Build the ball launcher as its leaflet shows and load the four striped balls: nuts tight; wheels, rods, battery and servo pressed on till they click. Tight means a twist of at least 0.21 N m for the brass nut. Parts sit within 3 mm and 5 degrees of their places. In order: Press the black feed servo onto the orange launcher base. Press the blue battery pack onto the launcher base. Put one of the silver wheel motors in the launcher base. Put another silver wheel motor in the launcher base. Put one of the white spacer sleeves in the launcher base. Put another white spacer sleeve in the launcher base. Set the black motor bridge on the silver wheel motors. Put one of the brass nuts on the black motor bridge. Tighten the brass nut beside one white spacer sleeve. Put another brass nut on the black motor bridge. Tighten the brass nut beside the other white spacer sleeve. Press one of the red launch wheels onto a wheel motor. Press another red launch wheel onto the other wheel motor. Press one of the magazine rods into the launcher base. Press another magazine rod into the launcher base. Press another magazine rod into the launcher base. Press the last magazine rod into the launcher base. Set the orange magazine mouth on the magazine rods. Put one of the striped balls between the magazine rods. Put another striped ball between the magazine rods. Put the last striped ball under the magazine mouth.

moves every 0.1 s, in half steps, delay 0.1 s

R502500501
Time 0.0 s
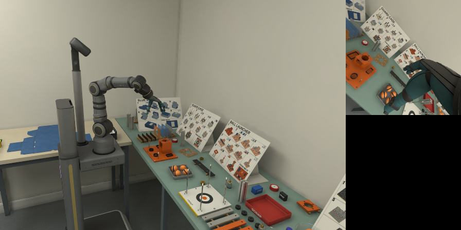C518 R476613595500600500589500545081t513490603i518589604m503589605e386584615

R502494501
R502482501e500482500
R503462499e500464500
R503446499e500450500
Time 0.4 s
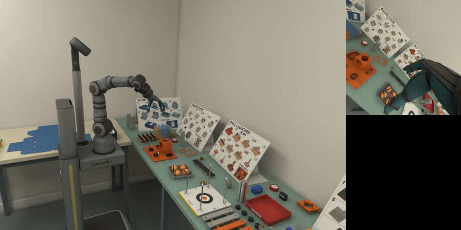C518 R476610595500600500589500545081t513490603i518589604m503589605e386582615

R503438499e503448499
R502442501e502450501
R502448501e500450500
R502462501e497450501
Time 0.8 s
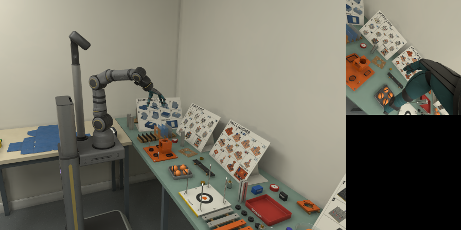C518 R476599595500600500589500545081t513490603i518589604m503589605e386573615

R502476501e496462500
hold
hold
hold
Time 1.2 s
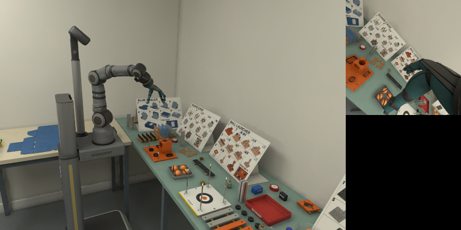C518 R476597595500600500589500545081t513490603i518589604m503589605e386568615

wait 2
B500499500
B501494500
B501487500
B502479500
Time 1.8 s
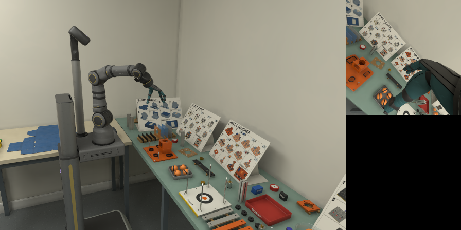C518 R476596594500600500589500545081t513490603i518589604m503589605e387568613

B503471500
B504464500
B504457500
B505451500
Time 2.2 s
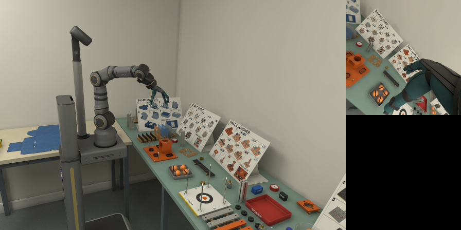C518 R483597583500600500589500545081t513490603i518589604m503589605e395568600

B506445500
B506441499
B506436499
B507433500
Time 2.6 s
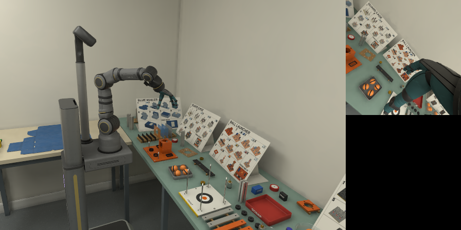C518 R494597566500600500589500545081t513490603i518589604m503589605e405568586

B508430500
B507427500
B507426500
B508426500
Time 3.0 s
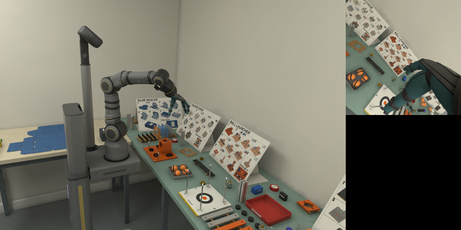C518 R512597538500600500589500545081t513490603i518589604m503589605e425568554

B508426499
B507427499
B507429500
R500500500 B507432500
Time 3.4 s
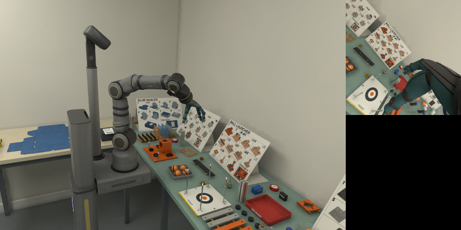C518 R529597511500600500589500545081t513490603i518589604m503589605e441568528

B507436500
B506440500
B506445500
B505451500
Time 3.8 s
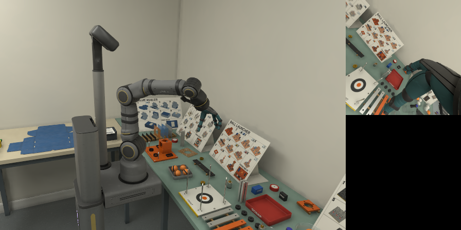C518 R544597489500600500589500545081t513490603i518589604m503589605e455568507

B504457500
B504463500
B503470500
B502478500
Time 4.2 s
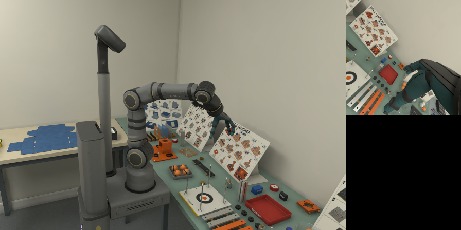C518 R552597475500600500589500545081t513490603i518589604m503589605e462568495

B501486500
B501493500
B506494500
B517488500
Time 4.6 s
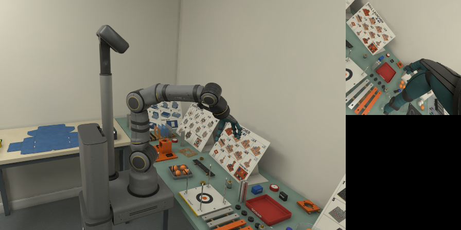C518 R556597469500600500589500545081t513490603i518589604m503589605e467568489

B530478500
B538472500
B539471501
B532476501
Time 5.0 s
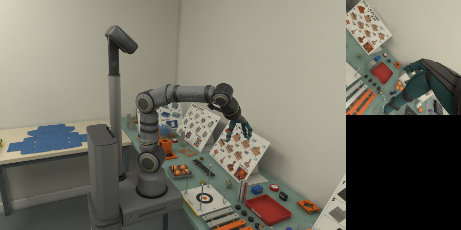C518 R572597467500600500589500545081t513490603i518589604m503589605e484568486

B520485500
hold
hold
hold
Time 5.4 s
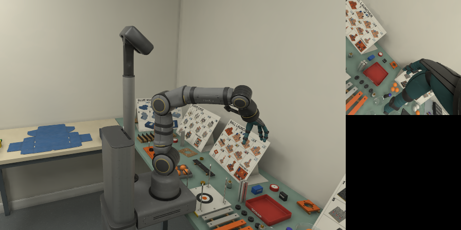C518 R581597465500600500589500545081t513490603i518589604m503589605e491568485

hold
hold
R515492505501506498500t500505501i500495501m500495500
R532486512502510496500t500510501i500490501m500489500
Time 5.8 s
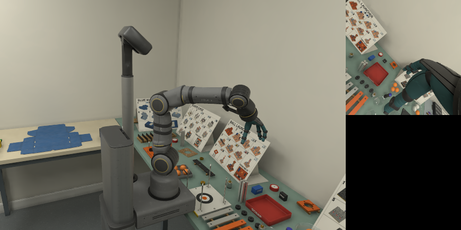C518 R580597466500600500589500545081t513490603i518589604m503589605e490568485

R562496524502516495500t500511501i500488501m500488500
R587514535503520493500t500509500m500493500
R604532543504522491500t500509501i500495501m500498500
R608538547504522491500t500501500i500499500m500498500
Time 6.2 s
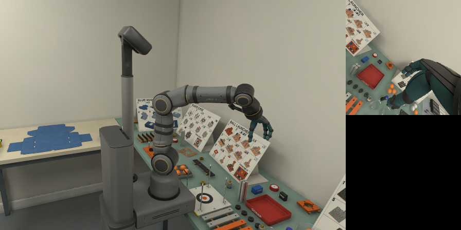C518 R589596469503600501593497537063t513501605i518577606m503578605e494568485

R609542550504522491500t500504500i500499500
R609544550505522489500t501516499i500491500m500494500
R608546551505524489500t500501499i500499499m500497500
R606546552507524490500t500507500i500496500m500495500
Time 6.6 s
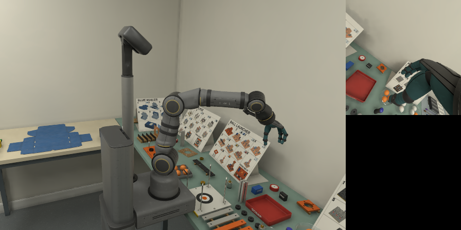C518 R611604479509600503597491522048t513512605i518571606m503574605e507569483

R607546555507526490500t499492500i500503499m500501500
R605546554508526488500i500502500m500501500
R603546558508528488500
R603548560510530487500
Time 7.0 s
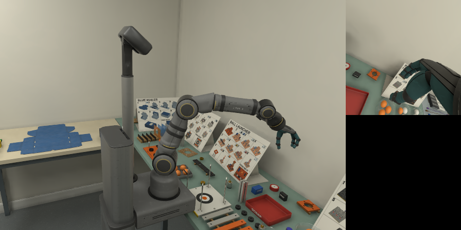C518 R629612488515599506599485506054t512507605i518573605m503573605e520573484

R599548562510534487500
R596550565513536486500
R585548565515538487500
R574546564515538487500
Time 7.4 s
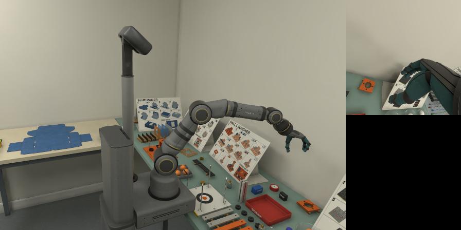C518 R645620498522597508597479487056t512505605i518573606m503574605e531579490

R559544560517540486500
R542544557517540486500
R528544550519540487500
R515544544519538487500
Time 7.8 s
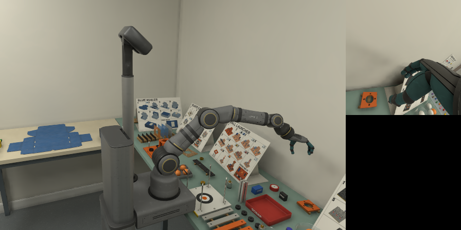C518 R657629510532594513588475459056t512505605i518573606m503574605e541590504

R502548538521538488500
R492554536522538490500
R484562530522538490500
R478570525524536491500
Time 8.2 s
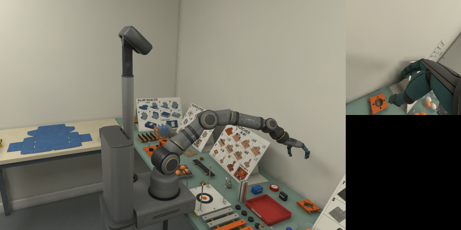C518 R658638517542589516574477437056t512505605i518573606m503574605e540595514

R471582520524536491500
R467594516526536492500
R468606512526534492500
R471616506524532491500
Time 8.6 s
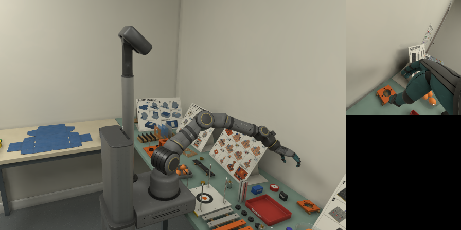C518 R654651521549585519559483421056t512505605i518573606m503574605e538599522

R476622504523528493500
R481624503520526494500
R488618501520522496500
R492608499517518497500
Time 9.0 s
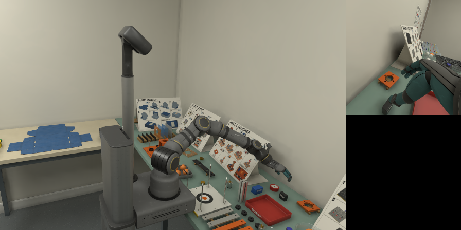C518 R649672522557579521543493410056t512505605i518573606m503574605e537610530

R496586498
R498564499
R498538499502502501500
hold
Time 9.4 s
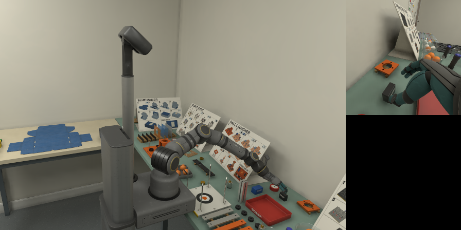C518 R648689522560577522536499407056t512505605i518573606m503574605e539621533

hold
hold
R501498498
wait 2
R502498496
hold
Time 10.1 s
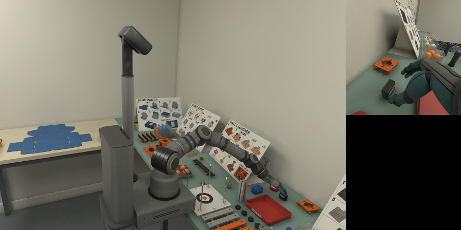C518 R648691522560577522535500406056t512505605i518573606m503574605e539622533

R501498498
hold
hold
Re505492494
Re511482485
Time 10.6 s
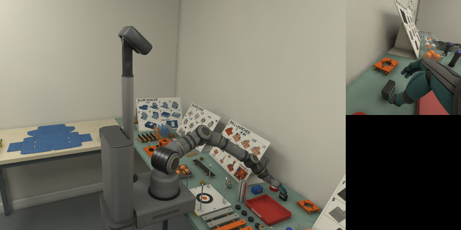C518 R648691522560577522535500406056t512505605i518573606m503574605e539622533

Re514474478
Re516472474
R501500498e518474471
Re519474467
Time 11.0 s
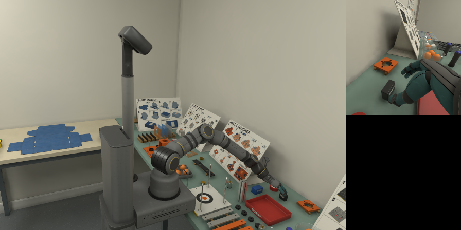C518 R648691522560577522535500406056t512505605i518573606m503574605e542617528

Re521474463
Re523476460
Re524478456
Re519484463
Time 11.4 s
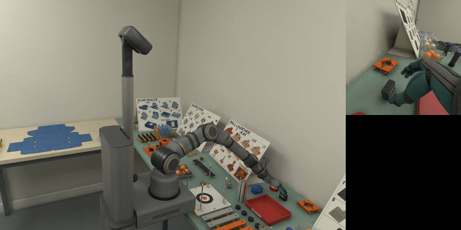C518 R648691522560577522535500406056t512505605i518573606m503574605e546613521

hold
hold
hold
R510512502
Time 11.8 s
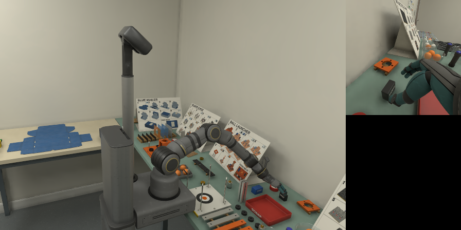C518 R649691522560577522535500406056t512505605i518573606m503574605e547612519

R520524505501500498500
R530536507501502498500
R533540509
R531536510
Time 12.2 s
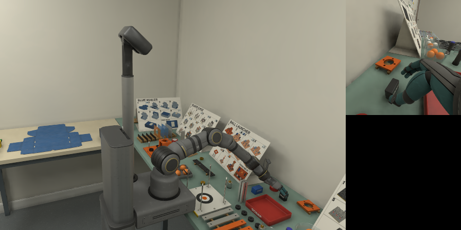C518 R653696524561577522534500406056t512505605i518573606m503574605e551620518

R524530506
R514516504
R506506501
R502500501
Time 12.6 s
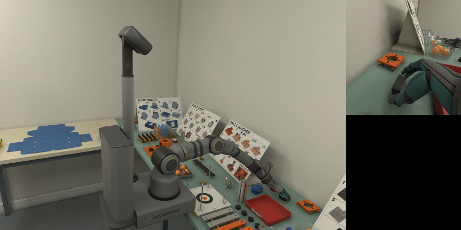C518 R656700525561576522534500406056t512505605i518573606m503574605e553627516

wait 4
R498500499
hold
hold
hold
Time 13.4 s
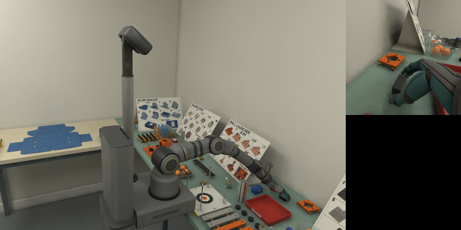C518 R656700525561576522534500406056t512505605i518573606m503574605e552627517

Rt501502500i500498500m500497500
Rt501504500i500496500m500495500
Ri500496500m500495500
Rt500504500i500496500m500495500
Rt500504500i500495500m500495500
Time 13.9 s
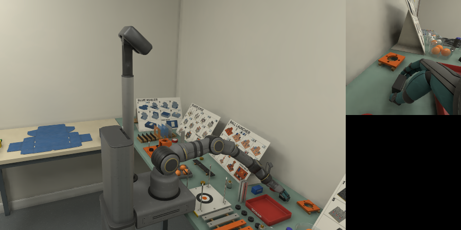C518 R656700525561576522534500406047t513509605i518569606m504568605e552627517

Rt500504500i500495500m500495500
Rt500504500i500495500m500495500
Rt500504500i500494500m500495500
Rt500504500i500494500m500497500
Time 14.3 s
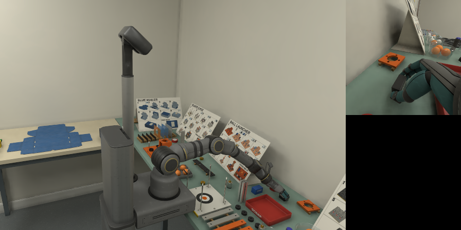C518 R656700525561576522534500406038t513513605i518563606m504563606e552627517

Rt500501500i500499500m500499500
Rt500512498i500493498m500497499
Rt501524494i499486496m500493497
Rt502531491i499481495m500490497
Ri499482495m500490497
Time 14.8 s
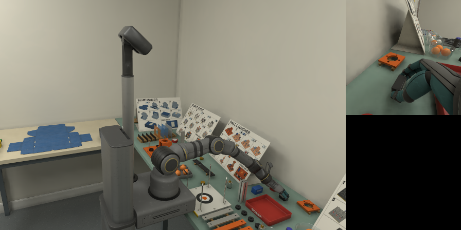C518 R656700525561576522534500406035t513514604i518561605m503562605e552627517

R500498500t503530491i500480494m500488497
hold
hold
hold
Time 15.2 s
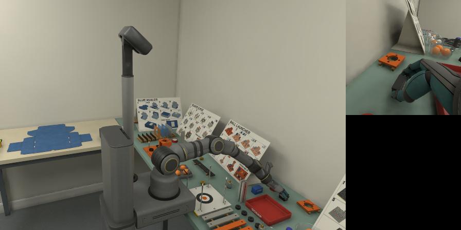C518 R656700525561576522534500406034t513515605i518561605m503561605e552627517

R500482500499496502500
R501464498497492503500
R499448497493484506500
R496444498490480507500
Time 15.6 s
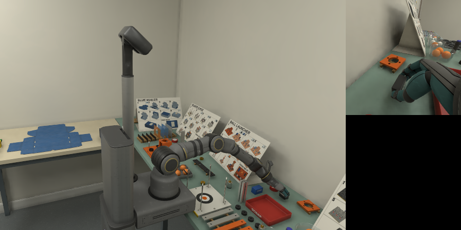C518 R656697525559577523537499407034t513515605i518561605m503561605e552624516

R494440499490474508500e492432479
R489438500489470510500e490428474
R486436498490464513500
R481438498491462511500
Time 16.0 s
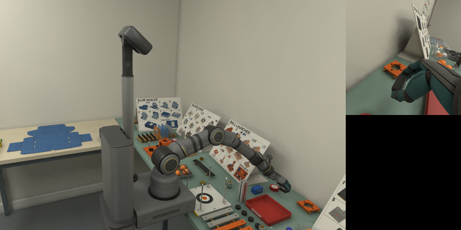C518 R654685525549583528555495416034t513515605i518561605m503561605e550610512

R474442499491462511500
R469448501493462510500
R462454502493462510500
R457458503496460509500
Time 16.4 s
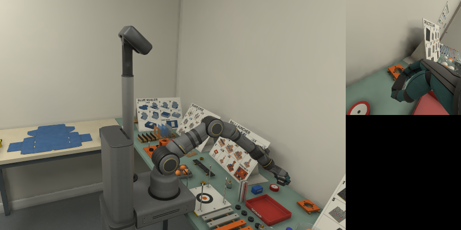C518 R649677525538586533571495430034t513515605i518561605m503561605e547600508

R449464506496460509500
R444468508499460508500
R436474511499460506500
R430480514499460506500
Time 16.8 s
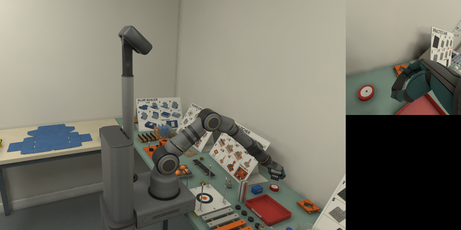C518 R638670527524589539588498452034t513515605i518561605m503561605e540587499

R419488518501460507500
R411492521504460506500
R400498527506460507500
R391504532506460505500
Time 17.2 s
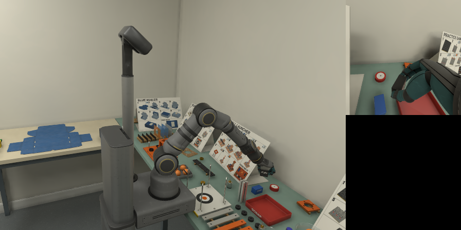C518 R622668531511589544597501475034t513515605i518561605m503561605e533580491

R386508538506462505500
R384512544507464503500
R382516547507468503500
R382518552509470504500
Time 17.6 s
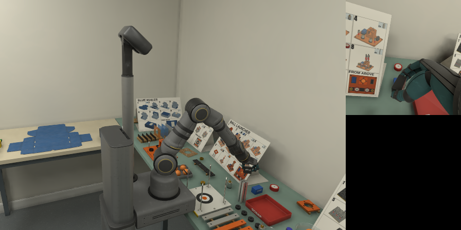C518 R601669538499587549600503498034t513515605i518561605m503561605e524575490

R383518555509472504500
R386516558507474503500
R389516562507478503500
R390514564508480501500
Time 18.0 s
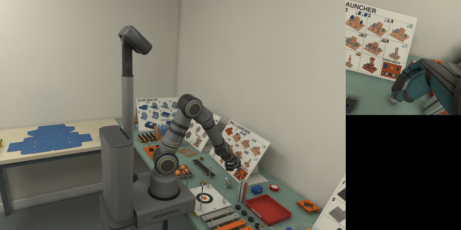C518 R580671548490585552599504514034t513515605i518561605m503561605e517572493

R392514568508480501500
R393512570506482501500
R396510574505484502500
R398508575506484501500
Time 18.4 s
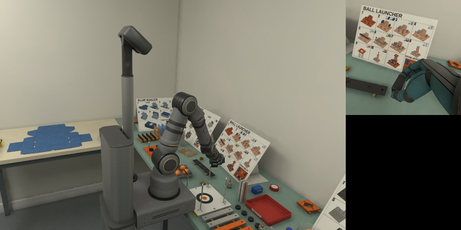C518 R563673559484583554597503524034t513515605i518561605m503561605e513571496

R401506578506486501500
R402506581506486501500
R405502584506488501500
R406500587506490501500t504531490
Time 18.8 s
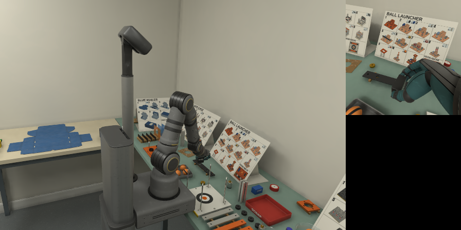C518 R545675574479581555595502533034t513515605i518561605m503561605e510571501

R409500588506492501500
R412500592504492502500
R416498594504492502500
R417496596504492502500
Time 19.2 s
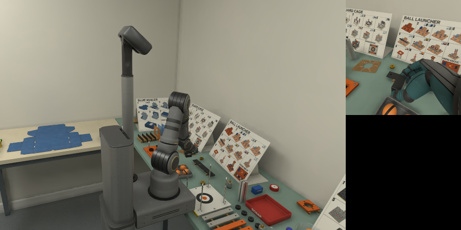C518 R526675592476579556592502538034t514515605i518561605m503561605e507574511

R420496598504494500500
R423498601504494500500
R427502603
R431508605503496499500
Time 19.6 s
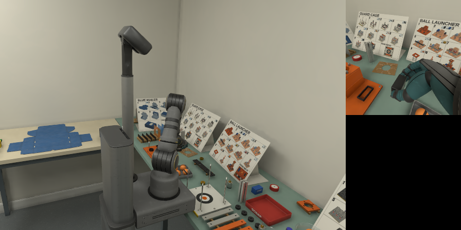C518 R514675608474578556591501541034t514515605i518561605m503561605e504577519

R437518605
R443532602502498501500
R458556584
R473576560
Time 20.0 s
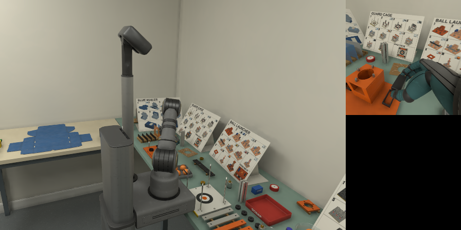C518 R501681629473578556590501543034t514515605i518561605m503561605e499590534

R490578533
R498564514
R504538502503500499500
hold
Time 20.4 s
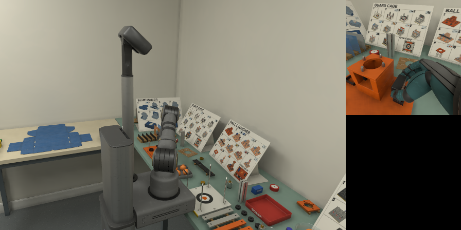C518 R499693633473578557590500543034t514515605i518561605m503561605e499600542

hold
Rt502530490m501488496
hold
hold
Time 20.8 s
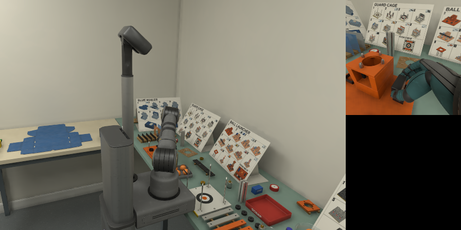C518 R499693633473578557590500543034t514515604i518561605m503561605e499600542

hold
R503498499
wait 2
R506498496499500497500e492498499
R509500495496498494500
R511500494495498491500
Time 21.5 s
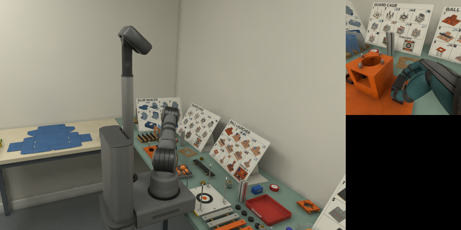C518 R499693633473578557590500543034t514515604i518561605m503561605e499600542

R509500495495498491500
hold
hold
hold
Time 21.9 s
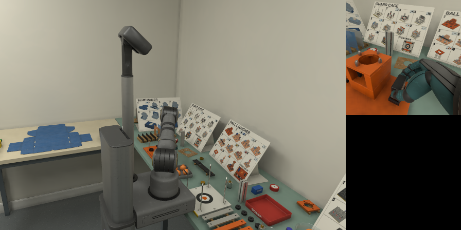C518 R501694632477581554590496544034t514515604i518561605m503561605e497600542

R503500497504502500500
R502500495512502499500
R501500492519502497500
R501500492524500496500
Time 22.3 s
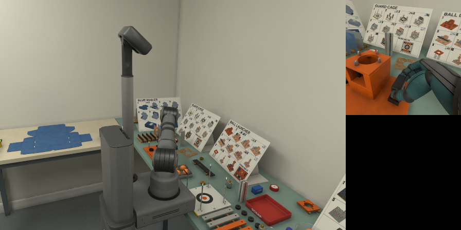C518 R501694632478579558590494543034t514515604i518561605m503561605e497600542

R501500492527500495500
R499502493526500496500
R499502493521502496500
R500500496516502498500t501530491
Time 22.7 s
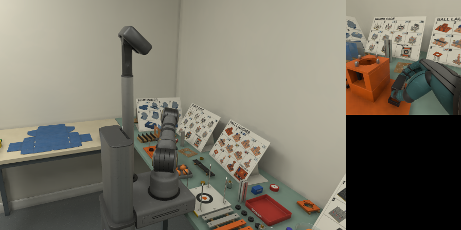C518 R501694631480569569590485541034t514515604i518561605m503561605e498602543

R500504496
R501506498504500500500
R499506497502500501500
R497504497499500502500
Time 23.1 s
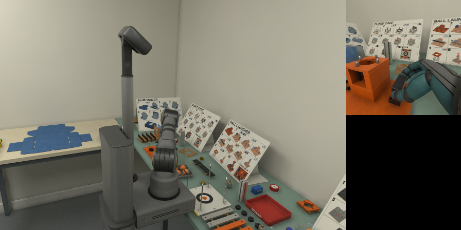C518 R501694631481565573590482540034t513515604i518561605m503561605e498604544

R497504497496498509500
R503504499493498515500
R507504499493498516500
R508502497492498512500
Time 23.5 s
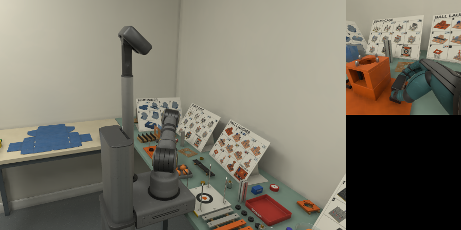C518 R500695631477566571591488541034t513515604i518561605m504561605e499604544

R509502495
R507502494497500503500
R505502498491500496500
R504500502482500492500
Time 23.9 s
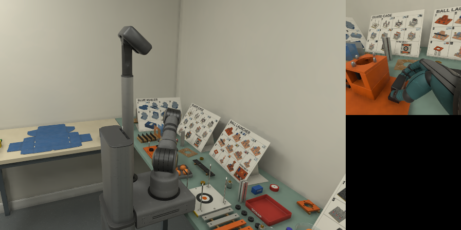C518 R501695630474568569591493541034t514514605i518561605m504561605e501602543

R501500507474500486500
R499500508473500488500
R496502509480500491500
R497504507489500495500
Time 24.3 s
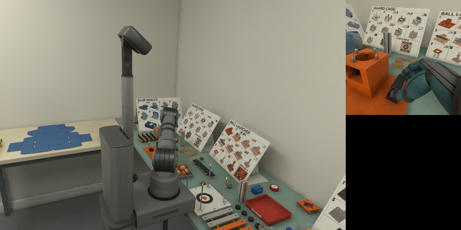C518 R501696631479579557590493543034t515514605i518561605m504561605e497601542

R498506505
hold
Rt499530490m501489496
hold
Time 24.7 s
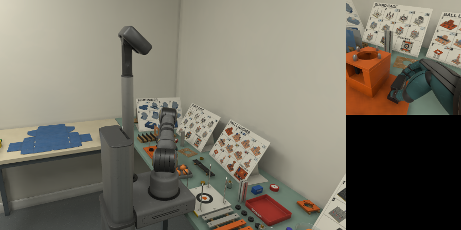C518 R501696632480580556590493543034t515515604i518561605m504561605e496602543

hold
hold
R500492500
R500484500
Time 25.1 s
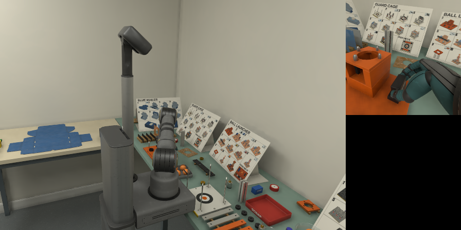C518 R501696632480581556590493543034t514515604i518561605m504561605e496601543

R500484500
hold
hold
hold
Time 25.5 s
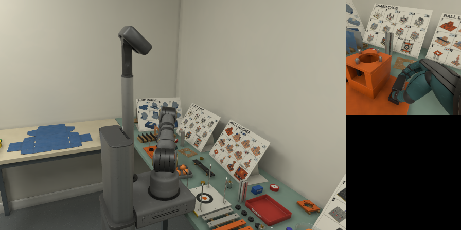C518 R501694632480581556590493543034t511515604i519561605m505562605e496600542

R503498499503500499500
R502498496509502500500
R501498494515504500500t504530491
R501498494520506500500
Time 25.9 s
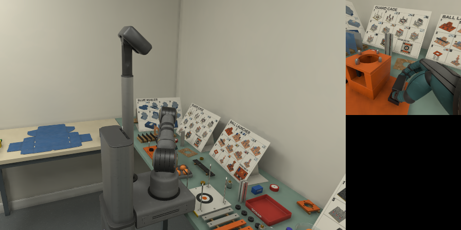C518 R501694632481578560591491541034t511515604i519561605m505562605e496601542

R501498494520504500500
R501498494520504500500
R501498494517504501500t505530491
R500498496513502501500
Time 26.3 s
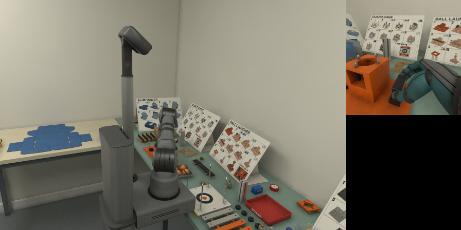C518 R501693631482571568592487538034t511515604i519561605m505562605e496602543

R499502497
R501506498
R497506497
R497504497498500504500
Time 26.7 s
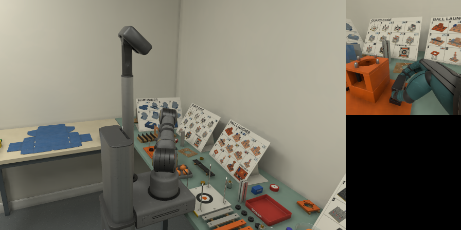C518 R500694631482568571592485537034t512514604i519561605m505561605e496603544

R499502497496500509500
R504502500493500515500
R507500499493500515500t505531490i498481494
R508500497494498513500
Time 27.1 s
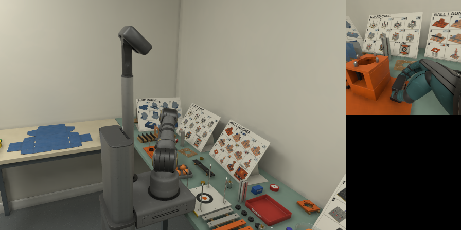C518 R500695631478569569592492537034t512514604i518561605m505561605e497603543

R509500495
R510498493497500503500
R508498497491500496500
R503498503482500492500
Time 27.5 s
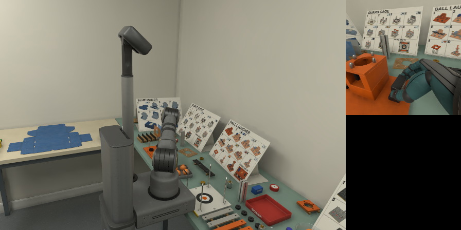C518 R501695630475570567593496538034t515514604i517561605m504561605e499601543

R499500508474500488500
R496500509473500488500t501531491i500481495m500490497
R495500506480500491500
R498502505487500494500
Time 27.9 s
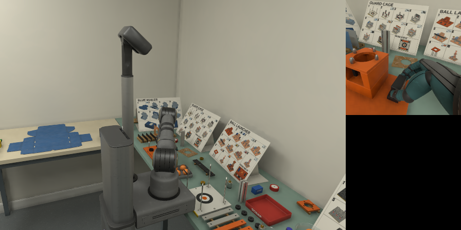C518 R501695631481581555592496538034t515515604i517561605m504561605e495601542

R498504504
R498504504
hold
Rt500530491i500479494m500489496
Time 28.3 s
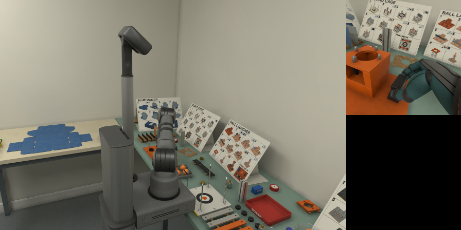C518 R501696632482583553592496539034t515515604i517562605m504561605e494601543

hold
hold
R500492500
R500484500t499530491
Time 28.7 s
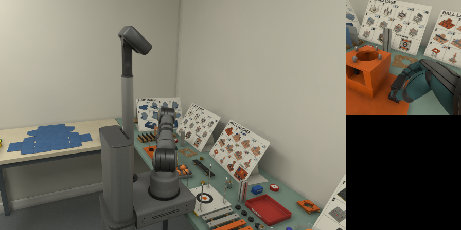C518 R501696632482583553592496539034t515515604i518562605m504561605e494601543

R500484500
hold
R503496499
hold
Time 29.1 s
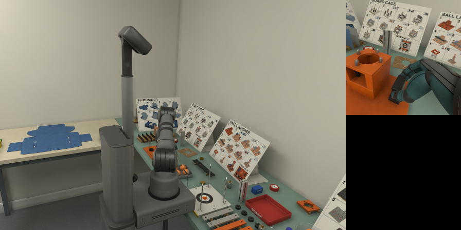C518 R500694632482583553592495539034t512514604i518561605m504561605e494600542

hold
R503500499499496497500
R503502499497492497500
hold
hold
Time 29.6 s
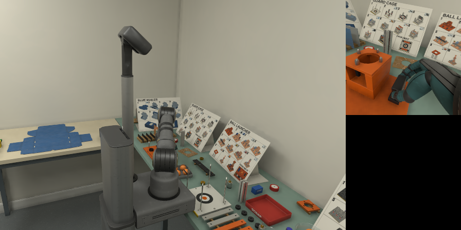C518 R500694632482584552591495541034t512514604i518561605m504561605e494600542

R501500498
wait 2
Rt504531490i499481494
hold
R501500498
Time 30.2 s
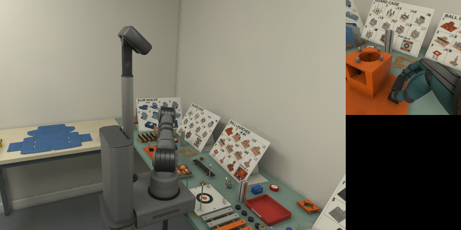C518 R500694632482584551591494542034t512514604i517561605m504561605e494600542

R502502501
R501504503
R501504503
R499504502
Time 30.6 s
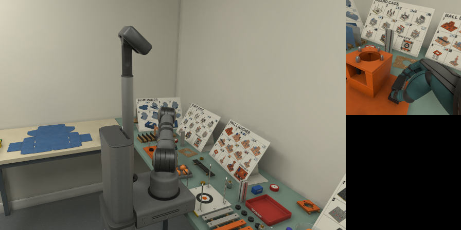C518 R500695632482584551591494542034t513514604i517561605m504561605e494601542

R499506502
hold
hold
hold
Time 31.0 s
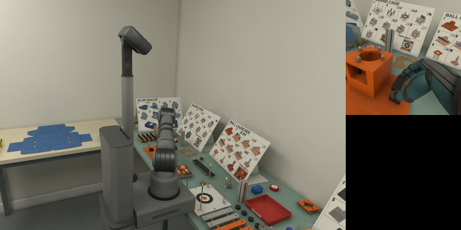C518 R500695633481584551591495542034t514515604i517561605m504561605e494602543

hold
R501502498
hold
R503502499t501530491
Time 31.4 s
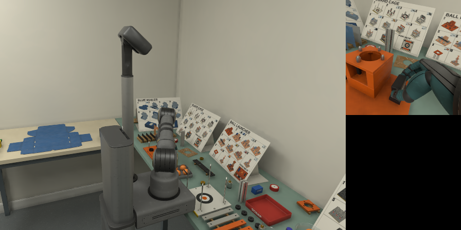C518 R500695633481584551591495542034t514515604i517561605m504561605e494602543

R500500496
hold
R499498497
R500496500
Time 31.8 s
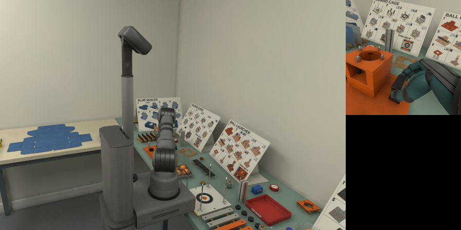C518 R500695633481584551591495542034t514515604i517561605m504561605e494601543

R501496503
R501500503
R501502503
R502504501
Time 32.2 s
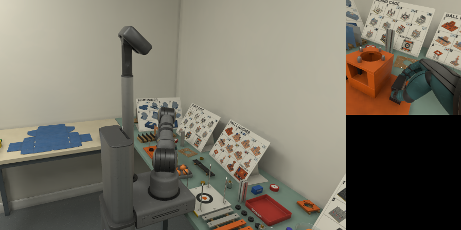C518 R500695633482584551591495542034t513515604i517561605m504561605e494602543

R501504503
R502504501
R500504500t500530491m500489497
R500506500
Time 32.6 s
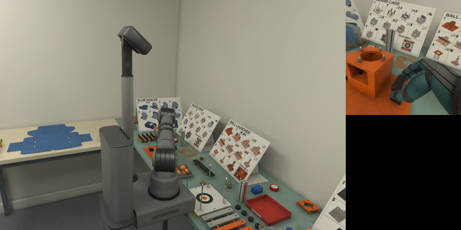C518 R500695633481584551591495542034t514515604i517561605m504561605e494602543

R499506502
hold
R499504502
R499504502499498502500
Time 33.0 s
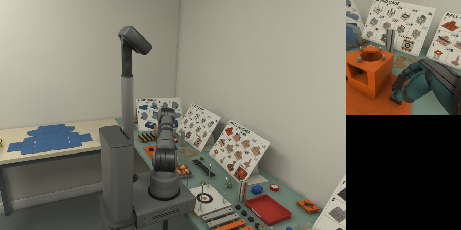C518 R500695633481584551591495542034t513515604i517561605m503561605e494602543

R501504503497498503500
R500504500497498503500
R501502498
R502502496499500502500
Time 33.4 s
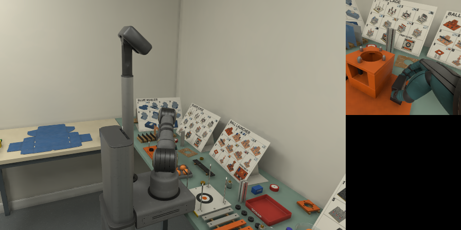C518 R500695634480584549590497543034t513515604i517561605m503561605e495602543

R501500498
R499498497
R497500497
R499500497
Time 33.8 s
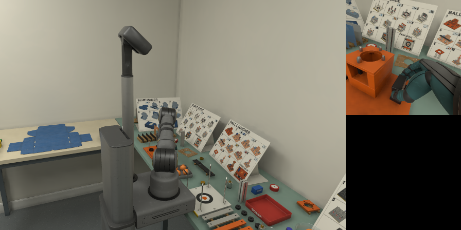C518 R500695633479584549590498543034t512515604i517561605m503561605e495601543

R502496501
hold
R503500503
R502502501
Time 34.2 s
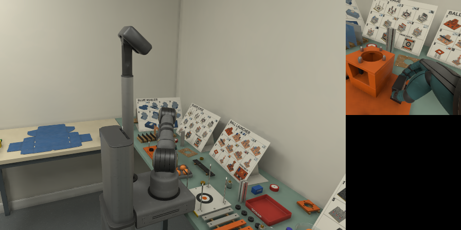C518 R500695633479584549590498543034t512515604i517561605m503561605e495601543

R502504501
R502506501
R501504503
R500504500
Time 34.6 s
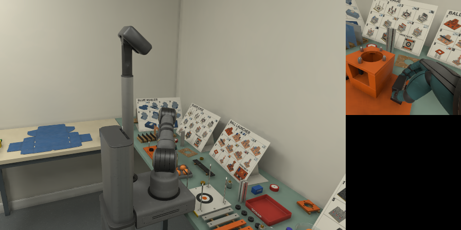C518 R500695634479584549590498543034t512515604i517561605m503561605e495602543

hold
R500506500
hold
R500504500
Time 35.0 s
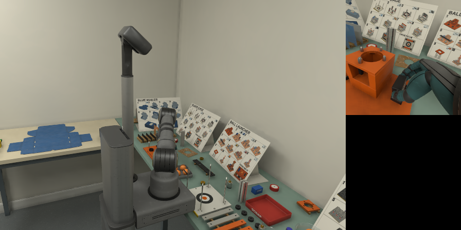C518 R500695634479584549590498543034t512515604i517561605m503561605e495602543

hold
R500504500499500502500
R499504502498500504500
hold
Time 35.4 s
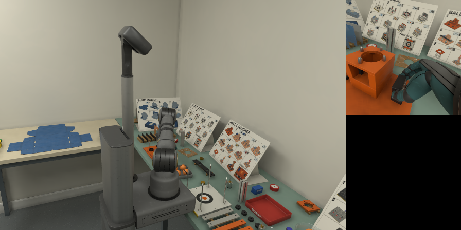C518 R500695634478584549590498543034t512515604i517561605m503561605e495602543

R501504498
R503502497
R503502499
R501502503
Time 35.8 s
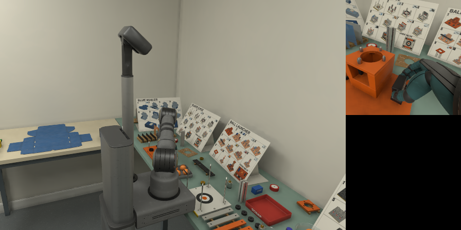C518 R500695634478584549590499543034t512515604i517561605m503561605e496602543

hold
R501504503
hold
R503506499
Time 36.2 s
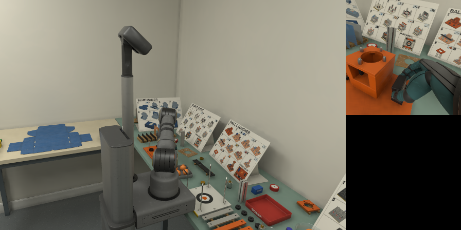C518 R500695634478584549590499543034t512515604i517561605m503561605e496602543

R505504498
R504502500
R502502501
R501504503500500500500
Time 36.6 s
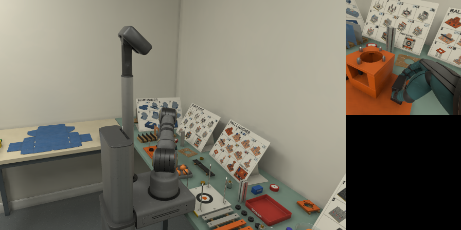C518 R500695634477584549590500543034t512515604i517561605m503561605e496602543

hold
hold
R503504497
hold
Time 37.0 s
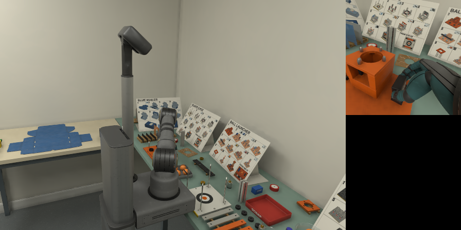C518 R500695634477584548590500543034t512515604i517561605m503561605e496602543

R503504499
Rt503530490
hold
R499504502
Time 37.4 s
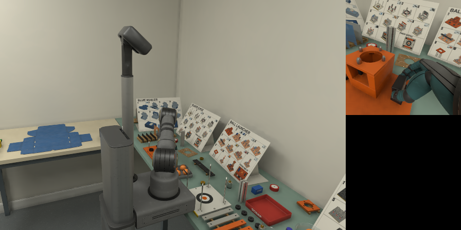C518 R500695634477584548590500543034t513515604i517561605m503561605e496602543

R500504500
R502502496
R502502496
R500502500
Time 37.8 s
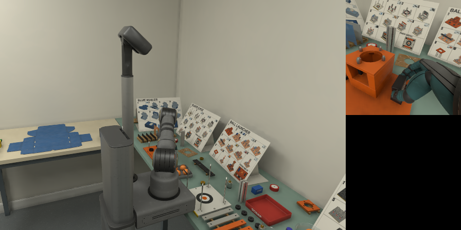C518 R500695634477584548590500543034t513515604i517561605m503561605e496602543

R499504502
hold
R500506500
hold
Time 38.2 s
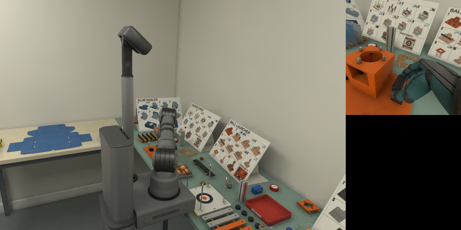C518 R500695634477584549590500543034t513515604i517561605m503561605e496602543

R497504497
R499502497t501530491i500480494
R498502499
R499504502
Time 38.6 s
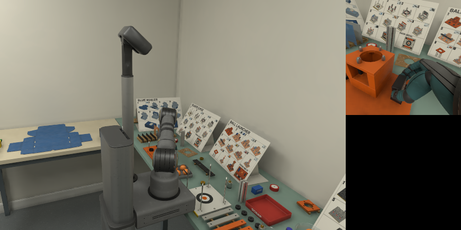C518 R500695634477584549590500543034t513515604i517561605m503561605e496602543

hold
R497506501
R498504499
R496502498
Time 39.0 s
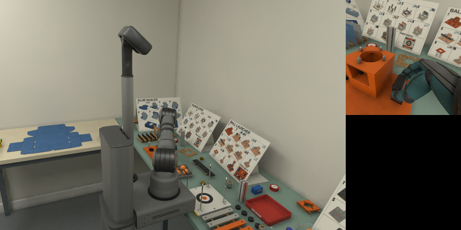C518 R500695634477584549590500543034t513515604i517561605m503561605e496602543

R498502499
hold
R499504502
R499506502
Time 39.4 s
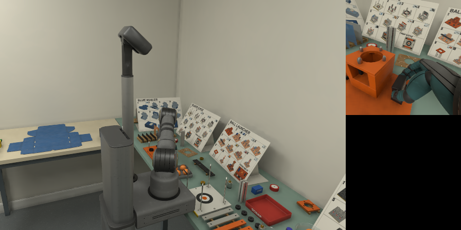C518 R500695634477584549590500543034t513515604i517561605m503561605e496602543

hold
R496504498
R498502499
R499502502
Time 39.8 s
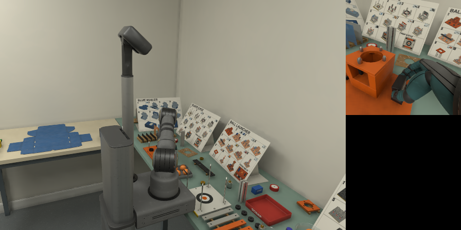C518 R500695634477584549590500543034t513515604i517561605m503561605e496602543

hold
R499504502
hold
hold
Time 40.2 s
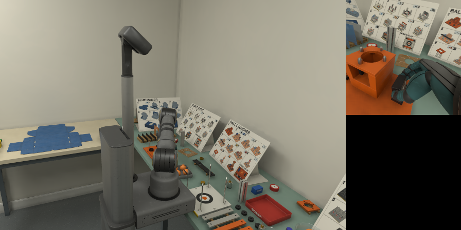C518 R500695634477585548590500543034t513515604i517561605m503561605e496602543

R498500499
R500500500
R499502502
R499504502
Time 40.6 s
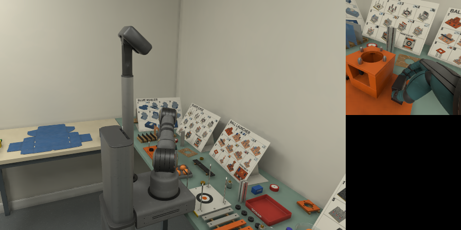C518 R500695634477585548590500543034t512515604i517561605m503561605e496602543

hold
R499506502
R499504502
R500502500
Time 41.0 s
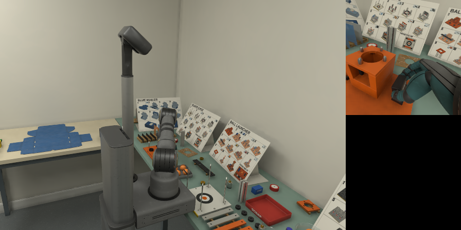C518 R500695634477585548590500543034t513515604i517561605m503561605e496602543

hold
R502504501
hold
hold
hold
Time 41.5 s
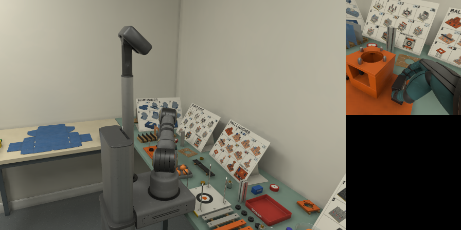C518 R500695634477585548590500543034t513515604i517561605m503561605e496602543

R502502501
R504502500
hold
hold
R501504503500500500500
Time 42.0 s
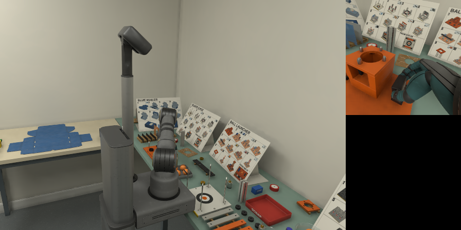C518 R500695634477585548590500543034t513515604i517561605m503561605e496602543

hold
hold
R507504499
R504502500
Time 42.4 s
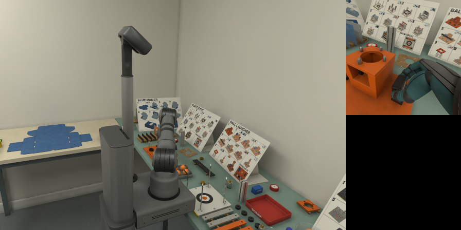C518 R500695634477585548590500543034t513515604i517561605m503561605e496602543

hold
R501504503
hold
hold
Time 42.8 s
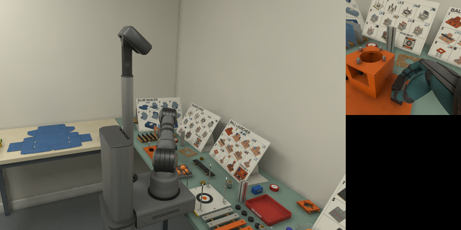C518 R500696634477585548590500543034t513515604i517561605m503561605e496602543

hold
R505504498
R503504499
hold
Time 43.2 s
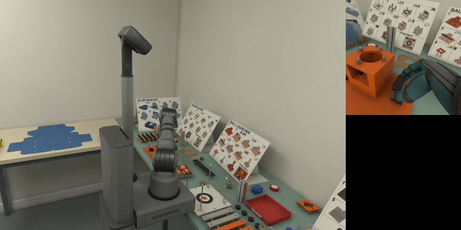C518 R500696634477585548590500543034t513515604i517561605m503561605e496602543

hold
hold
hold
R503504499
R502504495
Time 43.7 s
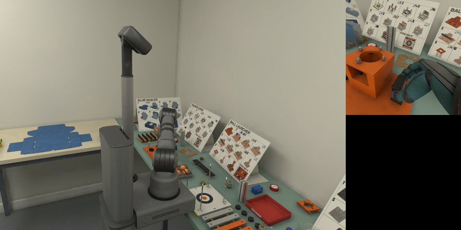C518 R500696634477585548590500543034t513515604i517561605m503561605e496602543

R505504494
R505502494
R502502495
R500502496
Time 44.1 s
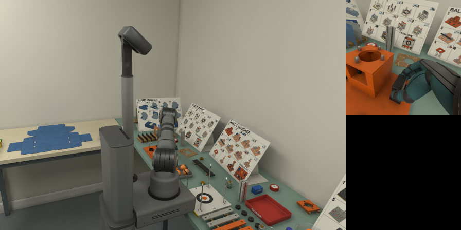C518 R500696633477584548590500543034t513515604i517561605m503561605e496601543

R498500495
R499500497
R498502499
R498504499
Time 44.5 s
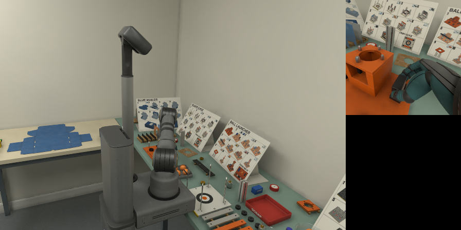C518 R500696633477584548590500543034t513515604i517561605m503561605e496601543

hold
R501504498
R500504500
R496502498t500529492
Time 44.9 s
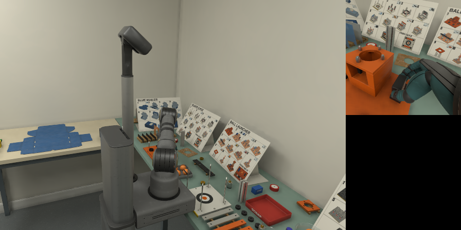C518 R500696633477584548590500543034t513515604i517561605m503561605e496601543

hold
R497500497
R499498497
R500498500
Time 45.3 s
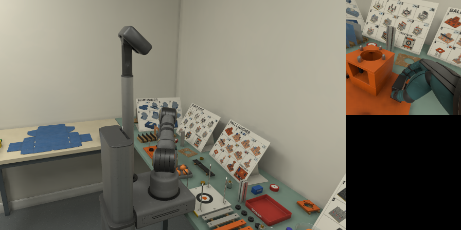C518 R499695633477585548590500543034t513515604i517561605m503561605e496601543

hold
R504496502
hold
R503500503
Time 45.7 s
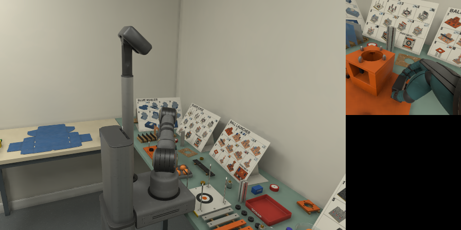C518 R499695633477585548590500543034t511514604i517561605m503561605e496601543

R501502503t503530491m501488496
R499504502
hold
R500504500
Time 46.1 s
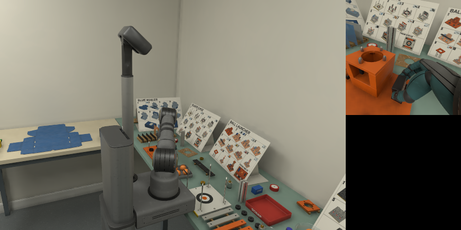C518 R499695634477585548590500543034t511514604i518560605m504561605e496602543

hold
R502502501
R502500501
hold
R504498500
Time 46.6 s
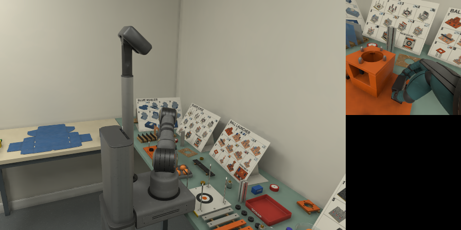C518 R499695634477585548590500543034t511514604i518560605m504561605e496602543

Rt504531491
R506498501
R506496501
R506498501
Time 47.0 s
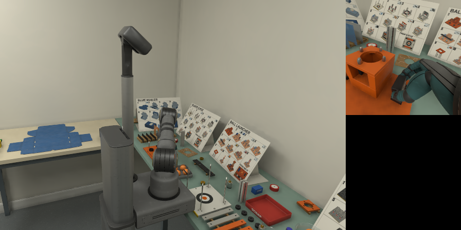C518 R500695634477585548590500543034t512514604i518560605m504561605e496602543

R504500502
hold
hold
hold
R501490498502500496500
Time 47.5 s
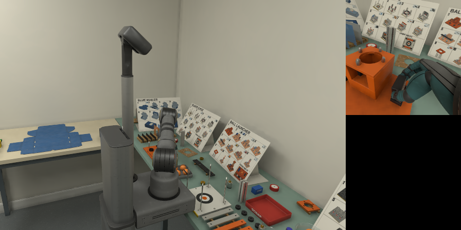C518 R500695634477585548590500543034t512514604i518560605m504561605e496602543

R501484498506500492500
R500486500506502492500
R501496498
hold
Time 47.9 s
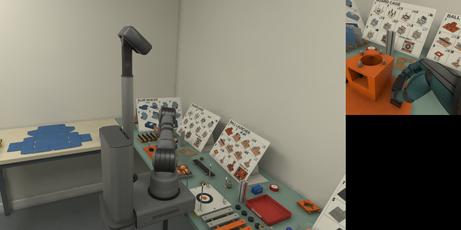C518 R500693634481584551591495542034t512514604i518560605m504561605e495601543

Rt505531491m499489496
hold
hold
R502498496502498505500
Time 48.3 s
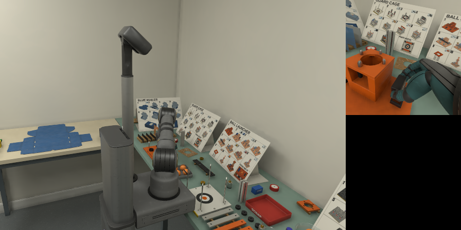C518 R500694634481584551591495542034t514514605i517561605m503561605e495601543

R503498493502498510500
R505498489503498517500
R504500486503498519500t501531491
R503498488503498519500
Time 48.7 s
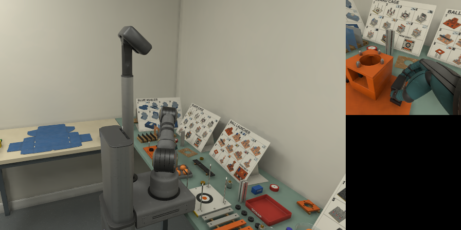C518 R500694633475582552590500543034t515514605i517561605m503560605e496600542

R504496491502498514500
hold
hold
R501498498
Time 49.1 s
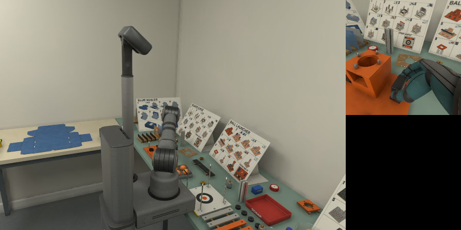C518 R500693632468579552590507544034t514514605i517561605m503560605e499599541

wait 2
R505502498506498501500
R505506498513496501500
R505508498517494501500
R503506499517494501500
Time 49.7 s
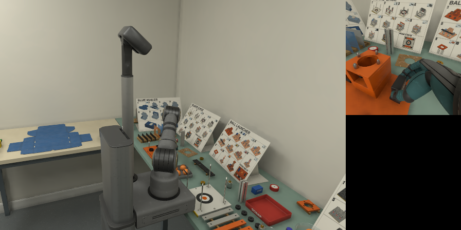C518 R501694632468577555589505545034t514514605i517561605m503560605e502600541

R501504498513496501500
hold
hold
hold
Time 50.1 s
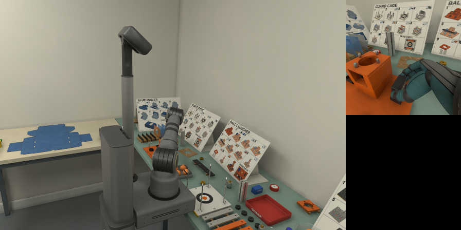C518 R501695632466573560588502548034t514514605i517561605m503560605e505601542

Rt501531491m501490497
R502500501
R499502502
R498504504
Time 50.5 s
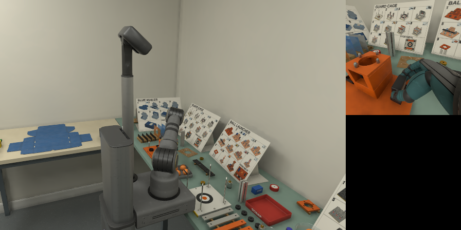C518 R501695632466573560588502548034t512514605i517560605m503561605e505601542

R498504504
hold
R499502502
R498504504
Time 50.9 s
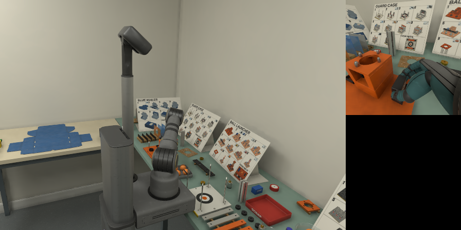C518 R500695633466573560588502548034t512514605i518560605m504561605e504602542

hold
hold
hold
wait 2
R503502497
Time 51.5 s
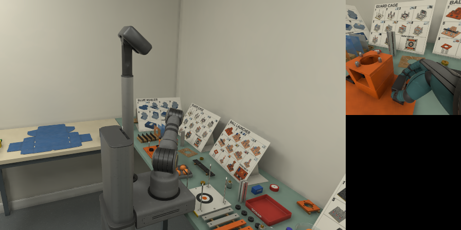C518 R500696634466573560588502548034t512514605i518560605m504561605e504602543

R503502499
R502502496
R500500496
R499500497
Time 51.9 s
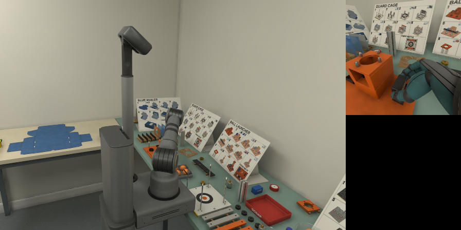C518 R500696633466573560588502548034t512514605i518560605m504561605e504602542

R497502501
hold
R500504500
hold
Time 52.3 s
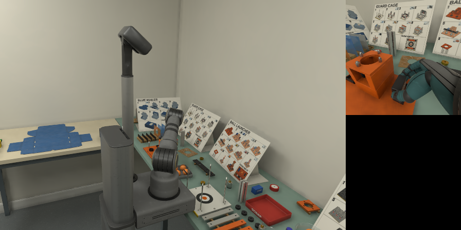C518 R500696633466573560588502548034t512514605i518560605m504561605e504602543

R500502500
hold
R500500500t504531490
hold
hold
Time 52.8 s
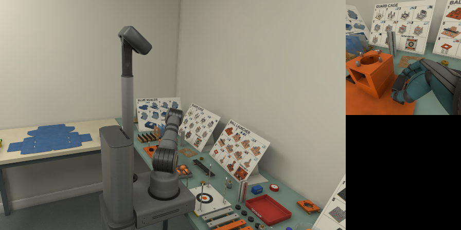C518 R500696634466573560588502548034t512514604i518560605m504561605e504602543

R500502500
R500504500
R499504502
hold
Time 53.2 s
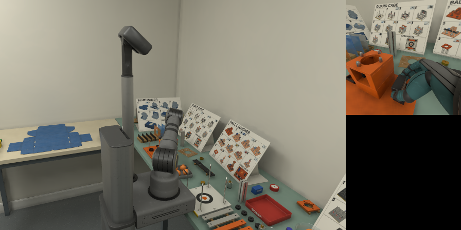C518 R500696634466573560588502548034t513514604i518560605m504561605e504603543

R498504504
R499506502500500500500
R499506502501500498500
R499506502
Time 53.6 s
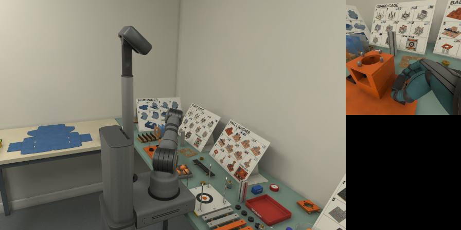C518 R499696634466573560588501548034t513514604i518560605m504561605e503603543

R499506502501502498500
R499504502502502496500
hold
R499504502500500496500
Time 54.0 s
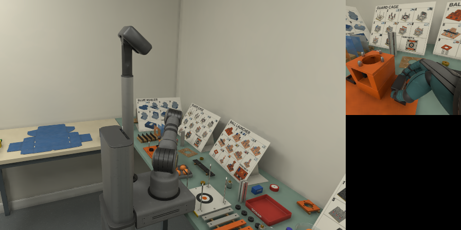C518 R499696634468573561588499547034t514514604i518560605m504561605e503603543

hold
hold
hold
R499502502
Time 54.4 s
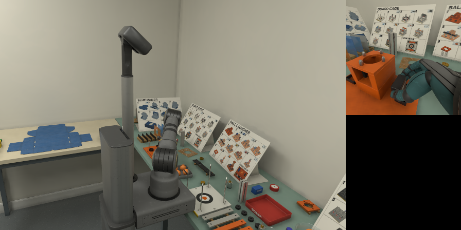C518 R499696635470573561588497547034t514514604i518560605m504561605e502604543

hold
R503502499
hold
R501502498t501531491
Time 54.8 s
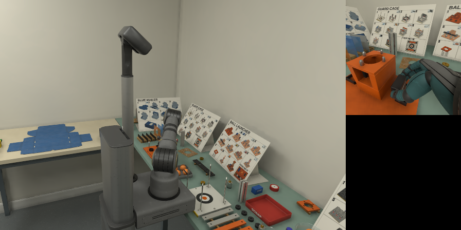C518 R499696635470573561588497547034t514514604i518560605m504561605e502604543

R499502502
hold
R499504502
R499504502
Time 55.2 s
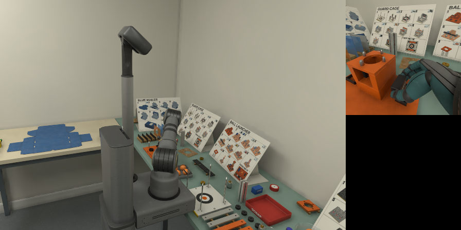C518 R499696635470573561588497547034t514514605i518560605m504561605e502604544

R500504500
R502502496
R501502498
R499502502
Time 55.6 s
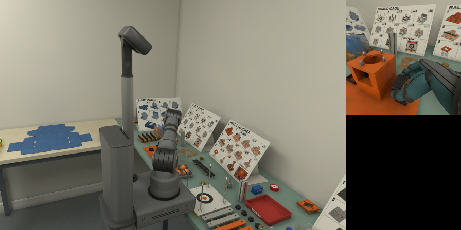C518 R499696635470573561588497547034t514514605i518560605m504561605e502604544

R498504504
Rt500531490
R499504502
R498504504
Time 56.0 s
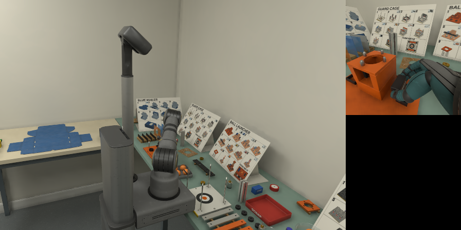C518 R499696635470573561588497547034t514514604i518560605m504561605e502604544

R498506504
R498506504498500499500
R499506502497500501500
R499506502
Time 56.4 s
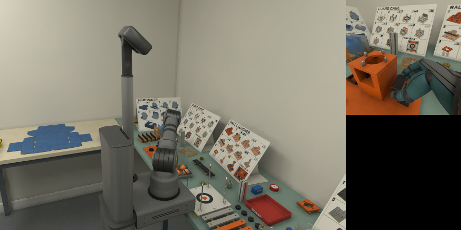C518 R498696636470574561588498547034t514514604i518560605m504561605e501604544

R499506502497500503500
R499504502
R500504500497500501500
R500504500497498501500
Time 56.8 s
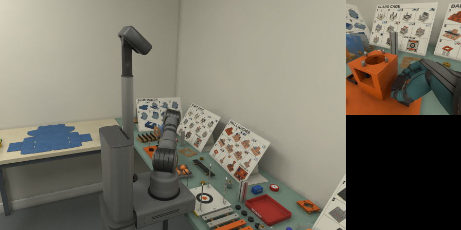C518 R498696636469574559588499547034t513514604i518560605m504561605e501604544

R503498499500500500500
hold
hold
hold
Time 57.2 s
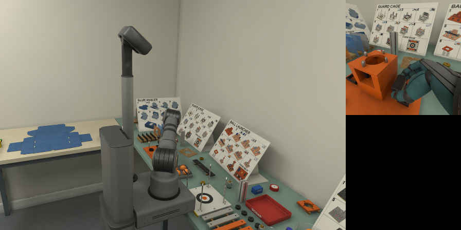C518 R498696636469575559588499547034t512514604i518560605m504561605e501604544

hold
R502492501502500505500
R503484499502498510500
hold
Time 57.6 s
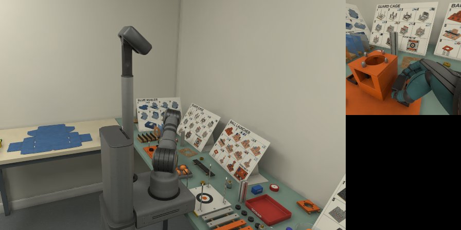C518 R498695636467573560588501547034t512514604i518560605m504561605e502603543

R503492499502498505500
R501500498
hold
hold
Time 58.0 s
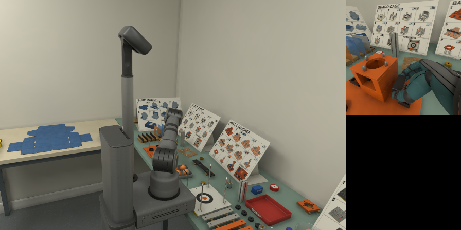C518 R498694636465572560588503548034t511514604i518560605m504561605e503603543

hold
R505500494500504500500
R509502489500506500500
R511502485502508501500
R512500483502508501500t504531491
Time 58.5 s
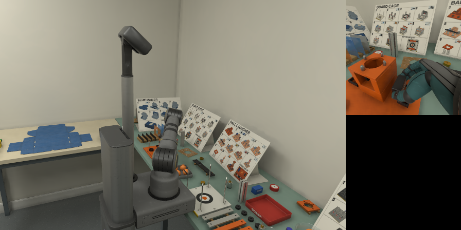C518 R499694636466572560588503546034t511514604i518560605m504561605e503602543

R511498485
R510498487500506500500
hold
R504498495
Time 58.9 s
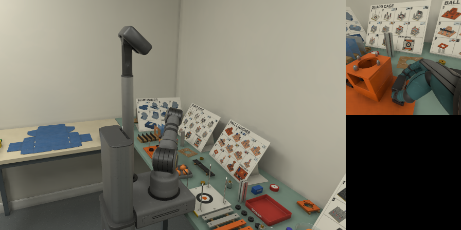C518 R501694633469572562591503542034t512514604i518560605m504561605e503601542

hold
hold
R502498496504500500500
R502498496511500500500
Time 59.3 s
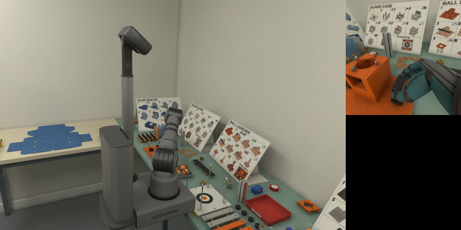C518 R501694633469572563591502542034t512514604i518560605m504561605e503601542

R502500495518500499500
R501500494522500499500
R500500491524500500500t505531490m500490497
R501498492524500500500
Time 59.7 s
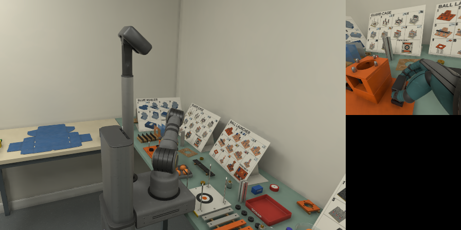C518 R501694632470564571591497542034t512514604i518560605m504561605e506604543

R501498494522498501500
R500500496515498500500
R502504496509500500500
R502506496
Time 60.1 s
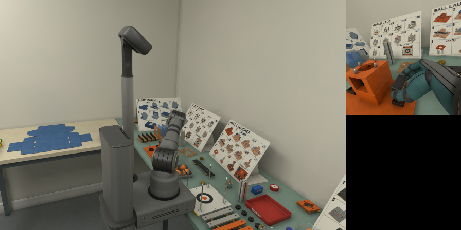C518 R501694632469556577590493542034t514514604i518560605m503561605e507606544

R499506497502500501500
R495504496498500504500
R499502497496500509500
R503502499493498515500
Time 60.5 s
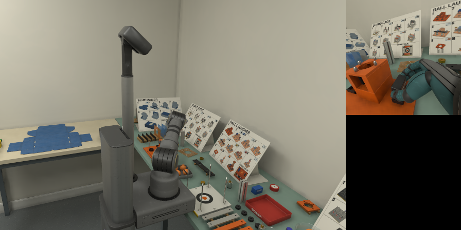C518 R501695631469555577591493542034t514514604i518561605m503561605e507607544

R507502499493498515500
R507500499494498513500t502531490
R509500495
R507500494497500503500
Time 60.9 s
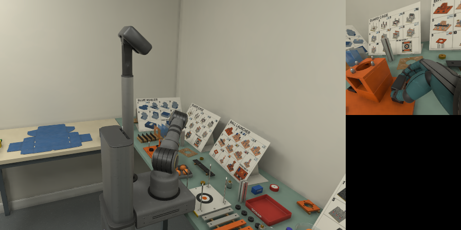C518 R501696631463556575590503543034t514514604i517561605m503561605e510606543

R506500496491500496500
R504500502480500491500
R502500505473500488500
R499500508471500487500
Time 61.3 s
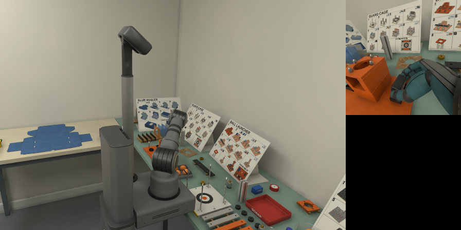C518 R502696631465562570590503542034t515514604i518561605m503561605e509604543

R498502505480500491500t500531491
R498504504489500495500
R499504502
hold
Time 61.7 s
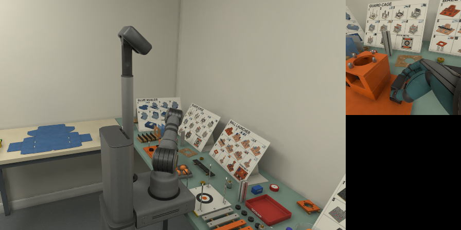C518 R501696632468571562591503542034t515514604i518561605m503561605e503602543

hold
R500502500t498531490
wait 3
R501502498501500498500
R503500499
R504500500
R506500501
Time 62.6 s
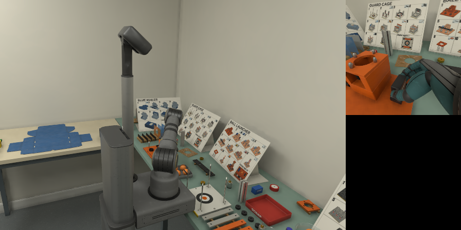C518 R501696633468572562591503542034t514514604i517561605m503561605e503602543

hold
R506500501
hold
R506500501
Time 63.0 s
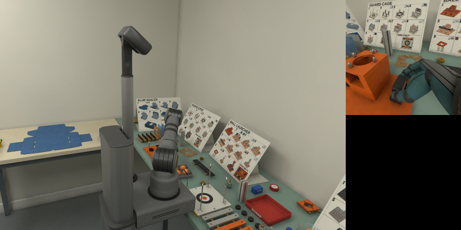C518 R502697633468572562591503542034t512514604i517560605m503561605e503603543

hold
R504502500
R503502499
hold
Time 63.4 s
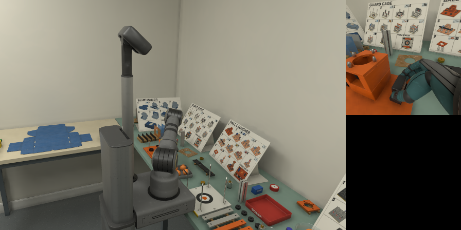C518 R502697633469572562591503542034t512514604i517560605m503561605e503603543

R500500500
R501500498
hold
R501498498
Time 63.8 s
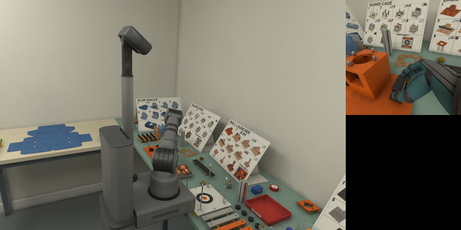C518 R501698633469572562591503542034t511514604i517560605m503561605e503603543

hold
hold
Rt503530491
hold
R501502498
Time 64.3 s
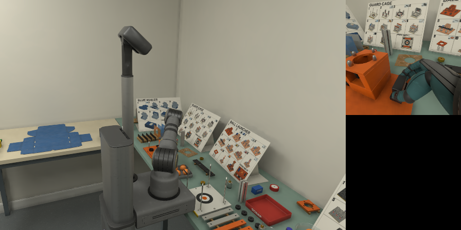C518 R501697633469572562591503542034t511514604i518560605m503561605e503603543

R500506500
R500508500
hold
R503500499
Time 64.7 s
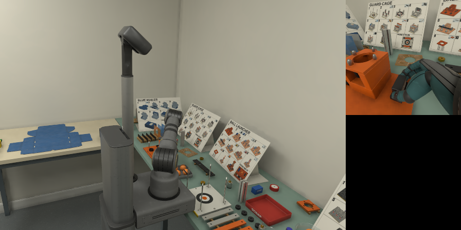C518 R501698633469571563591503542034t511514604i518560605m504561605e503604544

R503494499t504531491
hold
R503494499
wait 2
R503498499t503516497i500490498m500495499
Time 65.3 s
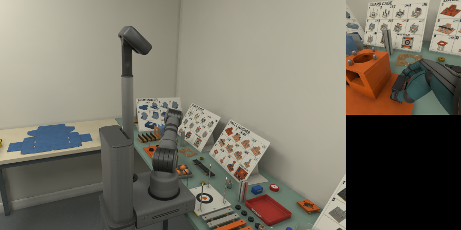C518 R501698633469572562591503542034t511514604i518560605m503561605e503604543

R503496499t501500500i501500500m500499500
R503482499t500499500i500501500m500501500
R503464497498500499500t500499500i500502500m500502500
R506448492493500497500t500499500i500502500m500503500
R515446481485500493500t501499500i500503500m500503500
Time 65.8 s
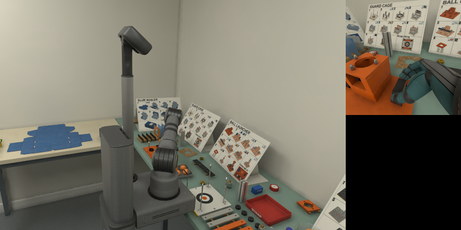C518 R502693632470573562591502542039t510511604i518562605m503563605e502600541

R538452456478498490500t501494500i500508500m500508500
R559464428475498487500t502491500i500513500m500512500
R576476409477498487500t501487500i500517500m500516500
R584486402479498488500t501489500i500513500m500512500
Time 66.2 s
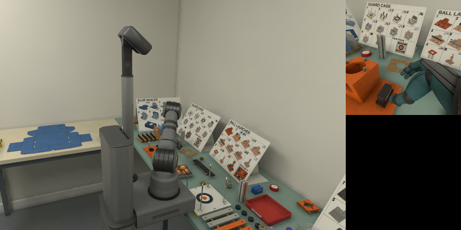C518 R509686624474581553591502542056t512504605i518572606m503573606e501592536

R588494402480500491500t501494500
R588498402482500492500
R590500403484500493500
R592500403485498493500
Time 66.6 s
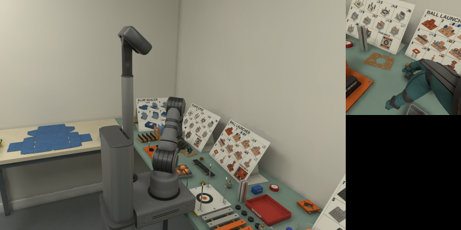C518 R524685607479588543590501543074t513496605i518583606m503582606e505583527

R593502406485498493500
R592502408485498493500
R592500408485500493500
R594498409487500494500
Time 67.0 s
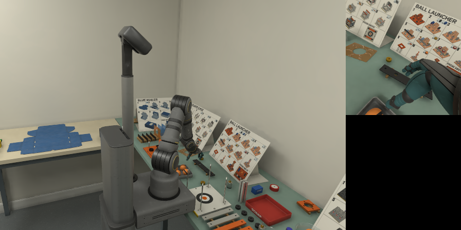C518 R541686590482592535590501544074t513496605i518583606m503582606e511579519

R596498410487500494500
R597498412487500494500
R598496415487500494500
R600494416488500492500
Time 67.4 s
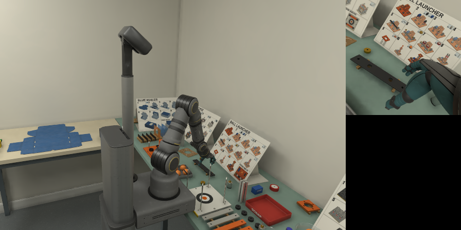C518 R558686574486595528590501544074t513496605i518583606m503582606e517577511

R603492417488498492500
R604492420488498492500
R605490423489498495500
R606488425489500495500
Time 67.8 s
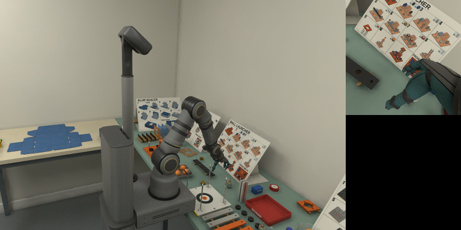C518 R576684559490597520589500545074t513496605i518583606m503582606e524577503

R609486429487500494500
R611484434488500492500
R613482439488500492500
R615478445488500492500
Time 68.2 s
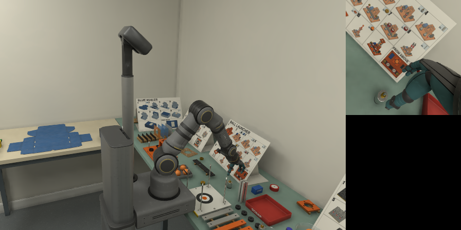C518 R596682546493599513589500545074t513496605i518583606m503582606e531579495

R619478455485500493500
R619482466484498493500
R609506482485498493500
R591532493488500492500
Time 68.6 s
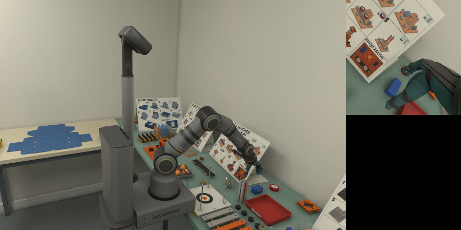C518 R619679538497600503589501546074t513496605i518583606m503582606e542588492

R556550501
R527552503
R505536502499500497500
hold
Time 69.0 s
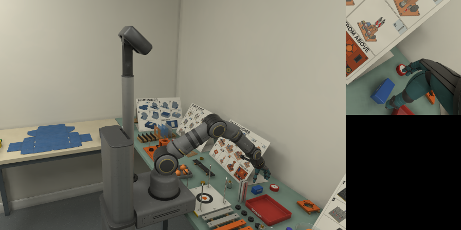C518 R627687538499600500589501545074t513496605i518583606m503582606e548595495

hold
R500500500
hold
R500502500
R496514500
R493530501
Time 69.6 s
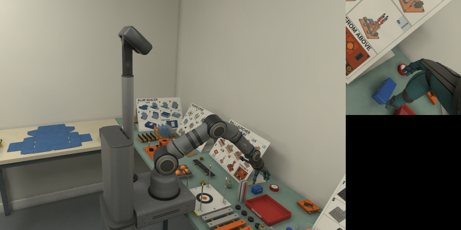C518 R627688538500600500589500546074t513496605i518583606m503582606e548595496

R490548502500502500500
R493556501
R495550502
R498538499
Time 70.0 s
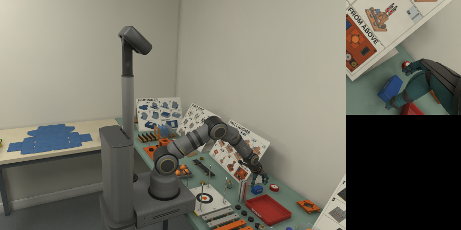C518 R625695539500600500589500545074t513496605i518583606m503582606e549598498

R498522499
hold
hold
hold
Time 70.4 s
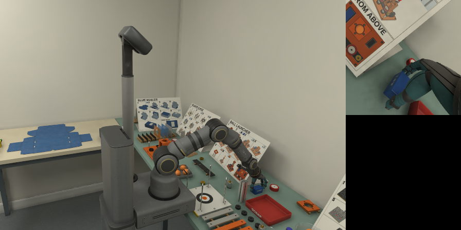C518 R625701539500600500589500545074t513496605i518583606m503582606e550601499

R500500500
hold
Rt500504500i500496500m500496500
hold
Rt500504500i500496500m500496500
Rt500504500i500496500m500496500
Rt500504500i500496500m500495500
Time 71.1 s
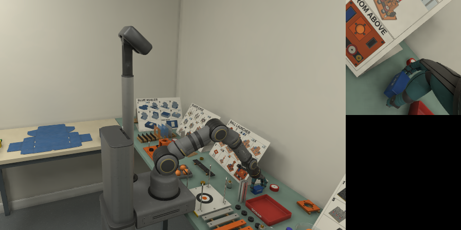C518 R625701539500600500589500545065t513500605i518578606m503578606e550601500

Rt500504500i500496500m500495500
Rt500504500i500496500m500495500
Rt500504500i500496500m500495500
Ri500496500m500495500
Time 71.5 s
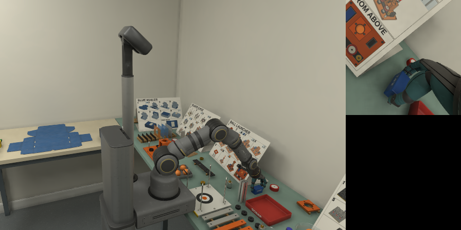C518 R625701539500600500589500545054t513505605i518572606m503572606e550601500

Rt500499500i500496500m500500499
Rt500504500i500498500m500498499
Rt500517499i500491499m500495499
Rt501529496i499485498m500491499
Rt502531494i499482497m500489498
Rt502531494i499480497m500488498
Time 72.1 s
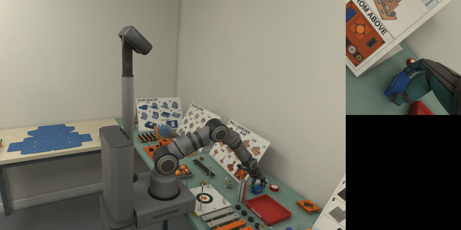C518 R625701539500600500589500545050t513507605i518570605m503571605e550601500

Rm501487498
hold
Rt502531493
hold
R498500499
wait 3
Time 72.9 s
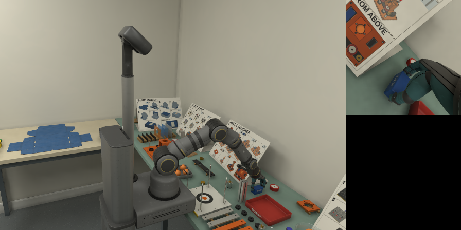C518 R625701539500600500589500545050t513507605i517570605m504570605e550601500

R501484498
R499464497
R486440492
R470424489
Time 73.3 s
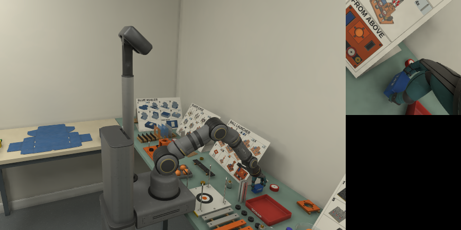C518 R625697539500600500589500545050t513507605i517570605m504570605e550600499

R449416497
R434416510
R426424532
R426430552
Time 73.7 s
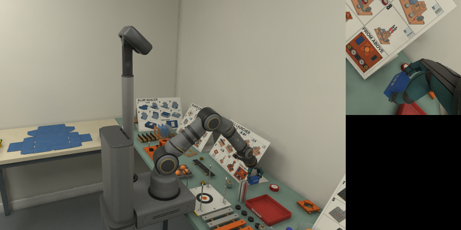C518 R614681539501600500589500545050t513507605i517570605m504570605e537585498

R431440570
R435446580
R440454589
R444460593
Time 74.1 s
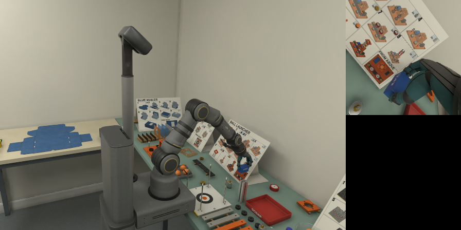C518 R602671553500600500589500545050t513507605i517570605m504570605e525579505

R451472594
R458484588
R470500570
R481512546
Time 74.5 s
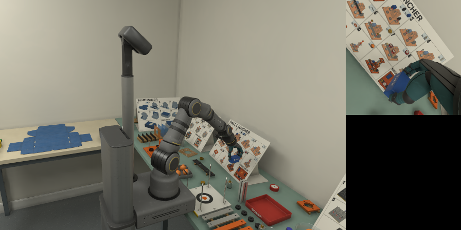C518 R594668569500600499589500545050t513507605i517570605m504570605e520579513

R493512521
hold
R502500501
hold
hold
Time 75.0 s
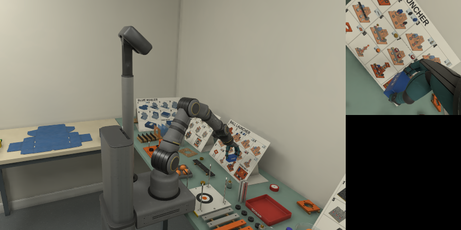C518 R593670572500600500589500545050t513507605i517570605m504570605e519581516

B499500500
B490500499
B475500498
B462499496
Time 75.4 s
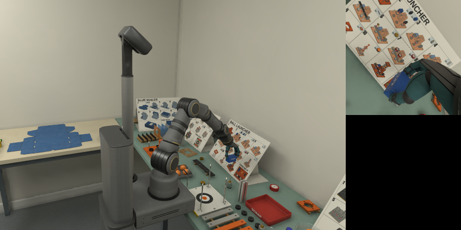C518 R591671571500600499589501545050t513507605i517570605m504570605e518581515

B456499496
B461499496
B475500497
B490503499
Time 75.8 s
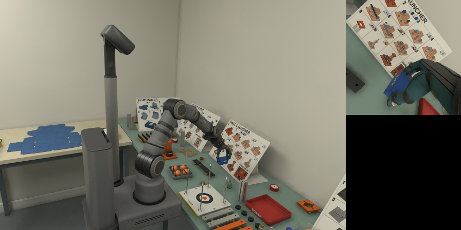C518 R575669561500600500590500544050t513507605i517570605m504570605e502581506

B497511500
B497524500
B493538500
B490549501
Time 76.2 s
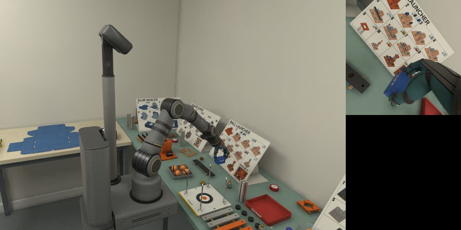C518 R571670568500600500590500544050t513507605i517570605m504570605e497581514

B489557501
B489561500
B489562500
B489560500
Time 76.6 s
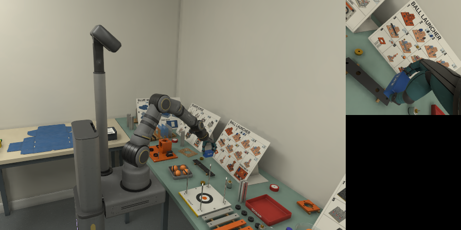C518 R557670586500600500590500544050t513507605i517570605m504570605e485581528

B490554500
B491544500
B493532500
B496519500
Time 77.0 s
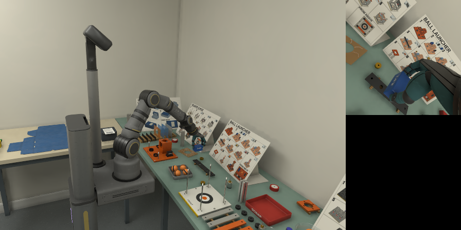C518 R543670605500600499590500544050t513507605i517570605m504570605e470581549

hold
hold
hold
hold
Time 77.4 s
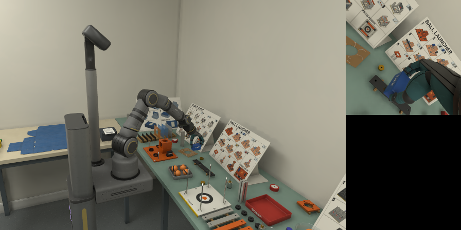C518 R543670606500600500590500544050t513507605i517570605m504570605e469581551

Ri500481497m499488498
hold
hold
R485492513
R467488531
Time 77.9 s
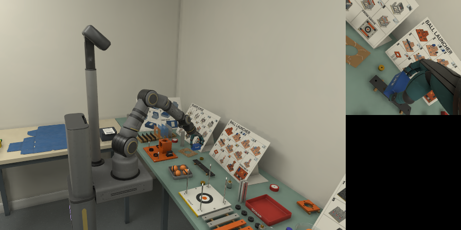C518 R543670606500600500590500544050t513508605i518570605m503570605e469581551

R442484553
R426482568
R417482579
R413482584
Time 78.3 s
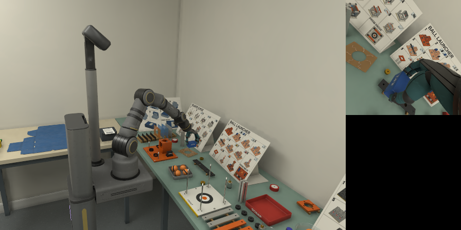C518 R534668614500600500590500544050t513508605i518570605m502570605e463580554

R412482586
R413484584
R414486587
R414486587
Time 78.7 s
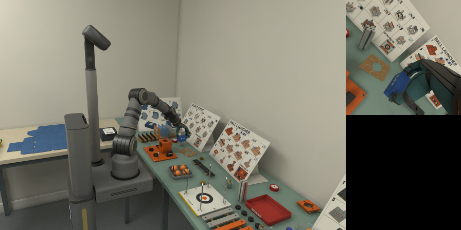C518 R516665631500600499590500544050t513508605i518570605m502570605e453582561

R416488588
R416492588
R418498588
R419504591
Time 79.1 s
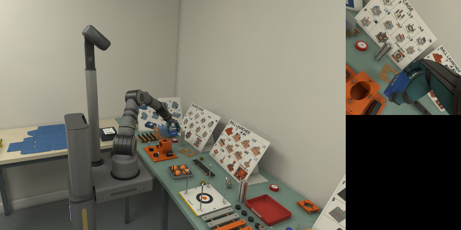C518 R501663647500600499590500544050t513508605i518570605m502570605e448588568

R424520589
R433540584
R449570567
R467594546500498500500
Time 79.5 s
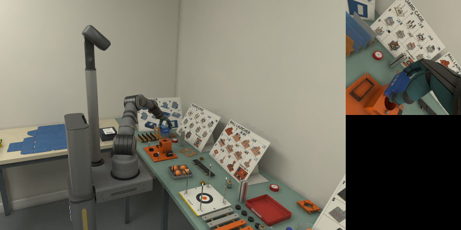C518 R487668663500600499590500544050t513508605i518570605m502570605e445601578

R485608524
R495608511
R501588503
R503564499t501531494
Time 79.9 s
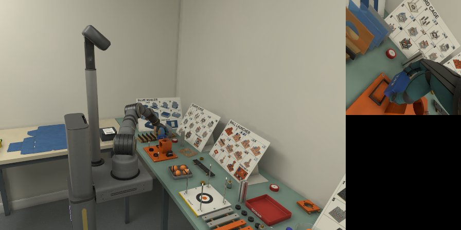C518 R484684668500600498590501544050t513508605i518570605m502570605e445611582

R503534499
R501514498
hold
hold
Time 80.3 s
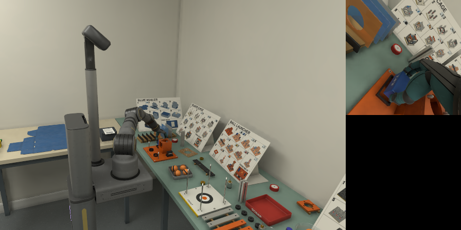C518 R484693668500600499590500544050t513507605i518570605m502570605e445616584

hold
R502498496507500499500
R502500496512500499500
R501500494519500497500
R499500493521498496500
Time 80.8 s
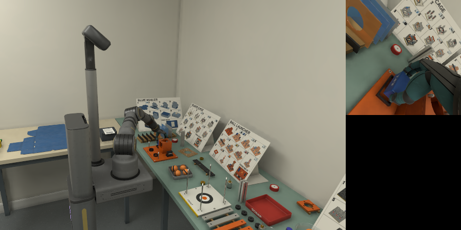C518 R484693668501600504590498544050t513507605i518570605m502570605e443613583

R499502493519498497500
R500500496514498497500
R501504498
R501506498
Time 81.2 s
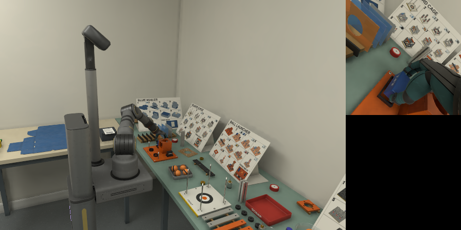C518 R484694668502599514589491545050t513507605i518570605m502570605e439611582

R497508497
R496504494499500502500
R498504495498500505500
R501502498495500511500
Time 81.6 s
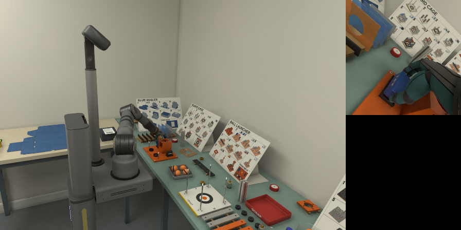C518 R483695668502599515589491545050t513507605i518570605m502570605e439611582

R504502500495500511500
R505500498496500509500
R505498493
R508498492
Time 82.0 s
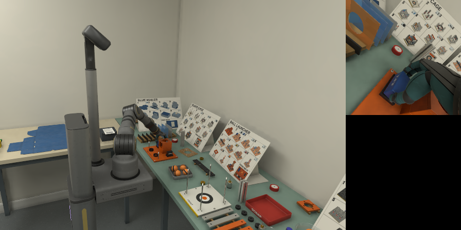C518 R483696668497599512589497545050t513508605i518570605m502570606e442611582

R504500495492500499500
R503502499485500494500
R500504504480500491500
R500504504480500491500
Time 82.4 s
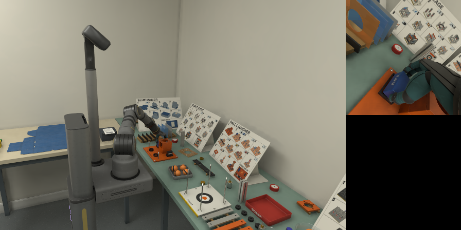C518 R484696667497600508589499545050t513508605i518570605m503570606e443612583

R500504504484500493500
R501504503
R501504503
hold
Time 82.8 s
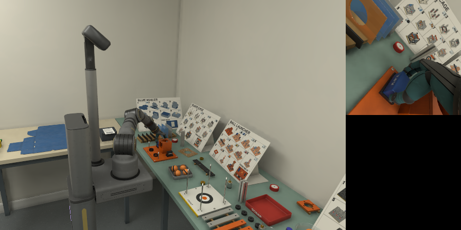C518 R483697668502600498589499545050t513507605i518570605m503570606e444618584

hold
hold
R500504500t500531493m501488497
R500510500
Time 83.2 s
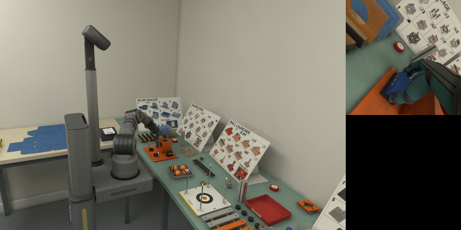C518 R483697668502600498589499545050t513507605i518570605m503570606e445619585

R500510500
hold
R501500498
R502494496
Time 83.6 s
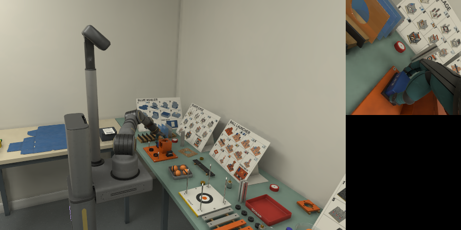C518 R483698669502600498589499545050t512507605i518570605m503570605e445620585

hold
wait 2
R501498498t500516498i500490499m500494499
R503500499t499500500i500499500m500499500
Rt500499500i500501500m500501500
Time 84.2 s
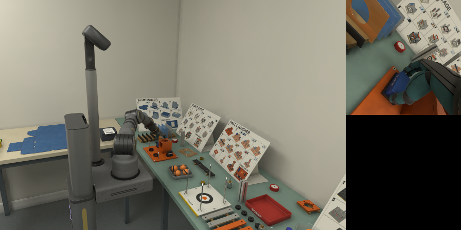C518 R483698669502600498589499545051t513507604i518570605m503571605e445620585

Rt500499500i500502500m500502500
Rt500499500i500502500m500502500
Rt500498500i500503500m500503500
Rt500492500i500508500m500508500
Rt500493500
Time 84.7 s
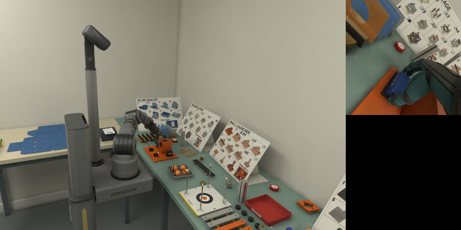C518 R483698669502600498589499545061t513502605i518575606m503575606e445620585

Rt500496500m500504500
R501492498t500501500i499501500
R501476498t500501500
R501456498t500501500
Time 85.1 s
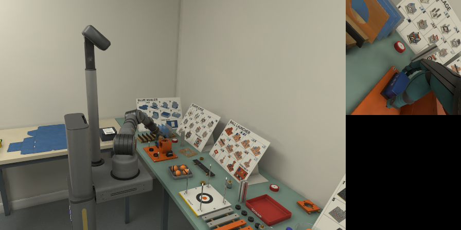C518 R483697669502600498589499545068t513498604i518580605m503579605e445619585

R501438498500504500500
R506424492500512500500
R516408483500522500500
R532402468502530501500
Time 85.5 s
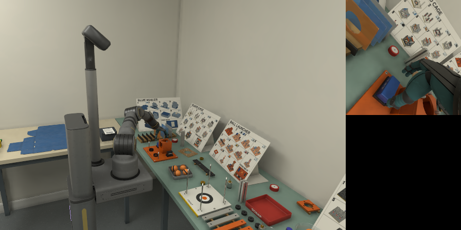C518 R484687668502600498591499541068t513499604i517580605m503579605e444614583

R552408451502534501500
R569428432502534501500
R581450420500530500500
R587468411500526500500
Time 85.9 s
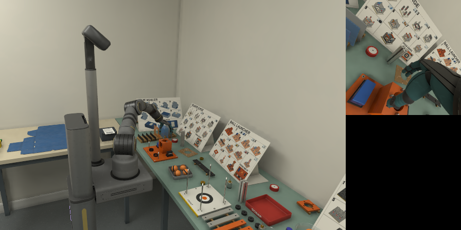C518 R495671657501600499598499520068t513499604i517580605m503579605e446601578

R588482410500524500500
R588492408500520500500
R588500408500518500500
R589504406500516500500
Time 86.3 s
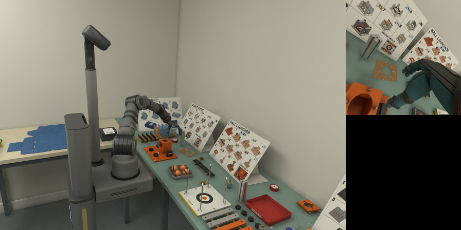C518 R509669643501600499600499508068t513499604i517580605m503579605e448595574

R587508405500516500500
R586510404500514500500
R586512404500512500500
R586512404500512500500
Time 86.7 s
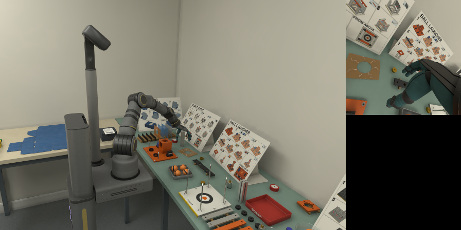C518 R524670627501600500600499499068t513499604i517580605m503579605e453590569

R583512405500512500500
R584514404500510500500
R584514404500510500500
R582514403502508501500
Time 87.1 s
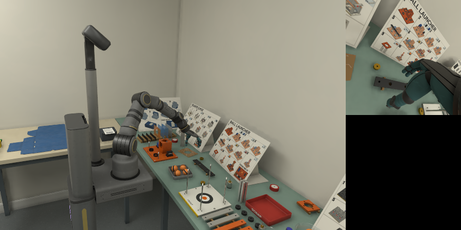C518 R539673610501600499600499492068t513499604i517580605m503579605e459588566

R582514403502508501500
R580512402500508500500
R580512402500508500500
R580512402500508500500
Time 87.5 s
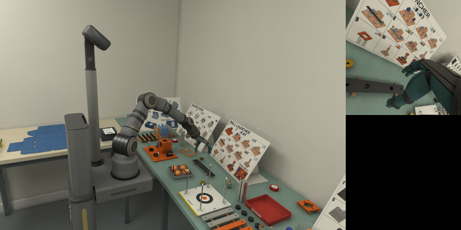C518 R556676590500600500599500486068t513499604i517580605m503579605e469588561

R581512400500508500500
R579512399500506500500
R579510399500506500500
R577508398500506500500
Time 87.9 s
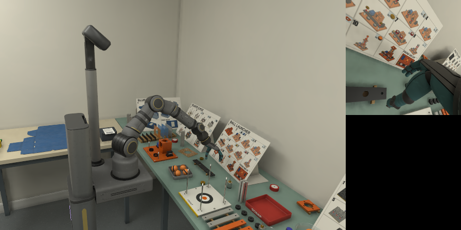C518 R568678575500600500598500483068t513499604i517580605m503579605e477590557

R575508398500506500500
R575508400
R571510402501504498500
R558518418501504498500
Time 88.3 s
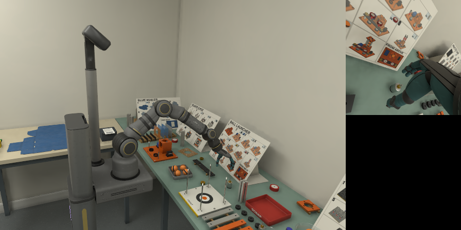C518 R582679557500600500598500480068t513499604i517580605m503579605e488593548

R536530448
R516532479
R504522495
hold
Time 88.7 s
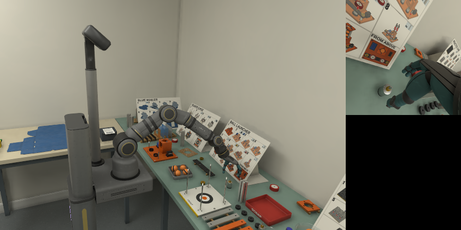C518 R588684548500600500598500478068t513499604i517580605m503579605e494598543

hold
hold
R500520500t500505500i500496500m500495500
R502542501t500511500i500490500m500490500
R501560503t500511500i500489500m500489500
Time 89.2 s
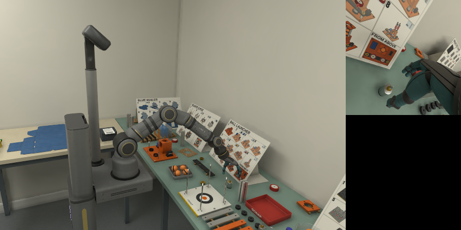C518 R588685548500600500598500478066t513500605i517579606m503578606e495599543

R501562503t500507500i500496500m500498499
R500558500t500500499m500499500
R500548500t500501500i500499500m500499500
R500530500t500511499i500491499m500494499
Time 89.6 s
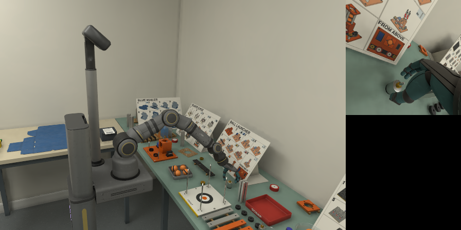C518 R588698548500600500598500478049t513509604i517571606m503571605e498606546

Rt500502500i500499500m500498500
Rt500505500i500497500m500497500
Rt500496500i500502500m500501500
hold
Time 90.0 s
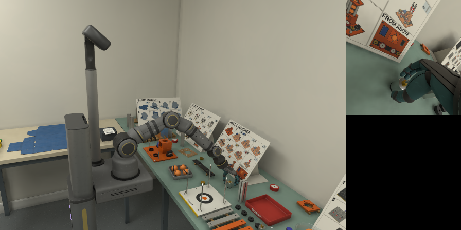C518 R588700549500600500598500478041t513513604i517566605m503567605e499608546

Rt500502500i500497500m500497500
Rt500505500i500495500m500495500
hold
Rt500504500i500495500m500496500
Rt500504500i500495500m500496500
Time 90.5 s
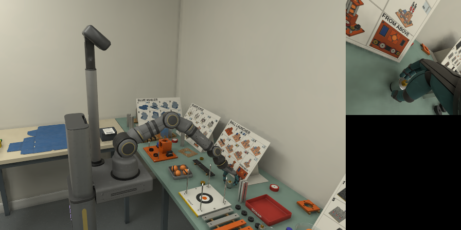C518 R588700549500600500598500478033t513517604i517562605m503563605e499608546

Ri500495500m500496500
Rt500503500i500495500m500496500
Rt500503500i500495500m500496500
Rt500504500i500495500m500496500
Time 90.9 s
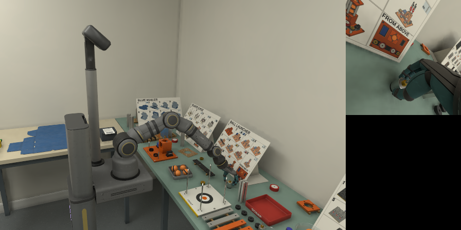C518 R588700549500600500598500478024t513520604i517556606m503557605e499608546

Rt500499500i501500500m500496500
Rt500507498i500495498m500499499
Rt501516496i500490497m500497499
Rt501520494i499488496m500496498
Rt502518495m500495498
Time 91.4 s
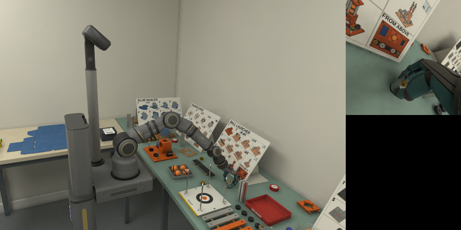C518 R588700549500600500598500478021t513522604i518554605m503556605e499608546

Rt502518495i499487496m501493498
hold
Rt502519494
Rt502520494
R499498497
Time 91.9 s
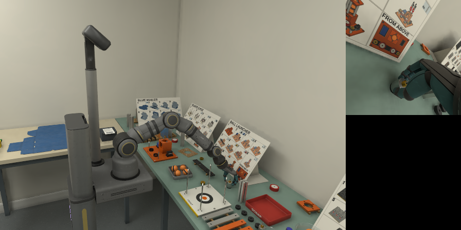C518 R588700549500600500598500478020t513522604i518554605m504556605e499608546

R499484497500496500500t502521493i499487495
R498468499500492500500i499486495m500493497
R490448498500480500500
R478434499500470500500
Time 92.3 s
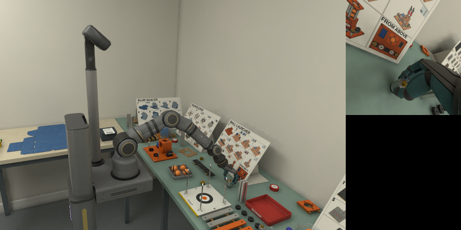C518 R588696549501600500599499483020t513522604i517554605m503556605e498604544

R457420503500464500500
R438410512500462500500
R419412526500464500500
R410420537502468501500
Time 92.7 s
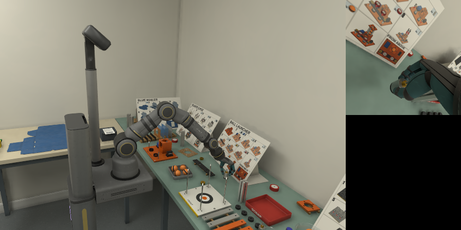C518 R578681550501600500600499505020t513522604i517554605m503556605e489588534

R405432548501472503500
R402440553499476502500
R399448561499478502500
R398456564500482500500
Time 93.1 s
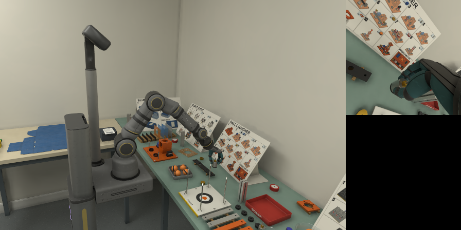C518 R561670559502600500598498521020t513522604i517554605m503556605e475577532

R398464569500484500500
R401470572501484503500
R401474577501486503500
R401478577501486503500
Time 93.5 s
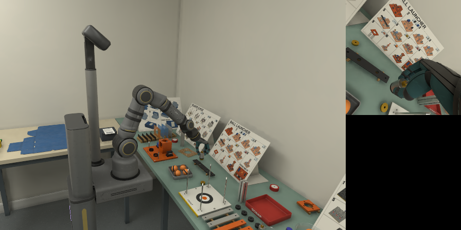C518 R545664570502600500595498530020t513522604i517554605m503556605e465572532

R400484578500488500500
R402488579500488500500
R403494582500488500500
R406498581499488502500
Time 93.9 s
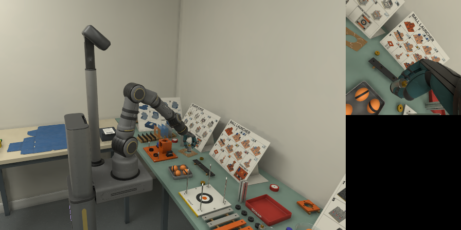C518 R525661586502600501592498538020t513522604i517554605m503556605e453569531

R406502581499490502500
R407506584499490502500
R407510584500490500500
R408514584500490500500
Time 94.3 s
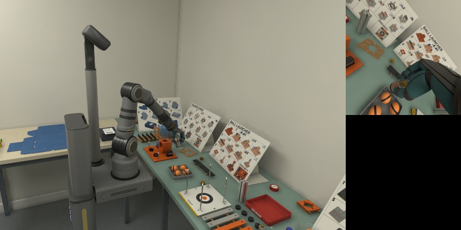C518 R508662601502600500590499544020t513522604i517554605m503556605e451569533

R411520583500492500500
R413528584500492500500
R416536583502492501500e505520559
R417546579502492501500
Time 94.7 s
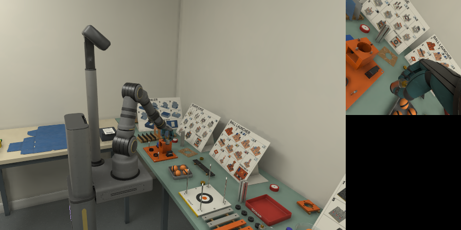C518 R492667616502600500588498548020t513522604i517554605m503556605e451572542

R423558576502492501500
R430570570
R445584555500496500500
R462590538
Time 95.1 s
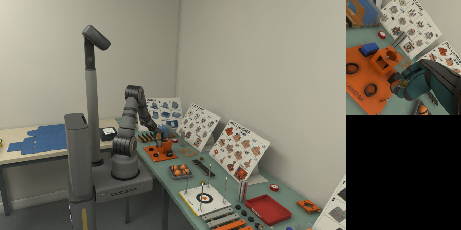C518 R480677628502600500586498551020t513522604i517554605m503556605e451576553

R480582520502498501500
R495562507502498501500
R500536500
hold
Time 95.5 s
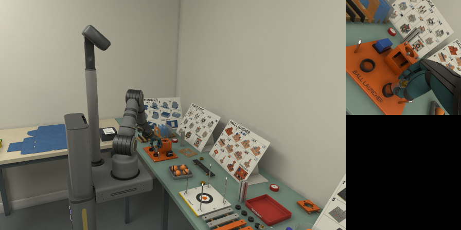C518 R476692632502600500585499552020t513522604i517554605m503556605e450585565

hold
hold
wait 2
R502500496502500495500
R502502496507500490500
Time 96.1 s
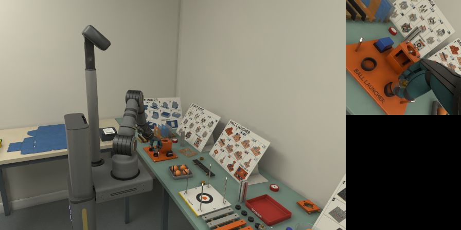C518 R476692632502600501585498552020t513522604i517554605m503556605e449585565

R497504497509500484500
R497506497512500481500
R497504497510500482500
R499504497508500486500
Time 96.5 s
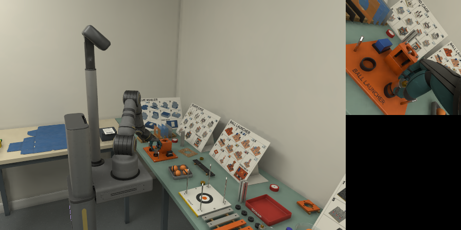C518 R476693632511599506584487552020t513522604i517554605m503556605e446586566

R501506498
R501508498
R500506496
R498504495
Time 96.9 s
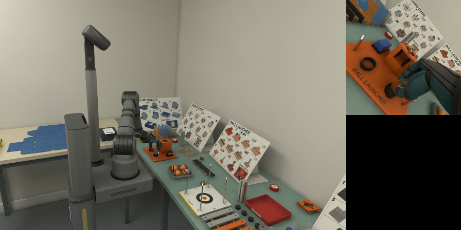C518 R475694632516598509584482551020t513522604i517554605m503556605e443588568

R496502494
hold
R501500498497500507500
R504502502492500514500
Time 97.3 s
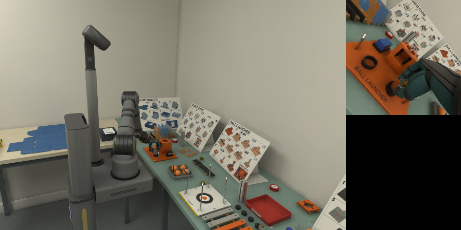C518 R475695631516598509584482552020t513522604i517554605m503556605e443588568

R507504503489500519500
R507504503488500519500
R508504501491500516500
R506504501
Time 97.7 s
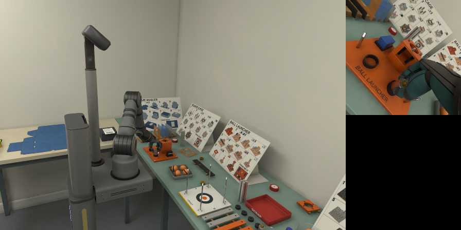C518 R476696632504600501585496552020t513522604i517554605m503556605e448588567

R506502501
hold
R504500500
hold
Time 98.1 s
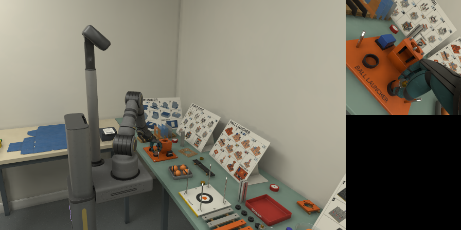C518 R476696632503600501585497552020t513522604i517554605m503556605e448588568

hold
hold
R503506499
R503510499
R503510499
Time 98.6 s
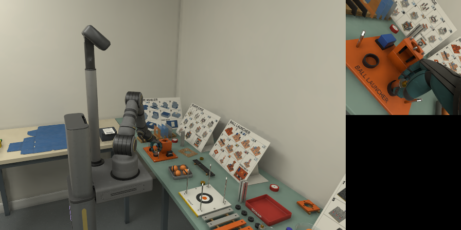C518 R476697632503600501585497552020t513522604i517554605m503556605e448588568

hold
hold
Rt500515496i500490497m500494498
R503496499t500505499i500497499m500498499
R503482499t500499500i500501500m500501500
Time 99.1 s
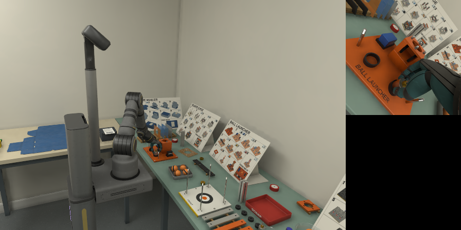C518 R476698632503600501585497552020t513522604i517554605m503556605e448589569

R501468498t500499500m500502500
R501454498t500499500i500502500m500502500
R501446498t500498500i500502500m500502500
R503432499t500495500i500507500m500505500
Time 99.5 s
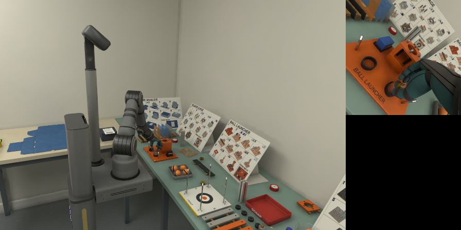C518 R476691632503600501585497552025t513520604i517556605m503558605e449585564

R506422496t500491500i500511500m500510500
R532422481499508502500i500510500m500508500
R563432460499516502500
R590452443499518502500
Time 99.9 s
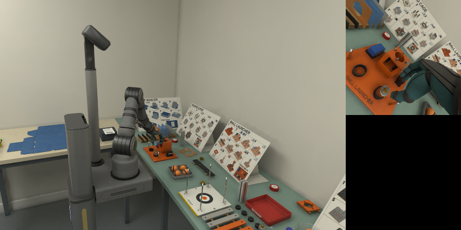C518 R479679630503600501587497550042t513512604i517566605m503567605e450580558

R603468434500516500500
R607482429500514500500
R610488424500514500500
R606490422500514500500
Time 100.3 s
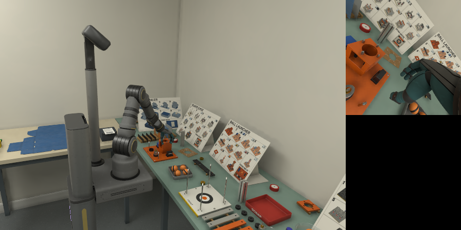C518 R499673617502600501592498540044t513511604i517567605m503568605e454575549

R605490419500512500500
R603492419500512500500
R602492416500512500500
R601494415500512500500
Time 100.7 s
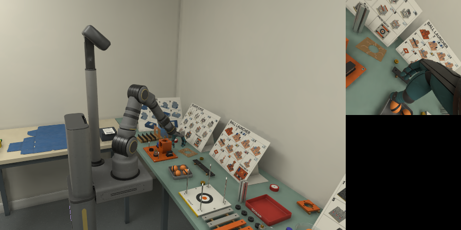C518 R518672603502600501594498533044t513511604i517567605m503568605e458574544

R599494414500510500500
R599492413500510500500
R596492411500510500500
R595492408500510500500
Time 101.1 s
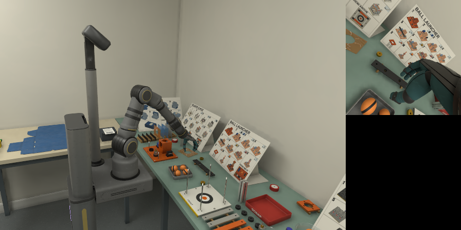C518 R536671587502600501596498527044t513511604i517567605m503568605e463574540

R593492408500512500500
R591492407500512500500
R591492407500510500500
R588492403500510500500
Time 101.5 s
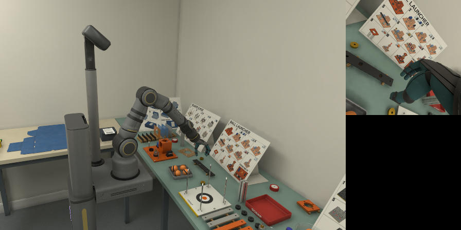C518 R552670571501600500598498520044t513511604i517567605m503568605e471575535

R587490401500510500500
R584490399500512500500
R582490398500512500500
R581490396500512500500
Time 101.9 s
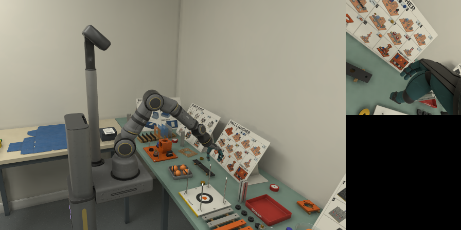C518 R565668555501600500599499514044t513511604i517567605m503568605e477577528

R579490395500512500500
R575490393500512500500
R573490392500512500500
R570490391501512498500
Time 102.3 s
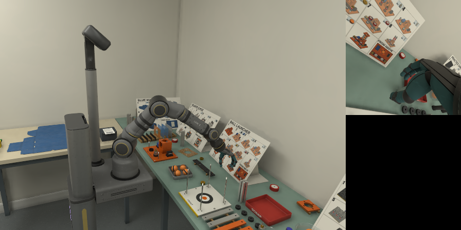C518 R579666537501600500600499507044t513511604i517567605m503568605e485582519

R568490390501512498500
R564492388500514500500e534546447
R561492385500514500500
R558494383500516500500
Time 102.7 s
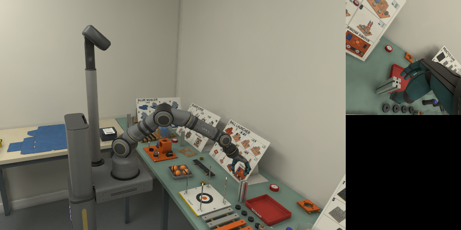C518 R592665517500600501600500499044t513511604i517567605m503568605e491589510

R554496382498518499500
R548502386498520499500
R540512393498520499500
R527522418500520500500
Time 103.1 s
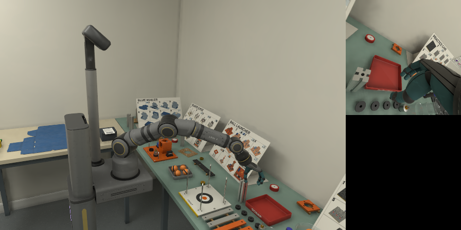C518 R602665493500600500599500487044t513511604i517567605m503568605e499603501

R517530446500518500500
R509522475
hold
R501502498499502497500
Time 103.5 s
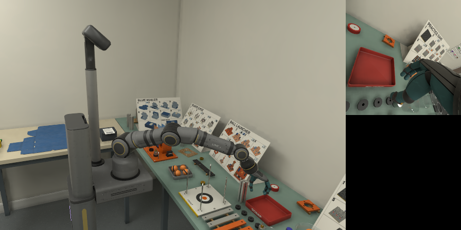C518 R604669486500600500598500479044t513511604i517567605m503568605e502609501

hold
hold
hold
B499499500
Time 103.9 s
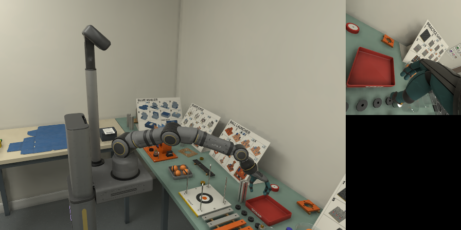C518 R604669486501600500598499478044t513511604i517567605m503568605e501608501

B496491500
B490478500
B484464499
B481458499
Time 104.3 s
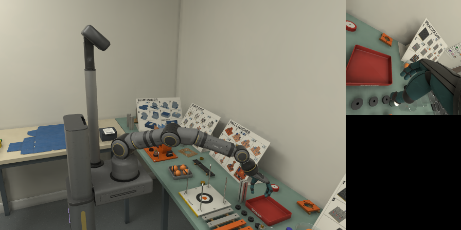C518 R604669478501600500598499478044t513511604i517567605m503568605e502608492

B482459499
B486469500
B492483500
hold
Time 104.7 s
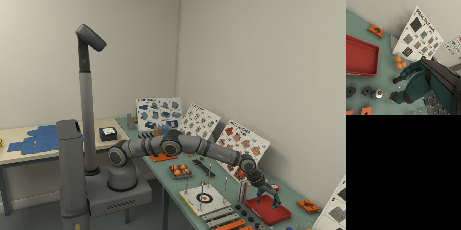C518 R605669461501600501598500478044t513511604i517567605m503568605e502608477

hold
hold
hold
hold
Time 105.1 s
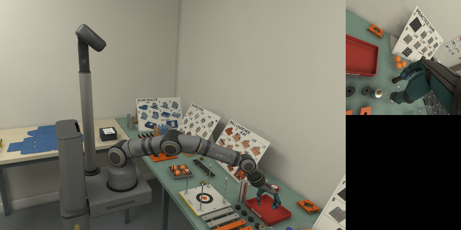C518 R605669462501600500598499478044t513511604i517567605m503568605e502608477

hold
R499516502
R499536502
R501560503499500502500
R502572501
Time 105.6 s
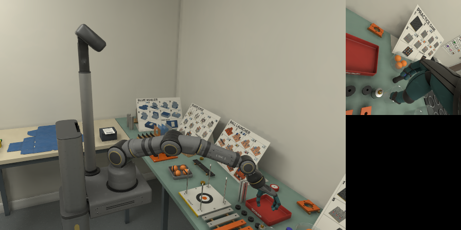C518 R605672462501600500598499478044t513511604i517567605m503568605e502609477

R502568501
R500550500
R499528502
hold
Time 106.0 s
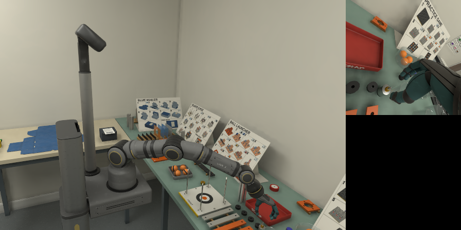C518 R605683462500600500598500478044t513511604i517567605m503568605e504615477

hold
hold
R500520500
R502542501
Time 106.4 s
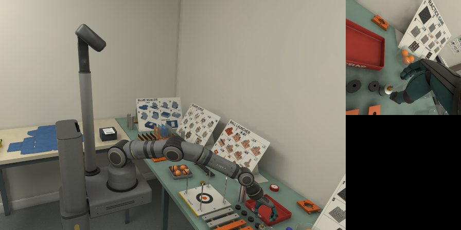C518 R605686463500600500598500478044t513511604i517567605m503568605e505616477

R502560501500498500500
R502562501
R500556500
R500546500
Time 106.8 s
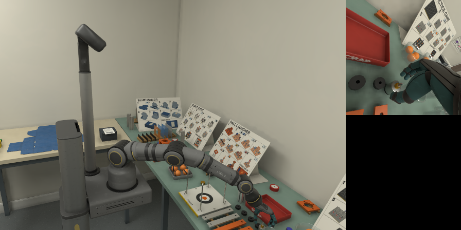C518 R605696463500600500598500479044t513511604i517567605m503568605e506622477

R500528500
hold
hold
R499500502
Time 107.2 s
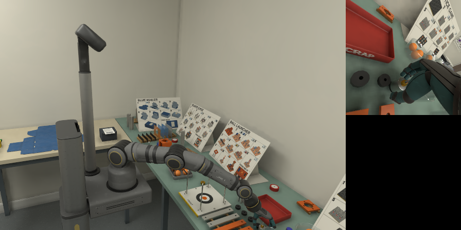C518 R605700463500600500598500479044t513511604i517567605m503568605e507625477

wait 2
Rt499503500i500497500m501497500
Rt499506500i500495500m501495500
hold
Rt500505500i500495500m500495500
Rt500504500i500495500m500495500
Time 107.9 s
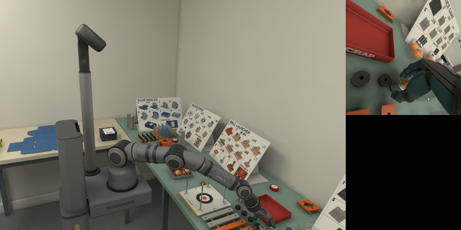C518 R605700463500600500598500479035t512516604i517563605m504563605e507625477

Rt500504500i500495500
Rt500504500i500495500m500495500
Rt500504500i500495500m500496500
Rt500504500i500495500m500495500
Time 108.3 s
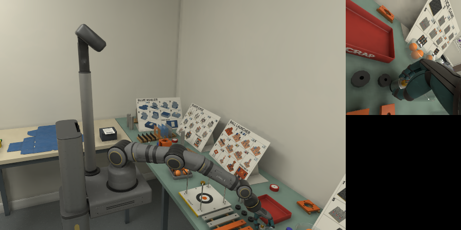C518 R605700463500600500598500479025t513520605i517557605m504558605e507625477

Rt500504499i500498499m500499499
Rt501512497i500493498m500497499
Rt502520494i500489496m500495498
Rt502518494
Rt501515496i500490497
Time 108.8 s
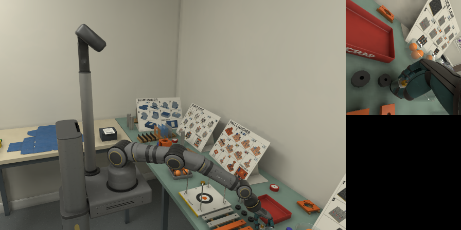C518 R605700463500600500598500479021t513522604i518555605m504557605e507625477

Rm500494498
hold
hold
R500478500
R499456502500498500500
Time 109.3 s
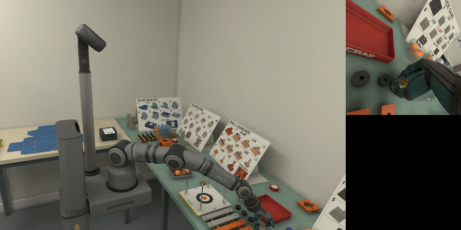C518 R605700463500600500598500479021t513522604i519555605m503557605e507624477

R495426507500492500500
R490408513500486500500
R482392527500480500500t502517495i499489497m501493498
R474390545500478500500t502519494i498488496
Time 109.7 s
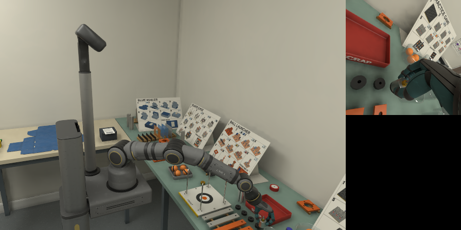C518 R604690464500600500598500483021t513522604i519555605m503557605e505617476

R462396562500476500500t502521493i498487496m500492497
R454406576502476501500m500492497
R445420585502478501500
R440432592501480503500
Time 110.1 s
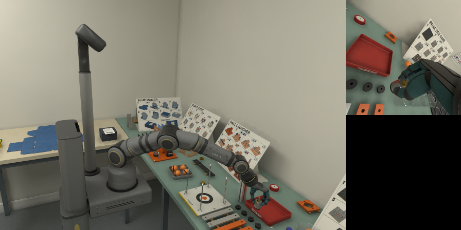C518 R597669475501600500600499498020t513523604i517554605m503556605e495596477

R438444597499480502500e448432519
R436450603499480502500
R433458604502482501500
R429466607502482501500
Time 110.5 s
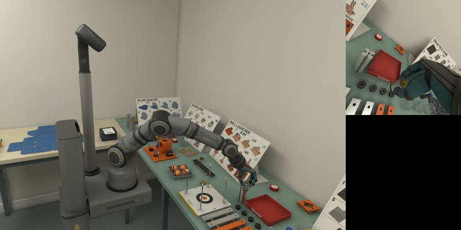C518 R586659493501600499599499511020t513523604i517554605m503556605e485584481

R430472607502484501500
R430476607501484503500
R430480607501486503500
R430484607501486503500
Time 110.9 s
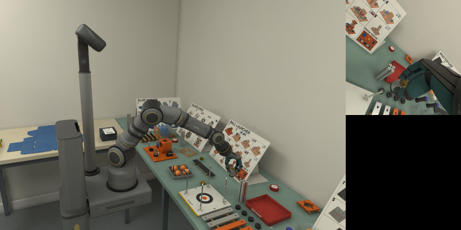C518 R575655509501600500598499519020t513523604i517554605m503556605e478578486

R428488606500486500500
R428490606500486500500
R428492606500486500500
R428494606499486502500
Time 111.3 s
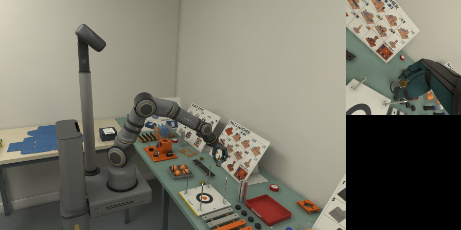C518 R560652531501600500596499529020t513523604i517554605m503556605e468572495

R426496605499486502500
R426500605502486501500
R426502605502488501500
R427502603502488501500
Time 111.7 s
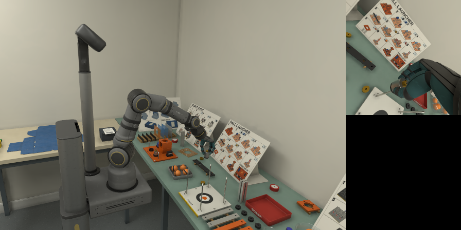C518 R547652550501600500593499537020t513523604i517554605m503556605e463570501

R425504603500488500500
R425506602500488500500
R425508603500488500500
R425510602502488501500t501520494
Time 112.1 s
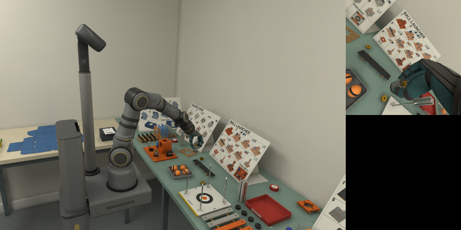C518 R533653568501600500590499543020t513523604i517554605m503556605e461570505

R423512602502488501500e518510528
R423514602500488500500
R424514600500488500500
R424516600500488500500
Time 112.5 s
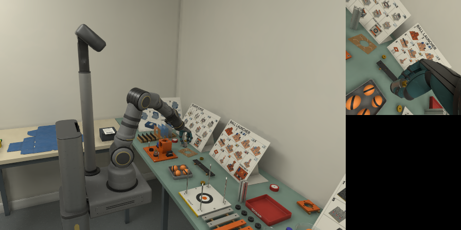C518 R519655587501600500587499550020t512523604i517554605m503556605e465572511

R422518599502488501500
R422518599502488501500
R422520599502488501500
R423524597500488500500
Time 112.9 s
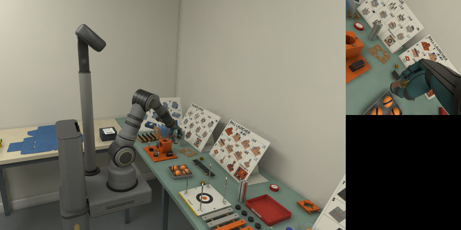C518 R505658605500600500583500556020t512523604i517554605m503556605e468577521

R424528595500488500500
R422530595500488500500
R422532593502488501500
R421536592502488501500e496560575
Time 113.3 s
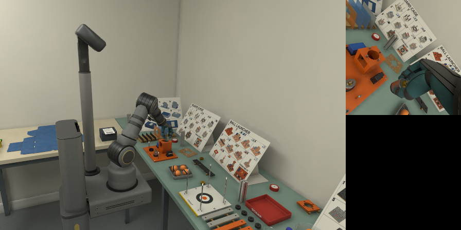C518 R492663620500600500579500561020t512523604i517554605m503556605e469583531

R423540591503488499500e490566574
R424546589503488499500
R426556584503488499500
R432566577502488501500
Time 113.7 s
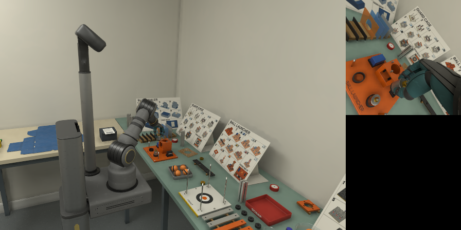C518 R478670637500600500574500567020t512523604i517554605m503556605e467594545

R444580563500488500500
R459588545500490500500
R476582525
R491564511503496499500
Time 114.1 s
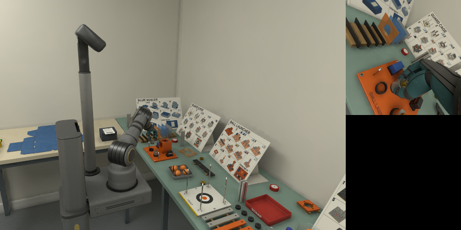C518 R467684649500600499570500572020t512523604i517554605m503556605e461609556

R499536502
hold
hold
R503498499
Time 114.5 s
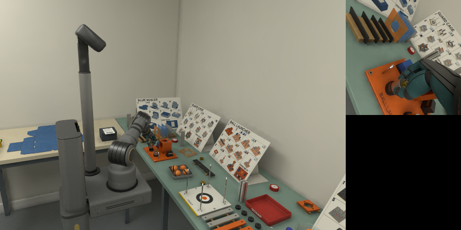C518 R465693651501600500568499573020t512523604i517554605m503556605e460614558

hold
hold
R501500498503500497500
R501500498508500492500
R499502497513500486500
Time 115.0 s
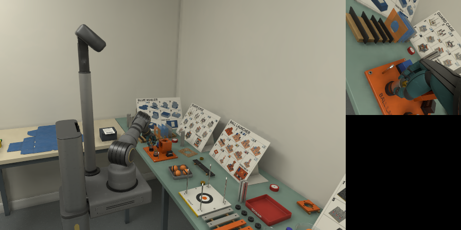C518 R466693651503600502568497573020t512523604i517554605m503556605e459614558

R499502497514500482500
R500502496513500484500
R499502497510500487500
R501504498
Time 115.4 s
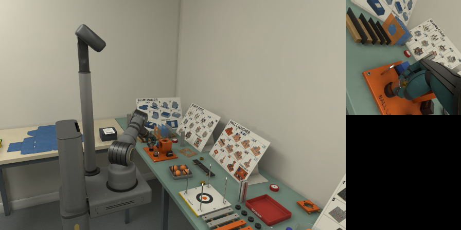C518 R466693651512599510567484572020t512523604i517554605m503556605e456612558

R501508498
R501506498t501520493m501491496
R498504495
R496500494
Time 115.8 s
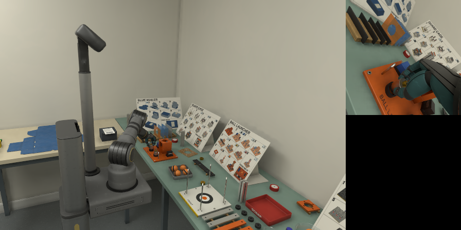C518 R466695651514598511567483572020t512523604i517554605m503556605e455612558

R496500494
R499500497495500507500
R504502500489500510500
R507502503485500515500
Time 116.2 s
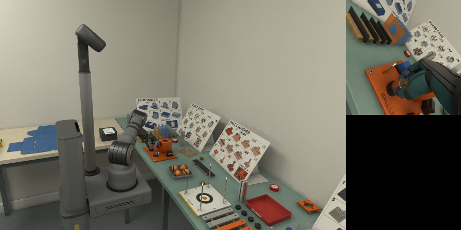C518 R465695651512599509567485572020t512523604i517554605m503557605e455612558

R507504503484500517500
R506504502487500514500
R506504502492500508500
R504502502
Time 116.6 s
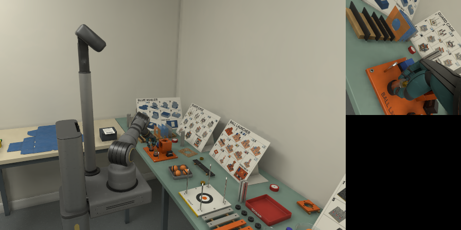C518 R466696651503600500568498573020t512523604i517554605m504557605e458616559

R504500502
hold
hold
hold
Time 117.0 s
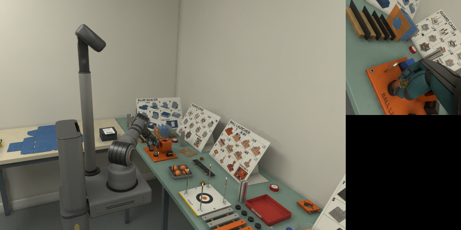C518 R466696652503600500568498573020t512523604i517553605m504557605e458618559

R503506499
R503510499
R501510498
hold
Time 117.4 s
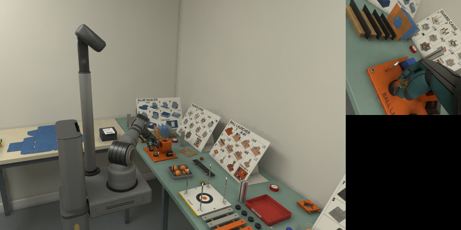C518 R466698652503600500568498573020t512523604i517553605m504556605e458619560

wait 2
E508501
E530503
E563507
E597510
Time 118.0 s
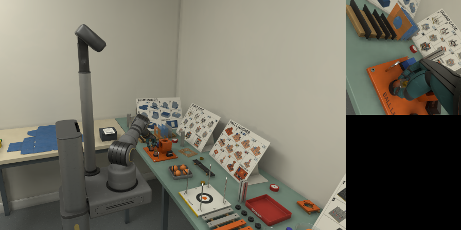C518 R466698652503600500568498573020t512523604i517553605m504556605e458619560

E622513
E635514
E631514
E613512
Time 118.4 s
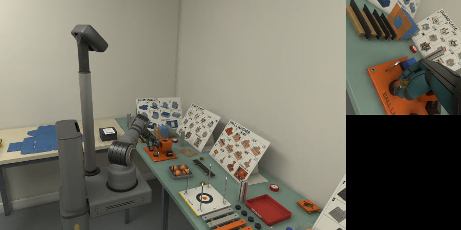C518 R466698652503600500568498573020t512523604i517553605m504556605e458619560

E581508
hold
hold
hold
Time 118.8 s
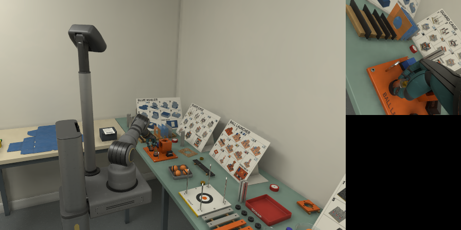C518 R466698652503600500568498573020t512523604i517553605m504556605e458619560

hold
Rt503520493i500489496
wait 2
E496500
E481500
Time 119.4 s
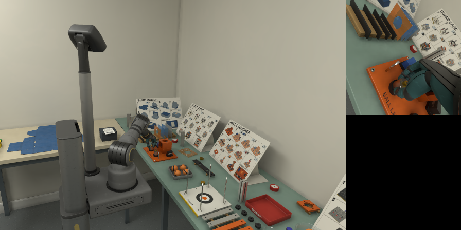C518 R466698652503600500568498573019t512523604i518553605m504556605e458619560

E456500
E427500
E398500
E373500
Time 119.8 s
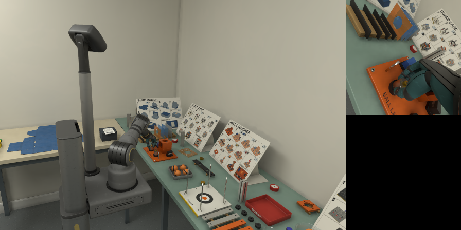C518 R466698652503600500568498573019t512523604i518553605m504556605e458619560

E352500
R502500499 E337500
E328500
E326500
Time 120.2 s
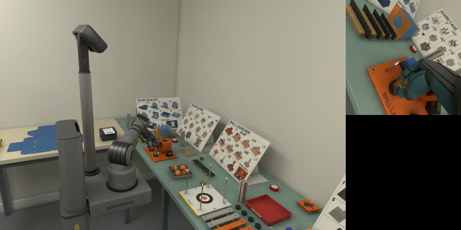C518 R466698652503600500568498573019t512523604i518553605m504556605e458619560

E331500
E342500
E360500
E384500
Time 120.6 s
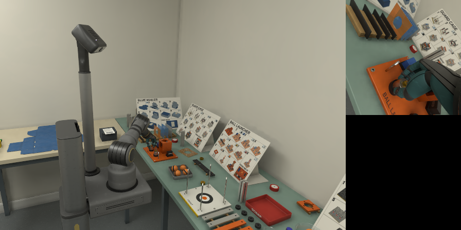C518 R466698652503600500568498573019t512523604i518553605m504556605e458619560

E412500
E443500
hold
hold
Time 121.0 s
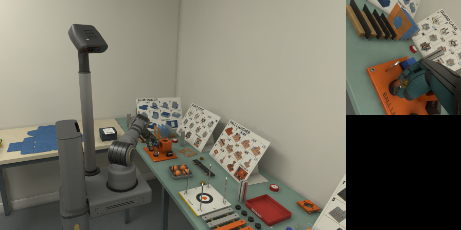C518 R466698652503600500568498573019t512523604i518553605m504556605e458619560

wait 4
Rm500491497
Rt501510498i499495499m500496499
R502496499t500499500i500501500m501500500
R502482499m500501500
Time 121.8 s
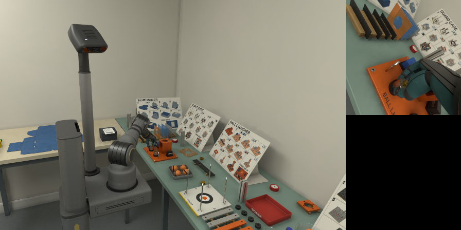C518 R466698652503600500568498573020t512522604i518554605m503557605e458619560

R502468499t500499500i500501500m500502500
R502454499t500499500i500502500m500502500
R503450498t500497500i500503500m500503500e510476490
R503444498t500492500i500509500m500507500
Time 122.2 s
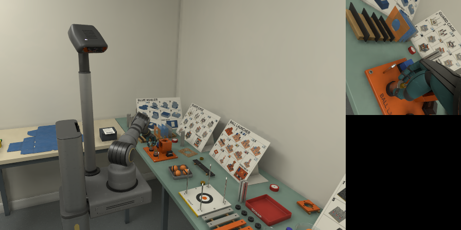C518 R466692652503600500568498573025t512520604i518556605m504559605e459615558

R502442496500502500500i500509500m500506500
R508432490500506500500t501495500
R519426478500514500500
R539432451500518500500
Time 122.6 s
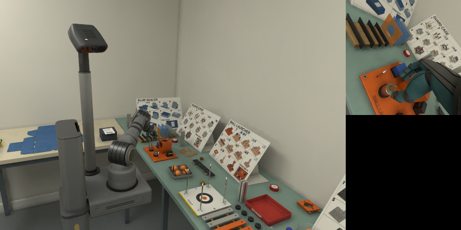C518 R466683651503600500569498572039t512513604i518564605m504565605e460611557

R557446425501520502500
R571462406501520502500
R575474398498518501500e533426431
R574484396498516501500e529436432
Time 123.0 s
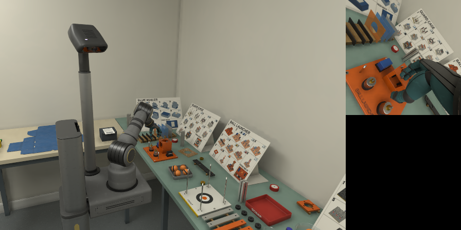C518 R477672638503600501578498563040t513513604i518565605m504566605e465594545

R573490394498514501500
R572492393498514501500
R572494393498512501500
R572496393498512501500
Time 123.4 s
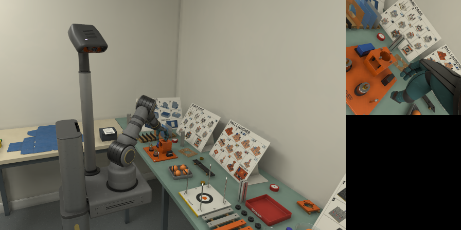C518 R489670619502600500583498556040t513513604i518565605m504566605e468583533

R569496392500512500500
R568496391500512500500
R567496392498510501500
R564498396498510501500
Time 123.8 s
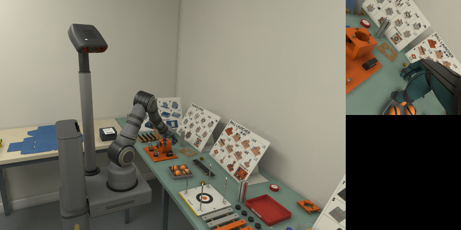C518 R502670600502600501587498550040t513513604i518565605m504566605e466576521

R559498402498510501500
R547498420500508500500
R534498440500508500500
R521500467
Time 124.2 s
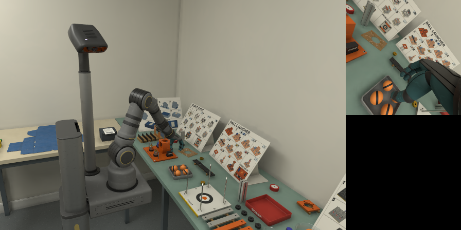C518 R511669584502600500589498545040t513513604i518565605m504566605e463573514

hold
hold
R502500499
hold
hold
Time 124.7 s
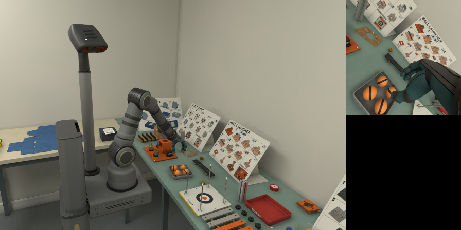C518 R513670581502600500590498544040t513513604i518565605m504566605e463572514

hold
B500500502
B500500507
B500501514
B500502522
B501502529
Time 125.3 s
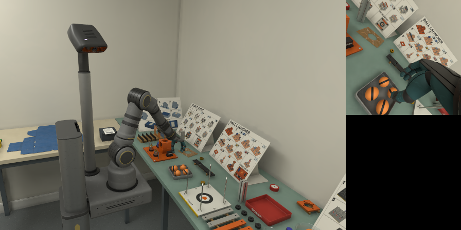C518 R511670583502600500589498546040t513513604i518565605m504566605e462572515

B501502536
B501503544
B501504551
B501504557
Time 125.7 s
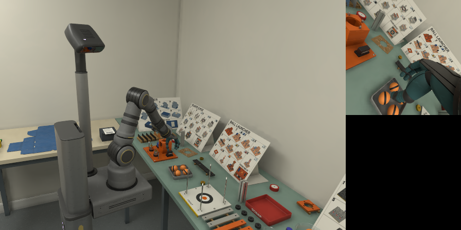C518 R500670593502600500583498556040t513513604i518565605m504566605e458572520

B501504562
B501505567
B501505572
B501505577
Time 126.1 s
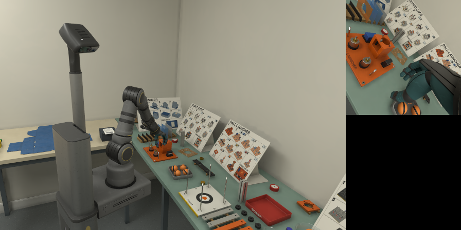C518 R482670604502600501573498568040t513513604i518565605m504566605e454572525

B501506580
B501506582
B501506585
B502506586
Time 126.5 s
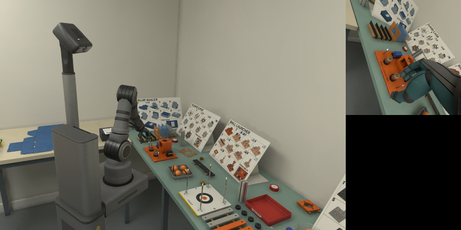C518 R450670616502600501553498585040t513513604i518565605m504566605e442572533

B502506587
B501506587
B501506587
B501506585
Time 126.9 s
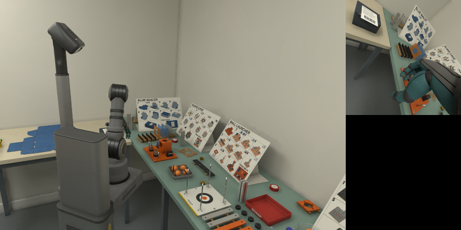C518 R421670620502600501533498595040t513513604i518565605m504566605e433572536

B501506583
B501506580
B501505577
B501505573
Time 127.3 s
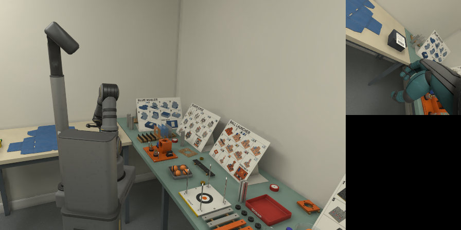C518 R385670614501600502506498600040t513513604i518565605m504566605e418572537

B501504568
B501504563
B501504557
B501504551
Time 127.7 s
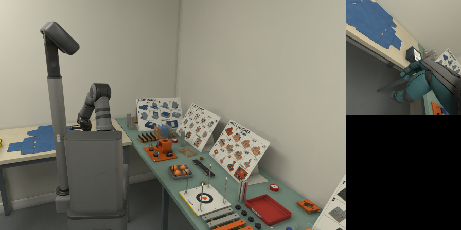C518 R362670605501600502486498599040t513513604i518565605m504566605e409572536

B501503544
B501502538
B501502531
B500502523
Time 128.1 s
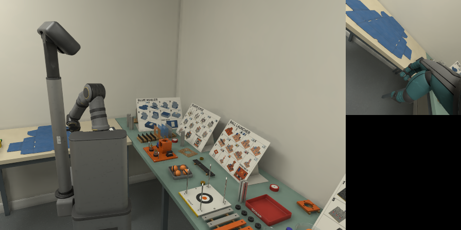C518 R349670598501600502475498597040t513513604i518565605m504566605e405572535

B500501515
B500501507
B503501502
B509503500
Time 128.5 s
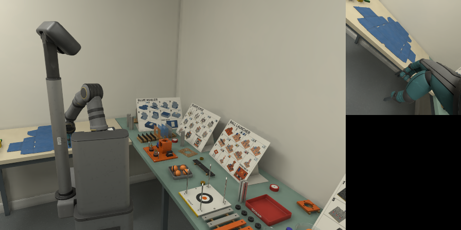C518 R344670594500600502471498596040t513513604i518565605m504566605e403572534

B517505500
B526508500
B534511500
B541514500
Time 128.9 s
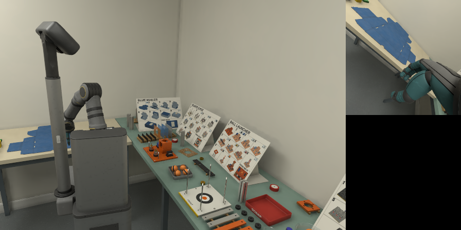C518 R340669599500600502470498596040t513513604i518565605m504566605e399572540

B547515500
B553517500
B559519500
B563521500
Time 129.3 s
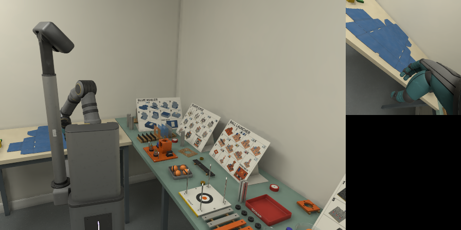C518 R328669616500600502470498596040t513513604i518565605m504566605e387572556

B566521500
B568522500
B570522500
B570523500
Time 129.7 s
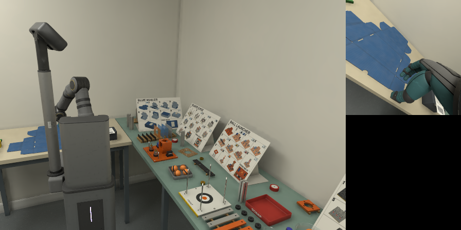C518 R312669639500600502470498596040t513513604i518565605m504566605e371572579

B569522500
B567522500
B564521500
B559519500
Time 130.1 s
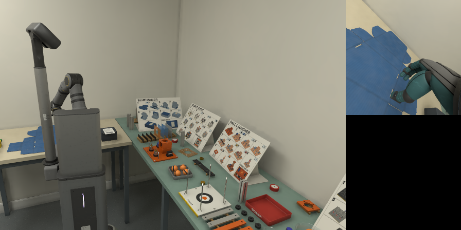C518 R292670667500600502470498596040t513513604i518565605m504566605e349572610

B554517501
B549516501
B543514500
R501498499 B535511500
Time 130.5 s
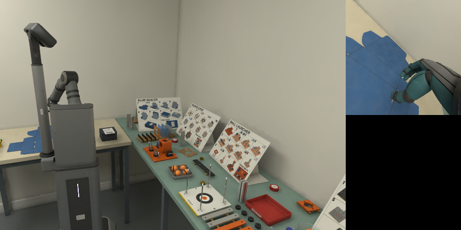C518 R278670686500600502470498595040t513513604i518565605m504566605e336572628

B527509500
B519506500
B511504500
B507501500
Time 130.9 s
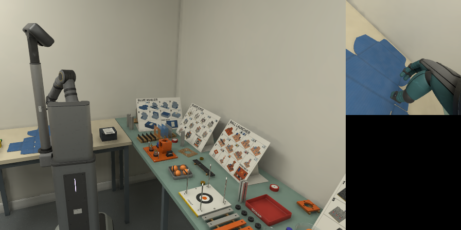C518 R272670695501600502470498595040t513513604i518565605m504566605e331572635

B513500500
B528500500
B543500500
B553500501
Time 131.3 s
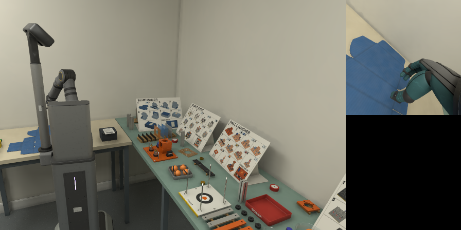C518 R271669700500600503470498595040t513513604i518565605m504566605e329572641

B558500501
B557500501
B551500500
B540500500
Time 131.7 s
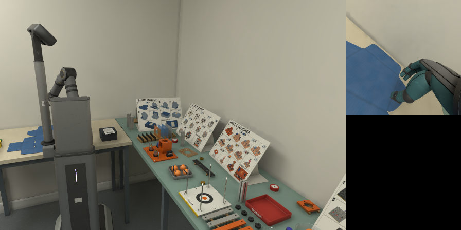C518 R262670726500600502470498595040t513513604i518565605m504566605e321572668

B525500500
hold
hold
hold
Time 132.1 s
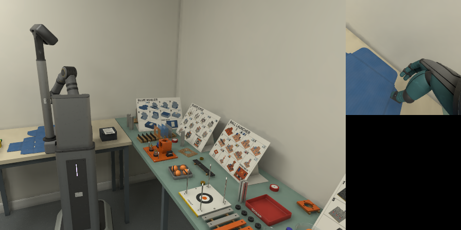C518 R259670734500600502470498595040t513513604i518565605m504566605e319572674

hold
hold
hold
hold
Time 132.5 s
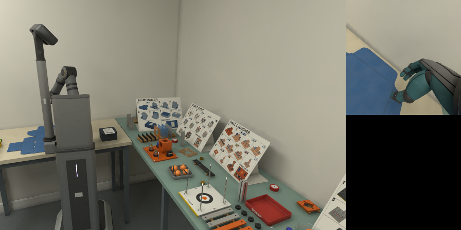C518 R260669734500600502470498595040t513513604i518565605m504566605e319572674

R516492515500506500500t500504500i500496500m500496500
R533486532500514500500i500498500m500499500
R559484555500518500500t500511499i500494500m500497500
R578488570499520501500t500503500i500498500m500497500
R593494580499518501500t500506499i500495499
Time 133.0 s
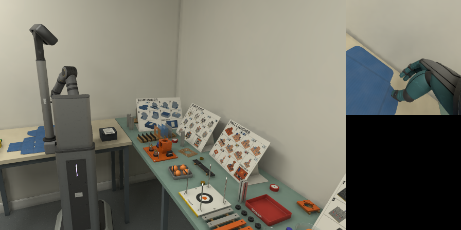C518 R266667740501600502478498597030t513519604i518561605m504563605e321572674

R600496585500516500500t500498500i500500501
R603500585500514500500i500501500
R604500583500512500500
R604502581500512500500
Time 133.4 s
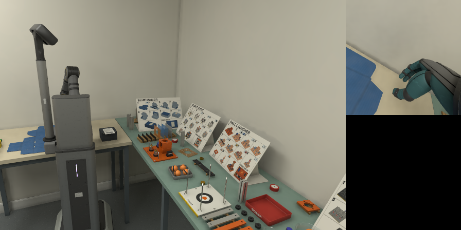C518 R284667754500600501487499599029t513519604i518560605m504561605e325573678

R606502579500512500500
R606502576500512500500
R609504574500512500500
R609504571500512500500
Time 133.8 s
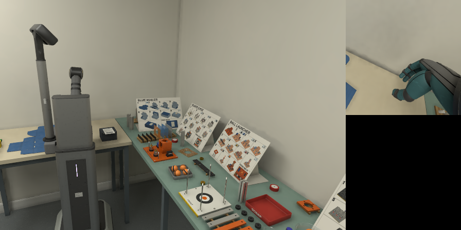C518 R302668769500600501495499600030t513518604i518561605m504561605e331575684

R610506570500512500500
R612506568500512500500e558528539
R613506567501512501500
R616506564503512500500
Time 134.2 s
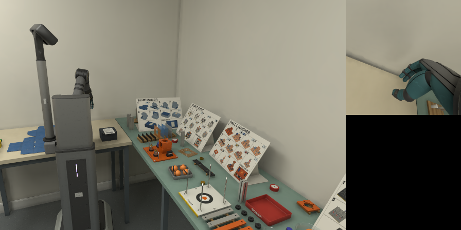C518 R322669781500600500502500600030t513518604i518561605m504561605e340580691

R618508560501512499500
R617510556500512500500
R618510554500512500500
R620510550500512500500
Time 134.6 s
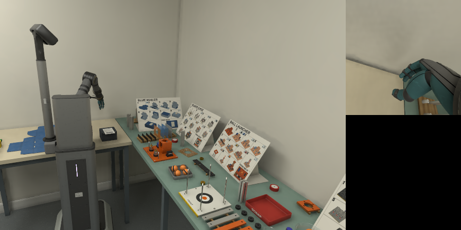C518 R340670791500600500509500600030t513518604i518561605m504561605e348586696

R621512546500512500500
R623512542500512500500
R624514538503514500500
R625514532501514499500e549568518
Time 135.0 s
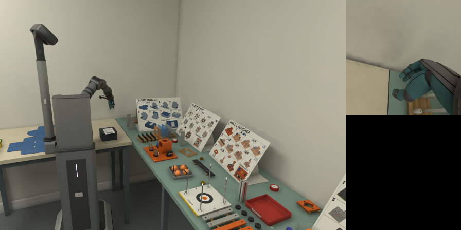C518 R365672800500600500517500599030t513518604i518561605m504561605e360598702

R626516525501514499500
R627518516500516500500
R627522511500518500500
R620528501501520499500
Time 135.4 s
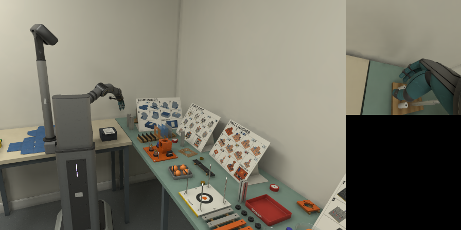C518 R385675804500600500525500597030t513518604i518561605m504561605e366608704

R608532493501520499500
R574538492501516499500
R538540494500510500500
R510530499
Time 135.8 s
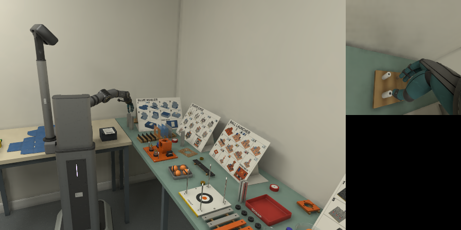C518 R404681804499600500536500593030t513518604i518561605m504561605e369621706

hold
hold
hold
hold
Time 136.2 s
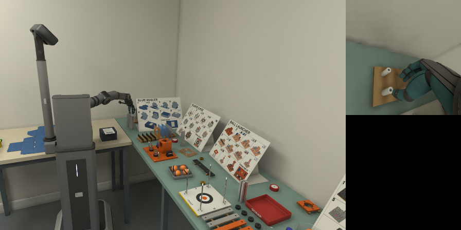C518 R406685803499600500537500593030t513518604i518561605m504561605e369624707

hold
hold
R497500500
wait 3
R500516497500502500500
R500532494500502497500
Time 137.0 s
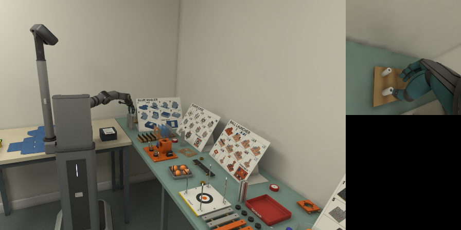C518 R405685803499600500537500593030t513518604i518561605m504561605e369623707

R499548493
R500552494
R499548496
R500540497
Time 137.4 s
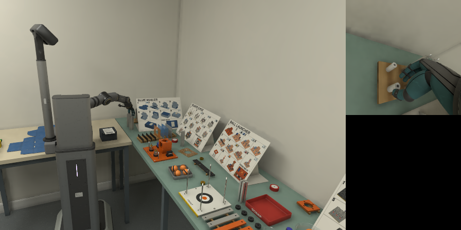C518 R406694802501600500538500592030t513518604i518561605m504561605e370626707

hold
R500510500
hold
hold
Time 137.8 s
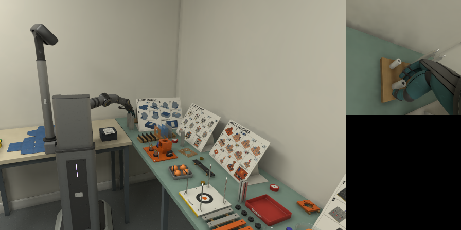C518 R406697802501600500538500592030t513518604i518561605m504561605e370628707

hold
Rt500501500i500498500m500497500
Rt500504500i500496500m500495500
hold
Ri500496500m500495500
Rt500503500i500496500m500495500
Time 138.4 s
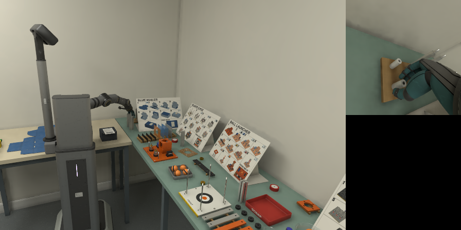C518 R406697802501600500538500592022t513522604i518557605m504556605e370628707

Ri500496500m500495500
Rt500503500i500496500m500495500
Rt500503500i500496500m500495500
Rt500503500i500496500m500495500
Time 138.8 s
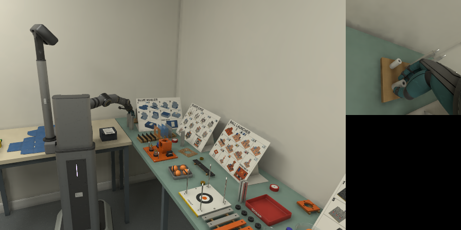C518 R406697802501600500538500592015t513524604i518553605m504551605e370628707

Rt500503500i500496500m500497500
Rt499498500i500496500m500500499
Ri500495500
Rt500505499i500498499m500497499
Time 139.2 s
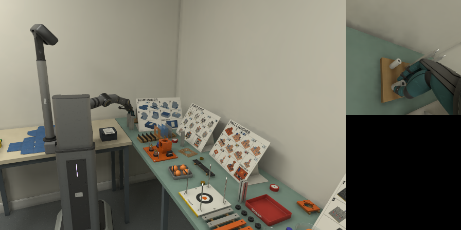C518 R406697802501600500538500592012t513524604i518549605m504549605e370628707

Rt501511498i499496498m500495499
Rt501509498i499497498m500496499
Rt500508498i500496498m500496498
R500496500t500508498i500495498m500495498
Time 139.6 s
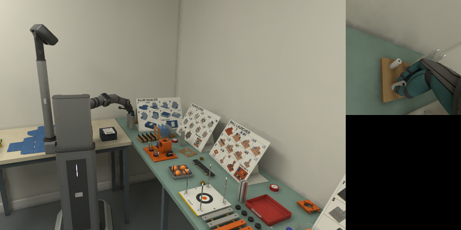C518 R406697802501600500538500592009t513526604i517548605m503548606e370628707

R500482500
R500462500500502500500
R497438497500508500500i500496499
R495420491499516501500
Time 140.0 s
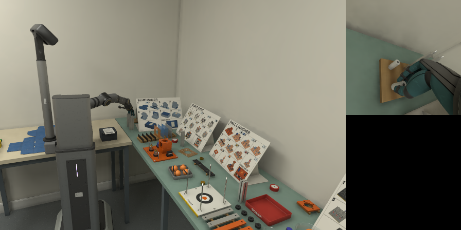C518 R406695802501600500538500592008t513526604i518547604m503547605e370626707

R491402478497524503500
R486394464497526503500
R482392446497526503500e482384454
R482396430496526501500t500510497i499496498m501494497e477384442
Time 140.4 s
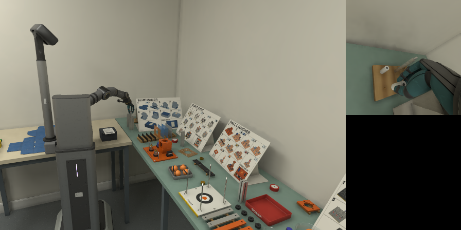C518 R404676798499600499551501586008t513526604i518547605m503547605e367606702

R484406414496524501500t500512496i499495498
R483414404496522501500
R484424397496518501500
R487432392496516501500m500493497
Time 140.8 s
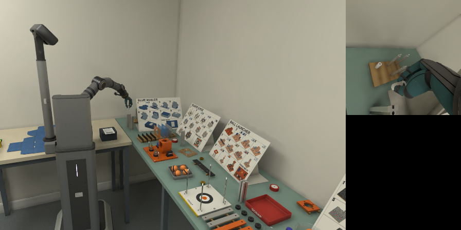C518 R401662785499600498562502579008t513527604i518547604m504547605e363590693

R492440388497514500500
R496446384499514501500
R499452381497512503500
R503458380497510503500
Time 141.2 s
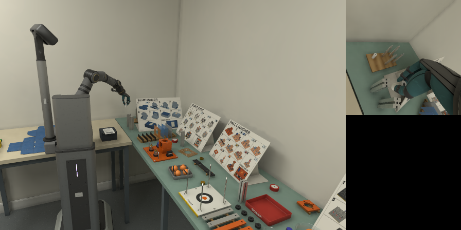C518 R400650765499600498569503572007t513527604i518547605m503547606e354576678

R511464379496508501500
R515468377497508500500
R520472378497508500500t499510497m501492496
R523474378499508501500
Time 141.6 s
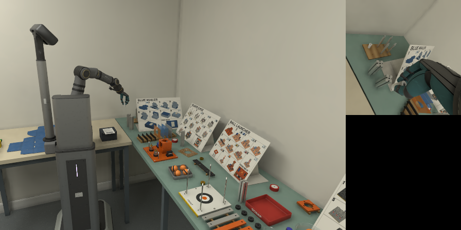C518 R401643740498600497574503567007t513528604i518547604m503548606e340568661

R529478378497506503500
R533482380497504503500
R539486380497504500500
R543490381497504500500
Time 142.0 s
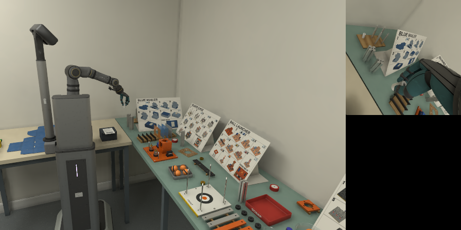C518 R406639721497600497576504565007t513527604i518546604m503547605e332568656

R547492383497504500500t498511497
R550496383499504501500
R554498385
R557502388
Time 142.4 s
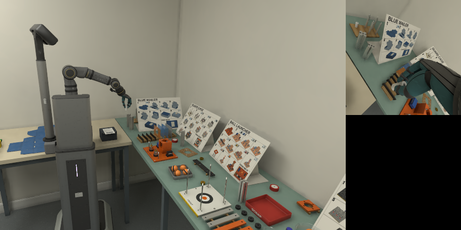C518 R415638697497600496578505562007t513527604i517546604m503547605e329568651

R562506391497504500500
R565508394t499511496i500497499m501491495
R568510394
R571514397499502499500
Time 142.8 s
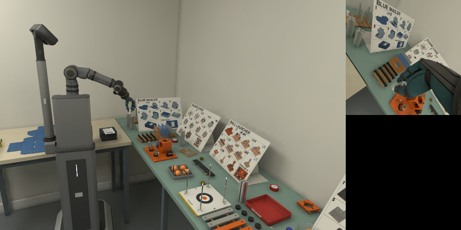C518 R426639677496600496579505561007t513527604i518546604m504547605e336568652

R573518400
R576520403e583516505
R577524404e589522497
R580528407500502500500
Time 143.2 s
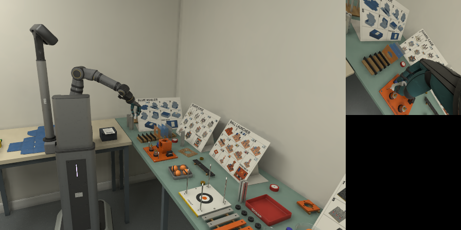C518 R438641661496600496579506561007t513527604i518546604m504547605e347569654

R583532410
R584536414499502499500
R584540417i500498499
R585546421
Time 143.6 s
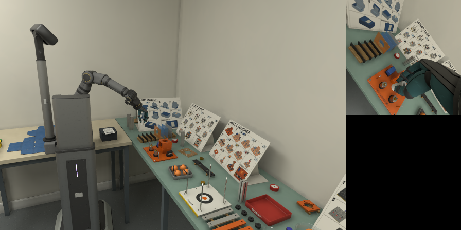C518 R453647644496600496580506560007t513527604i518546604m504547605e365576651

R585554427
R583562431
R580572440
R573582446
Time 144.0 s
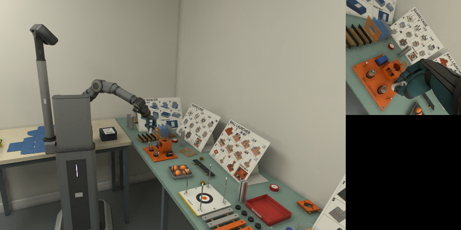C518 R468656630496600496580506560007t513527604i518546604m504547605e381590644

R560592461
R542596475
R525586488
R511566498
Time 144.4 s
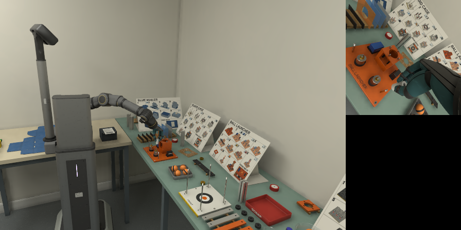C518 R480674621496600496580506560007t513527604i518546604m504547605e393614636

R503536500
R500514503t498507498i499500500m500493496
R499502501
hold
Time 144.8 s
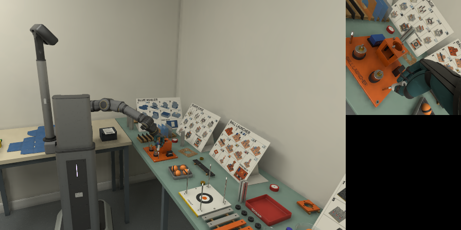C518 R481681620497600495580506560007t512527604i518546604m504548605e393616635

hold
R498500504497500494500
R498502507496500490500
R497506508496500487500
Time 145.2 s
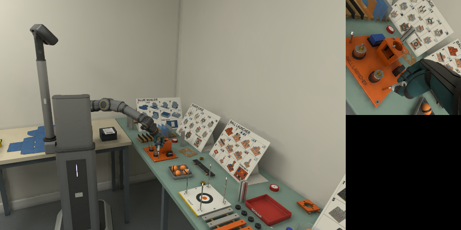C518 R481681620498600495580504560008t512526604i517546604m503547605e393614636

R495508507496500490500
R498510504
R498512504
hold
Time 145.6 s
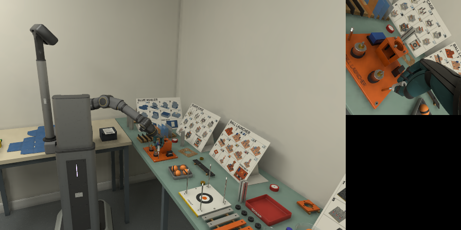C518 R481683621504600493580501560008t512526604i517546604m503547605e392611637

R499504501
hold
hold
hold
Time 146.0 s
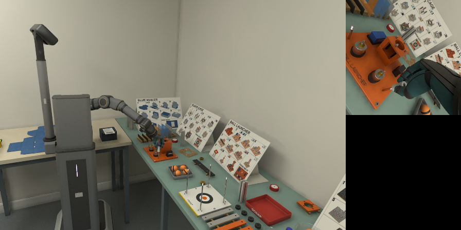C518 R481684621504600493580501560008t512526604i517546604m503547605e392612637

R497500503
R497502503
R497506503
R499508501
R499510501
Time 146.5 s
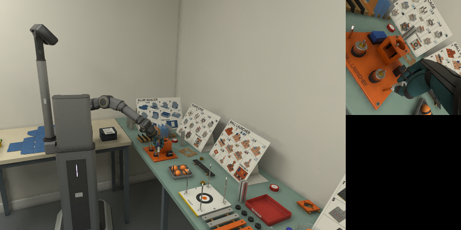C518 R481685621504600493580501560008t512526604i517546604m503547605e392612637

R499510501
R499512501
R499512501
R499510501
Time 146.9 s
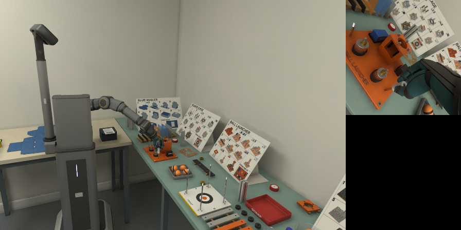C518 R481687621504600493580501560008t512526604i517546604m503547605e393613636

R499510501
R499508501
Rt499509497
hold
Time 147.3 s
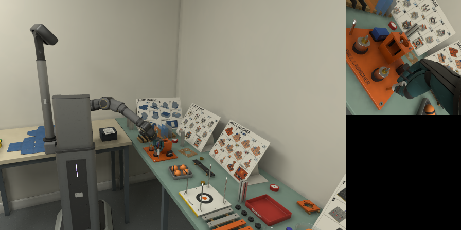C518 R481689621504600493580501560008t512526604i517546604m503547605e393614636

hold
R499514501
R499528501501500499500
R499538501
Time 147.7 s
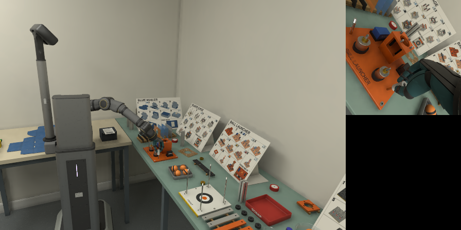C518 R481692621504600493580501560008t512527604i517546604m503548605e393616636

R499536501
R499530501
R499522501
R499512501
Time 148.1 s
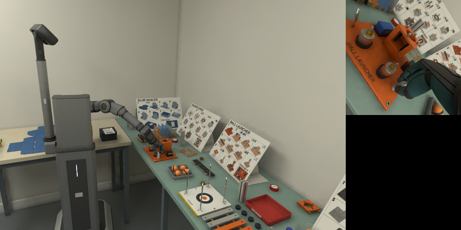C518 R481698621504600494580501560008t512527604i517546604m503548605e394619635

hold
hold
R499498501t499506499m500494498
R499492501t500502499m500498499
R499478501t500499500i500501500m500501500
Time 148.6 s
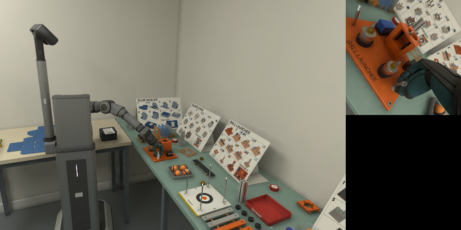C518 R481698621504600494580500560008t512527604i517546604m503548605e394620635

R497462503t500499500i500502500
R496446504500498500500t500498500i500503500m500502500
R492436512501496501500t500498500i500503500m500502500
R479426533501492501500t500494500i500507500m500507499
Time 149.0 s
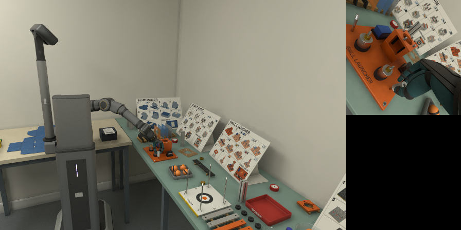C518 R481690622504600494580500560013t512524604i517549604m503551605e393614636

R465422559501488501500t500493500i500510501m500510500
R453426582501486501500t501495500i500509501
R448434597500488503500
R445446605500490503500
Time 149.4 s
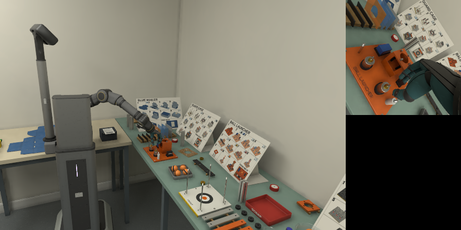C518 R474677634504600495575500566029t512518604i517559605m503560605e387598642

R445456611500490503500i500501500
R446466612501490501500
R446472615501492501500
R449480618501492501500
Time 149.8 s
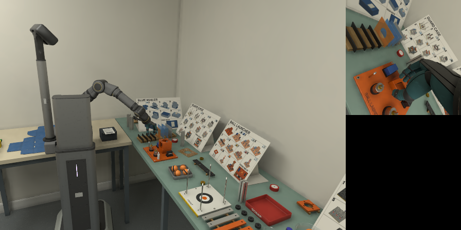C518 R464670654504600495571501570030t513518604i517560605m503561605e378586650

R450486620
R456494617500494503500
R460500610501494501500
R469504591501494501500
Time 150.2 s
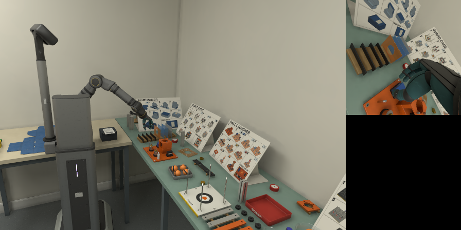C518 R456669675503600495569501573030t513518604i517560605m503561605e372581657

R477506567501496501500
R486504538
hold
hold
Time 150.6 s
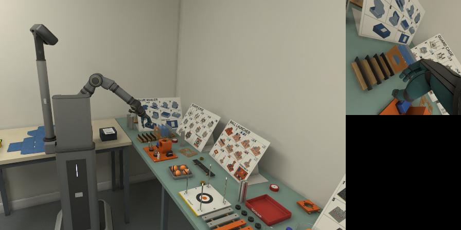C518 R453670683503600496567501574030t513518604i517560605m503561605e371580659

R500500503
hold
B501500500
B510499499
B524497497
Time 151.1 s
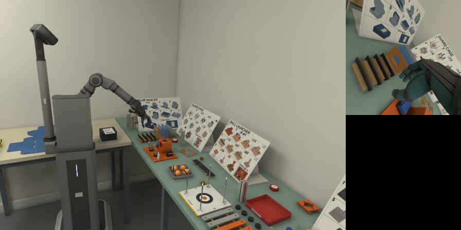C518 R453670684503600496567501574030t513518604i517560605m503561605e370580661

B537496495
B540495494
B533496495
B518498498
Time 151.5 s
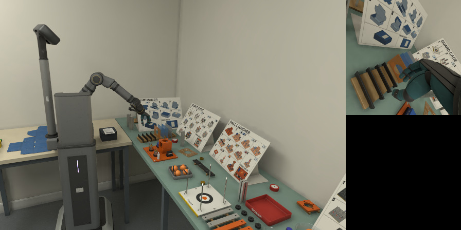C518 R451670699503600496568501573030t513518604i517560605m503561605e368580675

hold
hold
hold
hold
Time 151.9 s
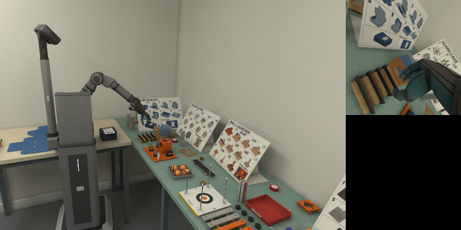C518 R451670699503600496569501573030t513518604i517560605m503561605e368580676

R483486514500494500500
R465476525501488501500
R441470545501484501500
R425472563501484501500
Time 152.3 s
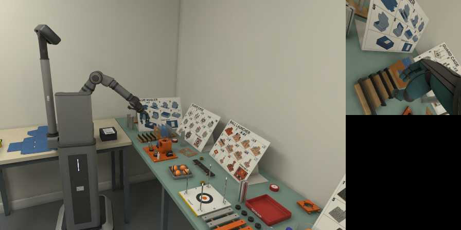C518 R446667702503600497564501577030t513518604i517560605m503561605e364578676

R416476580501486501500
R414480590500488503500
R417484598500490503500
R421488600500490503500
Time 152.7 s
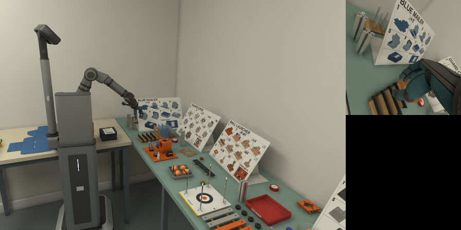C518 R431663718502600497558501581030t513518604i517560605m503561605e354573678

R427490603501490501500
R431490607501490501500
R436492610501492501500
R441494615501492501500
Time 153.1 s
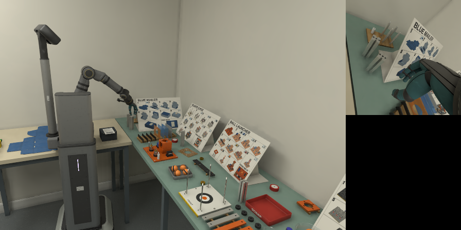C518 R418661736501600498553501585030t513518604i517560605m503561605e349571681

R446496618501492501500
R450498619500492500500
R456500619500492500500
R460502621503492500500
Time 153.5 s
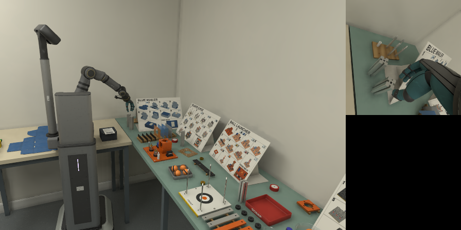C518 R410661754501600498550501587030t513518604i517560605m503561605e348572686

R464504622503492500500
R469506624503494500500
R474510624500494500500
R477516624500494500500
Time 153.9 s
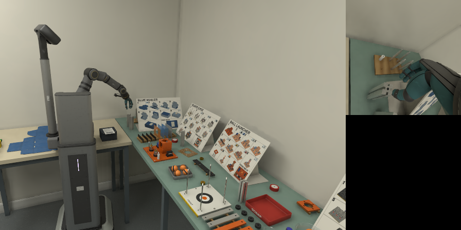C518 R403662779501600499545501589030t513518604i517560605m503561605e350579701

R484522623503492500500
R487528623503492500500
R494538619503494500500
R496550612503494500500
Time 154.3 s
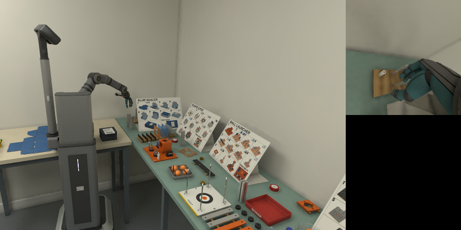C518 R400667801500600499541501591030t513518604i517560605m503561605e352591716

R502568592503494500500
R504582568503494500500
R505578540
R502564517
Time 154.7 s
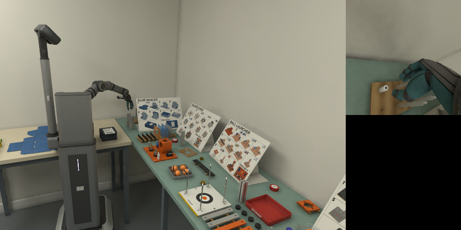C518 R400680815500600499538501593030t513518604i517560605m503561605e355608726

R503536503
hold
hold
hold
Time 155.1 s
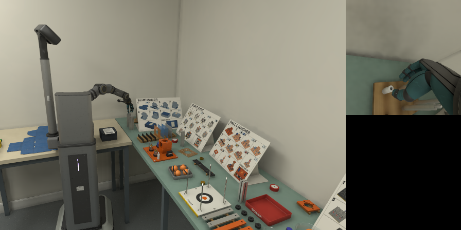C518 R400685815500600500538500593030t513518604i517560605m503561605e356611727

hold
hold
R503500500
hold
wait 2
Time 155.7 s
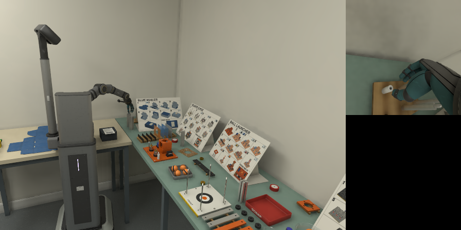C518 R401685815500600500538500592030t513518604i517560605m503561605e356611726

R499514499
R497532500
R497550500499500499500
R499556499
R499548499
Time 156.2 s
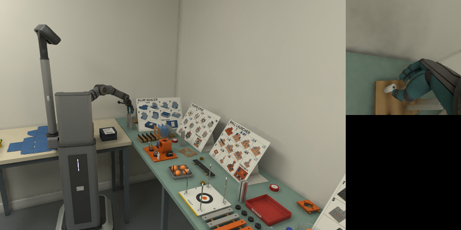C518 R401691815500600500538500593030t513518604i517560605m503561605e357615728

R499538499
R499522499
hold
R500502500
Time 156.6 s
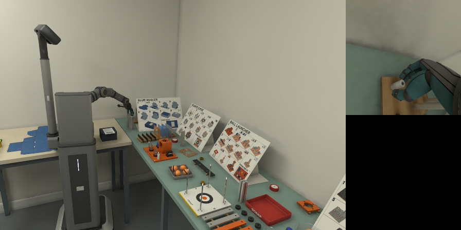C518 R401697815501600499538500593030t513518604i517560605m503561605e357618728

hold
hold
Rt500502500i500498500m501497500
Rt500504500i500496500m501495500
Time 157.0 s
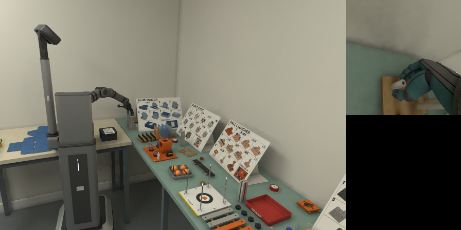C518 R401697815501600500538500592029t513518604i517560605m503560605e357618728

Ri500496500m500495500
Rt500504500i500495500m500495500
Ri500495500m500495500
Rt500503501i500495500m500495500
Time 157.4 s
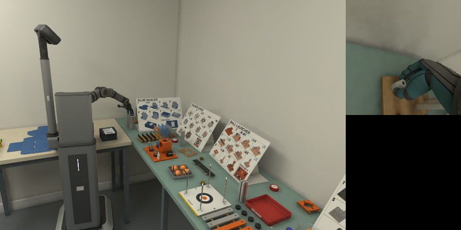C518 R401697815501600500538500593020t513522604i517555605m504554605e357618728

Rt500503501i500495500m500494500
Rt500504500i500495500m500494500
Rt500506500i500495500m500494500
Rt500501500m500499500
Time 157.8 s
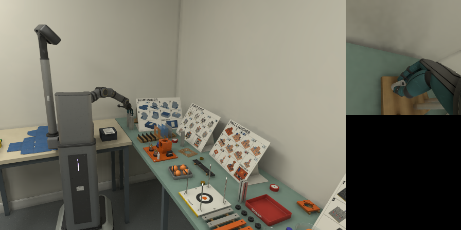C518 R401697815501600500538500592011t513525605i517549606m504548606e357618728

Rt500506498i500497498m500498498
Rt501511496i500494497m500496497
Rt501514495i500494497
Rt500510497i500495498
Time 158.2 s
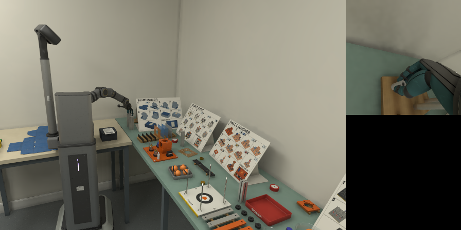C518 R401697815501600500538500593008t513527604i518548605m503548605e357618728

hold
Rt500508498
hold
hold
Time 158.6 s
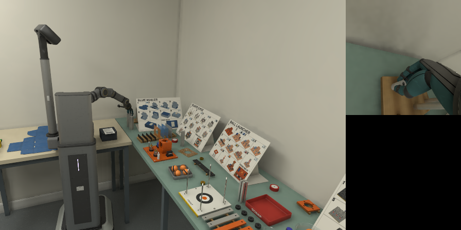C518 R401697815501600500538500593008t513527604i518548605m503548605e357618728

R499482501
R499462501
R499436499500502500500
R499418493
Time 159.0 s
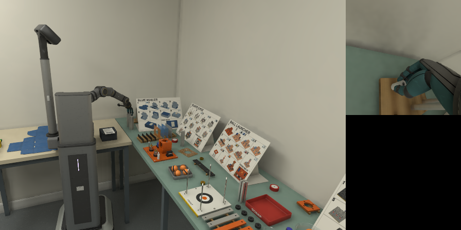C518 R400693815501600500538500593008t513527604i518548605m503548605e357616728

R498400480500506500500
R497392462500508500500
R494398436500510500500t500510497
R496410415497510500500t500511497m501495498
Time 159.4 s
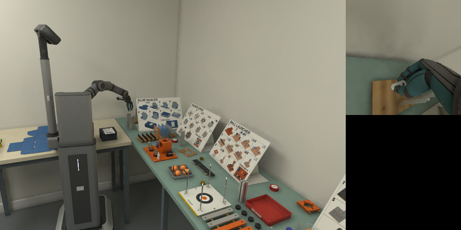C518 R400676811501600500542500591008t513527604i518548605m503548605e354604724

R498430397497512500500t500513496i499494498
R503446387497512500500i499493498m500494498
R509462379497512500500m500494497
R513472374497510500500
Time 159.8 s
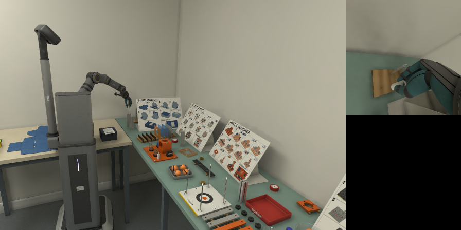C518 R400663790501600500549500587008t513528604i517548605m503548606e348583708

R517480373497510500500
R521486375499510501500
R527492375499510501500
R530496375497508500500
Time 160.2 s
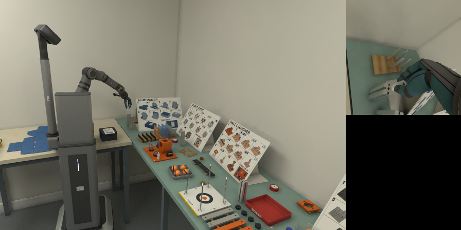C518 R404660767501600500554500584008t513527604i517547605m503548605e346574694

R533500375497508500500
R536502378497508500500
R540504379499510501500
R543506379497510500500
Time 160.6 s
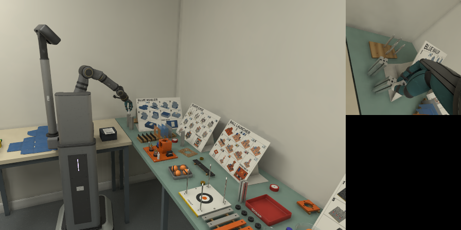C518 R409660748501600499558500582008t513527604i517547605m503548605e345571685

R544506381499508499500t500508497i500496498m500495498
R547508384499508499500
R551508385500508500500
R555510387499510501500i500496499
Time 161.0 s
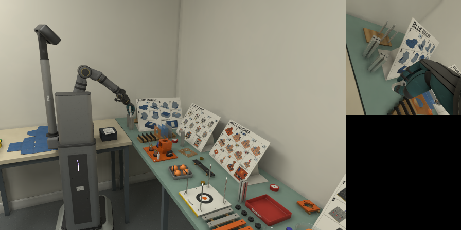C518 R418661726502600499562500578008t513527604i518547605m503548605e344570679

R558510387497510500500
R559512388499510499500t500510498i500495499m501495498
R561512390499508499500t500511497i499494498
R563512393499508499500t501513496i499493497m501494497
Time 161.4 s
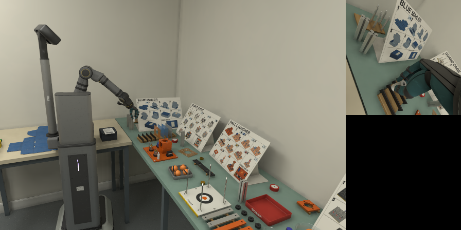C518 R428663706501600498567500575008t513527604i518547605m503548605e348570676

R566514396499510499500
R570516397499510499500
R572518398499510499500i500494498
R573520400499510499500
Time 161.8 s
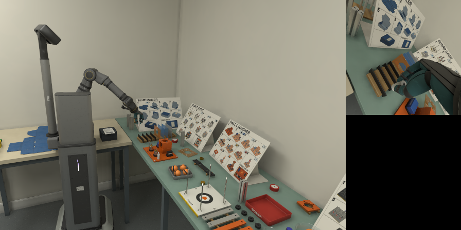C518 R442666684502600498571500570007t513528604i517547605m503548605e360575674

R576522403499512499500
R577528407499514499500
R574540418499516499500
R564552434499516499500
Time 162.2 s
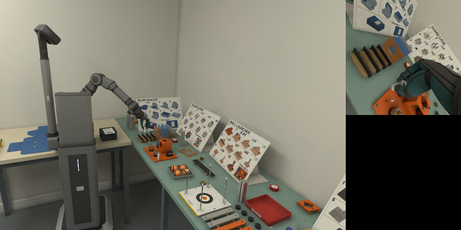C518 R454670669501600497576501565007t513528604i518547605m503548605e370581671

R541556459499512499500
R519552482
R504534496
Rt499508498i499497499m500495498
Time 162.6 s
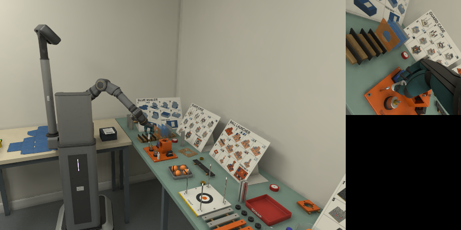C518 R461680662501600497580501560007t514528604i518547605m503548605e379590668

hold
hold
hold
hold
R498498504
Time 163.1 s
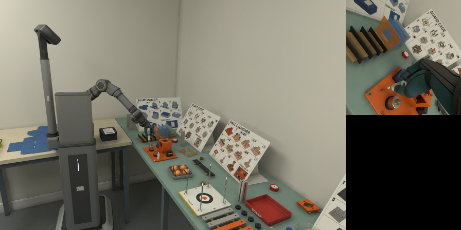C518 R461681661502600497580501560008t513527604i517547605m503548605e380591668

hold
R498498504
hold
hold
R498506504501500499500
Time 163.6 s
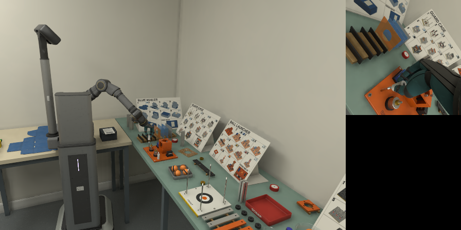C518 R461681662502600497580501560008t513527604i517547605m503548605e380591668

R498512507
R498516507
R498516504501500499500
hold
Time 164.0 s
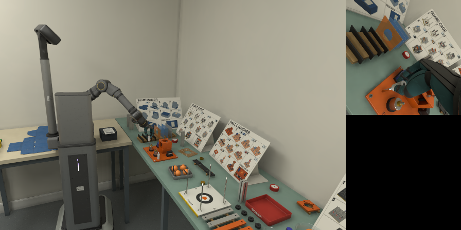C518 R461683663502600497580500560008t513527604i517547605m503548605e380592667

hold
R500500503
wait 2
R499500501
R499504501
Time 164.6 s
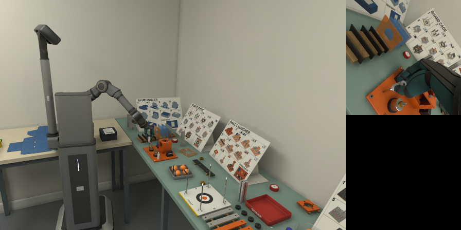C518 R461684663503600498580499560008t513527604i517547605m503548605e381592667

R499506501
R499510501
R500510500
R500510500
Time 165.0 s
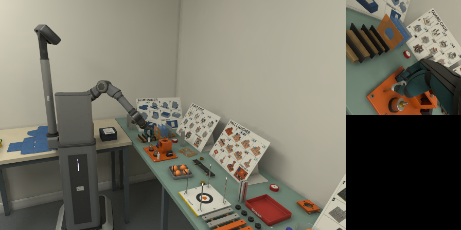C518 R461686663503600498580499560008t513527604i517547605m503548605e381593667

R499510501
R499510501
R499512501
R500512503
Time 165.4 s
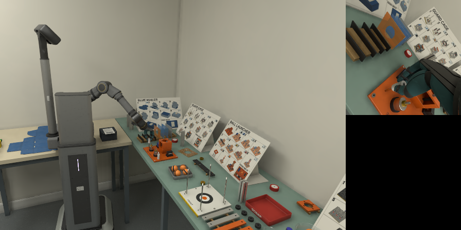C518 R461688662503600498580499560008t513527604i517547605m503548605e382594666

hold
R499504501
hold
hold
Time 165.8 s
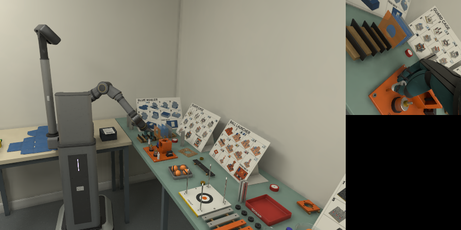C518 R462689663503600498580499560008t513527604i517547605m503548605e382595666

hold
R499512501499500499500
R499526501
R499538501500500497500
R499538501
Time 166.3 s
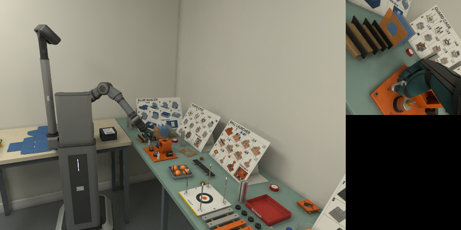C518 R461693662503600497580499560008t513527604i517547605m503548605e384597665

R499530501
R499522501
R500512503
hold
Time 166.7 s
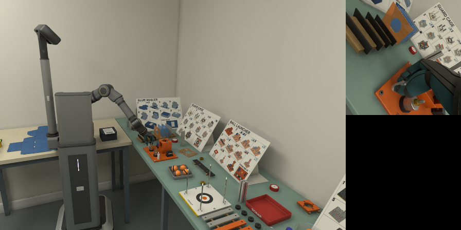C518 R461698662504600498580498560008t513527604i517547605m503548605e385599664

hold
R499498501t499507498
R499494501t500502499i500499499m500498499
R499482501t500499500i500501500m500501500
R499466501t500499500i500502500m500502500
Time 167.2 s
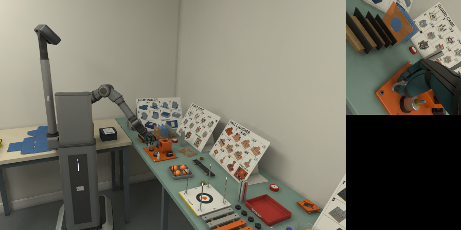C518 R461698662504600498580498560009t513526604i517547605m503548605e385599664

R497450503500498500500t500499500i500502500m500502500
R493442510500496500500t500498500i500503500m500502500
R475444532500486500500t500495500i500507500m500507500
R455450557499478501500t500490500i500512501m500512500
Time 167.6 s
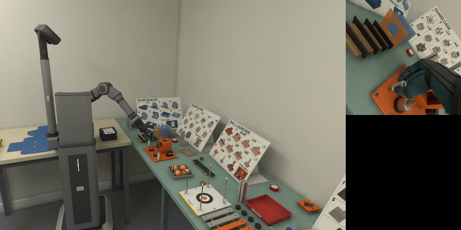C518 R461689663504600498579498562014t513525604i517550605m503551606e381593666

R436464578499476501500t500485500i500516501m500514500
R427476589499478501500t500486500i500515500m501514500
R421482594500480503500t500492500
R423484596500482503500
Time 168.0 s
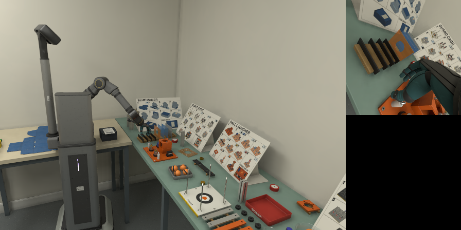C518 R450683677505600498569499572045t513510605i517568606m503567606e373584670

R421482594500484503500t500499500
R423482596500486500500
R421478594500486500500
R421476594500486503500
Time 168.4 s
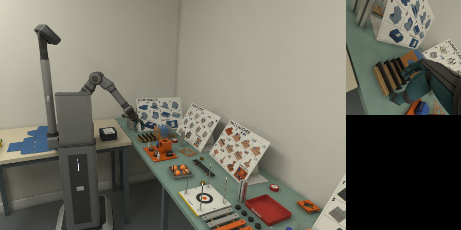C518 R436680693504600498562499578050t513508605i517570605m504570606e363577674

R423474593500486503500
R426470593500486503500
R429468587500486500500
R433468580501486501500
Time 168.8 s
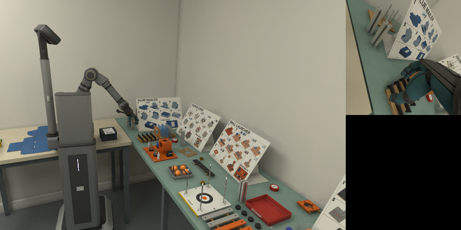C518 R424676708504600498556500583050t513508605i517570605m504570606e356573676

R446474565500488503500
R462480547500488503500
R481488526
hold
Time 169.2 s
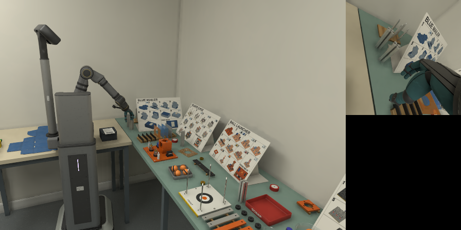C518 R413671721503600498549500587050t513508605i517570605m504570606e347570677

hold
R499500501
hold
B499500500
B493500500
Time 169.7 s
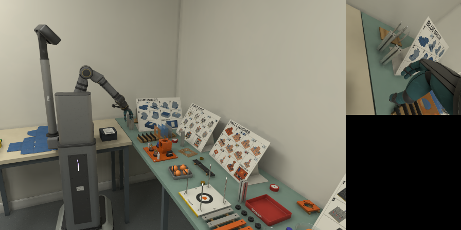C518 R412670721503600498548500588050t513508605i517570605m504570606e347570677

B480500500
B466500500
B454500500
B445500500
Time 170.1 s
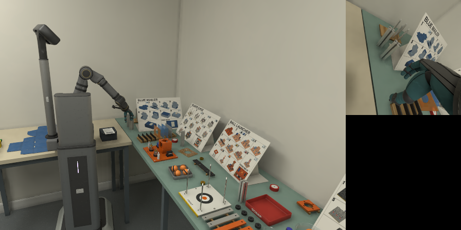C518 R415670712503600498548500588050t513508605i517570605m504570606e349570670

B439500500
B436500499
B438500499
B444500500
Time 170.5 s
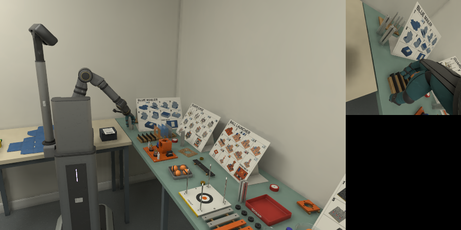C518 R424670684503600499548500588050t513508605i517570605m504570606e358570640

B454500500
B465500500
B479500500
B492500499
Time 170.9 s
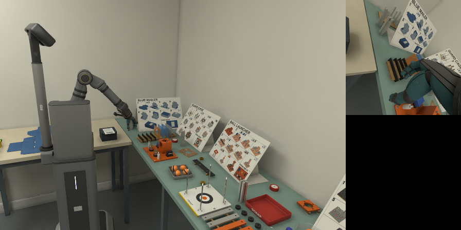C518 R428670670503600499548500588050t513508605i517570605m504570606e362570627

B499498495
B499496488
B497494479
B495492471
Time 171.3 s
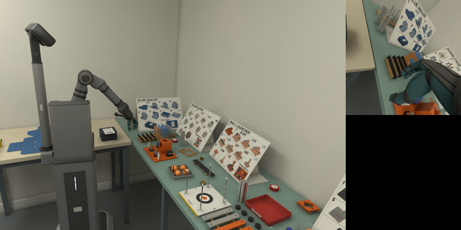C518 R431670667503600498550500587050t513508605i517570605m504570606e364570625

B494490464
B493488458
B492486451
B491484444
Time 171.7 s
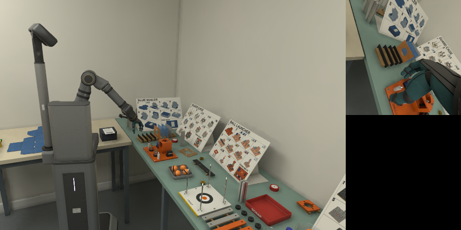C518 R442670656503600498559500580050t513508605i517570605m504570606e370570622

B490482438
B489481433
B487480428
B486479424
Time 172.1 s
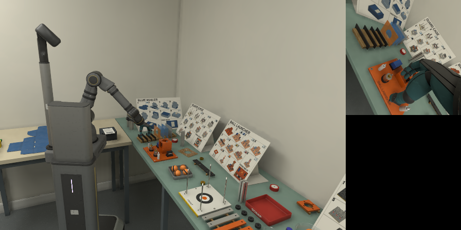C518 R459670636502600498573500568050t513508605i517570605m504570606e381570616

B486477421
B486477418
B485476415
B485476414
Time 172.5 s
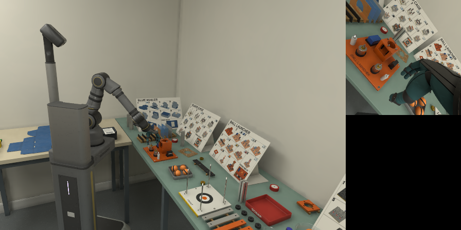C518 R475670602501600497589500546050t513508605i517570605m504570606e396570601

B485476413
B484476413
B484476414
B485476415
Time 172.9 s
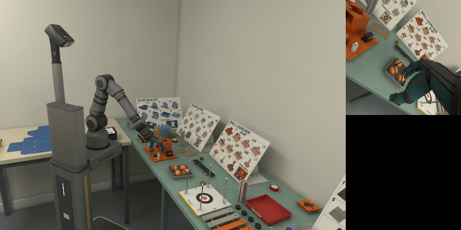C518 R482670566501600497597500523050t513508605i517570605m504570606e405570586

B486477417
B486478420
B487479424
B487480428
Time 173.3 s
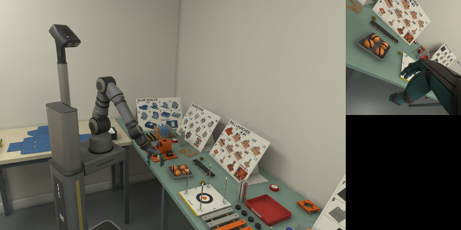C518 R480670533500600497600500499050t513508605i517570605m504570606e410570570

B488481432
B489482437
B491484444
B492486450
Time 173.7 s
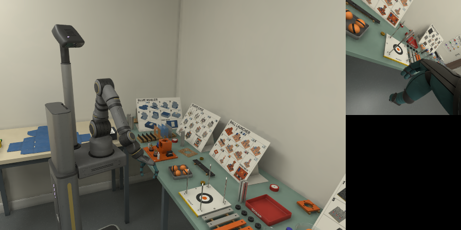C518 R473670510499600497598500483050t513508605i517570605m504570606e411570559

B493487456
B494489463
B495492471
B496494479
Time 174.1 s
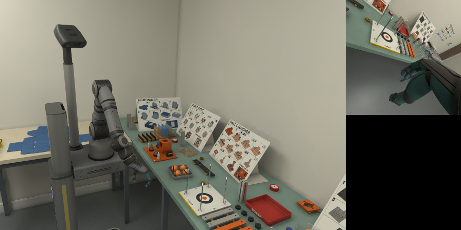C518 R466670493499600497595500470050t513508605i517570605m504570606e410570549

B498496486
hold
hold
hold
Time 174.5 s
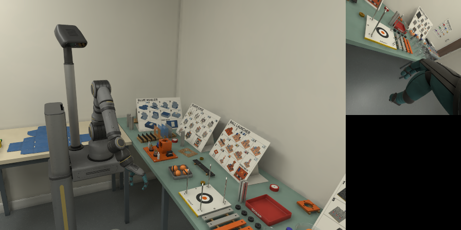C518 R464670490499600497595500467050t513508605i517570605m504570606e410570547

hold
hold
E506500
E526499
E557498
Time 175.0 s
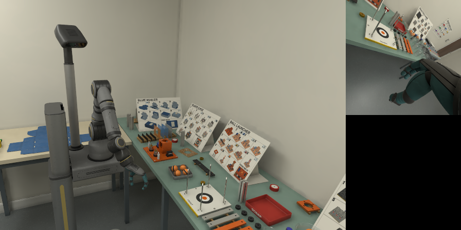C518 R464670490499600497595500468050t513508605i517570605m504570606e410570547

E592497
E621496
E639496
E644496
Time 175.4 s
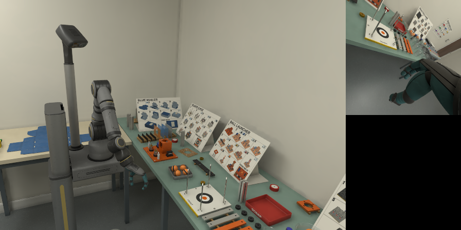C518 R464670490499600497595500468050t513508605i517570605m504570606e410570547

E634496
E612496
E579497
hold
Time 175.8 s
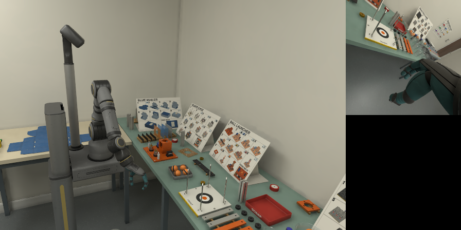C518 R464670490499600497595500468050t513508605i517570605m504570606e410570547

hold
hold
hold
hold
hold
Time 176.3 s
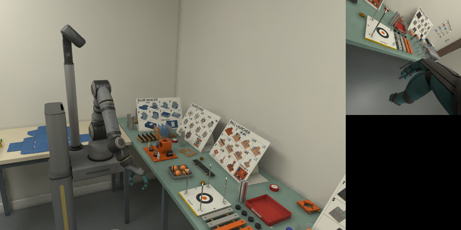C518 R464670490499600497595500468050t513508605i517570605m504570606e410570547

hold
R514498512500492500500
R530498526500484500500
R555498547502476501500
R576500567502476501500
R592500581502478501500
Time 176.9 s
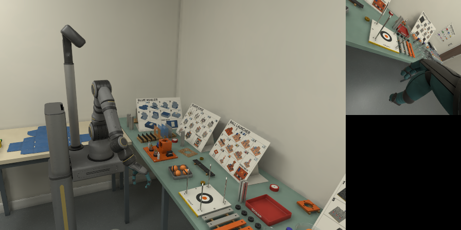C518 R471670495499600497597500477050t513508605i517570605m504570606e412571547

R596500590500480500500
R596500590500482500500
R595502591501482498500
R595502591503484499500
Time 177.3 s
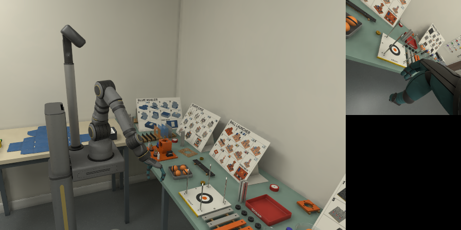C518 R487670511499600497599501489050t513508605i517570605m504570606e417571549

R593504592503484499500
R594502591500484500500
R593504592500484500500
R592504594500484500500
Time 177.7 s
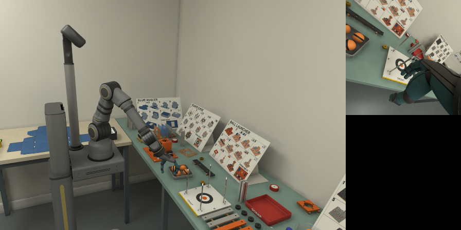C518 R504671527499600498600501499050t513508605i517570605m504570606e425574550

R591506596501486498500
R589506595501486498500
R589508595501486498500
R587508596501484498500
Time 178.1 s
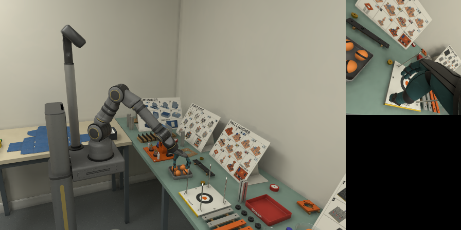C518 R520672544499600499600501509050t513508605i517570605m504570606e436578555

R586510598501484498500
R582512600501484498500
R581514602500484500500
R579516603500482500500
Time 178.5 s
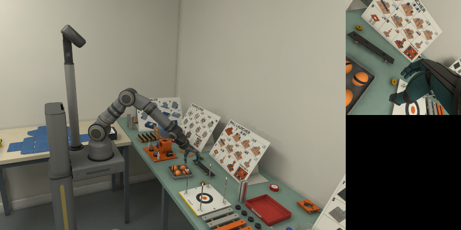C518 R535674562499600499598501518050t513508605i517570605m504570606e446586563

R577520602501482498500
R571524604501480498500
R566530606501478498500
R553540602503472499500
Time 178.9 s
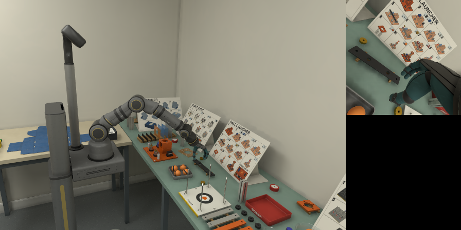C518 R549678581499600499595501530050t513508605i517570605m504570606e456598571

R541550589504470497500
R524554556504478497500
R510550525
R503534504
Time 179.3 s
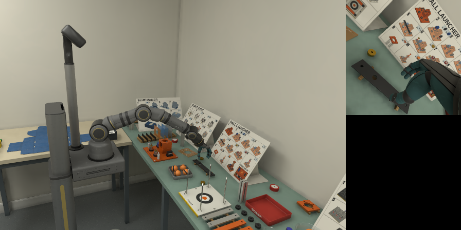C518 R555686595499600500590501544050t513508605i517570605m504570606e461609573

hold
hold
hold
hold
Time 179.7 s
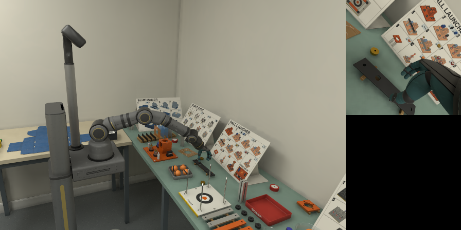C518 R556690596500600500590500545050t513508605i517570605m504570606e462612572

hold
R499500497
R497500496
hold
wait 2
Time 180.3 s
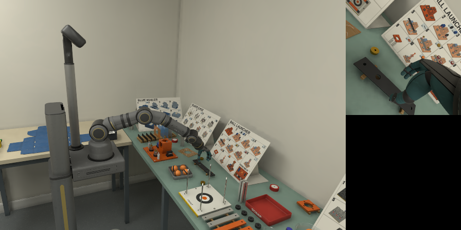C518 R555690595500600500590500544050t513508605i517570605m504570606e462611572

R502514501
R504530502
R505548503498500499500
R504554502
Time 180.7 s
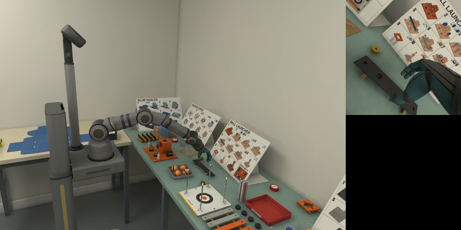C518 R556693596500600500590500544050t513508605i517570605m504570606e463613572

R504550502
R500540500
R500522500500500500500
hold
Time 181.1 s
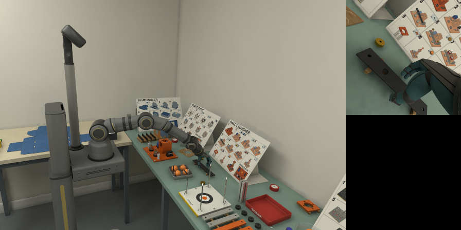C518 R556702596500600499590500545050t513508605i517570605m504570606e464620572

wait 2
Rt500503500i500497500m500497500
Rt500505500i500495500m500495500
Ri500495500m500494500
Rt500505500i500495500m500494500
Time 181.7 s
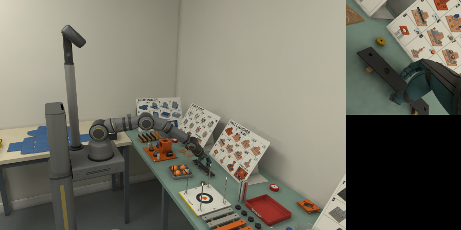C518 R556702596500600499590500544043t513511605i517567605m504567606e464620572

Rt500504500i500495500m500494500
Rt500504500i500495500m500494500
Rt500504500i500495500m500494500
Rt500504500i500496500m500494499
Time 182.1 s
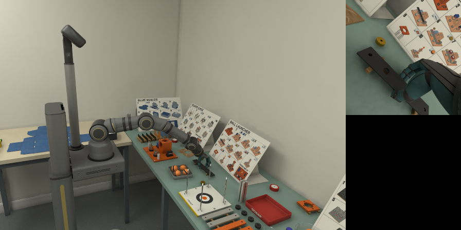C518 R556702596500600499590500544033t513515605i517561605m504560606e464620572

Rt500499500i500496500m500499499
Rt500505499i500498500m500497499
Rt501514497i500494498m500495498
Rt502522495i500489497m500492498
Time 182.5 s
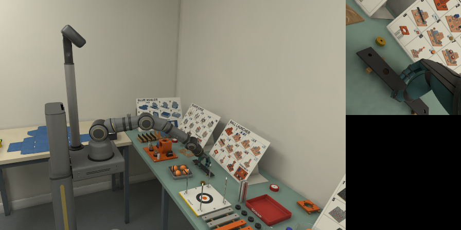C518 R556702596500600499590500544031t513515605i517559605m504558605e464620572

Rt502523494i500487496m500492497
Rt501523494m500491497
R500496500
R498480504
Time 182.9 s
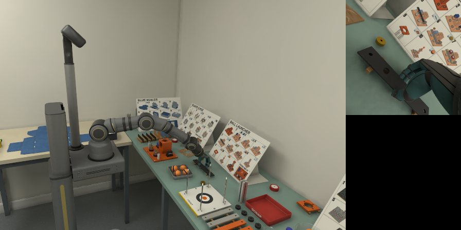C518 R556702596500600499590500544028t513517604i518558605m503558605e464620572

R491462509
R474442525
R456430543
R441424560
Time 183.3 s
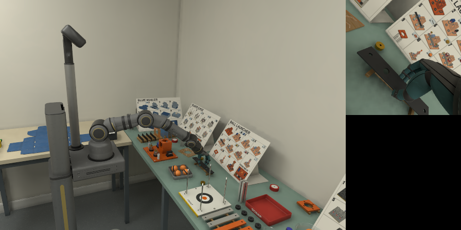C518 R554696599501600499590500544028t513517604i518558605m503558605e461611574

R432424571
R427426576499498502500
R427426576
R428430574
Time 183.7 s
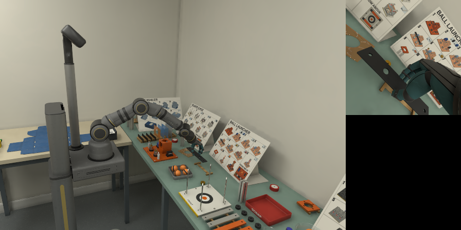C518 R543684609501600499589499545028t513517604i518558605m503558605e454599579

R431436568
R443448557
R459462542
R478478523
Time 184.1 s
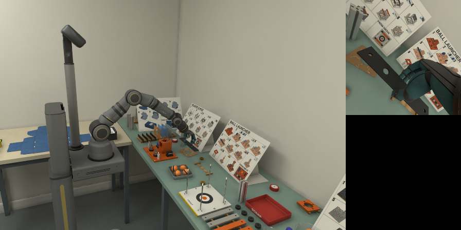C518 R531672622501600499589500545028t513517604i518558605m503558605e443588586

R491492509
hold
hold
hold
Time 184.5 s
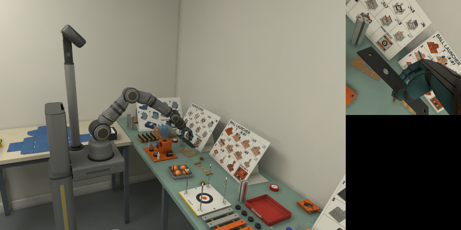C518 R528670625500600499589500545028t513517604i518558605m503558605e440587587

hold
B498497500
B492487499
B483474499
R500496491 B476463498
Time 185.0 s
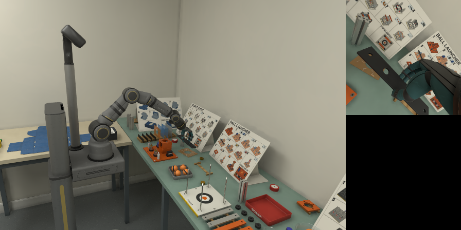C518 R528670622500600499589501545028t513517604i518558605m503558605e440587581

B471455498
B469452498
B470455498
B475462498
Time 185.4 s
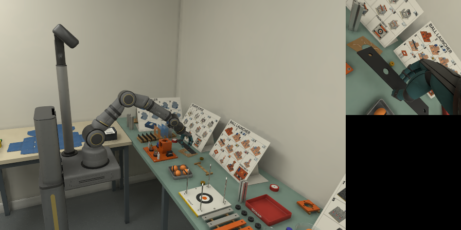C518 R526670601500600499589500545028t513517604i518558605m503558605e438587564

B482472499
B491485500
hold
hold
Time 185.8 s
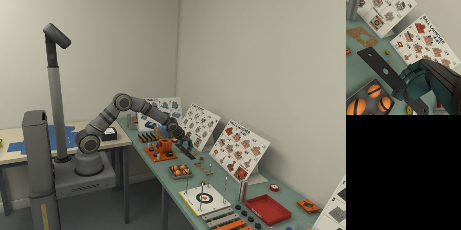C518 R524669585500600500590500544028t513517604i518558605m503558605e436587549

hold
hold
R484490510
R466486528
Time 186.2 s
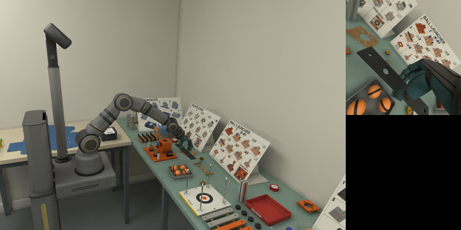C518 R524670586500600499590500544028t513517604i518558605m503558605e436587550

R444482551
R430486566
R421490577
R416496582500498500500
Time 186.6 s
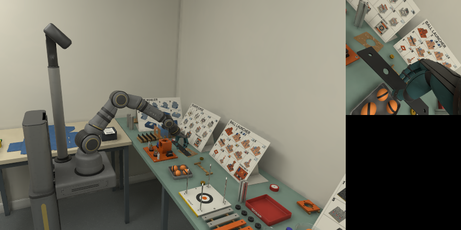C518 R514667596500600499590500544028t513517604i518558605m503558605e427583555

R415504584
R417508585
R419512585
R419516585
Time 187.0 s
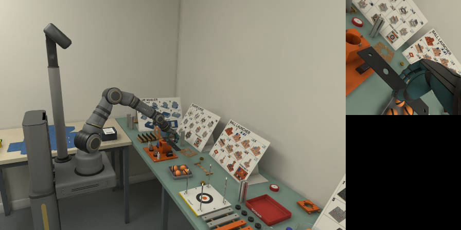C518 R499668611500600499589500545028t513517604i518558605m503558605e417583562

R421522586
R421524586
R424530585
R425536582502498501500
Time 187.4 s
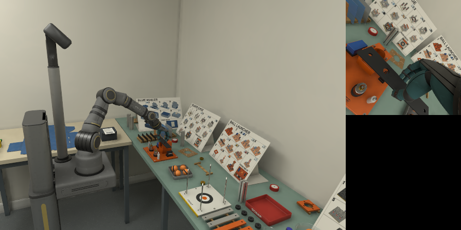C518 R484672627500600499589500545028t513517604i518558605m503558605e407587571

R433546574
R443552564503498499500
R465552541
R483548516
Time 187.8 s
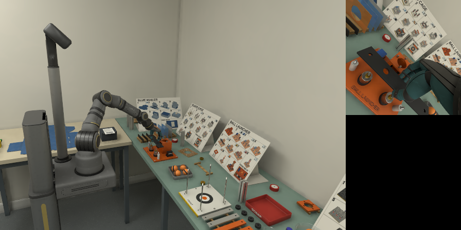C518 R473680640500600500589500546028t513517604i518558605m503558605e401595579

R497530501
hold
R501502498
hold
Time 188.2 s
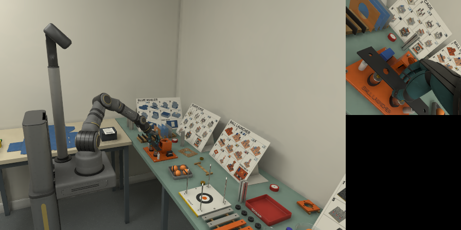C518 R471685641501600500589499546028t513517604i518558605m503558605e401597580

hold
R503506499
R504512500497500501500
R506518501
R504518500
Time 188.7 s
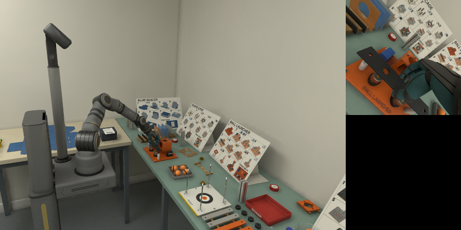C518 R472687641500600499589500546028t513517604i518558605m503558605e402598581

R503512499
hold
hold
hold
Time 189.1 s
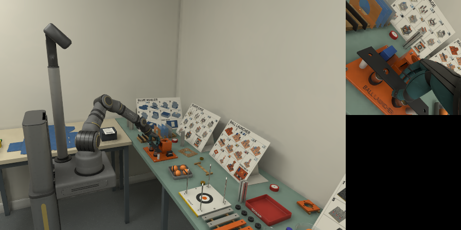C518 R472689641500600499589500546028t513517604i518558605m503558605e402599582

R503500499500502500500
R503502499
R503504499501502498500
R501504498
R501504498
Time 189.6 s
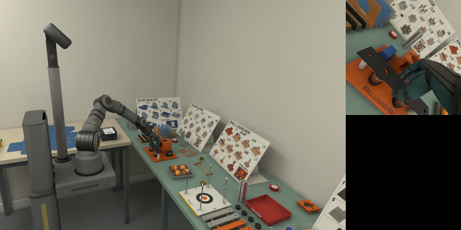C518 R472690641501600499589500545028t513517604i518558605m503558605e402600582

R500504500
hold
R501502498
R501500498
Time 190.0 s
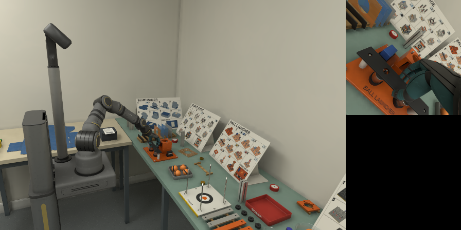C518 R472691641501600499589499545028t513517604i518558605m503558605e402601583

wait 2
R501504498
R501510498
R501514498
R501514498
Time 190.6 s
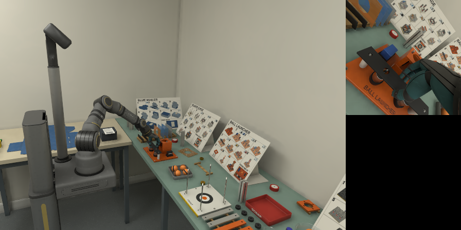C518 R472692641501600499589499545028t513517604i518558605m503558605e402602583

R501512498
R501508498t503523494i499486496m501491498
R503504499
hold
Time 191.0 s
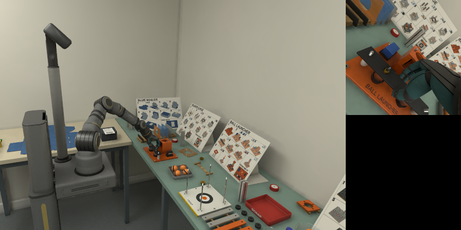C518 R472694641501600499589499545028t513517605i517558605m504558606e402603584

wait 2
R501502498t501512498i500493499m500496499
Rt500501500i500500501m500499500
Rt500499500i500501500m500501500
Rt500499500i500501500m500502500
Rt500498500i500502500m500502500
Rt500498500i500503500m500503500
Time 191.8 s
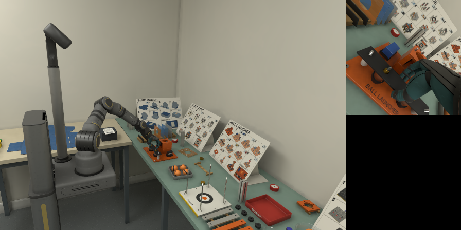C518 R472694641501600499589499545033t513514605i517560605m504560606e402603584

Rt500493499i500509499m500510499
Rt500495500i500507500m500508499
Rt500497500i500505500m499506499
hold
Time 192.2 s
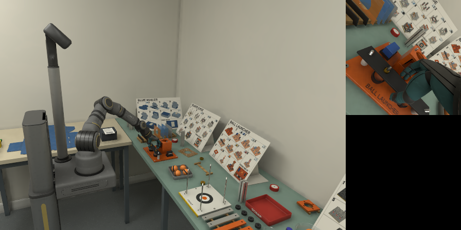C518 R472694641501600499589499545046t513509604i517567605m504568605e402603584

R501498498t500501500i500501500m499500500
R501496498
R501486498
R501472498
R503454499
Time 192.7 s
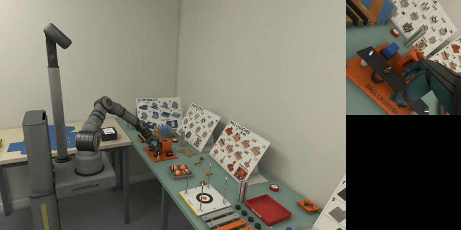C518 R472693641501600499589500545046t513510605i518568605m503568605e402602583

R503436499
R513424491m500503500
R527416475m500501500
R551426454
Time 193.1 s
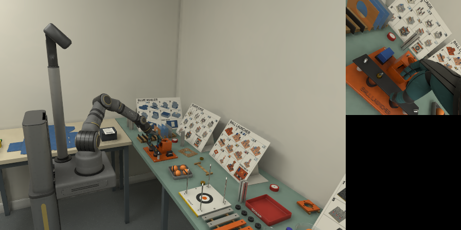C518 R472684641501600500589499545046t513510605i518568605m503568605e401597580

R572452433
R586480417499498502500
R592498411
R591506408
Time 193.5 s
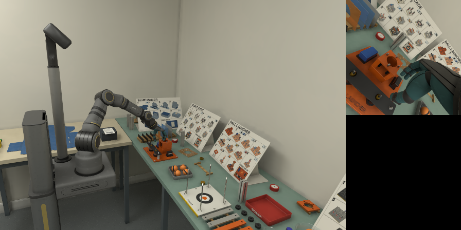C518 R484674631501600499589499545046t513510605i518568605m503569605e408589573

R589510407
R587514406
R587514406
R585514406
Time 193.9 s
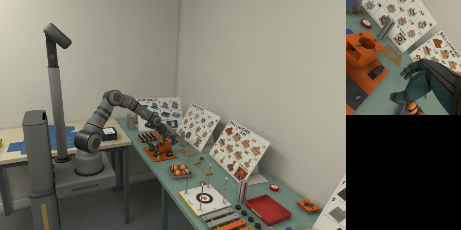C518 R500676615500600499589500546046t513510605i518568605m503569605e422587565

R583514405
R582514402
R582514402
R582512402
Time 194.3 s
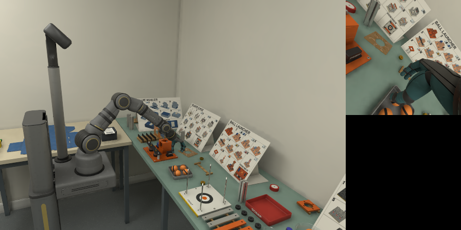C518 R515679598500600499589500546046t513510605i518568605m503569605e434588555

R582512402
R581512401e554532439
R579512400e548536441
R577512399e546542442
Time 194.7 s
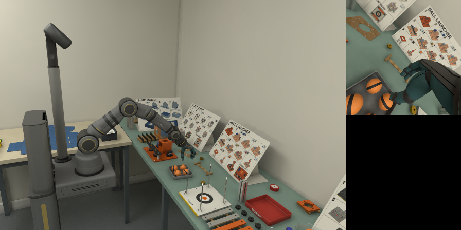C518 R531681578500600499589500546046t513510605i518568605m503569605e447594541

R577512399e545548444
R574516400e541556447
R570522405e541564451
R553534426e533562463
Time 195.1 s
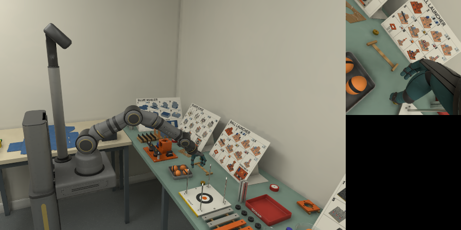C518 R545684560500600499589500546046t513510605i518568605m503569605e455604531

R532542457e524550478
R512538484501500498500e513532491
R502522496
hold
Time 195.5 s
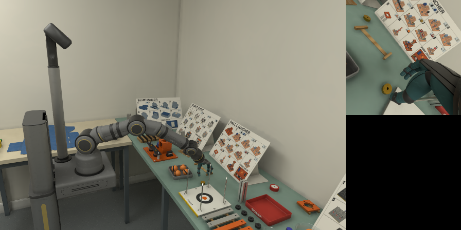C518 R551691553500600499589500546046t513510605i518568605m503569605e458611528

R500500500
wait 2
Ri500501500
Rt500495501i501506501m501503501
Rt500488501i501511501m501510501
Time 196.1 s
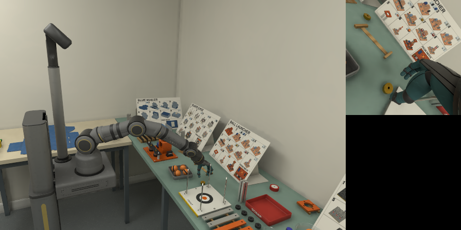C518 R551691553501600499589500546049t513509605i518570606m503570606e458611528

Rt500483499i502517499m502516500
Rt500485498i502515498m502517499
Ri501509498
hold
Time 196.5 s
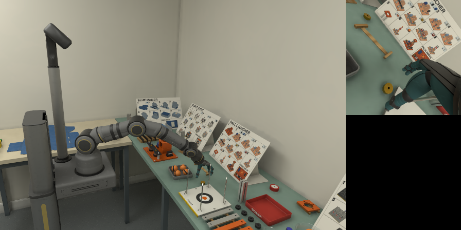C518 R551691553501600499589500546081t513492604i520588605m505586606e458611528

hold
hold
R500516500t500505501i500492501m500494500
R499532502502498501500t500511501i500486501m500489500
R499550502t500515501i500486501m500488500
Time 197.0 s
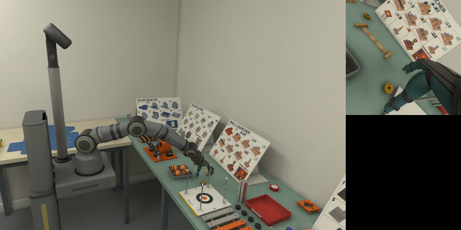C518 R551694553501600500589500546075t513495604i520581605m506584605e459613528

R499558502t500512500i500488500m500488500
R499554502t500511500i500490500m500488500
R500542500t500505500i500496500m500490500
R500522500t500505500i500496500m500495500
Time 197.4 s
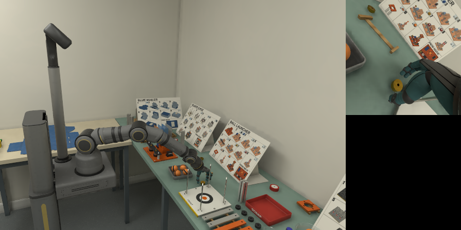C518 R551702553500600500588500547049t513508605i520568605m506571605e460618528

R500508500i500498500m500499500
Rt500510499i500495499m500497499
Rt500500499i500499500m500499500
R500500500t500507499i500497499m500495499
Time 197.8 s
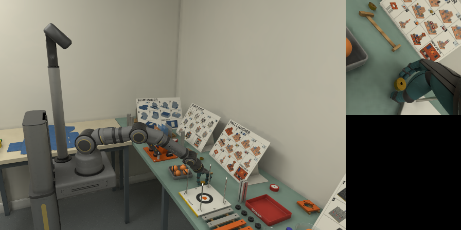C518 R551704553500600500588500547038t513514604i520565605m506566605e461620528

Rt500501500i500498500m500498500
Rt500504500i500496500m500496500
Rt500503501i500496501m500496501
Rt500503501
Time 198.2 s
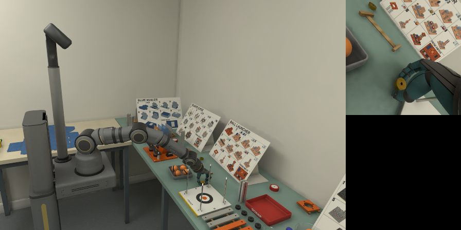C518 R551704553500600500588500547031t513517604i520561605m506562605e461620528

Rt500503500i500495500m500495500
Rt500504500i500494500m500495500
Rt500505500i500494500m500495500
Ri500494500m500495500
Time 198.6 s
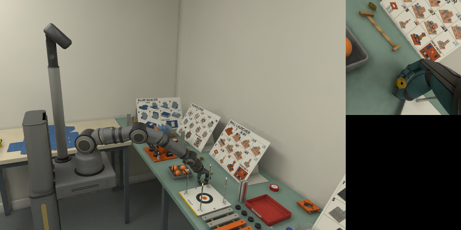C518 R551704553500600500588500547024t513520605i520556606m506557605e461620528

Rt500504499i500497499m500498499
Rt501512497i499494498m500495498
Rt502521493i499491496m499492496
Rt502522493i499490497m499491496
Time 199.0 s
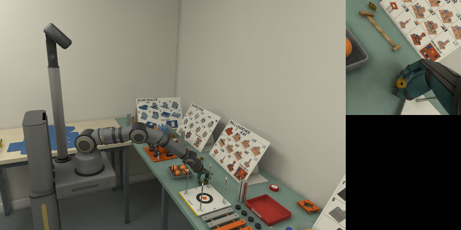C518 R551704553500600500588500547021t513521605i520554605m506556605e461620528

Rt502519494m499490496
Rt501515496i499493498m500492497
hold
hold
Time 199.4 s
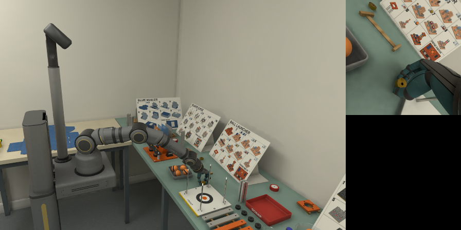C518 R551704553500600500588500547019t513523604i520553605m505555605e461620528

hold
hold
R500498500
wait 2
R498480504
R495460511499500502500
R484440534
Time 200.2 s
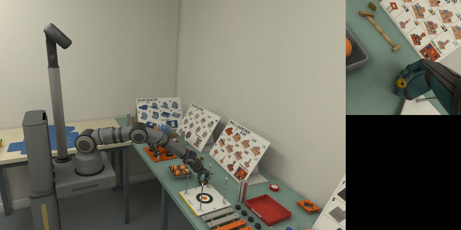C518 R550703554500600500588500547019t513522604i520553605m505555605e460618528

R470432559
R455432580
R443436590500502500500
R434444592t502518495i498492498m500491497
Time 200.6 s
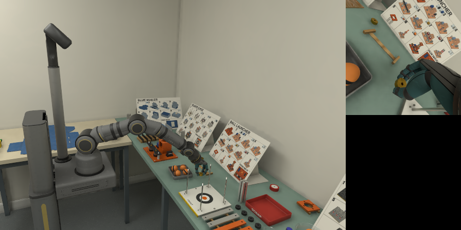C518 R545691564500600500588500547019t513522604i520553605m505555605e455605535

R426450593t502520494i498491497m500490497
R421458591t502521493i498489497m499489496
R416466591t502519494i499490497m499490496
R414472587t502517494i499491497m499491496
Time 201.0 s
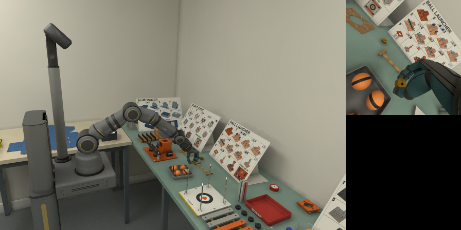C518 R533684579500600500589500546019t513523604i520553605m506556605e448596543

R409476587t501515496i499493498m500492497
R407480584t502516495i498492497
R403484582t502515496i498493498
R400490579
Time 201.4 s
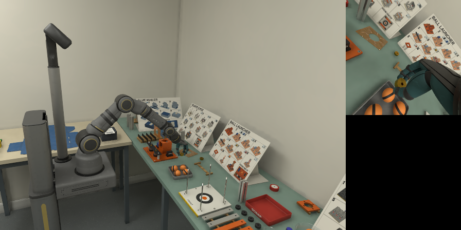C518 R515679597500600500589500546019t513522604i520553605m505555605e433587555

R398494578
R397500575
R398506573t501516495
R399514567
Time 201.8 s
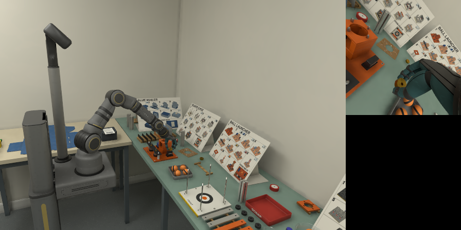C518 R496678611500600500589500546019t514522604i519553605m505555605e419585564

R407524560
R434532540
R466540519
R491530505
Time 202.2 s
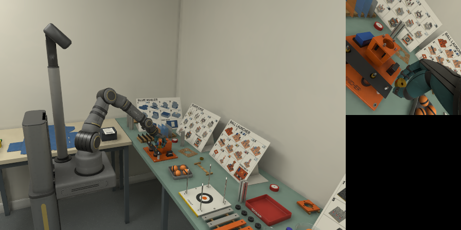C518 R482682620500600500589500546019t514523604i519553605m505555605e410586570

hold
hold
hold
hold
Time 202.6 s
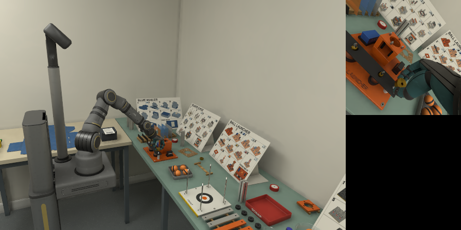C518 R481686621500600500589500546019t514523604i519553605m505555605e410588572

hold
hold
Rt500515495
R504500497
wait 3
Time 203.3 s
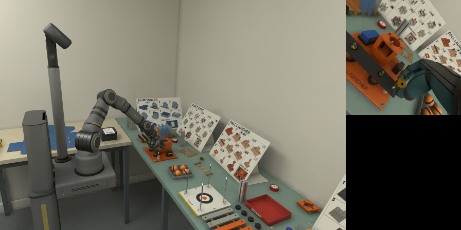C518 R481686621500600500589500546019t513522604i519553605m505555605e410588572

R500502500
R502508501
R502512501
R503512499
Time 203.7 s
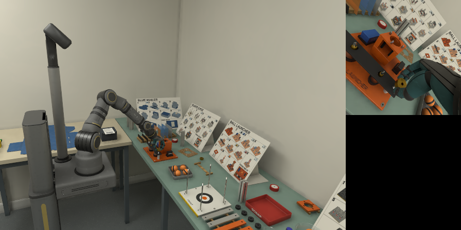C518 R481687621500600500589500546019t513522604i519553605m505555605e411589572

hold
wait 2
R501500498
R501502498
R502504496
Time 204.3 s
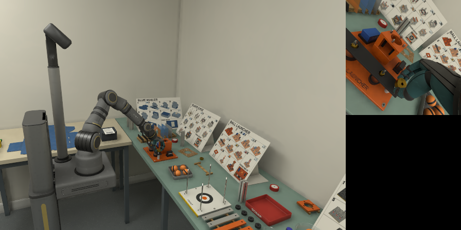C518 R481688621500600500589500546019t513522604i519553605m505555605e411590573

R502508496
R501510498
R501512498
R501510498
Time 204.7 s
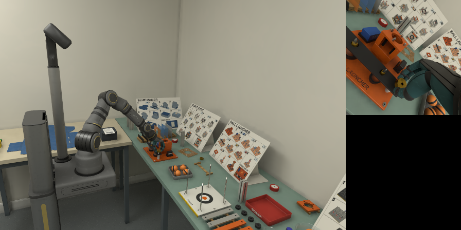C518 R481690621500600500589500546019t513523604i519553605m505555605e412590573

R501506498
R501502498t501515496
R501502498t502516496
Rt502518495i499491497m500491496
Rt502520494i499490497m500490496
R501502498500502500500t502521493m499489496
R501500498500508500500
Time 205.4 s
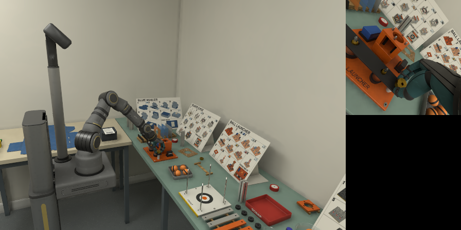C518 R481691621500600500589500546019t513523604i520553605m506555605e412591573

R502498496500518500500
R503500495500534500500
R503500495500548500500t502518494i498492497m500491496
R502498496500558500500t501516495m500492497
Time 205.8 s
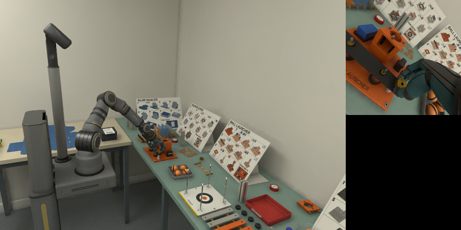C518 R481691621500600500593500537018t513523604i520553605m505555605e408593577

R502498496500566500500t501518495m500491497
R501498498498578499500t501520494i499490497m500490496e432598549
R501498498498592499500t501521493i499489497m500489496
R501498498498604499500
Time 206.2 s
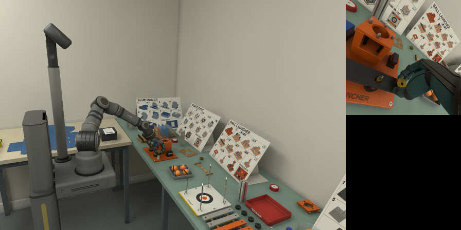C518 R482691621499600500600501498019t514523604i520553605m505555605e395606585

R499498497501612498500
R499498497501614498500
R499500497500614500500
R499500497499606502500
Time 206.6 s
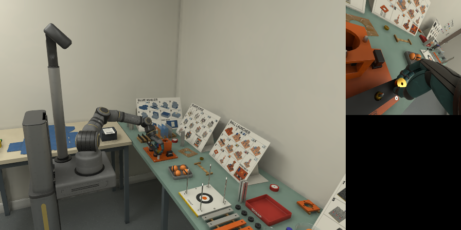C518 R482691621501600501572500430018t512524604i521553606m506556606e403625591

R499500497499594502500
R497498496499562502500
R496498498
Rt502517495i498491497m499489496
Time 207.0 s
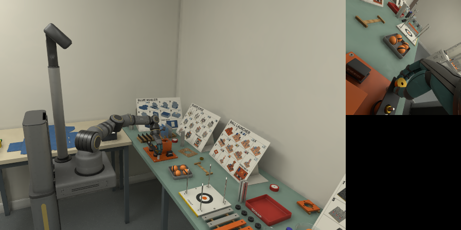C518 R482691620501600500530499405018t512524604i521553606m506556606e419632587

Rt502519493i498490496m499489495
R496498498502500501500t502520493i497489496m499488495
hold
Ri498489496
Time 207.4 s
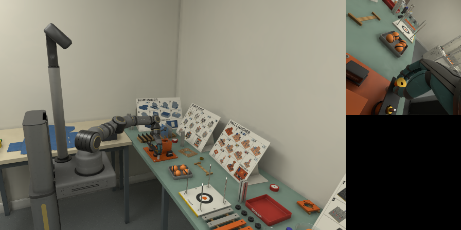C518 R482691620500600499526499404018t514523604i520553605m505555605e421633587

R497498501
hold
hold
Rt499520493
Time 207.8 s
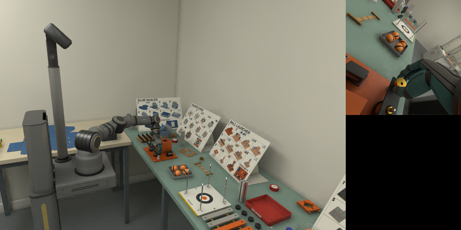C518 R482691620500600500526500403018t515523604i520553605m505555605e421633587

R501498498500500500500
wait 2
R498498499
R501498498500500500500
hold
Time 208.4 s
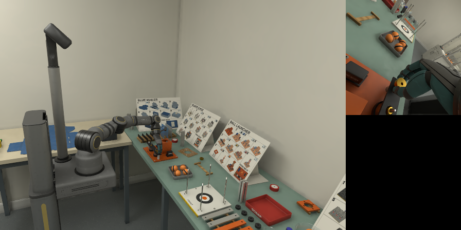C518 R482691620500600499525499403018t514523604i520553605m505555605e422633586

hold
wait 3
Rt498520493
hold
hold
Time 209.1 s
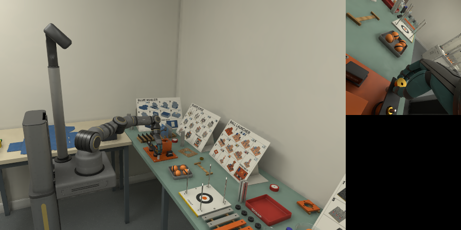C518 R482691620500600499525499403018t514523604i520553605m505555605e422633586

R498498499502478501500t499512497i499494499m500494498
R496498500502454501500t501501500i500499500m500499500
R495498502502420501500t501499500i500501500m500501500
R496500500500394500500t501499500i500502500m500501500
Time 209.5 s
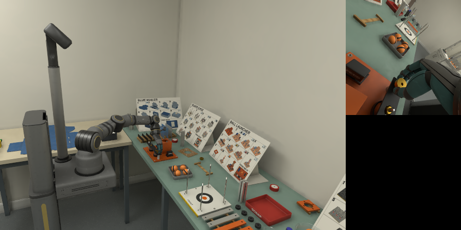C518 R482691620500600500536500407020t513522604i520553606m505556606e416630588

R497500501500376500500t500498500m500502500
R498498499501370498500t500497500i500502500m500502500
R499498497501368498500t499492499i500508499m500508499
R500500496501372498500t499492500i499511499m500510499
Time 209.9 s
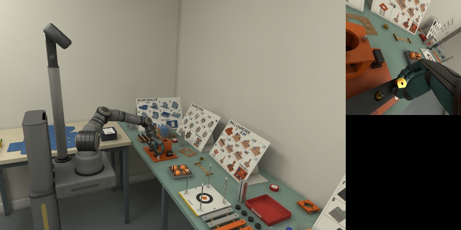C518 R482691621499600501592501460026t514519605i520557606m505559606e394613588

R500500496499382497500t499495500i500508500m500506500
R499500497501394498500i500503500
R498500499500406500500
R500498500502412501500
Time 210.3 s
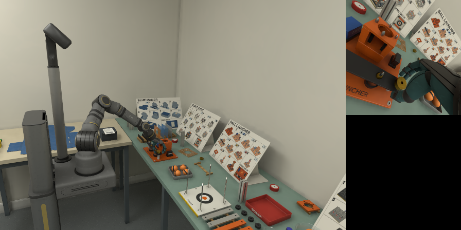C518 R481692620499600499595501530040t513513604i520566605m505566605e407594577

R502494501502418501500m501499500
R502492501503420499500
R501492503503418499500
R501492503504416502500
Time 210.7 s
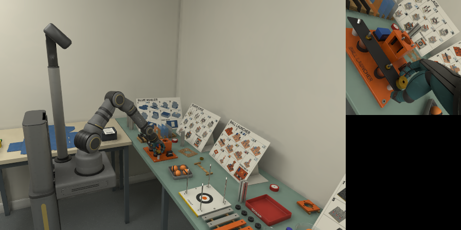C518 R481692620500600498573501568040t513513604i520566605m506566605e425588563

R504492502504412502500
R503492499503406504500
R501492498503396504500i501495500
R505492498504384502500i500498500e582622431
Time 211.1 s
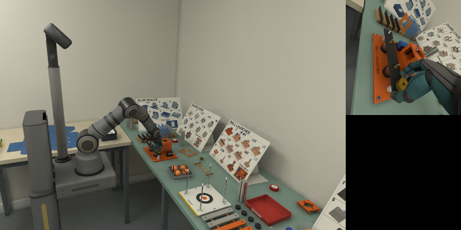C518 R481692621500600498527502596041t513513604i520567605m506566605e447595542

R508496497504376502500
R506498496503372504500
R504500495501374503500i500501500
R502502496501378503500
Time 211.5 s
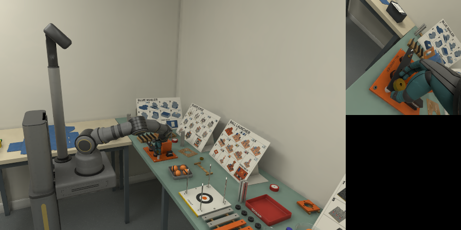C518 R482690621501600500455501589040t513513604i520565605m506565605e459615535

R499502497499410502500
R497502496
hold
hold
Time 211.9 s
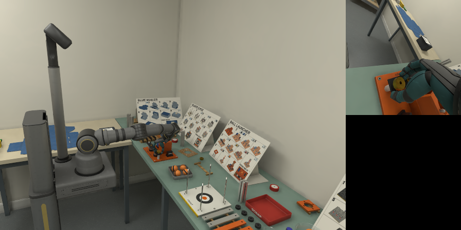C518 R482691620500600501413500550040t513513604i520566605m506565605e457628551

hold
hold
hold
R498498499
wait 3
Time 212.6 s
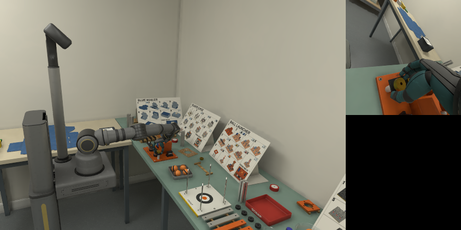C518 R481691620500600500413500550040t513513604i520566605m506565605e457628551

Rt499504500i500496500m500495500
Rt499505500i500495500
Ri500495500m500495500
Rt500504500i500495500m500494500
Rt500504500i500495500m500495500
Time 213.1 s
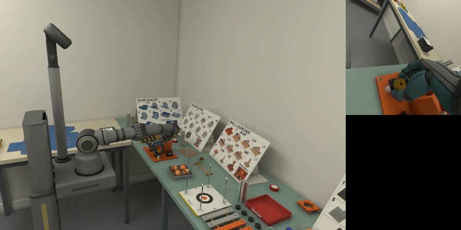C518 R481691620500600500413500550031t512517604i520561605m506560605e457628551

Rt500504500i500495500m500494500
Rt500504500i500495500m500494500
Rt500499500i500495500m500499500
R499500497500498500500i500495500
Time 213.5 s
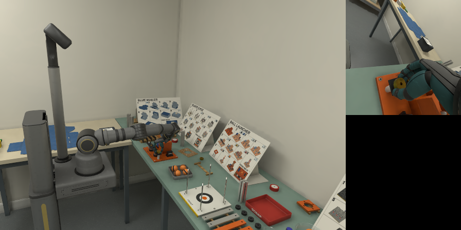C518 R481691620500600500413500550023t512520605i520555605m506555606e457628551

Rt501508498i499498499m499495498
Rt502516496i499495498m499491497
Rt502518496i499495498m499491497
Ri499494498
hold
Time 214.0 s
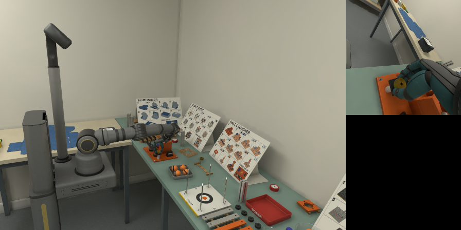C518 R481691620500600500413500549020t513521604i520554605m505554606e457628551

R500498500500518500500t501515496
R500498500500558500500
R500498500500598500500
R499498497502622501500
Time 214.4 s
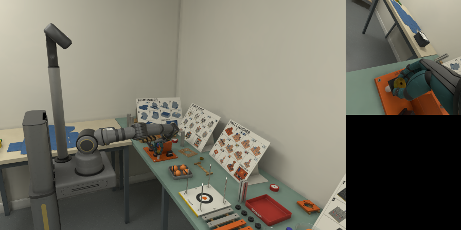C518 R481691620501600499424501565020t512521604i520554605m505553606e458626547

R499498497502628501500t502518495i499492498m500492497
R498498499502620501500t502520494i498491497m500490496
R498498499502606501500t503522493i498490497m500489495
R498500499502588501500
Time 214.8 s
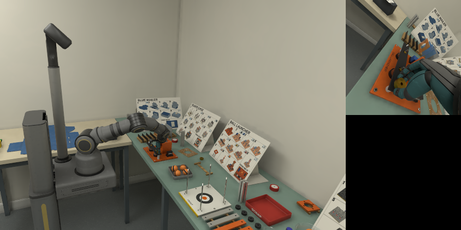C518 R481691620500600499490501599019t511522604i520554605m504554606e457609533

R498500499500574500500t505521493
R498500499500566500500
R498500499498560499500
R498500499498556499500
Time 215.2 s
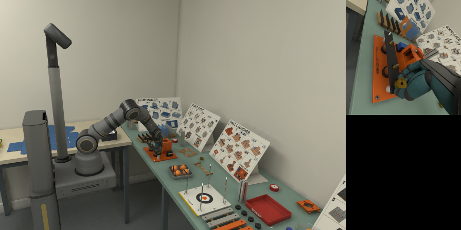C518 R482691620500600500540500592019t510523604i520554605m504554606e444592545

R498500499498554499500
R498500499500554500500
R498500499500554500500
R498500499498554499500
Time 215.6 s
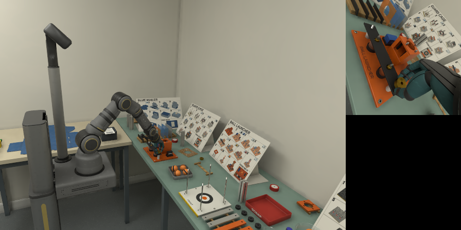C518 R482691620499600501568500573019t511523604i520555605m505554606e430587558

R498500499498554499500
R497500501498552499500
R497498501498552499500t504519494i498488496
R497498501498552499500
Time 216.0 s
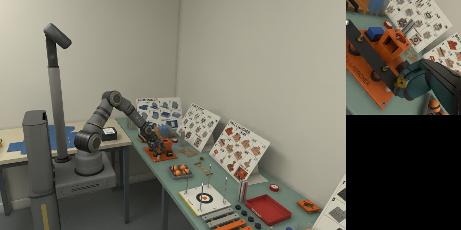C518 R482691620499600501588500547019t512523604i520555605m505554605e414590572

R497498501498554499500
R497498501498558499500
R497498501498566499500
R497498501498578499500
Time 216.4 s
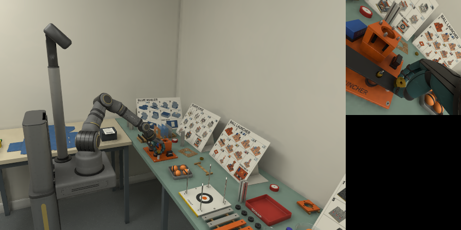C518 R482691620499600500598501518019t513523604i520555605m505554605e402597580

R498498504498592499500
R498498504499610497500
R498498504499622497500
R499498502498630499500
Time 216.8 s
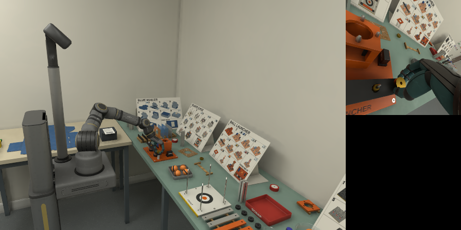C518 R482691620500600501587500451019t512523604i520555605m505553605e395619590

R497498501498616499500
R497498501498574499500
hold
hold
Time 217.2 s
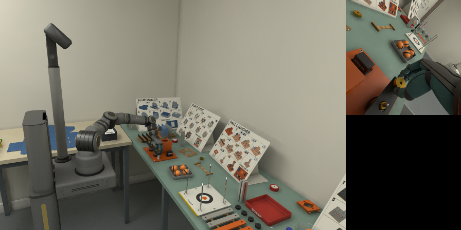C518 R482691620501600499550499414019t512523604i520555605m505553605e408628590

R499498502501500503500
hold
hold
hold
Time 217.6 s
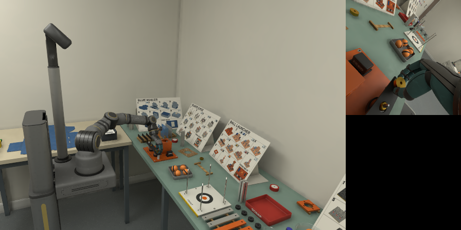C518 R482691620500600500550499413019t512523604i520555605m505553605e409628590

R499498502502480501500t502512497i499492498m500494498
R499498502502456501500t500502500i500499500m500499500
R499498502502418501500t500499500i500501500m500501500
R499500502500390500500t500499500i500501500m500501500
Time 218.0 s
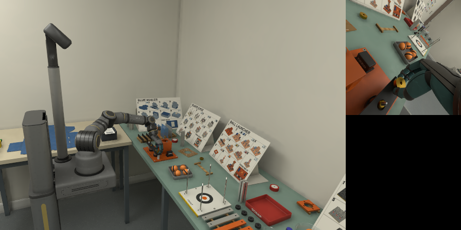C518 R482691620500600500562500422021t512522604i520556606m504554606e405626590

R499500502500370500500t500498500i500502500m500502500e426416482
R498500499498366499500t500498500i500502500m500502500
R498500499498372499500t500493500i500507500m500509499
R497502496500382500500t500493500i500508500m501510499
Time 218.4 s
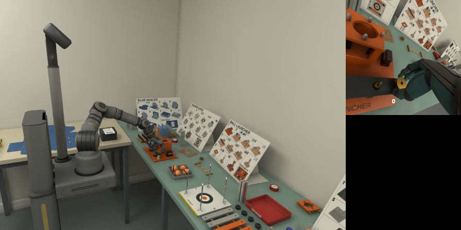C518 R481691620499600500600501497028t512519604i520560606m504559606e395607586

R499502497500396500500t501494500m501507499
R500498500503406499500
R499494502503412499500
R500492504503414499500
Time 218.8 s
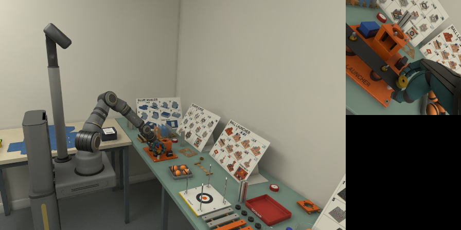C518 R481693619499600499588501548040t513513604i520566606m505566605e410592575

R501490503502416501500
R501490503504416502500
R501492503504412502500
R501494503504406502500i500498499
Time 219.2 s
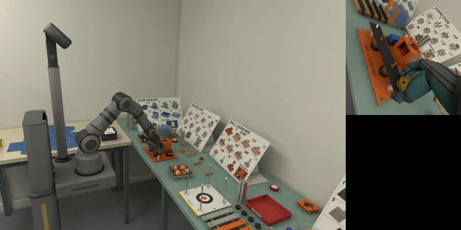C518 R481692620500600499546501589042t513513604i520570606m505566605e440590549

R501494503504394502500i500495499
R501492498503382504500i501492499
R504492495504374502500i501494500
R507496495502370501500i501499500
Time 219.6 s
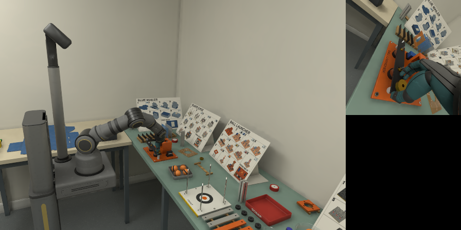C518 R481691621501600499479501598040t513513604i520564605m505566605e457609534

R504500495501368503500
R502500496499370502500i500502500
R500500496499402502500
R500500496499446502500
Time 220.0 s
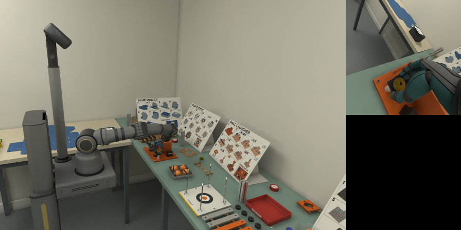C518 R481691621501600500421500561040t513512604i520565605m505566605e459623543

R500500496
hold
hold
Rt500501500i500499500
Rt500505500i500496500m500496500
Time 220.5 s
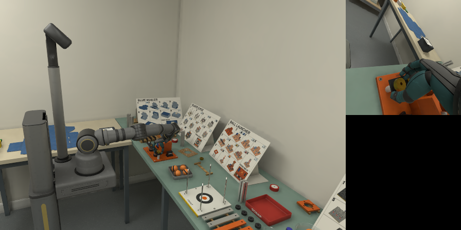C518 R481691620500600500413500549040t513513604i520566605m505566605e457628551

R499498497
Rt500505500i500496500m500496500
Rt500504500i500496500m500496500
R501500498t500504500m500496500
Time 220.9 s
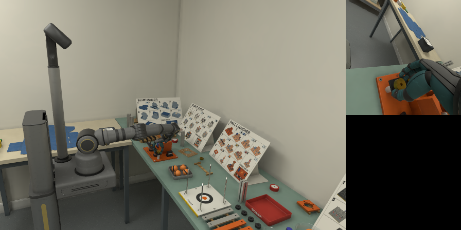C518 R481691620500600500413500549031t513517604i520561605m505562605e457628551

Rt500504500i500496500m500496500
R501500498t500499500m500496500
Ri500497501m500496501
Ri500497501m500496501
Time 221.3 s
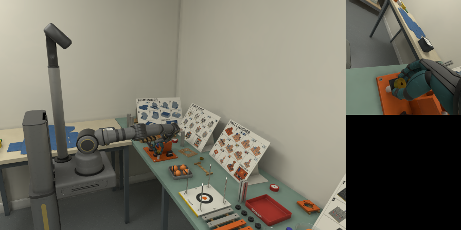C518 R481691620500600500413500549025t513518605i520556606m505556606e457628551

Ri500496500m501500500
Ri500494500m500501500
Rt500502500i500497500m500498499
Rt500510498i499495498m500493498
Rt501515497i499493497m500491497
hold
Rt501514497i499492498m499492497
R501498498500532500500t501514496
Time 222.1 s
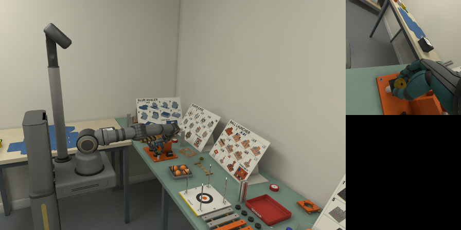C518 R481691620500600500413500549021t513521604i521553605m506555605e457628551

R501498498500576500500
R501498498500612500500i498492497
R499498497502628501500t502516496i497491497m500491497
R499498497502626501500t502518494i497490496m500490496
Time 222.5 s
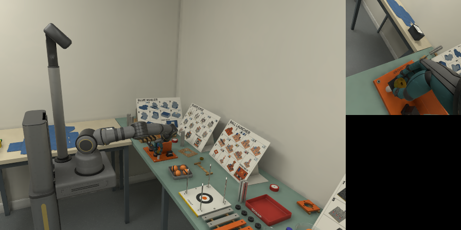C518 R481691620501600499444501583020t512521604i521553605m505554605e459616536

R499498497502616501500t502520494i498489496
R499498497502598501500t503520494
R499498497500584500500m500489495
R499498497500572500500
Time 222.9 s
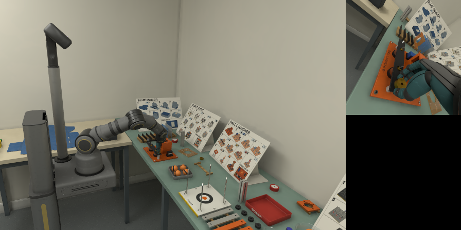C518 R481691620500600500509500600019t511522604i521553605m505554605e451599537

R499498497500564500500
R497498496500558500500
R497498496500556500500
R497500496500556500500
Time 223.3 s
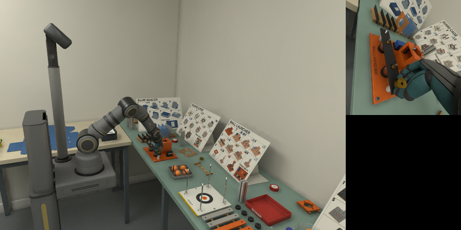C518 R481691620500600500543500590019t511522604i521553605m505555605e443591546

R497500496500556500500
R497498496498554499500t505518494
R499498497498554499500
R497498496498554499500
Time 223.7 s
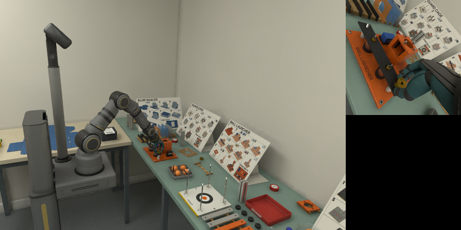C518 R482691620500600501570500571019t512523604i521554605m505555605e428587560

R497498496498554499500
R497498496498554499500
R498498499500554500500i496487496
R498498499500556500500
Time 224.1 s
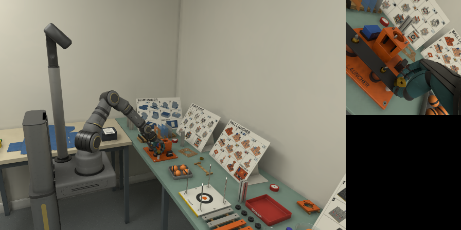C518 R482691620499600500591501541019t515523604i522555605m505555605e408593576

R498498499501560498500
R498498499499570497500t500517494
R497498501498582499500
R497498501498600499500
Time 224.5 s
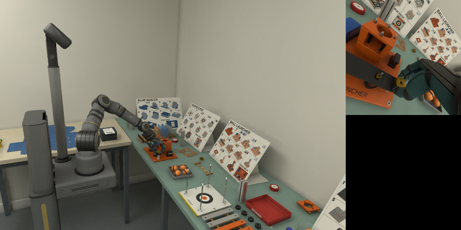C518 R482691620500600501600500502019t515522604i520555606m505554605e395607586

R497498501500618500500
R497498501498628499500
R497498501498632499500
R496498498498600499500
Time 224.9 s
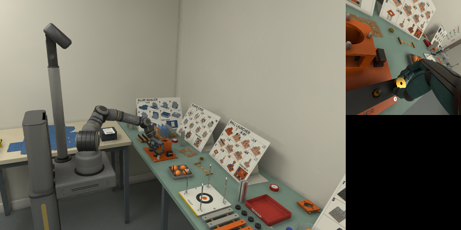C518 R482691620500600501577501436019t513522604i519554606m505554605e401624591

R496498498498556499500
hold
hold
hold
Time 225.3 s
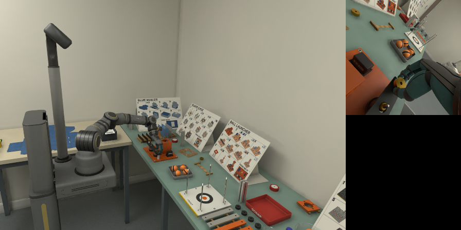C518 R482691620501600499550499414019t513522604i519554606m505553605e408628590

R497498501502480501500t501512497i499492497m500493497
R499498502502456501500t500503500i500498500m500498500
R499498502502420501500t500499500i500501500m500501500
R499498502500392500500t500499500i500501500m500501500e411442495
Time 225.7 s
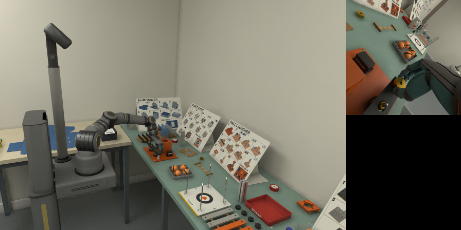C518 R482691620500600500563500422021t513521604i520555606m505554605e402624591

R497500501500372500500t500498499i500501499m500501499
R498500499500366500500t500497500i500502500m500502500
R499500497500372500500t500494500i499508500m500508500
R497502496500384500500t500493501i500511500m500511500
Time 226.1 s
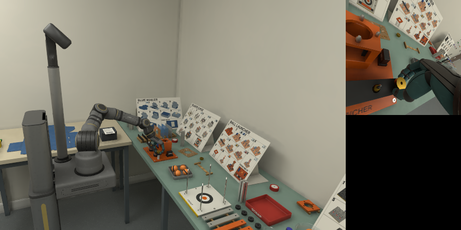C518 R482691620499600500599501487027t513518604i520558606m505558605e395607586

R497500496501396498500t500495501i500507500m500508500
R498498499501406498500m500503500
R499496502503412499500i500499500
R499494502502416501500
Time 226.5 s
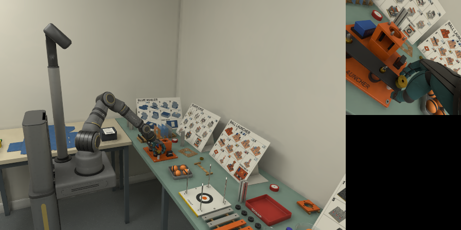C518 R481692619499600499588501548041t513512605i520566606m505566605e417590571

R501492503502416501500
R501490503502416501500
R501492503504412502500
R500494500504406502500i501499500
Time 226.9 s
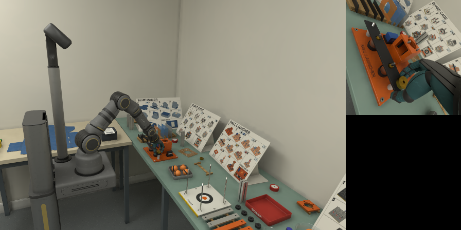C518 R481692620500600498558502582041t513512605i519566606m505566605e434588555

R500494500504394502500i502496499
R498494499504382502500i502493499
R504494497504372502500
R506498496503368504500i500499500
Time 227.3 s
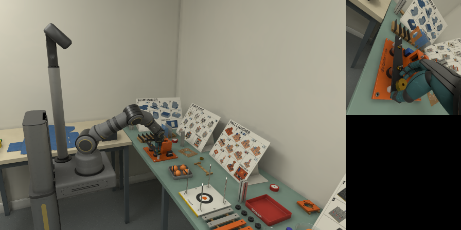C518 R481691620501600499499501600041t513512605i520566605m505566605e454602536

R504500495501368503500i500501501
R500502496501370503500
R497502496499402502500i500501500
R497502496499446502500
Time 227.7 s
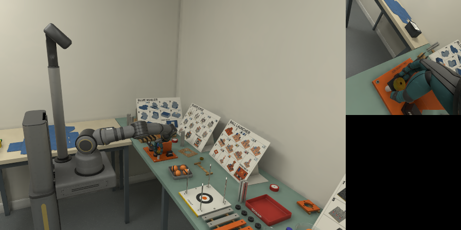C518 R482691620501600500427500568041t513512605i520565606m505566605e459623543

hold
hold
hold
Rt500501500i500499500m500499500
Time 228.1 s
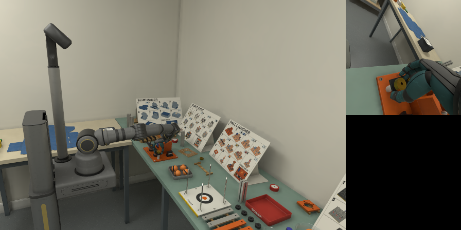C518 R481691620500600500413500549041t513512605i520566605m505566605e457628551

Rt500505500i500495500m500495500
Rm500495500
Rt500505500i500495500m500495500
Rt500505500i500495500m500495500
Rt500505500i500495500m500495500
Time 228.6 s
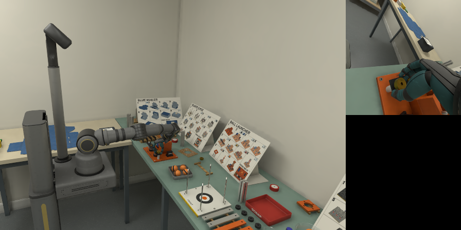C518 R481691620500600500413500550031t513517605i520561605m505561605e457628551

Rt500505500i500495500m500495500
Rt499500500i500495500m500495500
Ri500495500m500497500
R500498500500530500500t500504499i500499500m500498499
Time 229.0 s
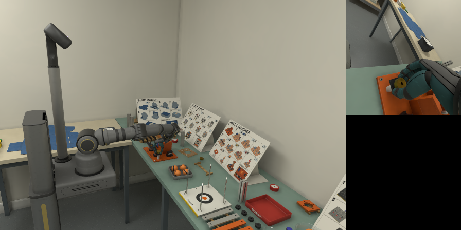C518 R481691620500600500413500550023t513520605i520555605m505556606e457628551

R500498500500574500500t501514497i499497499m500496498
R501498498500612500500t502522494i498493498m500493497
R497498496502628501500t503524492i498490496m500491496
R496498498502626501500
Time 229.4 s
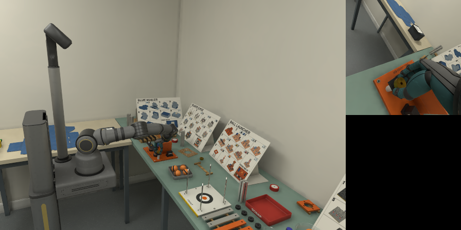C518 R482691620501600499436501577020t513521605i520554605m505555605e459620540

R498498499502614501500t503523492i498489496m499489495
R498498499502598501500m499489496
R498498499500582500500i499490497
R498498499500570500500
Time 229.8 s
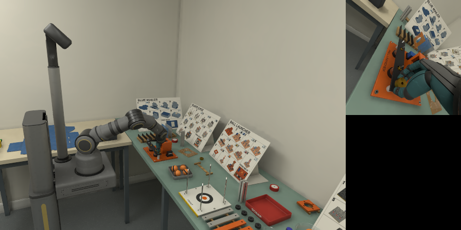C518 R481691620500600500510500600018t512523604i520553605m505555605e451599537

R500498500500564500500
R500498500500558500500
R501498498498556499500t504521493m500487495
R499500497498554499500
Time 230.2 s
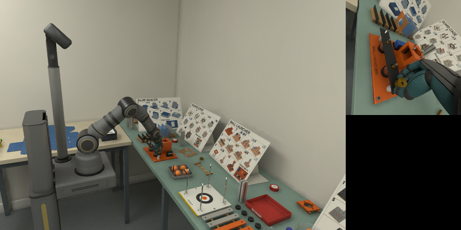C518 R481691620499600501544500590018t512524604i521554605m505556605e443591546

R499498497498554499500
R498498499498552499500
R498500499498552499500
R498500499498552499500
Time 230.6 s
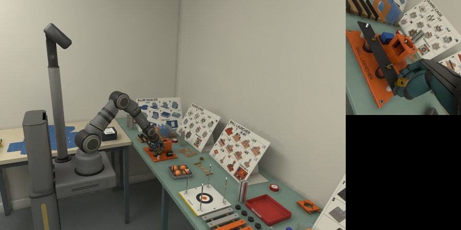C518 R481691620499600501571500570018t514524604i521554605m505556605e428587560

R499500497498552499500
R501498498498552499500
R500498500498552499500
R500498500498556499500
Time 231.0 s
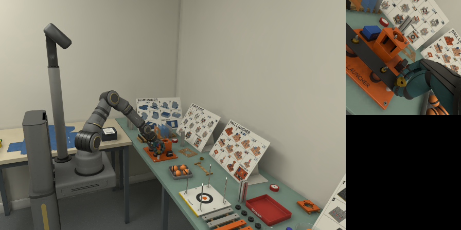C518 R481691620499600501590500544018t515524604i521554605m505555605e412591573

R500498500498558499500t500520493i497488496
R500498500498568499500
R500498500498580499500
R500498500498600499500
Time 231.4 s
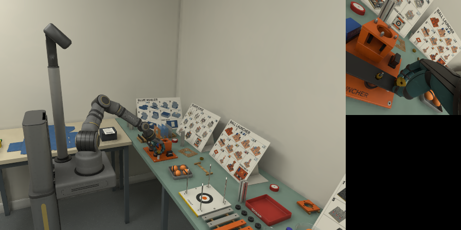C518 R482691620499600501600501509018t515523604i521554605m505555605e397602584

R498498499498616499500t498519494i498490497m500490496
R498498499498628499500t499521493i498489496m500489495
R498498499498630499500
R497498496498600499500m499488495
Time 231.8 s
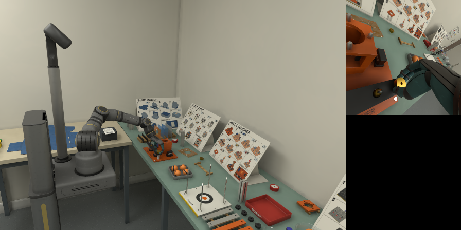C518 R482691620500600501583500444019t514523604i521554605m506555605e396621590

R497498496500556500500
Ri498490497
Rt502520493i498491497
Rt502521493i498490497
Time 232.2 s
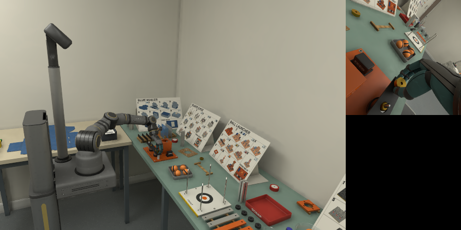C518 R482691620501600500550500413018t513523604i521553605m505555605e408628590

R499498497500500500500
hold
Rt501521493
hold
hold
R501498498500500500500
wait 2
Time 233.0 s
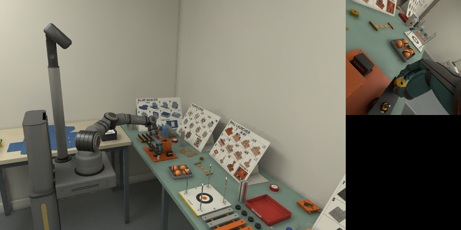C518 R482691620501600500550499413018t513523604i521553605m505555605e409629590

hold
R499498497501478503500t501513496i498494498m500493497
R496498498501454503500t500502500i500499500m500499500
R496498498501420503500t500499500i500501500m500501500
R498500499500392500500t499499500i500501500m500502500
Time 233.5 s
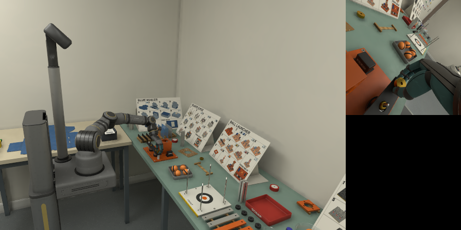C518 R482691620500600500559500419020t514522605i521554605m505555605e405627591

R498500499500372500500t499498500i500501500m500502500
R497500496500368500500t499498500i500502500m500502500
R497500496500374500500t499494500i500507500m500507500
R497502496501384498500t499493499i500511499m500510499
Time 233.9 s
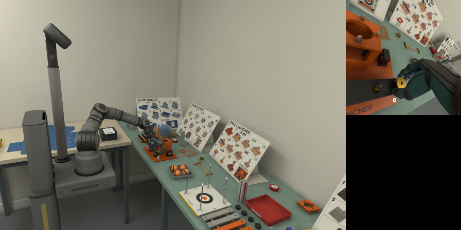C518 R482691620499600500597501477025t514520605i521557606m505558606e394612588

R499500497501396498500t499494500i499509500m500507500
R500498500501406498500i499504500m500503500
R501494503503412499500t500499500i499500500
R501494503503416499500
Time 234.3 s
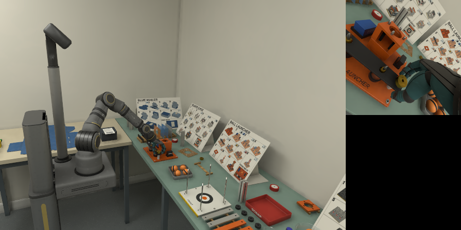C518 R481693619499600499591501542041t513513605i520567605m505566605e410592575

R501490503504416502500
R501490503504416502500i500499500
R501492503504412502500
R501494503504406502500i501497500
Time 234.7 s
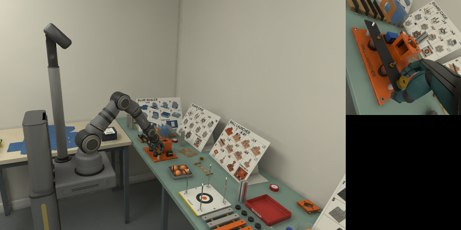C518 R481692620500600498553502585041t513513604i519568605m505566605e440590549

R499494502504394502500
R498492499504382502500i502492500
R497494496503372504500i504488500e568630460
R501494494504366502500
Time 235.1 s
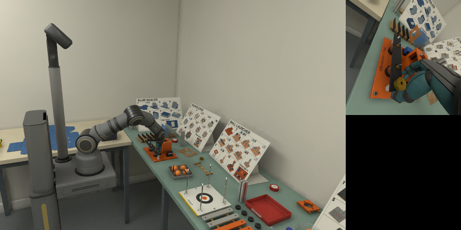C518 R481691621501600499490501599041t513513604i519567605m505566605e457609533

R504498495501366503500i500499500
R504500497501370503500i499503500
R501500498501402503500
R496500498501446503500
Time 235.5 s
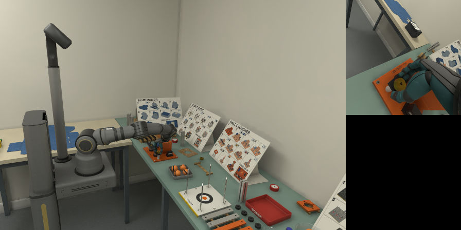C518 R482691620501600500427501568039t513513604i520564605m505566605e459623543

R497500496500480500500
hold
hold
Rt500501500i500499500m500499500
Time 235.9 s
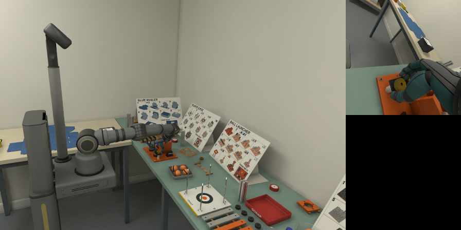C518 R481691620500600501413500549040t513513604i520565605m505566605e457628550

Rt500505500i500495500m500495500
R501498498m500495500
Rt500505500i500495500m500495500
Rt500504500i500495500m500495500
Rt500504500i500495500m500495500
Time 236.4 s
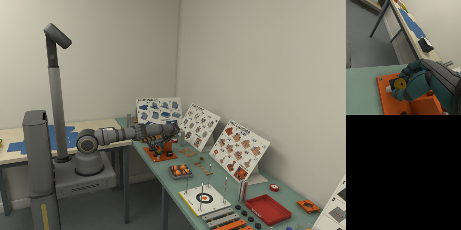C518 R481691620500600500413500549031t513518604i520561605m505561605e457628551

Rt500504500i500495500m500495500
Rt500499500i500495500m500495500
Ri500495500m500495500
Rt500503499i500499499m500499499
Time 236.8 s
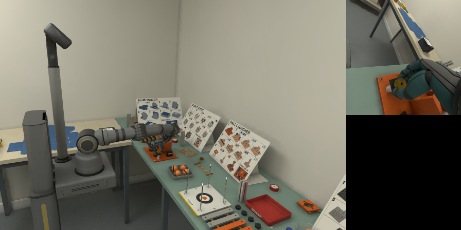C518 R481691620500600500413500549024t513519605i520555606m505556606e457628551

Rt501513497i500496498m500496498
Rt502521494i499493497m500493496
Rt502523493i498490497m500490496
R501498498i498490497
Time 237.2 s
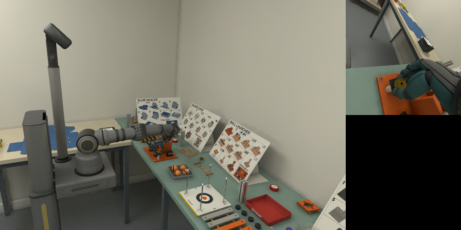C518 R481691620500600500413500549020t513521604i520554605m505555605e457628551

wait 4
R499498497500502500500
R500498500500532500500
R500498500500576500500
R500498500500612500500
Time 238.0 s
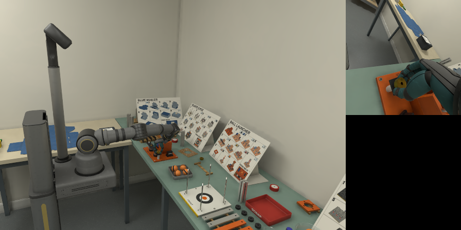C518 R482691620500600500423500564020t513522604i520554605m506554605e459625545

R499498497500628500500
R499498497502624501500
R499498497502614501500
R499500497502598501500
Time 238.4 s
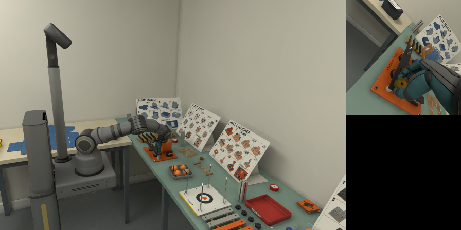C518 R481691620500600500480500598020t512522604i520554605m506555605e458611534

R499500497500584500500
R499500497500572500500t505521494
R499500497500564500500
R499500497500558500500
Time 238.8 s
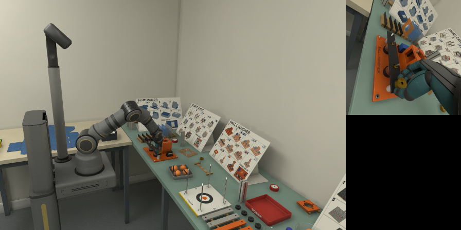C518 R481691620500600500535500594020t511523604i520554605m506555605e446593543

R499500497498556499500
R498500499498554499500
R498500499498554499500t505519493i498488496m499488495
R498500499498554499500
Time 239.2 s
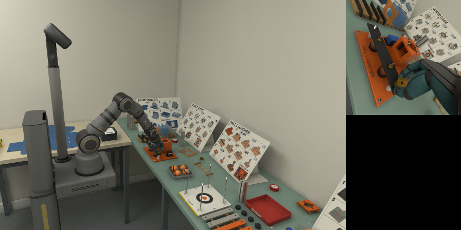C518 R482691620500600501565500576019t513523604i520555605m506555605e432588557

R498500499498552499500
R498500499498552499500
R498500499498552499500t502518494i498487496m500489496
R498498499498552499500
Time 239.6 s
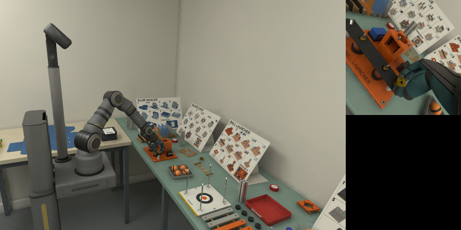C518 R482691620499600501586500551019t515523604i520556605m505555605e416589570

R498498499498554499500
R500500500498556499500
R499498502498558499500t499518494m499490496
R499498502498568499500
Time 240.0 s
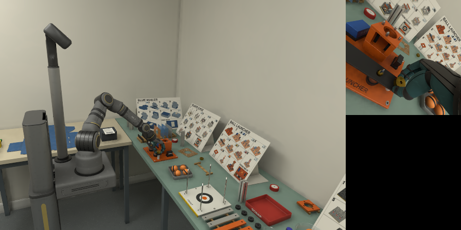C518 R482691620499600501597501524019t516523604i520556605m505554605e404596579

R499498502498582499500
R499498502498600499500
R500498500498616499500
R500498500499626497500
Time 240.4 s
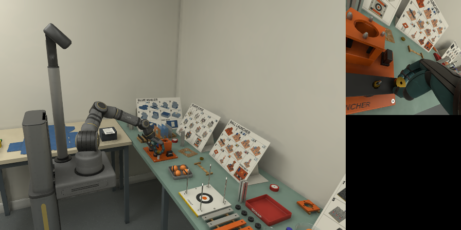C518 R482691620499600500596501471019t514523604i520555605m505554605e393612588

R500498500499630497500
R499498497498600499500
R499498497500556500500
hold
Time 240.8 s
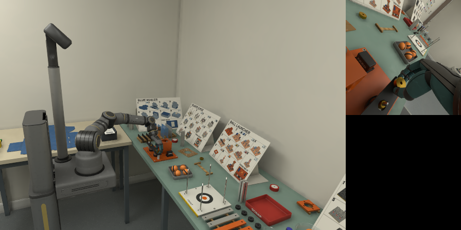C518 R482691620501600499552499415019t513523604i520555605m505554605e407628590

hold
hold
R501498498501480503500t501513497i499492498m500495498
R500498500501456503500t500503500i500498500m500499500
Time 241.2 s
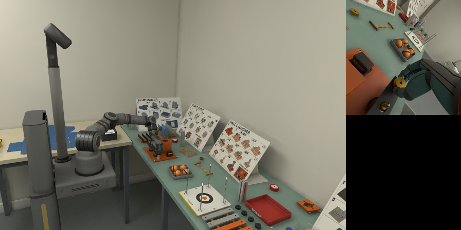C518 R482691620500600500552500415019t513522604i520555605m505554605e407628590

R500498500502420501500t500499500i500501500m500501500
R500500500500392500500t500499500i500501500m500501500
R500500500500372500500t500498500i500502500m500502500e426418482
R499500497500366500500t500498500i500502500m500502500
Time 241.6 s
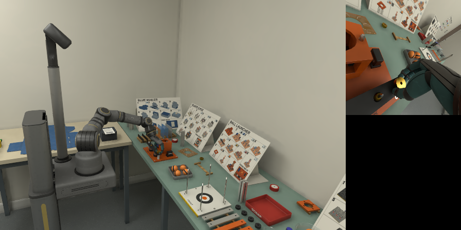C518 R482691620499600500586501449023t513520604i520557606m504556605e397621590

R499500497501374498500t499494500i500507500m500508500
R500502496501384498500t499493500i500508500m501509500
R499502497501398498500
R500498500500406500500
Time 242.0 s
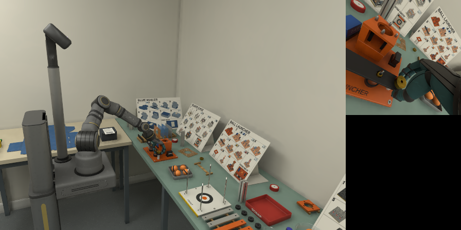C518 R481692619499600499596501529038t513514605i520565606m505565605e404597580

R499494502502414501500t500499500
R501492503503416499500
R501490503504416500500
R501490503504416502500
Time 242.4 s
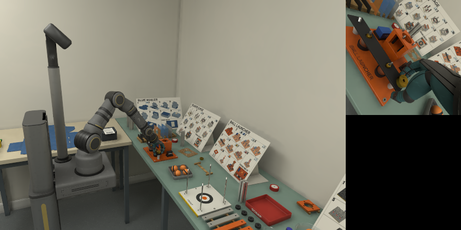C518 R481693619500600498573501569041t512513605i520567606m505566605e423588566

R500492504504412502500i500497499
R501494503504406502500
R499494502503394504500i501495499
R499494497503382504500i502492500
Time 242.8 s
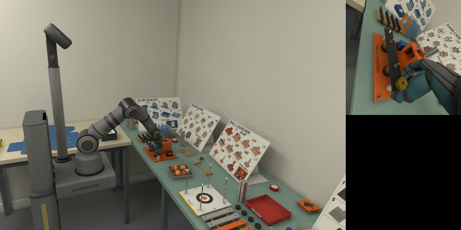C518 R482692620501600499526501597043t513513605i517572605m505566605e445593544

R497494496503372504500i504489500
R501496494504366502500i502495500
R504498495502366501500i500501500
R503500495499370502500
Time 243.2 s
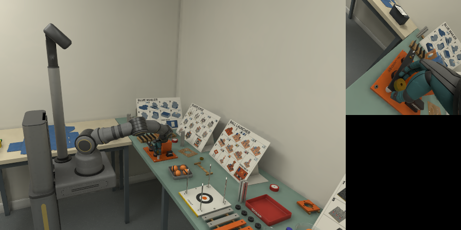C518 R481691620501600500442501581039t513513605i520563605m505566605e459619538

R500500496499402502500
R497500496499446502500
R500500496499482502500
hold
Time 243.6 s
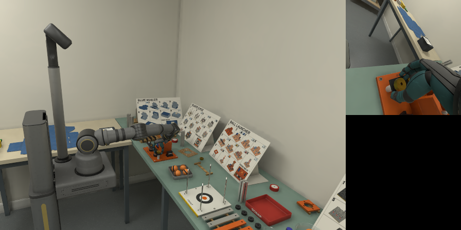C518 R481691620500600501413500549040t513513605i520565605m505566605e457628550

hold
Rt500501500i500499500m500499500
Rt500505500i500495500m500495500
Rm500495500
Rt500505500i500496500m500495500
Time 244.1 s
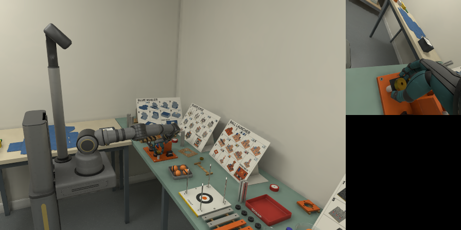C518 R481691620500600500413500549033t513516605i520561605m505562605e457628551

Rt500504500i500496500m500495500
Rt500504500i500496500m500495500
Rt500504500i500496500m500494500
Rt500505500i500496500m500494500
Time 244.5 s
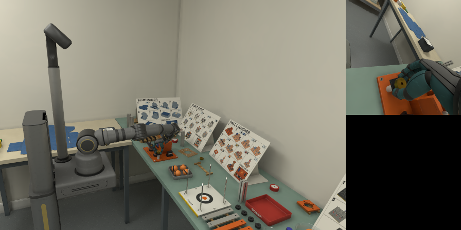C518 R481691620500600500413500549023t513520605i520556605m505557606e457628551

Rt500500499i500496501m500499500
R500498500500532500500i500496500m500500499
R500498500500576500500t500508498i500498499m500495498
R501498498500612500500t501517496i499495498m500491497
R499498497500628500500t503524493i498491497m499489496
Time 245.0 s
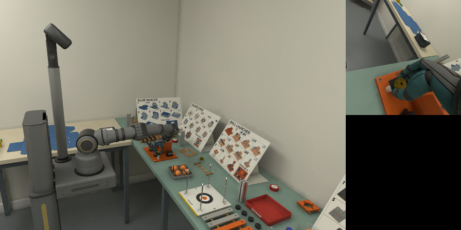C518 R482691620500600500429501571021t512521604i520555605m505555605e459621540

R497498496502626501500
R496498498502616501500i498490497m499489496
R496498498502600501500
R498498499500584500500t505521493
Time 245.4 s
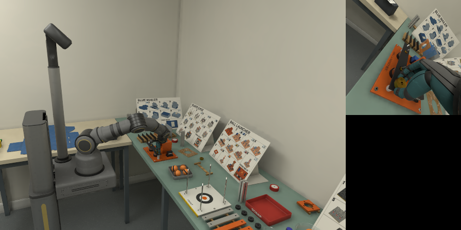C518 R482691620500600499496501600019t511523604i519555605m504554605e454603535

R498500499500572500500
R498500499500564500500
R496498498500560500500
R496498498500556500500
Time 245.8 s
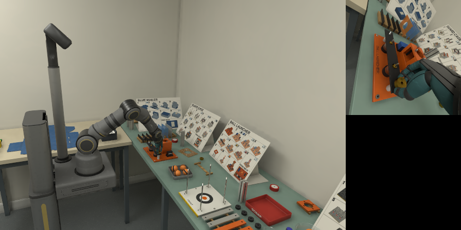C518 R482692620500600500535500594019t511523604i519555605m504554605e446593543

R498500499500556500500
R498500499498554499500
R498498499498554499500i499488496
R498500499499554497500
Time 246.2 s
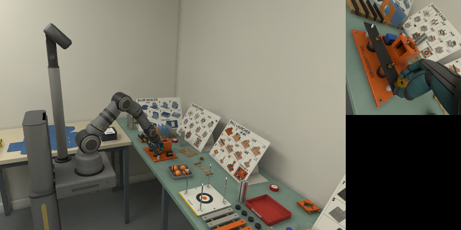C518 R482692620499600500568501573019t512524604i519556605m504554605e428588561

R498500499501554498500
R498498499498552499500
R498498499498552499500
R498498499498554499500
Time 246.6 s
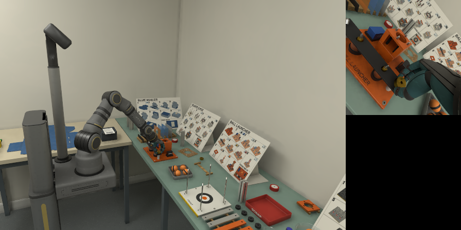C518 R482691620499600500588501548019t512524604i520556605m504554605e412591574

R498498499501556498500
R500498500501560498500
R500498500500570500500
R499498502498582499500
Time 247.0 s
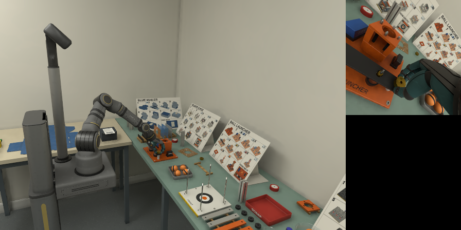C518 R482691620499600501598500519018t513524604i520556605m504554605e400599582

R499498502498600499500t502516495i498490496m501493497
R501498503499616497500i498490497
R502498501501628498500t502518495i498489497m500492497
R502498501498630499500t503520493i498488496m500490496
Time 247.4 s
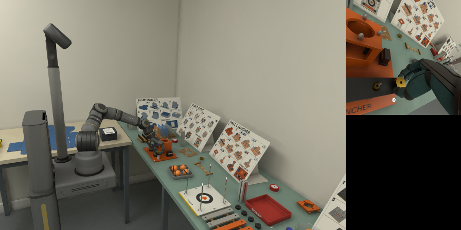C518 R482691620500600501588501453019t512523604i520555605m505554605e396621590

R501498498498600499500t504521493
R501498498498556499500
Rt505520493
hold
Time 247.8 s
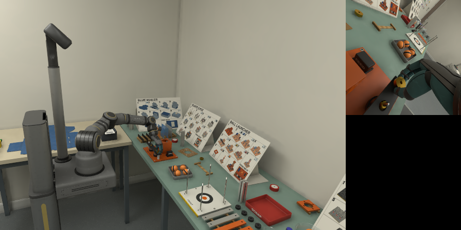C518 R481691620501600499552499414019t512523604i520555605m506554605e407628590

Rt504514496i499491497m499493497
hold
hold
R501498498502480501500t502510498i499494499m500496499
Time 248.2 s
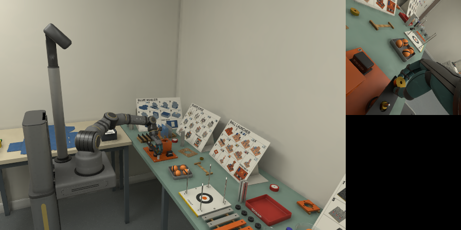C518 R481691620501600500550499413019t512523604i521555605m505554605e408629590

R503498499502456501500t501502500i499499500m500499500
R502498501500420500500t500499500i500501500m500501500
R502500501500392500500i500501500m500502500e411444495
R500500500500374500500t500499500i500502500m501502500
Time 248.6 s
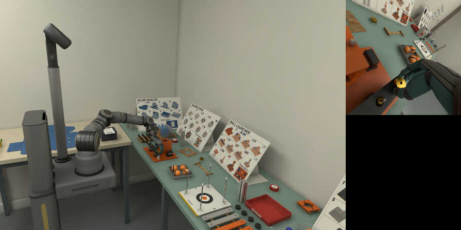C518 R482691620500600500581501441023t512521605i520557605m505556606e397622590

R499500497500368500500t500498500i500502500m501502500
R500502496500374500500t500494500i500507500m501507500
R498502495500384500500t500492500i500507500m500510499
R499502497501398498500t500494500
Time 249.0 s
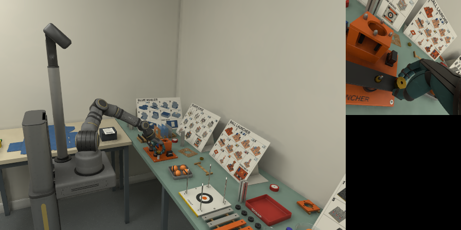C518 R481692620499600499599501515033t512516605i520563606m506562605e399601583

R498500499501408498500
R502496501503414499500m500501500
R502492501502418501500m500499500
R501492503504418502500
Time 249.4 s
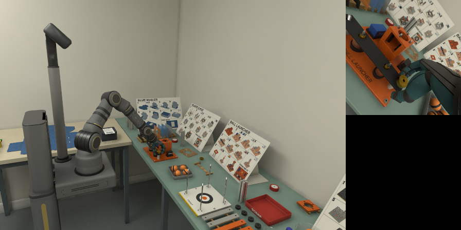C518 R481693619500600498580501559041t512513605i520566605m506567605e416590571

R501492503503416504500m500499500
R501494503503412504500
R502494501503406504500
R500496500503396504500
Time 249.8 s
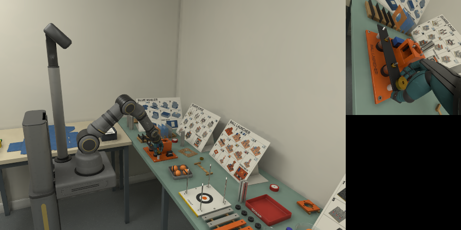C518 R481692620501600498540501592042t512513605i519570606m505566605e440590549

R499494497503384504500i501493499
R496496494503372504500i502490499
R502496492501368503500i502491499
R505500494501368503500i501499500
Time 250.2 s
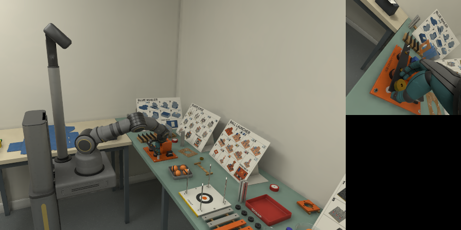C518 R481691621502600500469501595040t512513605i519564605m505566605e457608534

R504502495498370504500i501502501
R501502494498402504500i500503501
R498502495498446504500
hold
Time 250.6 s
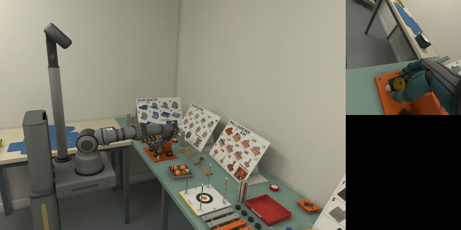C518 R482691620501600501414500550040t512513605i520566605m505566605e457628550

hold
hold
Rt500501500i500498500m500499500
Rt500505500i500495500m500495500
Ri500495500
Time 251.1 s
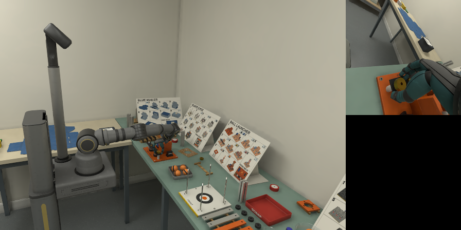C518 R481691620500600500413500549039t512513605i520565606m505565605e457628551

R500498496t500505500i500494500m500495500
Rt500505500i500494500m500495500
Rt500504500i500494500m500495500
Rt500505500i500494500m500495500
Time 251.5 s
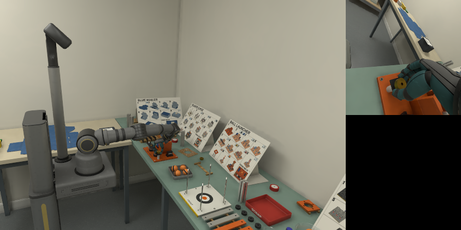C518 R481691620500600500413500549025t513520605i520556606m505558605e457628550

R500500500t500505500i500494500m500495500
Rt500503499i500498499m500499499
Rt501511497i499495498m500496498
Rt502519494i498492497m499492497
Rt502522493i498490497m499490497
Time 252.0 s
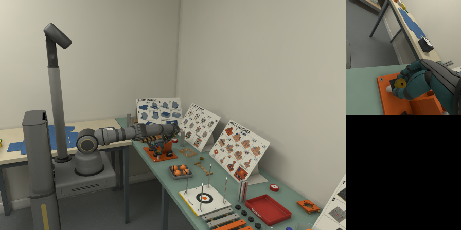C518 R481691620500600500413500549021t513522604i520554605m506557605e457628551

Rm499490496
Rt502521493i499489497m500489496
hold
Rm500490496
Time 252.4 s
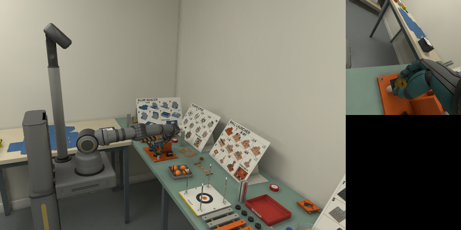C518 R481691620500600500413500549019t513523604i520553605m505556605e457628551

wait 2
R500498500500502500500
R500498500500532500500
R500498500500576500500
R500498500500612500500
R501498498500628500500
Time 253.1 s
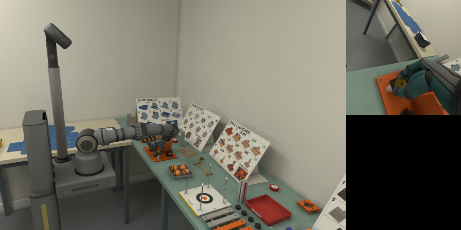C518 R481691620500600500423500564019t514523604i521552605m505556605e459624545

R501498498502626501500
R501500498502614501500
R501500498502598501500
R501500498500584500500
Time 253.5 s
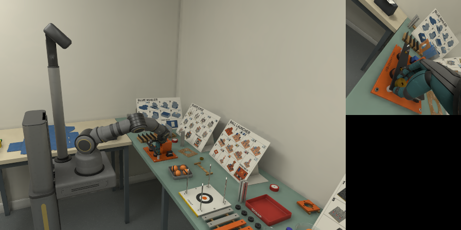C518 R481692620500600500496500600018t513523604i521552605m505556605e454603535

R501500498498572499500
R502500496498564499500
R502500496499558497500
R502500496499556497500
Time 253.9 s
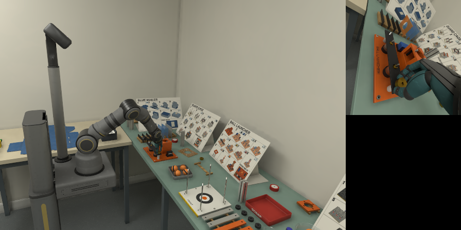C518 R481692620499600500536500593018t513524604i521552605m505557605e445593543

R502500496498554499500
R503500495498554499500
R503500495498554499500
R503500495498552499500
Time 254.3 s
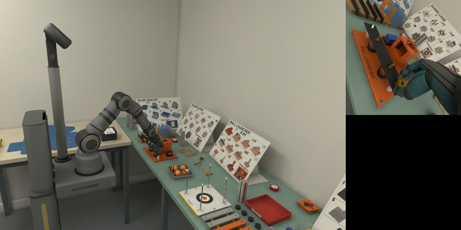C518 R481692620500600500565500576018t513524604i521553606m505557605e432587557

R503500495498552499500t500519494i497488496m500488496
R503500495498552499500
R502500496498552499500
R502500496498554499500
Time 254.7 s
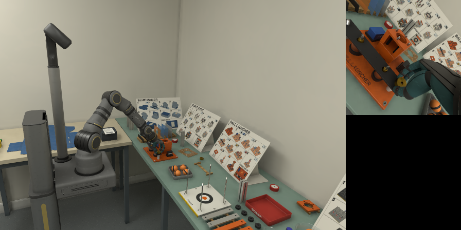C518 R481691620500600501586500551018t514524604i521553606m506557605e416589571

R500500496498556499500
R500500496497558501500
R500500496497568501500
R500498496496580500500
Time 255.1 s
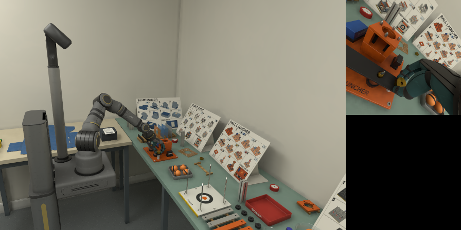C518 R482691620499600501599501514018t515524604i521553606m506556605e397603584

R500498496496598498500
R500498496496616498500t498520493i497489496m499490496
R500500496498628499500
R498500495497632501500
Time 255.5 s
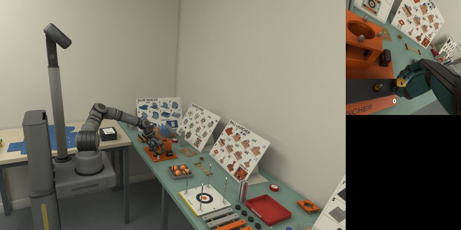C518 R482691620500600501593501462018t514523605i521553606m506555605e393617589

R496500494497600501500
R495498493496556500500
hold
hold
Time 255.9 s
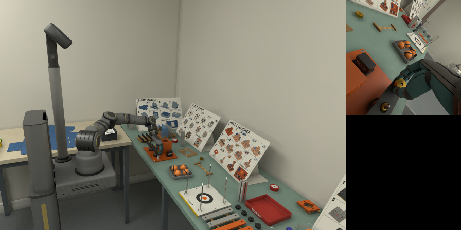C518 R482691620501600501551500414019t513522605i520552605m506555605e408628590

hold
R499498497500500500500
hold
hold
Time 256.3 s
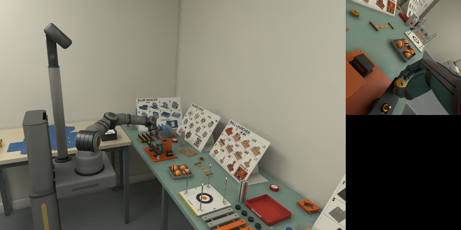C518 R482691620502600501549500413018t513522605i520552605m505555605e408628590

hold
R501498498500500500500
hold
hold
Ri499492497
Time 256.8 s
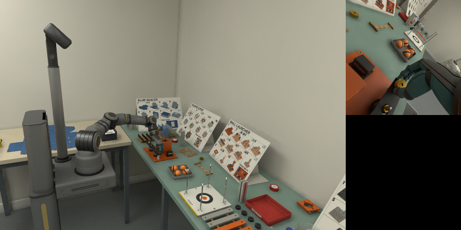C518 R483691620502600502549501413018t512522605i519551605m505555605e408628590

Rt501519494i499493497m500493497
R497498496496480505500t500508498i500497499m500497499
R493498497496460505500t500499500i500501500m500501500
R490500497496424505500i500502500
R492500498497394501500t499499500i500502500m500502500
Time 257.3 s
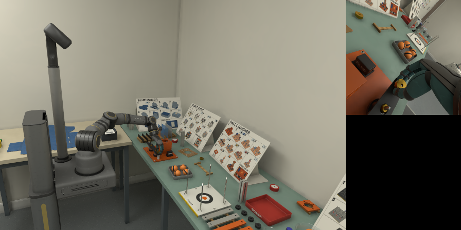C518 R483691620501600501557501418020t512520605i520551605m506555605e406627591

R492500498497372501500t499499500i500502500m500503500
R495500497498366499500t499497499i499505500m500505500
R495502497498370499500t500492499i500513500m500510500
R495504497498380499500t500494500i500513500m500507501
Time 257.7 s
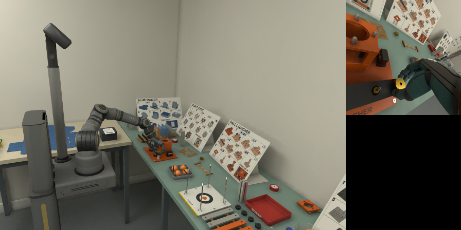C518 R482691620499600501596501473026t512518605i520556605m506558605e394613588

R496502498498394499500t501497500i500507500
R497498501498404499500i500501500m500501500
R498496504500410500500
R497494505502414501500
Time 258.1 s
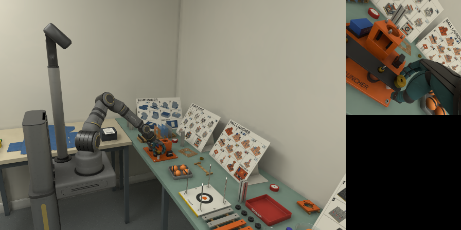C518 R481693619499600499592501539041t512513604i520567605m506565605e409593576

R500492504503416499500
R500492504503414499500
R498494504502410501500
R498494504503406504500i501498500
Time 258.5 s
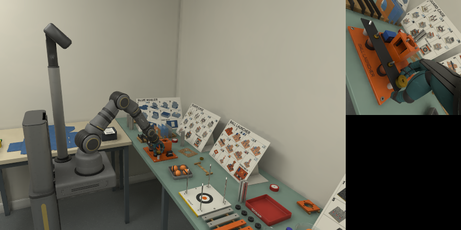C518 R481692619501600499556501583041t513513604i519567605m506566605e439589550

R498494504503396504500
R499494502504382502500i502493500
R496494498502370501500i503489500
R500496496502366501500i503489500
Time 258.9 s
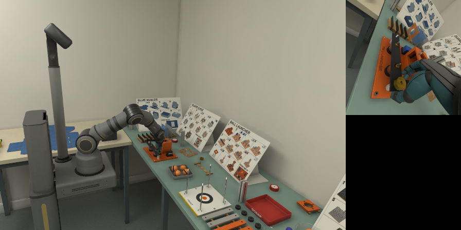C518 R481692620500600499494501600041t513513604i519568605m505566605e457608533

R504500495501366503500i501498500
R504502497501366503500i500502500
R500502496501392503500
R497502496499436502500
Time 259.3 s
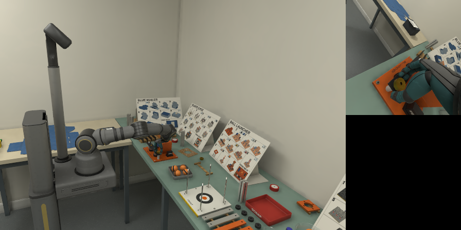C518 R482691620501600500430500572039t513513604i521563605m506566605e459623541

hold
hold
Ri500501500
R501498498500498500500
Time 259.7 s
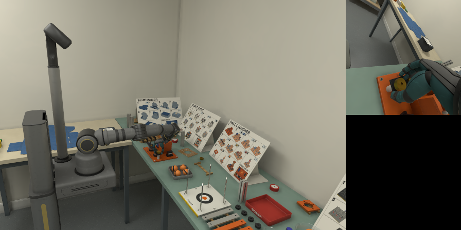C518 R481691620500600500413500550040t513513604i520565605m506566605e457628550

hold
hold
hold
Rt500505500i500495500m500495500
hold
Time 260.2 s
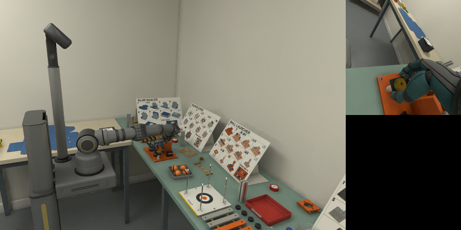C518 R481691620500600500413500549040t513513604i520566605m506565605e457629550

Ri500495500m500495500
Rt500504500i500495500m500495500
Rt500504500i500495500m500495500
Rt500504500i500495500m500495500
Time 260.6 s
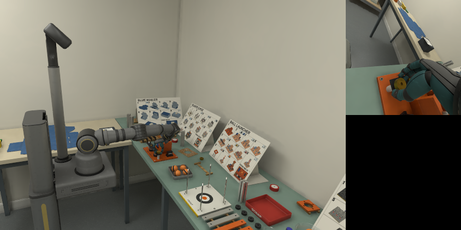C518 R481691620500600500413500549028t513518604i520559605m505559605e457629550

Rt500504500i500495500m500495500
Rt500499500i500495500m500501500
R501500498500524500500t500501500i499499500m500499500
R501500498500568500500t500510498i499496499m500495498
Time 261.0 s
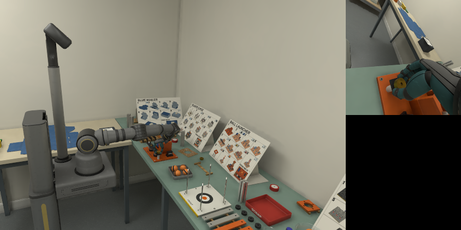C518 R481691620500600500413500549024t513519605i521555606m506557606e457628549

R501500498500606500500t501517495i499493497m499492497
R499498497500626500500t502518495i499492497m499492497
R498498499502626501500t503519495i498491497m499491497
R498498499502618501500t503520494i498490497m500490496
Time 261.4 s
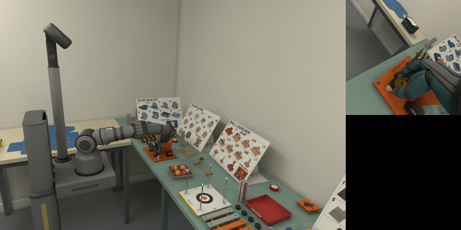C518 R482692620501600499449501586020t512522604i521554605m505556605e459618536

R499498497502602501500
R499498497502586501500
R501498498502572501500
R501498498500564500500
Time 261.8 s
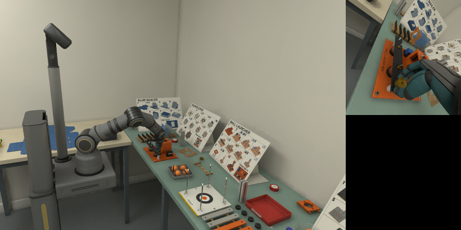C518 R481692620500600500519500598019t512523604i520554605m505556605e450597538

R501498498498558499500
R501498498498556499500
R502500496500556500500
R500500496500556500500
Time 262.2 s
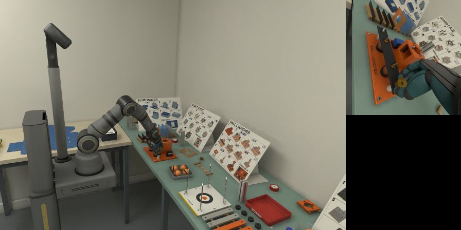C518 R481692620499600500552500585019t513524604i521554605m505556605e437589552

R500500496498554499500
R500498496498554499500
R502500496498554499500
R502500496498554499500
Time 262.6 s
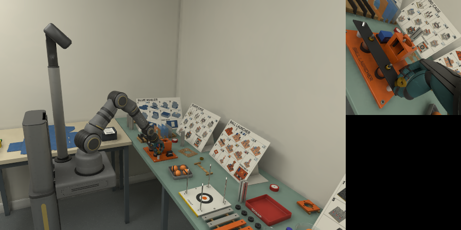C518 R481692620499600501578500563019t513524604i521554605m505556605e421588566

R502500496498552499500
R500498496498554499500
R500498496498556499500
R502498496498558499500
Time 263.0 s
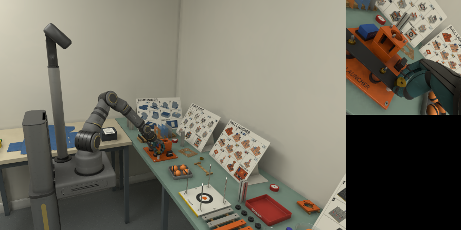C518 R481692620499600501594501534019t514524604i521555605m506556605e405595578

R502498496496566498500
R502498496496578498500
R501498498498596499500t499518493i498489496
R501498498498614499500
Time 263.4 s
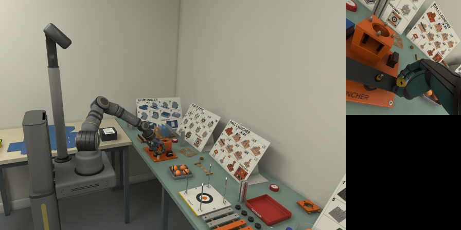C518 R482692620499600501600501499019t515523604i521554605m506555605e395606585

R499498497498626499500
R499498497498632499500
R498498495497610501500
R496498494497566501500
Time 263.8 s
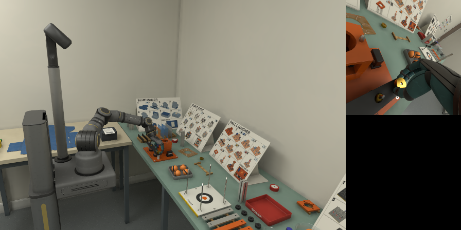C518 R482692620500600501573501431019t513523604i521553605m505555605e400623591

Rt502519494i498492497
hold
hold
R499498497500500500500
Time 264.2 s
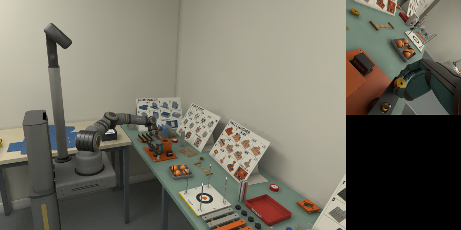C518 R482692620501600500550500413019t513522604i521553605m505555605e409628590

hold
hold
hold
R501498498500500500500
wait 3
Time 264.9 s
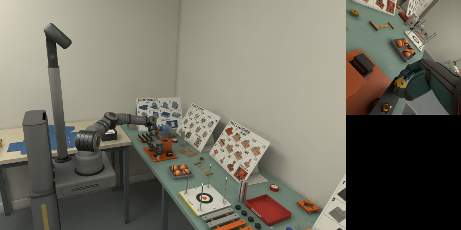C518 R482692620501600501549500413019t513522604i520553604m505555605e409628590

R499498497499496502500i498492498
R497498496499478502500t501509498i499496499m500496499
R497498496499456502500t500499500i501500500m500500501
R496498498499422502500i500501500m500501500
R496498498499396502500t499499500i500501500m500502500
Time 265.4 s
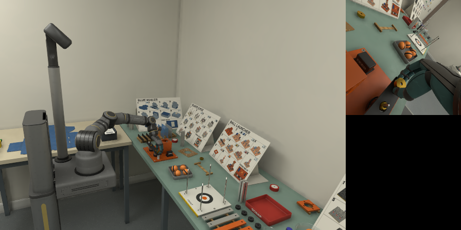C518 R482692620500600501563500422021t514520604i521554605m505555606e402624591

R496500498500378500500t499499500i500502500m500503500
R497500496500372500500t499497500i500503500m500504500
R497502496500376500500t499493500i500509500m500508500
R497502496500384500500i499511500
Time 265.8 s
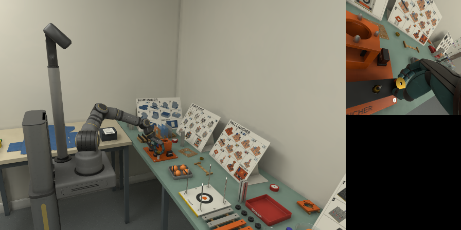C518 R482692620499600500599501484027t513518604i521557605m505559605e395607586

R499500497501398498500i499507500m500505500
R498500499501408498500m500505500
R499498502501414498500m500503500
R499496502502416501500m500501500
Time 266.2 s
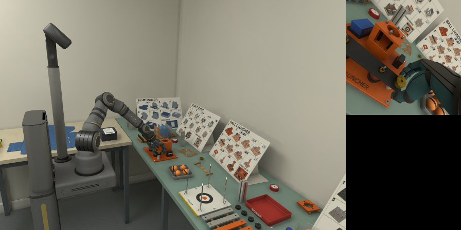C518 R481693619499600499592501539040t512513604i520566605m505565605e409593576

R501492503504416502500
R501492503504418502500m500499500
R500492504504416502500i501498500
R499494502504414502500i501497500
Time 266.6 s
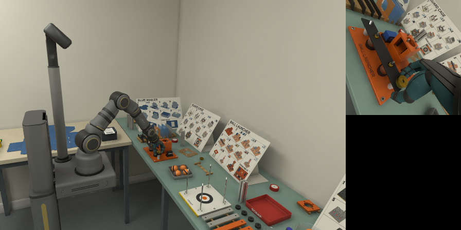C518 R481693619500600498561501579042t512512604i519568605m505566605e433588556

R499496502503404504500
R498496499503394504500i502493500
R496496498501384503500i503490500
R493496497501374503500i505487500
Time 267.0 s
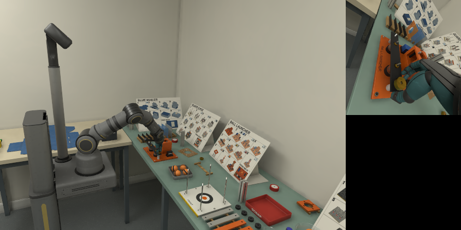C518 R482692620501600499510501600045t512512604i516574605m505566605e453601536

R487496494501368503500i506485499
R500500496503374504500i501497499
R500502496501410503500i499503500
R497502496501452503500i499505501
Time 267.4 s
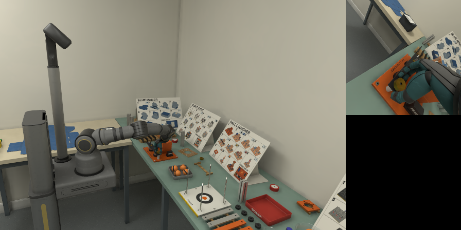C518 R482691620501600500431500573038t512512604i521561605m505566605e459624542

hold
R499500497499498502500
hold
Rt500503500i500497500m500498500
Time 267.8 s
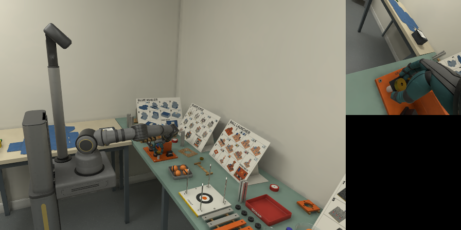C518 R481692620500600501423500564040t512513604i520565606m505566605e459626543

Rt500505500i500494500m500495500
R502498501
Rt500505500i500494500m500495500
Rt500504500i500494500m500495500
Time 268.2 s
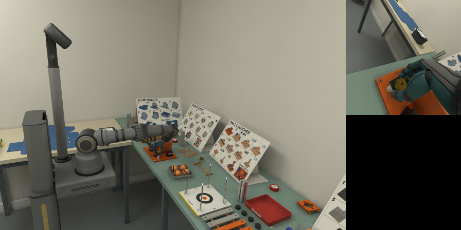C518 R482692620500600500423500564031t512517604i520560606m505561605e459626544

Rt500504500i500494500m500495500
Rt500504500i500494500m500495500
Rt500504500i500498500m500495500
Rt500501500i500497499m500499500
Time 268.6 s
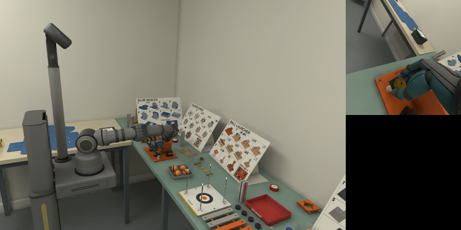C518 R481691620500600500423500564022t512520605i521554606m505555606e459626544

Rt501511497i499493497m500496498
Rt502523493i498487496m500491496
Rt503531488i497484494m499486494
Rt503529488i497484494
Rt503529488i497483494m499485494
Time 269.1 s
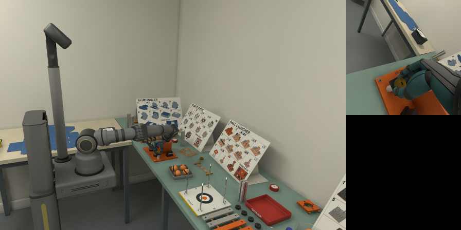C518 R481692620500600500423500564018t513523604i520553605m504555605e459626544

R500498500500502500500
R500500500500520500500
R500500500500542500500
R501500498500558500500
R503498499500564500500
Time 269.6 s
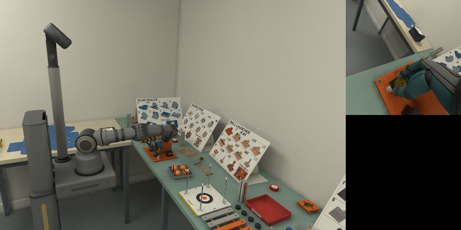C518 R481692620500600500434500575017t513523604i521552605m504554605e460622538

R503498499500566500500
R503500499500566500500
R503500499500566500500
R503498499500564500500
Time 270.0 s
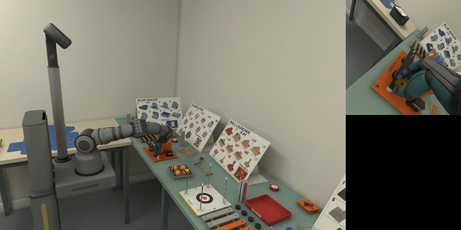C518 R481692620500600500469500595017t513523604i521552605m504554605e458612532

R504498497500546500500
hold
hold
hold
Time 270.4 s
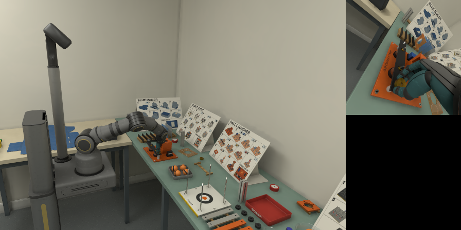C518 R481692620500600500494500600017t513523604i521552606m504554605e456607532

R501500498500500500500
Rt501529488m500485493
hold
hold
R501500498500500500500
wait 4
R503498499498480499500t501515496i498492498m500492497
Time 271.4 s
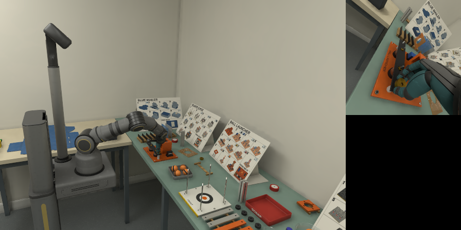C518 R481692620500600500495499600017t513523604i521551605m504554605e456606532

R504498497498458499500t499500500i500499500m500499500
R504500497500430500500t500499500i500501500m500501500
R504500497500412500500t500499500i500501500m500502500
R501500498502400501500t499499499i500501499m500502499
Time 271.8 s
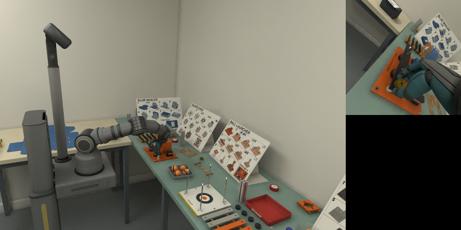C518 R481691620500600500460500592022t513521605i521554606m504556606e459616533

R501500498500402500500t499498499i500502499m500502499
R499500497500430500500t499493500i500509499m500508500
R499500497500466500500t500491500i499513499m501509500
R498498499t500494500i498510499
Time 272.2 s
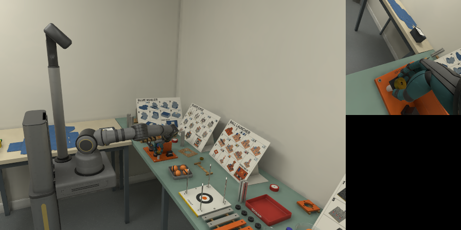C518 R482692620500600500424500565032t512517604i522560605m504561605e459625543

Ri499503500m501503500
hold
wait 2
Rt500505500i500495500m500495500
hold
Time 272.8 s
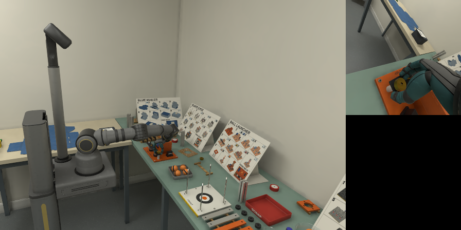C518 R481692620500600500423500564041t512512604i520566605m505566605e459626544

Rt500505500i500495500m500495500
Rt500504500i500495500m500495500
Rt500503500i500495500m500495500
Rt500503500i500495500m500495500
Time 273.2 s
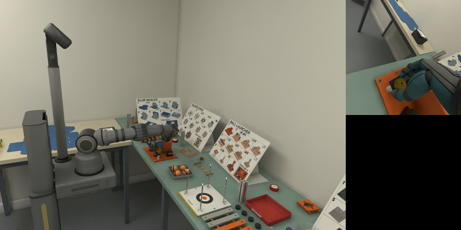C518 R481692620500600500423500564028t513518604i520559605m505559605e459626544

Rt500503500i500495500m500495500
Rt500503500i500495500m500497500
Rt500504500i500495500m500501500
Ri499498499m500497498
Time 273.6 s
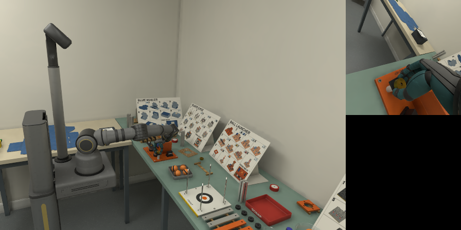C518 R481691620500600500423500564022t513520604i521554606m505556606e459626544

Rt501516496i498493498m500491497
Rt502521493i498490496m500488495
hold
Rt502521493i498489496m499487495
Rt502521493
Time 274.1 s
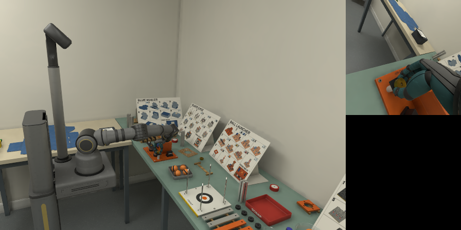C518 R481692620500600500423500564019t513522604i520553605m506555605e459626544

Rt502522492
Rt502523492i498489496
hold
R502498501500510500500t502524491i499488496m500486494
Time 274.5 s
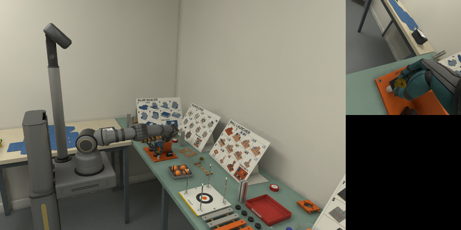C518 R481692620500600500423500564019t513522604i520553605m505555605e459626544

R502498501500530500500t503527490i498487496m499485494
R502498501500548500500t503529488i498486495m499484493
R501498498500556500500
R501500498500558500500
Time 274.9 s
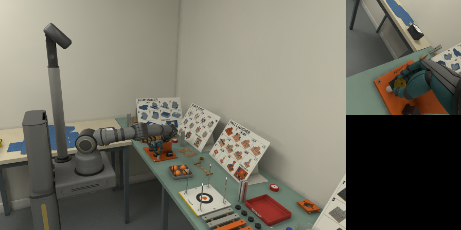C518 R481692620500600500437500577018t514523604i520552605m505554605e460621538

R501500498500558500500
R501498498500558500500
R501498498502558501500
R501498498502558501500
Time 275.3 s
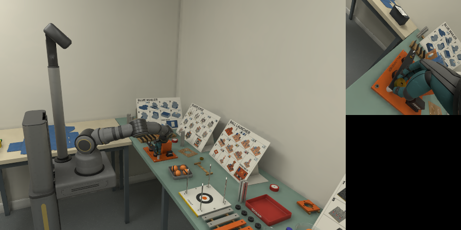C518 R481692620500600500468500595018t513523604i521552605m505554605e458613532

R501498498500558500500
R501500498500558500500
R501500498500558500500
R501500498500546500500
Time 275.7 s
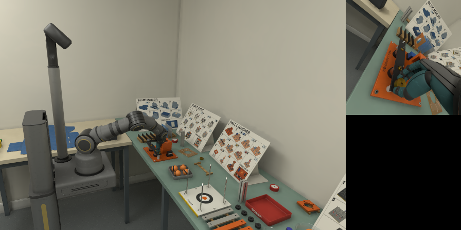C518 R481692620500600500504500600018t513523604i521552605m505555605e454602534

R501498498500528500500
hold
hold
hold
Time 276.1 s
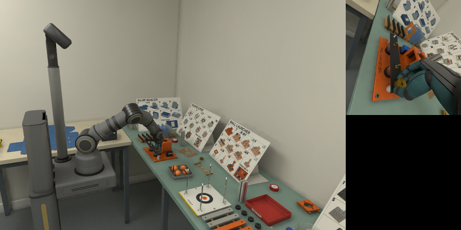C518 R481692620500600501520499598018t513523604i521552605m505555605e451598537

R501500498498480499500t501522492i498490496m500487495
R501500498498458499500t500508498i499496499m500495499
R501500498500432500500t500499500i500501500m500501500
R501500498500416500500i500501500
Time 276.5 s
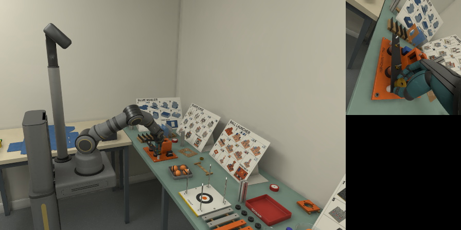C518 R481692620500600500510500599019t513523604i521552605m506555606e453601535

R504498497502406501500t499498500i500502500m500502500
R503498499500402500500t499498500i500502500m500502500
R501498498500402500500t499496500i500506500m500506500
R498500499499408502500t499492500i500511500m500509500
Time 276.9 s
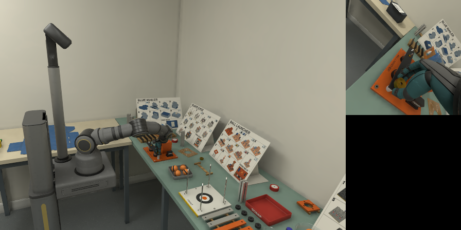C518 R482691620501600500450500587025t513519604i521556606m505558606e460620536

R499500497501436503500t500494500i499510500
Rt500496500i499505500
Rm500501499
hold
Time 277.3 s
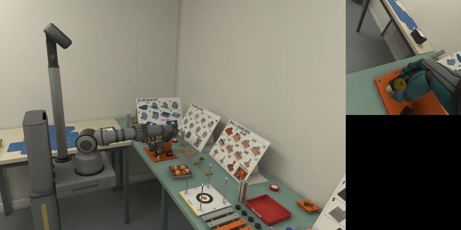C518 R481692620500600501423499564040t513513604i520566606m505566606e459626544

hold
Rt500504500i500497500m500497500
Rt500506500i500495500m500495500
Ri500495500
Rt500505500i500494500m500495500
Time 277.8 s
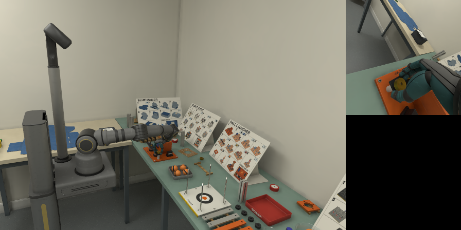C518 R481692620500600500423499564035t513515605i520563606m505563605e459626544

Rt500504500i500494500m500495500
Rt500504500i500494500
Rt500504500i500494500m500495500
Rt500499500i500494500m500495500
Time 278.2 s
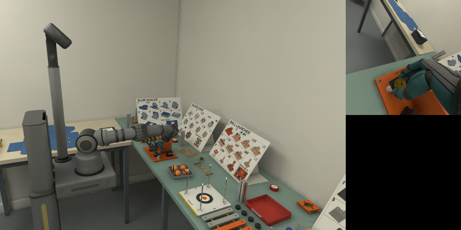C518 R481692620500600500423500564024t513520605i520556606m505558605e459626544

Ri500499500m500495500
Rt501512497i499494498m500496498
Rt502525492i498490496m500492496
Rt502526492i498489496m499492496
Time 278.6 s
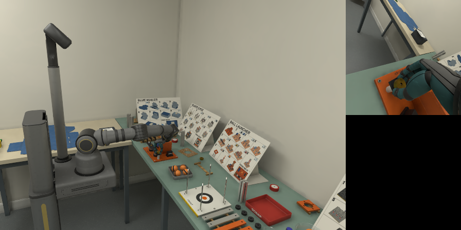C518 R481692620500600500423500564020t513521604i520553606m505555605e459626544

R500498500500504500500t501522492
R500498500500528500500t501522492i498488496m499490496
R502498501500554500500t502524492m500489496
R500498500500570500500t502527490i498486495m500488495
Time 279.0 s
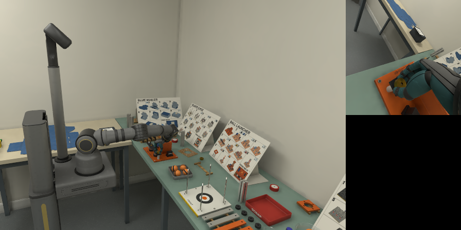C518 R481692620500600500433500574018t513523604i520553605m505555605e460623540

R502498501500570500500t503529488i498485494m500487494e499454446
R502498501500568500500t503530487m500486493
R502498501500568500500t505530487
R502498501501568498500
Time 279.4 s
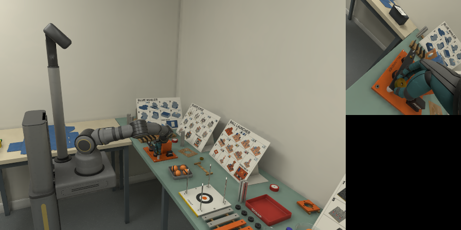C518 R481692620500600500465500594018t511523604i521551605m506555605e460617533

R502498501501566498500
R502498501500562500500
R503498499500558500500
R503500499500552500500t509529487m498484493
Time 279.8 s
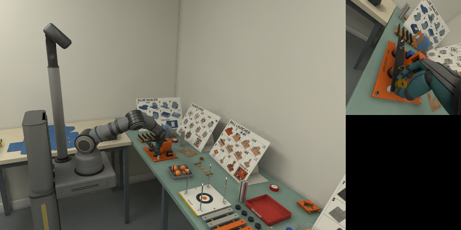C518 R481692620500600500505500600017t509523604i521551605m507556605e455605533

R503500499500548500500
R504498500500546500500
R505498498500544500500t511529487
R505498498501530498500
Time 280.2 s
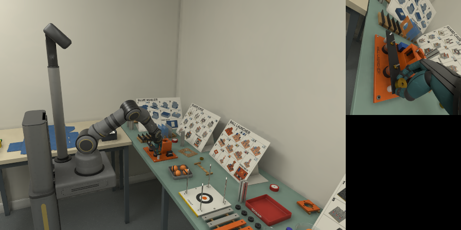C518 R481692620499600500537500593017t508524604i521551605m507556605e446593543

Rt512529487
R504498497498506499500
hold
Rt512530487m497483492
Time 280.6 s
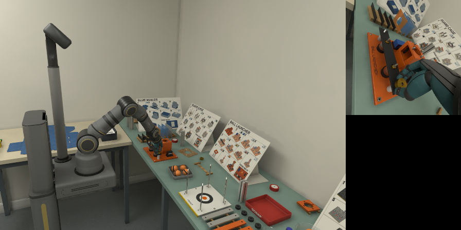C518 R481692620500600500543500590017t510524604i521551605m507556605e443592546

hold
R501500498500500500500
hold
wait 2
R501500498500500500500
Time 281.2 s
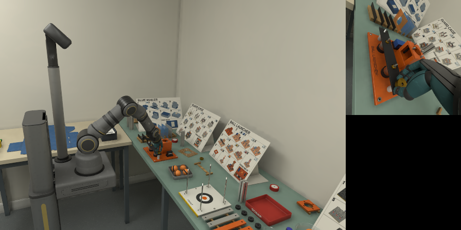C518 R481692620500600500543499590017t513524604i521551605m506556605e443591546

hold
hold
hold
R501500498500500500500
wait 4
R503500499499484502500t506517494i498493497m499490496
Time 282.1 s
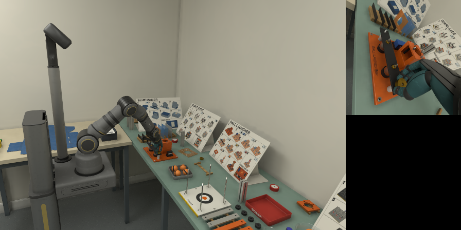C518 R481692620500600500542499591017t513524604i521551605m505556605e443592546

R504500497499460502500t501502500i500499500m500499500
R504500497499428502500t500499500i500501500m500501500
R504500497500402500500t499499500i500501500m500502500
R505498498502384501500t499498500i500502500m500503500
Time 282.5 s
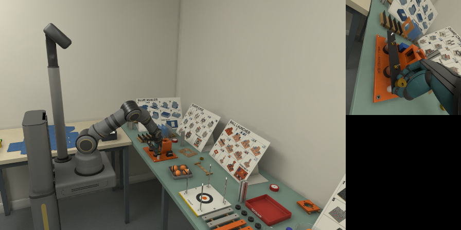C518 R481692620500600499522501598020t514522604i521552605m505557605e450598538

R506496496502376501500t499498500i500503500m500503500
R505498498502374501500t499493499i500510500m500508500
R501500498502382501500t499491499i500513499m500508500
R499500497501418503500t499494500i499510500m500505500
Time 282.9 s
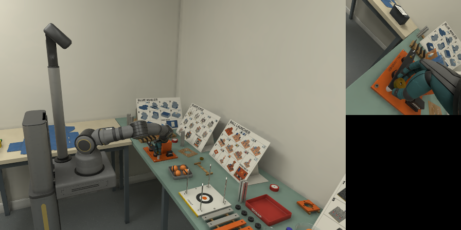C518 R482691620501600499443501582032t513517604i521559605m505563605e460624538

R497500496501458503500i499504500
hold
R498498499t500501500
hold
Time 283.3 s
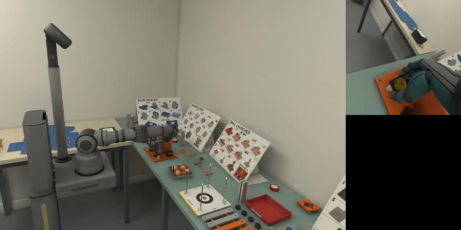C518 R482692620500600500423500564041t513512604i520566605m505566605e459627543

R500498500
hold
Rt500505500i500495500m500495500
hold
hold
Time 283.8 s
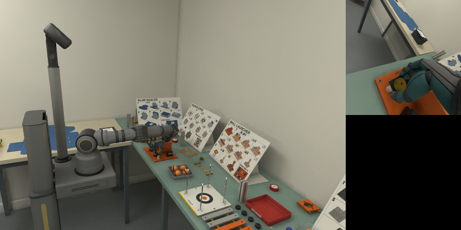C518 R481692620500600500423500564038t513514604i520565605m505565605e459627544

Rt500504500i500496500m500495500
Ri500496500
Rt500503500i500496500m500496500
Rt500504500i500496500m500495500
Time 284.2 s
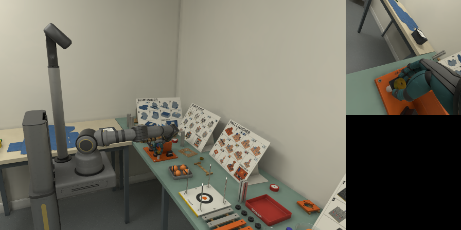C518 R481692620500600500423500564027t513519604i520558605m505558605e459627544

Rt500499500i500496500
Ri500496500m500495500
Ri500496500m500501500
R501500498500512500500t500502500i500501500m500499500
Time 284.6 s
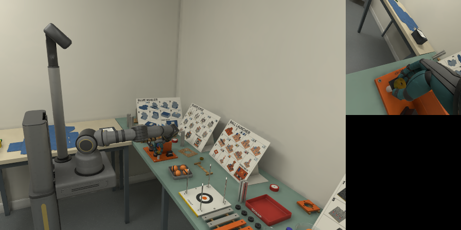C518 R481692620500600500423500564024t513518604i520554605m505555606e459627544

R501500498500534500500t501514497i499496498m500494497
R501498498500554500500t502523494i498491497m500489496
R501498498500562500500i498490497
R501498498500566500500t502520494m499489496
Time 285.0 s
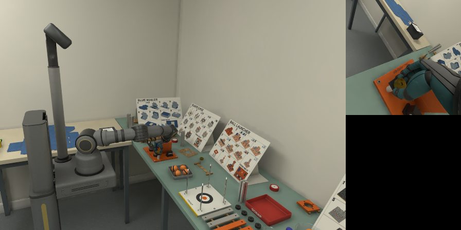C518 R481692620500600500435500576020t512521604i520553604m506554605e460624539

R502498501500566500500t504521493i498490497m499487495
R503498499501566498500t506524491m499485493
R504498500501566498500t508527489i498490496m499484492
R507498499503556499500t509528489i498490496m498482492
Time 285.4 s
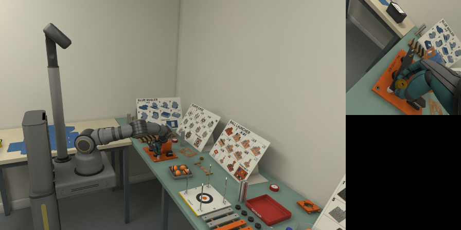C518 R481692620500600500470500595018t508522604i520550604m506555605e459615532

R507498499502534501500t511528489
R509498500t513528489m497481491
hold
Rt515528489i498492497
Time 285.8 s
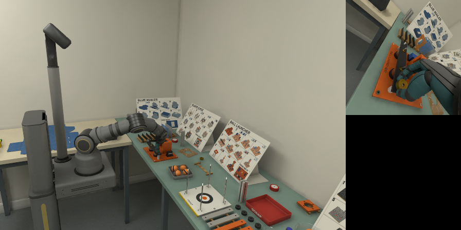C518 R480692620499600501493499600017t505523603i520549604m507556606e457608531

hold
Rt517529488m497480490
hold
hold
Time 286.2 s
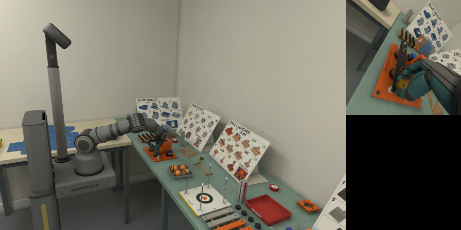C518 R481692620499600501493499600017t509523604i520550604m501554605e457608531

Rt513528488i498489496m503484493
hold
Rt508527489i497486495m504486494
hold
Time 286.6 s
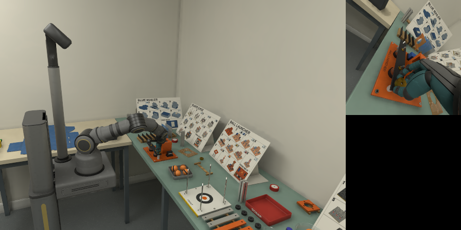C518 R481692620500600501493499600017t514523604i522552605m502554605e457608531

hold
Rt504514496i498493498m501492497
Rt501500500i500499500m500499500
R502498501498502499500t500499500i500501500m500501500
Rt500499500i500502500m500502500
Rt501499500i499502500
Rt501498500i500503500m499503500
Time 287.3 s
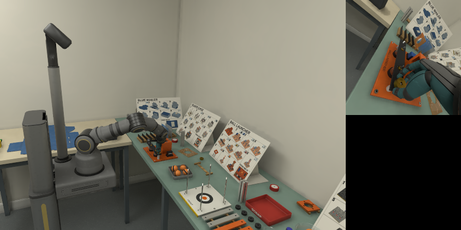C518 R482691620500600500494500600022t513521604i522554605m502556606e457608531

Rt500493500i499510500m500508500
Rt499491500i499513499m502509500
Rt499494500i498509500
Ri499503500m503503500
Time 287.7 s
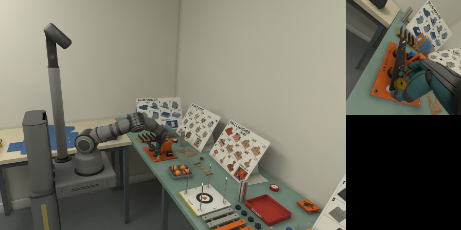C518 R482691620500600500494500600040t513513604i521566605m503565606e457608532

hold
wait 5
R498498499
hold
hold
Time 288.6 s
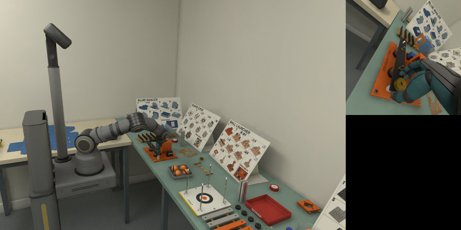C518 R481691620500600500494500600041t513512604i520566605m505565606e457608532

hold
Rm500501500
R501498498
R501494498
R501480498
R503466499500502500500
R505454498500512500500
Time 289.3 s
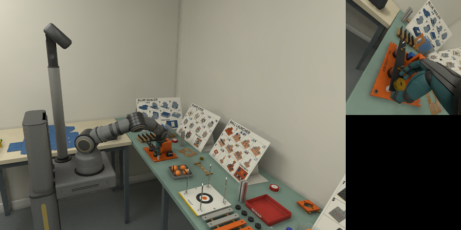C518 R481689620500600500494500600041t513512604i520566605m505566606e456606531

R510448494500522500500
R523448484500532500500
R538454476500538500500
R558466468500542500500
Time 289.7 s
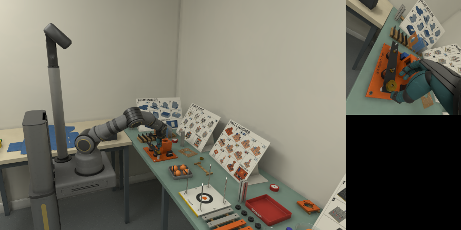C518 R484681619500600500508500600041t513512604i521566605m505566606e451597530

R569480462502544501500
R583494456500542500500
R593504454500542500500
R600510453500542500500
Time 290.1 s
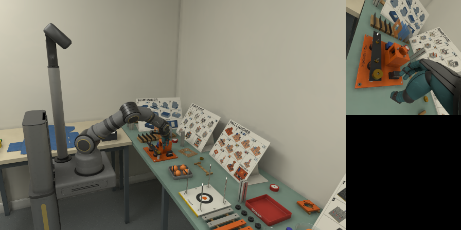C518 R497677612500600500534500594041t513512604i521566605m505566606e450595530

R605516453501544498500
R601520455501542498500
R593518463499538497500
R570514474498530499500
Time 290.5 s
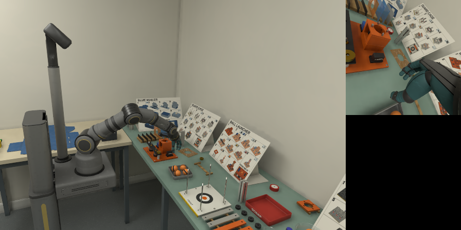C518 R513680605500600501555500583041t513512604i521566605m505566606e451597532

R547508485498522499500
R524504492
R511500496501506498500
hold
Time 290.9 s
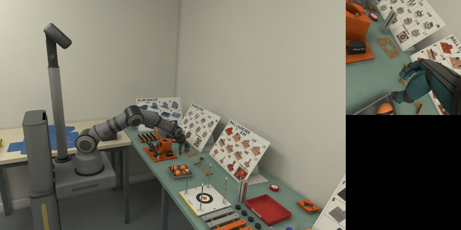C518 R523682601500600500567500574041t513512604i521566605m505566606e453601536

hold
hold
B501501500
B507505500
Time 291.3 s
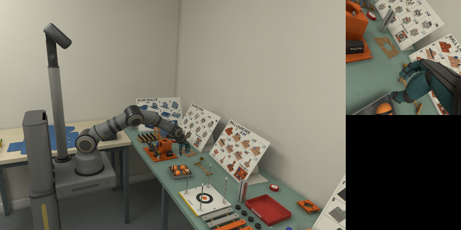C518 R523682601500600500568500574041t513512604i521566605m505566606e453601536

B517514500
B529524500
B539532501
B544536501
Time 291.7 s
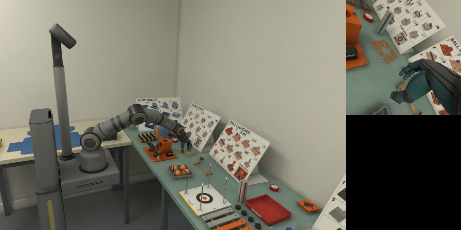C518 R529682613500600500568499574041t513512604i521566605m505566606e459601549

B544536500
B540532500
B533526500
B522517500
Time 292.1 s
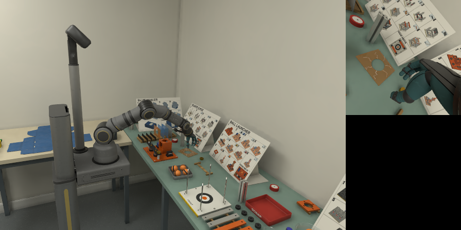C518 R539682634500600500568500574041t513512604i521566605m505566606e468601568

hold
hold
hold
hold
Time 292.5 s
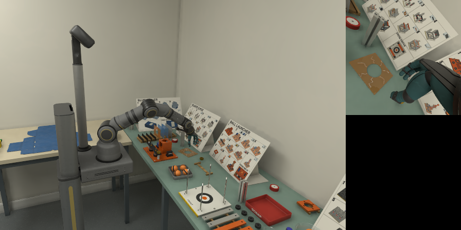C518 R540682635500600500568500574041t513512604i521566605m505566606e469600571

hold
hold
R501498498500502500500
R509498495500508500500
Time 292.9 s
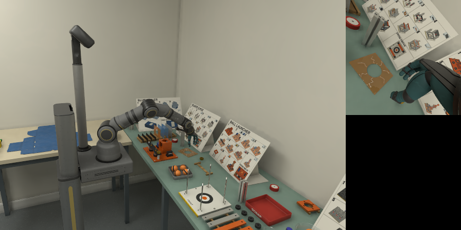C518 R540682636500600500568500574041t513512604i521566605m505566606e469601571

R523498489500516500500
R552502476500528500500
R575510465500536500500
R583522462500540500500
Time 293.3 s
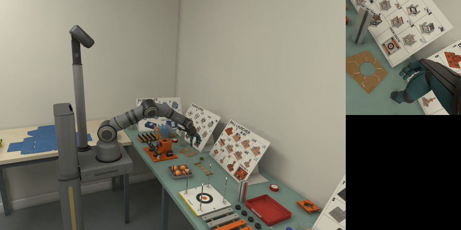C518 R545682633500600500576500565041t513512604i521566605m505566606e469601573

R575534465500538500500
R549542477500528500500
R524544487499516497500
R506532496
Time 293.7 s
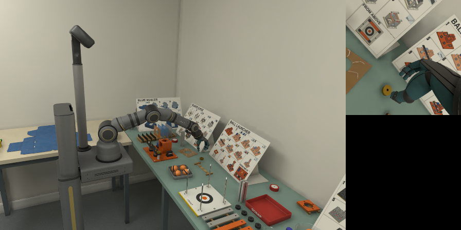C518 R557688628499600500588501548041t513512604i521566605m505566606e472610578

hold
R500504500500500500500
hold
hold
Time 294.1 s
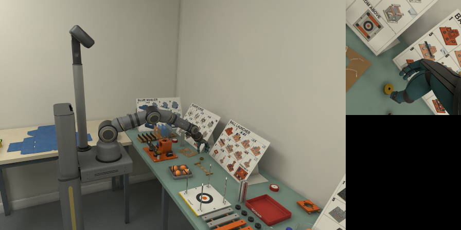C518 R557692628500600500588500547041t513512604i521566605m505566606e472613579

R501514498
R499532497
R498550499
R498556499
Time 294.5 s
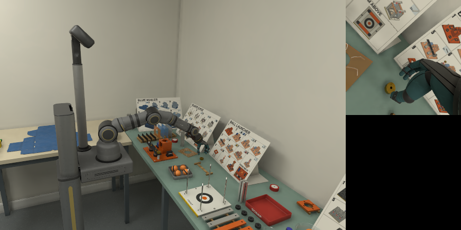C518 R557696628500600500588500547041t513512604i521566605m505566606e473615579

R500550500
R501540498
R501524498
hold
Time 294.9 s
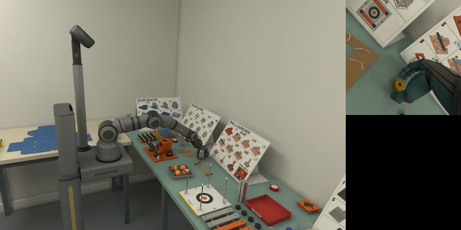C518 R557704628500600500588500547041t513512604i521566605m505566606e474621580

hold
hold
Rt500505500i499495500m500495500
hold
Rt500505500i500495500m500495500
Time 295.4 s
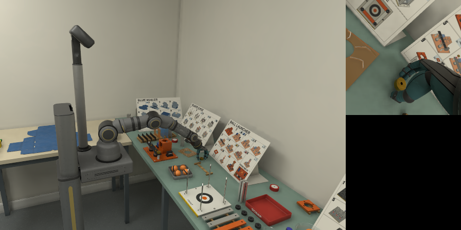C518 R557704628500600500588500547035t513515604i520563605m505563606e474621580

Rt500504500i500495500m500495500
Rt500504500i500495500m500495500
Rt499504500i500495500m500494500
Rt499504500i500495500m500494500
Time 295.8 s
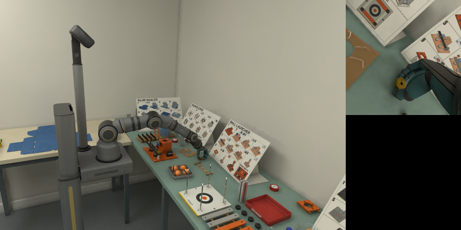C518 R557704628500600500588500547024t513520604i520557605m505557606e474621580

Rt500504500i500495500m500494500
Rt500501500i500499500m500499499
Rt501509498i499496499m500496498
Rt502518495i499493497m500493496
Rt502523492i499490496m500490495
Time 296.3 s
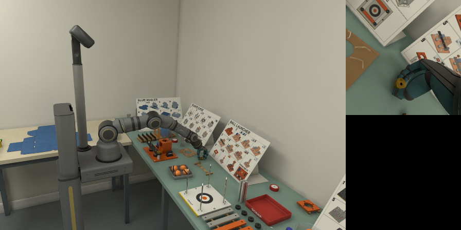C518 R557704628500600500588500547021t513521605i520555606m505555605e474621580

Rm500490496
Ri498489497m500489496
R500490500t502521493
R500476500
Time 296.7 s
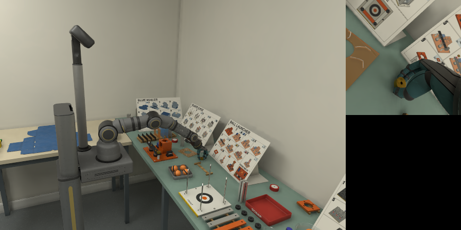C518 R557704628500600500588500547019t513523604i520555605m506554605e474621580

R500456500
R499438497
R501422498
R500414500
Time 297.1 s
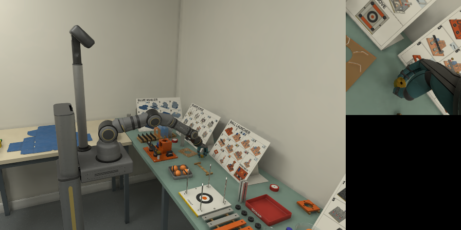C518 R557698628500600500588500547019t513522604i520555605m506554605e473616580

R500422500
R498438499
R498460499
R500480500
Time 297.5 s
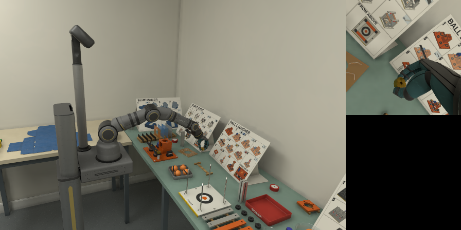C518 R557684628500600500588500547019t513522604i520555605m506554605e471608578

hold
hold
hold
hold
B493505500
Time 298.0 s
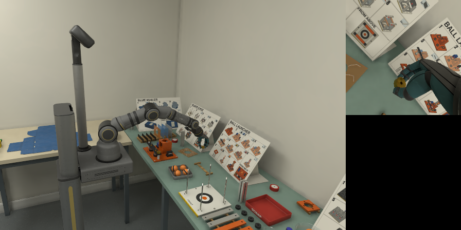C518 R557682628500600500588500547019t513522604i520555605m506554605e471608578

B481513500
B468522500
B459529500
B454533499
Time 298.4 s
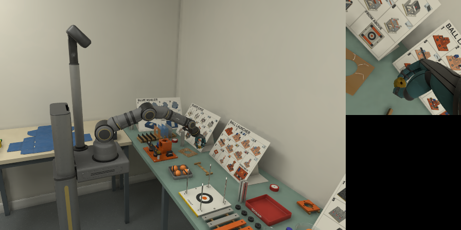C518 R546682629500600500588500547019t513522604i520555605m506554605e457607580

B453533499
B458529500
B467523500
R504500497500500500500 B479515500
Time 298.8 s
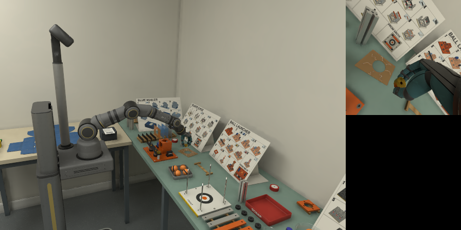C518 R523682633500600500588500547019t513522604i520555605m506554605e436608584

R505502498
hold
hold
hold
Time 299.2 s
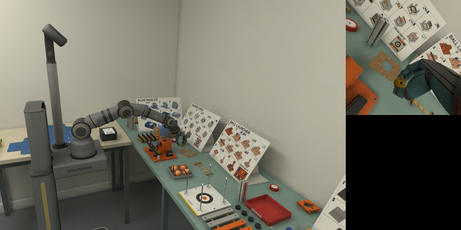C518 R520682633500600500588500547019t513522604i520555605m506554605e433608584

hold
hold
hold
R488480506
R474460512
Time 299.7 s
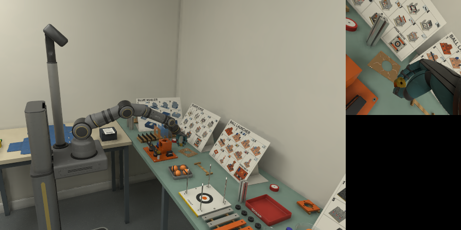C518 R520682634500600500588500547019t513522604i520555605m506554605e433608584

R446444525
R423444536
R405454545
R396464550
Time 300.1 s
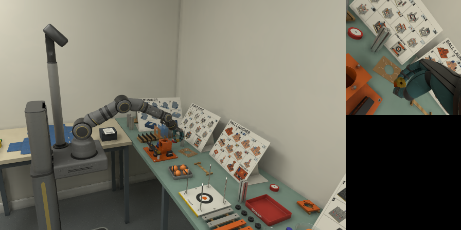C518 R512674638501600500588499547019t513522604i520555605m506554605e427598585

R391478552
R388488553
R388500553
R388510553501502503500
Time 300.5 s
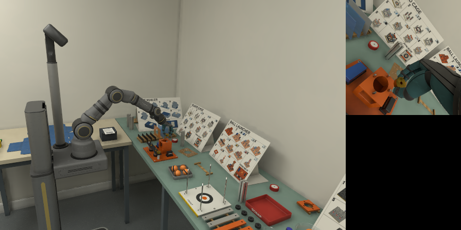C518 R490670648501600500588499547019t513522604i520555605m506554605e411585592

R391522552
R393532551
R405548545499500502500
R420558537t503521493i498488496m499490496
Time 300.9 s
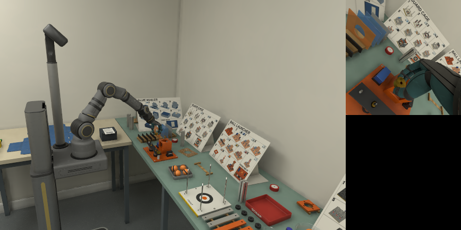C518 R473673656500600501589500546019t513522604i520555605m506554605e402582598

R449562522499500502500
R477552511
R495534502
hold
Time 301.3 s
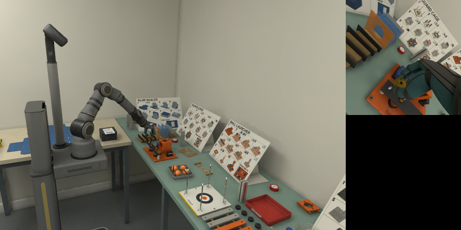C518 R462683662499600500589501546019t513522604i520555605m505554605e396585607

hold
hold
R501504498
R502508496
R502514496
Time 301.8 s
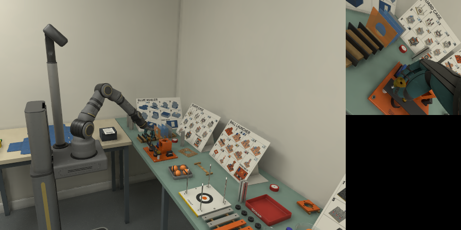C518 R461686662499600500589501546019t513522604i520555605m505554605e396587608

R502512496
R501510498501500498500
hold
R501500498
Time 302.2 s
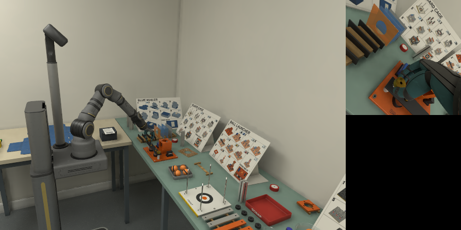C518 R462688661499600500589501546019t513522604i520555605m505554605e396588609

hold
hold
R501500498
R503504499
R503506499
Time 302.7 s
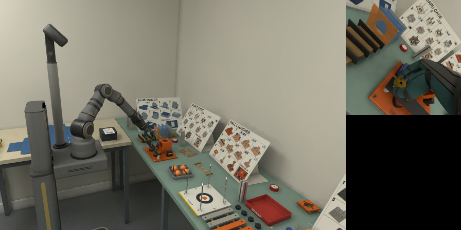C518 R462688661500600501589500546019t513522604i520555605m505554605e396588610

R503508499
R501508498
R501510498
R501508498t501521493i499488496m500491497
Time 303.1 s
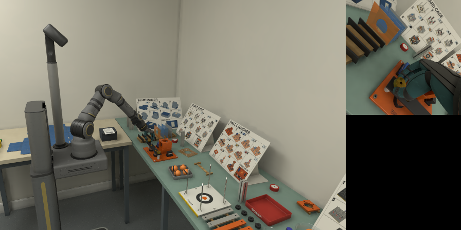C518 R462690661500600501589500546019t513522604i520555605m505553605e396589611

hold
hold
R500498500500508500500
R499496502498520499500
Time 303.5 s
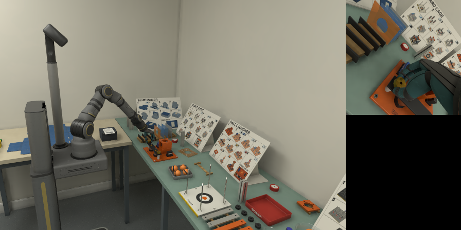C518 R462691661500600501589500545019t513522604i521554605m505554605e395590612

R499498502497550501500
R499498502498580499500
R499496502500602500500e454552554
R499496502501612498500
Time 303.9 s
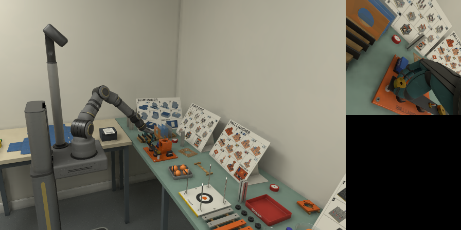C518 R462691662499600500599501514019t511523604i521554605m505554606e390593617

R500496500501614498500
R500496500499614497500t506521493
R500498500500610500500
R502498501500608500500
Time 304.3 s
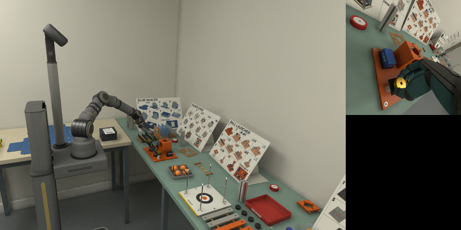C518 R462691662500600500580500440019t511523604i521554605m505554606e389609626

R502498501500602500500
R502498501500594500500
R500498500500564500500t506521493m499489495
hold
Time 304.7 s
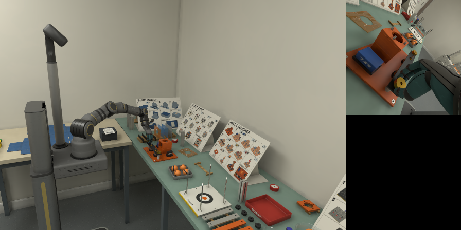C518 R462691662500600499535499406019t511523604i521554605m505555606e402626626

hold
hold
R502496501502500501500
R502496501502496501500t504515495i498490497m500493497
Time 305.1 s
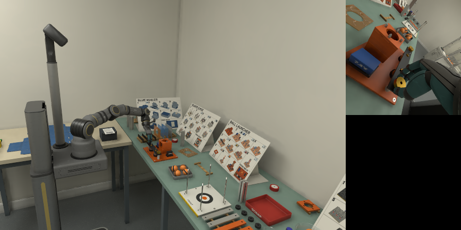C518 R462691662500600499531499405019t512523604i521555605m504554605e403627626

R502498501502480501500t501505499i499497499m500497499
R502498501502458501500t500499500i500501500m500501500
R502496501502424501500t500499500i500501500m500501500
R502498501500394500500t500498500i500501500m500501500
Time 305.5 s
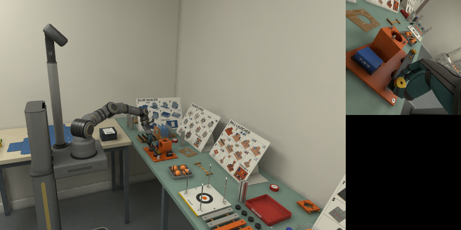C518 R462691662500600500552500414022t512522604i521557606m504556606e396619627

R500498500500374500500t500498500i500502500m500502500
R499498497500368500500t500494500i500505500m500506499
R499498497500366500500t500491500i500508500m501510499
R499500497500366500500t501493500m501508499
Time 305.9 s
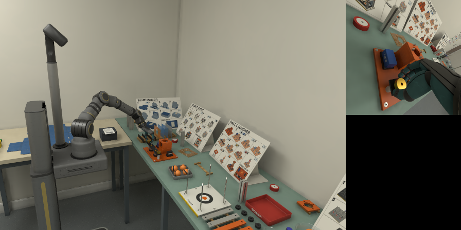C518 R462691662500600499597500476033t512516604i521562606m504562605e386601623

R499500497502370501500t501497500i499504500m501504500
R497502496501374503500m501500500
R499500497501388503500
R500498500502404501500
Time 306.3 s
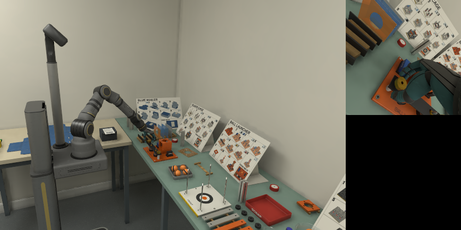C518 R461692661499600498586502551040t513513604i520565606m505566605e397589611

R500496500502418501500
R500496500502426501500
R502494501504430502500
R504492502504432502500
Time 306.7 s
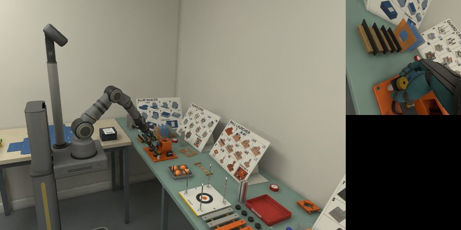C518 R460692662500600497553502585040t513513604i520565606m505566605e419590591

R506490501504432502500e613596361
R507490499504426502500e596622378
R508490497504412502500e578648402
R508492497504394502500
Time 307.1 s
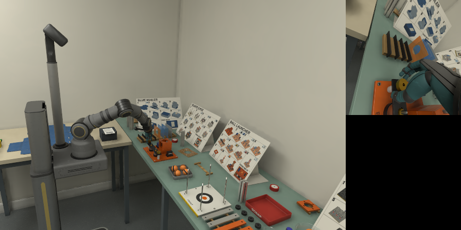C518 R461691662500600498517502599040t513513604i520565606m505566605e433603575

R506494496504380502500
R504498497503372504500
R501500498503374504500
R500502500501380503500
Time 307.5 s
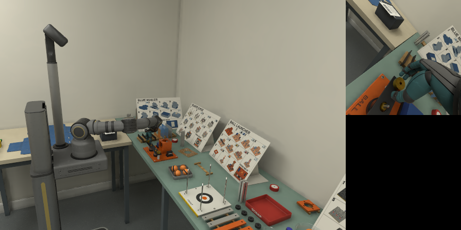C518 R462690662500600499439501579040t513513604i520565606m505566605e440631577

R498500499500412500500
R496498500500450500500
hold
hold
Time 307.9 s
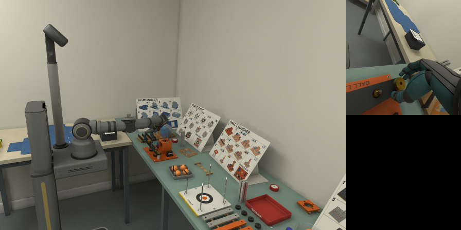C518 R462691662500600500413499549040t513513604i520565606m505566605e436635591

hold
Rt500501500i500498500m500499500
R501498498t500505500i500494500m500495500
hold
R502500496t500504500i500494500m500495500
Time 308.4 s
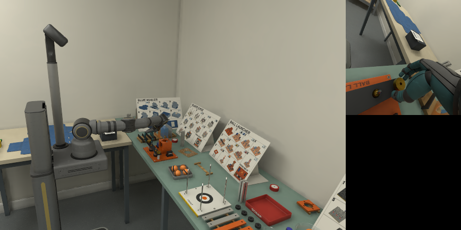C518 R461690662500600500413500549032t513517604i520561606m505562605e436634592

Rt500504500i500494500m500495500
Ri500494500m500495500
Rt500504500i500494500m500495500
Rt500504500m500495500
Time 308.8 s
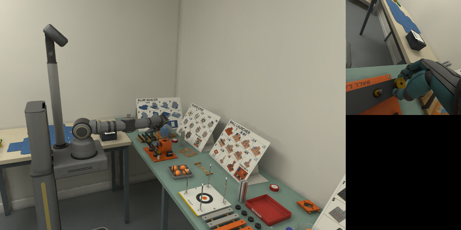C518 R462691661500600500413500549023t513520604i520555606m505556605e436635592

Rt500499500i500499499m500495500
R501498498t500505499i499495498m500498499
Rt501514496i499491497m500495497
Rt501519494i498489497m500493496
Rt501516496i498491498
Ri498490497
R500498500500502500500t501515496
R500498500500528500500
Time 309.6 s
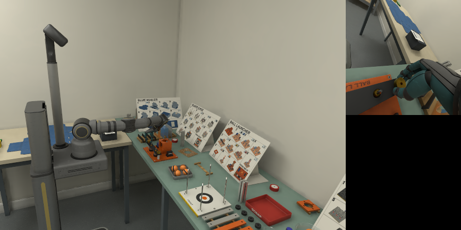C518 R462691661500600500413500549019t513522604i520553606m506555605e436634592

R503498499500568500500t501516495m499492497e531484404
R501498498500602500500t501518495i498489497
R501498498501622498500t501520493i498488496m499491496
R500498500501624498500
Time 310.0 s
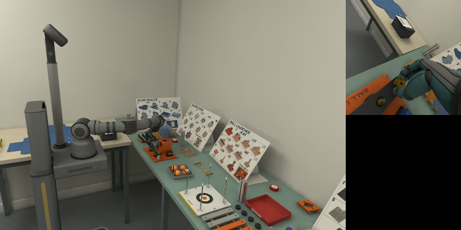C518 R462691661500600499441501580019t513522604i521553606m505555605e440632579

R500498500502620501500t501519494
R500498500504602502500
R501498498502582501500
R501498498502562501500
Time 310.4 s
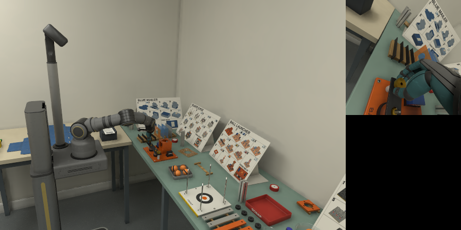C518 R461691662500600499506501600019t512522604i521552605m505554604e438614568

R501500498500552500500
R501500498500546500500
R501500498500544500500
R502500496500544500500
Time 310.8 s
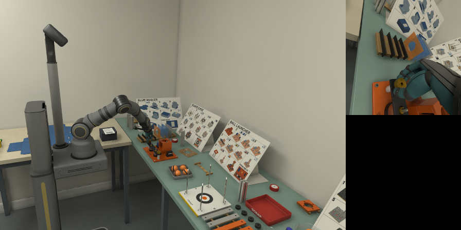C518 R461691662500600500541500591018t512522604i521552605m505555605e427595581

R502500496500544500500
R502500496498544499500t504520494
R502498496498544499500
R502498496498546499500
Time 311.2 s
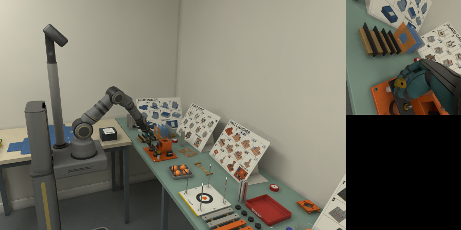C518 R461691662499600500564500577018t512523604i521552605m505555605e413588596

R502498496498548499500
R501500498498552499500
R501500498498556499500
R501498498499566497500
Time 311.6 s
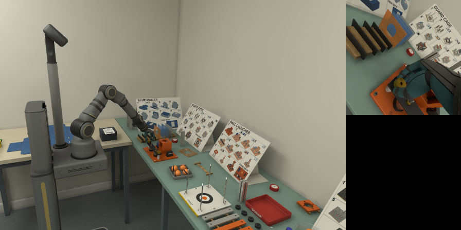C518 R462691662499600500582501557018t513523604i521553605m505555605e403588605

R501498498499578497500e433528557
R502498496498596499500
R502498496498612499500
R502498496498626499500
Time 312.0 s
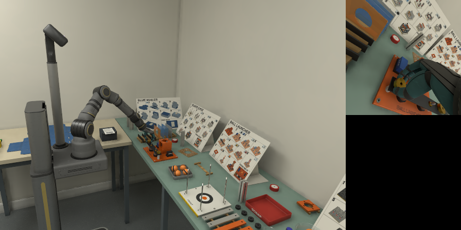C518 R462691662499600500600501500019t513522604i521552605m505555605e390595618

R501498498499630497500
R499498497498632499500
R499498497498630499500
R499500497499598502500
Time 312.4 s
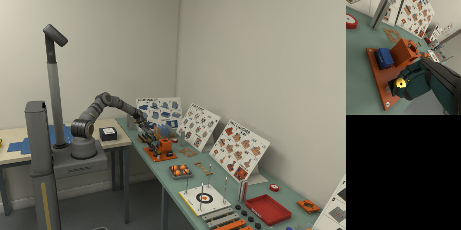C518 R462691662500600500569500427018t513522604i521552605m505555605e394611626

R497500496500554500500
hold
hold
hold
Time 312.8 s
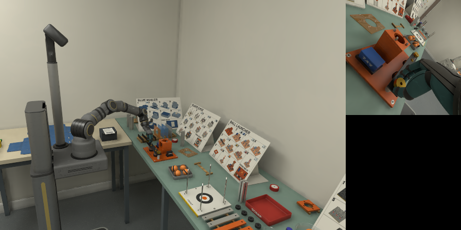C518 R462691662501600500549499413018t514523604i521553605m505555605e398618626

R499498497500500500500
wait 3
R499498497501478503500t501515495i498491497m500493497
R498500499501454503500t500505499i499497499m500498499
R500500500499420502500t500499500i500501500m500501500
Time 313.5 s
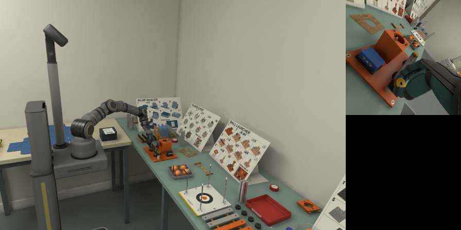C518 R462691662501600500551499414018t514523604i521553605m505555605e398617626

R500500500499396502500t500499500i500501500m500501500
R499500497499378502500t500498500i500501500m500502500
R497500496499372502500t499498500i500502500m500502500
R497500496500370500500t498495500i500507500m500506500
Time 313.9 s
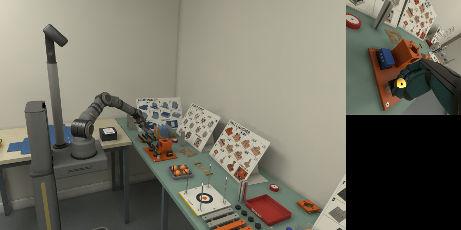C518 R462691662500600500589500455023t515520605i521555606m505557605e390604624

R497500496502370501500t498491499i499512499m500509500
R497502496501376503500t499494500i499509499m500506500
R496502498501384503500
R498500499502402501500i500501500
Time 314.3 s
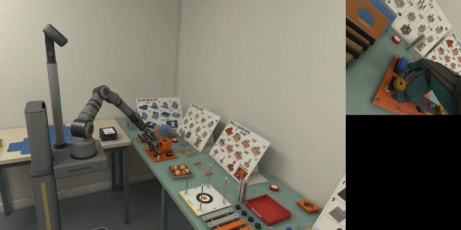C518 R462691661499600499592501539040t513513604i520566605m505565605e397590611

R498498499502416501500
R498498499502428501500m501501500
R498498499502432501500
R500496500504436502500
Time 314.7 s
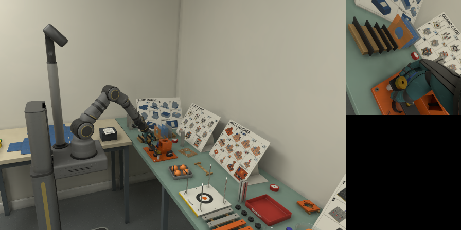C518 R461692661500600498566502575040t513512604i520566605m505565605e411588598

R502492501504436502500
R504490502504434500500
R504490502504426500500
R504492502504410500500
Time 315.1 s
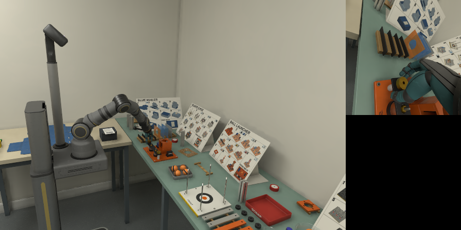C518 R461692661500600498532502595041t513513604i520566605m506566605e431600577

R504492500504394502500
R504496497504380502500
R502500496501374503500
R499502497501376503500
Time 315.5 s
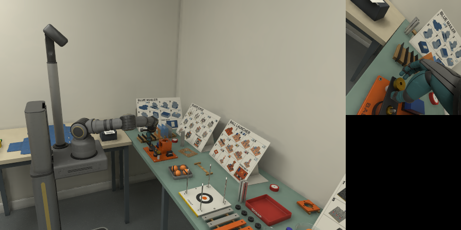C518 R462690662501600499472501596041t513513604i520566605m506566605e440624569

R497500501499382502500
R497498501500414500500
R497496501500454500500
R498496499
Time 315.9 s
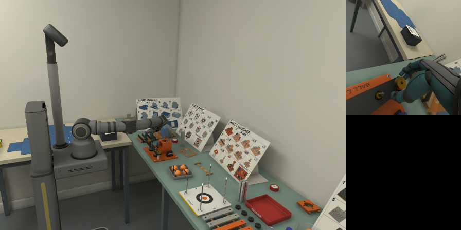C518 R462691661499600500414499552041t513513604i520566605m506566605e436635592

hold
hold
hold
hold
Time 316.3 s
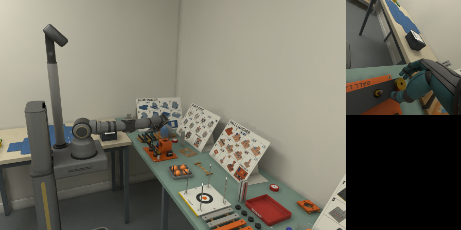C518 R461691661499600500413500549041t513513604i520566605m506566605e436635592

Rt500505500i500496500m500496500
Ri500495500m500495500
Rt500505500
Rt500505500i500496500m500495500
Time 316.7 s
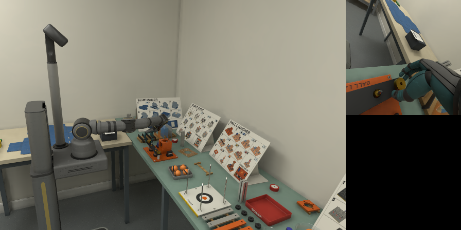C518 R461691661500600500413500549033t513516605i520562605m506562605e436635592

Rt500504500i500496500m500495500
Rt500504500i500496500
Rt500499500i500496500m500495500
Rt500499500i500496500m500495500
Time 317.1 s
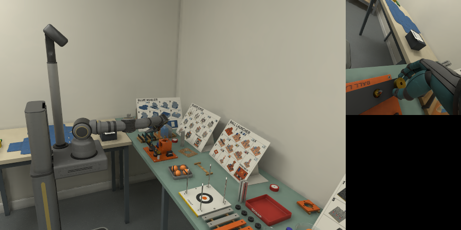C518 R462691661500600500413500549025t513520605i520558605m506557605e436635592

Ri500496500m500498500
Ri500496500m500501500
R501500498500512500500t500502500i500499500m500499500
R501500498501546498500t500509498i499497499m499495499e525492425
R501500498501582498500t501517496i498494498m499491497
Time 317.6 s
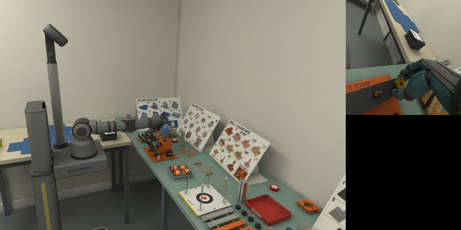C518 R462691662500600499418500557022t512520605i521554605m506555605e437634588

R501498498501608498500t502523493i498490497m499489496
R499498497502618501500t503521493
R498498499502618501500t503521493i498488496m500489495e497420419
R498498499502610501500
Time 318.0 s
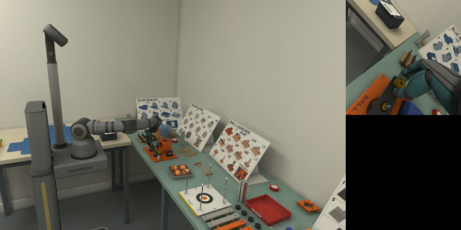C518 R462691662501600499464501593019t512522604i520554605m505554605e440628572

R498498499502590501500
R496498498502572501500
R496498498502556501500
R496498498500548500500
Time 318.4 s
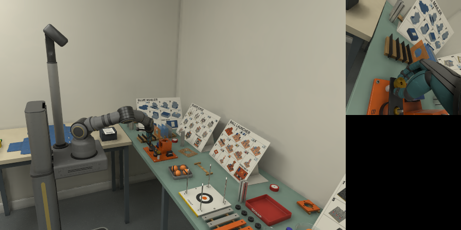C518 R462691662500600500521500598019t511522604i520554605m506554605e435606571

R498500499500544500500
R498500499500542500500
R498500499500540500500
R498500499498540499500
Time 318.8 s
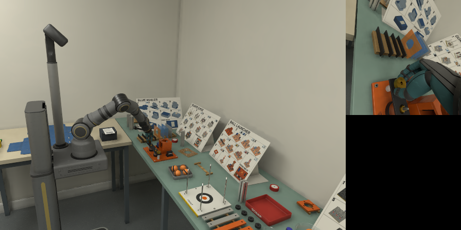C518 R462691662500600500546500589019t511522604i520554605m506554605e425594583

R498500499498540499500
R498498499498540499500
R498498499500540500500
R498498499500542500500
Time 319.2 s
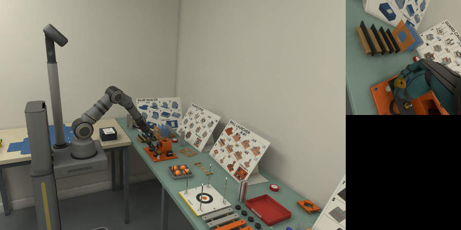C518 R462691662499600500566501575019t511523604i520554605m506554605e412588597

R498498499500544500500t505520493
R498498499498548499500
R498498499499554497500
R499498502499564497500
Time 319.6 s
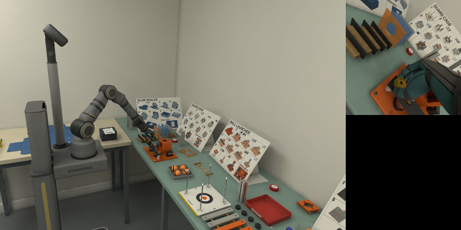C518 R462691661499600500582501557019t512523604i520555605m506554605e403588605

R499496502499578497500e445524549
R499498502498592499500
R499498502498608499500
R499498502499618497500
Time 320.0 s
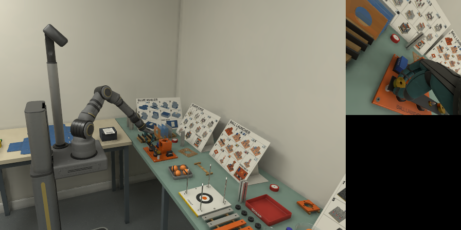C518 R462691661499600500599501511019t512522604i520554605m506553605e393592614

R499496502499624497500
R499496502501626498500
R501498503500624500500
R499498502500606500500
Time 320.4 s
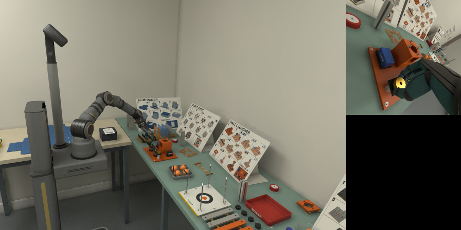C518 R462691661500600500573500432019t511522604i520554605m506553605e396608624

R499498502500566500500
R499498502500530500500
hold
hold
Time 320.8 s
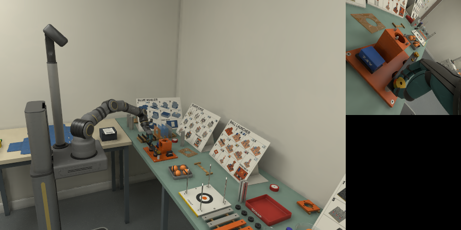C518 R462691661500600500550500413019t511522604i520554605m506553605e400617625

Rt506521494
R499498502500492500500t503513497i499493498m499494498
R501498503500474500500t500502500i500499500m500499500
R501498503500448500500t499499500i500501500m500501500
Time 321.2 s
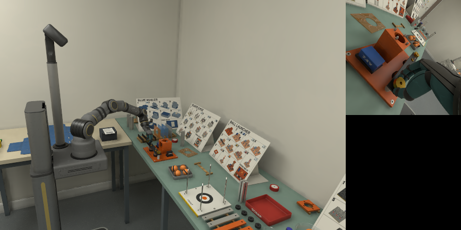C518 R462691661500600499552500414020t512521604i520554605m505553605e400617625

R501498503502414501500t499499500i500501500m501502500
R502498501502390501500t500498500i500502500m500502500
R500498500500376500500t500498500i500502500m500502500
R498498499500372500500t501493500i500507500m500508500
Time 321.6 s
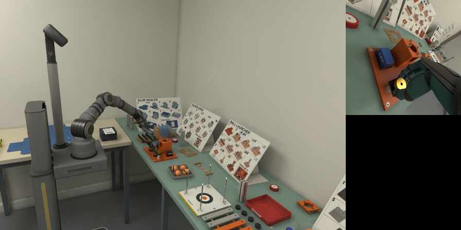C518 R462691662500600500588500452025t511519604i520556605m506557606e394605623

R496498498500372500500t501493500i500509500m500509500
R499498497502374501500t501495500
R499500497501380503500
R499502497501392503500
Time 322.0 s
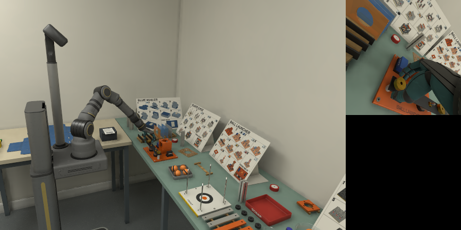C518 R461691662500600499596500529040t512513604i520565605m505565606e392592615

R501500498502410501500
R503498499502426501500
R502498501502436501500
R504498500502440501500
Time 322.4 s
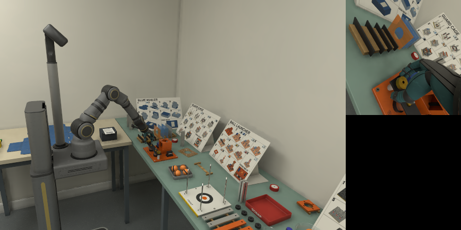C518 R461692661500600498566501575041t512512604i520566605m505566605e408588601

R504496500504442502500t500501500
R506492501504440502500
R509490500504436502500
R509492500503424504500
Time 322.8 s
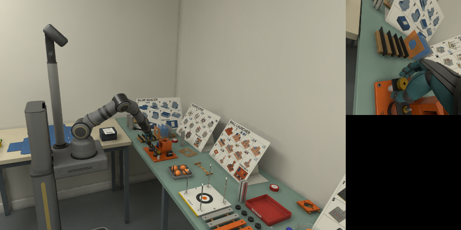C518 R460692662501600498528501596040t512513604i520566605m505566605e432602575

R508494497503406504500
R506496496501388503500
R504498497502378501500
R501500498502374501500
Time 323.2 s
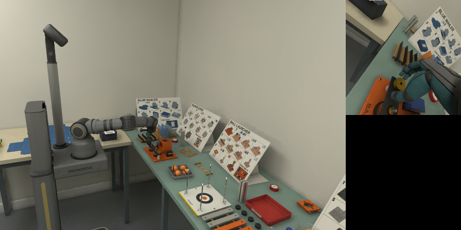C518 R462691661501600499466501594040t512513604i520566605m505566605e441627569

R498502499501376503500
R498500499501390503500
R496500500499426502500
R498498499
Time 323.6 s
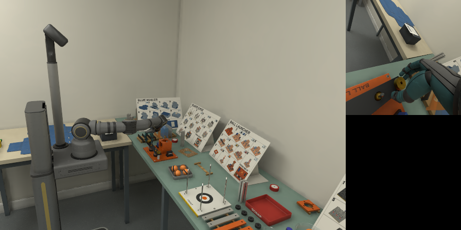C518 R462691661499600501417499556040t512513604i520566605m505566605e438634585

hold
hold
hold
Rt500503500i500496500m500496500
Rt500505500i500495500m500495500
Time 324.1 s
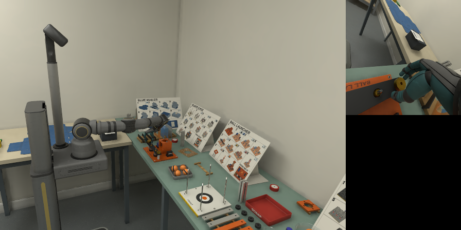C518 R462691661500600500413500549040t512513604i520566605m505566605e436635592

Ri500495500m500495500
Rt500504500i500495500m500494500
Rt500504500i500495500m500494500
Rt500504500i500494500m500494500
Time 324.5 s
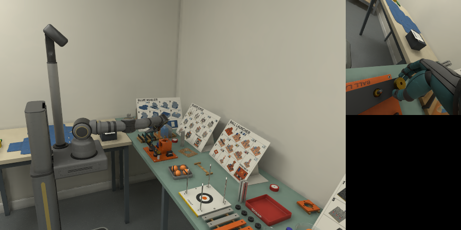C518 R462691661500600499413500549028t513518604i520559606m505559606e436635592

Rt500504500i500494500m500494500
Rt500502500i500496500m500500499
Rt501508498i499496499m500496498
R501500498t501516495i499493497m500492496
R501500498500508500500t502518494i499491496m499490496
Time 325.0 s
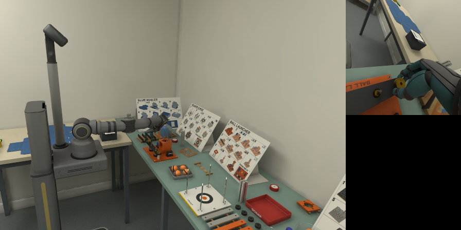C518 R462691661500600499413500549021t513522604i520555606m506556605e436635592

R501500498500540500500t501514496i499493497m499492497e521496437
R501498498500576500500i499494498
R501498498501604498500
R500498500503616499500t502515496i498492498m500492497e516450379
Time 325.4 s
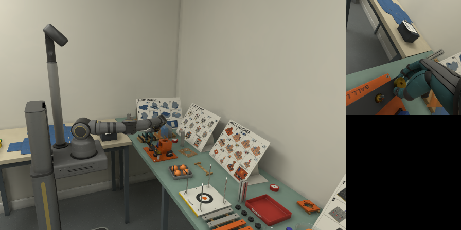C518 R462691661500600499430501572020t512523604i521555605m505555605e439634584

R498498499503618499500t502517495i498490498m500491497
R498498499502614501500t502519494i498489497m500490497
R498498499502596501500
R498498499502576501500
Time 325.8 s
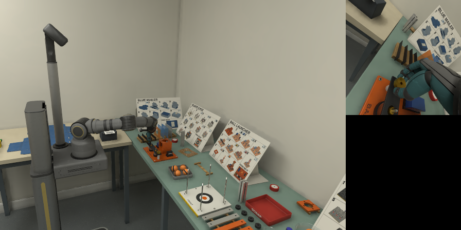C518 R462691662500600499494501600019t512522604i521554605m505554605e440622567

R498500499502558501500m500491496e466412535
R498500499500548500500
R499500497500542500500
R499500497500540500500
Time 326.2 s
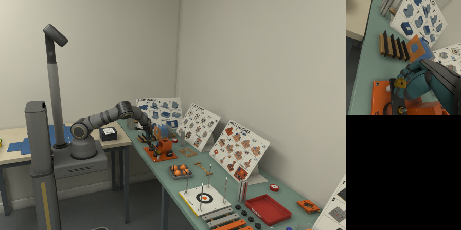C518 R461691662500600500533500594019t511523604i521554605m504555605e432601574

R501500498500540500500
R500500500498538499500
R500500500498538499500
R501500498498538499500t505519494
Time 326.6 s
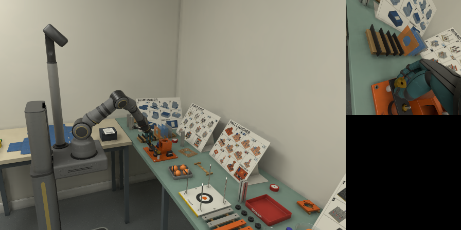C518 R461691662499600500552500585019t511523604i521554605m504555605e424593584

R501498498498540499500
R501498498498540499500
R500498500499542497500
R500498500499546497500
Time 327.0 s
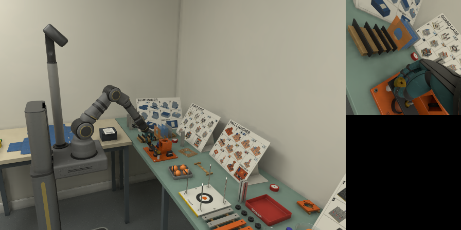C518 R462691661499600500573501568019t513524604i521555605m504555605e408588601

R500498500499552497500
R500498500498562499500e457510539
R502498501498578499500
R502498501498594499500
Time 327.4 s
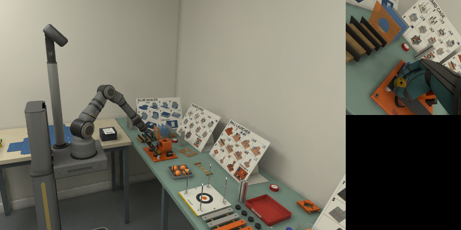C518 R462691661499600500593501536019t514523604i521555605m504555605e399589609

R502498501499610497500
R502498501499618497500
R502498501499622497500
R500498500500622500500
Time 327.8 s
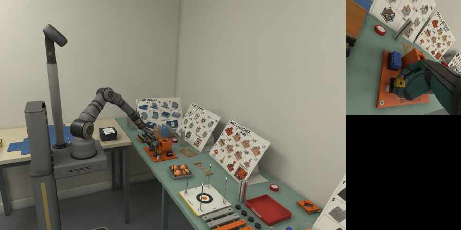C518 R462691661500600500594500467019t513522604i521554605m504554605e397598617

R500498500500622500500
R500498500500612500500
R500498500497576501500
hold
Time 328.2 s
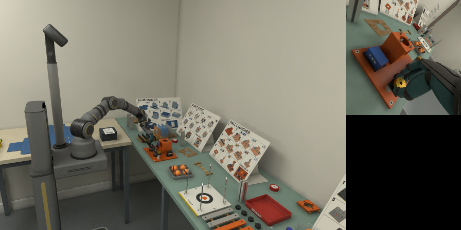C518 R462691661500600500557500418019t513523604i521554605m504554605e401610623

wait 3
Rt502519493i497489496
hold
R502496501
hold
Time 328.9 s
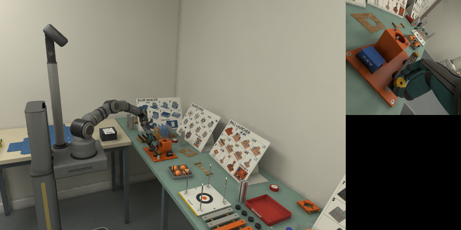C518 R462691662500600499550499413019t513523604i520555605m504554605e404616623

hold
R503496499503498499500t502518495
R503496499503480499500t501509498i499495499m501496499
R503498499500458500500t501500500i500501500m500500501e486450489
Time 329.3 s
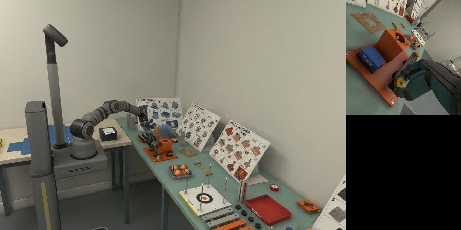C518 R462691662500600499550500414019t513523604i520555605m504554605e404616623

R502498501500424500500t500499500m500501500
R502498501500396500500t500499500i500502500m500502500
R500498500502378501500t500499500i500502500m500502499
R497498496500374500500t500498499i500504500m500503499
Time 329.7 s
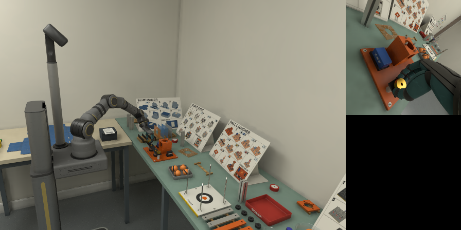C518 R462691662500600500585500448024t513520604i520556605m504557606e398600619

R498498495499372502500t500492500i500508500m500508500
R497500496499374502500t500492500i500508500m501508500
R499500497501378503500t500494500
R499502497501386503500t500498500
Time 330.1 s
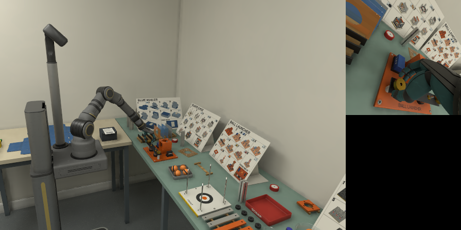C518 R462691662500600499597500524039t513513604i520564605m505564605e398590610

R500500496502404501500t500501500
R502500496502422501500
R501500498502434501500
R503500499502440501500
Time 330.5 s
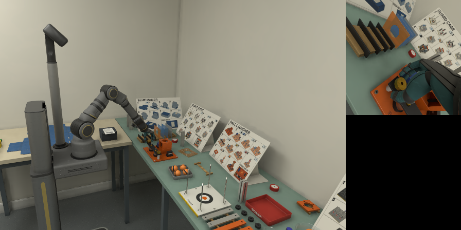C518 R461691662500600499572501570040t513513604i520566605m505566605e408588601

R505496498502442501500
R505494498502444501500
R507492499504438502500
R504492500503428504500
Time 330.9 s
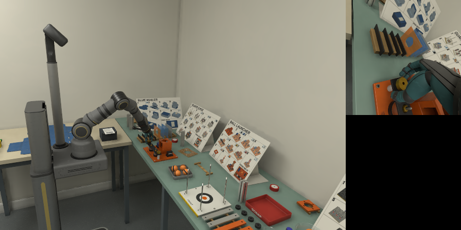C518 R461692662501600498537501593040t513513604i520566605m505566605e432601576

R505494498503410504500
R505494498501392503500
R504498497502378501500
R501500498502372501500
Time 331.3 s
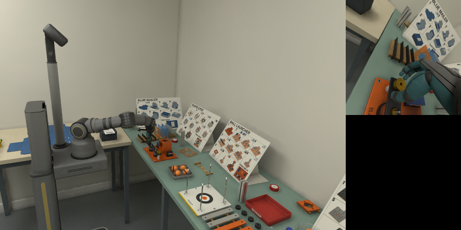C518 R462690662500600499482502598040t513513604i520566605m505566605e441626568

R499502497501376503500
R498502499501384503500
R498500499499414502500
R497498501500452500500
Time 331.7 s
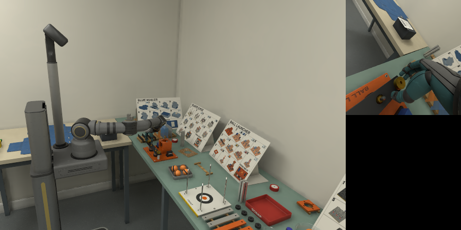C518 R462691661500600500425500566040t513513604i520566605m505566605e439634583

hold
hold
hold
Rt500501500i500499500m500499500
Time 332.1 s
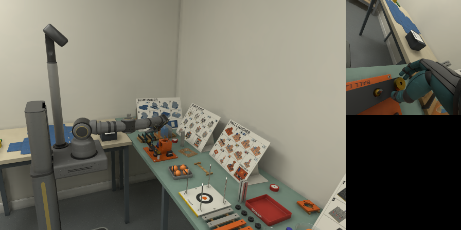C518 R462691661499600500413499549040t513513604i520566605m505566605e435636593

Rt500505500i500495500m500495500
R499498497
Rt500504500i500495500m500495500
Rt500504500i500495500m500495500
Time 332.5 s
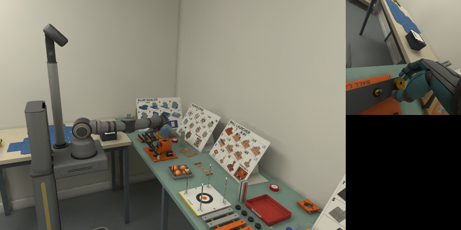C518 R462691661500600500413500549032t513517604i520561605m505561605e436635592

Ri500495500m500495500
Rt500503500i500495500m500495500
Rt500503500i500495500m500495500
Rt500501500i500495500m500498500
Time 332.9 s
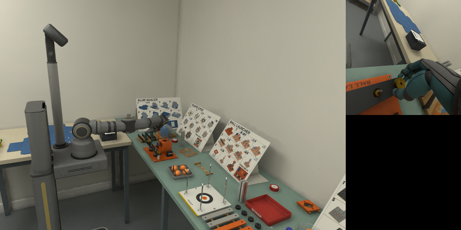C518 R462691661500600500413500549024t513520604i520556605m505557605e436635592

Rt500502500i499499500
R501500498t500510498i499496499m500496498
Rt501516496i498493498m500493497
hold
Rt501515496i499491497m500492497
R500500500500502500500
R503500499500526500500t500515496e515502459
R503500499500562500500i499492498
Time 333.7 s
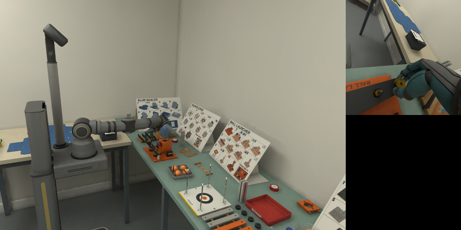C518 R462691661500600499415500552020t514522604i520554605m505554605e436635591

R501498498501596498500
R501498498501614498500t501518495m499491497e522460371
R501498498500620500500t501520494i498490497m499490497
R500500500502620501500t502521493i498489496m499489496
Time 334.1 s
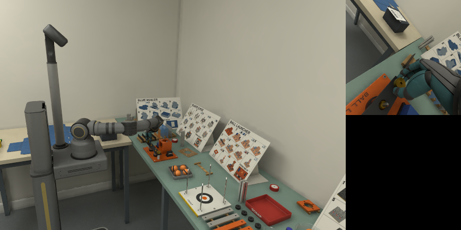C518 R462691661501600499454502589019t513522604i521554605m505555605e440632574

R501500498504604502500
R501500498504584500500
R501500498502564501500
R501500498500552500500
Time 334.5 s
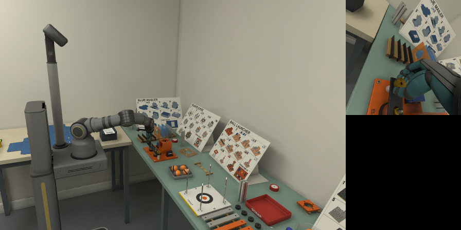C518 R461691662500600500518500598018t513523604i521553605m504555605e437610568

R501500498500544500500t501520493i497491497e461426550
R501500498500540500500t501514496i498493498m501492497
R501500498500538500500m501491497
R502500496500538500500t501517495i498491497m500490496
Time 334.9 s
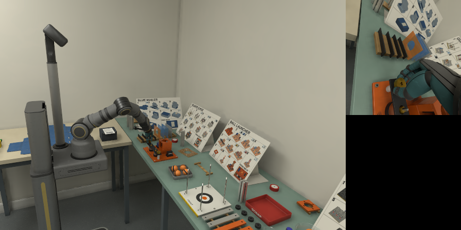C518 R461691662500600500540500592019t513523604i520553605m505555605e431600575

R502500496498538499500t502519494i498490497m499489496
R502500496498538499500t502520493m499488495
R504500497498538499500
R504500497500538500500i498489496
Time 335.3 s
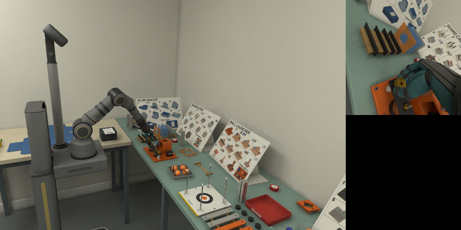C518 R461691662500600500560500580018t513523604i520554605m505555605e420591589

R504500497500540500500
R503498499500542500500e458494542
R502498496498550499500
R502498496500558500500t500516495i498492497m500490496
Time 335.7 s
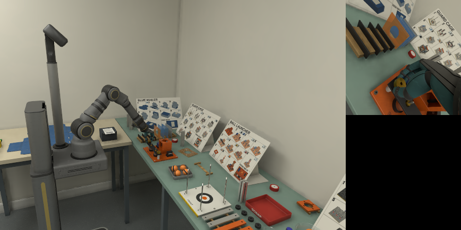C518 R461691662500600500577500563018t513523604i520553605m505555605e409588600

R502500496500574500500t500514496i498493498m500492497
R504500497500590500500t500516495i498492497m500491496
R504498497498606499500t500515496i499492498m500491497
R502498496498616499500
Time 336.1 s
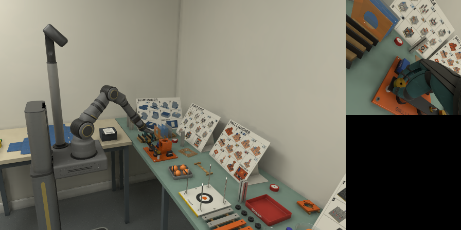C518 R462691662500600500599500512019t513522604i520553605m505554605e405591607

R502498496498622499500t500518495m500491497
R499500497498622499500t501521493i498492497m500490496e516578550
R499500497498622499500t502522492i498491497
R499500497500618500500
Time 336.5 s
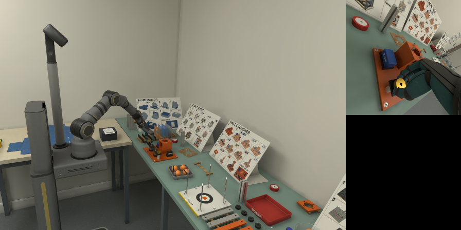C518 R462691662500600500580500440019t512522604i520552605m506554605e407604616

R497498496500590500500m499489495
R497498496500548500500t503521493
Rt502520494i498491497
Rt502519494i498491497m500489495
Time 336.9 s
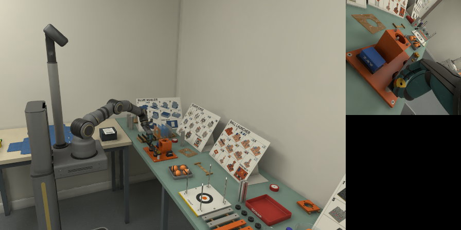C518 R462691662500600500550500413018t513522604i520553605m505554605e409615620

Rt501521493
R501498498500500500500
hold
hold
hold
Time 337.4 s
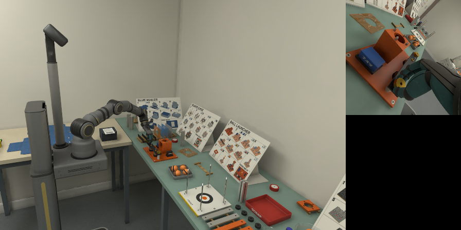C518 R462691662500600500549500413019t513522604i520553605m506554605e410616620

hold
R499498497499478502500t501511498i499495499m499494498
R498498499499456502500t499500500i500499500m500499500
R500498500500422500500t500499500i500501500m500501500
R500498500502398501500t499499500i500501500m501502500
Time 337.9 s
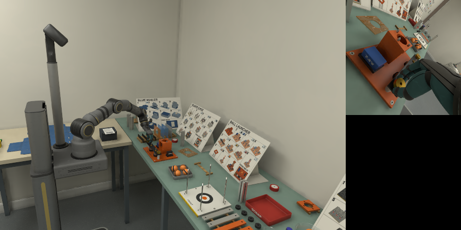C518 R462691662500600499563500422021t514521605i521554606m505555606e408608618

R501498498502382501500t499498500i500502500m500502500
R499498497500376500500t499498500i500503500m500502500
R499498497500376500500t499492499i500510499m500509499e496432445
R498500499500376500500
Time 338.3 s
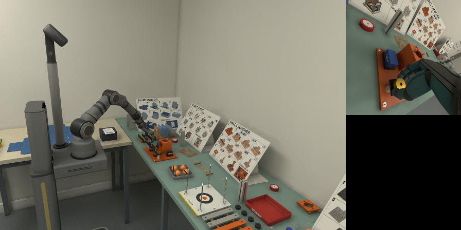C518 R462691662500600500596500474025t513519605i521556606m506557606e405596612

R499500497501376503500t500495500
R499500497501380503500t500499500i499503500
R499500497501398503500
R499500497501418503500
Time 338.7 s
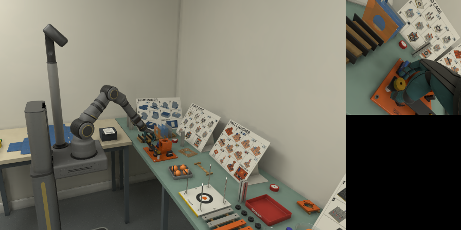C518 R461691662500600499583501555041t513512604i520565605m506566605e408588601

R502502496502434501500
R505498498502442501500
R506496501502444501500
R506494501502444501500
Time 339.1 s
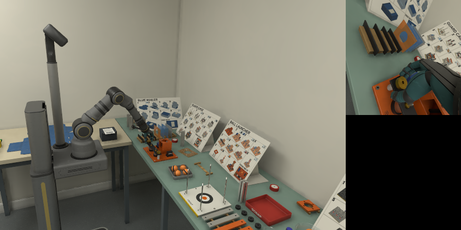C518 R461692661500600498556501583040t513513604i520566605m506566605e420591589

R506494501504436502500
R504494500503426504500
R505494498503410504500
R506496496501394503500
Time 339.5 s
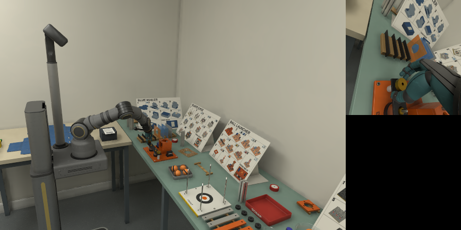C518 R461691662500600498514502599040t513513604i520566605m506566605e438615567

R504498497502382501500
R501500498502376501500
R498500499502378501500
R500502500501382503500
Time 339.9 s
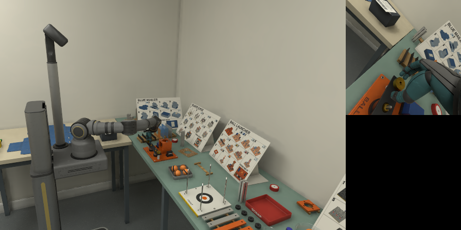C518 R462691661500600499446501584040t513513604i520566605m506566605e440633576

R498500499499412502500
R497498501500452500500
R498498499
hold
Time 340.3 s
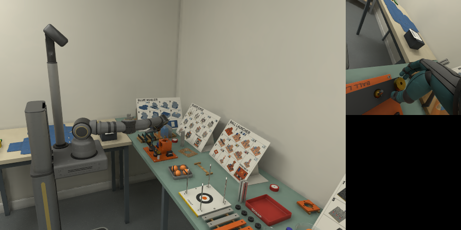C518 R462691661499600500413499550040t513513604i520566605m506566605e436636591

hold
R500498500498500499500
hold
Rt500504500i500497500m500497500
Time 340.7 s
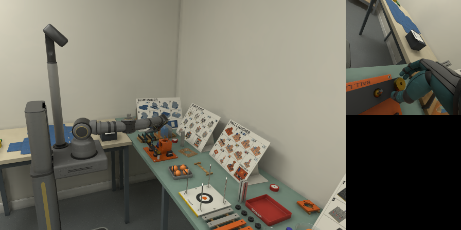C518 R462691661500600500413500549040t513513604i520566605m506566605e436636592

Rt500505500i500495500m500496500
Rm500496500
Rt500504500i500496500m500496500
Rt500503500i500496500m500496500
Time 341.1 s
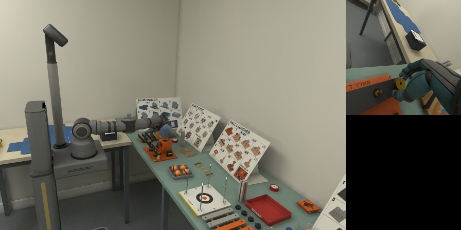C518 R462691661500600500413500549033t513517604i520562605m506563605e436636592

Rt500503500i500496500m500496500
Rt500503500i500496500m500496500
Rt500503500i500496500m500496500
Rt500499500i500496500m500496500
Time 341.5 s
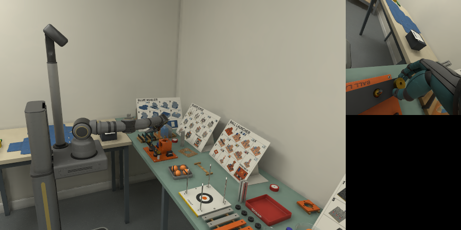C518 R462691661500600500413500549025t513520604i520557605m506558605e436636592

Ri501500500m500498500
Rt500507499i500498500
Rt501515497i499494499m499495498
Rt502522493i498490497m499491496
Rt502520494
R501500498500510500500t502521493i499489496m500489496
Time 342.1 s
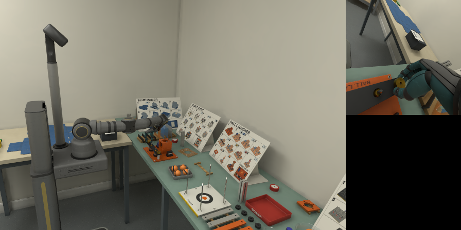C518 R462691661500600500413500549020t512522604i520555605m505555605e436636592

R501500498500544500500e524498432
R501498498501580498500
R501498498501608498500
R501498498500618500500e514452383
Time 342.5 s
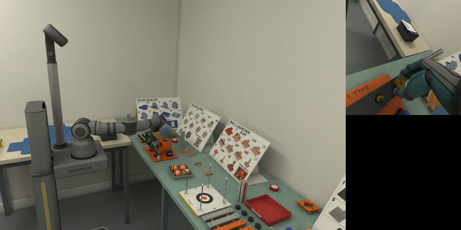C518 R462691661501600499439501579019t512523604i521554605m506555605e440633577

R501498498502620501500
R498498499502612501500
R498498499504594500500
R498500499503574499500t504520493
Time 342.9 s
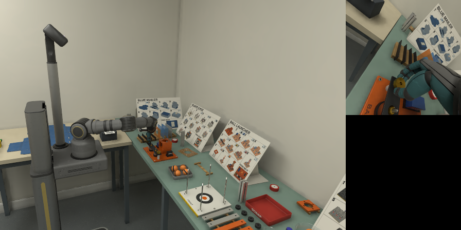C518 R462691662500600499503501600019t511523604i521554605m506555605e439617566

R499500497502558501500e467408535
R498500499500548500500
R500500500500542500500
R498500499498538499500t505520494
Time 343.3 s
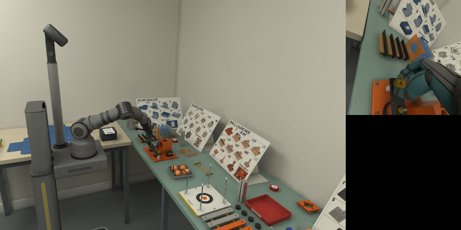C518 R462691661500600500532500595019t511523604i521554605m506555605e435605571

R501500498500538500500e449440564
R501500498500538500500
R500500500500538500500
R500498500498536499500
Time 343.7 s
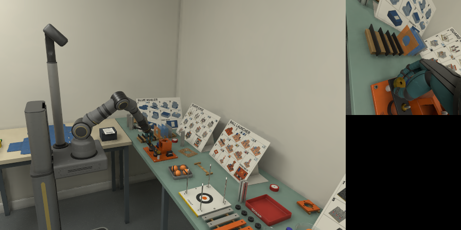C518 R462691661499600500555500583019t512523604i521555605m506555605e423592585

R500498500498536499500
R500498500498538499500
R500498500501540498500
R500498500501544498500
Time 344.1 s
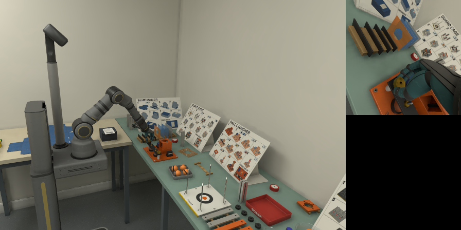C518 R462691661499600500571501571019t513523604i521555605m506555605e417589593

R500498500501552498500t505520493i497488496m499490496
R500498500498564499500
R500498500498584499500
R499498502498602499500
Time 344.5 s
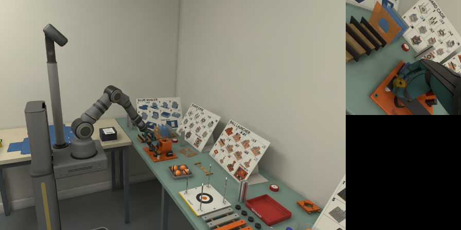C518 R462691661500600500590500543019t514522604i520555605m505554605e413589598

R501498503501614498500
R501498503501620498500
R502498501498622499500e506572556
R502498501498622499500t502522493i499489497m500493497
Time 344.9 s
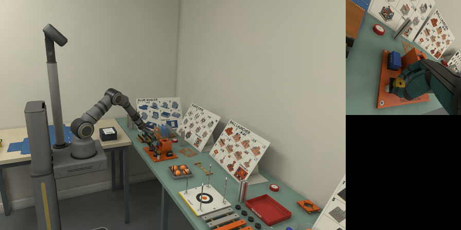C518 R462691661500600500594500465019t514522604i519554605m505553604e411598609

R502498501498622499500
R500498500500610500500
R500498500500572500500
R500498500
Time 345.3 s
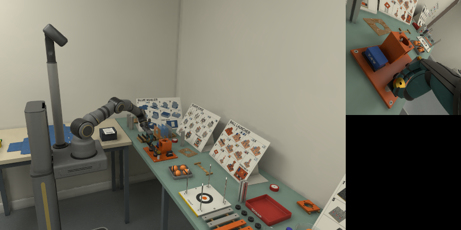C518 R462691661500600500553500415019t512522604i520554605m505554605e413614617

hold
hold
R502498501500480500500t503519494i498490497
R502500501500458500500t501509498i499495499m500496499
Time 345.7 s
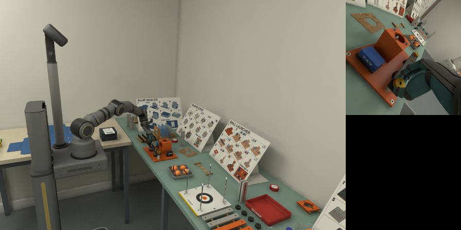C518 R462691661500600500550500414019t513522604i520554605m505554605e413616618

R503498499500422500500t500499500i501500500m500499500e496424467
R503498499500394500500t500499500i500501500m500501500
R502500501502374501500t500499500i500502500m500502500
R500500500502368501500t500499500i500503500m500503500
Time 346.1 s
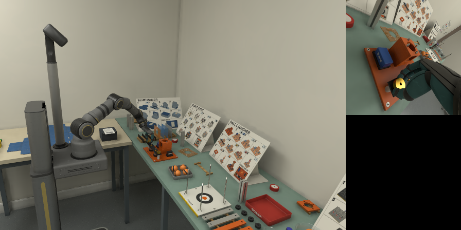C518 R462691662500600500590500457024t513520605i520556606m505556605e412600610

R498498499499368502500t500497500i500504500m500503500e500430436
R497498496499368502500t500492500i500509500m500509500
R499498497499370502500t500491500
R499500497501374503500t500496500
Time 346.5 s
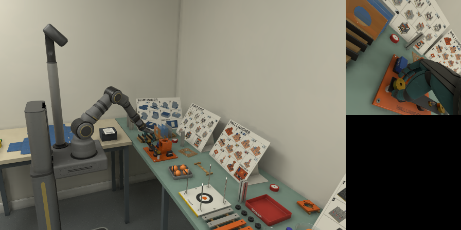C518 R462691662500600499593500537038t513513605i520564606m505563605e412590600

R499500497501392503500
R500502496502410501500
R501502498502426501500t500501500
R503500499502432501500
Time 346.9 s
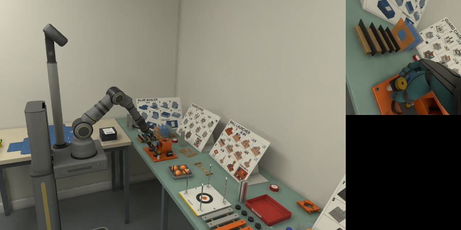C518 R461692661500600498560501580040t513512605i520566606m505565605e417589592

R504496500504430502500
R507492499504424502500
R507492499504410502500
R505494498501398503500
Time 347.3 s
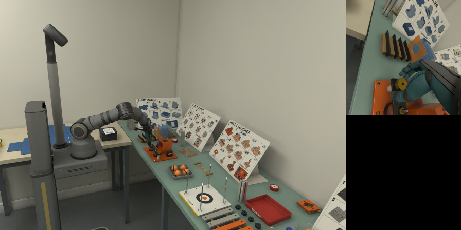C518 R461691662501600499519501598040t513513605i520566606m505565605e435606571

R504496497501384503500
R502498496501374503500
R501500498501374503500
R500502500501378503500
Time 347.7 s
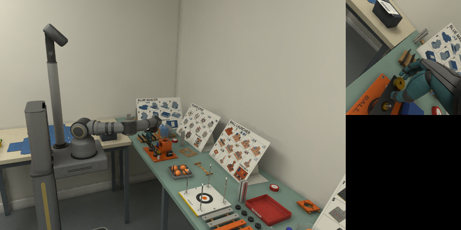C518 R462691661501600499450501586040t513513605i520566606m505565605e441630570

R498500499501404503500
R496498500500442500500
hold
hold
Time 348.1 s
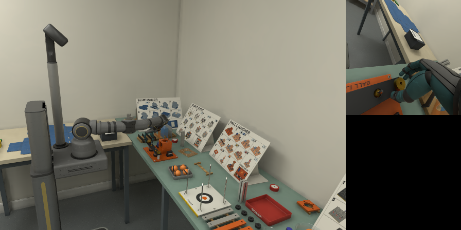C518 R462691661499600500413499550040t513513605i520566606m505565605e436636591

hold
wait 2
R501500498
R501502498
hold
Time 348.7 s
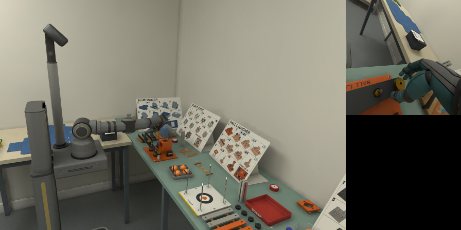C518 R462691661500600500413500549040t513513605i520566606m505565605e436636592

hold
hold
Rt500503500i500496500m500497500
R499498497t500505500i500494500m500495500
Rt500505500
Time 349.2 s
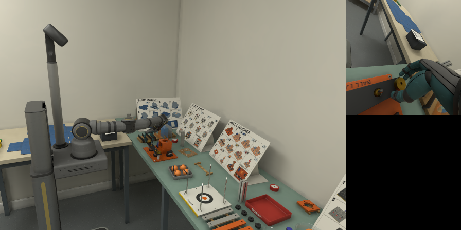C518 R462691661500600500413500549035t513515605i520562606m505563605e436636592

Rt500505500i500494500m500495500
Rt500505500i500494500m500495500
Rt500505500i500494500m500495500
Rt500505500i500494500m500495500
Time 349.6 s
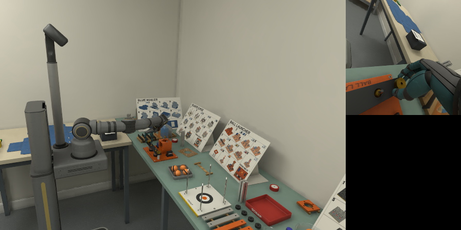C518 R462691661500600500413500549025t513520605i520556606m505558605e436636592

Rt500501500i499498500m500499500
Rt500508498i499495499m500496499
Rt501517495i498492497m500493497
Rt502522493i498489496m500490496
hold
Rt502522493i498488496m499488496
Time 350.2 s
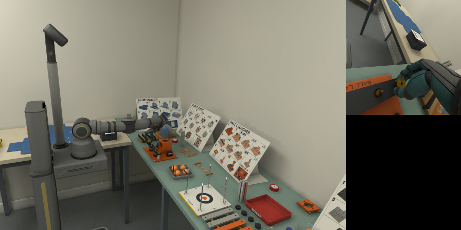C518 R461691661500600500413500549019t513523604i520554605m506556605e436636591

hold
hold
hold
R500500500500506500500
R502500501500538500500e518502444
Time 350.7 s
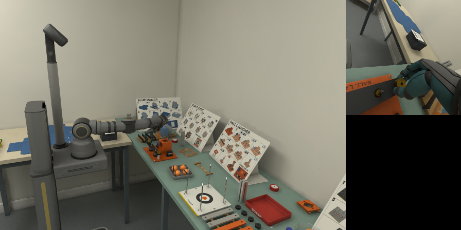C518 R461691661500600500413500549019t513523605i520553605m505556605e436636591

R502500501500574500500
R501498498500604500500
R501498498500618500500
R501498498502622501500
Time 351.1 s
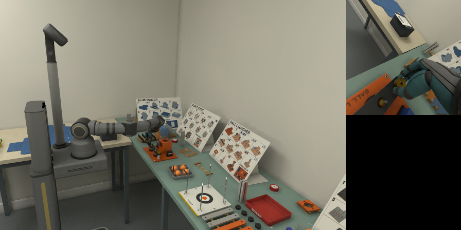C518 R461691661501600499443502582019t514523605i520553605m505556605e440634578

R501500498503616499500e490404442
R502500496503598499500
R502500496502578501500
R502500496502560501500
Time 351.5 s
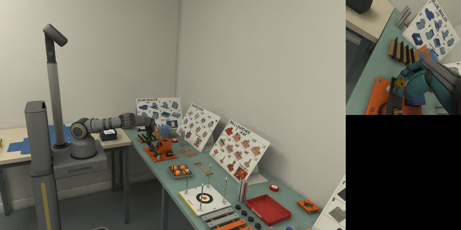C518 R461691662500600499507501600019t514523605i520553605m505556606e439619566

R502500496500548500500
R502500496500542500500
R502500496498538499500
R502500496498538499500
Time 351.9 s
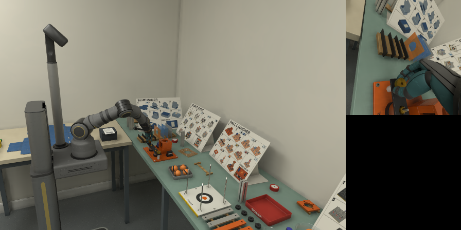C518 R461691662499600500536500593019t513524605i520553605m505556606e433603573

R503500495498538499500e444444571
R503500495500538500500t500520493m500488495
R504500495500536500500
R504498495498536499500
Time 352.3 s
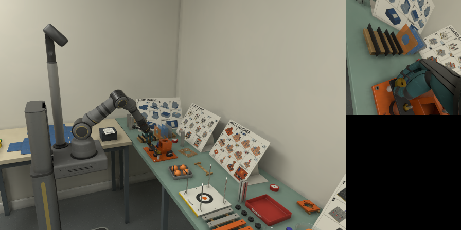C518 R461691662499600500556500583018t513524604i520553605m505557606e424593585

R504498495498538499500
R504498495499540497500
R504498495499544497500
R503498495499550497500
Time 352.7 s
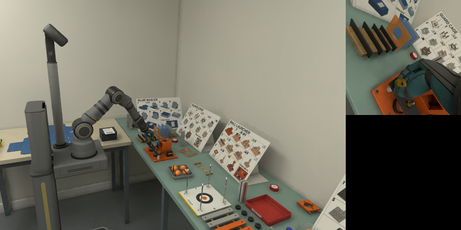C518 R461691662499600500576500565018t512524604i520553605m505557606e415589594

R503498495498562499500
R504498495498582499500
R504498495498600499500
R503498495498614499500
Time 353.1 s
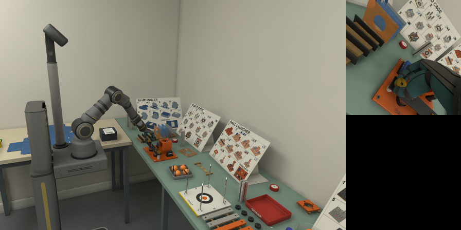C518 R461691662499600500597501524019t513524605i520553605m505556605e413591600

R503498495498620499500e500554555
R501498494498622499500
R501498494498622499500
R501498494498622499500
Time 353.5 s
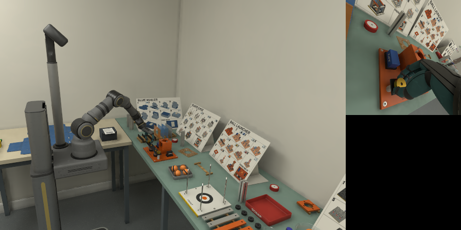C518 R462691662500600500592501460019t513523605i520553605m505556605e413598607

R498498495498614499500
R496498494498580499500
hold
hold
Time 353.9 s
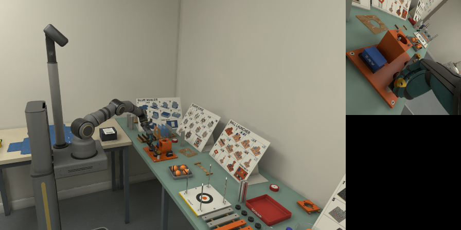C518 R462691662500600500552500414019t513523605i520553605m505555605e414614617

hold
R497498496
hold
R499498497500500500500t499522492i499490497
hold
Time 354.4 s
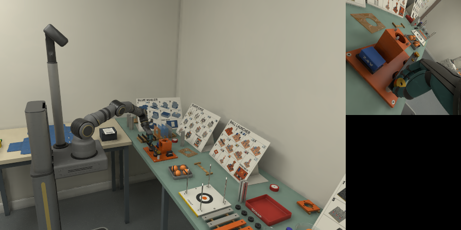C518 R462691662500600500550500413018t514523605i520553605m505555605e414616617

hold
hold
R499498497500500500500
hold
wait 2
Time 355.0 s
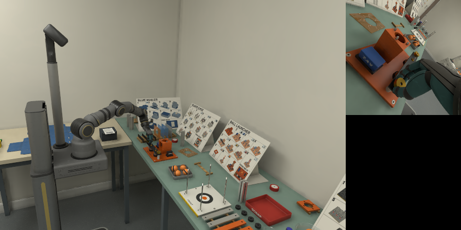C518 R462691662500600500549500413018t514523604i521552605m505555605e414617617

R499498497500496500500t498521493i497491497m500490496
R499498497500478500500t499510497i499496499m500495498
R497500496499454502500t500499500i501500500m499500500
R499500497499420502500i501501500m500501500
R499500497499392502500t499499500i500502500m500502500
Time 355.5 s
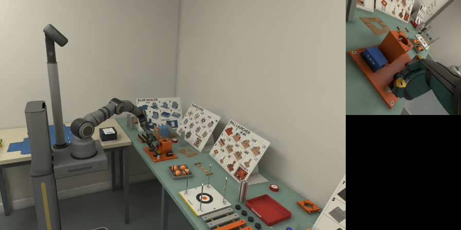C518 R462691661500600500563500422021t515521605i522553606m504555605e413613616

R501498498502374501500t499499500i499502500m500503500e493402441
R499498497502368501500t499498500i500503500m500504500
R498496499502366501500t498493499i500511499m500509500
R498498499500364500500t498491499i499510500
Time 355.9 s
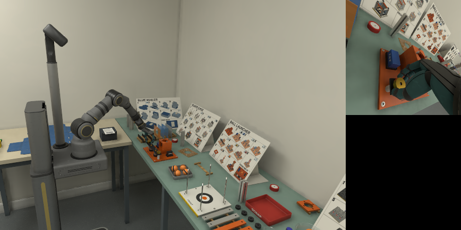C518 R462692661500600500600500495030t514517605i522558606m505561605e412594605

R496498498499366502500t499495500m501505500
R496500498499370502500e523478442
R495500497501388503500t500501500
R497502496501406503500
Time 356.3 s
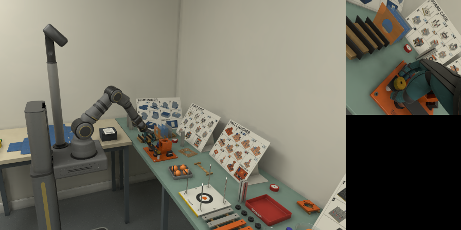C518 R462692661500600499575501566041t513512605i520566606m506565605e415589595

R498500499502420501500
R502496501502428501500
R499494502504426502500
R502492501504422502500
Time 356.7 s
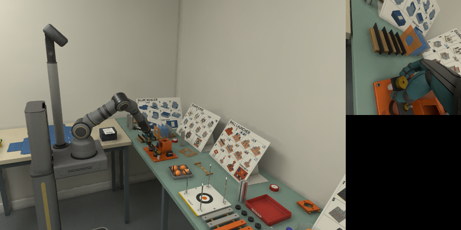C518 R461693661500600498542502591041t513513604i520566606m506565605e427596581

R504490500504408500500
R503494499504396502500
R503496499504382502500
R503500499502374501500
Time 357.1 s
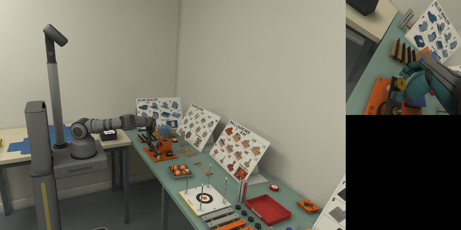C518 R462691661500600499477501597040t513513604i520566606m506566605e441626567

R501502498502372501500
R500502500500376500500
R498500499500404500500
R496498500500444500500
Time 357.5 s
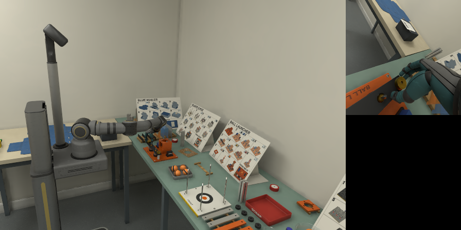C518 R462692661499600500418499557040t513513604i520566606m506566605e437636587

hold
hold
hold
hold
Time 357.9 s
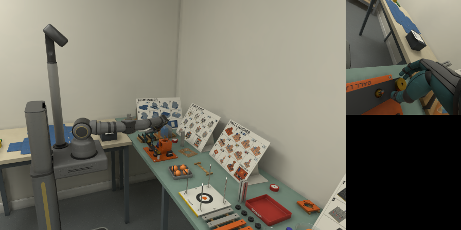C518 R461692661499600500413499549040t513513604i520566606m506566605e436636591

Ri500499500m500499500
Rt500505500i500494500m500495500
R501498498m500495500
Ri500494500m500495500
Rt500504500i500494500m500495500
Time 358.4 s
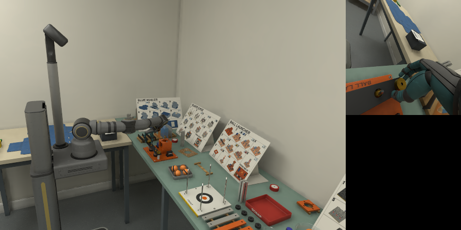C518 R461692661500600500413500549033t513516604i520562606m506562605e436636592

Ri500494500m500495500
Rt500504500i500493500m500495500
Rt500504500i500493500m500497500
Rt500501500i500499499m500500499
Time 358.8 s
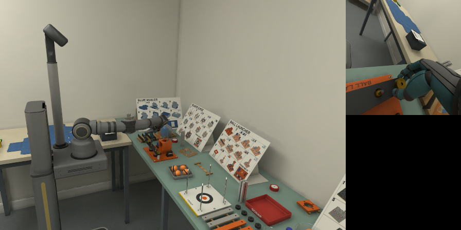C518 R461691661500600500413500549024t513519604i520555606m506557606e436636592

R503500499500524500500t500507498i499495498m500495498e513502464
R503500499498560499500t501516496i498491497m499492497
R503498499501594498500t501518495i498489497m499491497
R501498498501614498500t502519494i498488496m499491496e523464369
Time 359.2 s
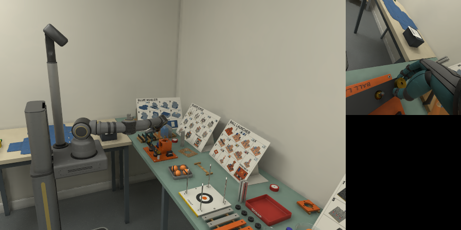C518 R462692661500600499425501566020t513522604i521554606m505555605e440635580

R501498498503620499500t502519494m500490496
R501498498502620501500i497488496
R501498498502606501500
R501498498502586501500
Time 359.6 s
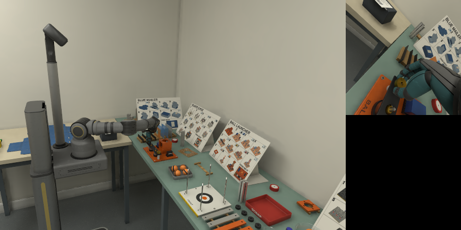C518 R461692661500600499488501599019t513523604i521553605m505555605e440621566

R502498496503566499500e470402526
R504498497501552498500
R504498495500544500500
R504498495500540500500
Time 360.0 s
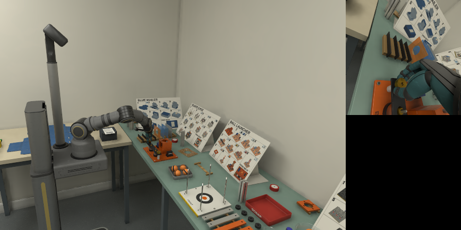C518 R461692662500600500525500597018t513523604i520553605m505555605e436608570

R504498495500540500500
R503498495498538499500
R503498495498538499500
R503498495498536499500
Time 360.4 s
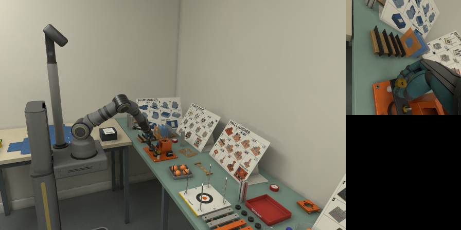C518 R461692662499600500550501587018t513523604i520553605m505556605e425594583

R504498495501536498500e448468557
R504498495501538498500
R504498495499540497500
R503498495498542499500
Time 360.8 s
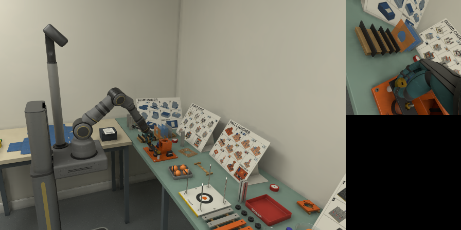C518 R461692662499600500565500576018t513523604i520553606m505556605e419590590

R503498495498546499500
R503498495498554499500
R503498495498572499500
R503498495498594499500
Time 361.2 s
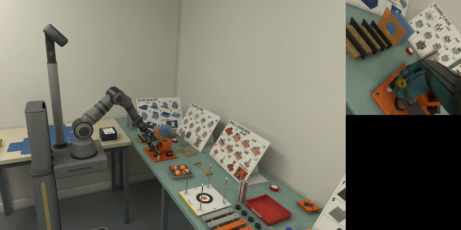C518 R461692662499600500584500555018t513523604i520553606m505556605e416590594

R503498495499612497500
R503498495499620497500
R501498494498622499500
R501498494500622500500
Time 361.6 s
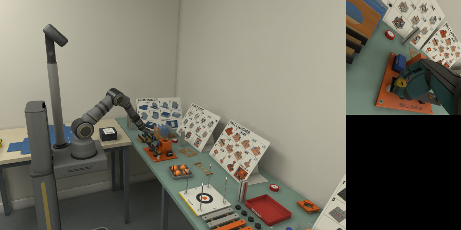C518 R462692662500600500599500486018t514523604i520553606m506555605e414598606

R501498494500622500500
R498498495498622499500
R498498495498594499500
R495498496498554499500t499519494m499492497
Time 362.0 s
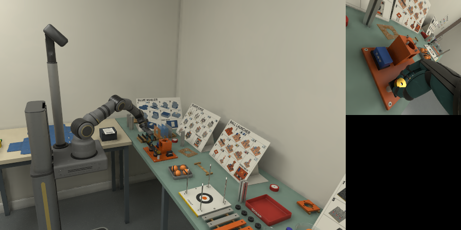C518 R462692662500600500569500428018t515522604i520552605m505554605e414609614

hold
hold
hold
R499498497500500500500
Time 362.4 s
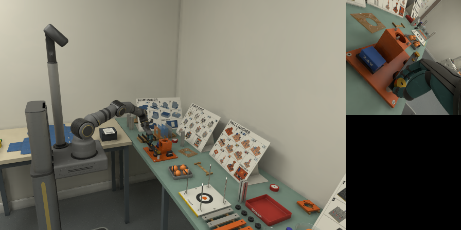C518 R462692662500600500550500413018t514522604i520552605m505554605e414617617

hold
hold
hold
R499498497500500500500
hold
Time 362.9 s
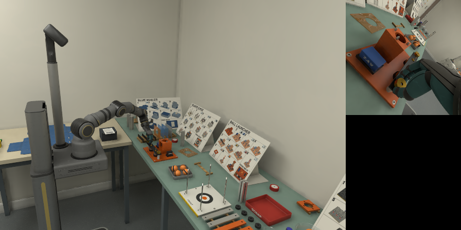C518 R462692662500600500549500413018t513522604i520552605m505555605e414617617

hold
R499498497
Rt500517495i498490497
R497498496499484502500t500508498i499496499m500497499
R495498496499464502500t500499500i500501500m500501500
R497498496499432502500i500501500
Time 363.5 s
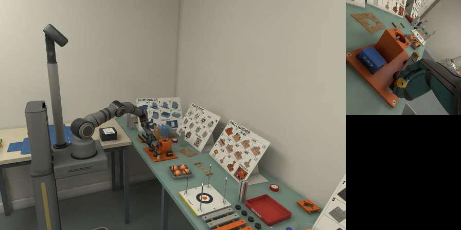C518 R462692662500600500553499415020t514522604i520553606m505555605e414615616

R497498496502404501500t499499500i500501500m500502500
R499498497502384501500t498499500i500501500m500502500
R499498497502376501500t499497500i500503500m500504500e496412438
R498498499500374500500t499491500i500512499m500509500
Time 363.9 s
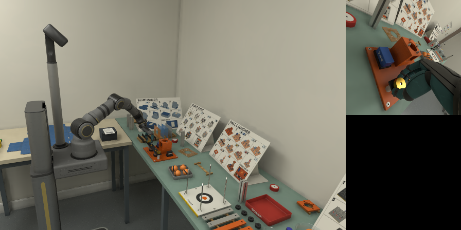C518 R462692661500600500586500450024t514519604i520556606m505557605e413602611

R498498499500374500500t499491500
R498498499499374502500t499496500i500507499m501505500
R498498499501376503500
R499498497501388503500
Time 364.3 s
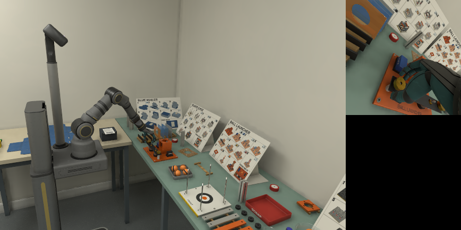C518 R462692661500600499594500534042t513512604i520566605m505565605e413590598

R499500497501406503500t500501500e533500449
R499502497502420501500
R502502501502430501500
R502498501502434501500
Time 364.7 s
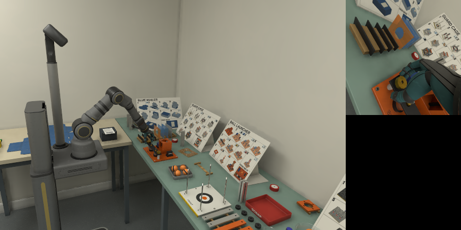C518 R461692661500600498565502576041t512512604i520566605m506565605e418590591

R504496500502436501500i500499501
R504492500504428502500
R504492500504414502500
R504494500504400502500
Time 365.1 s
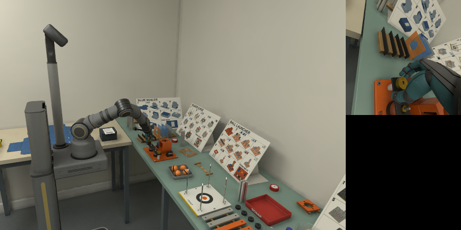C518 R461692661500600498522502597041t513513604i520566606m505566605e437612568

R504496497502386501500
R501500498502378501500
R500500500502374501500
R498502499501390503500
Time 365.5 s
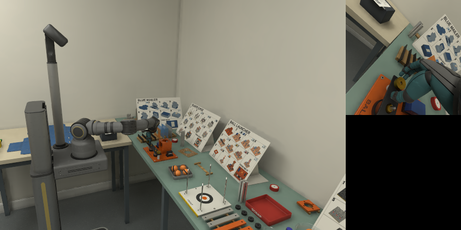C518 R462691661500600499455501589040t513513604i520565606m506566605e441633573

R498500499499430502500
R498500499500468500500
hold
hold
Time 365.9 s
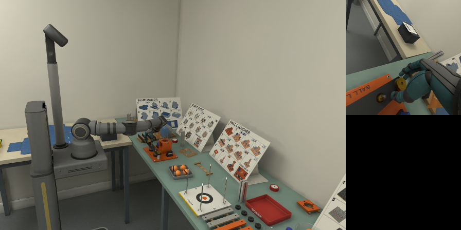C518 R461692661499600500423499564040t513513604i520565606m506566605e439635583

hold
Rt500505500i500494499m500496500
Rm500495500
R500498500t500505500i500494500
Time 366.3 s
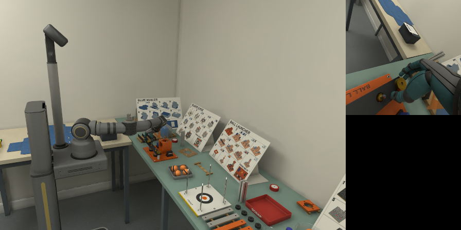C518 R462692661499600500423499564036t513515604i520562605m506564605e439635584

Rt500504500i500496500m500495500
Rt500504500i500496500m500495500
R500500500t500504500i500495500m500495500
Rt500504500i500495500m500495500
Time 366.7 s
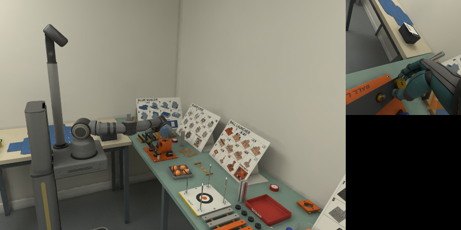C518 R461692661500600500423500564026t513519605i520557605m506558605e439635584

Rt500500499i500499500m500499500
Rt501510498i499496499m500496499
Rt502521493i498491497m499491496
Rt503530488i497486495m499486494
Rm499486494
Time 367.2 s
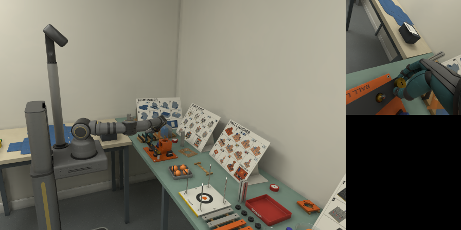C518 R462692661500600500423500564020t513522604i520555605m505556605e439635584

Rt503529489i498484495m500485494
hold
hold
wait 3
R498498499500508500500
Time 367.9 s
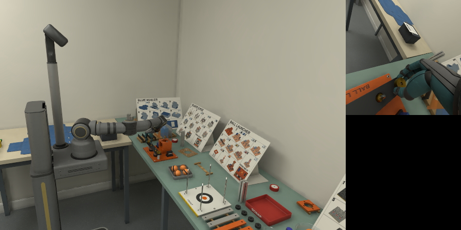C518 R462692661500600500423500564019t512523604i521553605m506555605e439635584

R498498499500530500500e510502460
R498498499500550500500
R500498500500562500500t505529488i496487495
R500498500500566500500
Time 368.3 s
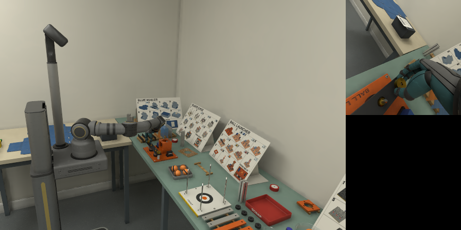C518 R461692661500600500441500581019t510523604i521553605m506555605e440634575

R500500500500566500500
R501498498500566500500t508524491i498488496m498488495
R501498498500566500500t508521493i498490496m498490496
R501498498500558500500t509523492i498489496m499489495e494450475
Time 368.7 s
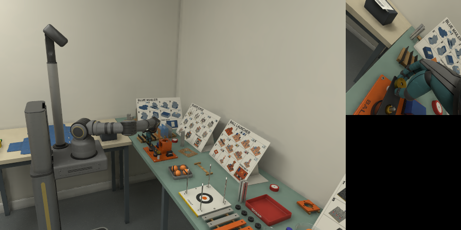C518 R461692661500600499473501596019t510523604i520553605m505555605e441629568

R501498498502536501500t509525490i498487495m500488495
R501500498502516501500t509528489i498486495m500486494
Rt509529487i497485494
Rt509529488
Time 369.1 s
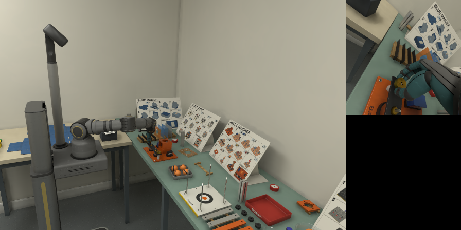C518 R461692661500600500494500600019t510523604i520554605m506555605e440623565

hold
R500498500500494500500t506518494i498491497m499491496
R500498500498476499500t501503500i500498500m500498500
R501498498498452499500t500499500i501501500m500501500
R501500498500426500500t500499500i500501500m500501500
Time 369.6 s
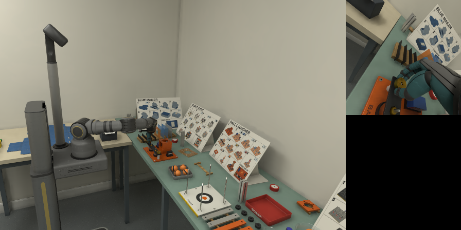C518 R461691661500600499481501598022t510521604i521555606m506556606e441626566

R501500498500408500500t500499500i500502500m500502500
R498500499502400501500t500498500i500501500m500502500
R498498499502410501500t501493500i500507500m500507500
R498498499501442503500t501492500i499509500m500508500
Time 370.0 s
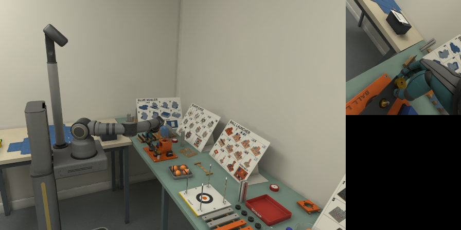C518 R461692661500600500431500572028t510519604i521558606m506560606e440635579

Rt502493500m500506500
Rt502497500
hold
hold
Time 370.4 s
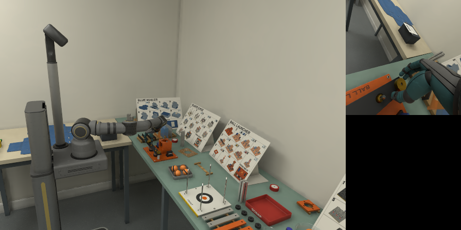C518 R461692661499600500423499564040t513513604i520566606m506566606e439636584

Rt500506500i500495500m500495500
Ri500494500m500494500
R503500499i500494500m500494500
Rt500504500i500494500m500494500
Rt500504500i500494500m500494500
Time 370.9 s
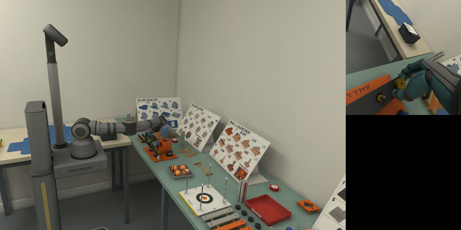C518 R462692661499600500423500564028t513519604i520559606m506559606e439636584

Ri500493500m500494500
Rt500501500i500493500
Rt500503499i500497499m500497499
Rt501516496i499493497m499492496
Rt503527491i498488495m499488494
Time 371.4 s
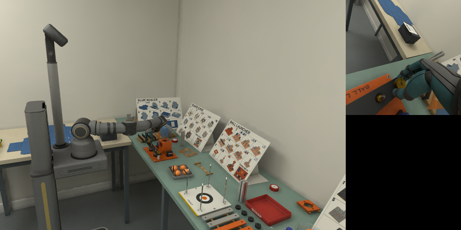C518 R462692661499600500423500564020t513521604i521554605m505555605e439636584

R501498498t503530488i497485494m499485493
R501498498501500498500
Rt502529488i497484494m499485493
Rt501523492i498486496m500487495
Ri498487496m500487495
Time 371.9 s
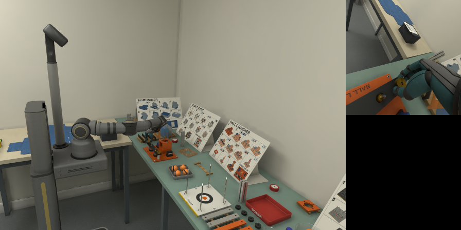C518 R461692661500600500423500564018t514523604i520554605m505555605e439636583

Rt501526490i498485495m500486494
R501498498500508500500t501529488i498484494m499484493
R501498498500526500500
R501498498500544500500i497484494e510494447
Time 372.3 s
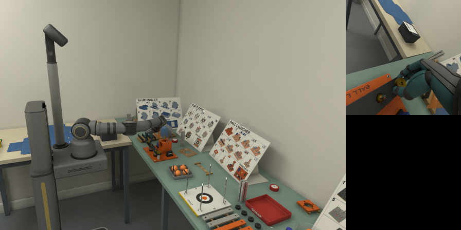C518 R461692661500600500425500566018t514523604i521553606m505555605e439635583

R501498498500554500500
R502498501500558500500
R503498499500558500500
R504498500500560500500
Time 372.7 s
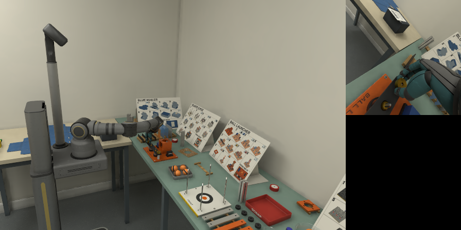C518 R461692661500600500449500586017t509523604i521551605m505555606e441633573

R506498501500560500500t507529488i497488495m499483492
R506498501500560500500e496454471
R506498501500560500500t511528488
R509498500501560498500
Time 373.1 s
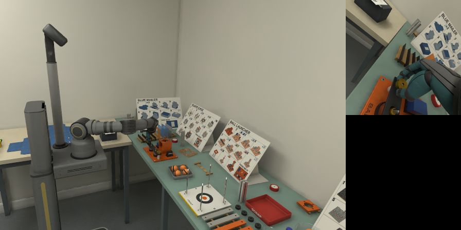C518 R460692661500600499483501598016t506524603i520549605m506556606e441627566

R509498500501560498500t513528488m498481492
R510498498501554498500e481424517
R512498499500536500500t515529488i498491496m497481491e486450515
hold
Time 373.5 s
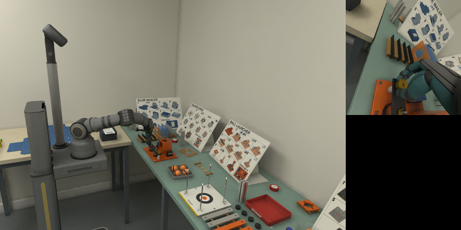C518 R460692661500600500516500599016t506524603i520549604m507557606e438614566

hold
hold
Rt513529487i496488495m502482492
R501500498500500500500
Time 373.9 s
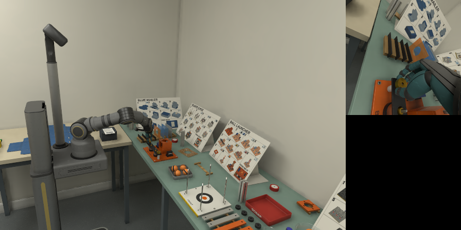C518 R461692661500600500519500598016t509524604i521550605m502555605e437612567

hold
hold
hold
R504496500500484500500t510520493i497490497m501487495
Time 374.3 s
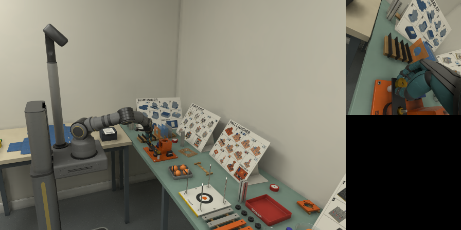C518 R461692661500600500518500598017t509524604i521551605m503556606e437612567

R505496498500464500500t503506499i499497499m501496499
R505498498500436500500t500499500i500501500m500501500
R505498498500418500500t499499500
R503498499500406500500t498498500i499501500m500502500
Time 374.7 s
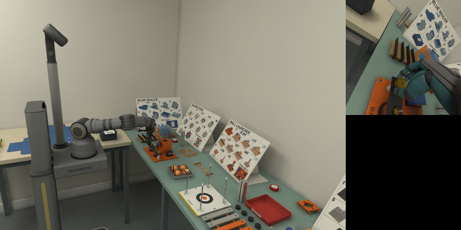C518 R461691661500600499486501599021t511522604i522554606m503558606e440625565

R503498499502402501500t498498499i499501499m500502499
R501500498502402501500t499495499i500506499m500506499
R498500499502408501500t501491500i500511499m501509500
R498498499500436500500t502493501i499511500m502506500
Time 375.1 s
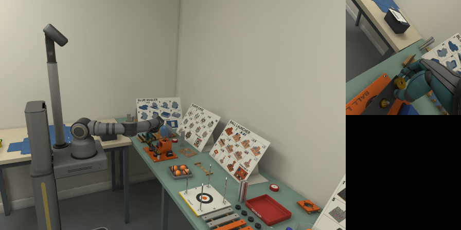C518 R462691661500600500433500574032t510517604i521561605m503563605e440634578

Rt503496501i499506500
Ri499501501
Ri500499500
R500500500500500500500
Ri500499500
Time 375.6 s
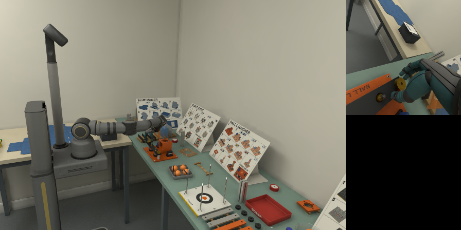C518 R462691661500600500423500564041t512513605i520566605m505566605e439635584

hold
Rt500503500i500497500m500497500
Rt500505500i500495500m500495500
Rt500505500i500495500m500495500
Rt500505500i500495500m500495500
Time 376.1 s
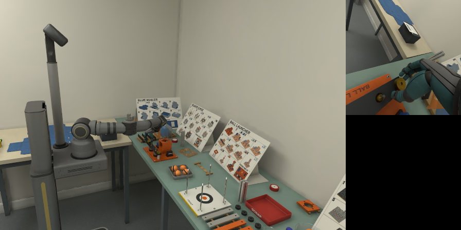C518 R462691661500600500423500564034t513516605i520562605m505562605e439635584

Rt500504500i500495500m500495500
Rt500504500i500495500m500495500
Rt500505500i500495500m500495500
Rt500505500i500495500m500497500
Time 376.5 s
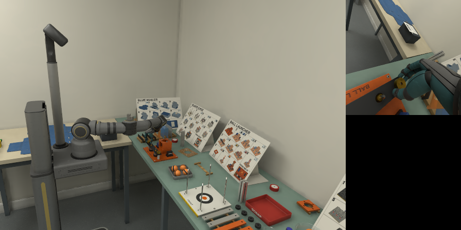C518 R461691661500600500423500564024t513520605i520556605m505557605e439635584

Rt500500499i500495500m500500499
Rt501511497i499495499m500494498
Rt502523492i498491496m500489495
R501498498t502524492i498490496m500488495
Rt502521493m500489496
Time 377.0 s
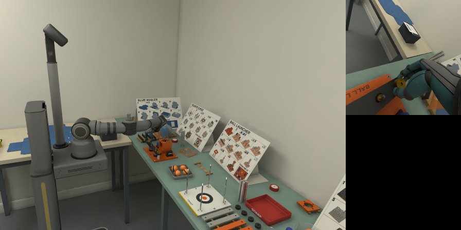C518 R461692661500600500423500564019t513523604i520554605m505556605e439635584

Rt502521493
R501498498500504500500
R501498498500522500500e507502472
R501498498500544500500
R501498498500560500500t503523492i498490497m499488495
R500498500500566500500t505525490i498489496m498485494
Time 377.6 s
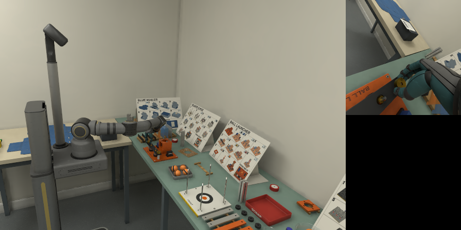C518 R461692661500600500431500572019t511523604i521553605m506556605e440635579

R500498500500568500500t507528489i497487496m498483493
R502498501502568501500t509529488i497487495m499483492e501462447
R502498501502568501500t512529488m500484493
R501498498500562500500i497486495
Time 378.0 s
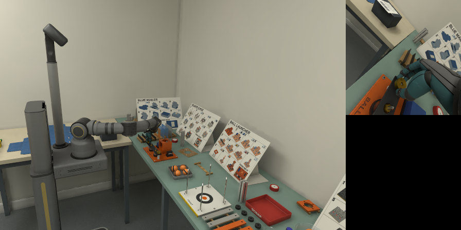C518 R461692661500600499465501594017t506524604i521553605m505555605e441630568

R499498497500544500500e495462482
Rt516529488m498484493
Rt518529488
Rt520529487
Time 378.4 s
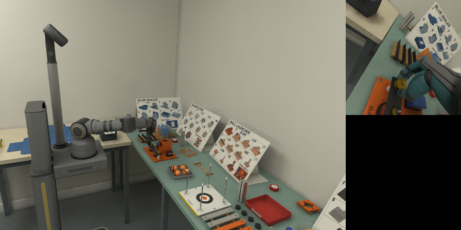C518 R461692661499600500493500600016t503525603i521552605m506555605e440623565

hold
hold
Rt521529487i496486494
hold
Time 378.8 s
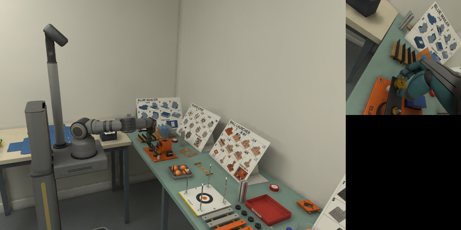C518 R461692661500600500493500600016t504525603i521552605m505555605e440624564

hold
Rt521530486m499484492
hold
hold
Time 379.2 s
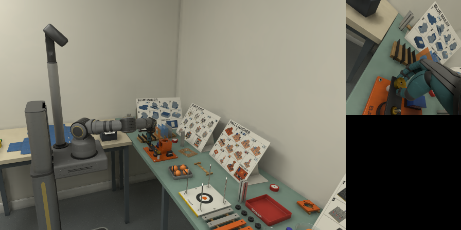C518 R462692661500600500493500600017t506524604i521553605m505555605e440624564

hold
hold
hold
Ri497483493m501485493
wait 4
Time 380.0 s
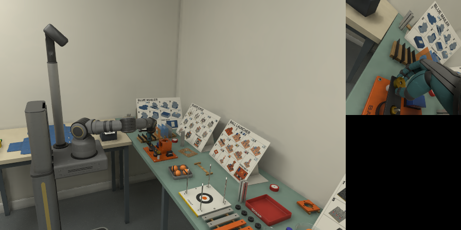C518 R462692661500600500494500600017t509524604i522553605m506555605e440624564

hold
Ri495482493m498484493
hold
hold
Rm501486494
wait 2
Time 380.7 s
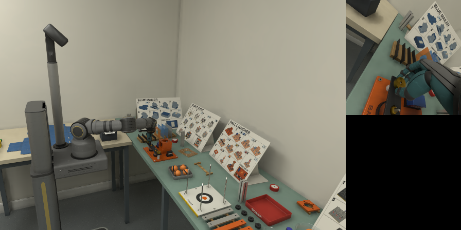C518 R462691661500600500493500600018t509524604i521554605m504554605e440624564

hold
hold
R498498499500500500500
hold
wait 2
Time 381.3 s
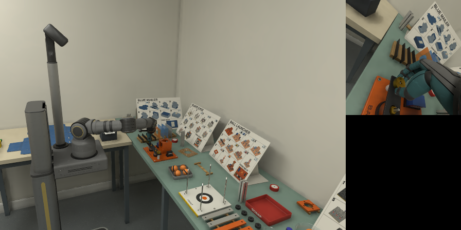C518 R462691661500600500493500600018t510524604i521554605m505554605e440624564

R498498499500500500500
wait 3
Rt515530487
Rt509515496i498491497m500493497
R495498497498504499500t500499500i500501500m500500501
Rm500501500
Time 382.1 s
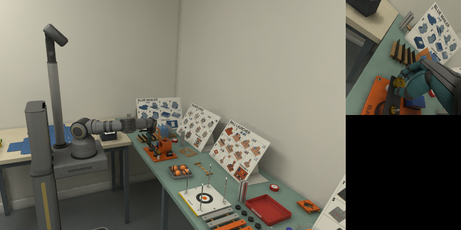C518 R462691662500600501493499600019t510523604i521554605m505554605e440624564

Rt501499500i500502500m500502500
Rt502499500i500502500
Rt502497500i500503500m500502499
Rt503491500i500508500m500509499
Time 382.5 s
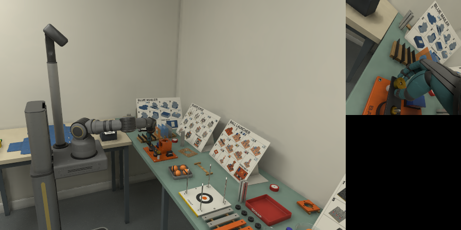C518 R462691661500600500494500600024t509521604i521557606m505557606e440623564

Rt503491500i499508500m500512499
Rt502494500m500507500
Rt501498500m500501500
hold
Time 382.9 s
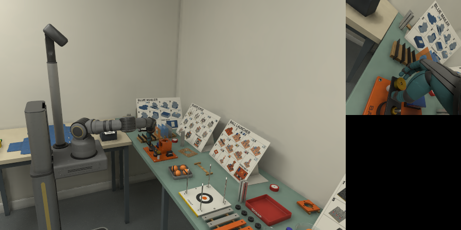C518 R461691661500600500494500600041t512512604i520566606m505566605e440623564

Rt500501500
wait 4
R500498500
hold
hold
R501498498t500499500m500501500
Rt500494500i500506499m500506500
Rt500488500i500512499m500512500
R500498500t500488500i500512500m500511500
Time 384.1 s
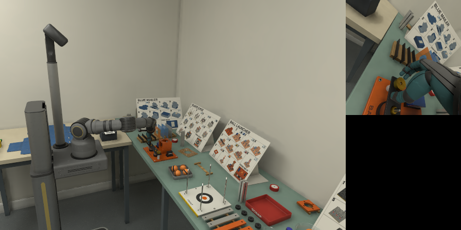C518 R461691661500600500494500600051t512508605i520571605m505571605e440623564

hold
hold
hold
R501488498
R501472498
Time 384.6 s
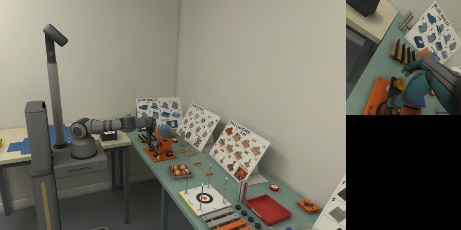C518 R461691661500600500494500600066t512500604i520579605m505578605e440622564

R505454494500506500500
R515440487500516500500
R530428474500526500500
R547420463499530502500
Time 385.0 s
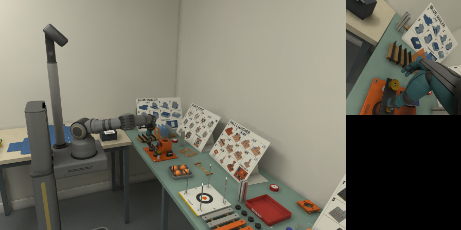C518 R463684660500600500498500600066t512500604i520579605m505578605e439618563

R562418450499530502500e483460465
R571420445500530500500e483468465
R571424445500530500500
R569426449500528500500
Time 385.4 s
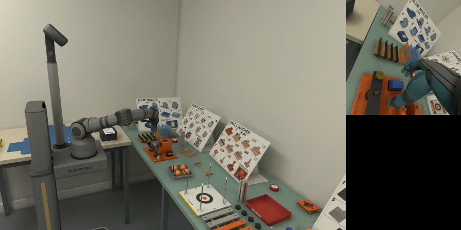C518 R474668651500600500519500598066t512500604i520579605m505578605e435609556

R556436458500524500500
R542454469500520500500
R524472483500514500500
hold
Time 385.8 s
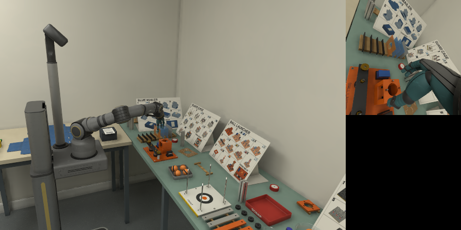C518 R483658645500600500532500595066t512500604i520579605m505578605e433605554

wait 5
R500500500
hold
hold
R500500500
Re488472512
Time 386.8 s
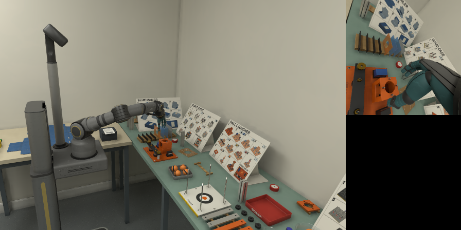C518 R484657644500600500535500594066t512500604i520579605m505578605e433604554

Re477450525
R500500500e469438536
Re468442540
Re467448542
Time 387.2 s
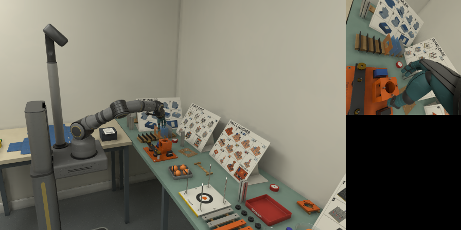C518 R484657644500600500535500594066t512500604i520579605m505578605e430598558

Re468454543
Re468462544
Re469466545
Re469472545
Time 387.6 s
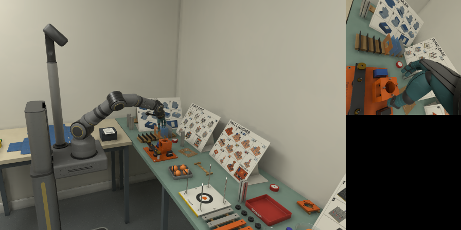C518 R484658644500600500535500594066t512500604i520579605m505578605e424589566

Re472476544
R501498498
hold
R501498498
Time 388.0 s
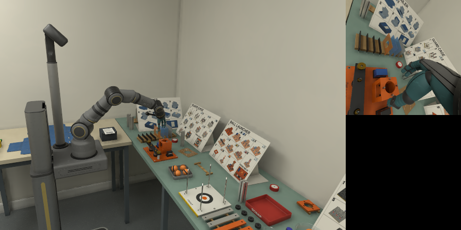C518 R484657644500600500535500594066t512500604i520579605m505578605e419585573

hold
hold
hold
B500499500
B501496501
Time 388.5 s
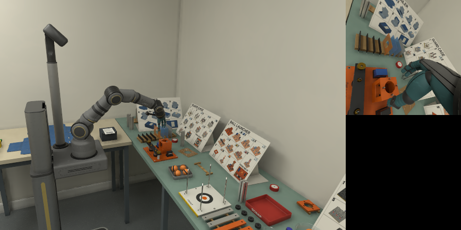C518 R484657644500600500535500594066t512500604i520579605m505578605e419585573

B501490503
B502484505
B503478507
B504472508
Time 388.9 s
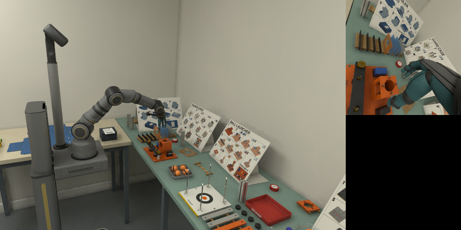C518 R485657642500600500534500594066t512500604i520579605m505578605e421585570

B505466510
B505460511
B506455513
B507451515
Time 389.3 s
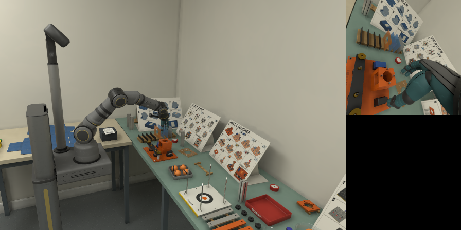C518 R491657634500600500531500595066t512500604i520579605m505578605e429585561

B508446516
B508442517
B509438518
B509435519
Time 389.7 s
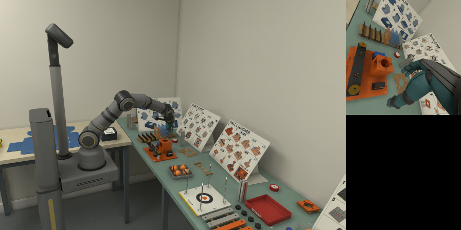C518 R501657619500600500526500596066t512500604i520579605m505578605e445585541

B510432520
B510429521
B511427521
B511426522
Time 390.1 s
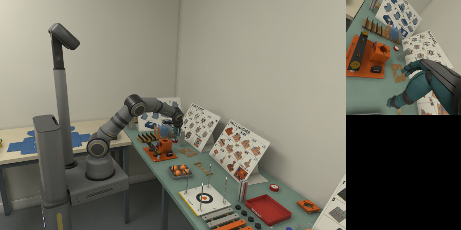C518 R514657603500600500521500598066t512500604i520579605m505578605e463585521

B511425522
B511424522
B511424522
B511425522
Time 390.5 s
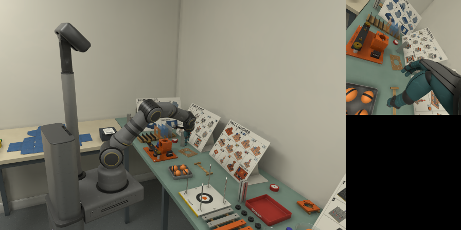C518 R527657589500600500515500599066t512500604i520579605m505578605e478585506

B511426522
B511428522
B511429521
B510432520
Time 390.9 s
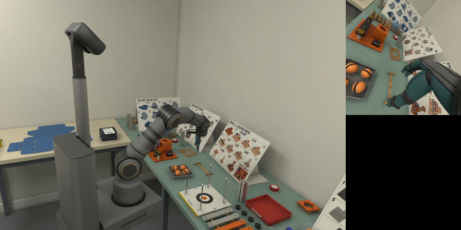C518 R545657572500600500508500600066t512500604i520579605m505578605e505585484

B509435519
B509438518
B508442517
B508446516
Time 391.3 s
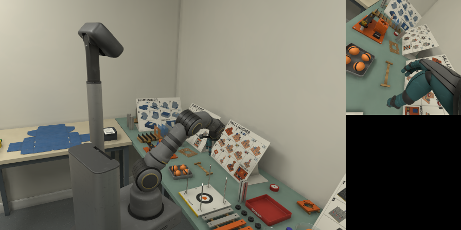C518 R558657561500600500503500600066t512500604i520579605m505578605e520585473

B507451514
B506455513
B505461512
B505466510
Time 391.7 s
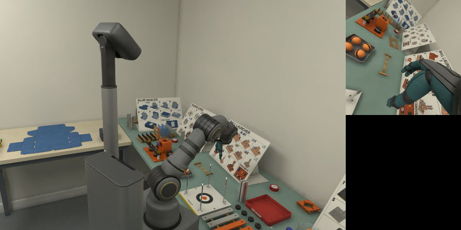C518 R571657551500600500498500600066t512500604i520579605m505578605e538585460

B504472508
B503477506
B502484505
B501490503
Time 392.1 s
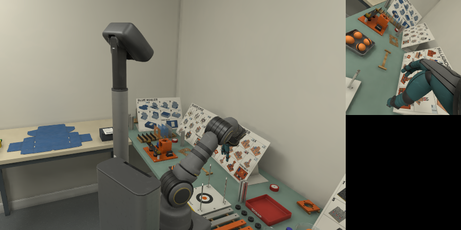C518 R577657546500600500496500600066t512500604i520579605m505578605e545585456

B501496501
B509499500
B524500501
B540500501
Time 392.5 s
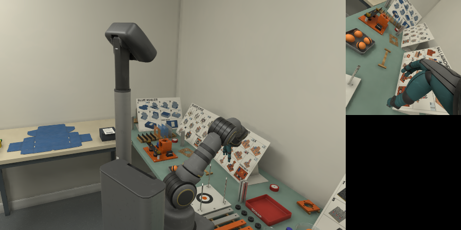C518 R580657547500600500496500600066t512500604i520579605m505578605e549585458

B550500500
B553500500
B549500501
B539500501
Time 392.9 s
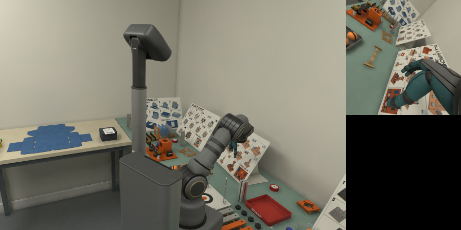C518 R592657561500600500496500600066t512500604i520579605m505578605e560585470

B524500500
hold
hold
hold
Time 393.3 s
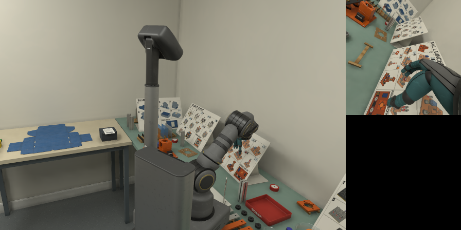C518 R600658570500600499495501600066t512500604i520579605m505578605e567585479

hold
hold
hold
hold
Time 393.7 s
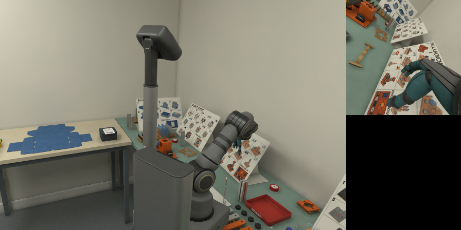C518 R599657569500600500495500600066t512500604i520579605m505578605e567585478

R508494479500506500500
R520494459500512500500
R536502429500518500500
R550518411500520500500
R562530400500522500500
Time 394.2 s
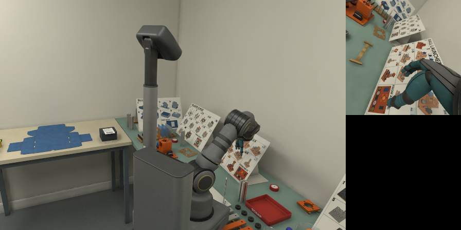C518 R602657563500600500501500600066t512500604i520579605m505578605e566582474

R569538402500522500500
R578542407500524500500
R586544416498526501500
R595546432500530500500
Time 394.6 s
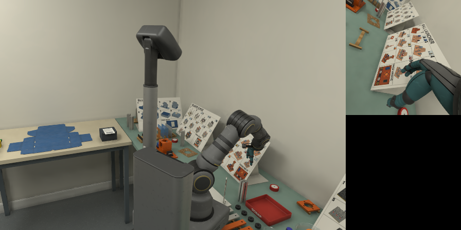C518 R616664544500600500517500598066t512500604i520579605m505578605e569582465

R604546451500532500500
R611546477500534500500
R613544504500538500500
R607546537499540498500
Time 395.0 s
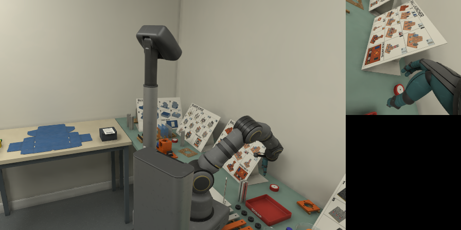C518 R632671536499600500534500594066t512500604i520579605m505578605e575587465

R597548559499542498500
R575558567499542498500
R553566560500540497500
R527566540500528497500
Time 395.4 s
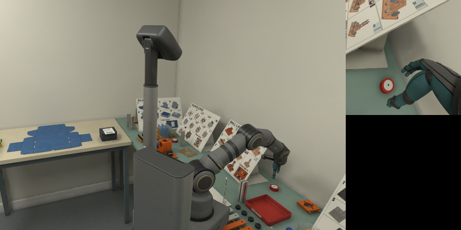C518 R650680543498600500556501583066t512500604i520579605m505578605e581600478

R510556520
R501534507500506497500
R500516503
hold
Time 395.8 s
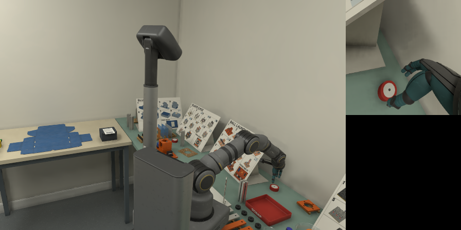C518 R653691548499600500566501575066t512500604i520579605m505578605e582608486

R500500500
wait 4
Rt500498500i500503500m500502500
Rt500494500i499507500m500506501
Rt500491499i498509499m499509500
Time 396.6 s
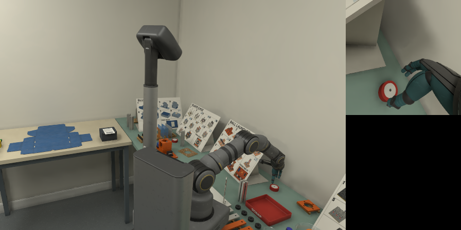C518 R653691549500600500567500575067t512499604i520580605m505579605e581608486

Rt500492499m498509500
Ri499503499
hold
Rm500501500
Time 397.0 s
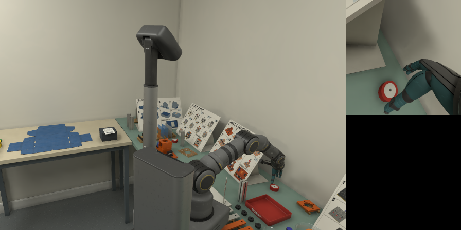C518 R653691549500600500567500575081t512490603i518589604m503589605e581608486

hold
R502508499t500505501i500495501m500494500
R500522497t500510501i500490501m500489500
R499540496t500509502i499493501m500495500
R499552496t500502500i500499500
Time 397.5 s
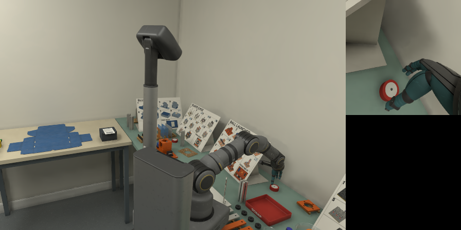C518 R653694548500600500567500575072t512496604i518581606m503582605e582609486

R499554496t500502500i500499500m500499500
R500546497t501512501i500492501m500494500
R502532499502500499500t500501500i500499500m500498500
Rt500505500i500497500m500498500
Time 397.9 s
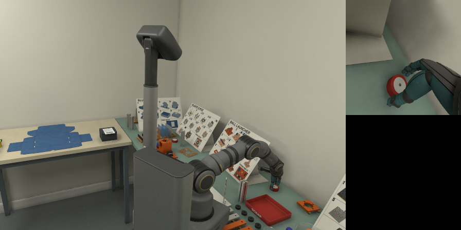C518 R653703548500600500567500575062t513503605i518577606m503579605e584614486

Rt500513499i500492500m500495500
Rt500499500i500501500m500499500
Rt500493499i500504499m500501500
hold
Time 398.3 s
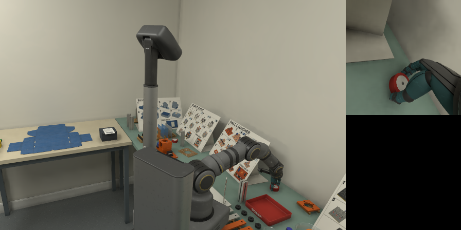C518 R653704548500600500567500575055t513508605i518575606m503576605e584616486

hold
Rt500504500i500496500m500495500
Ri500494500m500495500
Rt500506500i500494500m500495500
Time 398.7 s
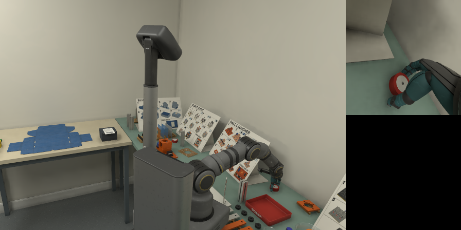C518 R653704548500600500567500574061t513502604i518576605m503576605e584616486

Rt500505500i500494500m500495500
Rt500504500i500494500m500495500
Rt500504500i500495500m500495500
Rt500504500i500495500m500495500
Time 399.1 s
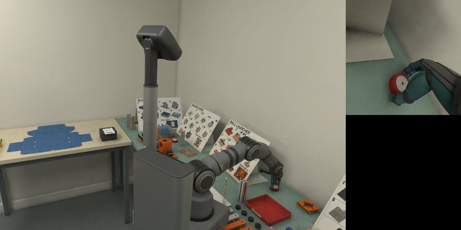C518 R653704548500600500567500574048t513508605i518569605m503570605e584616486

Rt500504500i500495500m500495500
Ri500498500m500499500
Rt501512499i500494499m500497499
Rt501521496i500489498m500495498
Rt501523496i499487498m500493498
Rt501523495i499485497m500491498
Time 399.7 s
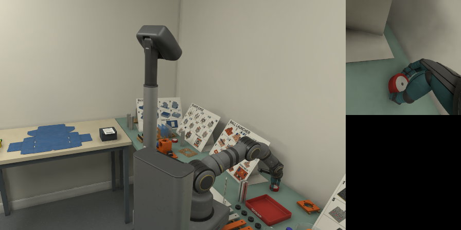C518 R653704548500600500567500574043t513511604i518566605m503567605e584616486

Rt502522496
R499490498500498500500
R499472498500496500500
R495446494500494500500
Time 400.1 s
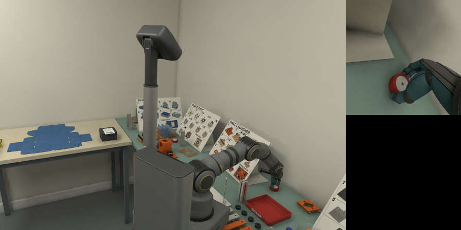C518 R653703548500600500566500575043t513511604i517566605m503567605e584615486

R487420488500490500500
R476402479500488500500
R469392471500486500500
R467388468501486502500
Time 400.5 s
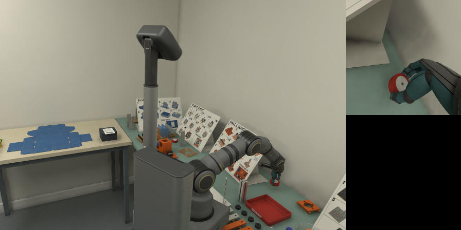C518 R650689545501600500562499579043t513511604i517566605m503566605e581602480

R465386467500486503500
R465388467498486501500
R467392468498486501500
R471408473498486501500
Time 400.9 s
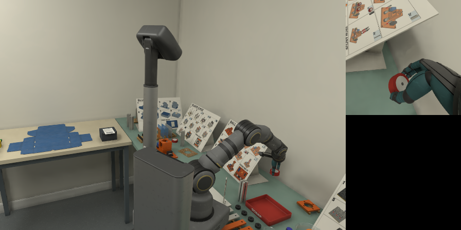C518 R644669540501600500555499584042t513511604i517566605m503566605e574588472

R479430479500486503500
R485456486500490503500
hold
R499492498500498500500t501523496m501492499
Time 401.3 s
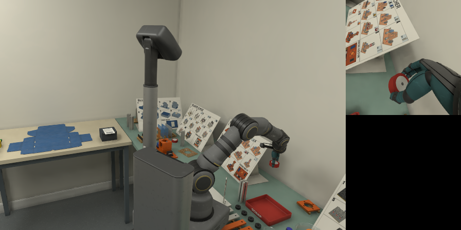C518 R640658536500600500549500587042t513511604i517566605m503566605e571584468

R500498500
hold
hold
B496500500
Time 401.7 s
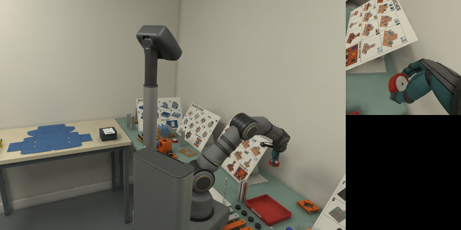C518 R640657536500600500548500588043t513511605i518566605m503567605e571584468

B484500500
B468500500
B455500500
B449500500
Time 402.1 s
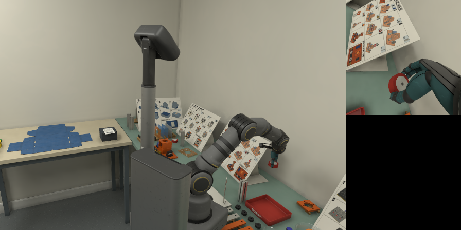C518 R636658532500600500548500588043t513511605i518566605m503567606e566584463

B452500500
B462500500
B477500500
B492501500
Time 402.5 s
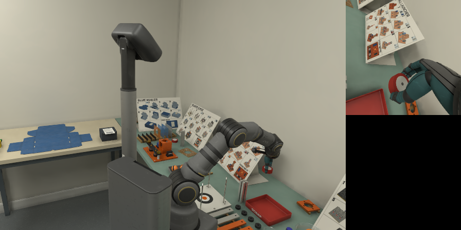C518 R622657515500600500548499588043t513511605i518566605m503567606e552584447

B500505499
B501510498
B500515496
B500520495
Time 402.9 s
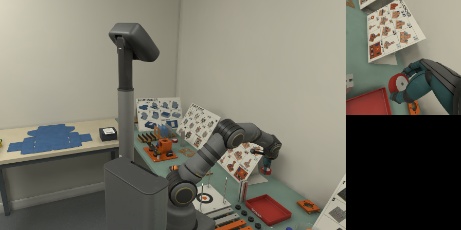C518 R620657516500600500548500588043t513511605i518566605m503567606e550584449

B500525494
B500530493
B500535491
B500540490
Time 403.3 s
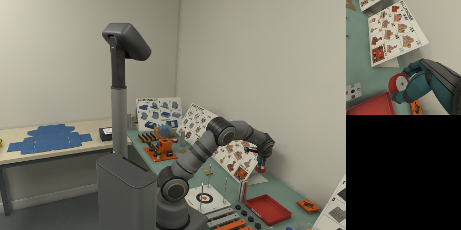C518 R614657521500600500550500587043t513511605i518566605m503567606e541584456

B500545489
B500549488
B500553487
B500556487
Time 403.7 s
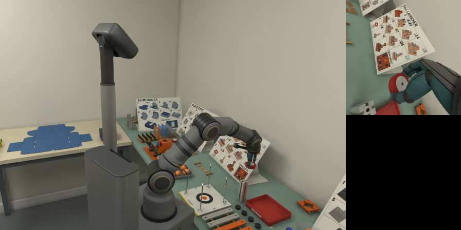C518 R604657529500600500553500585043t513511605i518566605m503567606e531584465

B500560486
B500563485
B500566484
B500569483
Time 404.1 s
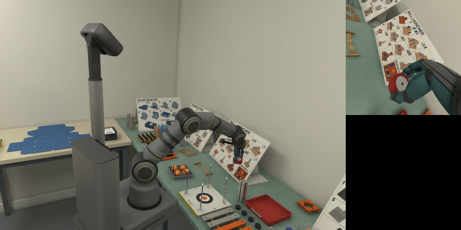C518 R588657543500600500556500583043t513511605i518566605m503567606e510584484

Rt500523495i500485498m501492498 B500572482
B501573482
B501575482
B500576482
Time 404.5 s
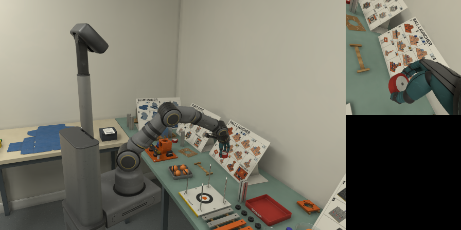C518 R573657556500600500560500580042t512511605i518566605m504567605e495584499

B500577481
B501577481
Rt503523496 B501578481
B500578482
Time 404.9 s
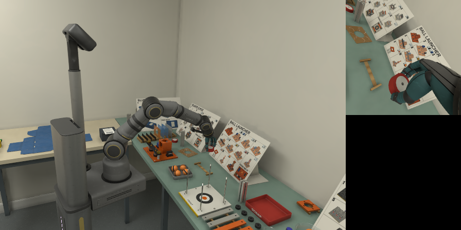C518 R557657574500600500564500576042t511511604i519566605m504567605e475584521

B500577482
B500576481
B501574481
B501573482
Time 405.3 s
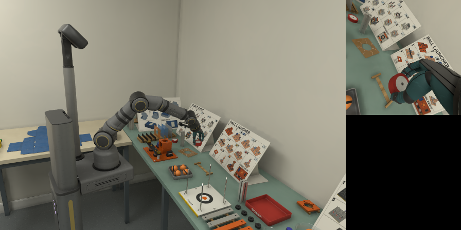C518 R541657592500600500568500573043t512511605i519566605m504567605e456584544

B500571483
Rt504523495 B500569484
B500566484
B500563485
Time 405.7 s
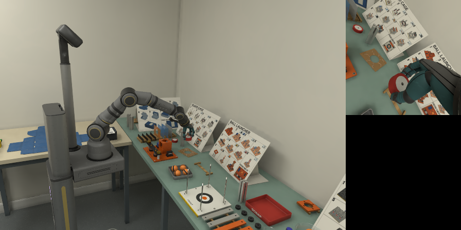C518 R527657610500600500572500569043t512511605i519566605m504567605e440584566

B500560485
B500557486
B500553487
B500549488
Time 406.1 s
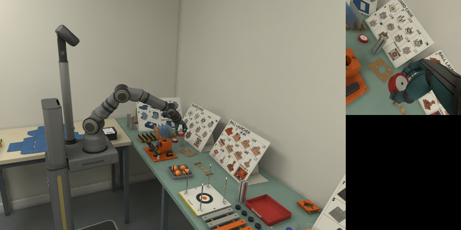C518 R515657628500600500575500566042t514511604i519566605m504567605e425584590

B500544489
B500540491
B500535492
B500530493
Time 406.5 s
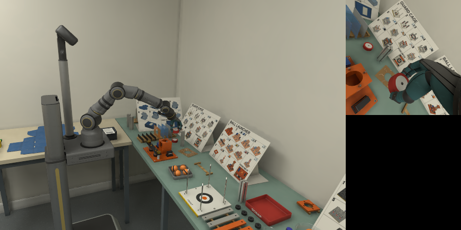C518 R507657639500600500577500563042t514511604i519566605m504567605e417584604

B500525494
B500521495
B500516496
B500510497
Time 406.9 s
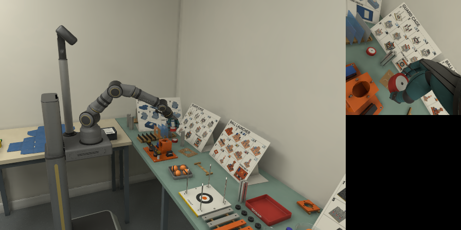C518 R504657646500600500578500562042t514511604i519566605m504567605e413584611

hold
hold
hold
hold
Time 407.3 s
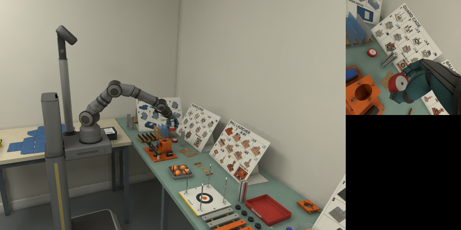C518 R503657647500600500579500562042t514511604i519566605m504567605e412584612

hold
R486504482500492500500
R469510463500484500500
R443524444500476500500t501523496i498484497
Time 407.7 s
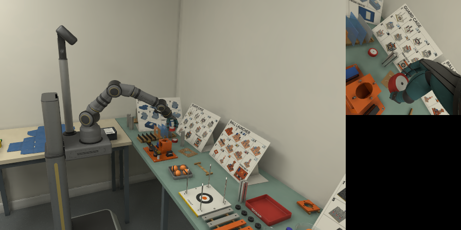C518 R501658644500600500576500565042t514511604i519566605m504567605e411583609

R422538436502470501500
R407554440501466503500
R403566452501464503500
R413580469501462503500
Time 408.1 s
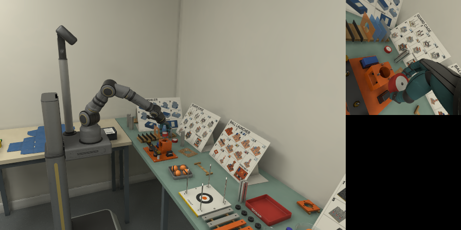C518 R486667634500600500562500579043t513511605i517566605m504567605e405581599

R429590482501462503500
R457584493501470503500
R479568497499482502500
R496540500
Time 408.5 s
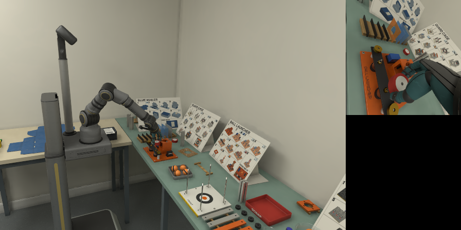C518 R476680631499600501547500588043t513511605i517566605m504567605e407585592

hold
R500502500500500500500t500523495i500485497
hold
hold
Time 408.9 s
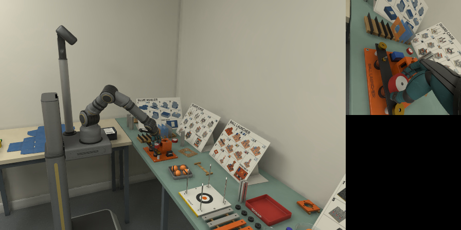C518 R476684631499600500545500589042t513511605i518566605m504567605e409587591

hold
hold
R502498501
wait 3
R502504501
R502510501
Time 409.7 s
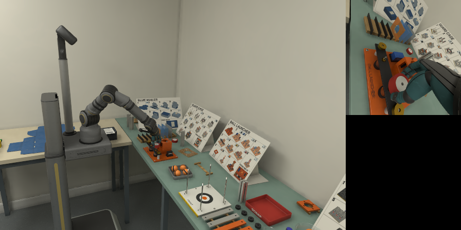C518 R476684631499600500545500589042t512511605i518566605m504567605e409587591

R500514500501500498500
R501516498
Rt503523495
hold
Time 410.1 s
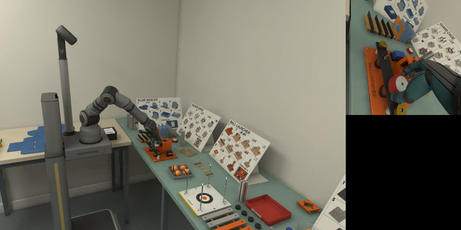C518 R476686631500600501545499589042t512511604i518566605m504567605e410589590

hold
hold
R500500500
R499504502
R499508502
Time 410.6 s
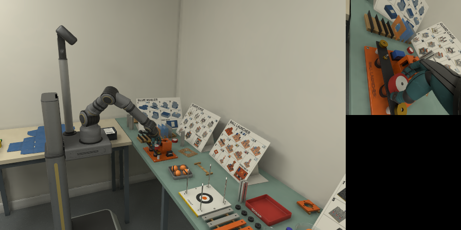C518 R476686631500600501545499589042t513511604i518566605m504567605e410589590

R500510500
R500510500
R500512500
R500510500
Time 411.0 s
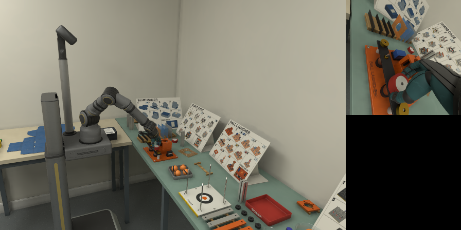C518 R476688631500600501545499589042t513511604i518566605m504566605e411590589

hold
hold
hold
R502506501
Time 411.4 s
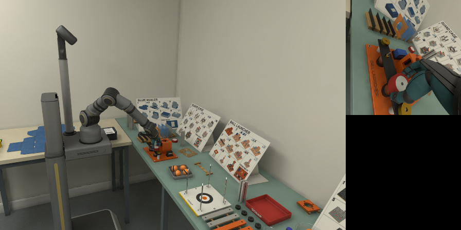C518 R476689631500600501545499589042t513511604i518566605m504566605e411591589

R502512501
R502514501
hold
R500502500
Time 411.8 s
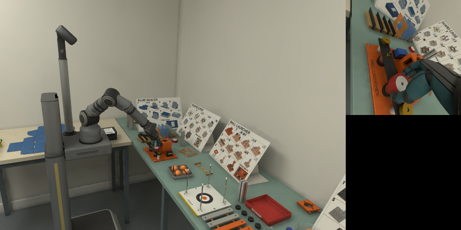C518 R476690631500600501545499589042t513511604i518565605m504566605e412592588

R500494500
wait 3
R500498500t501512499i499493499m500496500
R502500501t500499500i500499500m500499500
Ri500501500m500501500
Rt500499500i500502500m500502500
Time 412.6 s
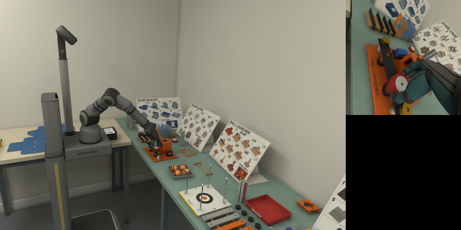C518 R476690631500600501545499589046t513508604i518567605m504567605e412591589

R500500500t500499500i500502500m500503500
Rt500498500i500503500m500503500
Rt500493500i500508500m500508500
R500500500i500508500
Rt500496500
hold
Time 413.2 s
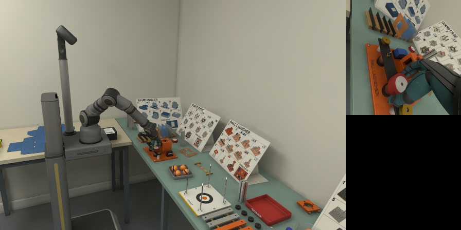C518 R476690631500600501545499589059t513503605i518574605m503574606e412591589

R500492500t500498500i500503500m500503500
R500476500
R504454502500502500500
R506436505500504500500
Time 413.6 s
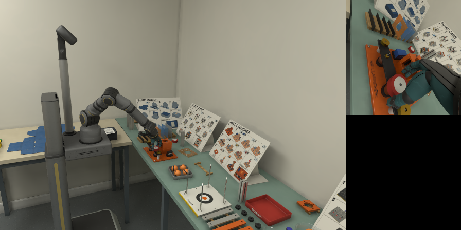C518 R476688631500600501545499589066t513500604i518578605m503578606e411590589

R515424520500506500500
R525422545500508500500
R534430572500510500500
R538444591500510500500
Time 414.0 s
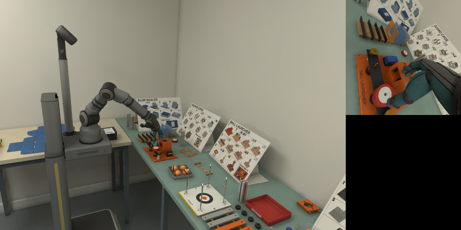C518 R479675636500600501549499587066t513500604i518578605m503578606e407584594

R539460605500508500500
R537474608500508500500
R537486613500508500500
R535494612500508500500
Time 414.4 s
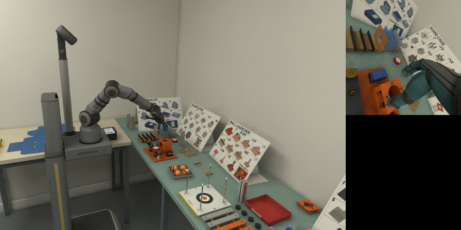C518 R486668655500600500554500584066t513500604i518578605m503578606e410583605

R533500611501508498500
R530506605501508498500
R525510592501508498500
R518512569500508500500
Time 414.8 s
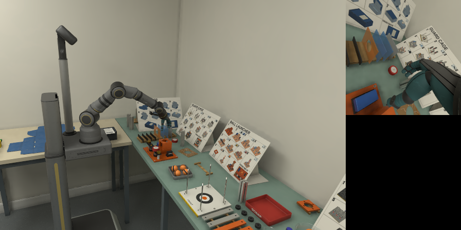C518 R492668674499600500558500582066t513500604i518578605m503578606e416587617

R512510544499506497500
hold
R502502505501502498500
hold
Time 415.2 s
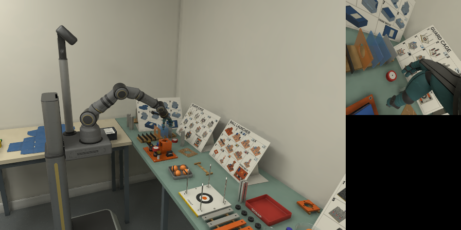C518 R494670682500600500560500580066t513500604i518578605m503578606e418590624

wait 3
R501498498
hold
hold
R501500498 B503497500
B510490501
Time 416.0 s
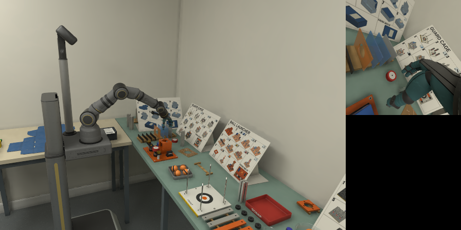C518 R494670682500600501561499580066t513500604i518578605m503578606e418590624

B518482502
B520480502
B513487501
hold
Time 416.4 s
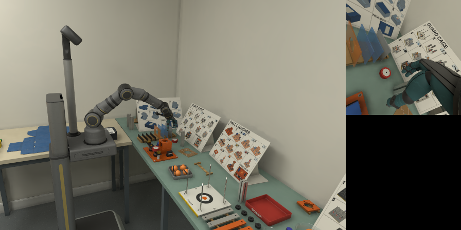C518 R503670679500600501560500580066t513500604i518578605m503578606e426590621

hold
hold
R501500498
hold
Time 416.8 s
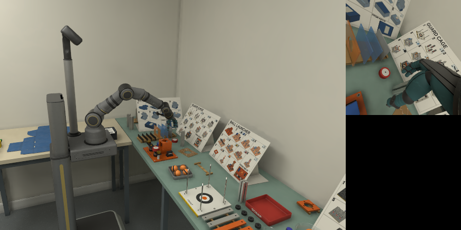C518 R503670679500600501560499580066t513500604i518578605m503578606e428590621

hold
R507508519500502500500
R515522543500504500500
R523542571500506500500
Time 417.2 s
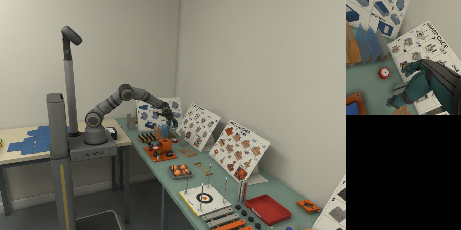C518 R504671682500600501561500579066t513500604i518578605m503578606e429592623

R529558587500508500500
R529570592500508500500
R528576585498508499500
R518572555
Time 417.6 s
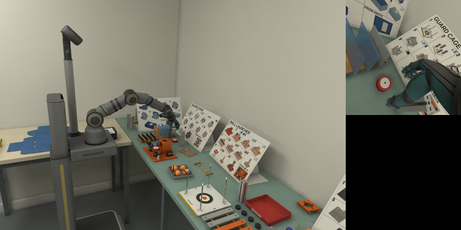C518 R508681696499600500564500577066t513500604i518578605m503578606e433601633

R509562527
R504538506501502498500
hold
hold
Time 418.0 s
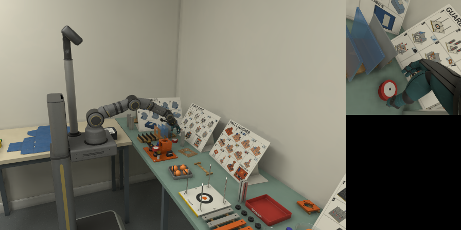C518 R510691701499600500566501575066t513500604i518578605m503578606e435612640

hold
hold
R501514498
R499530497
R499548497501500498500
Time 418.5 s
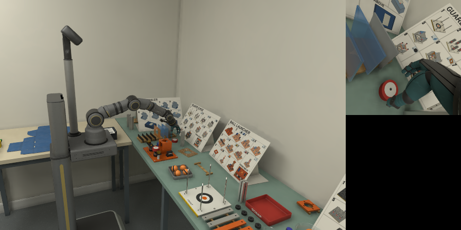C518 R510693701500600500566500575066t513500604i518578605m503578606e436614640

R499556497
R501552498
R502540496
R501522498
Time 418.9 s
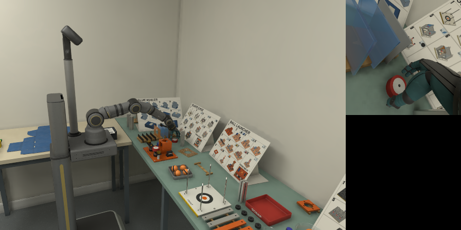C518 R510703701500600500566500575066t513500604i518578605m503578606e437620640

hold
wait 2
Rt500503500i500497500m500498500
Rt500505500i500495500m500495500
Rt500505500
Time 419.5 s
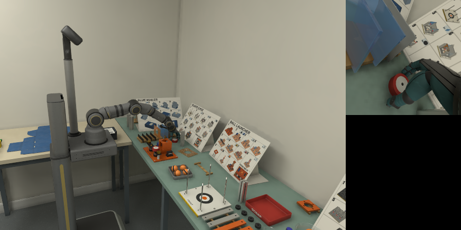C518 R510704701501600500566500575065t513500604i518578605m503578606e437620640

Rt499505500i500495500m500495500
Rt499505500i500495500m500495500
Rt500505500i500495500m500495500
Rt500504500i500495500m500495500
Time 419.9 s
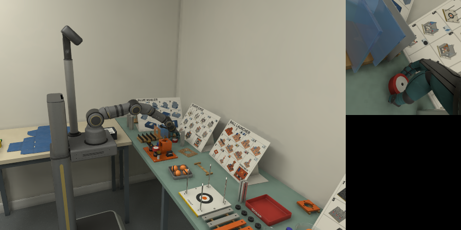C518 R510704701501600500566499575051t513507604i518571605m503571606e437620640

Rt500504500i500495500m500495500
Rt500499500i500495500m500495500
Rt500503500i500498500m500499500
Rt501513499i499494499m500497499
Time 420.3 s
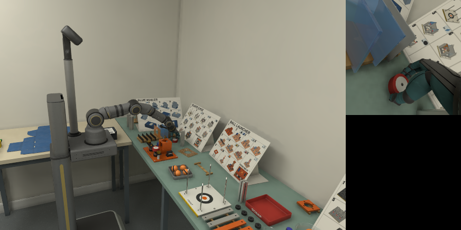C518 R510704701501600500566499575046t513508605i518566605m503567606e437620640

Rt501522497i499490498m500495498
Rt501524496i499487498m500493498
Rt501523495i500485497m500491498
hold
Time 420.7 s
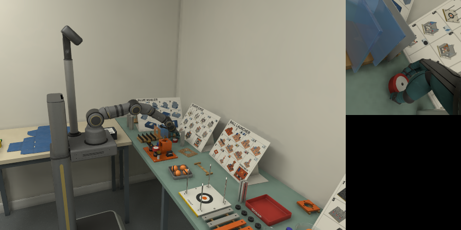C518 R510704701501600500566500575043t512511604i518566605m503567605e437620640

hold
R499480497
R495458491
R486432478500496500500
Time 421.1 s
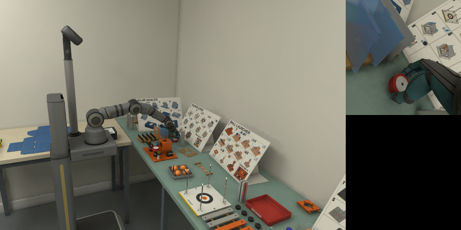C518 R510701700501600500566499575043t512511604i518566605m503567605e437618640

R476414462500494500500
R466404450500494500500
R462400441499494502500
R459402438499494502500
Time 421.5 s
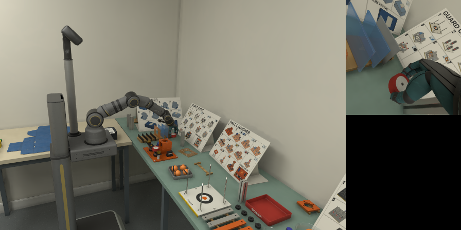C518 R505687694501600500564499577043t512511604i518566605m503567605e435605634

R461408439499492502500
R467426449499492502500
R475446464
R487470480499496502500
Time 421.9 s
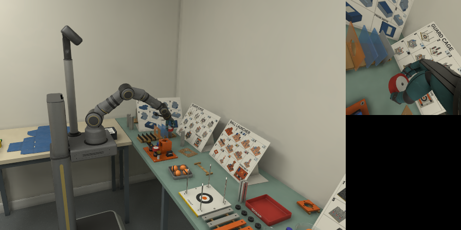C518 R498671683501600500560499580043t512511604i518566605m503567605e426589623

R495486491
R500496496
hold
hold
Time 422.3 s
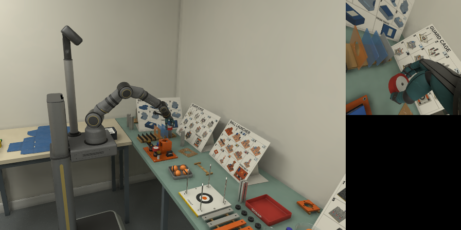C518 R498670682500600500559500581043t512511604i518566605m503567605e425588622

hold
B494506500
B485515499
B480520499
B483517499
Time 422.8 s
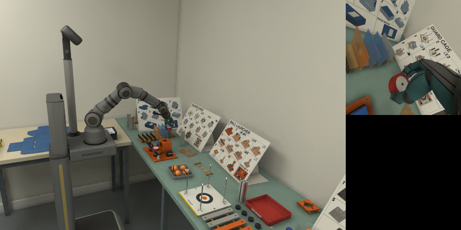C518 R495670683500600500559500580043t512511604i518566605m503567605e422588623

hold
hold
hold
hold
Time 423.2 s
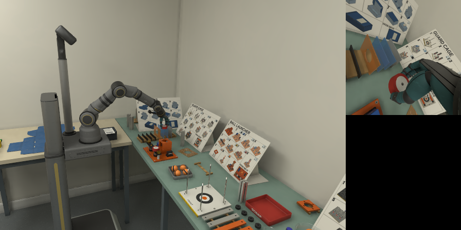C518 R488670685500600500560500580043t512511604i518566605m503567605e416588625

hold
hold
Rt503523496i499485497
hold
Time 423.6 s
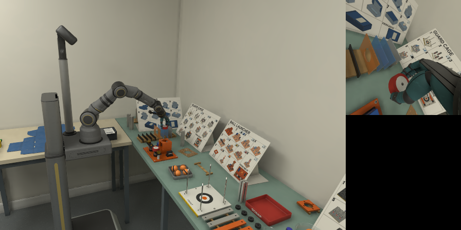C518 R489670685500600500560500580043t512511604i518566605m503567605e416588625

hold
R498486481500496500500
R494474462500492500500
R481474433502490501500
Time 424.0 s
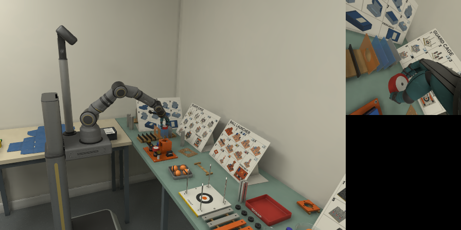C518 R488669684500600500558500581043t514511604i518566605m503566605e415587622

R465484415502488501500
R449502402499488502500
R438516402499488502500t500523495m501492498
R431532407499490502500
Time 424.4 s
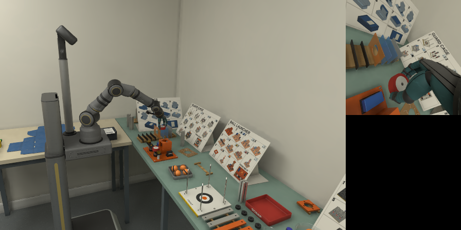C518 R482667669500600500553500585043t514511604i518566605m503566605e409581611

R430544415501490503500
R434556429501490503500
R445564445501490503500
R464562465
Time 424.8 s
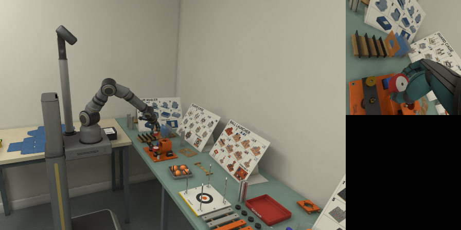C518 R470675654500600500547500588043t512511604i518566605m503566605e405581600

R484552483
R495532496
R500514500
hold
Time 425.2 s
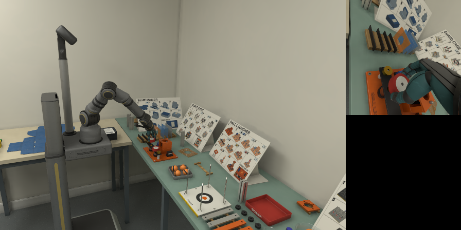C518 R466683651499600501546500589043t512511604i518566605m503566605e408584596

hold
R502506501
R502512501
R502516501499498497500
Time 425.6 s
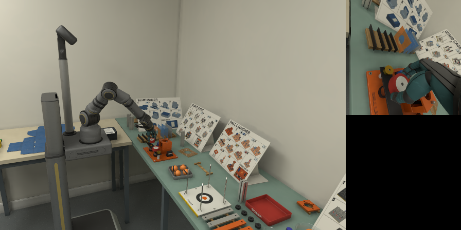C518 R466684651499600500546500589043t512511604i518566605m503566605e408584596

R500514500
R500510500
hold
hold
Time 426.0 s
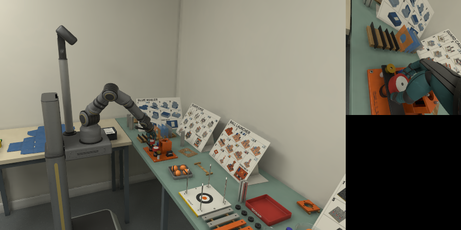C518 R467686651500600500545500589043t512511604i518566605m503566605e410586595

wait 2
R500502500
R500504500
R500508500
R500510500
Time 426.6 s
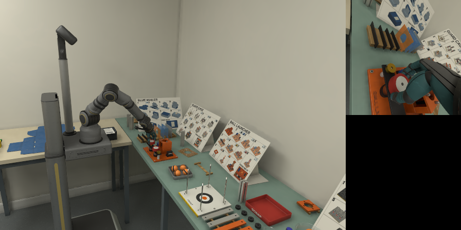C518 R467687651500600500545500589043t512511604i518566605m503566605e410586595

R500510500
R501510498
Rt503523495
hold
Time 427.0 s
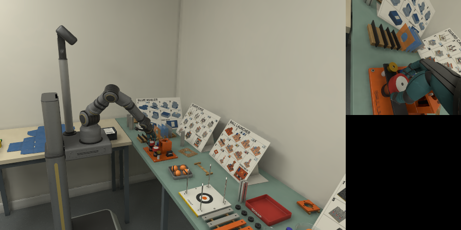C518 R466689651500600500545500589042t513511604i518566605m503566605e411587595

R502500501
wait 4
Rt501523496
hold
hold
R502506501
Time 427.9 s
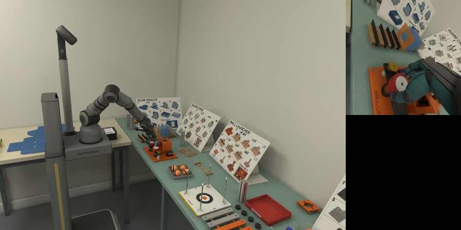C518 R467689651500600500545500589043t513511604i518566605m503566605e412587595

R501512503
R500514500
hold
R500502500502500501500
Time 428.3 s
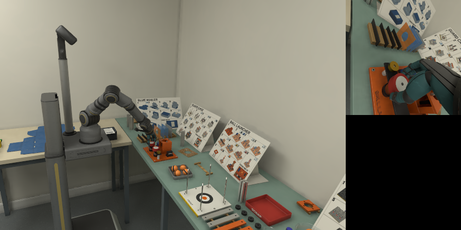C518 R467690651500600500545500589042t513510604i518565605m503566605e412588594

R502496501
R502494501
hold
Rt500524496m501493499
hold
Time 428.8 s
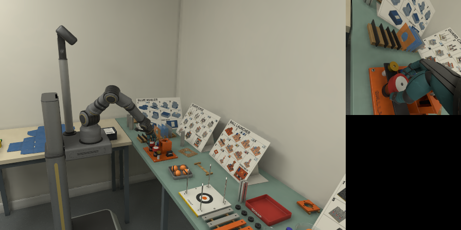C518 R467690651500600501545499589043t513510605i518565605m503566605e412588594

hold
R500500500t500512498i499493499m500496499
Rt501500500i499500500m499500500
R500502500t500499500i500501500m500501500
Rt500499500i500502500m500502500
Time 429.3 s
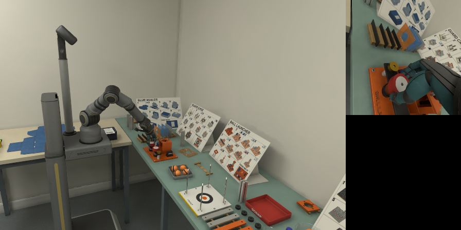C518 R467690651500600501545499589046t513508605i518567605m503567605e412588594

Rt500499500i500502500m500502500
Rt500498500i500503500m500503500
Rt500492500i500508500m500508500
Rt500494500i500508500
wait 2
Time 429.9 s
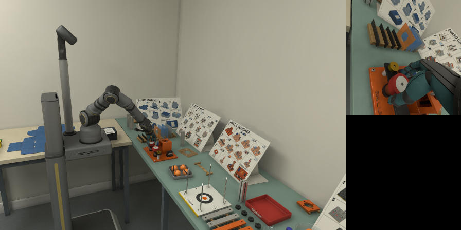C518 R467690651500600501545499589061t513502605i518575605m503575606e412589594

R500482500
R502464501500502500500
R504444497500510500500
R506434492500520500500t500501500
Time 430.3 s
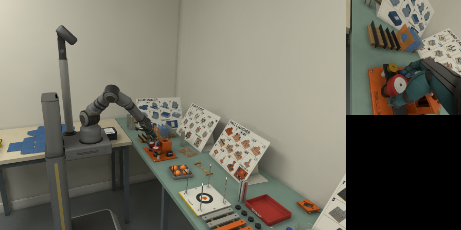C518 R467688651500600501545499589062t513501605i518576605m503576605e411587594

R513428477500532500500
R522430464500538500500
R533438445500542500500
R540448430500544500500
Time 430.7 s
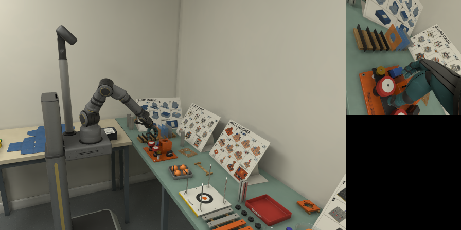C518 R469674647501600501562499579061t513502605i518576605m503576605e399577600

R545458415500544500500
R550466404500544500500
R553474394499542502500
R553480390499540502500
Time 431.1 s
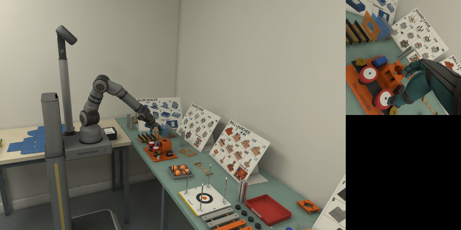C518 R476667634501600501579499561061t513502605i518576605m503576605e395575602

R549484388500540500500
R546486387498540499500
R542488385498538499500
R540488384498538499500
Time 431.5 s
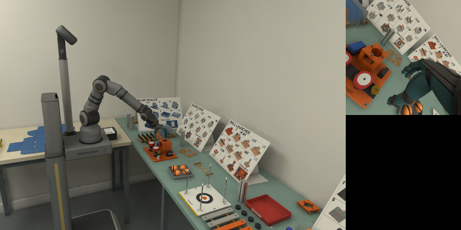C518 R485664614500600501592499540061t513502605i518576605m503576605e396575601

R537486382500538500500
R533484380500540500500
R527482380498540499500
R521480382498540499500
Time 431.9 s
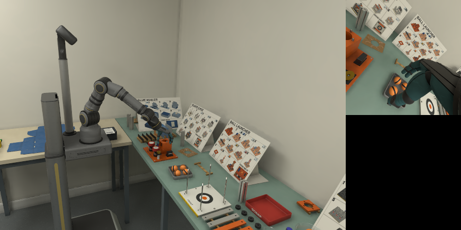C518 R492661593500600501599500517061t513502605i518576605m503576605e399577598

R514478392498540499500
R508480404500538500500
R504486431497532501500
R502492459498524499500
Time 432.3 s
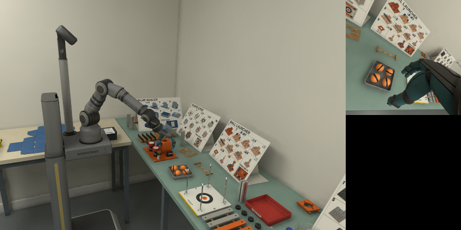C518 R495658571500600501599500490061t513502605i518576605m503576605e402579597

R500498482498514499500
hold
hold
hold
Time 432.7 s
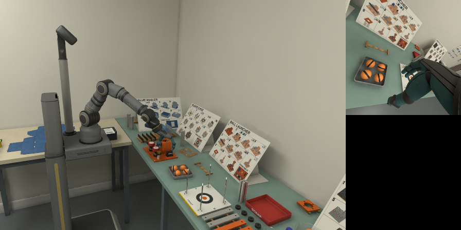C518 R495657567501600500598499481061t513502605i518576605m503576605e402579598

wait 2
B497500500
B490500500
B484500500
B486500500
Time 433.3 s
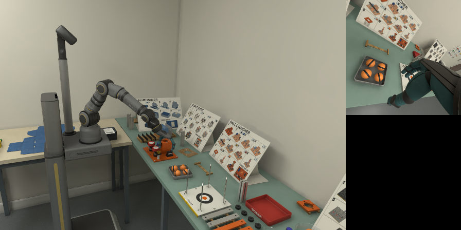C518 R494657567501600500598499481061t513502605i518576605m503576605e401579597

B494500502
B500500507
B501499513
B501498520
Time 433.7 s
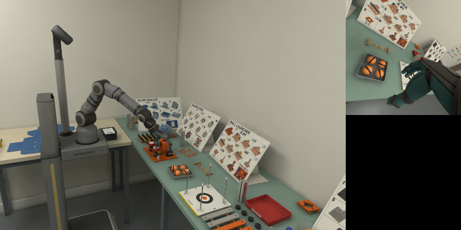C518 R491657567501600500598499483061t513502605i518576605m503576605e398579597

B501498527
B501498534
B500497540
B500496546
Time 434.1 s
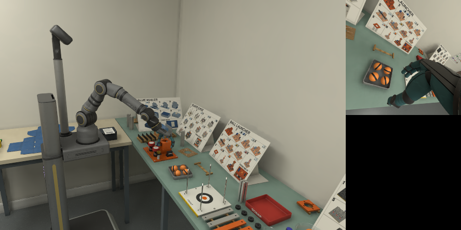C518 R494657576501600500599499489061t513502605i518576605m503576605e399579599

B501496552
R502500501 B502496558
B502495563
B501494567
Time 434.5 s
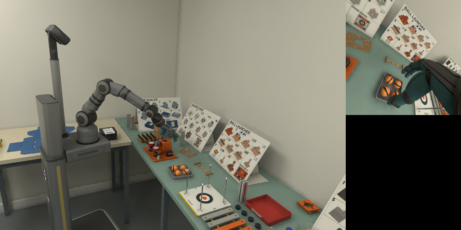C518 R499657600501600500600499507061t513502605i518576605m503576605e402579607

B501494571
B501494575
B502494579
B502494582
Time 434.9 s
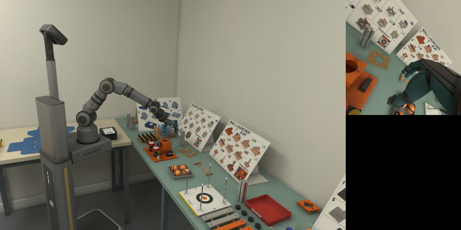C518 R499657625501600500597499525061t513502605i518576605m503576605e402579613

B502494584
B502494586
B502493587
B502493588
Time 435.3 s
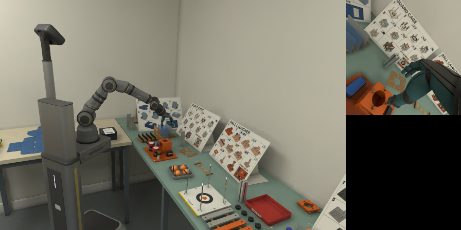C518 R491657663500600501586499550061t513502605i518576605m503576605e401579626

B502493588
B502493588
B502493587
B502494585
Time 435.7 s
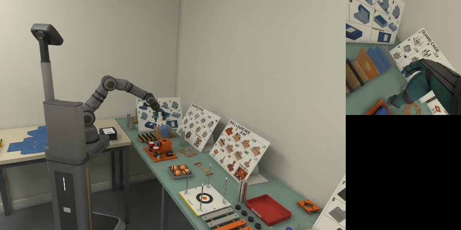C518 R474657694500600501571499571061t513502605i518576605m503576605e396579636

B502494583
B501494581
B501494578
B502494574
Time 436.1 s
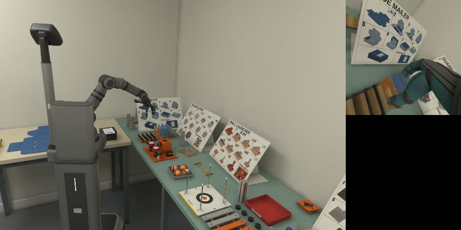C518 R455657717500600501554499584061t513502605i518576605m503576605e392579642

B502494570
B501495565
B501496560
B501496555
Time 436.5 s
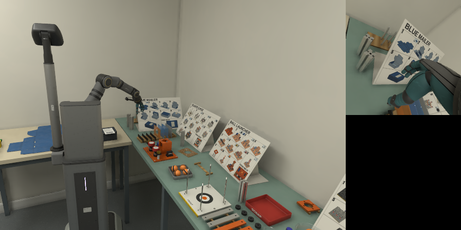C518 R429657735500600501534499594061t513502605i518576605m503576605e384579649

B501496550
B501496544
B501497538
B501498531
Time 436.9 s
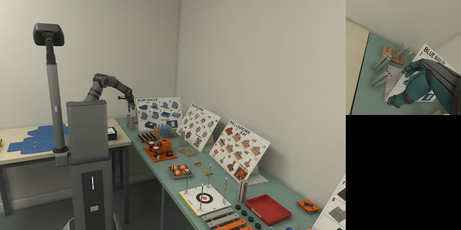C518 R413657743500600501521499598061t513502605i518576605m503576605e380579652

B500498525
B500498518
B500499511
B501500504
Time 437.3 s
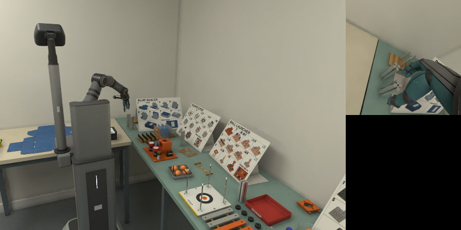C518 R403657747500600501514499599061t513502605i518576605m503576605e377579653

B508500501
B521500500
B535500500
B547500500
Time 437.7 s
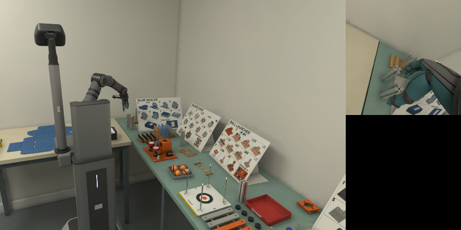C518 R401657750500600501513499599061t513502605i518576605m503576605e375579656

B556500500
B561500501
B563500501
B562500501
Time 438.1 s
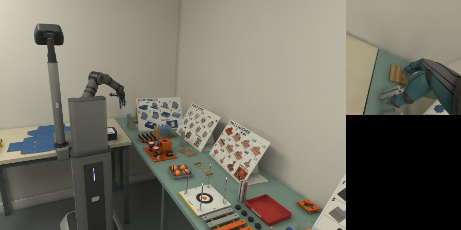C518 R389657770500600501513499599061t513502605i518576605m503576605e364579676

B558500501
B549500501
B538500500
B525500500
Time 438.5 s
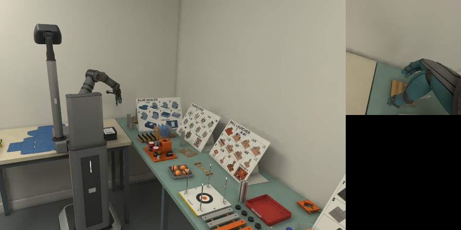C518 R377657791500600500512500599061t513502605i518576605m503576605e352579697

hold
hold
hold
hold
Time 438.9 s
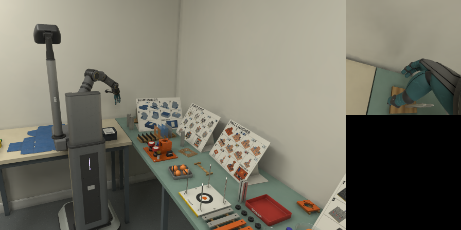C518 R374657796500600501513499599061t513502605i518576605m503576605e349579702

hold
hold
hold
E498500
E484501
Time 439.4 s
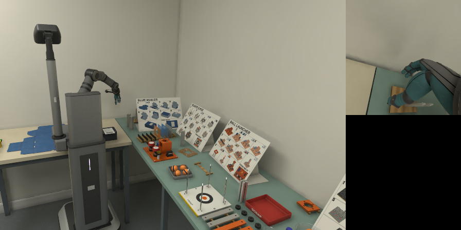C518 R374657796500600501512499599061t513502605i518576605m503576605e349579702

E458501
E425502
E392503
E367504
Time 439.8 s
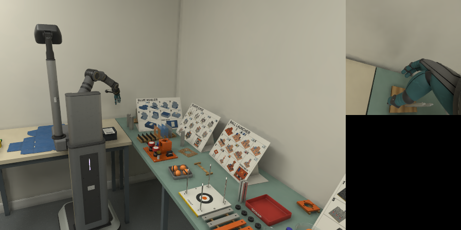C518 R374657796500600501512499599061t513502605i518576605m503576605e349579702

E352504
E349504
E359504
E381504
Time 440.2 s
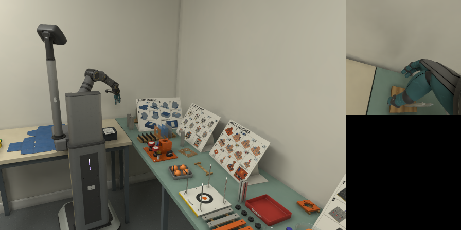C518 R374657796500600501512499599061t513502605i518576605m503576605e349579702

E412503
E448502
hold
hold
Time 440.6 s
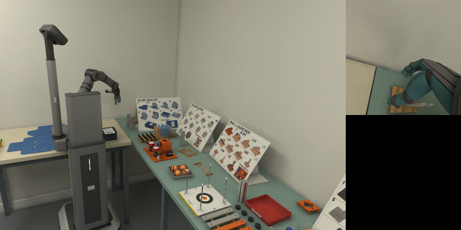C518 R374657796500600501512499599061t513502605i518576605m503576605e349579702

hold
hold
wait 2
R510492510500506500500t500503500i500496500m500497500
R525488521500514500500t500509500i500490500m500491500
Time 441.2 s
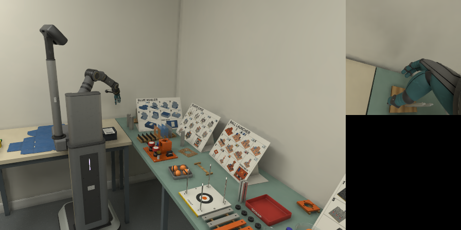C518 R374657796500600501513499599061t513502605i518576605m503576605e349579702

R550492537500524500500t500512500i500487500m500488500
R575500545500528500500t500511500i500487500m500488500
R594506547499530498500t500510500i500495500m500495500
R603508543500532500500t500503500i500496500m500494500
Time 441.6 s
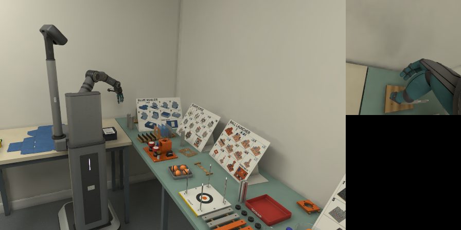C518 R384656803499600500526500596036t513514605i518562605m503563606e351586710

R610508532502532499500t500503500i500498500
R613508522502534499500m500498500
R611508511500534497500t500509498i500494499m500497499
R603512504500536497500t500501500i500499500m500499500
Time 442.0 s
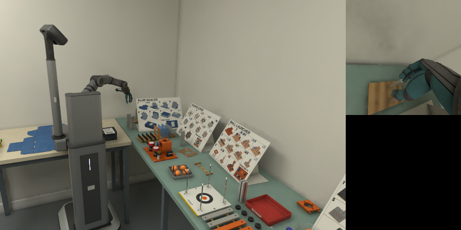C518 R404658808499600500545500589029t513518605i518559605m503560606e357597718

R584520499500536497500t499500500
R559528497502534499500m500501500
R532534498500524500500t500499500
R512536498i500501500
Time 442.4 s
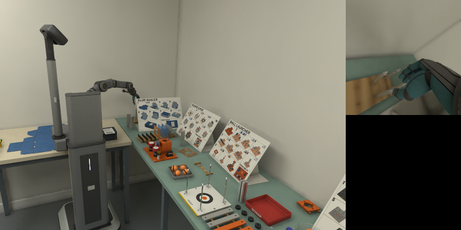C518 R418662808500600500563500578026t512520604i518558605m503559605e360606722

R502528499
hold
hold
hold
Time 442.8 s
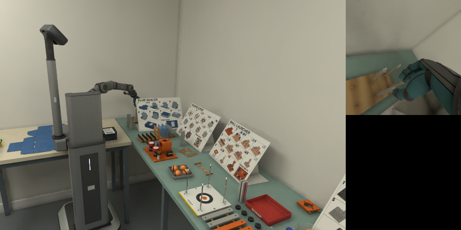C518 R419666808500600500566500576027t513519604i518559605m503559605e360608722

R504518499
R506538498500500497500
R506556498
R502560499
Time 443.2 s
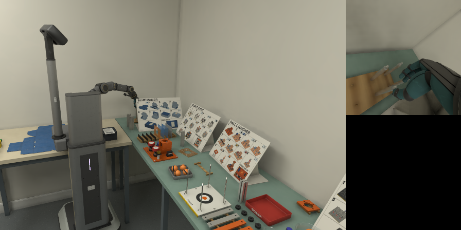C518 R420670808500600500566500576027t513519604i518559605m503559605e360609723

R502556499
R500546500
R500526500
hold
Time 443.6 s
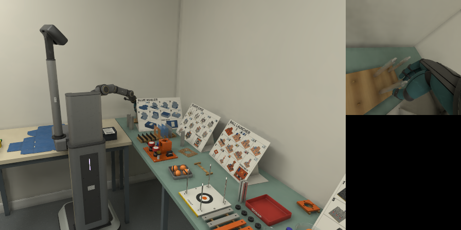C518 R420680808501600500566500576027t513519604i518559605m503559605e361612724

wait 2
Rt500502500i500498500m500497500
Rt500505500i500496500m500495500
Ri500496500
Rt500504500i500496500m500495500
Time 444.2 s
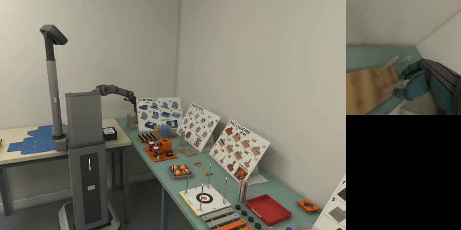C518 R420680808501600500566500576023t513521604i518557605m503557605e361613724

Rt500504500i500496500m500495500
Ri500496500m500495500
Rt500504500i500495500m500495500
Rt500504500i500495500m500495500
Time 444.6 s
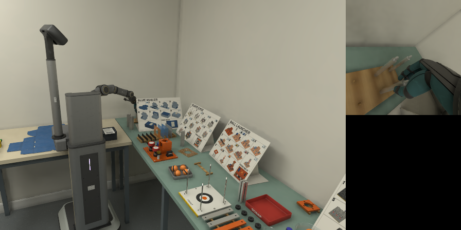C518 R420680808501600500565499576013t513526604i518553605m503551605e361613724

Rt500504500i500495500m500495500
Rt500499500i500495500m500499500
Rt500503499i500498499m500499499
Rt501509497i499496498m500497498
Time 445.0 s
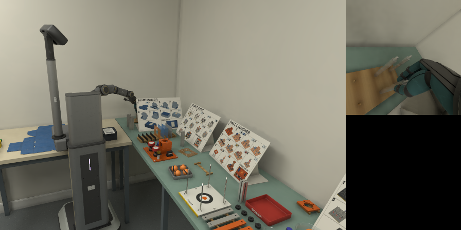C518 R420680808501600500565499576008t513527605i518547606m503547606e361613724

Rt501514495i499495497m500496498
Rt501511497i499495498m500497499
Rt500509497
hold
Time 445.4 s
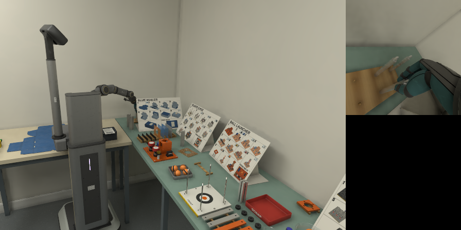C518 R420680808501600500565500576005t513529604i517548605m503547605e361613724

Rm501496498
hold
hold
R498482501
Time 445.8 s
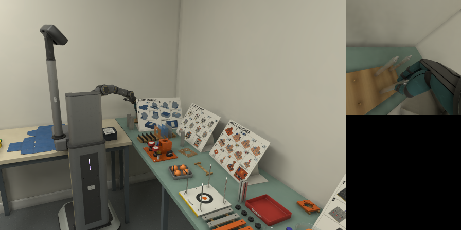C518 R420680808501600500565499576006t513529604i517548605m504547605e361613724

R498462501500502500500
R497436500
R496420498500504500500
R489400496500506500500
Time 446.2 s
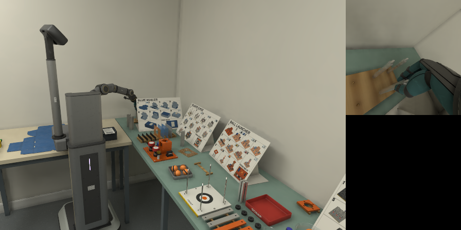C518 R420673808501600500566499575006t513529604i517548605m504547605e360609723

R484386493500508500500
R473380486499510498500
R468380477499512498500
R462386462497514500500
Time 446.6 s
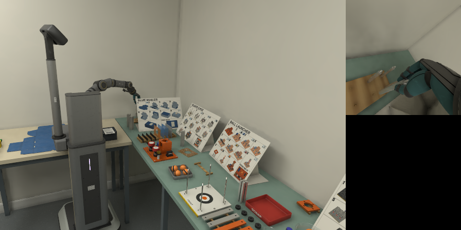C518 R417653806501600500570499571006t513529604i517548605m504547605e355599720

R462394443498516501500t500511497i500493497
R466412419498518501500t500512496i500492497m500495498
R475430402499520498500t500513496
R488450386499520498500
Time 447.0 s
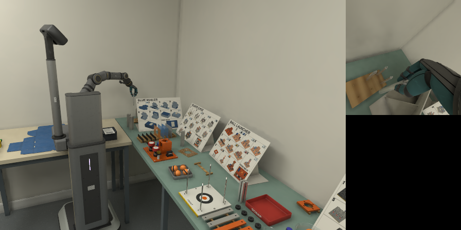C518 R411635795501600500577499564005t513529604i518547605m503547605e346584710

R503466379499518498500
R518482375497518500500
R526492376497516500500
R535498377497514500500
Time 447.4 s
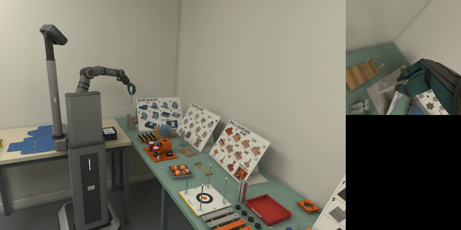C518 R412629774502600500584498555005t513530604i518548605m503547605e341574695

R542502379497514500500
R547506383497514500500
R550508386497512500500
R552508386499512498500
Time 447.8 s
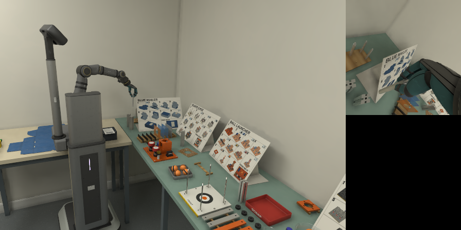C518 R419630752503600499588498548005t513530604i518548605m503547605e341570683

R556510388499512498500
R559510388500512500500
R562512392498510501500
R565512392499510498500
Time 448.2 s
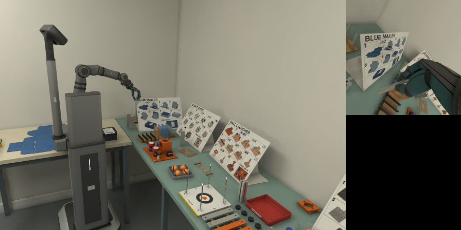C518 R428632734503600499591498542005t513530604i518548605m503547606e341569677

R566514393499510498500
R567514395499510498500
R568514397499510498500
R571512397499510498500
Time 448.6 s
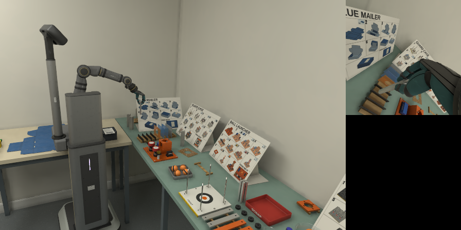C518 R440634714503600498593498536005t513530604i518548605m503547606e344569677

R572514398499510498500
R572514398499510498500
R574516400499510498500
R574516400499510498500
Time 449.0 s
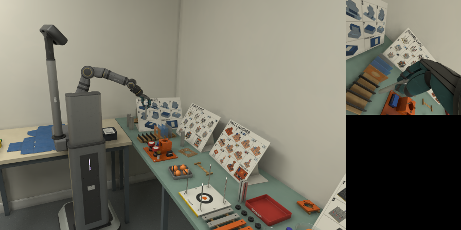C518 R453637696503600497595498531005t513530604i518548605m503547606e352571681

R575518402500510497500
R575518402500510497500t500511496m501494497
R576518403500512497500
R577518405499512498500
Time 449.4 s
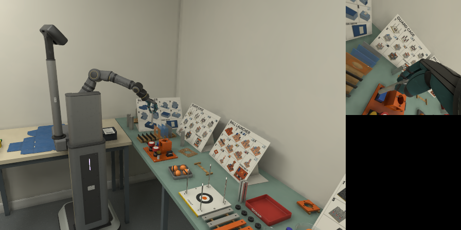C518 R467640677504600497597497525004t513530604i518548605m503547606e365577681

R577518405499512498500
R579520406500512497500
R577524407500514497500
R575530414500516497500
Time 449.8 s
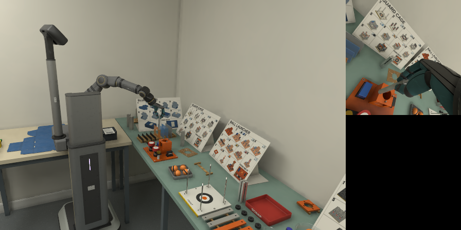C518 R483644658504600497599497516005t513530604i518547605m504547605e383591674

R568536425499518496500
R545542451499516496500
R522542477
R506528495
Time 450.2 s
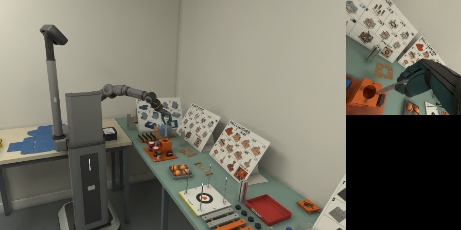C518 R494650646504600497600496508005t513530604i518547605m504547605e391602668

R501512502499502498500t500508498i499496499m500495498
hold
hold
Ri500495498m500495497
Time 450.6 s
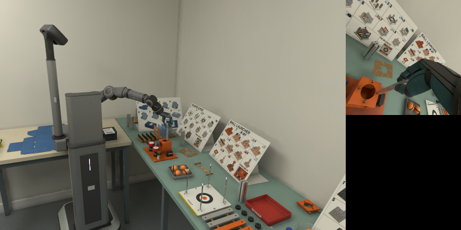C518 R495654645505600496600495506005t513530604i518548605m503547606e392604668

hold
hold
R497498503
R497496503
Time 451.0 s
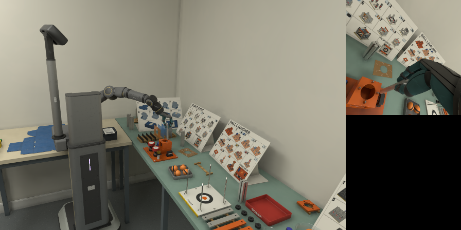C518 R495654645505600496600495505005t513529604i518547605m503547605e392604668

hold
hold
hold
R496506501
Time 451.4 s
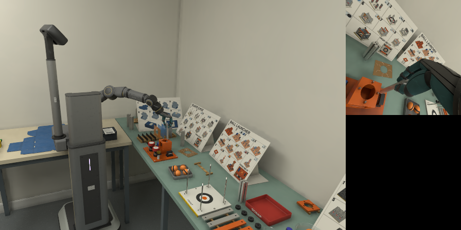C518 R495654645505600496600495505005t513529604i518547605m503547605e392603668

R494512502
R493516503
R494514505
R495510504
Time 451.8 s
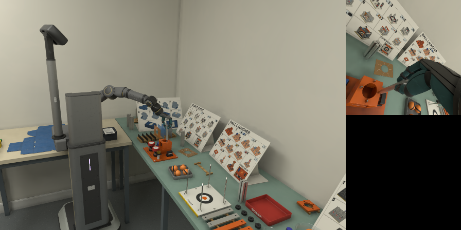C518 R494656645505600496600495505005t513529604i518547605m503547605e392603668

hold
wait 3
R498500501
R501502502
R501506502501500502500
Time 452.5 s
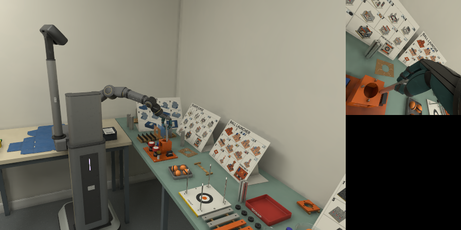C518 R494657645505600496600495505005t513529604i518547605m503547605e392603669

R498508501
R498508501
R498508501
hold
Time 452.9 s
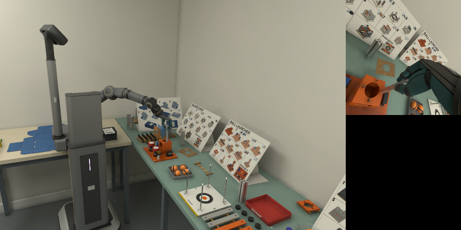C518 R494659646504600497600496505005t513529604i518547605m503547605e392604668

hold
hold
R503502497503500503500
R506506495506500508500
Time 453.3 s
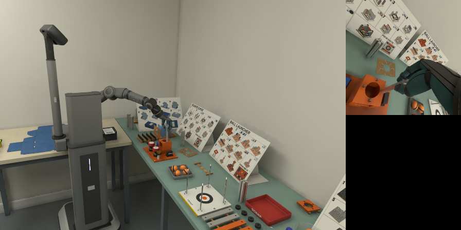C518 R494659646504600497600496506005t513529605i518547605m503547605e393605668

R505510493
Rt501510497
R498500501t501511496i499495498
R497494503t501512496i499494498
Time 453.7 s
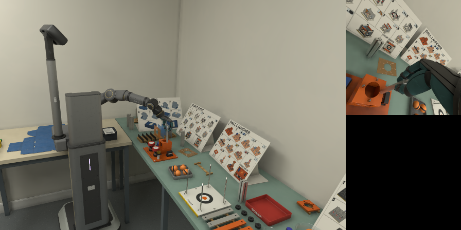C518 R495660645501600499600499505005t513530604i518547605m503546605e394608665

Rt501513495i499493497m501495498
Rt501510496i499494498
Rt500508497i499495498m501496498
Rt500509497
Rt501511497i499494498m500495498
R498496501t501509497i499495498m500496498
R498498501t500503499i500498499m500499499
R498500501t500499500i500501500m500501500
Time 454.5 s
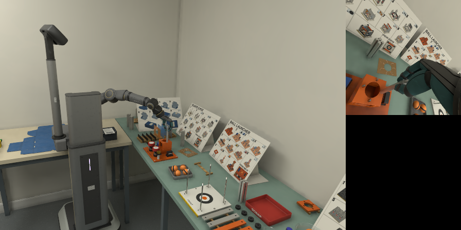C518 R495660645501600499600499505006t513529604i518548605m503547605e394608665

Rt500499500
Rt500498500i500502500m500502500
Rt500498500i500503500m500503500
Rt500494500i500506500m501508500
Rt500493500i500508500m500509500
Rt500495500
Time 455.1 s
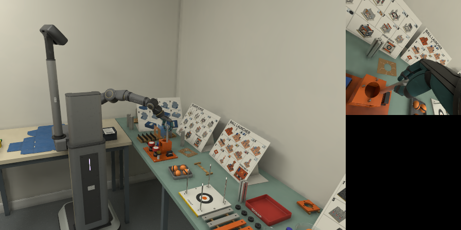C518 R495660645501600499600499505016t513524604i518553605m503553605e394608665

Rm500503500
R498490501t500498500i500502500m500502500
R498474501
R498458501
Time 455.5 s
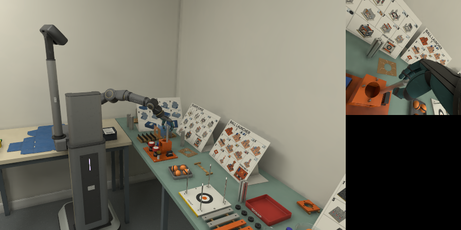C518 R495659645501600499600499505025t513520604i518558605m503559605e394608665

R498446501
R495440509500496500500
R493436523499488496500
R487438554499480493500
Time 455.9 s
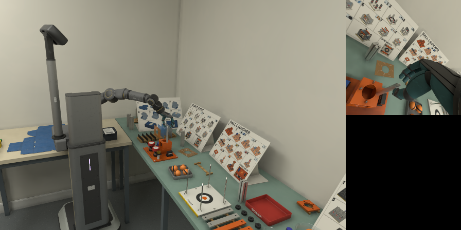C518 R495652645501600500600499506027t513520604i518559605m503559605e394607664

R478446587498476491500
R468456613498474494500
R461464624498476494500
R455470623498478494500
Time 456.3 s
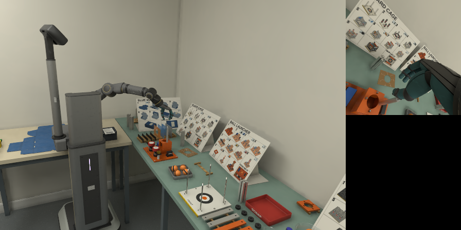C518 R491641661506600499598495521027t513520604i518559605m503559605e386594673

R448472621498480494500
R440472620496480495500
R433472615496480495500e431448542
R428474609496480495500
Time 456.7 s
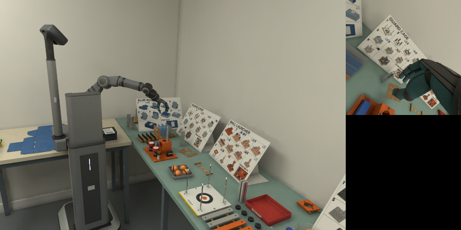C518 R484637680510600498594491532027t513520604i518559605m503559605e378586680

R424476600496478495500
R427482584496480495500
R439488562496482495500
R459496538497486497500
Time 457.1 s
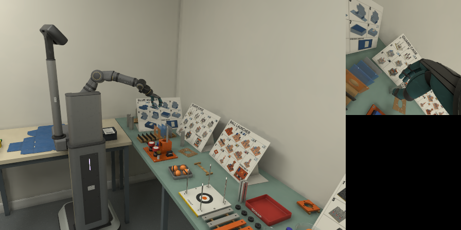C518 R471633698514599497589489544027t513520604i518559605m503559605e365578684

hold
hold
hold
hold
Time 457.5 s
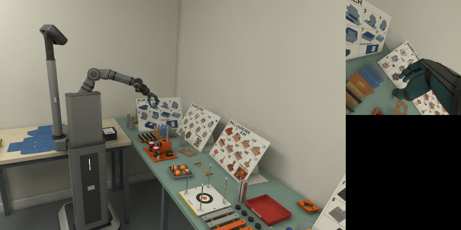C518 R466632702515599497586488550027t513520604i518559605m503559605e360575683

B504499500
B516495500
B528491500
B533489500
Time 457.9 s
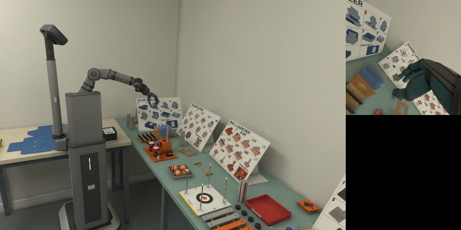C518 R464632708515599497586488550027t513520604i518559605m503559605e359575690

B526492500
hold
hold
hold
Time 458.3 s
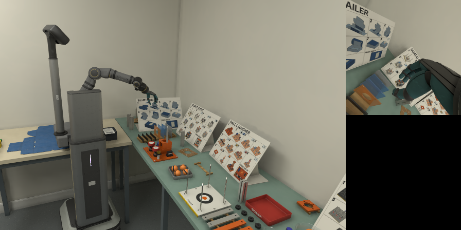C518 R463632716515599497586488550027t513520604i518559605m503559605e358575697

R498498501
hold
hold
hold
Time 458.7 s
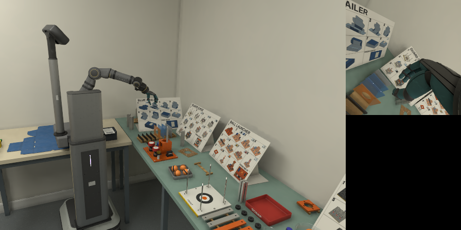C518 R463632715515599497586488550027t513520604i518559605m503559605e358575696

R485492520500498500500
R468486541499496498500
R450482566497492497500
R438482583497490497500
R434484597497488497500
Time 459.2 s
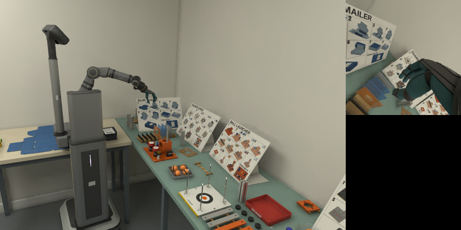C518 R457630722516599497584488552027t513520604i518559605m503559605e351573696

R432484603497486497500
R433486608496486495500
R434488609495486497500
R437492610495486497500
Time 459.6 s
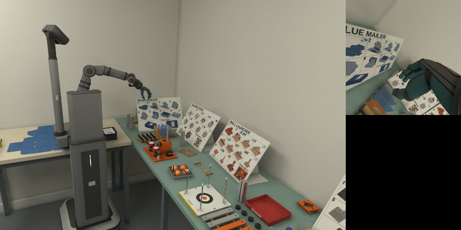C518 R445627741519598497579487559027t513520604i518559605m503559605e345571697

R439494610496486495500
R441498612496484495500
R439502613496484495500
R442506613495482497500
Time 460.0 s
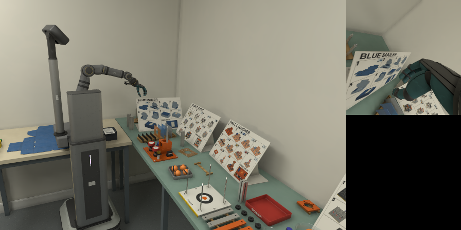C518 R435627760522597496573486567027t513520604i518559605m503559605e342572702

R445508613495482497500
R448512614493480495500
R448516614495480494500
R448522614495478494500
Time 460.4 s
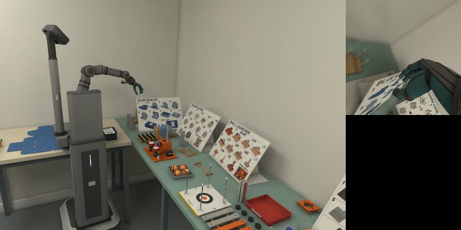C518 R425628780525597494565487575027t513520604i518559605m503559605e341575711

R451528611492478493500
R454538609492476493500
R455546607491474492500
R459558602491470492500
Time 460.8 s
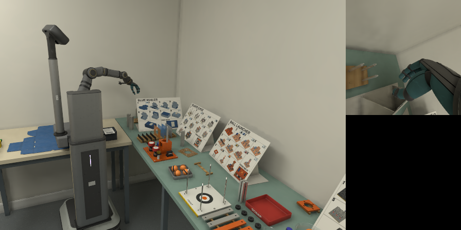C518 R416634800530595494553489584027t513520604i518559605m503559605e341583721

R463570594488468492500
R468586582485466491500
R474598567485466491500
R483604547485466491500
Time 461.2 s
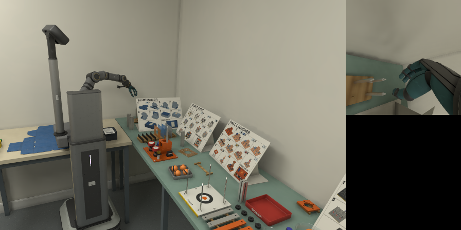C518 R410647817536593492535494593027t513520604i518559605m503559605e344593731

R490604529488470492500
R494588512491480495500
R498566504
R498536501
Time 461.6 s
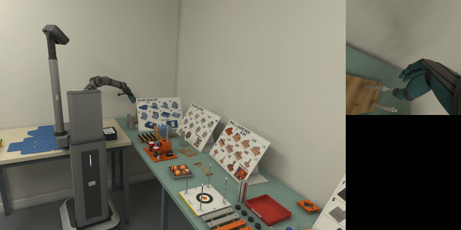C518 R409664822542591491519501598027t513520604i518559605m503559605e347600735

hold
hold
hold
hold
hold
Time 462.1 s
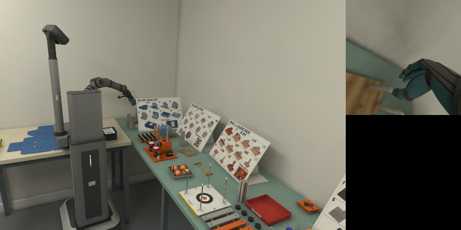C518 R408667822541591491519501598027t513520604i518559605m503559605e347601736

R499500498
R500500497
hold
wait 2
R507518499502500499500
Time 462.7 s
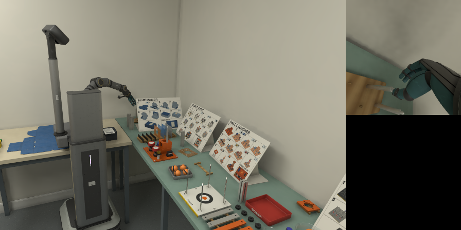C518 R409668821541591491519501598027t513520604i518559605m503559605e347601735

R514536499
R522552498
R523554497
R520548497
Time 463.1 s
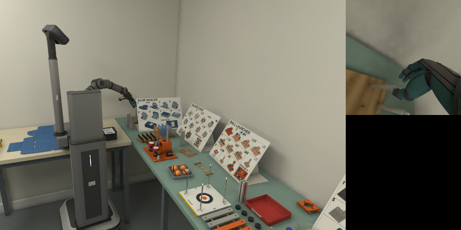C518 R412675821542590492519500598027t513520604i518559605m503559605e350605737

R516540497
R510524497
hold
hold
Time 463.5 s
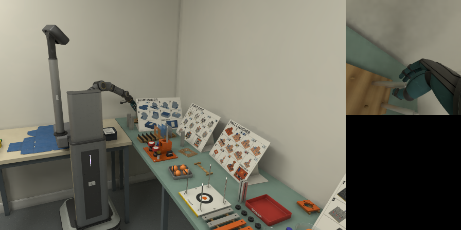C518 R414681821542590492519500598027t513520604i518559605m503559605e352608737

R500500500
hold
Rt500503500i500498500m500497500
Rt500505500i500496500m500495500
Rt500505500m500495500
Rt500505500i500496500m500495500
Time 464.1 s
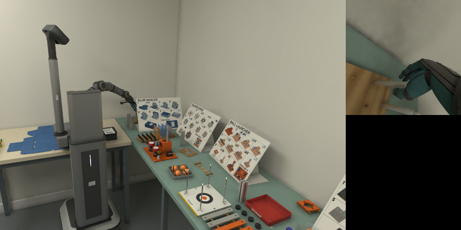C518 R414681821542590492519500598021t513523604i518556605m503556605e352608737

Rt500504500i500496500m500495500
Rt500504500i500496500m500495500
Rt500504500i500496500m500495500
Rt500504500i500496500m500495500
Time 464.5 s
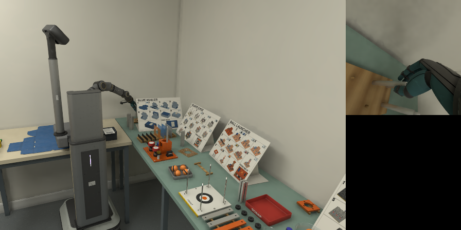C518 R414681821542590492519500598012t513527604i518552605m503551605e352608737

Rt500501500i500496500m500495500
Ri499500500m500499499
Rt500507498i500498499m500498499
Rt501513496i500495498m500497498
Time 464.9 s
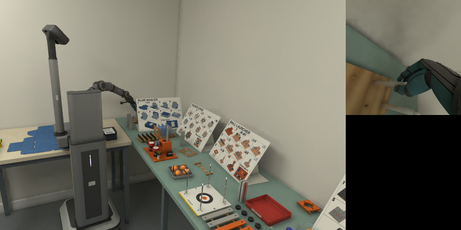C518 R414681821542590492519500598008t513527605i518549605m503547606e352608737

Rt501515495i500492497m500496498
Rm501495497
Rt500511497
Rt500508497i499494498m501495498
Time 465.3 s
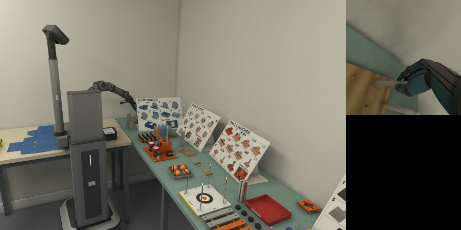C518 R414681821542590492519500598005t513530604i518549605m503548605e352608737

Ri499495498
Rt500509497
R498496501m500496498
R498482501
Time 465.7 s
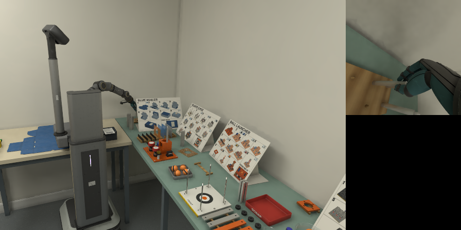C518 R414681821542590492519500598006t513530604i518549605m504548605e352608737

R498462501
R499436498500502500500
R499416498500504500500
R499398496501506502500
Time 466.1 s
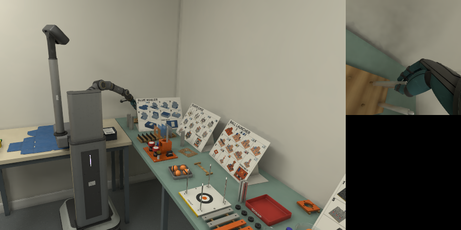C518 R414675821542590492519500598006t513530604i518549605m504548605e352605736

R498386494501508502500
R498376488501510502500
R497374484500512500500
R500374474501514502500
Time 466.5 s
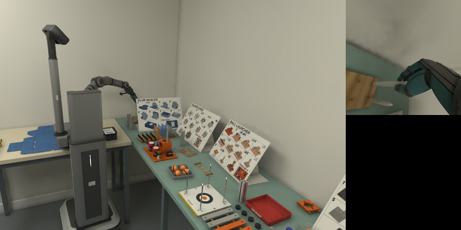C518 R414656820541591491524499597006t513530604i518549605m504548605e349598733

R501378466500516503500
R504380453500516503500t501510496i500494498
R508386443498518501500t501512496m500495498
R515396429501518502500t501513496i499493498
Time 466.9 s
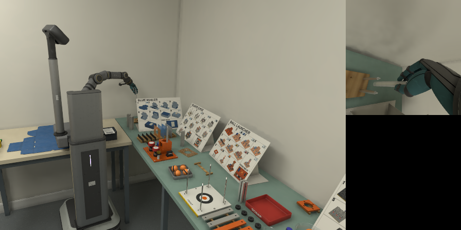C518 R415631812538591487534499594005t513530604i518549605m504548605e347589727

R519406418501520502500
R526420408501520502500
R531432398500522500500i499492497
R537446393498520501500
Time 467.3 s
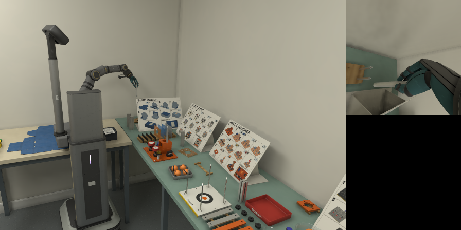C518 R418615797536592484545498589005t513531604i518549605m503548605e344580717

R541458388498520501500
R545468387498518501500
R547476386500518500500t500510497i500493498
R550482386500518500500t500509497i500494498
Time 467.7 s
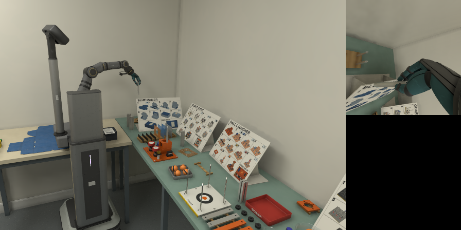C518 R426608777533592480555499583005t513531604i517549605m503548605e343574707

R551490388498518501500
R554494388497516500500t500509497m501496498
R555500389497516500500
R556504388499516498500
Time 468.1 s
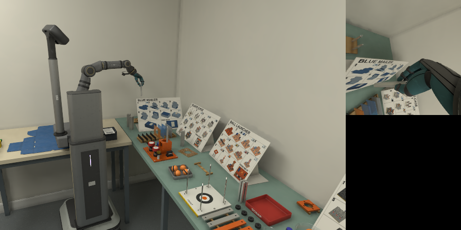C518 R436606756531592476563499577005t513530604i518549605m503548605e343571700

R558506387500516500500
R559510388499514498500
R561512390499514498500
R560516393499514498500
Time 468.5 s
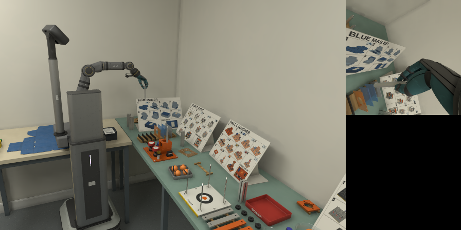C518 R445607738529592473570499572006t513530604i518549605m504548605e345571696

R561518394499514498500t500511496m500495498
R561520394499514498500t500512495i499493497
R561524394499514498500t500513495m500494497
R561526394499514498500i500492497
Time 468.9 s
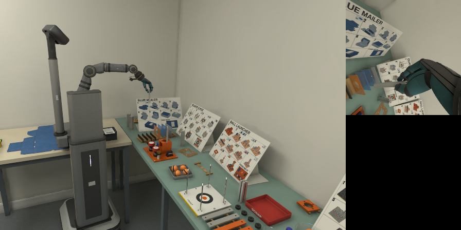C518 R456610719527592470576499566005t513530604i518549605m503548606e349572695

R563528396499514498500t500512496
R564532398499514498500
R564534398499514498500
R564538400497514497500
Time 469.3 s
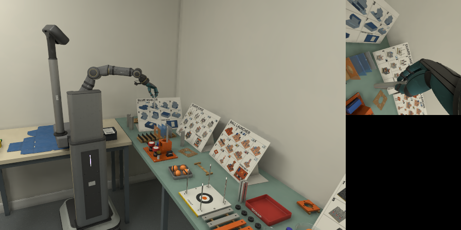C518 R468616699525591468581499559005t513530604i519548605m503547605e358575695

R564540400497514497500
R563544403497514497500
R563548406497514497500
R561554407497514497500
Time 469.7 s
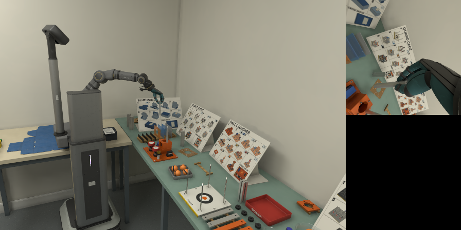C518 R481624679522591464586499550005t513530604i519548605m503547605e373584691

R560560411499514496500
R558570415499516496500
R554580423498518494500
R544590439496518495500
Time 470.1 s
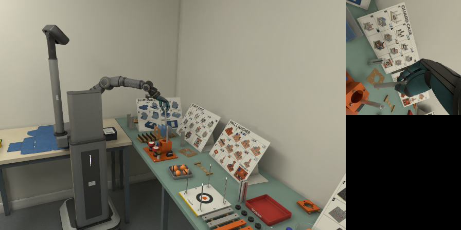C518 R491634664520590462590498543005t513530604i519548605m503547605e382593686

R532592459496516495500
R518582478497512497500
R508562491
R502536499
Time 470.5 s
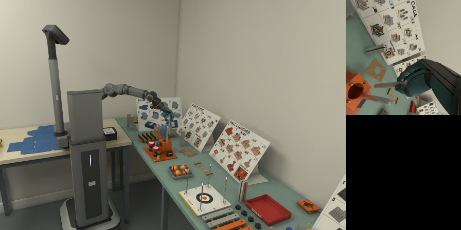C518 R498652655518589458594497533005t513530604i519548605m503547605e390604683

R498514501
R497502503499500498500
hold
hold
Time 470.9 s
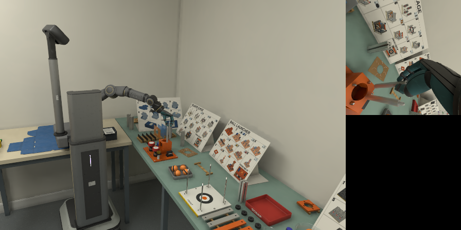C518 R498655654518589458594496533005t513530604i519548605m503547605e390605683

R497498503506500501500
R495500504511500504500
R495502504517500505500
R495502504517500505500
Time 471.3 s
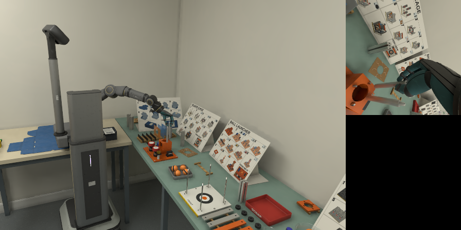C518 R497655655517591462594496533005t513530604i519548605m503547605e390605682

R497506505512500503500
R497508503507500502500
R498508504t501513496
hold
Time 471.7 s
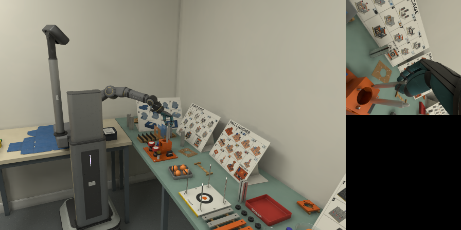C518 R497657656515594468595496532005t513530604i519548605m503547605e390606680

hold
hold
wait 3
R496496501
hold
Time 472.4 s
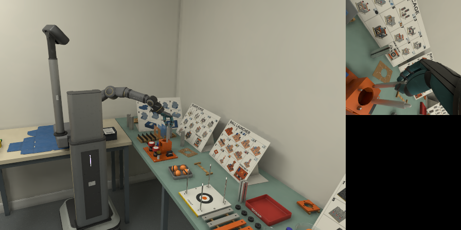C518 R497657656515594468594496532004t513531604i519548605m503547605e390606680

hold
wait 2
R498500501501500502500
R497502500503500503500
R499506498
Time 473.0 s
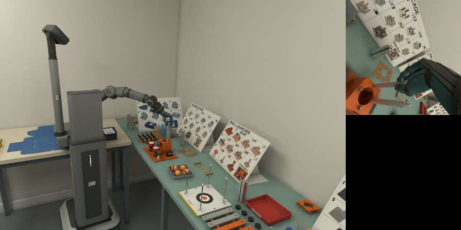C518 R497657656515594469595496532004t513531604i519548605m503547605e391606680

R497506500
R498510501502500499500
R498510501
hold
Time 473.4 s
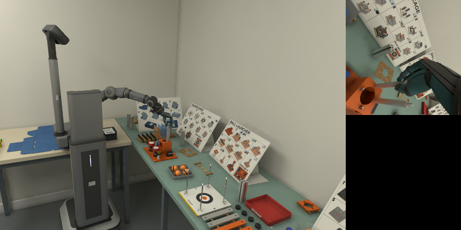C518 R497659655514594470595496532004t513531604i519548605m503547605e391607679

hold
hold
R502504499505500503500
R503508495508500507500
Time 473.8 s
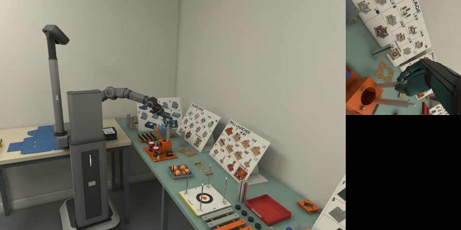C518 R497660655514595471595496532004t513531604i519548605m503547605e391608679

R502510493508500507500t502513495
hold
R497498500
R497494503
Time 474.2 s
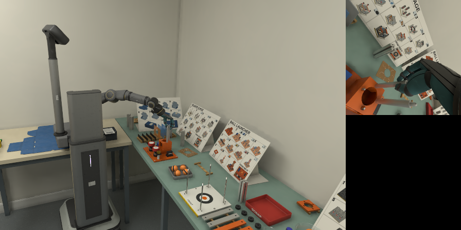C518 R498660654512596474595497532004t513531604i519548605m503548605e392611676

R497492503
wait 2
R497496503t501509497i499494498m501495498
R497498503t500503499i499498499m500498499
Rt500499500i500501500m500501500
Rt500499500i500501500m500501500
Rt500498500i500502500m500502500
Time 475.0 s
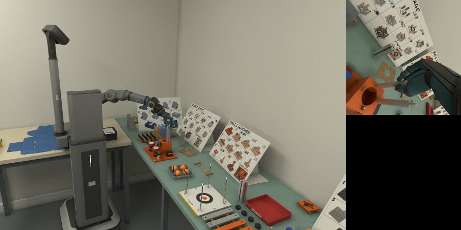C518 R498660654511596474595498532008t513529604i519550605m503550606e392611676

R498500501t500498500i500502500m500502500
Rt500495500i500506500m500507499
R497500500t500493500i500507500m500509499
Rt500493500m500506499
Ri499503500
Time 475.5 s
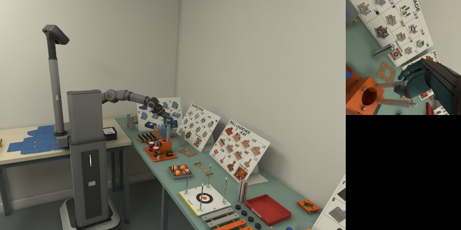C518 R497660654511596474595498532020t513524604i519556605m503558605e392611676

R498496501t500497500i499502500
R498482501m500501500
R498466501
R497452503
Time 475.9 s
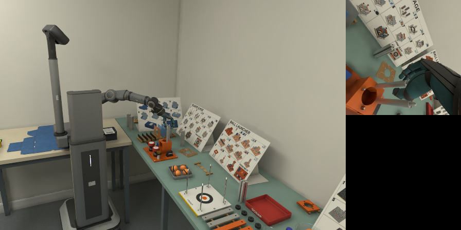C518 R497660654511596474595498532025t513520604i518558605m503559605e392612676

R497448505
R495448519499494498500
R490450539499488498500
R482450571502484499500
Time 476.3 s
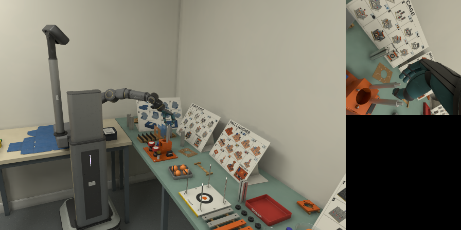C518 R497650656512596474594497534026t513520604i518559605m503559605e391608676

R475450594502484499500
R471450611500484500500e468440562
R467454616499484498500
R466456617499486498500
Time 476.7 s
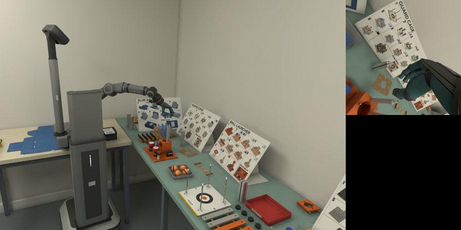C518 R493641672516596475590496543026t513520604i518559605m503559605e386597686

R464458618500486500500
R464462618500488500500
R463464620500488500500
R463466620499488498500
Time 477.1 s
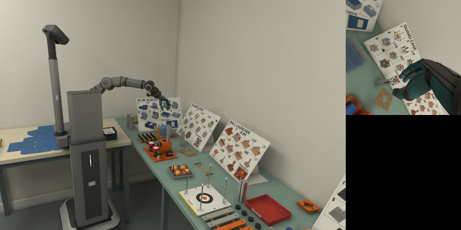C518 R487634693518595477586496551026t513520604i518559605m503559605e378590695

R460468619497488500500
R457472619499488498500
R457474619500486500500
R454478619500486500500
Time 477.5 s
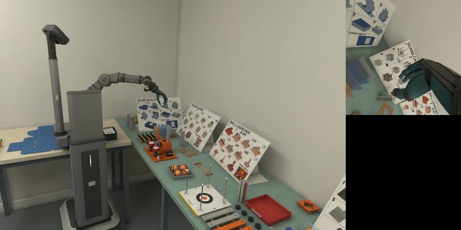C518 R480629715521595477582496557026t513520604i518559605m503559605e372586702

R454480619499486498500
R453484620499488498500
R451484621499488498500
R450488620497486500500
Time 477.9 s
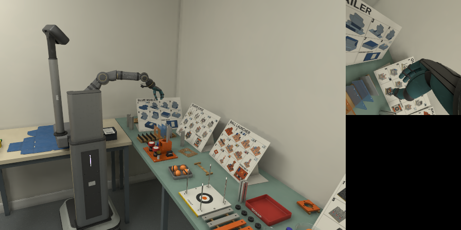C518 R473626736523595478577495564026t513520604i518559605m503559605e367586709

R447492619497486500500
R446498618499486498500
R444500616499486498500
R443504615499486498500
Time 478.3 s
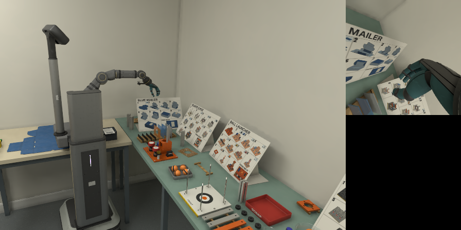C518 R463625757526594479571496570026t513520604i518559605m503559605e363587715

R442508616499486498500
R440516614497484497500
R438522611497484497500
R438528608497484497500
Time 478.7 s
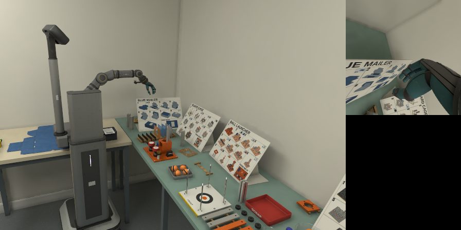C518 R455626775528594480566496575026t513520604i518559605m503559605e361590720

R436534605496484498500
R436542602496482498500
R435550598497480497500
R437562591497480497500
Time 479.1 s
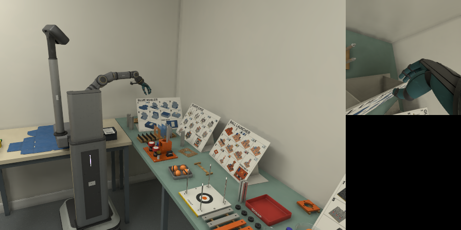C518 R442633796532593481556497583026t513520604i518559605m503559605e358598729

R439574584497480497500
R445588572495480497500e479542535
R452598559495478497500
R464606542495480497500
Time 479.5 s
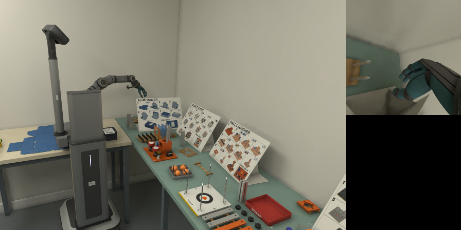C518 R432647811536592483545499589026t513520604i518559605m503559605e354605735

R477606526496482498500
R487590513499488498500
R494568505
R496538501500498500500
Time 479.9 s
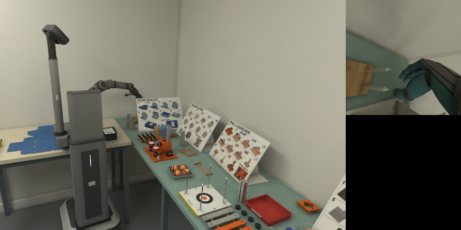C518 R428665816539591485536500593026t513520604i518559605m503559605e353609738

R499516498
hold
hold
hold
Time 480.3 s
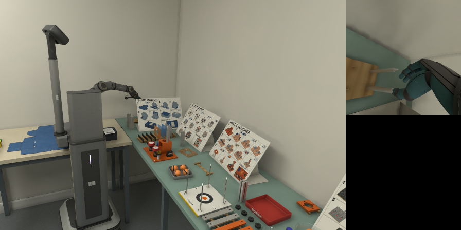C518 R428668816539591485536500593026t513520604i518559605m503559605e354610738

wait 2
R505516496
R514532492500500497500
R520548489
R522550490
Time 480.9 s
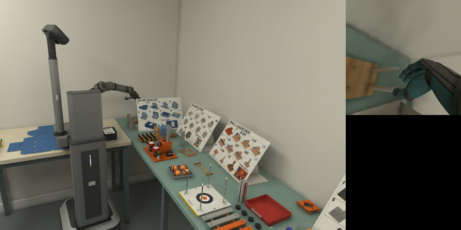C518 R429671815540591485536500593026t513520604i518559605m503559605e354611738

R519546492
R515538493
R509524495
hold
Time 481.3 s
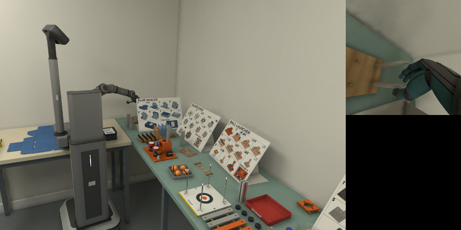C518 R432679813540590485536500593026t513520604i518559605m503559605e357615738

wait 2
Rt500503500i500498500m501498500
Rt500505500i500496500m500496500
Rm500496500
Rt500504500i500496500m500496500
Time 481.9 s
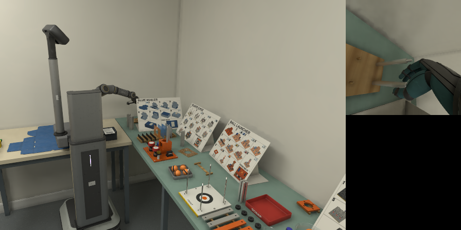C518 R433681813540590485536500593021t513523604i518556605m503557605e357616738

Rt500503500i500496500m500496500
Rt500504500i500496500m500496500
Ri500496500m500496500
Rt500504500i500496500m500496500
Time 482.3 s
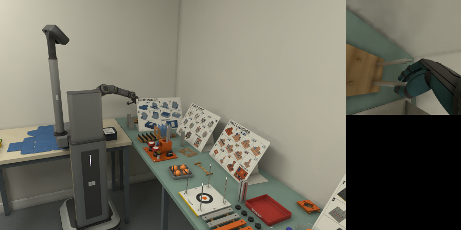C518 R433681813540590485536500593013t513527604i518552605m503553605e357616738

Rt500504500i500496500m500496500
Rt500499500i500495500m500495500
Rt500503499i500499499m500500499
Rt501509497i500497498m500499499
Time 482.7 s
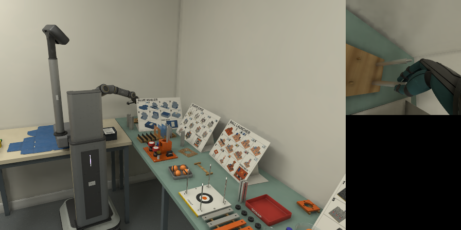C518 R433681813540590485536500593008t513528605i518548606m503549606e357616738

Rt501515495i499495497m500498498
Ri499493497
Rm501495498
Rt500507498i500495499m501496499
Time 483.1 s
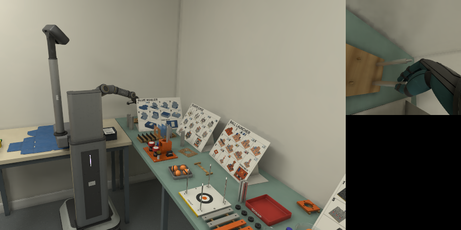C518 R433681813540590485536500593005t513531604i517548605m503550605e357616738

hold
hold
hold
hold
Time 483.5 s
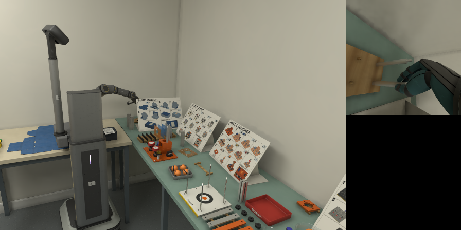C518 R433681813540590485536500593006t513530604i518548605m504550605e357616738

hold
R500500500
hold
hold
R499500498
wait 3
R500484500
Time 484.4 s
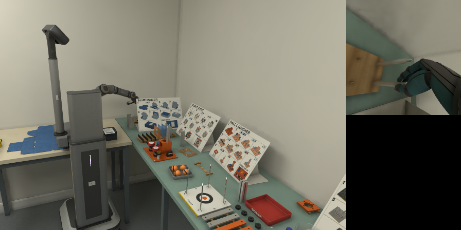C518 R433681813540590485536500593006t513530604i518548605m504549605e357616738

R500464500
R500438500
R497420500500502500500
R497402500500504500500
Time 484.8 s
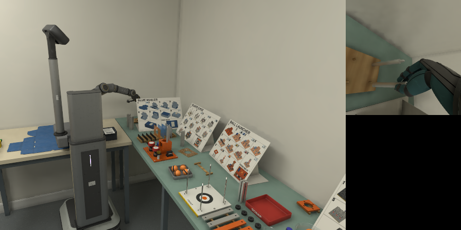C518 R433672813540590485536500593006t513530604i518548605m504550605e357612737

R496388498500506500500
R498378494500508500500
R497372490501510502500
R496368485501512502500
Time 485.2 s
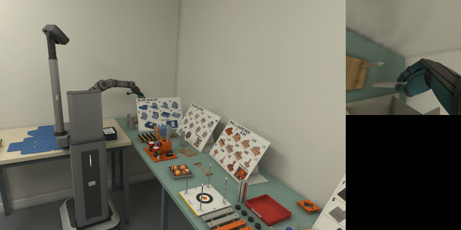C518 R433651812539590483540499592006t513530604i518548605m504550605e356605735

R495368478500512500500
R495372468500514500500
R496376457500516500500t501510497m500495498
R498386440500518500500t501511496i499494498m500495497
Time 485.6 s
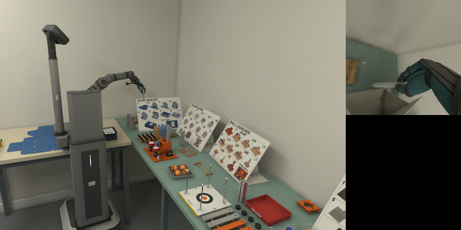C518 R432628807537591481548499588006t513530604i518548605m504550605e357600731

R501396425498518501500t501512496
R504412409500520500500t501512496i499493497m500494497
R509426396500520500500
R513446385500520500500
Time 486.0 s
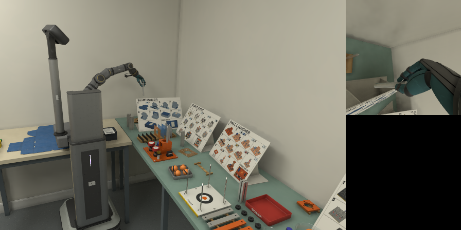C518 R433611791535591477558499582005t513531604i517547605m503549605e352589725

R519460377500518500500e460440447
R524476376498516501500
R528484375497516500500
R531492375499516498500
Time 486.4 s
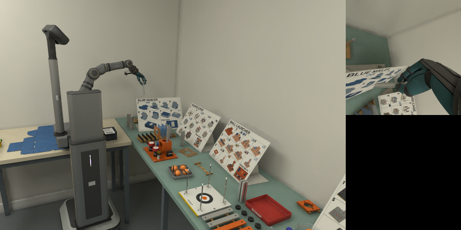C518 R437606769532591473566499575005t513531604i517547605m503549605e345579714

R532496374499514498500
R534502376499514498500
R536504376498514501500
R539508379500514500500
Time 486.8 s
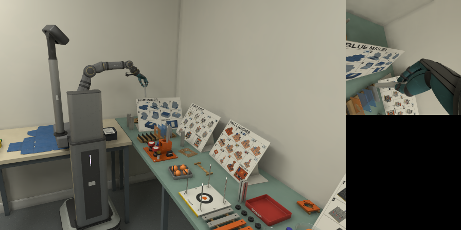C518 R443606749531591471572498570004t513531604i517547605m503549605e343574707

R541510378499512498500
R542514379499512498500
R542516379499512498500
R545518380499512498500
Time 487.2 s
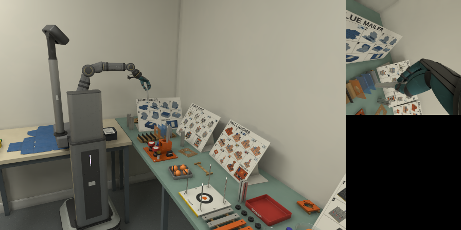C518 R450608727529590468577498564004t513531604i517547605m503549605e344571699

R546518381499510498500t499512496i500493498
R546520381499510498500
R547522383499510498500
R548526384499510498500
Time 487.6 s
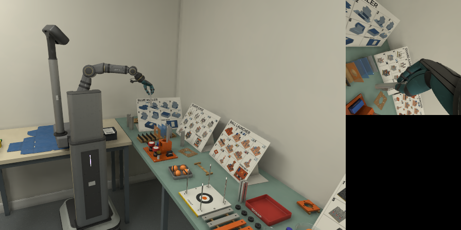C518 R459612705527590466581498559004t513531604i517547605m503549605e348571696

R548528384499510498500
R550532386499510498500
R549536389499510498500
R551540390499510498500
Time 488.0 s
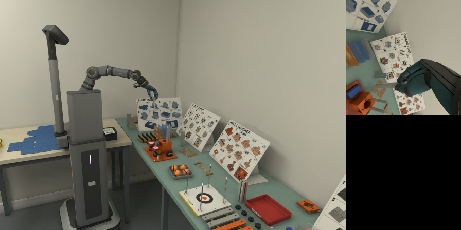C518 R468617684525590464584498554004t513531604i517546605m503549605e356574694

R550546393497510497500
R550554396497510497500
R548562400499510496500
R544574408499510496500
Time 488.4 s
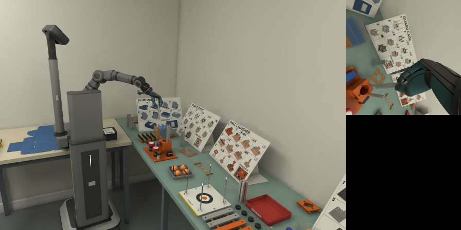C518 R478628662523589462588497548004t513531604i517546605m503549605e371582689

R539588420499510496500
R529598441499510498500
R520604461499508498500
R511590481499506498500
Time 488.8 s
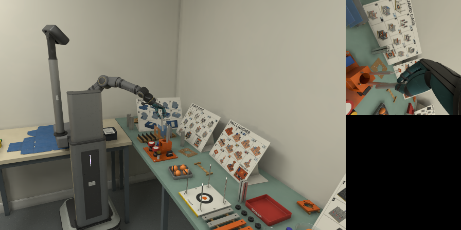C518 R484642650522589460590497543004t513531604i517546605m503549605e378588684

R503570495
R500538500
R497516503
hold
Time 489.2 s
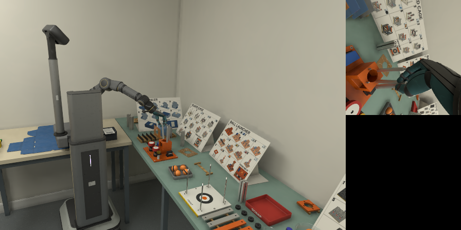C518 R485654648522589460591496541004t513531604i517546605m503549605e382592682

hold
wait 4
R500496503
hold
hold
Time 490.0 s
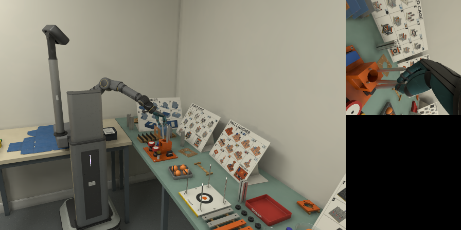C518 R485654649522589460591496541004t513531604i517546605m503549605e382592683

hold
R497500503505500503500
R495500504511500507500
R495500504517500509500
R494500505519500511500
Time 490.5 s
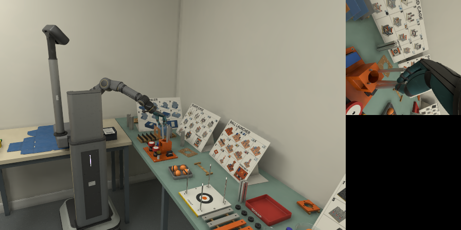C518 R485654649520590462591497541004t513531604i517546605m503549605e382592682

R497504505516500507500
R497508505511500507500
R497510503
R497512503503500500500
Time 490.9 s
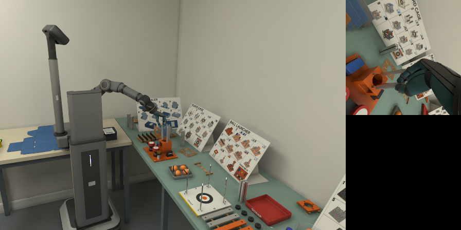C518 R484655650515595471591498541004t513531604i517546605m503549605e383594680

hold
R498504501
hold
hold
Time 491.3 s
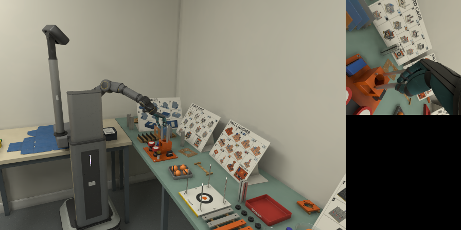C518 R484657650515595472591497541004t513531604i517546605m503549605e384595679

hold
R498498501501500502500
hold
R498498501501500502500
hold
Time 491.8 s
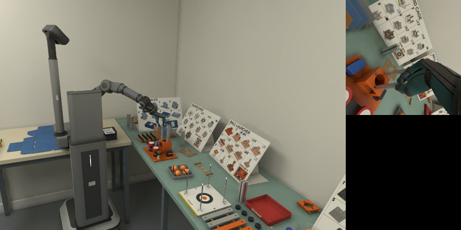C518 R484657650514595473591498540004t513531604i517546605m503549605e384595679

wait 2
R500500503
R500502503501500502500
R500504503
R498506501
R498508501
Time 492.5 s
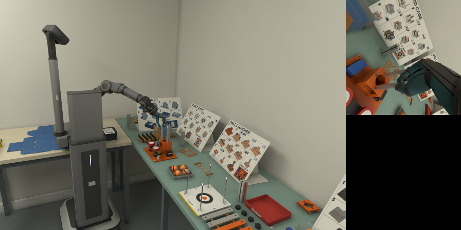C518 R484658650513596474591498540004t513531604i517546605m503549605e385596679

R498508501
hold
hold
hold
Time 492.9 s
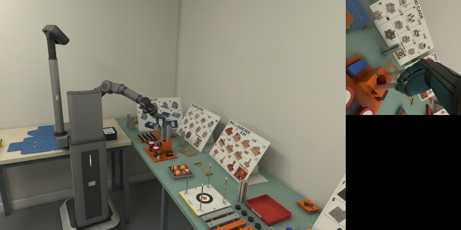C518 R484659650513596474591498540004t513531604i517546605m503549605e385596679

R502504496506500501500
R504508492509500505500
R504508492
R500506497504500502500
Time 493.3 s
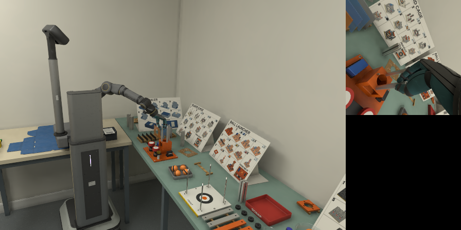C518 R485660649512597477591498540004t512531604i517545605m503550605e386598677

R498500501i500497499m501493497
R498494501
R498492501
hold
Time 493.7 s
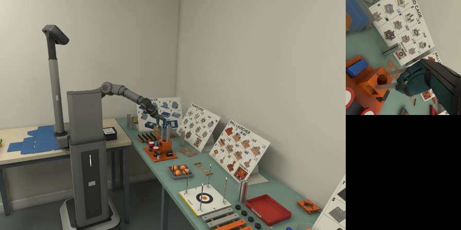C518 R485660649512597478591498540004t512531604i518545605m503550605e386598676

R500494503500500500500
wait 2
R498496501t500509497m501494498
R498498501t500503499i500499499m500498499
R498500501t500499500i500501500m500501500
Rt500499500i500502500m500501500
Rt500499500i500502500m500502500
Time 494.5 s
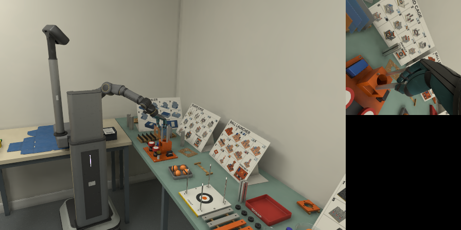C518 R485660649512597478591498540006t513529604i518546605m503551605e386598676

Rt500498500i500503500m500503500
Rt500494500i500507501m500506500
Rt500491500i500510501m500507500
Rt500493500m501504500
hold
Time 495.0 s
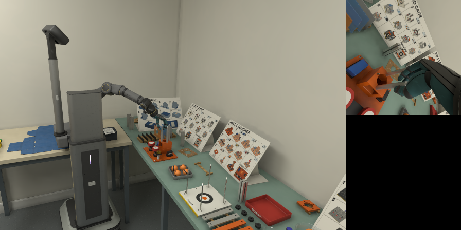C518 R485660649511597478591498540018t513524605i518553605m503556605e386599676

Rt500499500
R498490501t500499500i500502500m500501500
R498476501
R500460503
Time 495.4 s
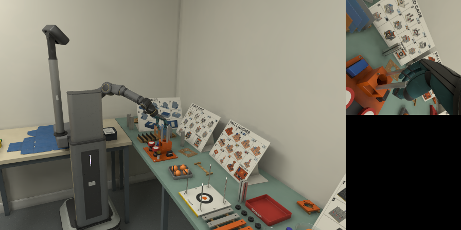C518 R485660649511597478591498540025t513520604i518558606m504558605e386598676

R500450503
R495446507500498500500
R493442516500492500500
R486442537502486499500
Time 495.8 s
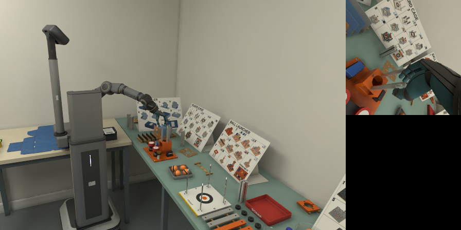C518 R485652649512597478591498541026t512520604i518559606m503559605e385597677

R474446567502482499500e471460528
R464452593500478497500e458448541
R458458611500478497500e451444547
R457464616500480497500
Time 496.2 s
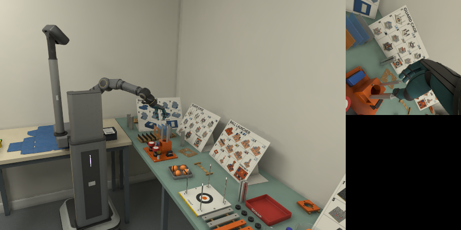C518 R481642661516597480586497551026t512520604i518559606m503559606e378587683

R456470617502482499500
R456474617502482499500
R457476619502482499500
R457476619500482497500
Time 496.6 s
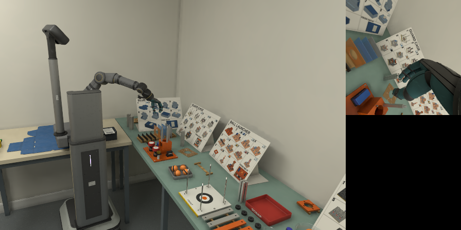C518 R473636682519597483579495561026t512520604i518559606m503559606e368580689

R455478620500484497500
R455480620500484497500
R455482620499484498500
R455484620499482498500
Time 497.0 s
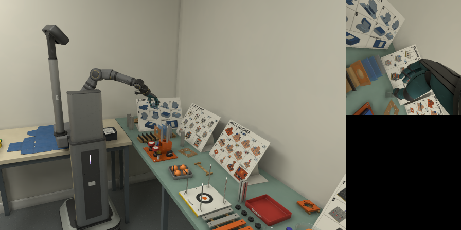C518 R466633701523596485573493568026t512520604i518559606m503559606e361576692

R455486620500482497500
R455486620500482497500
R455488620500484497500
R455488623499484498500
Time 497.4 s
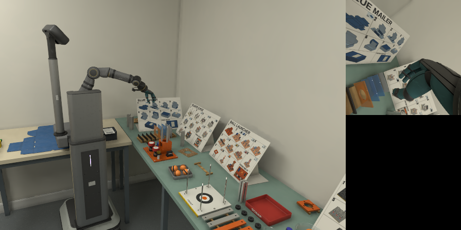C518 R458630725526596487565492576026t512520604i518559606m503559606e354574696

R455490623499484496500
R454492622499482496500
R455496620499482496500
R455496620497482497500
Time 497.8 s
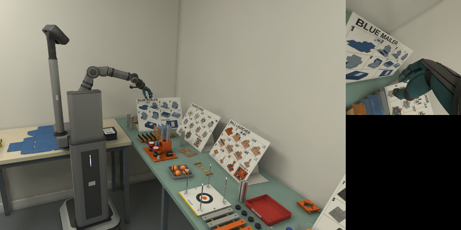C518 R451629744529595489557492582026t512520604i518559606m503559606e352574699

R455498620499482496500
R454500622499482496500
R454504622498480494500
R454506622498480494500
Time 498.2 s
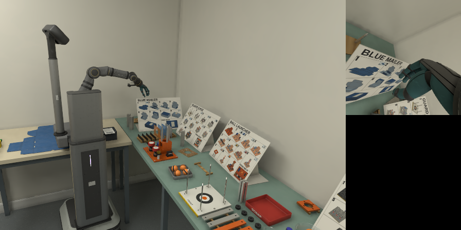C518 R442628768533594492546491588026t512520604i518559606m503559606e351577708

R455510620498480494500
R457514619498478494500
R456520617497478493500
R456528617497476493500
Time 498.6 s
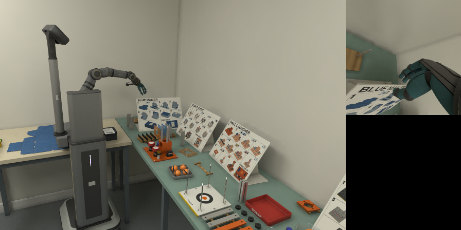C518 R435630787536593494536492593026t512520604i518559606m503559606e352581715

R456534615497476493500
R458546611495474491500
R460560604495472491500
R464576593494470489500
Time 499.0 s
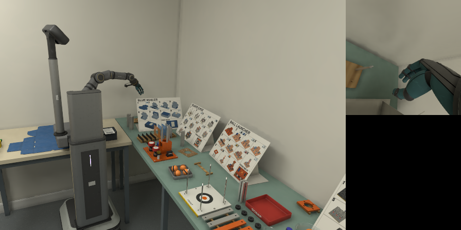C518 R427637810542591497519494598026t512520604i518559606m503559606e354593727

R468590579494470489500
R476602560494472489500
R484608538492474491500
R492602522494480492500
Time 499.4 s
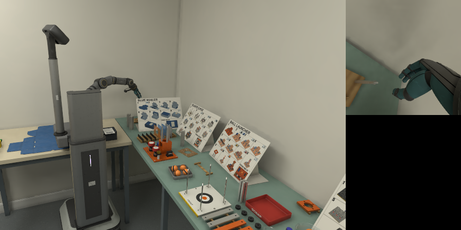C518 R422654824548588501501498600026t512520604i518559606m503559606e357605734

R495582509496486495500
R495556504
R497528500
hold
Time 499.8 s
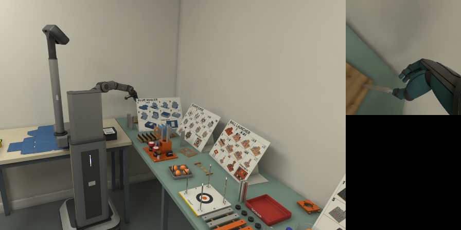C518 R421667826550587503493500600026t512520604i518559606m503559606e359609735

hold
hold
R509516498
R517534496
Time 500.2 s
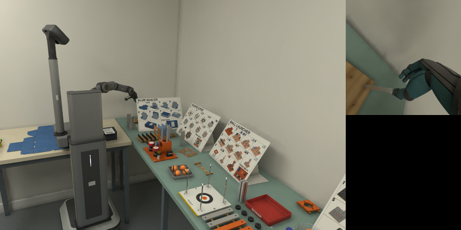C518 R421669826550587503493500600026t512520604i518559606m503559606e359610735

R526550497
R527550499502500499500
R526546500
R521536501
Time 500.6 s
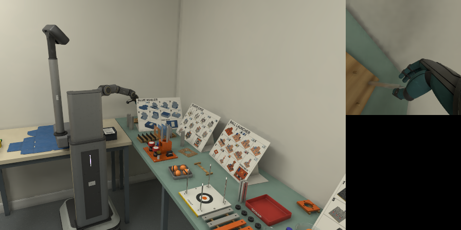C518 R426677825550587503493500600026t512520604i518559606m503559606e362615735

R514522502
R506510501
hold
hold
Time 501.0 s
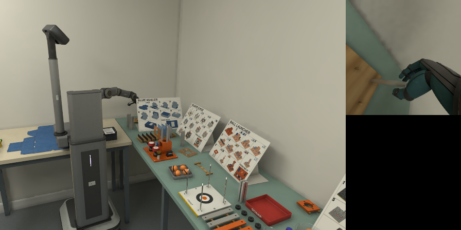C518 R428681825550586504493500600026t512520604i518559606m503559606e365621736

Rt500503500i500496500m500497500
Rt500505500i500494500m500494500
Rt500505500i500494500
Rt500505500i500494500m500494500
Rt500504500i500494500m500494500
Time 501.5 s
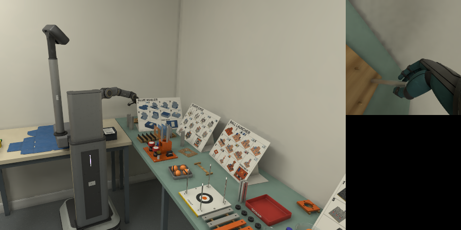C518 R428681825550586504493500600018t513524604i518554606m503554606e365621736

Rt500504500i500494500m500494500
Rt500504500i500493500m500494500
Rt500500499m500494500
Rt500504499i499496499m500498499
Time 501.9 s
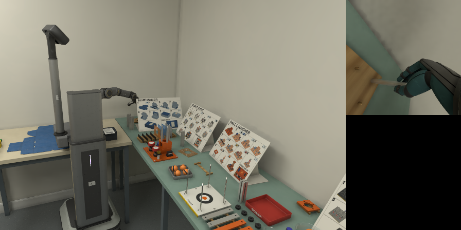C518 R428681825550586504493500600008t513527605i518548606m503547606e365621736

Rt501511497i499495497m500498498
Rt502517495i499493496m500498497
hold
Rt501515495i499490496m501495497
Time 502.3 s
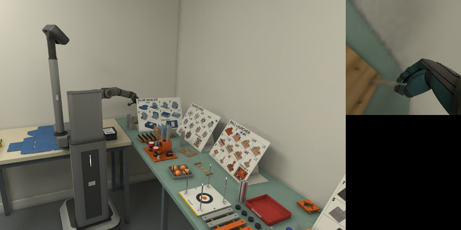C518 R428681825550586504493500600006t513529604i518547605m503547605e365621736

Rt500509497i499492497m501495498
hold
hold
R498480501i500493498
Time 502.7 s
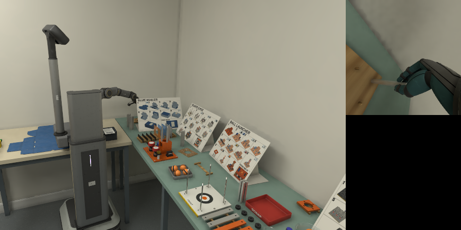C518 R428681825550586504493500600006t513528604i518547605m504547605e365621736

R498460501500502500500
R497434500501508502500
R497418497504514505500
R496400495506522508500
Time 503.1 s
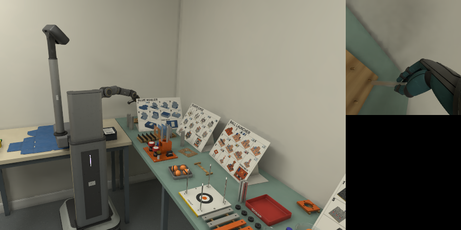C518 R428673825550587503496499600006t513528604i518547606m504547605e363616735

R495388491508526509500
R493378485509530511500
R492374478509534511500
R491374469509536511500t501511496
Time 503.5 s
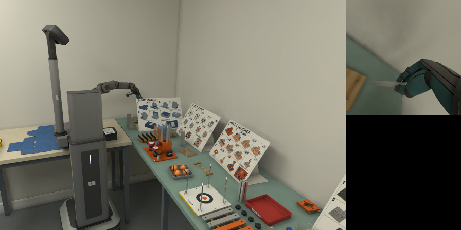C518 R427656824545589500510495599006t513528604i518546606m504547605e360609734

R489376460508536509500t501512496i499493497
R488382450508538509500t501513496i499492497
R487388439505538509500t501514496i499491497m500494498e457442478
R490396426505538509500
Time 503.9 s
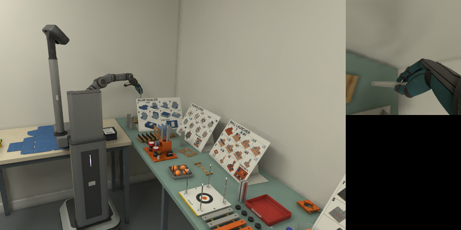C518 R426634817539592496532491594006t513529604i518546606m504547605e354598731

R494404415505538509500i499491496
R498418404503536507500t501514495m500494497
R502430393503534507500
R506446385502532506500
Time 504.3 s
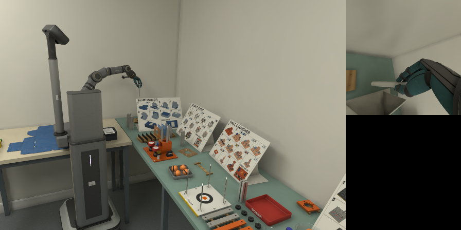C518 R424617803532594491554490584005t513529605i519546605m503547606e347587725

R512456380502532506500
R518470378499530506500
R523480379498526504500
R528492378498524504500
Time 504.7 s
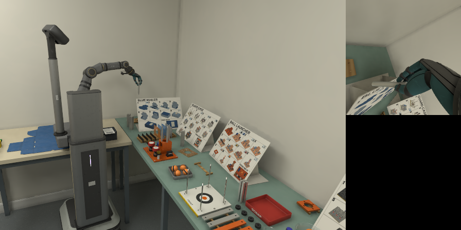C518 R427608779525596487571491570005t513529604i519546605m503547606e340576712

R532498377498522504500
R535504377500520503500
R539510379500518503500
R541516382498516501500
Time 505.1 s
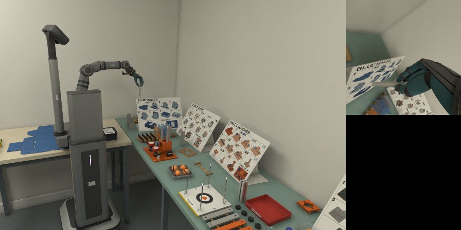C518 R432608759522596484579492561005t513529604i519546605m503547606e339572703

R544520383497516503500
R545522387498514501500
R548526387498514501500
R549530389498514501500
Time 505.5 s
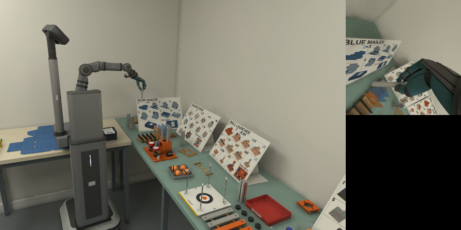C518 R441612735519596481585494552004t513529604i519546605m503547606e340569695

R552532389498512501500
R555534392498512501500
R556536394498510501500
R557538395500510500500
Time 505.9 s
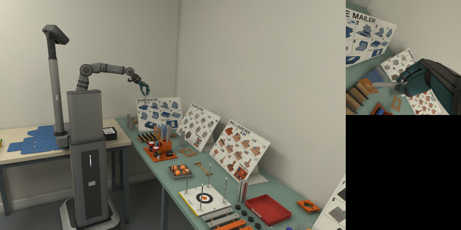C518 R450618715516597479589495546004t513529604i519546605m503547606e345570695

R557540395500510500500
R560542396500508500500
R562546399500508500500
R562548402500508500500
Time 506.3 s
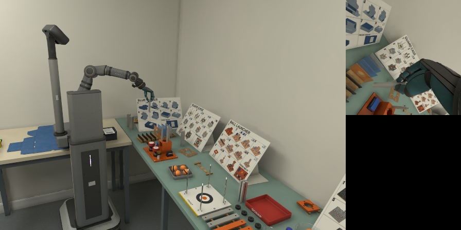C518 R460624698514597479591496541004t513530604i519546605m503547606e352573696

R563548403499508498500
R562550404499506498500
R563552406499506498500
R564556408500506500500
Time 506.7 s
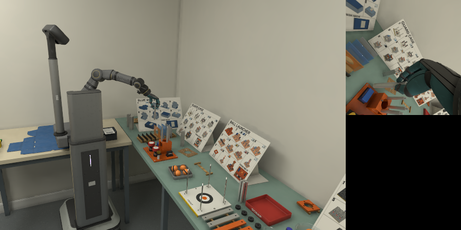C518 R471633680513597478593496537004t513530604i519546605m503547606e366579694

R565560412
R561564420499504498500m501493496
R555566431499504498500
R536562456
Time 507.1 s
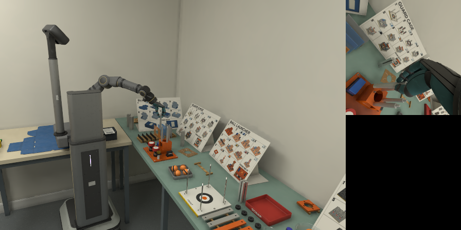C518 R483644663512597477594497534004t513530604i519545605m503547606e380590687

R518554481
R504532499
R500514503
hold
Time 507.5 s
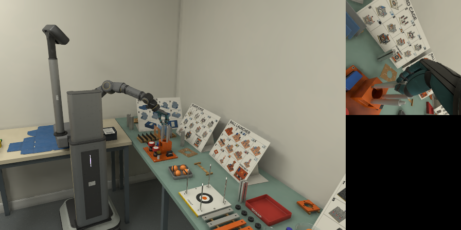C518 R488654657512597477594496533004t513530604i519545605m503547605e386597683

hold
hold
R500502500
R502506496
R502512496
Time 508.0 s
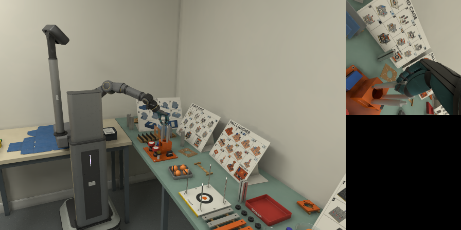C518 R488655657512597477594496533004t513530604i519545605m503547605e386597683

R502512499
hold
R498502501
hold
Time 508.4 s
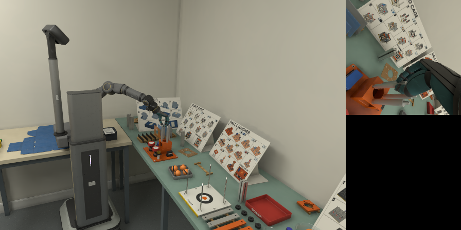C518 R489657657512597477594496533004t513530604i519545605m503547605e386598683

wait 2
R498498501
R498500501
R498504501
R498508501
R498510501
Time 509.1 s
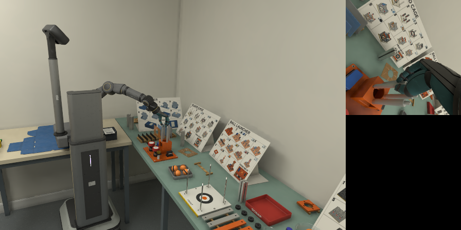C518 R489658657512597477594496533004t513530604i519545605m503547605e387599683

R498510501
hold
hold
R498500501
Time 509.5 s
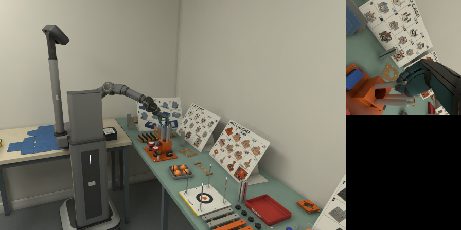C518 R489659657512597477594496533004t513530604i519545605m503547605e387599682

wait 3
R497504505494500499500
R495508509490500498500t500513495i498493498
R496508511490500498500
R496506508
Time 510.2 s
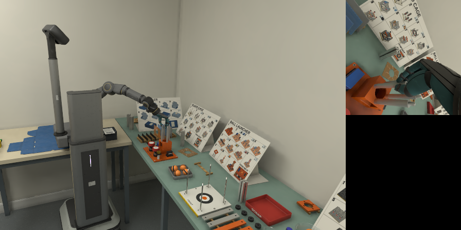C518 R489660658513596474594496533004t513530604i518546605m503547605e386598684

R497500500
R497494500
R497494500
R497494500
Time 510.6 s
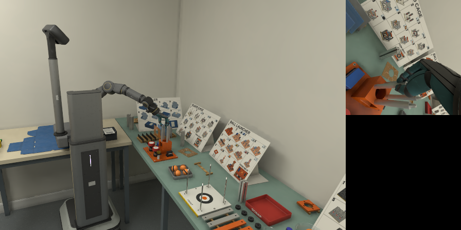C518 R489660658513595472594497533004t512530604i517546606m503548605e386598685

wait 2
R497498500t500507498i500496498m501496498
R497500500t499500500i500499500m500499500
Rt500499500i500501500m500501500
Rt500498500i499502500m500502500
Rt500498500i499502500
Rt500497500i500503500m500502500
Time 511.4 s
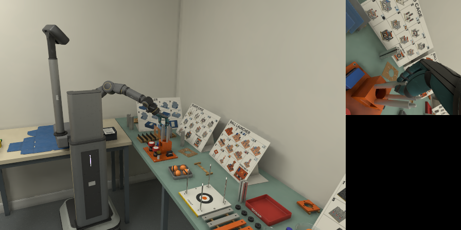C518 R488660658513595472594497533009t512528604i517548606m503550606e386598685

Rt500492500i500511499m500509499
Rt501494500i500512498
Ri500509499m500506500
Ri500502500m500501500
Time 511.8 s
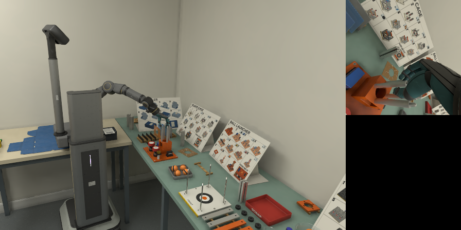C518 R488660658513595472594497533025t513521604i517560605m503558605e386598685

R498490501t500495500i500503501m500504500
R498474501t500490500i500508501m500509500
R498458501t500485500i500513500m500515500
R498450504t500482500i500516500m500517500
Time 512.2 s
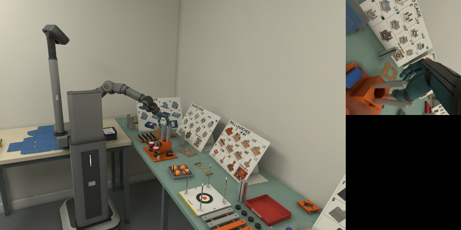C518 R488657658513595472594497533042t513512604i517567606m503567605e386597685

R495450507500498500500t500481500i500517500m500518500e492492506
R490452513501492502500t500483499i500514500m500517500e491488505
R475460533502486506500i500509499
R455470562502480509500t500495499i500505499
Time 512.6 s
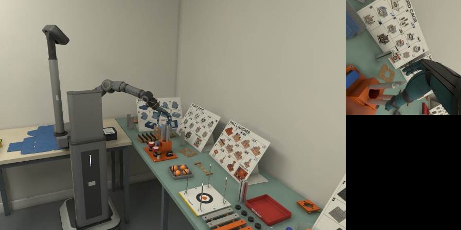C518 R487649660513595473593498537081t513491604i517586605m503588606e384595686

R438480586502478509500
R427486597503478507500
R422492601503480507500
R419494601503482507500
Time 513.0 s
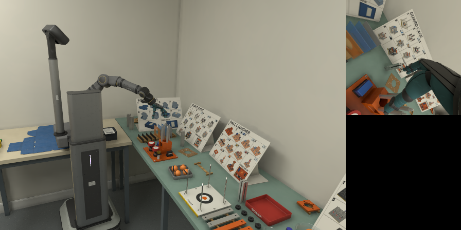C518 R477646673512596476588501547081t513490603i517587605m503590605e376587690

R419494601501484507500
R418494599501486507500
R418494599502486506500
R418492599502488506500
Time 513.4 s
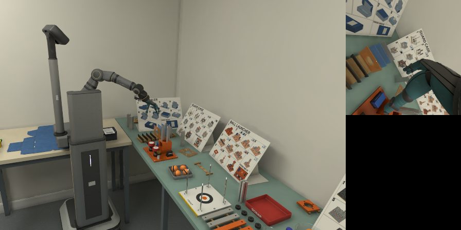C518 R461645693511597478582503557081t513490603i517587605m503590605e361576694

R417492598502488506500
R417490598502488506500
R417490598502486506500
R417490598502486506500
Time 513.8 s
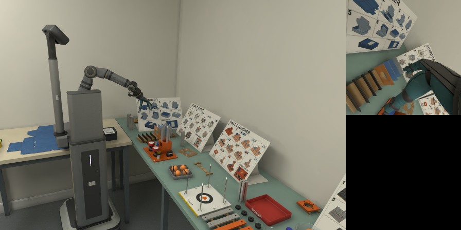C518 R446644711510598480577505563081t513490603i517587605m503590605e349571693

R415490596502488506500
R415488596501488504500
R414488594503488503500
R414486594503488503500
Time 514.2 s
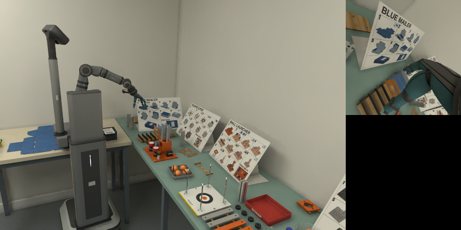C518 R431642728509598482572506569081t513490603i517587605m503590605e341568689

R414486594502488506500
R414484594502488506500
R413486593501488504500
R412484591503488503500
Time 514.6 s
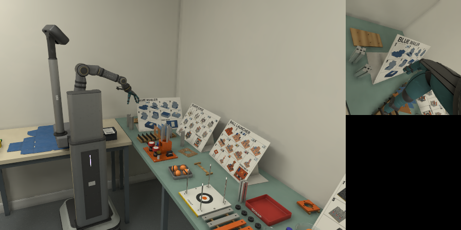C518 R417640742508598484567507574081t513490603i517587605m503590605e338568686

R412484591503486503500
R414482592504486505500
R413482590504486505500
R412482591503486503500
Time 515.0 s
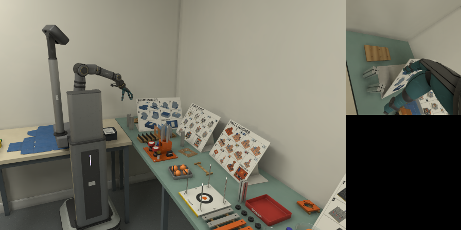C518 R402637759507599486561507579081t513490603i517587605m503590605e336568685

R410482590503486503500
R410484590504484505500
R412484586504484505500
R415486583504482505500
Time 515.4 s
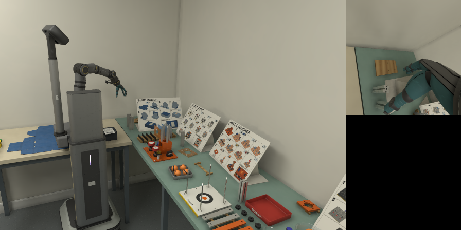C518 R384633776506599488552507585081t513490603i517587605m503590605e335568690

R428492570504482505500
R447500553504482505500
R468502531503486503500
R486502514503492503500
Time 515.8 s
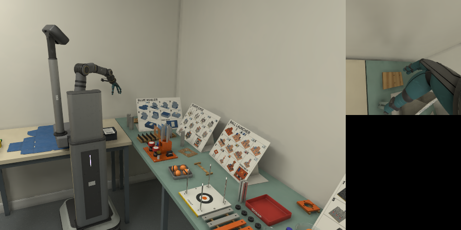C518 R373633787505599491543507590081t513490603i517587605m503590605e334569695

R495500504501496502500
hold
hold
hold
hold
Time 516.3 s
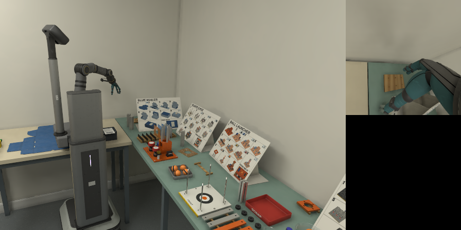C518 R372633787504600491541506591081t513490603i517587605m503590605e334569695

hold
R501502502
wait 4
B494500500
B482500500
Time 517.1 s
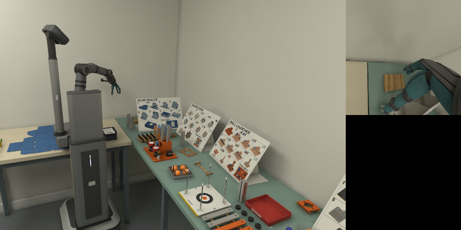C518 R373633787504600491541506591081t513490603i517587605m503590605e334569695

B469500500
B457500501
B448500501
B440500501
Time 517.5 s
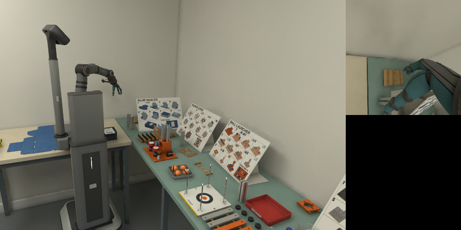C518 R378633777504599491541506591081t513490603i517587605m503590605e340569685

B436500501
B434500501
B434500500
B437499500
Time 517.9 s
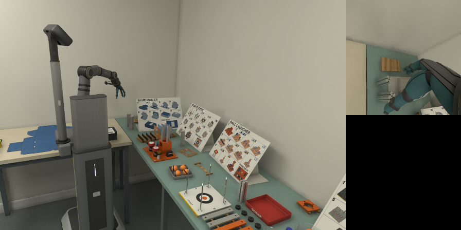C518 R392633751504600491541506591081t513490603i517587605m503590605e356569656

B444499501
B452500501
B463500500
B475500500
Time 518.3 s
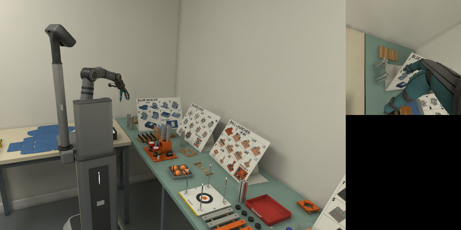C518 R404633732504600491541506591081t513490603i517587605m503590605e366569638

B488500500
B496500497
B498499490
B496497482
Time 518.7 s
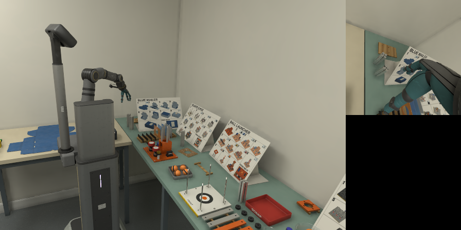C518 R407633728504600491541506591081t513490603i517587605m503590605e368569635

B493495473
B490494465
B488494457
B486493450
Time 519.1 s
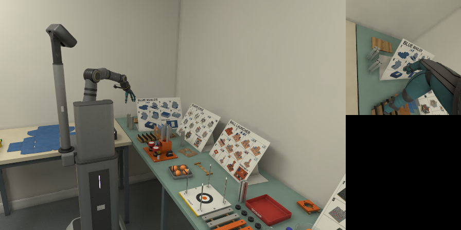C518 R420633722503600491549506587081t513490603i517587605m503590605e375569633

B484492443
B482491436
B480490430
B479489426
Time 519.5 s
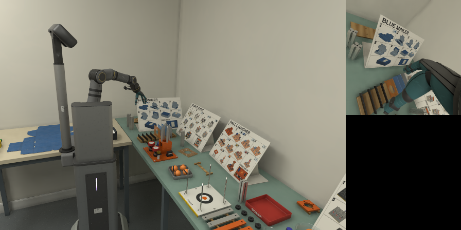C518 R445633708502600490563506577081t513490603i517587605m503590605e386569627

B478489422
B477489419
B476488416
B476488415
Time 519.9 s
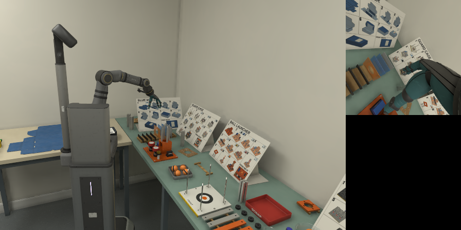C518 R475633682499600490579506561081t513490603i517587605m503590605e399569617

B476488414
B476489415
B476489416
B476489418
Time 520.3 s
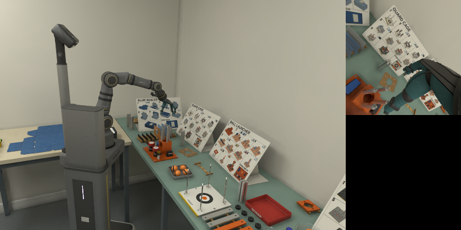C518 R499633647497600491592506539081t513490603i517587605m503590605e409569604

B477488421
B479489425
B480490429
B482491434
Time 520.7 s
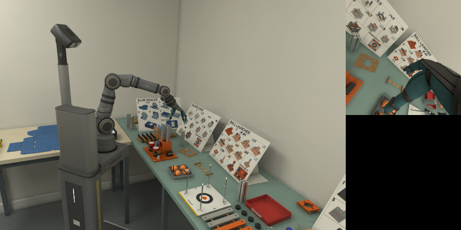C518 R513633611495600492598506517081t513490603i517587605m503590605e415569589

B483491440
B485492447
B487493455
B490495463
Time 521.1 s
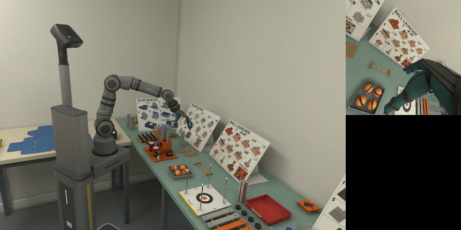C518 R517633586494600493600506502081t513490603i517587605m503590605e417569581

B492496470
B494497478
B496498487
B498498495
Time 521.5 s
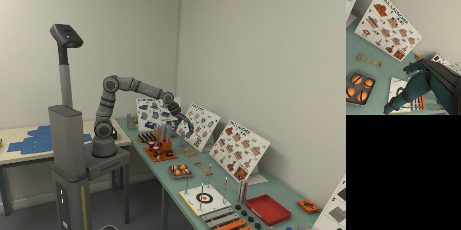C518 R518633569493600493600506493081t513490603i517587605m503590605e418569574

B498495500
B496487501
B493479501
B490471500
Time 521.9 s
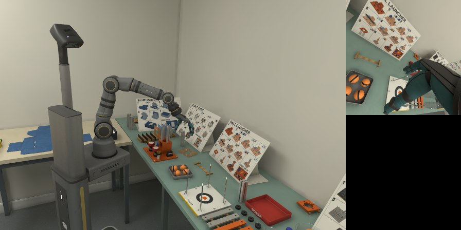C518 R519633566493600493600506492081t513490603i517587605m503590605e421569569

B487463500
B485456501
B483450501
B481445501
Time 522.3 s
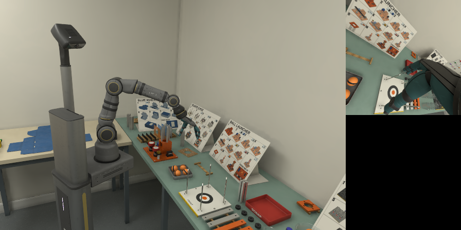C518 R528633551493600493600506492081t513490603i517587605m503590605e430569553

B479440501
B478436501
B477433501
B476432501
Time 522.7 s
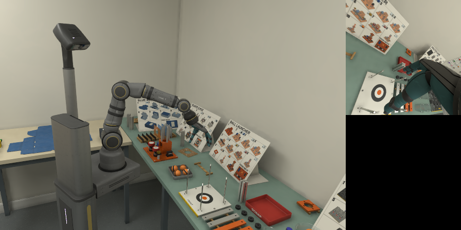C518 R542633528493600493600506493081t513490603i517587605m503590605e444569529

B475431501
B476431501
B476433501
B477435501
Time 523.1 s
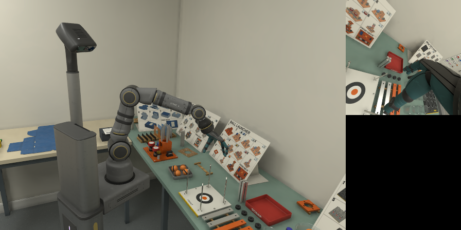C518 R557633502493600493600506493081t513490603i517587605m503590605e459569503

B478438500
B480443500
B482448501
B484454501
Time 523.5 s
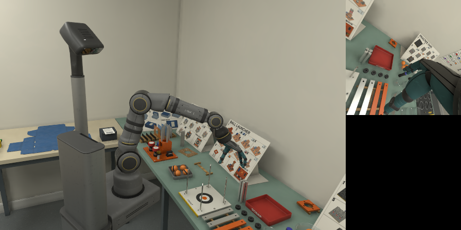C518 R571633479493600493600506493081t513490603i517587605m503590605e472569481

B486460501
B489468500
B492475500
B495483500
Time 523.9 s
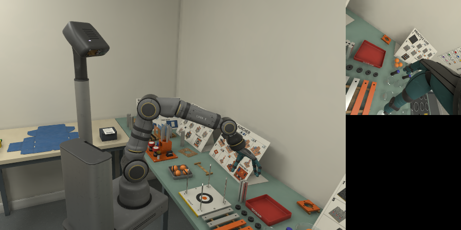C518 R579633464493600493600506493081t513490603i517587605m503590605e480569468

B497492500
hold
hold
hold
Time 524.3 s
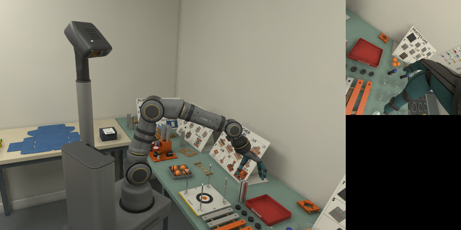C518 R581633462493600493600506493081t513490603i517587605m503590605e481569466

hold
hold
hold
E503500
E520499
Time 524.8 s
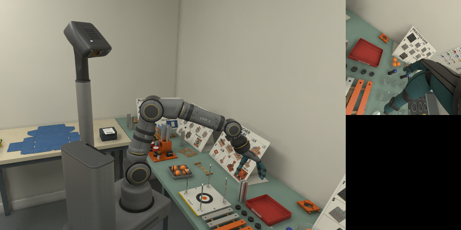C518 R581633462493600493600506493081t513490603i517587605m503590605e481569466

E548498
E583497
E614497
E637496
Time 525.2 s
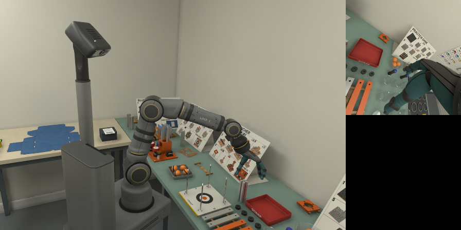C518 R581633462493600493600506493081t513490603i517587605m503590605e481569466

E649496
E650496
E638496
E614497
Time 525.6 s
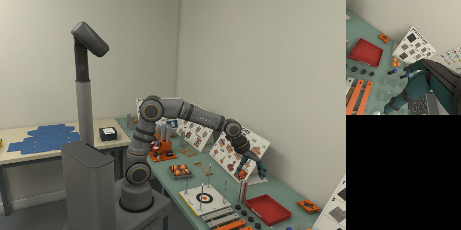C518 R581633462493600493600506493081t513490603i517587605m503590605e481569466

E581497
hold
hold
hold
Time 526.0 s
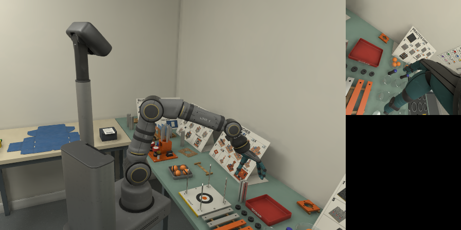C518 R581633462493600493600506493081t513490603i517587605m503590605e481569466

hold
hold
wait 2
B501498500
B504492499
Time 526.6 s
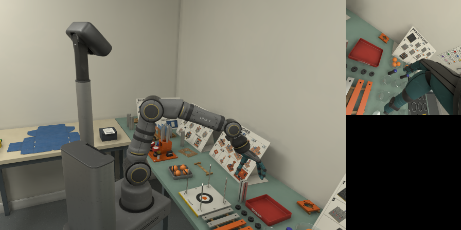C518 R581633462493600493600506493081t513490603i517587605m503590605e481569466

B510481498
B516469498
B521459497
B525451496
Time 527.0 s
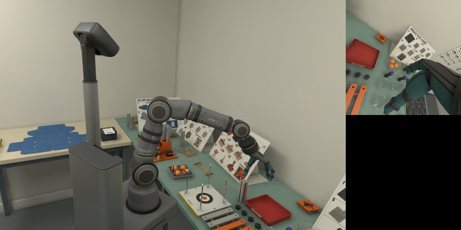C518 R591633459493600493600506493081t513490603i517587605m503590605e489569464

B528446495
B529442495
B530441495
B529443496
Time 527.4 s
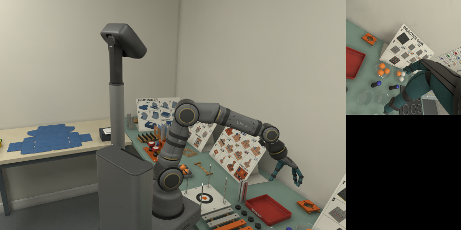C518 R620633450493600493599506491081t513490603i517587605m503590605e520569456

B527447496
B524453496
B520462497
B514472498
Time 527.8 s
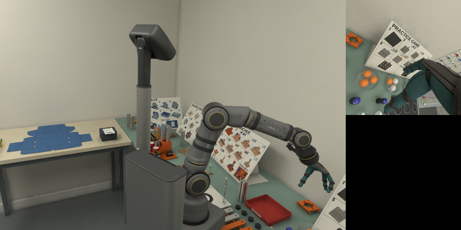C518 R642633443493600493599507490081t513490603i517587605m503590605e542569451

B508483499
hold
hold
hold
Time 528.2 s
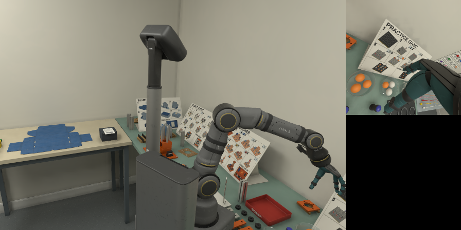C518 R646633442493600493599506490081t513490603i517587605m503590605e547569449

hold
hold
R508504517501494499500
R515512538501490499500
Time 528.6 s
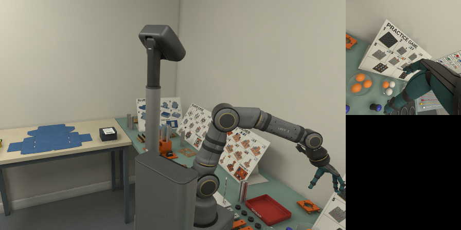C518 R646633442493600493599506490081t513490603i517587605m503590605e547569449

R526528565504486499500
R535542584504486499500
R543552596503486497500
R546556599503486497500
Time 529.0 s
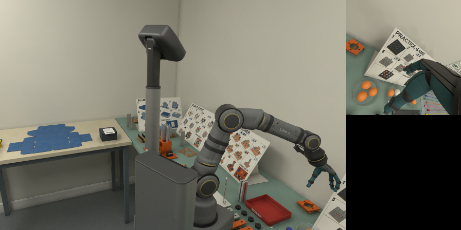C518 R652639456494600495600506499081t513490603i517587605m503590605e553571452

R548558597503488497500
R548562597503488497500
R549564596503490497500
R549566593503490497500
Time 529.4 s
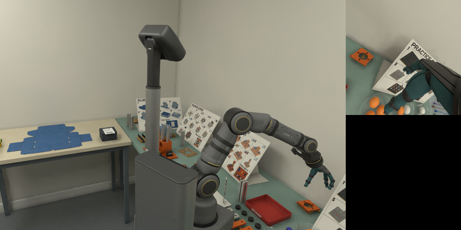C518 R659649471496600496600505506081t513490603i517587605m503590605e561575457

R549568590503490497500
R551570589503490497500
R551574586503488497500
R551576583503488497500
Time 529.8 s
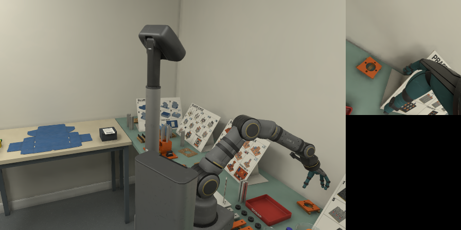C518 R668661487497600497599504512081t513490603i517587605m503590605e572584465

R553580579504488496500
R551582575504488496500
R548584568504486496500
R543582556503486494500
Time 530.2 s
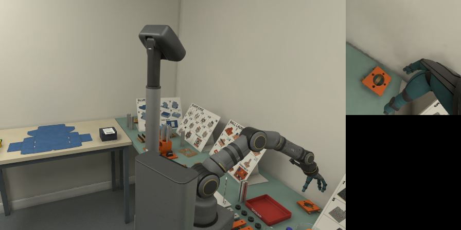C518 R678678503498600499598502521081t513490603i517587605m503590605e585602472

R529572535
R515558516502494496500
R504534502
hold
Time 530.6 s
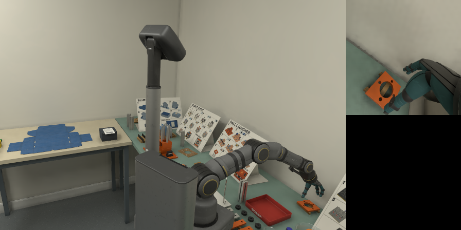C518 R682689508500600500597500526081t513490603i517587605m503590605e589613473

hold
hold
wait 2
R500516503
R500532503
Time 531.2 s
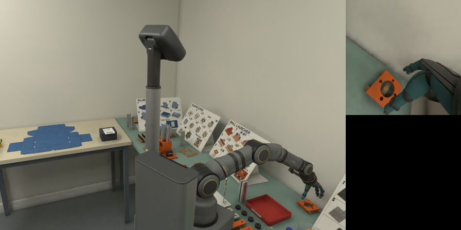C518 R682689508500600500597500526081t513490603i517587605m503590605e589613473

R498550504
R500556503500502500500
R499552501
R500540500
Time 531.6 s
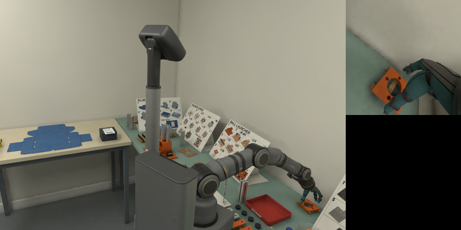C518 R682698508500600500597500525081t513490603i517587605m503590605e590618474

R500522500
R500510500
hold
hold
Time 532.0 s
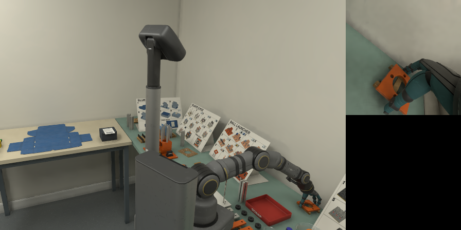C518 R682702509500600500597500525081t513490603i517587605m503590605e591622475

hold
Rt500502501i500498501m500497500
Rt500504501i500495500m500495499
Rt500504501i500496500m500496500
Rt500505501i500496500m500495500
Ri500495500m500494500
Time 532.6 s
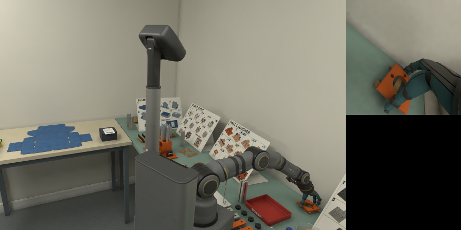C518 R682702509500600500597500525079t512493604i517583605m503585605e591622475

Rt500499500
Rt500498500i501500500m500495500
Rt500504501i500498500m500499500
Rt500515503i500492501m500498500
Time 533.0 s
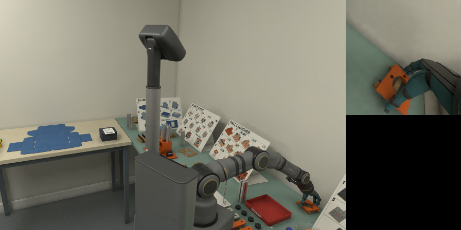C518 R682702509500600500597500525076t513492604i518581605m503580605e591622475

Rt500523503i499486501m500495500
Rt500523502i500485501m500493500
Rt501523502i500483500m500491500
R500496500
R497480500500498500500
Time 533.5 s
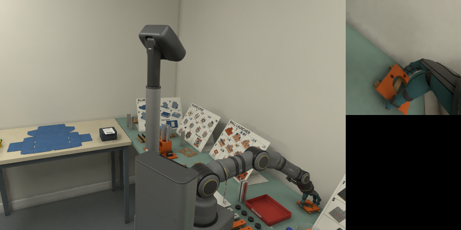C518 R682702509500600500597500525071t512496605i518579605m503580605e591622475

R493460501500494500500
R477434507500490500500
R458420513501488501500
R437410522501486501500
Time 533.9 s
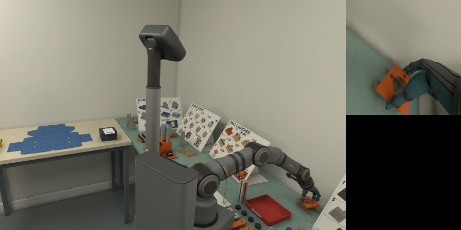C518 R678693510500600500595500530071t512496605i518579605m503580605e588611474

R424410529500486500500
R413414535500486500500
R410420541499488501500
R409424545500490503500
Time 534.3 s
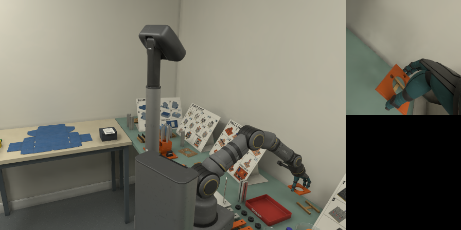C518 R666679514501600500593499537071t512496605i518579605m503580605e581597473

R408428548500490503500
R407432552499490501500
R405436556499490501500
R405440562499490501500
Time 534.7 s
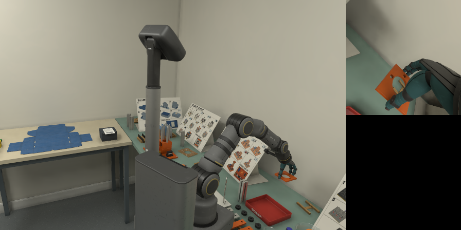C518 R650667523500600500591500542071t512496605i518579605m503580605e568585474

R406444563501490501500
R409448566501490501500
R409450569501492501500
R409454572499492501500
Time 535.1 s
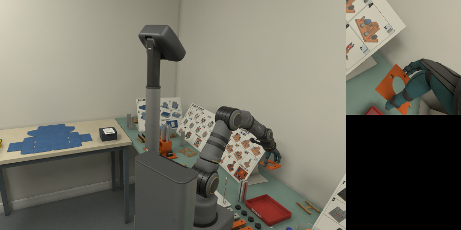C518 R631656536500600501587500549071t512496605i518579605m503580605e554577475

R408458575499492501500
R410462579500490500500
R412466582500490500500
R414470583500490500500
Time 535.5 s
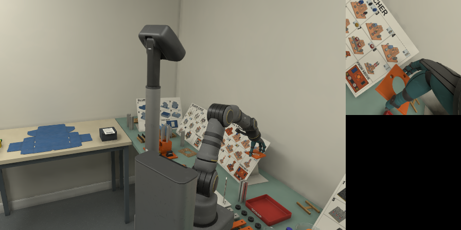C518 R614649550500600500585500553071t512496605i518579605m503580605e547576476

R416472586500490500500
R421478585500490500500
R426484583500490500500
R443492568501492501500
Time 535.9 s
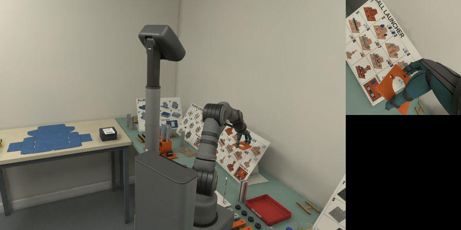C518 R599645565500600500581500558071t512496605i518579605m503580605e543578482

R459498550501492501500
R479500527
R491500511
hold
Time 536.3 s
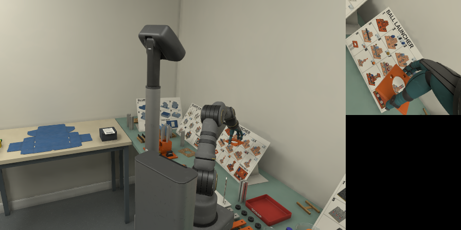C518 R594645572500600500579500561071t513496605i518579605m503580605e542580485

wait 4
R503498497
hold
hold
hold
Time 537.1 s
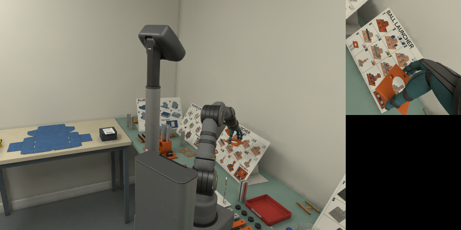C518 R594645572500600500579500561071t513496605i518579605m503580605e542579485

B499500500
Rt500522502i499484500m501492500 B491500500
R501498499 B476500500
B460499500
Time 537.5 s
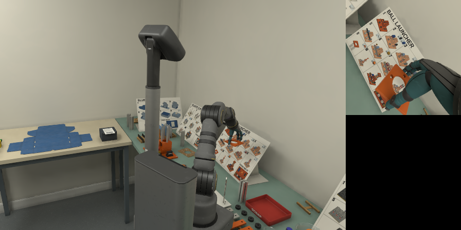C518 R593645571499600500579500561071t512495605i518579605m504580605e541579484

B450499500
B448500500
B454500500
B465500500
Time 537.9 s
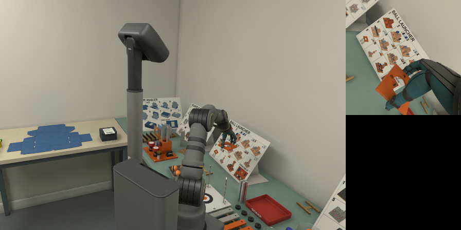C518 R577644553500600500579500561071t512495605i518579605m504579605e526580466

B481500500
B494502499
B499508496
B499516493
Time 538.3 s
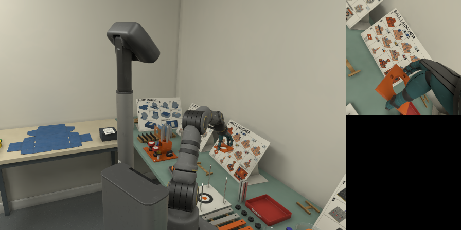C518 R574645550500600500579500561071t512495605i518579605m504579605e522580463

B497524491
Rt501521502m500492500 B495532488
B494539485
B494545482
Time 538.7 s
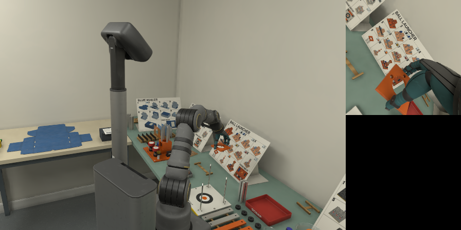C518 R568644555500600500582500558071t512495605i518578605m504579605e513580470

B493551480
B492557478
R500498500 B492562476
B491566474
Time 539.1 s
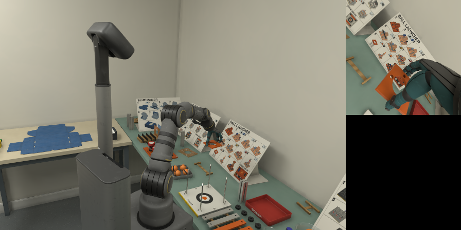C518 R557644564500600500585500553071t512495605i518578605m504579605e497580482

B491569473
B491571472
B491573472
B490574471
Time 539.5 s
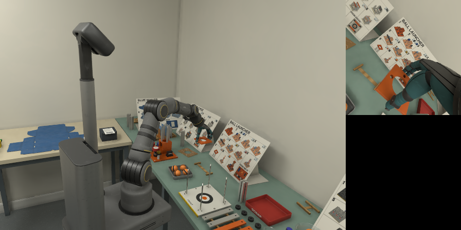C518 R545644576500600500589500546071t512495605i518578605m504579605e478580500

B490574471
B490573472
B491571473
B491568473
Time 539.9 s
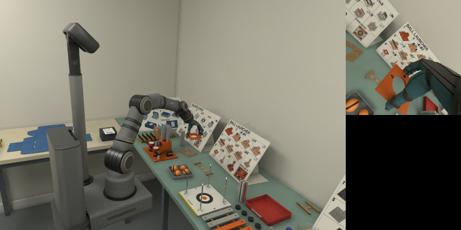C518 R533644590500600500592500538071t512495605i518578605m504579605e460580520

B492564474
B492560477
B492555479
B493550481
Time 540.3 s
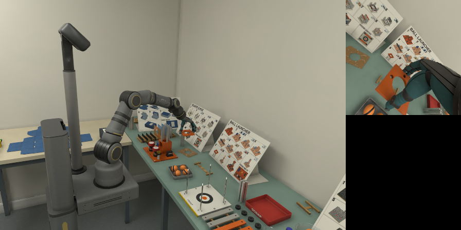C518 R525645601500600500595500532071t512495605i518578605m504579605e450579533

B494543483
B495536485
B496529488
Rt502522503m499493500 B497522492
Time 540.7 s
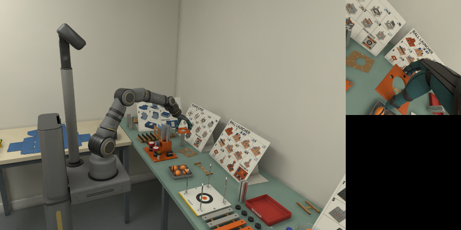C518 R519644610500600500596500527071t512495605i518578605m504579605e439579548

B498514495
B499507497
hold
hold
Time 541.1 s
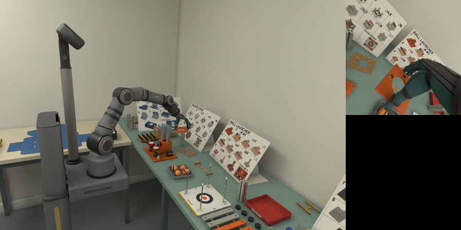C518 R518644612500600500596500526071t514495605i517578605m503579605e437579551

Rt500521503m501493500
hold
hold
hold
R489492515500496500500
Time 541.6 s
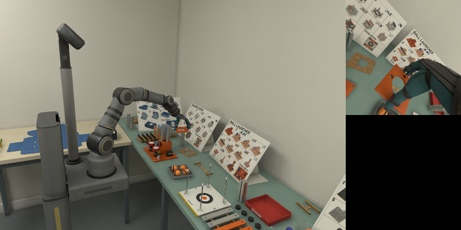C518 R518645612500600500596500526071t513494605i518578605m503579606e437580551

R475490534500492500500
R457488562500490500500
R444490580500490500500t499522503
R437488594500490500500
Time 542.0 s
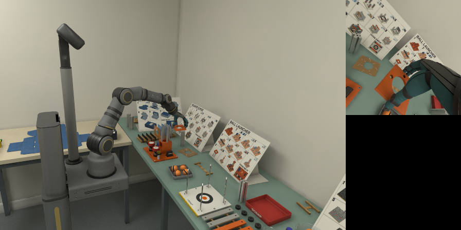C518 R513643620500600500595500530071t513494605i518578605m503579606e436580553

R434490597500488500500
R431490598500488500500
R432494596502488501500
R434504593502488501500
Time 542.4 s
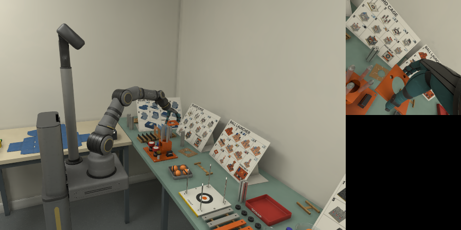C518 R501641637500600500593500537071t512494605i518578605m503579606e434584560

R443516582503488499500
R463530553501490498500
R483536525
R496526505
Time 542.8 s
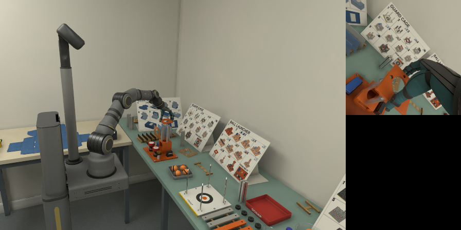C518 R492645651500600500590500543071t512494605i518578605m503579606e432590567

R501512498
R502502496
hold
hold
R504502500496500503500
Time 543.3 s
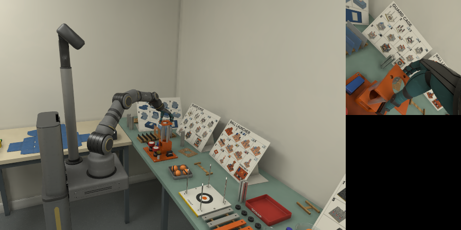C518 R491648651500600500590499543071t512494605i518578605m503579606e432591568

R508506502492500503500
R508512502
R504512500
R501508498
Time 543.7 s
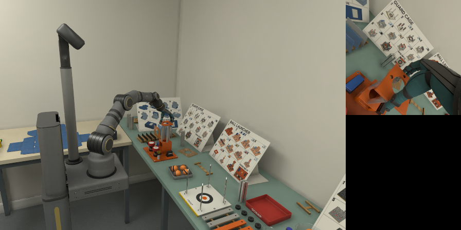C518 R492649651499600497590502543071t512494605i518578605m503579606e434593570

hold
hold
hold
R501500498498502499500
hold
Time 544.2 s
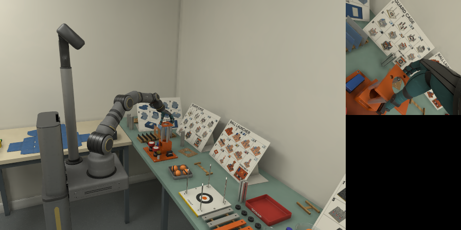C518 R492650651499600497590502543071t512494605i518578605m503579606e434594570

R501502498
R501502498
R501504498
R501504498
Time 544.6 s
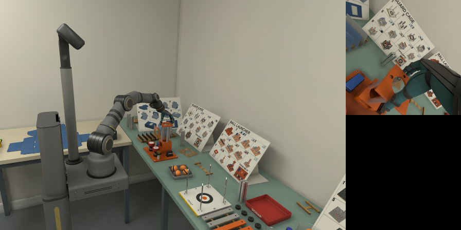C518 R492651651500600496590502543071t512494605i518578605m503579606e434594570

hold
Rt501521503m500493500
hold
hold
R501506498
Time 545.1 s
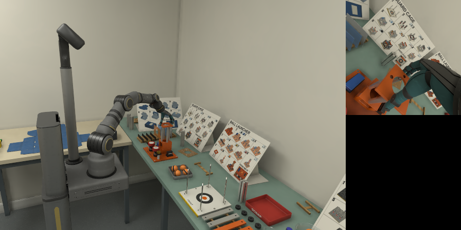C518 R492652651500600496590502543071t512495605i518578605m503579606e433594570

R501512498
R501514498
R501512498
hold
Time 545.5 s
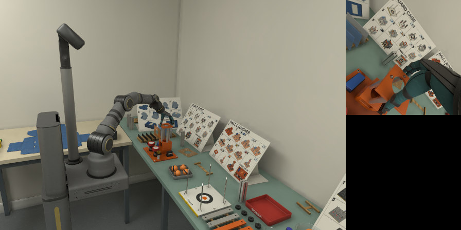C518 R492654651500600496590502543071t512494605i518578605m503579606e433595571

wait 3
Rt500516503i500488501m500495500
Rt500505501i500496500m500498500
Rt500499500i500501500m500501500
Rt500499500i500501500
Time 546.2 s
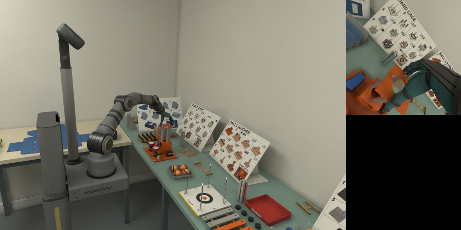C518 R492654651500600496590502543073t512493604i518579605m503579606e433595571

Rt500499500i500502500m500502500
Rt500499499i500502500m500503500
Rt500498499i500506500m500508500
Rm500508500
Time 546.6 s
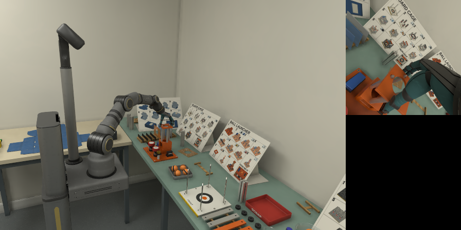C518 R492654651500600496590502543077t512492604i518582605m503582606e433595571

Ri500506499
hold
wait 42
R502492496
R502478496
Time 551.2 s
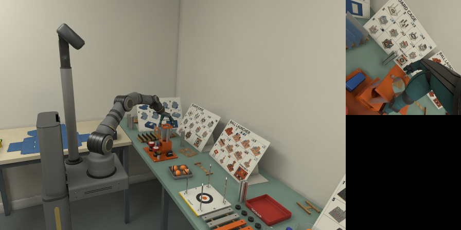C518 R492654651500600496590502543081t512490603i518589604m503589606e433595571

R504464497500498500500
R517456493502488501500
R536458484502478501500
R566466465502470501500
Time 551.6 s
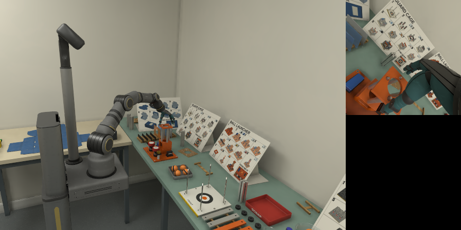C518 R493650651500600496590502545081t512490603i518589604m503589606e434594570

R584480445502468501500
R591498426502470501500
R583514413502472501500
R569528402502474501500
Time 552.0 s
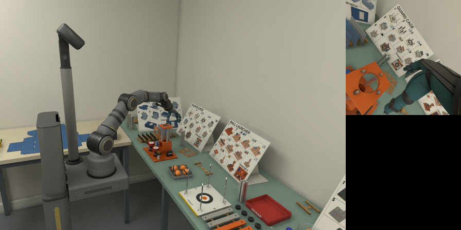C518 R506645643500600497580502560081t512490603i518589604m503589606e442590562

R556536396502476501500
R543542392502478501500
R533546389502480501500
R522550389500482500500
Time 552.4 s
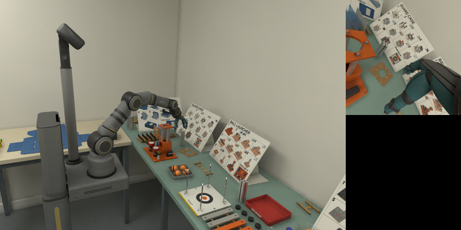C518 R517652625500600498569501572081t512490603i518589604m503589606e448585550

R513554389500484500500
R504556389499484502500
R497558390501484503500
R492558392501484503500
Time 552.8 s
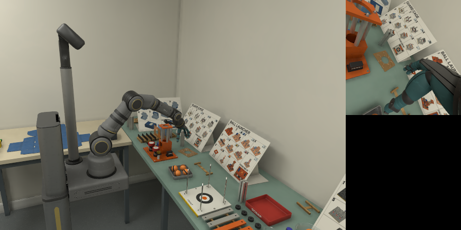C518 R520663603500600498560501580081t512490603i518589604m503589606e452582534

R487562392502484501500
R482564394500484500500
R478564397500484500500
R477564405500484500500
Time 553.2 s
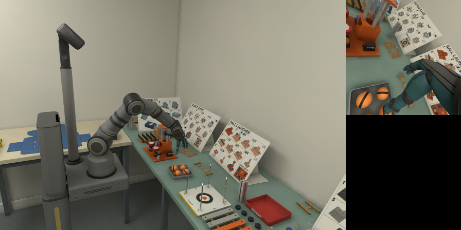C518 R517674584501600499552500585081t512490603i518589604m503589606e456583518

R476564415502484501500
R483560443501486503500
R491550472
R497532492
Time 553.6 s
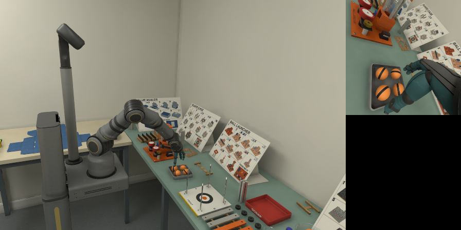C518 R513685571500600500544500590081t512490603i518589604m503589606e459588507

hold
R500504500
hold
hold
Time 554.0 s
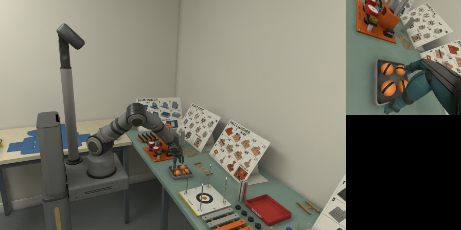C518 R513688570500600500543500590081t512490603i518589604m503589606e460589507

hold
hold
R499498502
hold
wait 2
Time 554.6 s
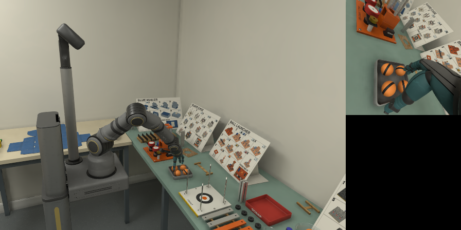C518 R513688570500600500543501590081t512490603i518589604m503589606e460589507

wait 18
Rt500508501i500495501m500498499
Rt500513501i500489501m500492499
Rt500516501i500486501m500489500
Rt500508500i500488500m500487500
Rt500506500i500496500m500488500
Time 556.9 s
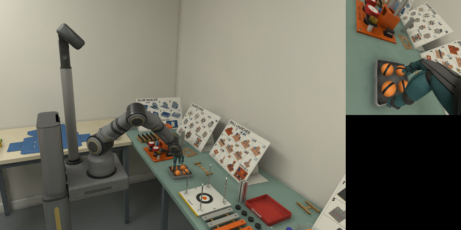C518 R513688570500600500543501590062t512504604i518576606m503580605e460589507

Rt500504500i500496500m500495500
Ri500499500m501500500
Rt501507500i500496500m501500500
R500504500t500501500i500499500m500498500
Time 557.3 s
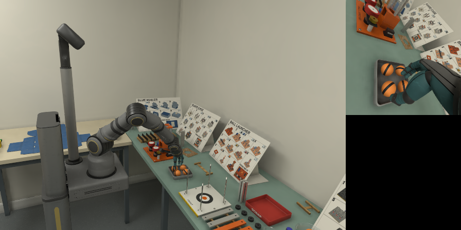C518 R513688570500600500543501590050t513509604i518571606m504573605e460589507

R500518500t500503500i500498500
R501536503501498498500t500498500i500500499m500498500
R501548503t500498500i500500499
R499554502i500501500m500499500
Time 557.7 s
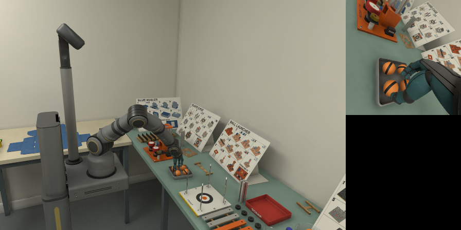C518 R513692571500600500543500590047t513510604i518570605m504571605e462591507

R500548500
R500540500
R500524500
R500512500i500499500
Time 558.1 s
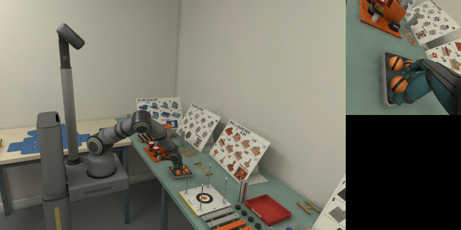C518 R513701571500600500543500590049t513509604i518571605m504570605e467598506

hold
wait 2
Rt500505500i500495500m500495500
hold
Rt500505500i500495500m500495500
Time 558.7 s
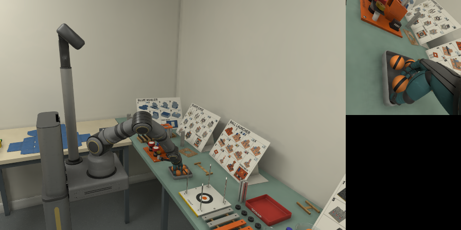C518 R513701571501600500543500590044t513511604i518568605m504568605e467598506

Rt500504500i500495500m500495500
Rt500504500i500495500m500495500
Rt500501500i500495500m500495500
Rt500502500i500499500m500499500
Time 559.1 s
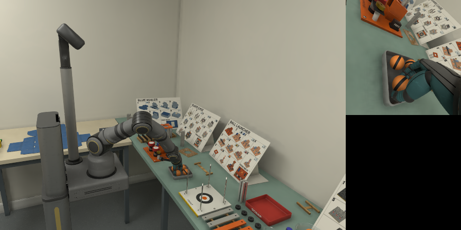C518 R513701571501600500543500590036t513514604i518562605m504563605e467598506

Rt501508499i500497499m500499499
Rt501514498i500494499m500498499
Rt501514498i500493499m500496499
Rt501514497i500491498m500494498
Ri499490498
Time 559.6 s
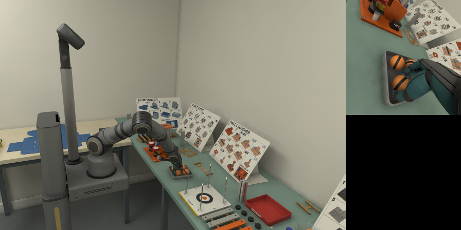C518 R513701571501600500543500590034t513516604i518562605m503563605e467598506

R500490500m500494499
R500474500
R499454506
R499440517500498500500t500512498i500492499m501495499
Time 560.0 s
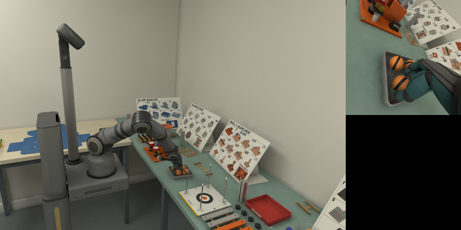C518 R513699571501600500543500590033t513516604i518561605m503562605e466597506

R495428538t500510499i500494499m501496499
R491418560500498500500
R487414578500496500500
R486414586
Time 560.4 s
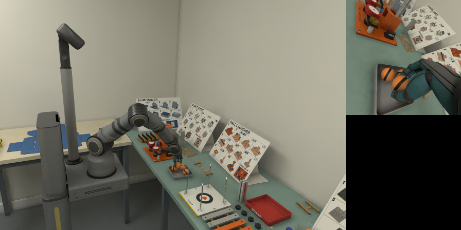C518 R512687577501600500542500591034t513515605i518561605m504562605e461589511

R484418590
R483420592500498500500
R482422593500496500500
R481424595
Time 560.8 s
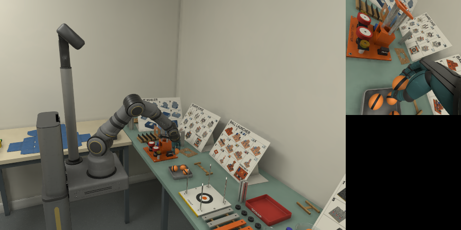C518 R509672592501600500540500592034t513515605i518561605m504562605e455582522

R479426596
R476428597500498500500
R475430599502496501500
R474432601
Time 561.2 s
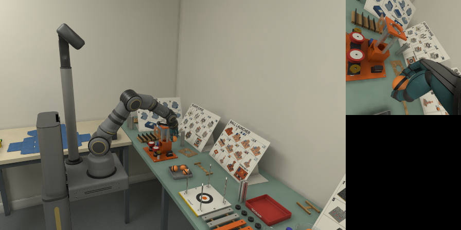C518 R505658612501600499538500592034t513515605i518561605m504562605e449579534

R472436602
R469440603501496498500
R466446604
R464452604500496500500
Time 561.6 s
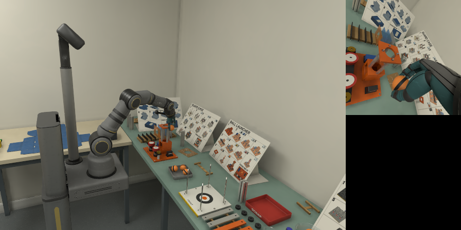C518 R499646631501600500536500593034t513515605i518561605m504562605e448582545

R462476599500496500500
R461506590500494500500
R471532566503494499500t500513498i500493499
R485544535503496499500
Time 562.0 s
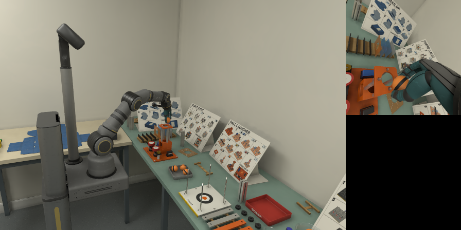C518 R493642646500600499534501594034t513515605i518561605m504562605e448587554

R498538510t500511498i500494499m500496499
R501524498i499494499
Rt501510498
hold
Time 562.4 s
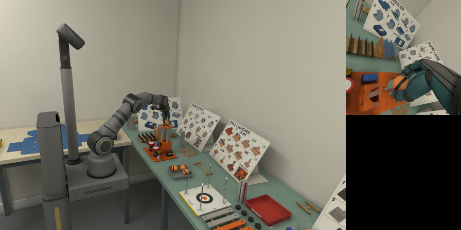C518 R491649651501600500532500595034t512516605i518561605m504562605e448590557

hold
hold
hold
R501506498
R502512496
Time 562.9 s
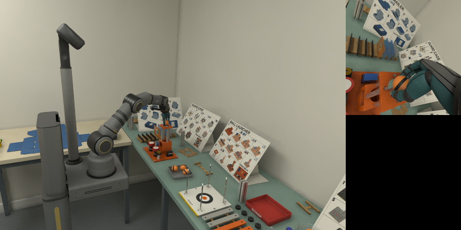C518 R491650651501600500532500595034t513515604i518561605m504562605e448590557

R502512496
hold
hold
hold
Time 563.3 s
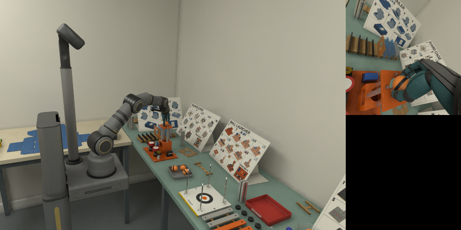C518 R491651651501600500532500595034t513515604i518561605m504562605e449591557

R501496498t500505499i500497499m500498499
R501492498t500499500i500499500m500499500
R501490498i500501500m500501500
R499488497t500499500i500502500m500502500
R499478497499502502500t500499500i500503500m500503500
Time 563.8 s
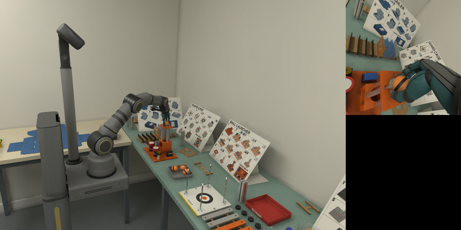C518 R491650651501600500532500595037t513513605i518563605m503563605e448590557

R498462495499508502500t500498500i500503500m500503500
R497450483500520500500t500492500i500509500m500508500
R492446465500530500500t500493500
R489454444500540500500
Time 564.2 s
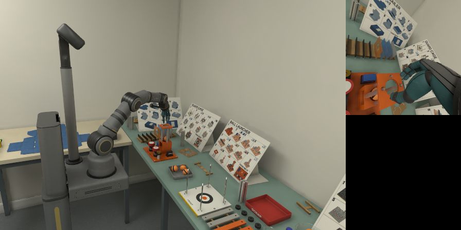C518 R491644649500600500539500592047t512509605i518569605m503569605e446588556

R488464428500544500500
R491478416500546500500m500501500
R495490409500546500500
R501502405500546500500
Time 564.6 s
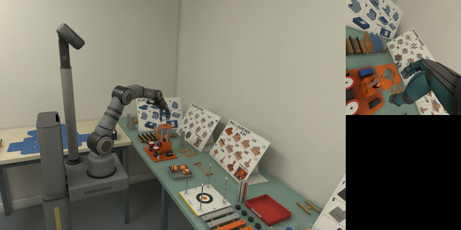C518 R488638637501600500562499578054t512506605i518572605m503572605e436578549

R506510403498546499500
R513516404497546501500
R519524405497546501500
R524532407499546502500
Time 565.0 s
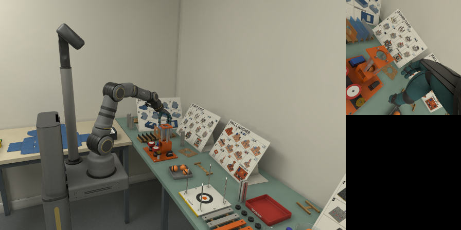C518 R490640620501600500582499557054t512506604i518572605m503572605e428572541

R530538410500546500500
R534544414498546499500
R537550418498548499500
R541558424498548499500
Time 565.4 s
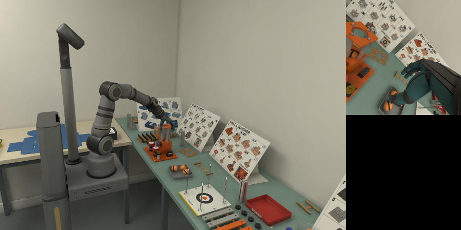C518 R496648602500600500596500528054t512506604i518572605m503572605e425570537

R543564429500546500500
R544570437500546500500
R541578442500546500500
R538588452500546500500
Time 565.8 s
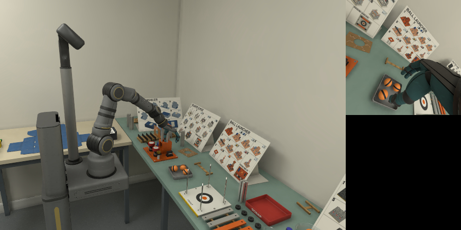C518 R502659592500600500600500503054t512506604i518572605m503572605e427571540

R535596459500546500500
R527602471500544500500
R518600480498542499500
R510588489498530499500
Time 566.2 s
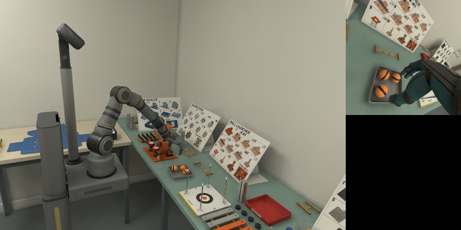C518 R508679585500600500596500472054t512506604i518572605m503572605e436580553

R505568494
R504540497501506498500
hold
R501502498
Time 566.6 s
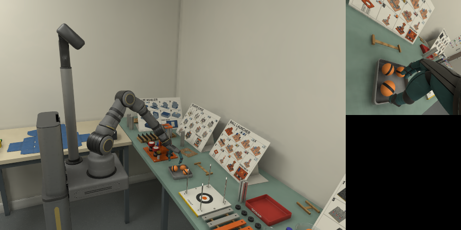C518 R509688584500600499594500465054t512506604i518572605m503572605e438585559

hold
hold
R502516501t500503500i500498500m500498500
R504534502501498503500t500504500i500497500m500499500
R505550503t500502500i500498500m500498500
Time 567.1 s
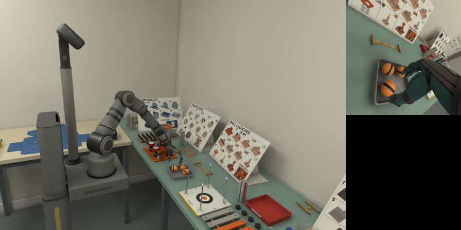C518 R509689584500600499594499465052t512507604i518571605m503572605e438587561

R504554502t500504500i500497500m500498500
R502550501t501500500i499500500m500499500
R500540500t500499500i500501500
R500524500t500499500i500501500
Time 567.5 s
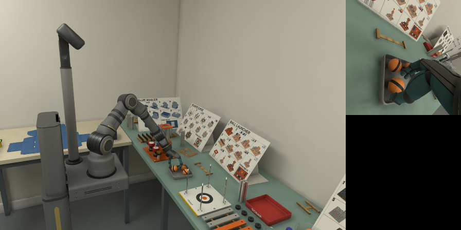C518 R509698584499600499594501465047t513510605i518569605m503570605e440591564

R501510498
hold
hold
Rt500503500i500497500m500497500
Rt500505500i500495500m500495500
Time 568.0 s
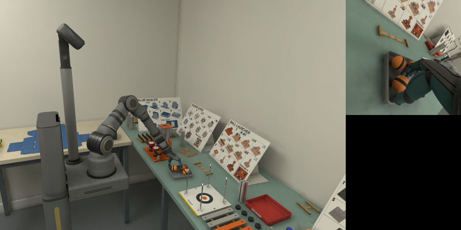C518 R509701585499600500594501466048t513509605i518570605m503570605e441593566

Rt500505500i500495500m500495500
Rt500504500i500495500m500495500
Rt500504500i500495500m500495500
Rt500504500i500495500m500495500
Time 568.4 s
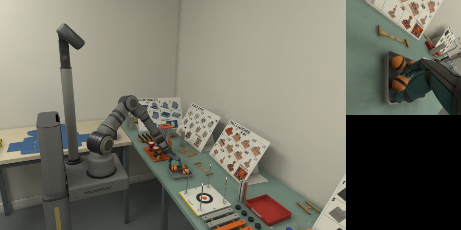C518 R509701585499600500594501466038t513514605i518564605m504564605e441593566

Rt500499500i500498500m500499500
Rt500505499i500498499m500499499
Rt500511498i500495499m500497499
Rt501515497i500492498m500496498
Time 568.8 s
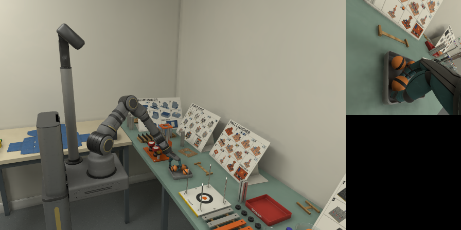C518 R509701585499600500594501466036t513514604i518562605m503563605e441593566

hold
Rt501514498i500491499m500494499
R501496498t500509499i500494500m500496500
R501482498i499494499
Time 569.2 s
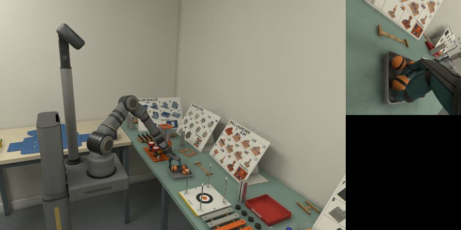C518 R509701585499600500594501466034t513516604i518562605m503562605e441593566

R501464498500498500500
R499444502500490500500
R498428508500480500500
R494412522500470500500
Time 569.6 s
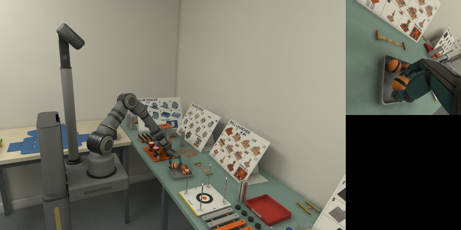C518 R509694585500600500595500469034t513515604i517561605m503562606e440590563

R491400533500462500500t501511498
R484396548500458500500
R481396558500456500500
R478402569500456500500
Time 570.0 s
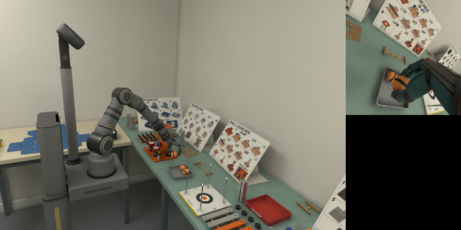C518 R506674593500600500600500495034t513515604i517562605m503562606e434578551

R479406576500456500500t501509499
R476412582502456501500
R475416585502456501500
R474422587502456501500
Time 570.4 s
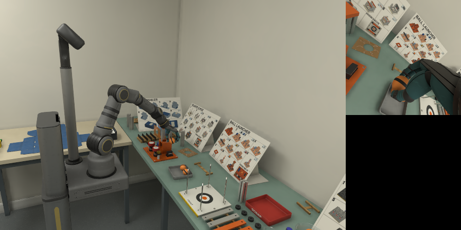C518 R503660605500600500598500519034t513515605i517561605m503562606e432575547

R476428588499456502500t500511498
R478434587499456502500
R478440587500456500500
R477446585502456501500
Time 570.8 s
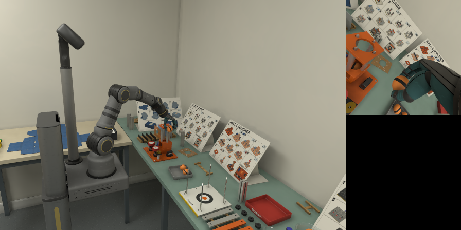C518 R498646623500600499588501548034t513515604i517561605m503562606e434576547

R479452581502456501500
R482460575502456501500i500493499m501495498
R483470572502456501500t500512498i500492499
R486480566502456501500t501514497
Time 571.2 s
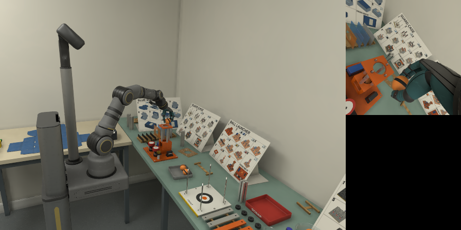C518 R494638638500600499572501570034t513515604i518561605m504562605e438580550

R489490559500456500500
R491502551500456500500
R493514543502456501500i499491498
R496532531503458499500t500512498i499492498
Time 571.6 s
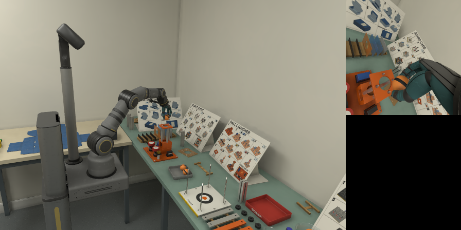C518 R492638647500600499553501585033t513516604i518561605m504562605e443584554

R499548520503460499500t500509499i500494499m500496499
R500554509502472501500
R501550503
R500532500
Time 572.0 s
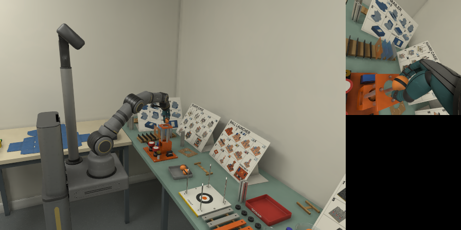C518 R491647651500600500533500594034t513515605i518561605m504562605e450591556

hold
R501504498
hold
hold
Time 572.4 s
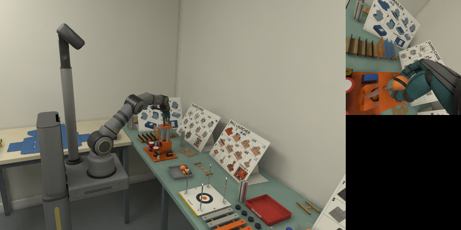C518 R491649651500600500533500594034t513515605i518561605m504562605e450591556

R501504498
R501508498
R502512496
R502512496
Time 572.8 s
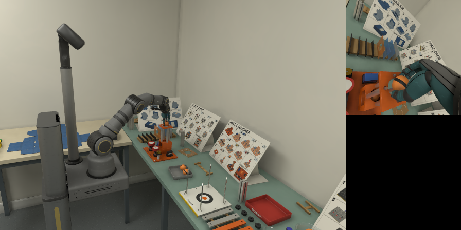C518 R491650651500600500533500594034t513515605i518561605m504562605e451592556

hold
hold
Rt502510499
hold
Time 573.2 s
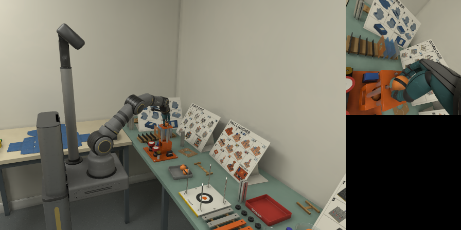C518 R491651651500600500533500594034t513515605i518561605m504562605e451592556

hold
R501496498t500505499i499497499m500498499
R501494498t499500500i500499500m500500501
R501492498t499499500i500501500m500501500
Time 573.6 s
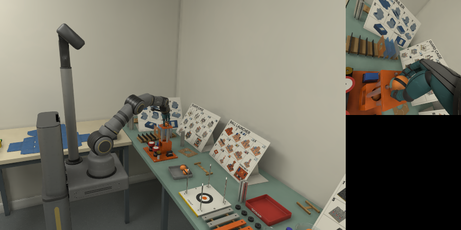C518 R491651651500600500533500594035t514514605i518562605m503562605e451592556

R501490498t499499500i500502500m500502500
R501476498t500498500i500502500m500503500
R503462493t500497500i500503500m500503500
R518462467t500492500i500509500m500508500
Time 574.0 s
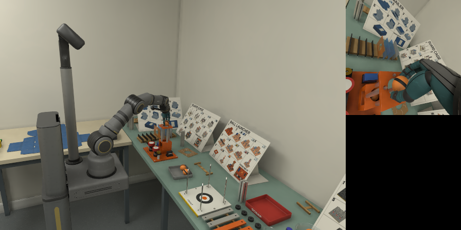C518 R491649651500600500533500594039t513513605i518564605m503565605e451591556

R536470438t500494500e512476452
R551490411e516472434
R556506396e517472428
R554522391500502500500e514476429
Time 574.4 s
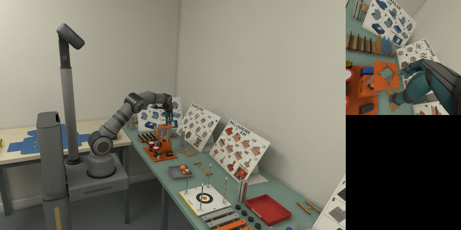C518 R499645637500600500533500594053t513506605i518572605m503572605e452586546

R552528390
R552534392
R552536392
R549540393
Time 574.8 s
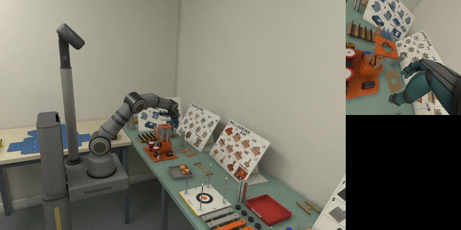C518 R507650620500600500534500594053t513506605i518572605m503572605e454584536

R549544393
R545548395
R545552395
R544556399
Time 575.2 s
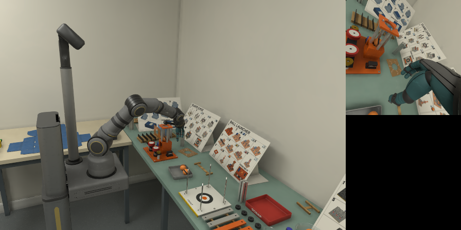C518 R516658601500600500534500594053t513506605i518572605m503572605e457584525

R542562403500502500500
R539570408
R537578413
R529588430
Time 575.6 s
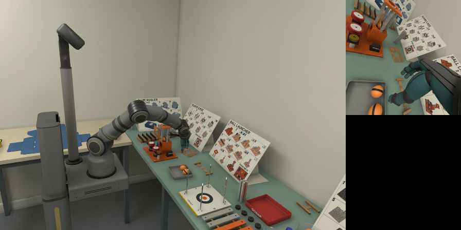C518 R524671582500600500534500594053t513506605i518572605m503572605e462590513

R520592448
R512580470
R505562485
R502534496
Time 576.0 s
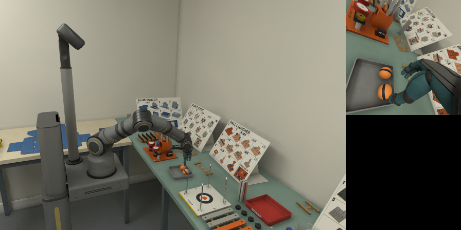C518 R527685575500600500534500594053t513506605i518572605m503572605e467597509

hold
R500502500
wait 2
R498516499
R496534498498500499500t500504500i500497500m500498500
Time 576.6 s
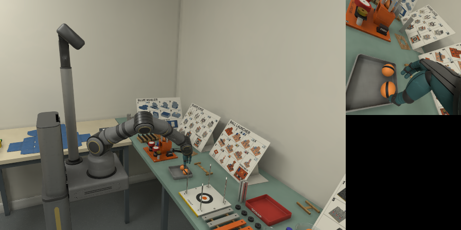C518 R527688575500600500535500594053t513506605i518572605m503572605e468599509

R496550498t500501500i500498500
R498554499t500502500
R500550500t500507500i500495500m500497500
R500540500t500501500i500499500m500499500
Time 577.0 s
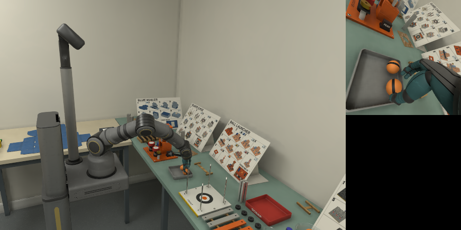C518 R526697575500600499534500594049t513508605i518570605m503570605e471604509

R500524500i500501500
Rm500501500
hold
hold
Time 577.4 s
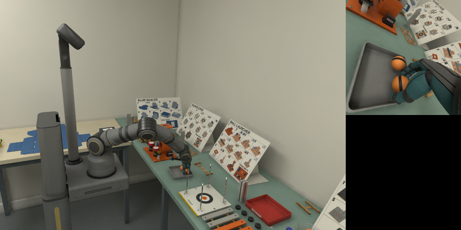C518 R526701575501600499534500594047t513510605i518570605m503569605e472606509

Rt500502500i500497500m500497500
Rt500504500i500495500m500495500
Rm500495500
Rt500504500i500495500m500495500
Rt500504500i500495500m500495500
Rt500504500i500495500m500495500
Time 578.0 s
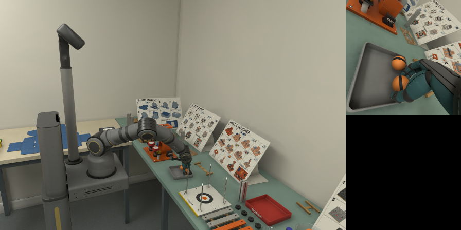C518 R526701575501600499535500594039t513513605i518565605m504564605e472606509

Rt500499500i500495500m500499500
Rt500503499i500499499m500499499
Rt500509498i500496499m500498499
Rt501515498i499494499m500496499
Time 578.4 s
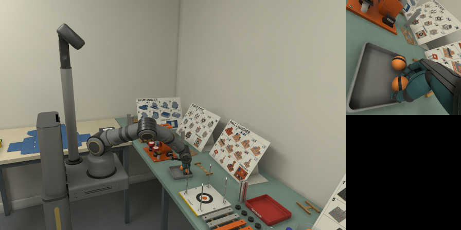C518 R526701575501600499535500594036t513513605i518561605m503562605e472606509

Rt500511498i499494499
hold
R500496500
R500482500
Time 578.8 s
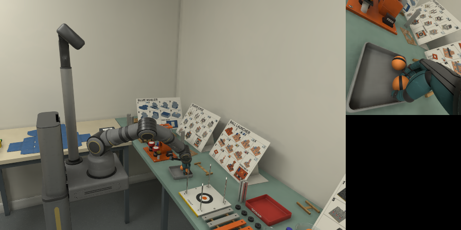C518 R526701575501600499535500594034t513515604i518561605m503562605e472606509

R500464500
R498442504
R497426512
R493410530
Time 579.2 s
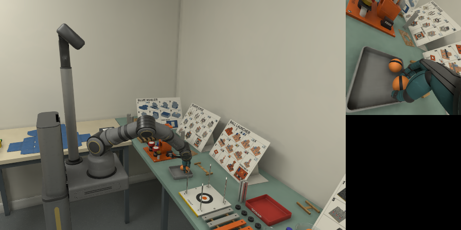C518 R526694575501600499535500594034t513515604i518561605m503562605e469601510

R488402549
R481400568
R477406580
R474412587
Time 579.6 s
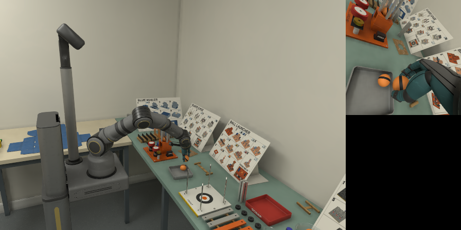C518 R524677585501600499535500594034t513515604i518561605m503562605e464591516

R471418593
R469424598
R466430599
R463436602
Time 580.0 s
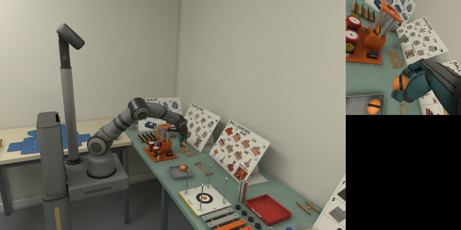C518 R518662601501600499534501594034t513515604i518561605m503562605e459586527

R460438603
R457442604
R453446604500498500500
R451450603
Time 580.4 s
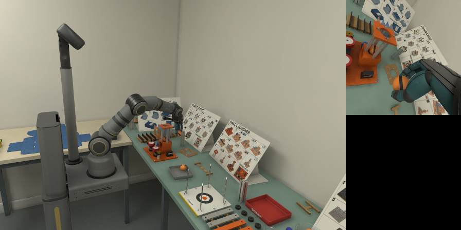C518 R511651620500600499534501594034t513515604i518561605m503562605e455585538

R446454603
R442460603
R437470600503500499500
R435492591503498499500
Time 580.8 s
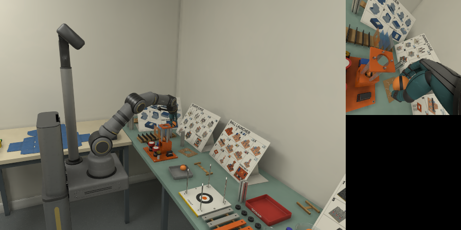C518 R502644637500600499534501594034t513515604i518561605m503562605e453587547

R440514575
R461534545
R482542520
R497530501
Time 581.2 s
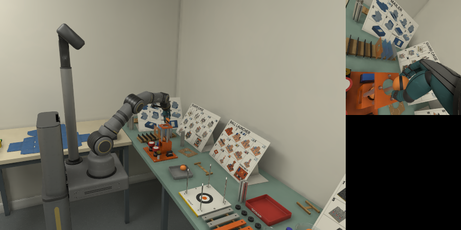C518 R491647651501600499533500594034t513515604i518561605m503562605e450591556

hold
hold
R501500498
hold
hold
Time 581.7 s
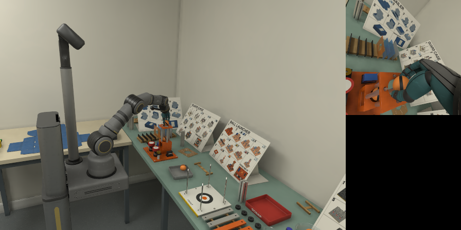C518 R491650651501600500533500594034t513515604i518561605m503562605e450591556

R502506496
R501512494
R501512494
hold
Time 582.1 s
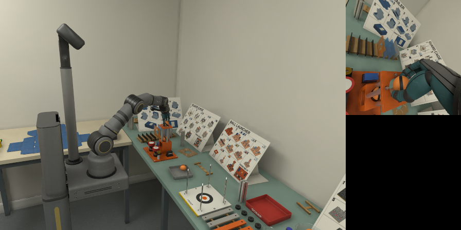C518 R491651651501600500533500594034t513515604i518561605m503562605e450591556

R501500498
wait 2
R501496498t500505500i500497500m500498500
R501494498t500499500i500499500m500499500
R501492498i500501500m500501500
R501490498t500499500i500502500m500502500
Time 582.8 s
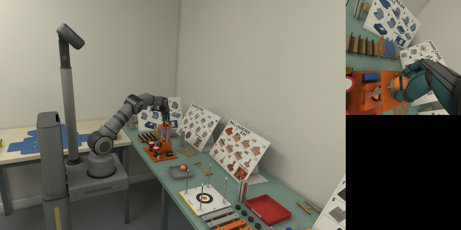C518 R491651651501600500533500594036t513514604i518561605m503562606e450591556

R501476498500504500500t500499500i500503500m500503500
R503458495500508500500t500498500i500503500m500503500
R505444485500520500500t500492500i500509500m500508500
R509442471500530500500t500493500
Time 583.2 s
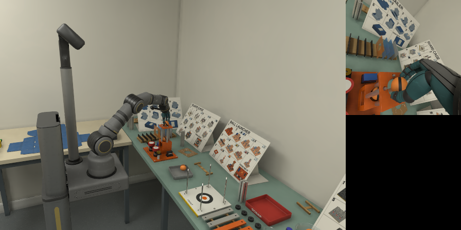C518 R491648651501600500535500594039t513513604i518564605m503565606e449590556

R515450450500540500500t500495500i500506500
R524464432500544500500
R529480416500546500500
R532496409500546500500
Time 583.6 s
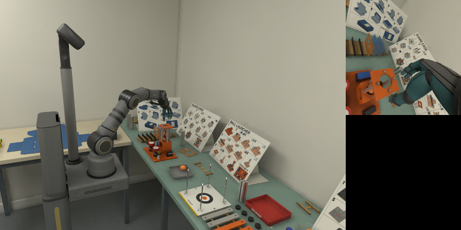C518 R493639643501600500554500584053t512506604i518572605m503572606e443583552

R535508404500548500500
R536518402498548499500
R538528401498546499500
R539536404498546499500
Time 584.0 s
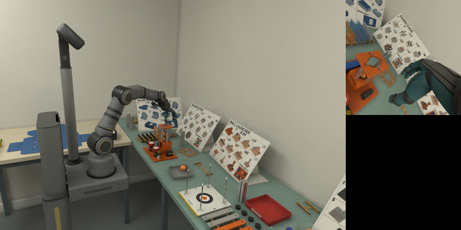C518 R499640627501600500576499565053t512506604i518572605m503572606e437576545

R540542406500546500500
R540546411499548502500
R541550418499548502500
R541554424498546499500
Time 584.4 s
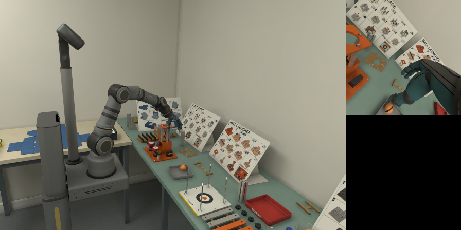C518 R507648608500600500593500537053t512506604i518572605m503572606e434574542

R539556432498546499500
R536558438500546500500
R537560447500548500500e523520526
R534562452500548500500
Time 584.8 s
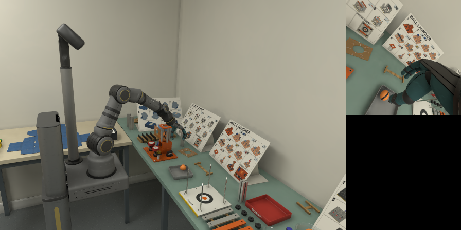C518 R513657598500600500599500512053t512506604i518572605m503572606e435576545

R531564462498546499500
R530564470499546497500
R526568479501546498500
R523568484501548498500
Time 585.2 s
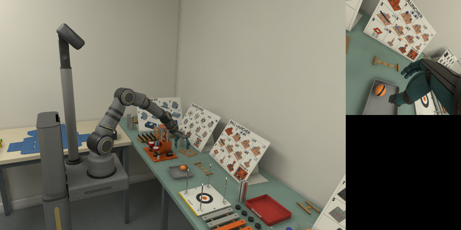C518 R519668590500600499599500483053t512506604i518572605m503572606e440581551

R516570490500546500500
R512568494500542500500
R506562496500530500500
R503552499
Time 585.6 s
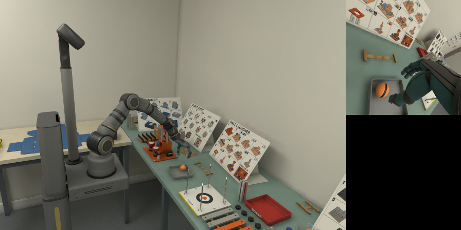C518 R522681588500600500590500456053t512506604i518572605m503572606e445590560

R500534500500506500500
hold
hold
hold
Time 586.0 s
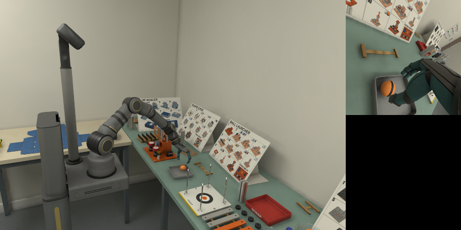C518 R523688588500600500586500449053t512506604i518572605m503572606e446595563

R503516499
R504534502500498500500
R504550502
R504554502
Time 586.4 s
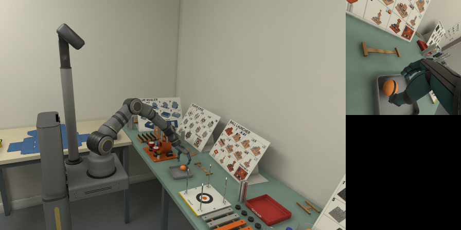C518 R523692589500600500586500449053t512506604i518572605m503572606e447597564

R502548501
R502540501
R501524498
hold
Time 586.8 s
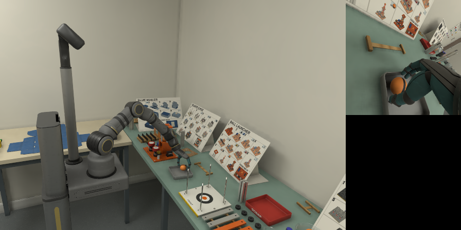C518 R523699589500600500586500450054t512505604i517572605m503572606e449602567

Ri500501500
hold
Rt501501501i501502500
Rt501502501
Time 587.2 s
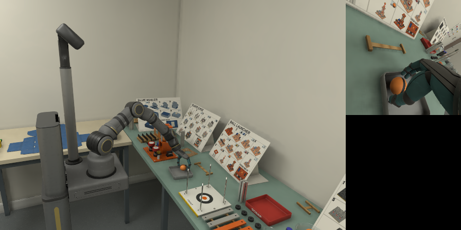C518 R523699589499600501586501450054t512505604i517571605m503572606e449602566

hold
R498510499i501503500
R500498500
R500484500
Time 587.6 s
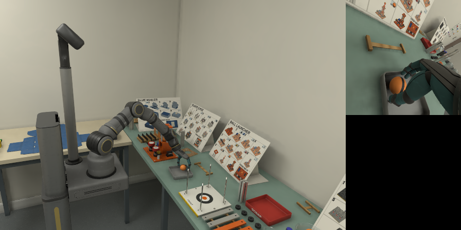C518 R523699589499600501586501450054t513506605i518572605m503572606e449602566

R500470500
R501458498499500497500i499500500
R499460497t500499500i499499500
R501468498
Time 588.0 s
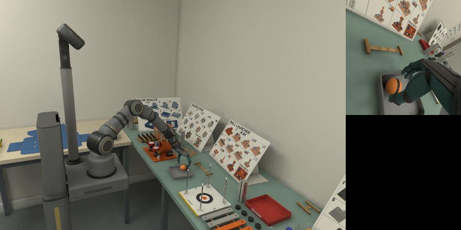C518 R523694589500600500586500450053t513507605i518574605m503572606e448599566

Ri500499500
hold
hold
R505492498501492498500
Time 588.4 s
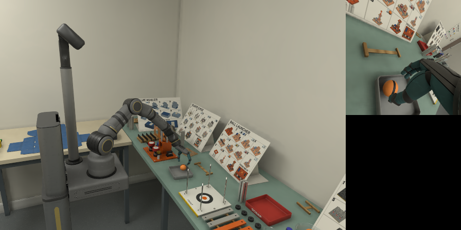C518 R523691589500600500586500450054t513506605i518573605m503572606e447597565

R510482498504482497500
R525470499504472495500
R541464497505466494500
R557462496506460492500
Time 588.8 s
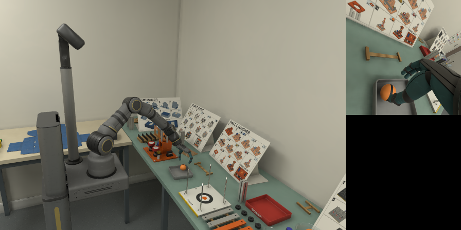C518 R526688589502600502592499460054t513506605i518573605m503572606e446594563

R568462497506458492500
R572464497507458490500
R575468496507458490500
R567474494507458490500
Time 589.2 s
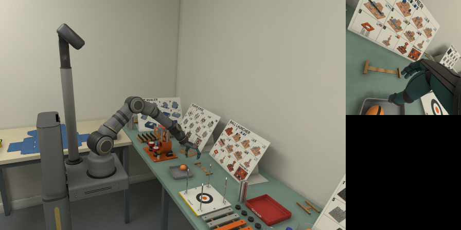C518 R538681589506600506599495485054t513506605i518573605m503572606e450592557

R560478495507458490500
R545482495505458489500
R532488493504458487500
R514492493504458487500
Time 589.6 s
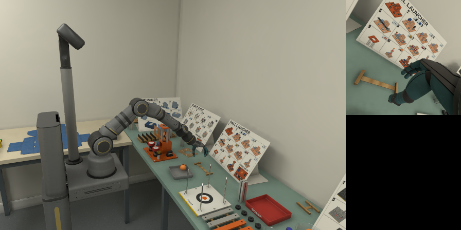C518 R548677588511599512598487514054t513506605i518573605m503572606e458593547

R499498493504456487500
R478502494504458487500
R459508494504458487500
R438512495502458486500
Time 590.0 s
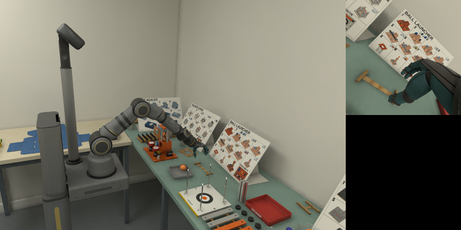C518 R546677587516597518590478538054t513506605i518573605m503572606e459590541

R422518492500458487500
R407524491500458487500
R400528492501460485500
R404532492501462485500
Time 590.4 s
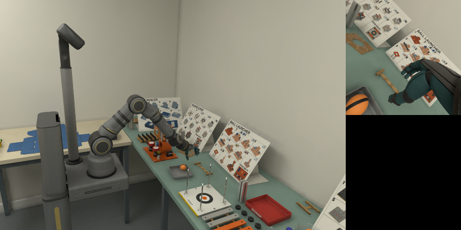C518 R531681586520595522574470560054t513506605i518573605m503572606e454586541

R418534494500464487500e492498512
R449538496500474491500e507510512
R476540500
R496530500
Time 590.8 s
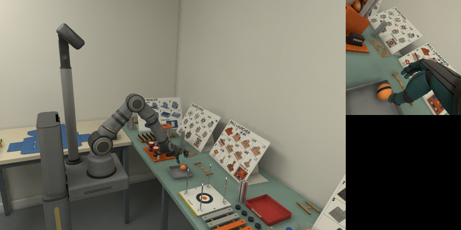C518 R520687586523594526561466572054t513506605i518573605m503572606e454587543

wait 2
R501500498500500500500
hold
R500502500
R503514504
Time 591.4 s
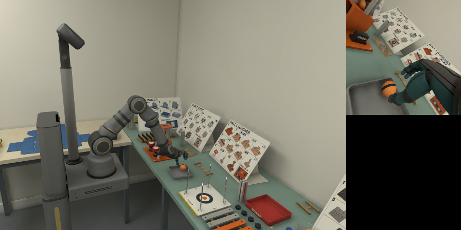C518 R520689586522594526561466572054t513506605i518573605m503572606e455588544

R505530509
R509544513
R509548513
R510544511
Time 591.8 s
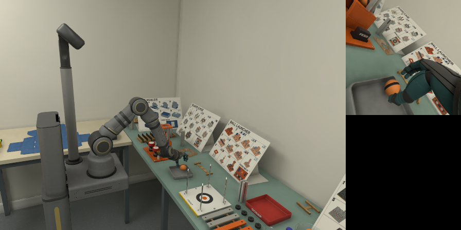C518 R521695587522594526561466572054t513506605i518573605m503572606e459593547

R509536509
R506522505
hold
hold
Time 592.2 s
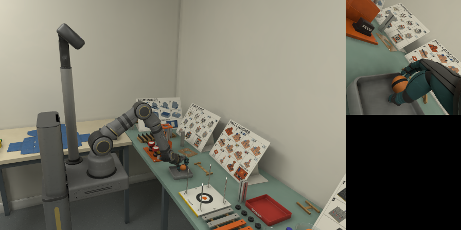C518 R522701589522594526561466572054t513506605i518573605m503572606e461597548

hold
Rt500503500i500495500m500495500
hold
Rm500495500
Rt500503500i500495500m500494500
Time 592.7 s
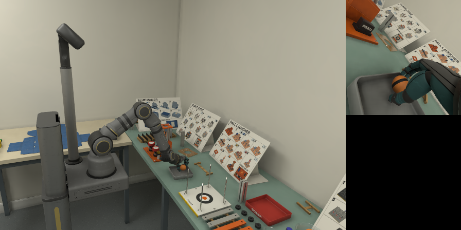C518 R522701589522594526561466572048t513508605i518569605m503568606e461597548

Rt500503500i500495500m500494500
Ri500495500m500494500
Rt500504500i500495500m500494500
Rt500504500i500494500m500494500
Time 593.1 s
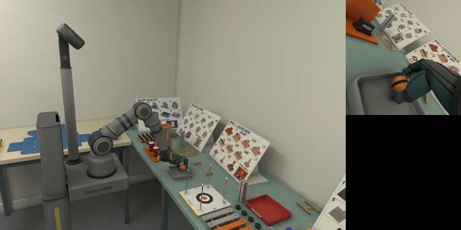C518 R522701589522594526561466572039t513511605i518563605m503561606e461597548

Rt499504500i500495500m500496500
Rt499499500m500500499
Rt500506499i500497499m500497499
Rt501512498i500494498m501495498
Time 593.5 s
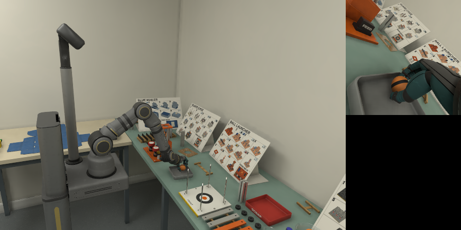C518 R522701589522594526561466572036t513511605i518559606m503559606e461597548

Rt501516497i500492498m501494498
hold
Rt501515497i499491498m500493498
Rt501515498
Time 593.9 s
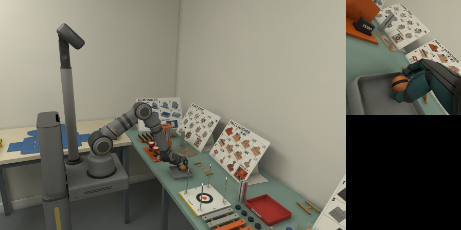C518 R522701589522594526561466572033t513513604i518559605m504559605e461597548

R500490500
R500472500
R501452507497498501500
R503434521492492503500
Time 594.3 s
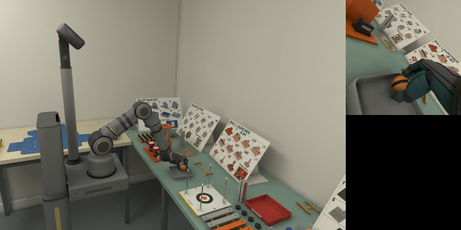C518 R522698589522594526561466572033t513513605i517559605m503558605e460594547

R504420542488488506500
R506408563487486505500
R501404576488488506500
R496404582488488506500e470470493
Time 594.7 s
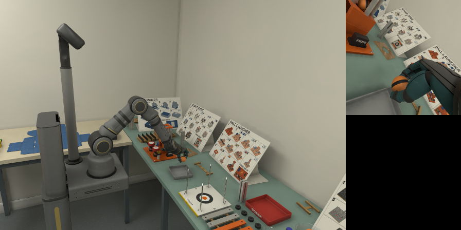C518 R522686595519596522557471577033t513513605i517559605m503558605e455588545

R491406584488488506500e470478503
R486408586489490504500e463484522
R476412588491490505500
R469414589491490505500
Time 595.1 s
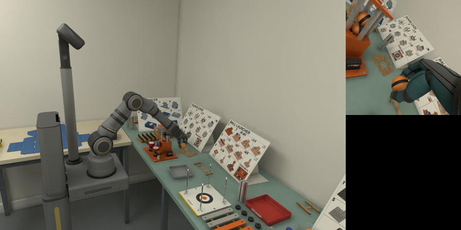C518 R520667612514598515551479583033t513513605i517559605m503558605e447583547

R462418588490490506500
R456422588490490506500
R448426586490490506500
R442430585490488506500
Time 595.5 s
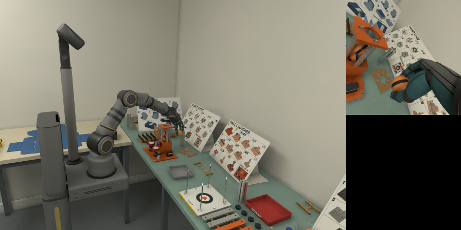C518 R513653628510599510546486588033t513513605i517559605m503558605e439584556

R435436586490488506500
R426446585490488506500
R425470577489486508500
R429504566489484510500
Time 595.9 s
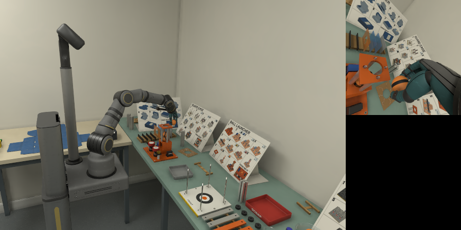C518 R501642644505600504540494592033t513513605i517558605m503558605e434587564

R447534546491486509500
R471548524
R490540506
R498524499
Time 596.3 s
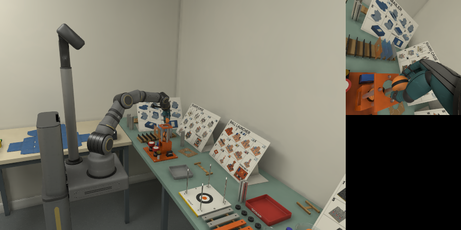C518 R492648652501600500533500594032t513513605i517558605m503558605e434592568

hold
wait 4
R504498497
hold
hold
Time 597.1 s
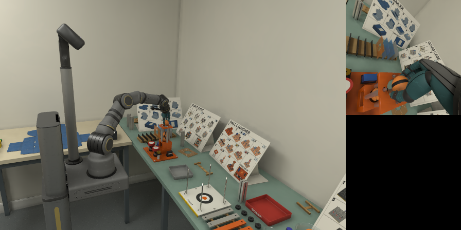C518 R492650652501600500533500594032t513513605i517558605m503558605e434592568

R502498496
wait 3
R501504498
R502508496
R500512496
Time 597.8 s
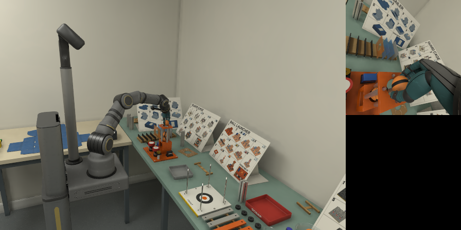C518 R492650651501600500533500594032t513513605i517558605m503558605e434592568

R502510496
R501506498
hold
R501500498
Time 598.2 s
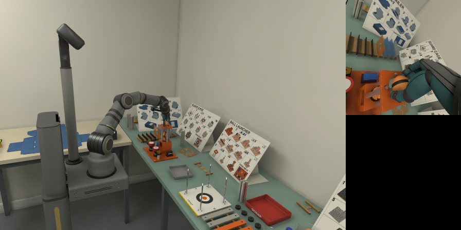C518 R492652651501600500533500594032t513513605i517558605m503558605e434592568

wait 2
R501496498t500511498i500494499m500496499
R501492498t500504500i500498500m500499500
R501492498t500499500i500501500m500501500
R501488498t500499500i500501500m500501500
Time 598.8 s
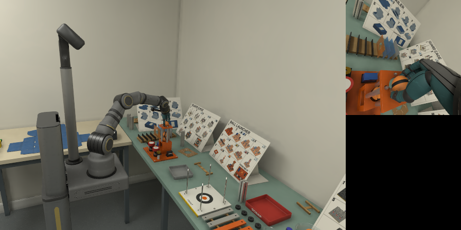C518 R492651651501600500533500594034t513512605i518559605m503559606e434592568

R501470498t500498500i500502500m500502500
R501448494t500498500i500502500m500502500
R501430480500504500500t500495500i500507500m500507500
R500426458500510500500t500492500i500511500m500512500
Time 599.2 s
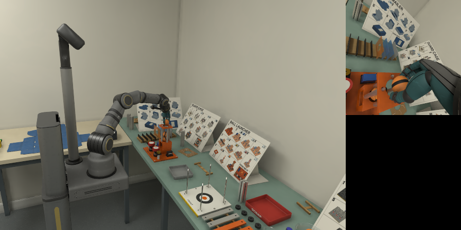C518 R492645651501600500533500594039t513510605i518562605m503561606e433590567

R500440431500516500500t500495500e457450464
R499462409500522500500t500499500
R499480395499526502500i500502500e443444448
R498490388499528502500e445450443
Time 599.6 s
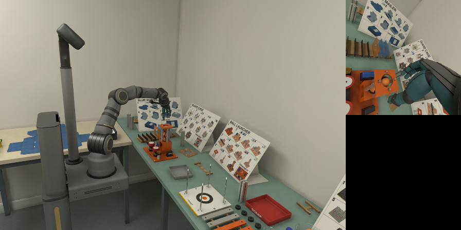C518 R491636639501600500543499590054t513505605i518572605m503572606e425580559

R498492388497528501500e444458446
R498492388498530499500e445466447
R500492389498530499500e446472450
R501494387500528500500e446480454
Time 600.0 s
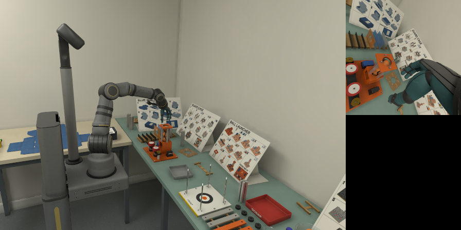C518 R491634622501600500556500583054t513506605i518572606m503572606e417574551

R500494389499528502500e442488468
R498494393499528502500e435500487
R498492411497524501500e437508503
R500492431498518499500e450512507
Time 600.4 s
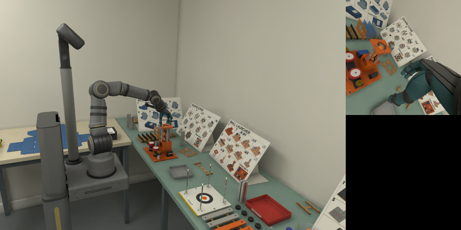C518 R491634600500600500571500570054t513506605i518572606m503572606e404572544

R502494459e471508506
R501496480
hold
hold
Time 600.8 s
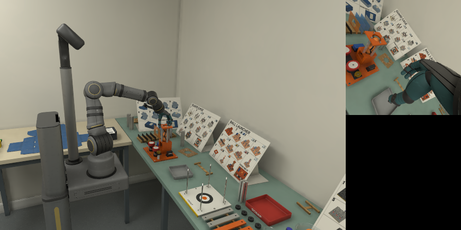C518 R490633593501600500575500566054t513506605i518572606m503572606e401573545

R503500499
hold
hold
hold
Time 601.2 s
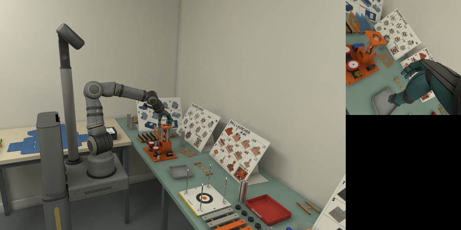C518 R490633593501600500575500566054t513506605i518572606m503572606e401573545

hold
hold
hold
hold
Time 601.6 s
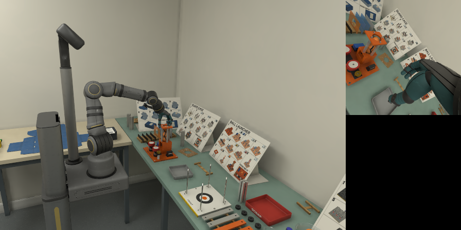C518 R490633593501600500575500566054t513506605i518572606m503572606e401573545

done
